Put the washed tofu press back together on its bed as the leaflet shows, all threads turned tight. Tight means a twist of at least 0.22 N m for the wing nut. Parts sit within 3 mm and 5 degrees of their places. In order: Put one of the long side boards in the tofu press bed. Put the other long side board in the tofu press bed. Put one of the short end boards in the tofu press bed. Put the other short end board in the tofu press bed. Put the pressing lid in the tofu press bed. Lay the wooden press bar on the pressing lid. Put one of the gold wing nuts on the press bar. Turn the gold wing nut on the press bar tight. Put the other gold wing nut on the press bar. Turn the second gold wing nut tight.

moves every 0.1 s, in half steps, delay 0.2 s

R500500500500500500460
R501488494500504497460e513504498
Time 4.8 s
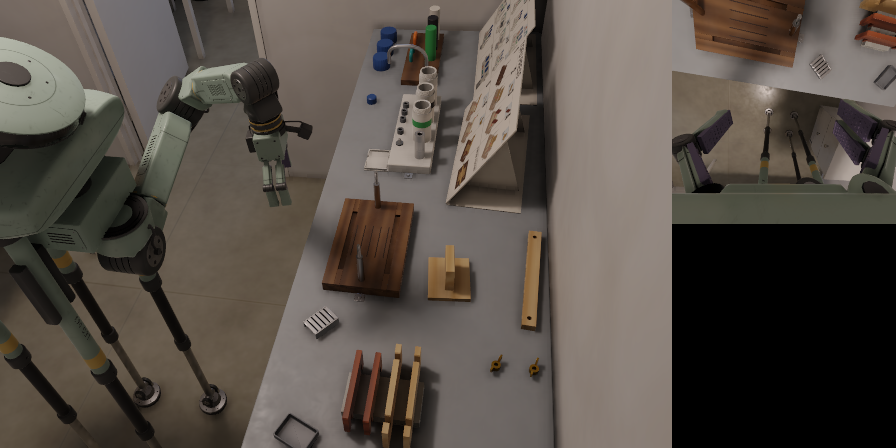C546 R453717488508599492497492400120e392701548

R505468486499510496460e526500491
R515458462501516492460e535484480
R522458432502524486460e558482468
R530468412503530483460e562482462
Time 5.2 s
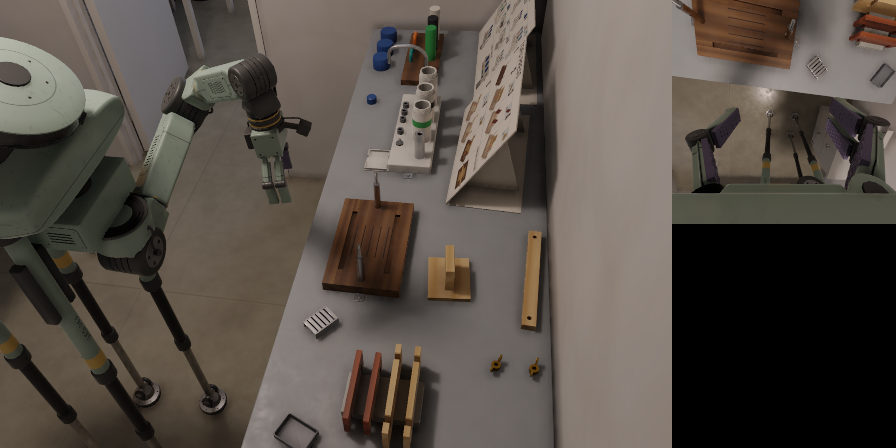C546 R454712486510599491492492401101e394701547

R533482409501532482460e549476462
R531492413503530483460e540476463
R530496412503532480460
R531500410505532479463e559498459
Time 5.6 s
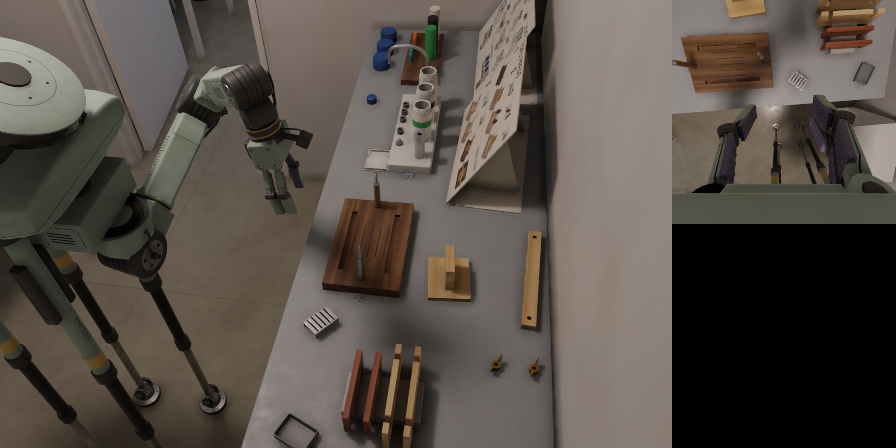C546 R460706466521597490467497405060e408695537

R532502412506530481500e560500456
R532504408506530481500e553494451
R532506405506530481500
R527510418505524484500
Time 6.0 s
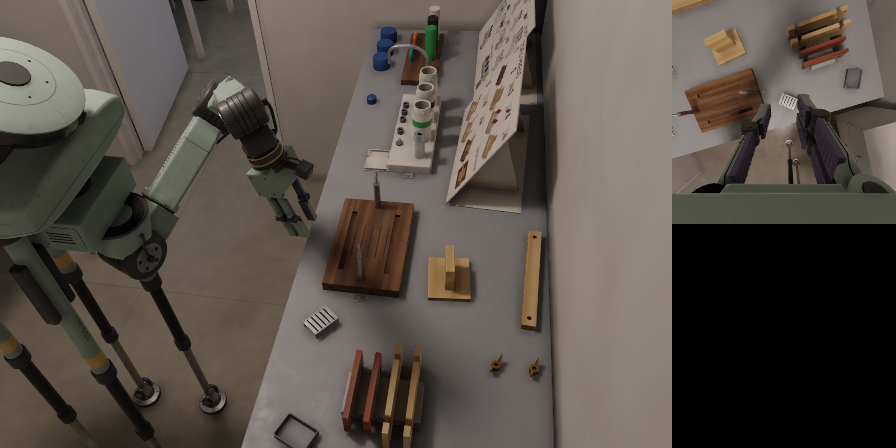C546 R467706446532594488447507416024e420693527

R520514443503516488500
R512512469501508494500
R506506488500504497500
R502502499
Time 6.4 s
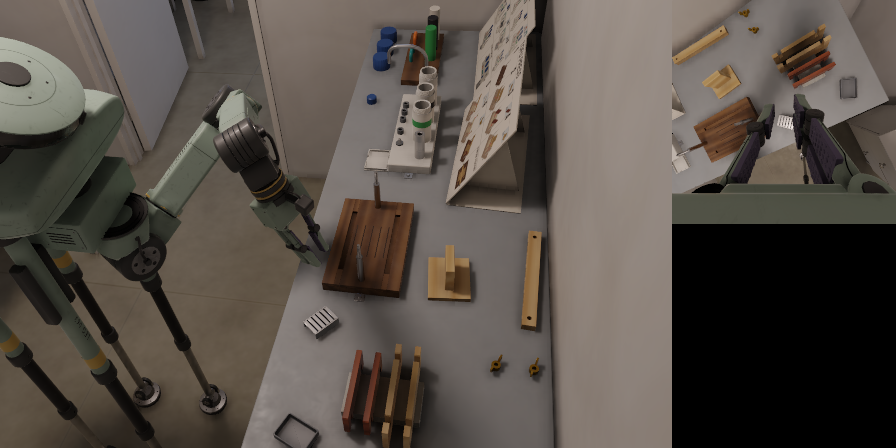C546 R471709433538592487437515424023e425691520

hold
hold
B500502500
B501507500
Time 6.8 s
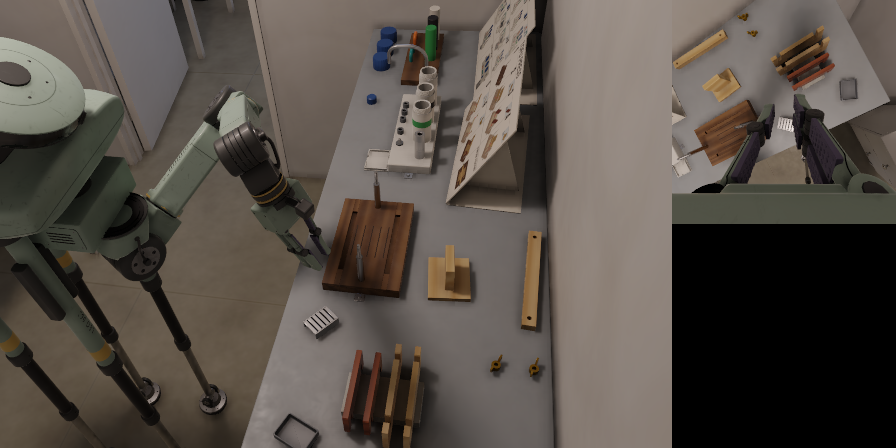C546 R472709433538591487437515424023e426691519

B503513500
B504520500
B505526500
B505531501
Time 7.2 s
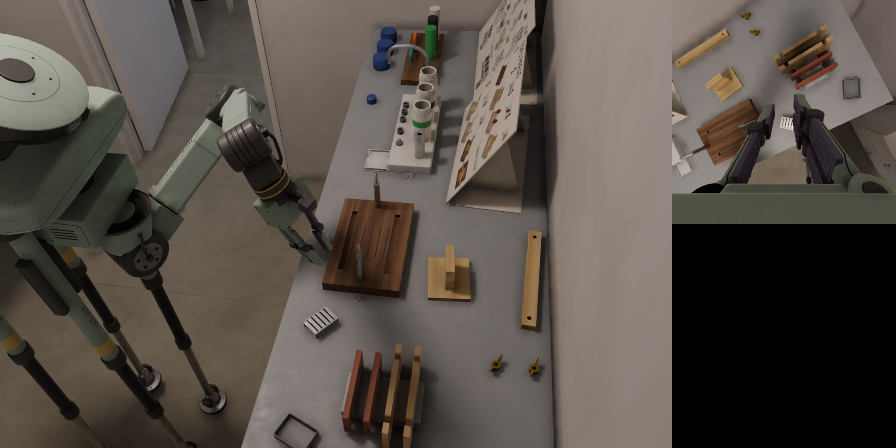C546 R474709437538591487437516424023e428691524

B506535501
B507538500
B508540500
B508541500
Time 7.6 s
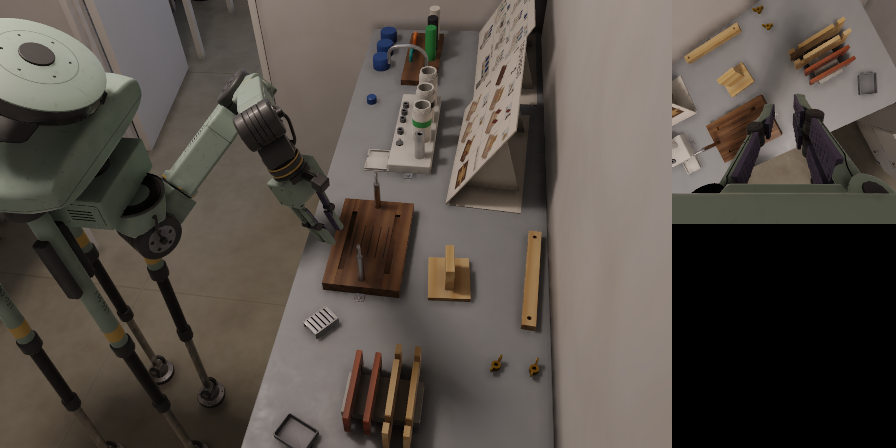C546 R479709451538591487437515424023e433691538

B507540501
B507538501
B506536500
B506532500
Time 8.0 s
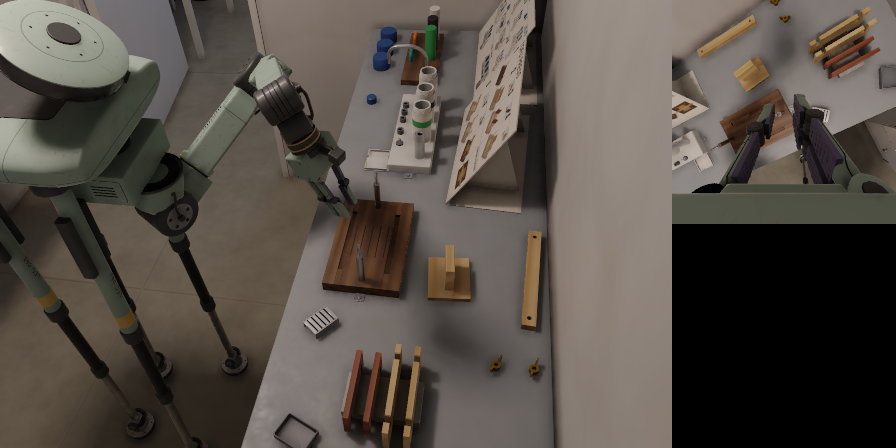C546 R486709468538591487437515424023e440691555

B505527500
B504521500
B503515500
B502509501
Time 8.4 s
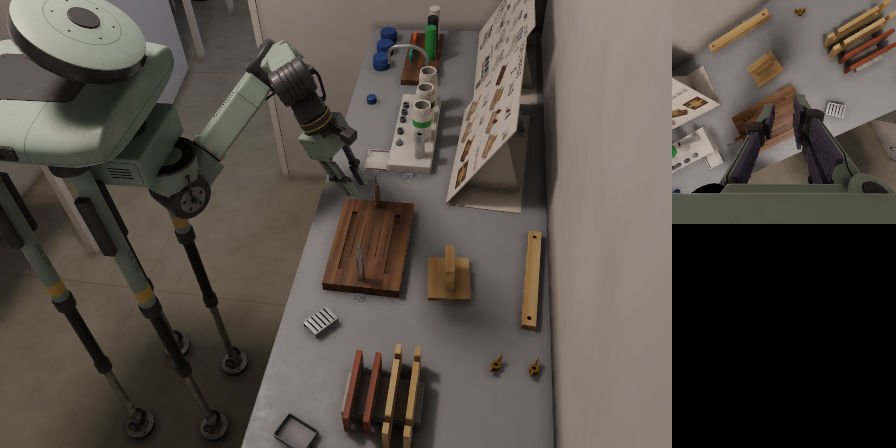C546 R491709480538591487437515424023e445691567

hold
hold
hold
hold
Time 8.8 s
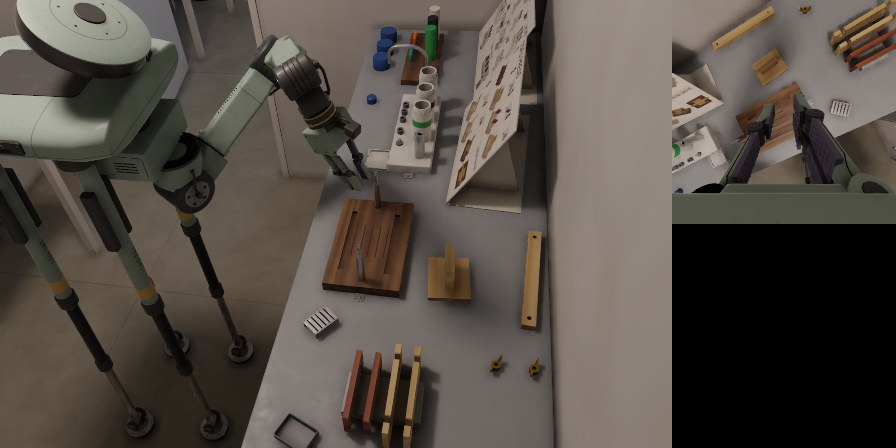C546 R492709482538591487437515424023e446691569

hold
R504492478501504502500e524506478
R508486450501510504500e546510451
R513488419502518506500e551502428
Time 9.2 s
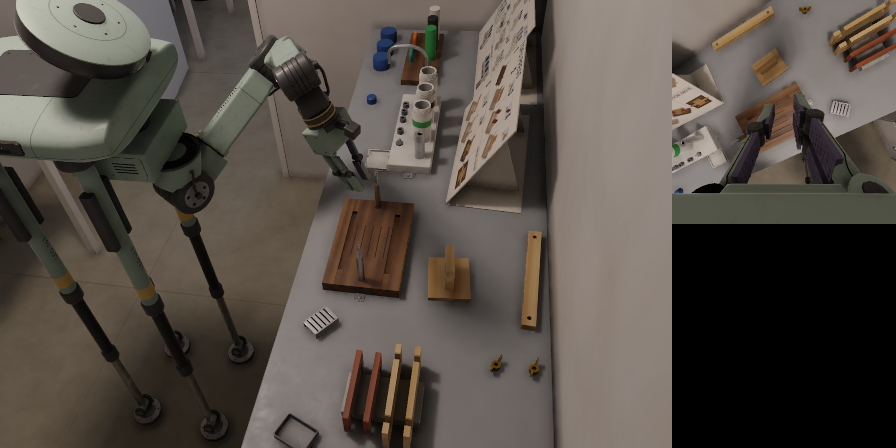C546 R492708481538592486436515425023e447692567

R514492401502524506500e545492415
R516494389502526506500e541492406
R516498389499526506500e538496406
R518500388499530506500
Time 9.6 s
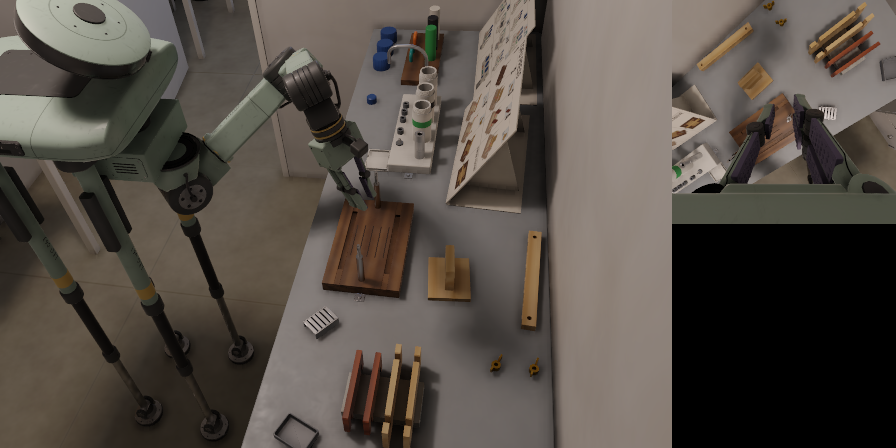C546 R494706464532593483426513434023e455692554

R517500391499530506500
R516506387498532504500
R517516391496532505500
R517530394495532504500
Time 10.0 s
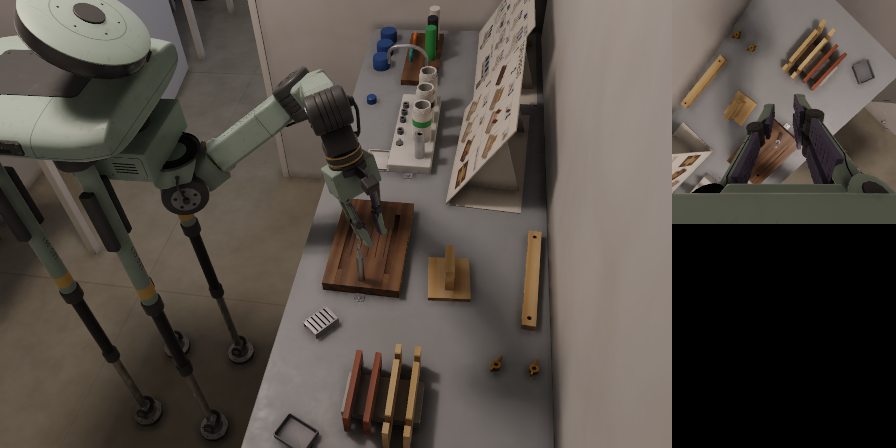C546 R498707437521595477412508454023e464692527

R515546402495532504500
R514564411494534505500
R513578423492532503500
R511590437491530501500
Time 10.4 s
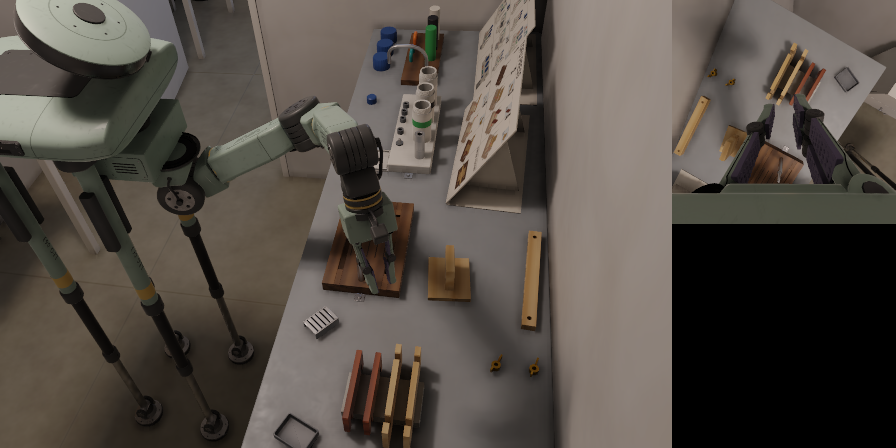C546 R501714418511595471403504474023e466696513

R508596450491530501500
R505604462491530501500
R504608472491528501500
R503600483491524501500
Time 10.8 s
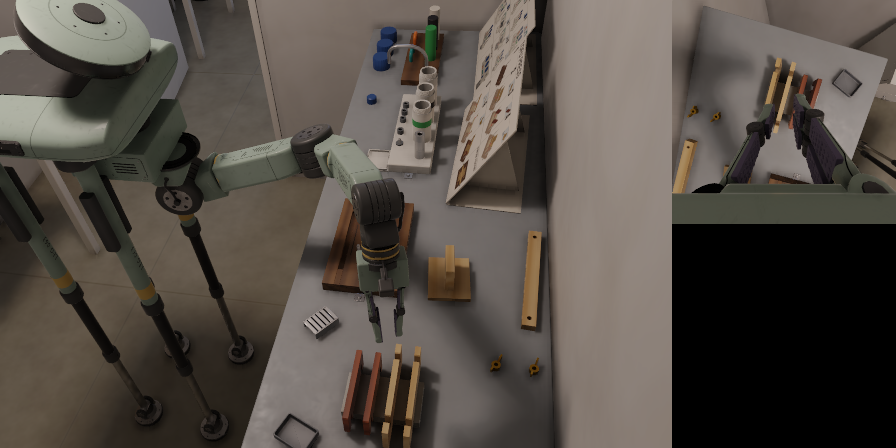C546 R503737404501593464400501500023e472712504

R503592490491522501500
R501572494493516500500
R500556497496512501500
R500546500497508500500
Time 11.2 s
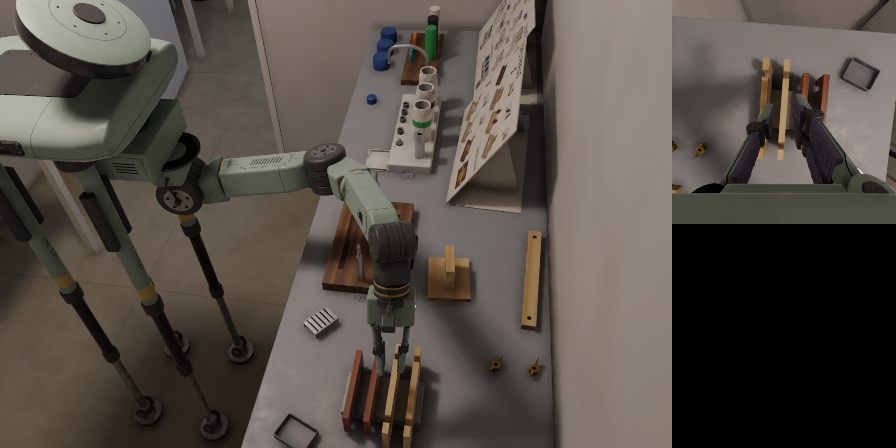C546 R503756401494591460401500515023e476725507

R500540500498504501500
R500524500498502501500
hold
hold
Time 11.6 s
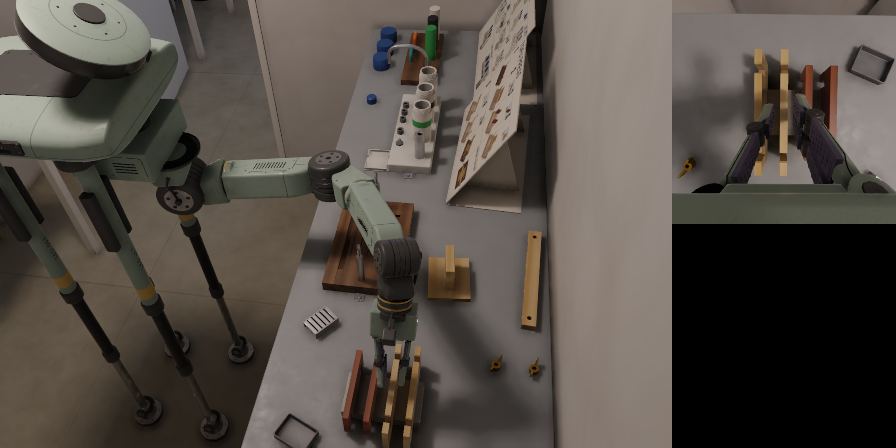C546 R503765401491591458402500520023e476731508

hold
hold
R500518500
R500536500503500500500
R500546500
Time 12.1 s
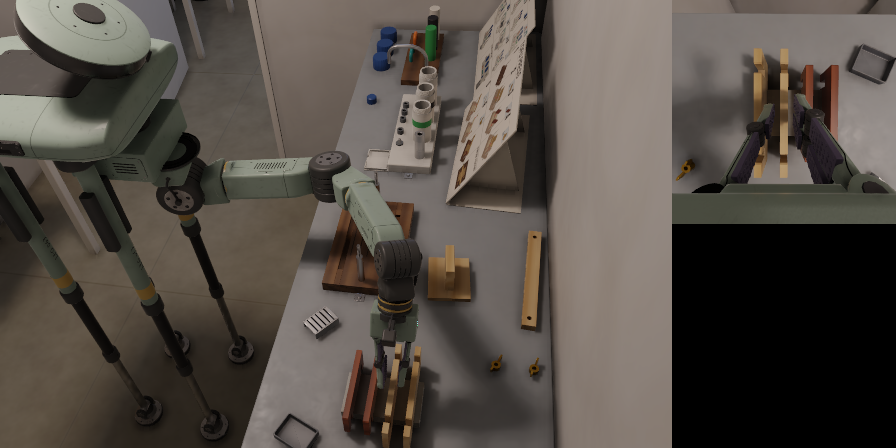C546 R503765401492590458402500520023e476731508

R500546500e501532504
R500536500
R500526500
R500510500
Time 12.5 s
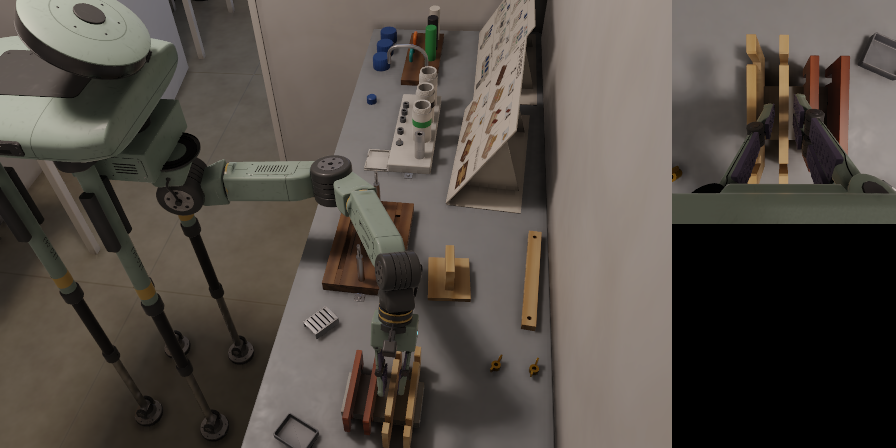C546 R503774401491591459402500520023e477737509

hold
hold
R500500500500500500476
hold
hold
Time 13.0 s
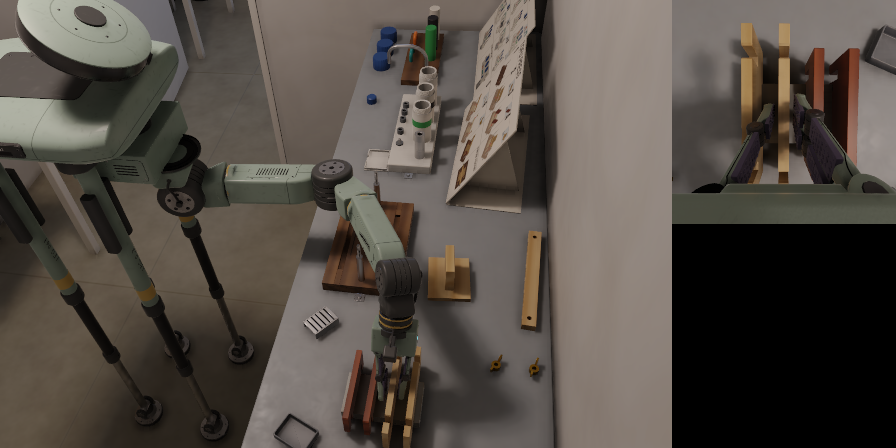C546 R503776401491591459402500520023e477738509

hold
hold
hold
hold
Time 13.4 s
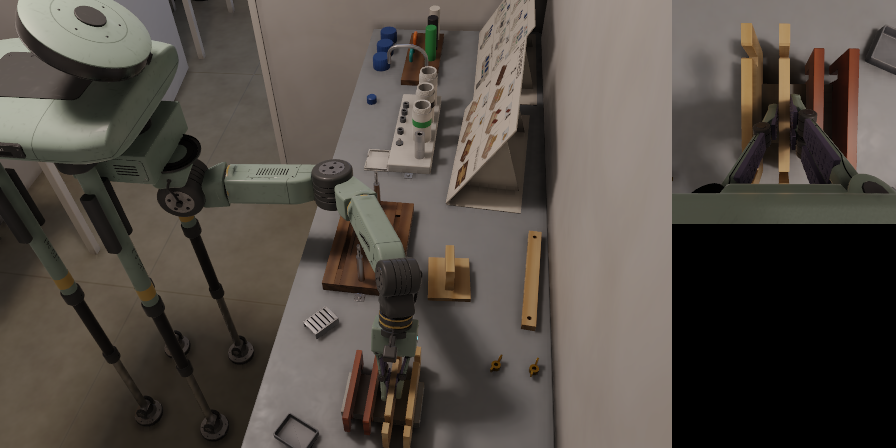C546 R503776401491591459402500520011e477738509

hold
hold
hold
R500480500
R501456502
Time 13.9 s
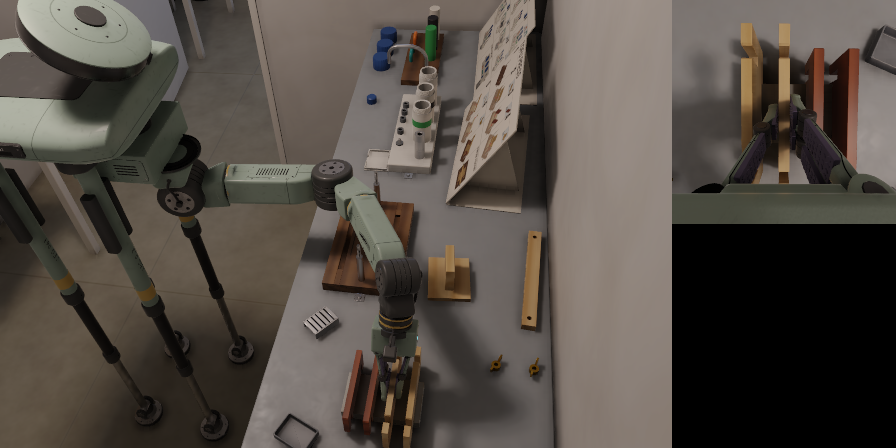C546 R503776401491591459402499520011e477738509

R499430506
R497416510
R495404521
R492402533501500502500
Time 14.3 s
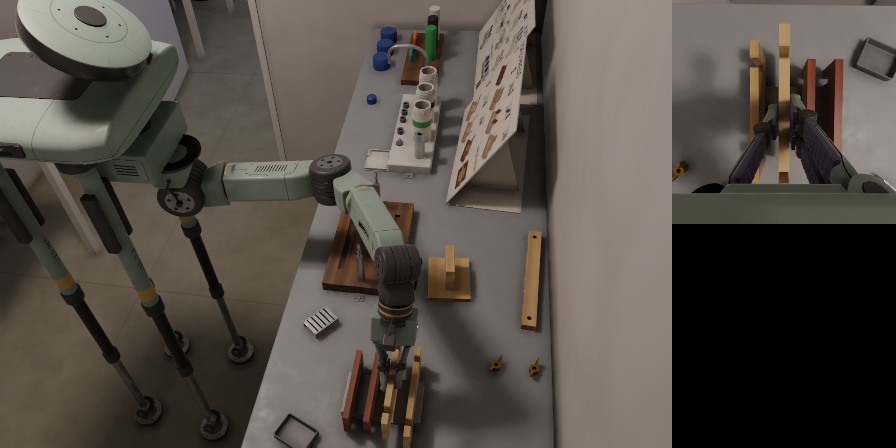C546 R503763402492591459402500520011e476730508

R491408549
R489418563501500502500
R484432576
R484442586502502503500
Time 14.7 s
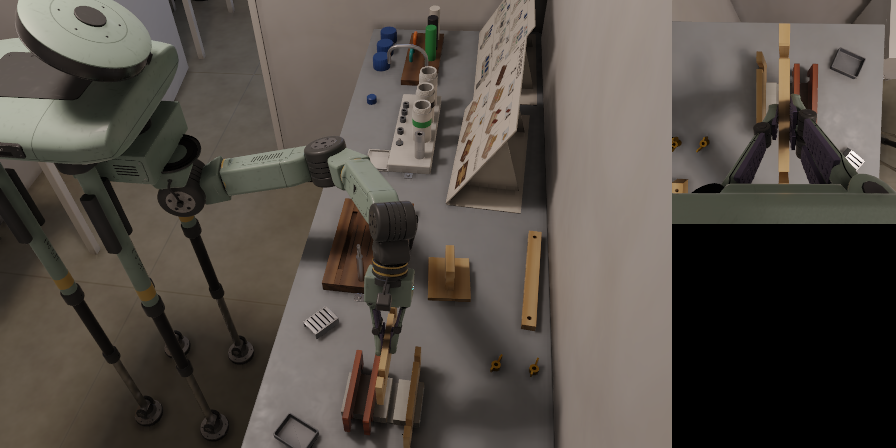C546 R501743412491591460402499519011e475721515

R483456592
R480466599502500503500
R479476604502500503500
R480482606
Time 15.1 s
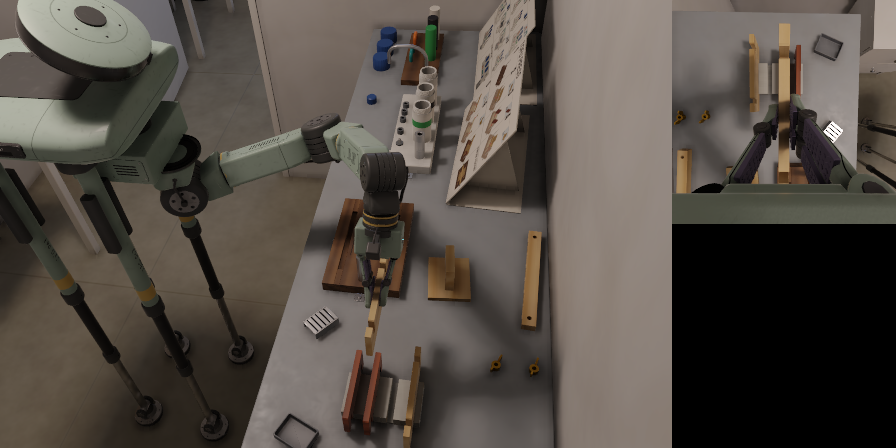C546 R497733431490591460402498520011e474717531

R480490606
R479496604502500503500
R478502605
R479506604502502503500e466514582
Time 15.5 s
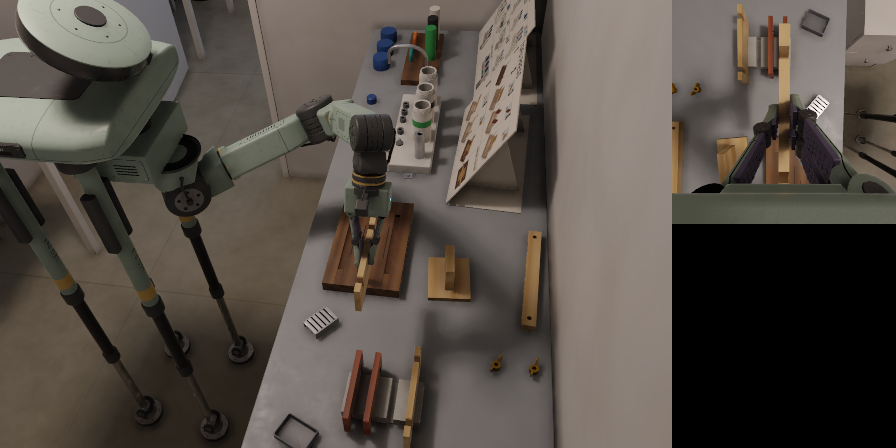C546 R493730454490592461402497519011e469719550

R480510606502502503500e453506589
R480516606502500503500e449512586
R479524604502500503500e442510584
R480532601e434506583
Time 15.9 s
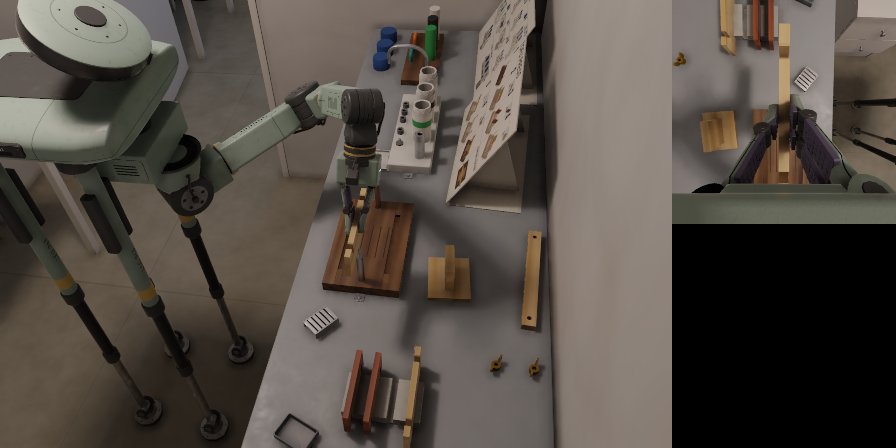C546 R488732476489592462402496520011e460722569

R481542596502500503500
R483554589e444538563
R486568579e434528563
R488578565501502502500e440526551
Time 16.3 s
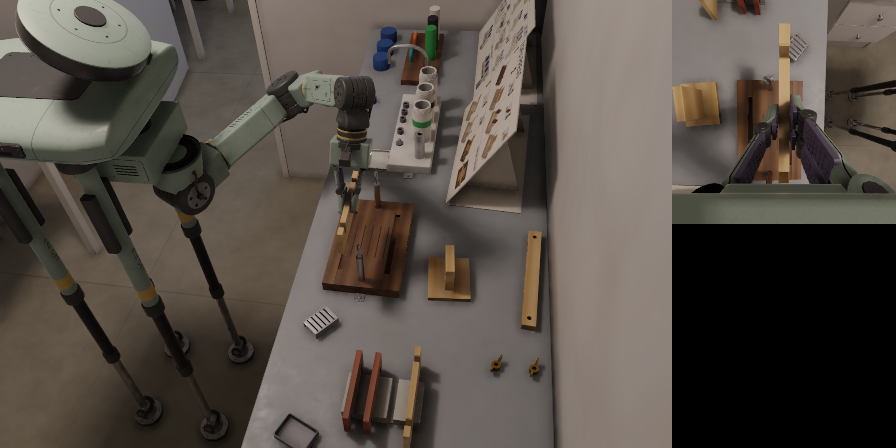C546 R484741497487592463402494519011e446727586

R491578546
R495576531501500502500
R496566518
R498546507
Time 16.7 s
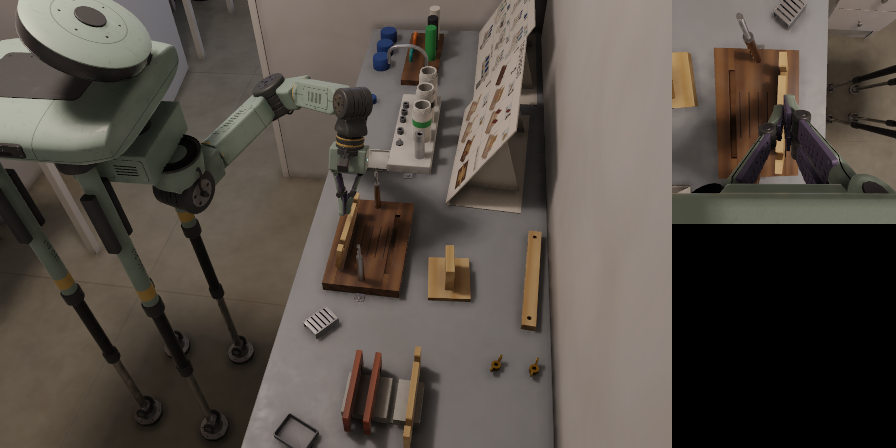C546 R483756508486592463402494520000e438732593

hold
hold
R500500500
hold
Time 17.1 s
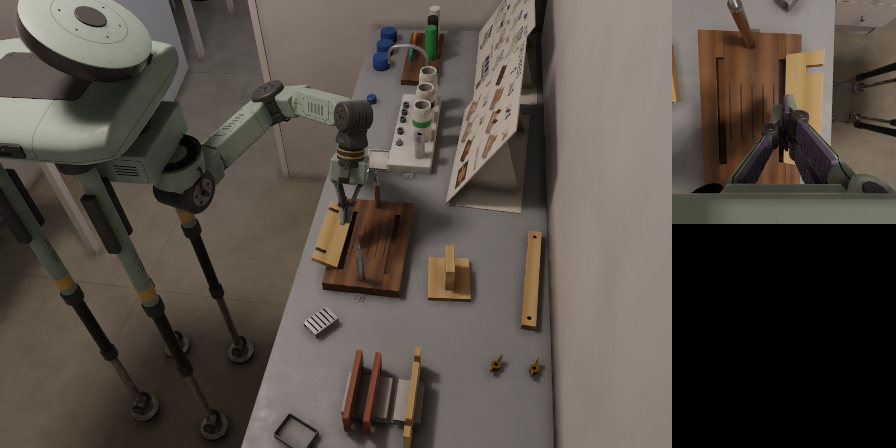C546 R482764509486592463402493520000e435738596

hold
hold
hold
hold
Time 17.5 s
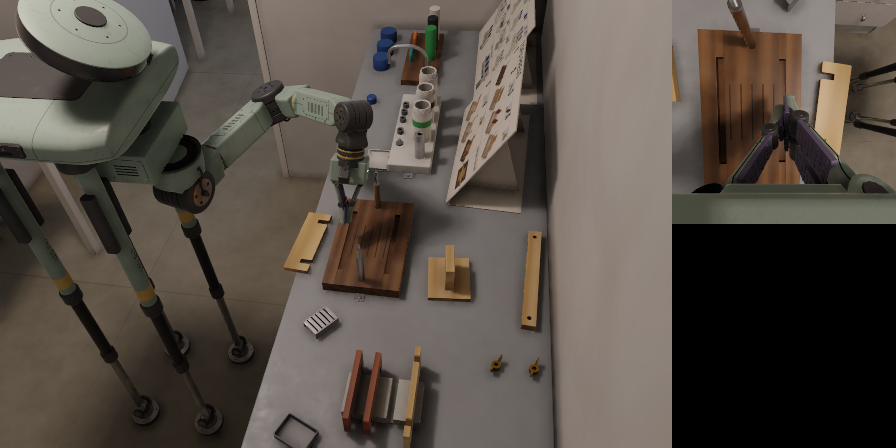C546 R482764509486592463402493520000e435739596

B499500500
B493500500
B482500500
B468499500
B457499500
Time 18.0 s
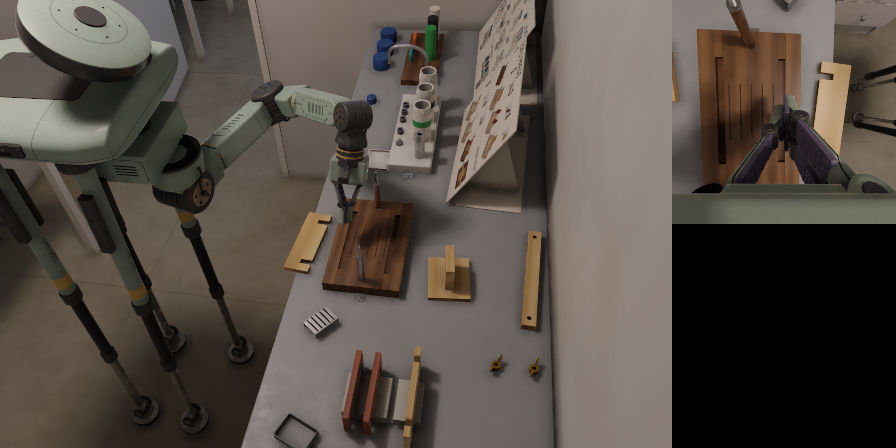C546 R481764509486592464402493520000e432739596

B448499500
B440499499
B438499499
B438499500
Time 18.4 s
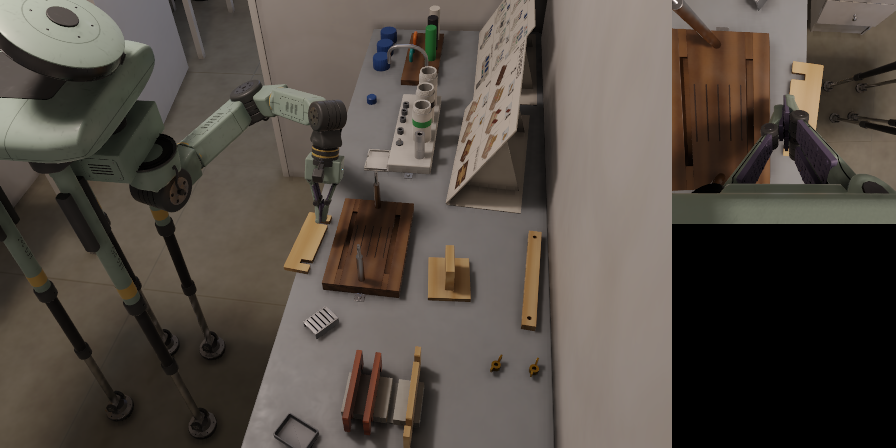C546 R461764513486592464402493520000e410739600

B440499500
B445499500
B453499500
B464499500
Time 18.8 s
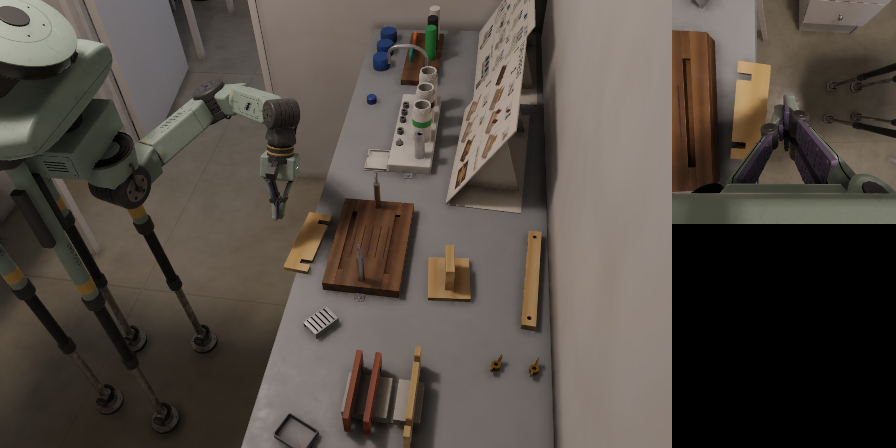C546 R434764518486592463402493520000e385739605

B476499500
B489500500
hold
hold
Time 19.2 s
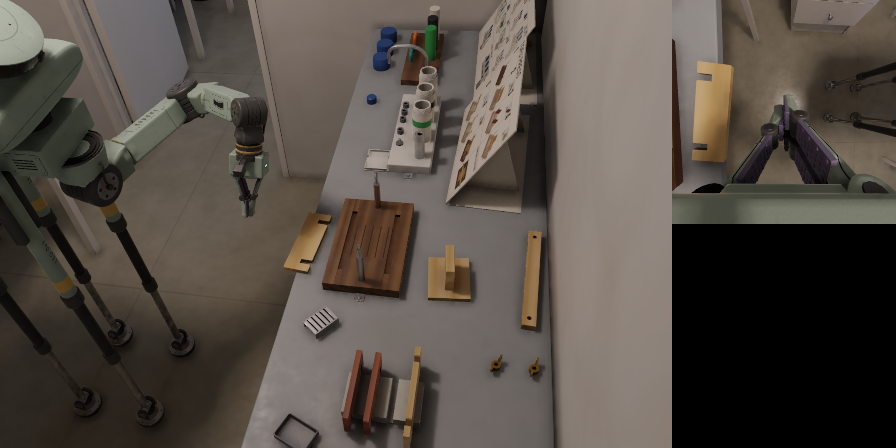C546 R420764520486592463402493520000e373739607

hold
hold
hold
hold
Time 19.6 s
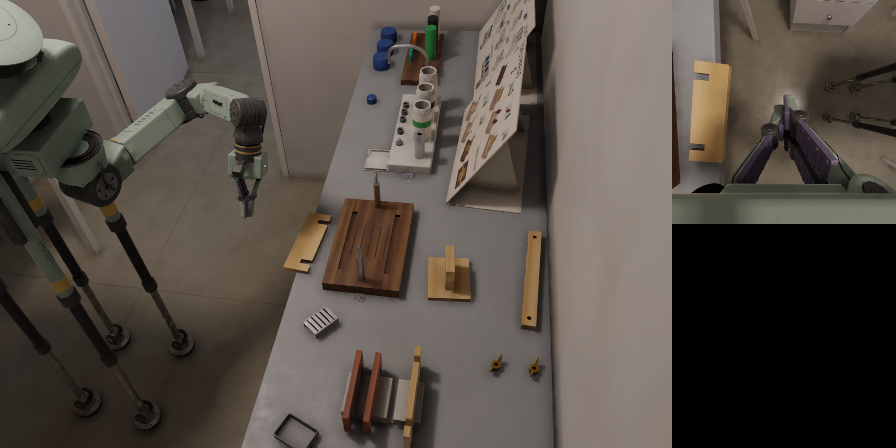C546 R421764520486592464402493520000e374739607

R519490496503502498540
R541482492509502496540
R568486488517504493540
R587494484522506489540
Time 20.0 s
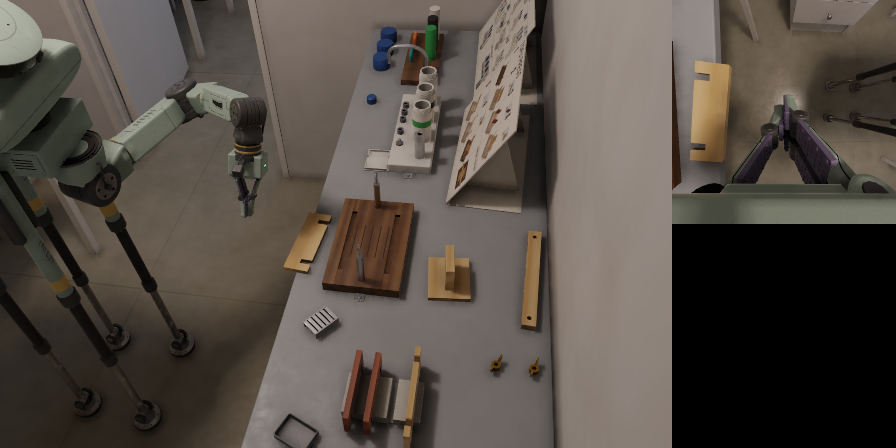C546 R424762520487593465402494521001e378735604

R599504483525508487540
R600512481528508487540
R585528485525508490540
R563540488519506489540
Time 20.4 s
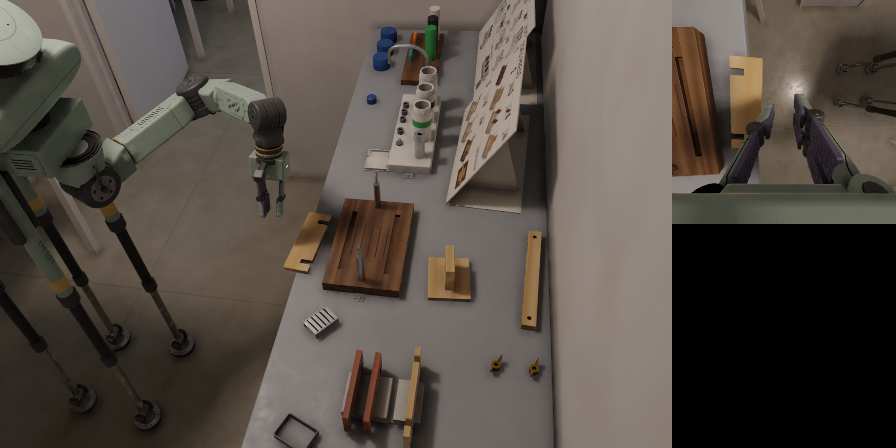C546 R442762516492598481403497525033e392726590

R542546494516504491500
R525544497512504493500
R512542499510502493500
R506538501508502494500
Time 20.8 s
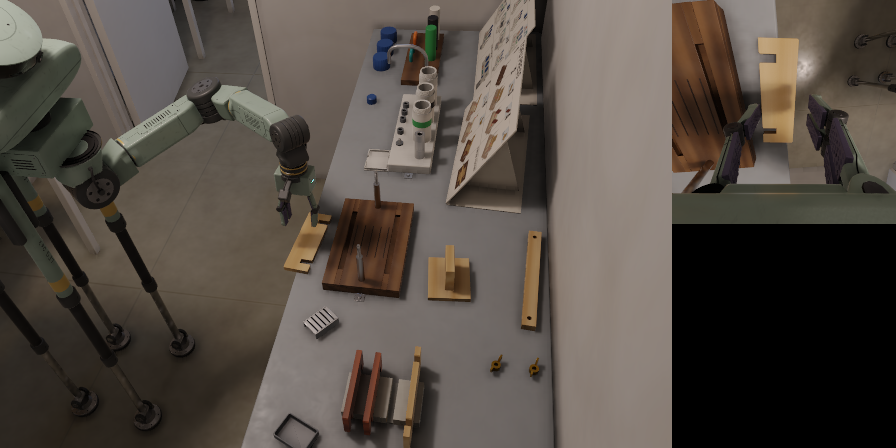C546 R455770514497600495404499529069e398726583

R503522500
hold
hold
hold
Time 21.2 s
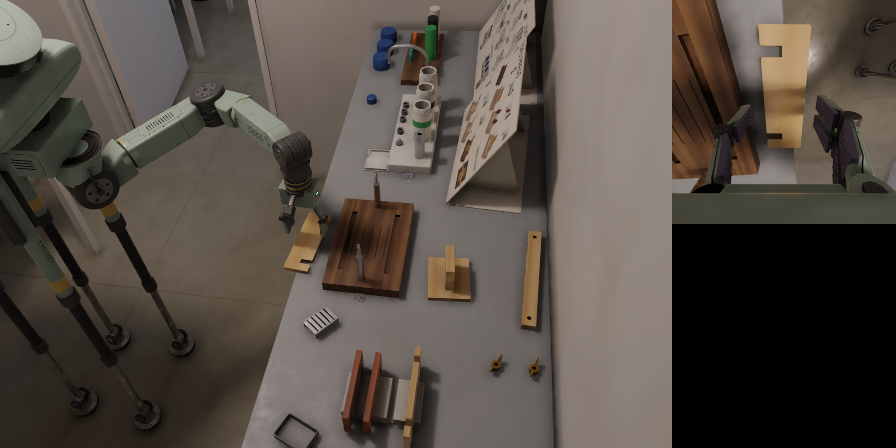C546 R456776514500600500405500530078e398727582

R498516501
R500534503
R501542502
R502542499
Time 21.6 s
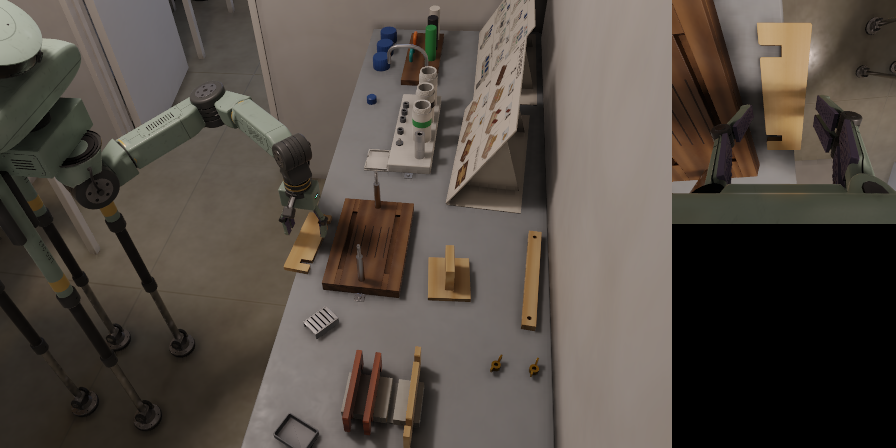C546 R456779514500600500405500530078e398729583

R500534500
R500524500
R500512500
hold
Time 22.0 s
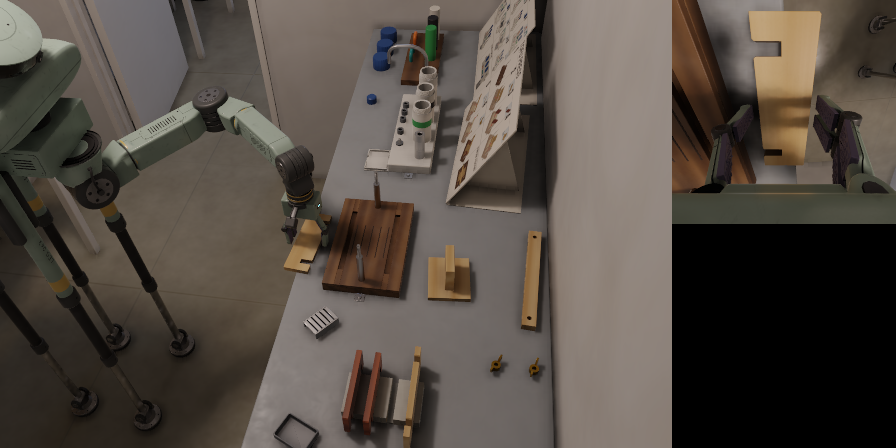C546 R456787514500600500405500530078e398732583

hold
R500498500501500502460
R500498500501500502460
R500500500500500500460
R500500500500500500460
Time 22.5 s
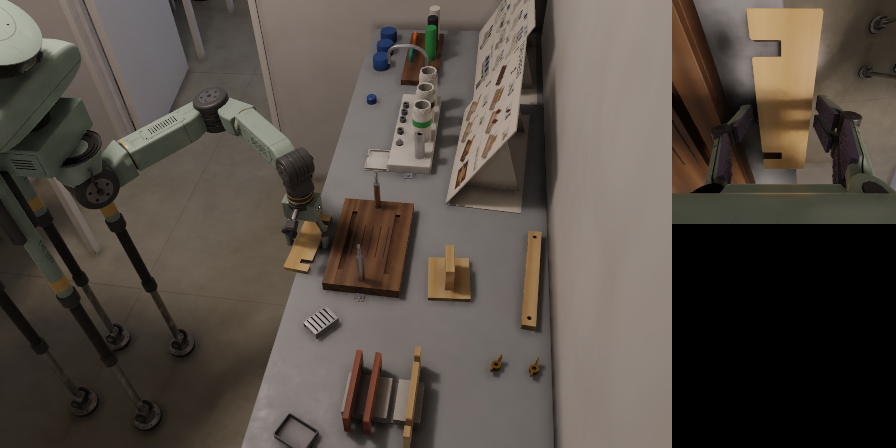C546 R456787514499600500405499530074e399732583

R500500500500500500460
R500500500500500500490
R500500500500500500490
R500500500500500500490
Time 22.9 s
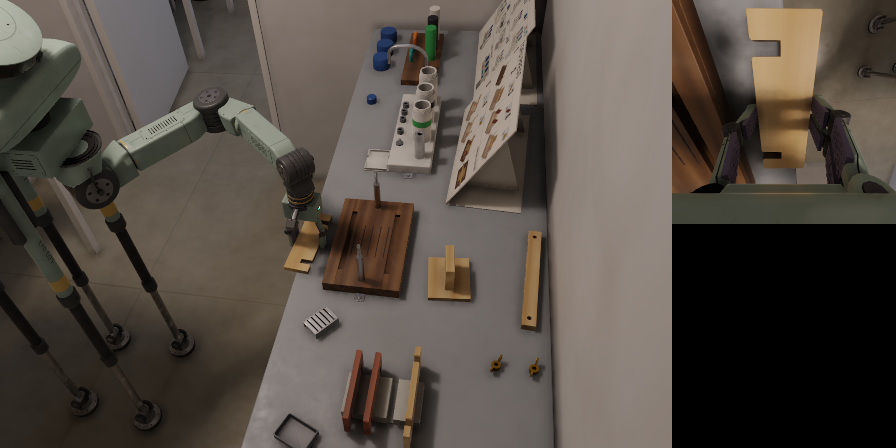C546 R456787514500600500405499530063e399732583

hold
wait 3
R500478500
R500458500500496500500
R500450500500472500500
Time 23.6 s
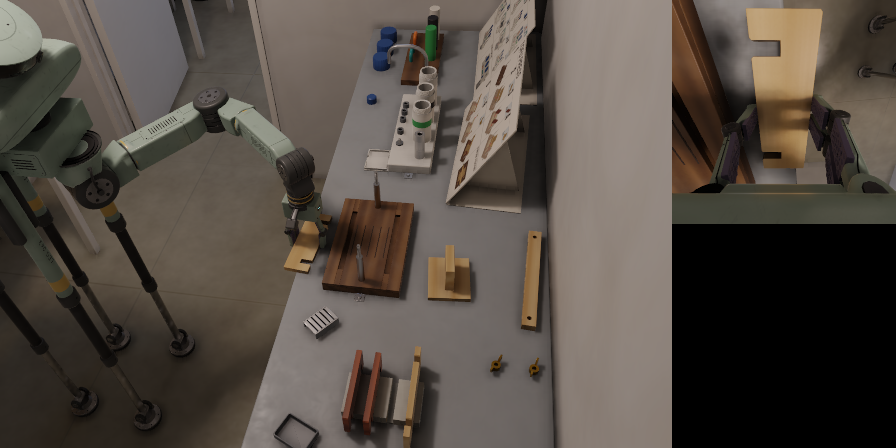C546 R456787514499600500405499530063e399732583

R500458500500444500500
R500462500500430500500
R500464503500426500500
R500466503500426500500
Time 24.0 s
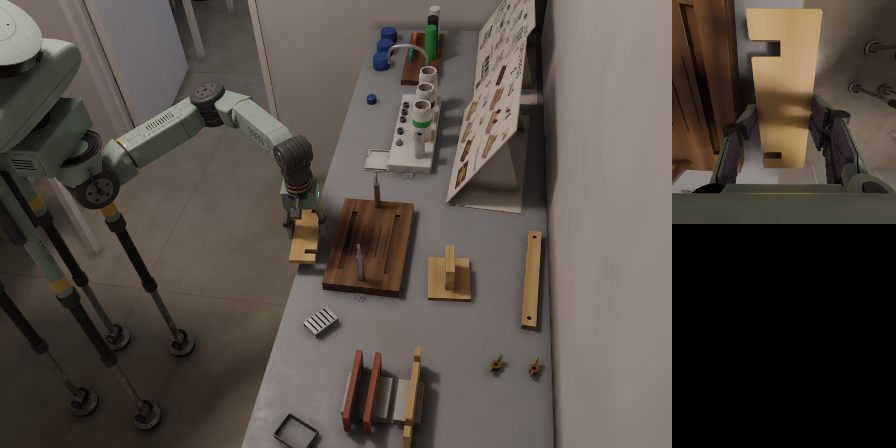C546 R456777514500600500400500502063e398727583

R501466504500424500500
R501466504500422500500
R502470506500424500500
R501474509500426500500
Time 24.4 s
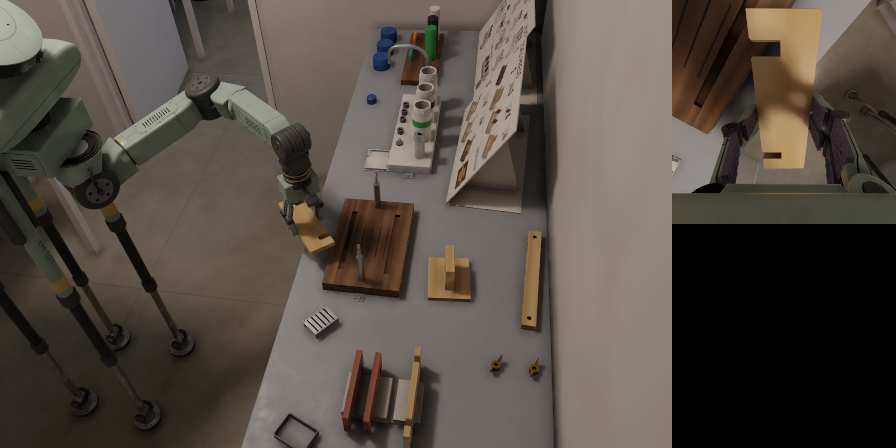C546 R456769515500600500419500441063e397719582

R501476514500424500500
R501490519500422500500
R504506522500424500500
R503518518501424502500e493498508
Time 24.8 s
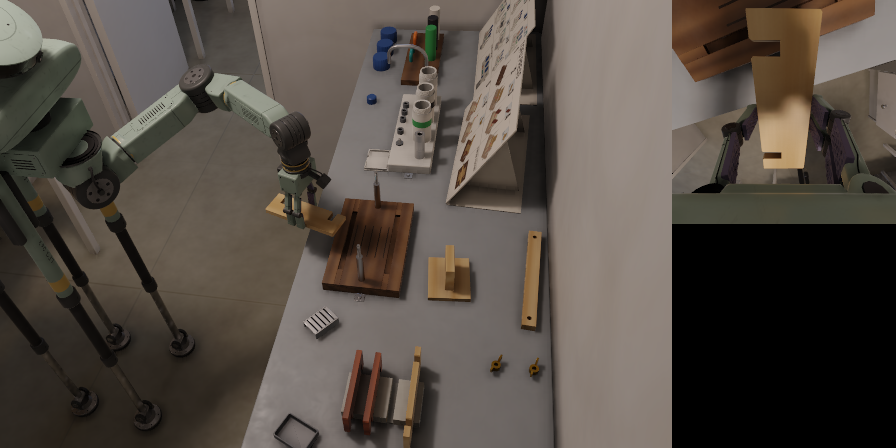C546 R456764518500600500463500407063e394714583

R501524512500422500500e496500505
R500528507500422500500e495500506
R499528506500426500500
R501530504500426500500
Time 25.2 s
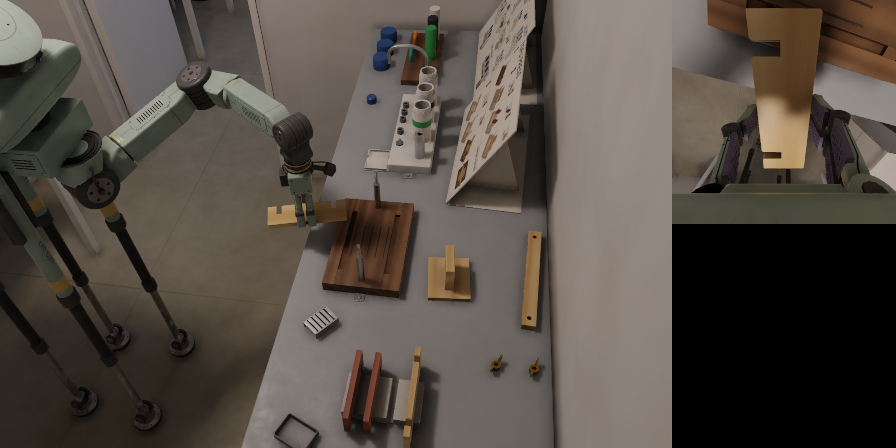C546 R457769521500600500521500402063e393714584

R501532504502422499500
R500532503500424500500
R500532500499424498500
R500534500499424498500
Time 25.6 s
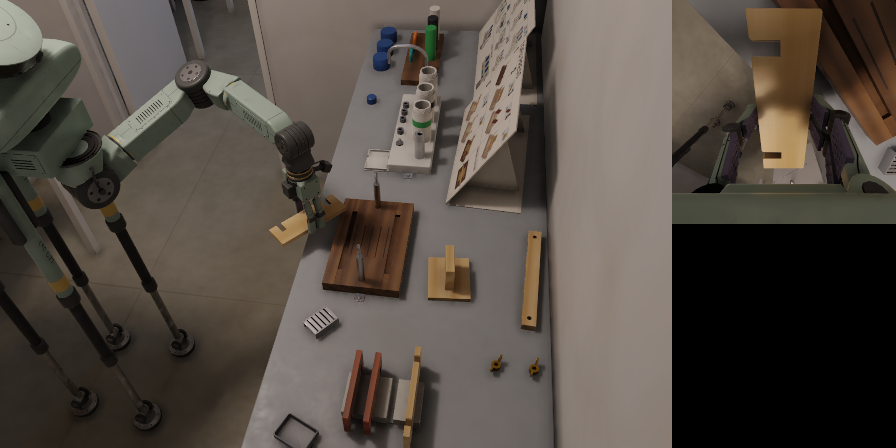C546 R457776521500600500570500429063e392713584

R500534500500428500500
R500530500500446500500
R500524500500464500500
R500512500500484500500
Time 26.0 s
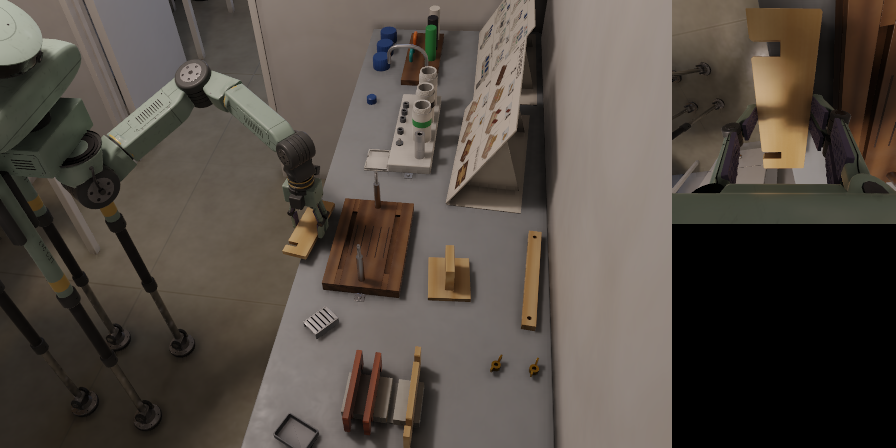C546 R457784521500600500596500473063e392713584

R500504500
R500500500500498500500
hold
hold
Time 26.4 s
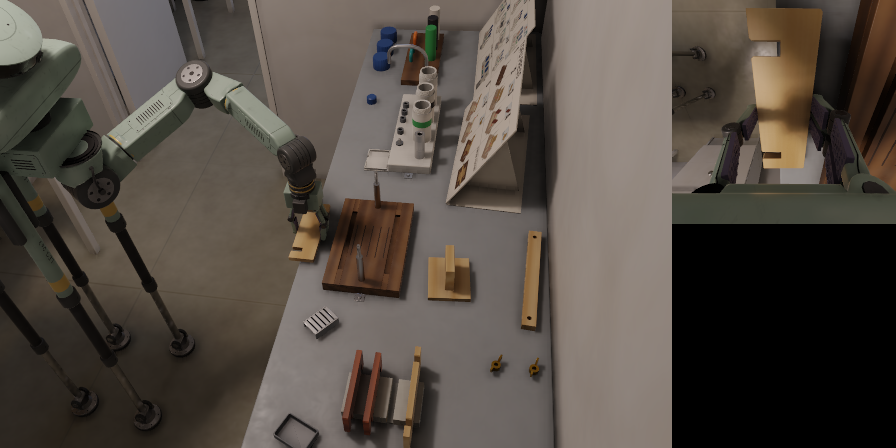C546 R457786521500600500598500480063e393713584

hold
R500502503
R500506503
R501508502
R500508500
hold
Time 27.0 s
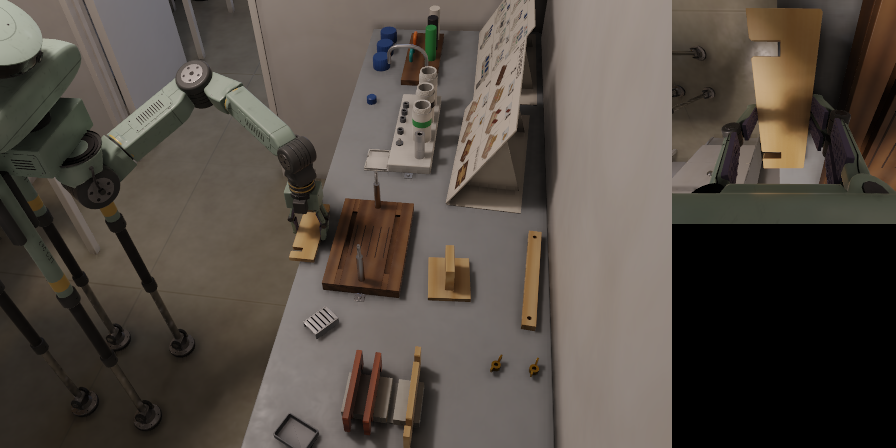C546 R457786522500600500598500480063e393713584

R500502500499500498500
hold
hold
hold
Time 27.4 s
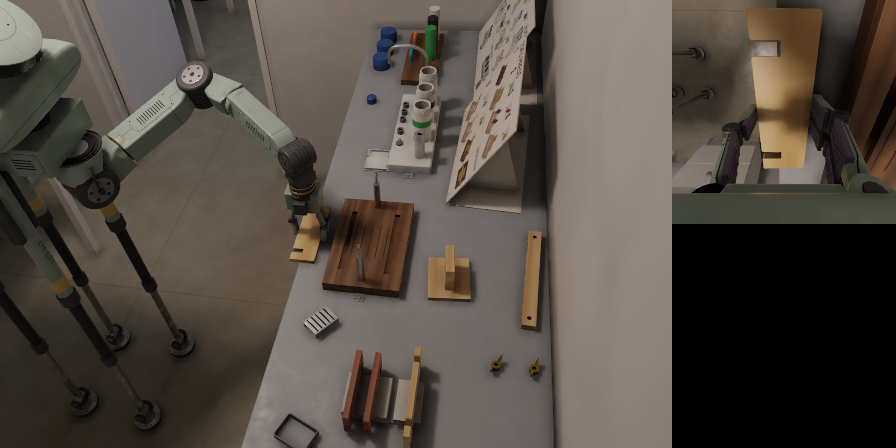C546 R457787522501600500598499480063e393714585

hold
R500500500500500500511
hold
hold
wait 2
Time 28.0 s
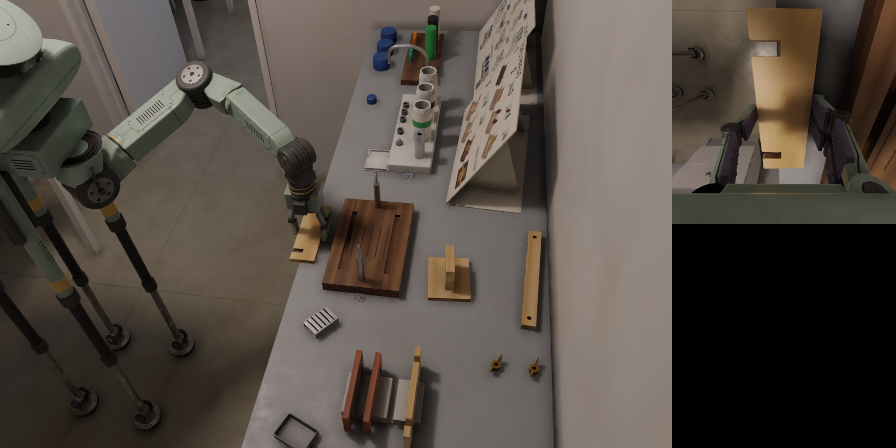C546 R457787522501600500598499480071e393713585

hold
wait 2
R500480500
R498462501498502497500
R497458502491506487500
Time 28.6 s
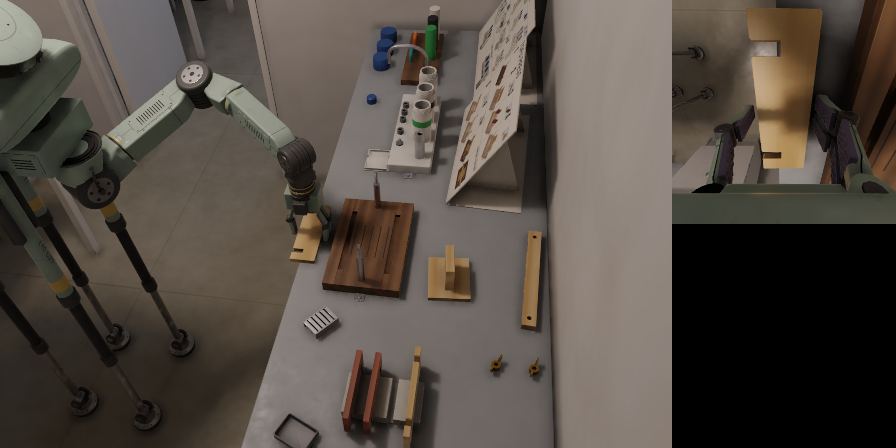C546 R457786522501600500598499480074e392713585

R492468503484508477500e452500553
R488476507480510470500e438510565
R481484509480510470500
R480490510480510470500
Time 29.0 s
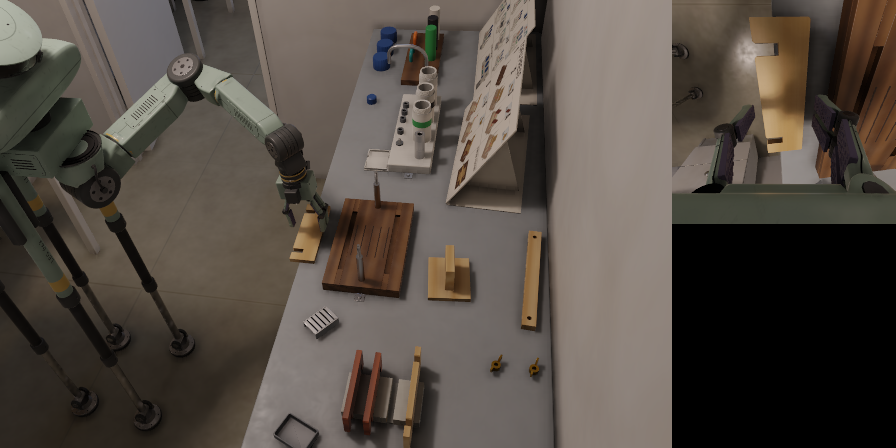C546 R455778523516598489595482476074e383712594

R481494511480510470500
R481496511480508470500
R480496510482508469500
R480498510482508469500
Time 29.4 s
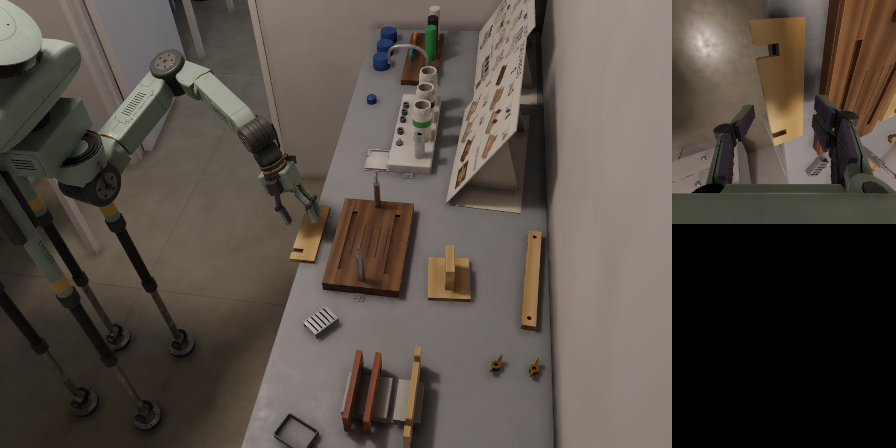C546 R451777525536589474586457474074e367717607

R481502511485508469500
R481506511484508467500
R481506509484508467500
R483510507484508467500
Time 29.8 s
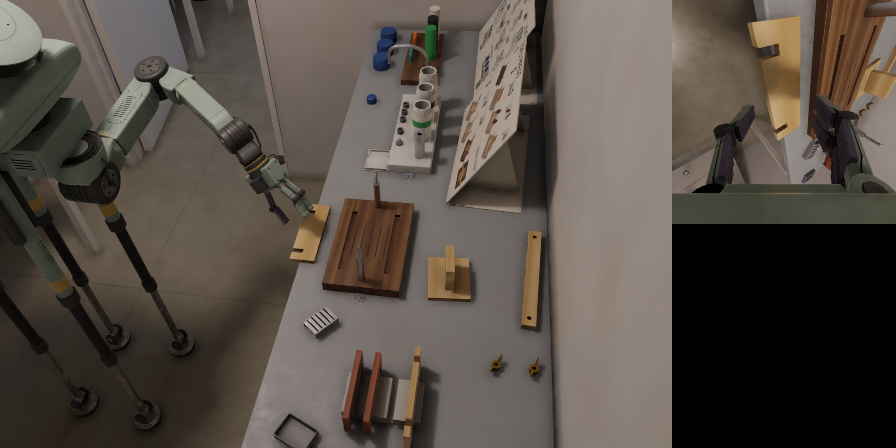C546 R447777527554574461572435476074e351728616

R486514508485506466500
R488518507485506466500
R489518505485506466500
R492520503485504466500
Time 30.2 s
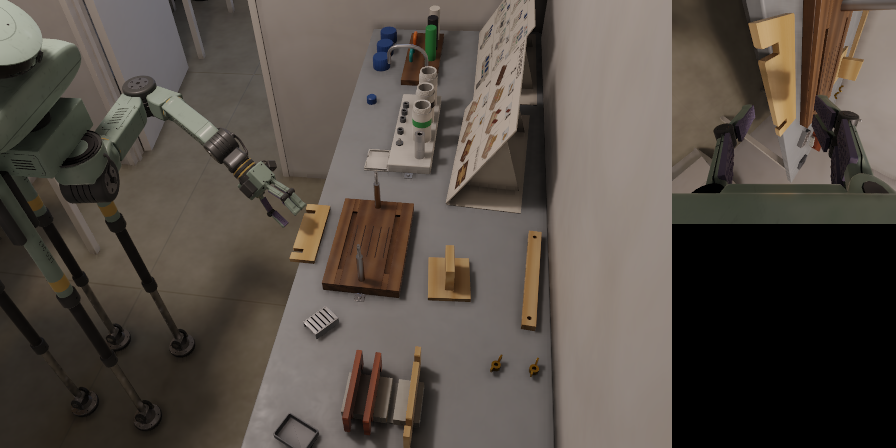C546 R443780529569553450551416481074e334747620

R492522503485504466500
R494524502487504465500
R497524502487502465500
R498526501488502467500
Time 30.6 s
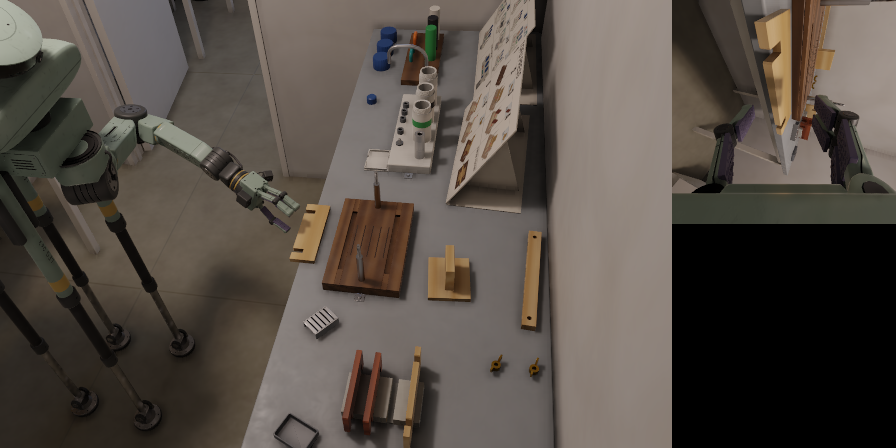C546 R442784529577528443527404489074e321767616

R500526503488502469500
R500524503488500474500
R498518501493500480500
R499510498497500490500
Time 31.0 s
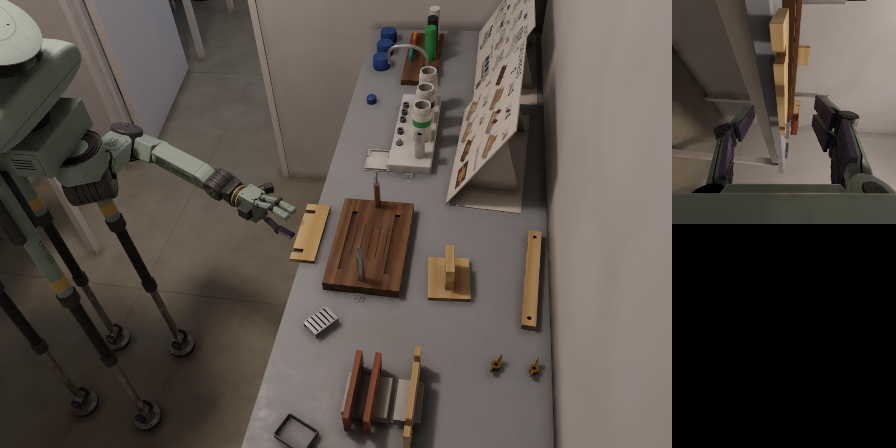C546 R442789530581504441504400498074e315777612

hold
hold
hold
R500500500500500500460
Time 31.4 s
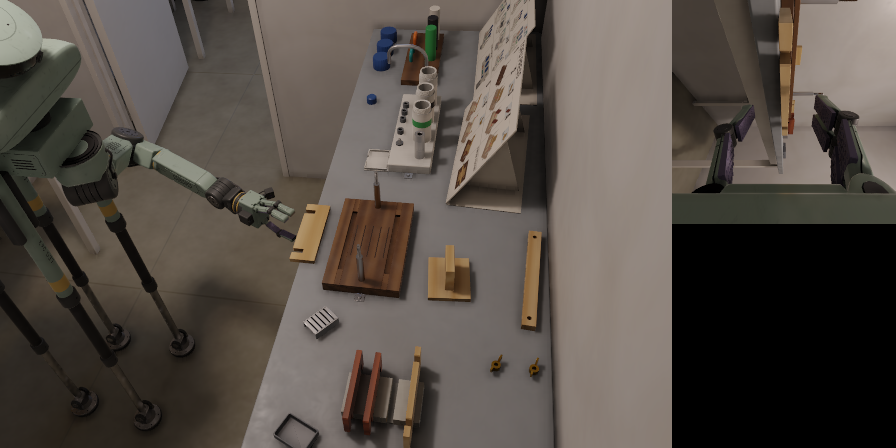C546 R441790530581500441500400500074e315778612

R500500500500500500460
R500500500500500500460
R500500500500500500460
R500500500500500500466
hold
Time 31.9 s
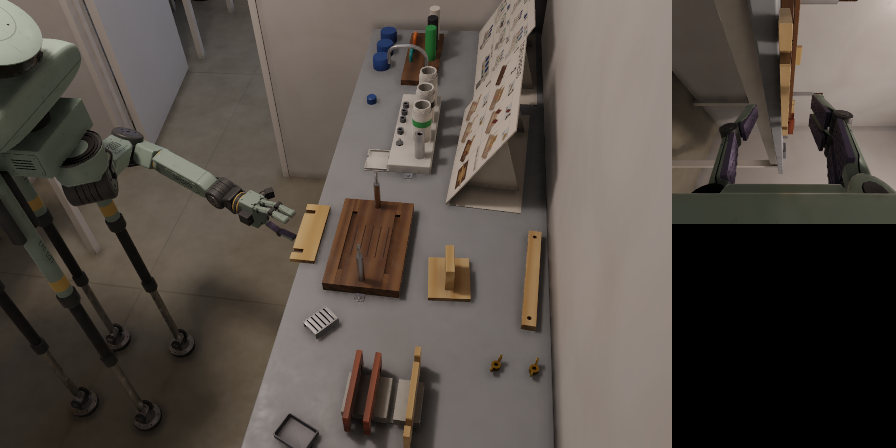C546 R441790530581500441499400500058e315778612

hold
hold
hold
hold
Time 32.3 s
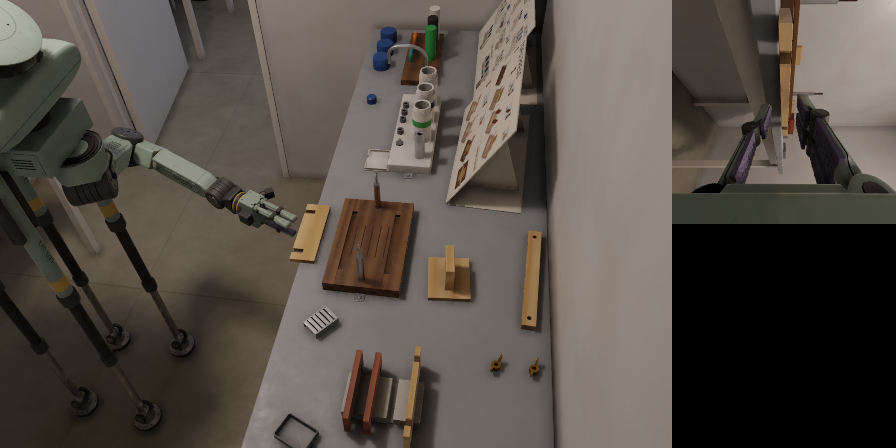C546 R441791530581500441499400500028e315778612

R506498495
R518498487498502501500
R527498480
R532500479
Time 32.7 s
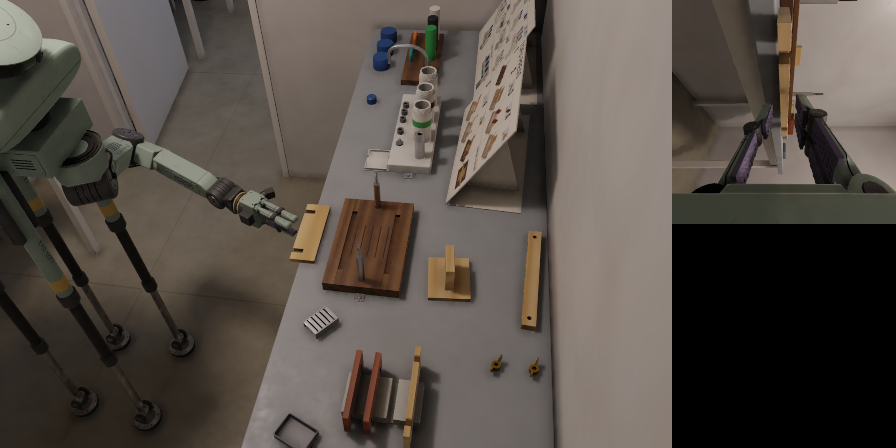C546 R443790528580500441500400500028e317780611

R526500481
R519500486
R514500492
R505500496
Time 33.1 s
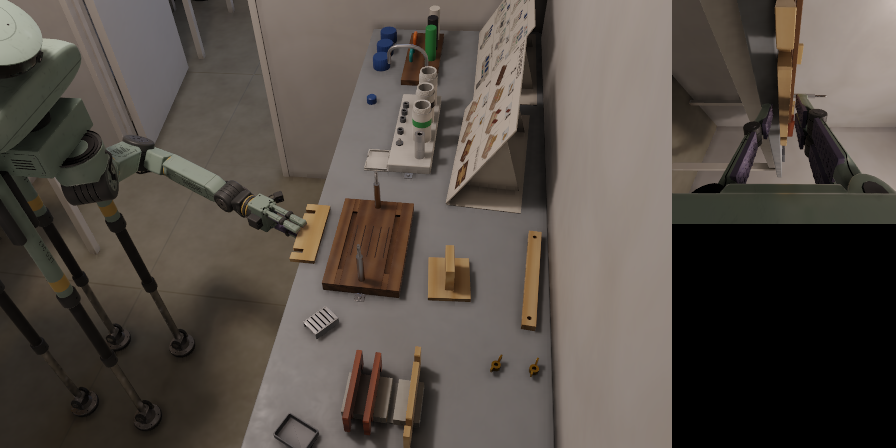C546 R449790524580500440500400500028e323785609

hold
hold
hold
R500500500500500500471
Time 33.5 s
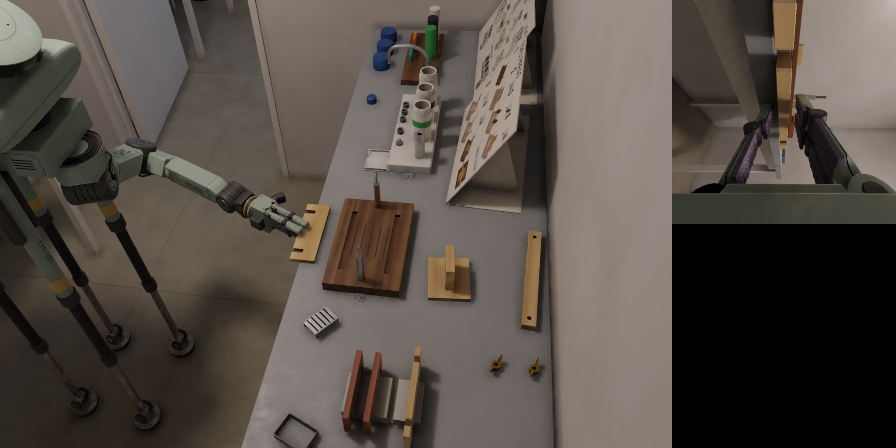C546 R450790524580500440500400500028e324786608

hold
hold
hold
hold
hold
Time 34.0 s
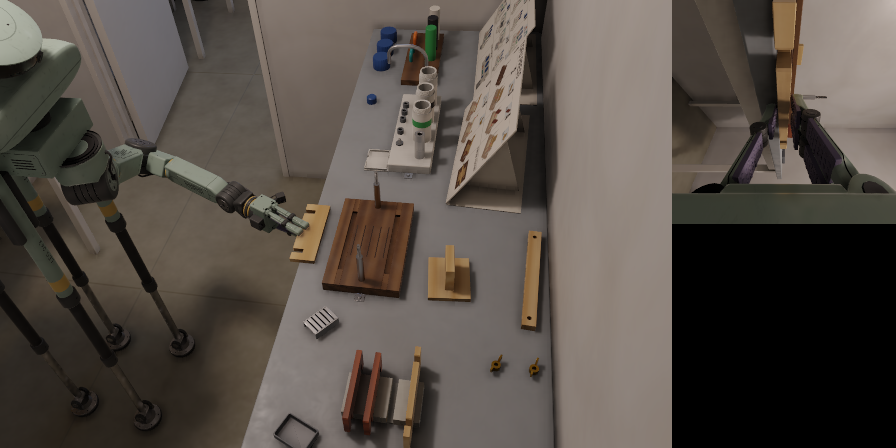C546 R450790524580500440500400500012e324786608

hold
hold
hold
hold
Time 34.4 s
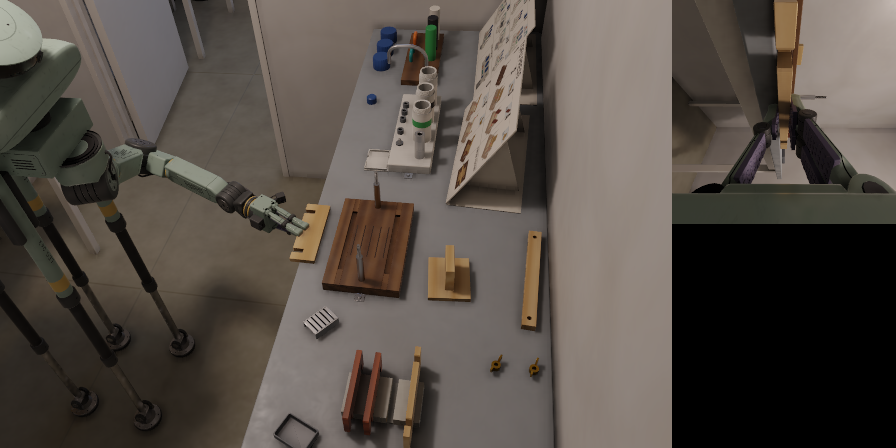C546 R450790524580500440500400500011e324786608

R500480500501500502500
R500460500501500504500
R501448502502502516500e517462520
R503444500506504528500e533430535
R503448498508504534500e544410540
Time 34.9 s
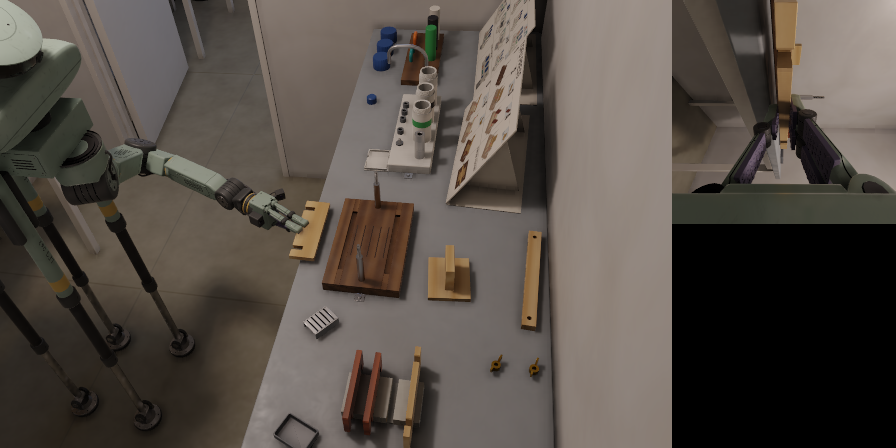C546 R450785524580503440503400500011e325783610

R505450496506504535500
R506452495505504534500
R509454496506504532500
R511458495508502534500
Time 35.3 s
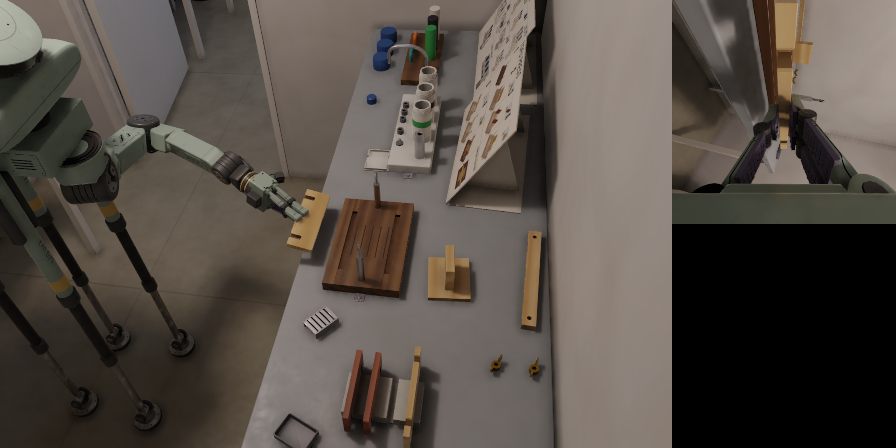C546 R451773523575526439528404495011e336761618

R514458492508502534500
R519462491508502534500
R521466492508500534500
R525468490506500535500
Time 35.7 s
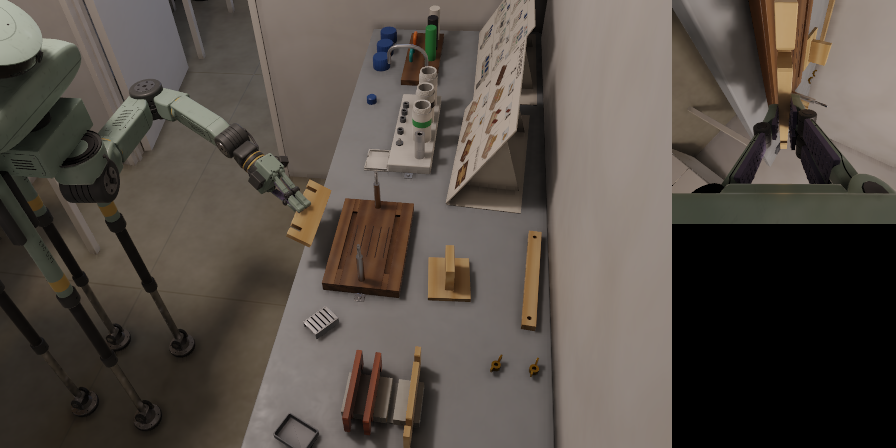C546 R453764522564547439552415489011e347738618

R528472487506500535500
R532478486509500536500
R534484485510500535500
R535490484509498533500
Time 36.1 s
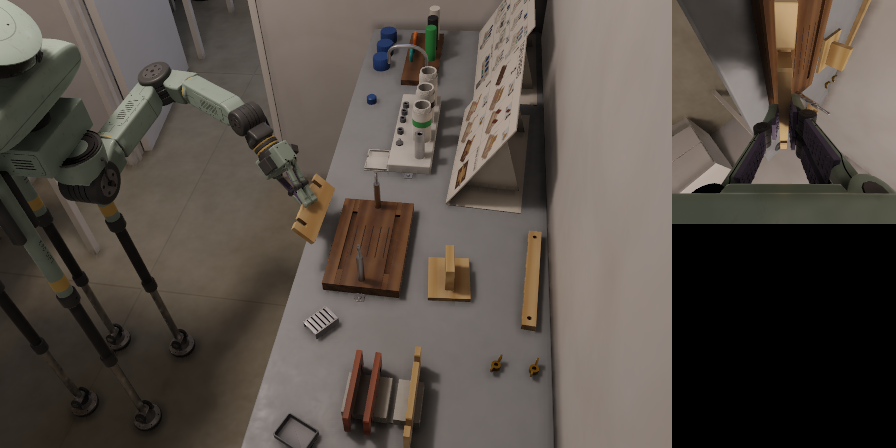C546 R458759520551563442570430485011e358728614

R538496485509498533500
R541500485510498535500
R541502482510498535500
R541504482512498533500
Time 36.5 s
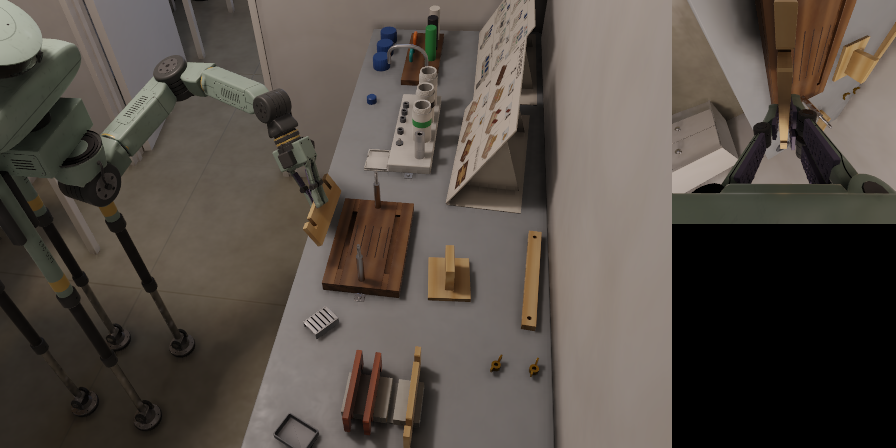C546 R467756516530580448587455481011e379718600

R541506482512498533500
R541510482512496533500
R540518483511496532500
R534526485511496529500
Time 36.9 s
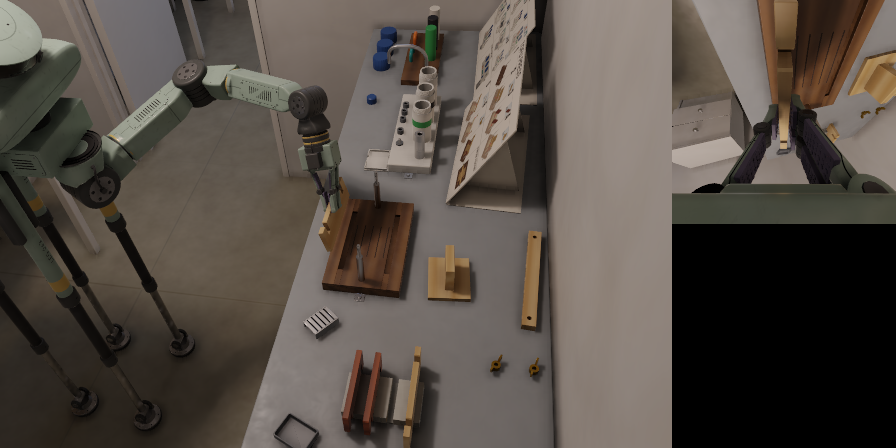C546 R475757512508589455596481479011e395715582

R527532490510498525500
R515534494507498517500
R506532498506498508500
R501522502
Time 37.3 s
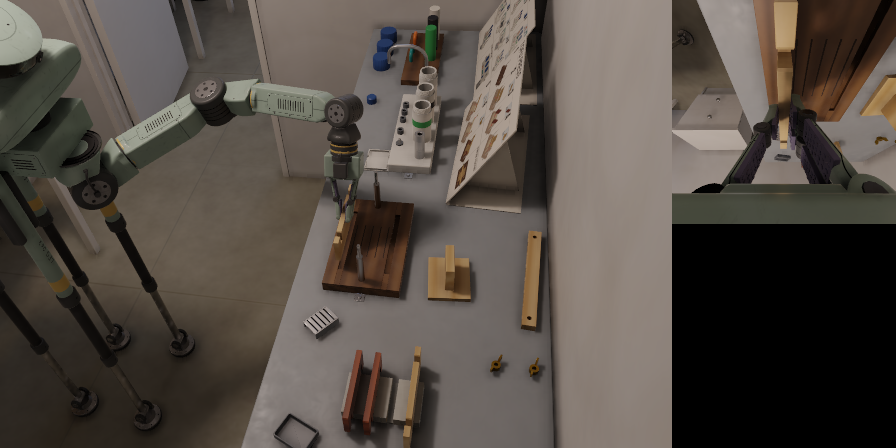C546 R482763509489592461598503480011e406719566

hold
R500500500500500500500
hold
hold
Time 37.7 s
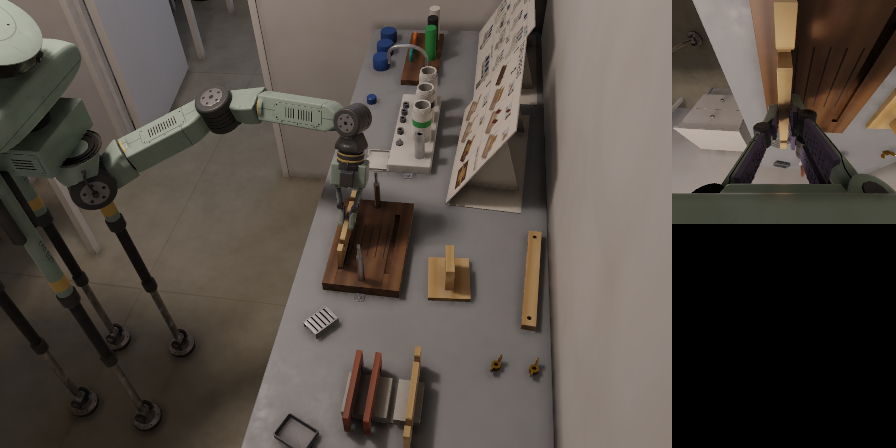C546 R482767509487592463598506481011e406720565

hold
R500504500
R500506500498500501500
R500508500
R500506500
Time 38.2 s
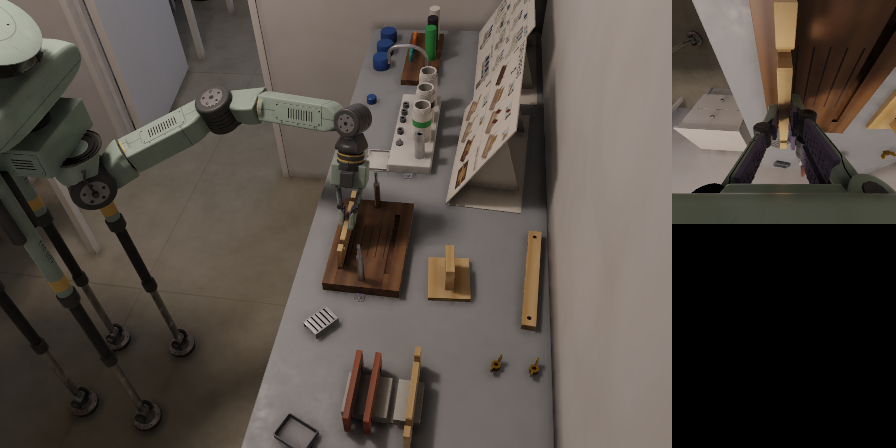C546 R482767509487592463598506481011e407720565

R502506499
R503504500
R500508500502500496500
R497510500501500492500
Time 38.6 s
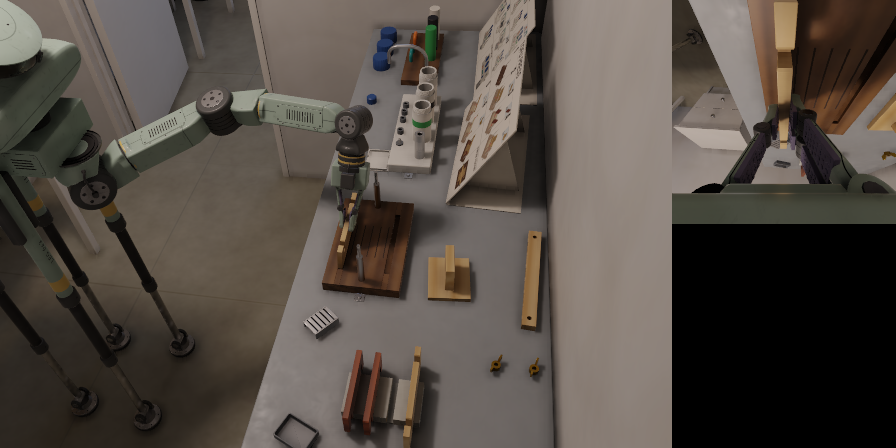C546 R483768509486591462598506480011e407721565

R496508498500500493500
R496506498498500494500
R496502498496500495500
R497504500495500496500
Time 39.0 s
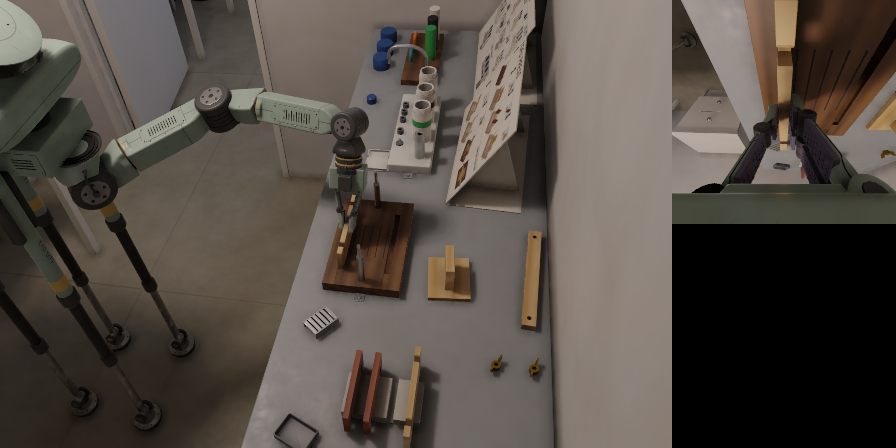C546 R482770509491592462598501481011e405721569

R498506501494502499500
R500508503493502500500
R498506501496500501500
hold
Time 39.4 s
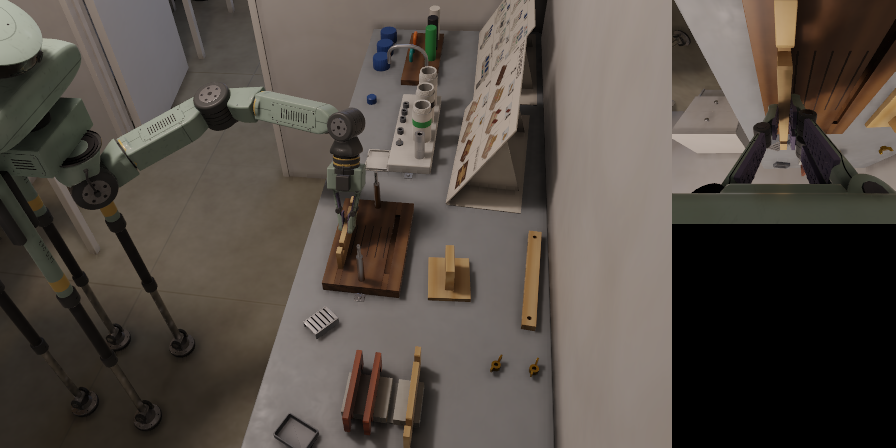C546 R482771510493591459598499480011e404722572

hold
R500500500500500500500
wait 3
R500500500500500500513
hold
hold
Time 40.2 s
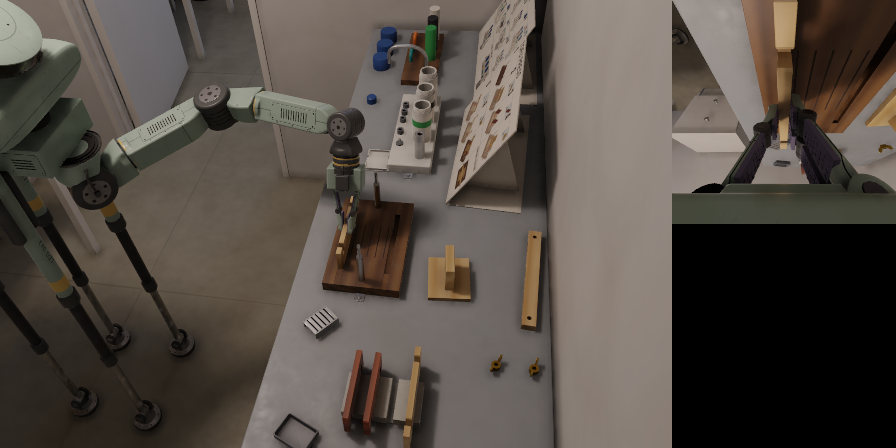C546 R481771510493591458598499480011e404722572

hold
hold
hold
R501484502498500501500
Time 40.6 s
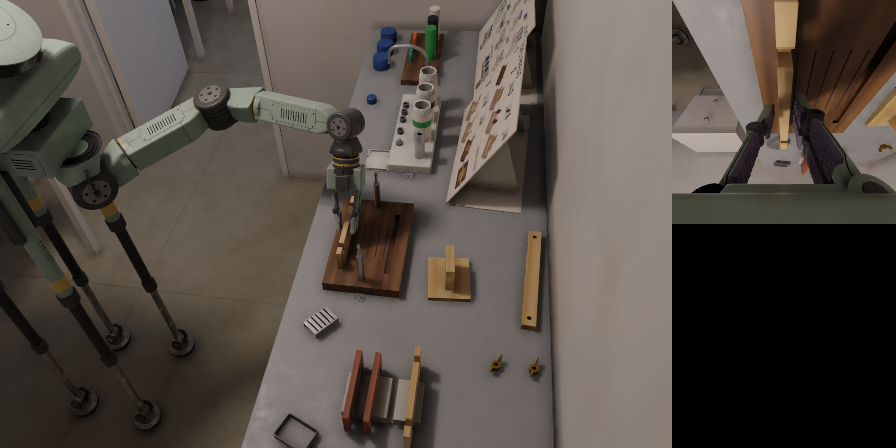C546 R481771510493591458598499480024e404722572

R501464502
R500448500
R499442496502500499500
R493444473504498495500
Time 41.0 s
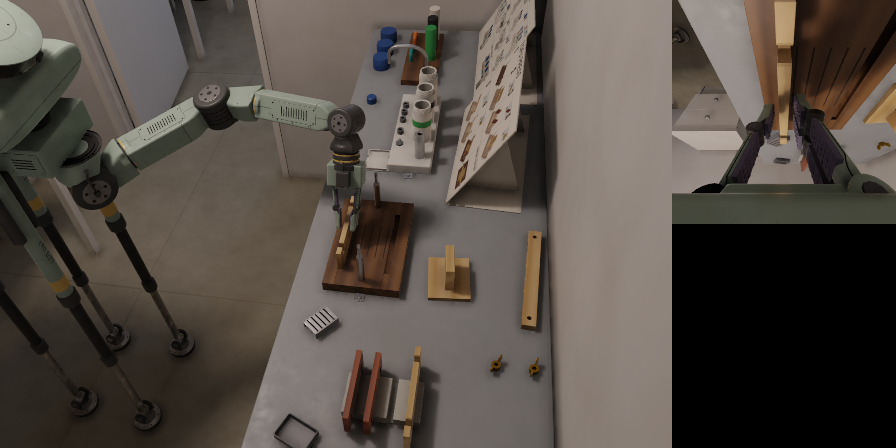C546 R482766510492590458598499480024e404719571

R485452449505498489500
R479464426508498484500
R475478414510496483500
R471488405510496483500e497472482
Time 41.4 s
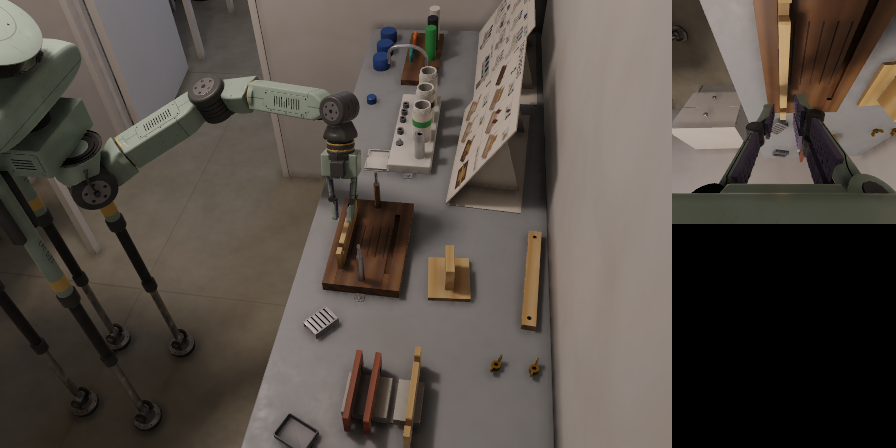C546 R480755502498592460598494481024e402711569

R472494404509496481500e504492482
R472496404507496480500e514504475
R473498406510496480500e518510467
R473500406510496480500e520504456
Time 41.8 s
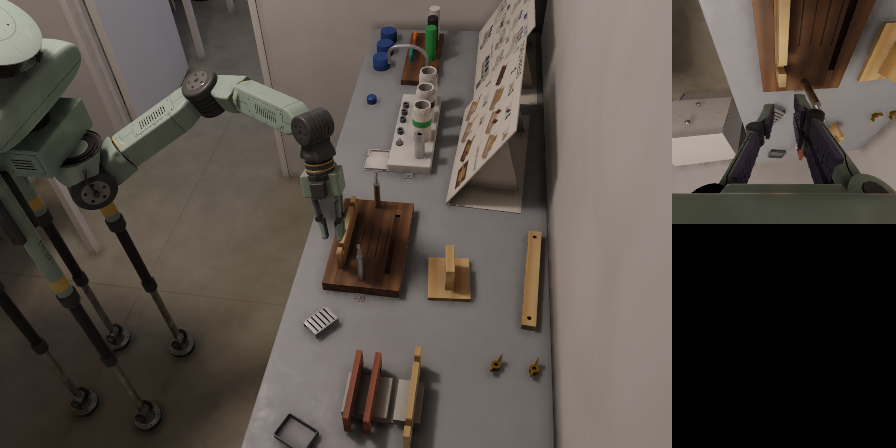C546 R473752482512594468597482483024e403708564

R472502404509496481500e517494448
R472506407507496482500e519502444
R474508413507498482500e516500441
R479512431505498486500e511496450
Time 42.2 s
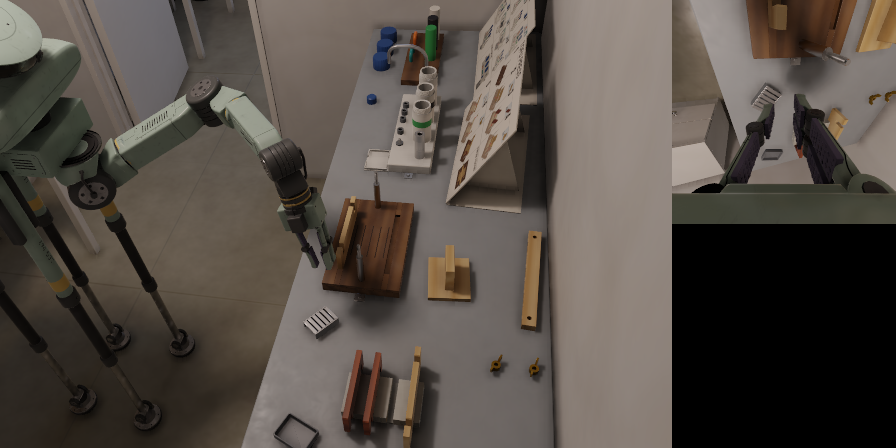C546 R467753462526593475594469484024e407708553

R486512453504498492500e505496466
R495508479
hold
hold
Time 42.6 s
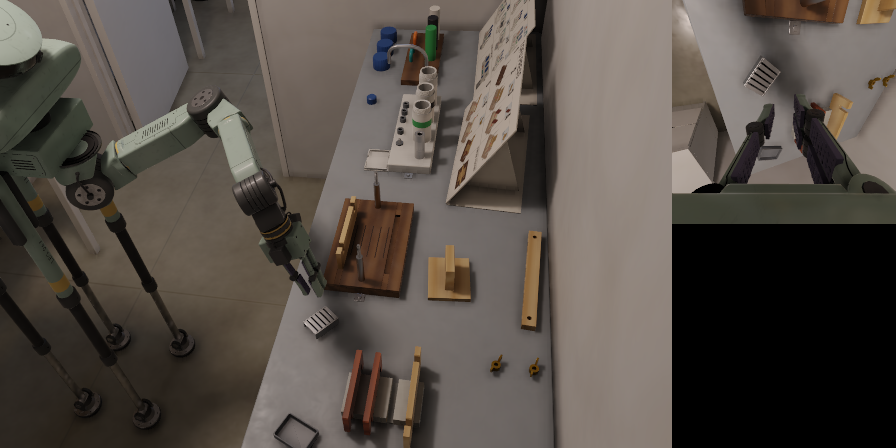C546 R463755449534592479591462485024e409708545

hold
B503499500
B512498500
B524496500
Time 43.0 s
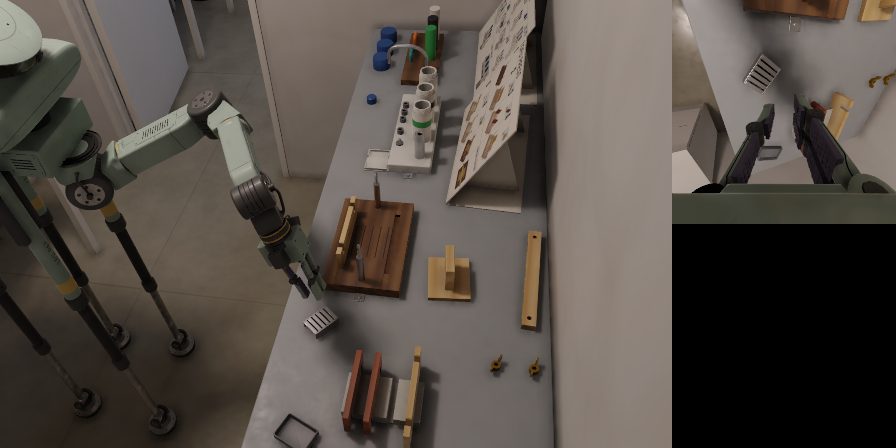C546 R463755449534591479591462485024e409708545

R502504499500500500500 B537494500
B547492500
B556490500
B562489500
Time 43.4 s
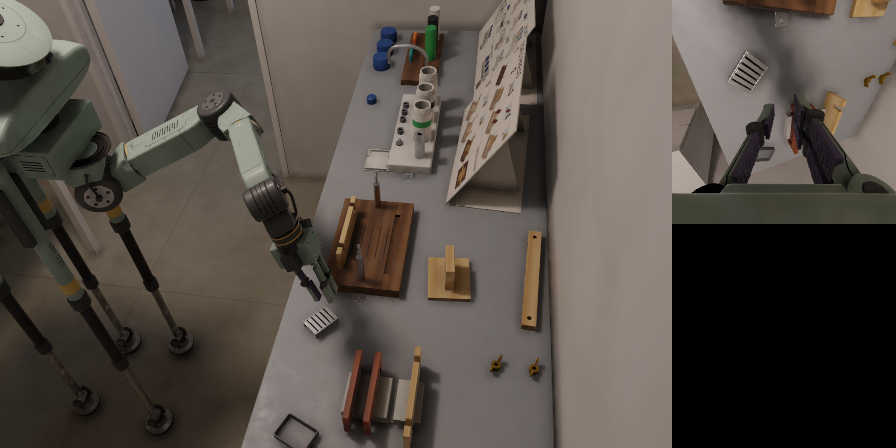C546 R474755444535591479591462485024e422708540

B563489500
B561489500
B556490500
B552491500
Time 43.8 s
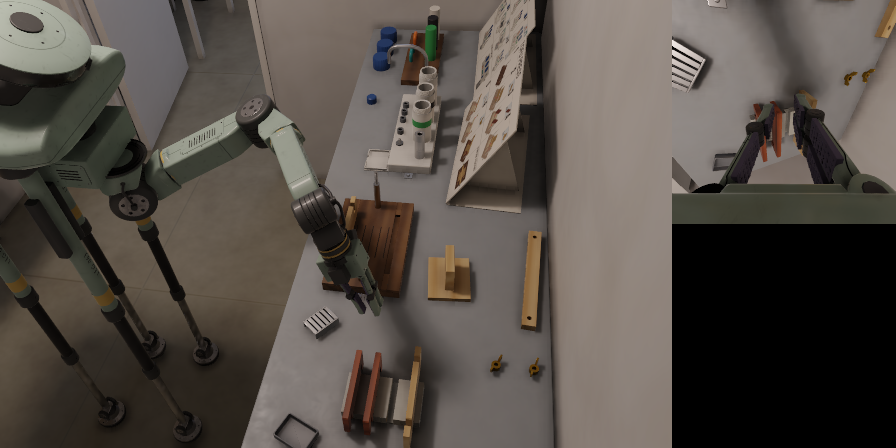C546 R500755434535591479591462485024e448708530

B543492500
B532494500
B519497500
hold
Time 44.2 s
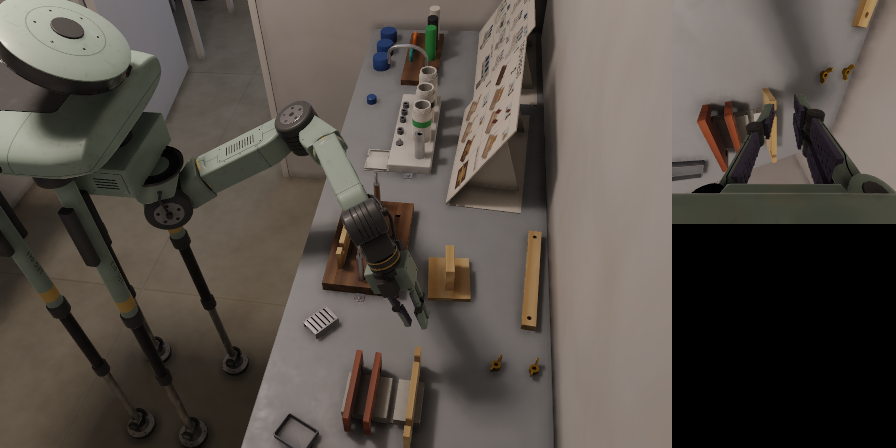C546 R518756427534592479591462485024e463708524

hold
hold
hold
hold
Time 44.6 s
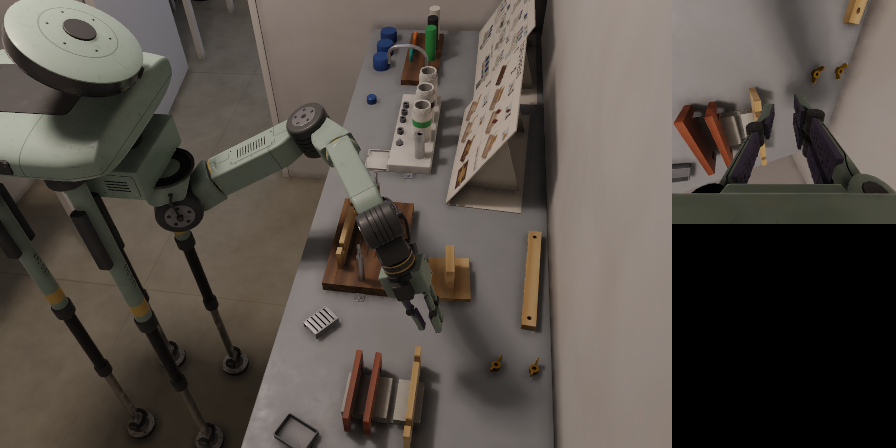C546 R522755426534591479591462485024e468708522

hold
R500500500
hold
hold
hold
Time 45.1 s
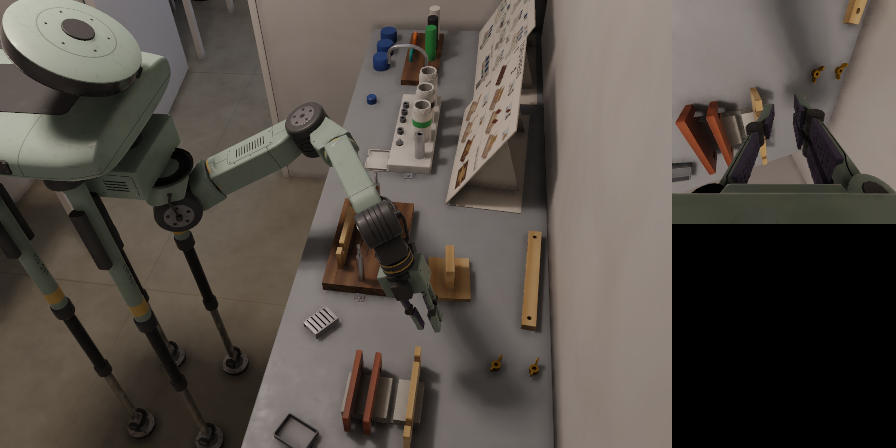C546 R522755425535591479591462485024e468708522

R494490485498502507500
R488482467494502512500
R483484446490504520500
R478492432487506527500
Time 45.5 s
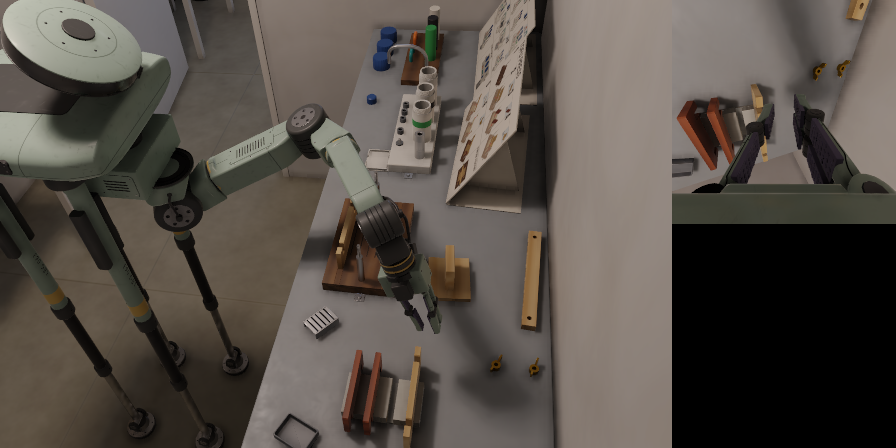C546 R521754423531592477592465484024e468708521

R477502428487506529500
R477508430486506528500
R478516436486504525500
R484526450489504523500
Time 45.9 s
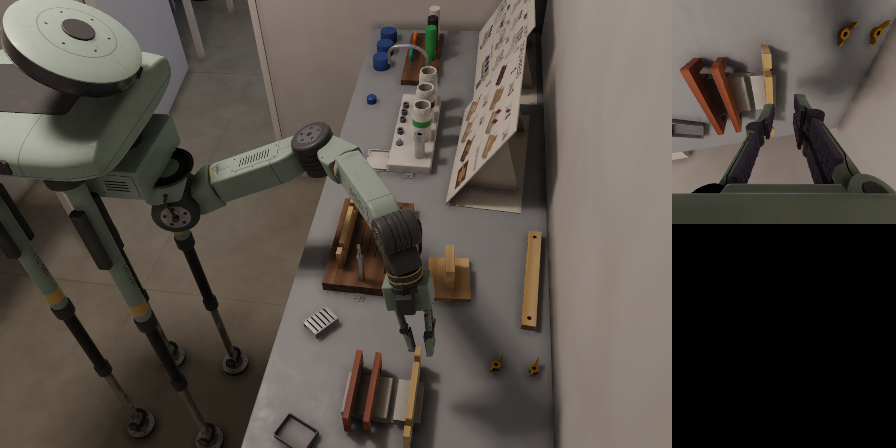C546 R516753407509594467597484483024e471714507

R488534467490504520500
R492540479491504514500
R496538491494502509500
R498532497496500505500
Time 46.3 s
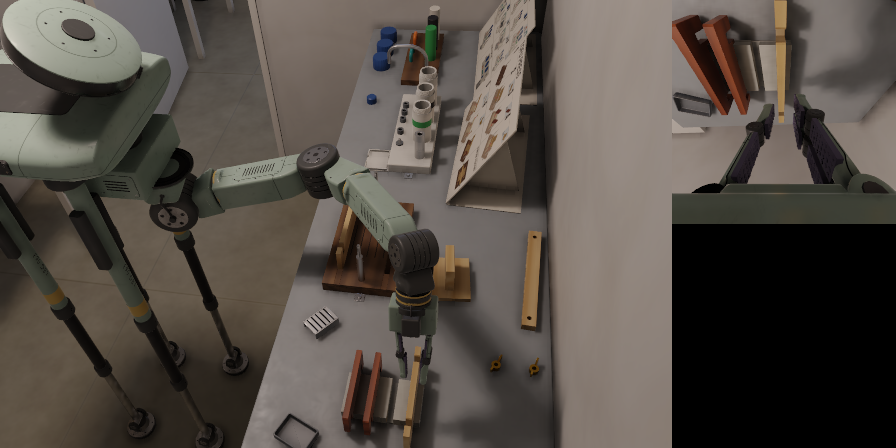C546 R513760399495591460598497480024e473722501

R500520500
R500506500498500501500
R500500500
hold
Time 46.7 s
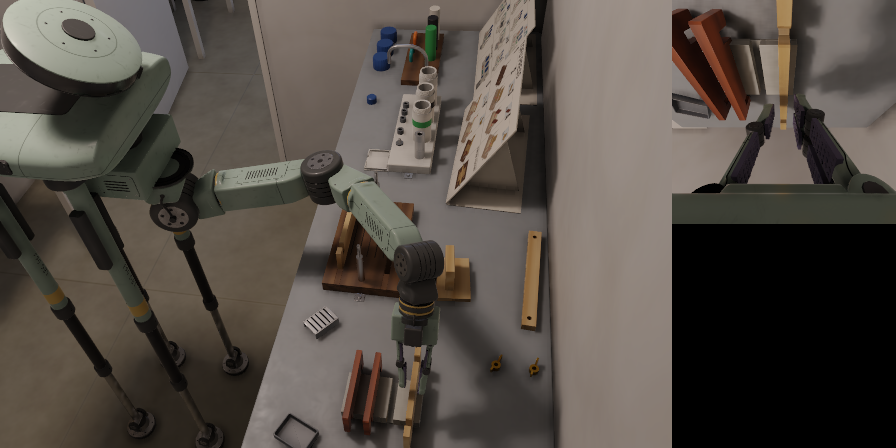C546 R513764399492591458598500480024e474725501

R500504500
R500518500
R500534500503502500500
R500544500
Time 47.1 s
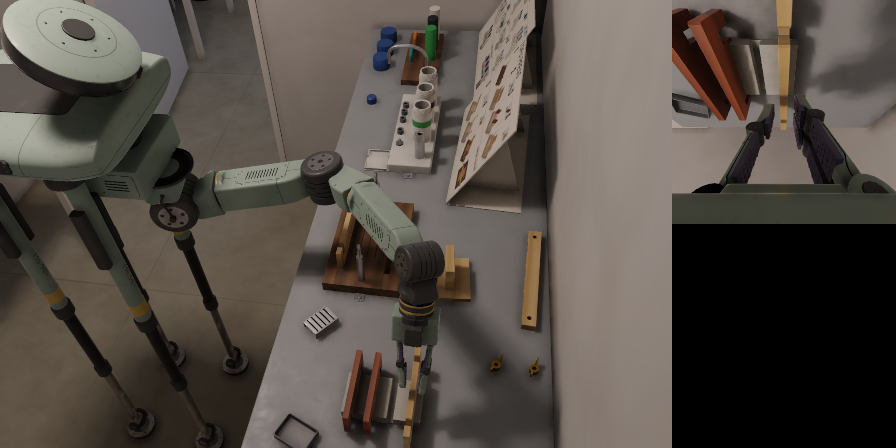C546 R513766399492590458598500480024e474726502

R500544500500500500500
R500534500
R501526502
R500514500
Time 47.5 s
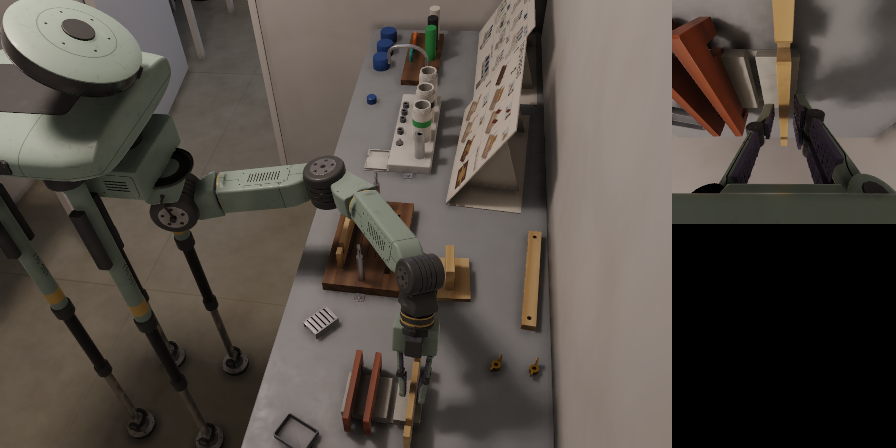C546 R513774399491591459598500480024e474729502

hold
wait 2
R500500500500500500476
hold
hold
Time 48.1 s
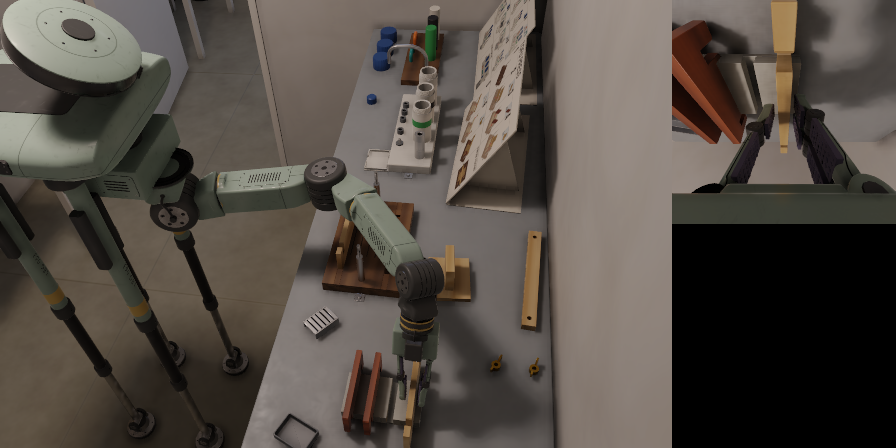C546 R513776399492591459598500480024e474731502

hold
hold
hold
hold
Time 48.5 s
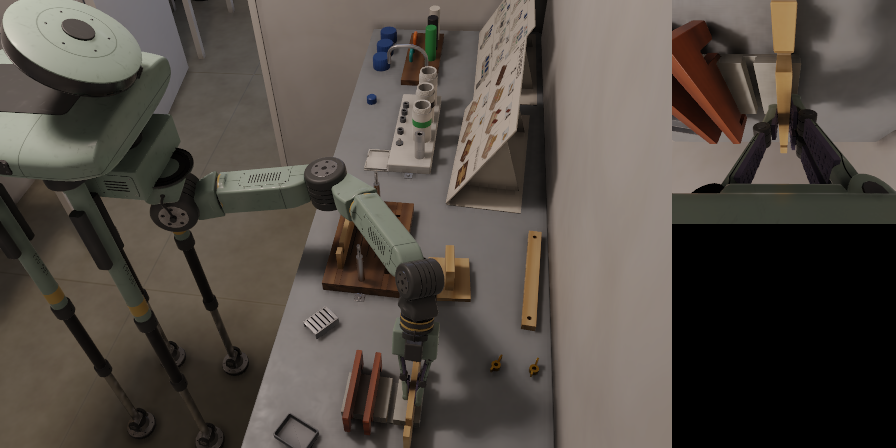C546 R513776399492591459598500480012e474731502

hold
hold
hold
R500480500
R500458503
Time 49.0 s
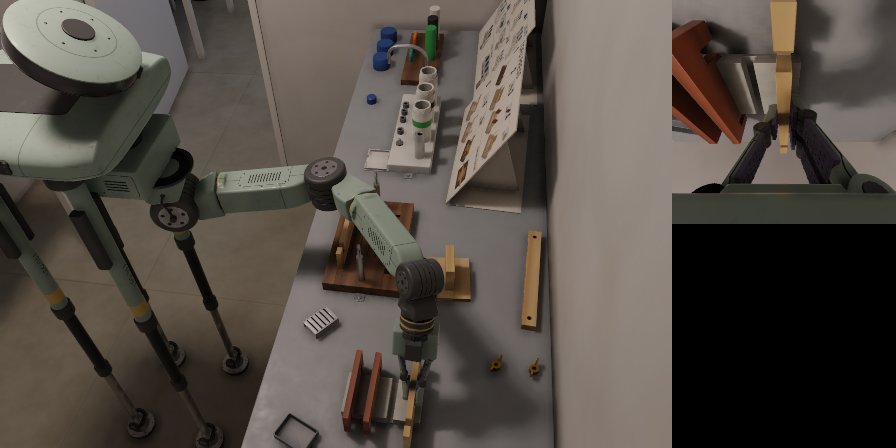C546 R513776399492591459598500480011e474731502

R499442516
R499442536502500499500
R499450563
R495462585
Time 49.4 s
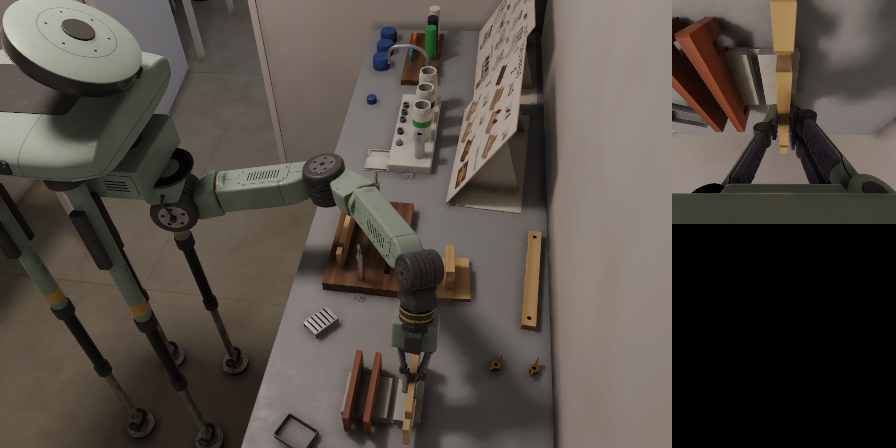C546 R513767401492591459598500480011e474725505

R495474598500500500500e492496590
R495482602502500499500e487502591
R495490605502500499500
R495494602502502499500
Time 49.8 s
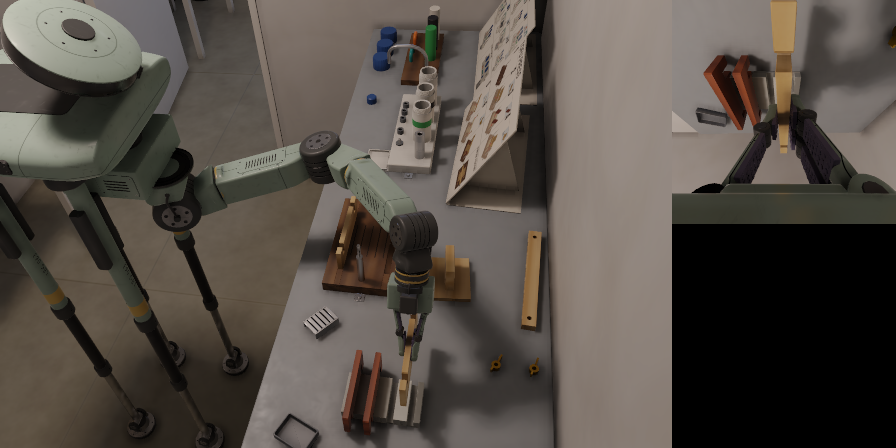C546 R512760420494591459598498480011e472723524

R495496602
R495496605502500499500
R495498605
R495500602
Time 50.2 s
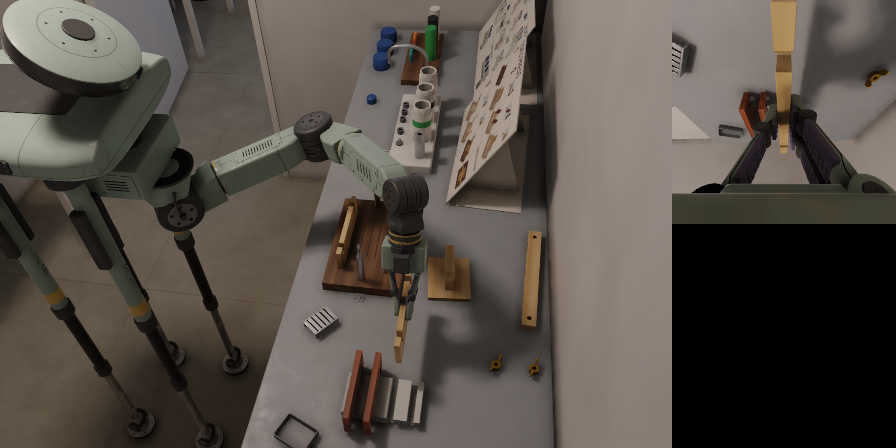C546 R511758442495591460598497480011e466723543

R497502604502502499500
R497504604
R494504601502500499500e457518563
R495504602
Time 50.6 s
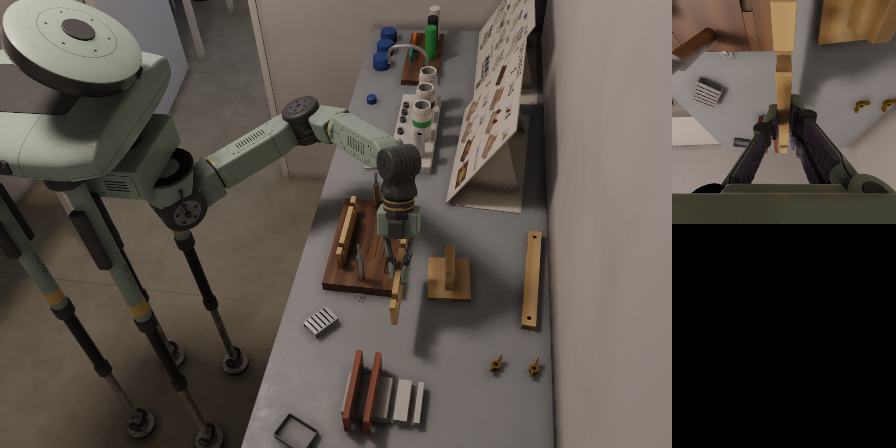C546 R510758464496592460598495480011e457725559

R495508602502500499500
R494510601502500499500
R496512590
R497514574502500499500
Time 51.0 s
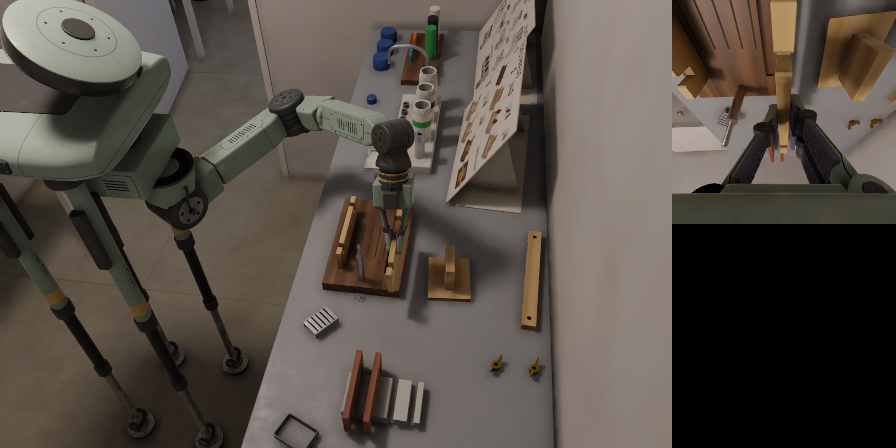C546 R509760487498592461598494480011e446729572

R498520558
R497524544
R499528526
R500530510
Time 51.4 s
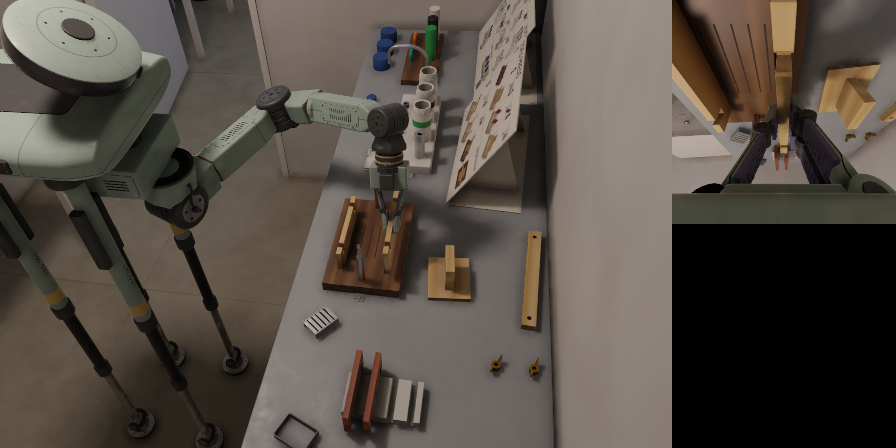C546 R508763502498592461598493480011e440732578

R500522503
hold
hold
hold
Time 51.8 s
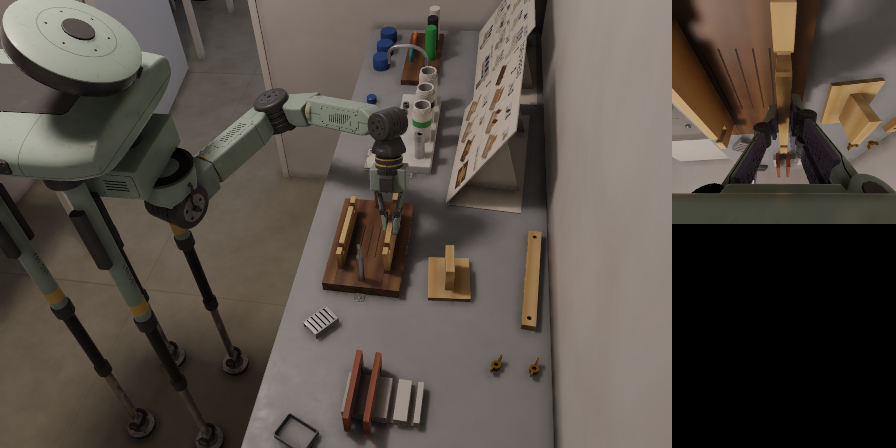C546 R508769504498592461598494480011e439734579

hold
R502502499
R500506497500502500500
R499508498
R500506500
R498506501
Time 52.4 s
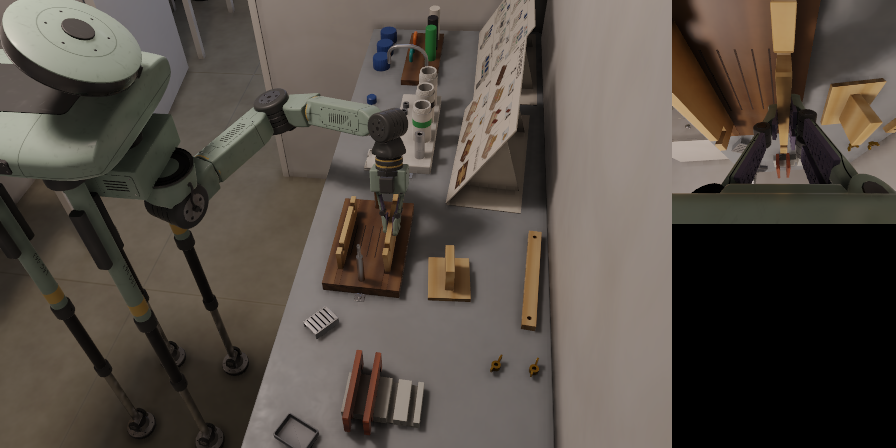C546 R508769504498592462598494480011e439735579

R497506500
R497508500501500504500
R502508499503500508500
R505506496503500508500
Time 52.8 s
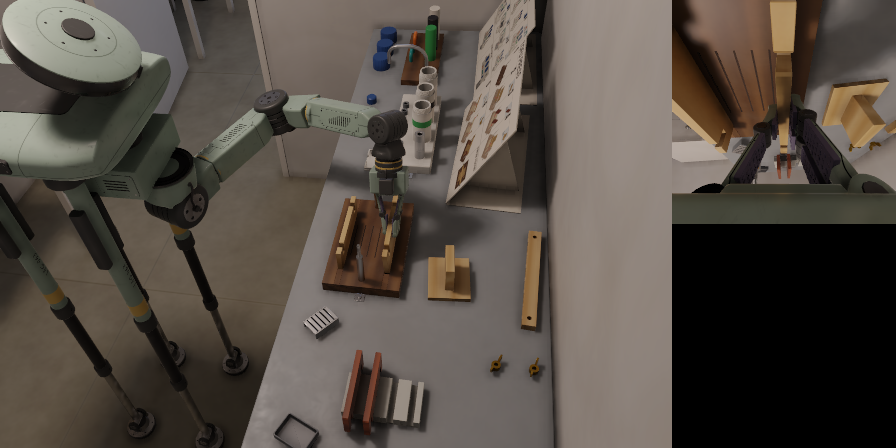C546 R508770504498592461598493480011e439736579

R502504496502500506500
R502504499499500506500
R503504500496500505500
R504506502495500504500
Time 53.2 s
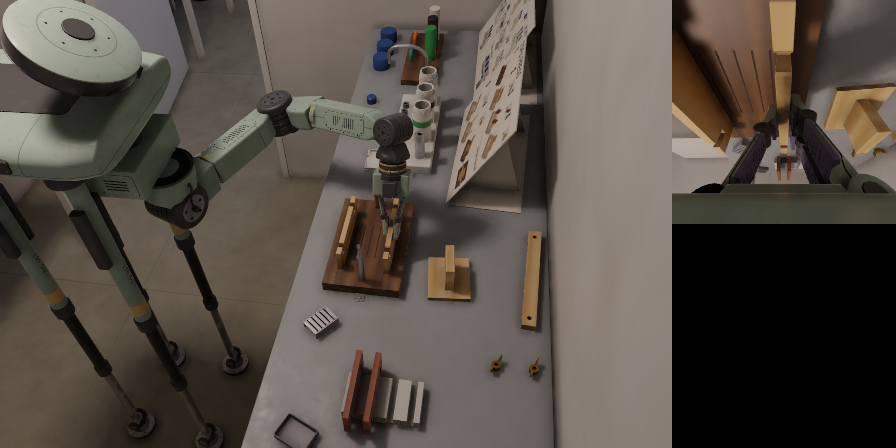C546 R509772503493592463598499480011e441735578

R502508503496500501500e498518501
hold
hold
hold
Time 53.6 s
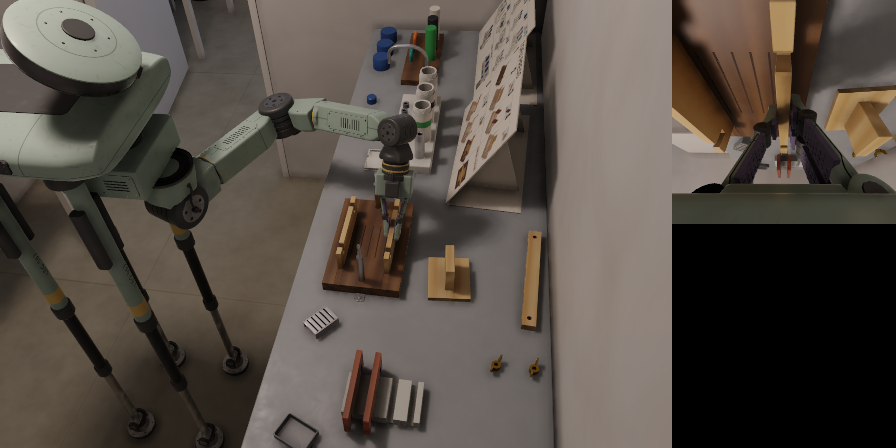C546 R509773504491591459598500479011e441738577

hold
R500504500500500500512
hold
hold
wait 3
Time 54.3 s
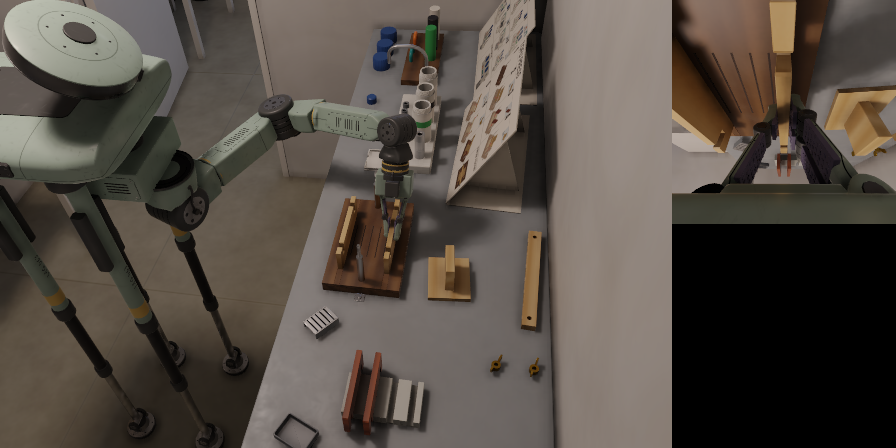C546 R509773504491591459598500479011e441738577

hold
R500498500
hold
hold
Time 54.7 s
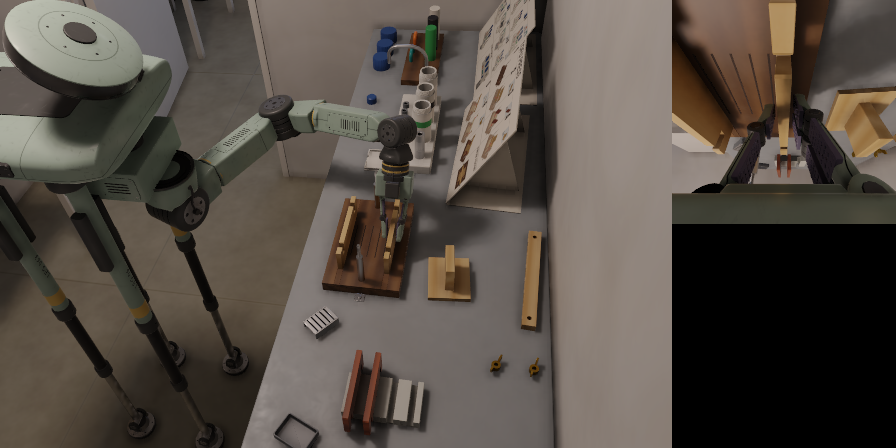C546 R509774504491591459598501479023e441738577

hold
R500480500
R500456500
R500442500
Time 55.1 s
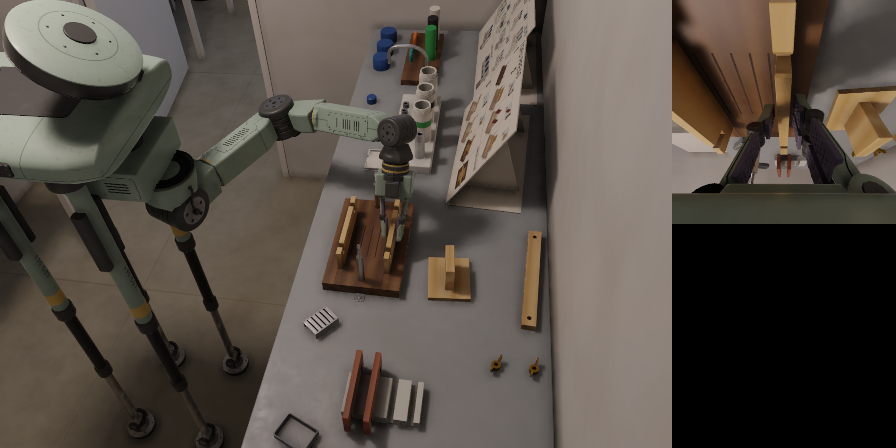C546 R509772504491591459598501479023e441737577

R499440496499502496500
R495458469499518478500
R486480441497536462500
R480494421496554468500
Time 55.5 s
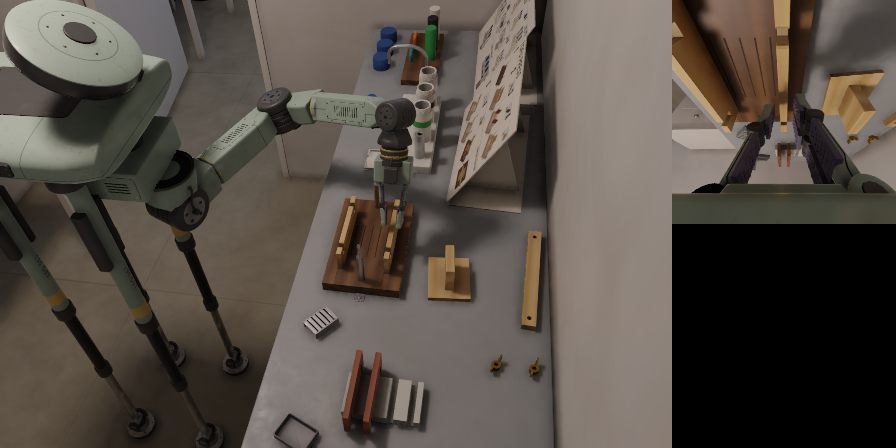C546 R509760501495591459596493474023e442732577

R477496410496568481500
R478498412497570485500
R478498415495570479500
R478498419494570472500e541524458
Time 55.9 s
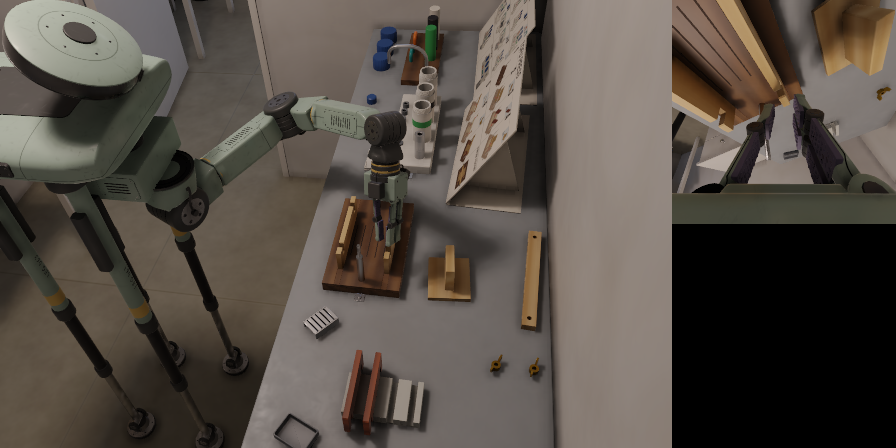C546 R504759483493591459572476435023e449734570

R480498421492568469500
R481500423492568469500
R481500427493566470500
R481500427493566470500
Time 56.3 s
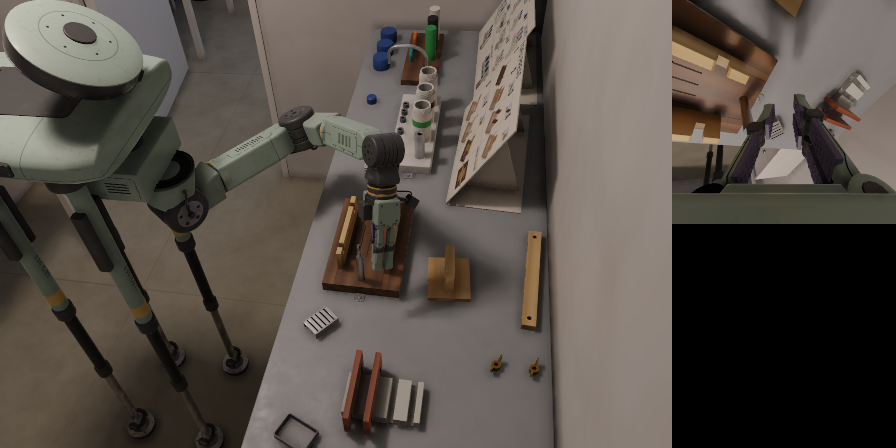C546 R499759466491591458523461411023e458738560

R480500425492566469500
R481500427492566469500
R481500427494566468500
R482500424492568466500
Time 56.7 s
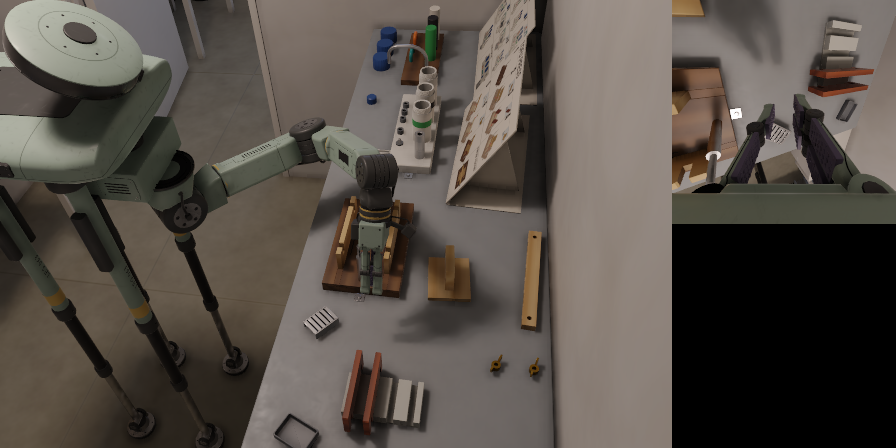C546 R495759450491590458469458415023e464739550

R480502425492566469500
R481502423492566469500
R481504420492568466500
R481504420492566466500
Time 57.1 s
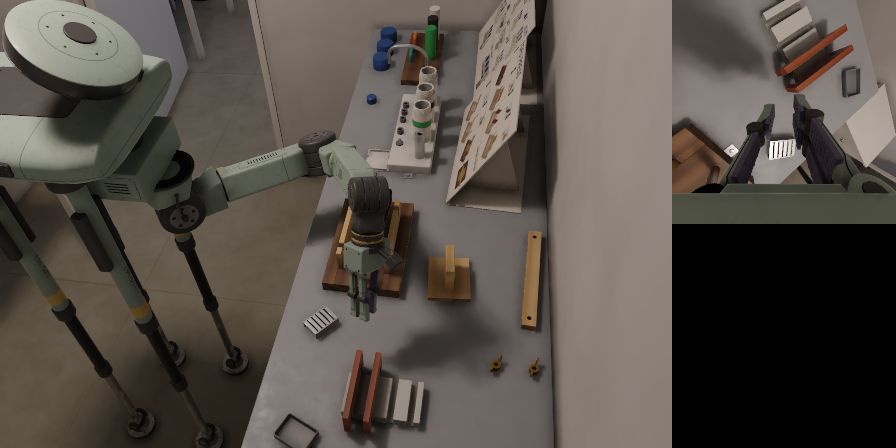C546 R491759433492590458423467445023e470740538

R478506419494564468500
R480508421493562470500e516510434
R481510427493554473500
R485512442495542479500
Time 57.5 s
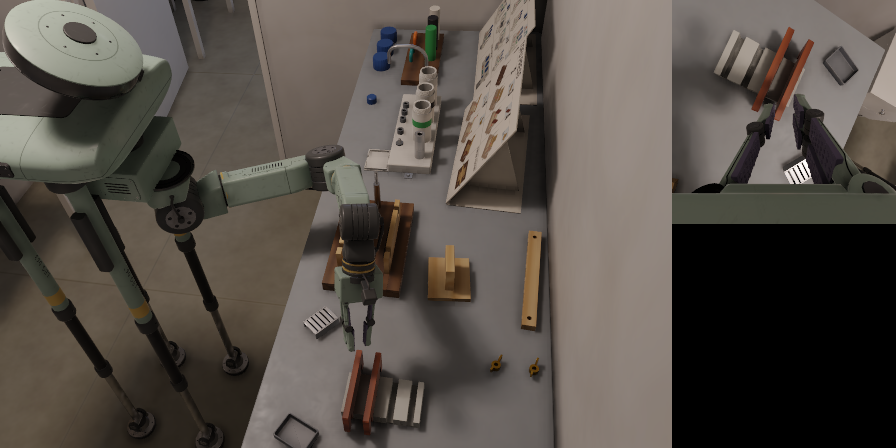C546 R486760416492590457401487490023e474741523

R487514455497532482500
R493522470500522490500
R495526484500516497500
R498518494
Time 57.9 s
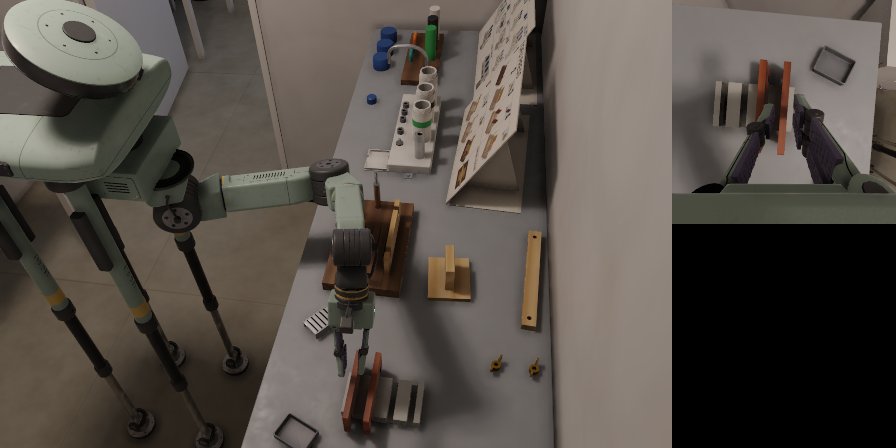C546 R484764406493590458401500516023e475742515

R500506500500502500500
hold
R500500500
R500504500
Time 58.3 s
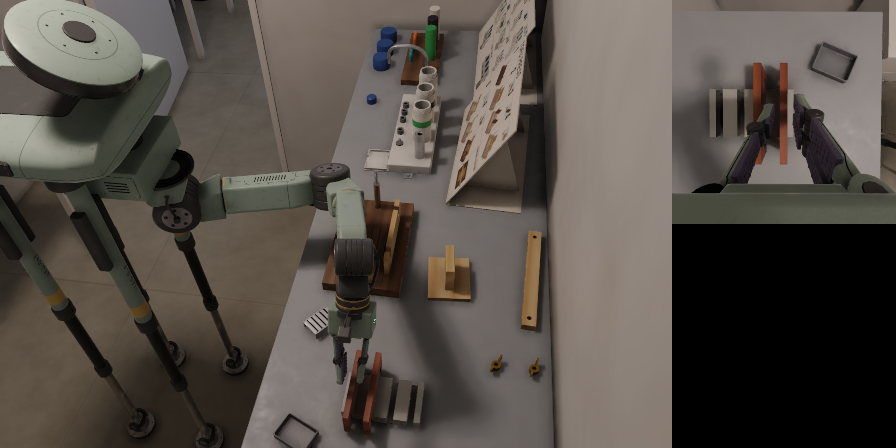C546 R483766405491590458402500520023e475743514

R500518500503498500500
R500534500
R500544500
R501544502
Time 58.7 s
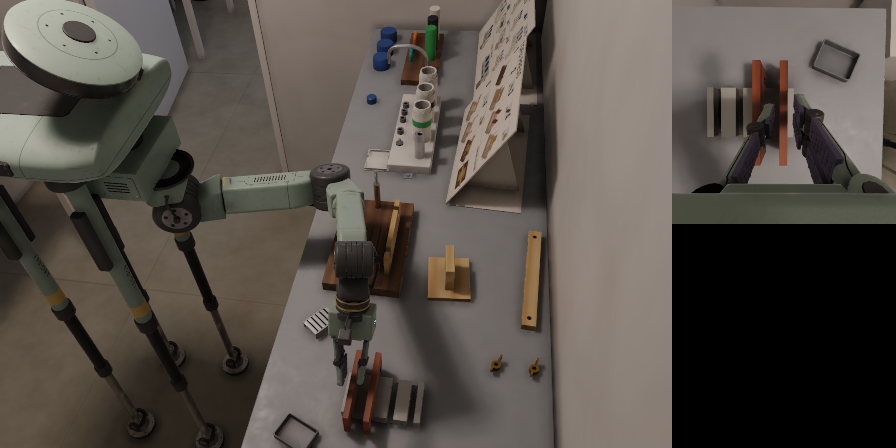C546 R483769405491591459402499519023e475744514

R500536500
R500526500
R500514500
hold
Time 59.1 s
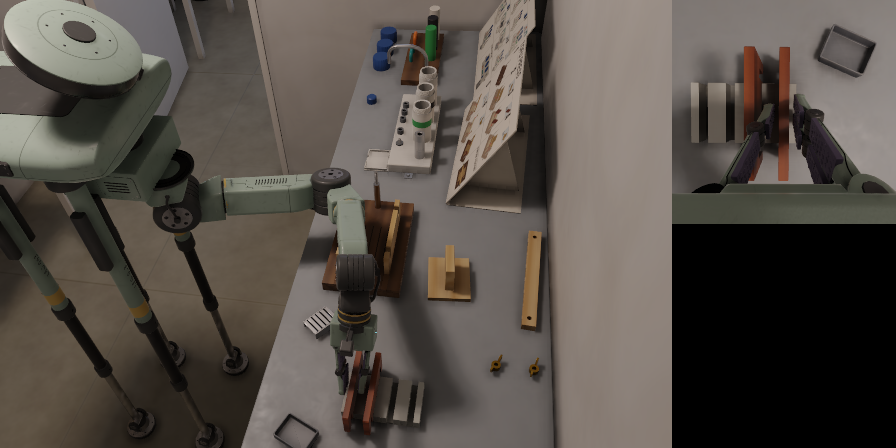C546 R483777405491591459402499519023e475748515

hold
R500500500500500500476
hold
hold
hold
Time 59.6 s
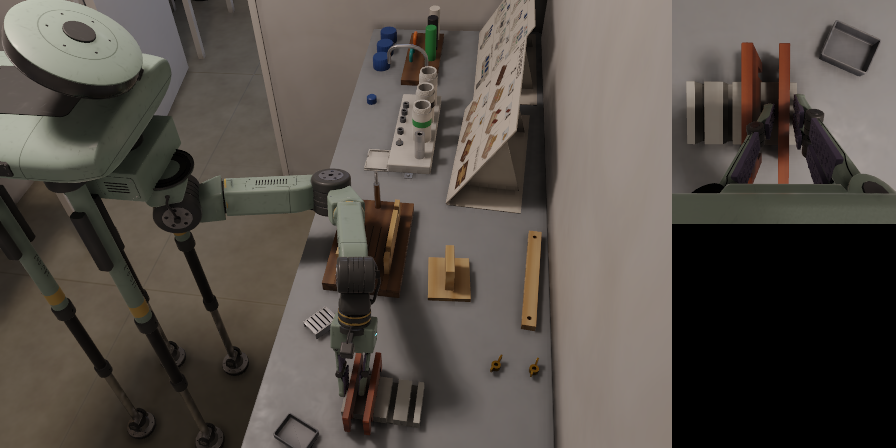C546 R483779405491591459402499519019e474749515

hold
hold
hold
hold
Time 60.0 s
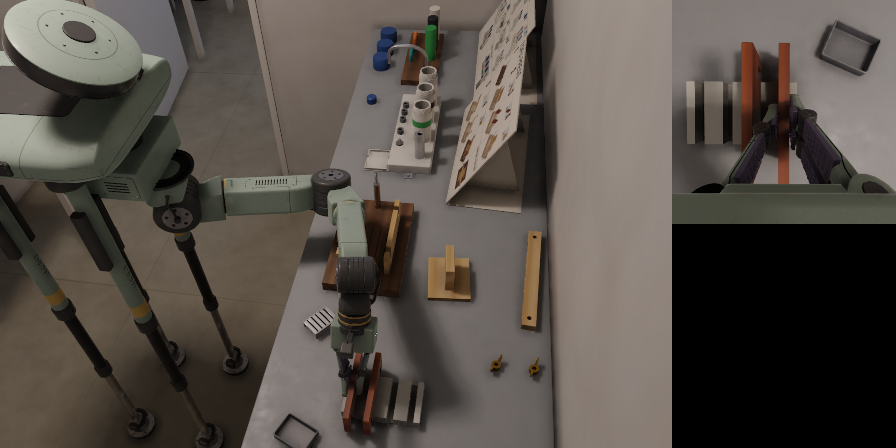C546 R483779405491591459402499519011e474749515

R500478500
R500454500502498499500
R501432504504490499500
R503418510506482501500
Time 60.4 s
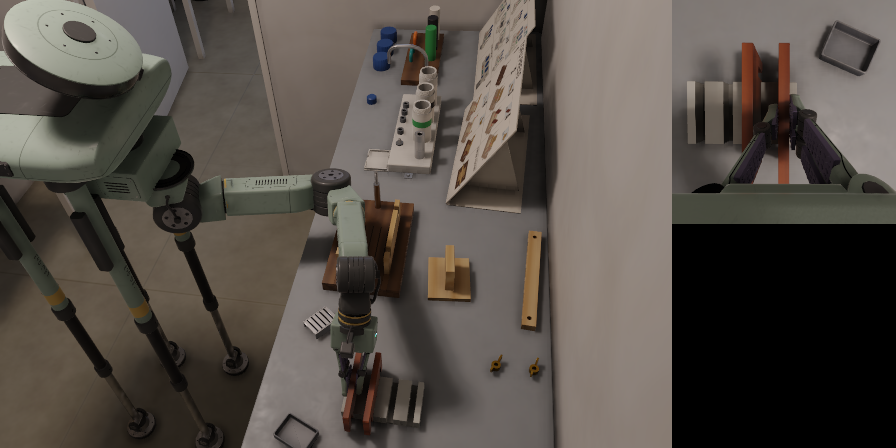C546 R484775405491591459402499519011e475746515

R503406520507478502500e499446498
R504402532507474502500e495438506
R504410546507472502500e493442520
R508414561507470502500
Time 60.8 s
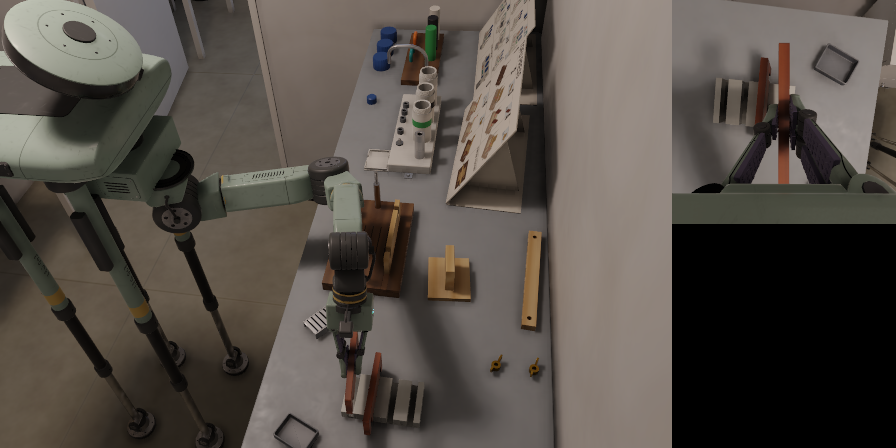C546 R484757408496592462400498506011e474734514

R510430575506470501500
R511444586507468500500
R512452595507466500500
R512464598506468501500e468458578
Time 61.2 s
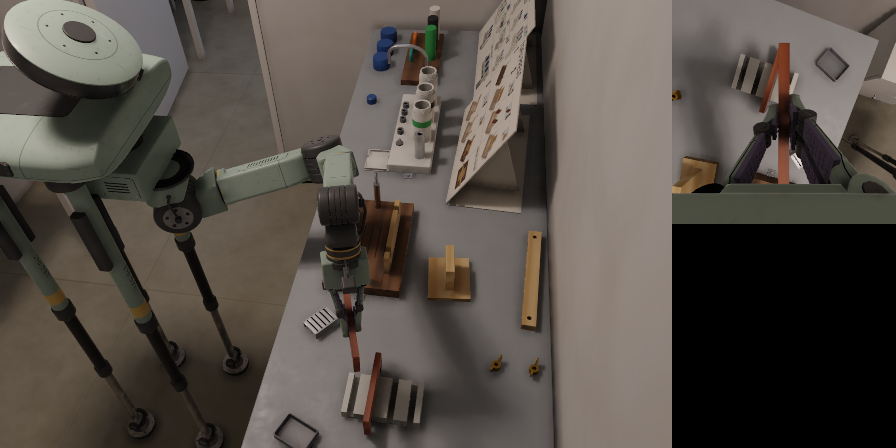C546 R486740422504594466402498482011e471723524

R513474602504466499500e458456588
R512482605504464499500e456470586
R512488605504464499500
R512494605503466500500
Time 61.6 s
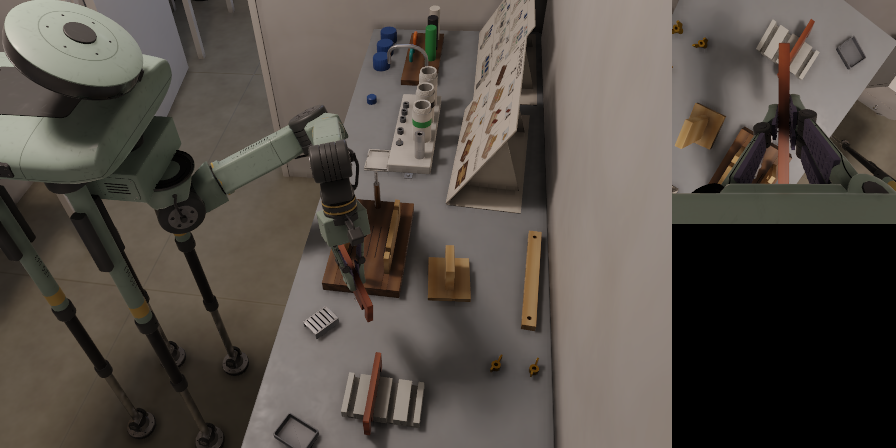C546 R488733444513595472409500458011e463716542

R512498605502466499500
R513500607502464496500
R514502604502466496500e438492575
R513504607500466497500e427486576
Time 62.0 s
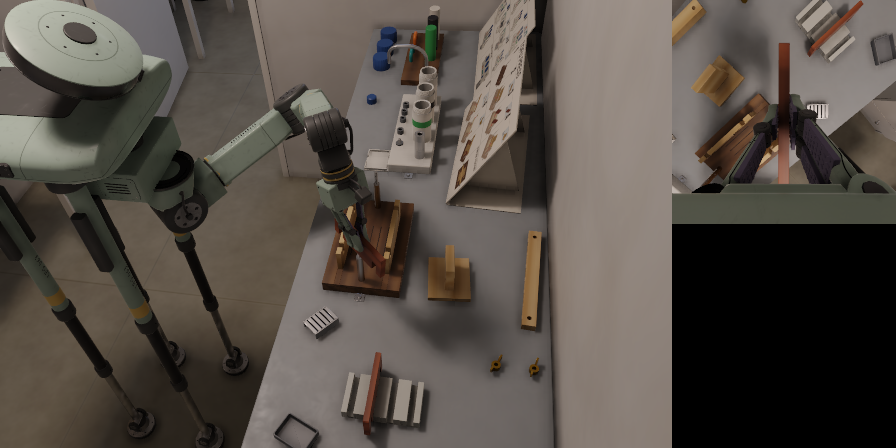C546 R491732467521595477423501436011e453715559

R512506608498466497500e426496571
R512510605498466494500e433512564
R513516602498468494500
R511522601496470495500
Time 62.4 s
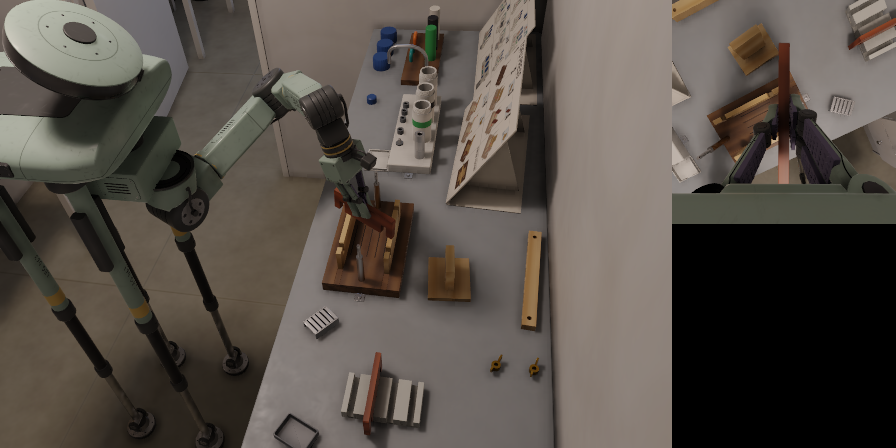C546 R494733490529594482443502418011e438715575

R511532601496470495500
R510540592496472495500
R508550576498474494500
R507556557498478494500
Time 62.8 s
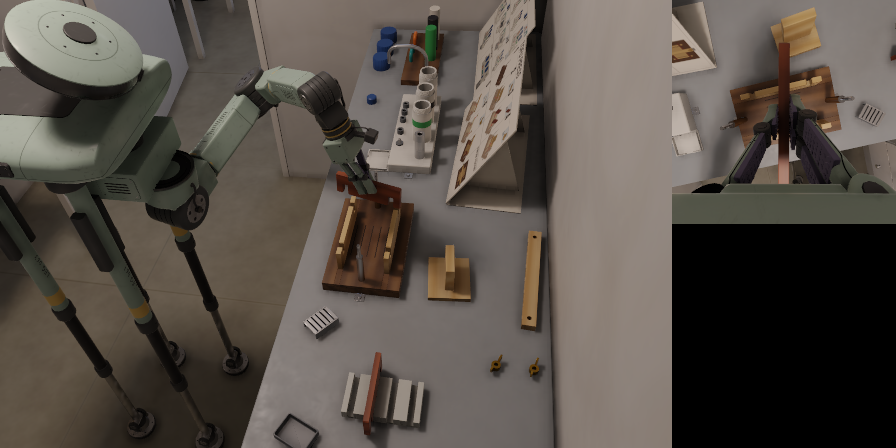C546 R497739512537592487463502407011e425723586

R506552535498484497500
R501546519499488498500
R500542507499492498500
R500536503
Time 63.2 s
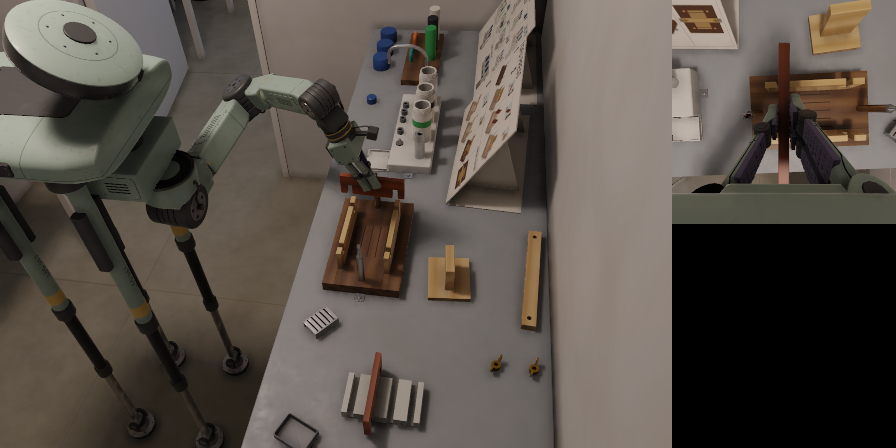C546 R498750523541591491477501403011e417731591

R500522500
hold
hold
hold
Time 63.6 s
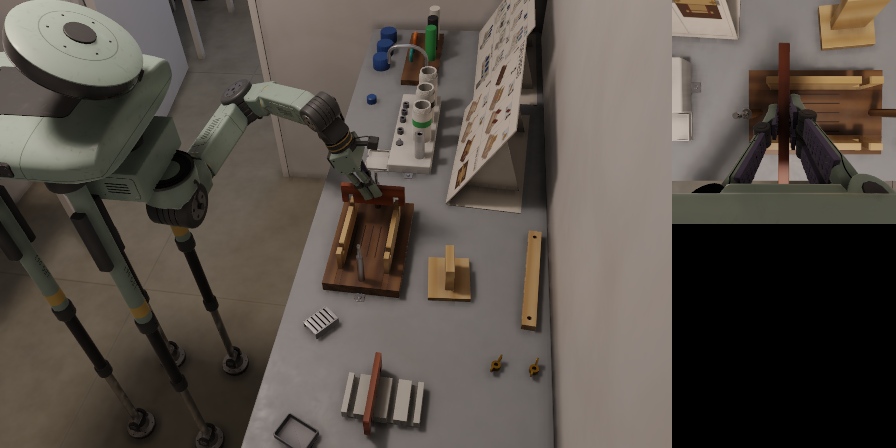C546 R498757523542590492480500402011e416734591

R500502500
R500506503500498500500
R500510503501498502500
R500512500
R499512498
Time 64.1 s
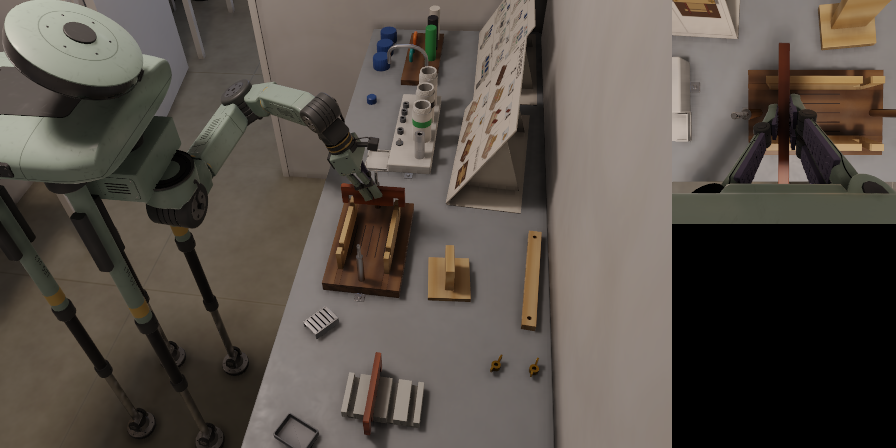C546 R498758524542591492480500402011e416734591

R500510500
R500510500
R500512500
R500512500
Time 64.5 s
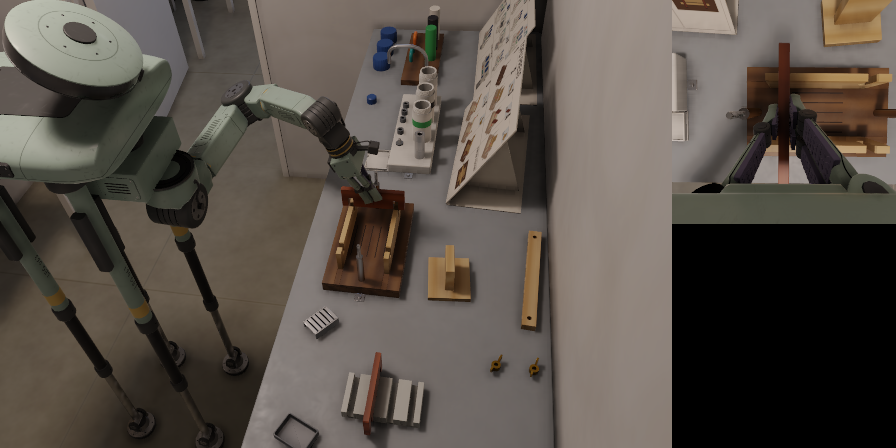C546 R498760523541591492480501402011e416735592

R498510501
R498510501
R500510500
R500510500
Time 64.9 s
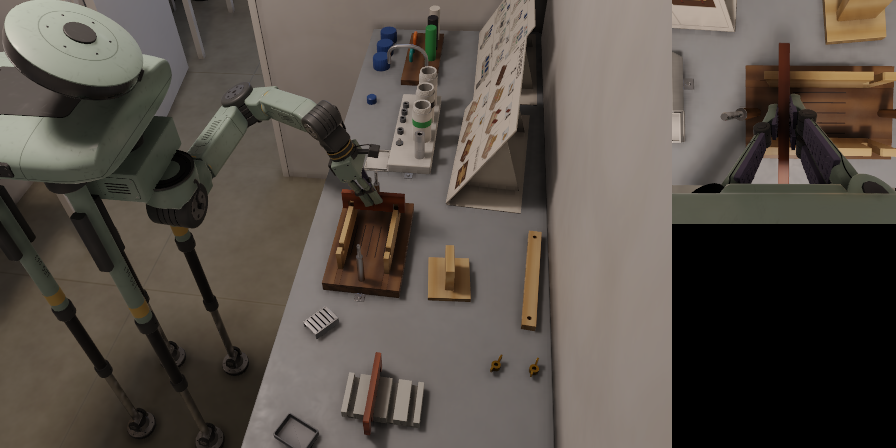C546 R498763523541591492480501402011e416737592

R500512500
R500512500
R500510500
R500510500
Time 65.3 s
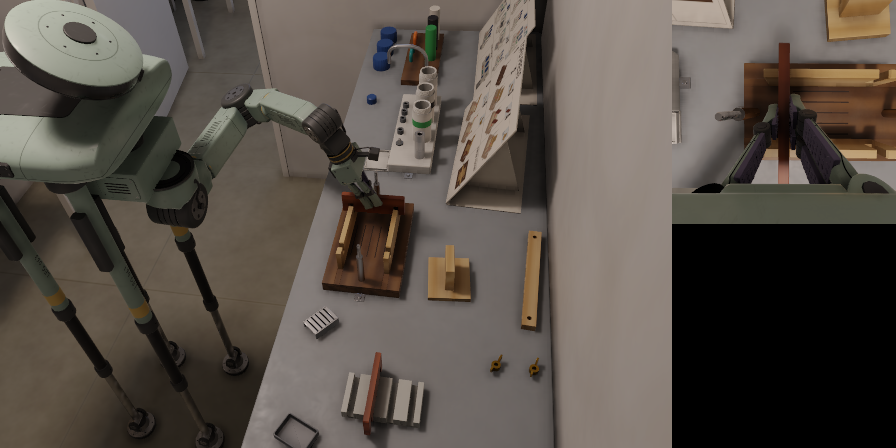C546 R498765523541591492480501402011e415738592

R500510500
R500512500
R500512500
R500510500e501516502
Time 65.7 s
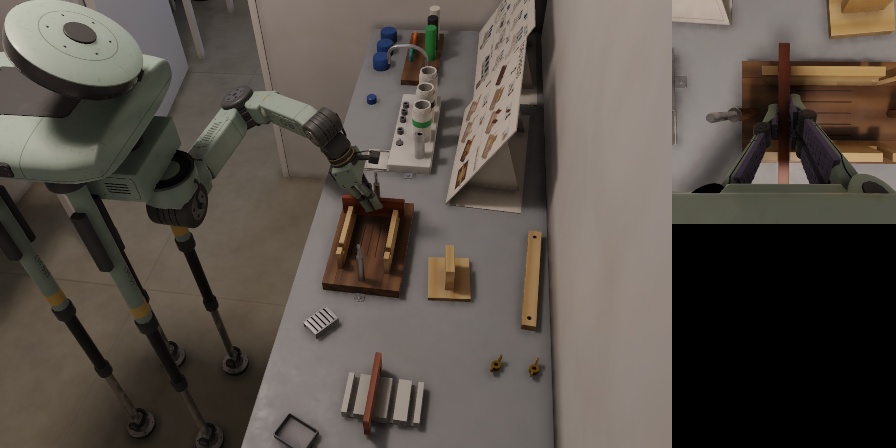C546 R498767523541591492480501402011e415739592

R500510500e502512499
R500512500
R500512500
R500508500
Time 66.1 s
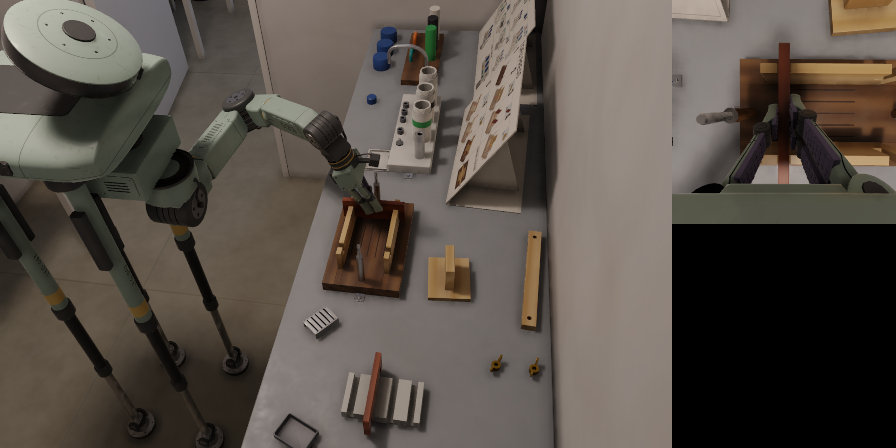C546 R498770523541591492480501402011e415742592

R500510500
R500510500
R500512500
R500508500
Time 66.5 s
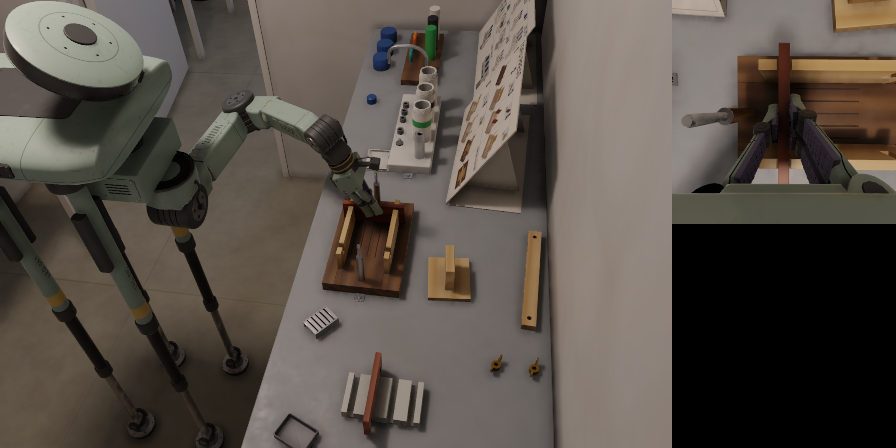C546 R498772524541591492480501402011e415743592

hold
R499506498
hold
R500500500
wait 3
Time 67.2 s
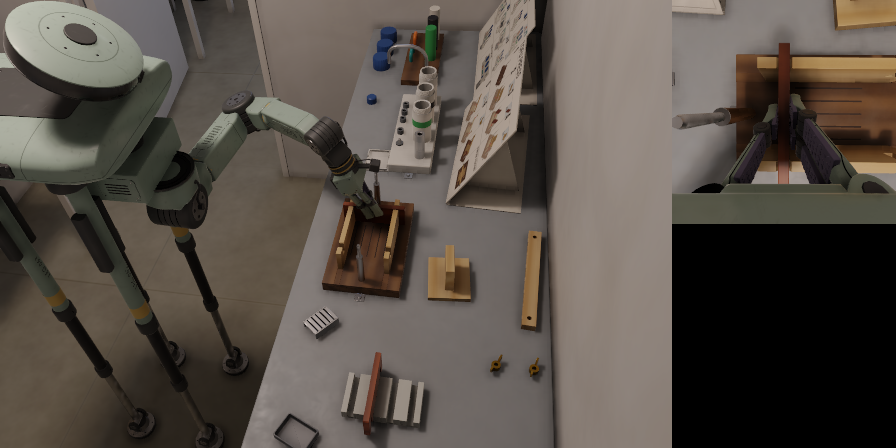C546 R498773524541591492480501402011e415743592

hold
hold
R500500500500500500512
hold
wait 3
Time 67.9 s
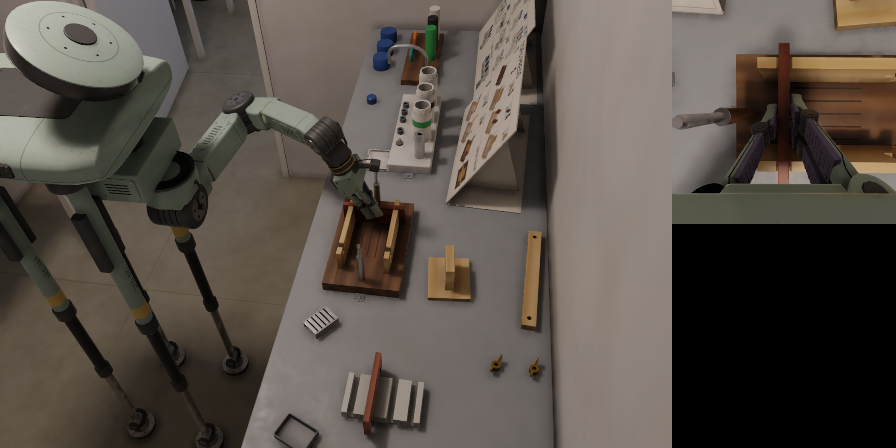C546 R498773524541591492480501402021e415743592

hold
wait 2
R499478498
R499454498
R500440497
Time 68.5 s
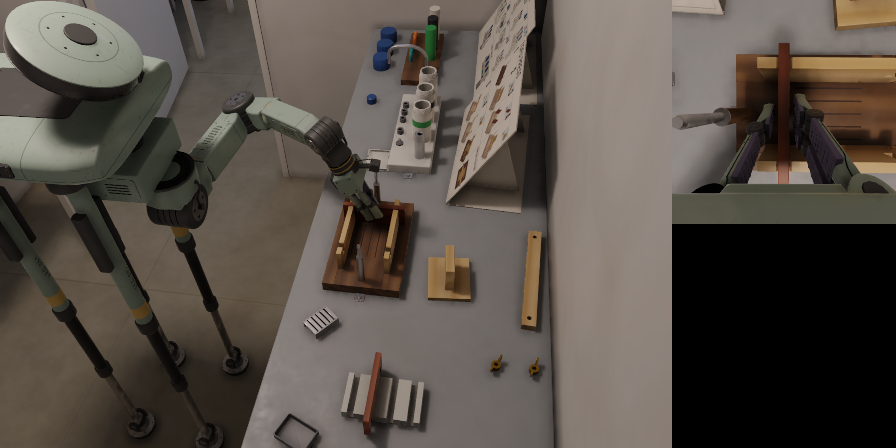C546 R498772523541591492480501402023e415742592

R504442492500504500500
R515458462503512500500
R526478427506522501500
R532494405506528498500
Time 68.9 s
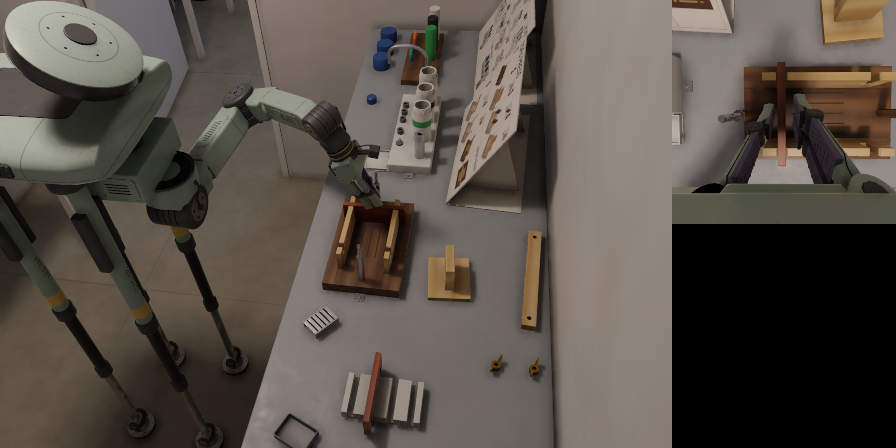C546 R499760520541591491476501403023e419735590

R535498398505532496500
R535498395505536496500
R535498395503538498500
R532500398502538496500
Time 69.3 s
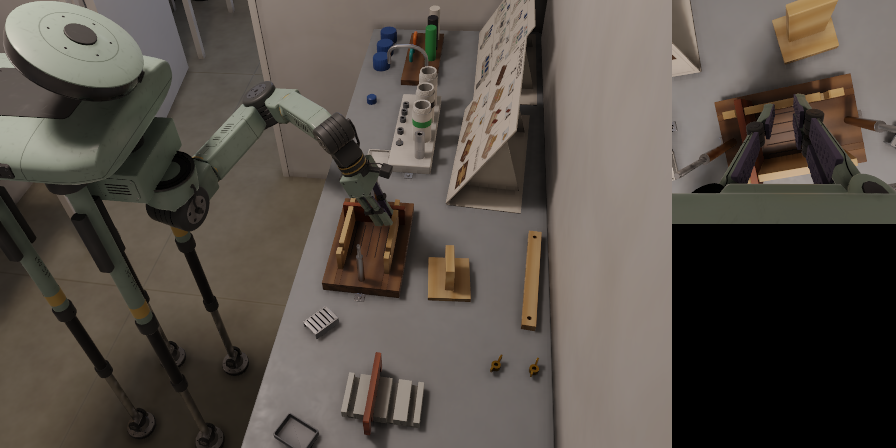C546 R506759498539591486454506411023e437730580

R526500400502538496500
R519500400502538496500
R513500402500538497500
R505500402498540497500e549514445
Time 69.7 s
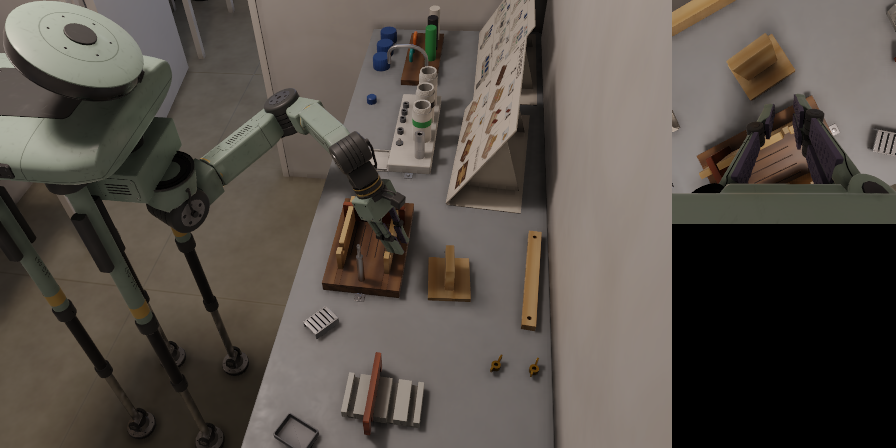C546 R512759476535591477431509428023e451729567

R499500404498538497500e546516441
R494500403499538498500
R487500403499538498500
R481500405497538500500
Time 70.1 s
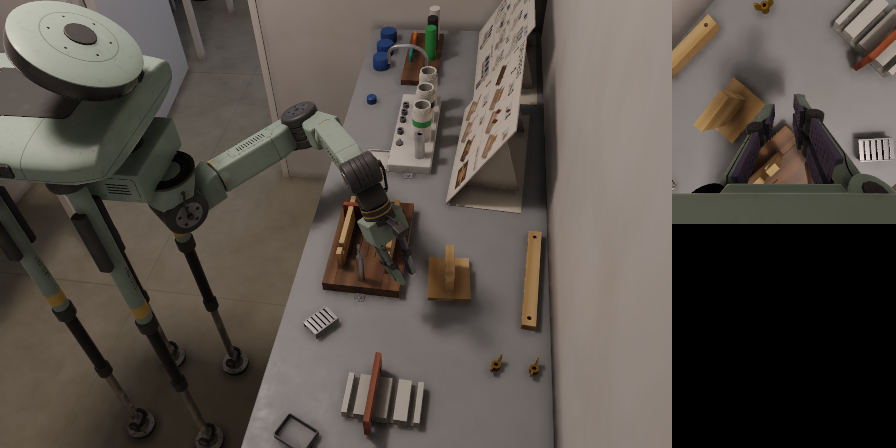C546 R512759455528590468414509451023e461731554

R476500406497538500500
R469500404498538501500
R464500403498538501500
R459502403497538502500
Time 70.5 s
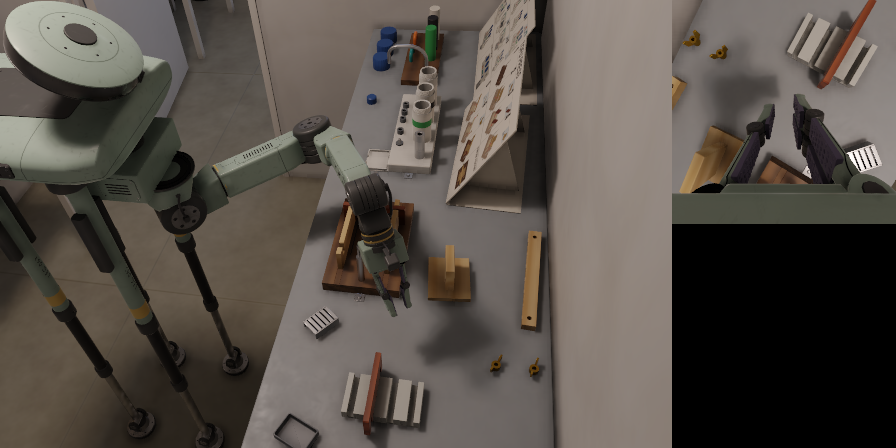C546 R507759435518590460403509477023e468732540

R461504405498538504500
R462508411498534504500
R466512419498528504500
R474514437499522506500
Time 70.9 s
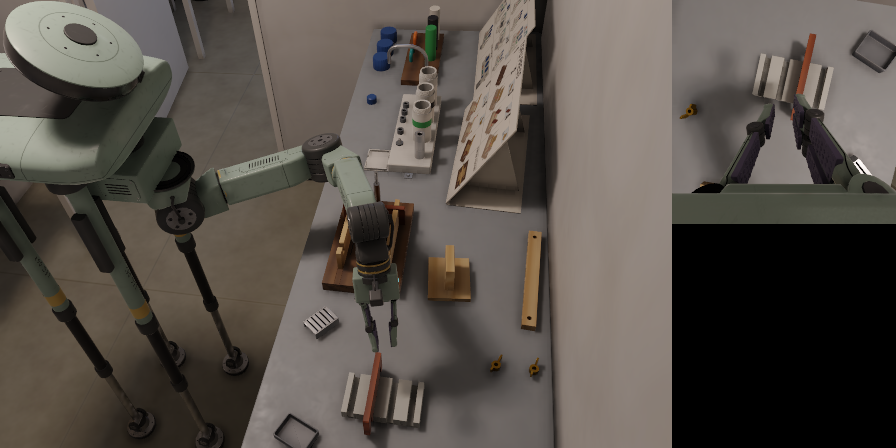C546 R499759416505590457400506502023e472733527

R480518455501516504500
R488526474502512506500
R493530488504508505500
R496520495502504503500
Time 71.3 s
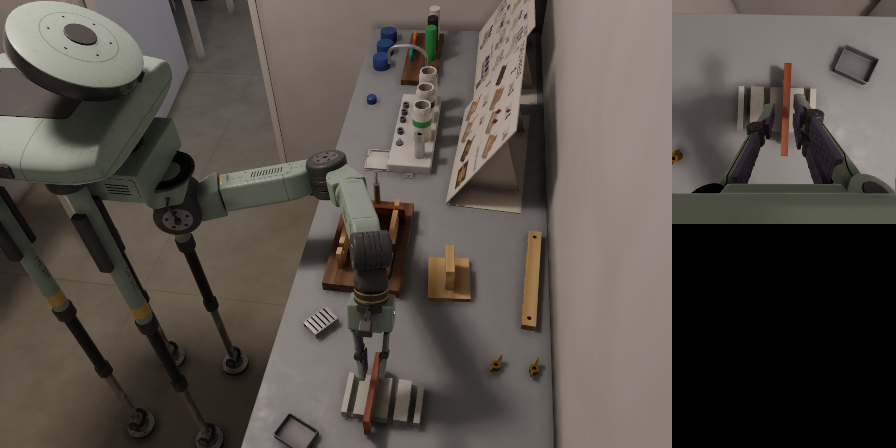C546 R493764403493590457402501518023e475735513

R499506498
hold
hold
R502516503
R502534503
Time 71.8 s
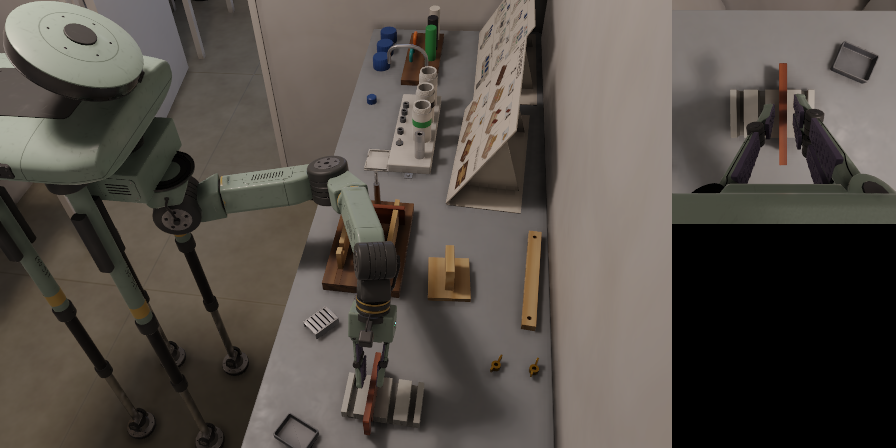C546 R493767403491591459402500520023e475737511

R503544500
R500546500
R500536500
R500526500
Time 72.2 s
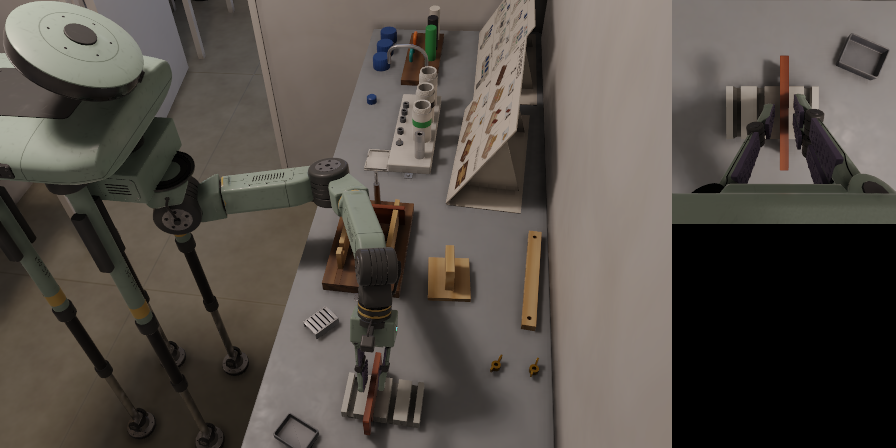C546 R493774403491591459402500520023e475741513

R500512500
hold
hold
hold
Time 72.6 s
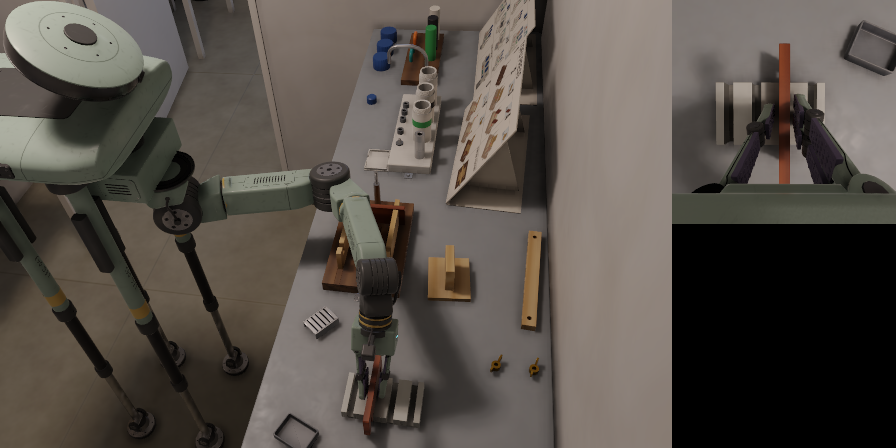C546 R493778403491591458402500520023e475743513

R500500500500500500476
hold
hold
hold
hold
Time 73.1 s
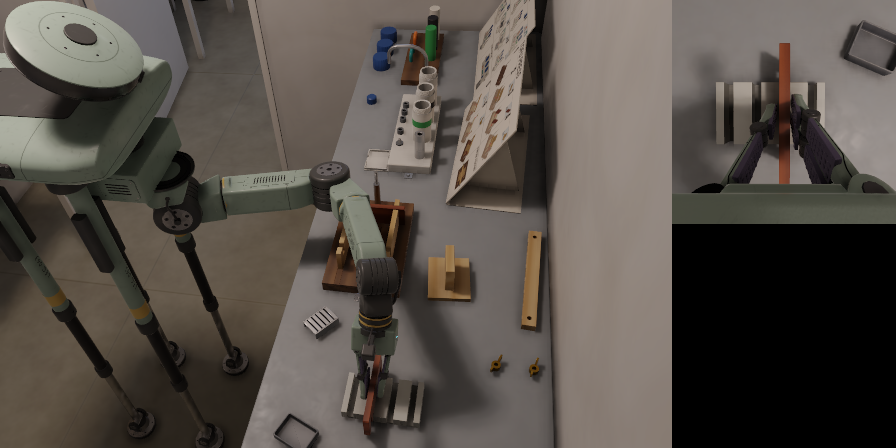C546 R493778403491591458402500520014e475743513

hold
hold
hold
R500478500502498499500
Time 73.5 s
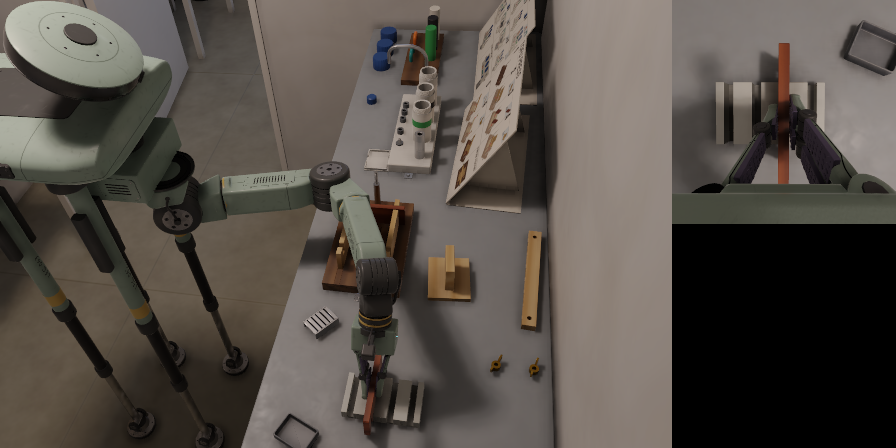C546 R493778403491591458402500520011e475743513

R500452500503496500500e504478492
R501426504504486502500
R501416509507476502500
R501404519508470501500
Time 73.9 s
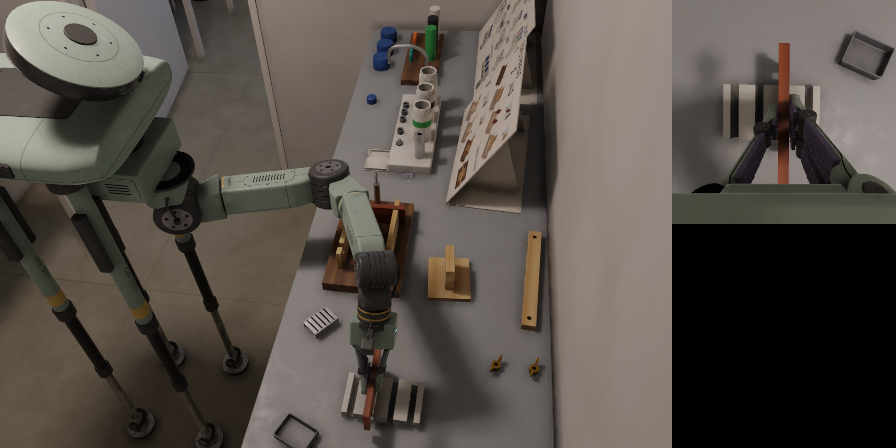C546 R493769403493591460401499515011e475738512

R498398528508466501500
R499406543508464501500
R499418553508464501500
R498430566508462501500
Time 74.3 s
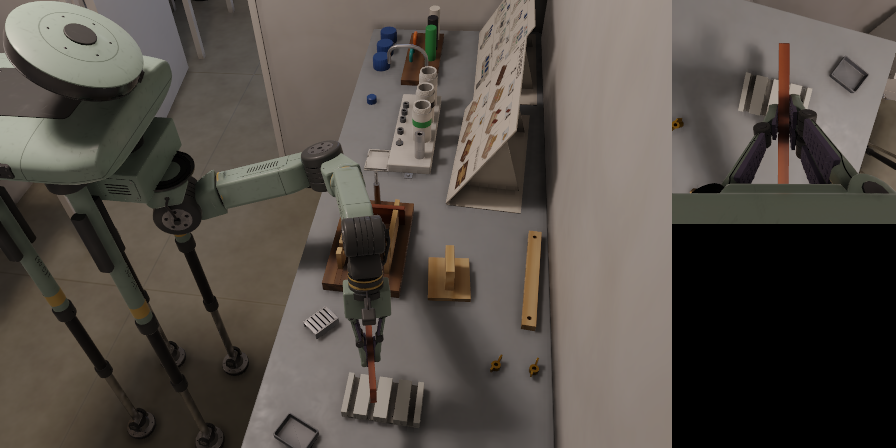C546 R493748409502593465401498490011e472722514

R497440574506462501500
R497456581506462501500
R498468586506462501500
R498478588504462499500
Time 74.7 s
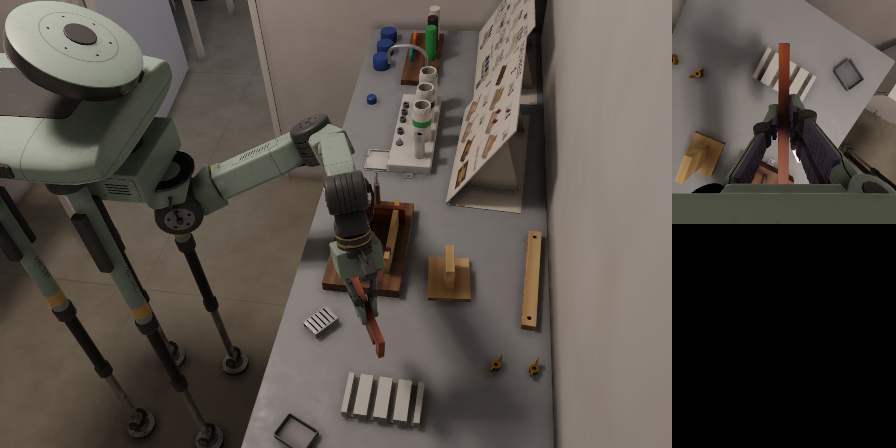C546 R493735425511595470407499462011e468712524

R498486588503464498500e474488566
R497492591503464498500
R497498591502462499500
R497502591500462497500
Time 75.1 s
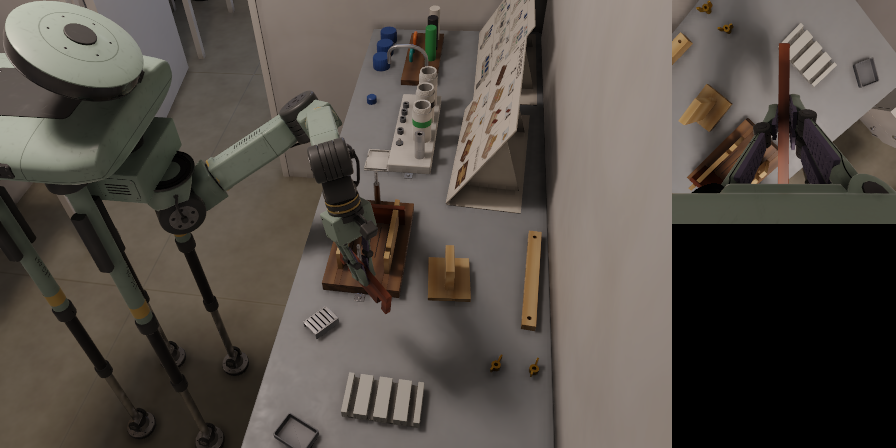C546 R493732444520595477422501438011e462709540

R497506594499462496500
R498512596499464496500
R496518597499462496500
R496530597496462495500
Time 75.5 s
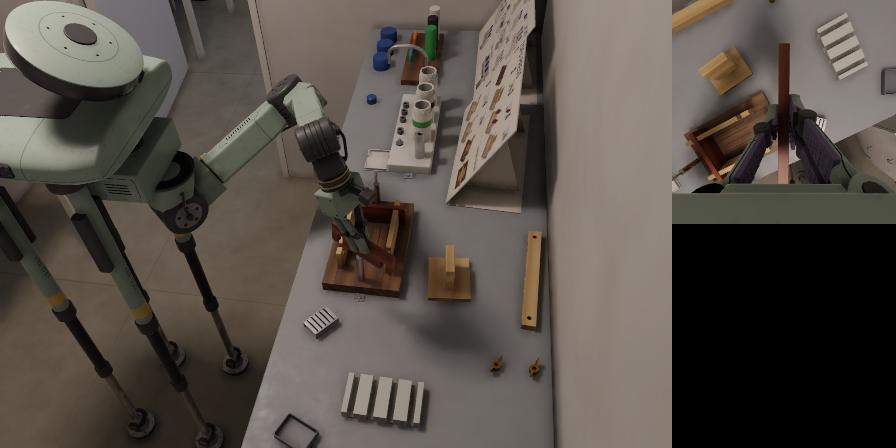C546 R492733464529594482442503419011e452708556

R497540591495464494500
R498552578495468494500
R498564561496470495500e462538550
R498562538498476497500
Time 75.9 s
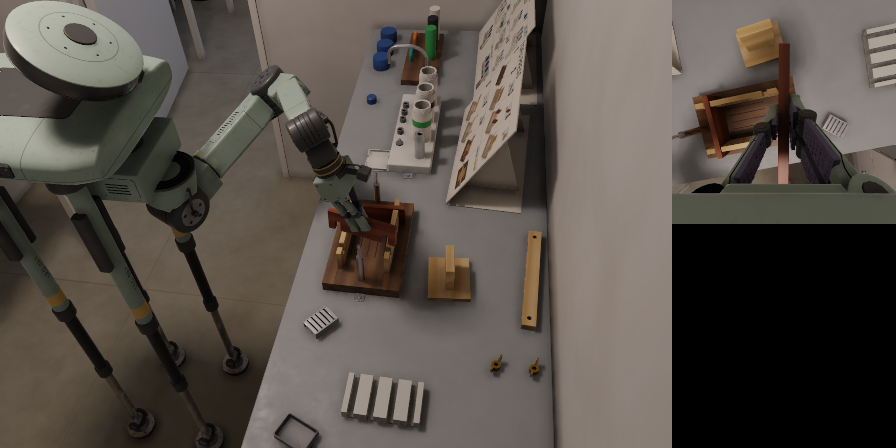C546 R491740482536592488463502407011e443711569

R500552520498484497500
R500544507498490497500
R500538503499494498500
R498524501
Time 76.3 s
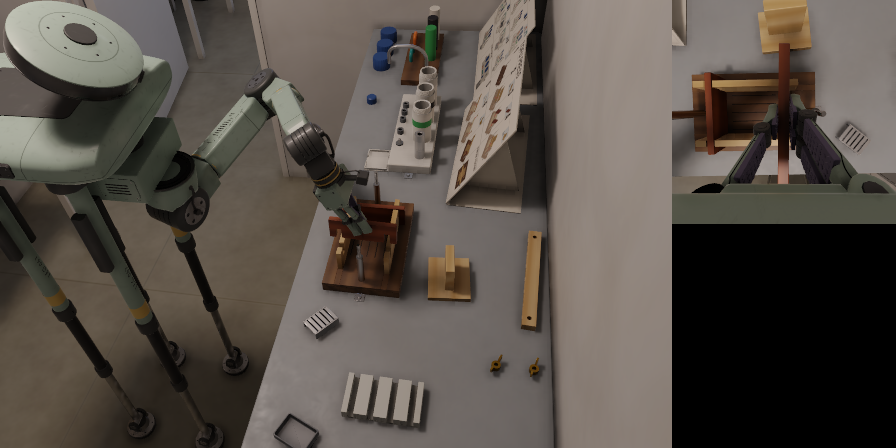C546 R491753489541591491479500402011e436719577

hold
hold
hold
hold
R502504499502500499500
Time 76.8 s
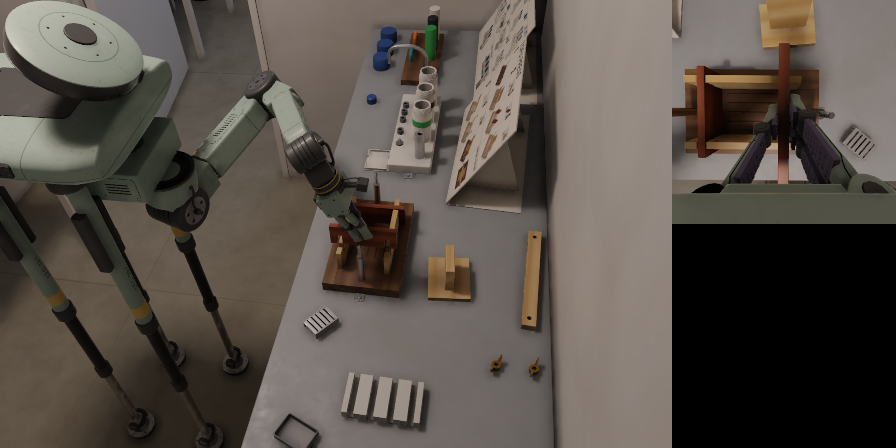C546 R491756490541591492480500402011e436720578

R502508499
R500512500
R498510501
R500510500
R500510500
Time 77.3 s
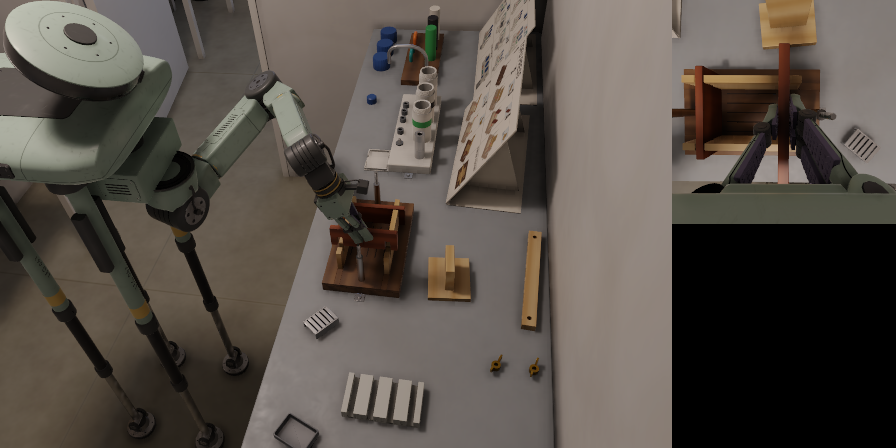C546 R491758489542591493480501402011e436721578

R500512500
R500512500
R500512500
R500510500
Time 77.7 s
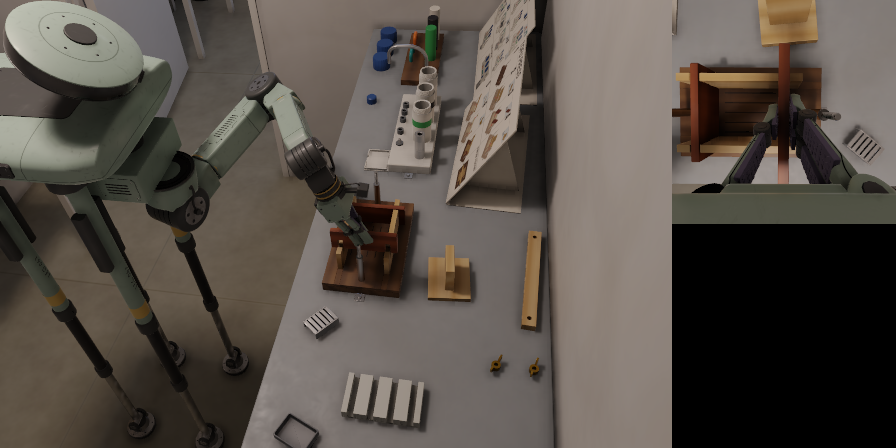C546 R491761489542591493480501402011e437722578

R500510500
R500510500
R500510500
R500512500
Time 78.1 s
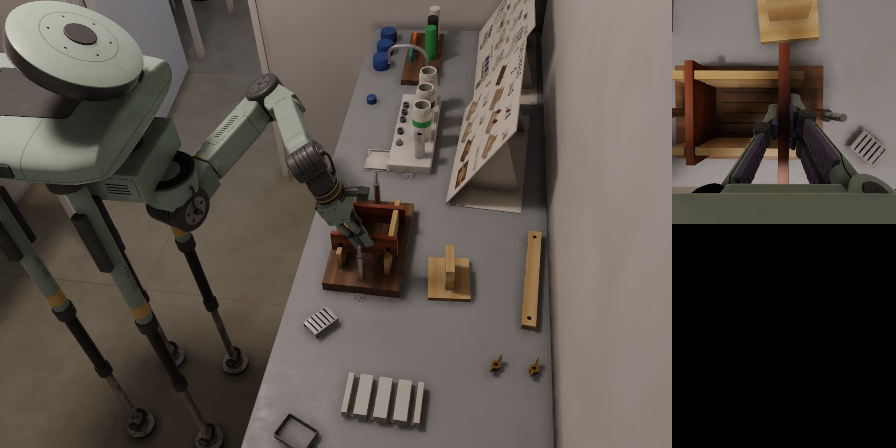C546 R491763489542590493480501402011e437723578

R500512500
R500510500
R500510500
R500510500
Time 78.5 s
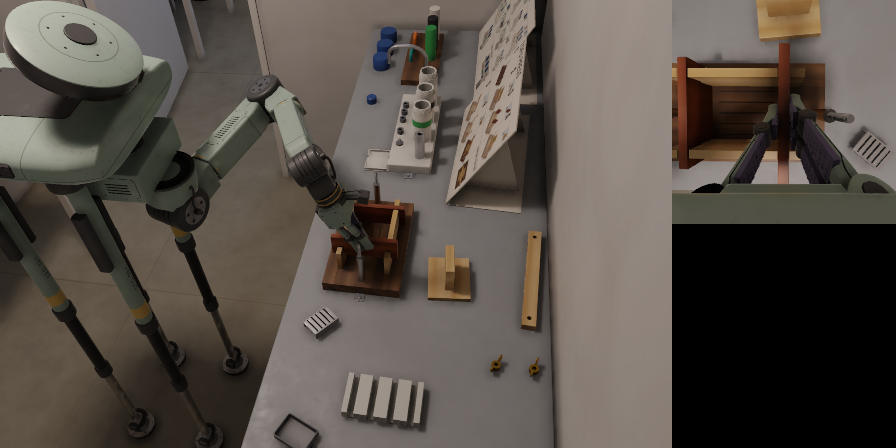C546 R491766489542591493480501402011e437724579

R500512500
R500516500
R500512500
R500510500
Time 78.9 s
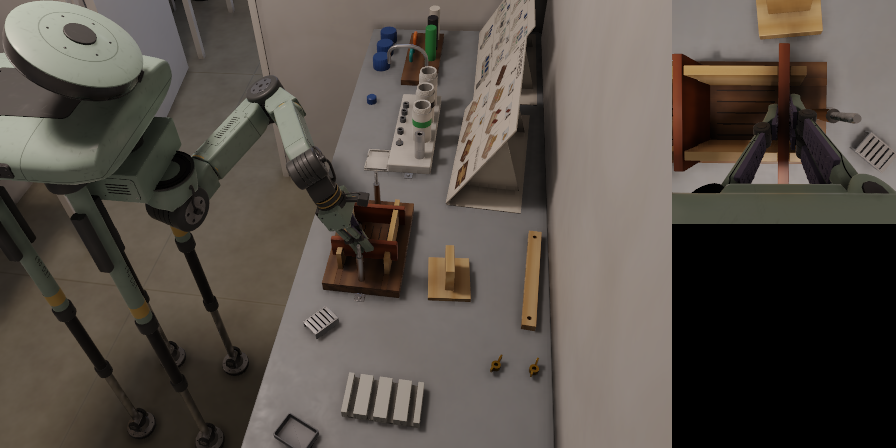C546 R491768490542590493480501402011e437725579

R500510500
R500510500
R500510500
R500512500
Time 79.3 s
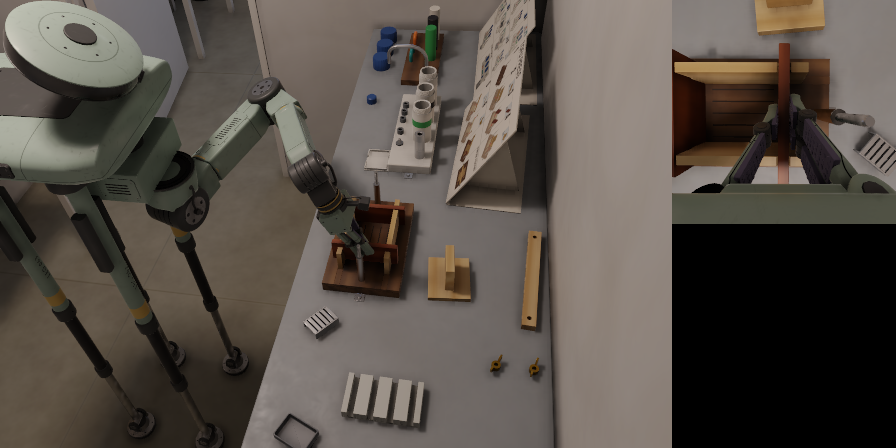C546 R491771490542591493480501402011e437726579

R500512500
R500510500
R500506500
hold
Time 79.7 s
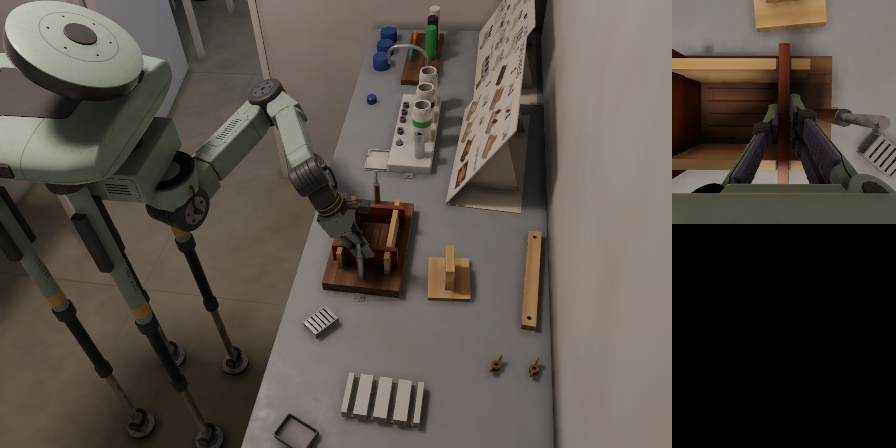C546 R491773490542590493480501402011e437727579

R500500500
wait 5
R500500500500500500513
hold
hold
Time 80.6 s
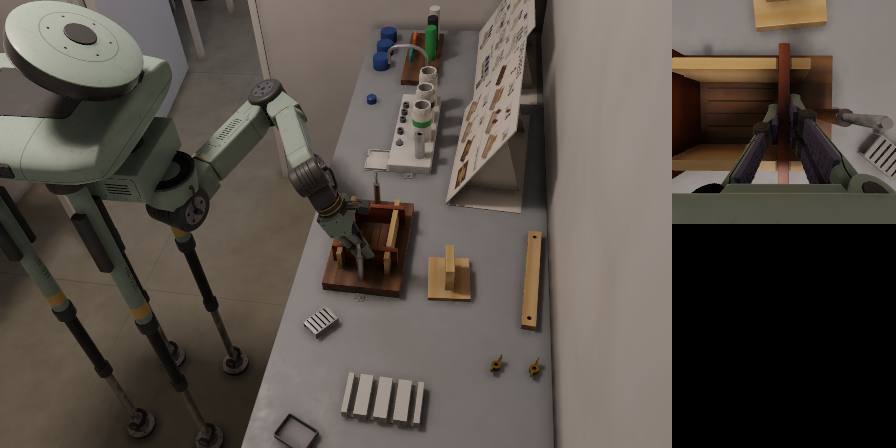C546 R491773490542590493480501402011e437727579

hold
hold
hold
R500478500
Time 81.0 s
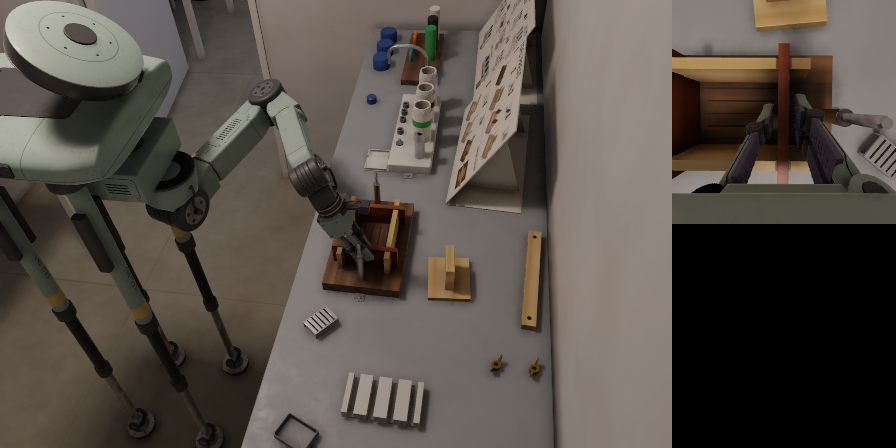C546 R491773490542590493480501402024e437727579

R500454500
R502440499
R508440497500498500500
R540456491
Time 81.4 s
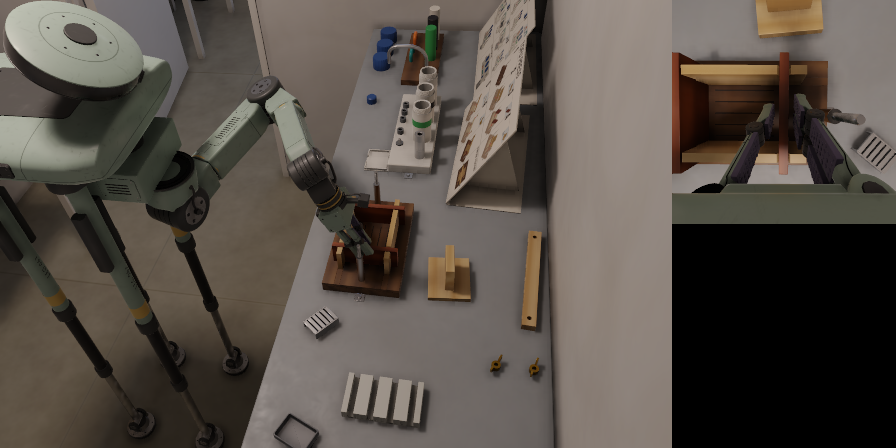C546 R491765489542590492480501402024e437723579

R574476483500496500500
R595492478500494500500
R606496475500494500500
R608498476499494498500
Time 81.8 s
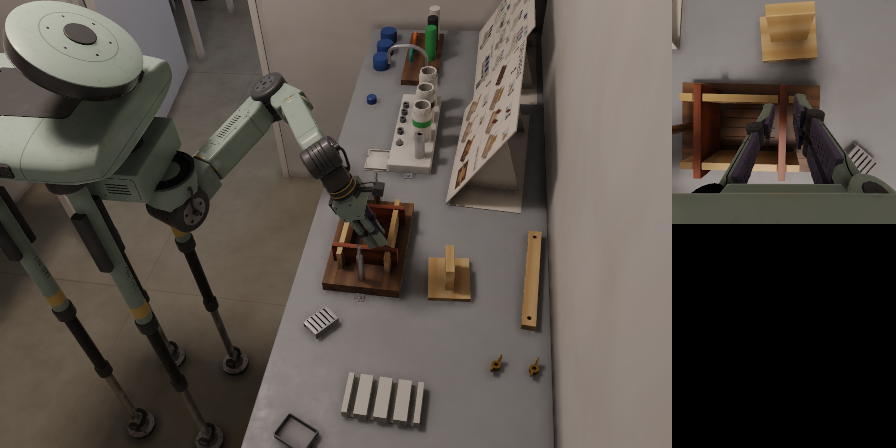C546 R505758486542591494483501401024e444719571

R607500477499494496500
R601504479500496493500
R586506479498496494500
R570508484
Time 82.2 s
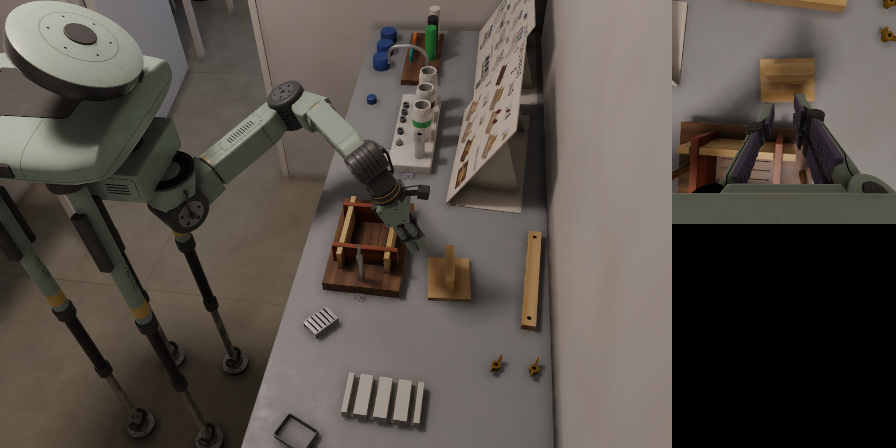C546 R528758481543590495487501401024e455719559

R553510488499498496500
R536518491500498500500
R519524496501498504500
R509518499
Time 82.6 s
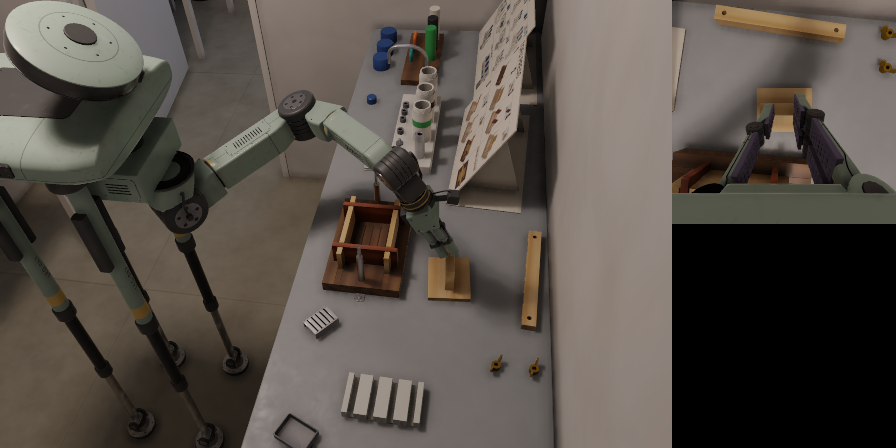C546 R540760478543590495489500401024e460721552

hold
hold
hold
R500502500500500500540
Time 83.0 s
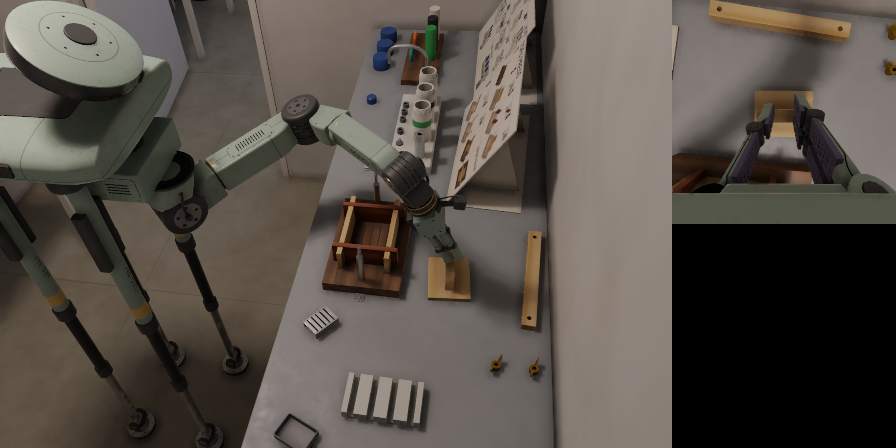C546 R541763478542591496490500401024e461722551

R500502500500500500540
R500500500500500500540
R500500500500500500540
R500500500500500500540
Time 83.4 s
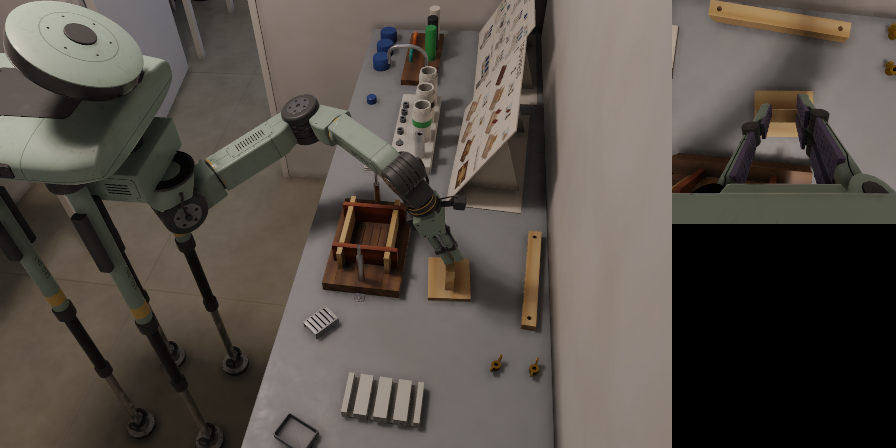C546 R541763478542591496490500401039e461722551

R500500500500500500540
R500500500500500500538
hold
hold
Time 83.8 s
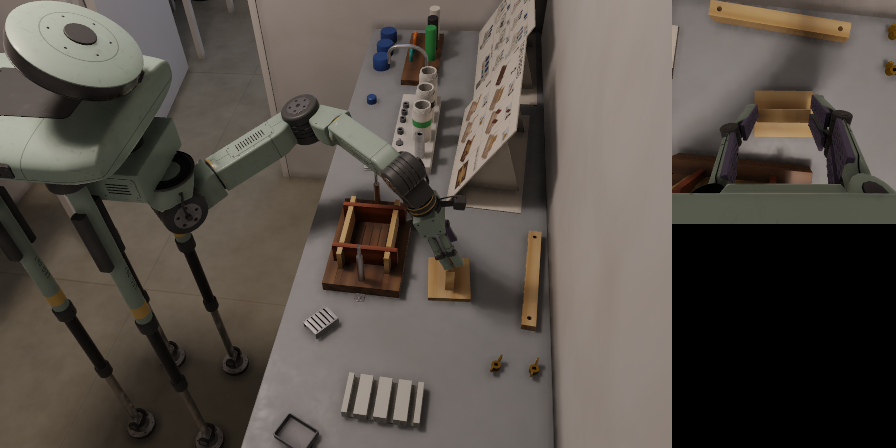C546 R541763478542591496490500401075e461722551

hold
hold
hold
R500502500
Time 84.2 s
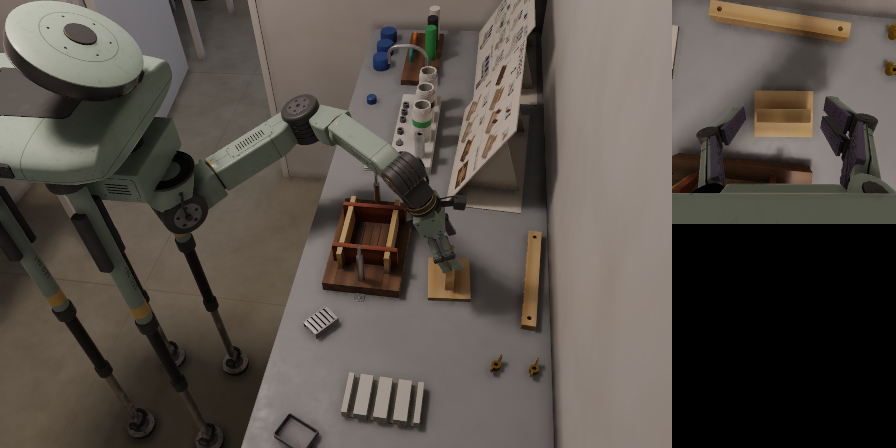C546 R541763478542591496490500401095e461722551

R500512500
R500526503500502500500
R500538503
R500540500
R502538499
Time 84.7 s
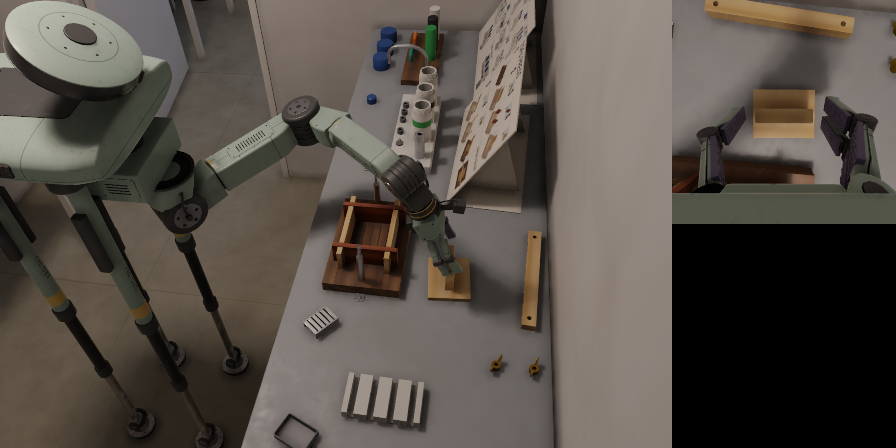C546 R541768478542591496489500401095e461724552

R500532500
R500524500
R500518500
R500510500
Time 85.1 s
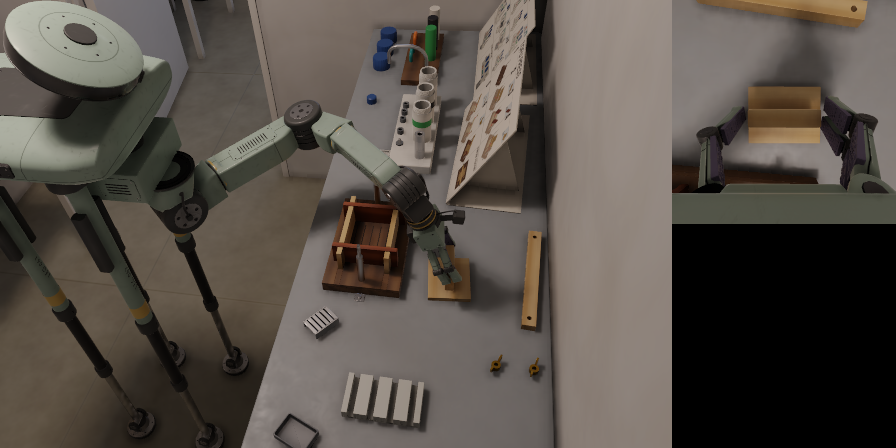C546 R541775478542591495489500401095e461728553

hold
hold
R500500500500500500460
R500500500500500500460
R500500500500500500460
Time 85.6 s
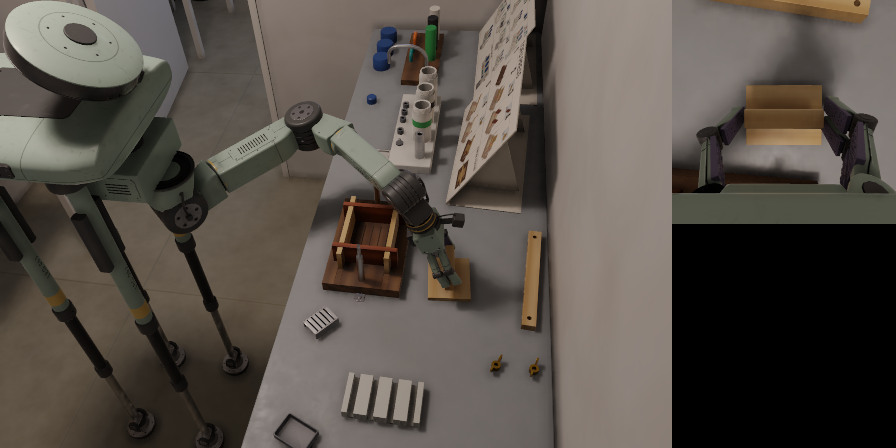C546 R541776478542591495489500401095e461728553

R500500500500500500460
R500500500500500500460
R500500500500500500490
R500500500500500500490
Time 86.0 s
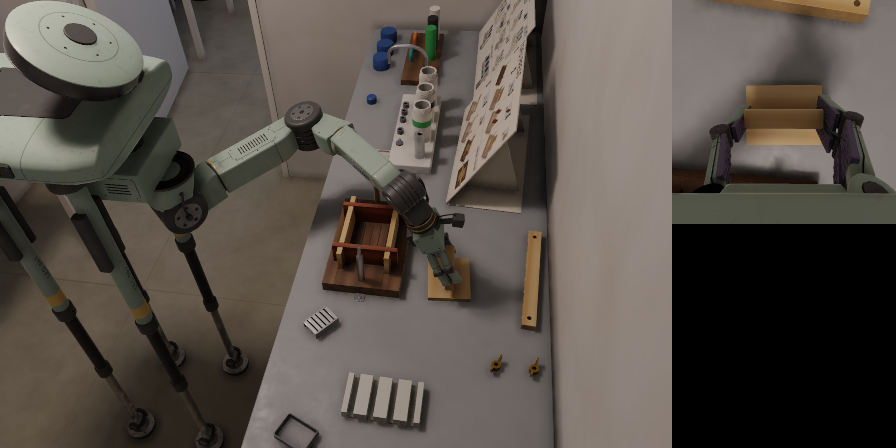C546 R541776478542591495489500401079e461728553

R500500500500500500490
hold
hold
R498480501
R497456502e499488498
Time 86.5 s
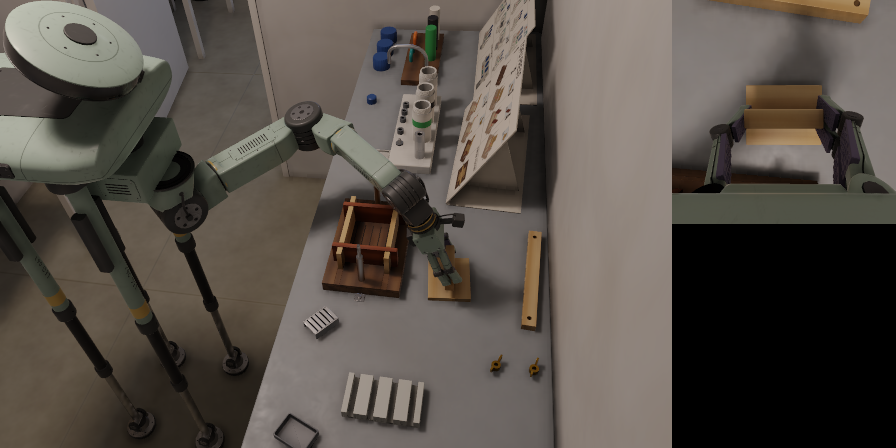C546 R541776478542591495489500401079e461728553

R492430506500502500500e494476502
R484416509
R470412520500504500500
R454420529
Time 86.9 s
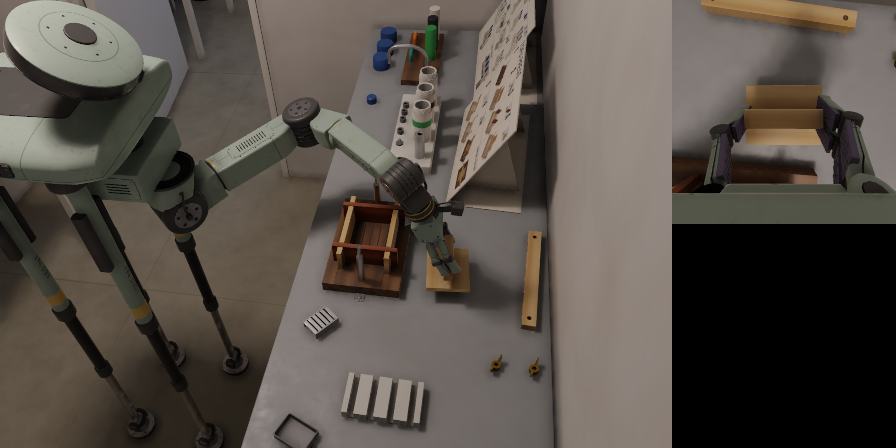C546 R539763479542591495488500401079e460723553

R439436539500504500500
R429454545500504500500
R422474549501504502500
R418488550500504503500
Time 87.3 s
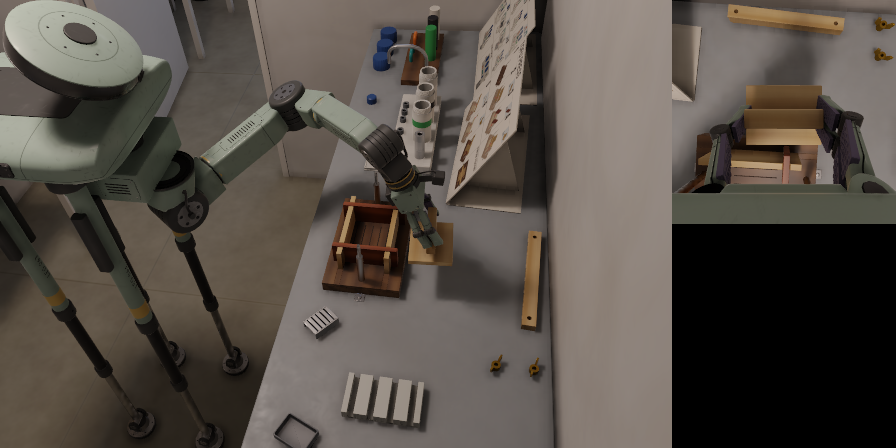C546 R526749487543590494485500401079e451717563

R414498552500504503500
R416502554501504502500
R425504547
R437506539500502503500
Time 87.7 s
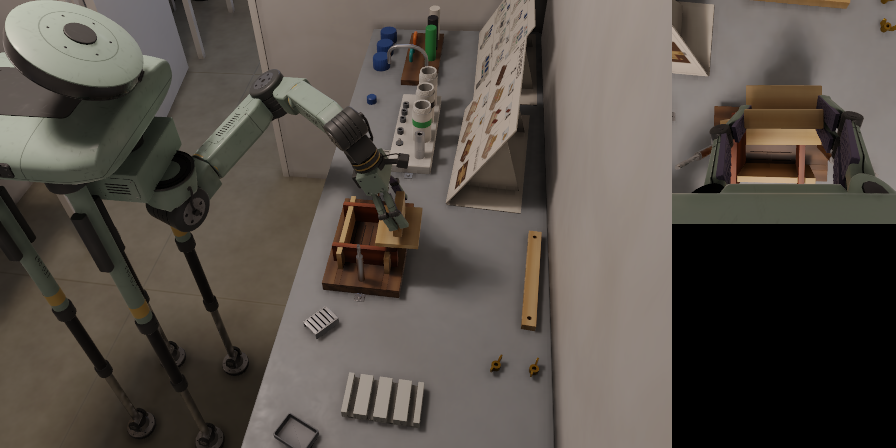C546 R511747497542590492482500402079e441717573

R449510532500502503500
R459514525
R475522516e477522519
R487526509e491526511
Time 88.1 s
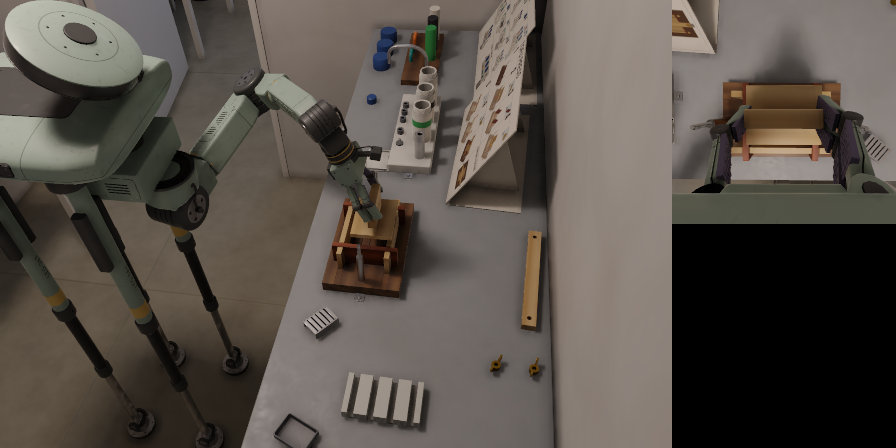C546 R497749505542591492480500402079e427721584

R495518504e498514504
R498504501500502500500
hold
R500500500500500500500
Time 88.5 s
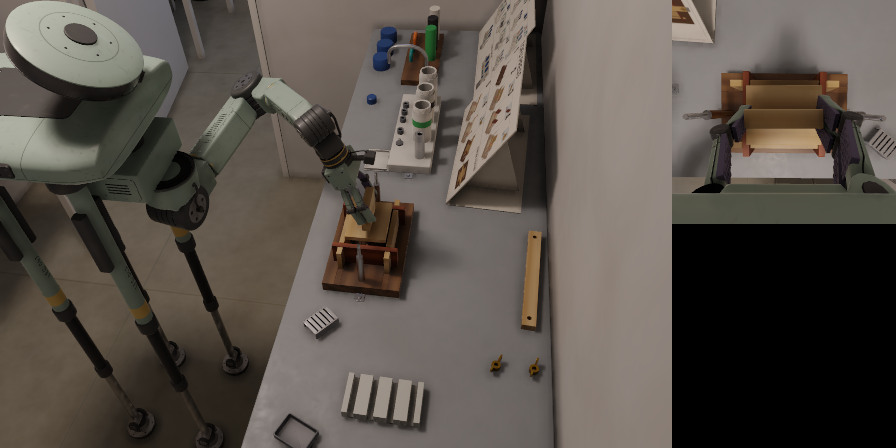C546 R496753507541591492480500402079e426724586

hold
R500504497
R500508497
R500510500499500498500
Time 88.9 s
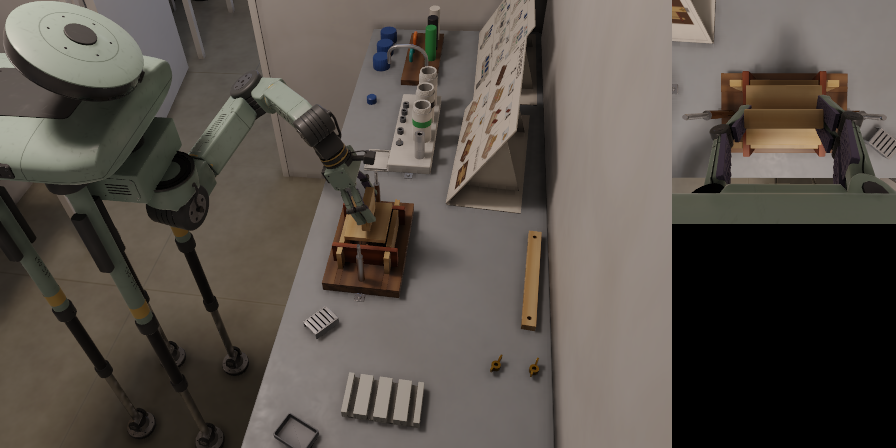C546 R496753506541591492480500402079e426724585

R500510500
R500510500
R500512500
R500510500
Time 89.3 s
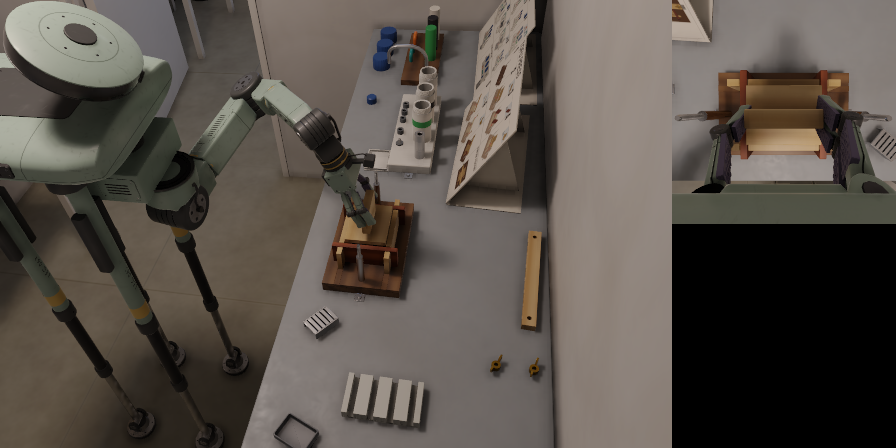C546 R496755506542590491480500402079e425726586

R500510500
R498510501
R498510501
R500510500
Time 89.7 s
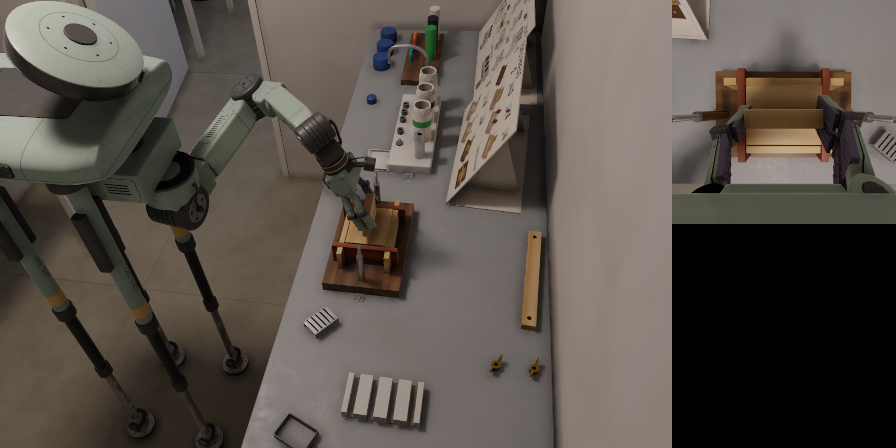C546 R496758506542590491480500402079e425727586

R500512500
R500510500
R500510500
R499510498
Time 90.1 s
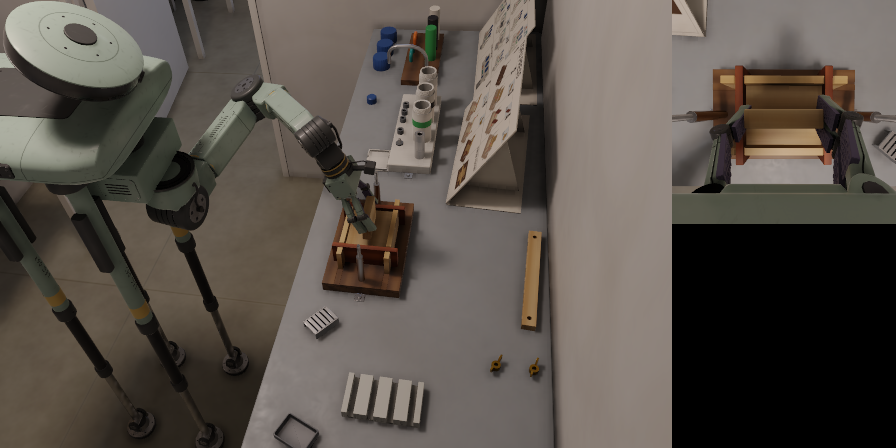C546 R496761506542590491480500402079e425728587

R499510498
R500510500
R500510500
R500510500
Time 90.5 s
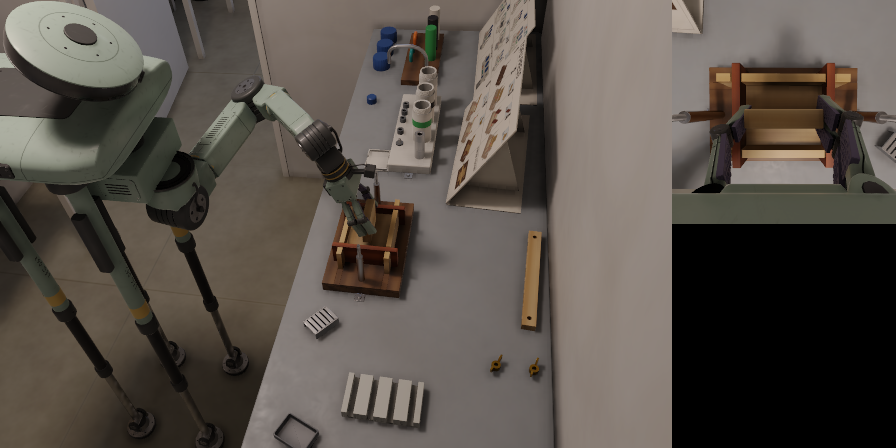C546 R496763506542590491480500402079e425729587

R500510500
R498512501
R498512501
R500510500
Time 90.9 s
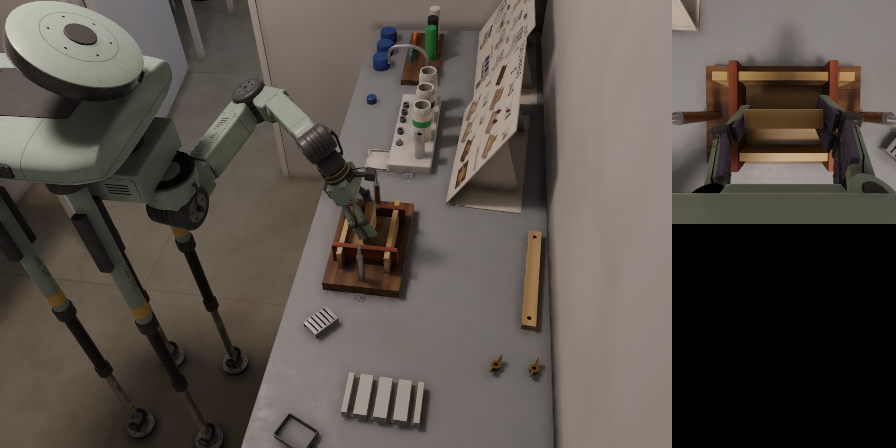C546 R496765506542590491480500402079e425731587

R500510500
R500510500
R500510500
R500510500
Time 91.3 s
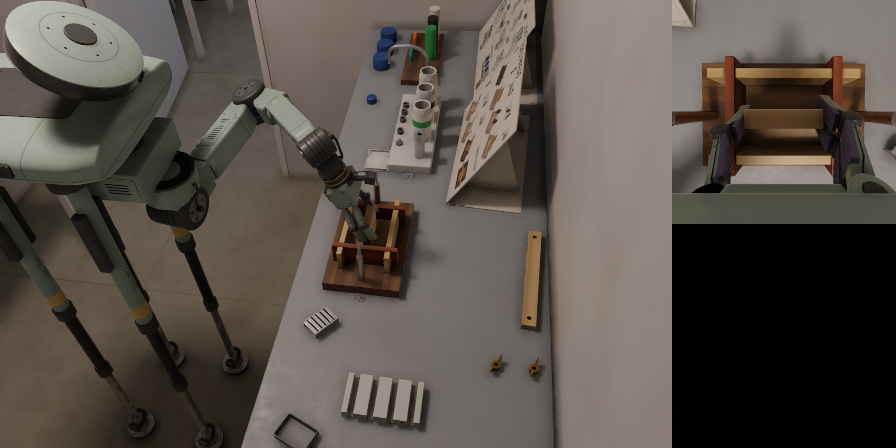C546 R496768506542590491480500402079e425732588

R500510500
hold
R500500500
hold
hold
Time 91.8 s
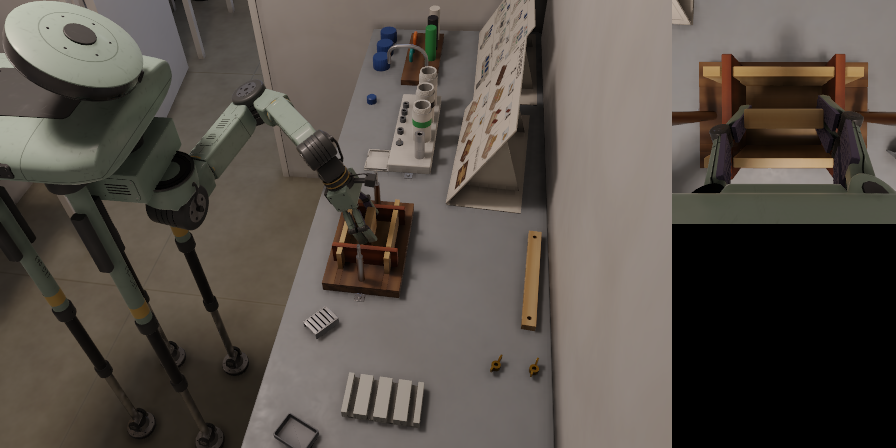C546 R496769506542590491480500402079e425732588

hold
hold
hold
R500500500500500500516
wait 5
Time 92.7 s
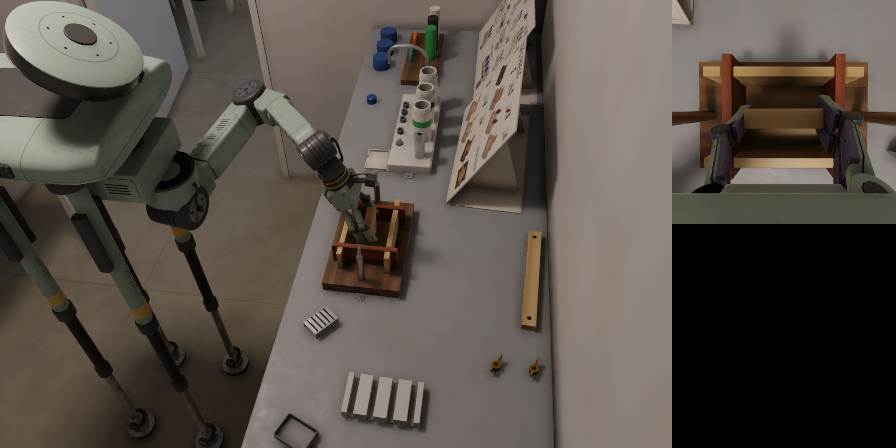C546 R496769506542590491480500402080e425732588

hold
hold
hold
hold
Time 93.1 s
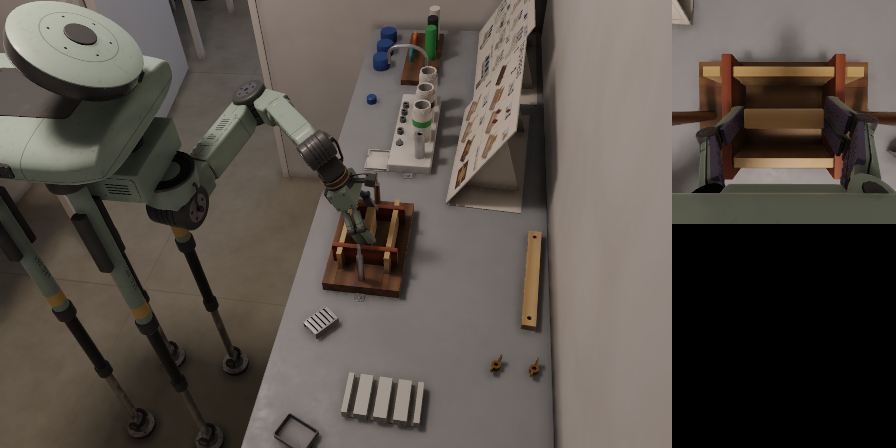C546 R496769506542590491480500402095e425732588

R500480500
R500456500
R501442502503506500500
R507438502508512501500
R520444503514520499500
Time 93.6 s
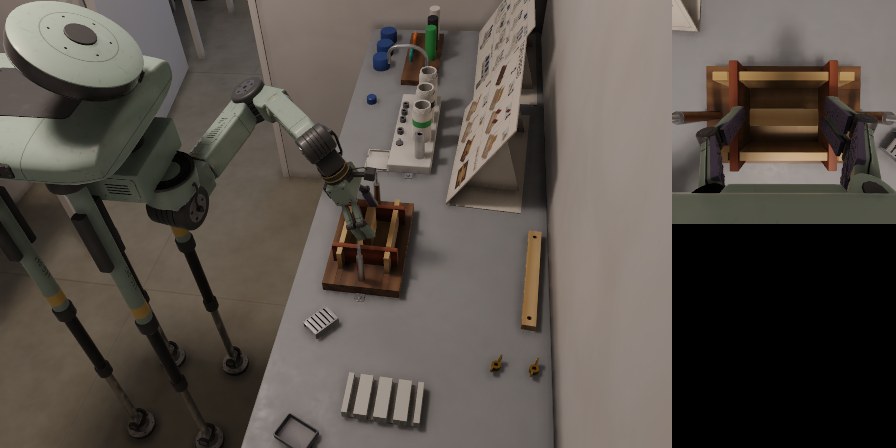C546 R496761506542590491478501402095e425728587

R534452505519528499500
R546466509520530497500
R551480510520530497500
R553492511520530500500
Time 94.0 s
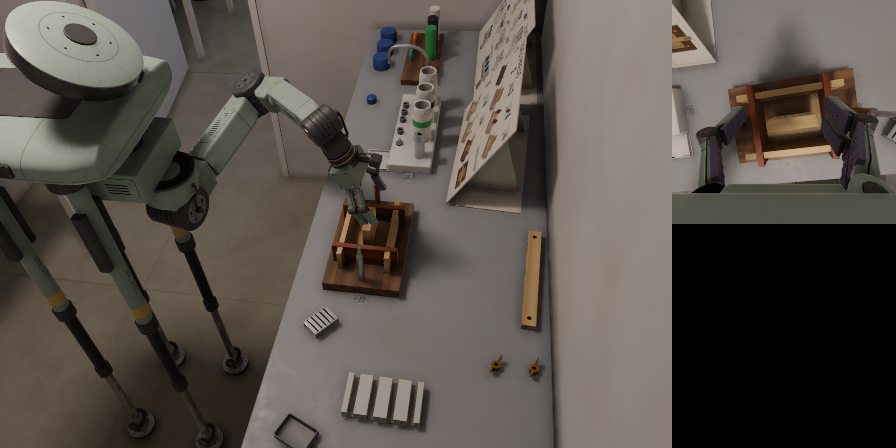C546 R502751508541591495460513409095e429721583

R555498512520530500500
R557504510519530499500
R556508509519530499500
R546512509514524499500
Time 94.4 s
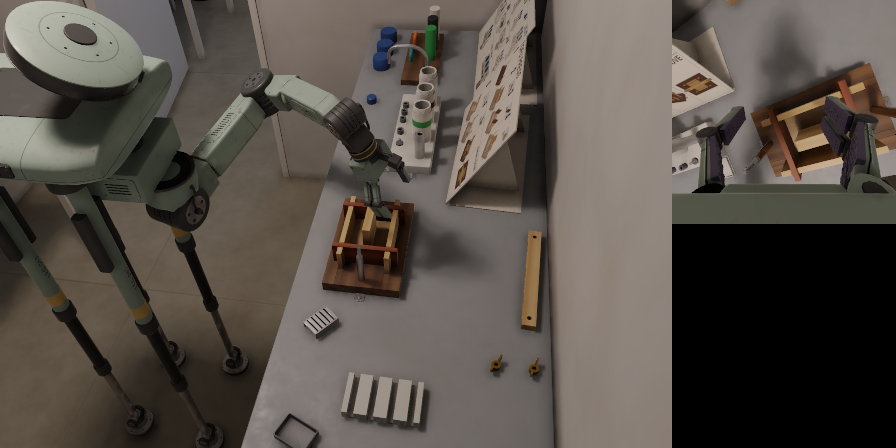C546 R514750510540592499441525423095e435719578

R531516505510516500500
R515510504506508498500
hold
hold
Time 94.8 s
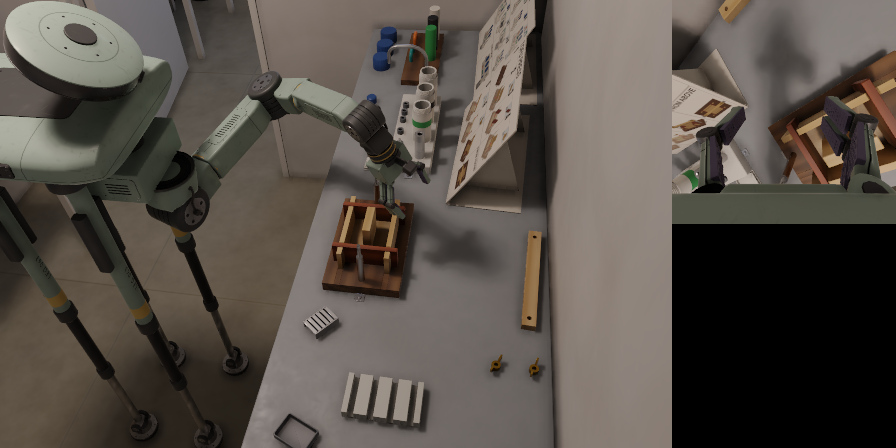C546 R522753511540592501431531434095e439720576

hold
hold
B504496500
B511489500
B519480500
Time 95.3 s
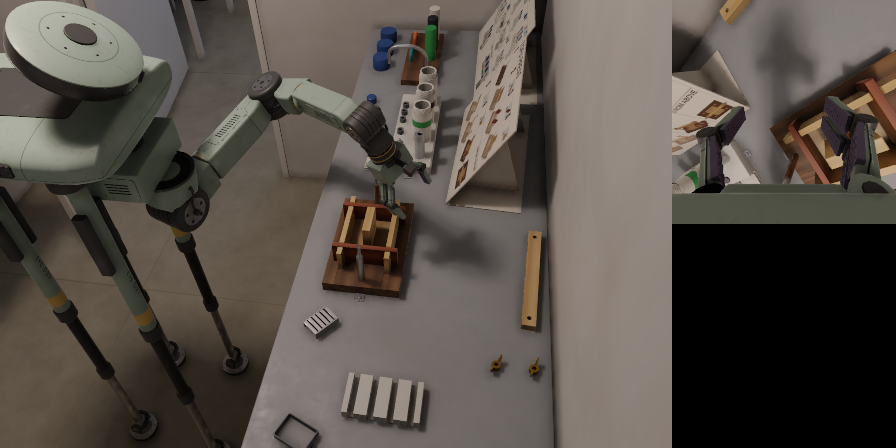C546 R522752511541591502431532434095e439720575

B526473500
B532467500
B535464500
B538462501
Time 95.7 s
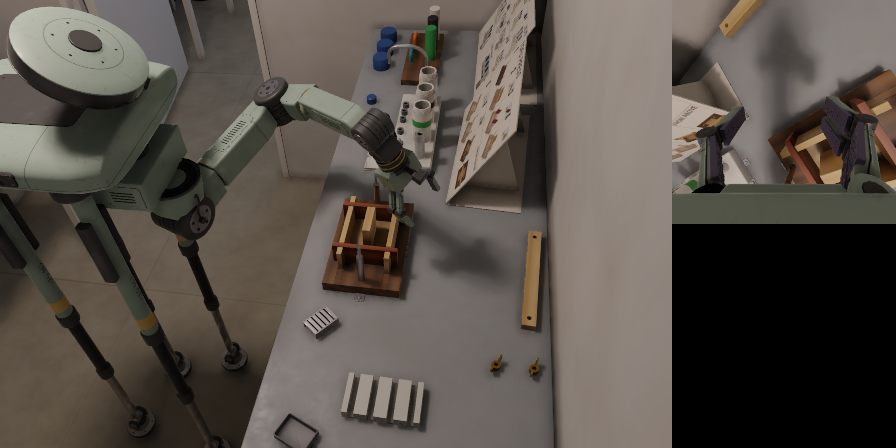C546 R528752500541591501431532434095e447720563

B537463501
B535464500
B530469500
B525474500
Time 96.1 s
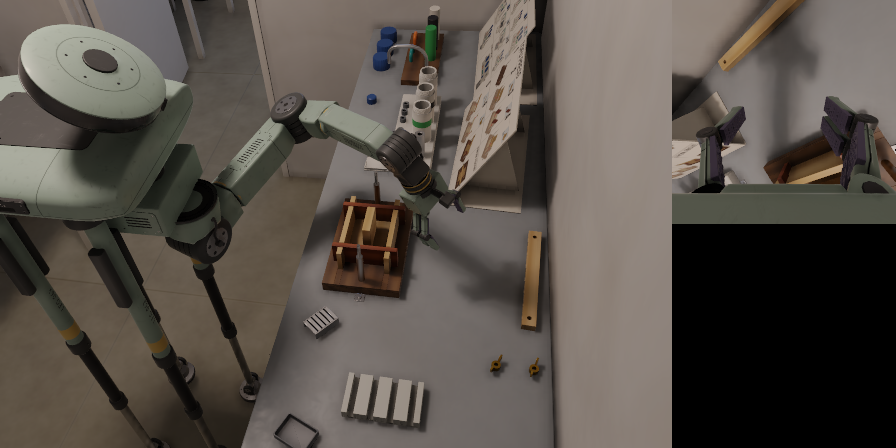C546 R541753481541591502432532434095e460720544

B519480500
B511488500
hold
hold
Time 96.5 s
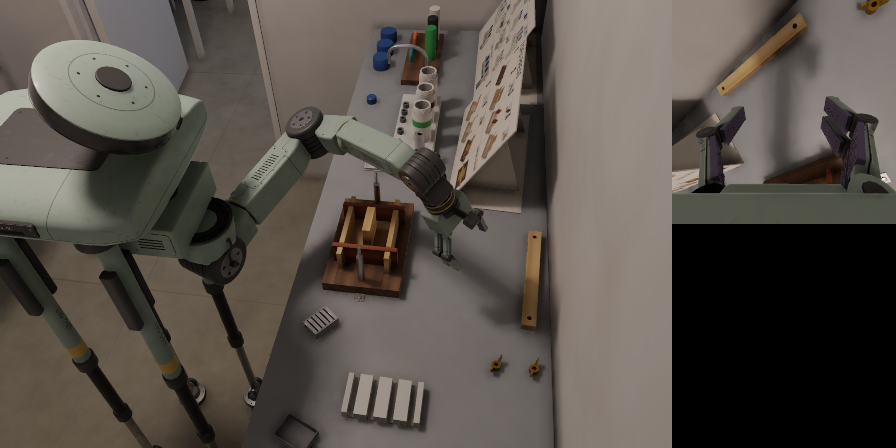C546 R549753469540591502432532434095e466720533

R515490504502508503460 B500500500
R536484506505516506460
R555488507507524510460
R565492512510530510460
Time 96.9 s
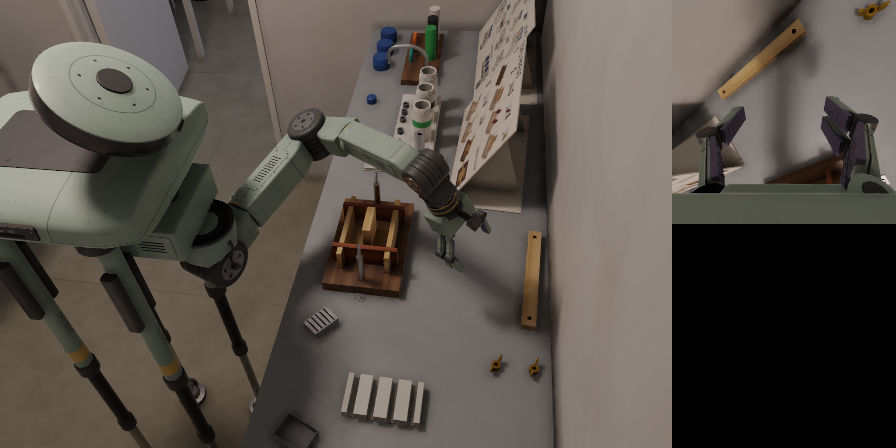C546 R552751469539592501428531438094e469719531

R568494512511534512460
R567500511511534512466
R565504512510534510500
R561508512510534510500
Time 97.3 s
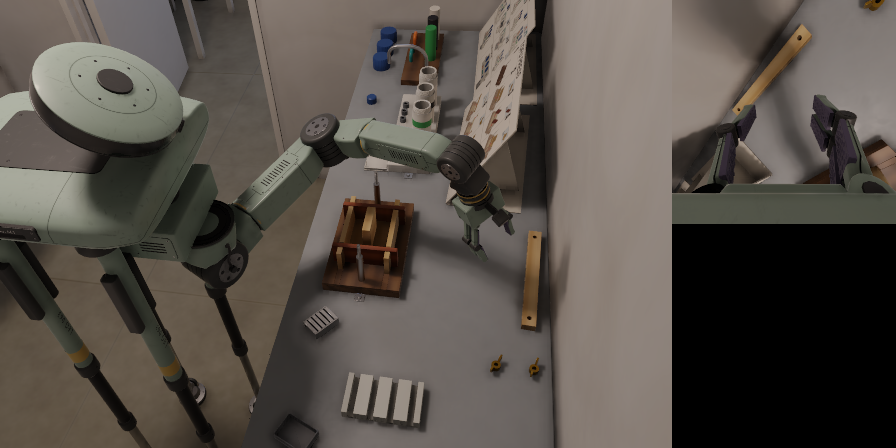C546 R565749471531595500414528458062e478718521

R557516510510536510500
R556528509507536510500
R547540507507534510500
R540550508507534510500
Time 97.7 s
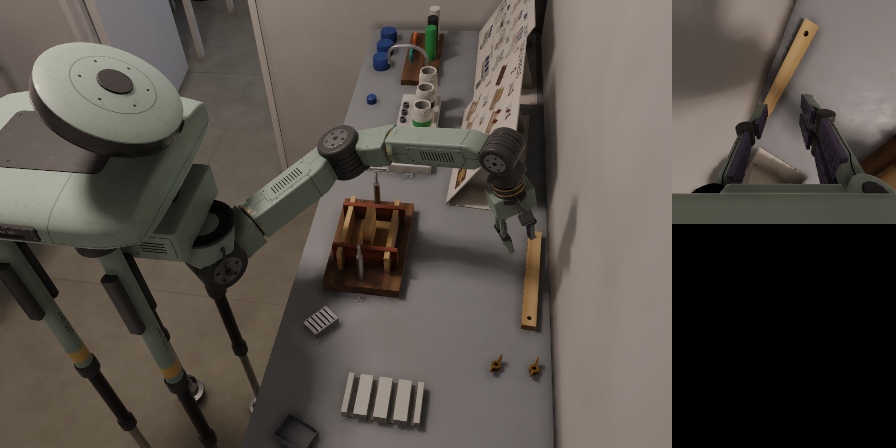C546 R578752473522598499404521484041e488719508

R531556505506534508500
R522562504504532509500
R512560503503528508500
R507552502502522506500
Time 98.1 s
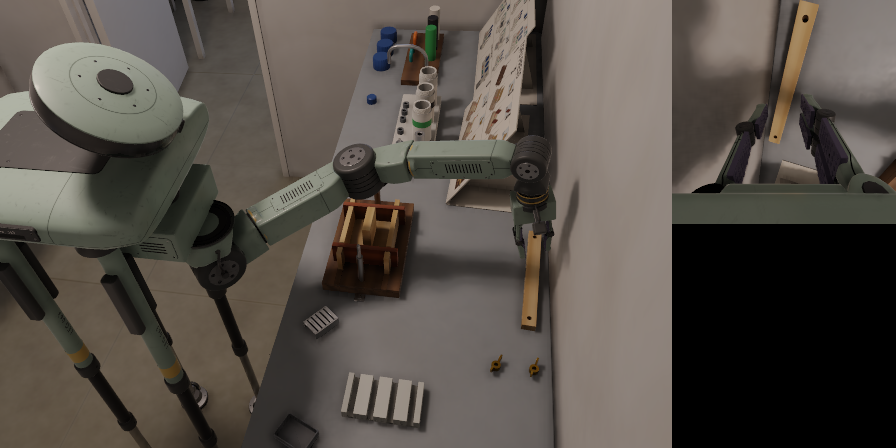C546 R586763475514599498401514509041e494725498

R504544502502516503500
R502538499501510502500
R499524498
hold
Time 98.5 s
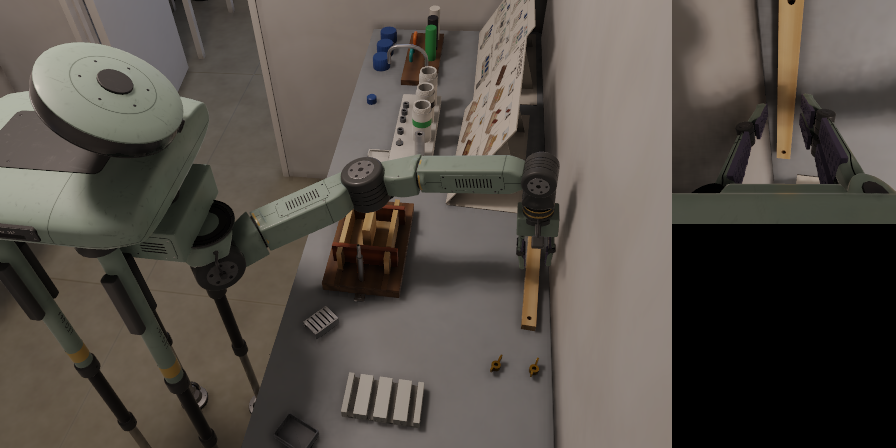C546 R588774475509600498403509524041e496729497

R500498500500500500500
hold
hold
R500516497
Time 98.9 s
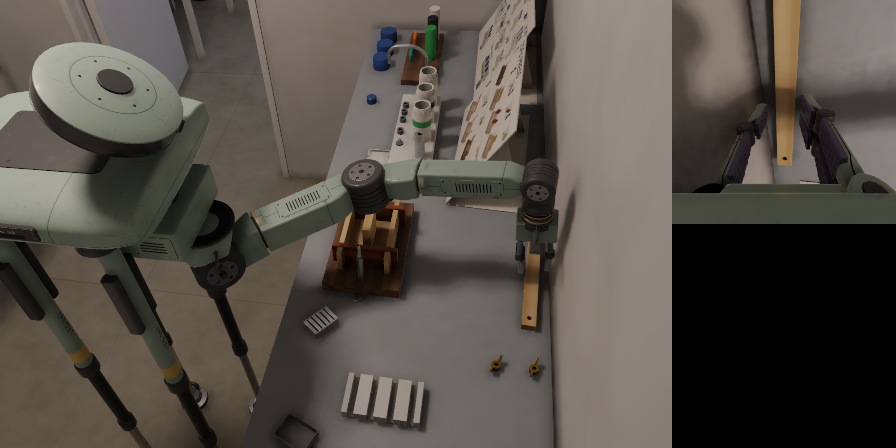C546 R588776475509600498404509525041e496730497

R500532497501500502500
R502542499
R502540499
R498530501
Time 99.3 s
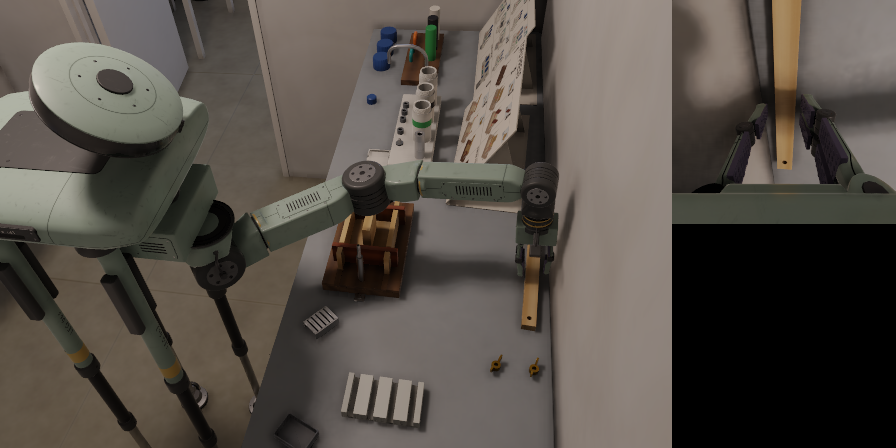C546 R588780475508600498404508525041e496733497

R498522501
R501512502
hold
hold
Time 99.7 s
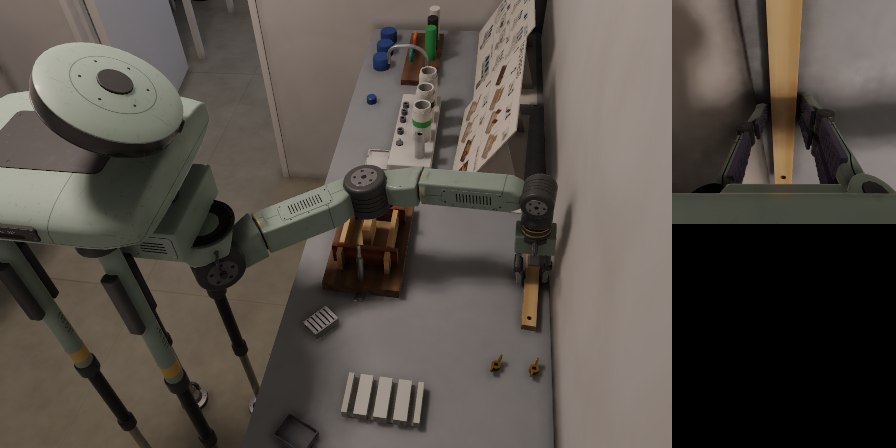C546 R588786475508600498404508525041e496735498

hold
R500500500500500500460
R500500500500500500460
R500500500500500500460
hold
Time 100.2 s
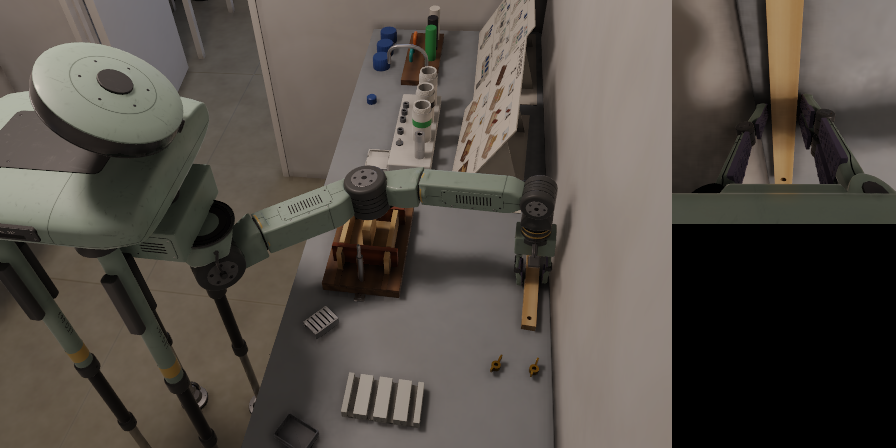C546 R588786475508600498404508525036e496735498

hold
hold
hold
hold
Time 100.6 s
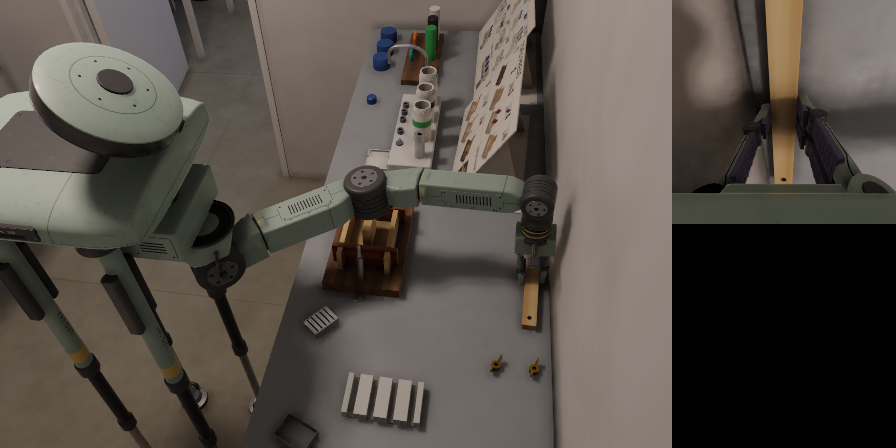C546 R588786475508600498404508525029e496735498

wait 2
R500480500500500493500
R500458500501500484500
R497432502502500476500
R492416503502500469500
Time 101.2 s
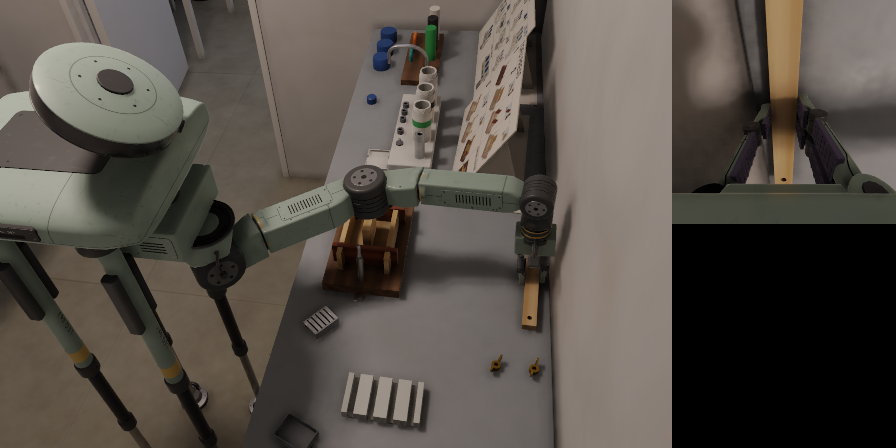C546 R588784475511599499404511525029e494733502

R481404509501498464500e448468578
R469402512501498464500
R455408516503498473500
R441414521503498480500
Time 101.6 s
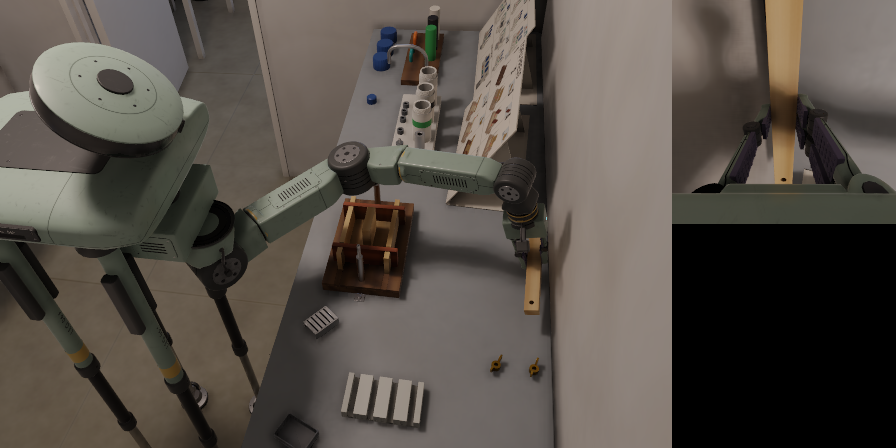C546 R585765476535594501409534525029e483726518

R426426524
R415440530501500502500
R408456533504498505500
R403470533504498505500
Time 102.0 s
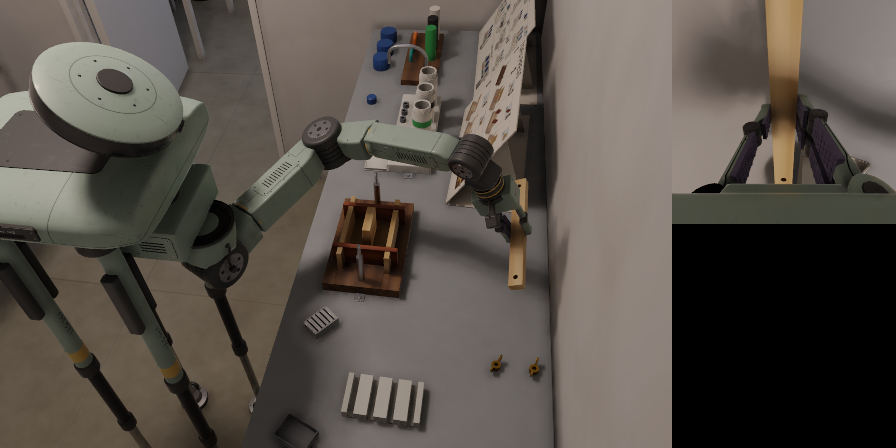C546 R571748481547588503414545525029e470718530

R399480534503498508500
R395488537503496508500
R395494537503496508500
R397500535503498508500e427508536
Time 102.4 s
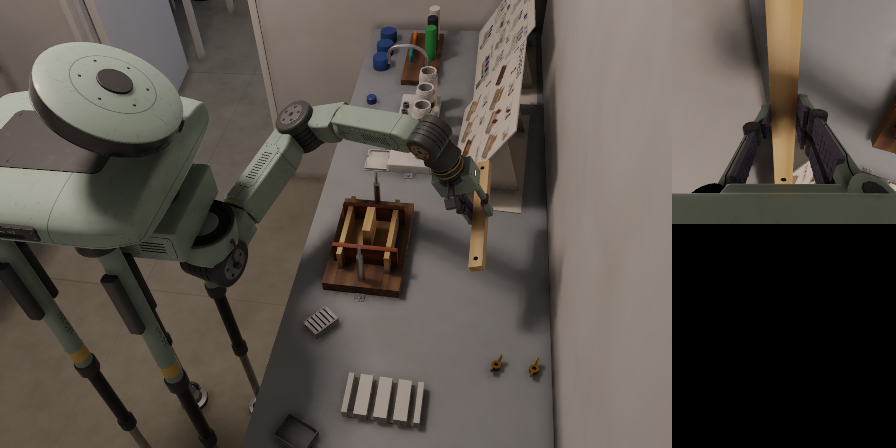C546 R550741488544589506412542524029e454715540

R397502535502498513500
R397502535499498523500
R393502536498498531500
R394504535495498534500e433474507
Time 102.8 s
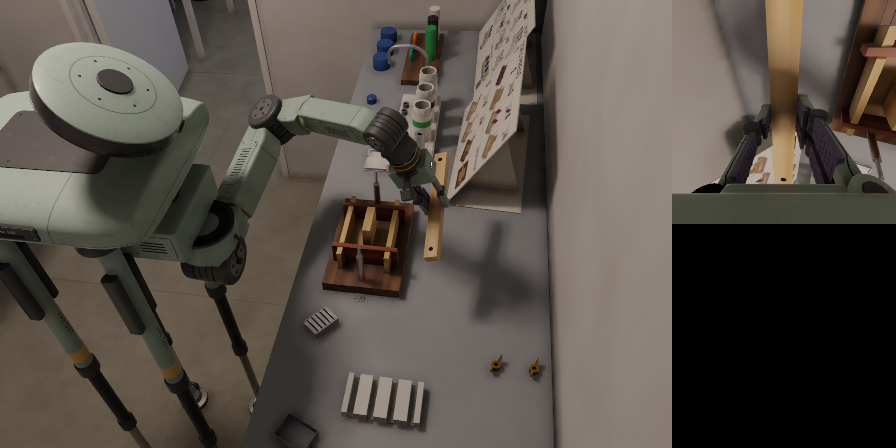C546 R527741496539592509410536523029e438716547

R402506532491498536500e436472504
R413506526490500534500e451486504
R434506521490500527500e461488501
R447510519492500523500e460480497
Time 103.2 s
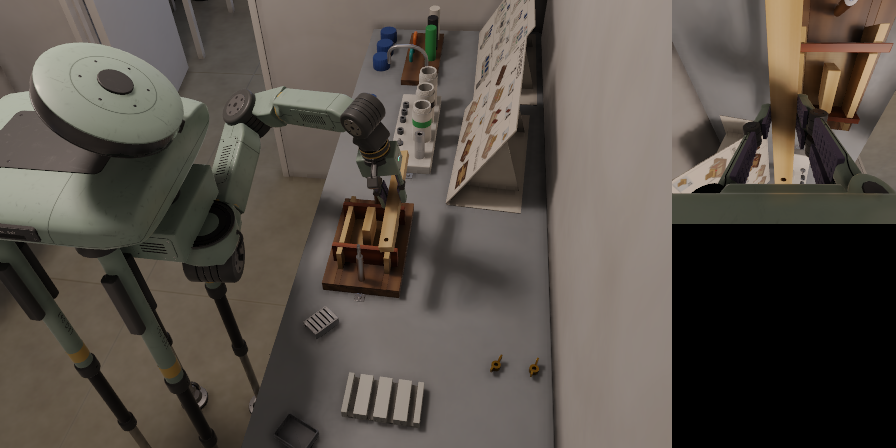C546 R506742503517598506403515521029e425713548

R465516510495500516500e476488498
R482524506495500511500e487504502
R492518503e495508504
hold
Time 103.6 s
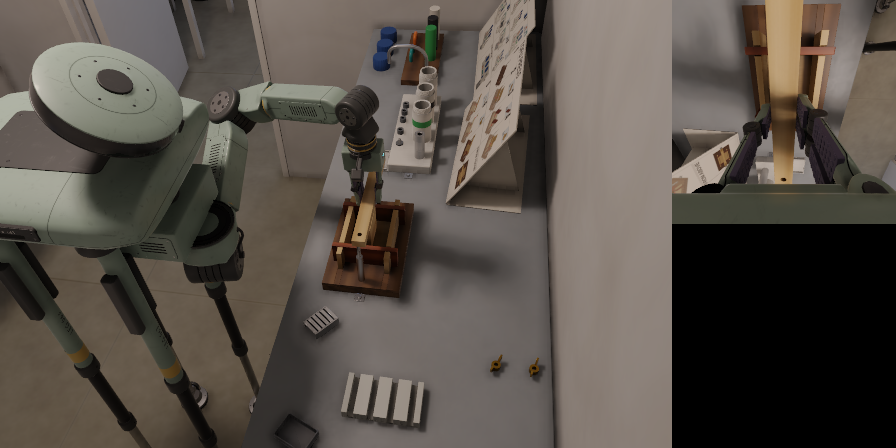C546 R496745506503600501402503521029e419711548

hold
hold
hold
R503504500
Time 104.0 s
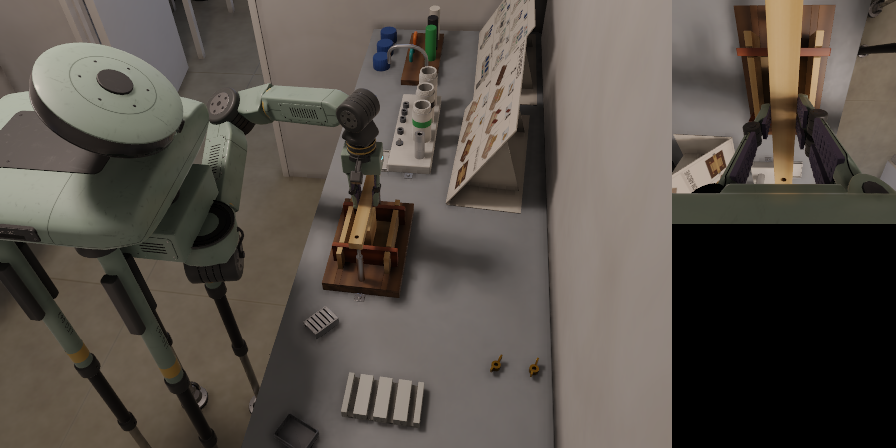C546 R495747507501600500402501521029e418711549

R503510500500498500500
R500512500
R500510500
R500510500
R500510500
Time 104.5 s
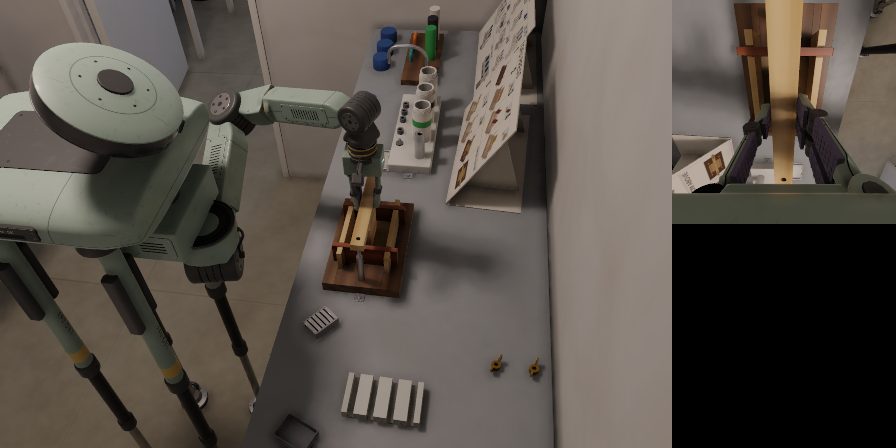C546 R495749507501600500402501520029e419712549

R500508500
R500508500
R500510500
R500510500
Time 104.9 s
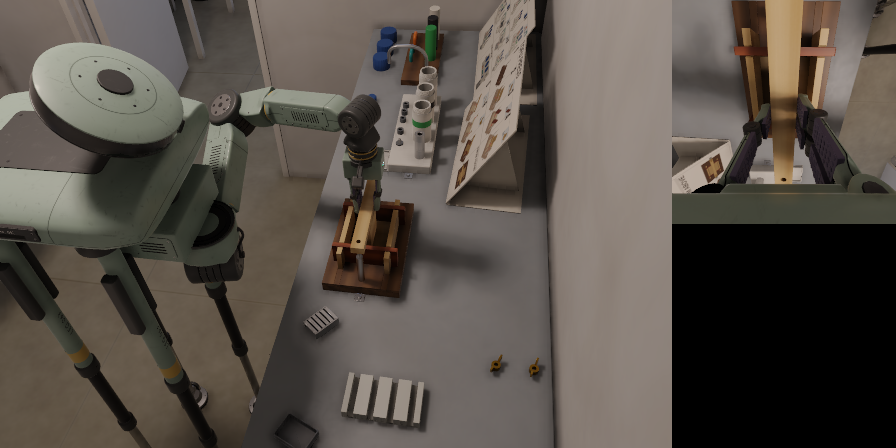C546 R495751507501600500402501520029e418713549

R500510500
R500510500
R500510500
R500510500
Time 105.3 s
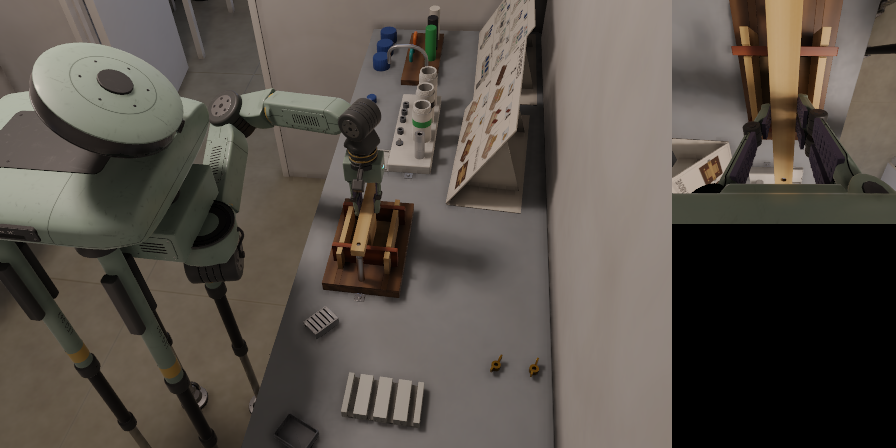C546 R495753507501600500402501520029e418714550

R500510500
R500510500
R500510500
R500510500
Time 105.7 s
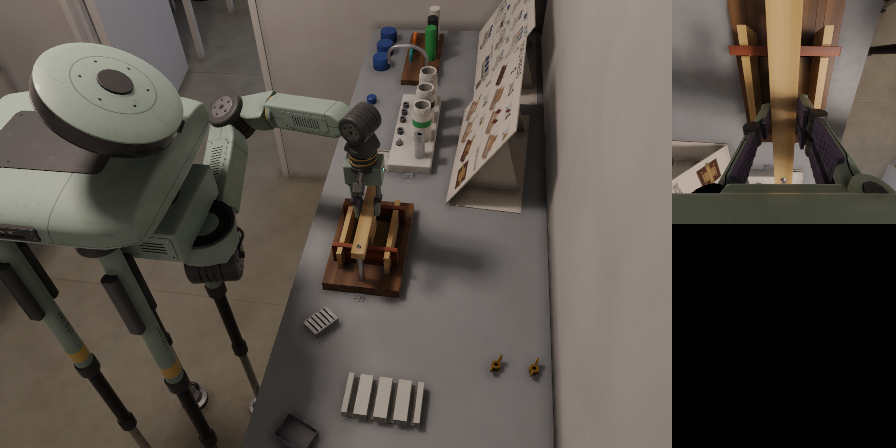C546 R495756507501600500402501520029e418715550

R500510500
R500510500
R500510500
R500508500
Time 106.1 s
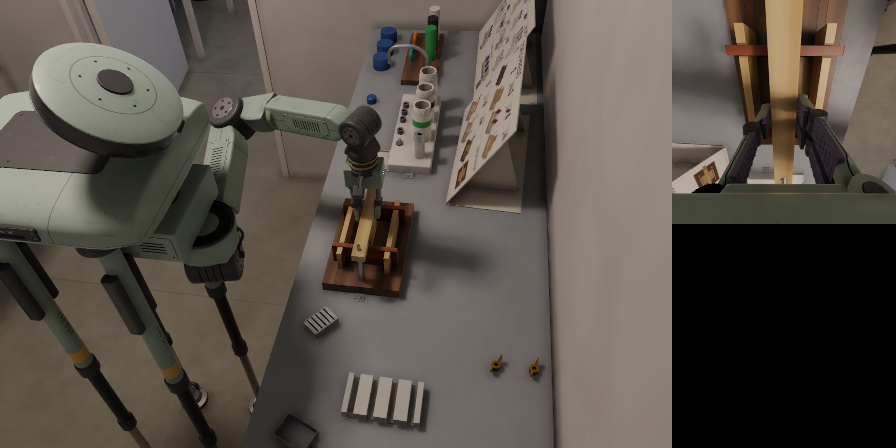C546 R495758507501600500402501520029e418717550

R500506500
hold
R500500500
hold
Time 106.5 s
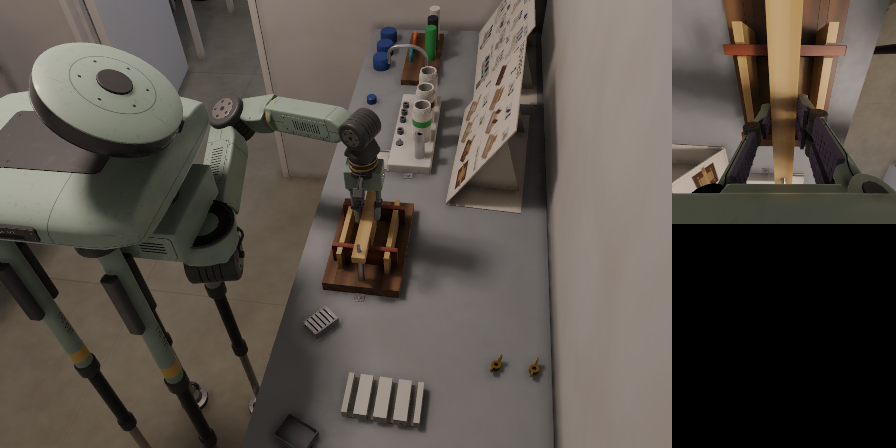C546 R495759507502600500402502520029e418717551

hold
hold
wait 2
R500500500500500500512
hold
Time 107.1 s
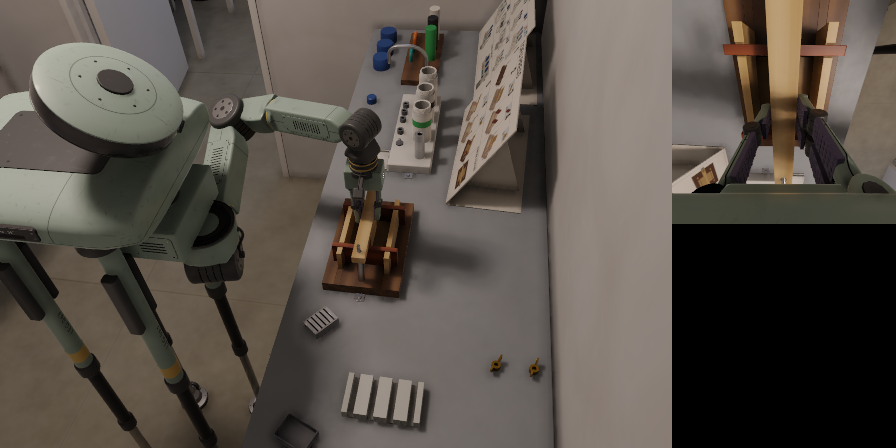C546 R495759507501600500402501520029e418717551

hold
hold
hold
hold
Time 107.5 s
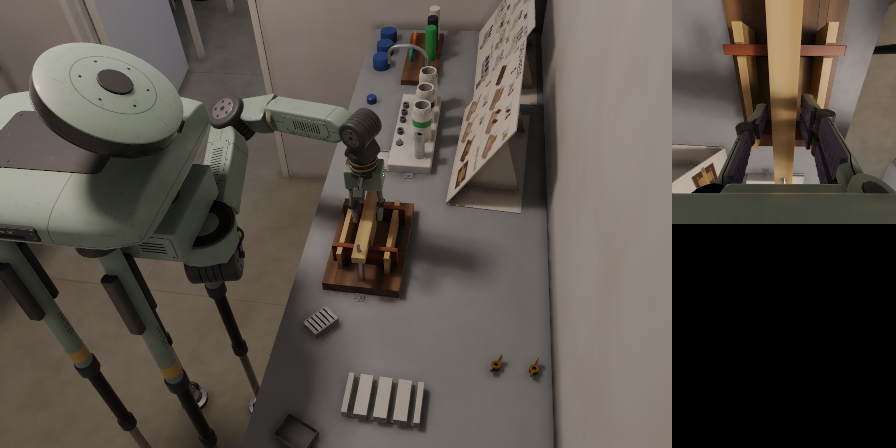C546 R495759507501600500402501520041e418717551

R500480500500500500497
R502458499
R504448492500496497500
R513450483502488493500
R532468459504472482500
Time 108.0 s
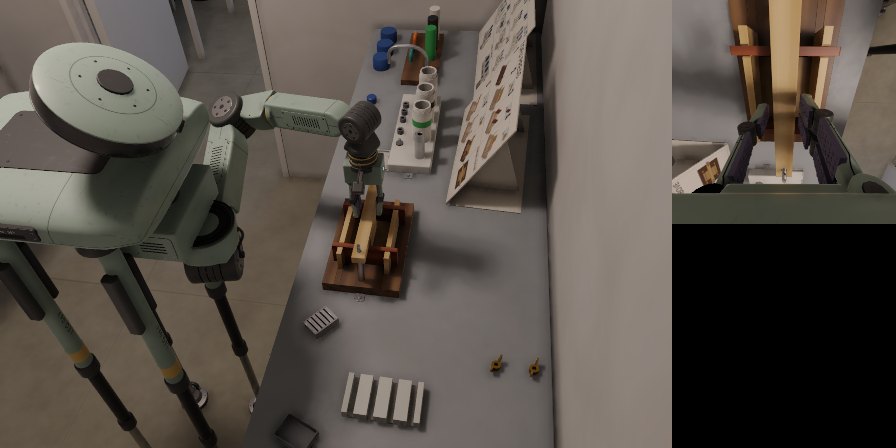C546 R496752506502600500402502518038e419714549

R552486432505458469500
R562494418500448466500e545480487
R565496413491440464500e569506492
R567498412481436467500e576516492
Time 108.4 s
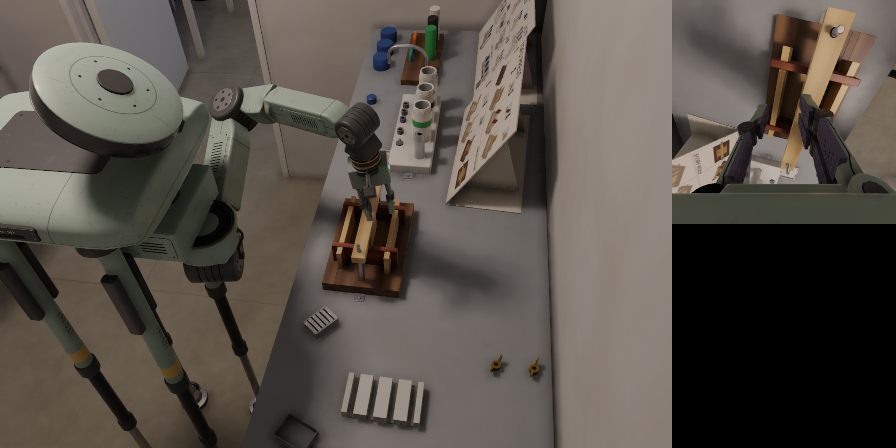C546 R505747493520598506403520491038e425706546

R564500411475438469500e581522488
R564500411468436476500e584514479
R564500411464436484500e593520472
R564500411461434491500e593514462
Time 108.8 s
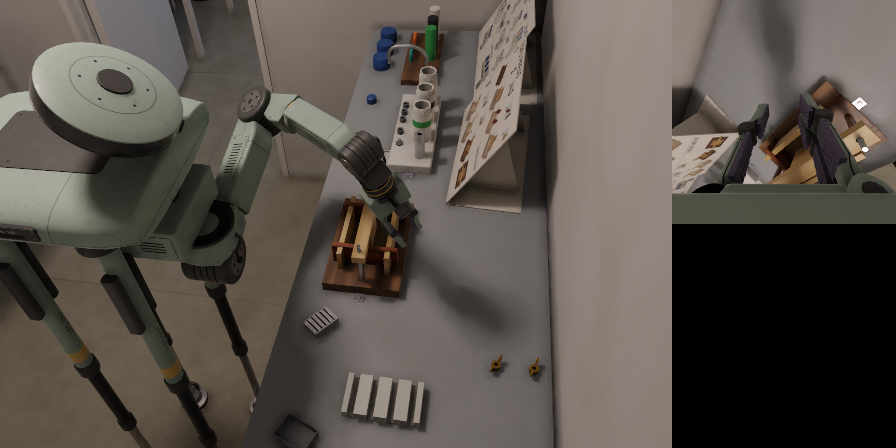C546 R519746474538593503425533443038e443709542

R564502411459434495500e581500456
R561502414462436498500e578500451
R562506412460434499500e587520446
R564514411461434501500e584522442
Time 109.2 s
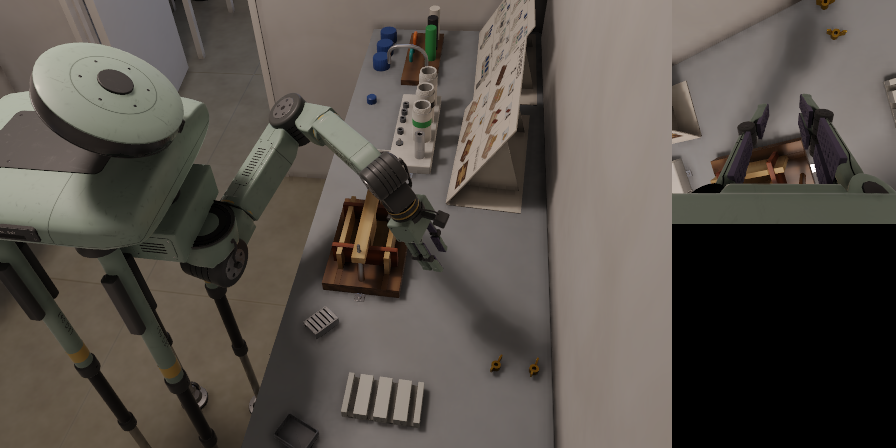C546 R533746455541591497463513408038e462710532

R564520411462434505500
R559528415468436514500
R557536419471436521500
R552550422478436528500
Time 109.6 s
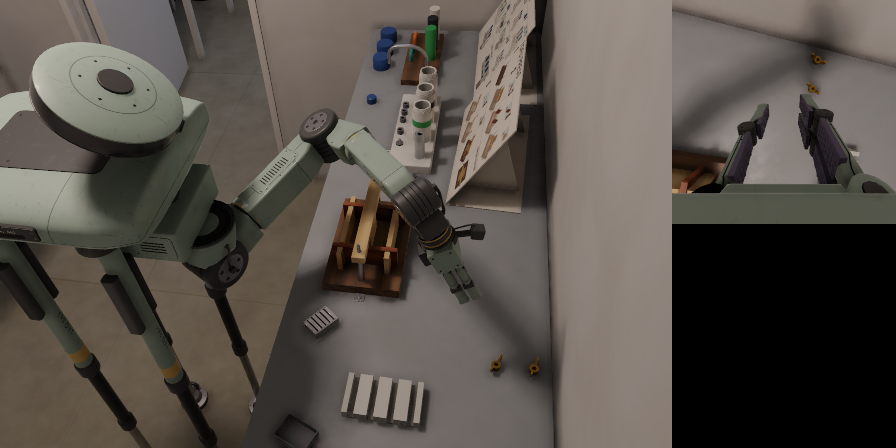C546 R546750436538592492511487401038e479713518

R548562430485438533500
R537570446492444533500
R523572464498452531500
R512566479502462526500
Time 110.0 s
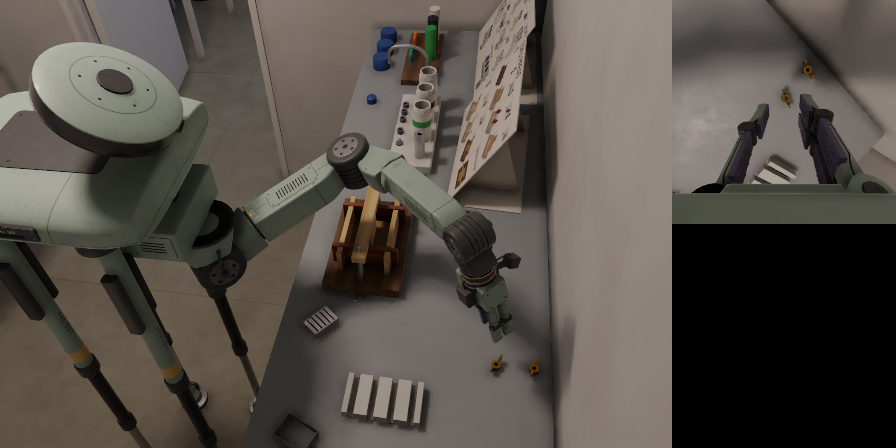C546 R555760423521598494552483416038e490715502

R507556490504472522500
R502544496503482515500
R502538499504488509500
R500524500
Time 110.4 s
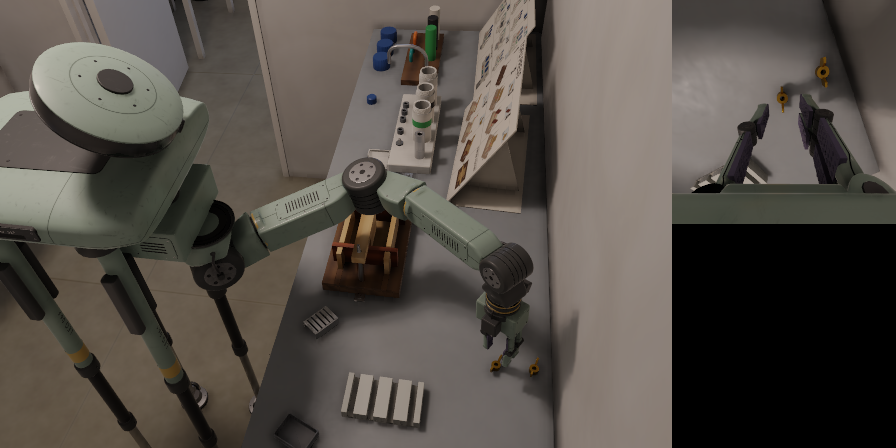C546 R558775418502600499575498434038e497723487

hold
hold
hold
R500514500498500501495
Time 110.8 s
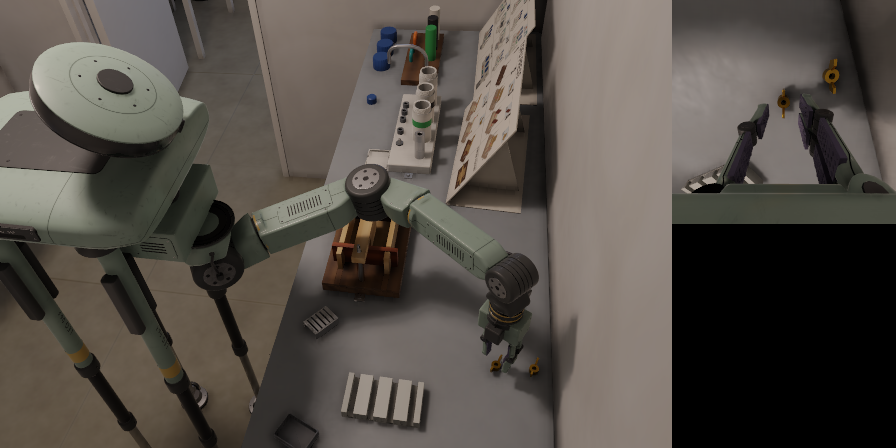C546 R558778418500600500577500436038e498724486

R500528500
R500534500
R500532500
R500528500
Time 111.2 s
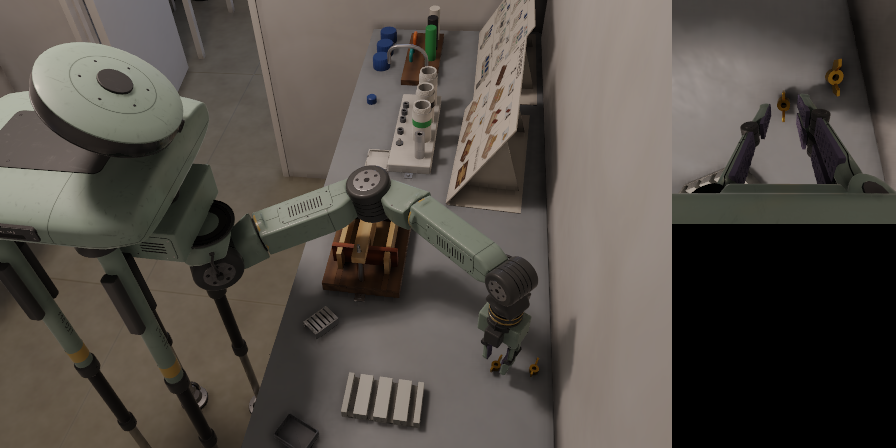C546 R558782418500600500577500436033e498726487

R501520502
R500510500
hold
hold
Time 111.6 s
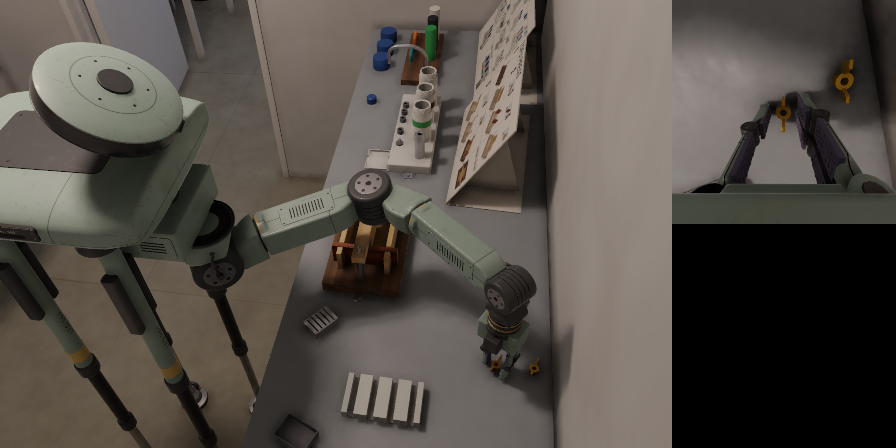C546 R558787418500600500577500436033e499728487

hold
R500500500500500500467
hold
hold
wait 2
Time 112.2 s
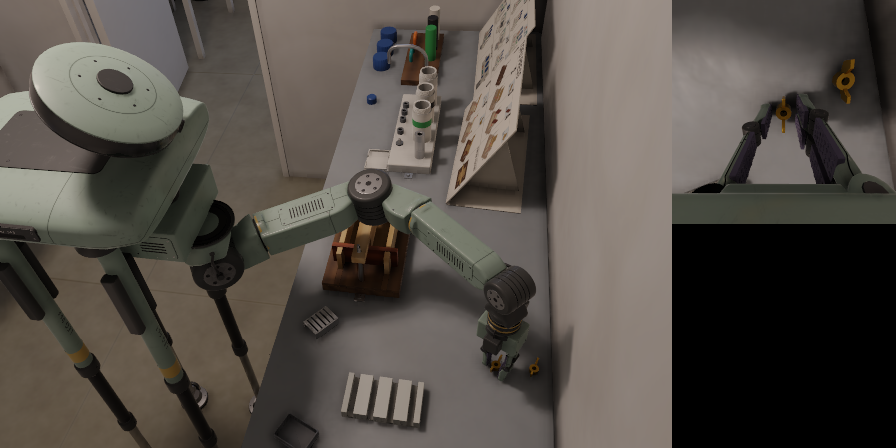C546 R558787418500600500577500436024e499728487

hold
hold
hold
hold
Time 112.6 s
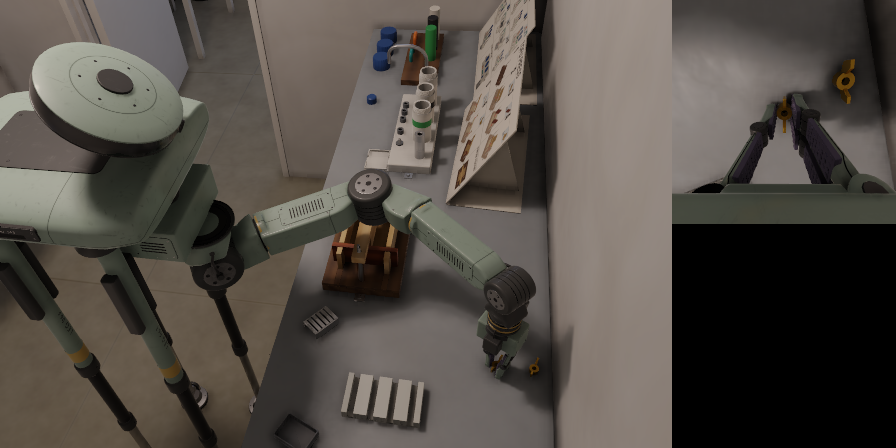C546 R558787418500600500577500436017e499728487

hold
R500480500498498494500
R501460502496496488500
R498438504493494480500
R495426504491490474500
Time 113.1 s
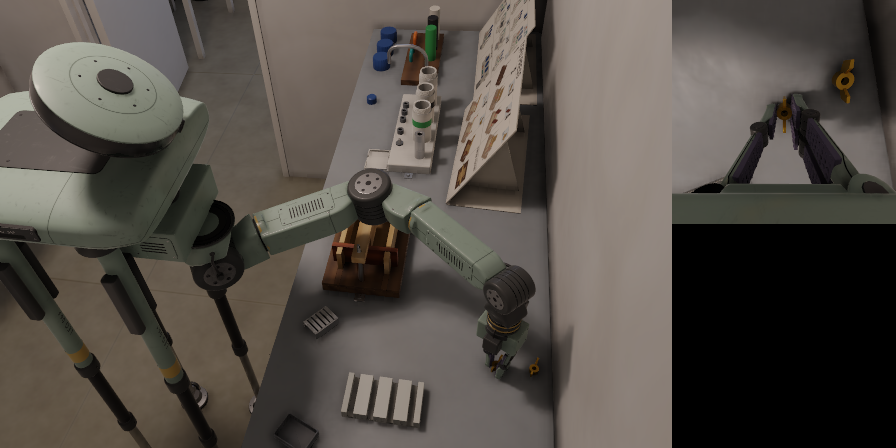C546 R558784418503600499577497436017e498726489

R491414509488488469500
R483412515489486471500
R472410526487484472500
R462416533488484477500e451468565
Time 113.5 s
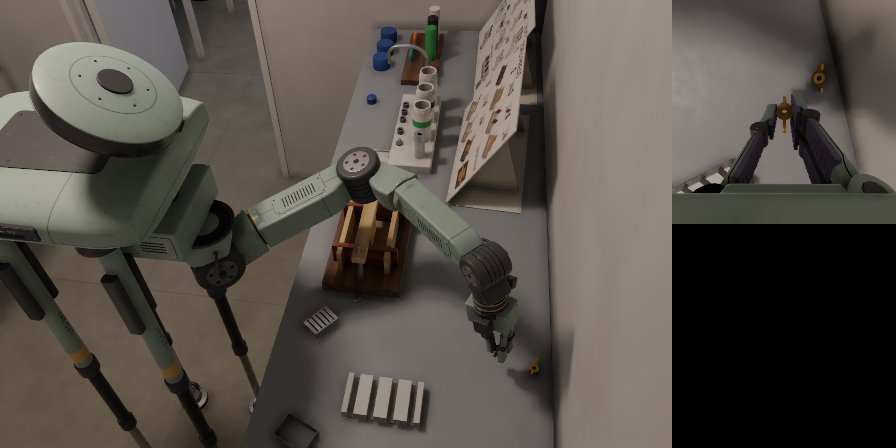C546 R556768420523597492579476444017e490716501

R450422544490482483500e454488566
R442434550492482489500e452490563
R434450558495480496500
R427464563497480502500e453500554
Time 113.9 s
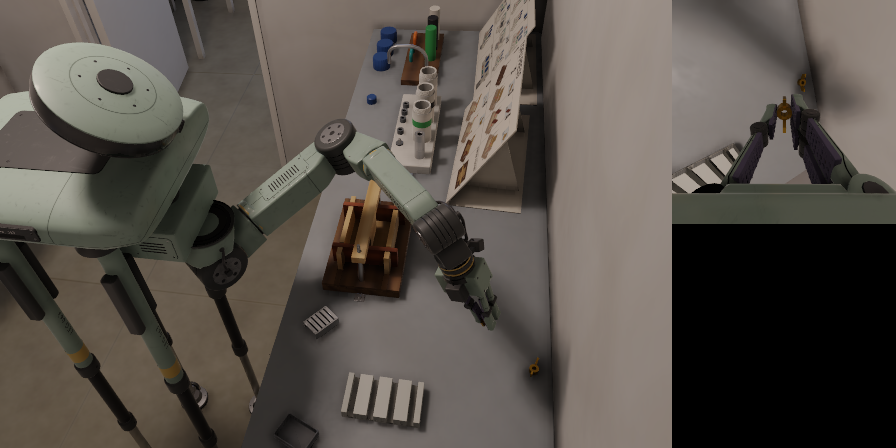C546 R547750428541591489580459457017e480711515

R422476567498480507500e458520555
R422486569498480507500e454518553
R421494568499480508500
R421498568499482513500
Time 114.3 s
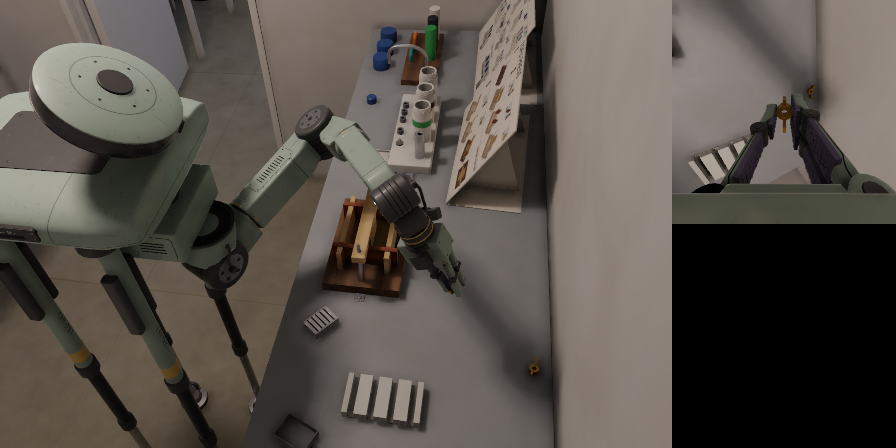C546 R531742441542590492585457470017e469712528

R421502568501482519500e432486539
R419504569503480525500
R418504567501482529500
R418504567501482532500
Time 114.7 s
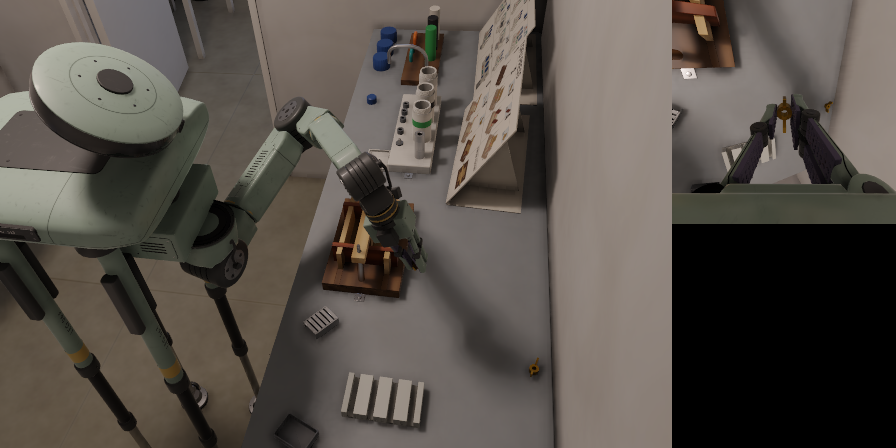C546 R514742456535594497592465483017e454711537

R426506561501484532500e435484523
R433506554501488532500e436478517
R446506544500490527500
R459510535498492521500
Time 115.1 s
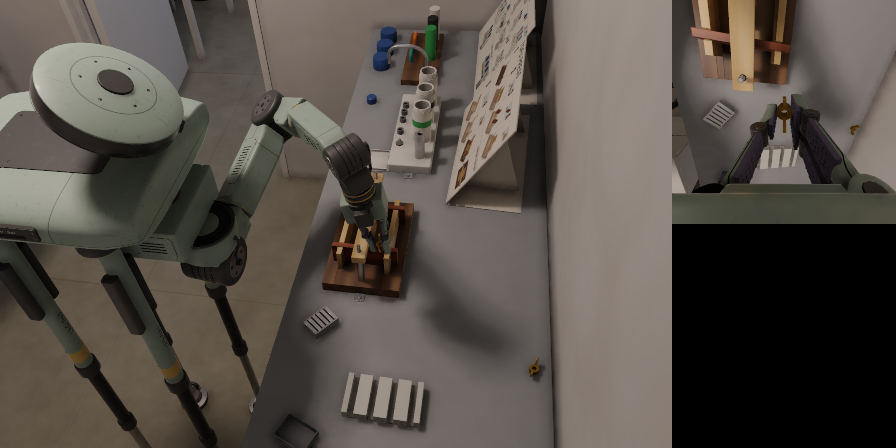C546 R497743470515599501599485495017e440709543

R474518522497496517500
R485524511498498511500
R495518504
hold
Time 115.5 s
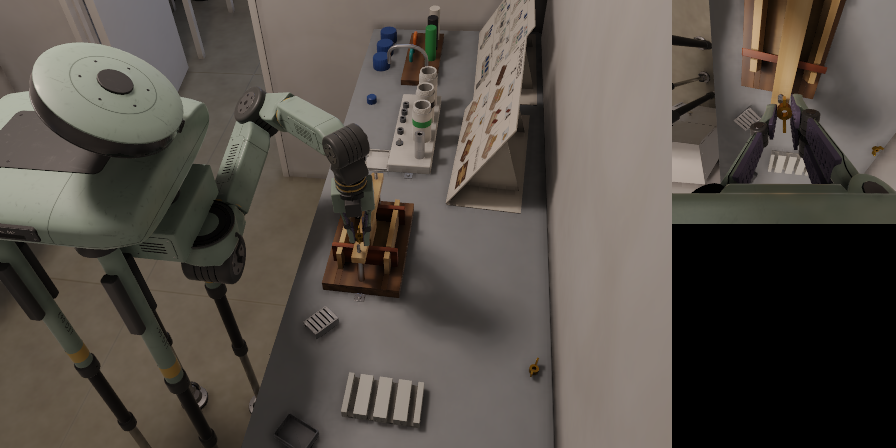C546 R489746476501600500600499500017e436711545

hold
hold
R500502500
R500506500499500498500e488494501
R500510500498500497500e481490501
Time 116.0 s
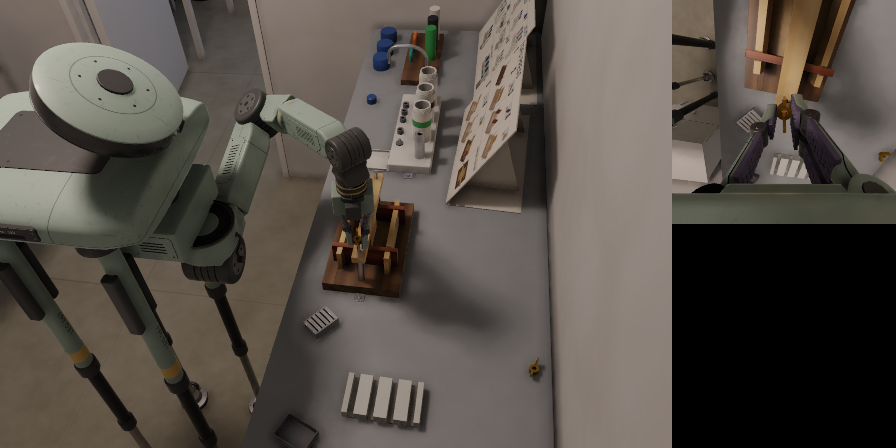C546 R489747477500600500600500500017e436711545

R500510500e480486500
R500510500e487490499
R500510500e494498499
R500512500e498502501
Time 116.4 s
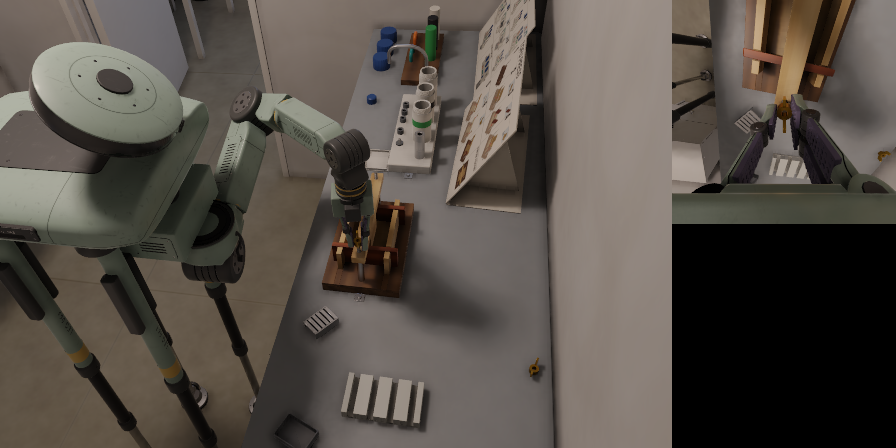C546 R489749477502600499600498500017e432709545

R500512500
R500510500
R500510500
R500510500
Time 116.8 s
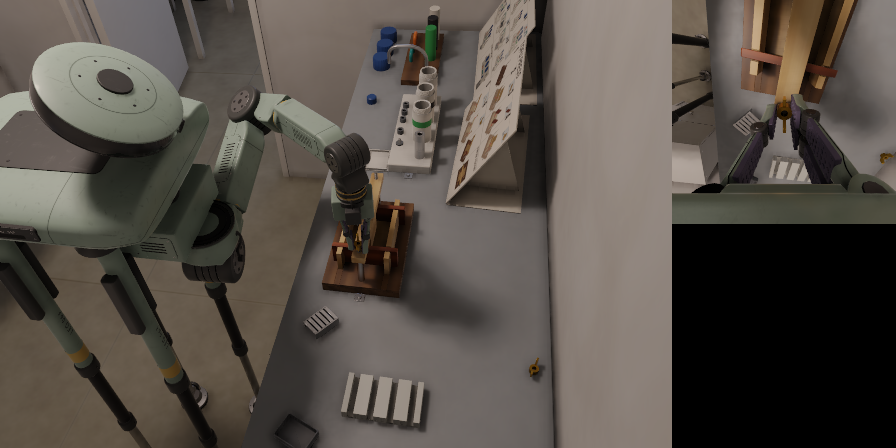C546 R489752477502600499600498500017e432710546

R500512500
hold
R500500500
hold
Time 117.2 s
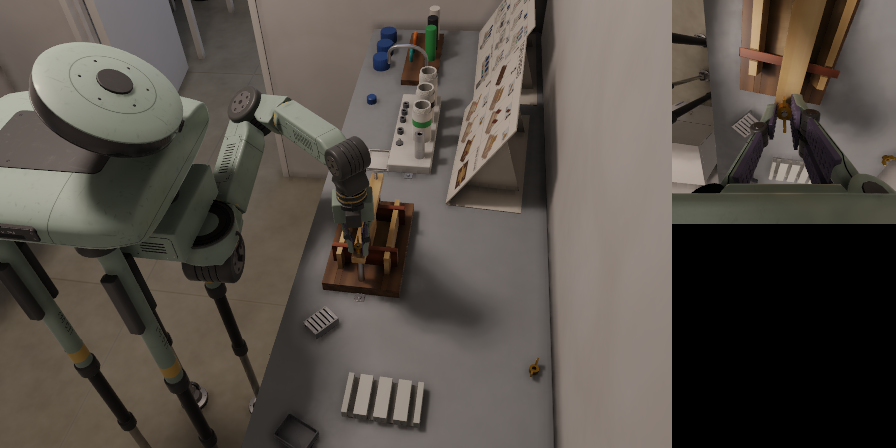C546 R489753476502600499600498500017e432710546

hold
hold
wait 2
R501500502500544500500
R501502502502586499500e520532507
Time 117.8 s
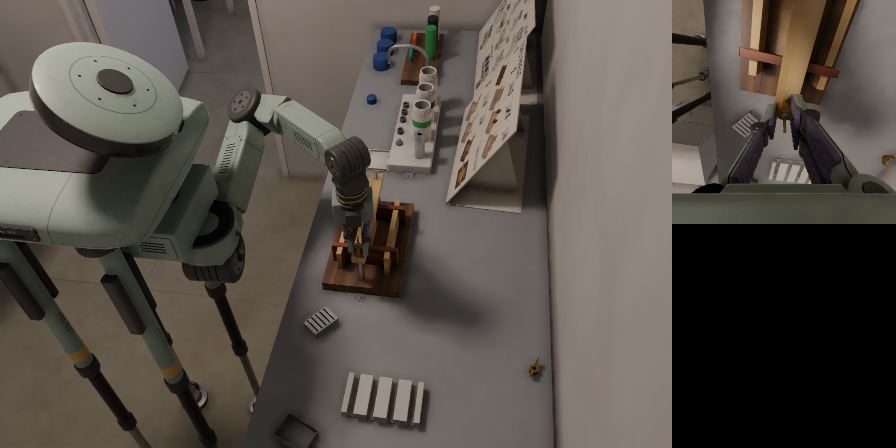C546 R489753476502600499600498500017e432710546

R501502502502602499500e516526505
R501502502502606499500e504510502
R501502502502602499500e497498500
R501502502503606498500e497496500
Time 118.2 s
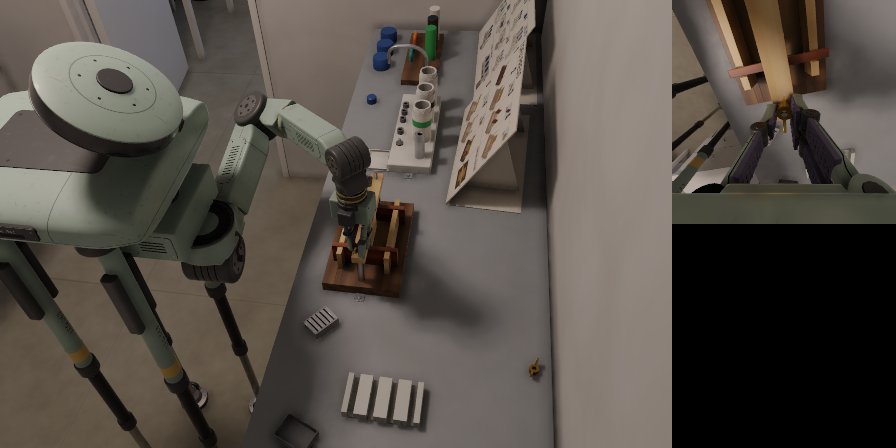C546 R489753477501600499583498444017e435715547

R501502502503604498500e498498501
R503502500502604499500e498500501
R503502500502604499500e500500500
R503502500502604499500e500500500
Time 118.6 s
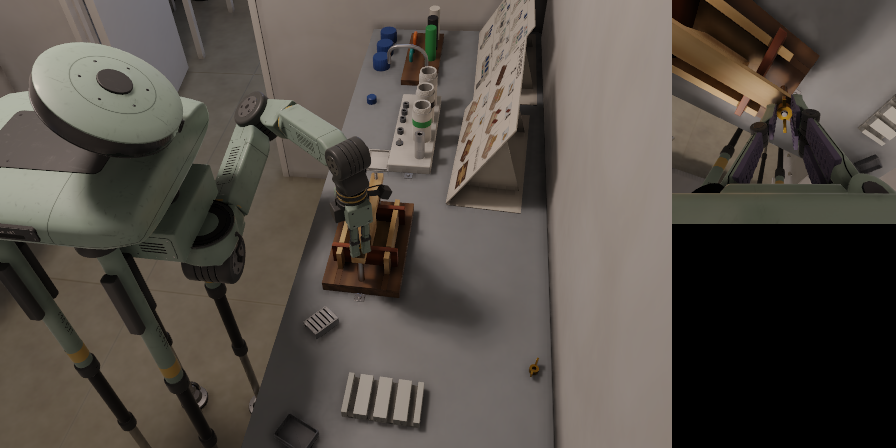C546 R489753477501600499519499402017e435715547

R503502500502604499500e501502502
R503502500502604499500e501502502
R503502500503606498500e500498500
R503502500502604496500e500502500
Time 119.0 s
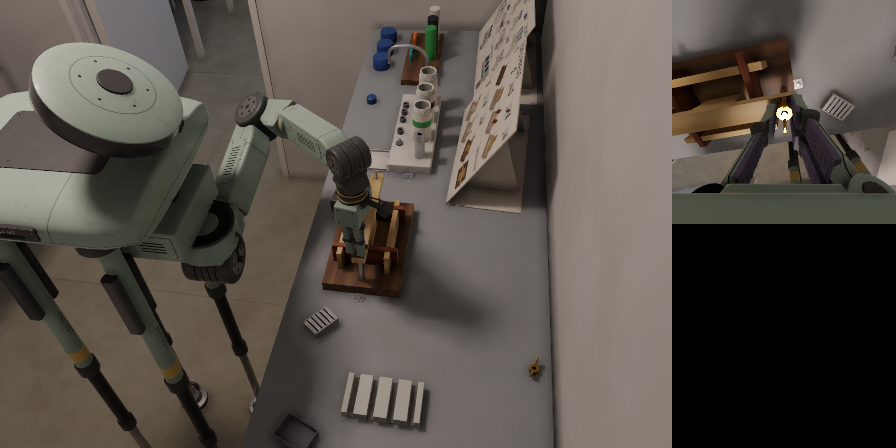C546 R489753477501600499453499412017e435715547

R503502500500602497500e500502500
R503502500502606499500e500500500
R503502500503606498500e496492498
R502502499503604498500e500500500
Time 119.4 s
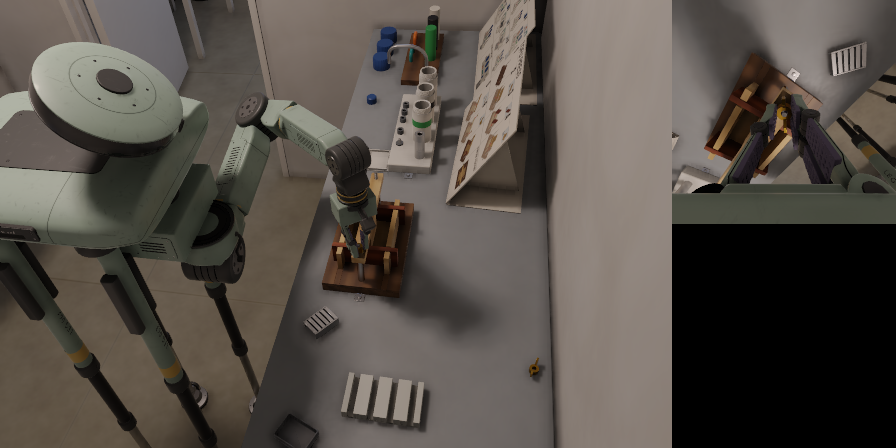C546 R489753477501600499402501480016e436715547

R502502499502604496500e500502500
R502502499500602497500e496498501
R502502499502602499500e501502502
R502502499503604498500e503502500
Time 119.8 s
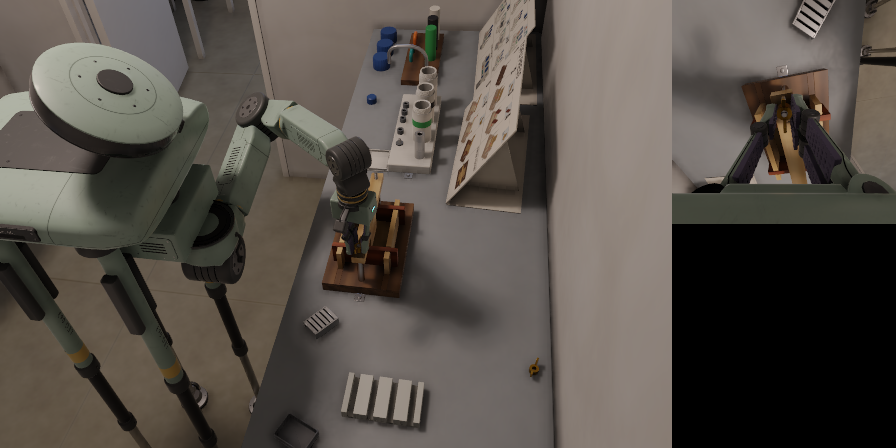C546 R489754477501600499417502555016e435715547

R502502499500606497500e496498501
R502502499500604497500e498504501
R502502499502604499500e503504500
R502502499502604499500e510516503
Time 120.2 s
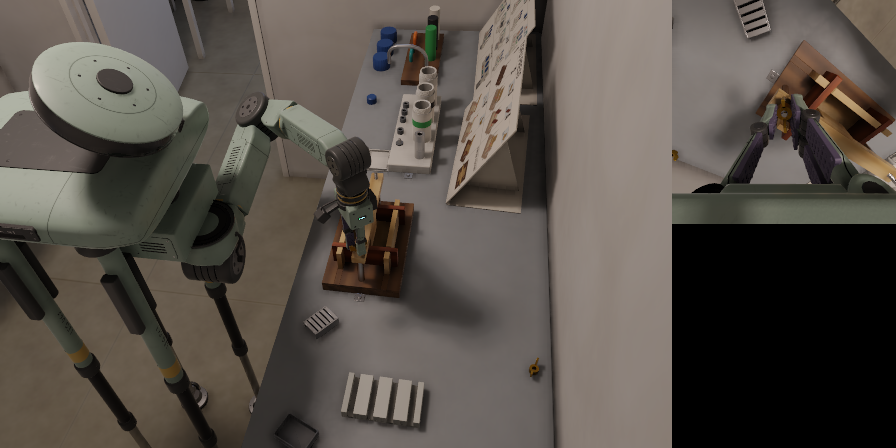C546 R489754477501600499479502598016e436715547

R500502500500604497500e507516502
R500502500500598497500e512524503
R500502500502560499500
R502502499502522499500
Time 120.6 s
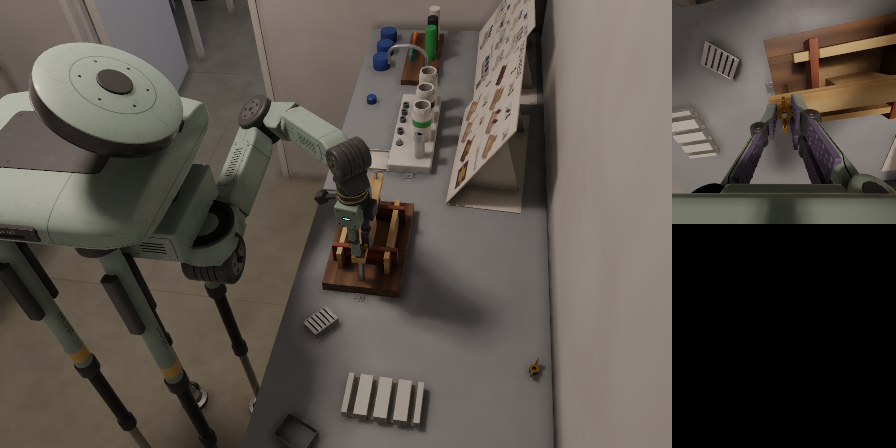C546 R489754477501600498554501584016e438719548

hold
hold
R500500500500500500500
hold
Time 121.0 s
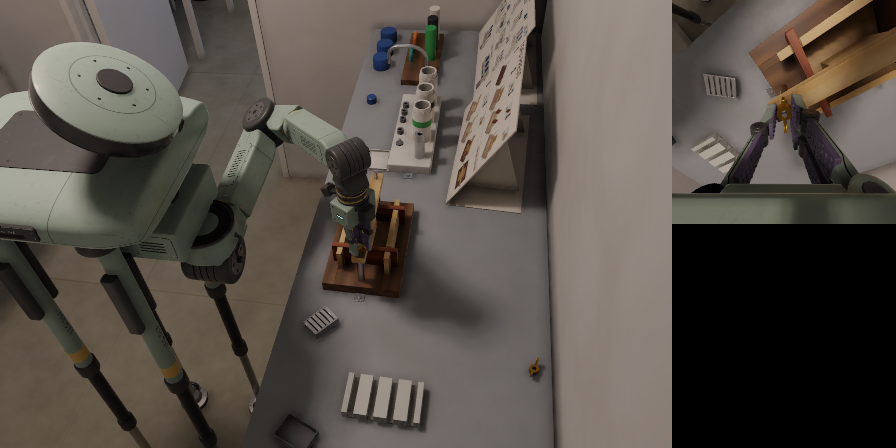C546 R489754476501600499568500573016e439720548

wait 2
R500502500500492500533
R502502499500480500500
R502502499500458500500
R502502499500434500500e475462496
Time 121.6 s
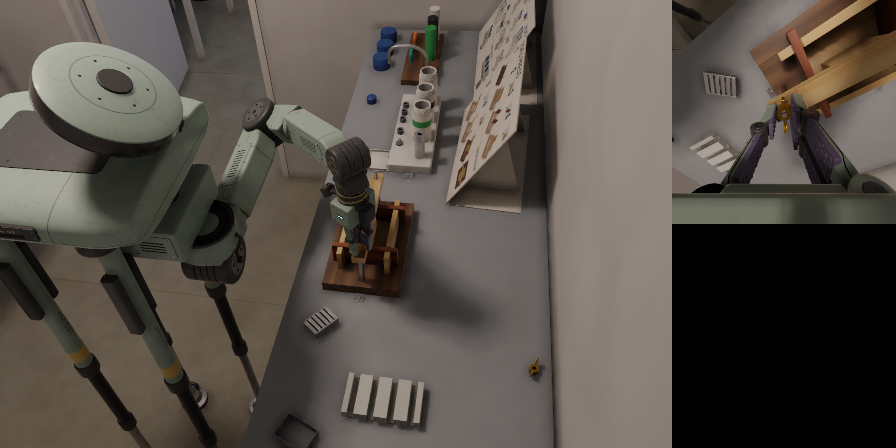C546 R489754476501600499563500578016e438719547

R502502499498412501500
R503502500498402501500e463442487
R501500502498396501500e472456488
R498500501498396501500e486480495
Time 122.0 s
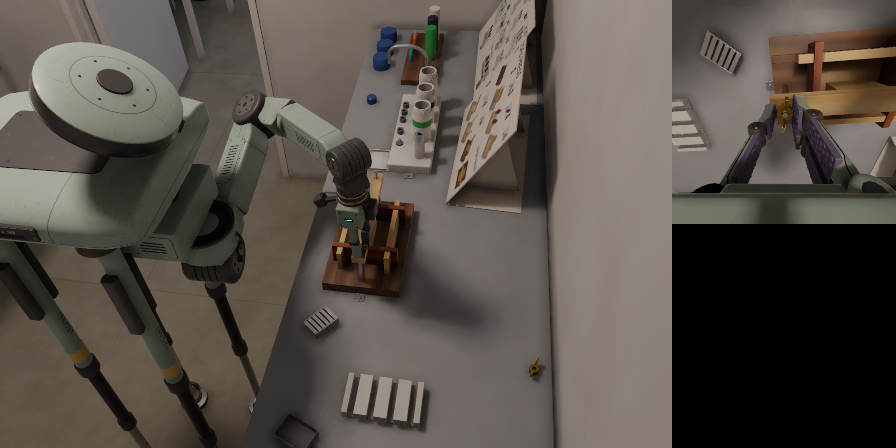C546 R489754476501600499508501600028e432709546

R500500500498394501500e497496500
R500500500498394501500e504506502
R500500500498396501500e499498498
R500500500498394501500e496494498
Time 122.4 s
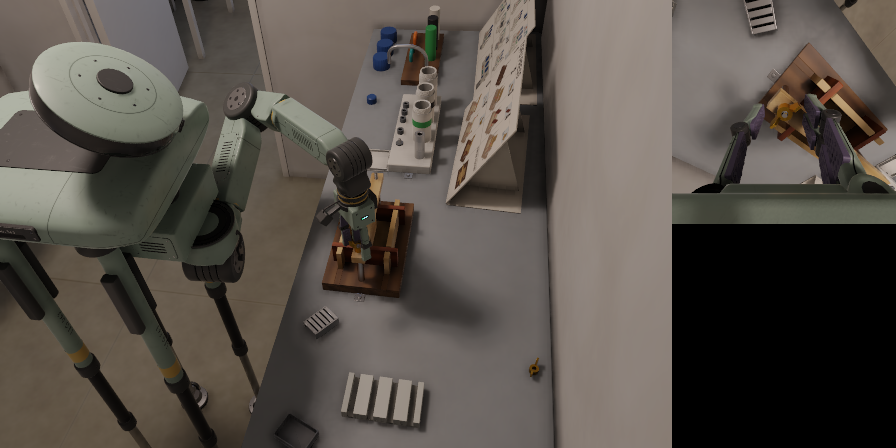C546 R489754476501600499435501576050e431707545

R500500500498394501500e500500500
R500500500498394501500e504506502
R500500500498396501500e502502499
R500500500500394503500e502500499
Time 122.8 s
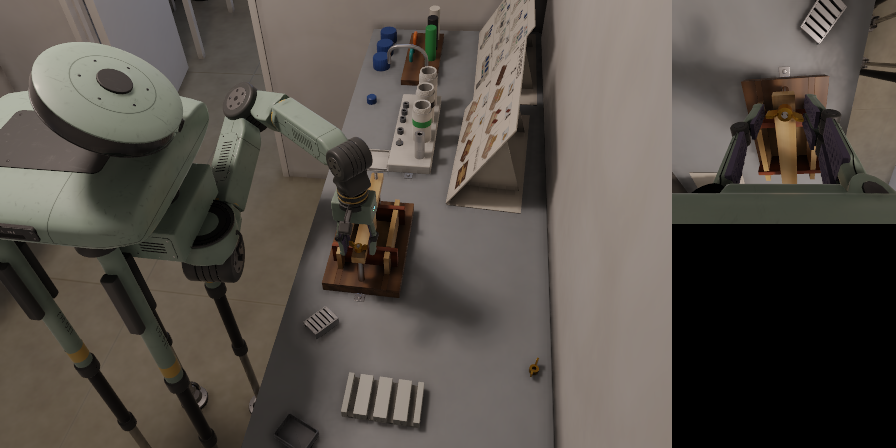C546 R489754477501600499400501508050e430706545

R500500500500394503500e504506502
R500500500498396501500e497498500
R500500500500396500500e494494499
R498500501500396500500e500500500
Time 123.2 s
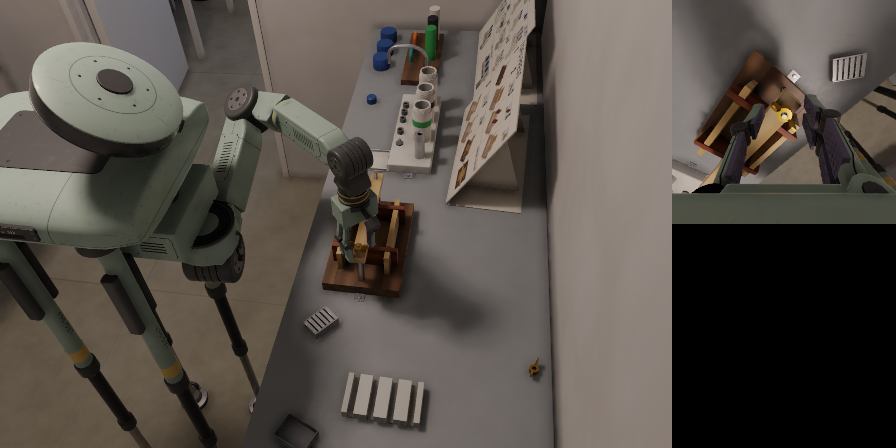C546 R489754476500600498424499435050e430707545

R500500500498394501500e502508503
R500500500498396501500e500502500
R500500500498398501500e499498498
R500500500498396501500e497496500
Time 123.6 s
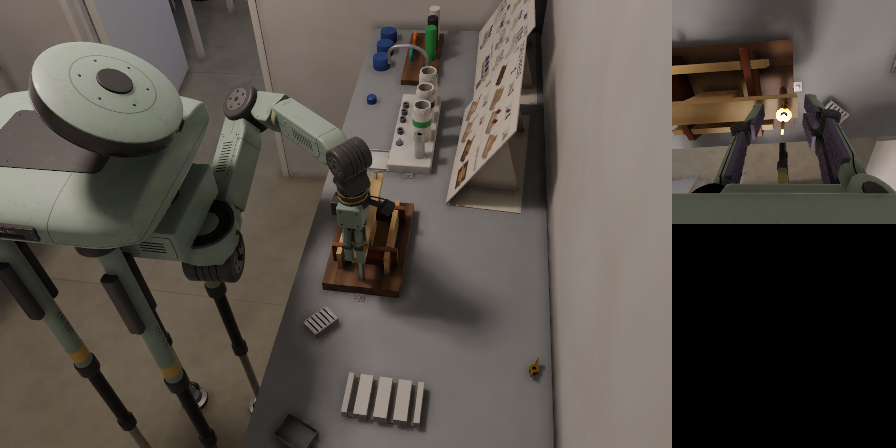C546 R489754477501600498482499402050e430707545

R500500500498396501500e497496500
R500500500498392501500e499498498
R500500500498394501500e503504500
R500500500498394501500e504508502
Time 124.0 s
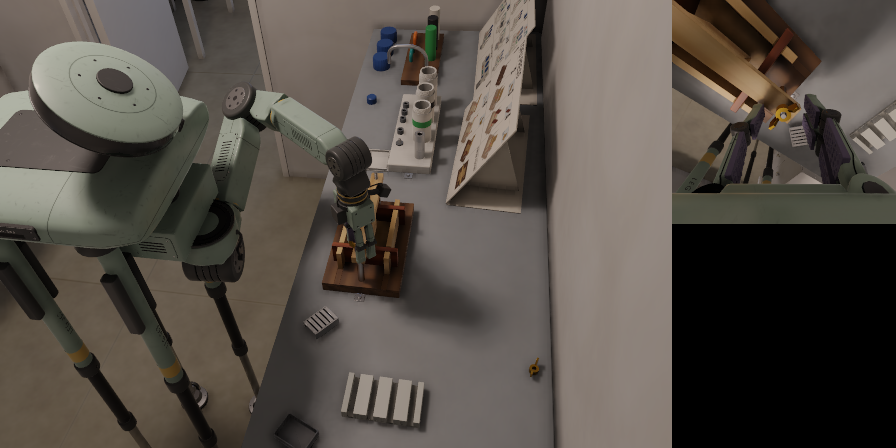C546 R489754477501600498564498424050e430706545

R500500500498394501500e500502500
R500500500498394501500e499498498
R500500500498394501500e503504500
R500500500498400501500e504504502
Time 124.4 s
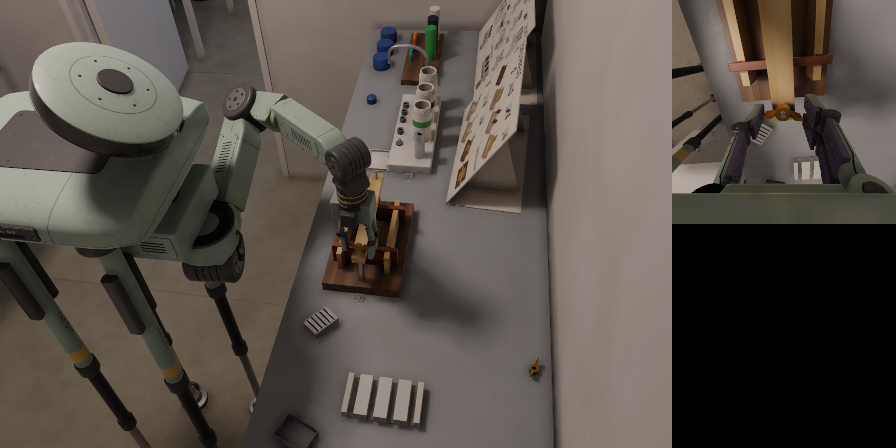C546 R489754477502600499600498491050e430706545

R500500500498440501500
hold
hold
R500500500500500500500
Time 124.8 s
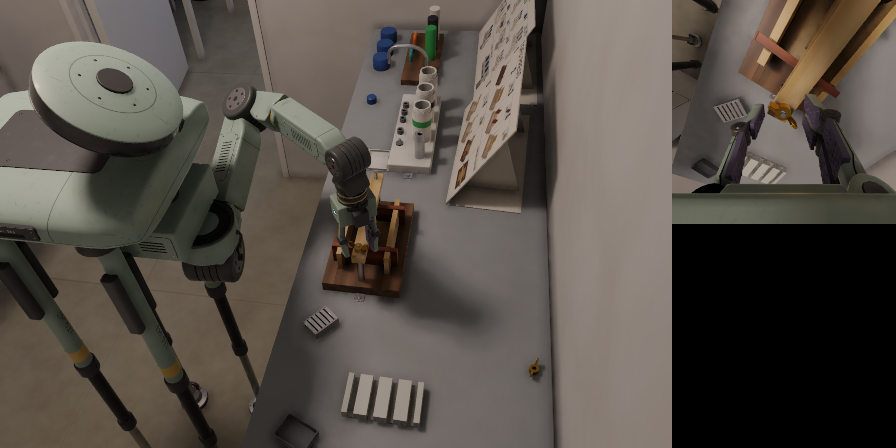C546 R489754477502600499592499538050e430706545

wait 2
R500500500500544500500e521536509
R502500499502590499500
R502502499502606499500e523534508
R499500498502606499500e511514502
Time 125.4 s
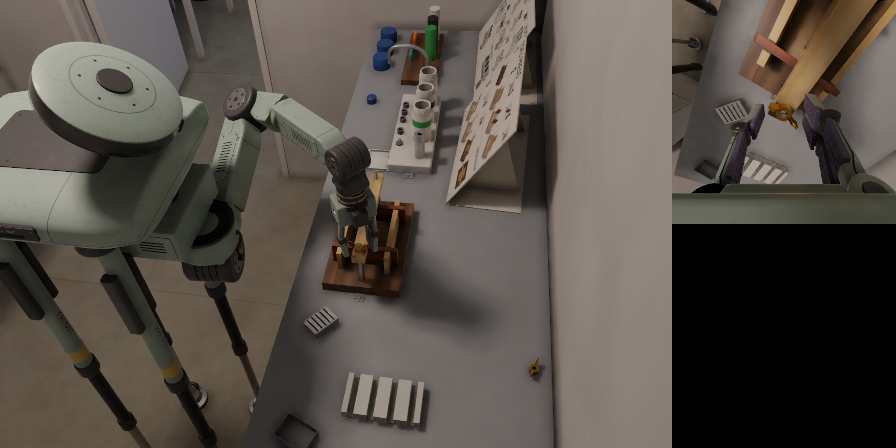C546 R489754476502600498599499516050e434713547

R497500500503608498500e506508501
R500500500503606498500e503504500
R500500500502608499500e503504500
R500500500502608499500e501504502
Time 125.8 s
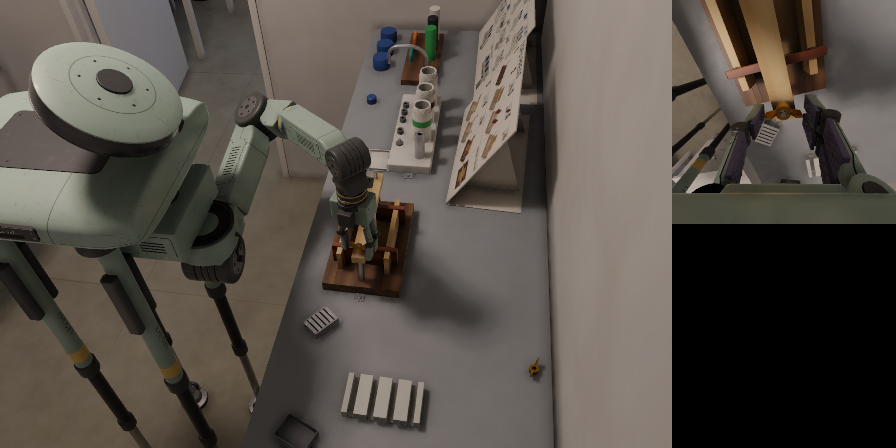C546 R489754476502600498581498441050e435715547

R500500500502610499500e497494500
R500500500502608499500e494490499
R500500500500606497500e501506502
R500500500500608497500e501506502
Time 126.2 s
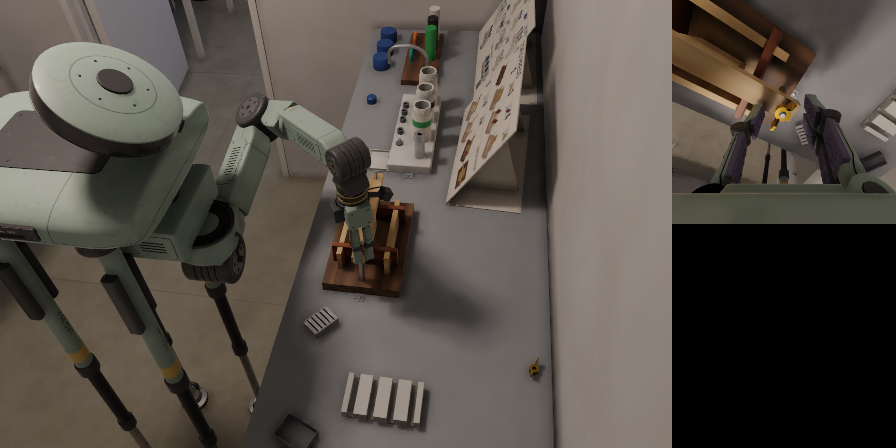C546 R489754476501600498512498401050e435715547

R500500500503608498500e499496498
R500500500503598498500e503502500
R500500500502562499500
R500500500500524500500
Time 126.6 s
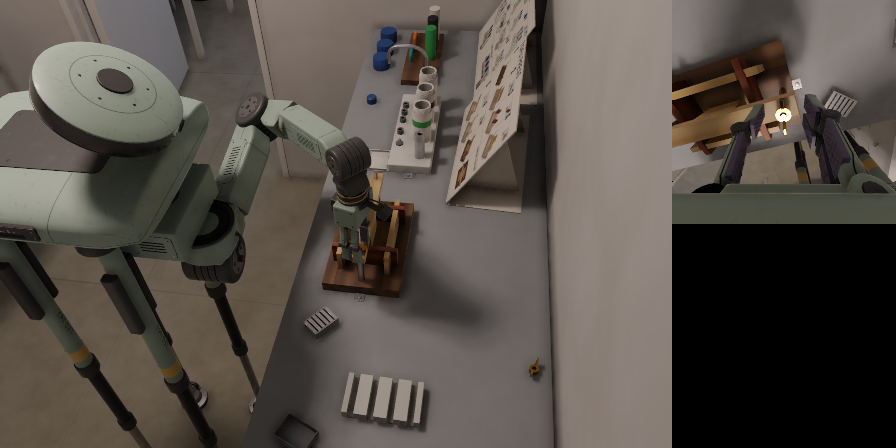C546 R489754476502600499438500422050e436716547

hold
R500500500
R500500500500498500460
R500500500500498500460
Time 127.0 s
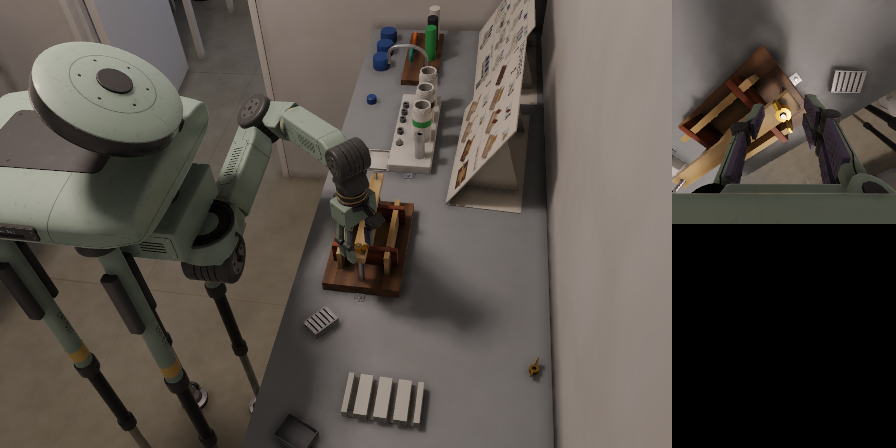C546 R489754476502600498424500435050e436717547

R500500500500500500460
R500500500500500500460
R500500500500500500464
hold
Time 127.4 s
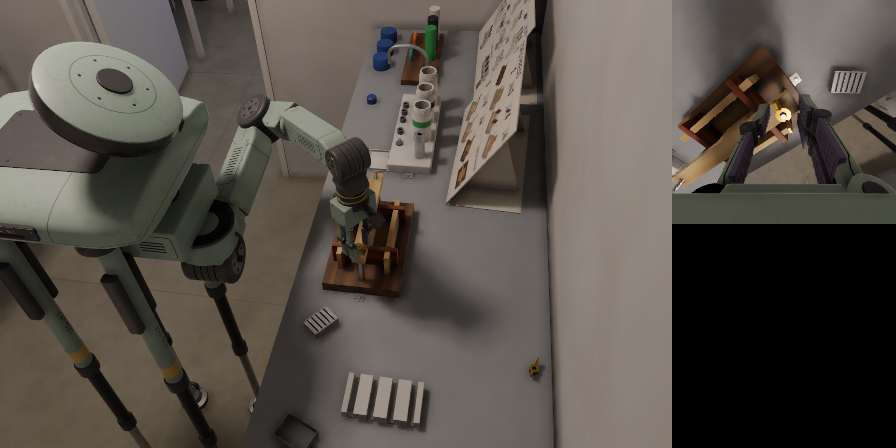C546 R489754476502600498424500435031e436717547

hold
hold
R499500498500508500500e494492499
R497500500500542500500e492490499
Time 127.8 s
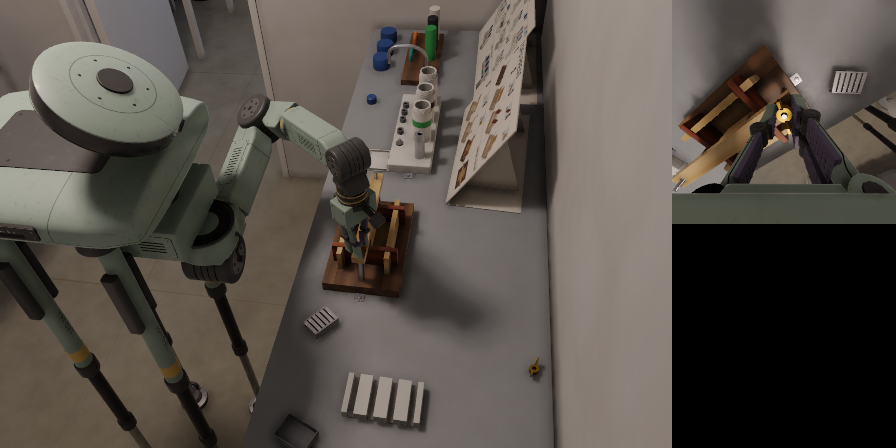C546 R489754476502600498424500435017e436717547

R497500500500578500500e494494499
R497500500502596499500e497498500
R497500500502598499500e497496500
R498500501502600499500e497496500
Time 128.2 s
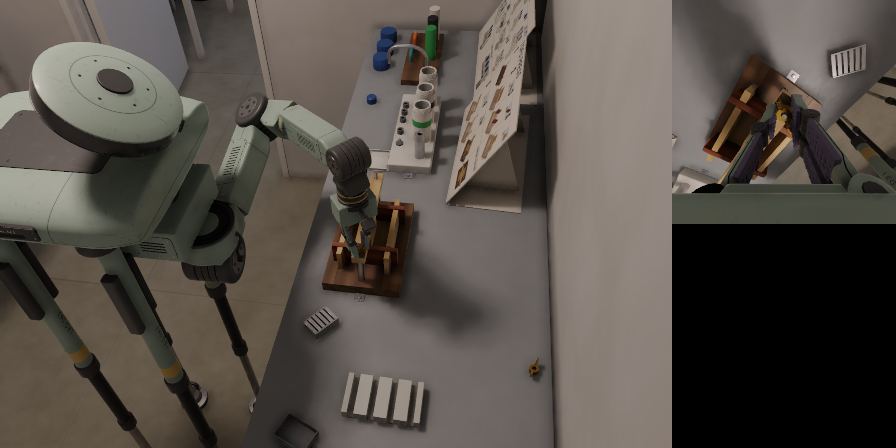C546 R489754476501600498403501477017e435715547

R498500501502600499500e504508502
R498500501502600496500e501506502
R500500500502598496500e494494499
R501500502500596497500e498502501
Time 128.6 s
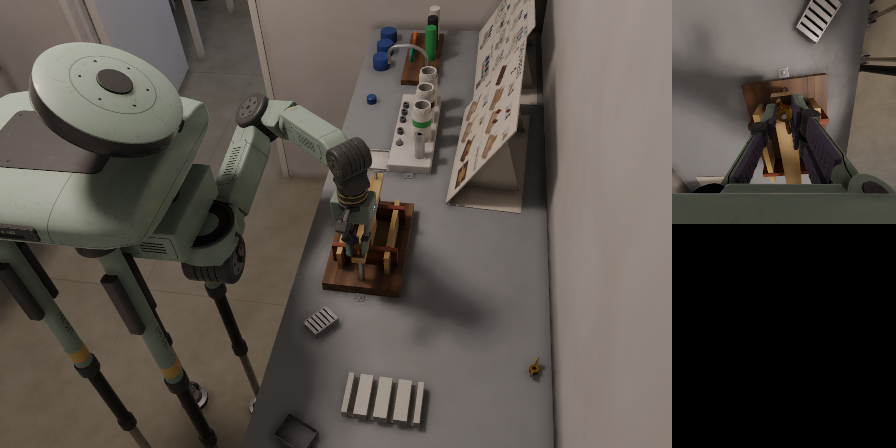C546 R489754476501600498409501541017e435716547

R501500502502598499500e498500501
R501500502502600499500e503502500
R501500502502600496500e500502500
R503500500502598496500e494492499
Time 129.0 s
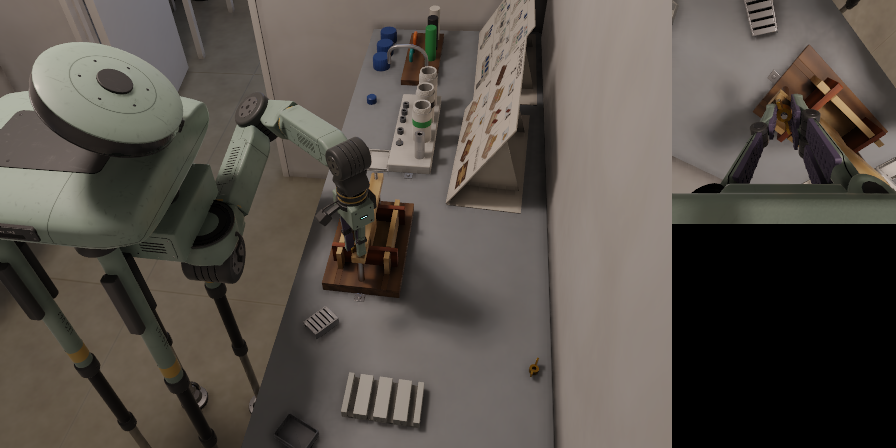C546 R489754477501600498469502595017e435716547

R503500500500598497500e506508501
R503500500502598499500
R503500500502590496500e532550504
R503500500500558497500
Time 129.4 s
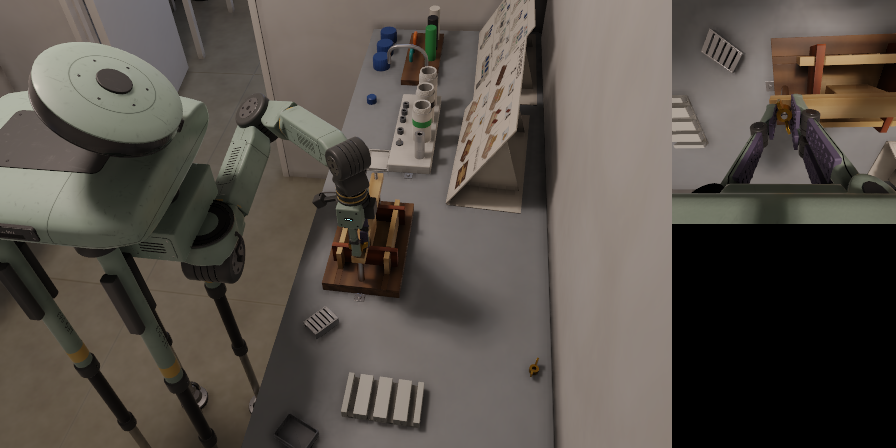C546 R489754477501600498540501592017e437719548

hold
hold
hold
R500500500500500500500
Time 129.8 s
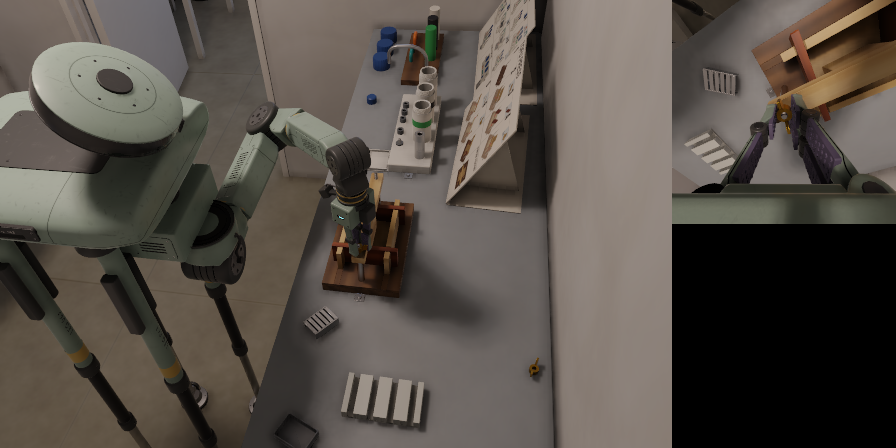C546 R489754477501600498563501578016e440723548

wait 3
R502500499500492500533e492484499
R503498498500480500500e480464497
R504498499500458500500e468444494
R502498499500436500500
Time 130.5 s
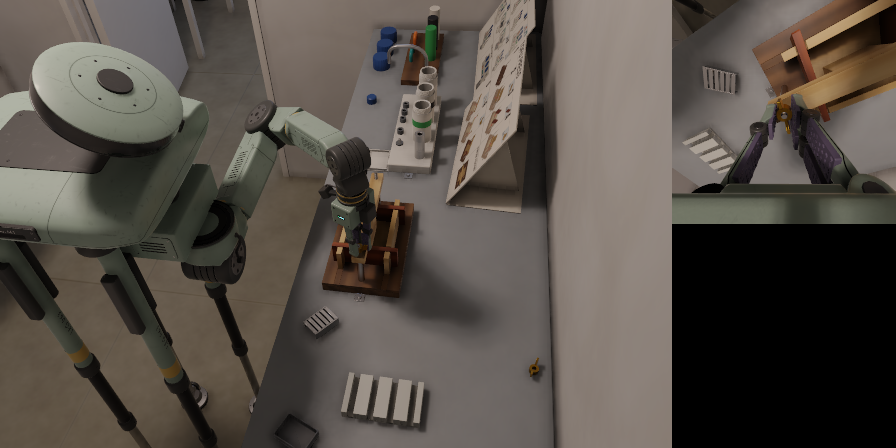C546 R489754477501600498557501582022e438720548

R500500500498416501500
R500500500498406501500e474462492
R501498502498400501500
R500498500498400501500e489484495
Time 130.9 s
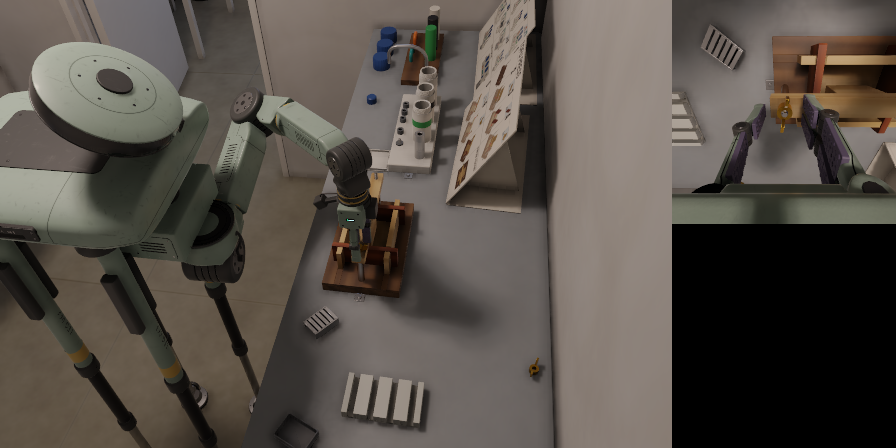C546 R489754476501600499512501599050e433711546

R500498500498402501500e502500499
R502500499498400501500e504504502
R500500500498400501500e507510502
R500500500498402501500e500500500
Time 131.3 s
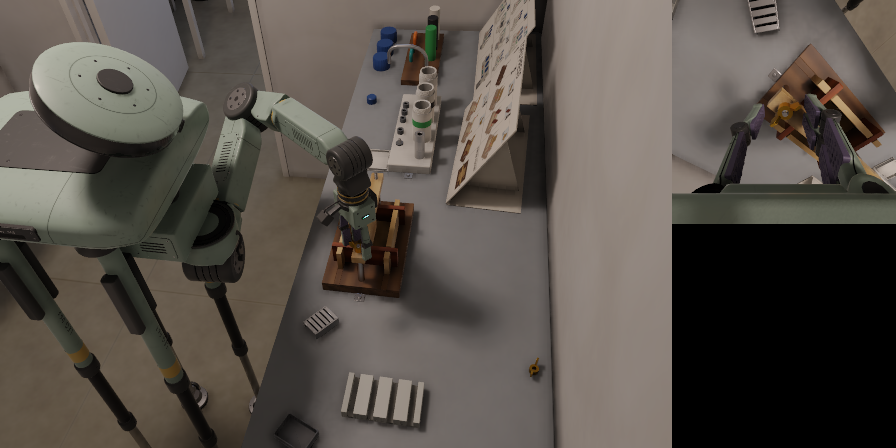C546 R490754476501600499433502574050e431706545

R500500500500402503500e498494497
R500500500500398503500e503502500
R500500500498398501500e499498498
R500500500498400501500e496494498
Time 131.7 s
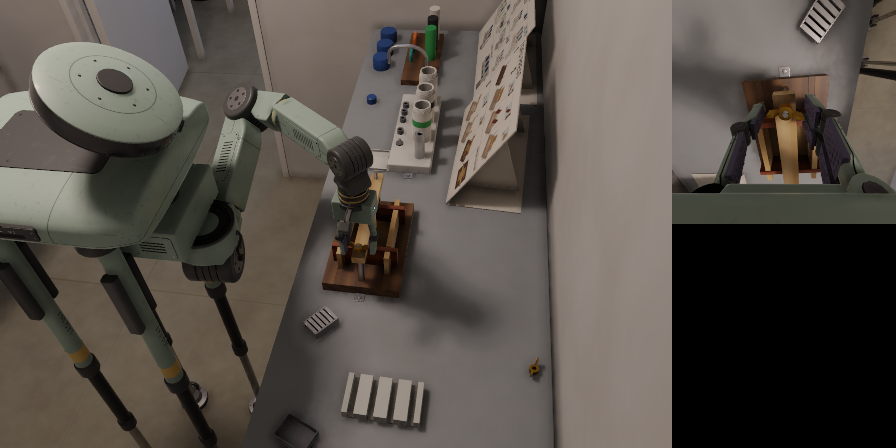C546 R489754476500600499400501509050e431707545

R498500501500400503500e503504500
R500500500498400501500e507512502
R502500499500400500500e497498500
R500500500500400503500e499496498
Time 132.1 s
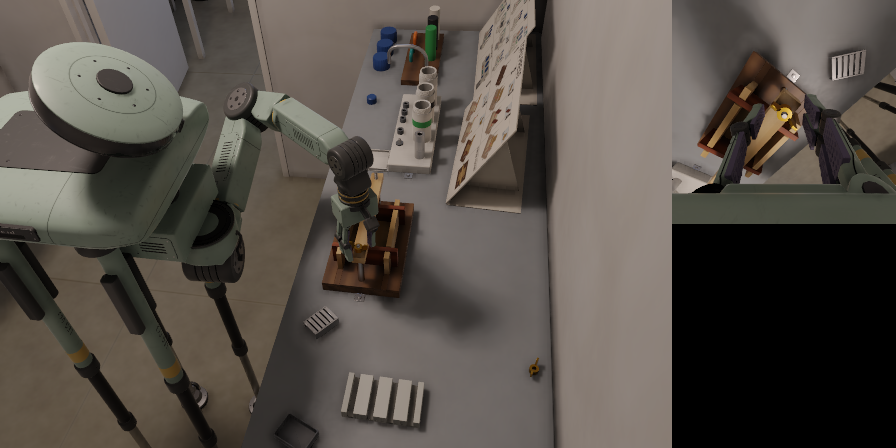C546 R489754476500600498416499446050e431706545

R500500500500402503500e502504503
R500500500498408501500e497498500
R500500500500440500500
R500500500500478500500
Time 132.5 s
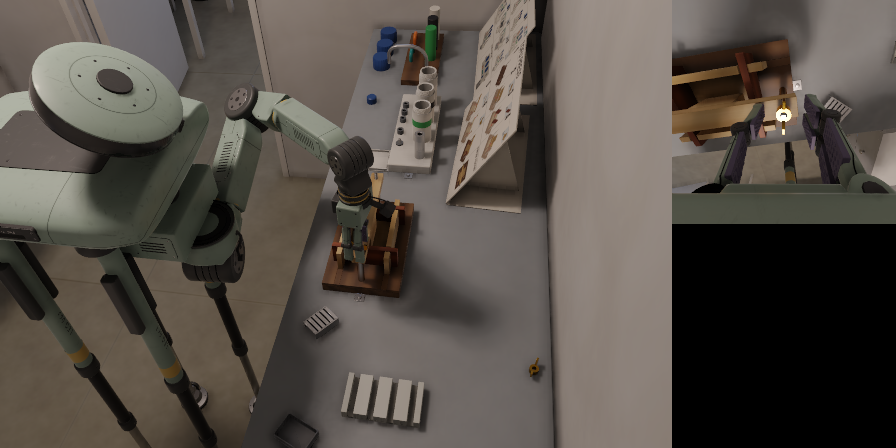C546 R490754476500600498482498402050e431706545

R500500500
hold
R500500500500500500460
R500500500500500500460
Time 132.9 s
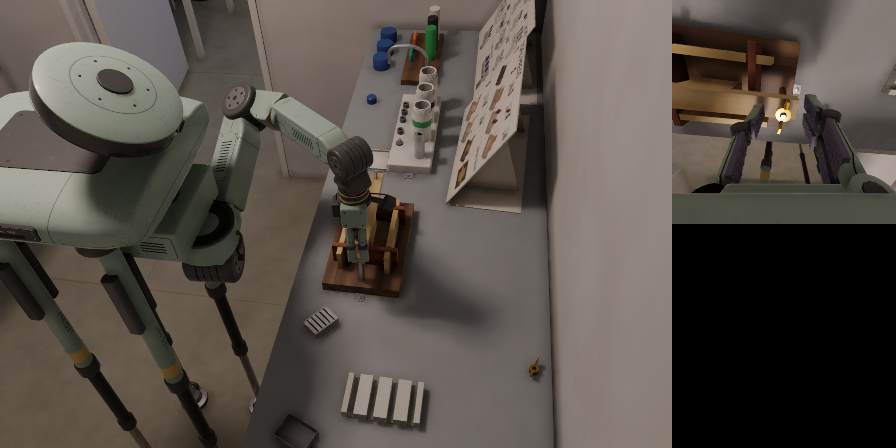C546 R490754476501600498491498400050e430705545

R500500500500500500460
R500500500500500500460
R500500500500500500461
hold
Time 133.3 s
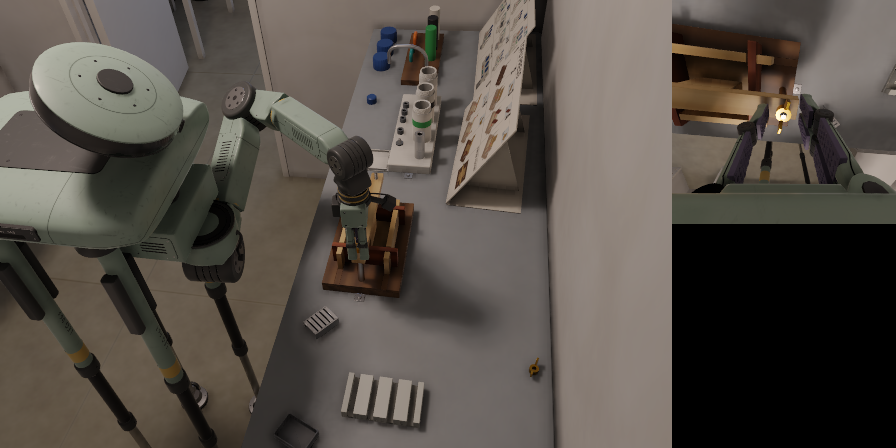C546 R490754476501600498492498400030e430705545

hold
hold
hold
hold
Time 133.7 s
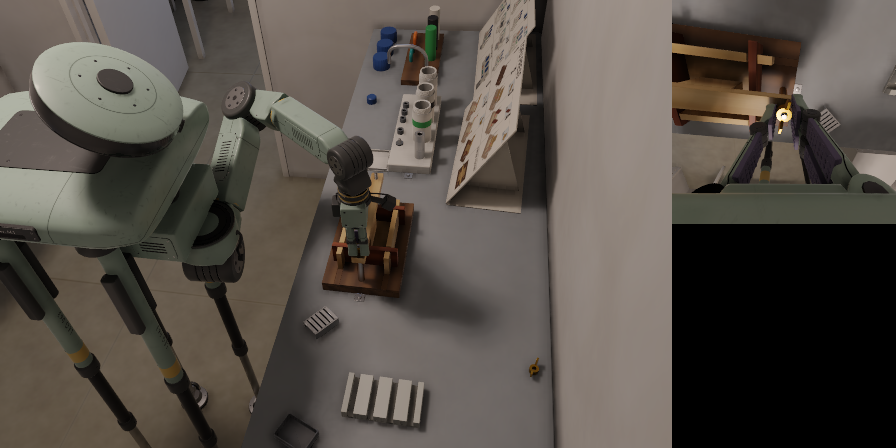C546 R490754477501600498492498400017e430705545

R499500498500508500500
R499500498500546500500
R498500497500586500500
R498500497500606497500
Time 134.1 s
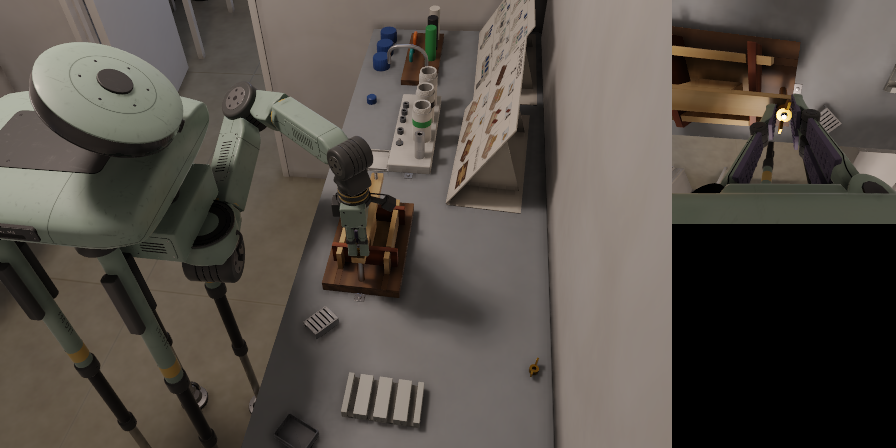C546 R490754477501600498478498403017e431708545

R498500497500610497500e520534507
R498500497499608498500e501504502
R496500498502610499500e496492498
R496500498502614499500e499496498
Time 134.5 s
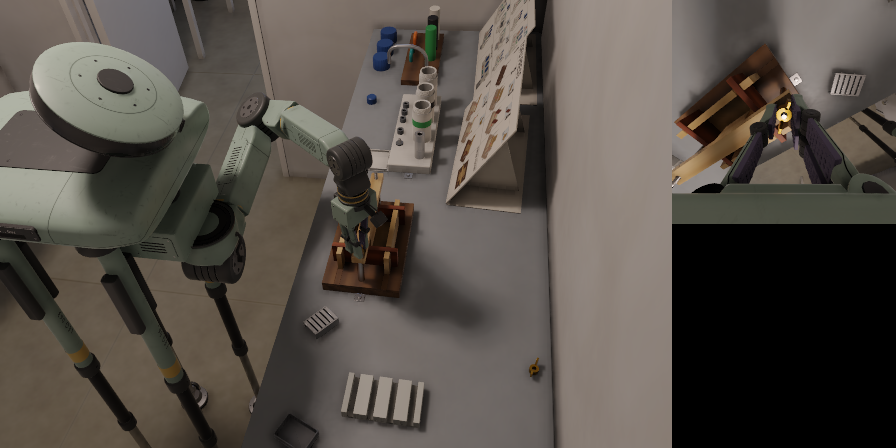C546 R489754476501600498415500447017e436715547

R497500500502612499500e500500500
R497500500499610498500e496498501
R497500500500612497500e493496500
R497500502500608497500e502512503
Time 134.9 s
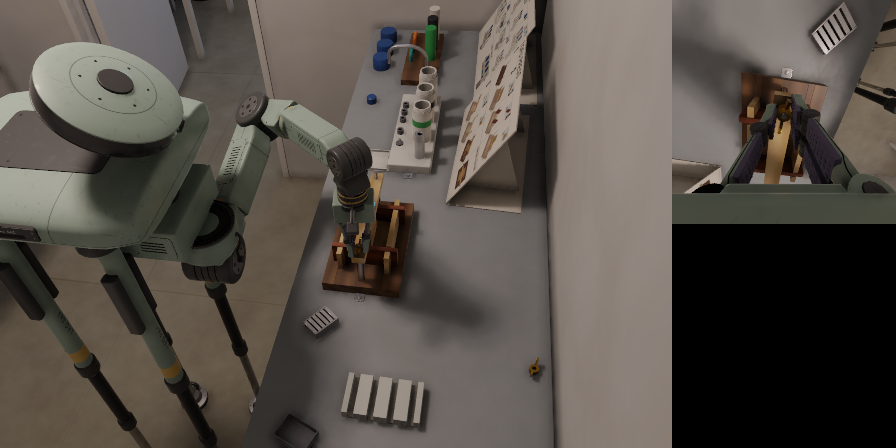C546 R489754476500600498404501527017e435714547

R497500502500610497500e502512503
R498500501500610497500e497500500
R498500501500610497500e497500500
R500500503502608499500e498502501
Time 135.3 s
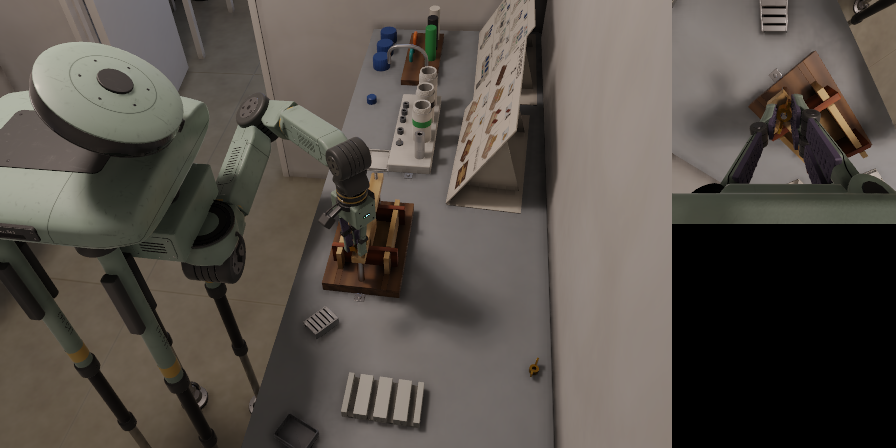C546 R489754476501600498454502589017e435715547

R500500503502610499500e496496501
R501500502500610497500e507514502
R501500502500602497500
R501500502502566499500
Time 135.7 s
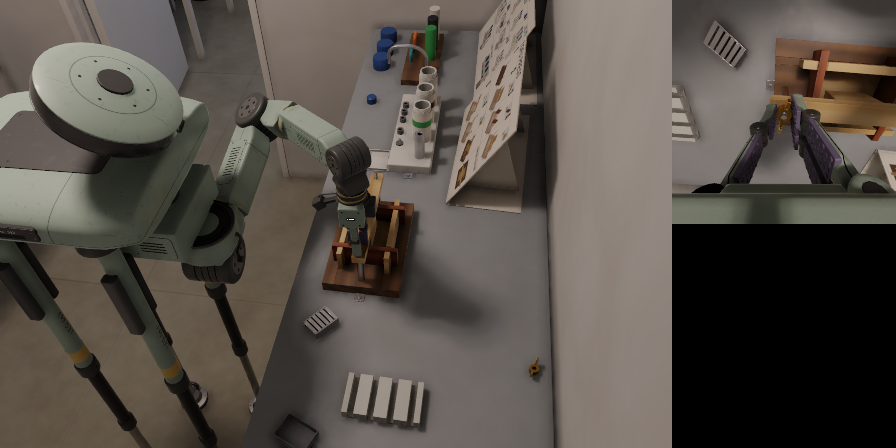C546 R489754477501600498533502595017e436717547

hold
hold
hold
R500500500500492500532
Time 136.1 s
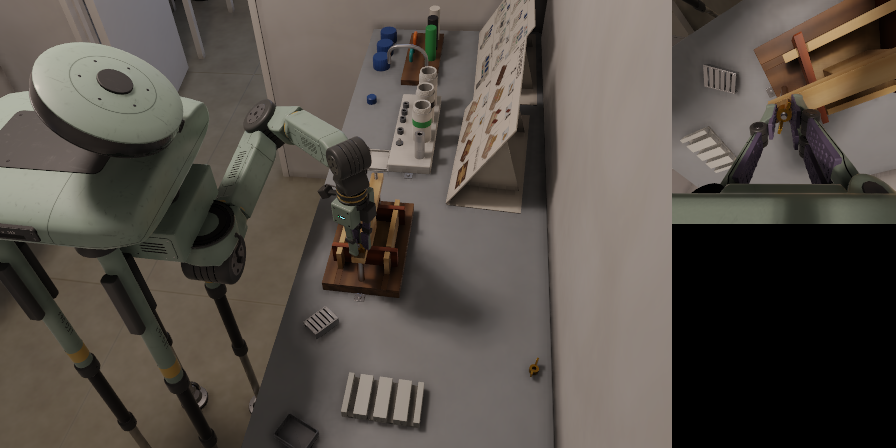C546 R489754477500600498558501581017e439721548

R502498499500480500500
R502498499500458500500
R500500500500436500500e474458494
R500500500500414500500
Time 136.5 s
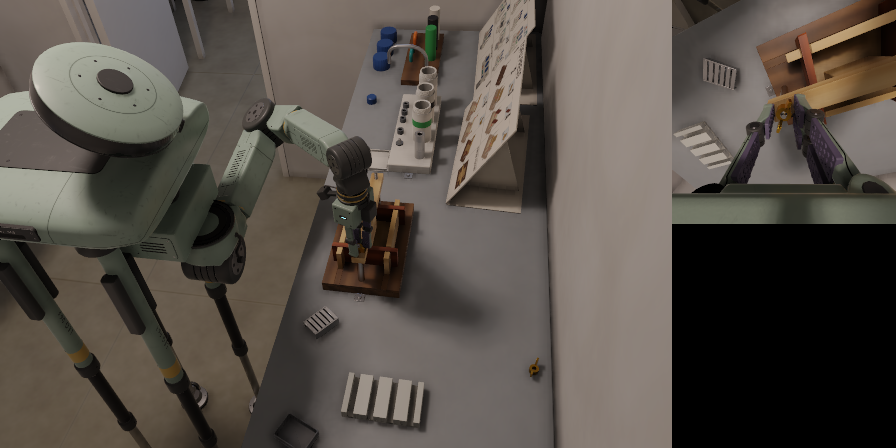C546 R489754477500600498544501590032e438719548

R500500500498396501500e461438487
R502500499498392501500e472454488
R502498499498390501500e487476492
R502498499498388501500e496492498
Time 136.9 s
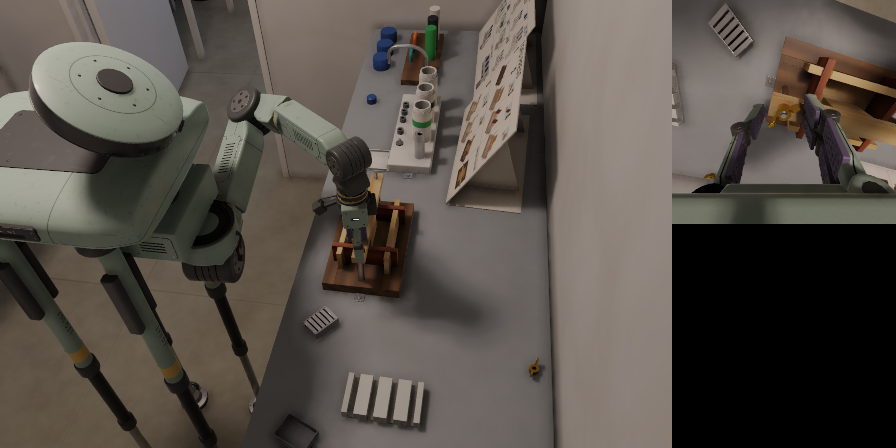C546 R489754477501600499475501597049e431707545

R501500502500392503500e503502500
R500500500500388503500e503504500
R500500500498390501500e499498498
R500500500500390500500e497496500
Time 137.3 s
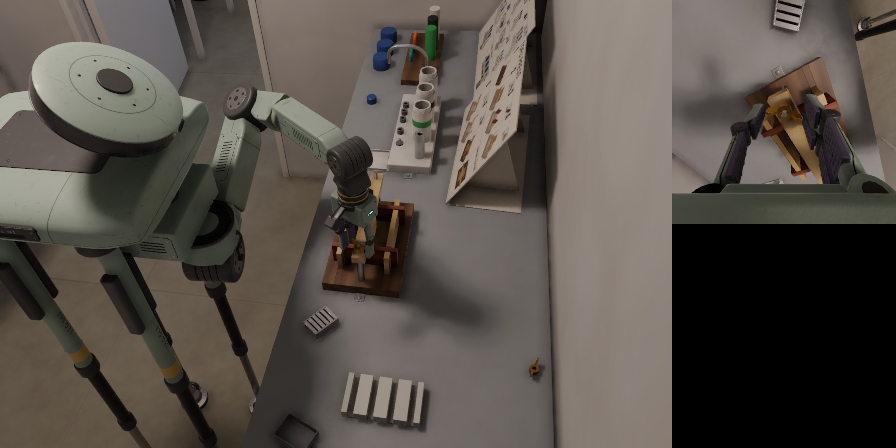C546 R489754477500600499411501546049e431706545

R498500501501390502500e501502502
R500500500500392503500e503504500
R500500500498388501500e499498498
R500500500498388501500e497498500
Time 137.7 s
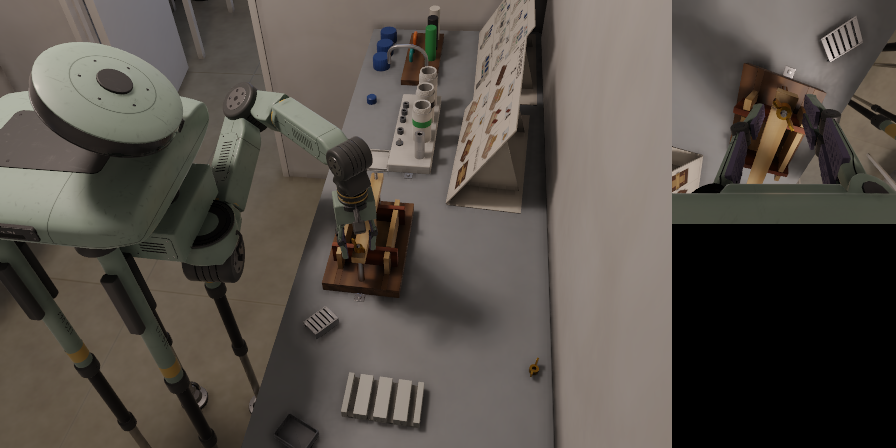C546 R489754477500600499406500467049e430706545

R500500500500390503500e501502502
R500500500500390503500e503504500
R500500500501388502500e505510504
R500500500500392500500e501506502
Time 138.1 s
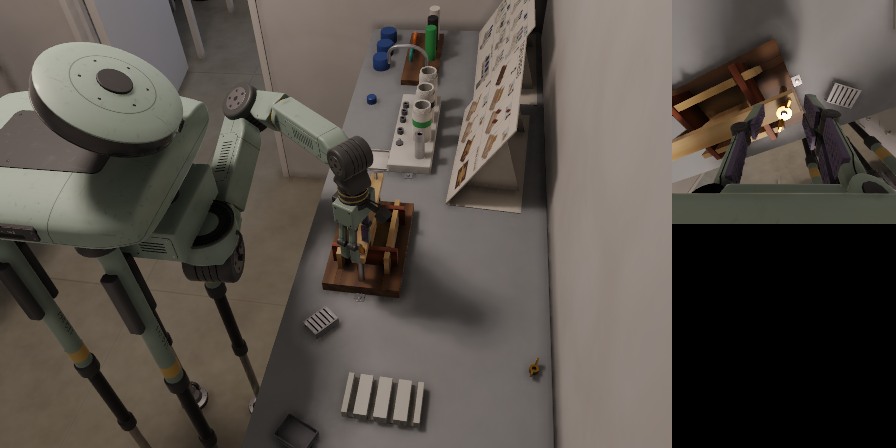C546 R489754477500600498462498408049e430706545

R500500500498390501500e498502501
R500500500500388503500e500498500
R500500500500390503500e503502500
R500500500500390503500e500500500
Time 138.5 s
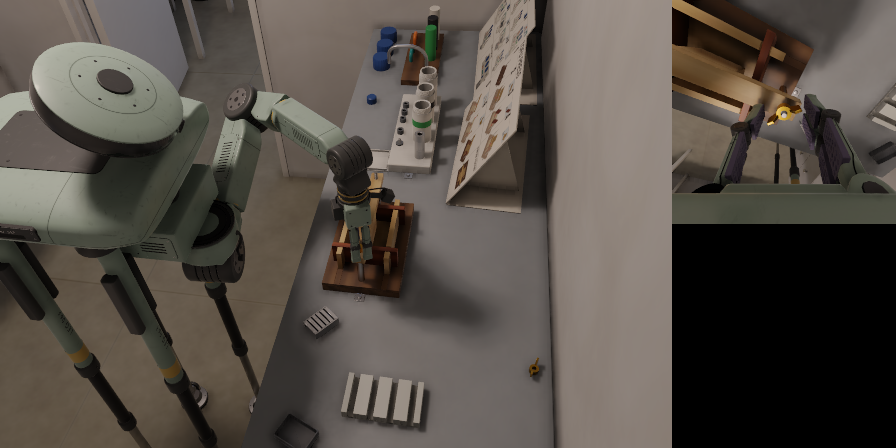C546 R489754477500600498542498409049e430707545

R500500500498390501500e497500500
R500500500501390502500e500500500
R500500500501390502500e503502500
R500500500500390503500e497496500
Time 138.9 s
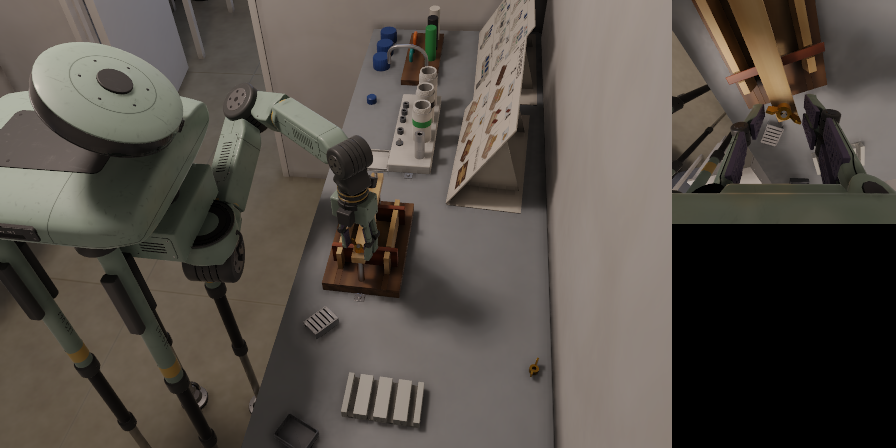C546 R489754477500600498591499459049e430707545

R500500500498398501500e496496498
R500500500500434500500e500500500
R500500500500478500500
hold
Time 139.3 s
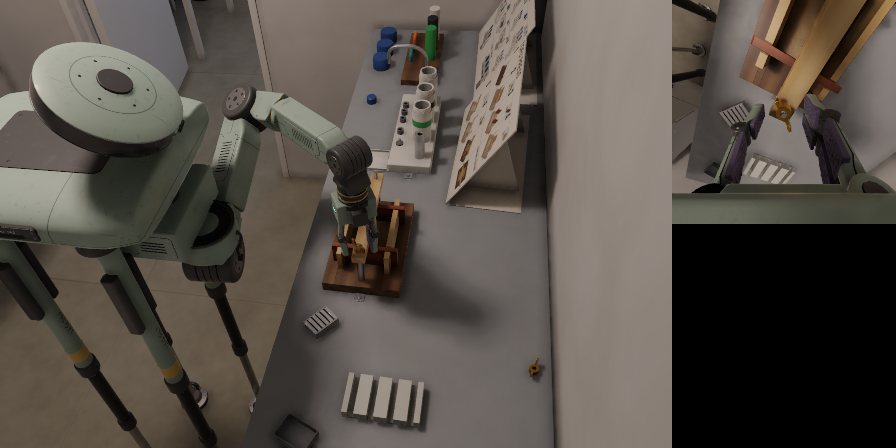C546 R489754477501600498593500536049e430707545

hold
R500500500500500500460
R500500500500500500460
R500500500500500500460
R500500500500500500460
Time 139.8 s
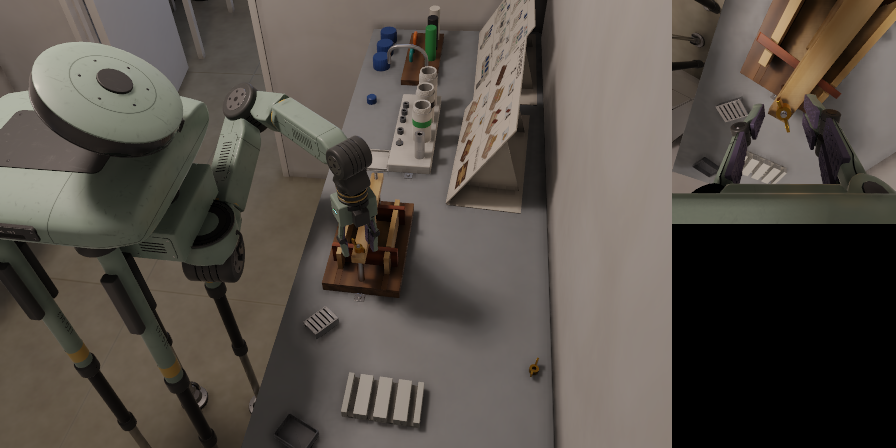C546 R489754477501600498593500537049e430707545

R500500500500500500461
hold
hold
hold
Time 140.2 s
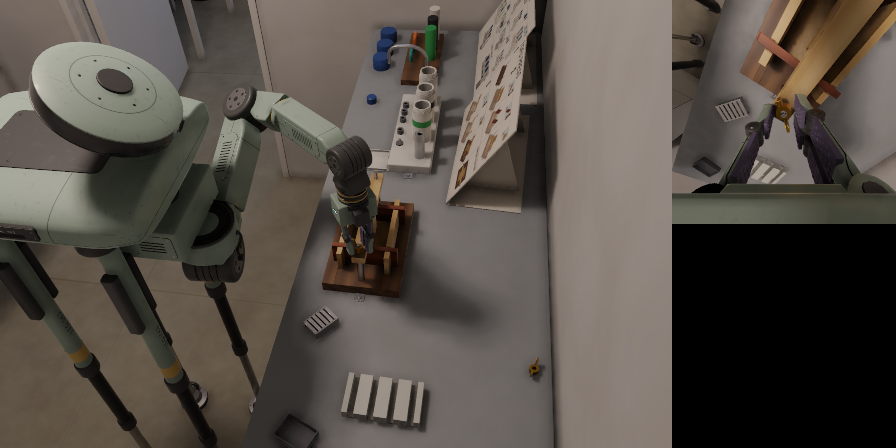C546 R489754477501600498593500537017e430707545

hold
hold
R503500500500524500500
R503500500500570497500
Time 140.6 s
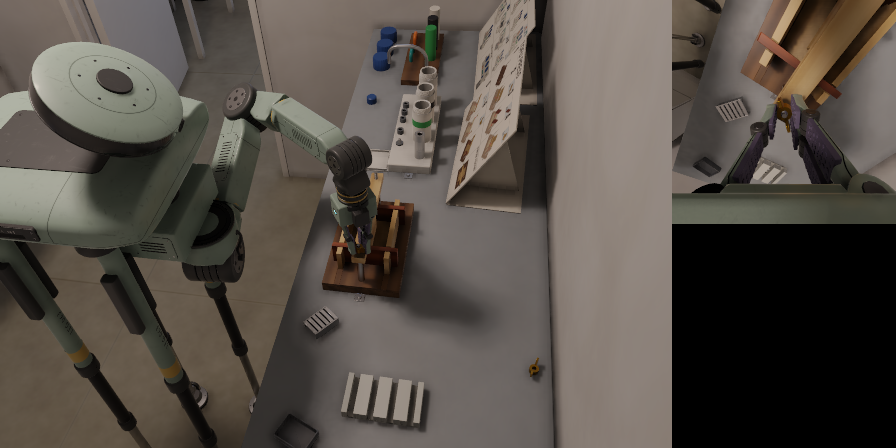C546 R489754477501600498593500537016e430707545

R503500500500600497500e528546512
R503500500500610497500e522534506
R502500499499610496500e507514502
R502500499499612496500e501506502
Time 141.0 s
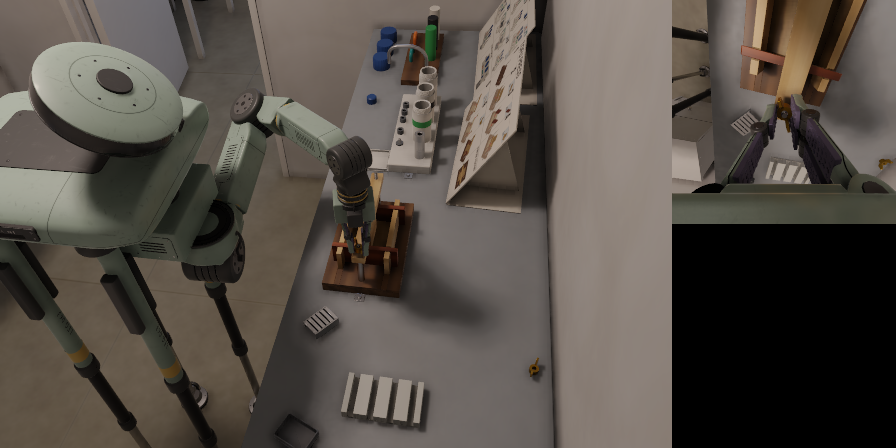C546 R489754477500600498600500494016e434713547

R503500498499614496500e503506500
R503500498499614496500e500502500
R503500498499614496500e496498501
R502500496499612496500e497500502
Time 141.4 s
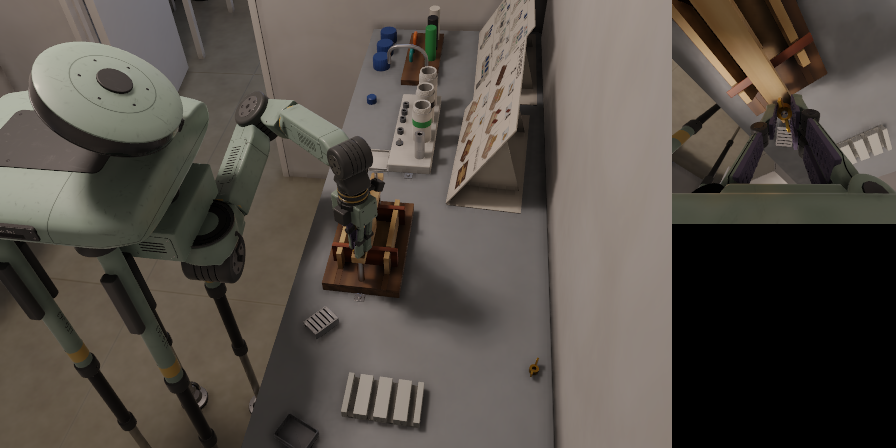C546 R489754477500600498555499417016e436715547

R500500497498610497500e500504500
R500500497498612497500e498502501
R500500497498612497500e497498500
R500500497498614497500e504510502
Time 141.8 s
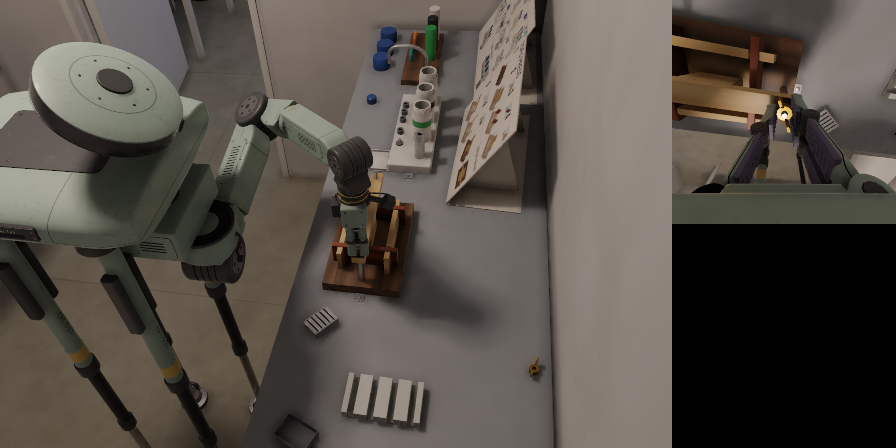C546 R489754477500600498476498403016e435715547

R499500496499612496500e506512501
R499500496500612497500e500500500
R499500496499614498500e500498500
R499500498499610498500e501504502
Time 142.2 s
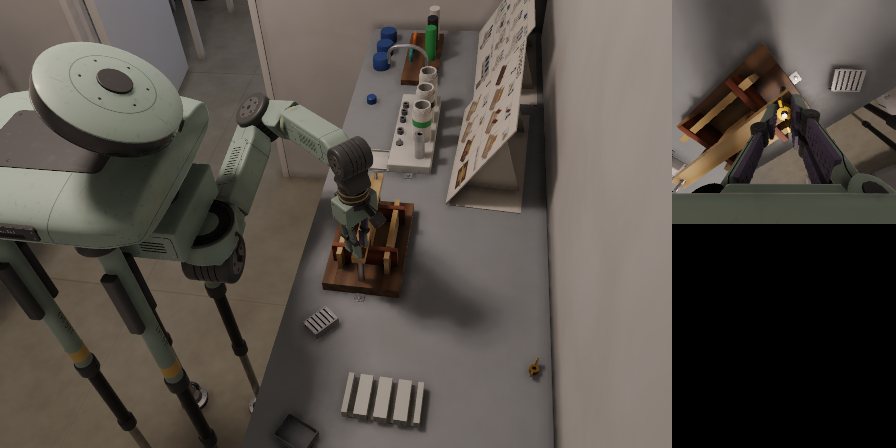C546 R489754477500600498412500453016e436715547

R499500498500610497500e500500500
R499500498500614497500e497496500
R499500498500614497500e497498500
R499500498499612498500e498502501
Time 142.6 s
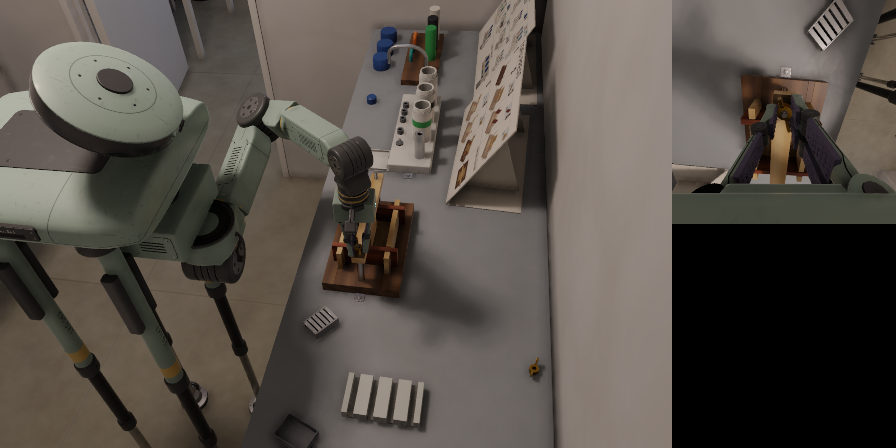C546 R489754477500600499406501533016e436715547

R497500500499612498500e498502501
R497500500500612497500e496498501
R498500501500610497500e496500501
R500500500499612498500e501506502
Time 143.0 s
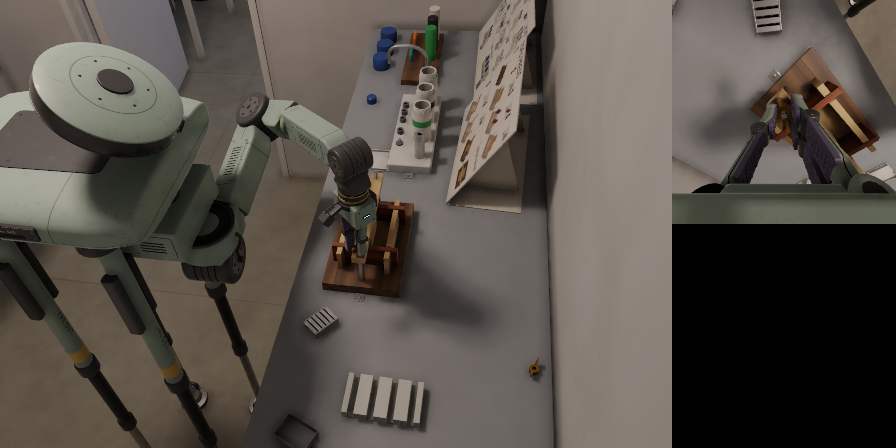C546 R489754477500600498461501592016e436715547

R500500500499612498500e516530505
R500500500500610497500e514524505
R500500500500586497500e507514502
R501500502500544497500
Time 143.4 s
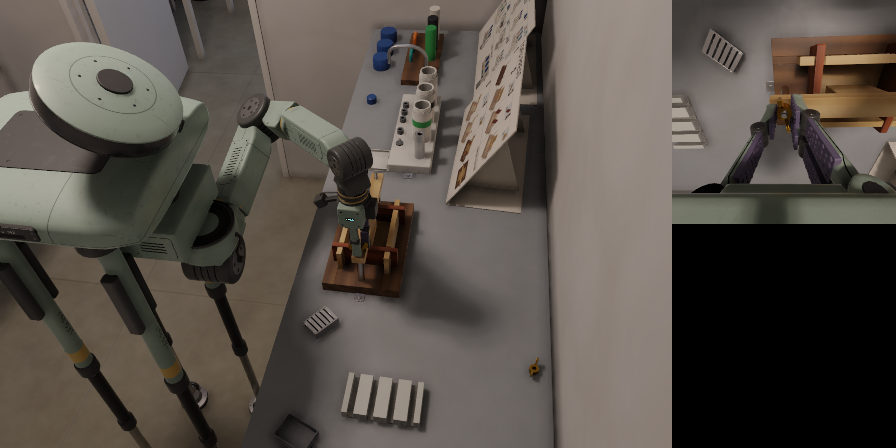C546 R489754477500600498542502591016e438718547

hold
hold
R500500500500492500533
R500500500500480500500
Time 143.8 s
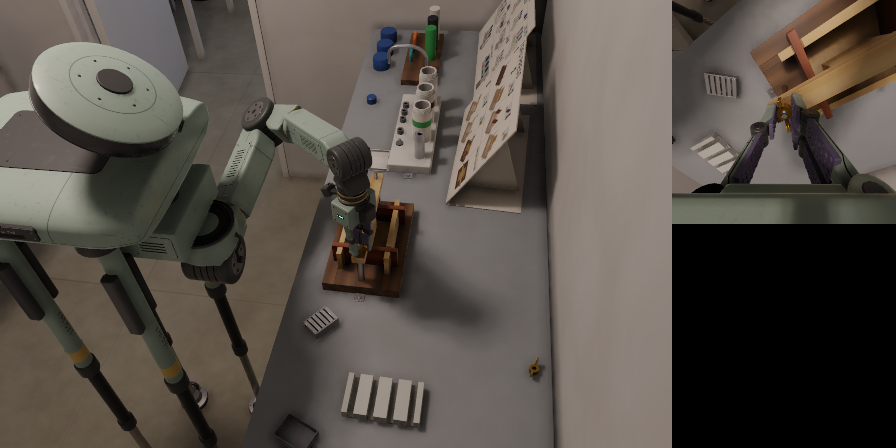C546 R489754477500600498567501574016e438720548

R500500500500456500500
R500500500500434500500
R501500502501412502500e466444490
R502500499500396503500
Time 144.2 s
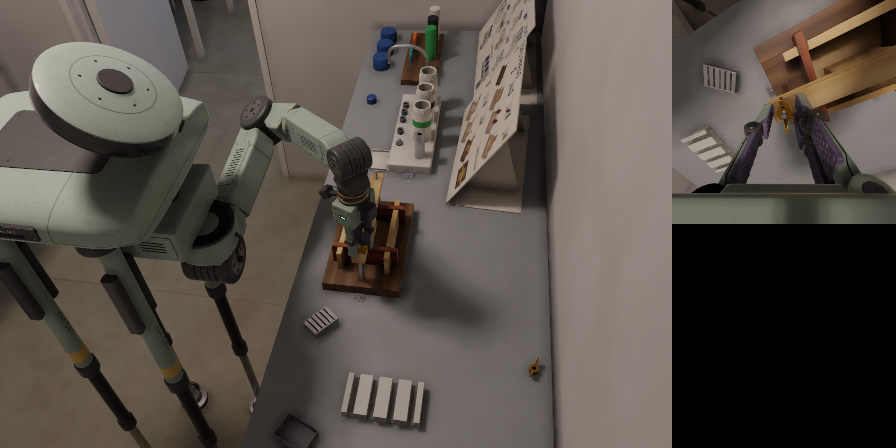C546 R489754477500600498548501588036e435715547

R500498500498390501500e475460489
R500500500498388501500e490490497
R500500500498388501500e497498500
R500500500500388503500e499496498
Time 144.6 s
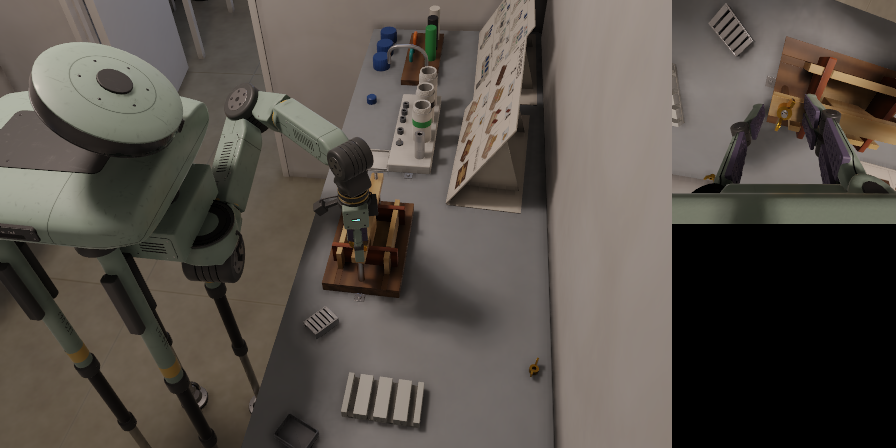C546 R489754477500600499474501597049e430706545

R500500500500388503500e500500500
R500500500501390502500e501504502
R500500500501390502500e505508504
R500500500498390501500e502508503
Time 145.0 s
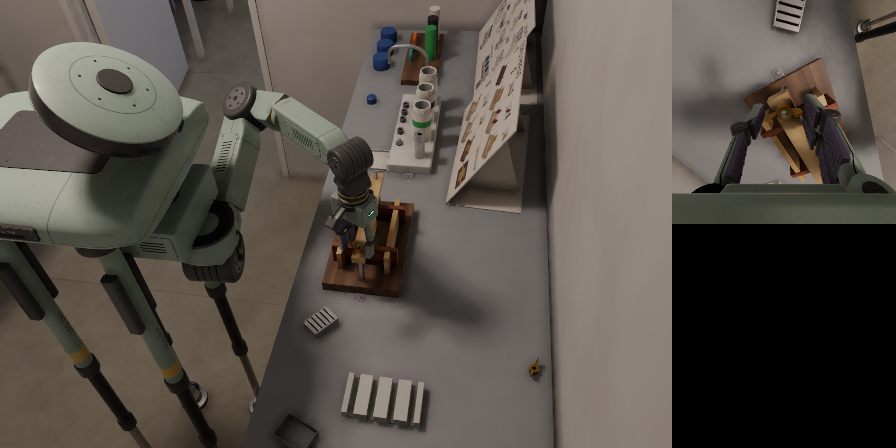C546 R489754477500600498411501545049e430706545

R500500500498388501500e498502501
R500500500500390503500e500500500
R500500500500390503500e503502500
R500500500501388502500e500498500
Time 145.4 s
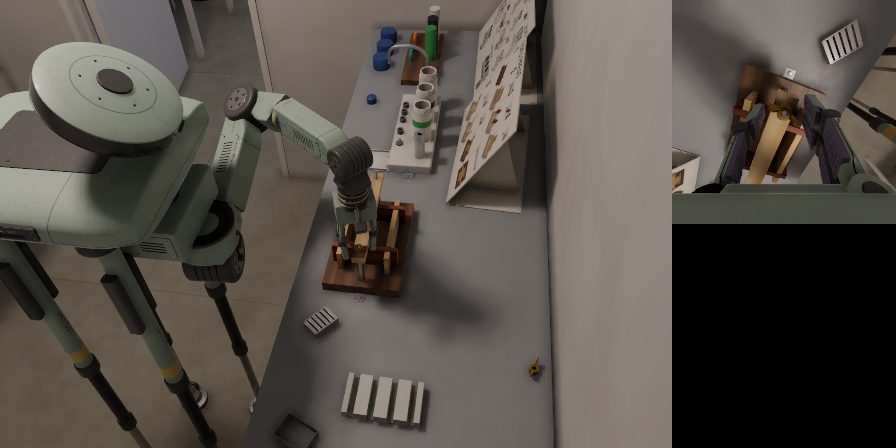C546 R489754477500600498406499465049e431707545

R500500500501388502500e499496498
R500500500500396503500e501506502
R500500500498436501500e505512504
hold
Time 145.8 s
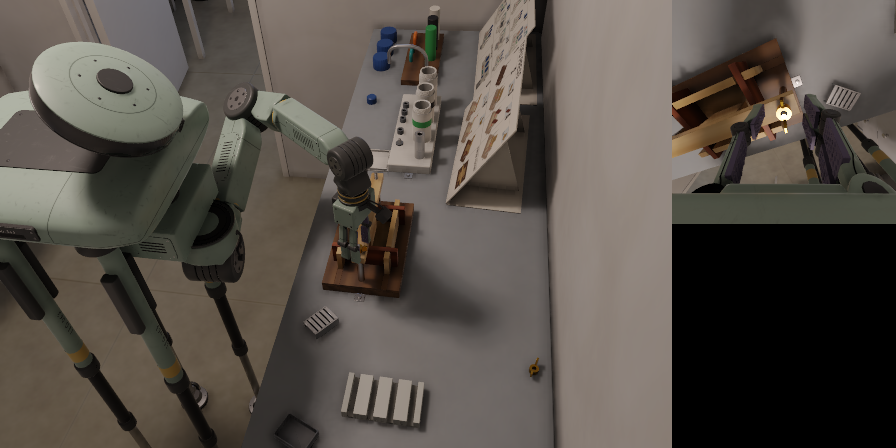C546 R489754477500600498462498407049e431707545

R500500500500496500500
hold
hold
R500500500500502500460
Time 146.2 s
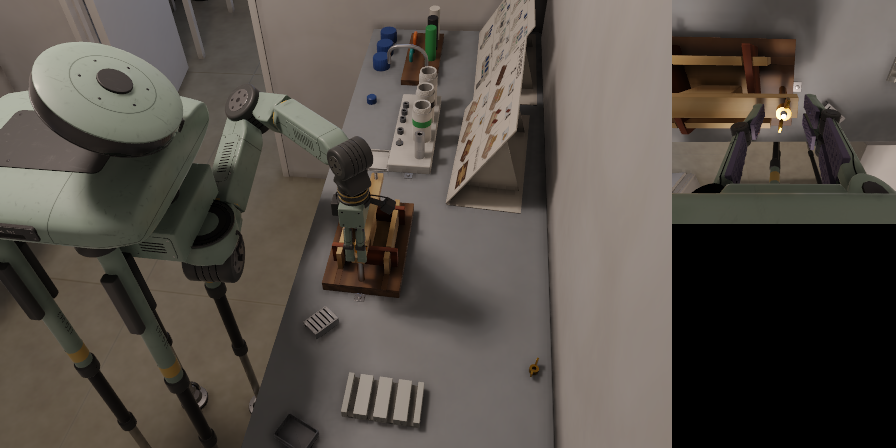C546 R489754477500600498482498402049e431708545

R500500500500502500460
R500500500500500500460
R500500500500500500460
R500500500500500500461
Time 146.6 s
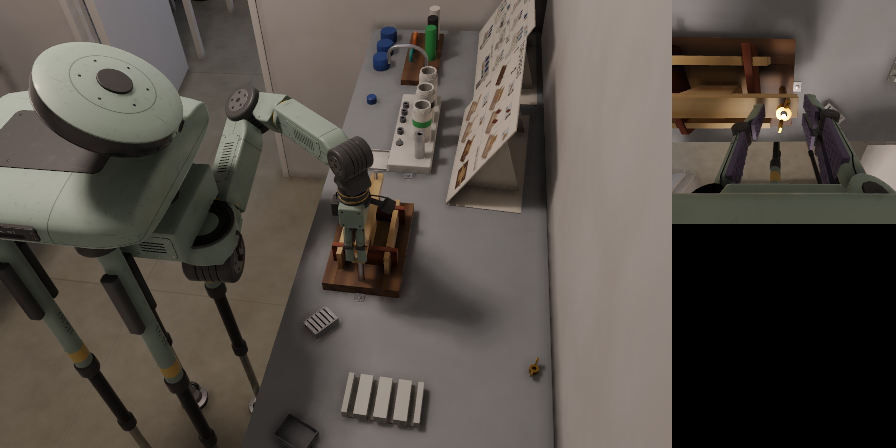C546 R489754477500600498481498402042e431708545

hold
hold
hold
hold
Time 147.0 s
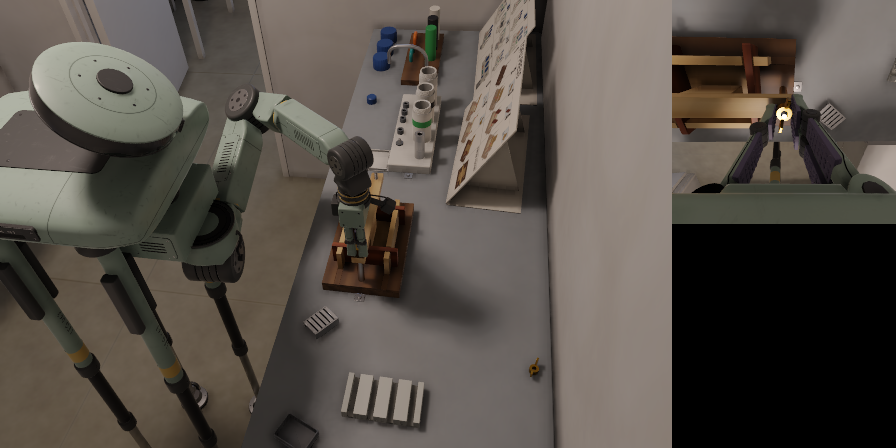C546 R489754477500600498481498402017e431708545

hold
R499498498500508500500
R499500498499544498500
R499500498499584498500
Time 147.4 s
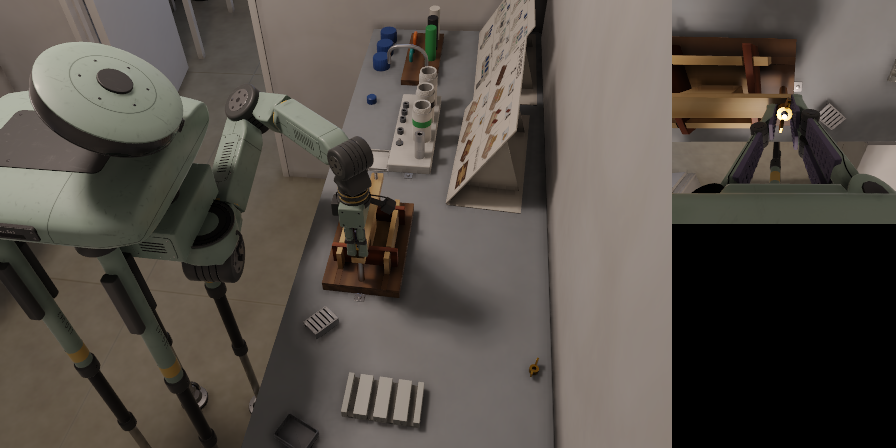C546 R489754477500600498481498402016e431708546

R500500497499604498500e522534506
R499500498500606497500e512520503
R499500498500610497500e507512502
R499500498499608498500e497498500
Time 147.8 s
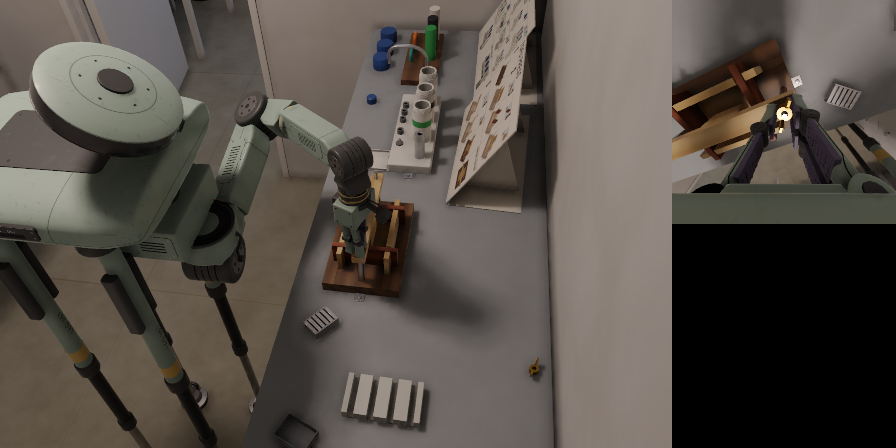C546 R489754477500600498428499430016e436715547

R499500498499606498500e494492499
R499500498500608497500e497496500
R499500498500606497500e500500500
R499500498500606497500e501504502
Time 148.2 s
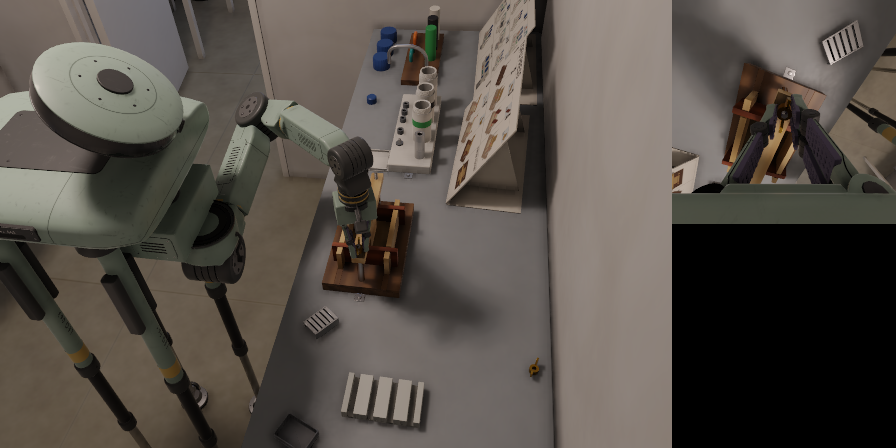C546 R489754477500600498400500504016e435715547

R497500500499606498500e501506502
R498500501499608498500e500506503
R498500501499608498500e496498501
R498500501500606497500e493494500
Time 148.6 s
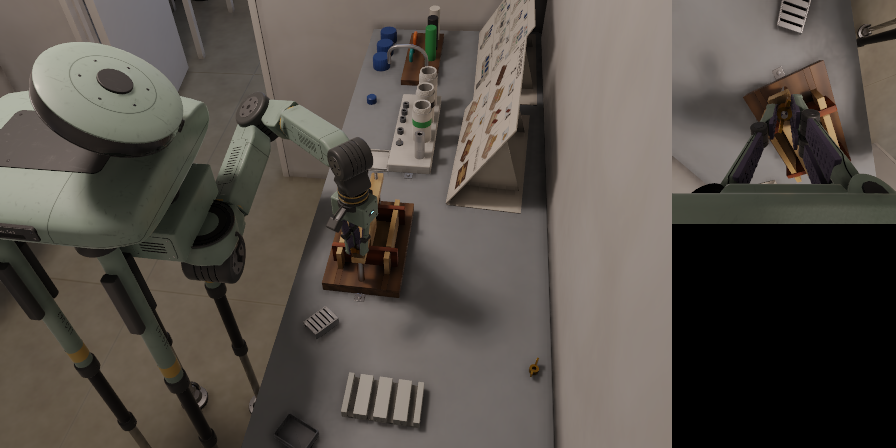C546 R489754477500600498425501566016e436715547

R500500500499606496500e501508502
R500500500499606498500e502508503
R500500500499606498500e510518503
R500500500499600498500
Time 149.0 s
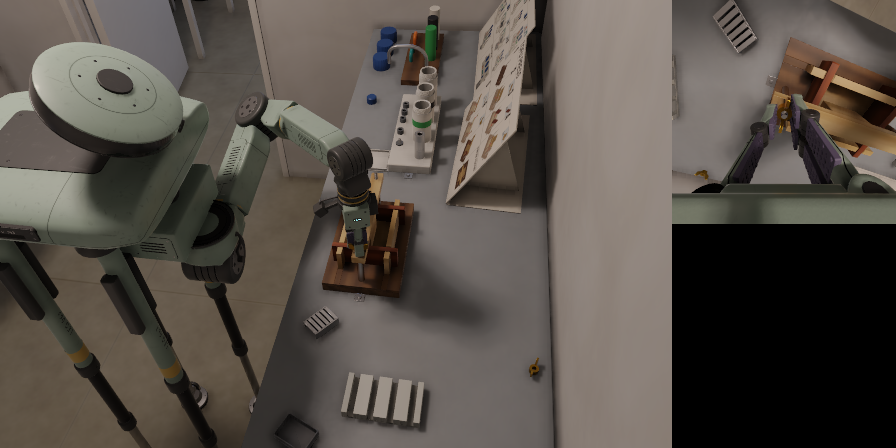C546 R489754477500600498506502600016e436716547

R501500502499562498500
R501498502499522498500
hold
hold
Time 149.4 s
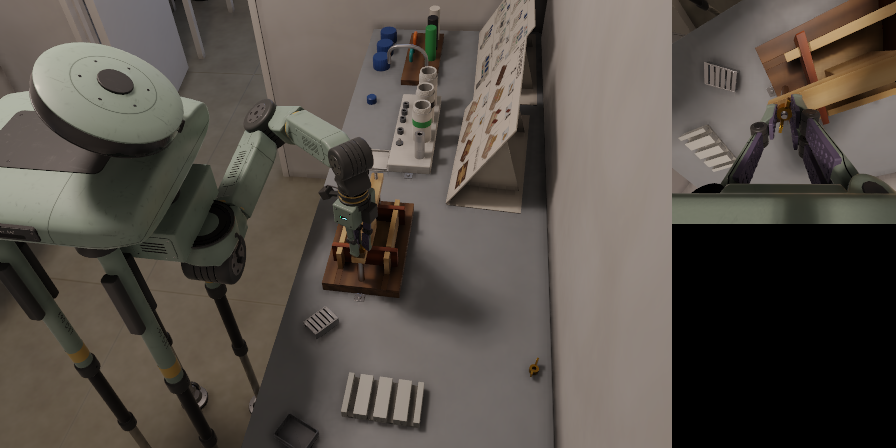C546 R489754477499600498559502580016e439722548

R500498500500492500533
R500498500500480500500
R500498500500458500500
R500500500501436502500e475458496
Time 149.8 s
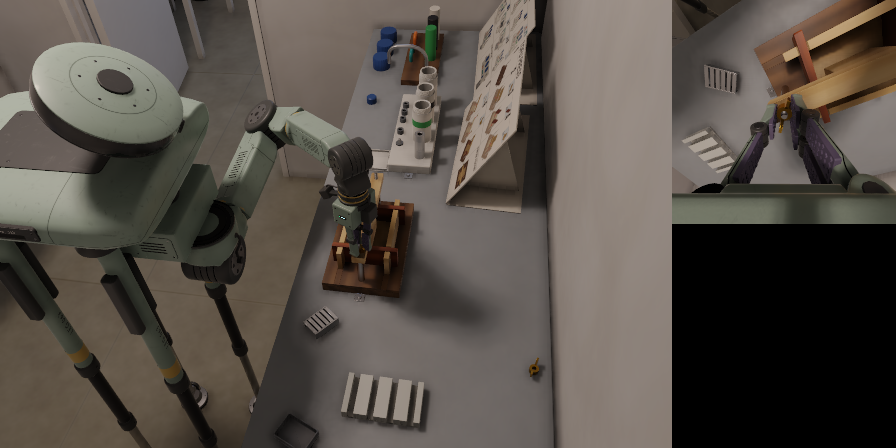C546 R489754477499600498556502583018e439721548

R500500500501414502500
R500500500500396503500e461436487
R500500500500390503500e469452488
R500500500500388503500e484478495
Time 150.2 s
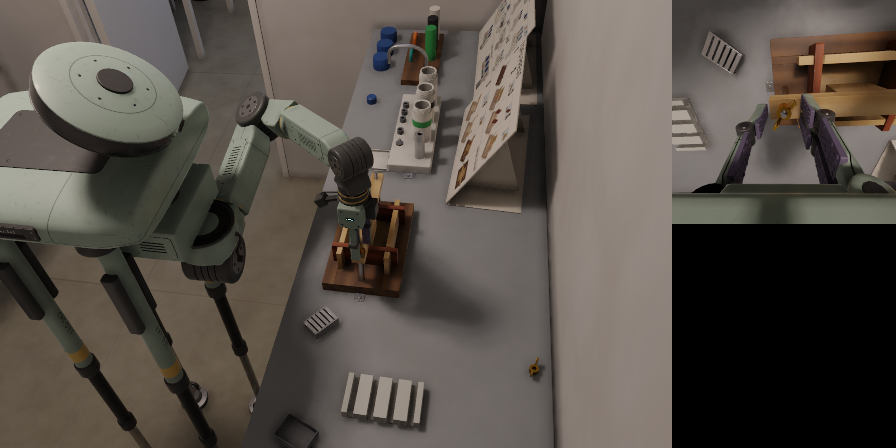C546 R489754477500600498507502600049e432710546

R501500502501390502500e494494499
R501500502501390502500e500500500
R500500500500388503500e501504502
R500500500500390503500e498500501
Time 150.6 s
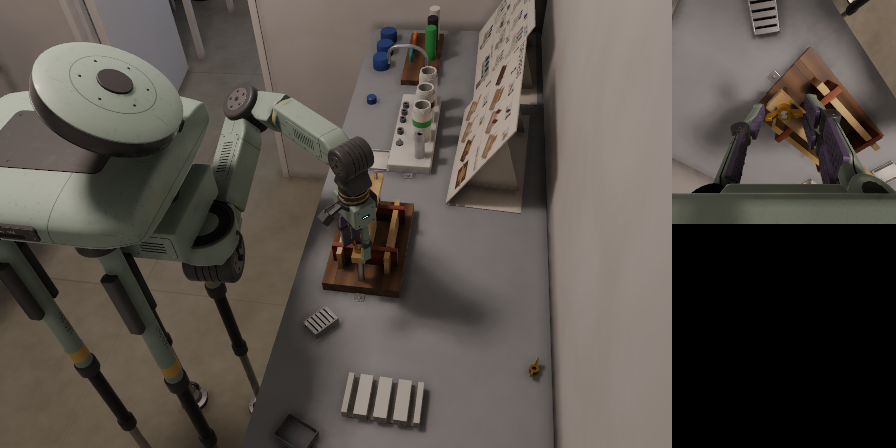C546 R489754477499600498439501579049e430706545

R500500500500388503500e497498500
R500500500501390502500e500500500
R500500500501390502500e500502500
R500500500500388503500e499498498
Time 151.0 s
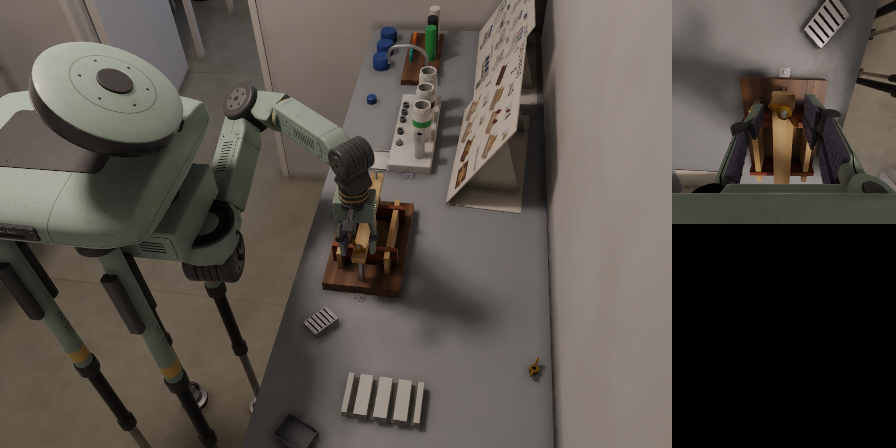C546 R489754477499600497400499498049e430706545

R500498500500388503500e496496498
R500498500500390503500e500500500
R500500500500390503500e500502500
R500500500501390504500e505508504
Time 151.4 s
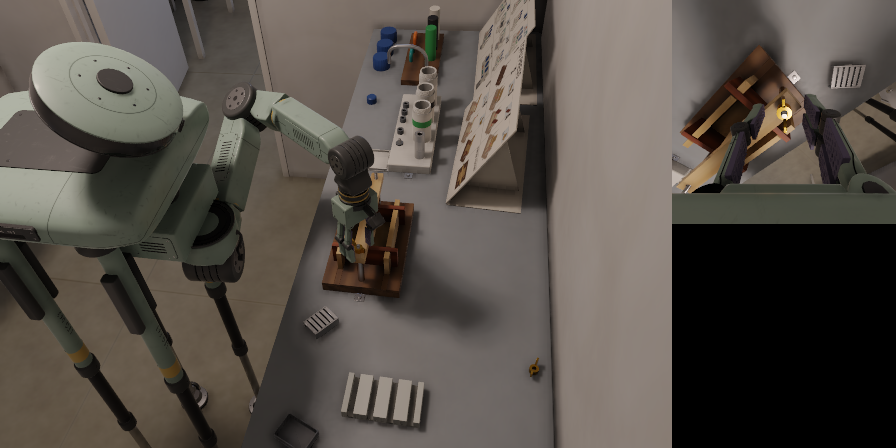C546 R489754477499600497434498425049e430706545

R499500498501388504500e504506502
R500500500501388502500e500500500
R500500500501390502500e498502501
R500500500500392503500e500502500
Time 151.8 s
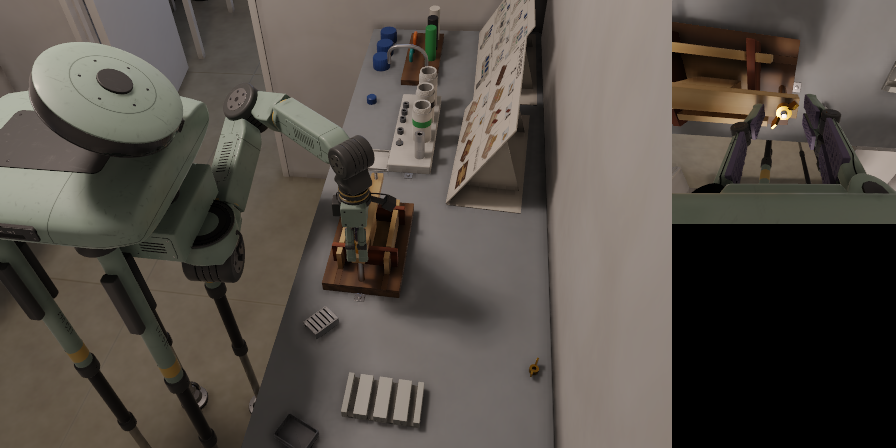C546 R489754477499600497512497401049e430707545

R500500500501390504500e499496498
R500500500501388504500e498492497
R500500500501390502500e500500500
R500500500501390502500e501504502
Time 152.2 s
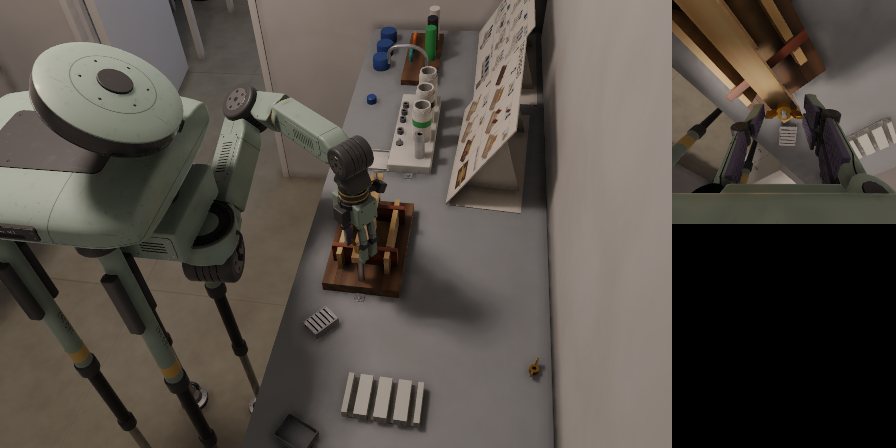C546 R489754477499600497581499441049e430706545

R500500500500388503500e499498498
R500500500500398503500e499498498
R500500500500434503500
hold
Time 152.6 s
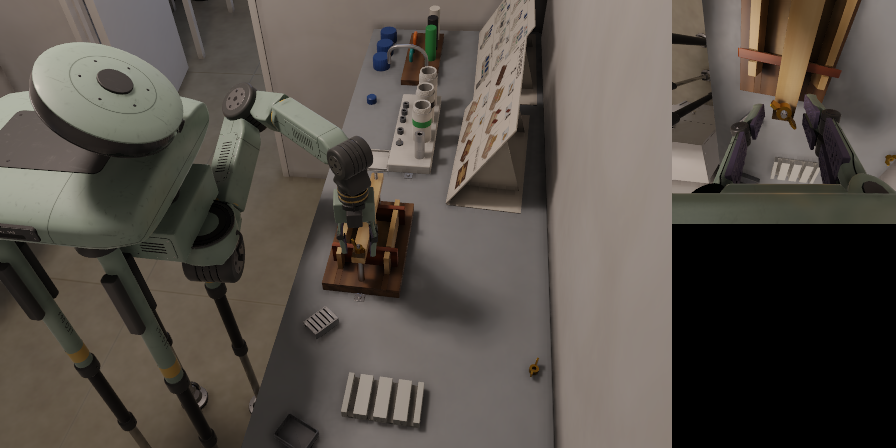C546 R489754477500600497598501520049e429706545

R500500500500496500500
hold
hold
R500500500500502500460
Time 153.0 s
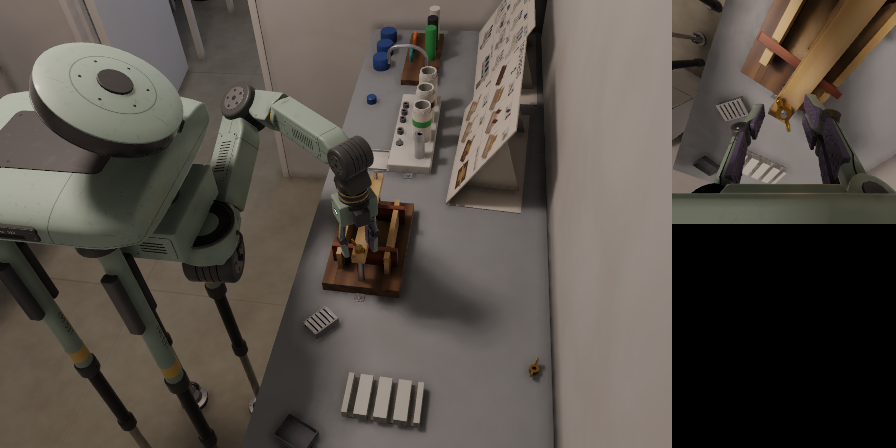C546 R489754477500600497592501538049e429705545

R500500500500502500460
R500500500500500500460
R500500500500500500460
R500500500500500500463
hold
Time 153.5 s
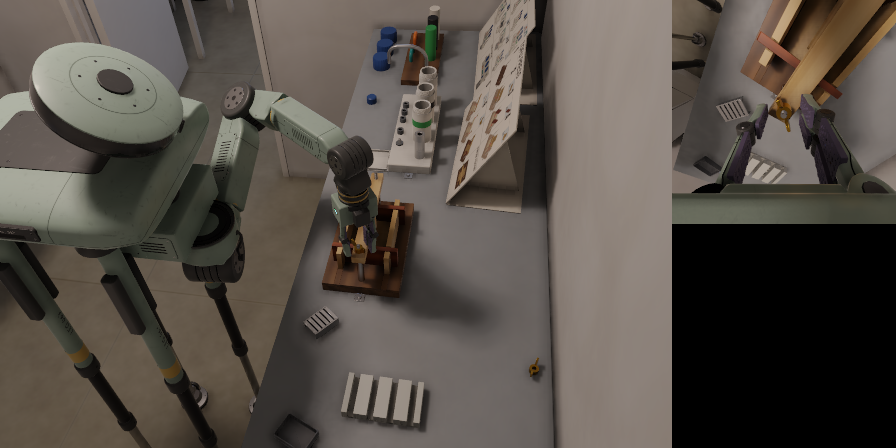C546 R489754477500600497593501538032e429705545

hold
hold
hold
hold
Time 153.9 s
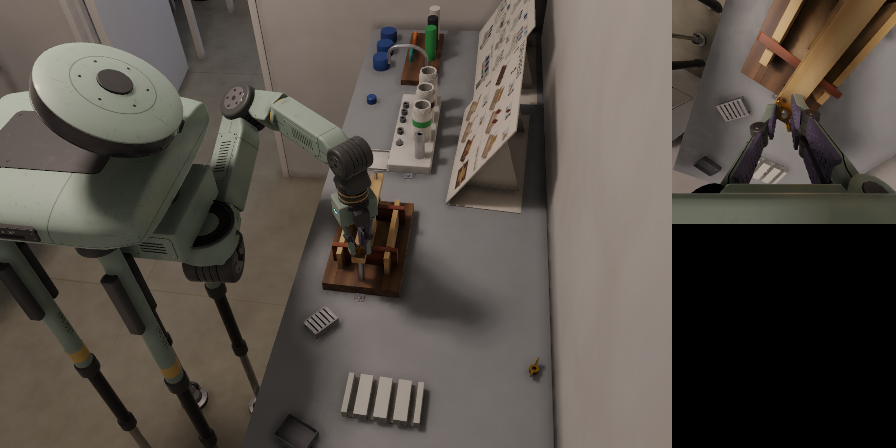C546 R489754477500600497593501537017e429705545

R500500500500508500500e508510504
R500500500500546497500e520534510
R500500500500588497500
R502500499499608496500e527546510
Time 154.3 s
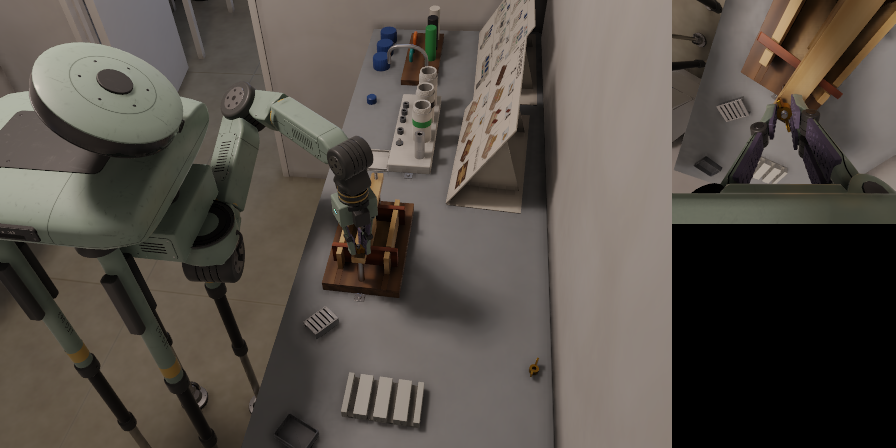C546 R489754477500600497593501536016e430706545

R502500499498608497500e518532507
R502500499499610496500e506516505
R502500499498612494500e498504501
R502500499496610495500e497504502
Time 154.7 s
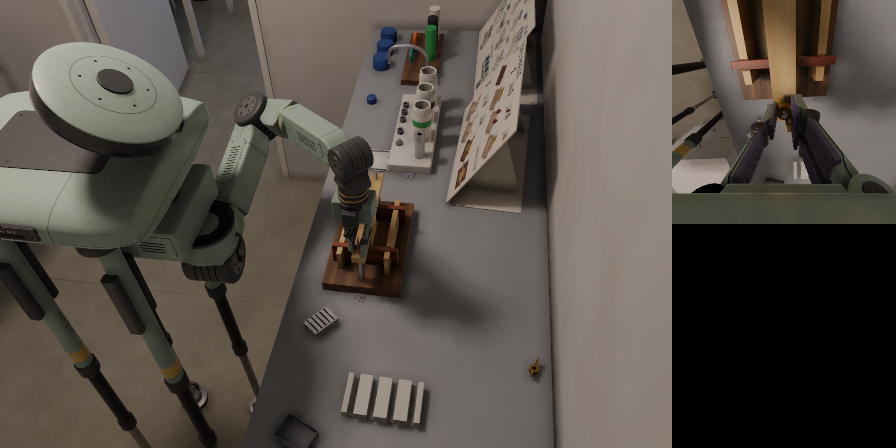C546 R489754477499600498589500455016e436715547

R502500499496612495500e498506501
R502500496496610495500e497500500
R502500496496612495500e497498500
R500500497496612495500e498504501
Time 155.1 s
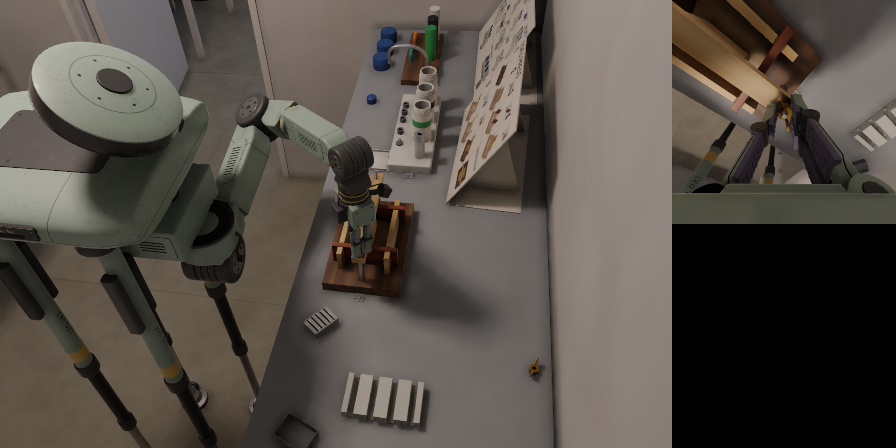C546 R489754477499600497527498404016e435715547

R500500497496614495500e501508502
R499500496498612497500e498500501
R499500496498612497500e497496500
R499500496498610497500e500500500
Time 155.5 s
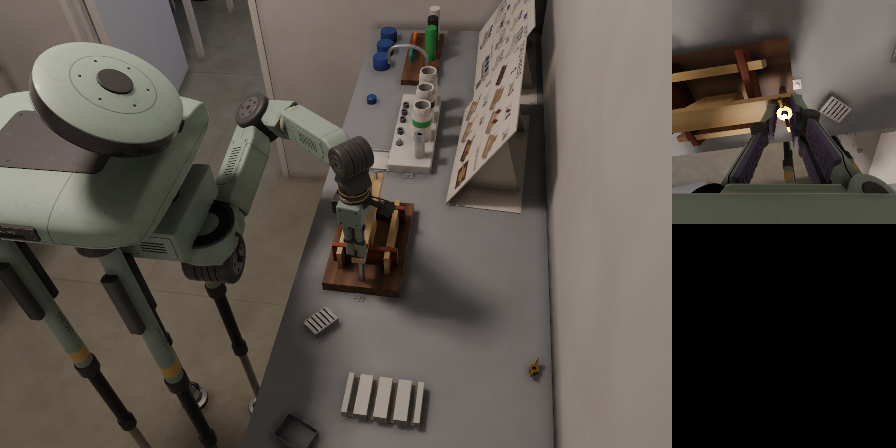C546 R489754477499600497447497415016e436715547

R498500497498612497500e501504502
R498500497498610497500e498500501
R498500497498612497500e497496500
R498500497498610497500e500500500
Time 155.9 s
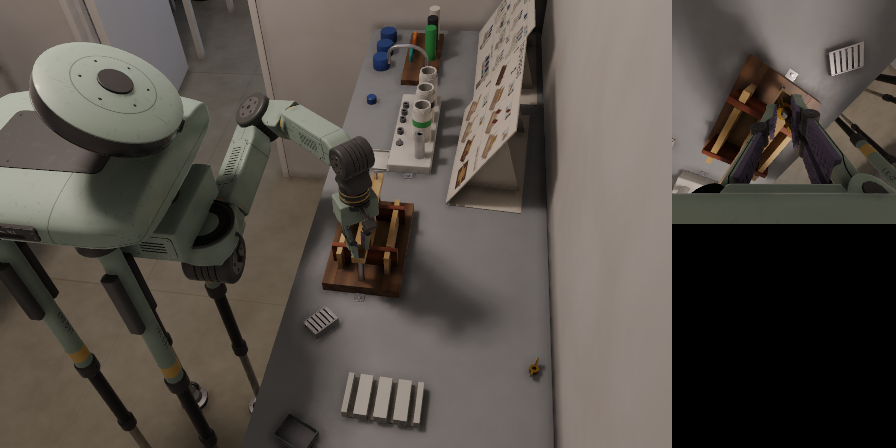C546 R489754477499600497402498482016e436715547

R496500498498612497500e500502500
R496500498499612498500e499496498
R496500498500612497500e497496500
R497500500499610496500e498502501
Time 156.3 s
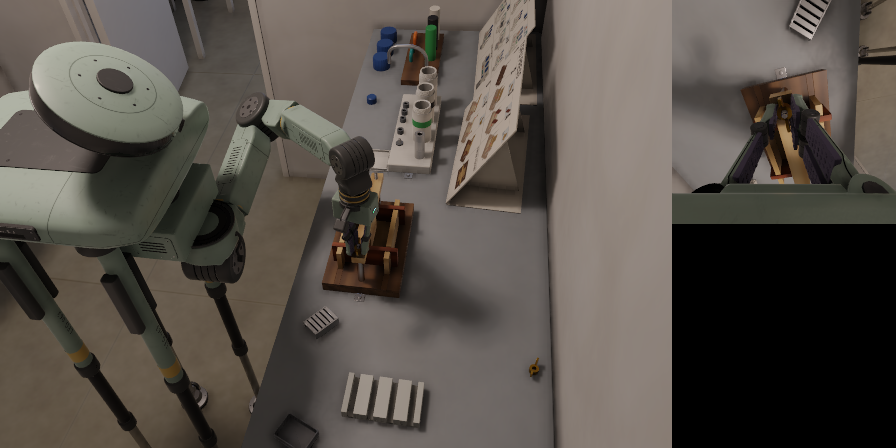C546 R489754477499600497414500551016e436715547

R497500500498610497500e498504501
R497500500499612498500e497496500
R498500501499612498500e510516503
R498500501498610497500e512524503
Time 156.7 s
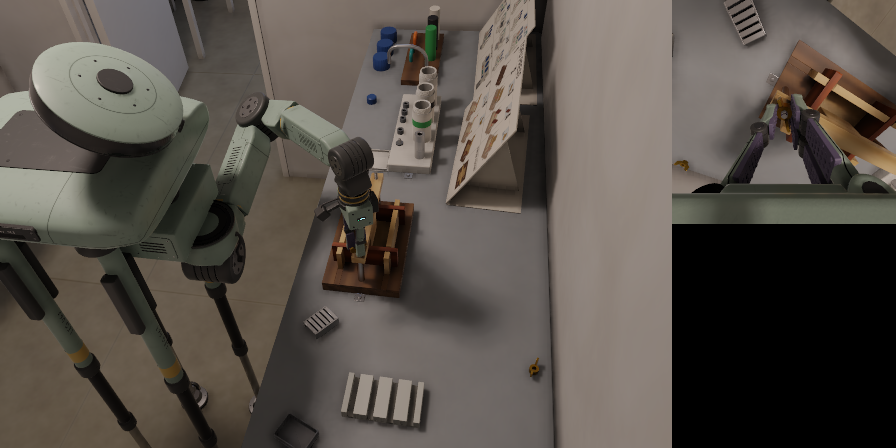C546 R489754477499600498480502598016e436715547

R498500501499602496500e510522503
R500500500500564497500
R500500500500522500500
hold
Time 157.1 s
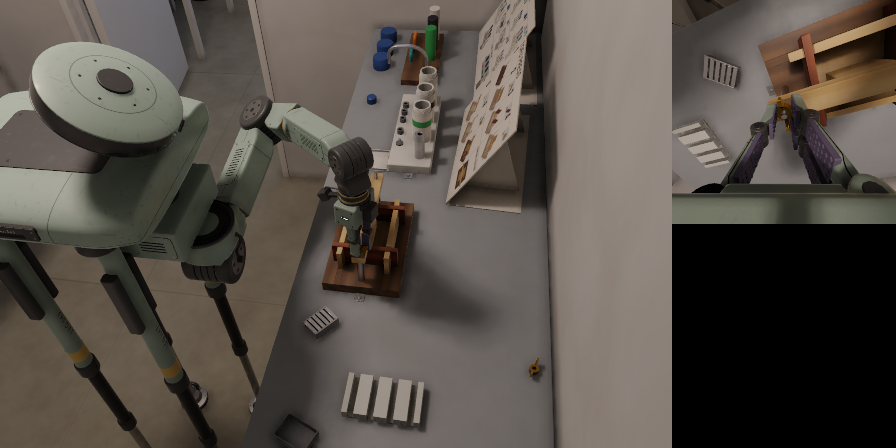C546 R489754477500600498562502578016e438720548

hold
R500500500500492500533
R500500500500480500500
R500500500498458501500e482472496
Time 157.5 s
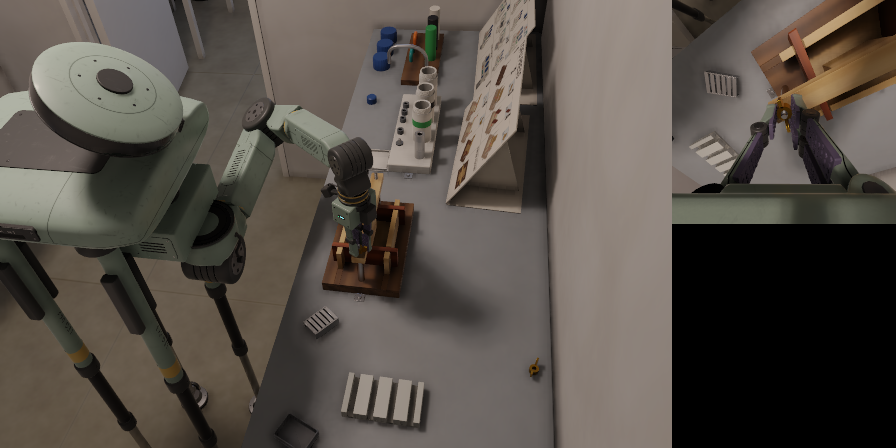C546 R489754477500600498565502576016e438720548

R500502500500436503500
R500500500501418502500
R500500500501406502500e465444486
R500500500500402503500e473460490
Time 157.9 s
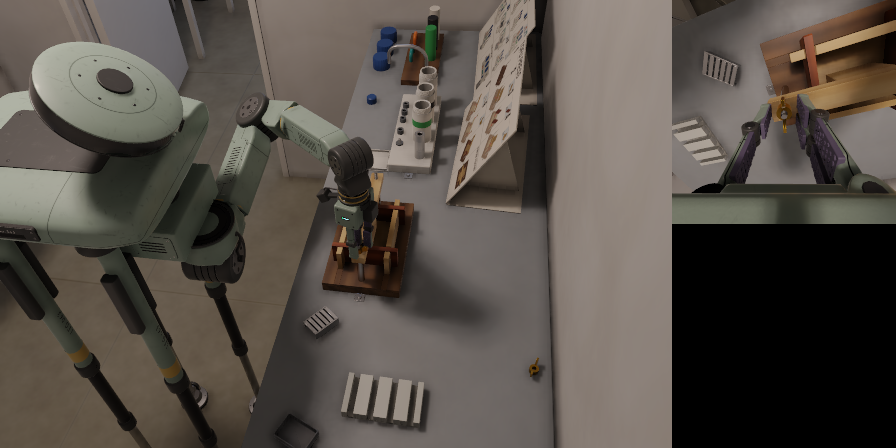C546 R489755477499600498532502595040e434712546

R500500500498400501500e489486495
R500500500500402500500e497498500
R500500500501402502500e504506502
R500500500500400503500e500500500
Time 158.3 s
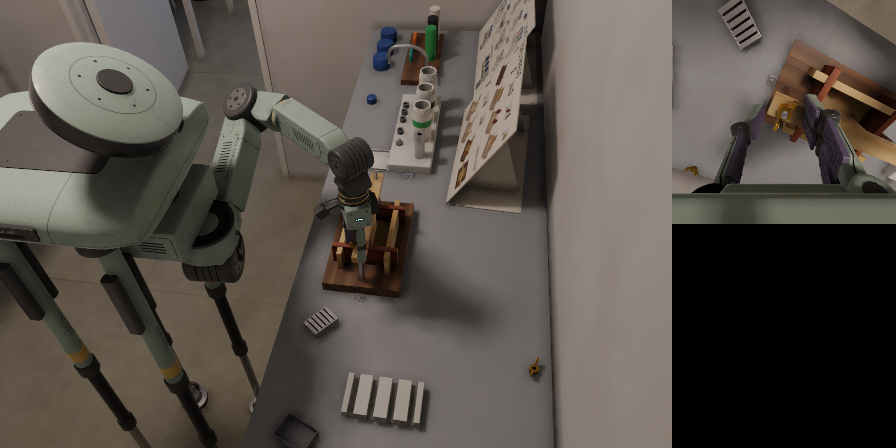C546 R489755477500600498461502592049e430706545

R500500500500402503500e499496498
R500500500501402502500e503502500
R500500500501400502500e506508501
R500500500500402503500e499498498
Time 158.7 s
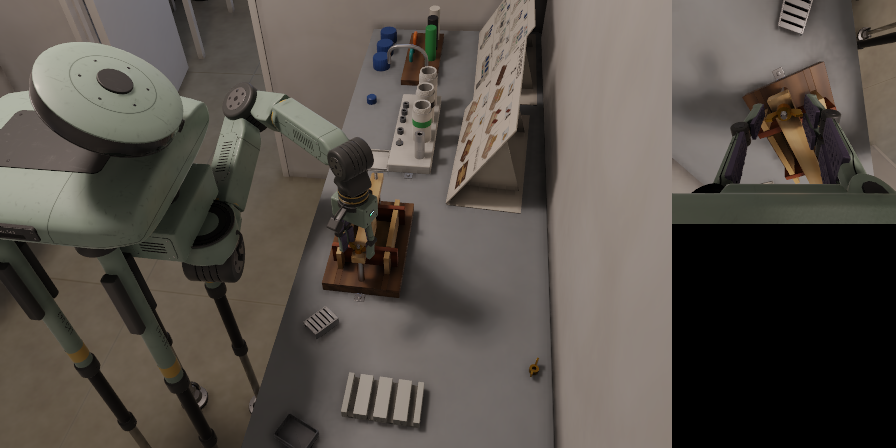C546 R489755477500600498409500541049e430707545

R500500500500400503500e499496498
R500500500501400502500e503502500
R500500500501400502500e503504500
R500500500501400502500e500500500
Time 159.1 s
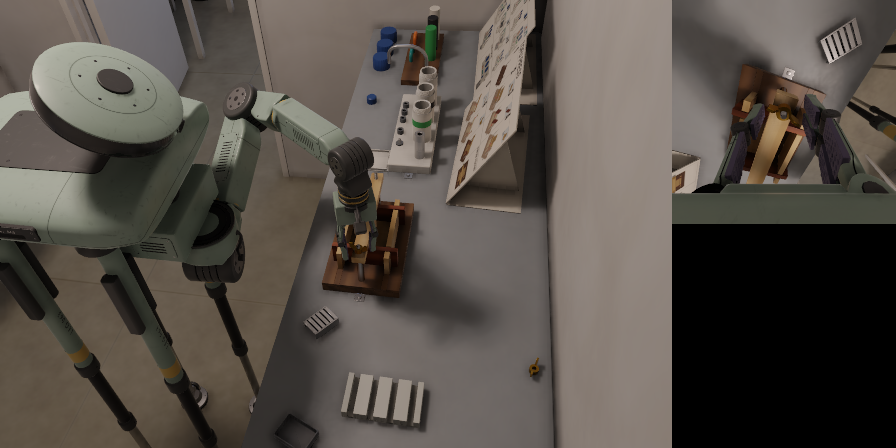C546 R489755477499600498403499477049e430706545

R500500500501398502500e500498500
R500500500500402503500e497496500
R500500500500406503500e501504502
R500500500500442500500
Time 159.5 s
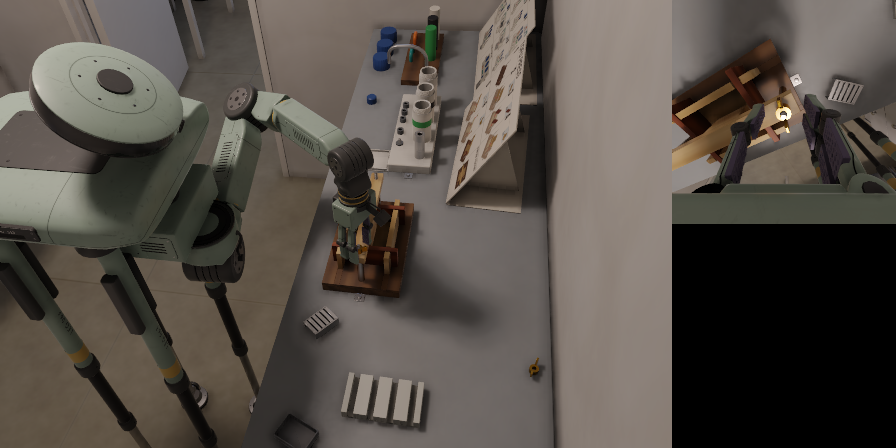C546 R489755476499600498452498412049e430706545

R500500500500480500500
hold
R500500500500500500500
R500500500500500500460
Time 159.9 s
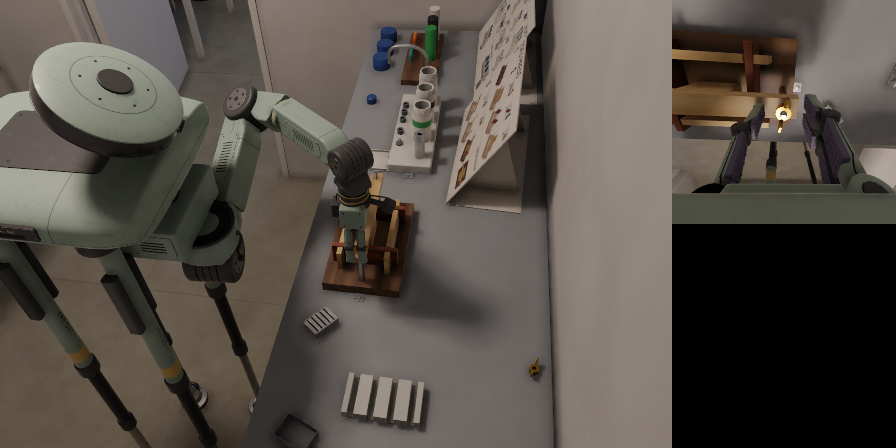C546 R489755477499600498486498401049e430706545

R500500500500500500460
R500500500500500500460
R500500500500500500460
R500500500500500500465
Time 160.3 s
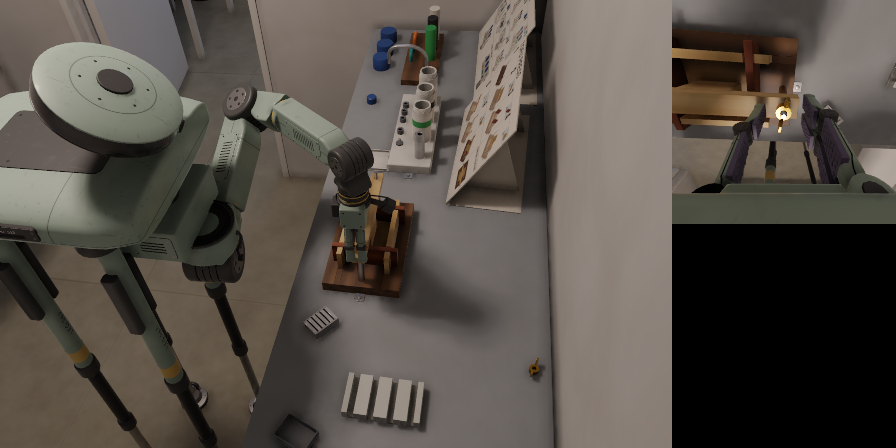C546 R489755477499600498486498401039e430706545

hold
hold
hold
R500500497500508500500
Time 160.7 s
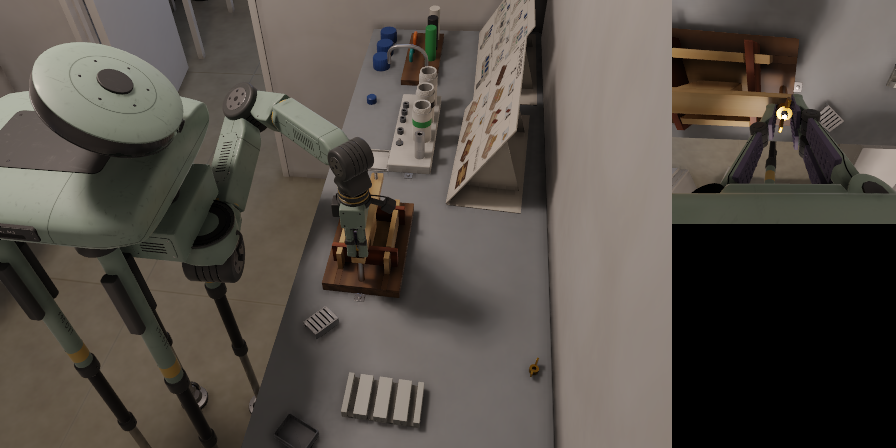C546 R489755477499600498486498401017e430706545

R500500497499546498500
R500500497499586498500
R500500497499606498500e528546512
R500500497499608498500e515526507
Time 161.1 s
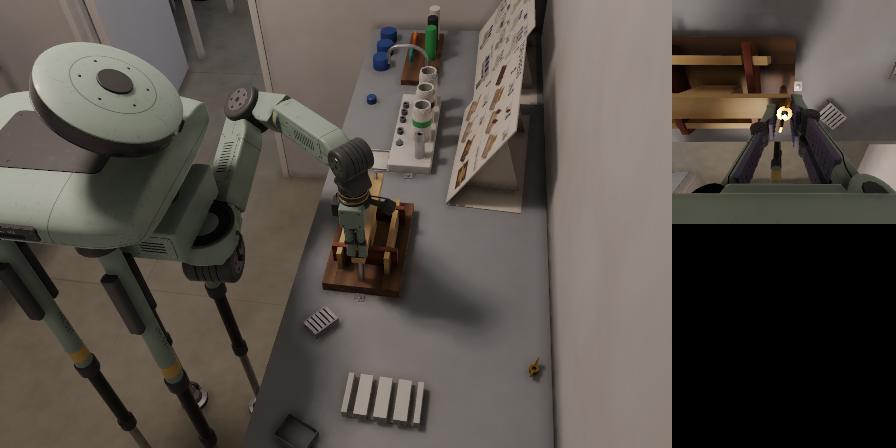C546 R489755477499600499464499407016e434712546

R500500497496610498500e505514504
R499500498496608498500e501508502
R499500498499608498500e501506502
R499500498499608498500e503504500
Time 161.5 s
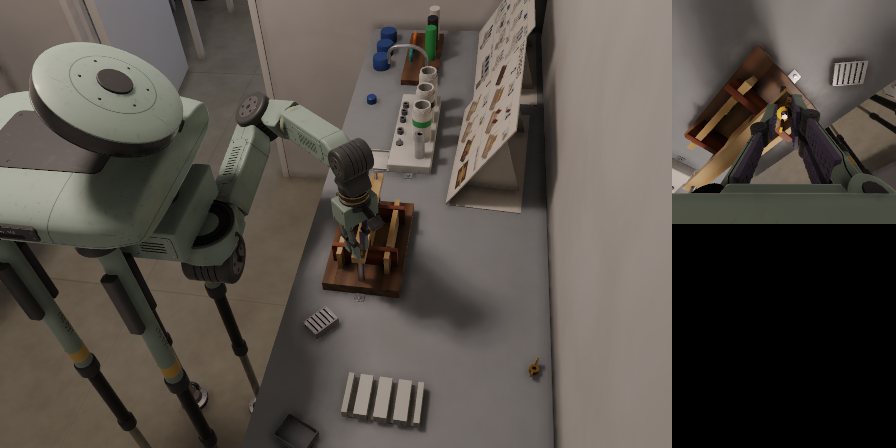C546 R489755477499600498408499460016e436715547

R499500498499608498500e497496500
R499500498499612498500e494490499
R499500498499610498500e503504500
R499500498499608498500e504508502
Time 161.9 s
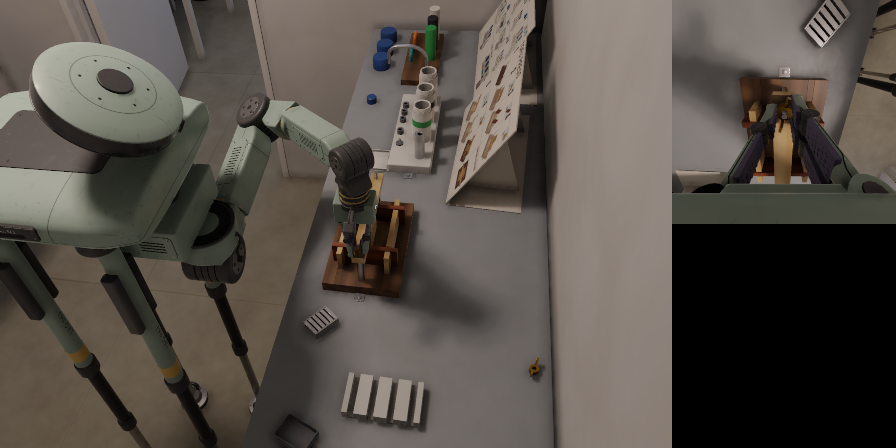C546 R489755477499600498408500539016e436715547

R500500500498608497500e498502501
R500500500498608497500e497502502
R500500500498608497500e498502501
R500500500499608498500e497496500
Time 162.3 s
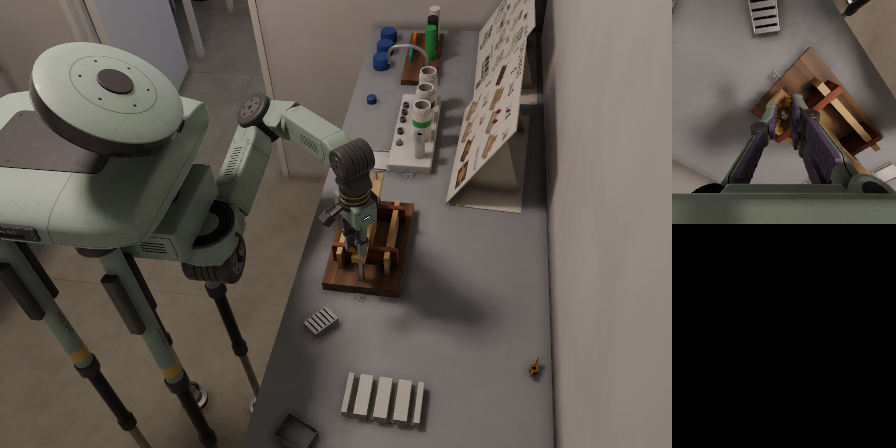C546 R489755477499600498465502594016e436715547

R500500500500606497500e507514502
R500500500498602497500
R500500500499564498500
R500500500499522498500
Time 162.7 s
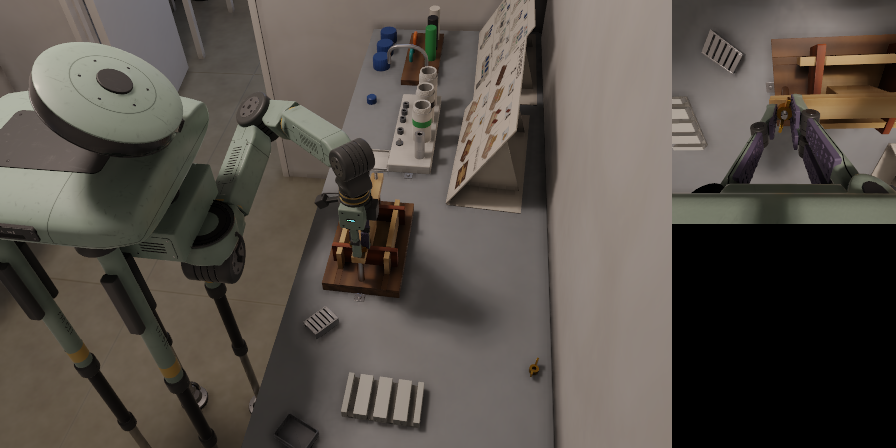C546 R489755477499600499542502591016e438720547

hold
hold
R500500500500492500533e494490499
R500500500500480500500e489482498
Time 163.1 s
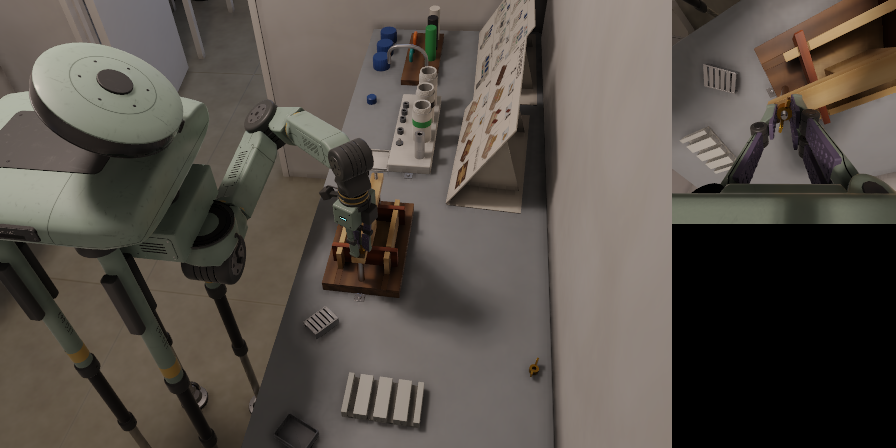C546 R489755477499600498558502581016e439722548

R500500500500458500500
R500500500501434502500
R500498500500414503500e469448491
R500498500498400501500
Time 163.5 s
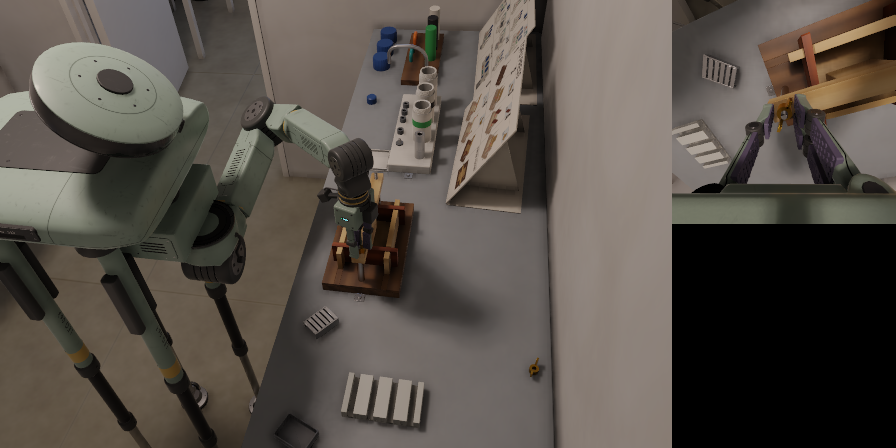C546 R489755476500600498545502589029e437718547

R500500500501392502500e470454490
R500500500501394502500e488478494
R501500502501392502500e494494499
R500500500500394503500e500504503
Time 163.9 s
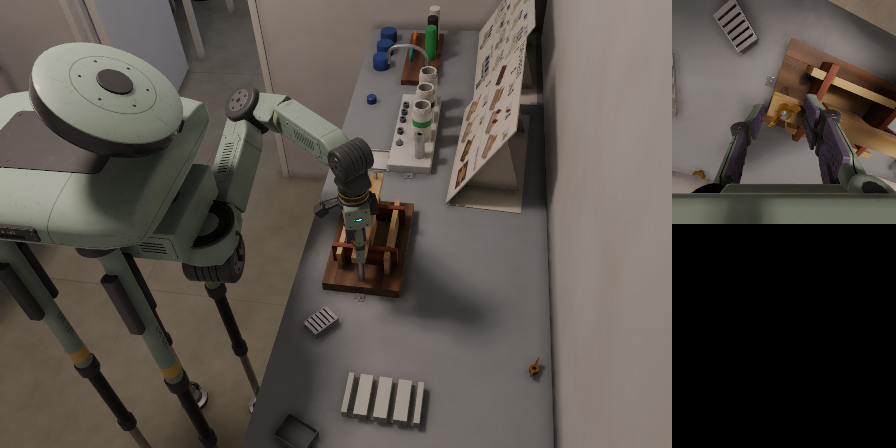C546 R489755476499600498465501594049e431706545

R500500500500394503500e502506503
R500500500501394502500e500500500
R500500500501392502500e497498500
R500500500501400502500e504506502
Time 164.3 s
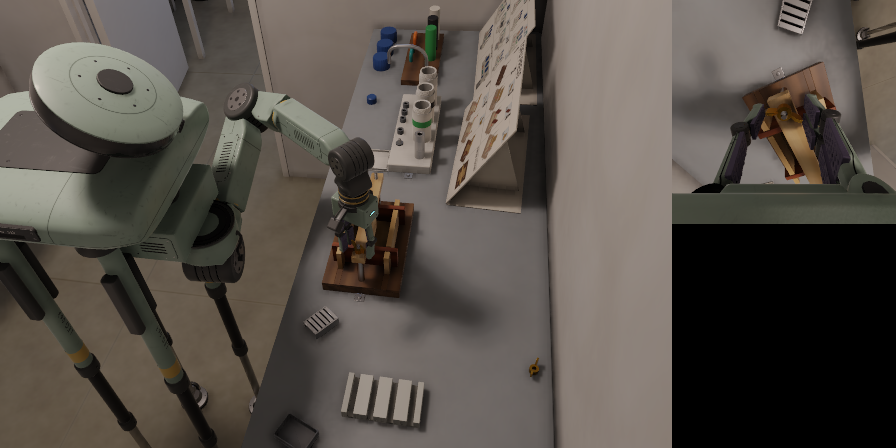C546 R489755477499600498408500539049e431707545

R500500500500436500500e506512505
R500500500500478500500
hold
R500500500500500500500
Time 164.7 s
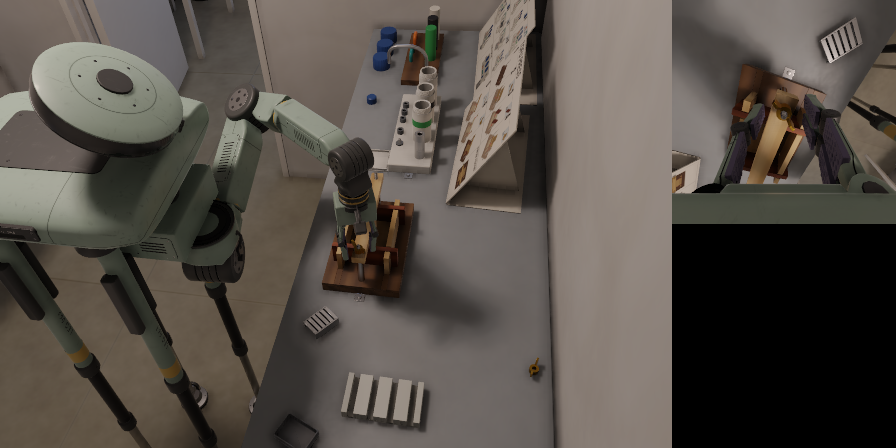C546 R489755477500600498401499483049e431708545

R500500500500500500460
R500500500500500500460
R500500500500500500460
R500500500500500500460
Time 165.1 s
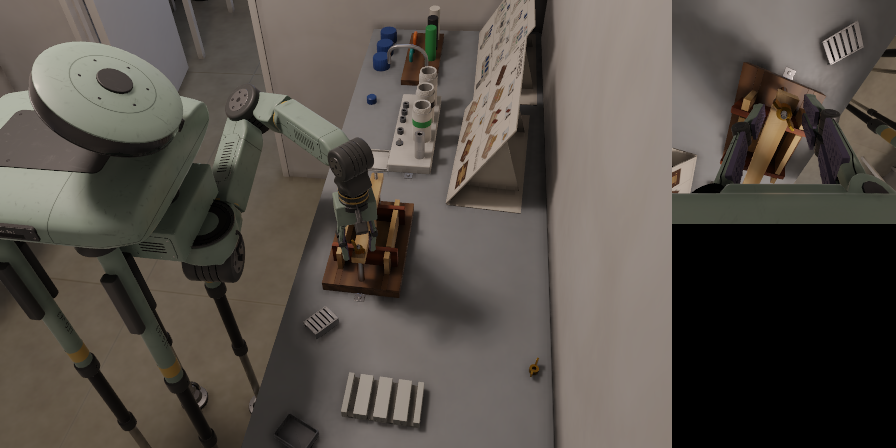C546 R489755477499600498402499483042e431708545

R500500500500500500465
hold
hold
hold
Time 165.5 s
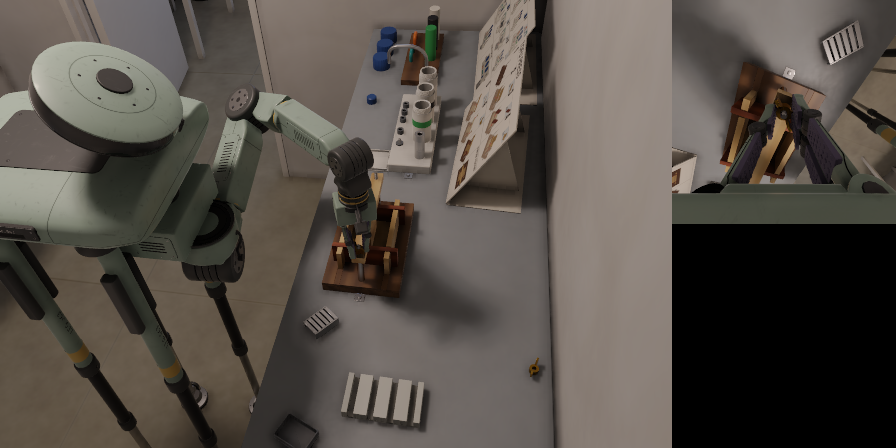C546 R489755477500600498402499482017e431708545

R500500500500506500500
R500500500500540500500
R500500500500572500500
R500500500499576498500
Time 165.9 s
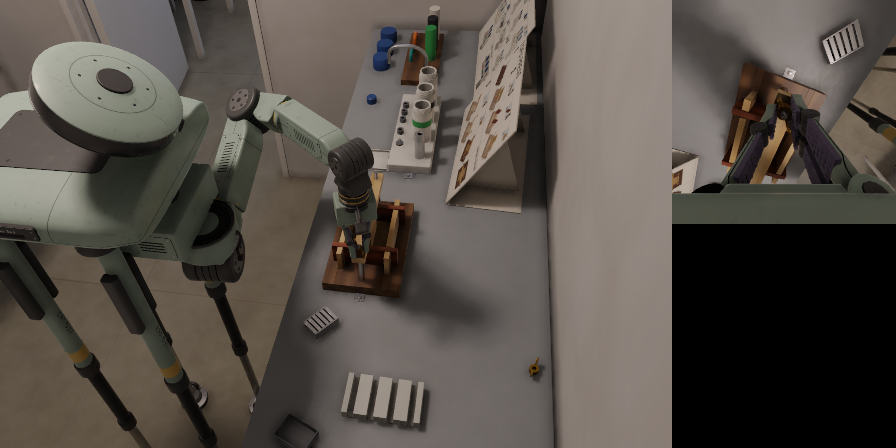C546 R489755477500600498400499495016e433710546

R500500500499566498500e510518503
R500500500499558498500e497498500
R500500500500558497500e500502500
R500500500500560497500e496498501
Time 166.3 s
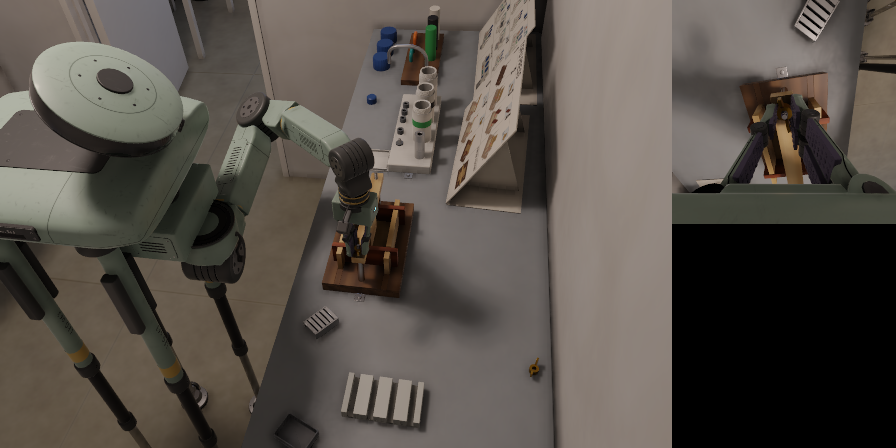C546 R489755477499600498408500539016e436715547

R500500500499558498500e498502501
R500500500500544500500
R500500500500490500500
hold
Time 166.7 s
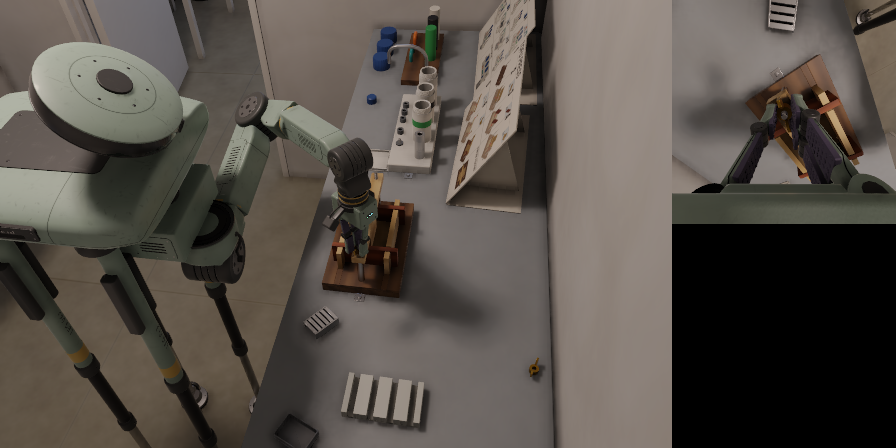C546 R489755477500600498433501574016e436716547

hold
hold
hold
R500500500500498500517
hold
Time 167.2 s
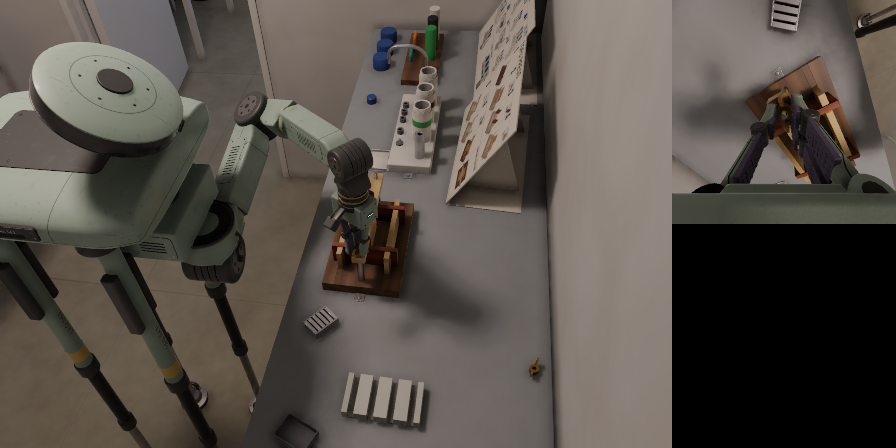C546 R489755477500600498425501567016e435714547

hold
hold
hold
hold
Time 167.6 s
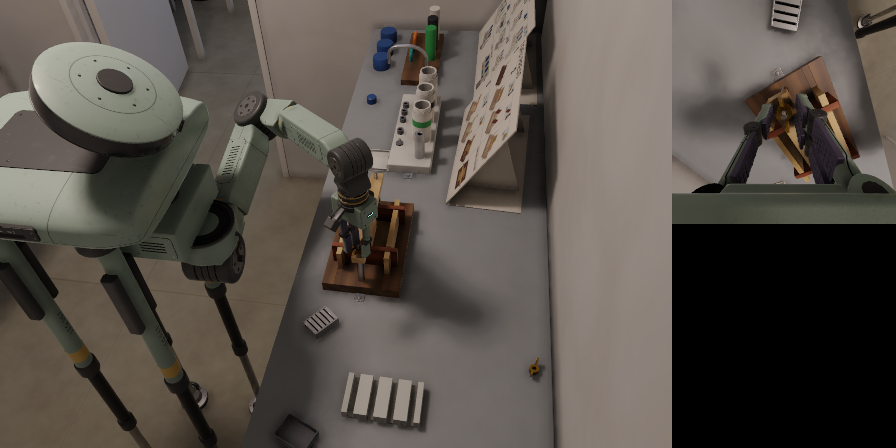C546 R489755477500600498425501566032e435714547

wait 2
R500480500
R500458500
R502444499500498500500
R508442494500494497500
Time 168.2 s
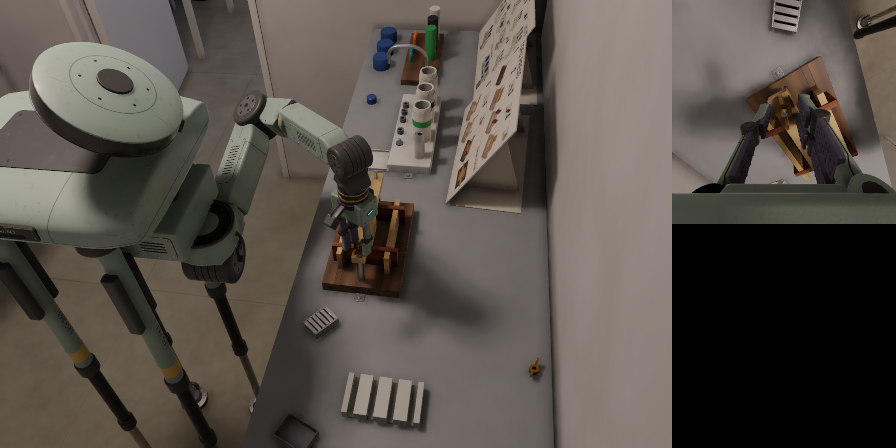C546 R489750477500600498425501566033e435712546

R532460479501476487500
R556480462500454476500e525472480
R572494453493440470500e537486480
R577498449488436469500e551504482
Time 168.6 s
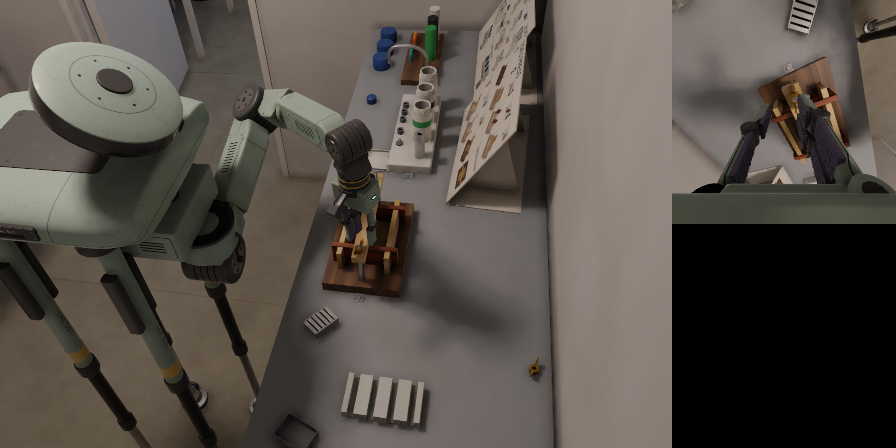C546 R496741472510599499414509551033e438705542

R578498448482432471500e557510483
R574498449477432475500e554512483
R574498449471432477500e553516481
R571500451469434481500e556522479
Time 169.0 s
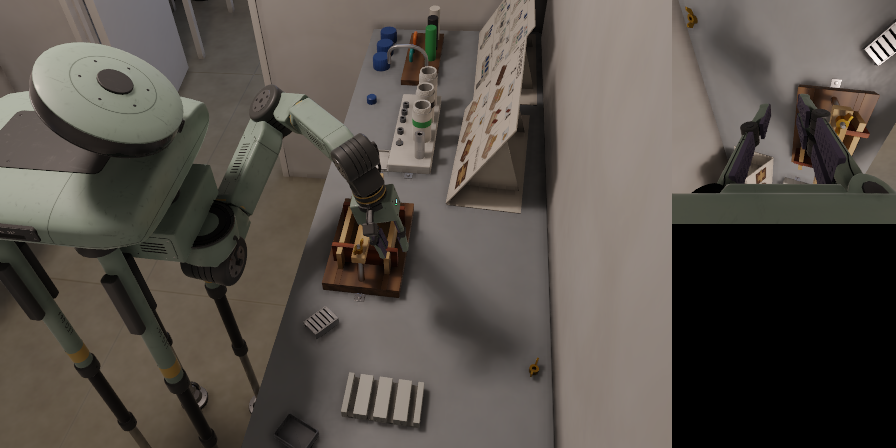C546 R512741461530595497405530503033e449706538

R571500451467432489500e556508472
R569500452466432498500e560510466
R569500452464432501500e563516461
R566502455465434503500e555510460
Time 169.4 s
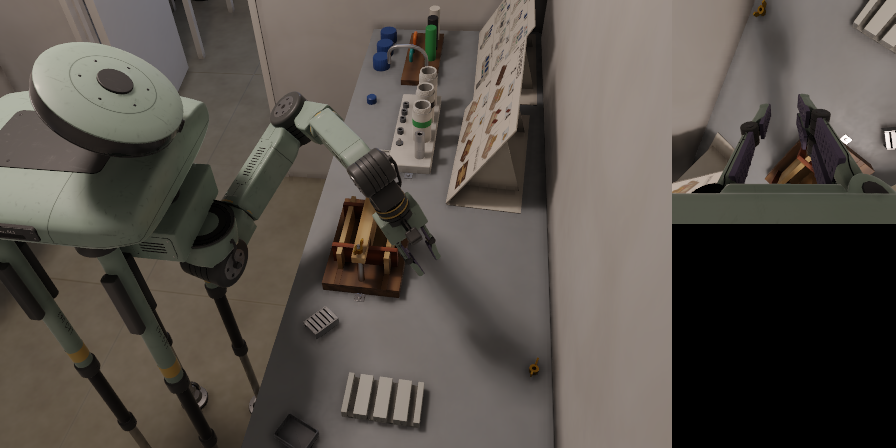C546 R525740452539592494417533456033e458708534

R566502455467434502500e547498459
R565504453467432502500
R566508452465432503500
R566510455465434503500
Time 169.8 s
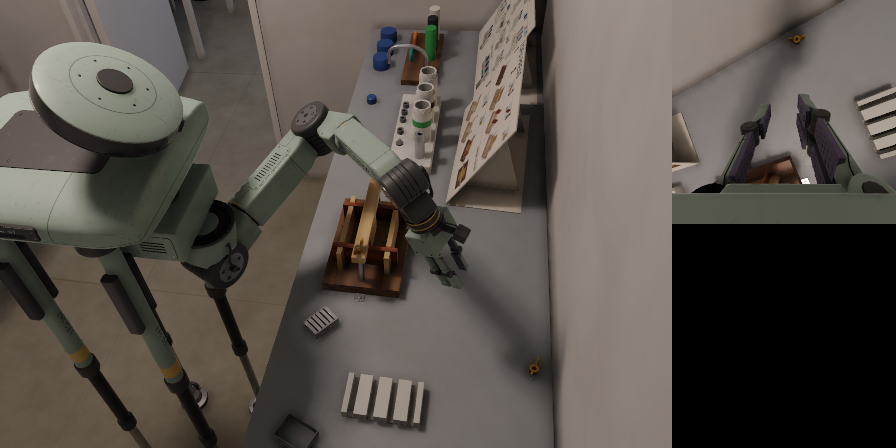C546 R541741440541591491455511412033e473709522

R566514455465434503500
R567518453464432504500
R566524455465432506500
R564530456468434506500
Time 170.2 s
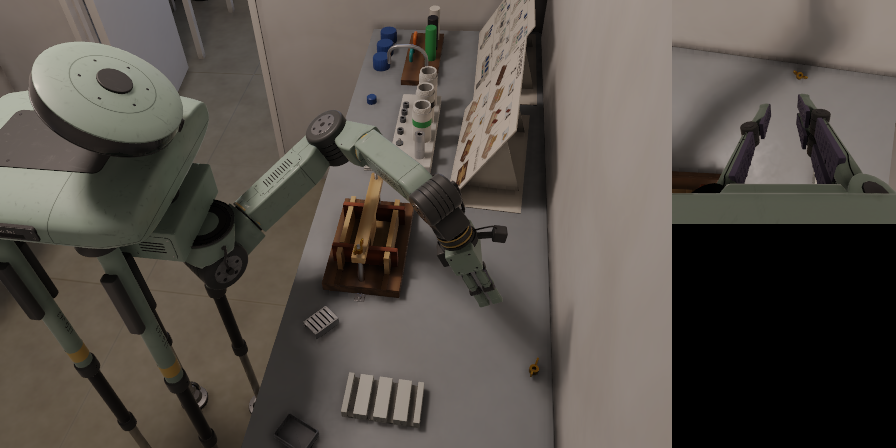C546 R555743430542590488503486401033e482709512

R563540457469432512500
R559550459471434518500
R553562464476432525500
R544570468482434530500
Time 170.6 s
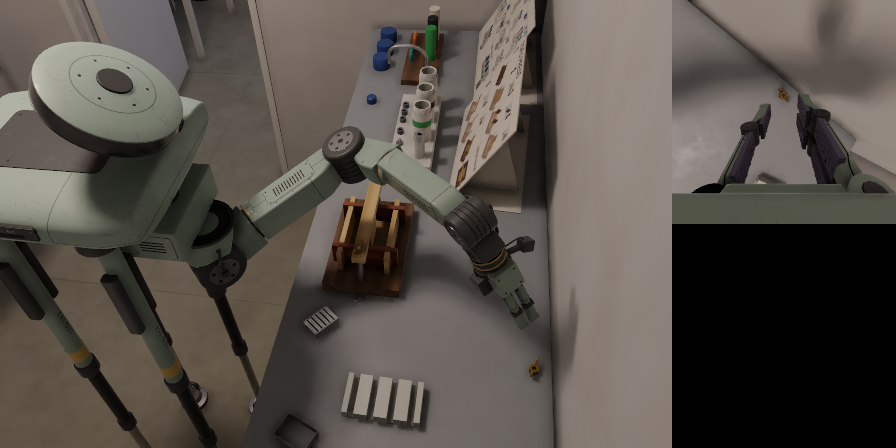C546 R567750422540591488545469416033e488711502

R530572476490440530500
R521570485494448529500
R511562492496458525500
R504554495500466520500
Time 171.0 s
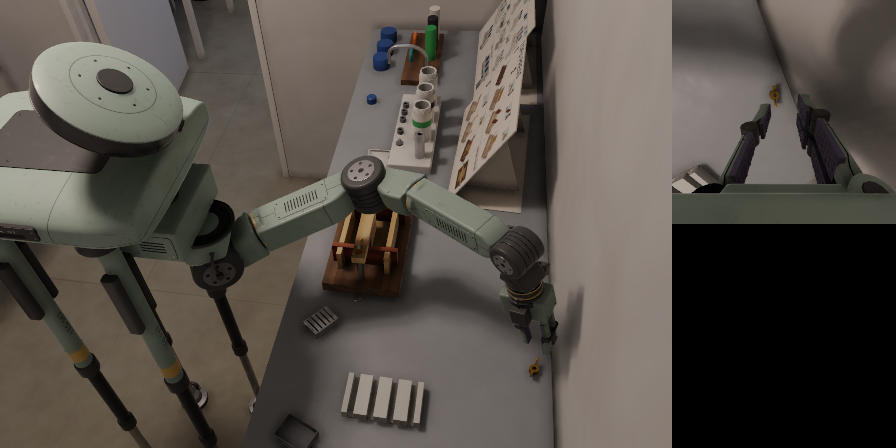C546 R576766416521598493586478454033e498720482

R500546497502476516500
R502536499503486510500
R501522502502492506500
hold
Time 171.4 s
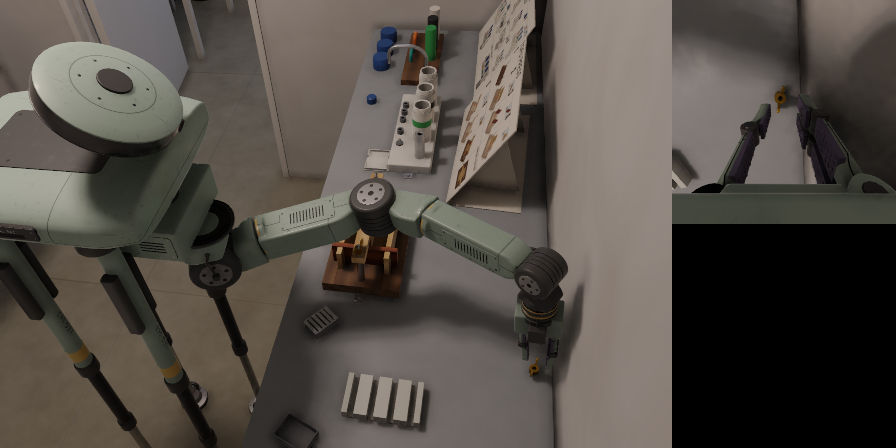C546 R576775415510599496595489471033e500724475

hold
hold
R499514498500502497500
R499530498500504497500
R498536501
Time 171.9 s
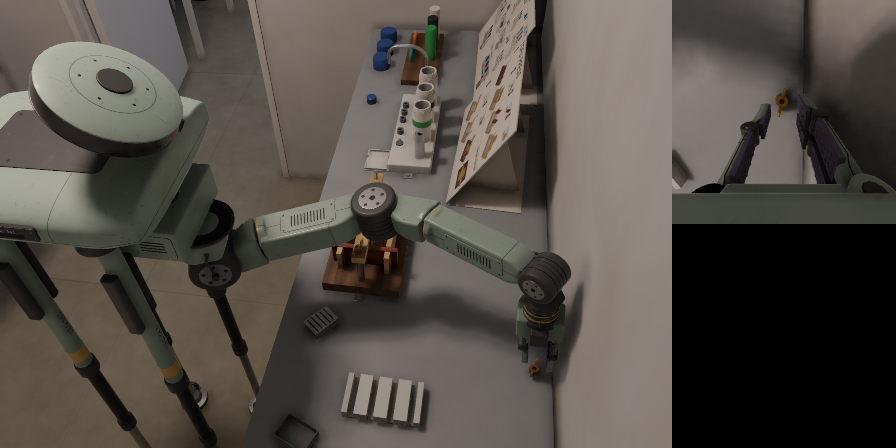C546 R576777415509600497596491473033e501726473

R501534502
R500526500
R499520498
hold
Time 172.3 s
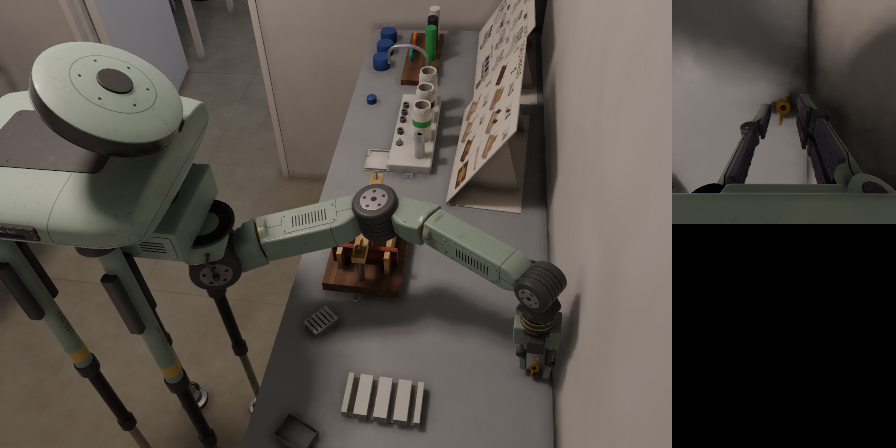C546 R576784415510600497595490471033e501729475

R500504500
hold
hold
R500500500500500500466
hold
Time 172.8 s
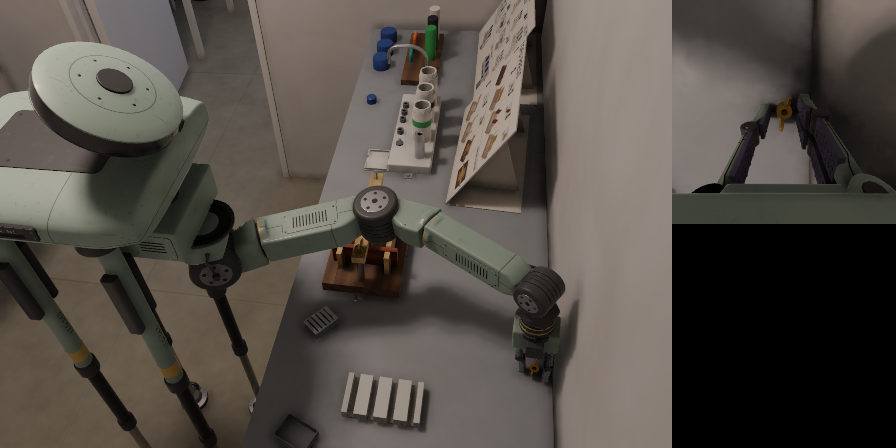C546 R576786415510600497595490471033e501730475

hold
hold
hold
hold
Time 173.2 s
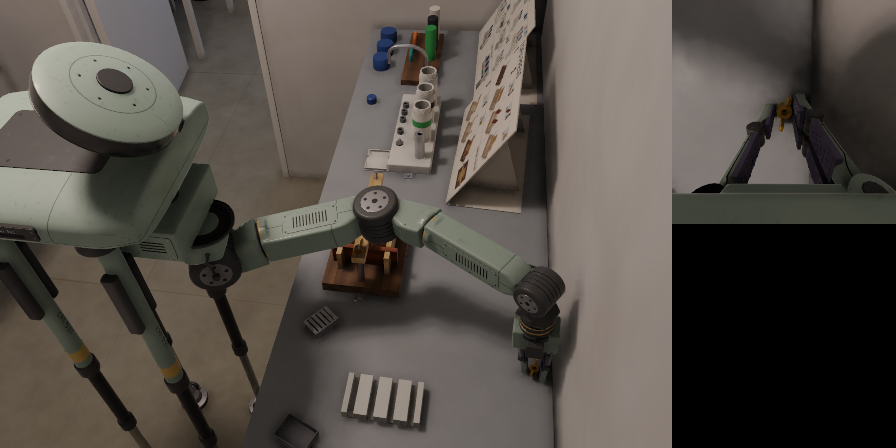C546 R576786415510600497595490471017e501730475

hold
hold
hold
hold
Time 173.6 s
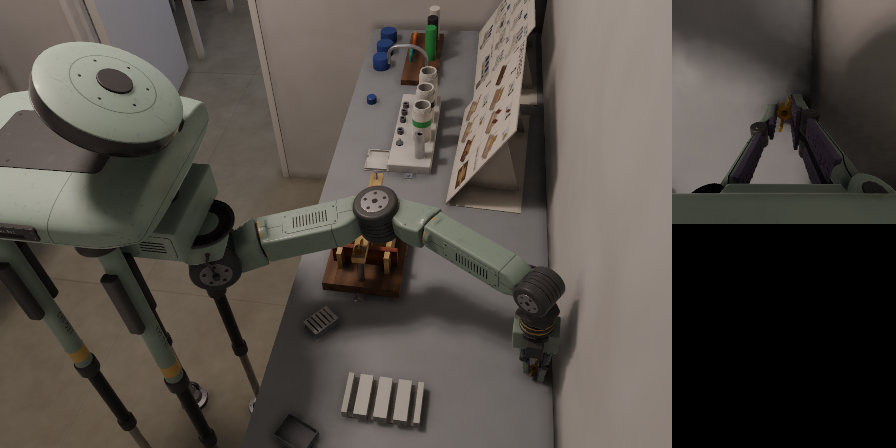C546 R576786415510600497595490471016e501730475

R500480500499498496500
R501458502496496488500
R501436504492494479500
R497422510490490473500
R490414517488488469500
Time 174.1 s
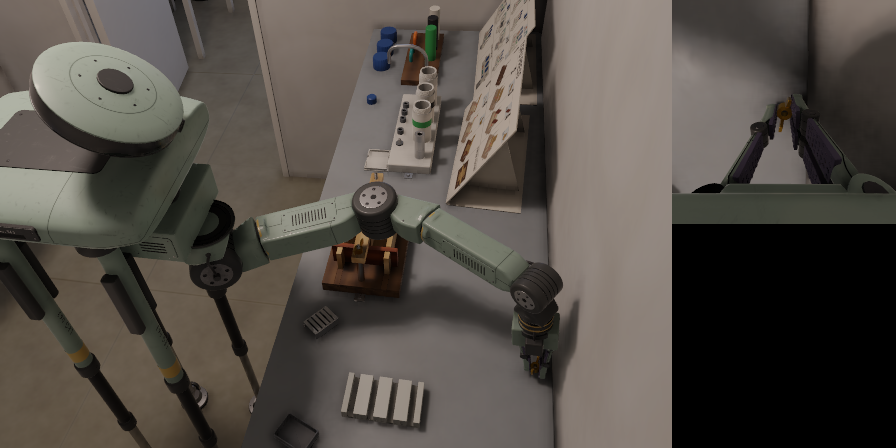C546 R576780415516599496595483473016e500725481

R483408527488486469500
R476410542488486477500
R470416554490484483500
R461430565494482492500e455474567
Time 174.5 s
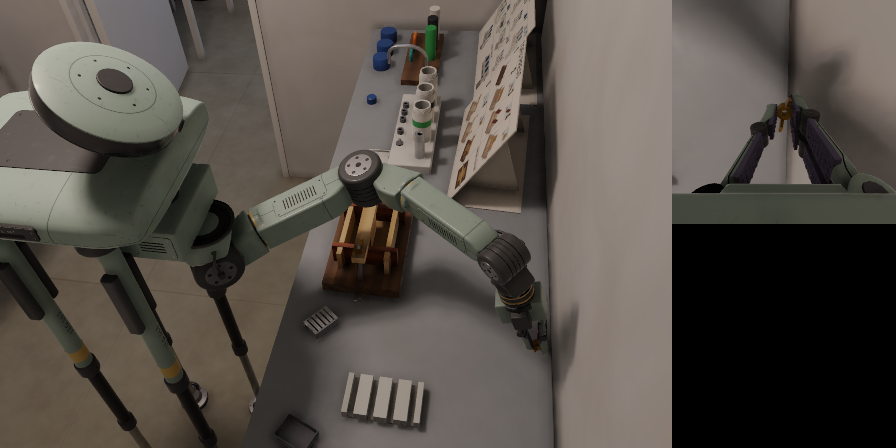C546 R574761420539592490590460485016e492714498

R454440576497482500500e458492565
R450454584496482505500
R448466588496482505500
R444476590499482506500
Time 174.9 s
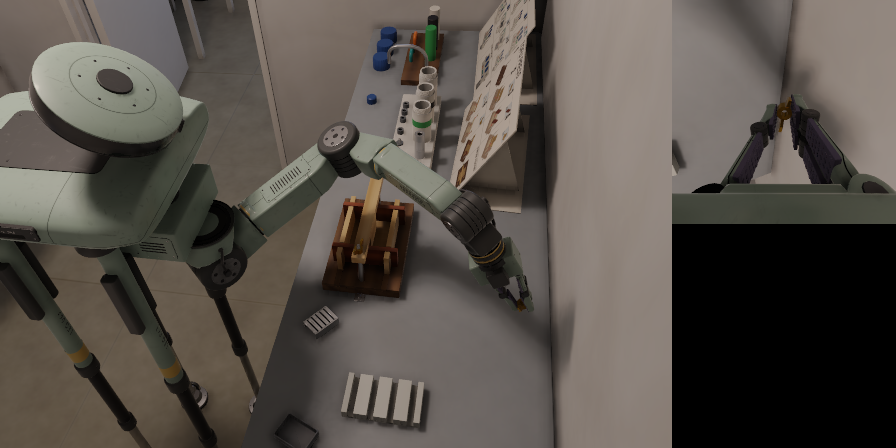C546 R565747435546589491589454498016e482710512

R444484590499480506500
R442490594499480506500
R444496593499480506500
R442500594501480504500
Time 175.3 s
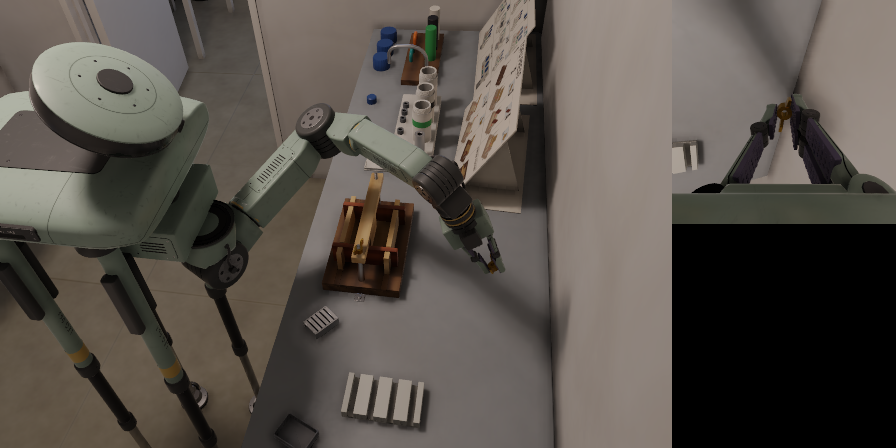C546 R553742454545589496589456512016e468708526

R442502594501480504500
R443500596501478504500
R445500594501478504500e427512543
R443500596501480504500
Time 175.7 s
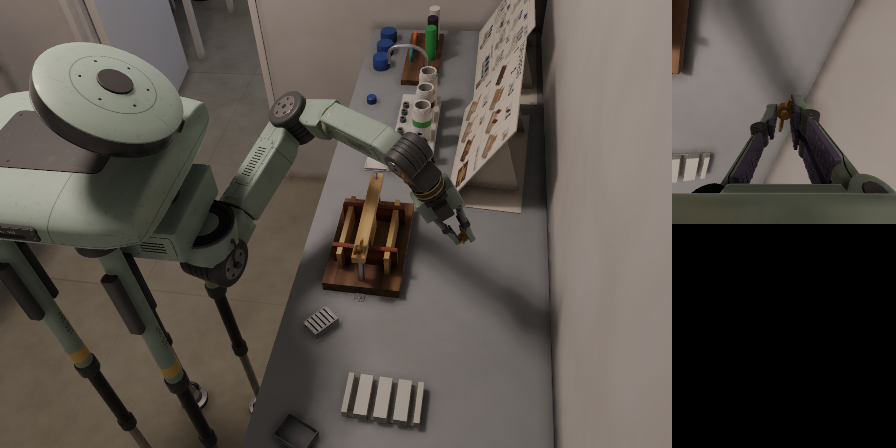C546 R540741474543590502587458525016e452708538

R442502594502480503500
R442502594502480503500
R442502594502480506500
R441502595499480516500
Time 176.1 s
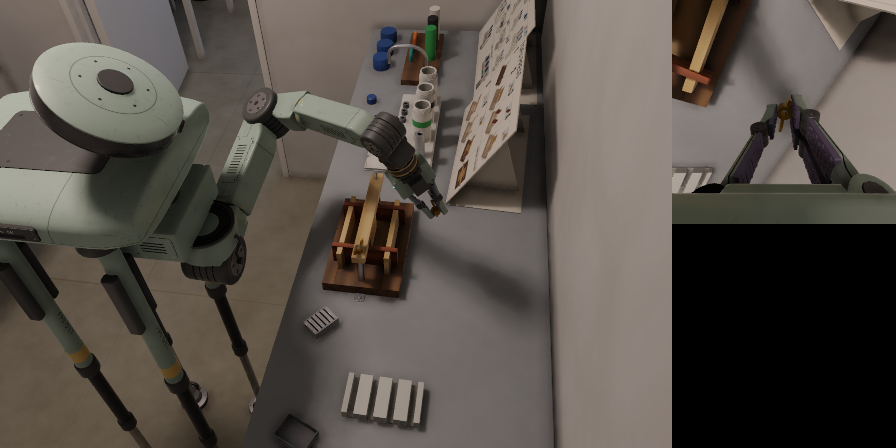C546 R528741494541590510583458538016e434711546

R441504592496480522500e441492508
R441504592493482528500e451490504
R442504590490484530500
R447506580487486529500
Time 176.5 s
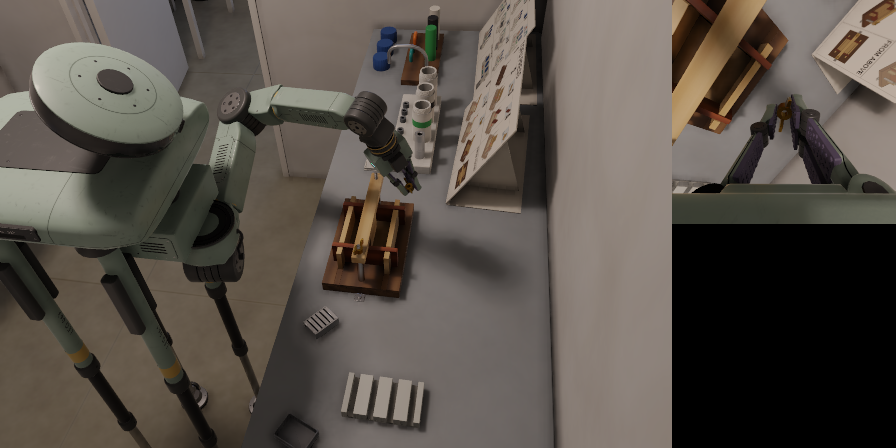C546 R516742514529595513580468550016e421711548

R455506570486488528500
R464506556488490524500
R472510543489492518500e490492497
R483518527492496513500
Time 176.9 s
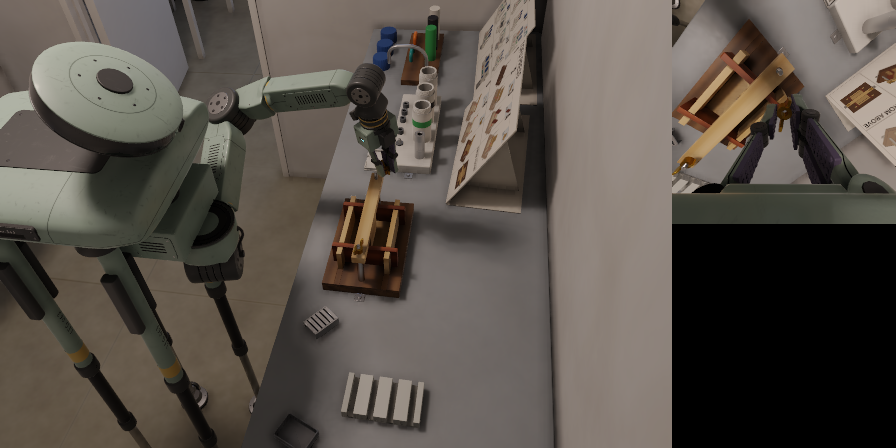C546 R505743531508600505579490560016e417711549

R489524515496498508500
R496518505
hold
hold
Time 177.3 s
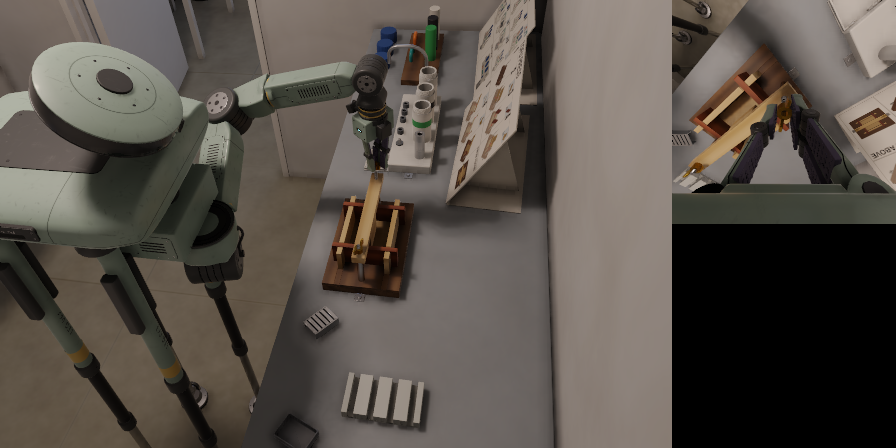C546 R501747536500600500578500563016e416712549

R500500500
R500504500499500498500
R500508500498500494500
R500510500
R500510500
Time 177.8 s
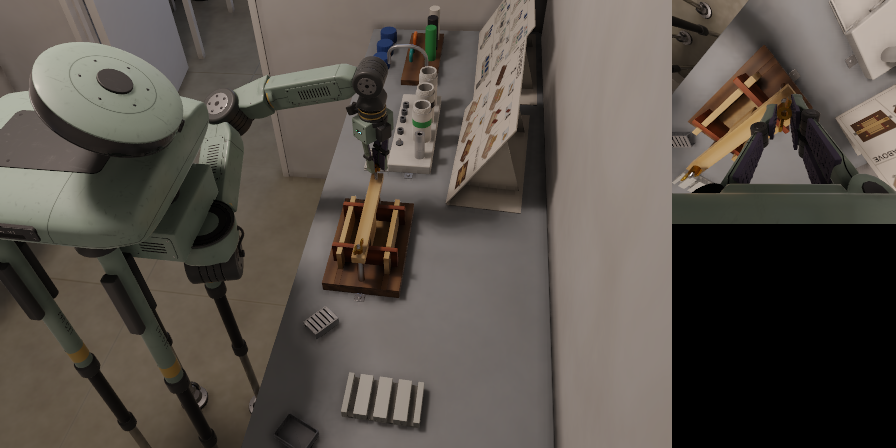C546 R501748536501600500578499563016e415713549

R500510500
R500512500
R498512501
R498510501
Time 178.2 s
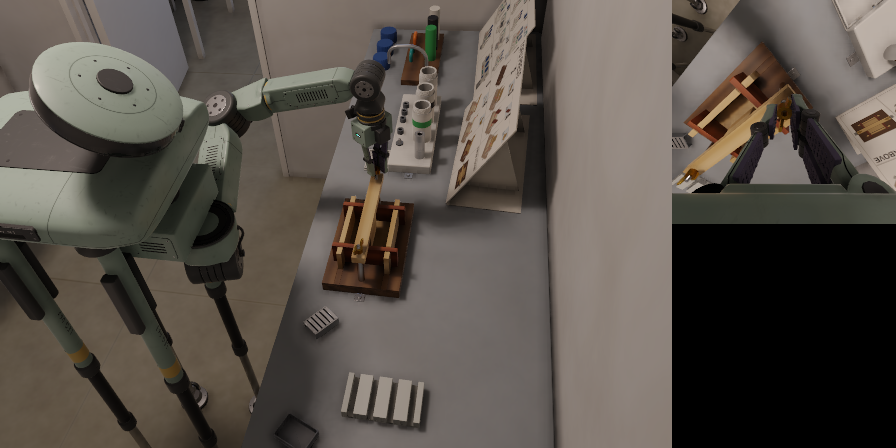C546 R501750536502600500578498563016e414714550

R500510500
R500512500
R500512500
R500510500
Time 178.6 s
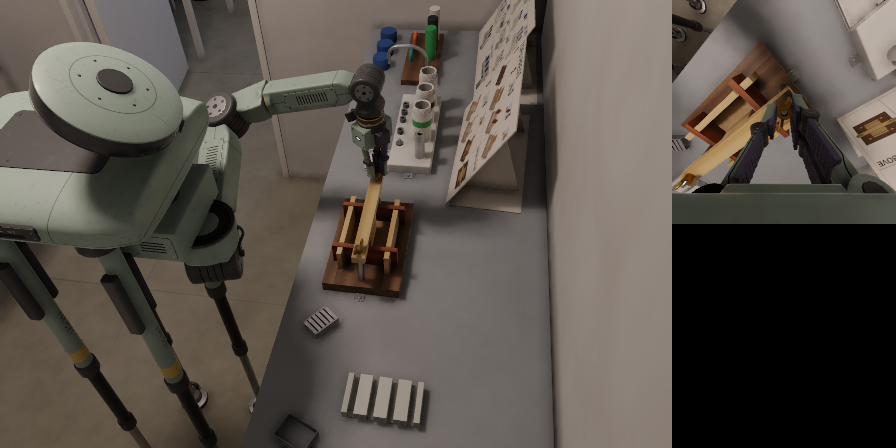C546 R501752536502600500578498563016e414715550

R500500500
hold
hold
hold
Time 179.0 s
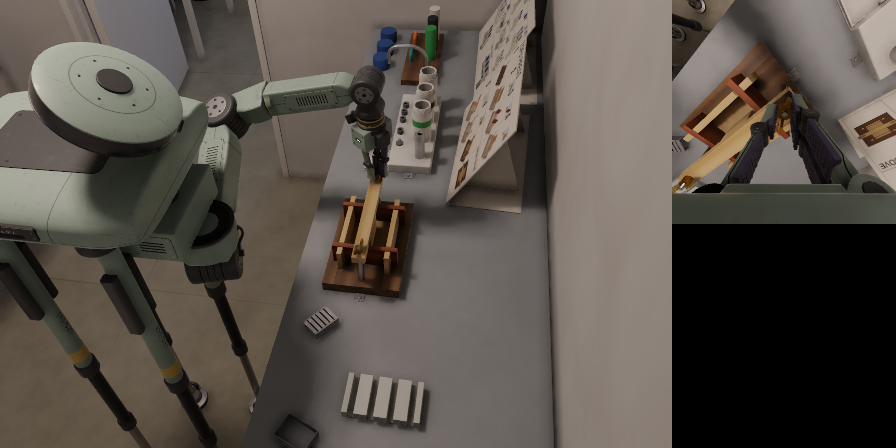C546 R501753536502600500578498563016e413715550

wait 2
R500500500500546500500e499496498
R500502500503592500500e500498500
R501502502504608499500e501504502
R501502502504612499500e499496498
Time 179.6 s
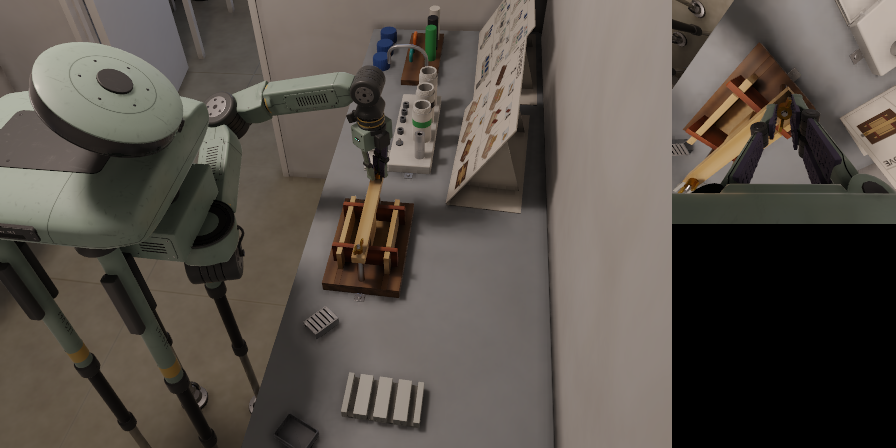C546 R501753536502600499590498544016e414715550

R501502502502610499500
R501502502502612499500e497500500
R503502500503612498500
R503502500503612498500e497498500
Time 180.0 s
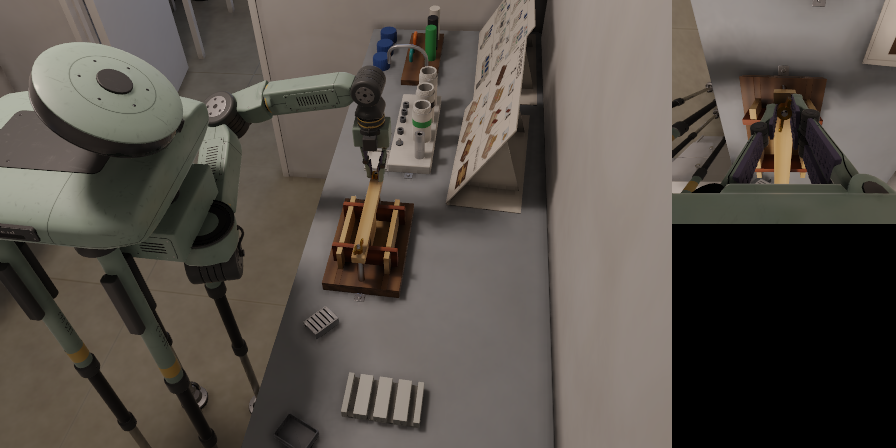C546 R501753536502600499593498464016e414715550

R503502500502610499500e497496500
R503502500503612498500e501504502
R503502500503612498500e500500500
R503502500504612499500
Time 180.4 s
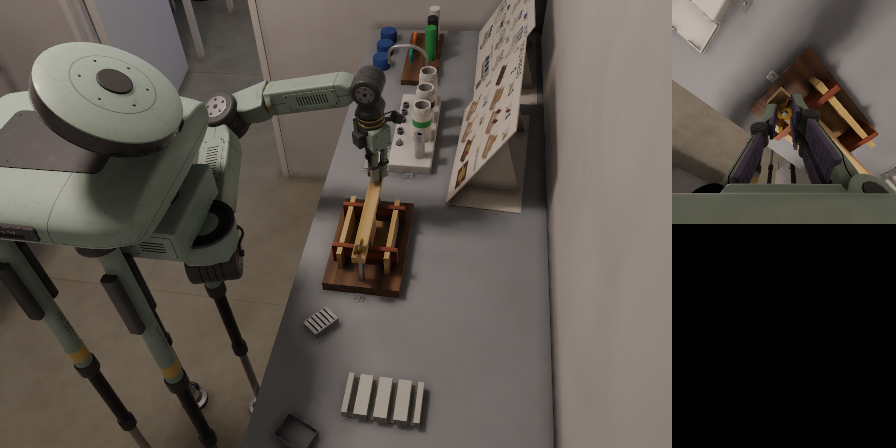C546 R501753537502600499535499406016e414716550

R503502500504610499500e499496498
R503502498502612499500e500500500
R503502498502612499500e502496499
R503502498504612499500e500498500
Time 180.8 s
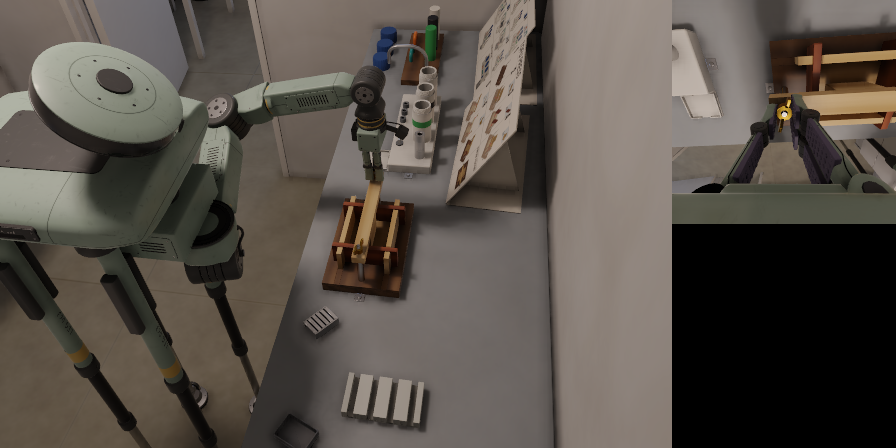C546 R501753537502600500464501407016e414716550

R502502499503610498500e501506502
R502502499502610499500e497498500
R502502499502610499500
R500502497503612498500e499496498
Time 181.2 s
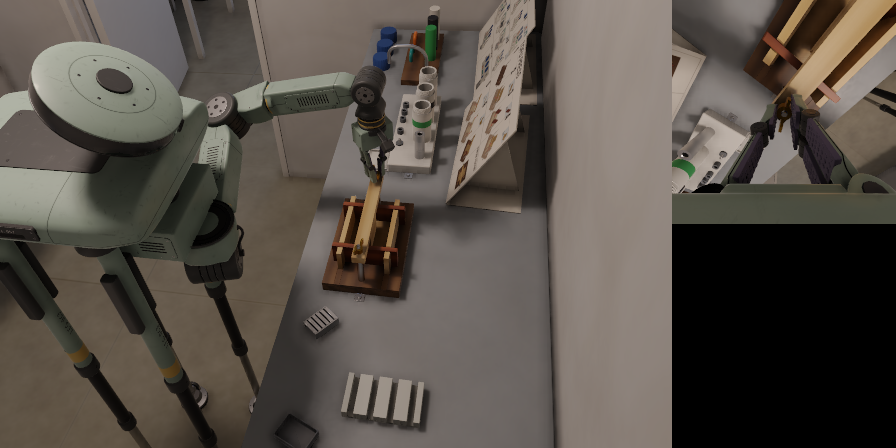C546 R501753536502600499404502474016e414715550

R500502497503612498500e497500500
R500502497503612498500e497498500
R500502497503612500500e500500500
R500502497503614500500
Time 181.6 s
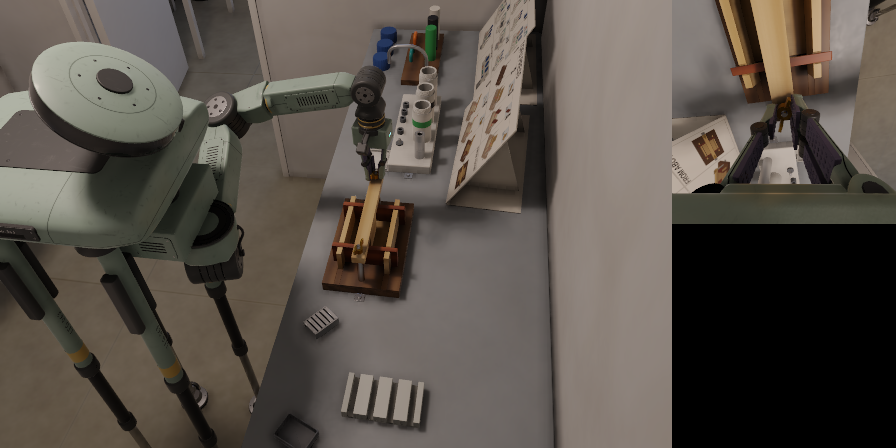C546 R501753536502600500410502544016e414716550

R500502500502612499500e506528508
R500502500502602499500
R502502499502566499500
R502502499502524499500
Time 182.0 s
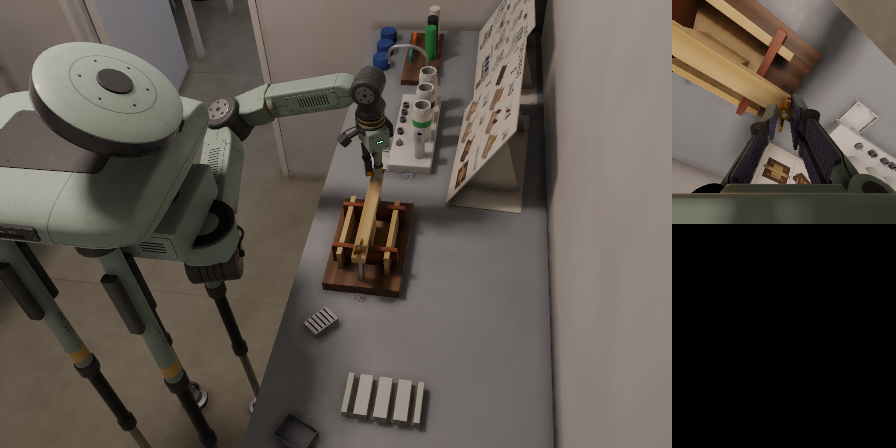C546 R501753536502600499483501598016e415720552

hold
hold
R502502499500492500533e498488497
R502502499500480500500e490472493
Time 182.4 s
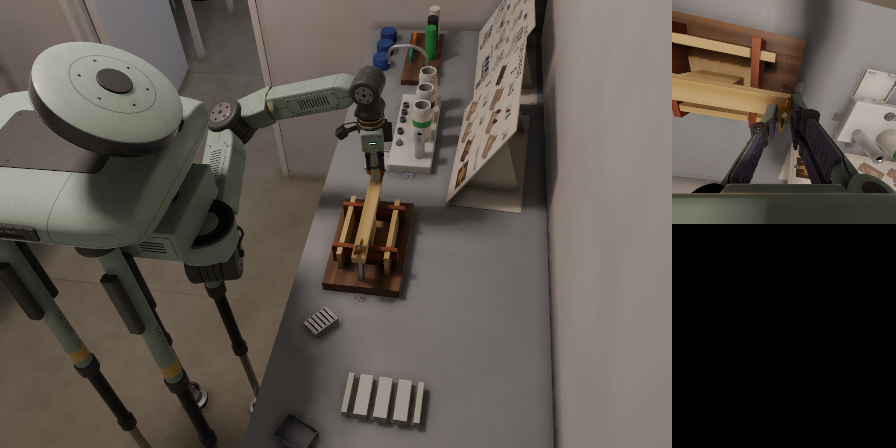C546 R501753536502600499502501600016e415721552

R502502499500458500500e486458488
R500498500498436501500
R498498501497412500500
R500500500497398500500e492480493
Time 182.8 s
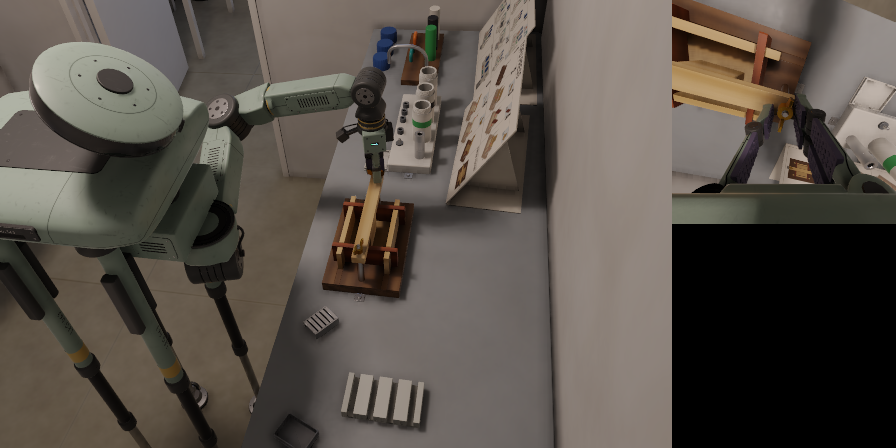C546 R501754536502600500480501598034e414714550

R500500500497396500500
R500500500498394501500
R500500500498394501500e496488495
R500498500497394500500e502510503
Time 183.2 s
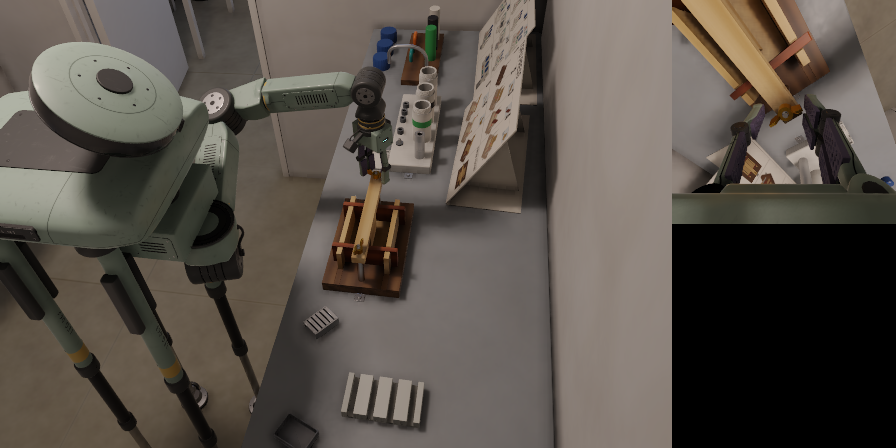C546 R501754536502600499419502559049e412708548

R500500500497394500500
R500500500497394500500e501502502
R500500500497394500500
R500500500496394501500e502510503
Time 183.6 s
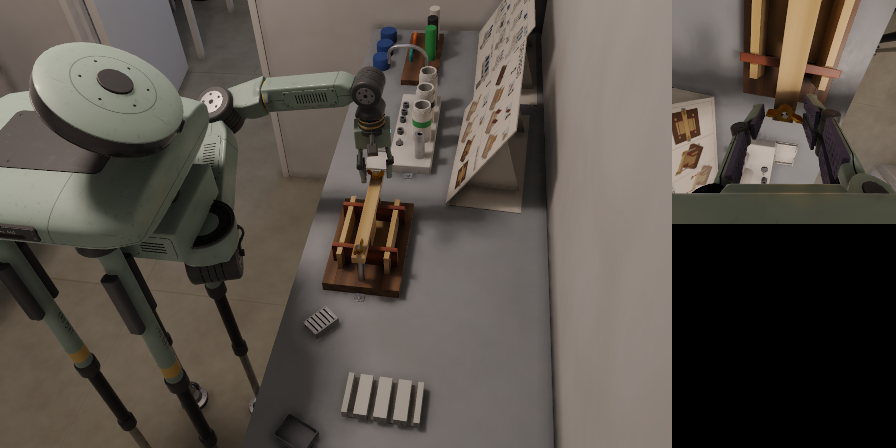C546 R501754536502600500401502483049e412709548

R498500501496394501500
R500500500497396500500e500502500
R500500500498394501500e501500502
R500500500498396501500e502506503
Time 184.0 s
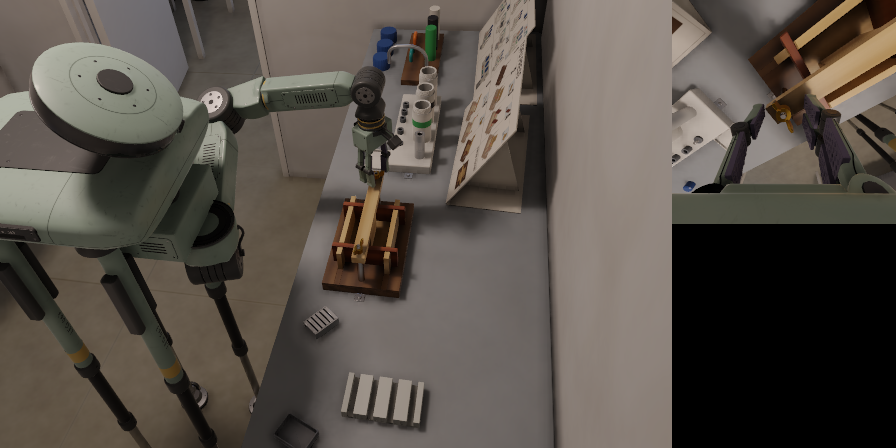C546 R501754536503600499443501418049e412709548

R500500500498394501500e501502502
R500500500497396500500e498494497
R500500500497394500500e500500500
R500500500496394501500e500500500
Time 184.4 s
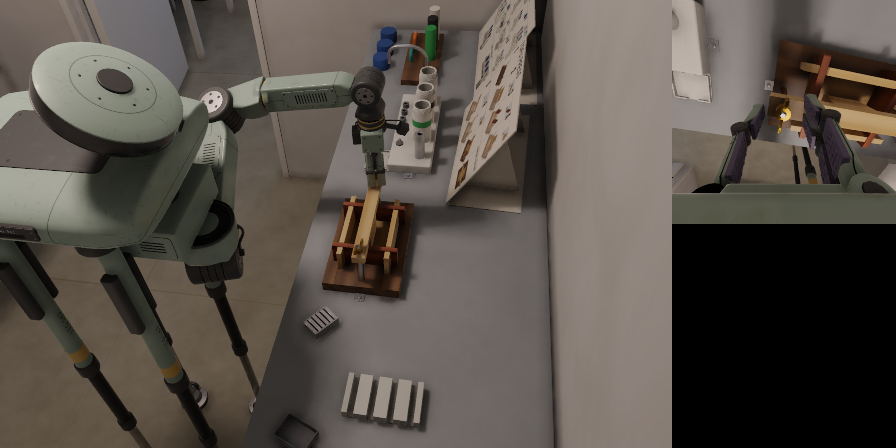C546 R501753536503600500518499402049e412709548

R500500500496394501500e501504502
R498500501498396501500
R500500500498394501500e503502500
R500500500498396501500e501502502
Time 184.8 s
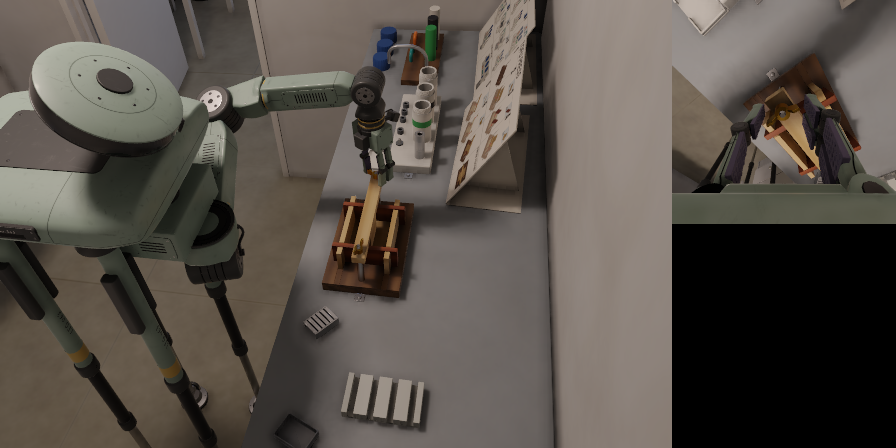C546 R501754536503600499583497444049e412708548

R500502500497396500500e502510503
R500500500497392500500e500500500
R500500500496394501500e503500500
R500500500496392501500e502496499
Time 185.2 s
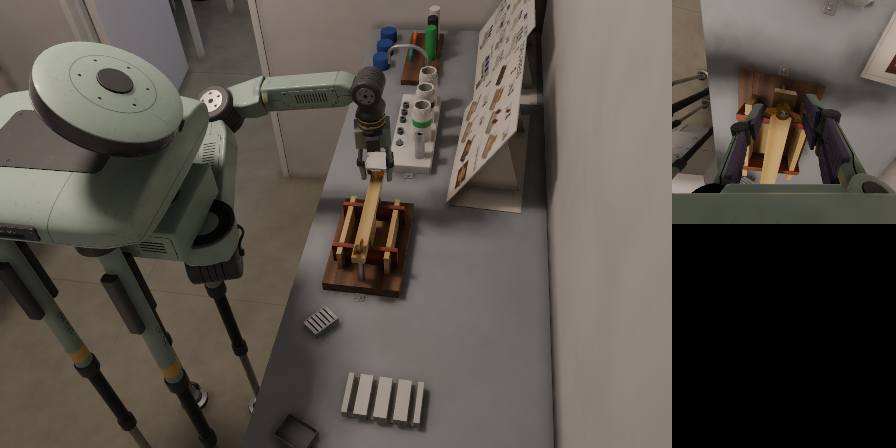C546 R501754536503600500598497518049e412709548

R500500500498396501500e499492496
R500500500498400501500e498488494
R500498500497438500500
R500500500
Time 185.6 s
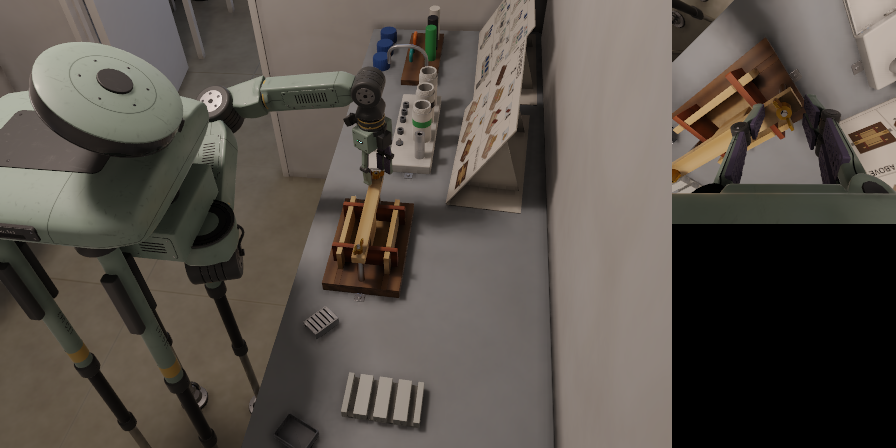C546 R501754536502600500556499583049e412708547

R500500500500498500500
hold
R500500500500500500460
R500500500500500500460
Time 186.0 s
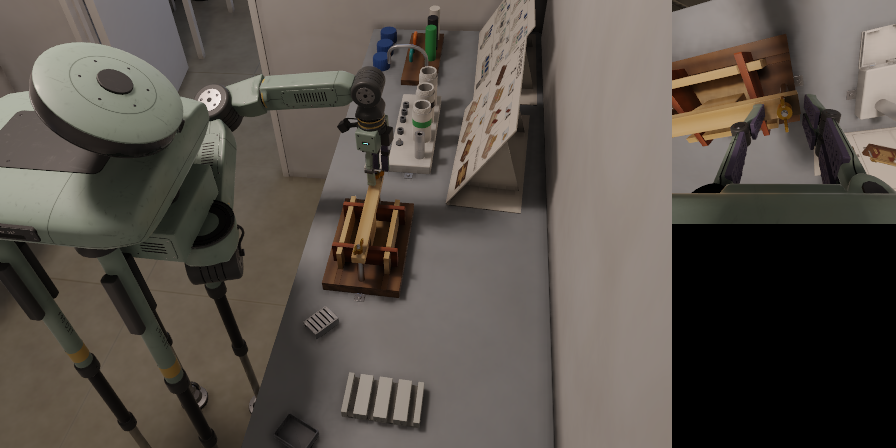C546 R501754536502600499540500592049e411707547

R500500500500500500460
R500500500500500500460
R500500500500500500465
hold
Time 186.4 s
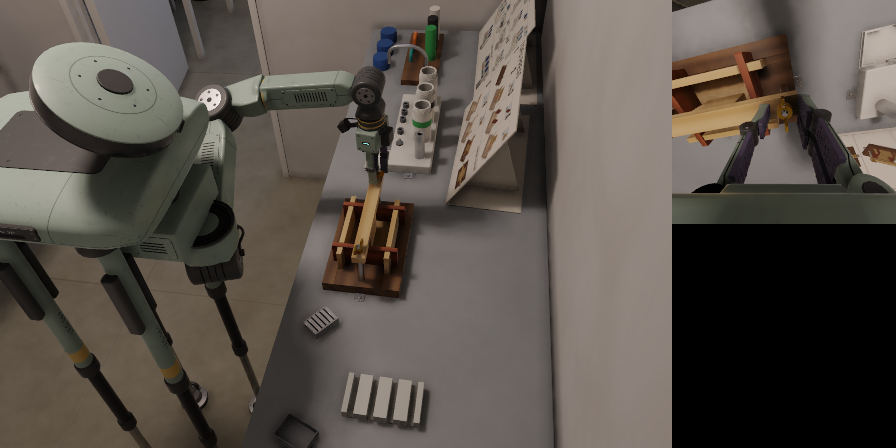C546 R501754536502600499540500592031e411707547

hold
hold
R500500500500508500500
R500500500502544499500
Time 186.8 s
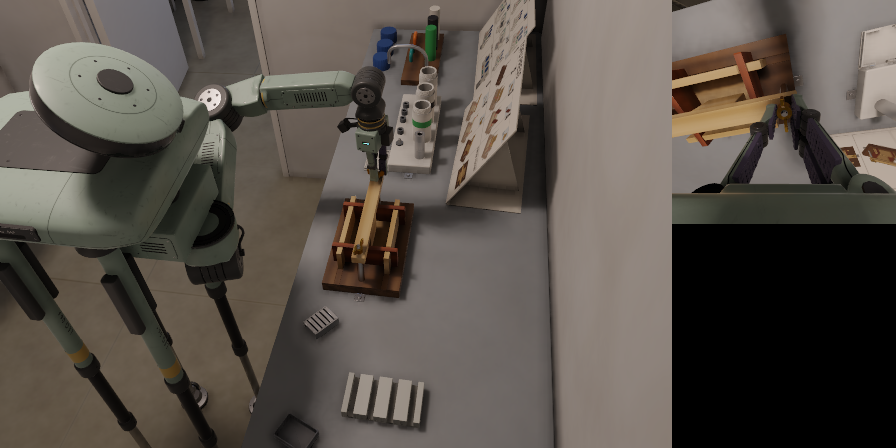C546 R501754536502600499540500592017e411707547

R500500500502582499500
R500500500502600499500
R500500500503606498500
R500500500503604498500
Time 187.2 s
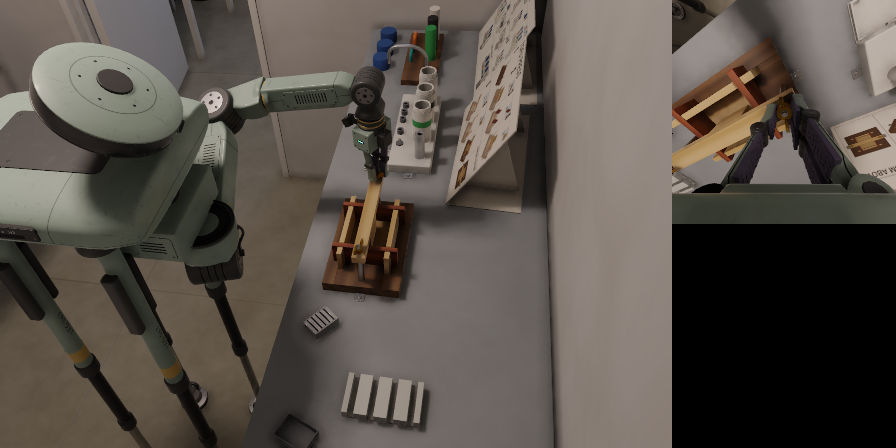C546 R501754536502600499580499561016e412712549

R502500499503604498500e502510503
R503500500503606498500
R503500500503604498500e497496500
R503500500502604496500
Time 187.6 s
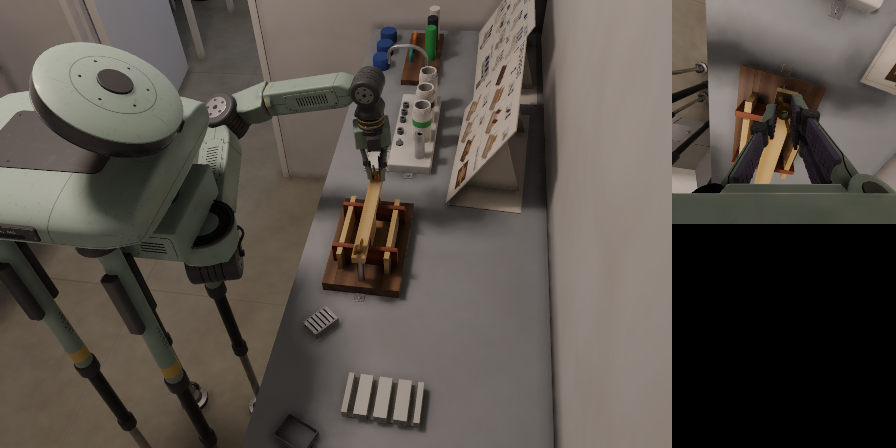C546 R501754536502600499599498486016e414716551

R503500500502606496500e494496499
R503500500500606497500e496494498
R503500500502606496500
R503500500502604496500e500502500
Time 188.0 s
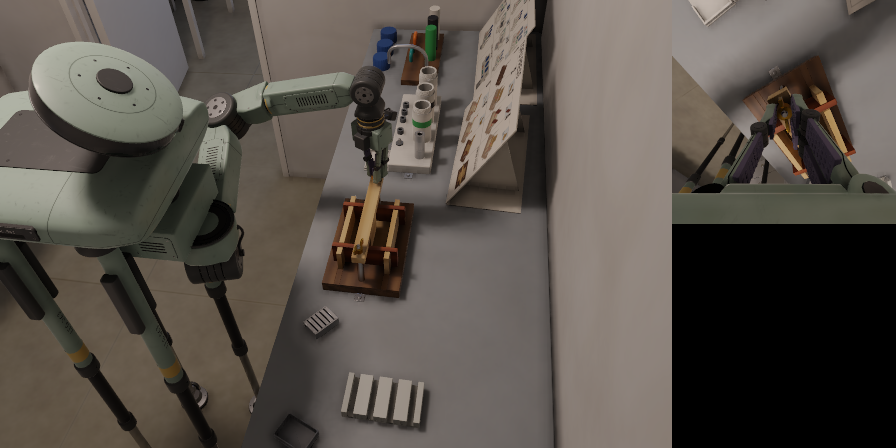C546 R501754536502600499568497427016e413716550

R503500500502604496500
R503500500503606498500e502496499
R504500499502604499500e500490497
R503500498502604499500e503500500
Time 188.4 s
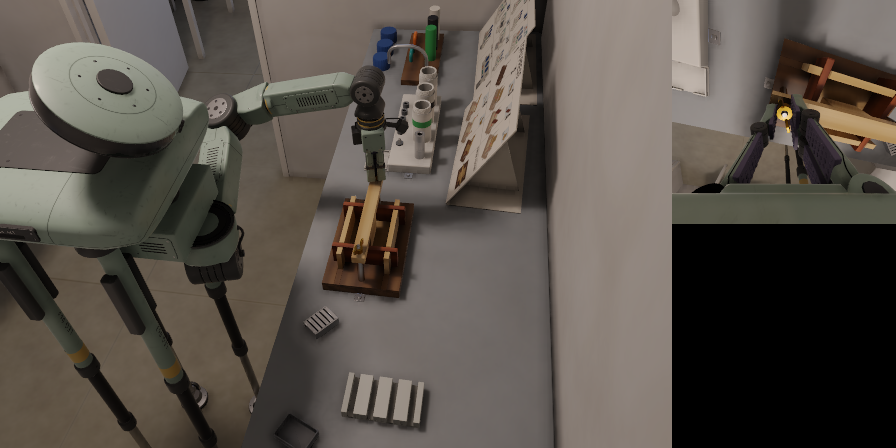C546 R501754537502600498487499401016e414716551

R503500498500606497500e502496499
R502500499500604497500
R502500499503604498500e499494498
R502500499503604498500e499496498
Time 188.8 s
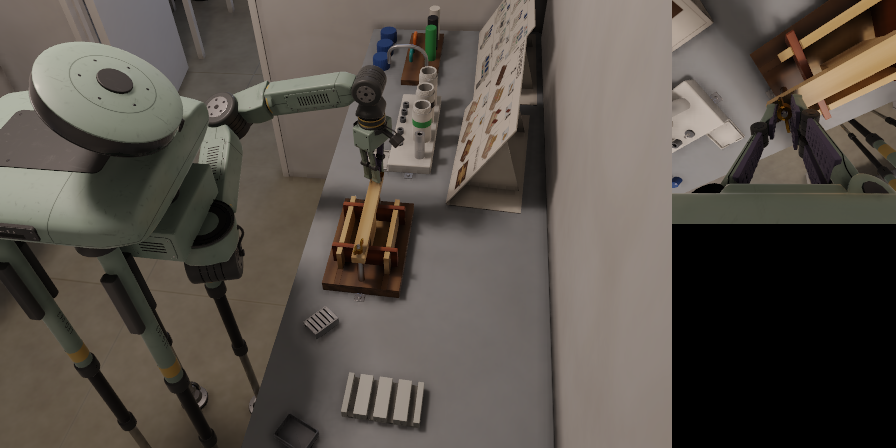C546 R501754537501600498421500439016e414716551

R503500498503604498500e503504500
R502500499502604499500e500500500
R502500499500604497500e498502501
R502500499502606496500e496492498
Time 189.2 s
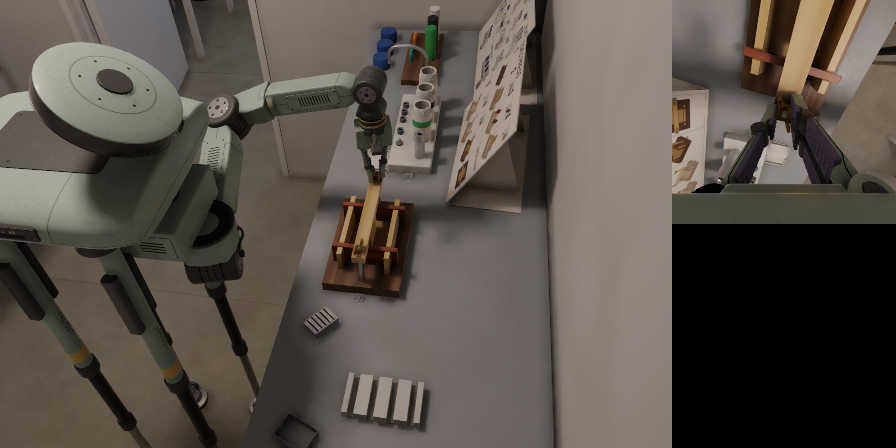C546 R501754536501600499401501512016e415716550

R502500499503604498500e497498500
R502500499503604498500e499496498
R502500499502606499500e497498500
R502500499503604498500
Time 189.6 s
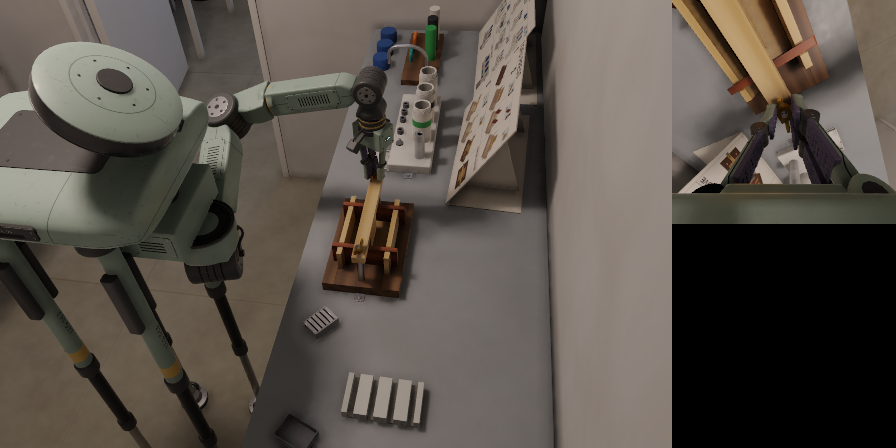C546 R501754536501600499431501573016e414715550

R502500499502598496500
R502500499500562497500
R502500499500522500500
hold
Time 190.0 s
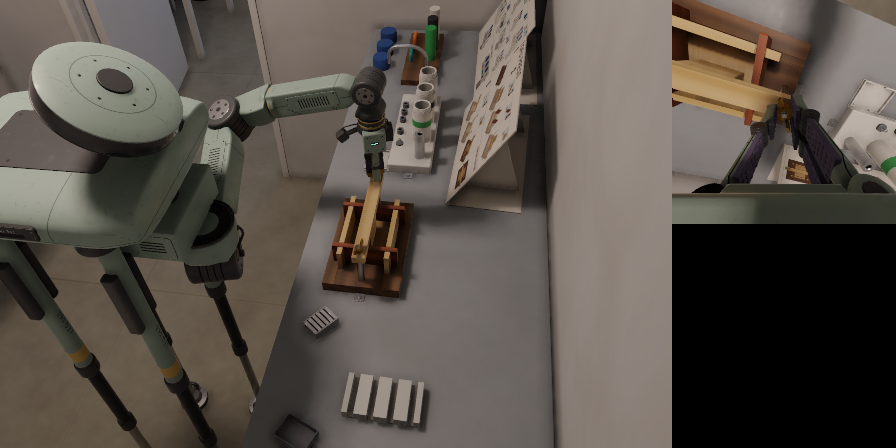C546 R501754536502600499499501600016e415719551

hold
R502500499500492500533
R502500499500480500500
R503500500500458500500e494480495
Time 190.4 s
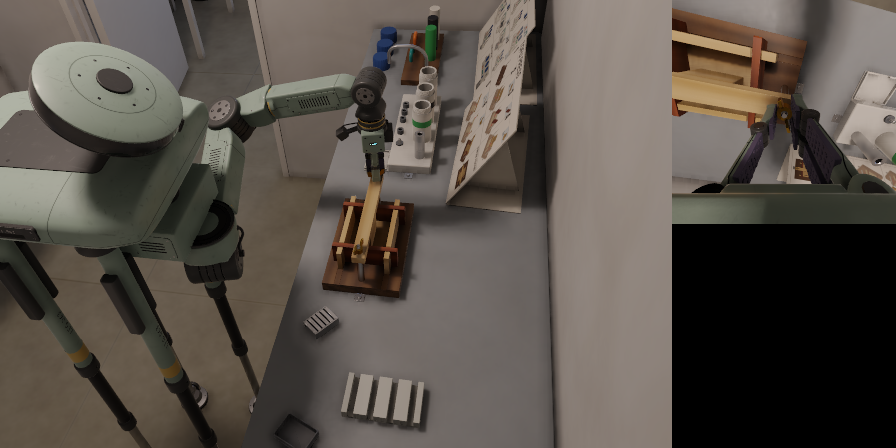C546 R501754536501600499498501600017e415719551

R500500500500434500500
R500500500497414500500
R500498500497400500500
R501500502498394501500
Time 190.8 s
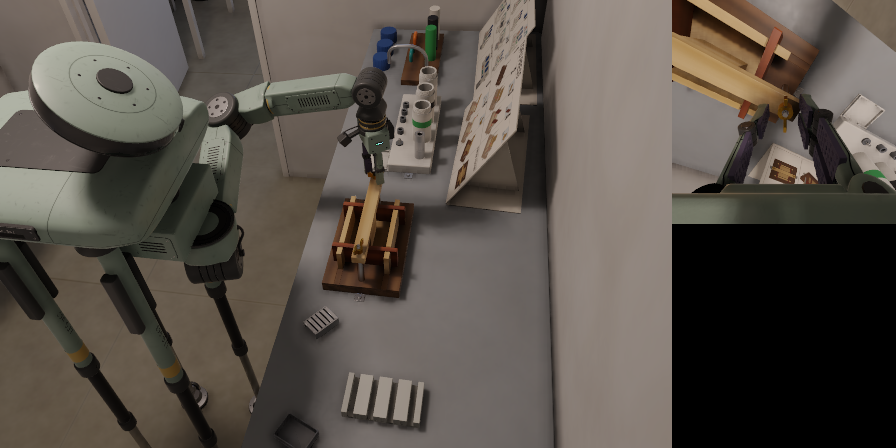C546 R502754536502600500455501589046e414714550

R500500500498394501500
R500500500498394501500e496488495
R500498500498394501500e499498498
R500500500498394501500e501506502
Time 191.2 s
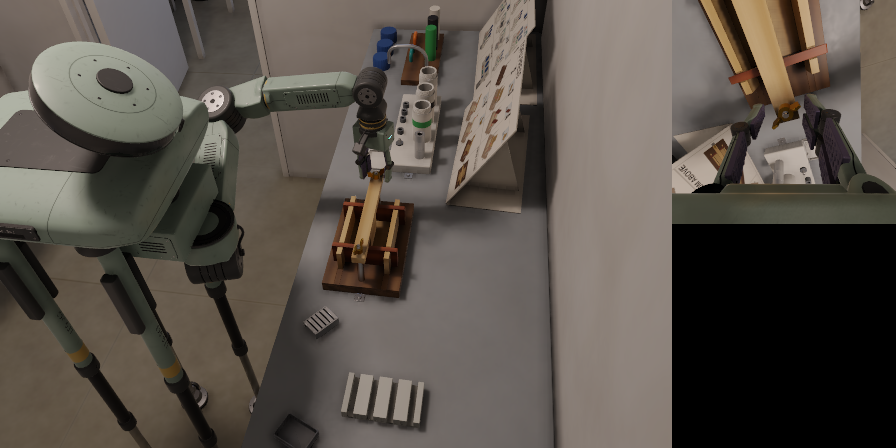C546 R502754536501600500405501531049e413709548

R500500500500394500500
R500500500500394500500e498502501
R500498500497392500500
R500500500497394500500e501504502
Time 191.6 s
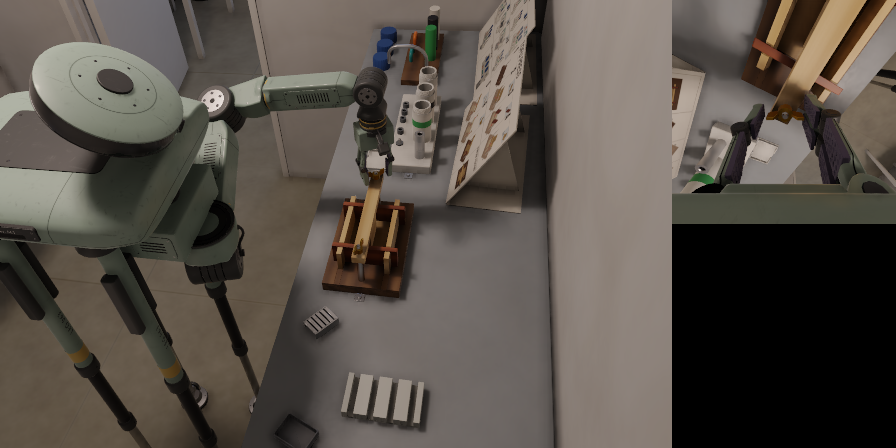C546 R502754536501600500411501454049e413709548

R500500500498396501500e501504502
R500502500498394501500e502508503
R500500500498394501500e500500500
R500500500498396501500e498494497
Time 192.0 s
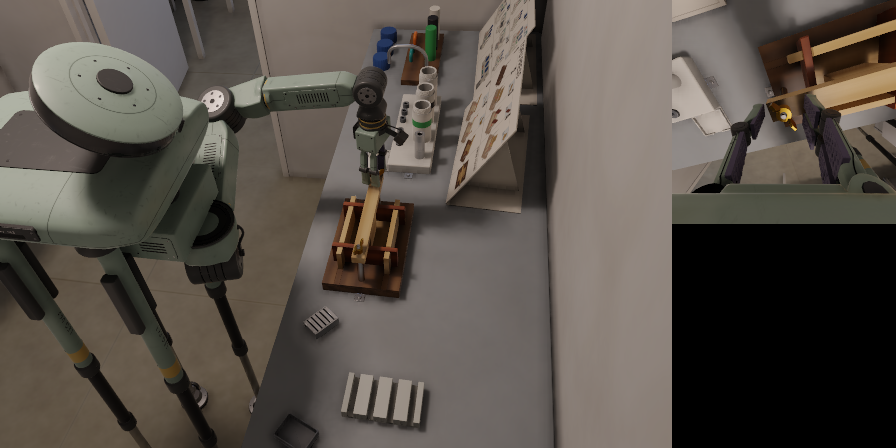C546 R502754536501600499472500404049e413709548

R500500500498400501500e500500500
R500500500500436500500
Re500506503
R500500500500496500500
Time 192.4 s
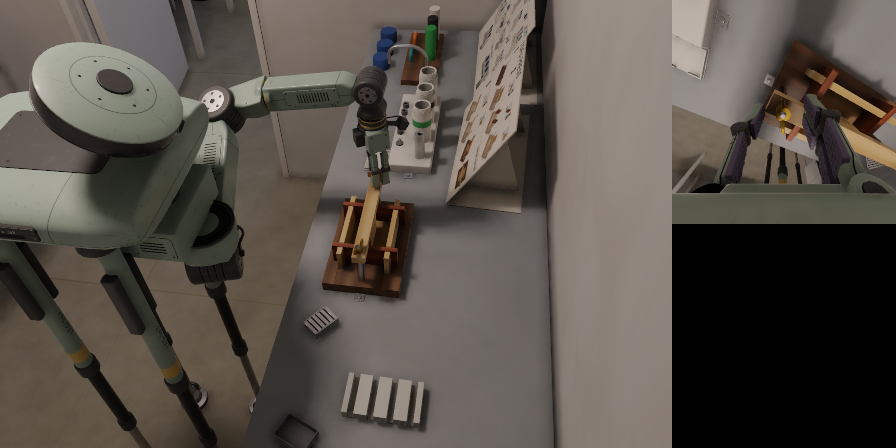C546 R502754536501600499536499407049e413709548

hold
hold
R500500500500502500460
R500500500500502500460
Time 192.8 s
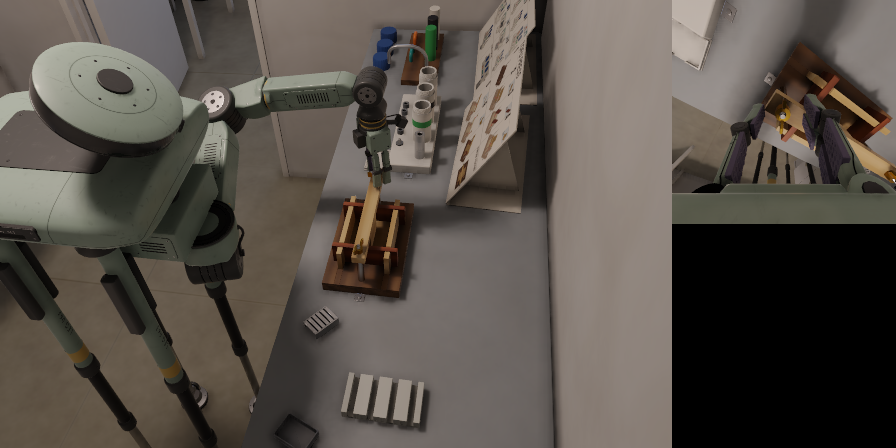C546 R502754536501600499538499407049e413710548

R500500500500500500460
R500500500500500500460
R500500500500500500465
hold
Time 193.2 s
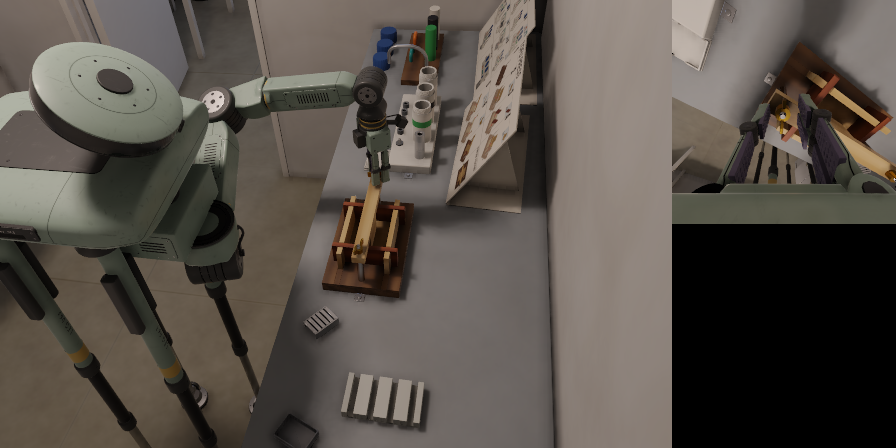C546 R502754536501600499537499407026e413710548

hold
hold
R500498497500508500500
R500498497500542500500
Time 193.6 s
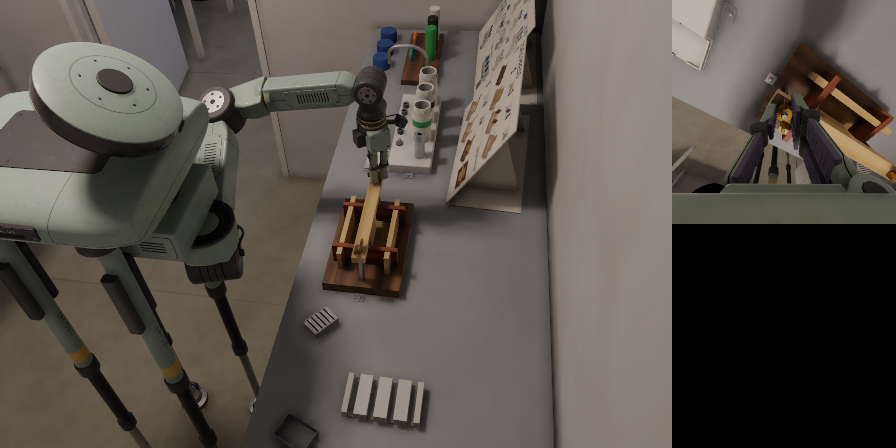C546 R501754537501600499537499407017e413710548

R501498494499580498500
R499500496500600497500
R499500496500604497500e509526509
R499498496500604500500e501504502
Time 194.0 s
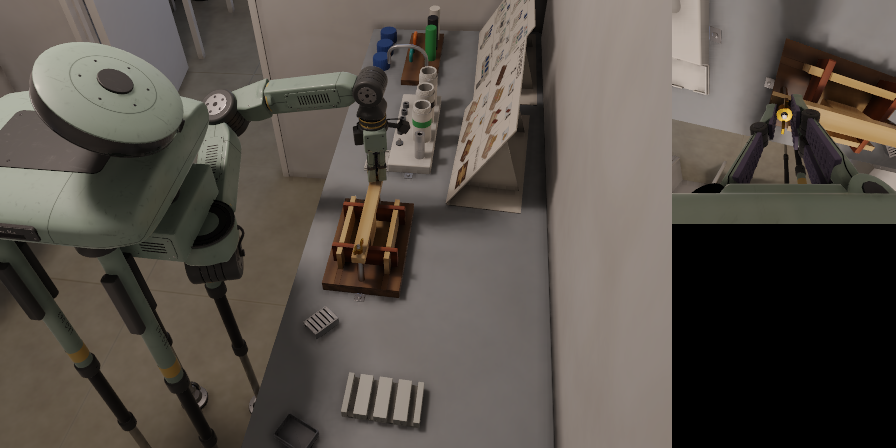C546 R502754536501600499489499401017e414715550

R498498497500602500500
R498498497500606500500e496494498
R498498497502604499500e496494498
R496498498502604499500e496494498
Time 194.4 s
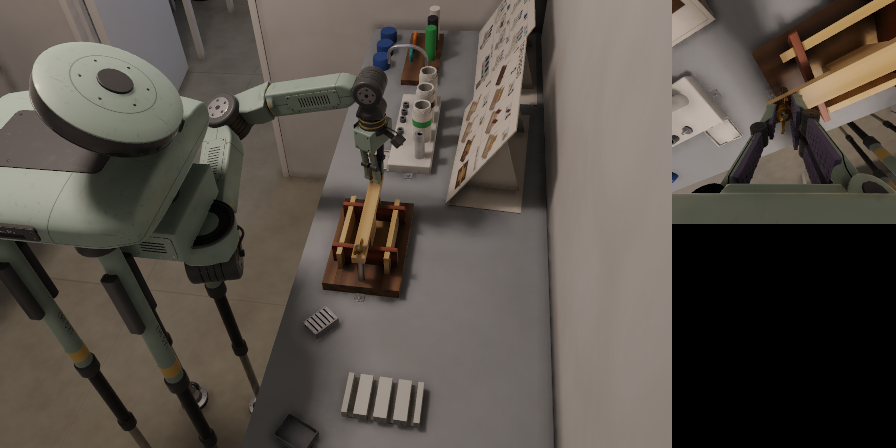C546 R501754536501600499423500436017e414715550

R496498498500604500500e497496500
R496498498500604500500
R497498500502600499500e497500500
R496498501502604499500e497500500
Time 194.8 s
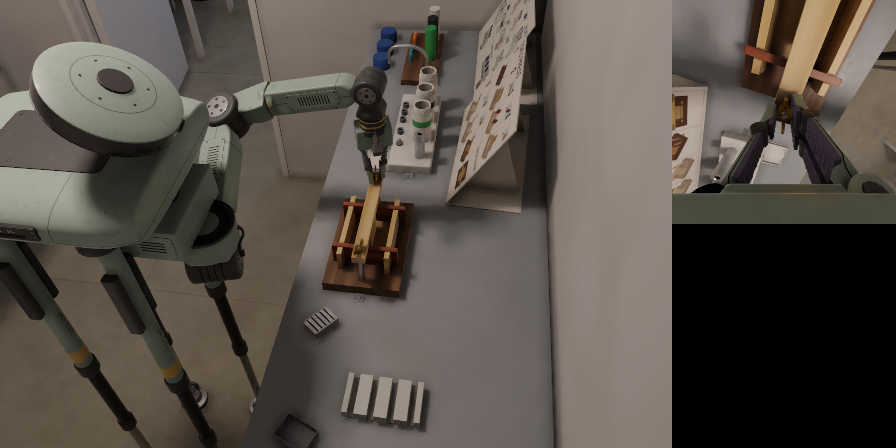C546 R501754536501600499400501506017e414716550

R496498501502604499500e496494498
R497498502500604500500e497496500
R497498502502602499500
R500498503502604499500
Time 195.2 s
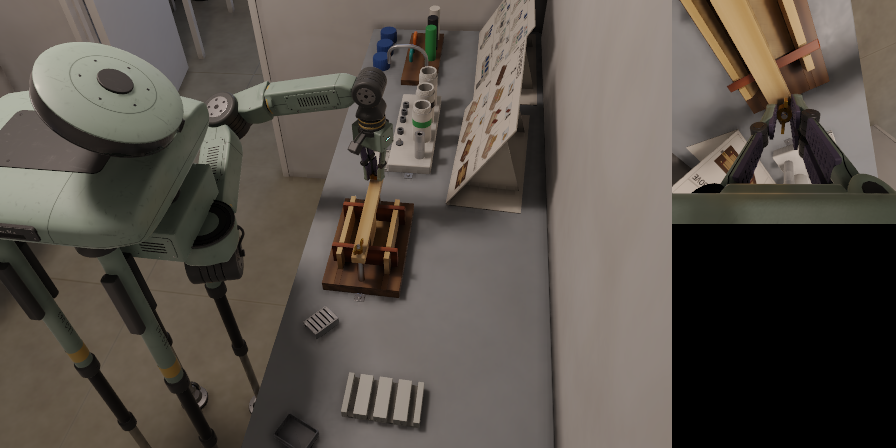C546 R501754536501600499432501573017e414715550

R500498503502596499500e505514504
R500498503502562499500
hold
hold
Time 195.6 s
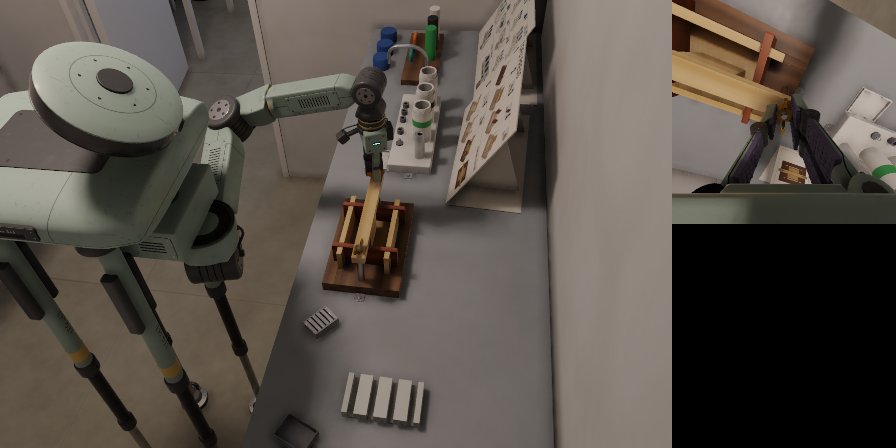C546 R501754536501600499490501599017e415719551

R500498503500500500500
hold
hold
R500500500500500500500
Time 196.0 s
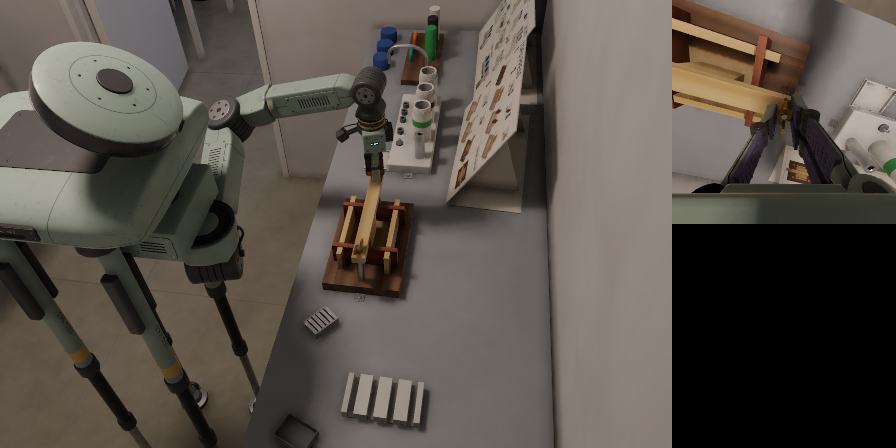C546 R501754536501600499492501600017e415719551

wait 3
R500500503500492500533
R500498503501480502500
R501498502501456502500
R502498499500434500500
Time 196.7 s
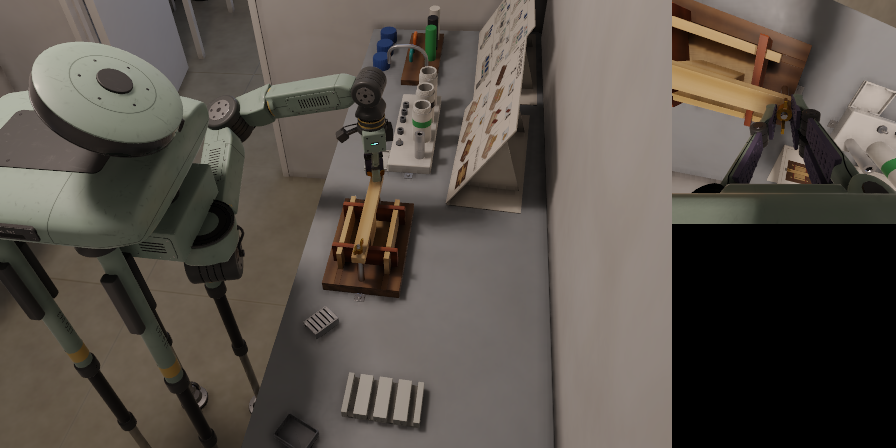C546 R501754537501600499485501599022e415718551

R501500502498414501500
R501498502498402501500
R500500500498396501500e488462487
R500500500500398500500
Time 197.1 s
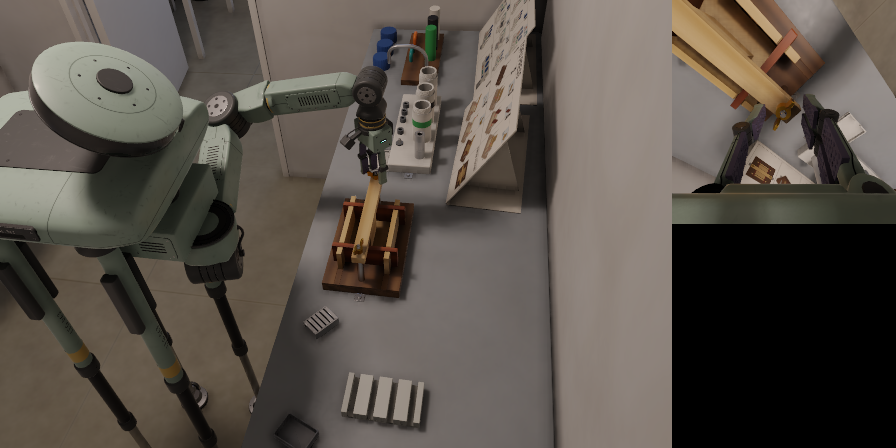C546 R501754537500600499432501573050e414713550

R500500500498396501500e498492497
R500500500498396501500
R500500500498396501500e500506503
R499498498498396501500
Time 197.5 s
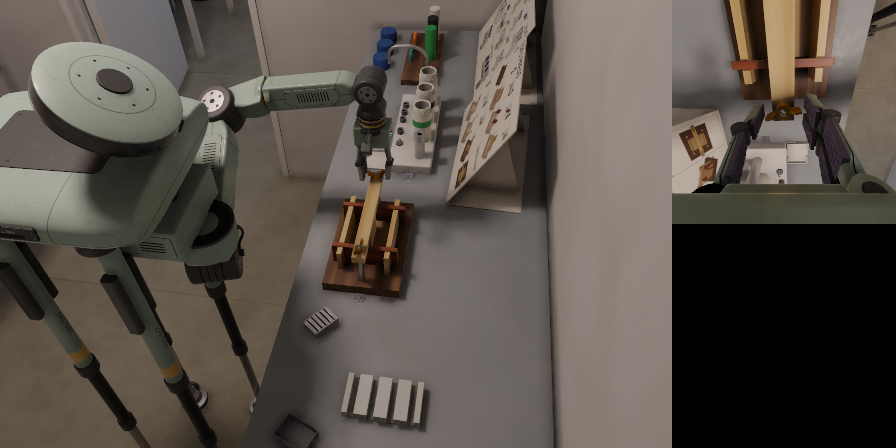C546 R501754537500600498400500505050e413709548

R500500500498394501500e500502500
R500500500500394503500e500502500
R500500500498394501500e502508503
R500500500500398500500e498502501
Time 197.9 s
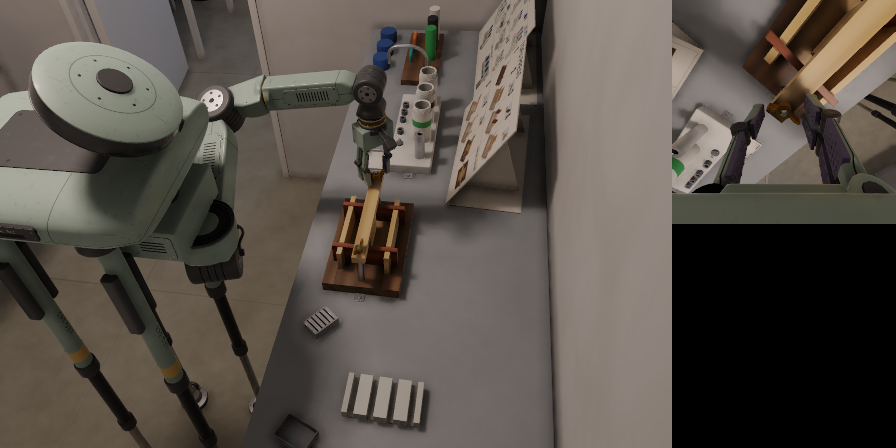C546 R501754537500600498426499432050e413709548

R500500500500396500500e499494498
R500500500498396501500e500500500
R500500500498394501500e500500500
R500500500498396501500e501506502
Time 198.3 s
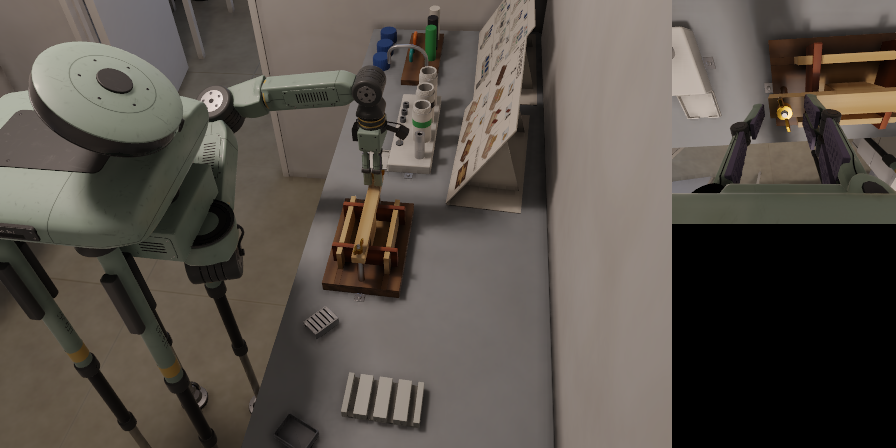C546 R501754537501600498494498400050e412709548

R500500500498396501500
R500500500498394501500e501504502
R500500500500396503500
R500502500498398501500e500500500
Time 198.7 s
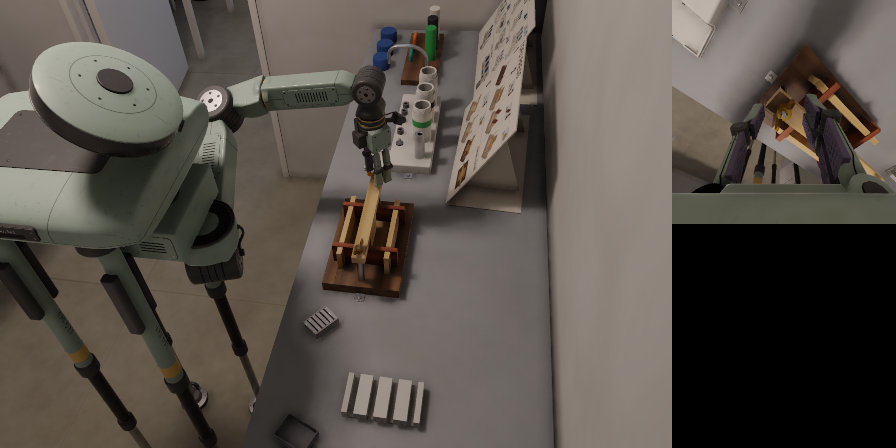C546 R501754537502600498566498425050e412709548

R498498501498396501500e500502500
R498500501498394501500e502508503
R500500500498394501500e503500500
R502500499498396501500e504504502
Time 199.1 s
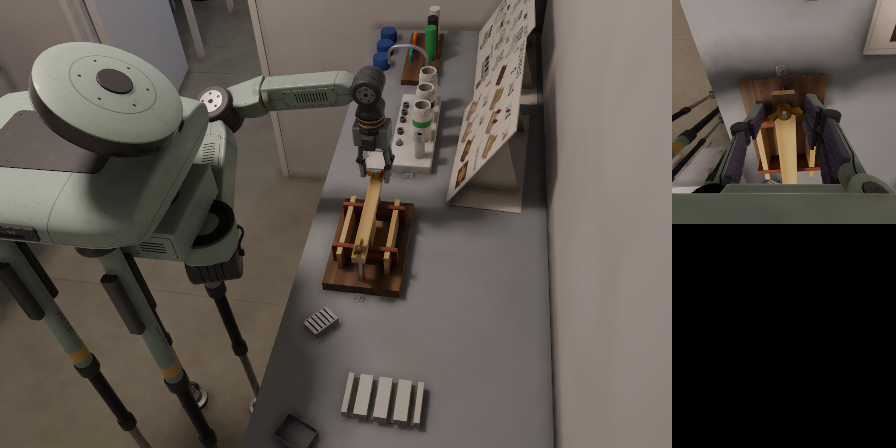C546 R501754537502600499600498493050e412709548

R500500500498396501500e503502500
R500500500498396501500e500492497
R500500500498398501500e500492497
R500500500498404501500e500494497
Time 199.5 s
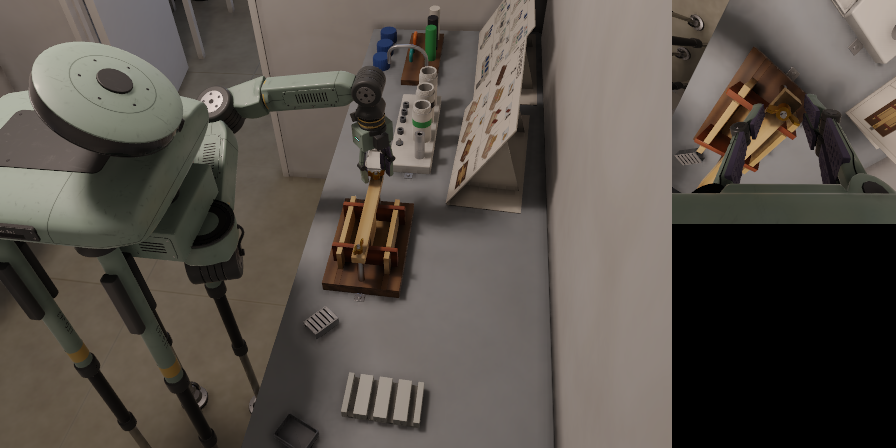C546 R501754537502600499582499557050e412709548

R500500500498438501500
hold
hold
hold
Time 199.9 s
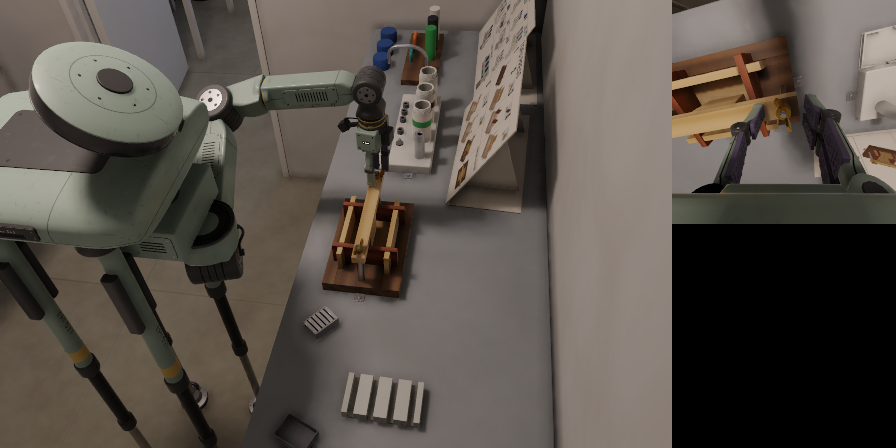C546 R501754537501600499539500592050e412707547

R500500500500500500460
R500500500500500500460
R500500500500500500460
R500500500500500500460
R500500500500500500463
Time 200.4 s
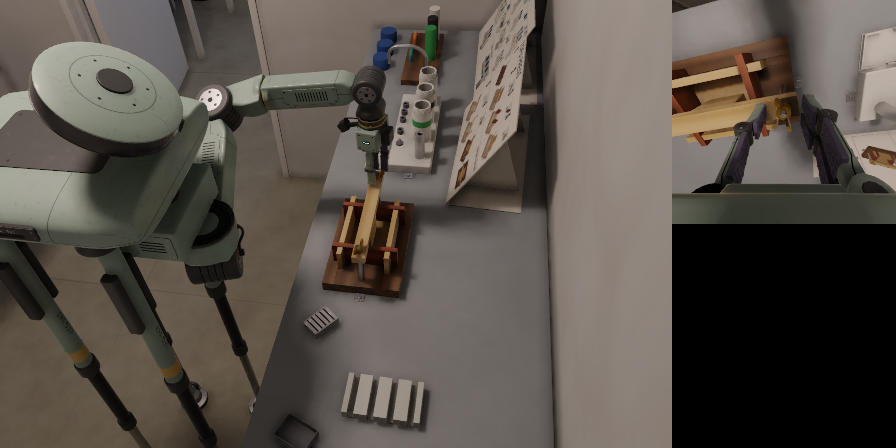C546 R501754537501600499539500592037e412707547

hold
hold
hold
hold
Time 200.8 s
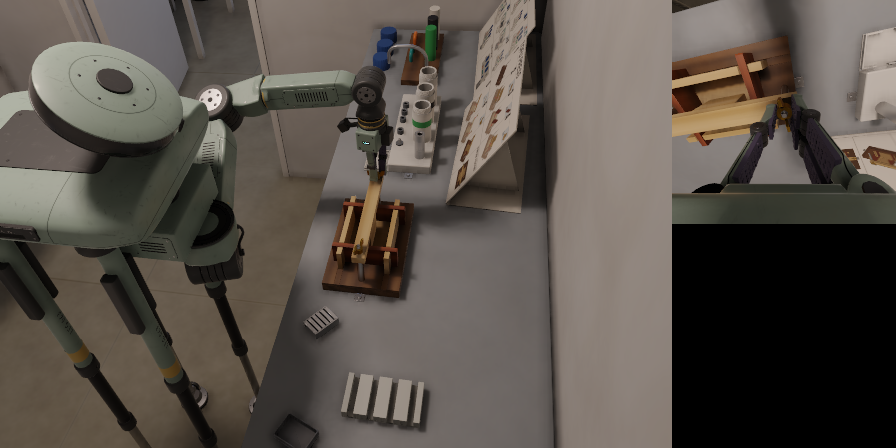C546 R501754536501600499539501592017e412707547

hold
R501500502502524499500
R502500503502566499500
R502500503502596499500
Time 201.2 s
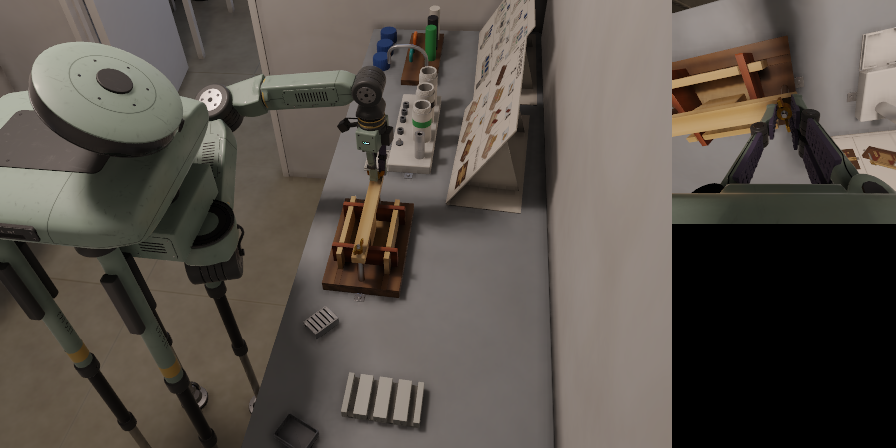C546 R501754536501600499544500590016e412708548

R502500503503602498500e511540515
R502500503502606496500
R504500502502608496500e500510503
R504500502502606496500
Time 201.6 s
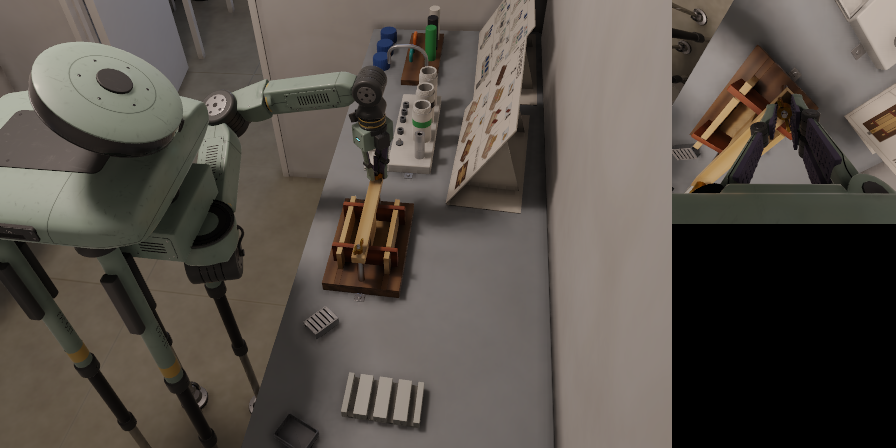C546 R501754536501600498593500536016e414716550

R504500502502606496500e496494498
R503500500502606496500e497498500
R504500499501606494500
R504500499501608494500e498502501
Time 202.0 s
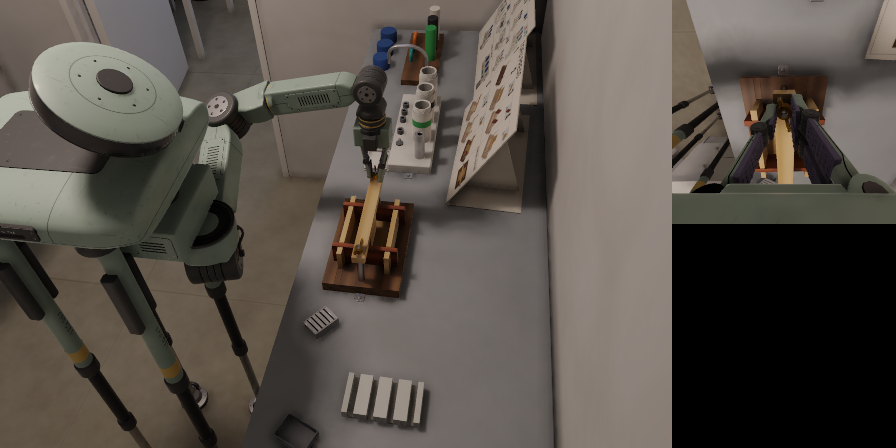C546 R501754537501600499592499461016e414715550

R504500499499606496500
R503500498500606497500e497498500
R503500498500606497500e499496498
R503500498499606496500e497498500
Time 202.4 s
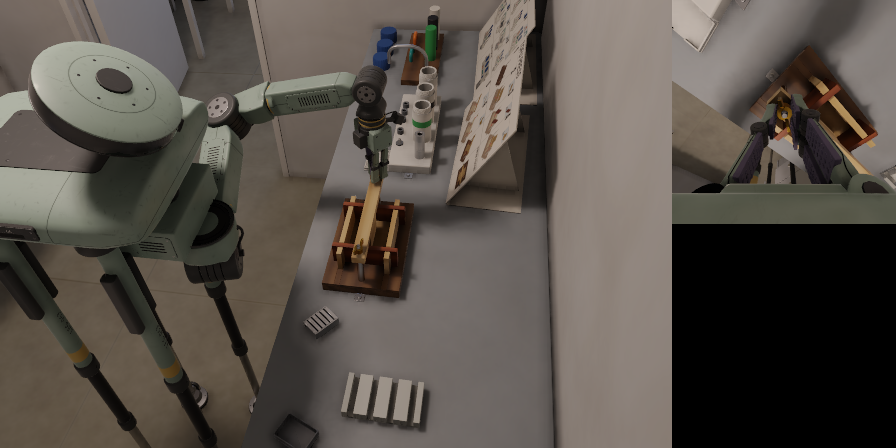C546 R501754537501600498546498411016e414716551

R502500496499606496500e497498500
R500500497500608497500
R500500497500606497500e499496498
R500500497500608497500
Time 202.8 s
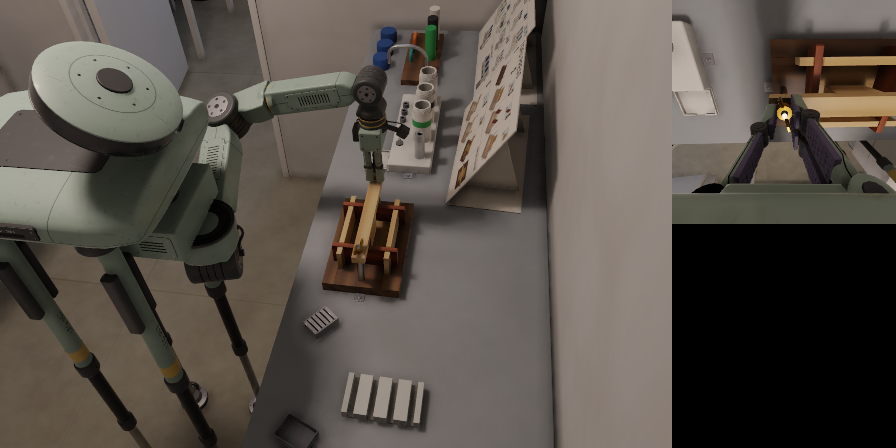C546 R501754537501600498461498408016e415716551

R500500497500606497500e499496498
R500500497500606497500e497498500
R499500498500604497500e500500500
R499500498502606499500e497498500
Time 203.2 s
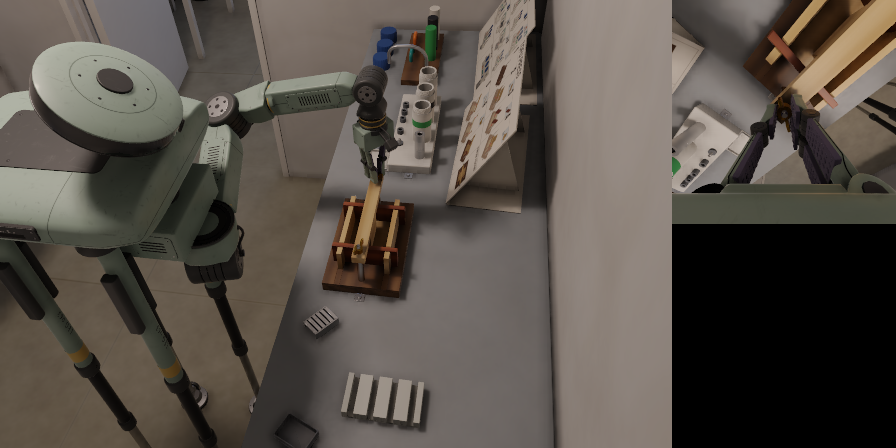C546 R501754536501600498407500463016e414715550

R499500498502606499500e501504502
R497500500502606499500e497498500
R497500500500606497500e498504501
R497500500500604497500e498506501
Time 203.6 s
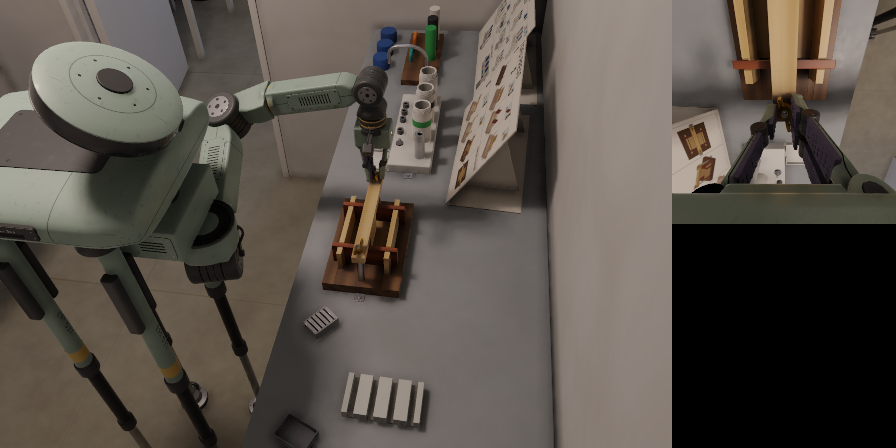C546 R501754536500600499409501540016e415715550

R498500501502606499500e497500500
R498500501502606499500
R498500501502604499500
R500500503502580499500e505520506
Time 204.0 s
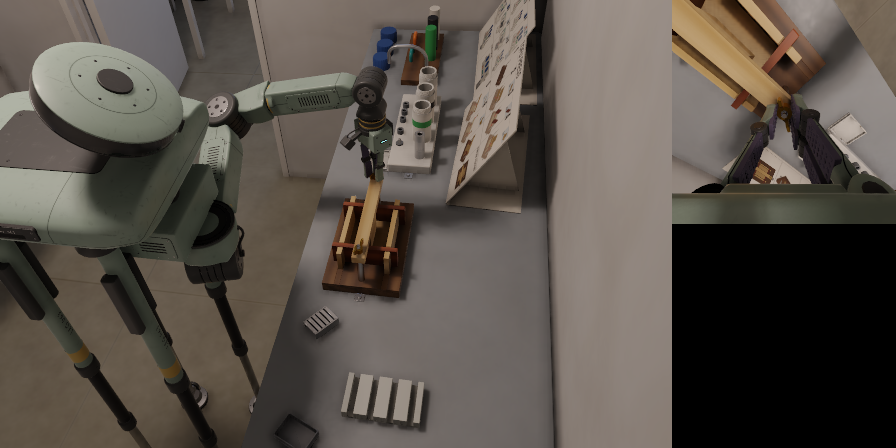C546 R501754536501600499464501593016e415716551

R500500503502540499500
hold
hold
R500500500500500500500
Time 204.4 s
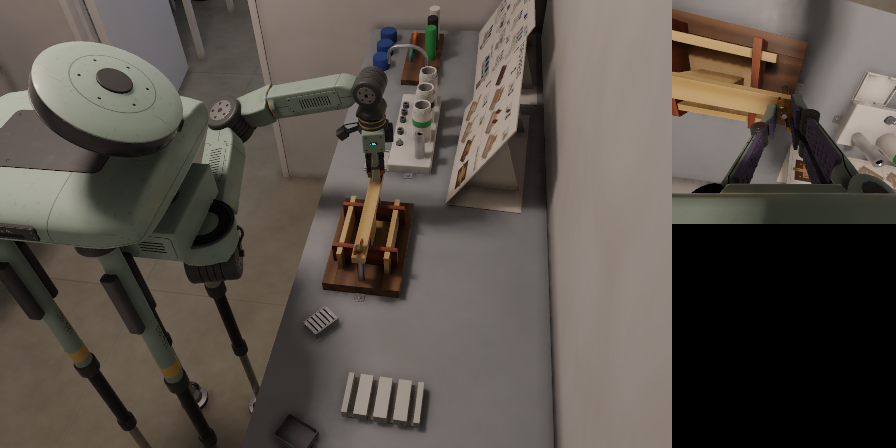C546 R501754536501600499501501600016e415719551

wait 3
R500500503500490500533
R500502503500478500500
R501502502500458500500
R500500500500436500500
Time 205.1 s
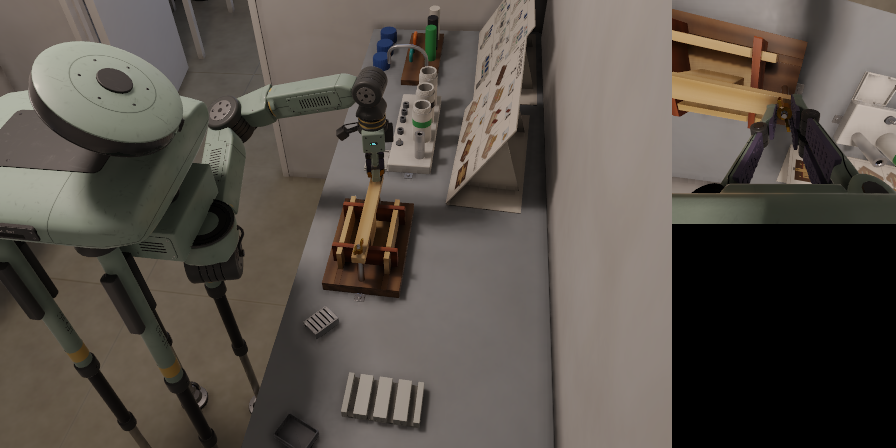C546 R501754537501600499496501600020e415719551

R500500500501416502500
R500500500498404501500
R500500500498402501500e491462487
R500500500498400501500
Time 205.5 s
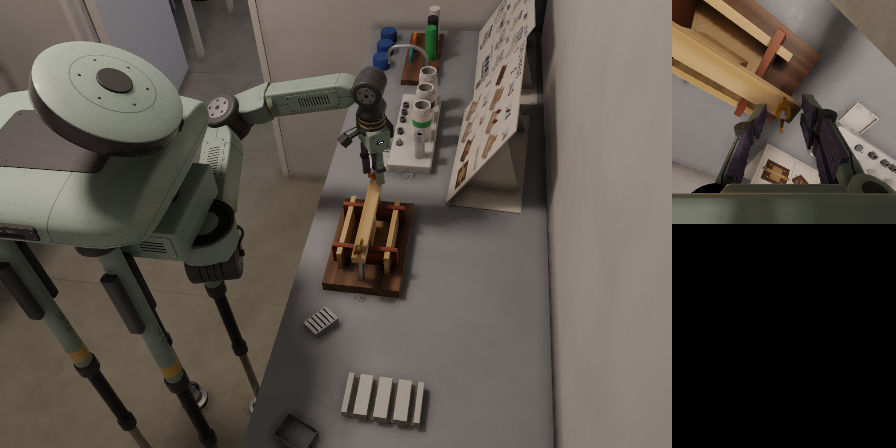C546 R501754537500600500447500585049e414714550

R500500500500398500500
R500500500500402500500e499496498
R500500500498402501500
R500500500498398501500e502508503
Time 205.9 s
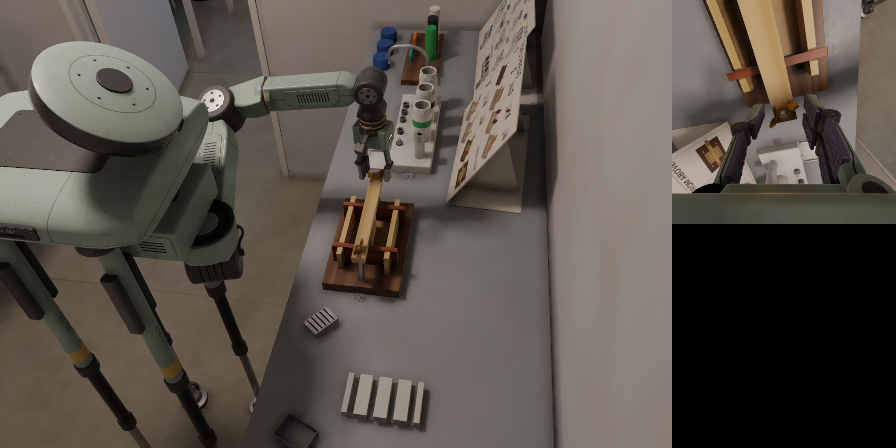C546 R501754537500600500404500526049e412708548

R500498500498402501500
R500500500498400501500e501504502
R500500500501398502500e501504502
R500502500500400500500e502510503
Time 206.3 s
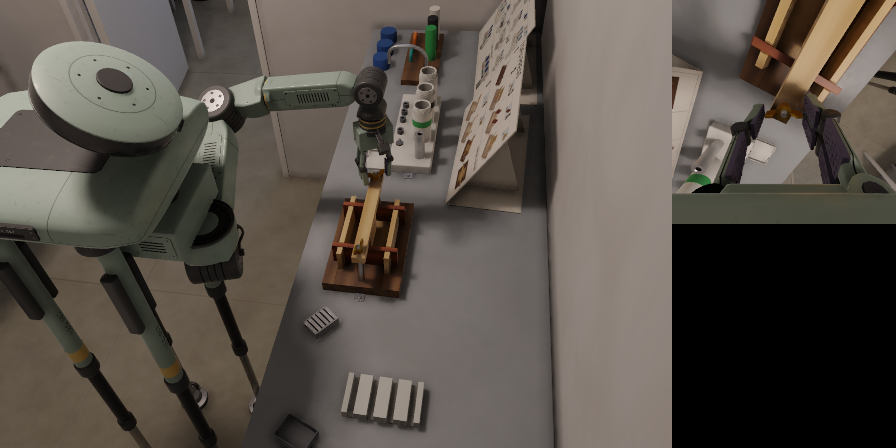C546 R501754537500600498411500454049e413708548

R500500500498400501500e501504502
R500500500498400501500e499496498
R500500500498400501500e501502502
R500500500498402501500
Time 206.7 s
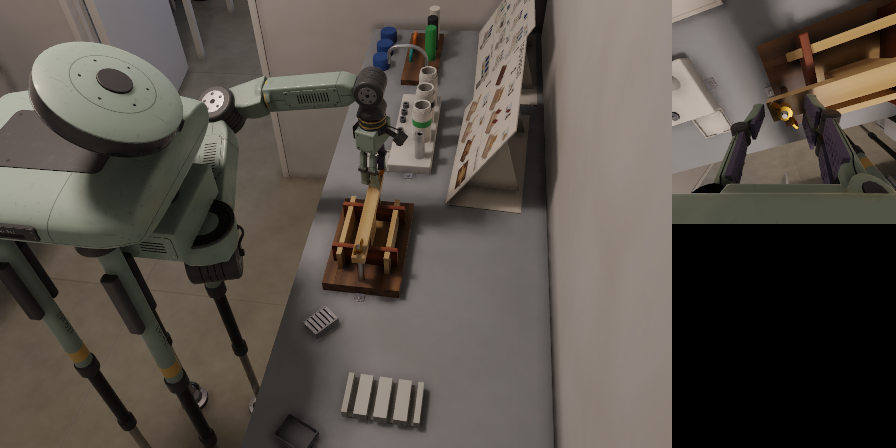C546 R501754537500600498468498405049e413709548

R500500500500402503500e501504502
R500500500501406502500
R500500500500440500500e497500500
R500498500500478500500
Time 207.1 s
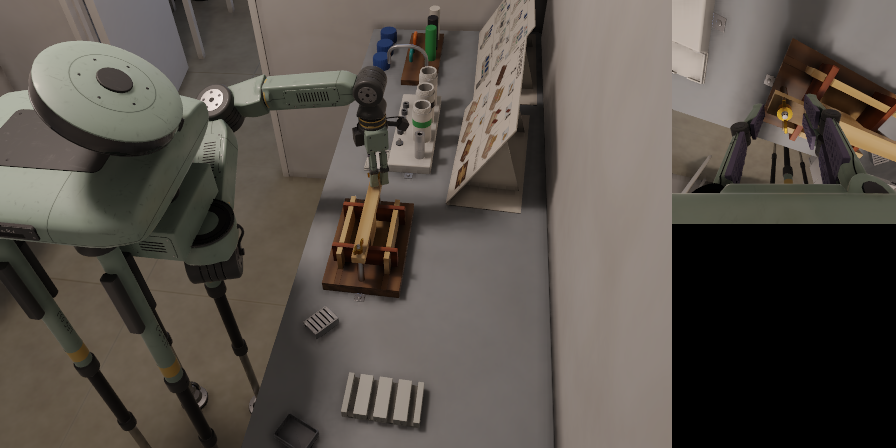C546 R501754537500600498539498408049e413709548

R500500500
hold
R500500500500502500460
R500500500500502500460
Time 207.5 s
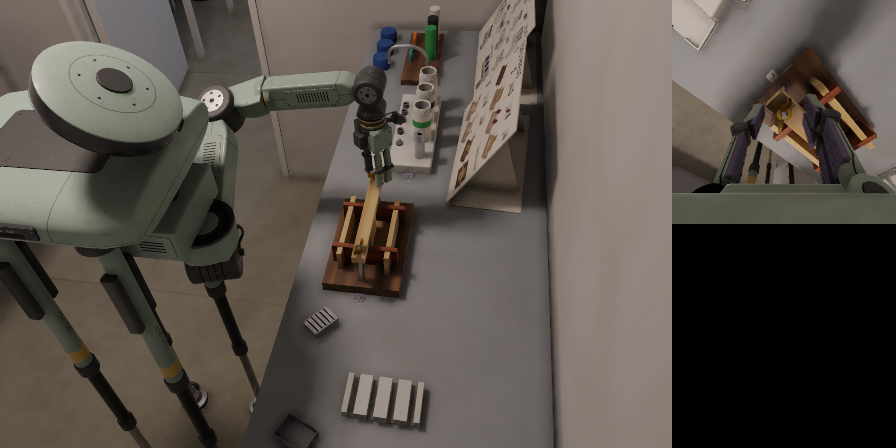C546 R501754537501600498555498417049e412709548

R500500500500500500460
R500500500500500500460
R500500500500500500463
hold
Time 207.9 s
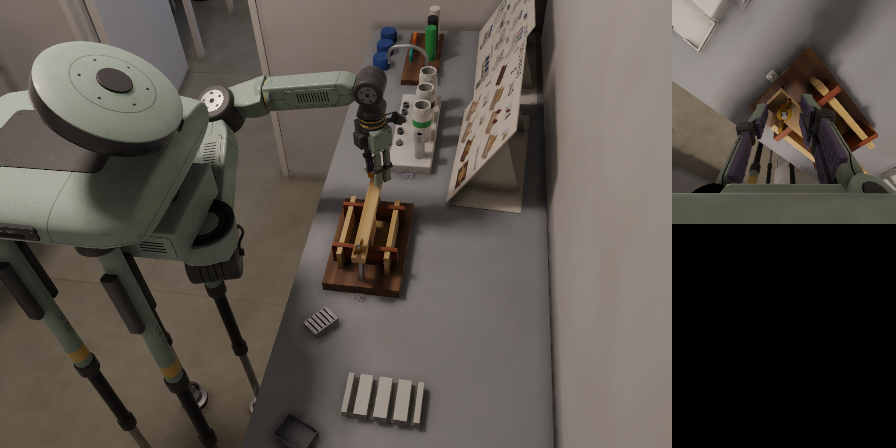C546 R501754537501600498555498417032e412709548

hold
hold
hold
hold
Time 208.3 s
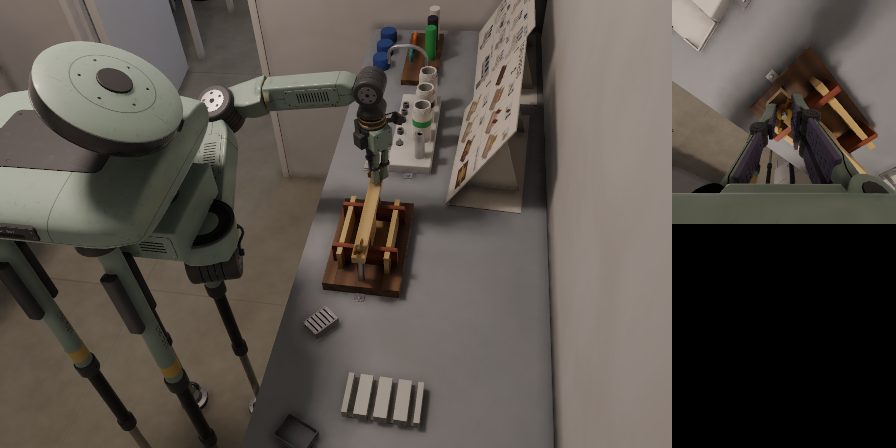C546 R501754537501600498555498416017e412709548

R500500500500508500500
R500500500500544500500
R500500500499584498500
R502500499500604497500
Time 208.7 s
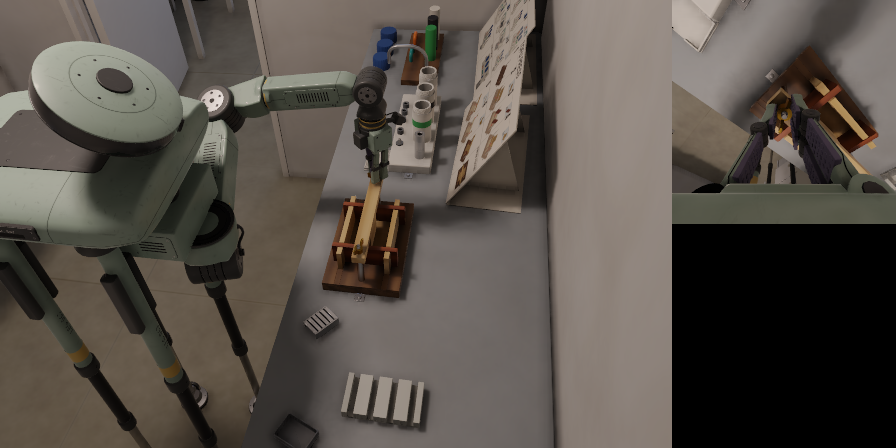C546 R501754537501600499553498415016e413709548

R502500499500608497500
R502500499500606497500e504508502
R502500499499608498500
R500500497500608497500e500498500
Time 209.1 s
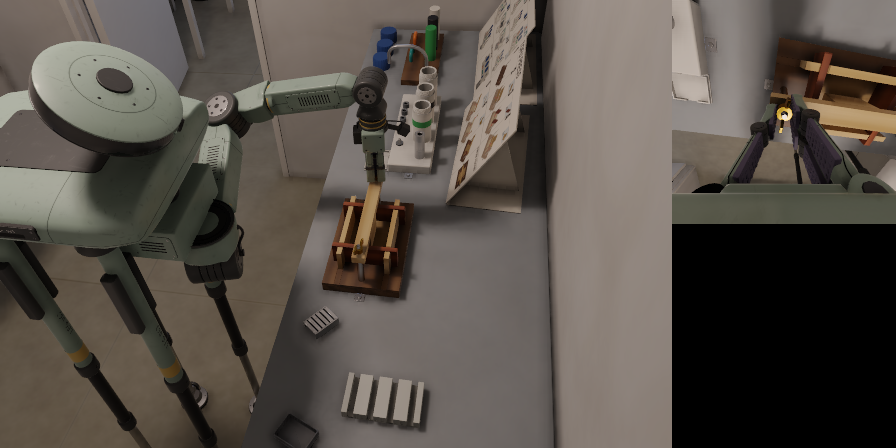C546 R501754537501600499486499401016e415716550

R500500497500608497500e499494498
R500500497500608497500e500500500
R500500497502610499500e499496498
R500500497502608499500
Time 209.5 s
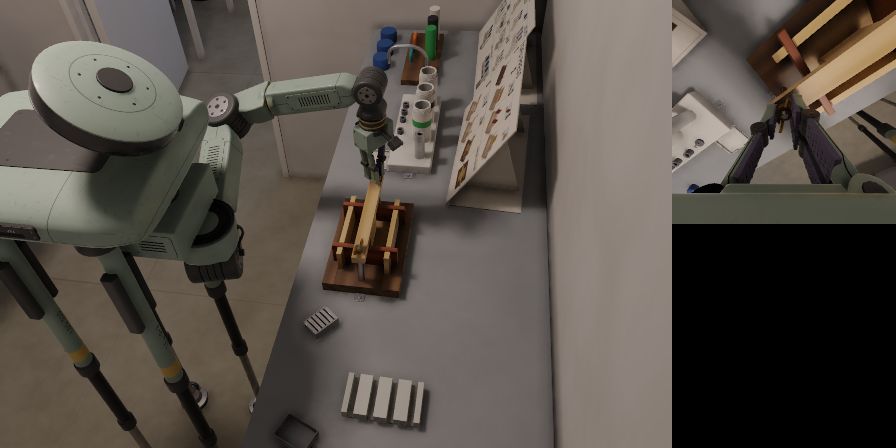C546 R501754536501600498413500450016e415716550

R499500496500610497500e497498500
R499500496499610498500e497498500
R498500497499608498500e494496499
R498500497499606498500e497498500
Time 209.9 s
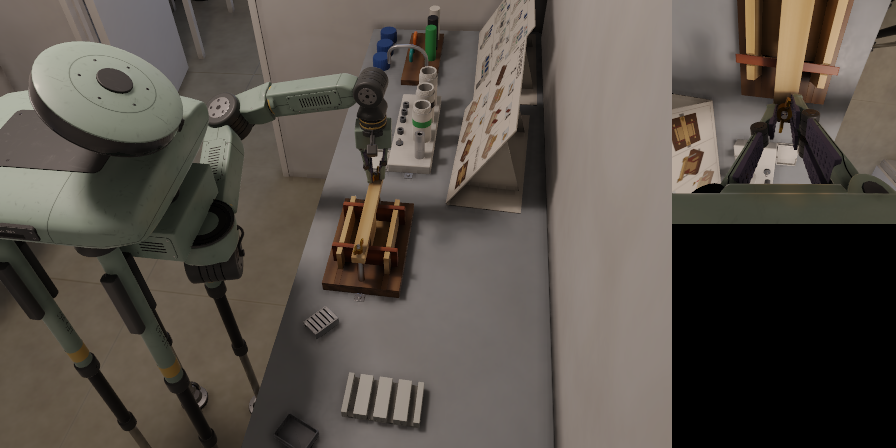C546 R501754536500600499402500519016e415716550

R498500497500606497500
R498500497500610497500e498504501
R498500497499602498500e497498500
R498500497500562500500
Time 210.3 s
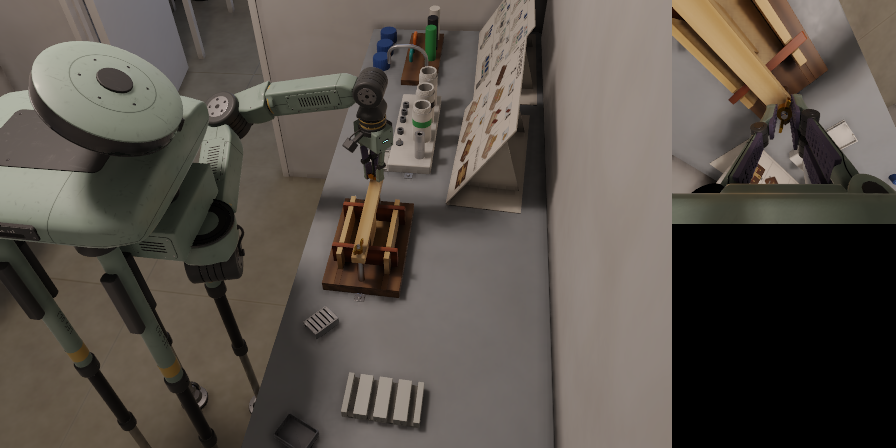C546 R501754536501600499454501589016e414716551

R498500497500522500500
hold
hold
R500500500500500500500
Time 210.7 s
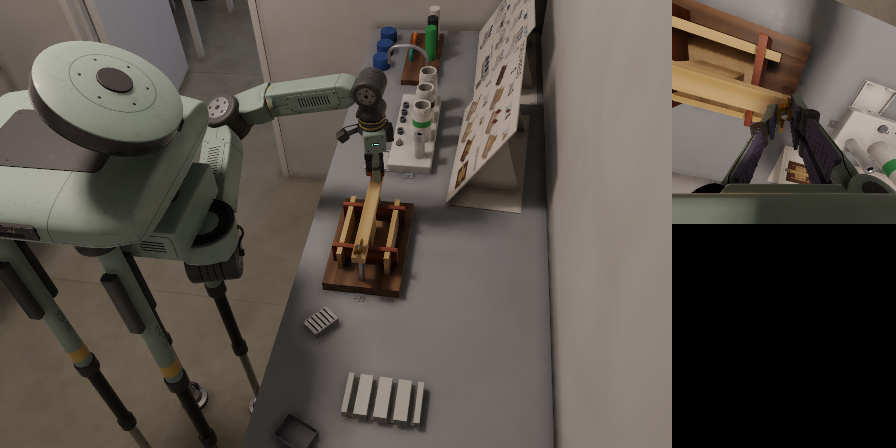C546 R501754536501600499491501600016e414716551

hold
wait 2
R499500498500492500533
R498500497498480501500
R499500498498458501500
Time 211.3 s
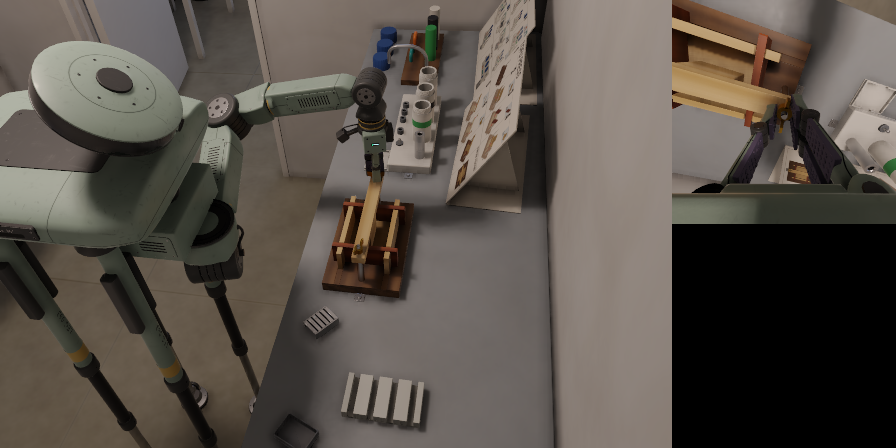C546 R501754536501600499491501600017e414716551

R500500500498434501500
R500500500498416501500
R500500500500402500500e491464487
R500498500500396500500
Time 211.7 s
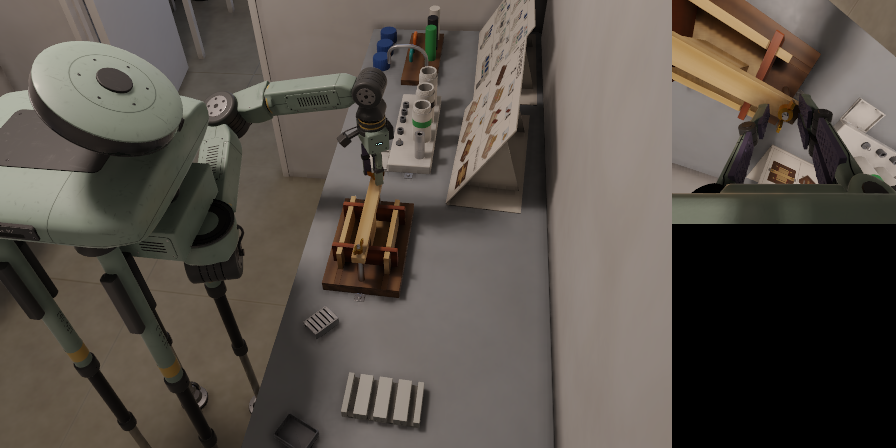C546 R501755536501600498455502589045e413713550

R500498500498398501500e498492497
R500500500498398501500
R500502500498396501500e501504502
R498500501498398501500
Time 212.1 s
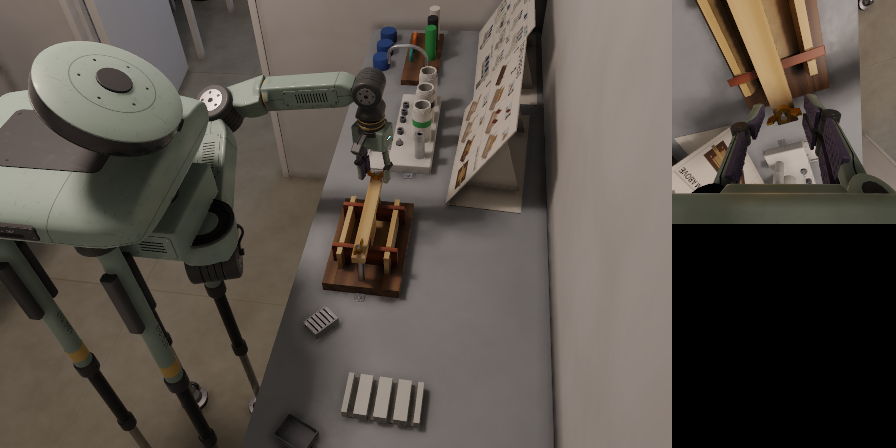C546 R501754536501600499409502541049e412709548

R500500500498396501500e501510504
R500500500498396501500
R500502500498396501500e500502500
R498500501500396503500e500502500
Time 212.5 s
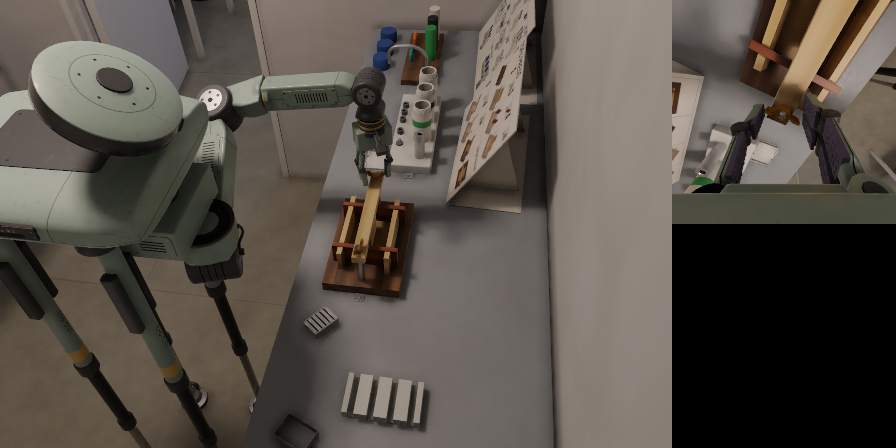C546 R501754536501600498410501457049e412709548

R500500500498398501500e502508503
R500498500500396500500e501502502
R500500500500396500500e499494498
R500500500498394501500e502498499
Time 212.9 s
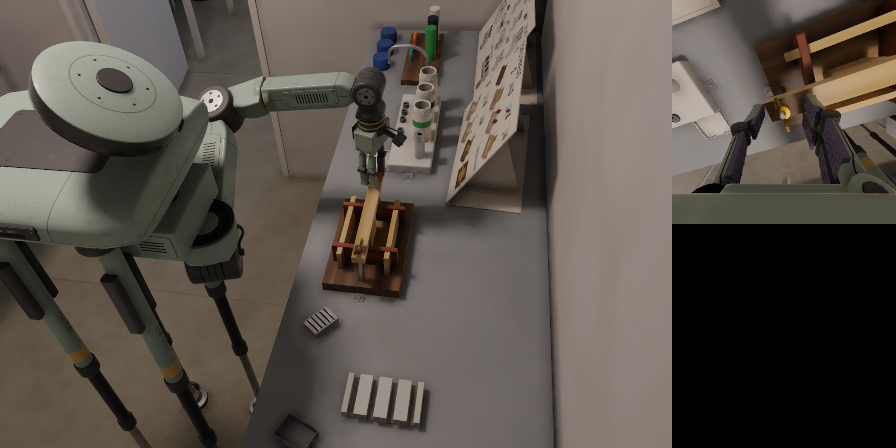C546 R501754536501600499465499406049e412709548

R500500500498396501500
R500500500498398501500e503502500
R500500500498396501500e503502500
R500502500498398501500e505508504
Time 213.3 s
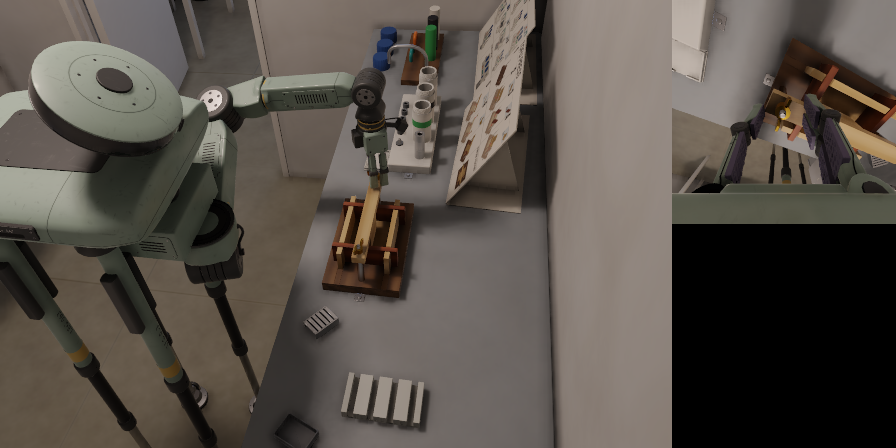C546 R501754536501600499542499409049e412708548

R500498500500396503500e502498499
R500500500498394501500e503500500
R500500500498396501500e500500500
R500500500498398501500e501504502
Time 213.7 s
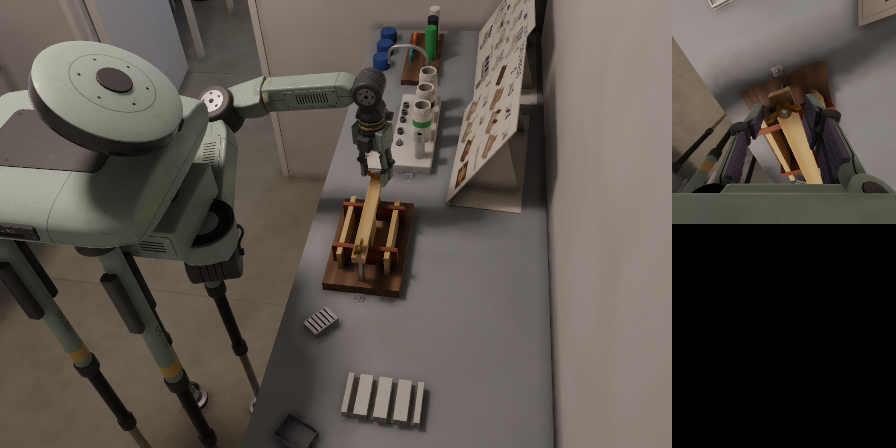C546 R501754536501600499594499465049e412709548

R500500500500396503500e503502500
R500500500498394501500e500494497
R500500500498396501500e500500500
R500500500498394501500e500500500
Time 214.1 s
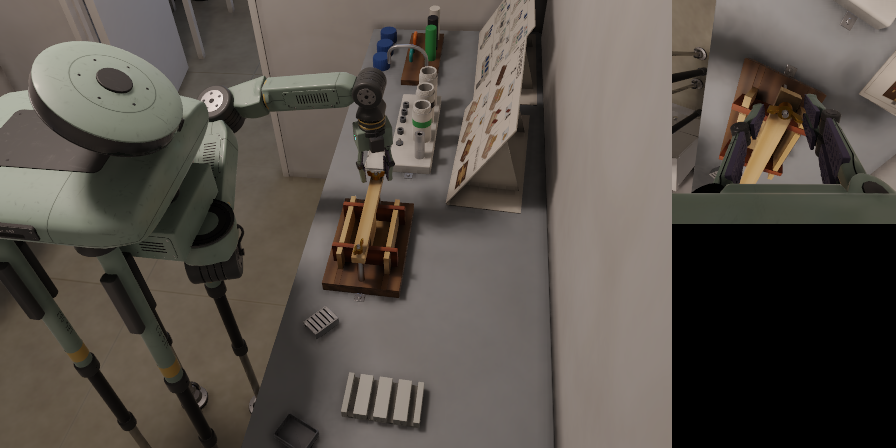C546 R501754536500600499592500540049e412708548

R500500500498402501500e499494498
R500500500501440502500
R500500500500478500500
hold
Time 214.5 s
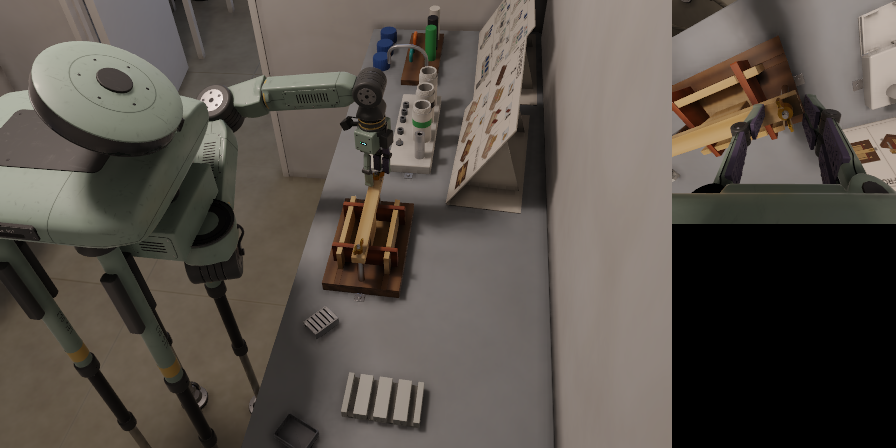C546 R501754536501600499542501591049e412707548

hold
R500500500500500500460
R500500500500500500460
R500500500500502500460
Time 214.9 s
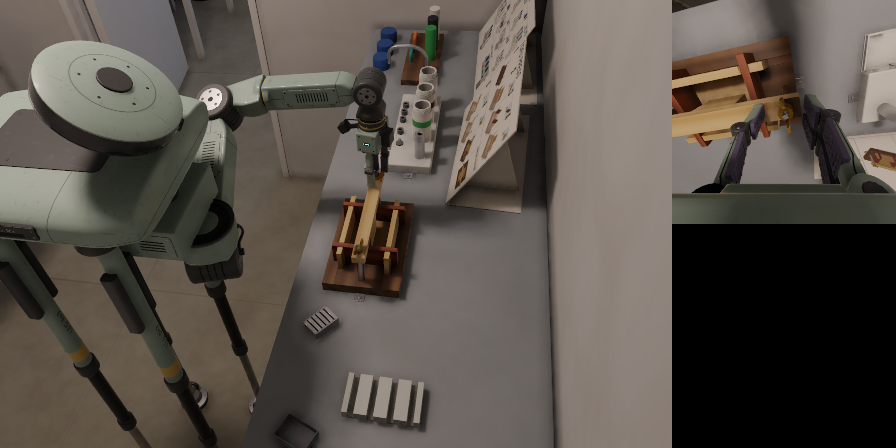C546 R501754536501600499538501592049e412707548

R500500500500502500460
R500500500500500500465
hold
hold
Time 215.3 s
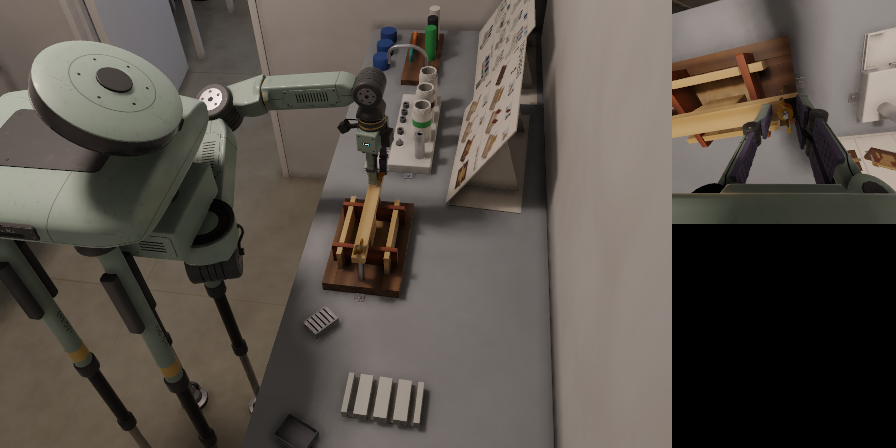C546 R501754536501600499539501592021e412707548

hold
R499500498500508500500
R499500498500544500500
R499500498500582500500
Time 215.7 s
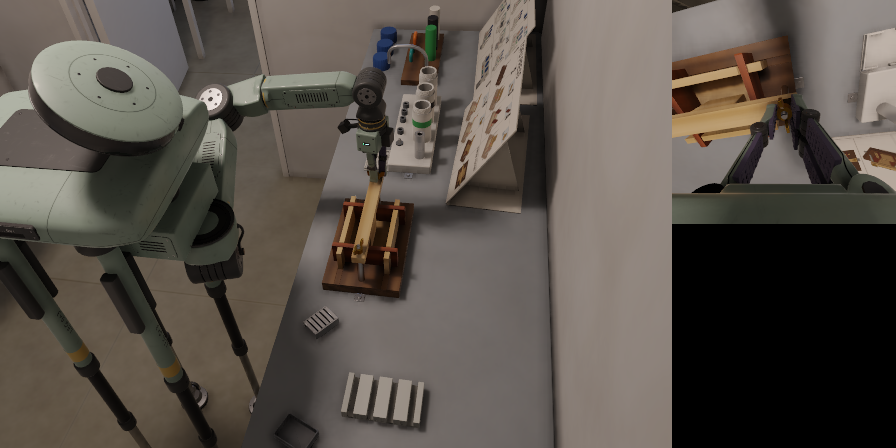C546 R501754536501600499539501592016e412707548

R497500500502600499500e508540514
R497500500500606497500
R498500501500606497500e502520506
R498500501500606497500e498504501
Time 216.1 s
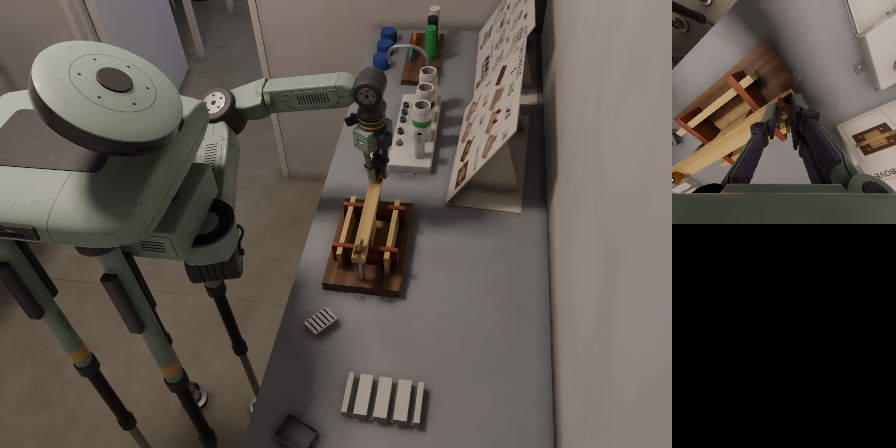C546 R501755536501600499579500562016e413713550

R498500501500608497500e500508503
R498500501500608497500e497498500
R501500502500604497500
R501500502500606497500e499496498
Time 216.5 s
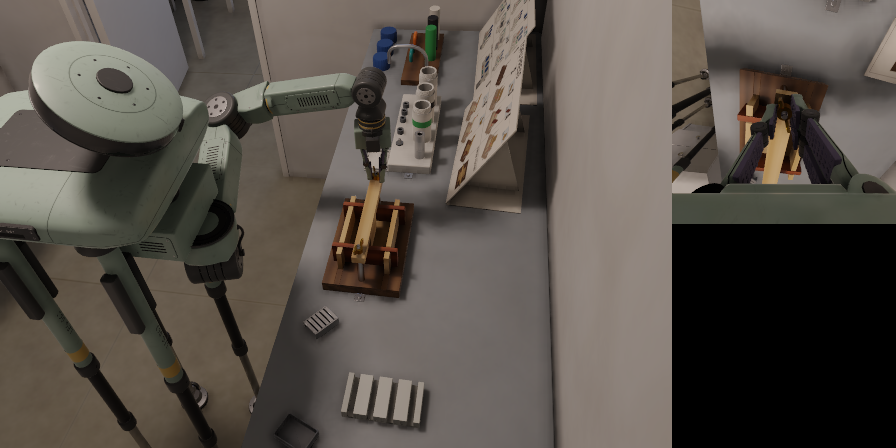C546 R501755536501600498599499487016e414716551

R501500502500606497500
R501500502500604497500e497498500
R503500500500604497500e499494498
R503500500499606496500e501504502
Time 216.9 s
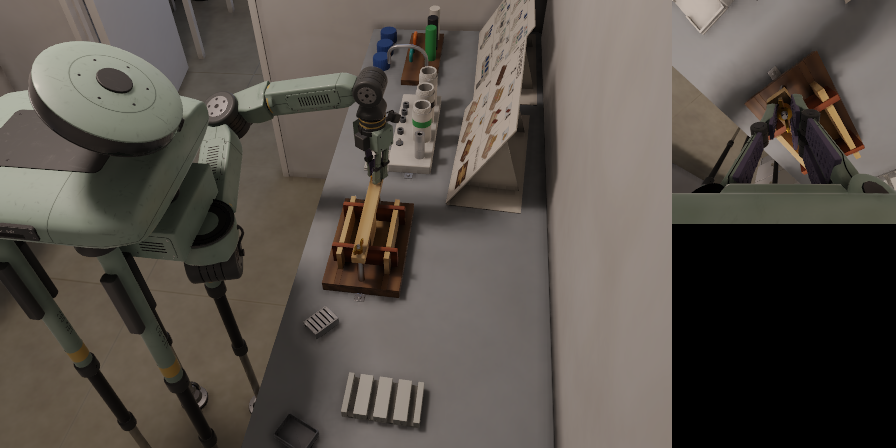C546 R501755537500600498553498415016e414715550

R503500500499606496500e500498500
R503500500500604497500
R504500499500608497500e503494498
R504500499500606497500e502498499
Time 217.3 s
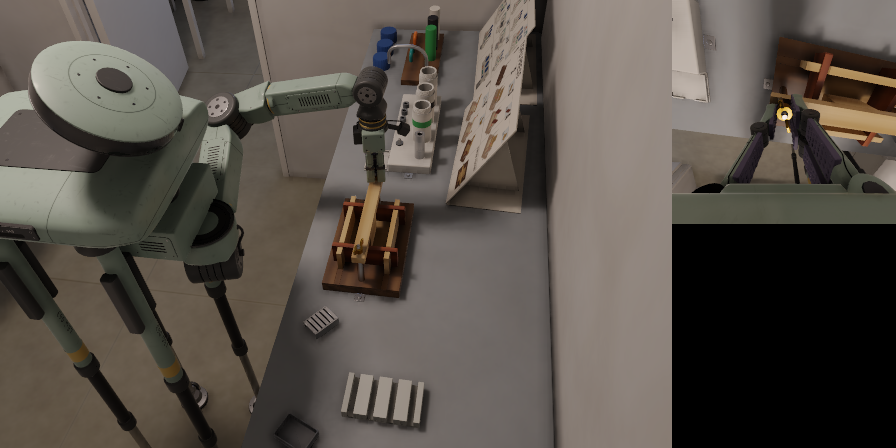C546 R501755537500600498478498402016e415716551

R503500498500606497500e504508502
R503500498500606497500e502498499
R503500498500606497500
R503500498499604496500e499494498
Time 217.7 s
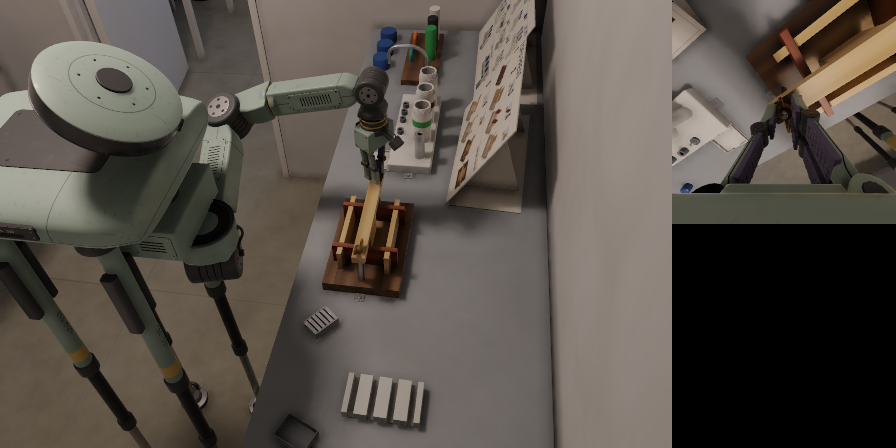C546 R501755537499600498415498447016e415715550

R502500496498604497500
R502500496500604497500e499496498
R502500496500608497500e496494498
R500500497500604497500e497498500
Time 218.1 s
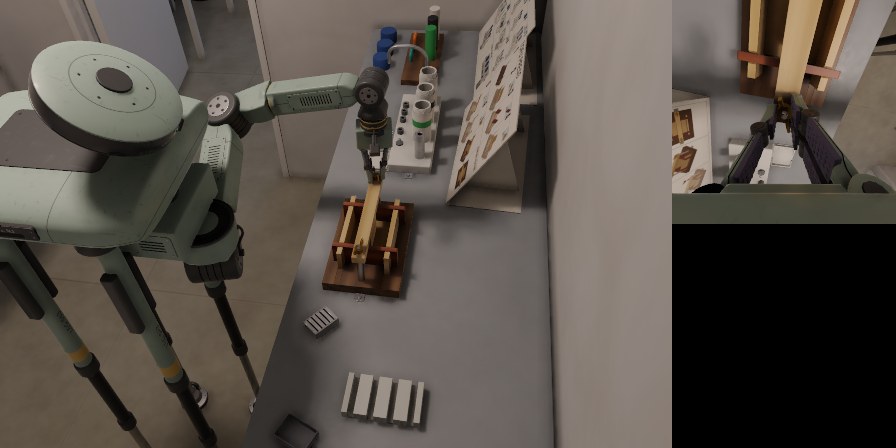C546 R501755536499600498402500522016e415715550

R499500496500606497500e494496499
R499500496499606498500
R499500496499606498500e503524508
R498500497499600498500
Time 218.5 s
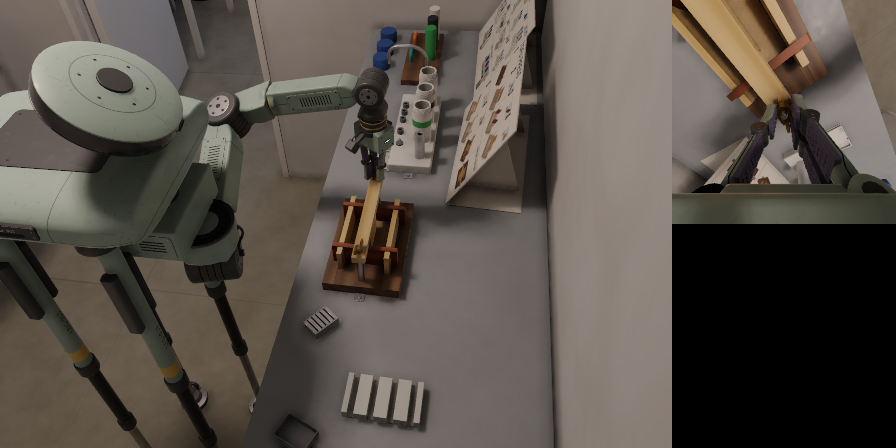C546 R501755536500600499446500584016e415715550

R498500497499564498500
hold
hold
hold
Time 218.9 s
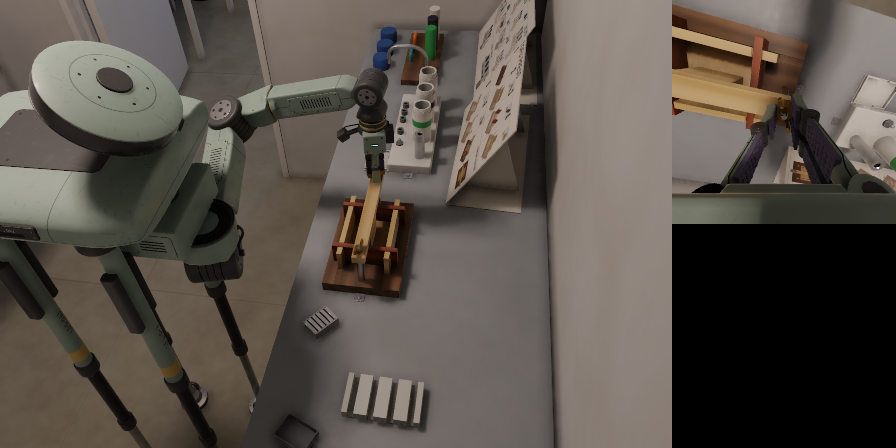C546 R501755536500600499501501600016e416719552

R500500500500500500500
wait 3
R499500498500492500533
R500500497498480501500
R500500497498458501500
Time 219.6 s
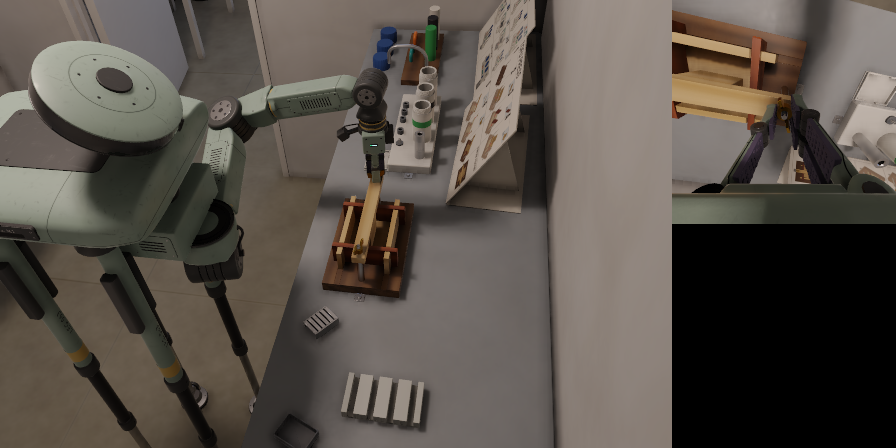C546 R501755536500600499500501600016e416719552

R500498500500436500500
R498498501500418500500
R500500500500406500500
R500500500500404500500e489466488
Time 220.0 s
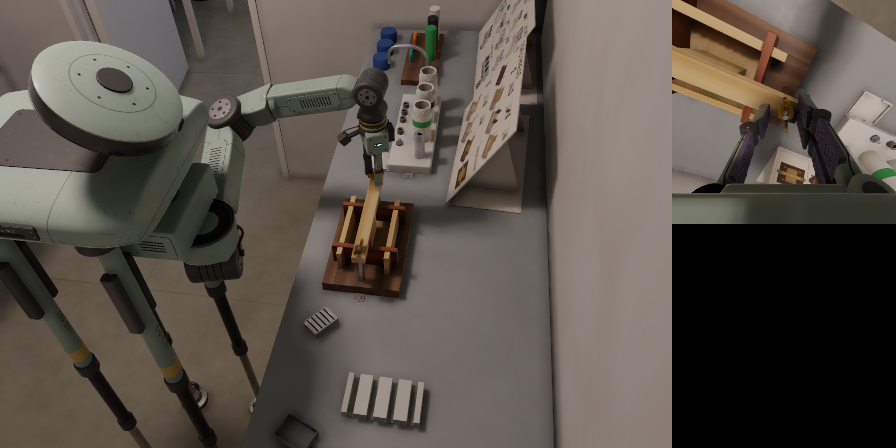C546 R501755536500600499472501596039e415717551

R500500500500404500500
R500498500500404500500
R500500500500404500500e498490497
R500500500500404500500
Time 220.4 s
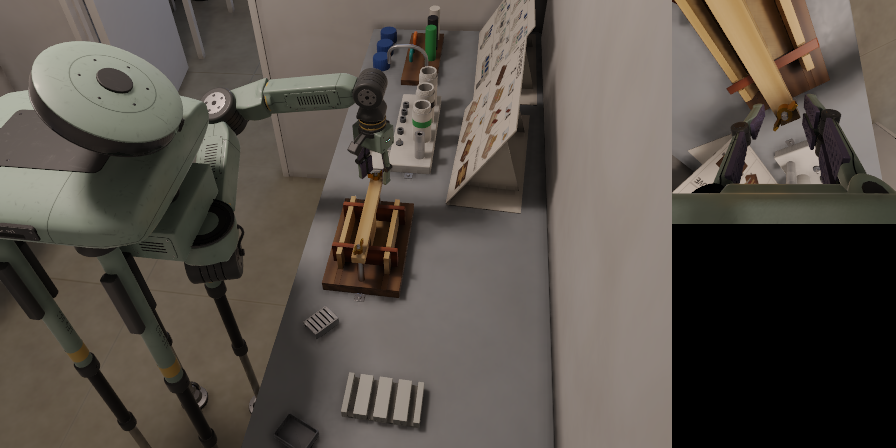C546 R501755536500600499412501547049e413709548

R500500500500404500500e501504502
R500500500500404500500e501504502
R500502500500404500500e500500500
R500500500500402500500e501504502
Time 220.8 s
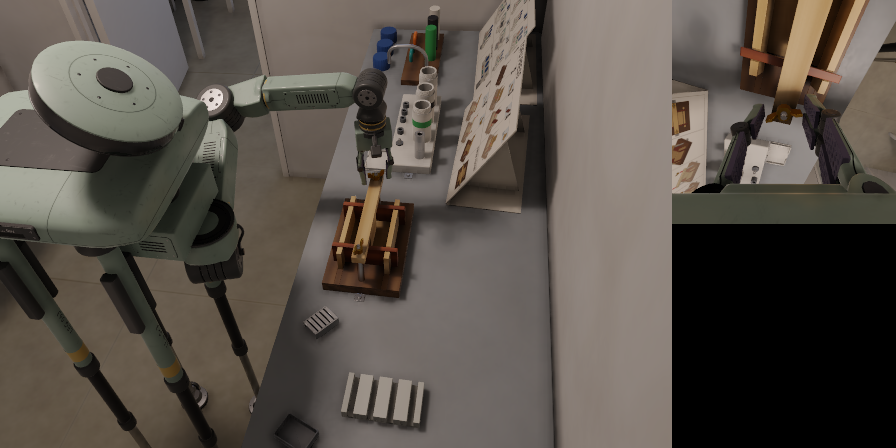C546 R501755536501600500403501477049e413709548

R500498500500404500500
R500500500500404500500e502496499
R500500500500410500500e501504502
R500500500500446500500
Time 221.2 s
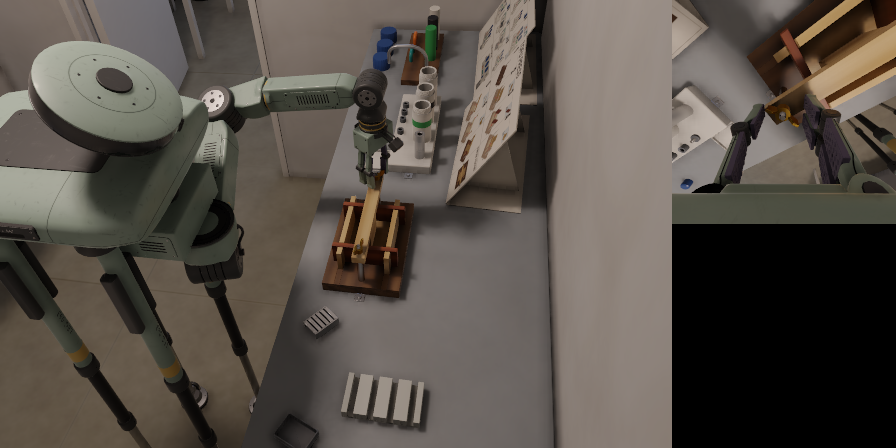C546 R501755536500600500435501424049e413708548

R500500500500482500500
R500500500
hold
R500500500500500500460
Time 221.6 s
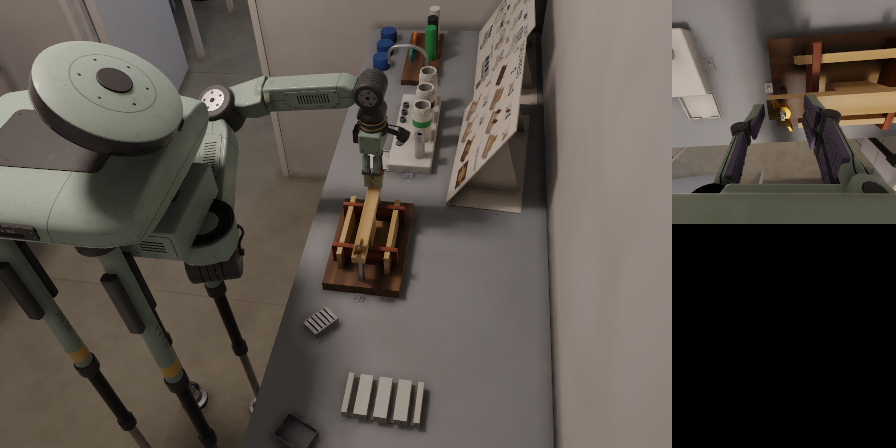C546 R501755536500600500473501404049e413708548

R500500500500500500460
R500500500500500500460
R500500500500500500460
R500500500500500500462
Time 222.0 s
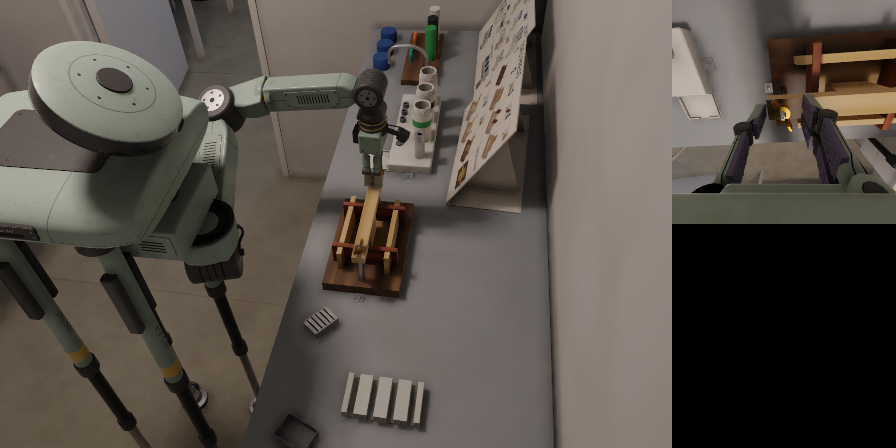C546 R501755536500600500473500404037e413708548

hold
hold
hold
hold
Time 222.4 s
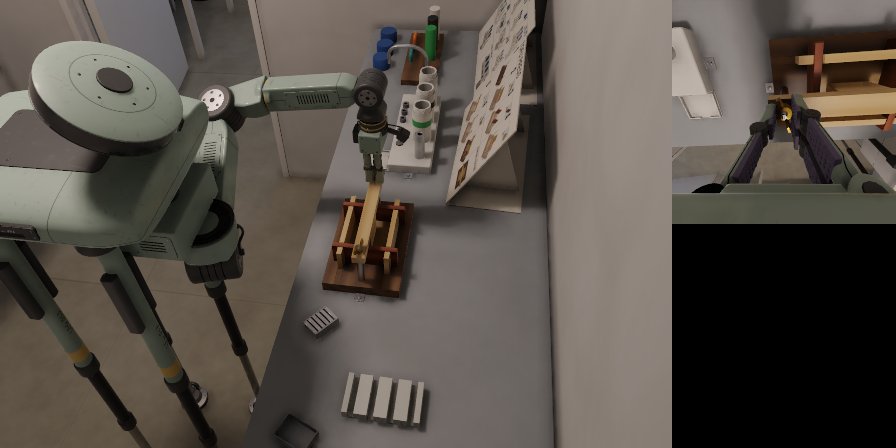C546 R501755536500600501474501404017e413708548

hold
R499500496498508501500
R498500497498540501500
R498500497498576501500
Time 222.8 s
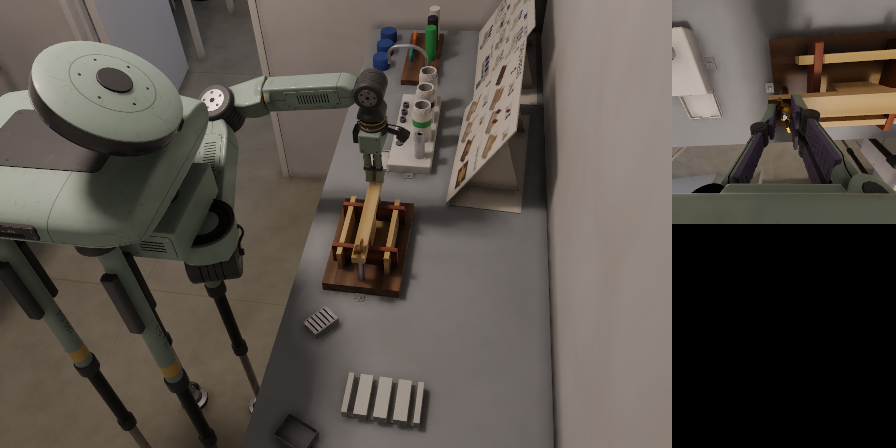C546 R501755536500600501472501404016e413708548

R498500497498594501500
R496500498500596503500
R496500498501596502500e501512504
R496500498501594502500e497496500
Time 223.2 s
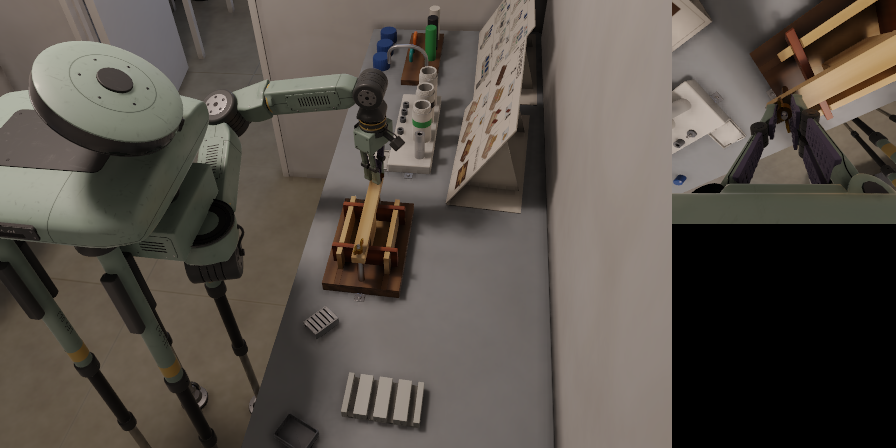C546 R501755536500600501421501439016e414715550

R494500499500582503500
R494500499500568503500
R496500501500560503500e498492497
R496500501500556503500e492480493
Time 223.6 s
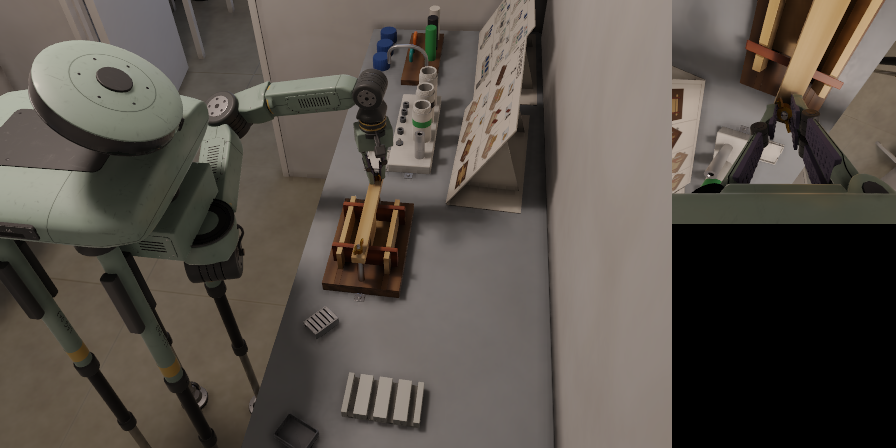C546 R501755536501600501400501494016e415716551

R496500501501558502500
R494500502501556502500
R494500502500544503500
R500500500500496500500
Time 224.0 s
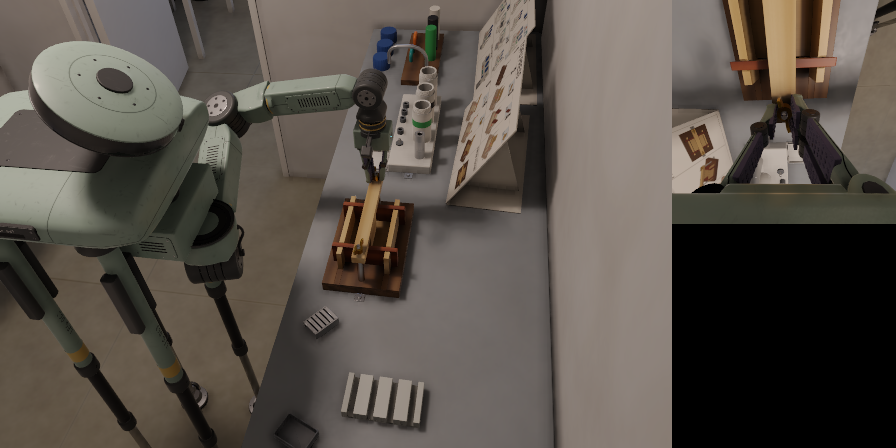C546 R501755536501600501406501534016e414715550

hold
hold
hold
hold
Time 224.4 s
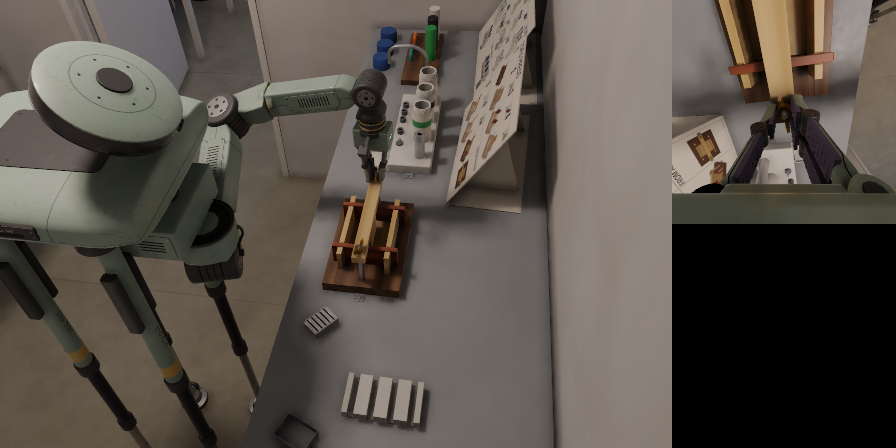C546 R501755536501600501405501532016e414715550

R498500501500500500517
hold
hold
hold
hold
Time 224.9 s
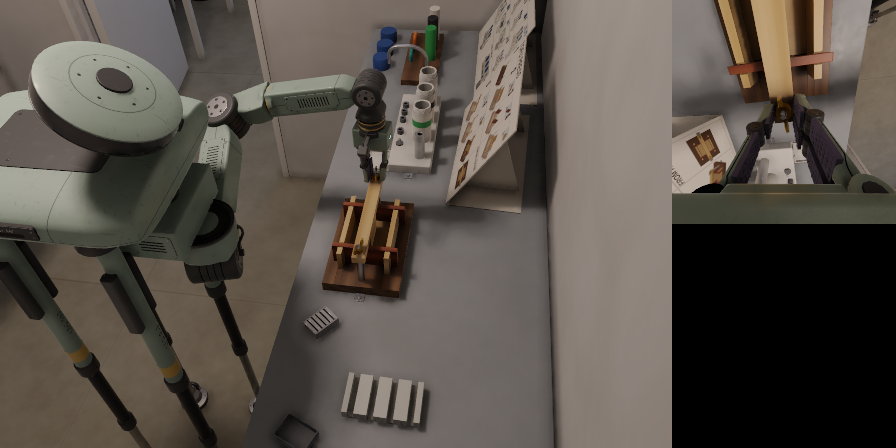C546 R501755536501600501405501532032e414715550

hold
R500482500
R500462500502500499500
R500446500507500492500
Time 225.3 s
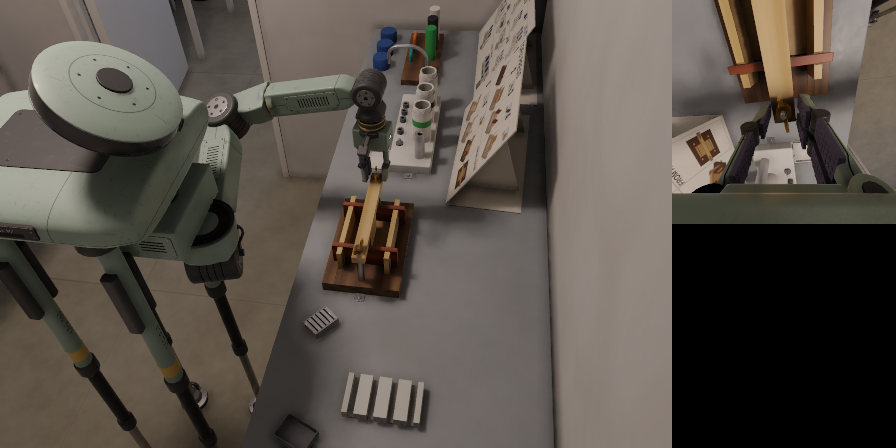C546 R501753536501600501405501532033e414715550

R500440500514500485500
R500440500517500480500
R499442498518500477500
R498442497520500476500
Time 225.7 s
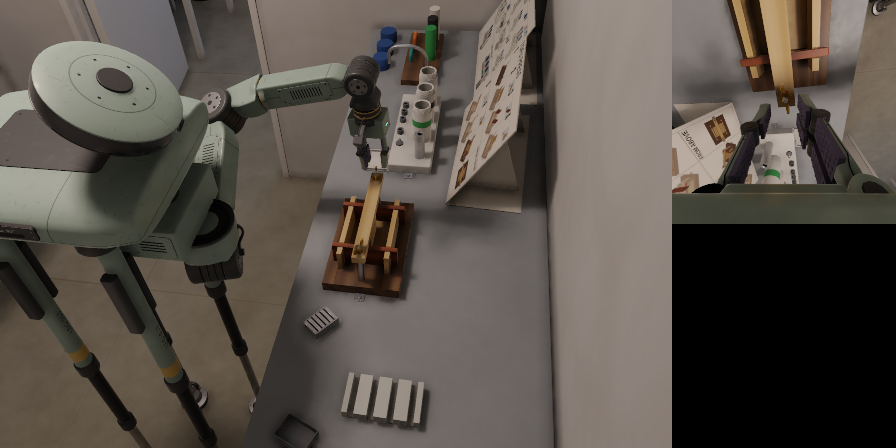C546 R501741536511599509406507533033e411709548

R498446497519500479500e474492494
R498458497514500482500e483498497
R496472498509500489500
R497486500505500494500
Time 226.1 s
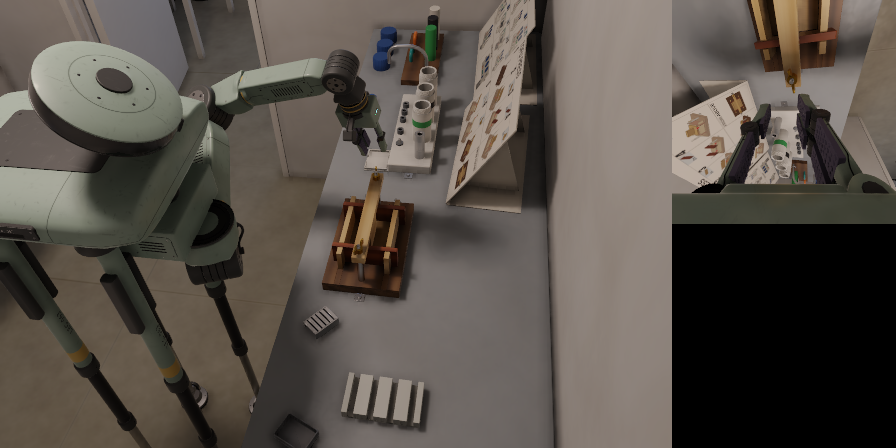C546 R501731536525594521408517534033e405707547

hold
hold
hold
hold
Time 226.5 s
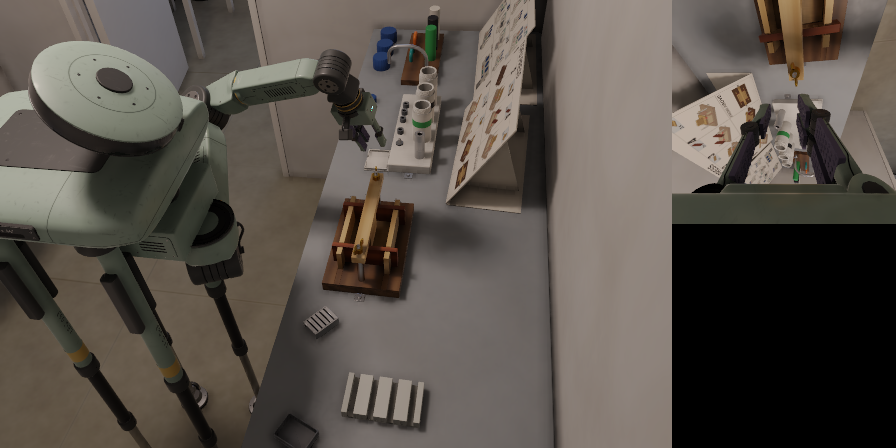C546 R500728536529592524408520535033e403707547

hold
hold
hold
hold
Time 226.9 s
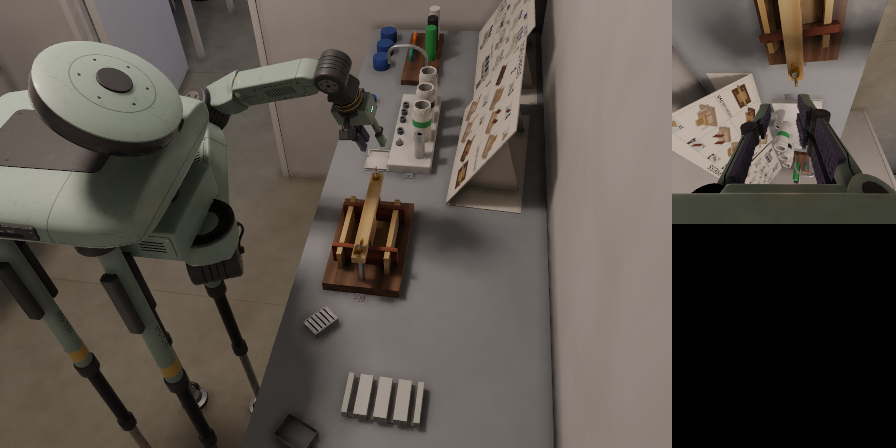C546 R500728536529593524408520535033e403707547

hold
hold
hold
hold
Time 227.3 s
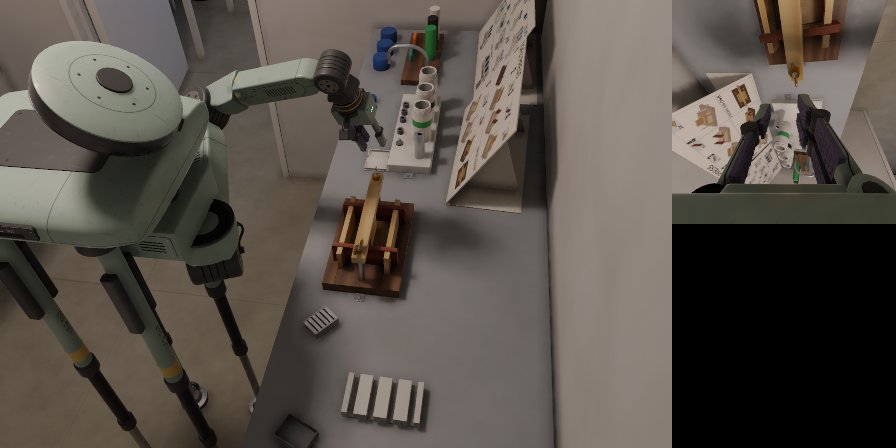C546 R500728536529593524408520535033e403707547

done
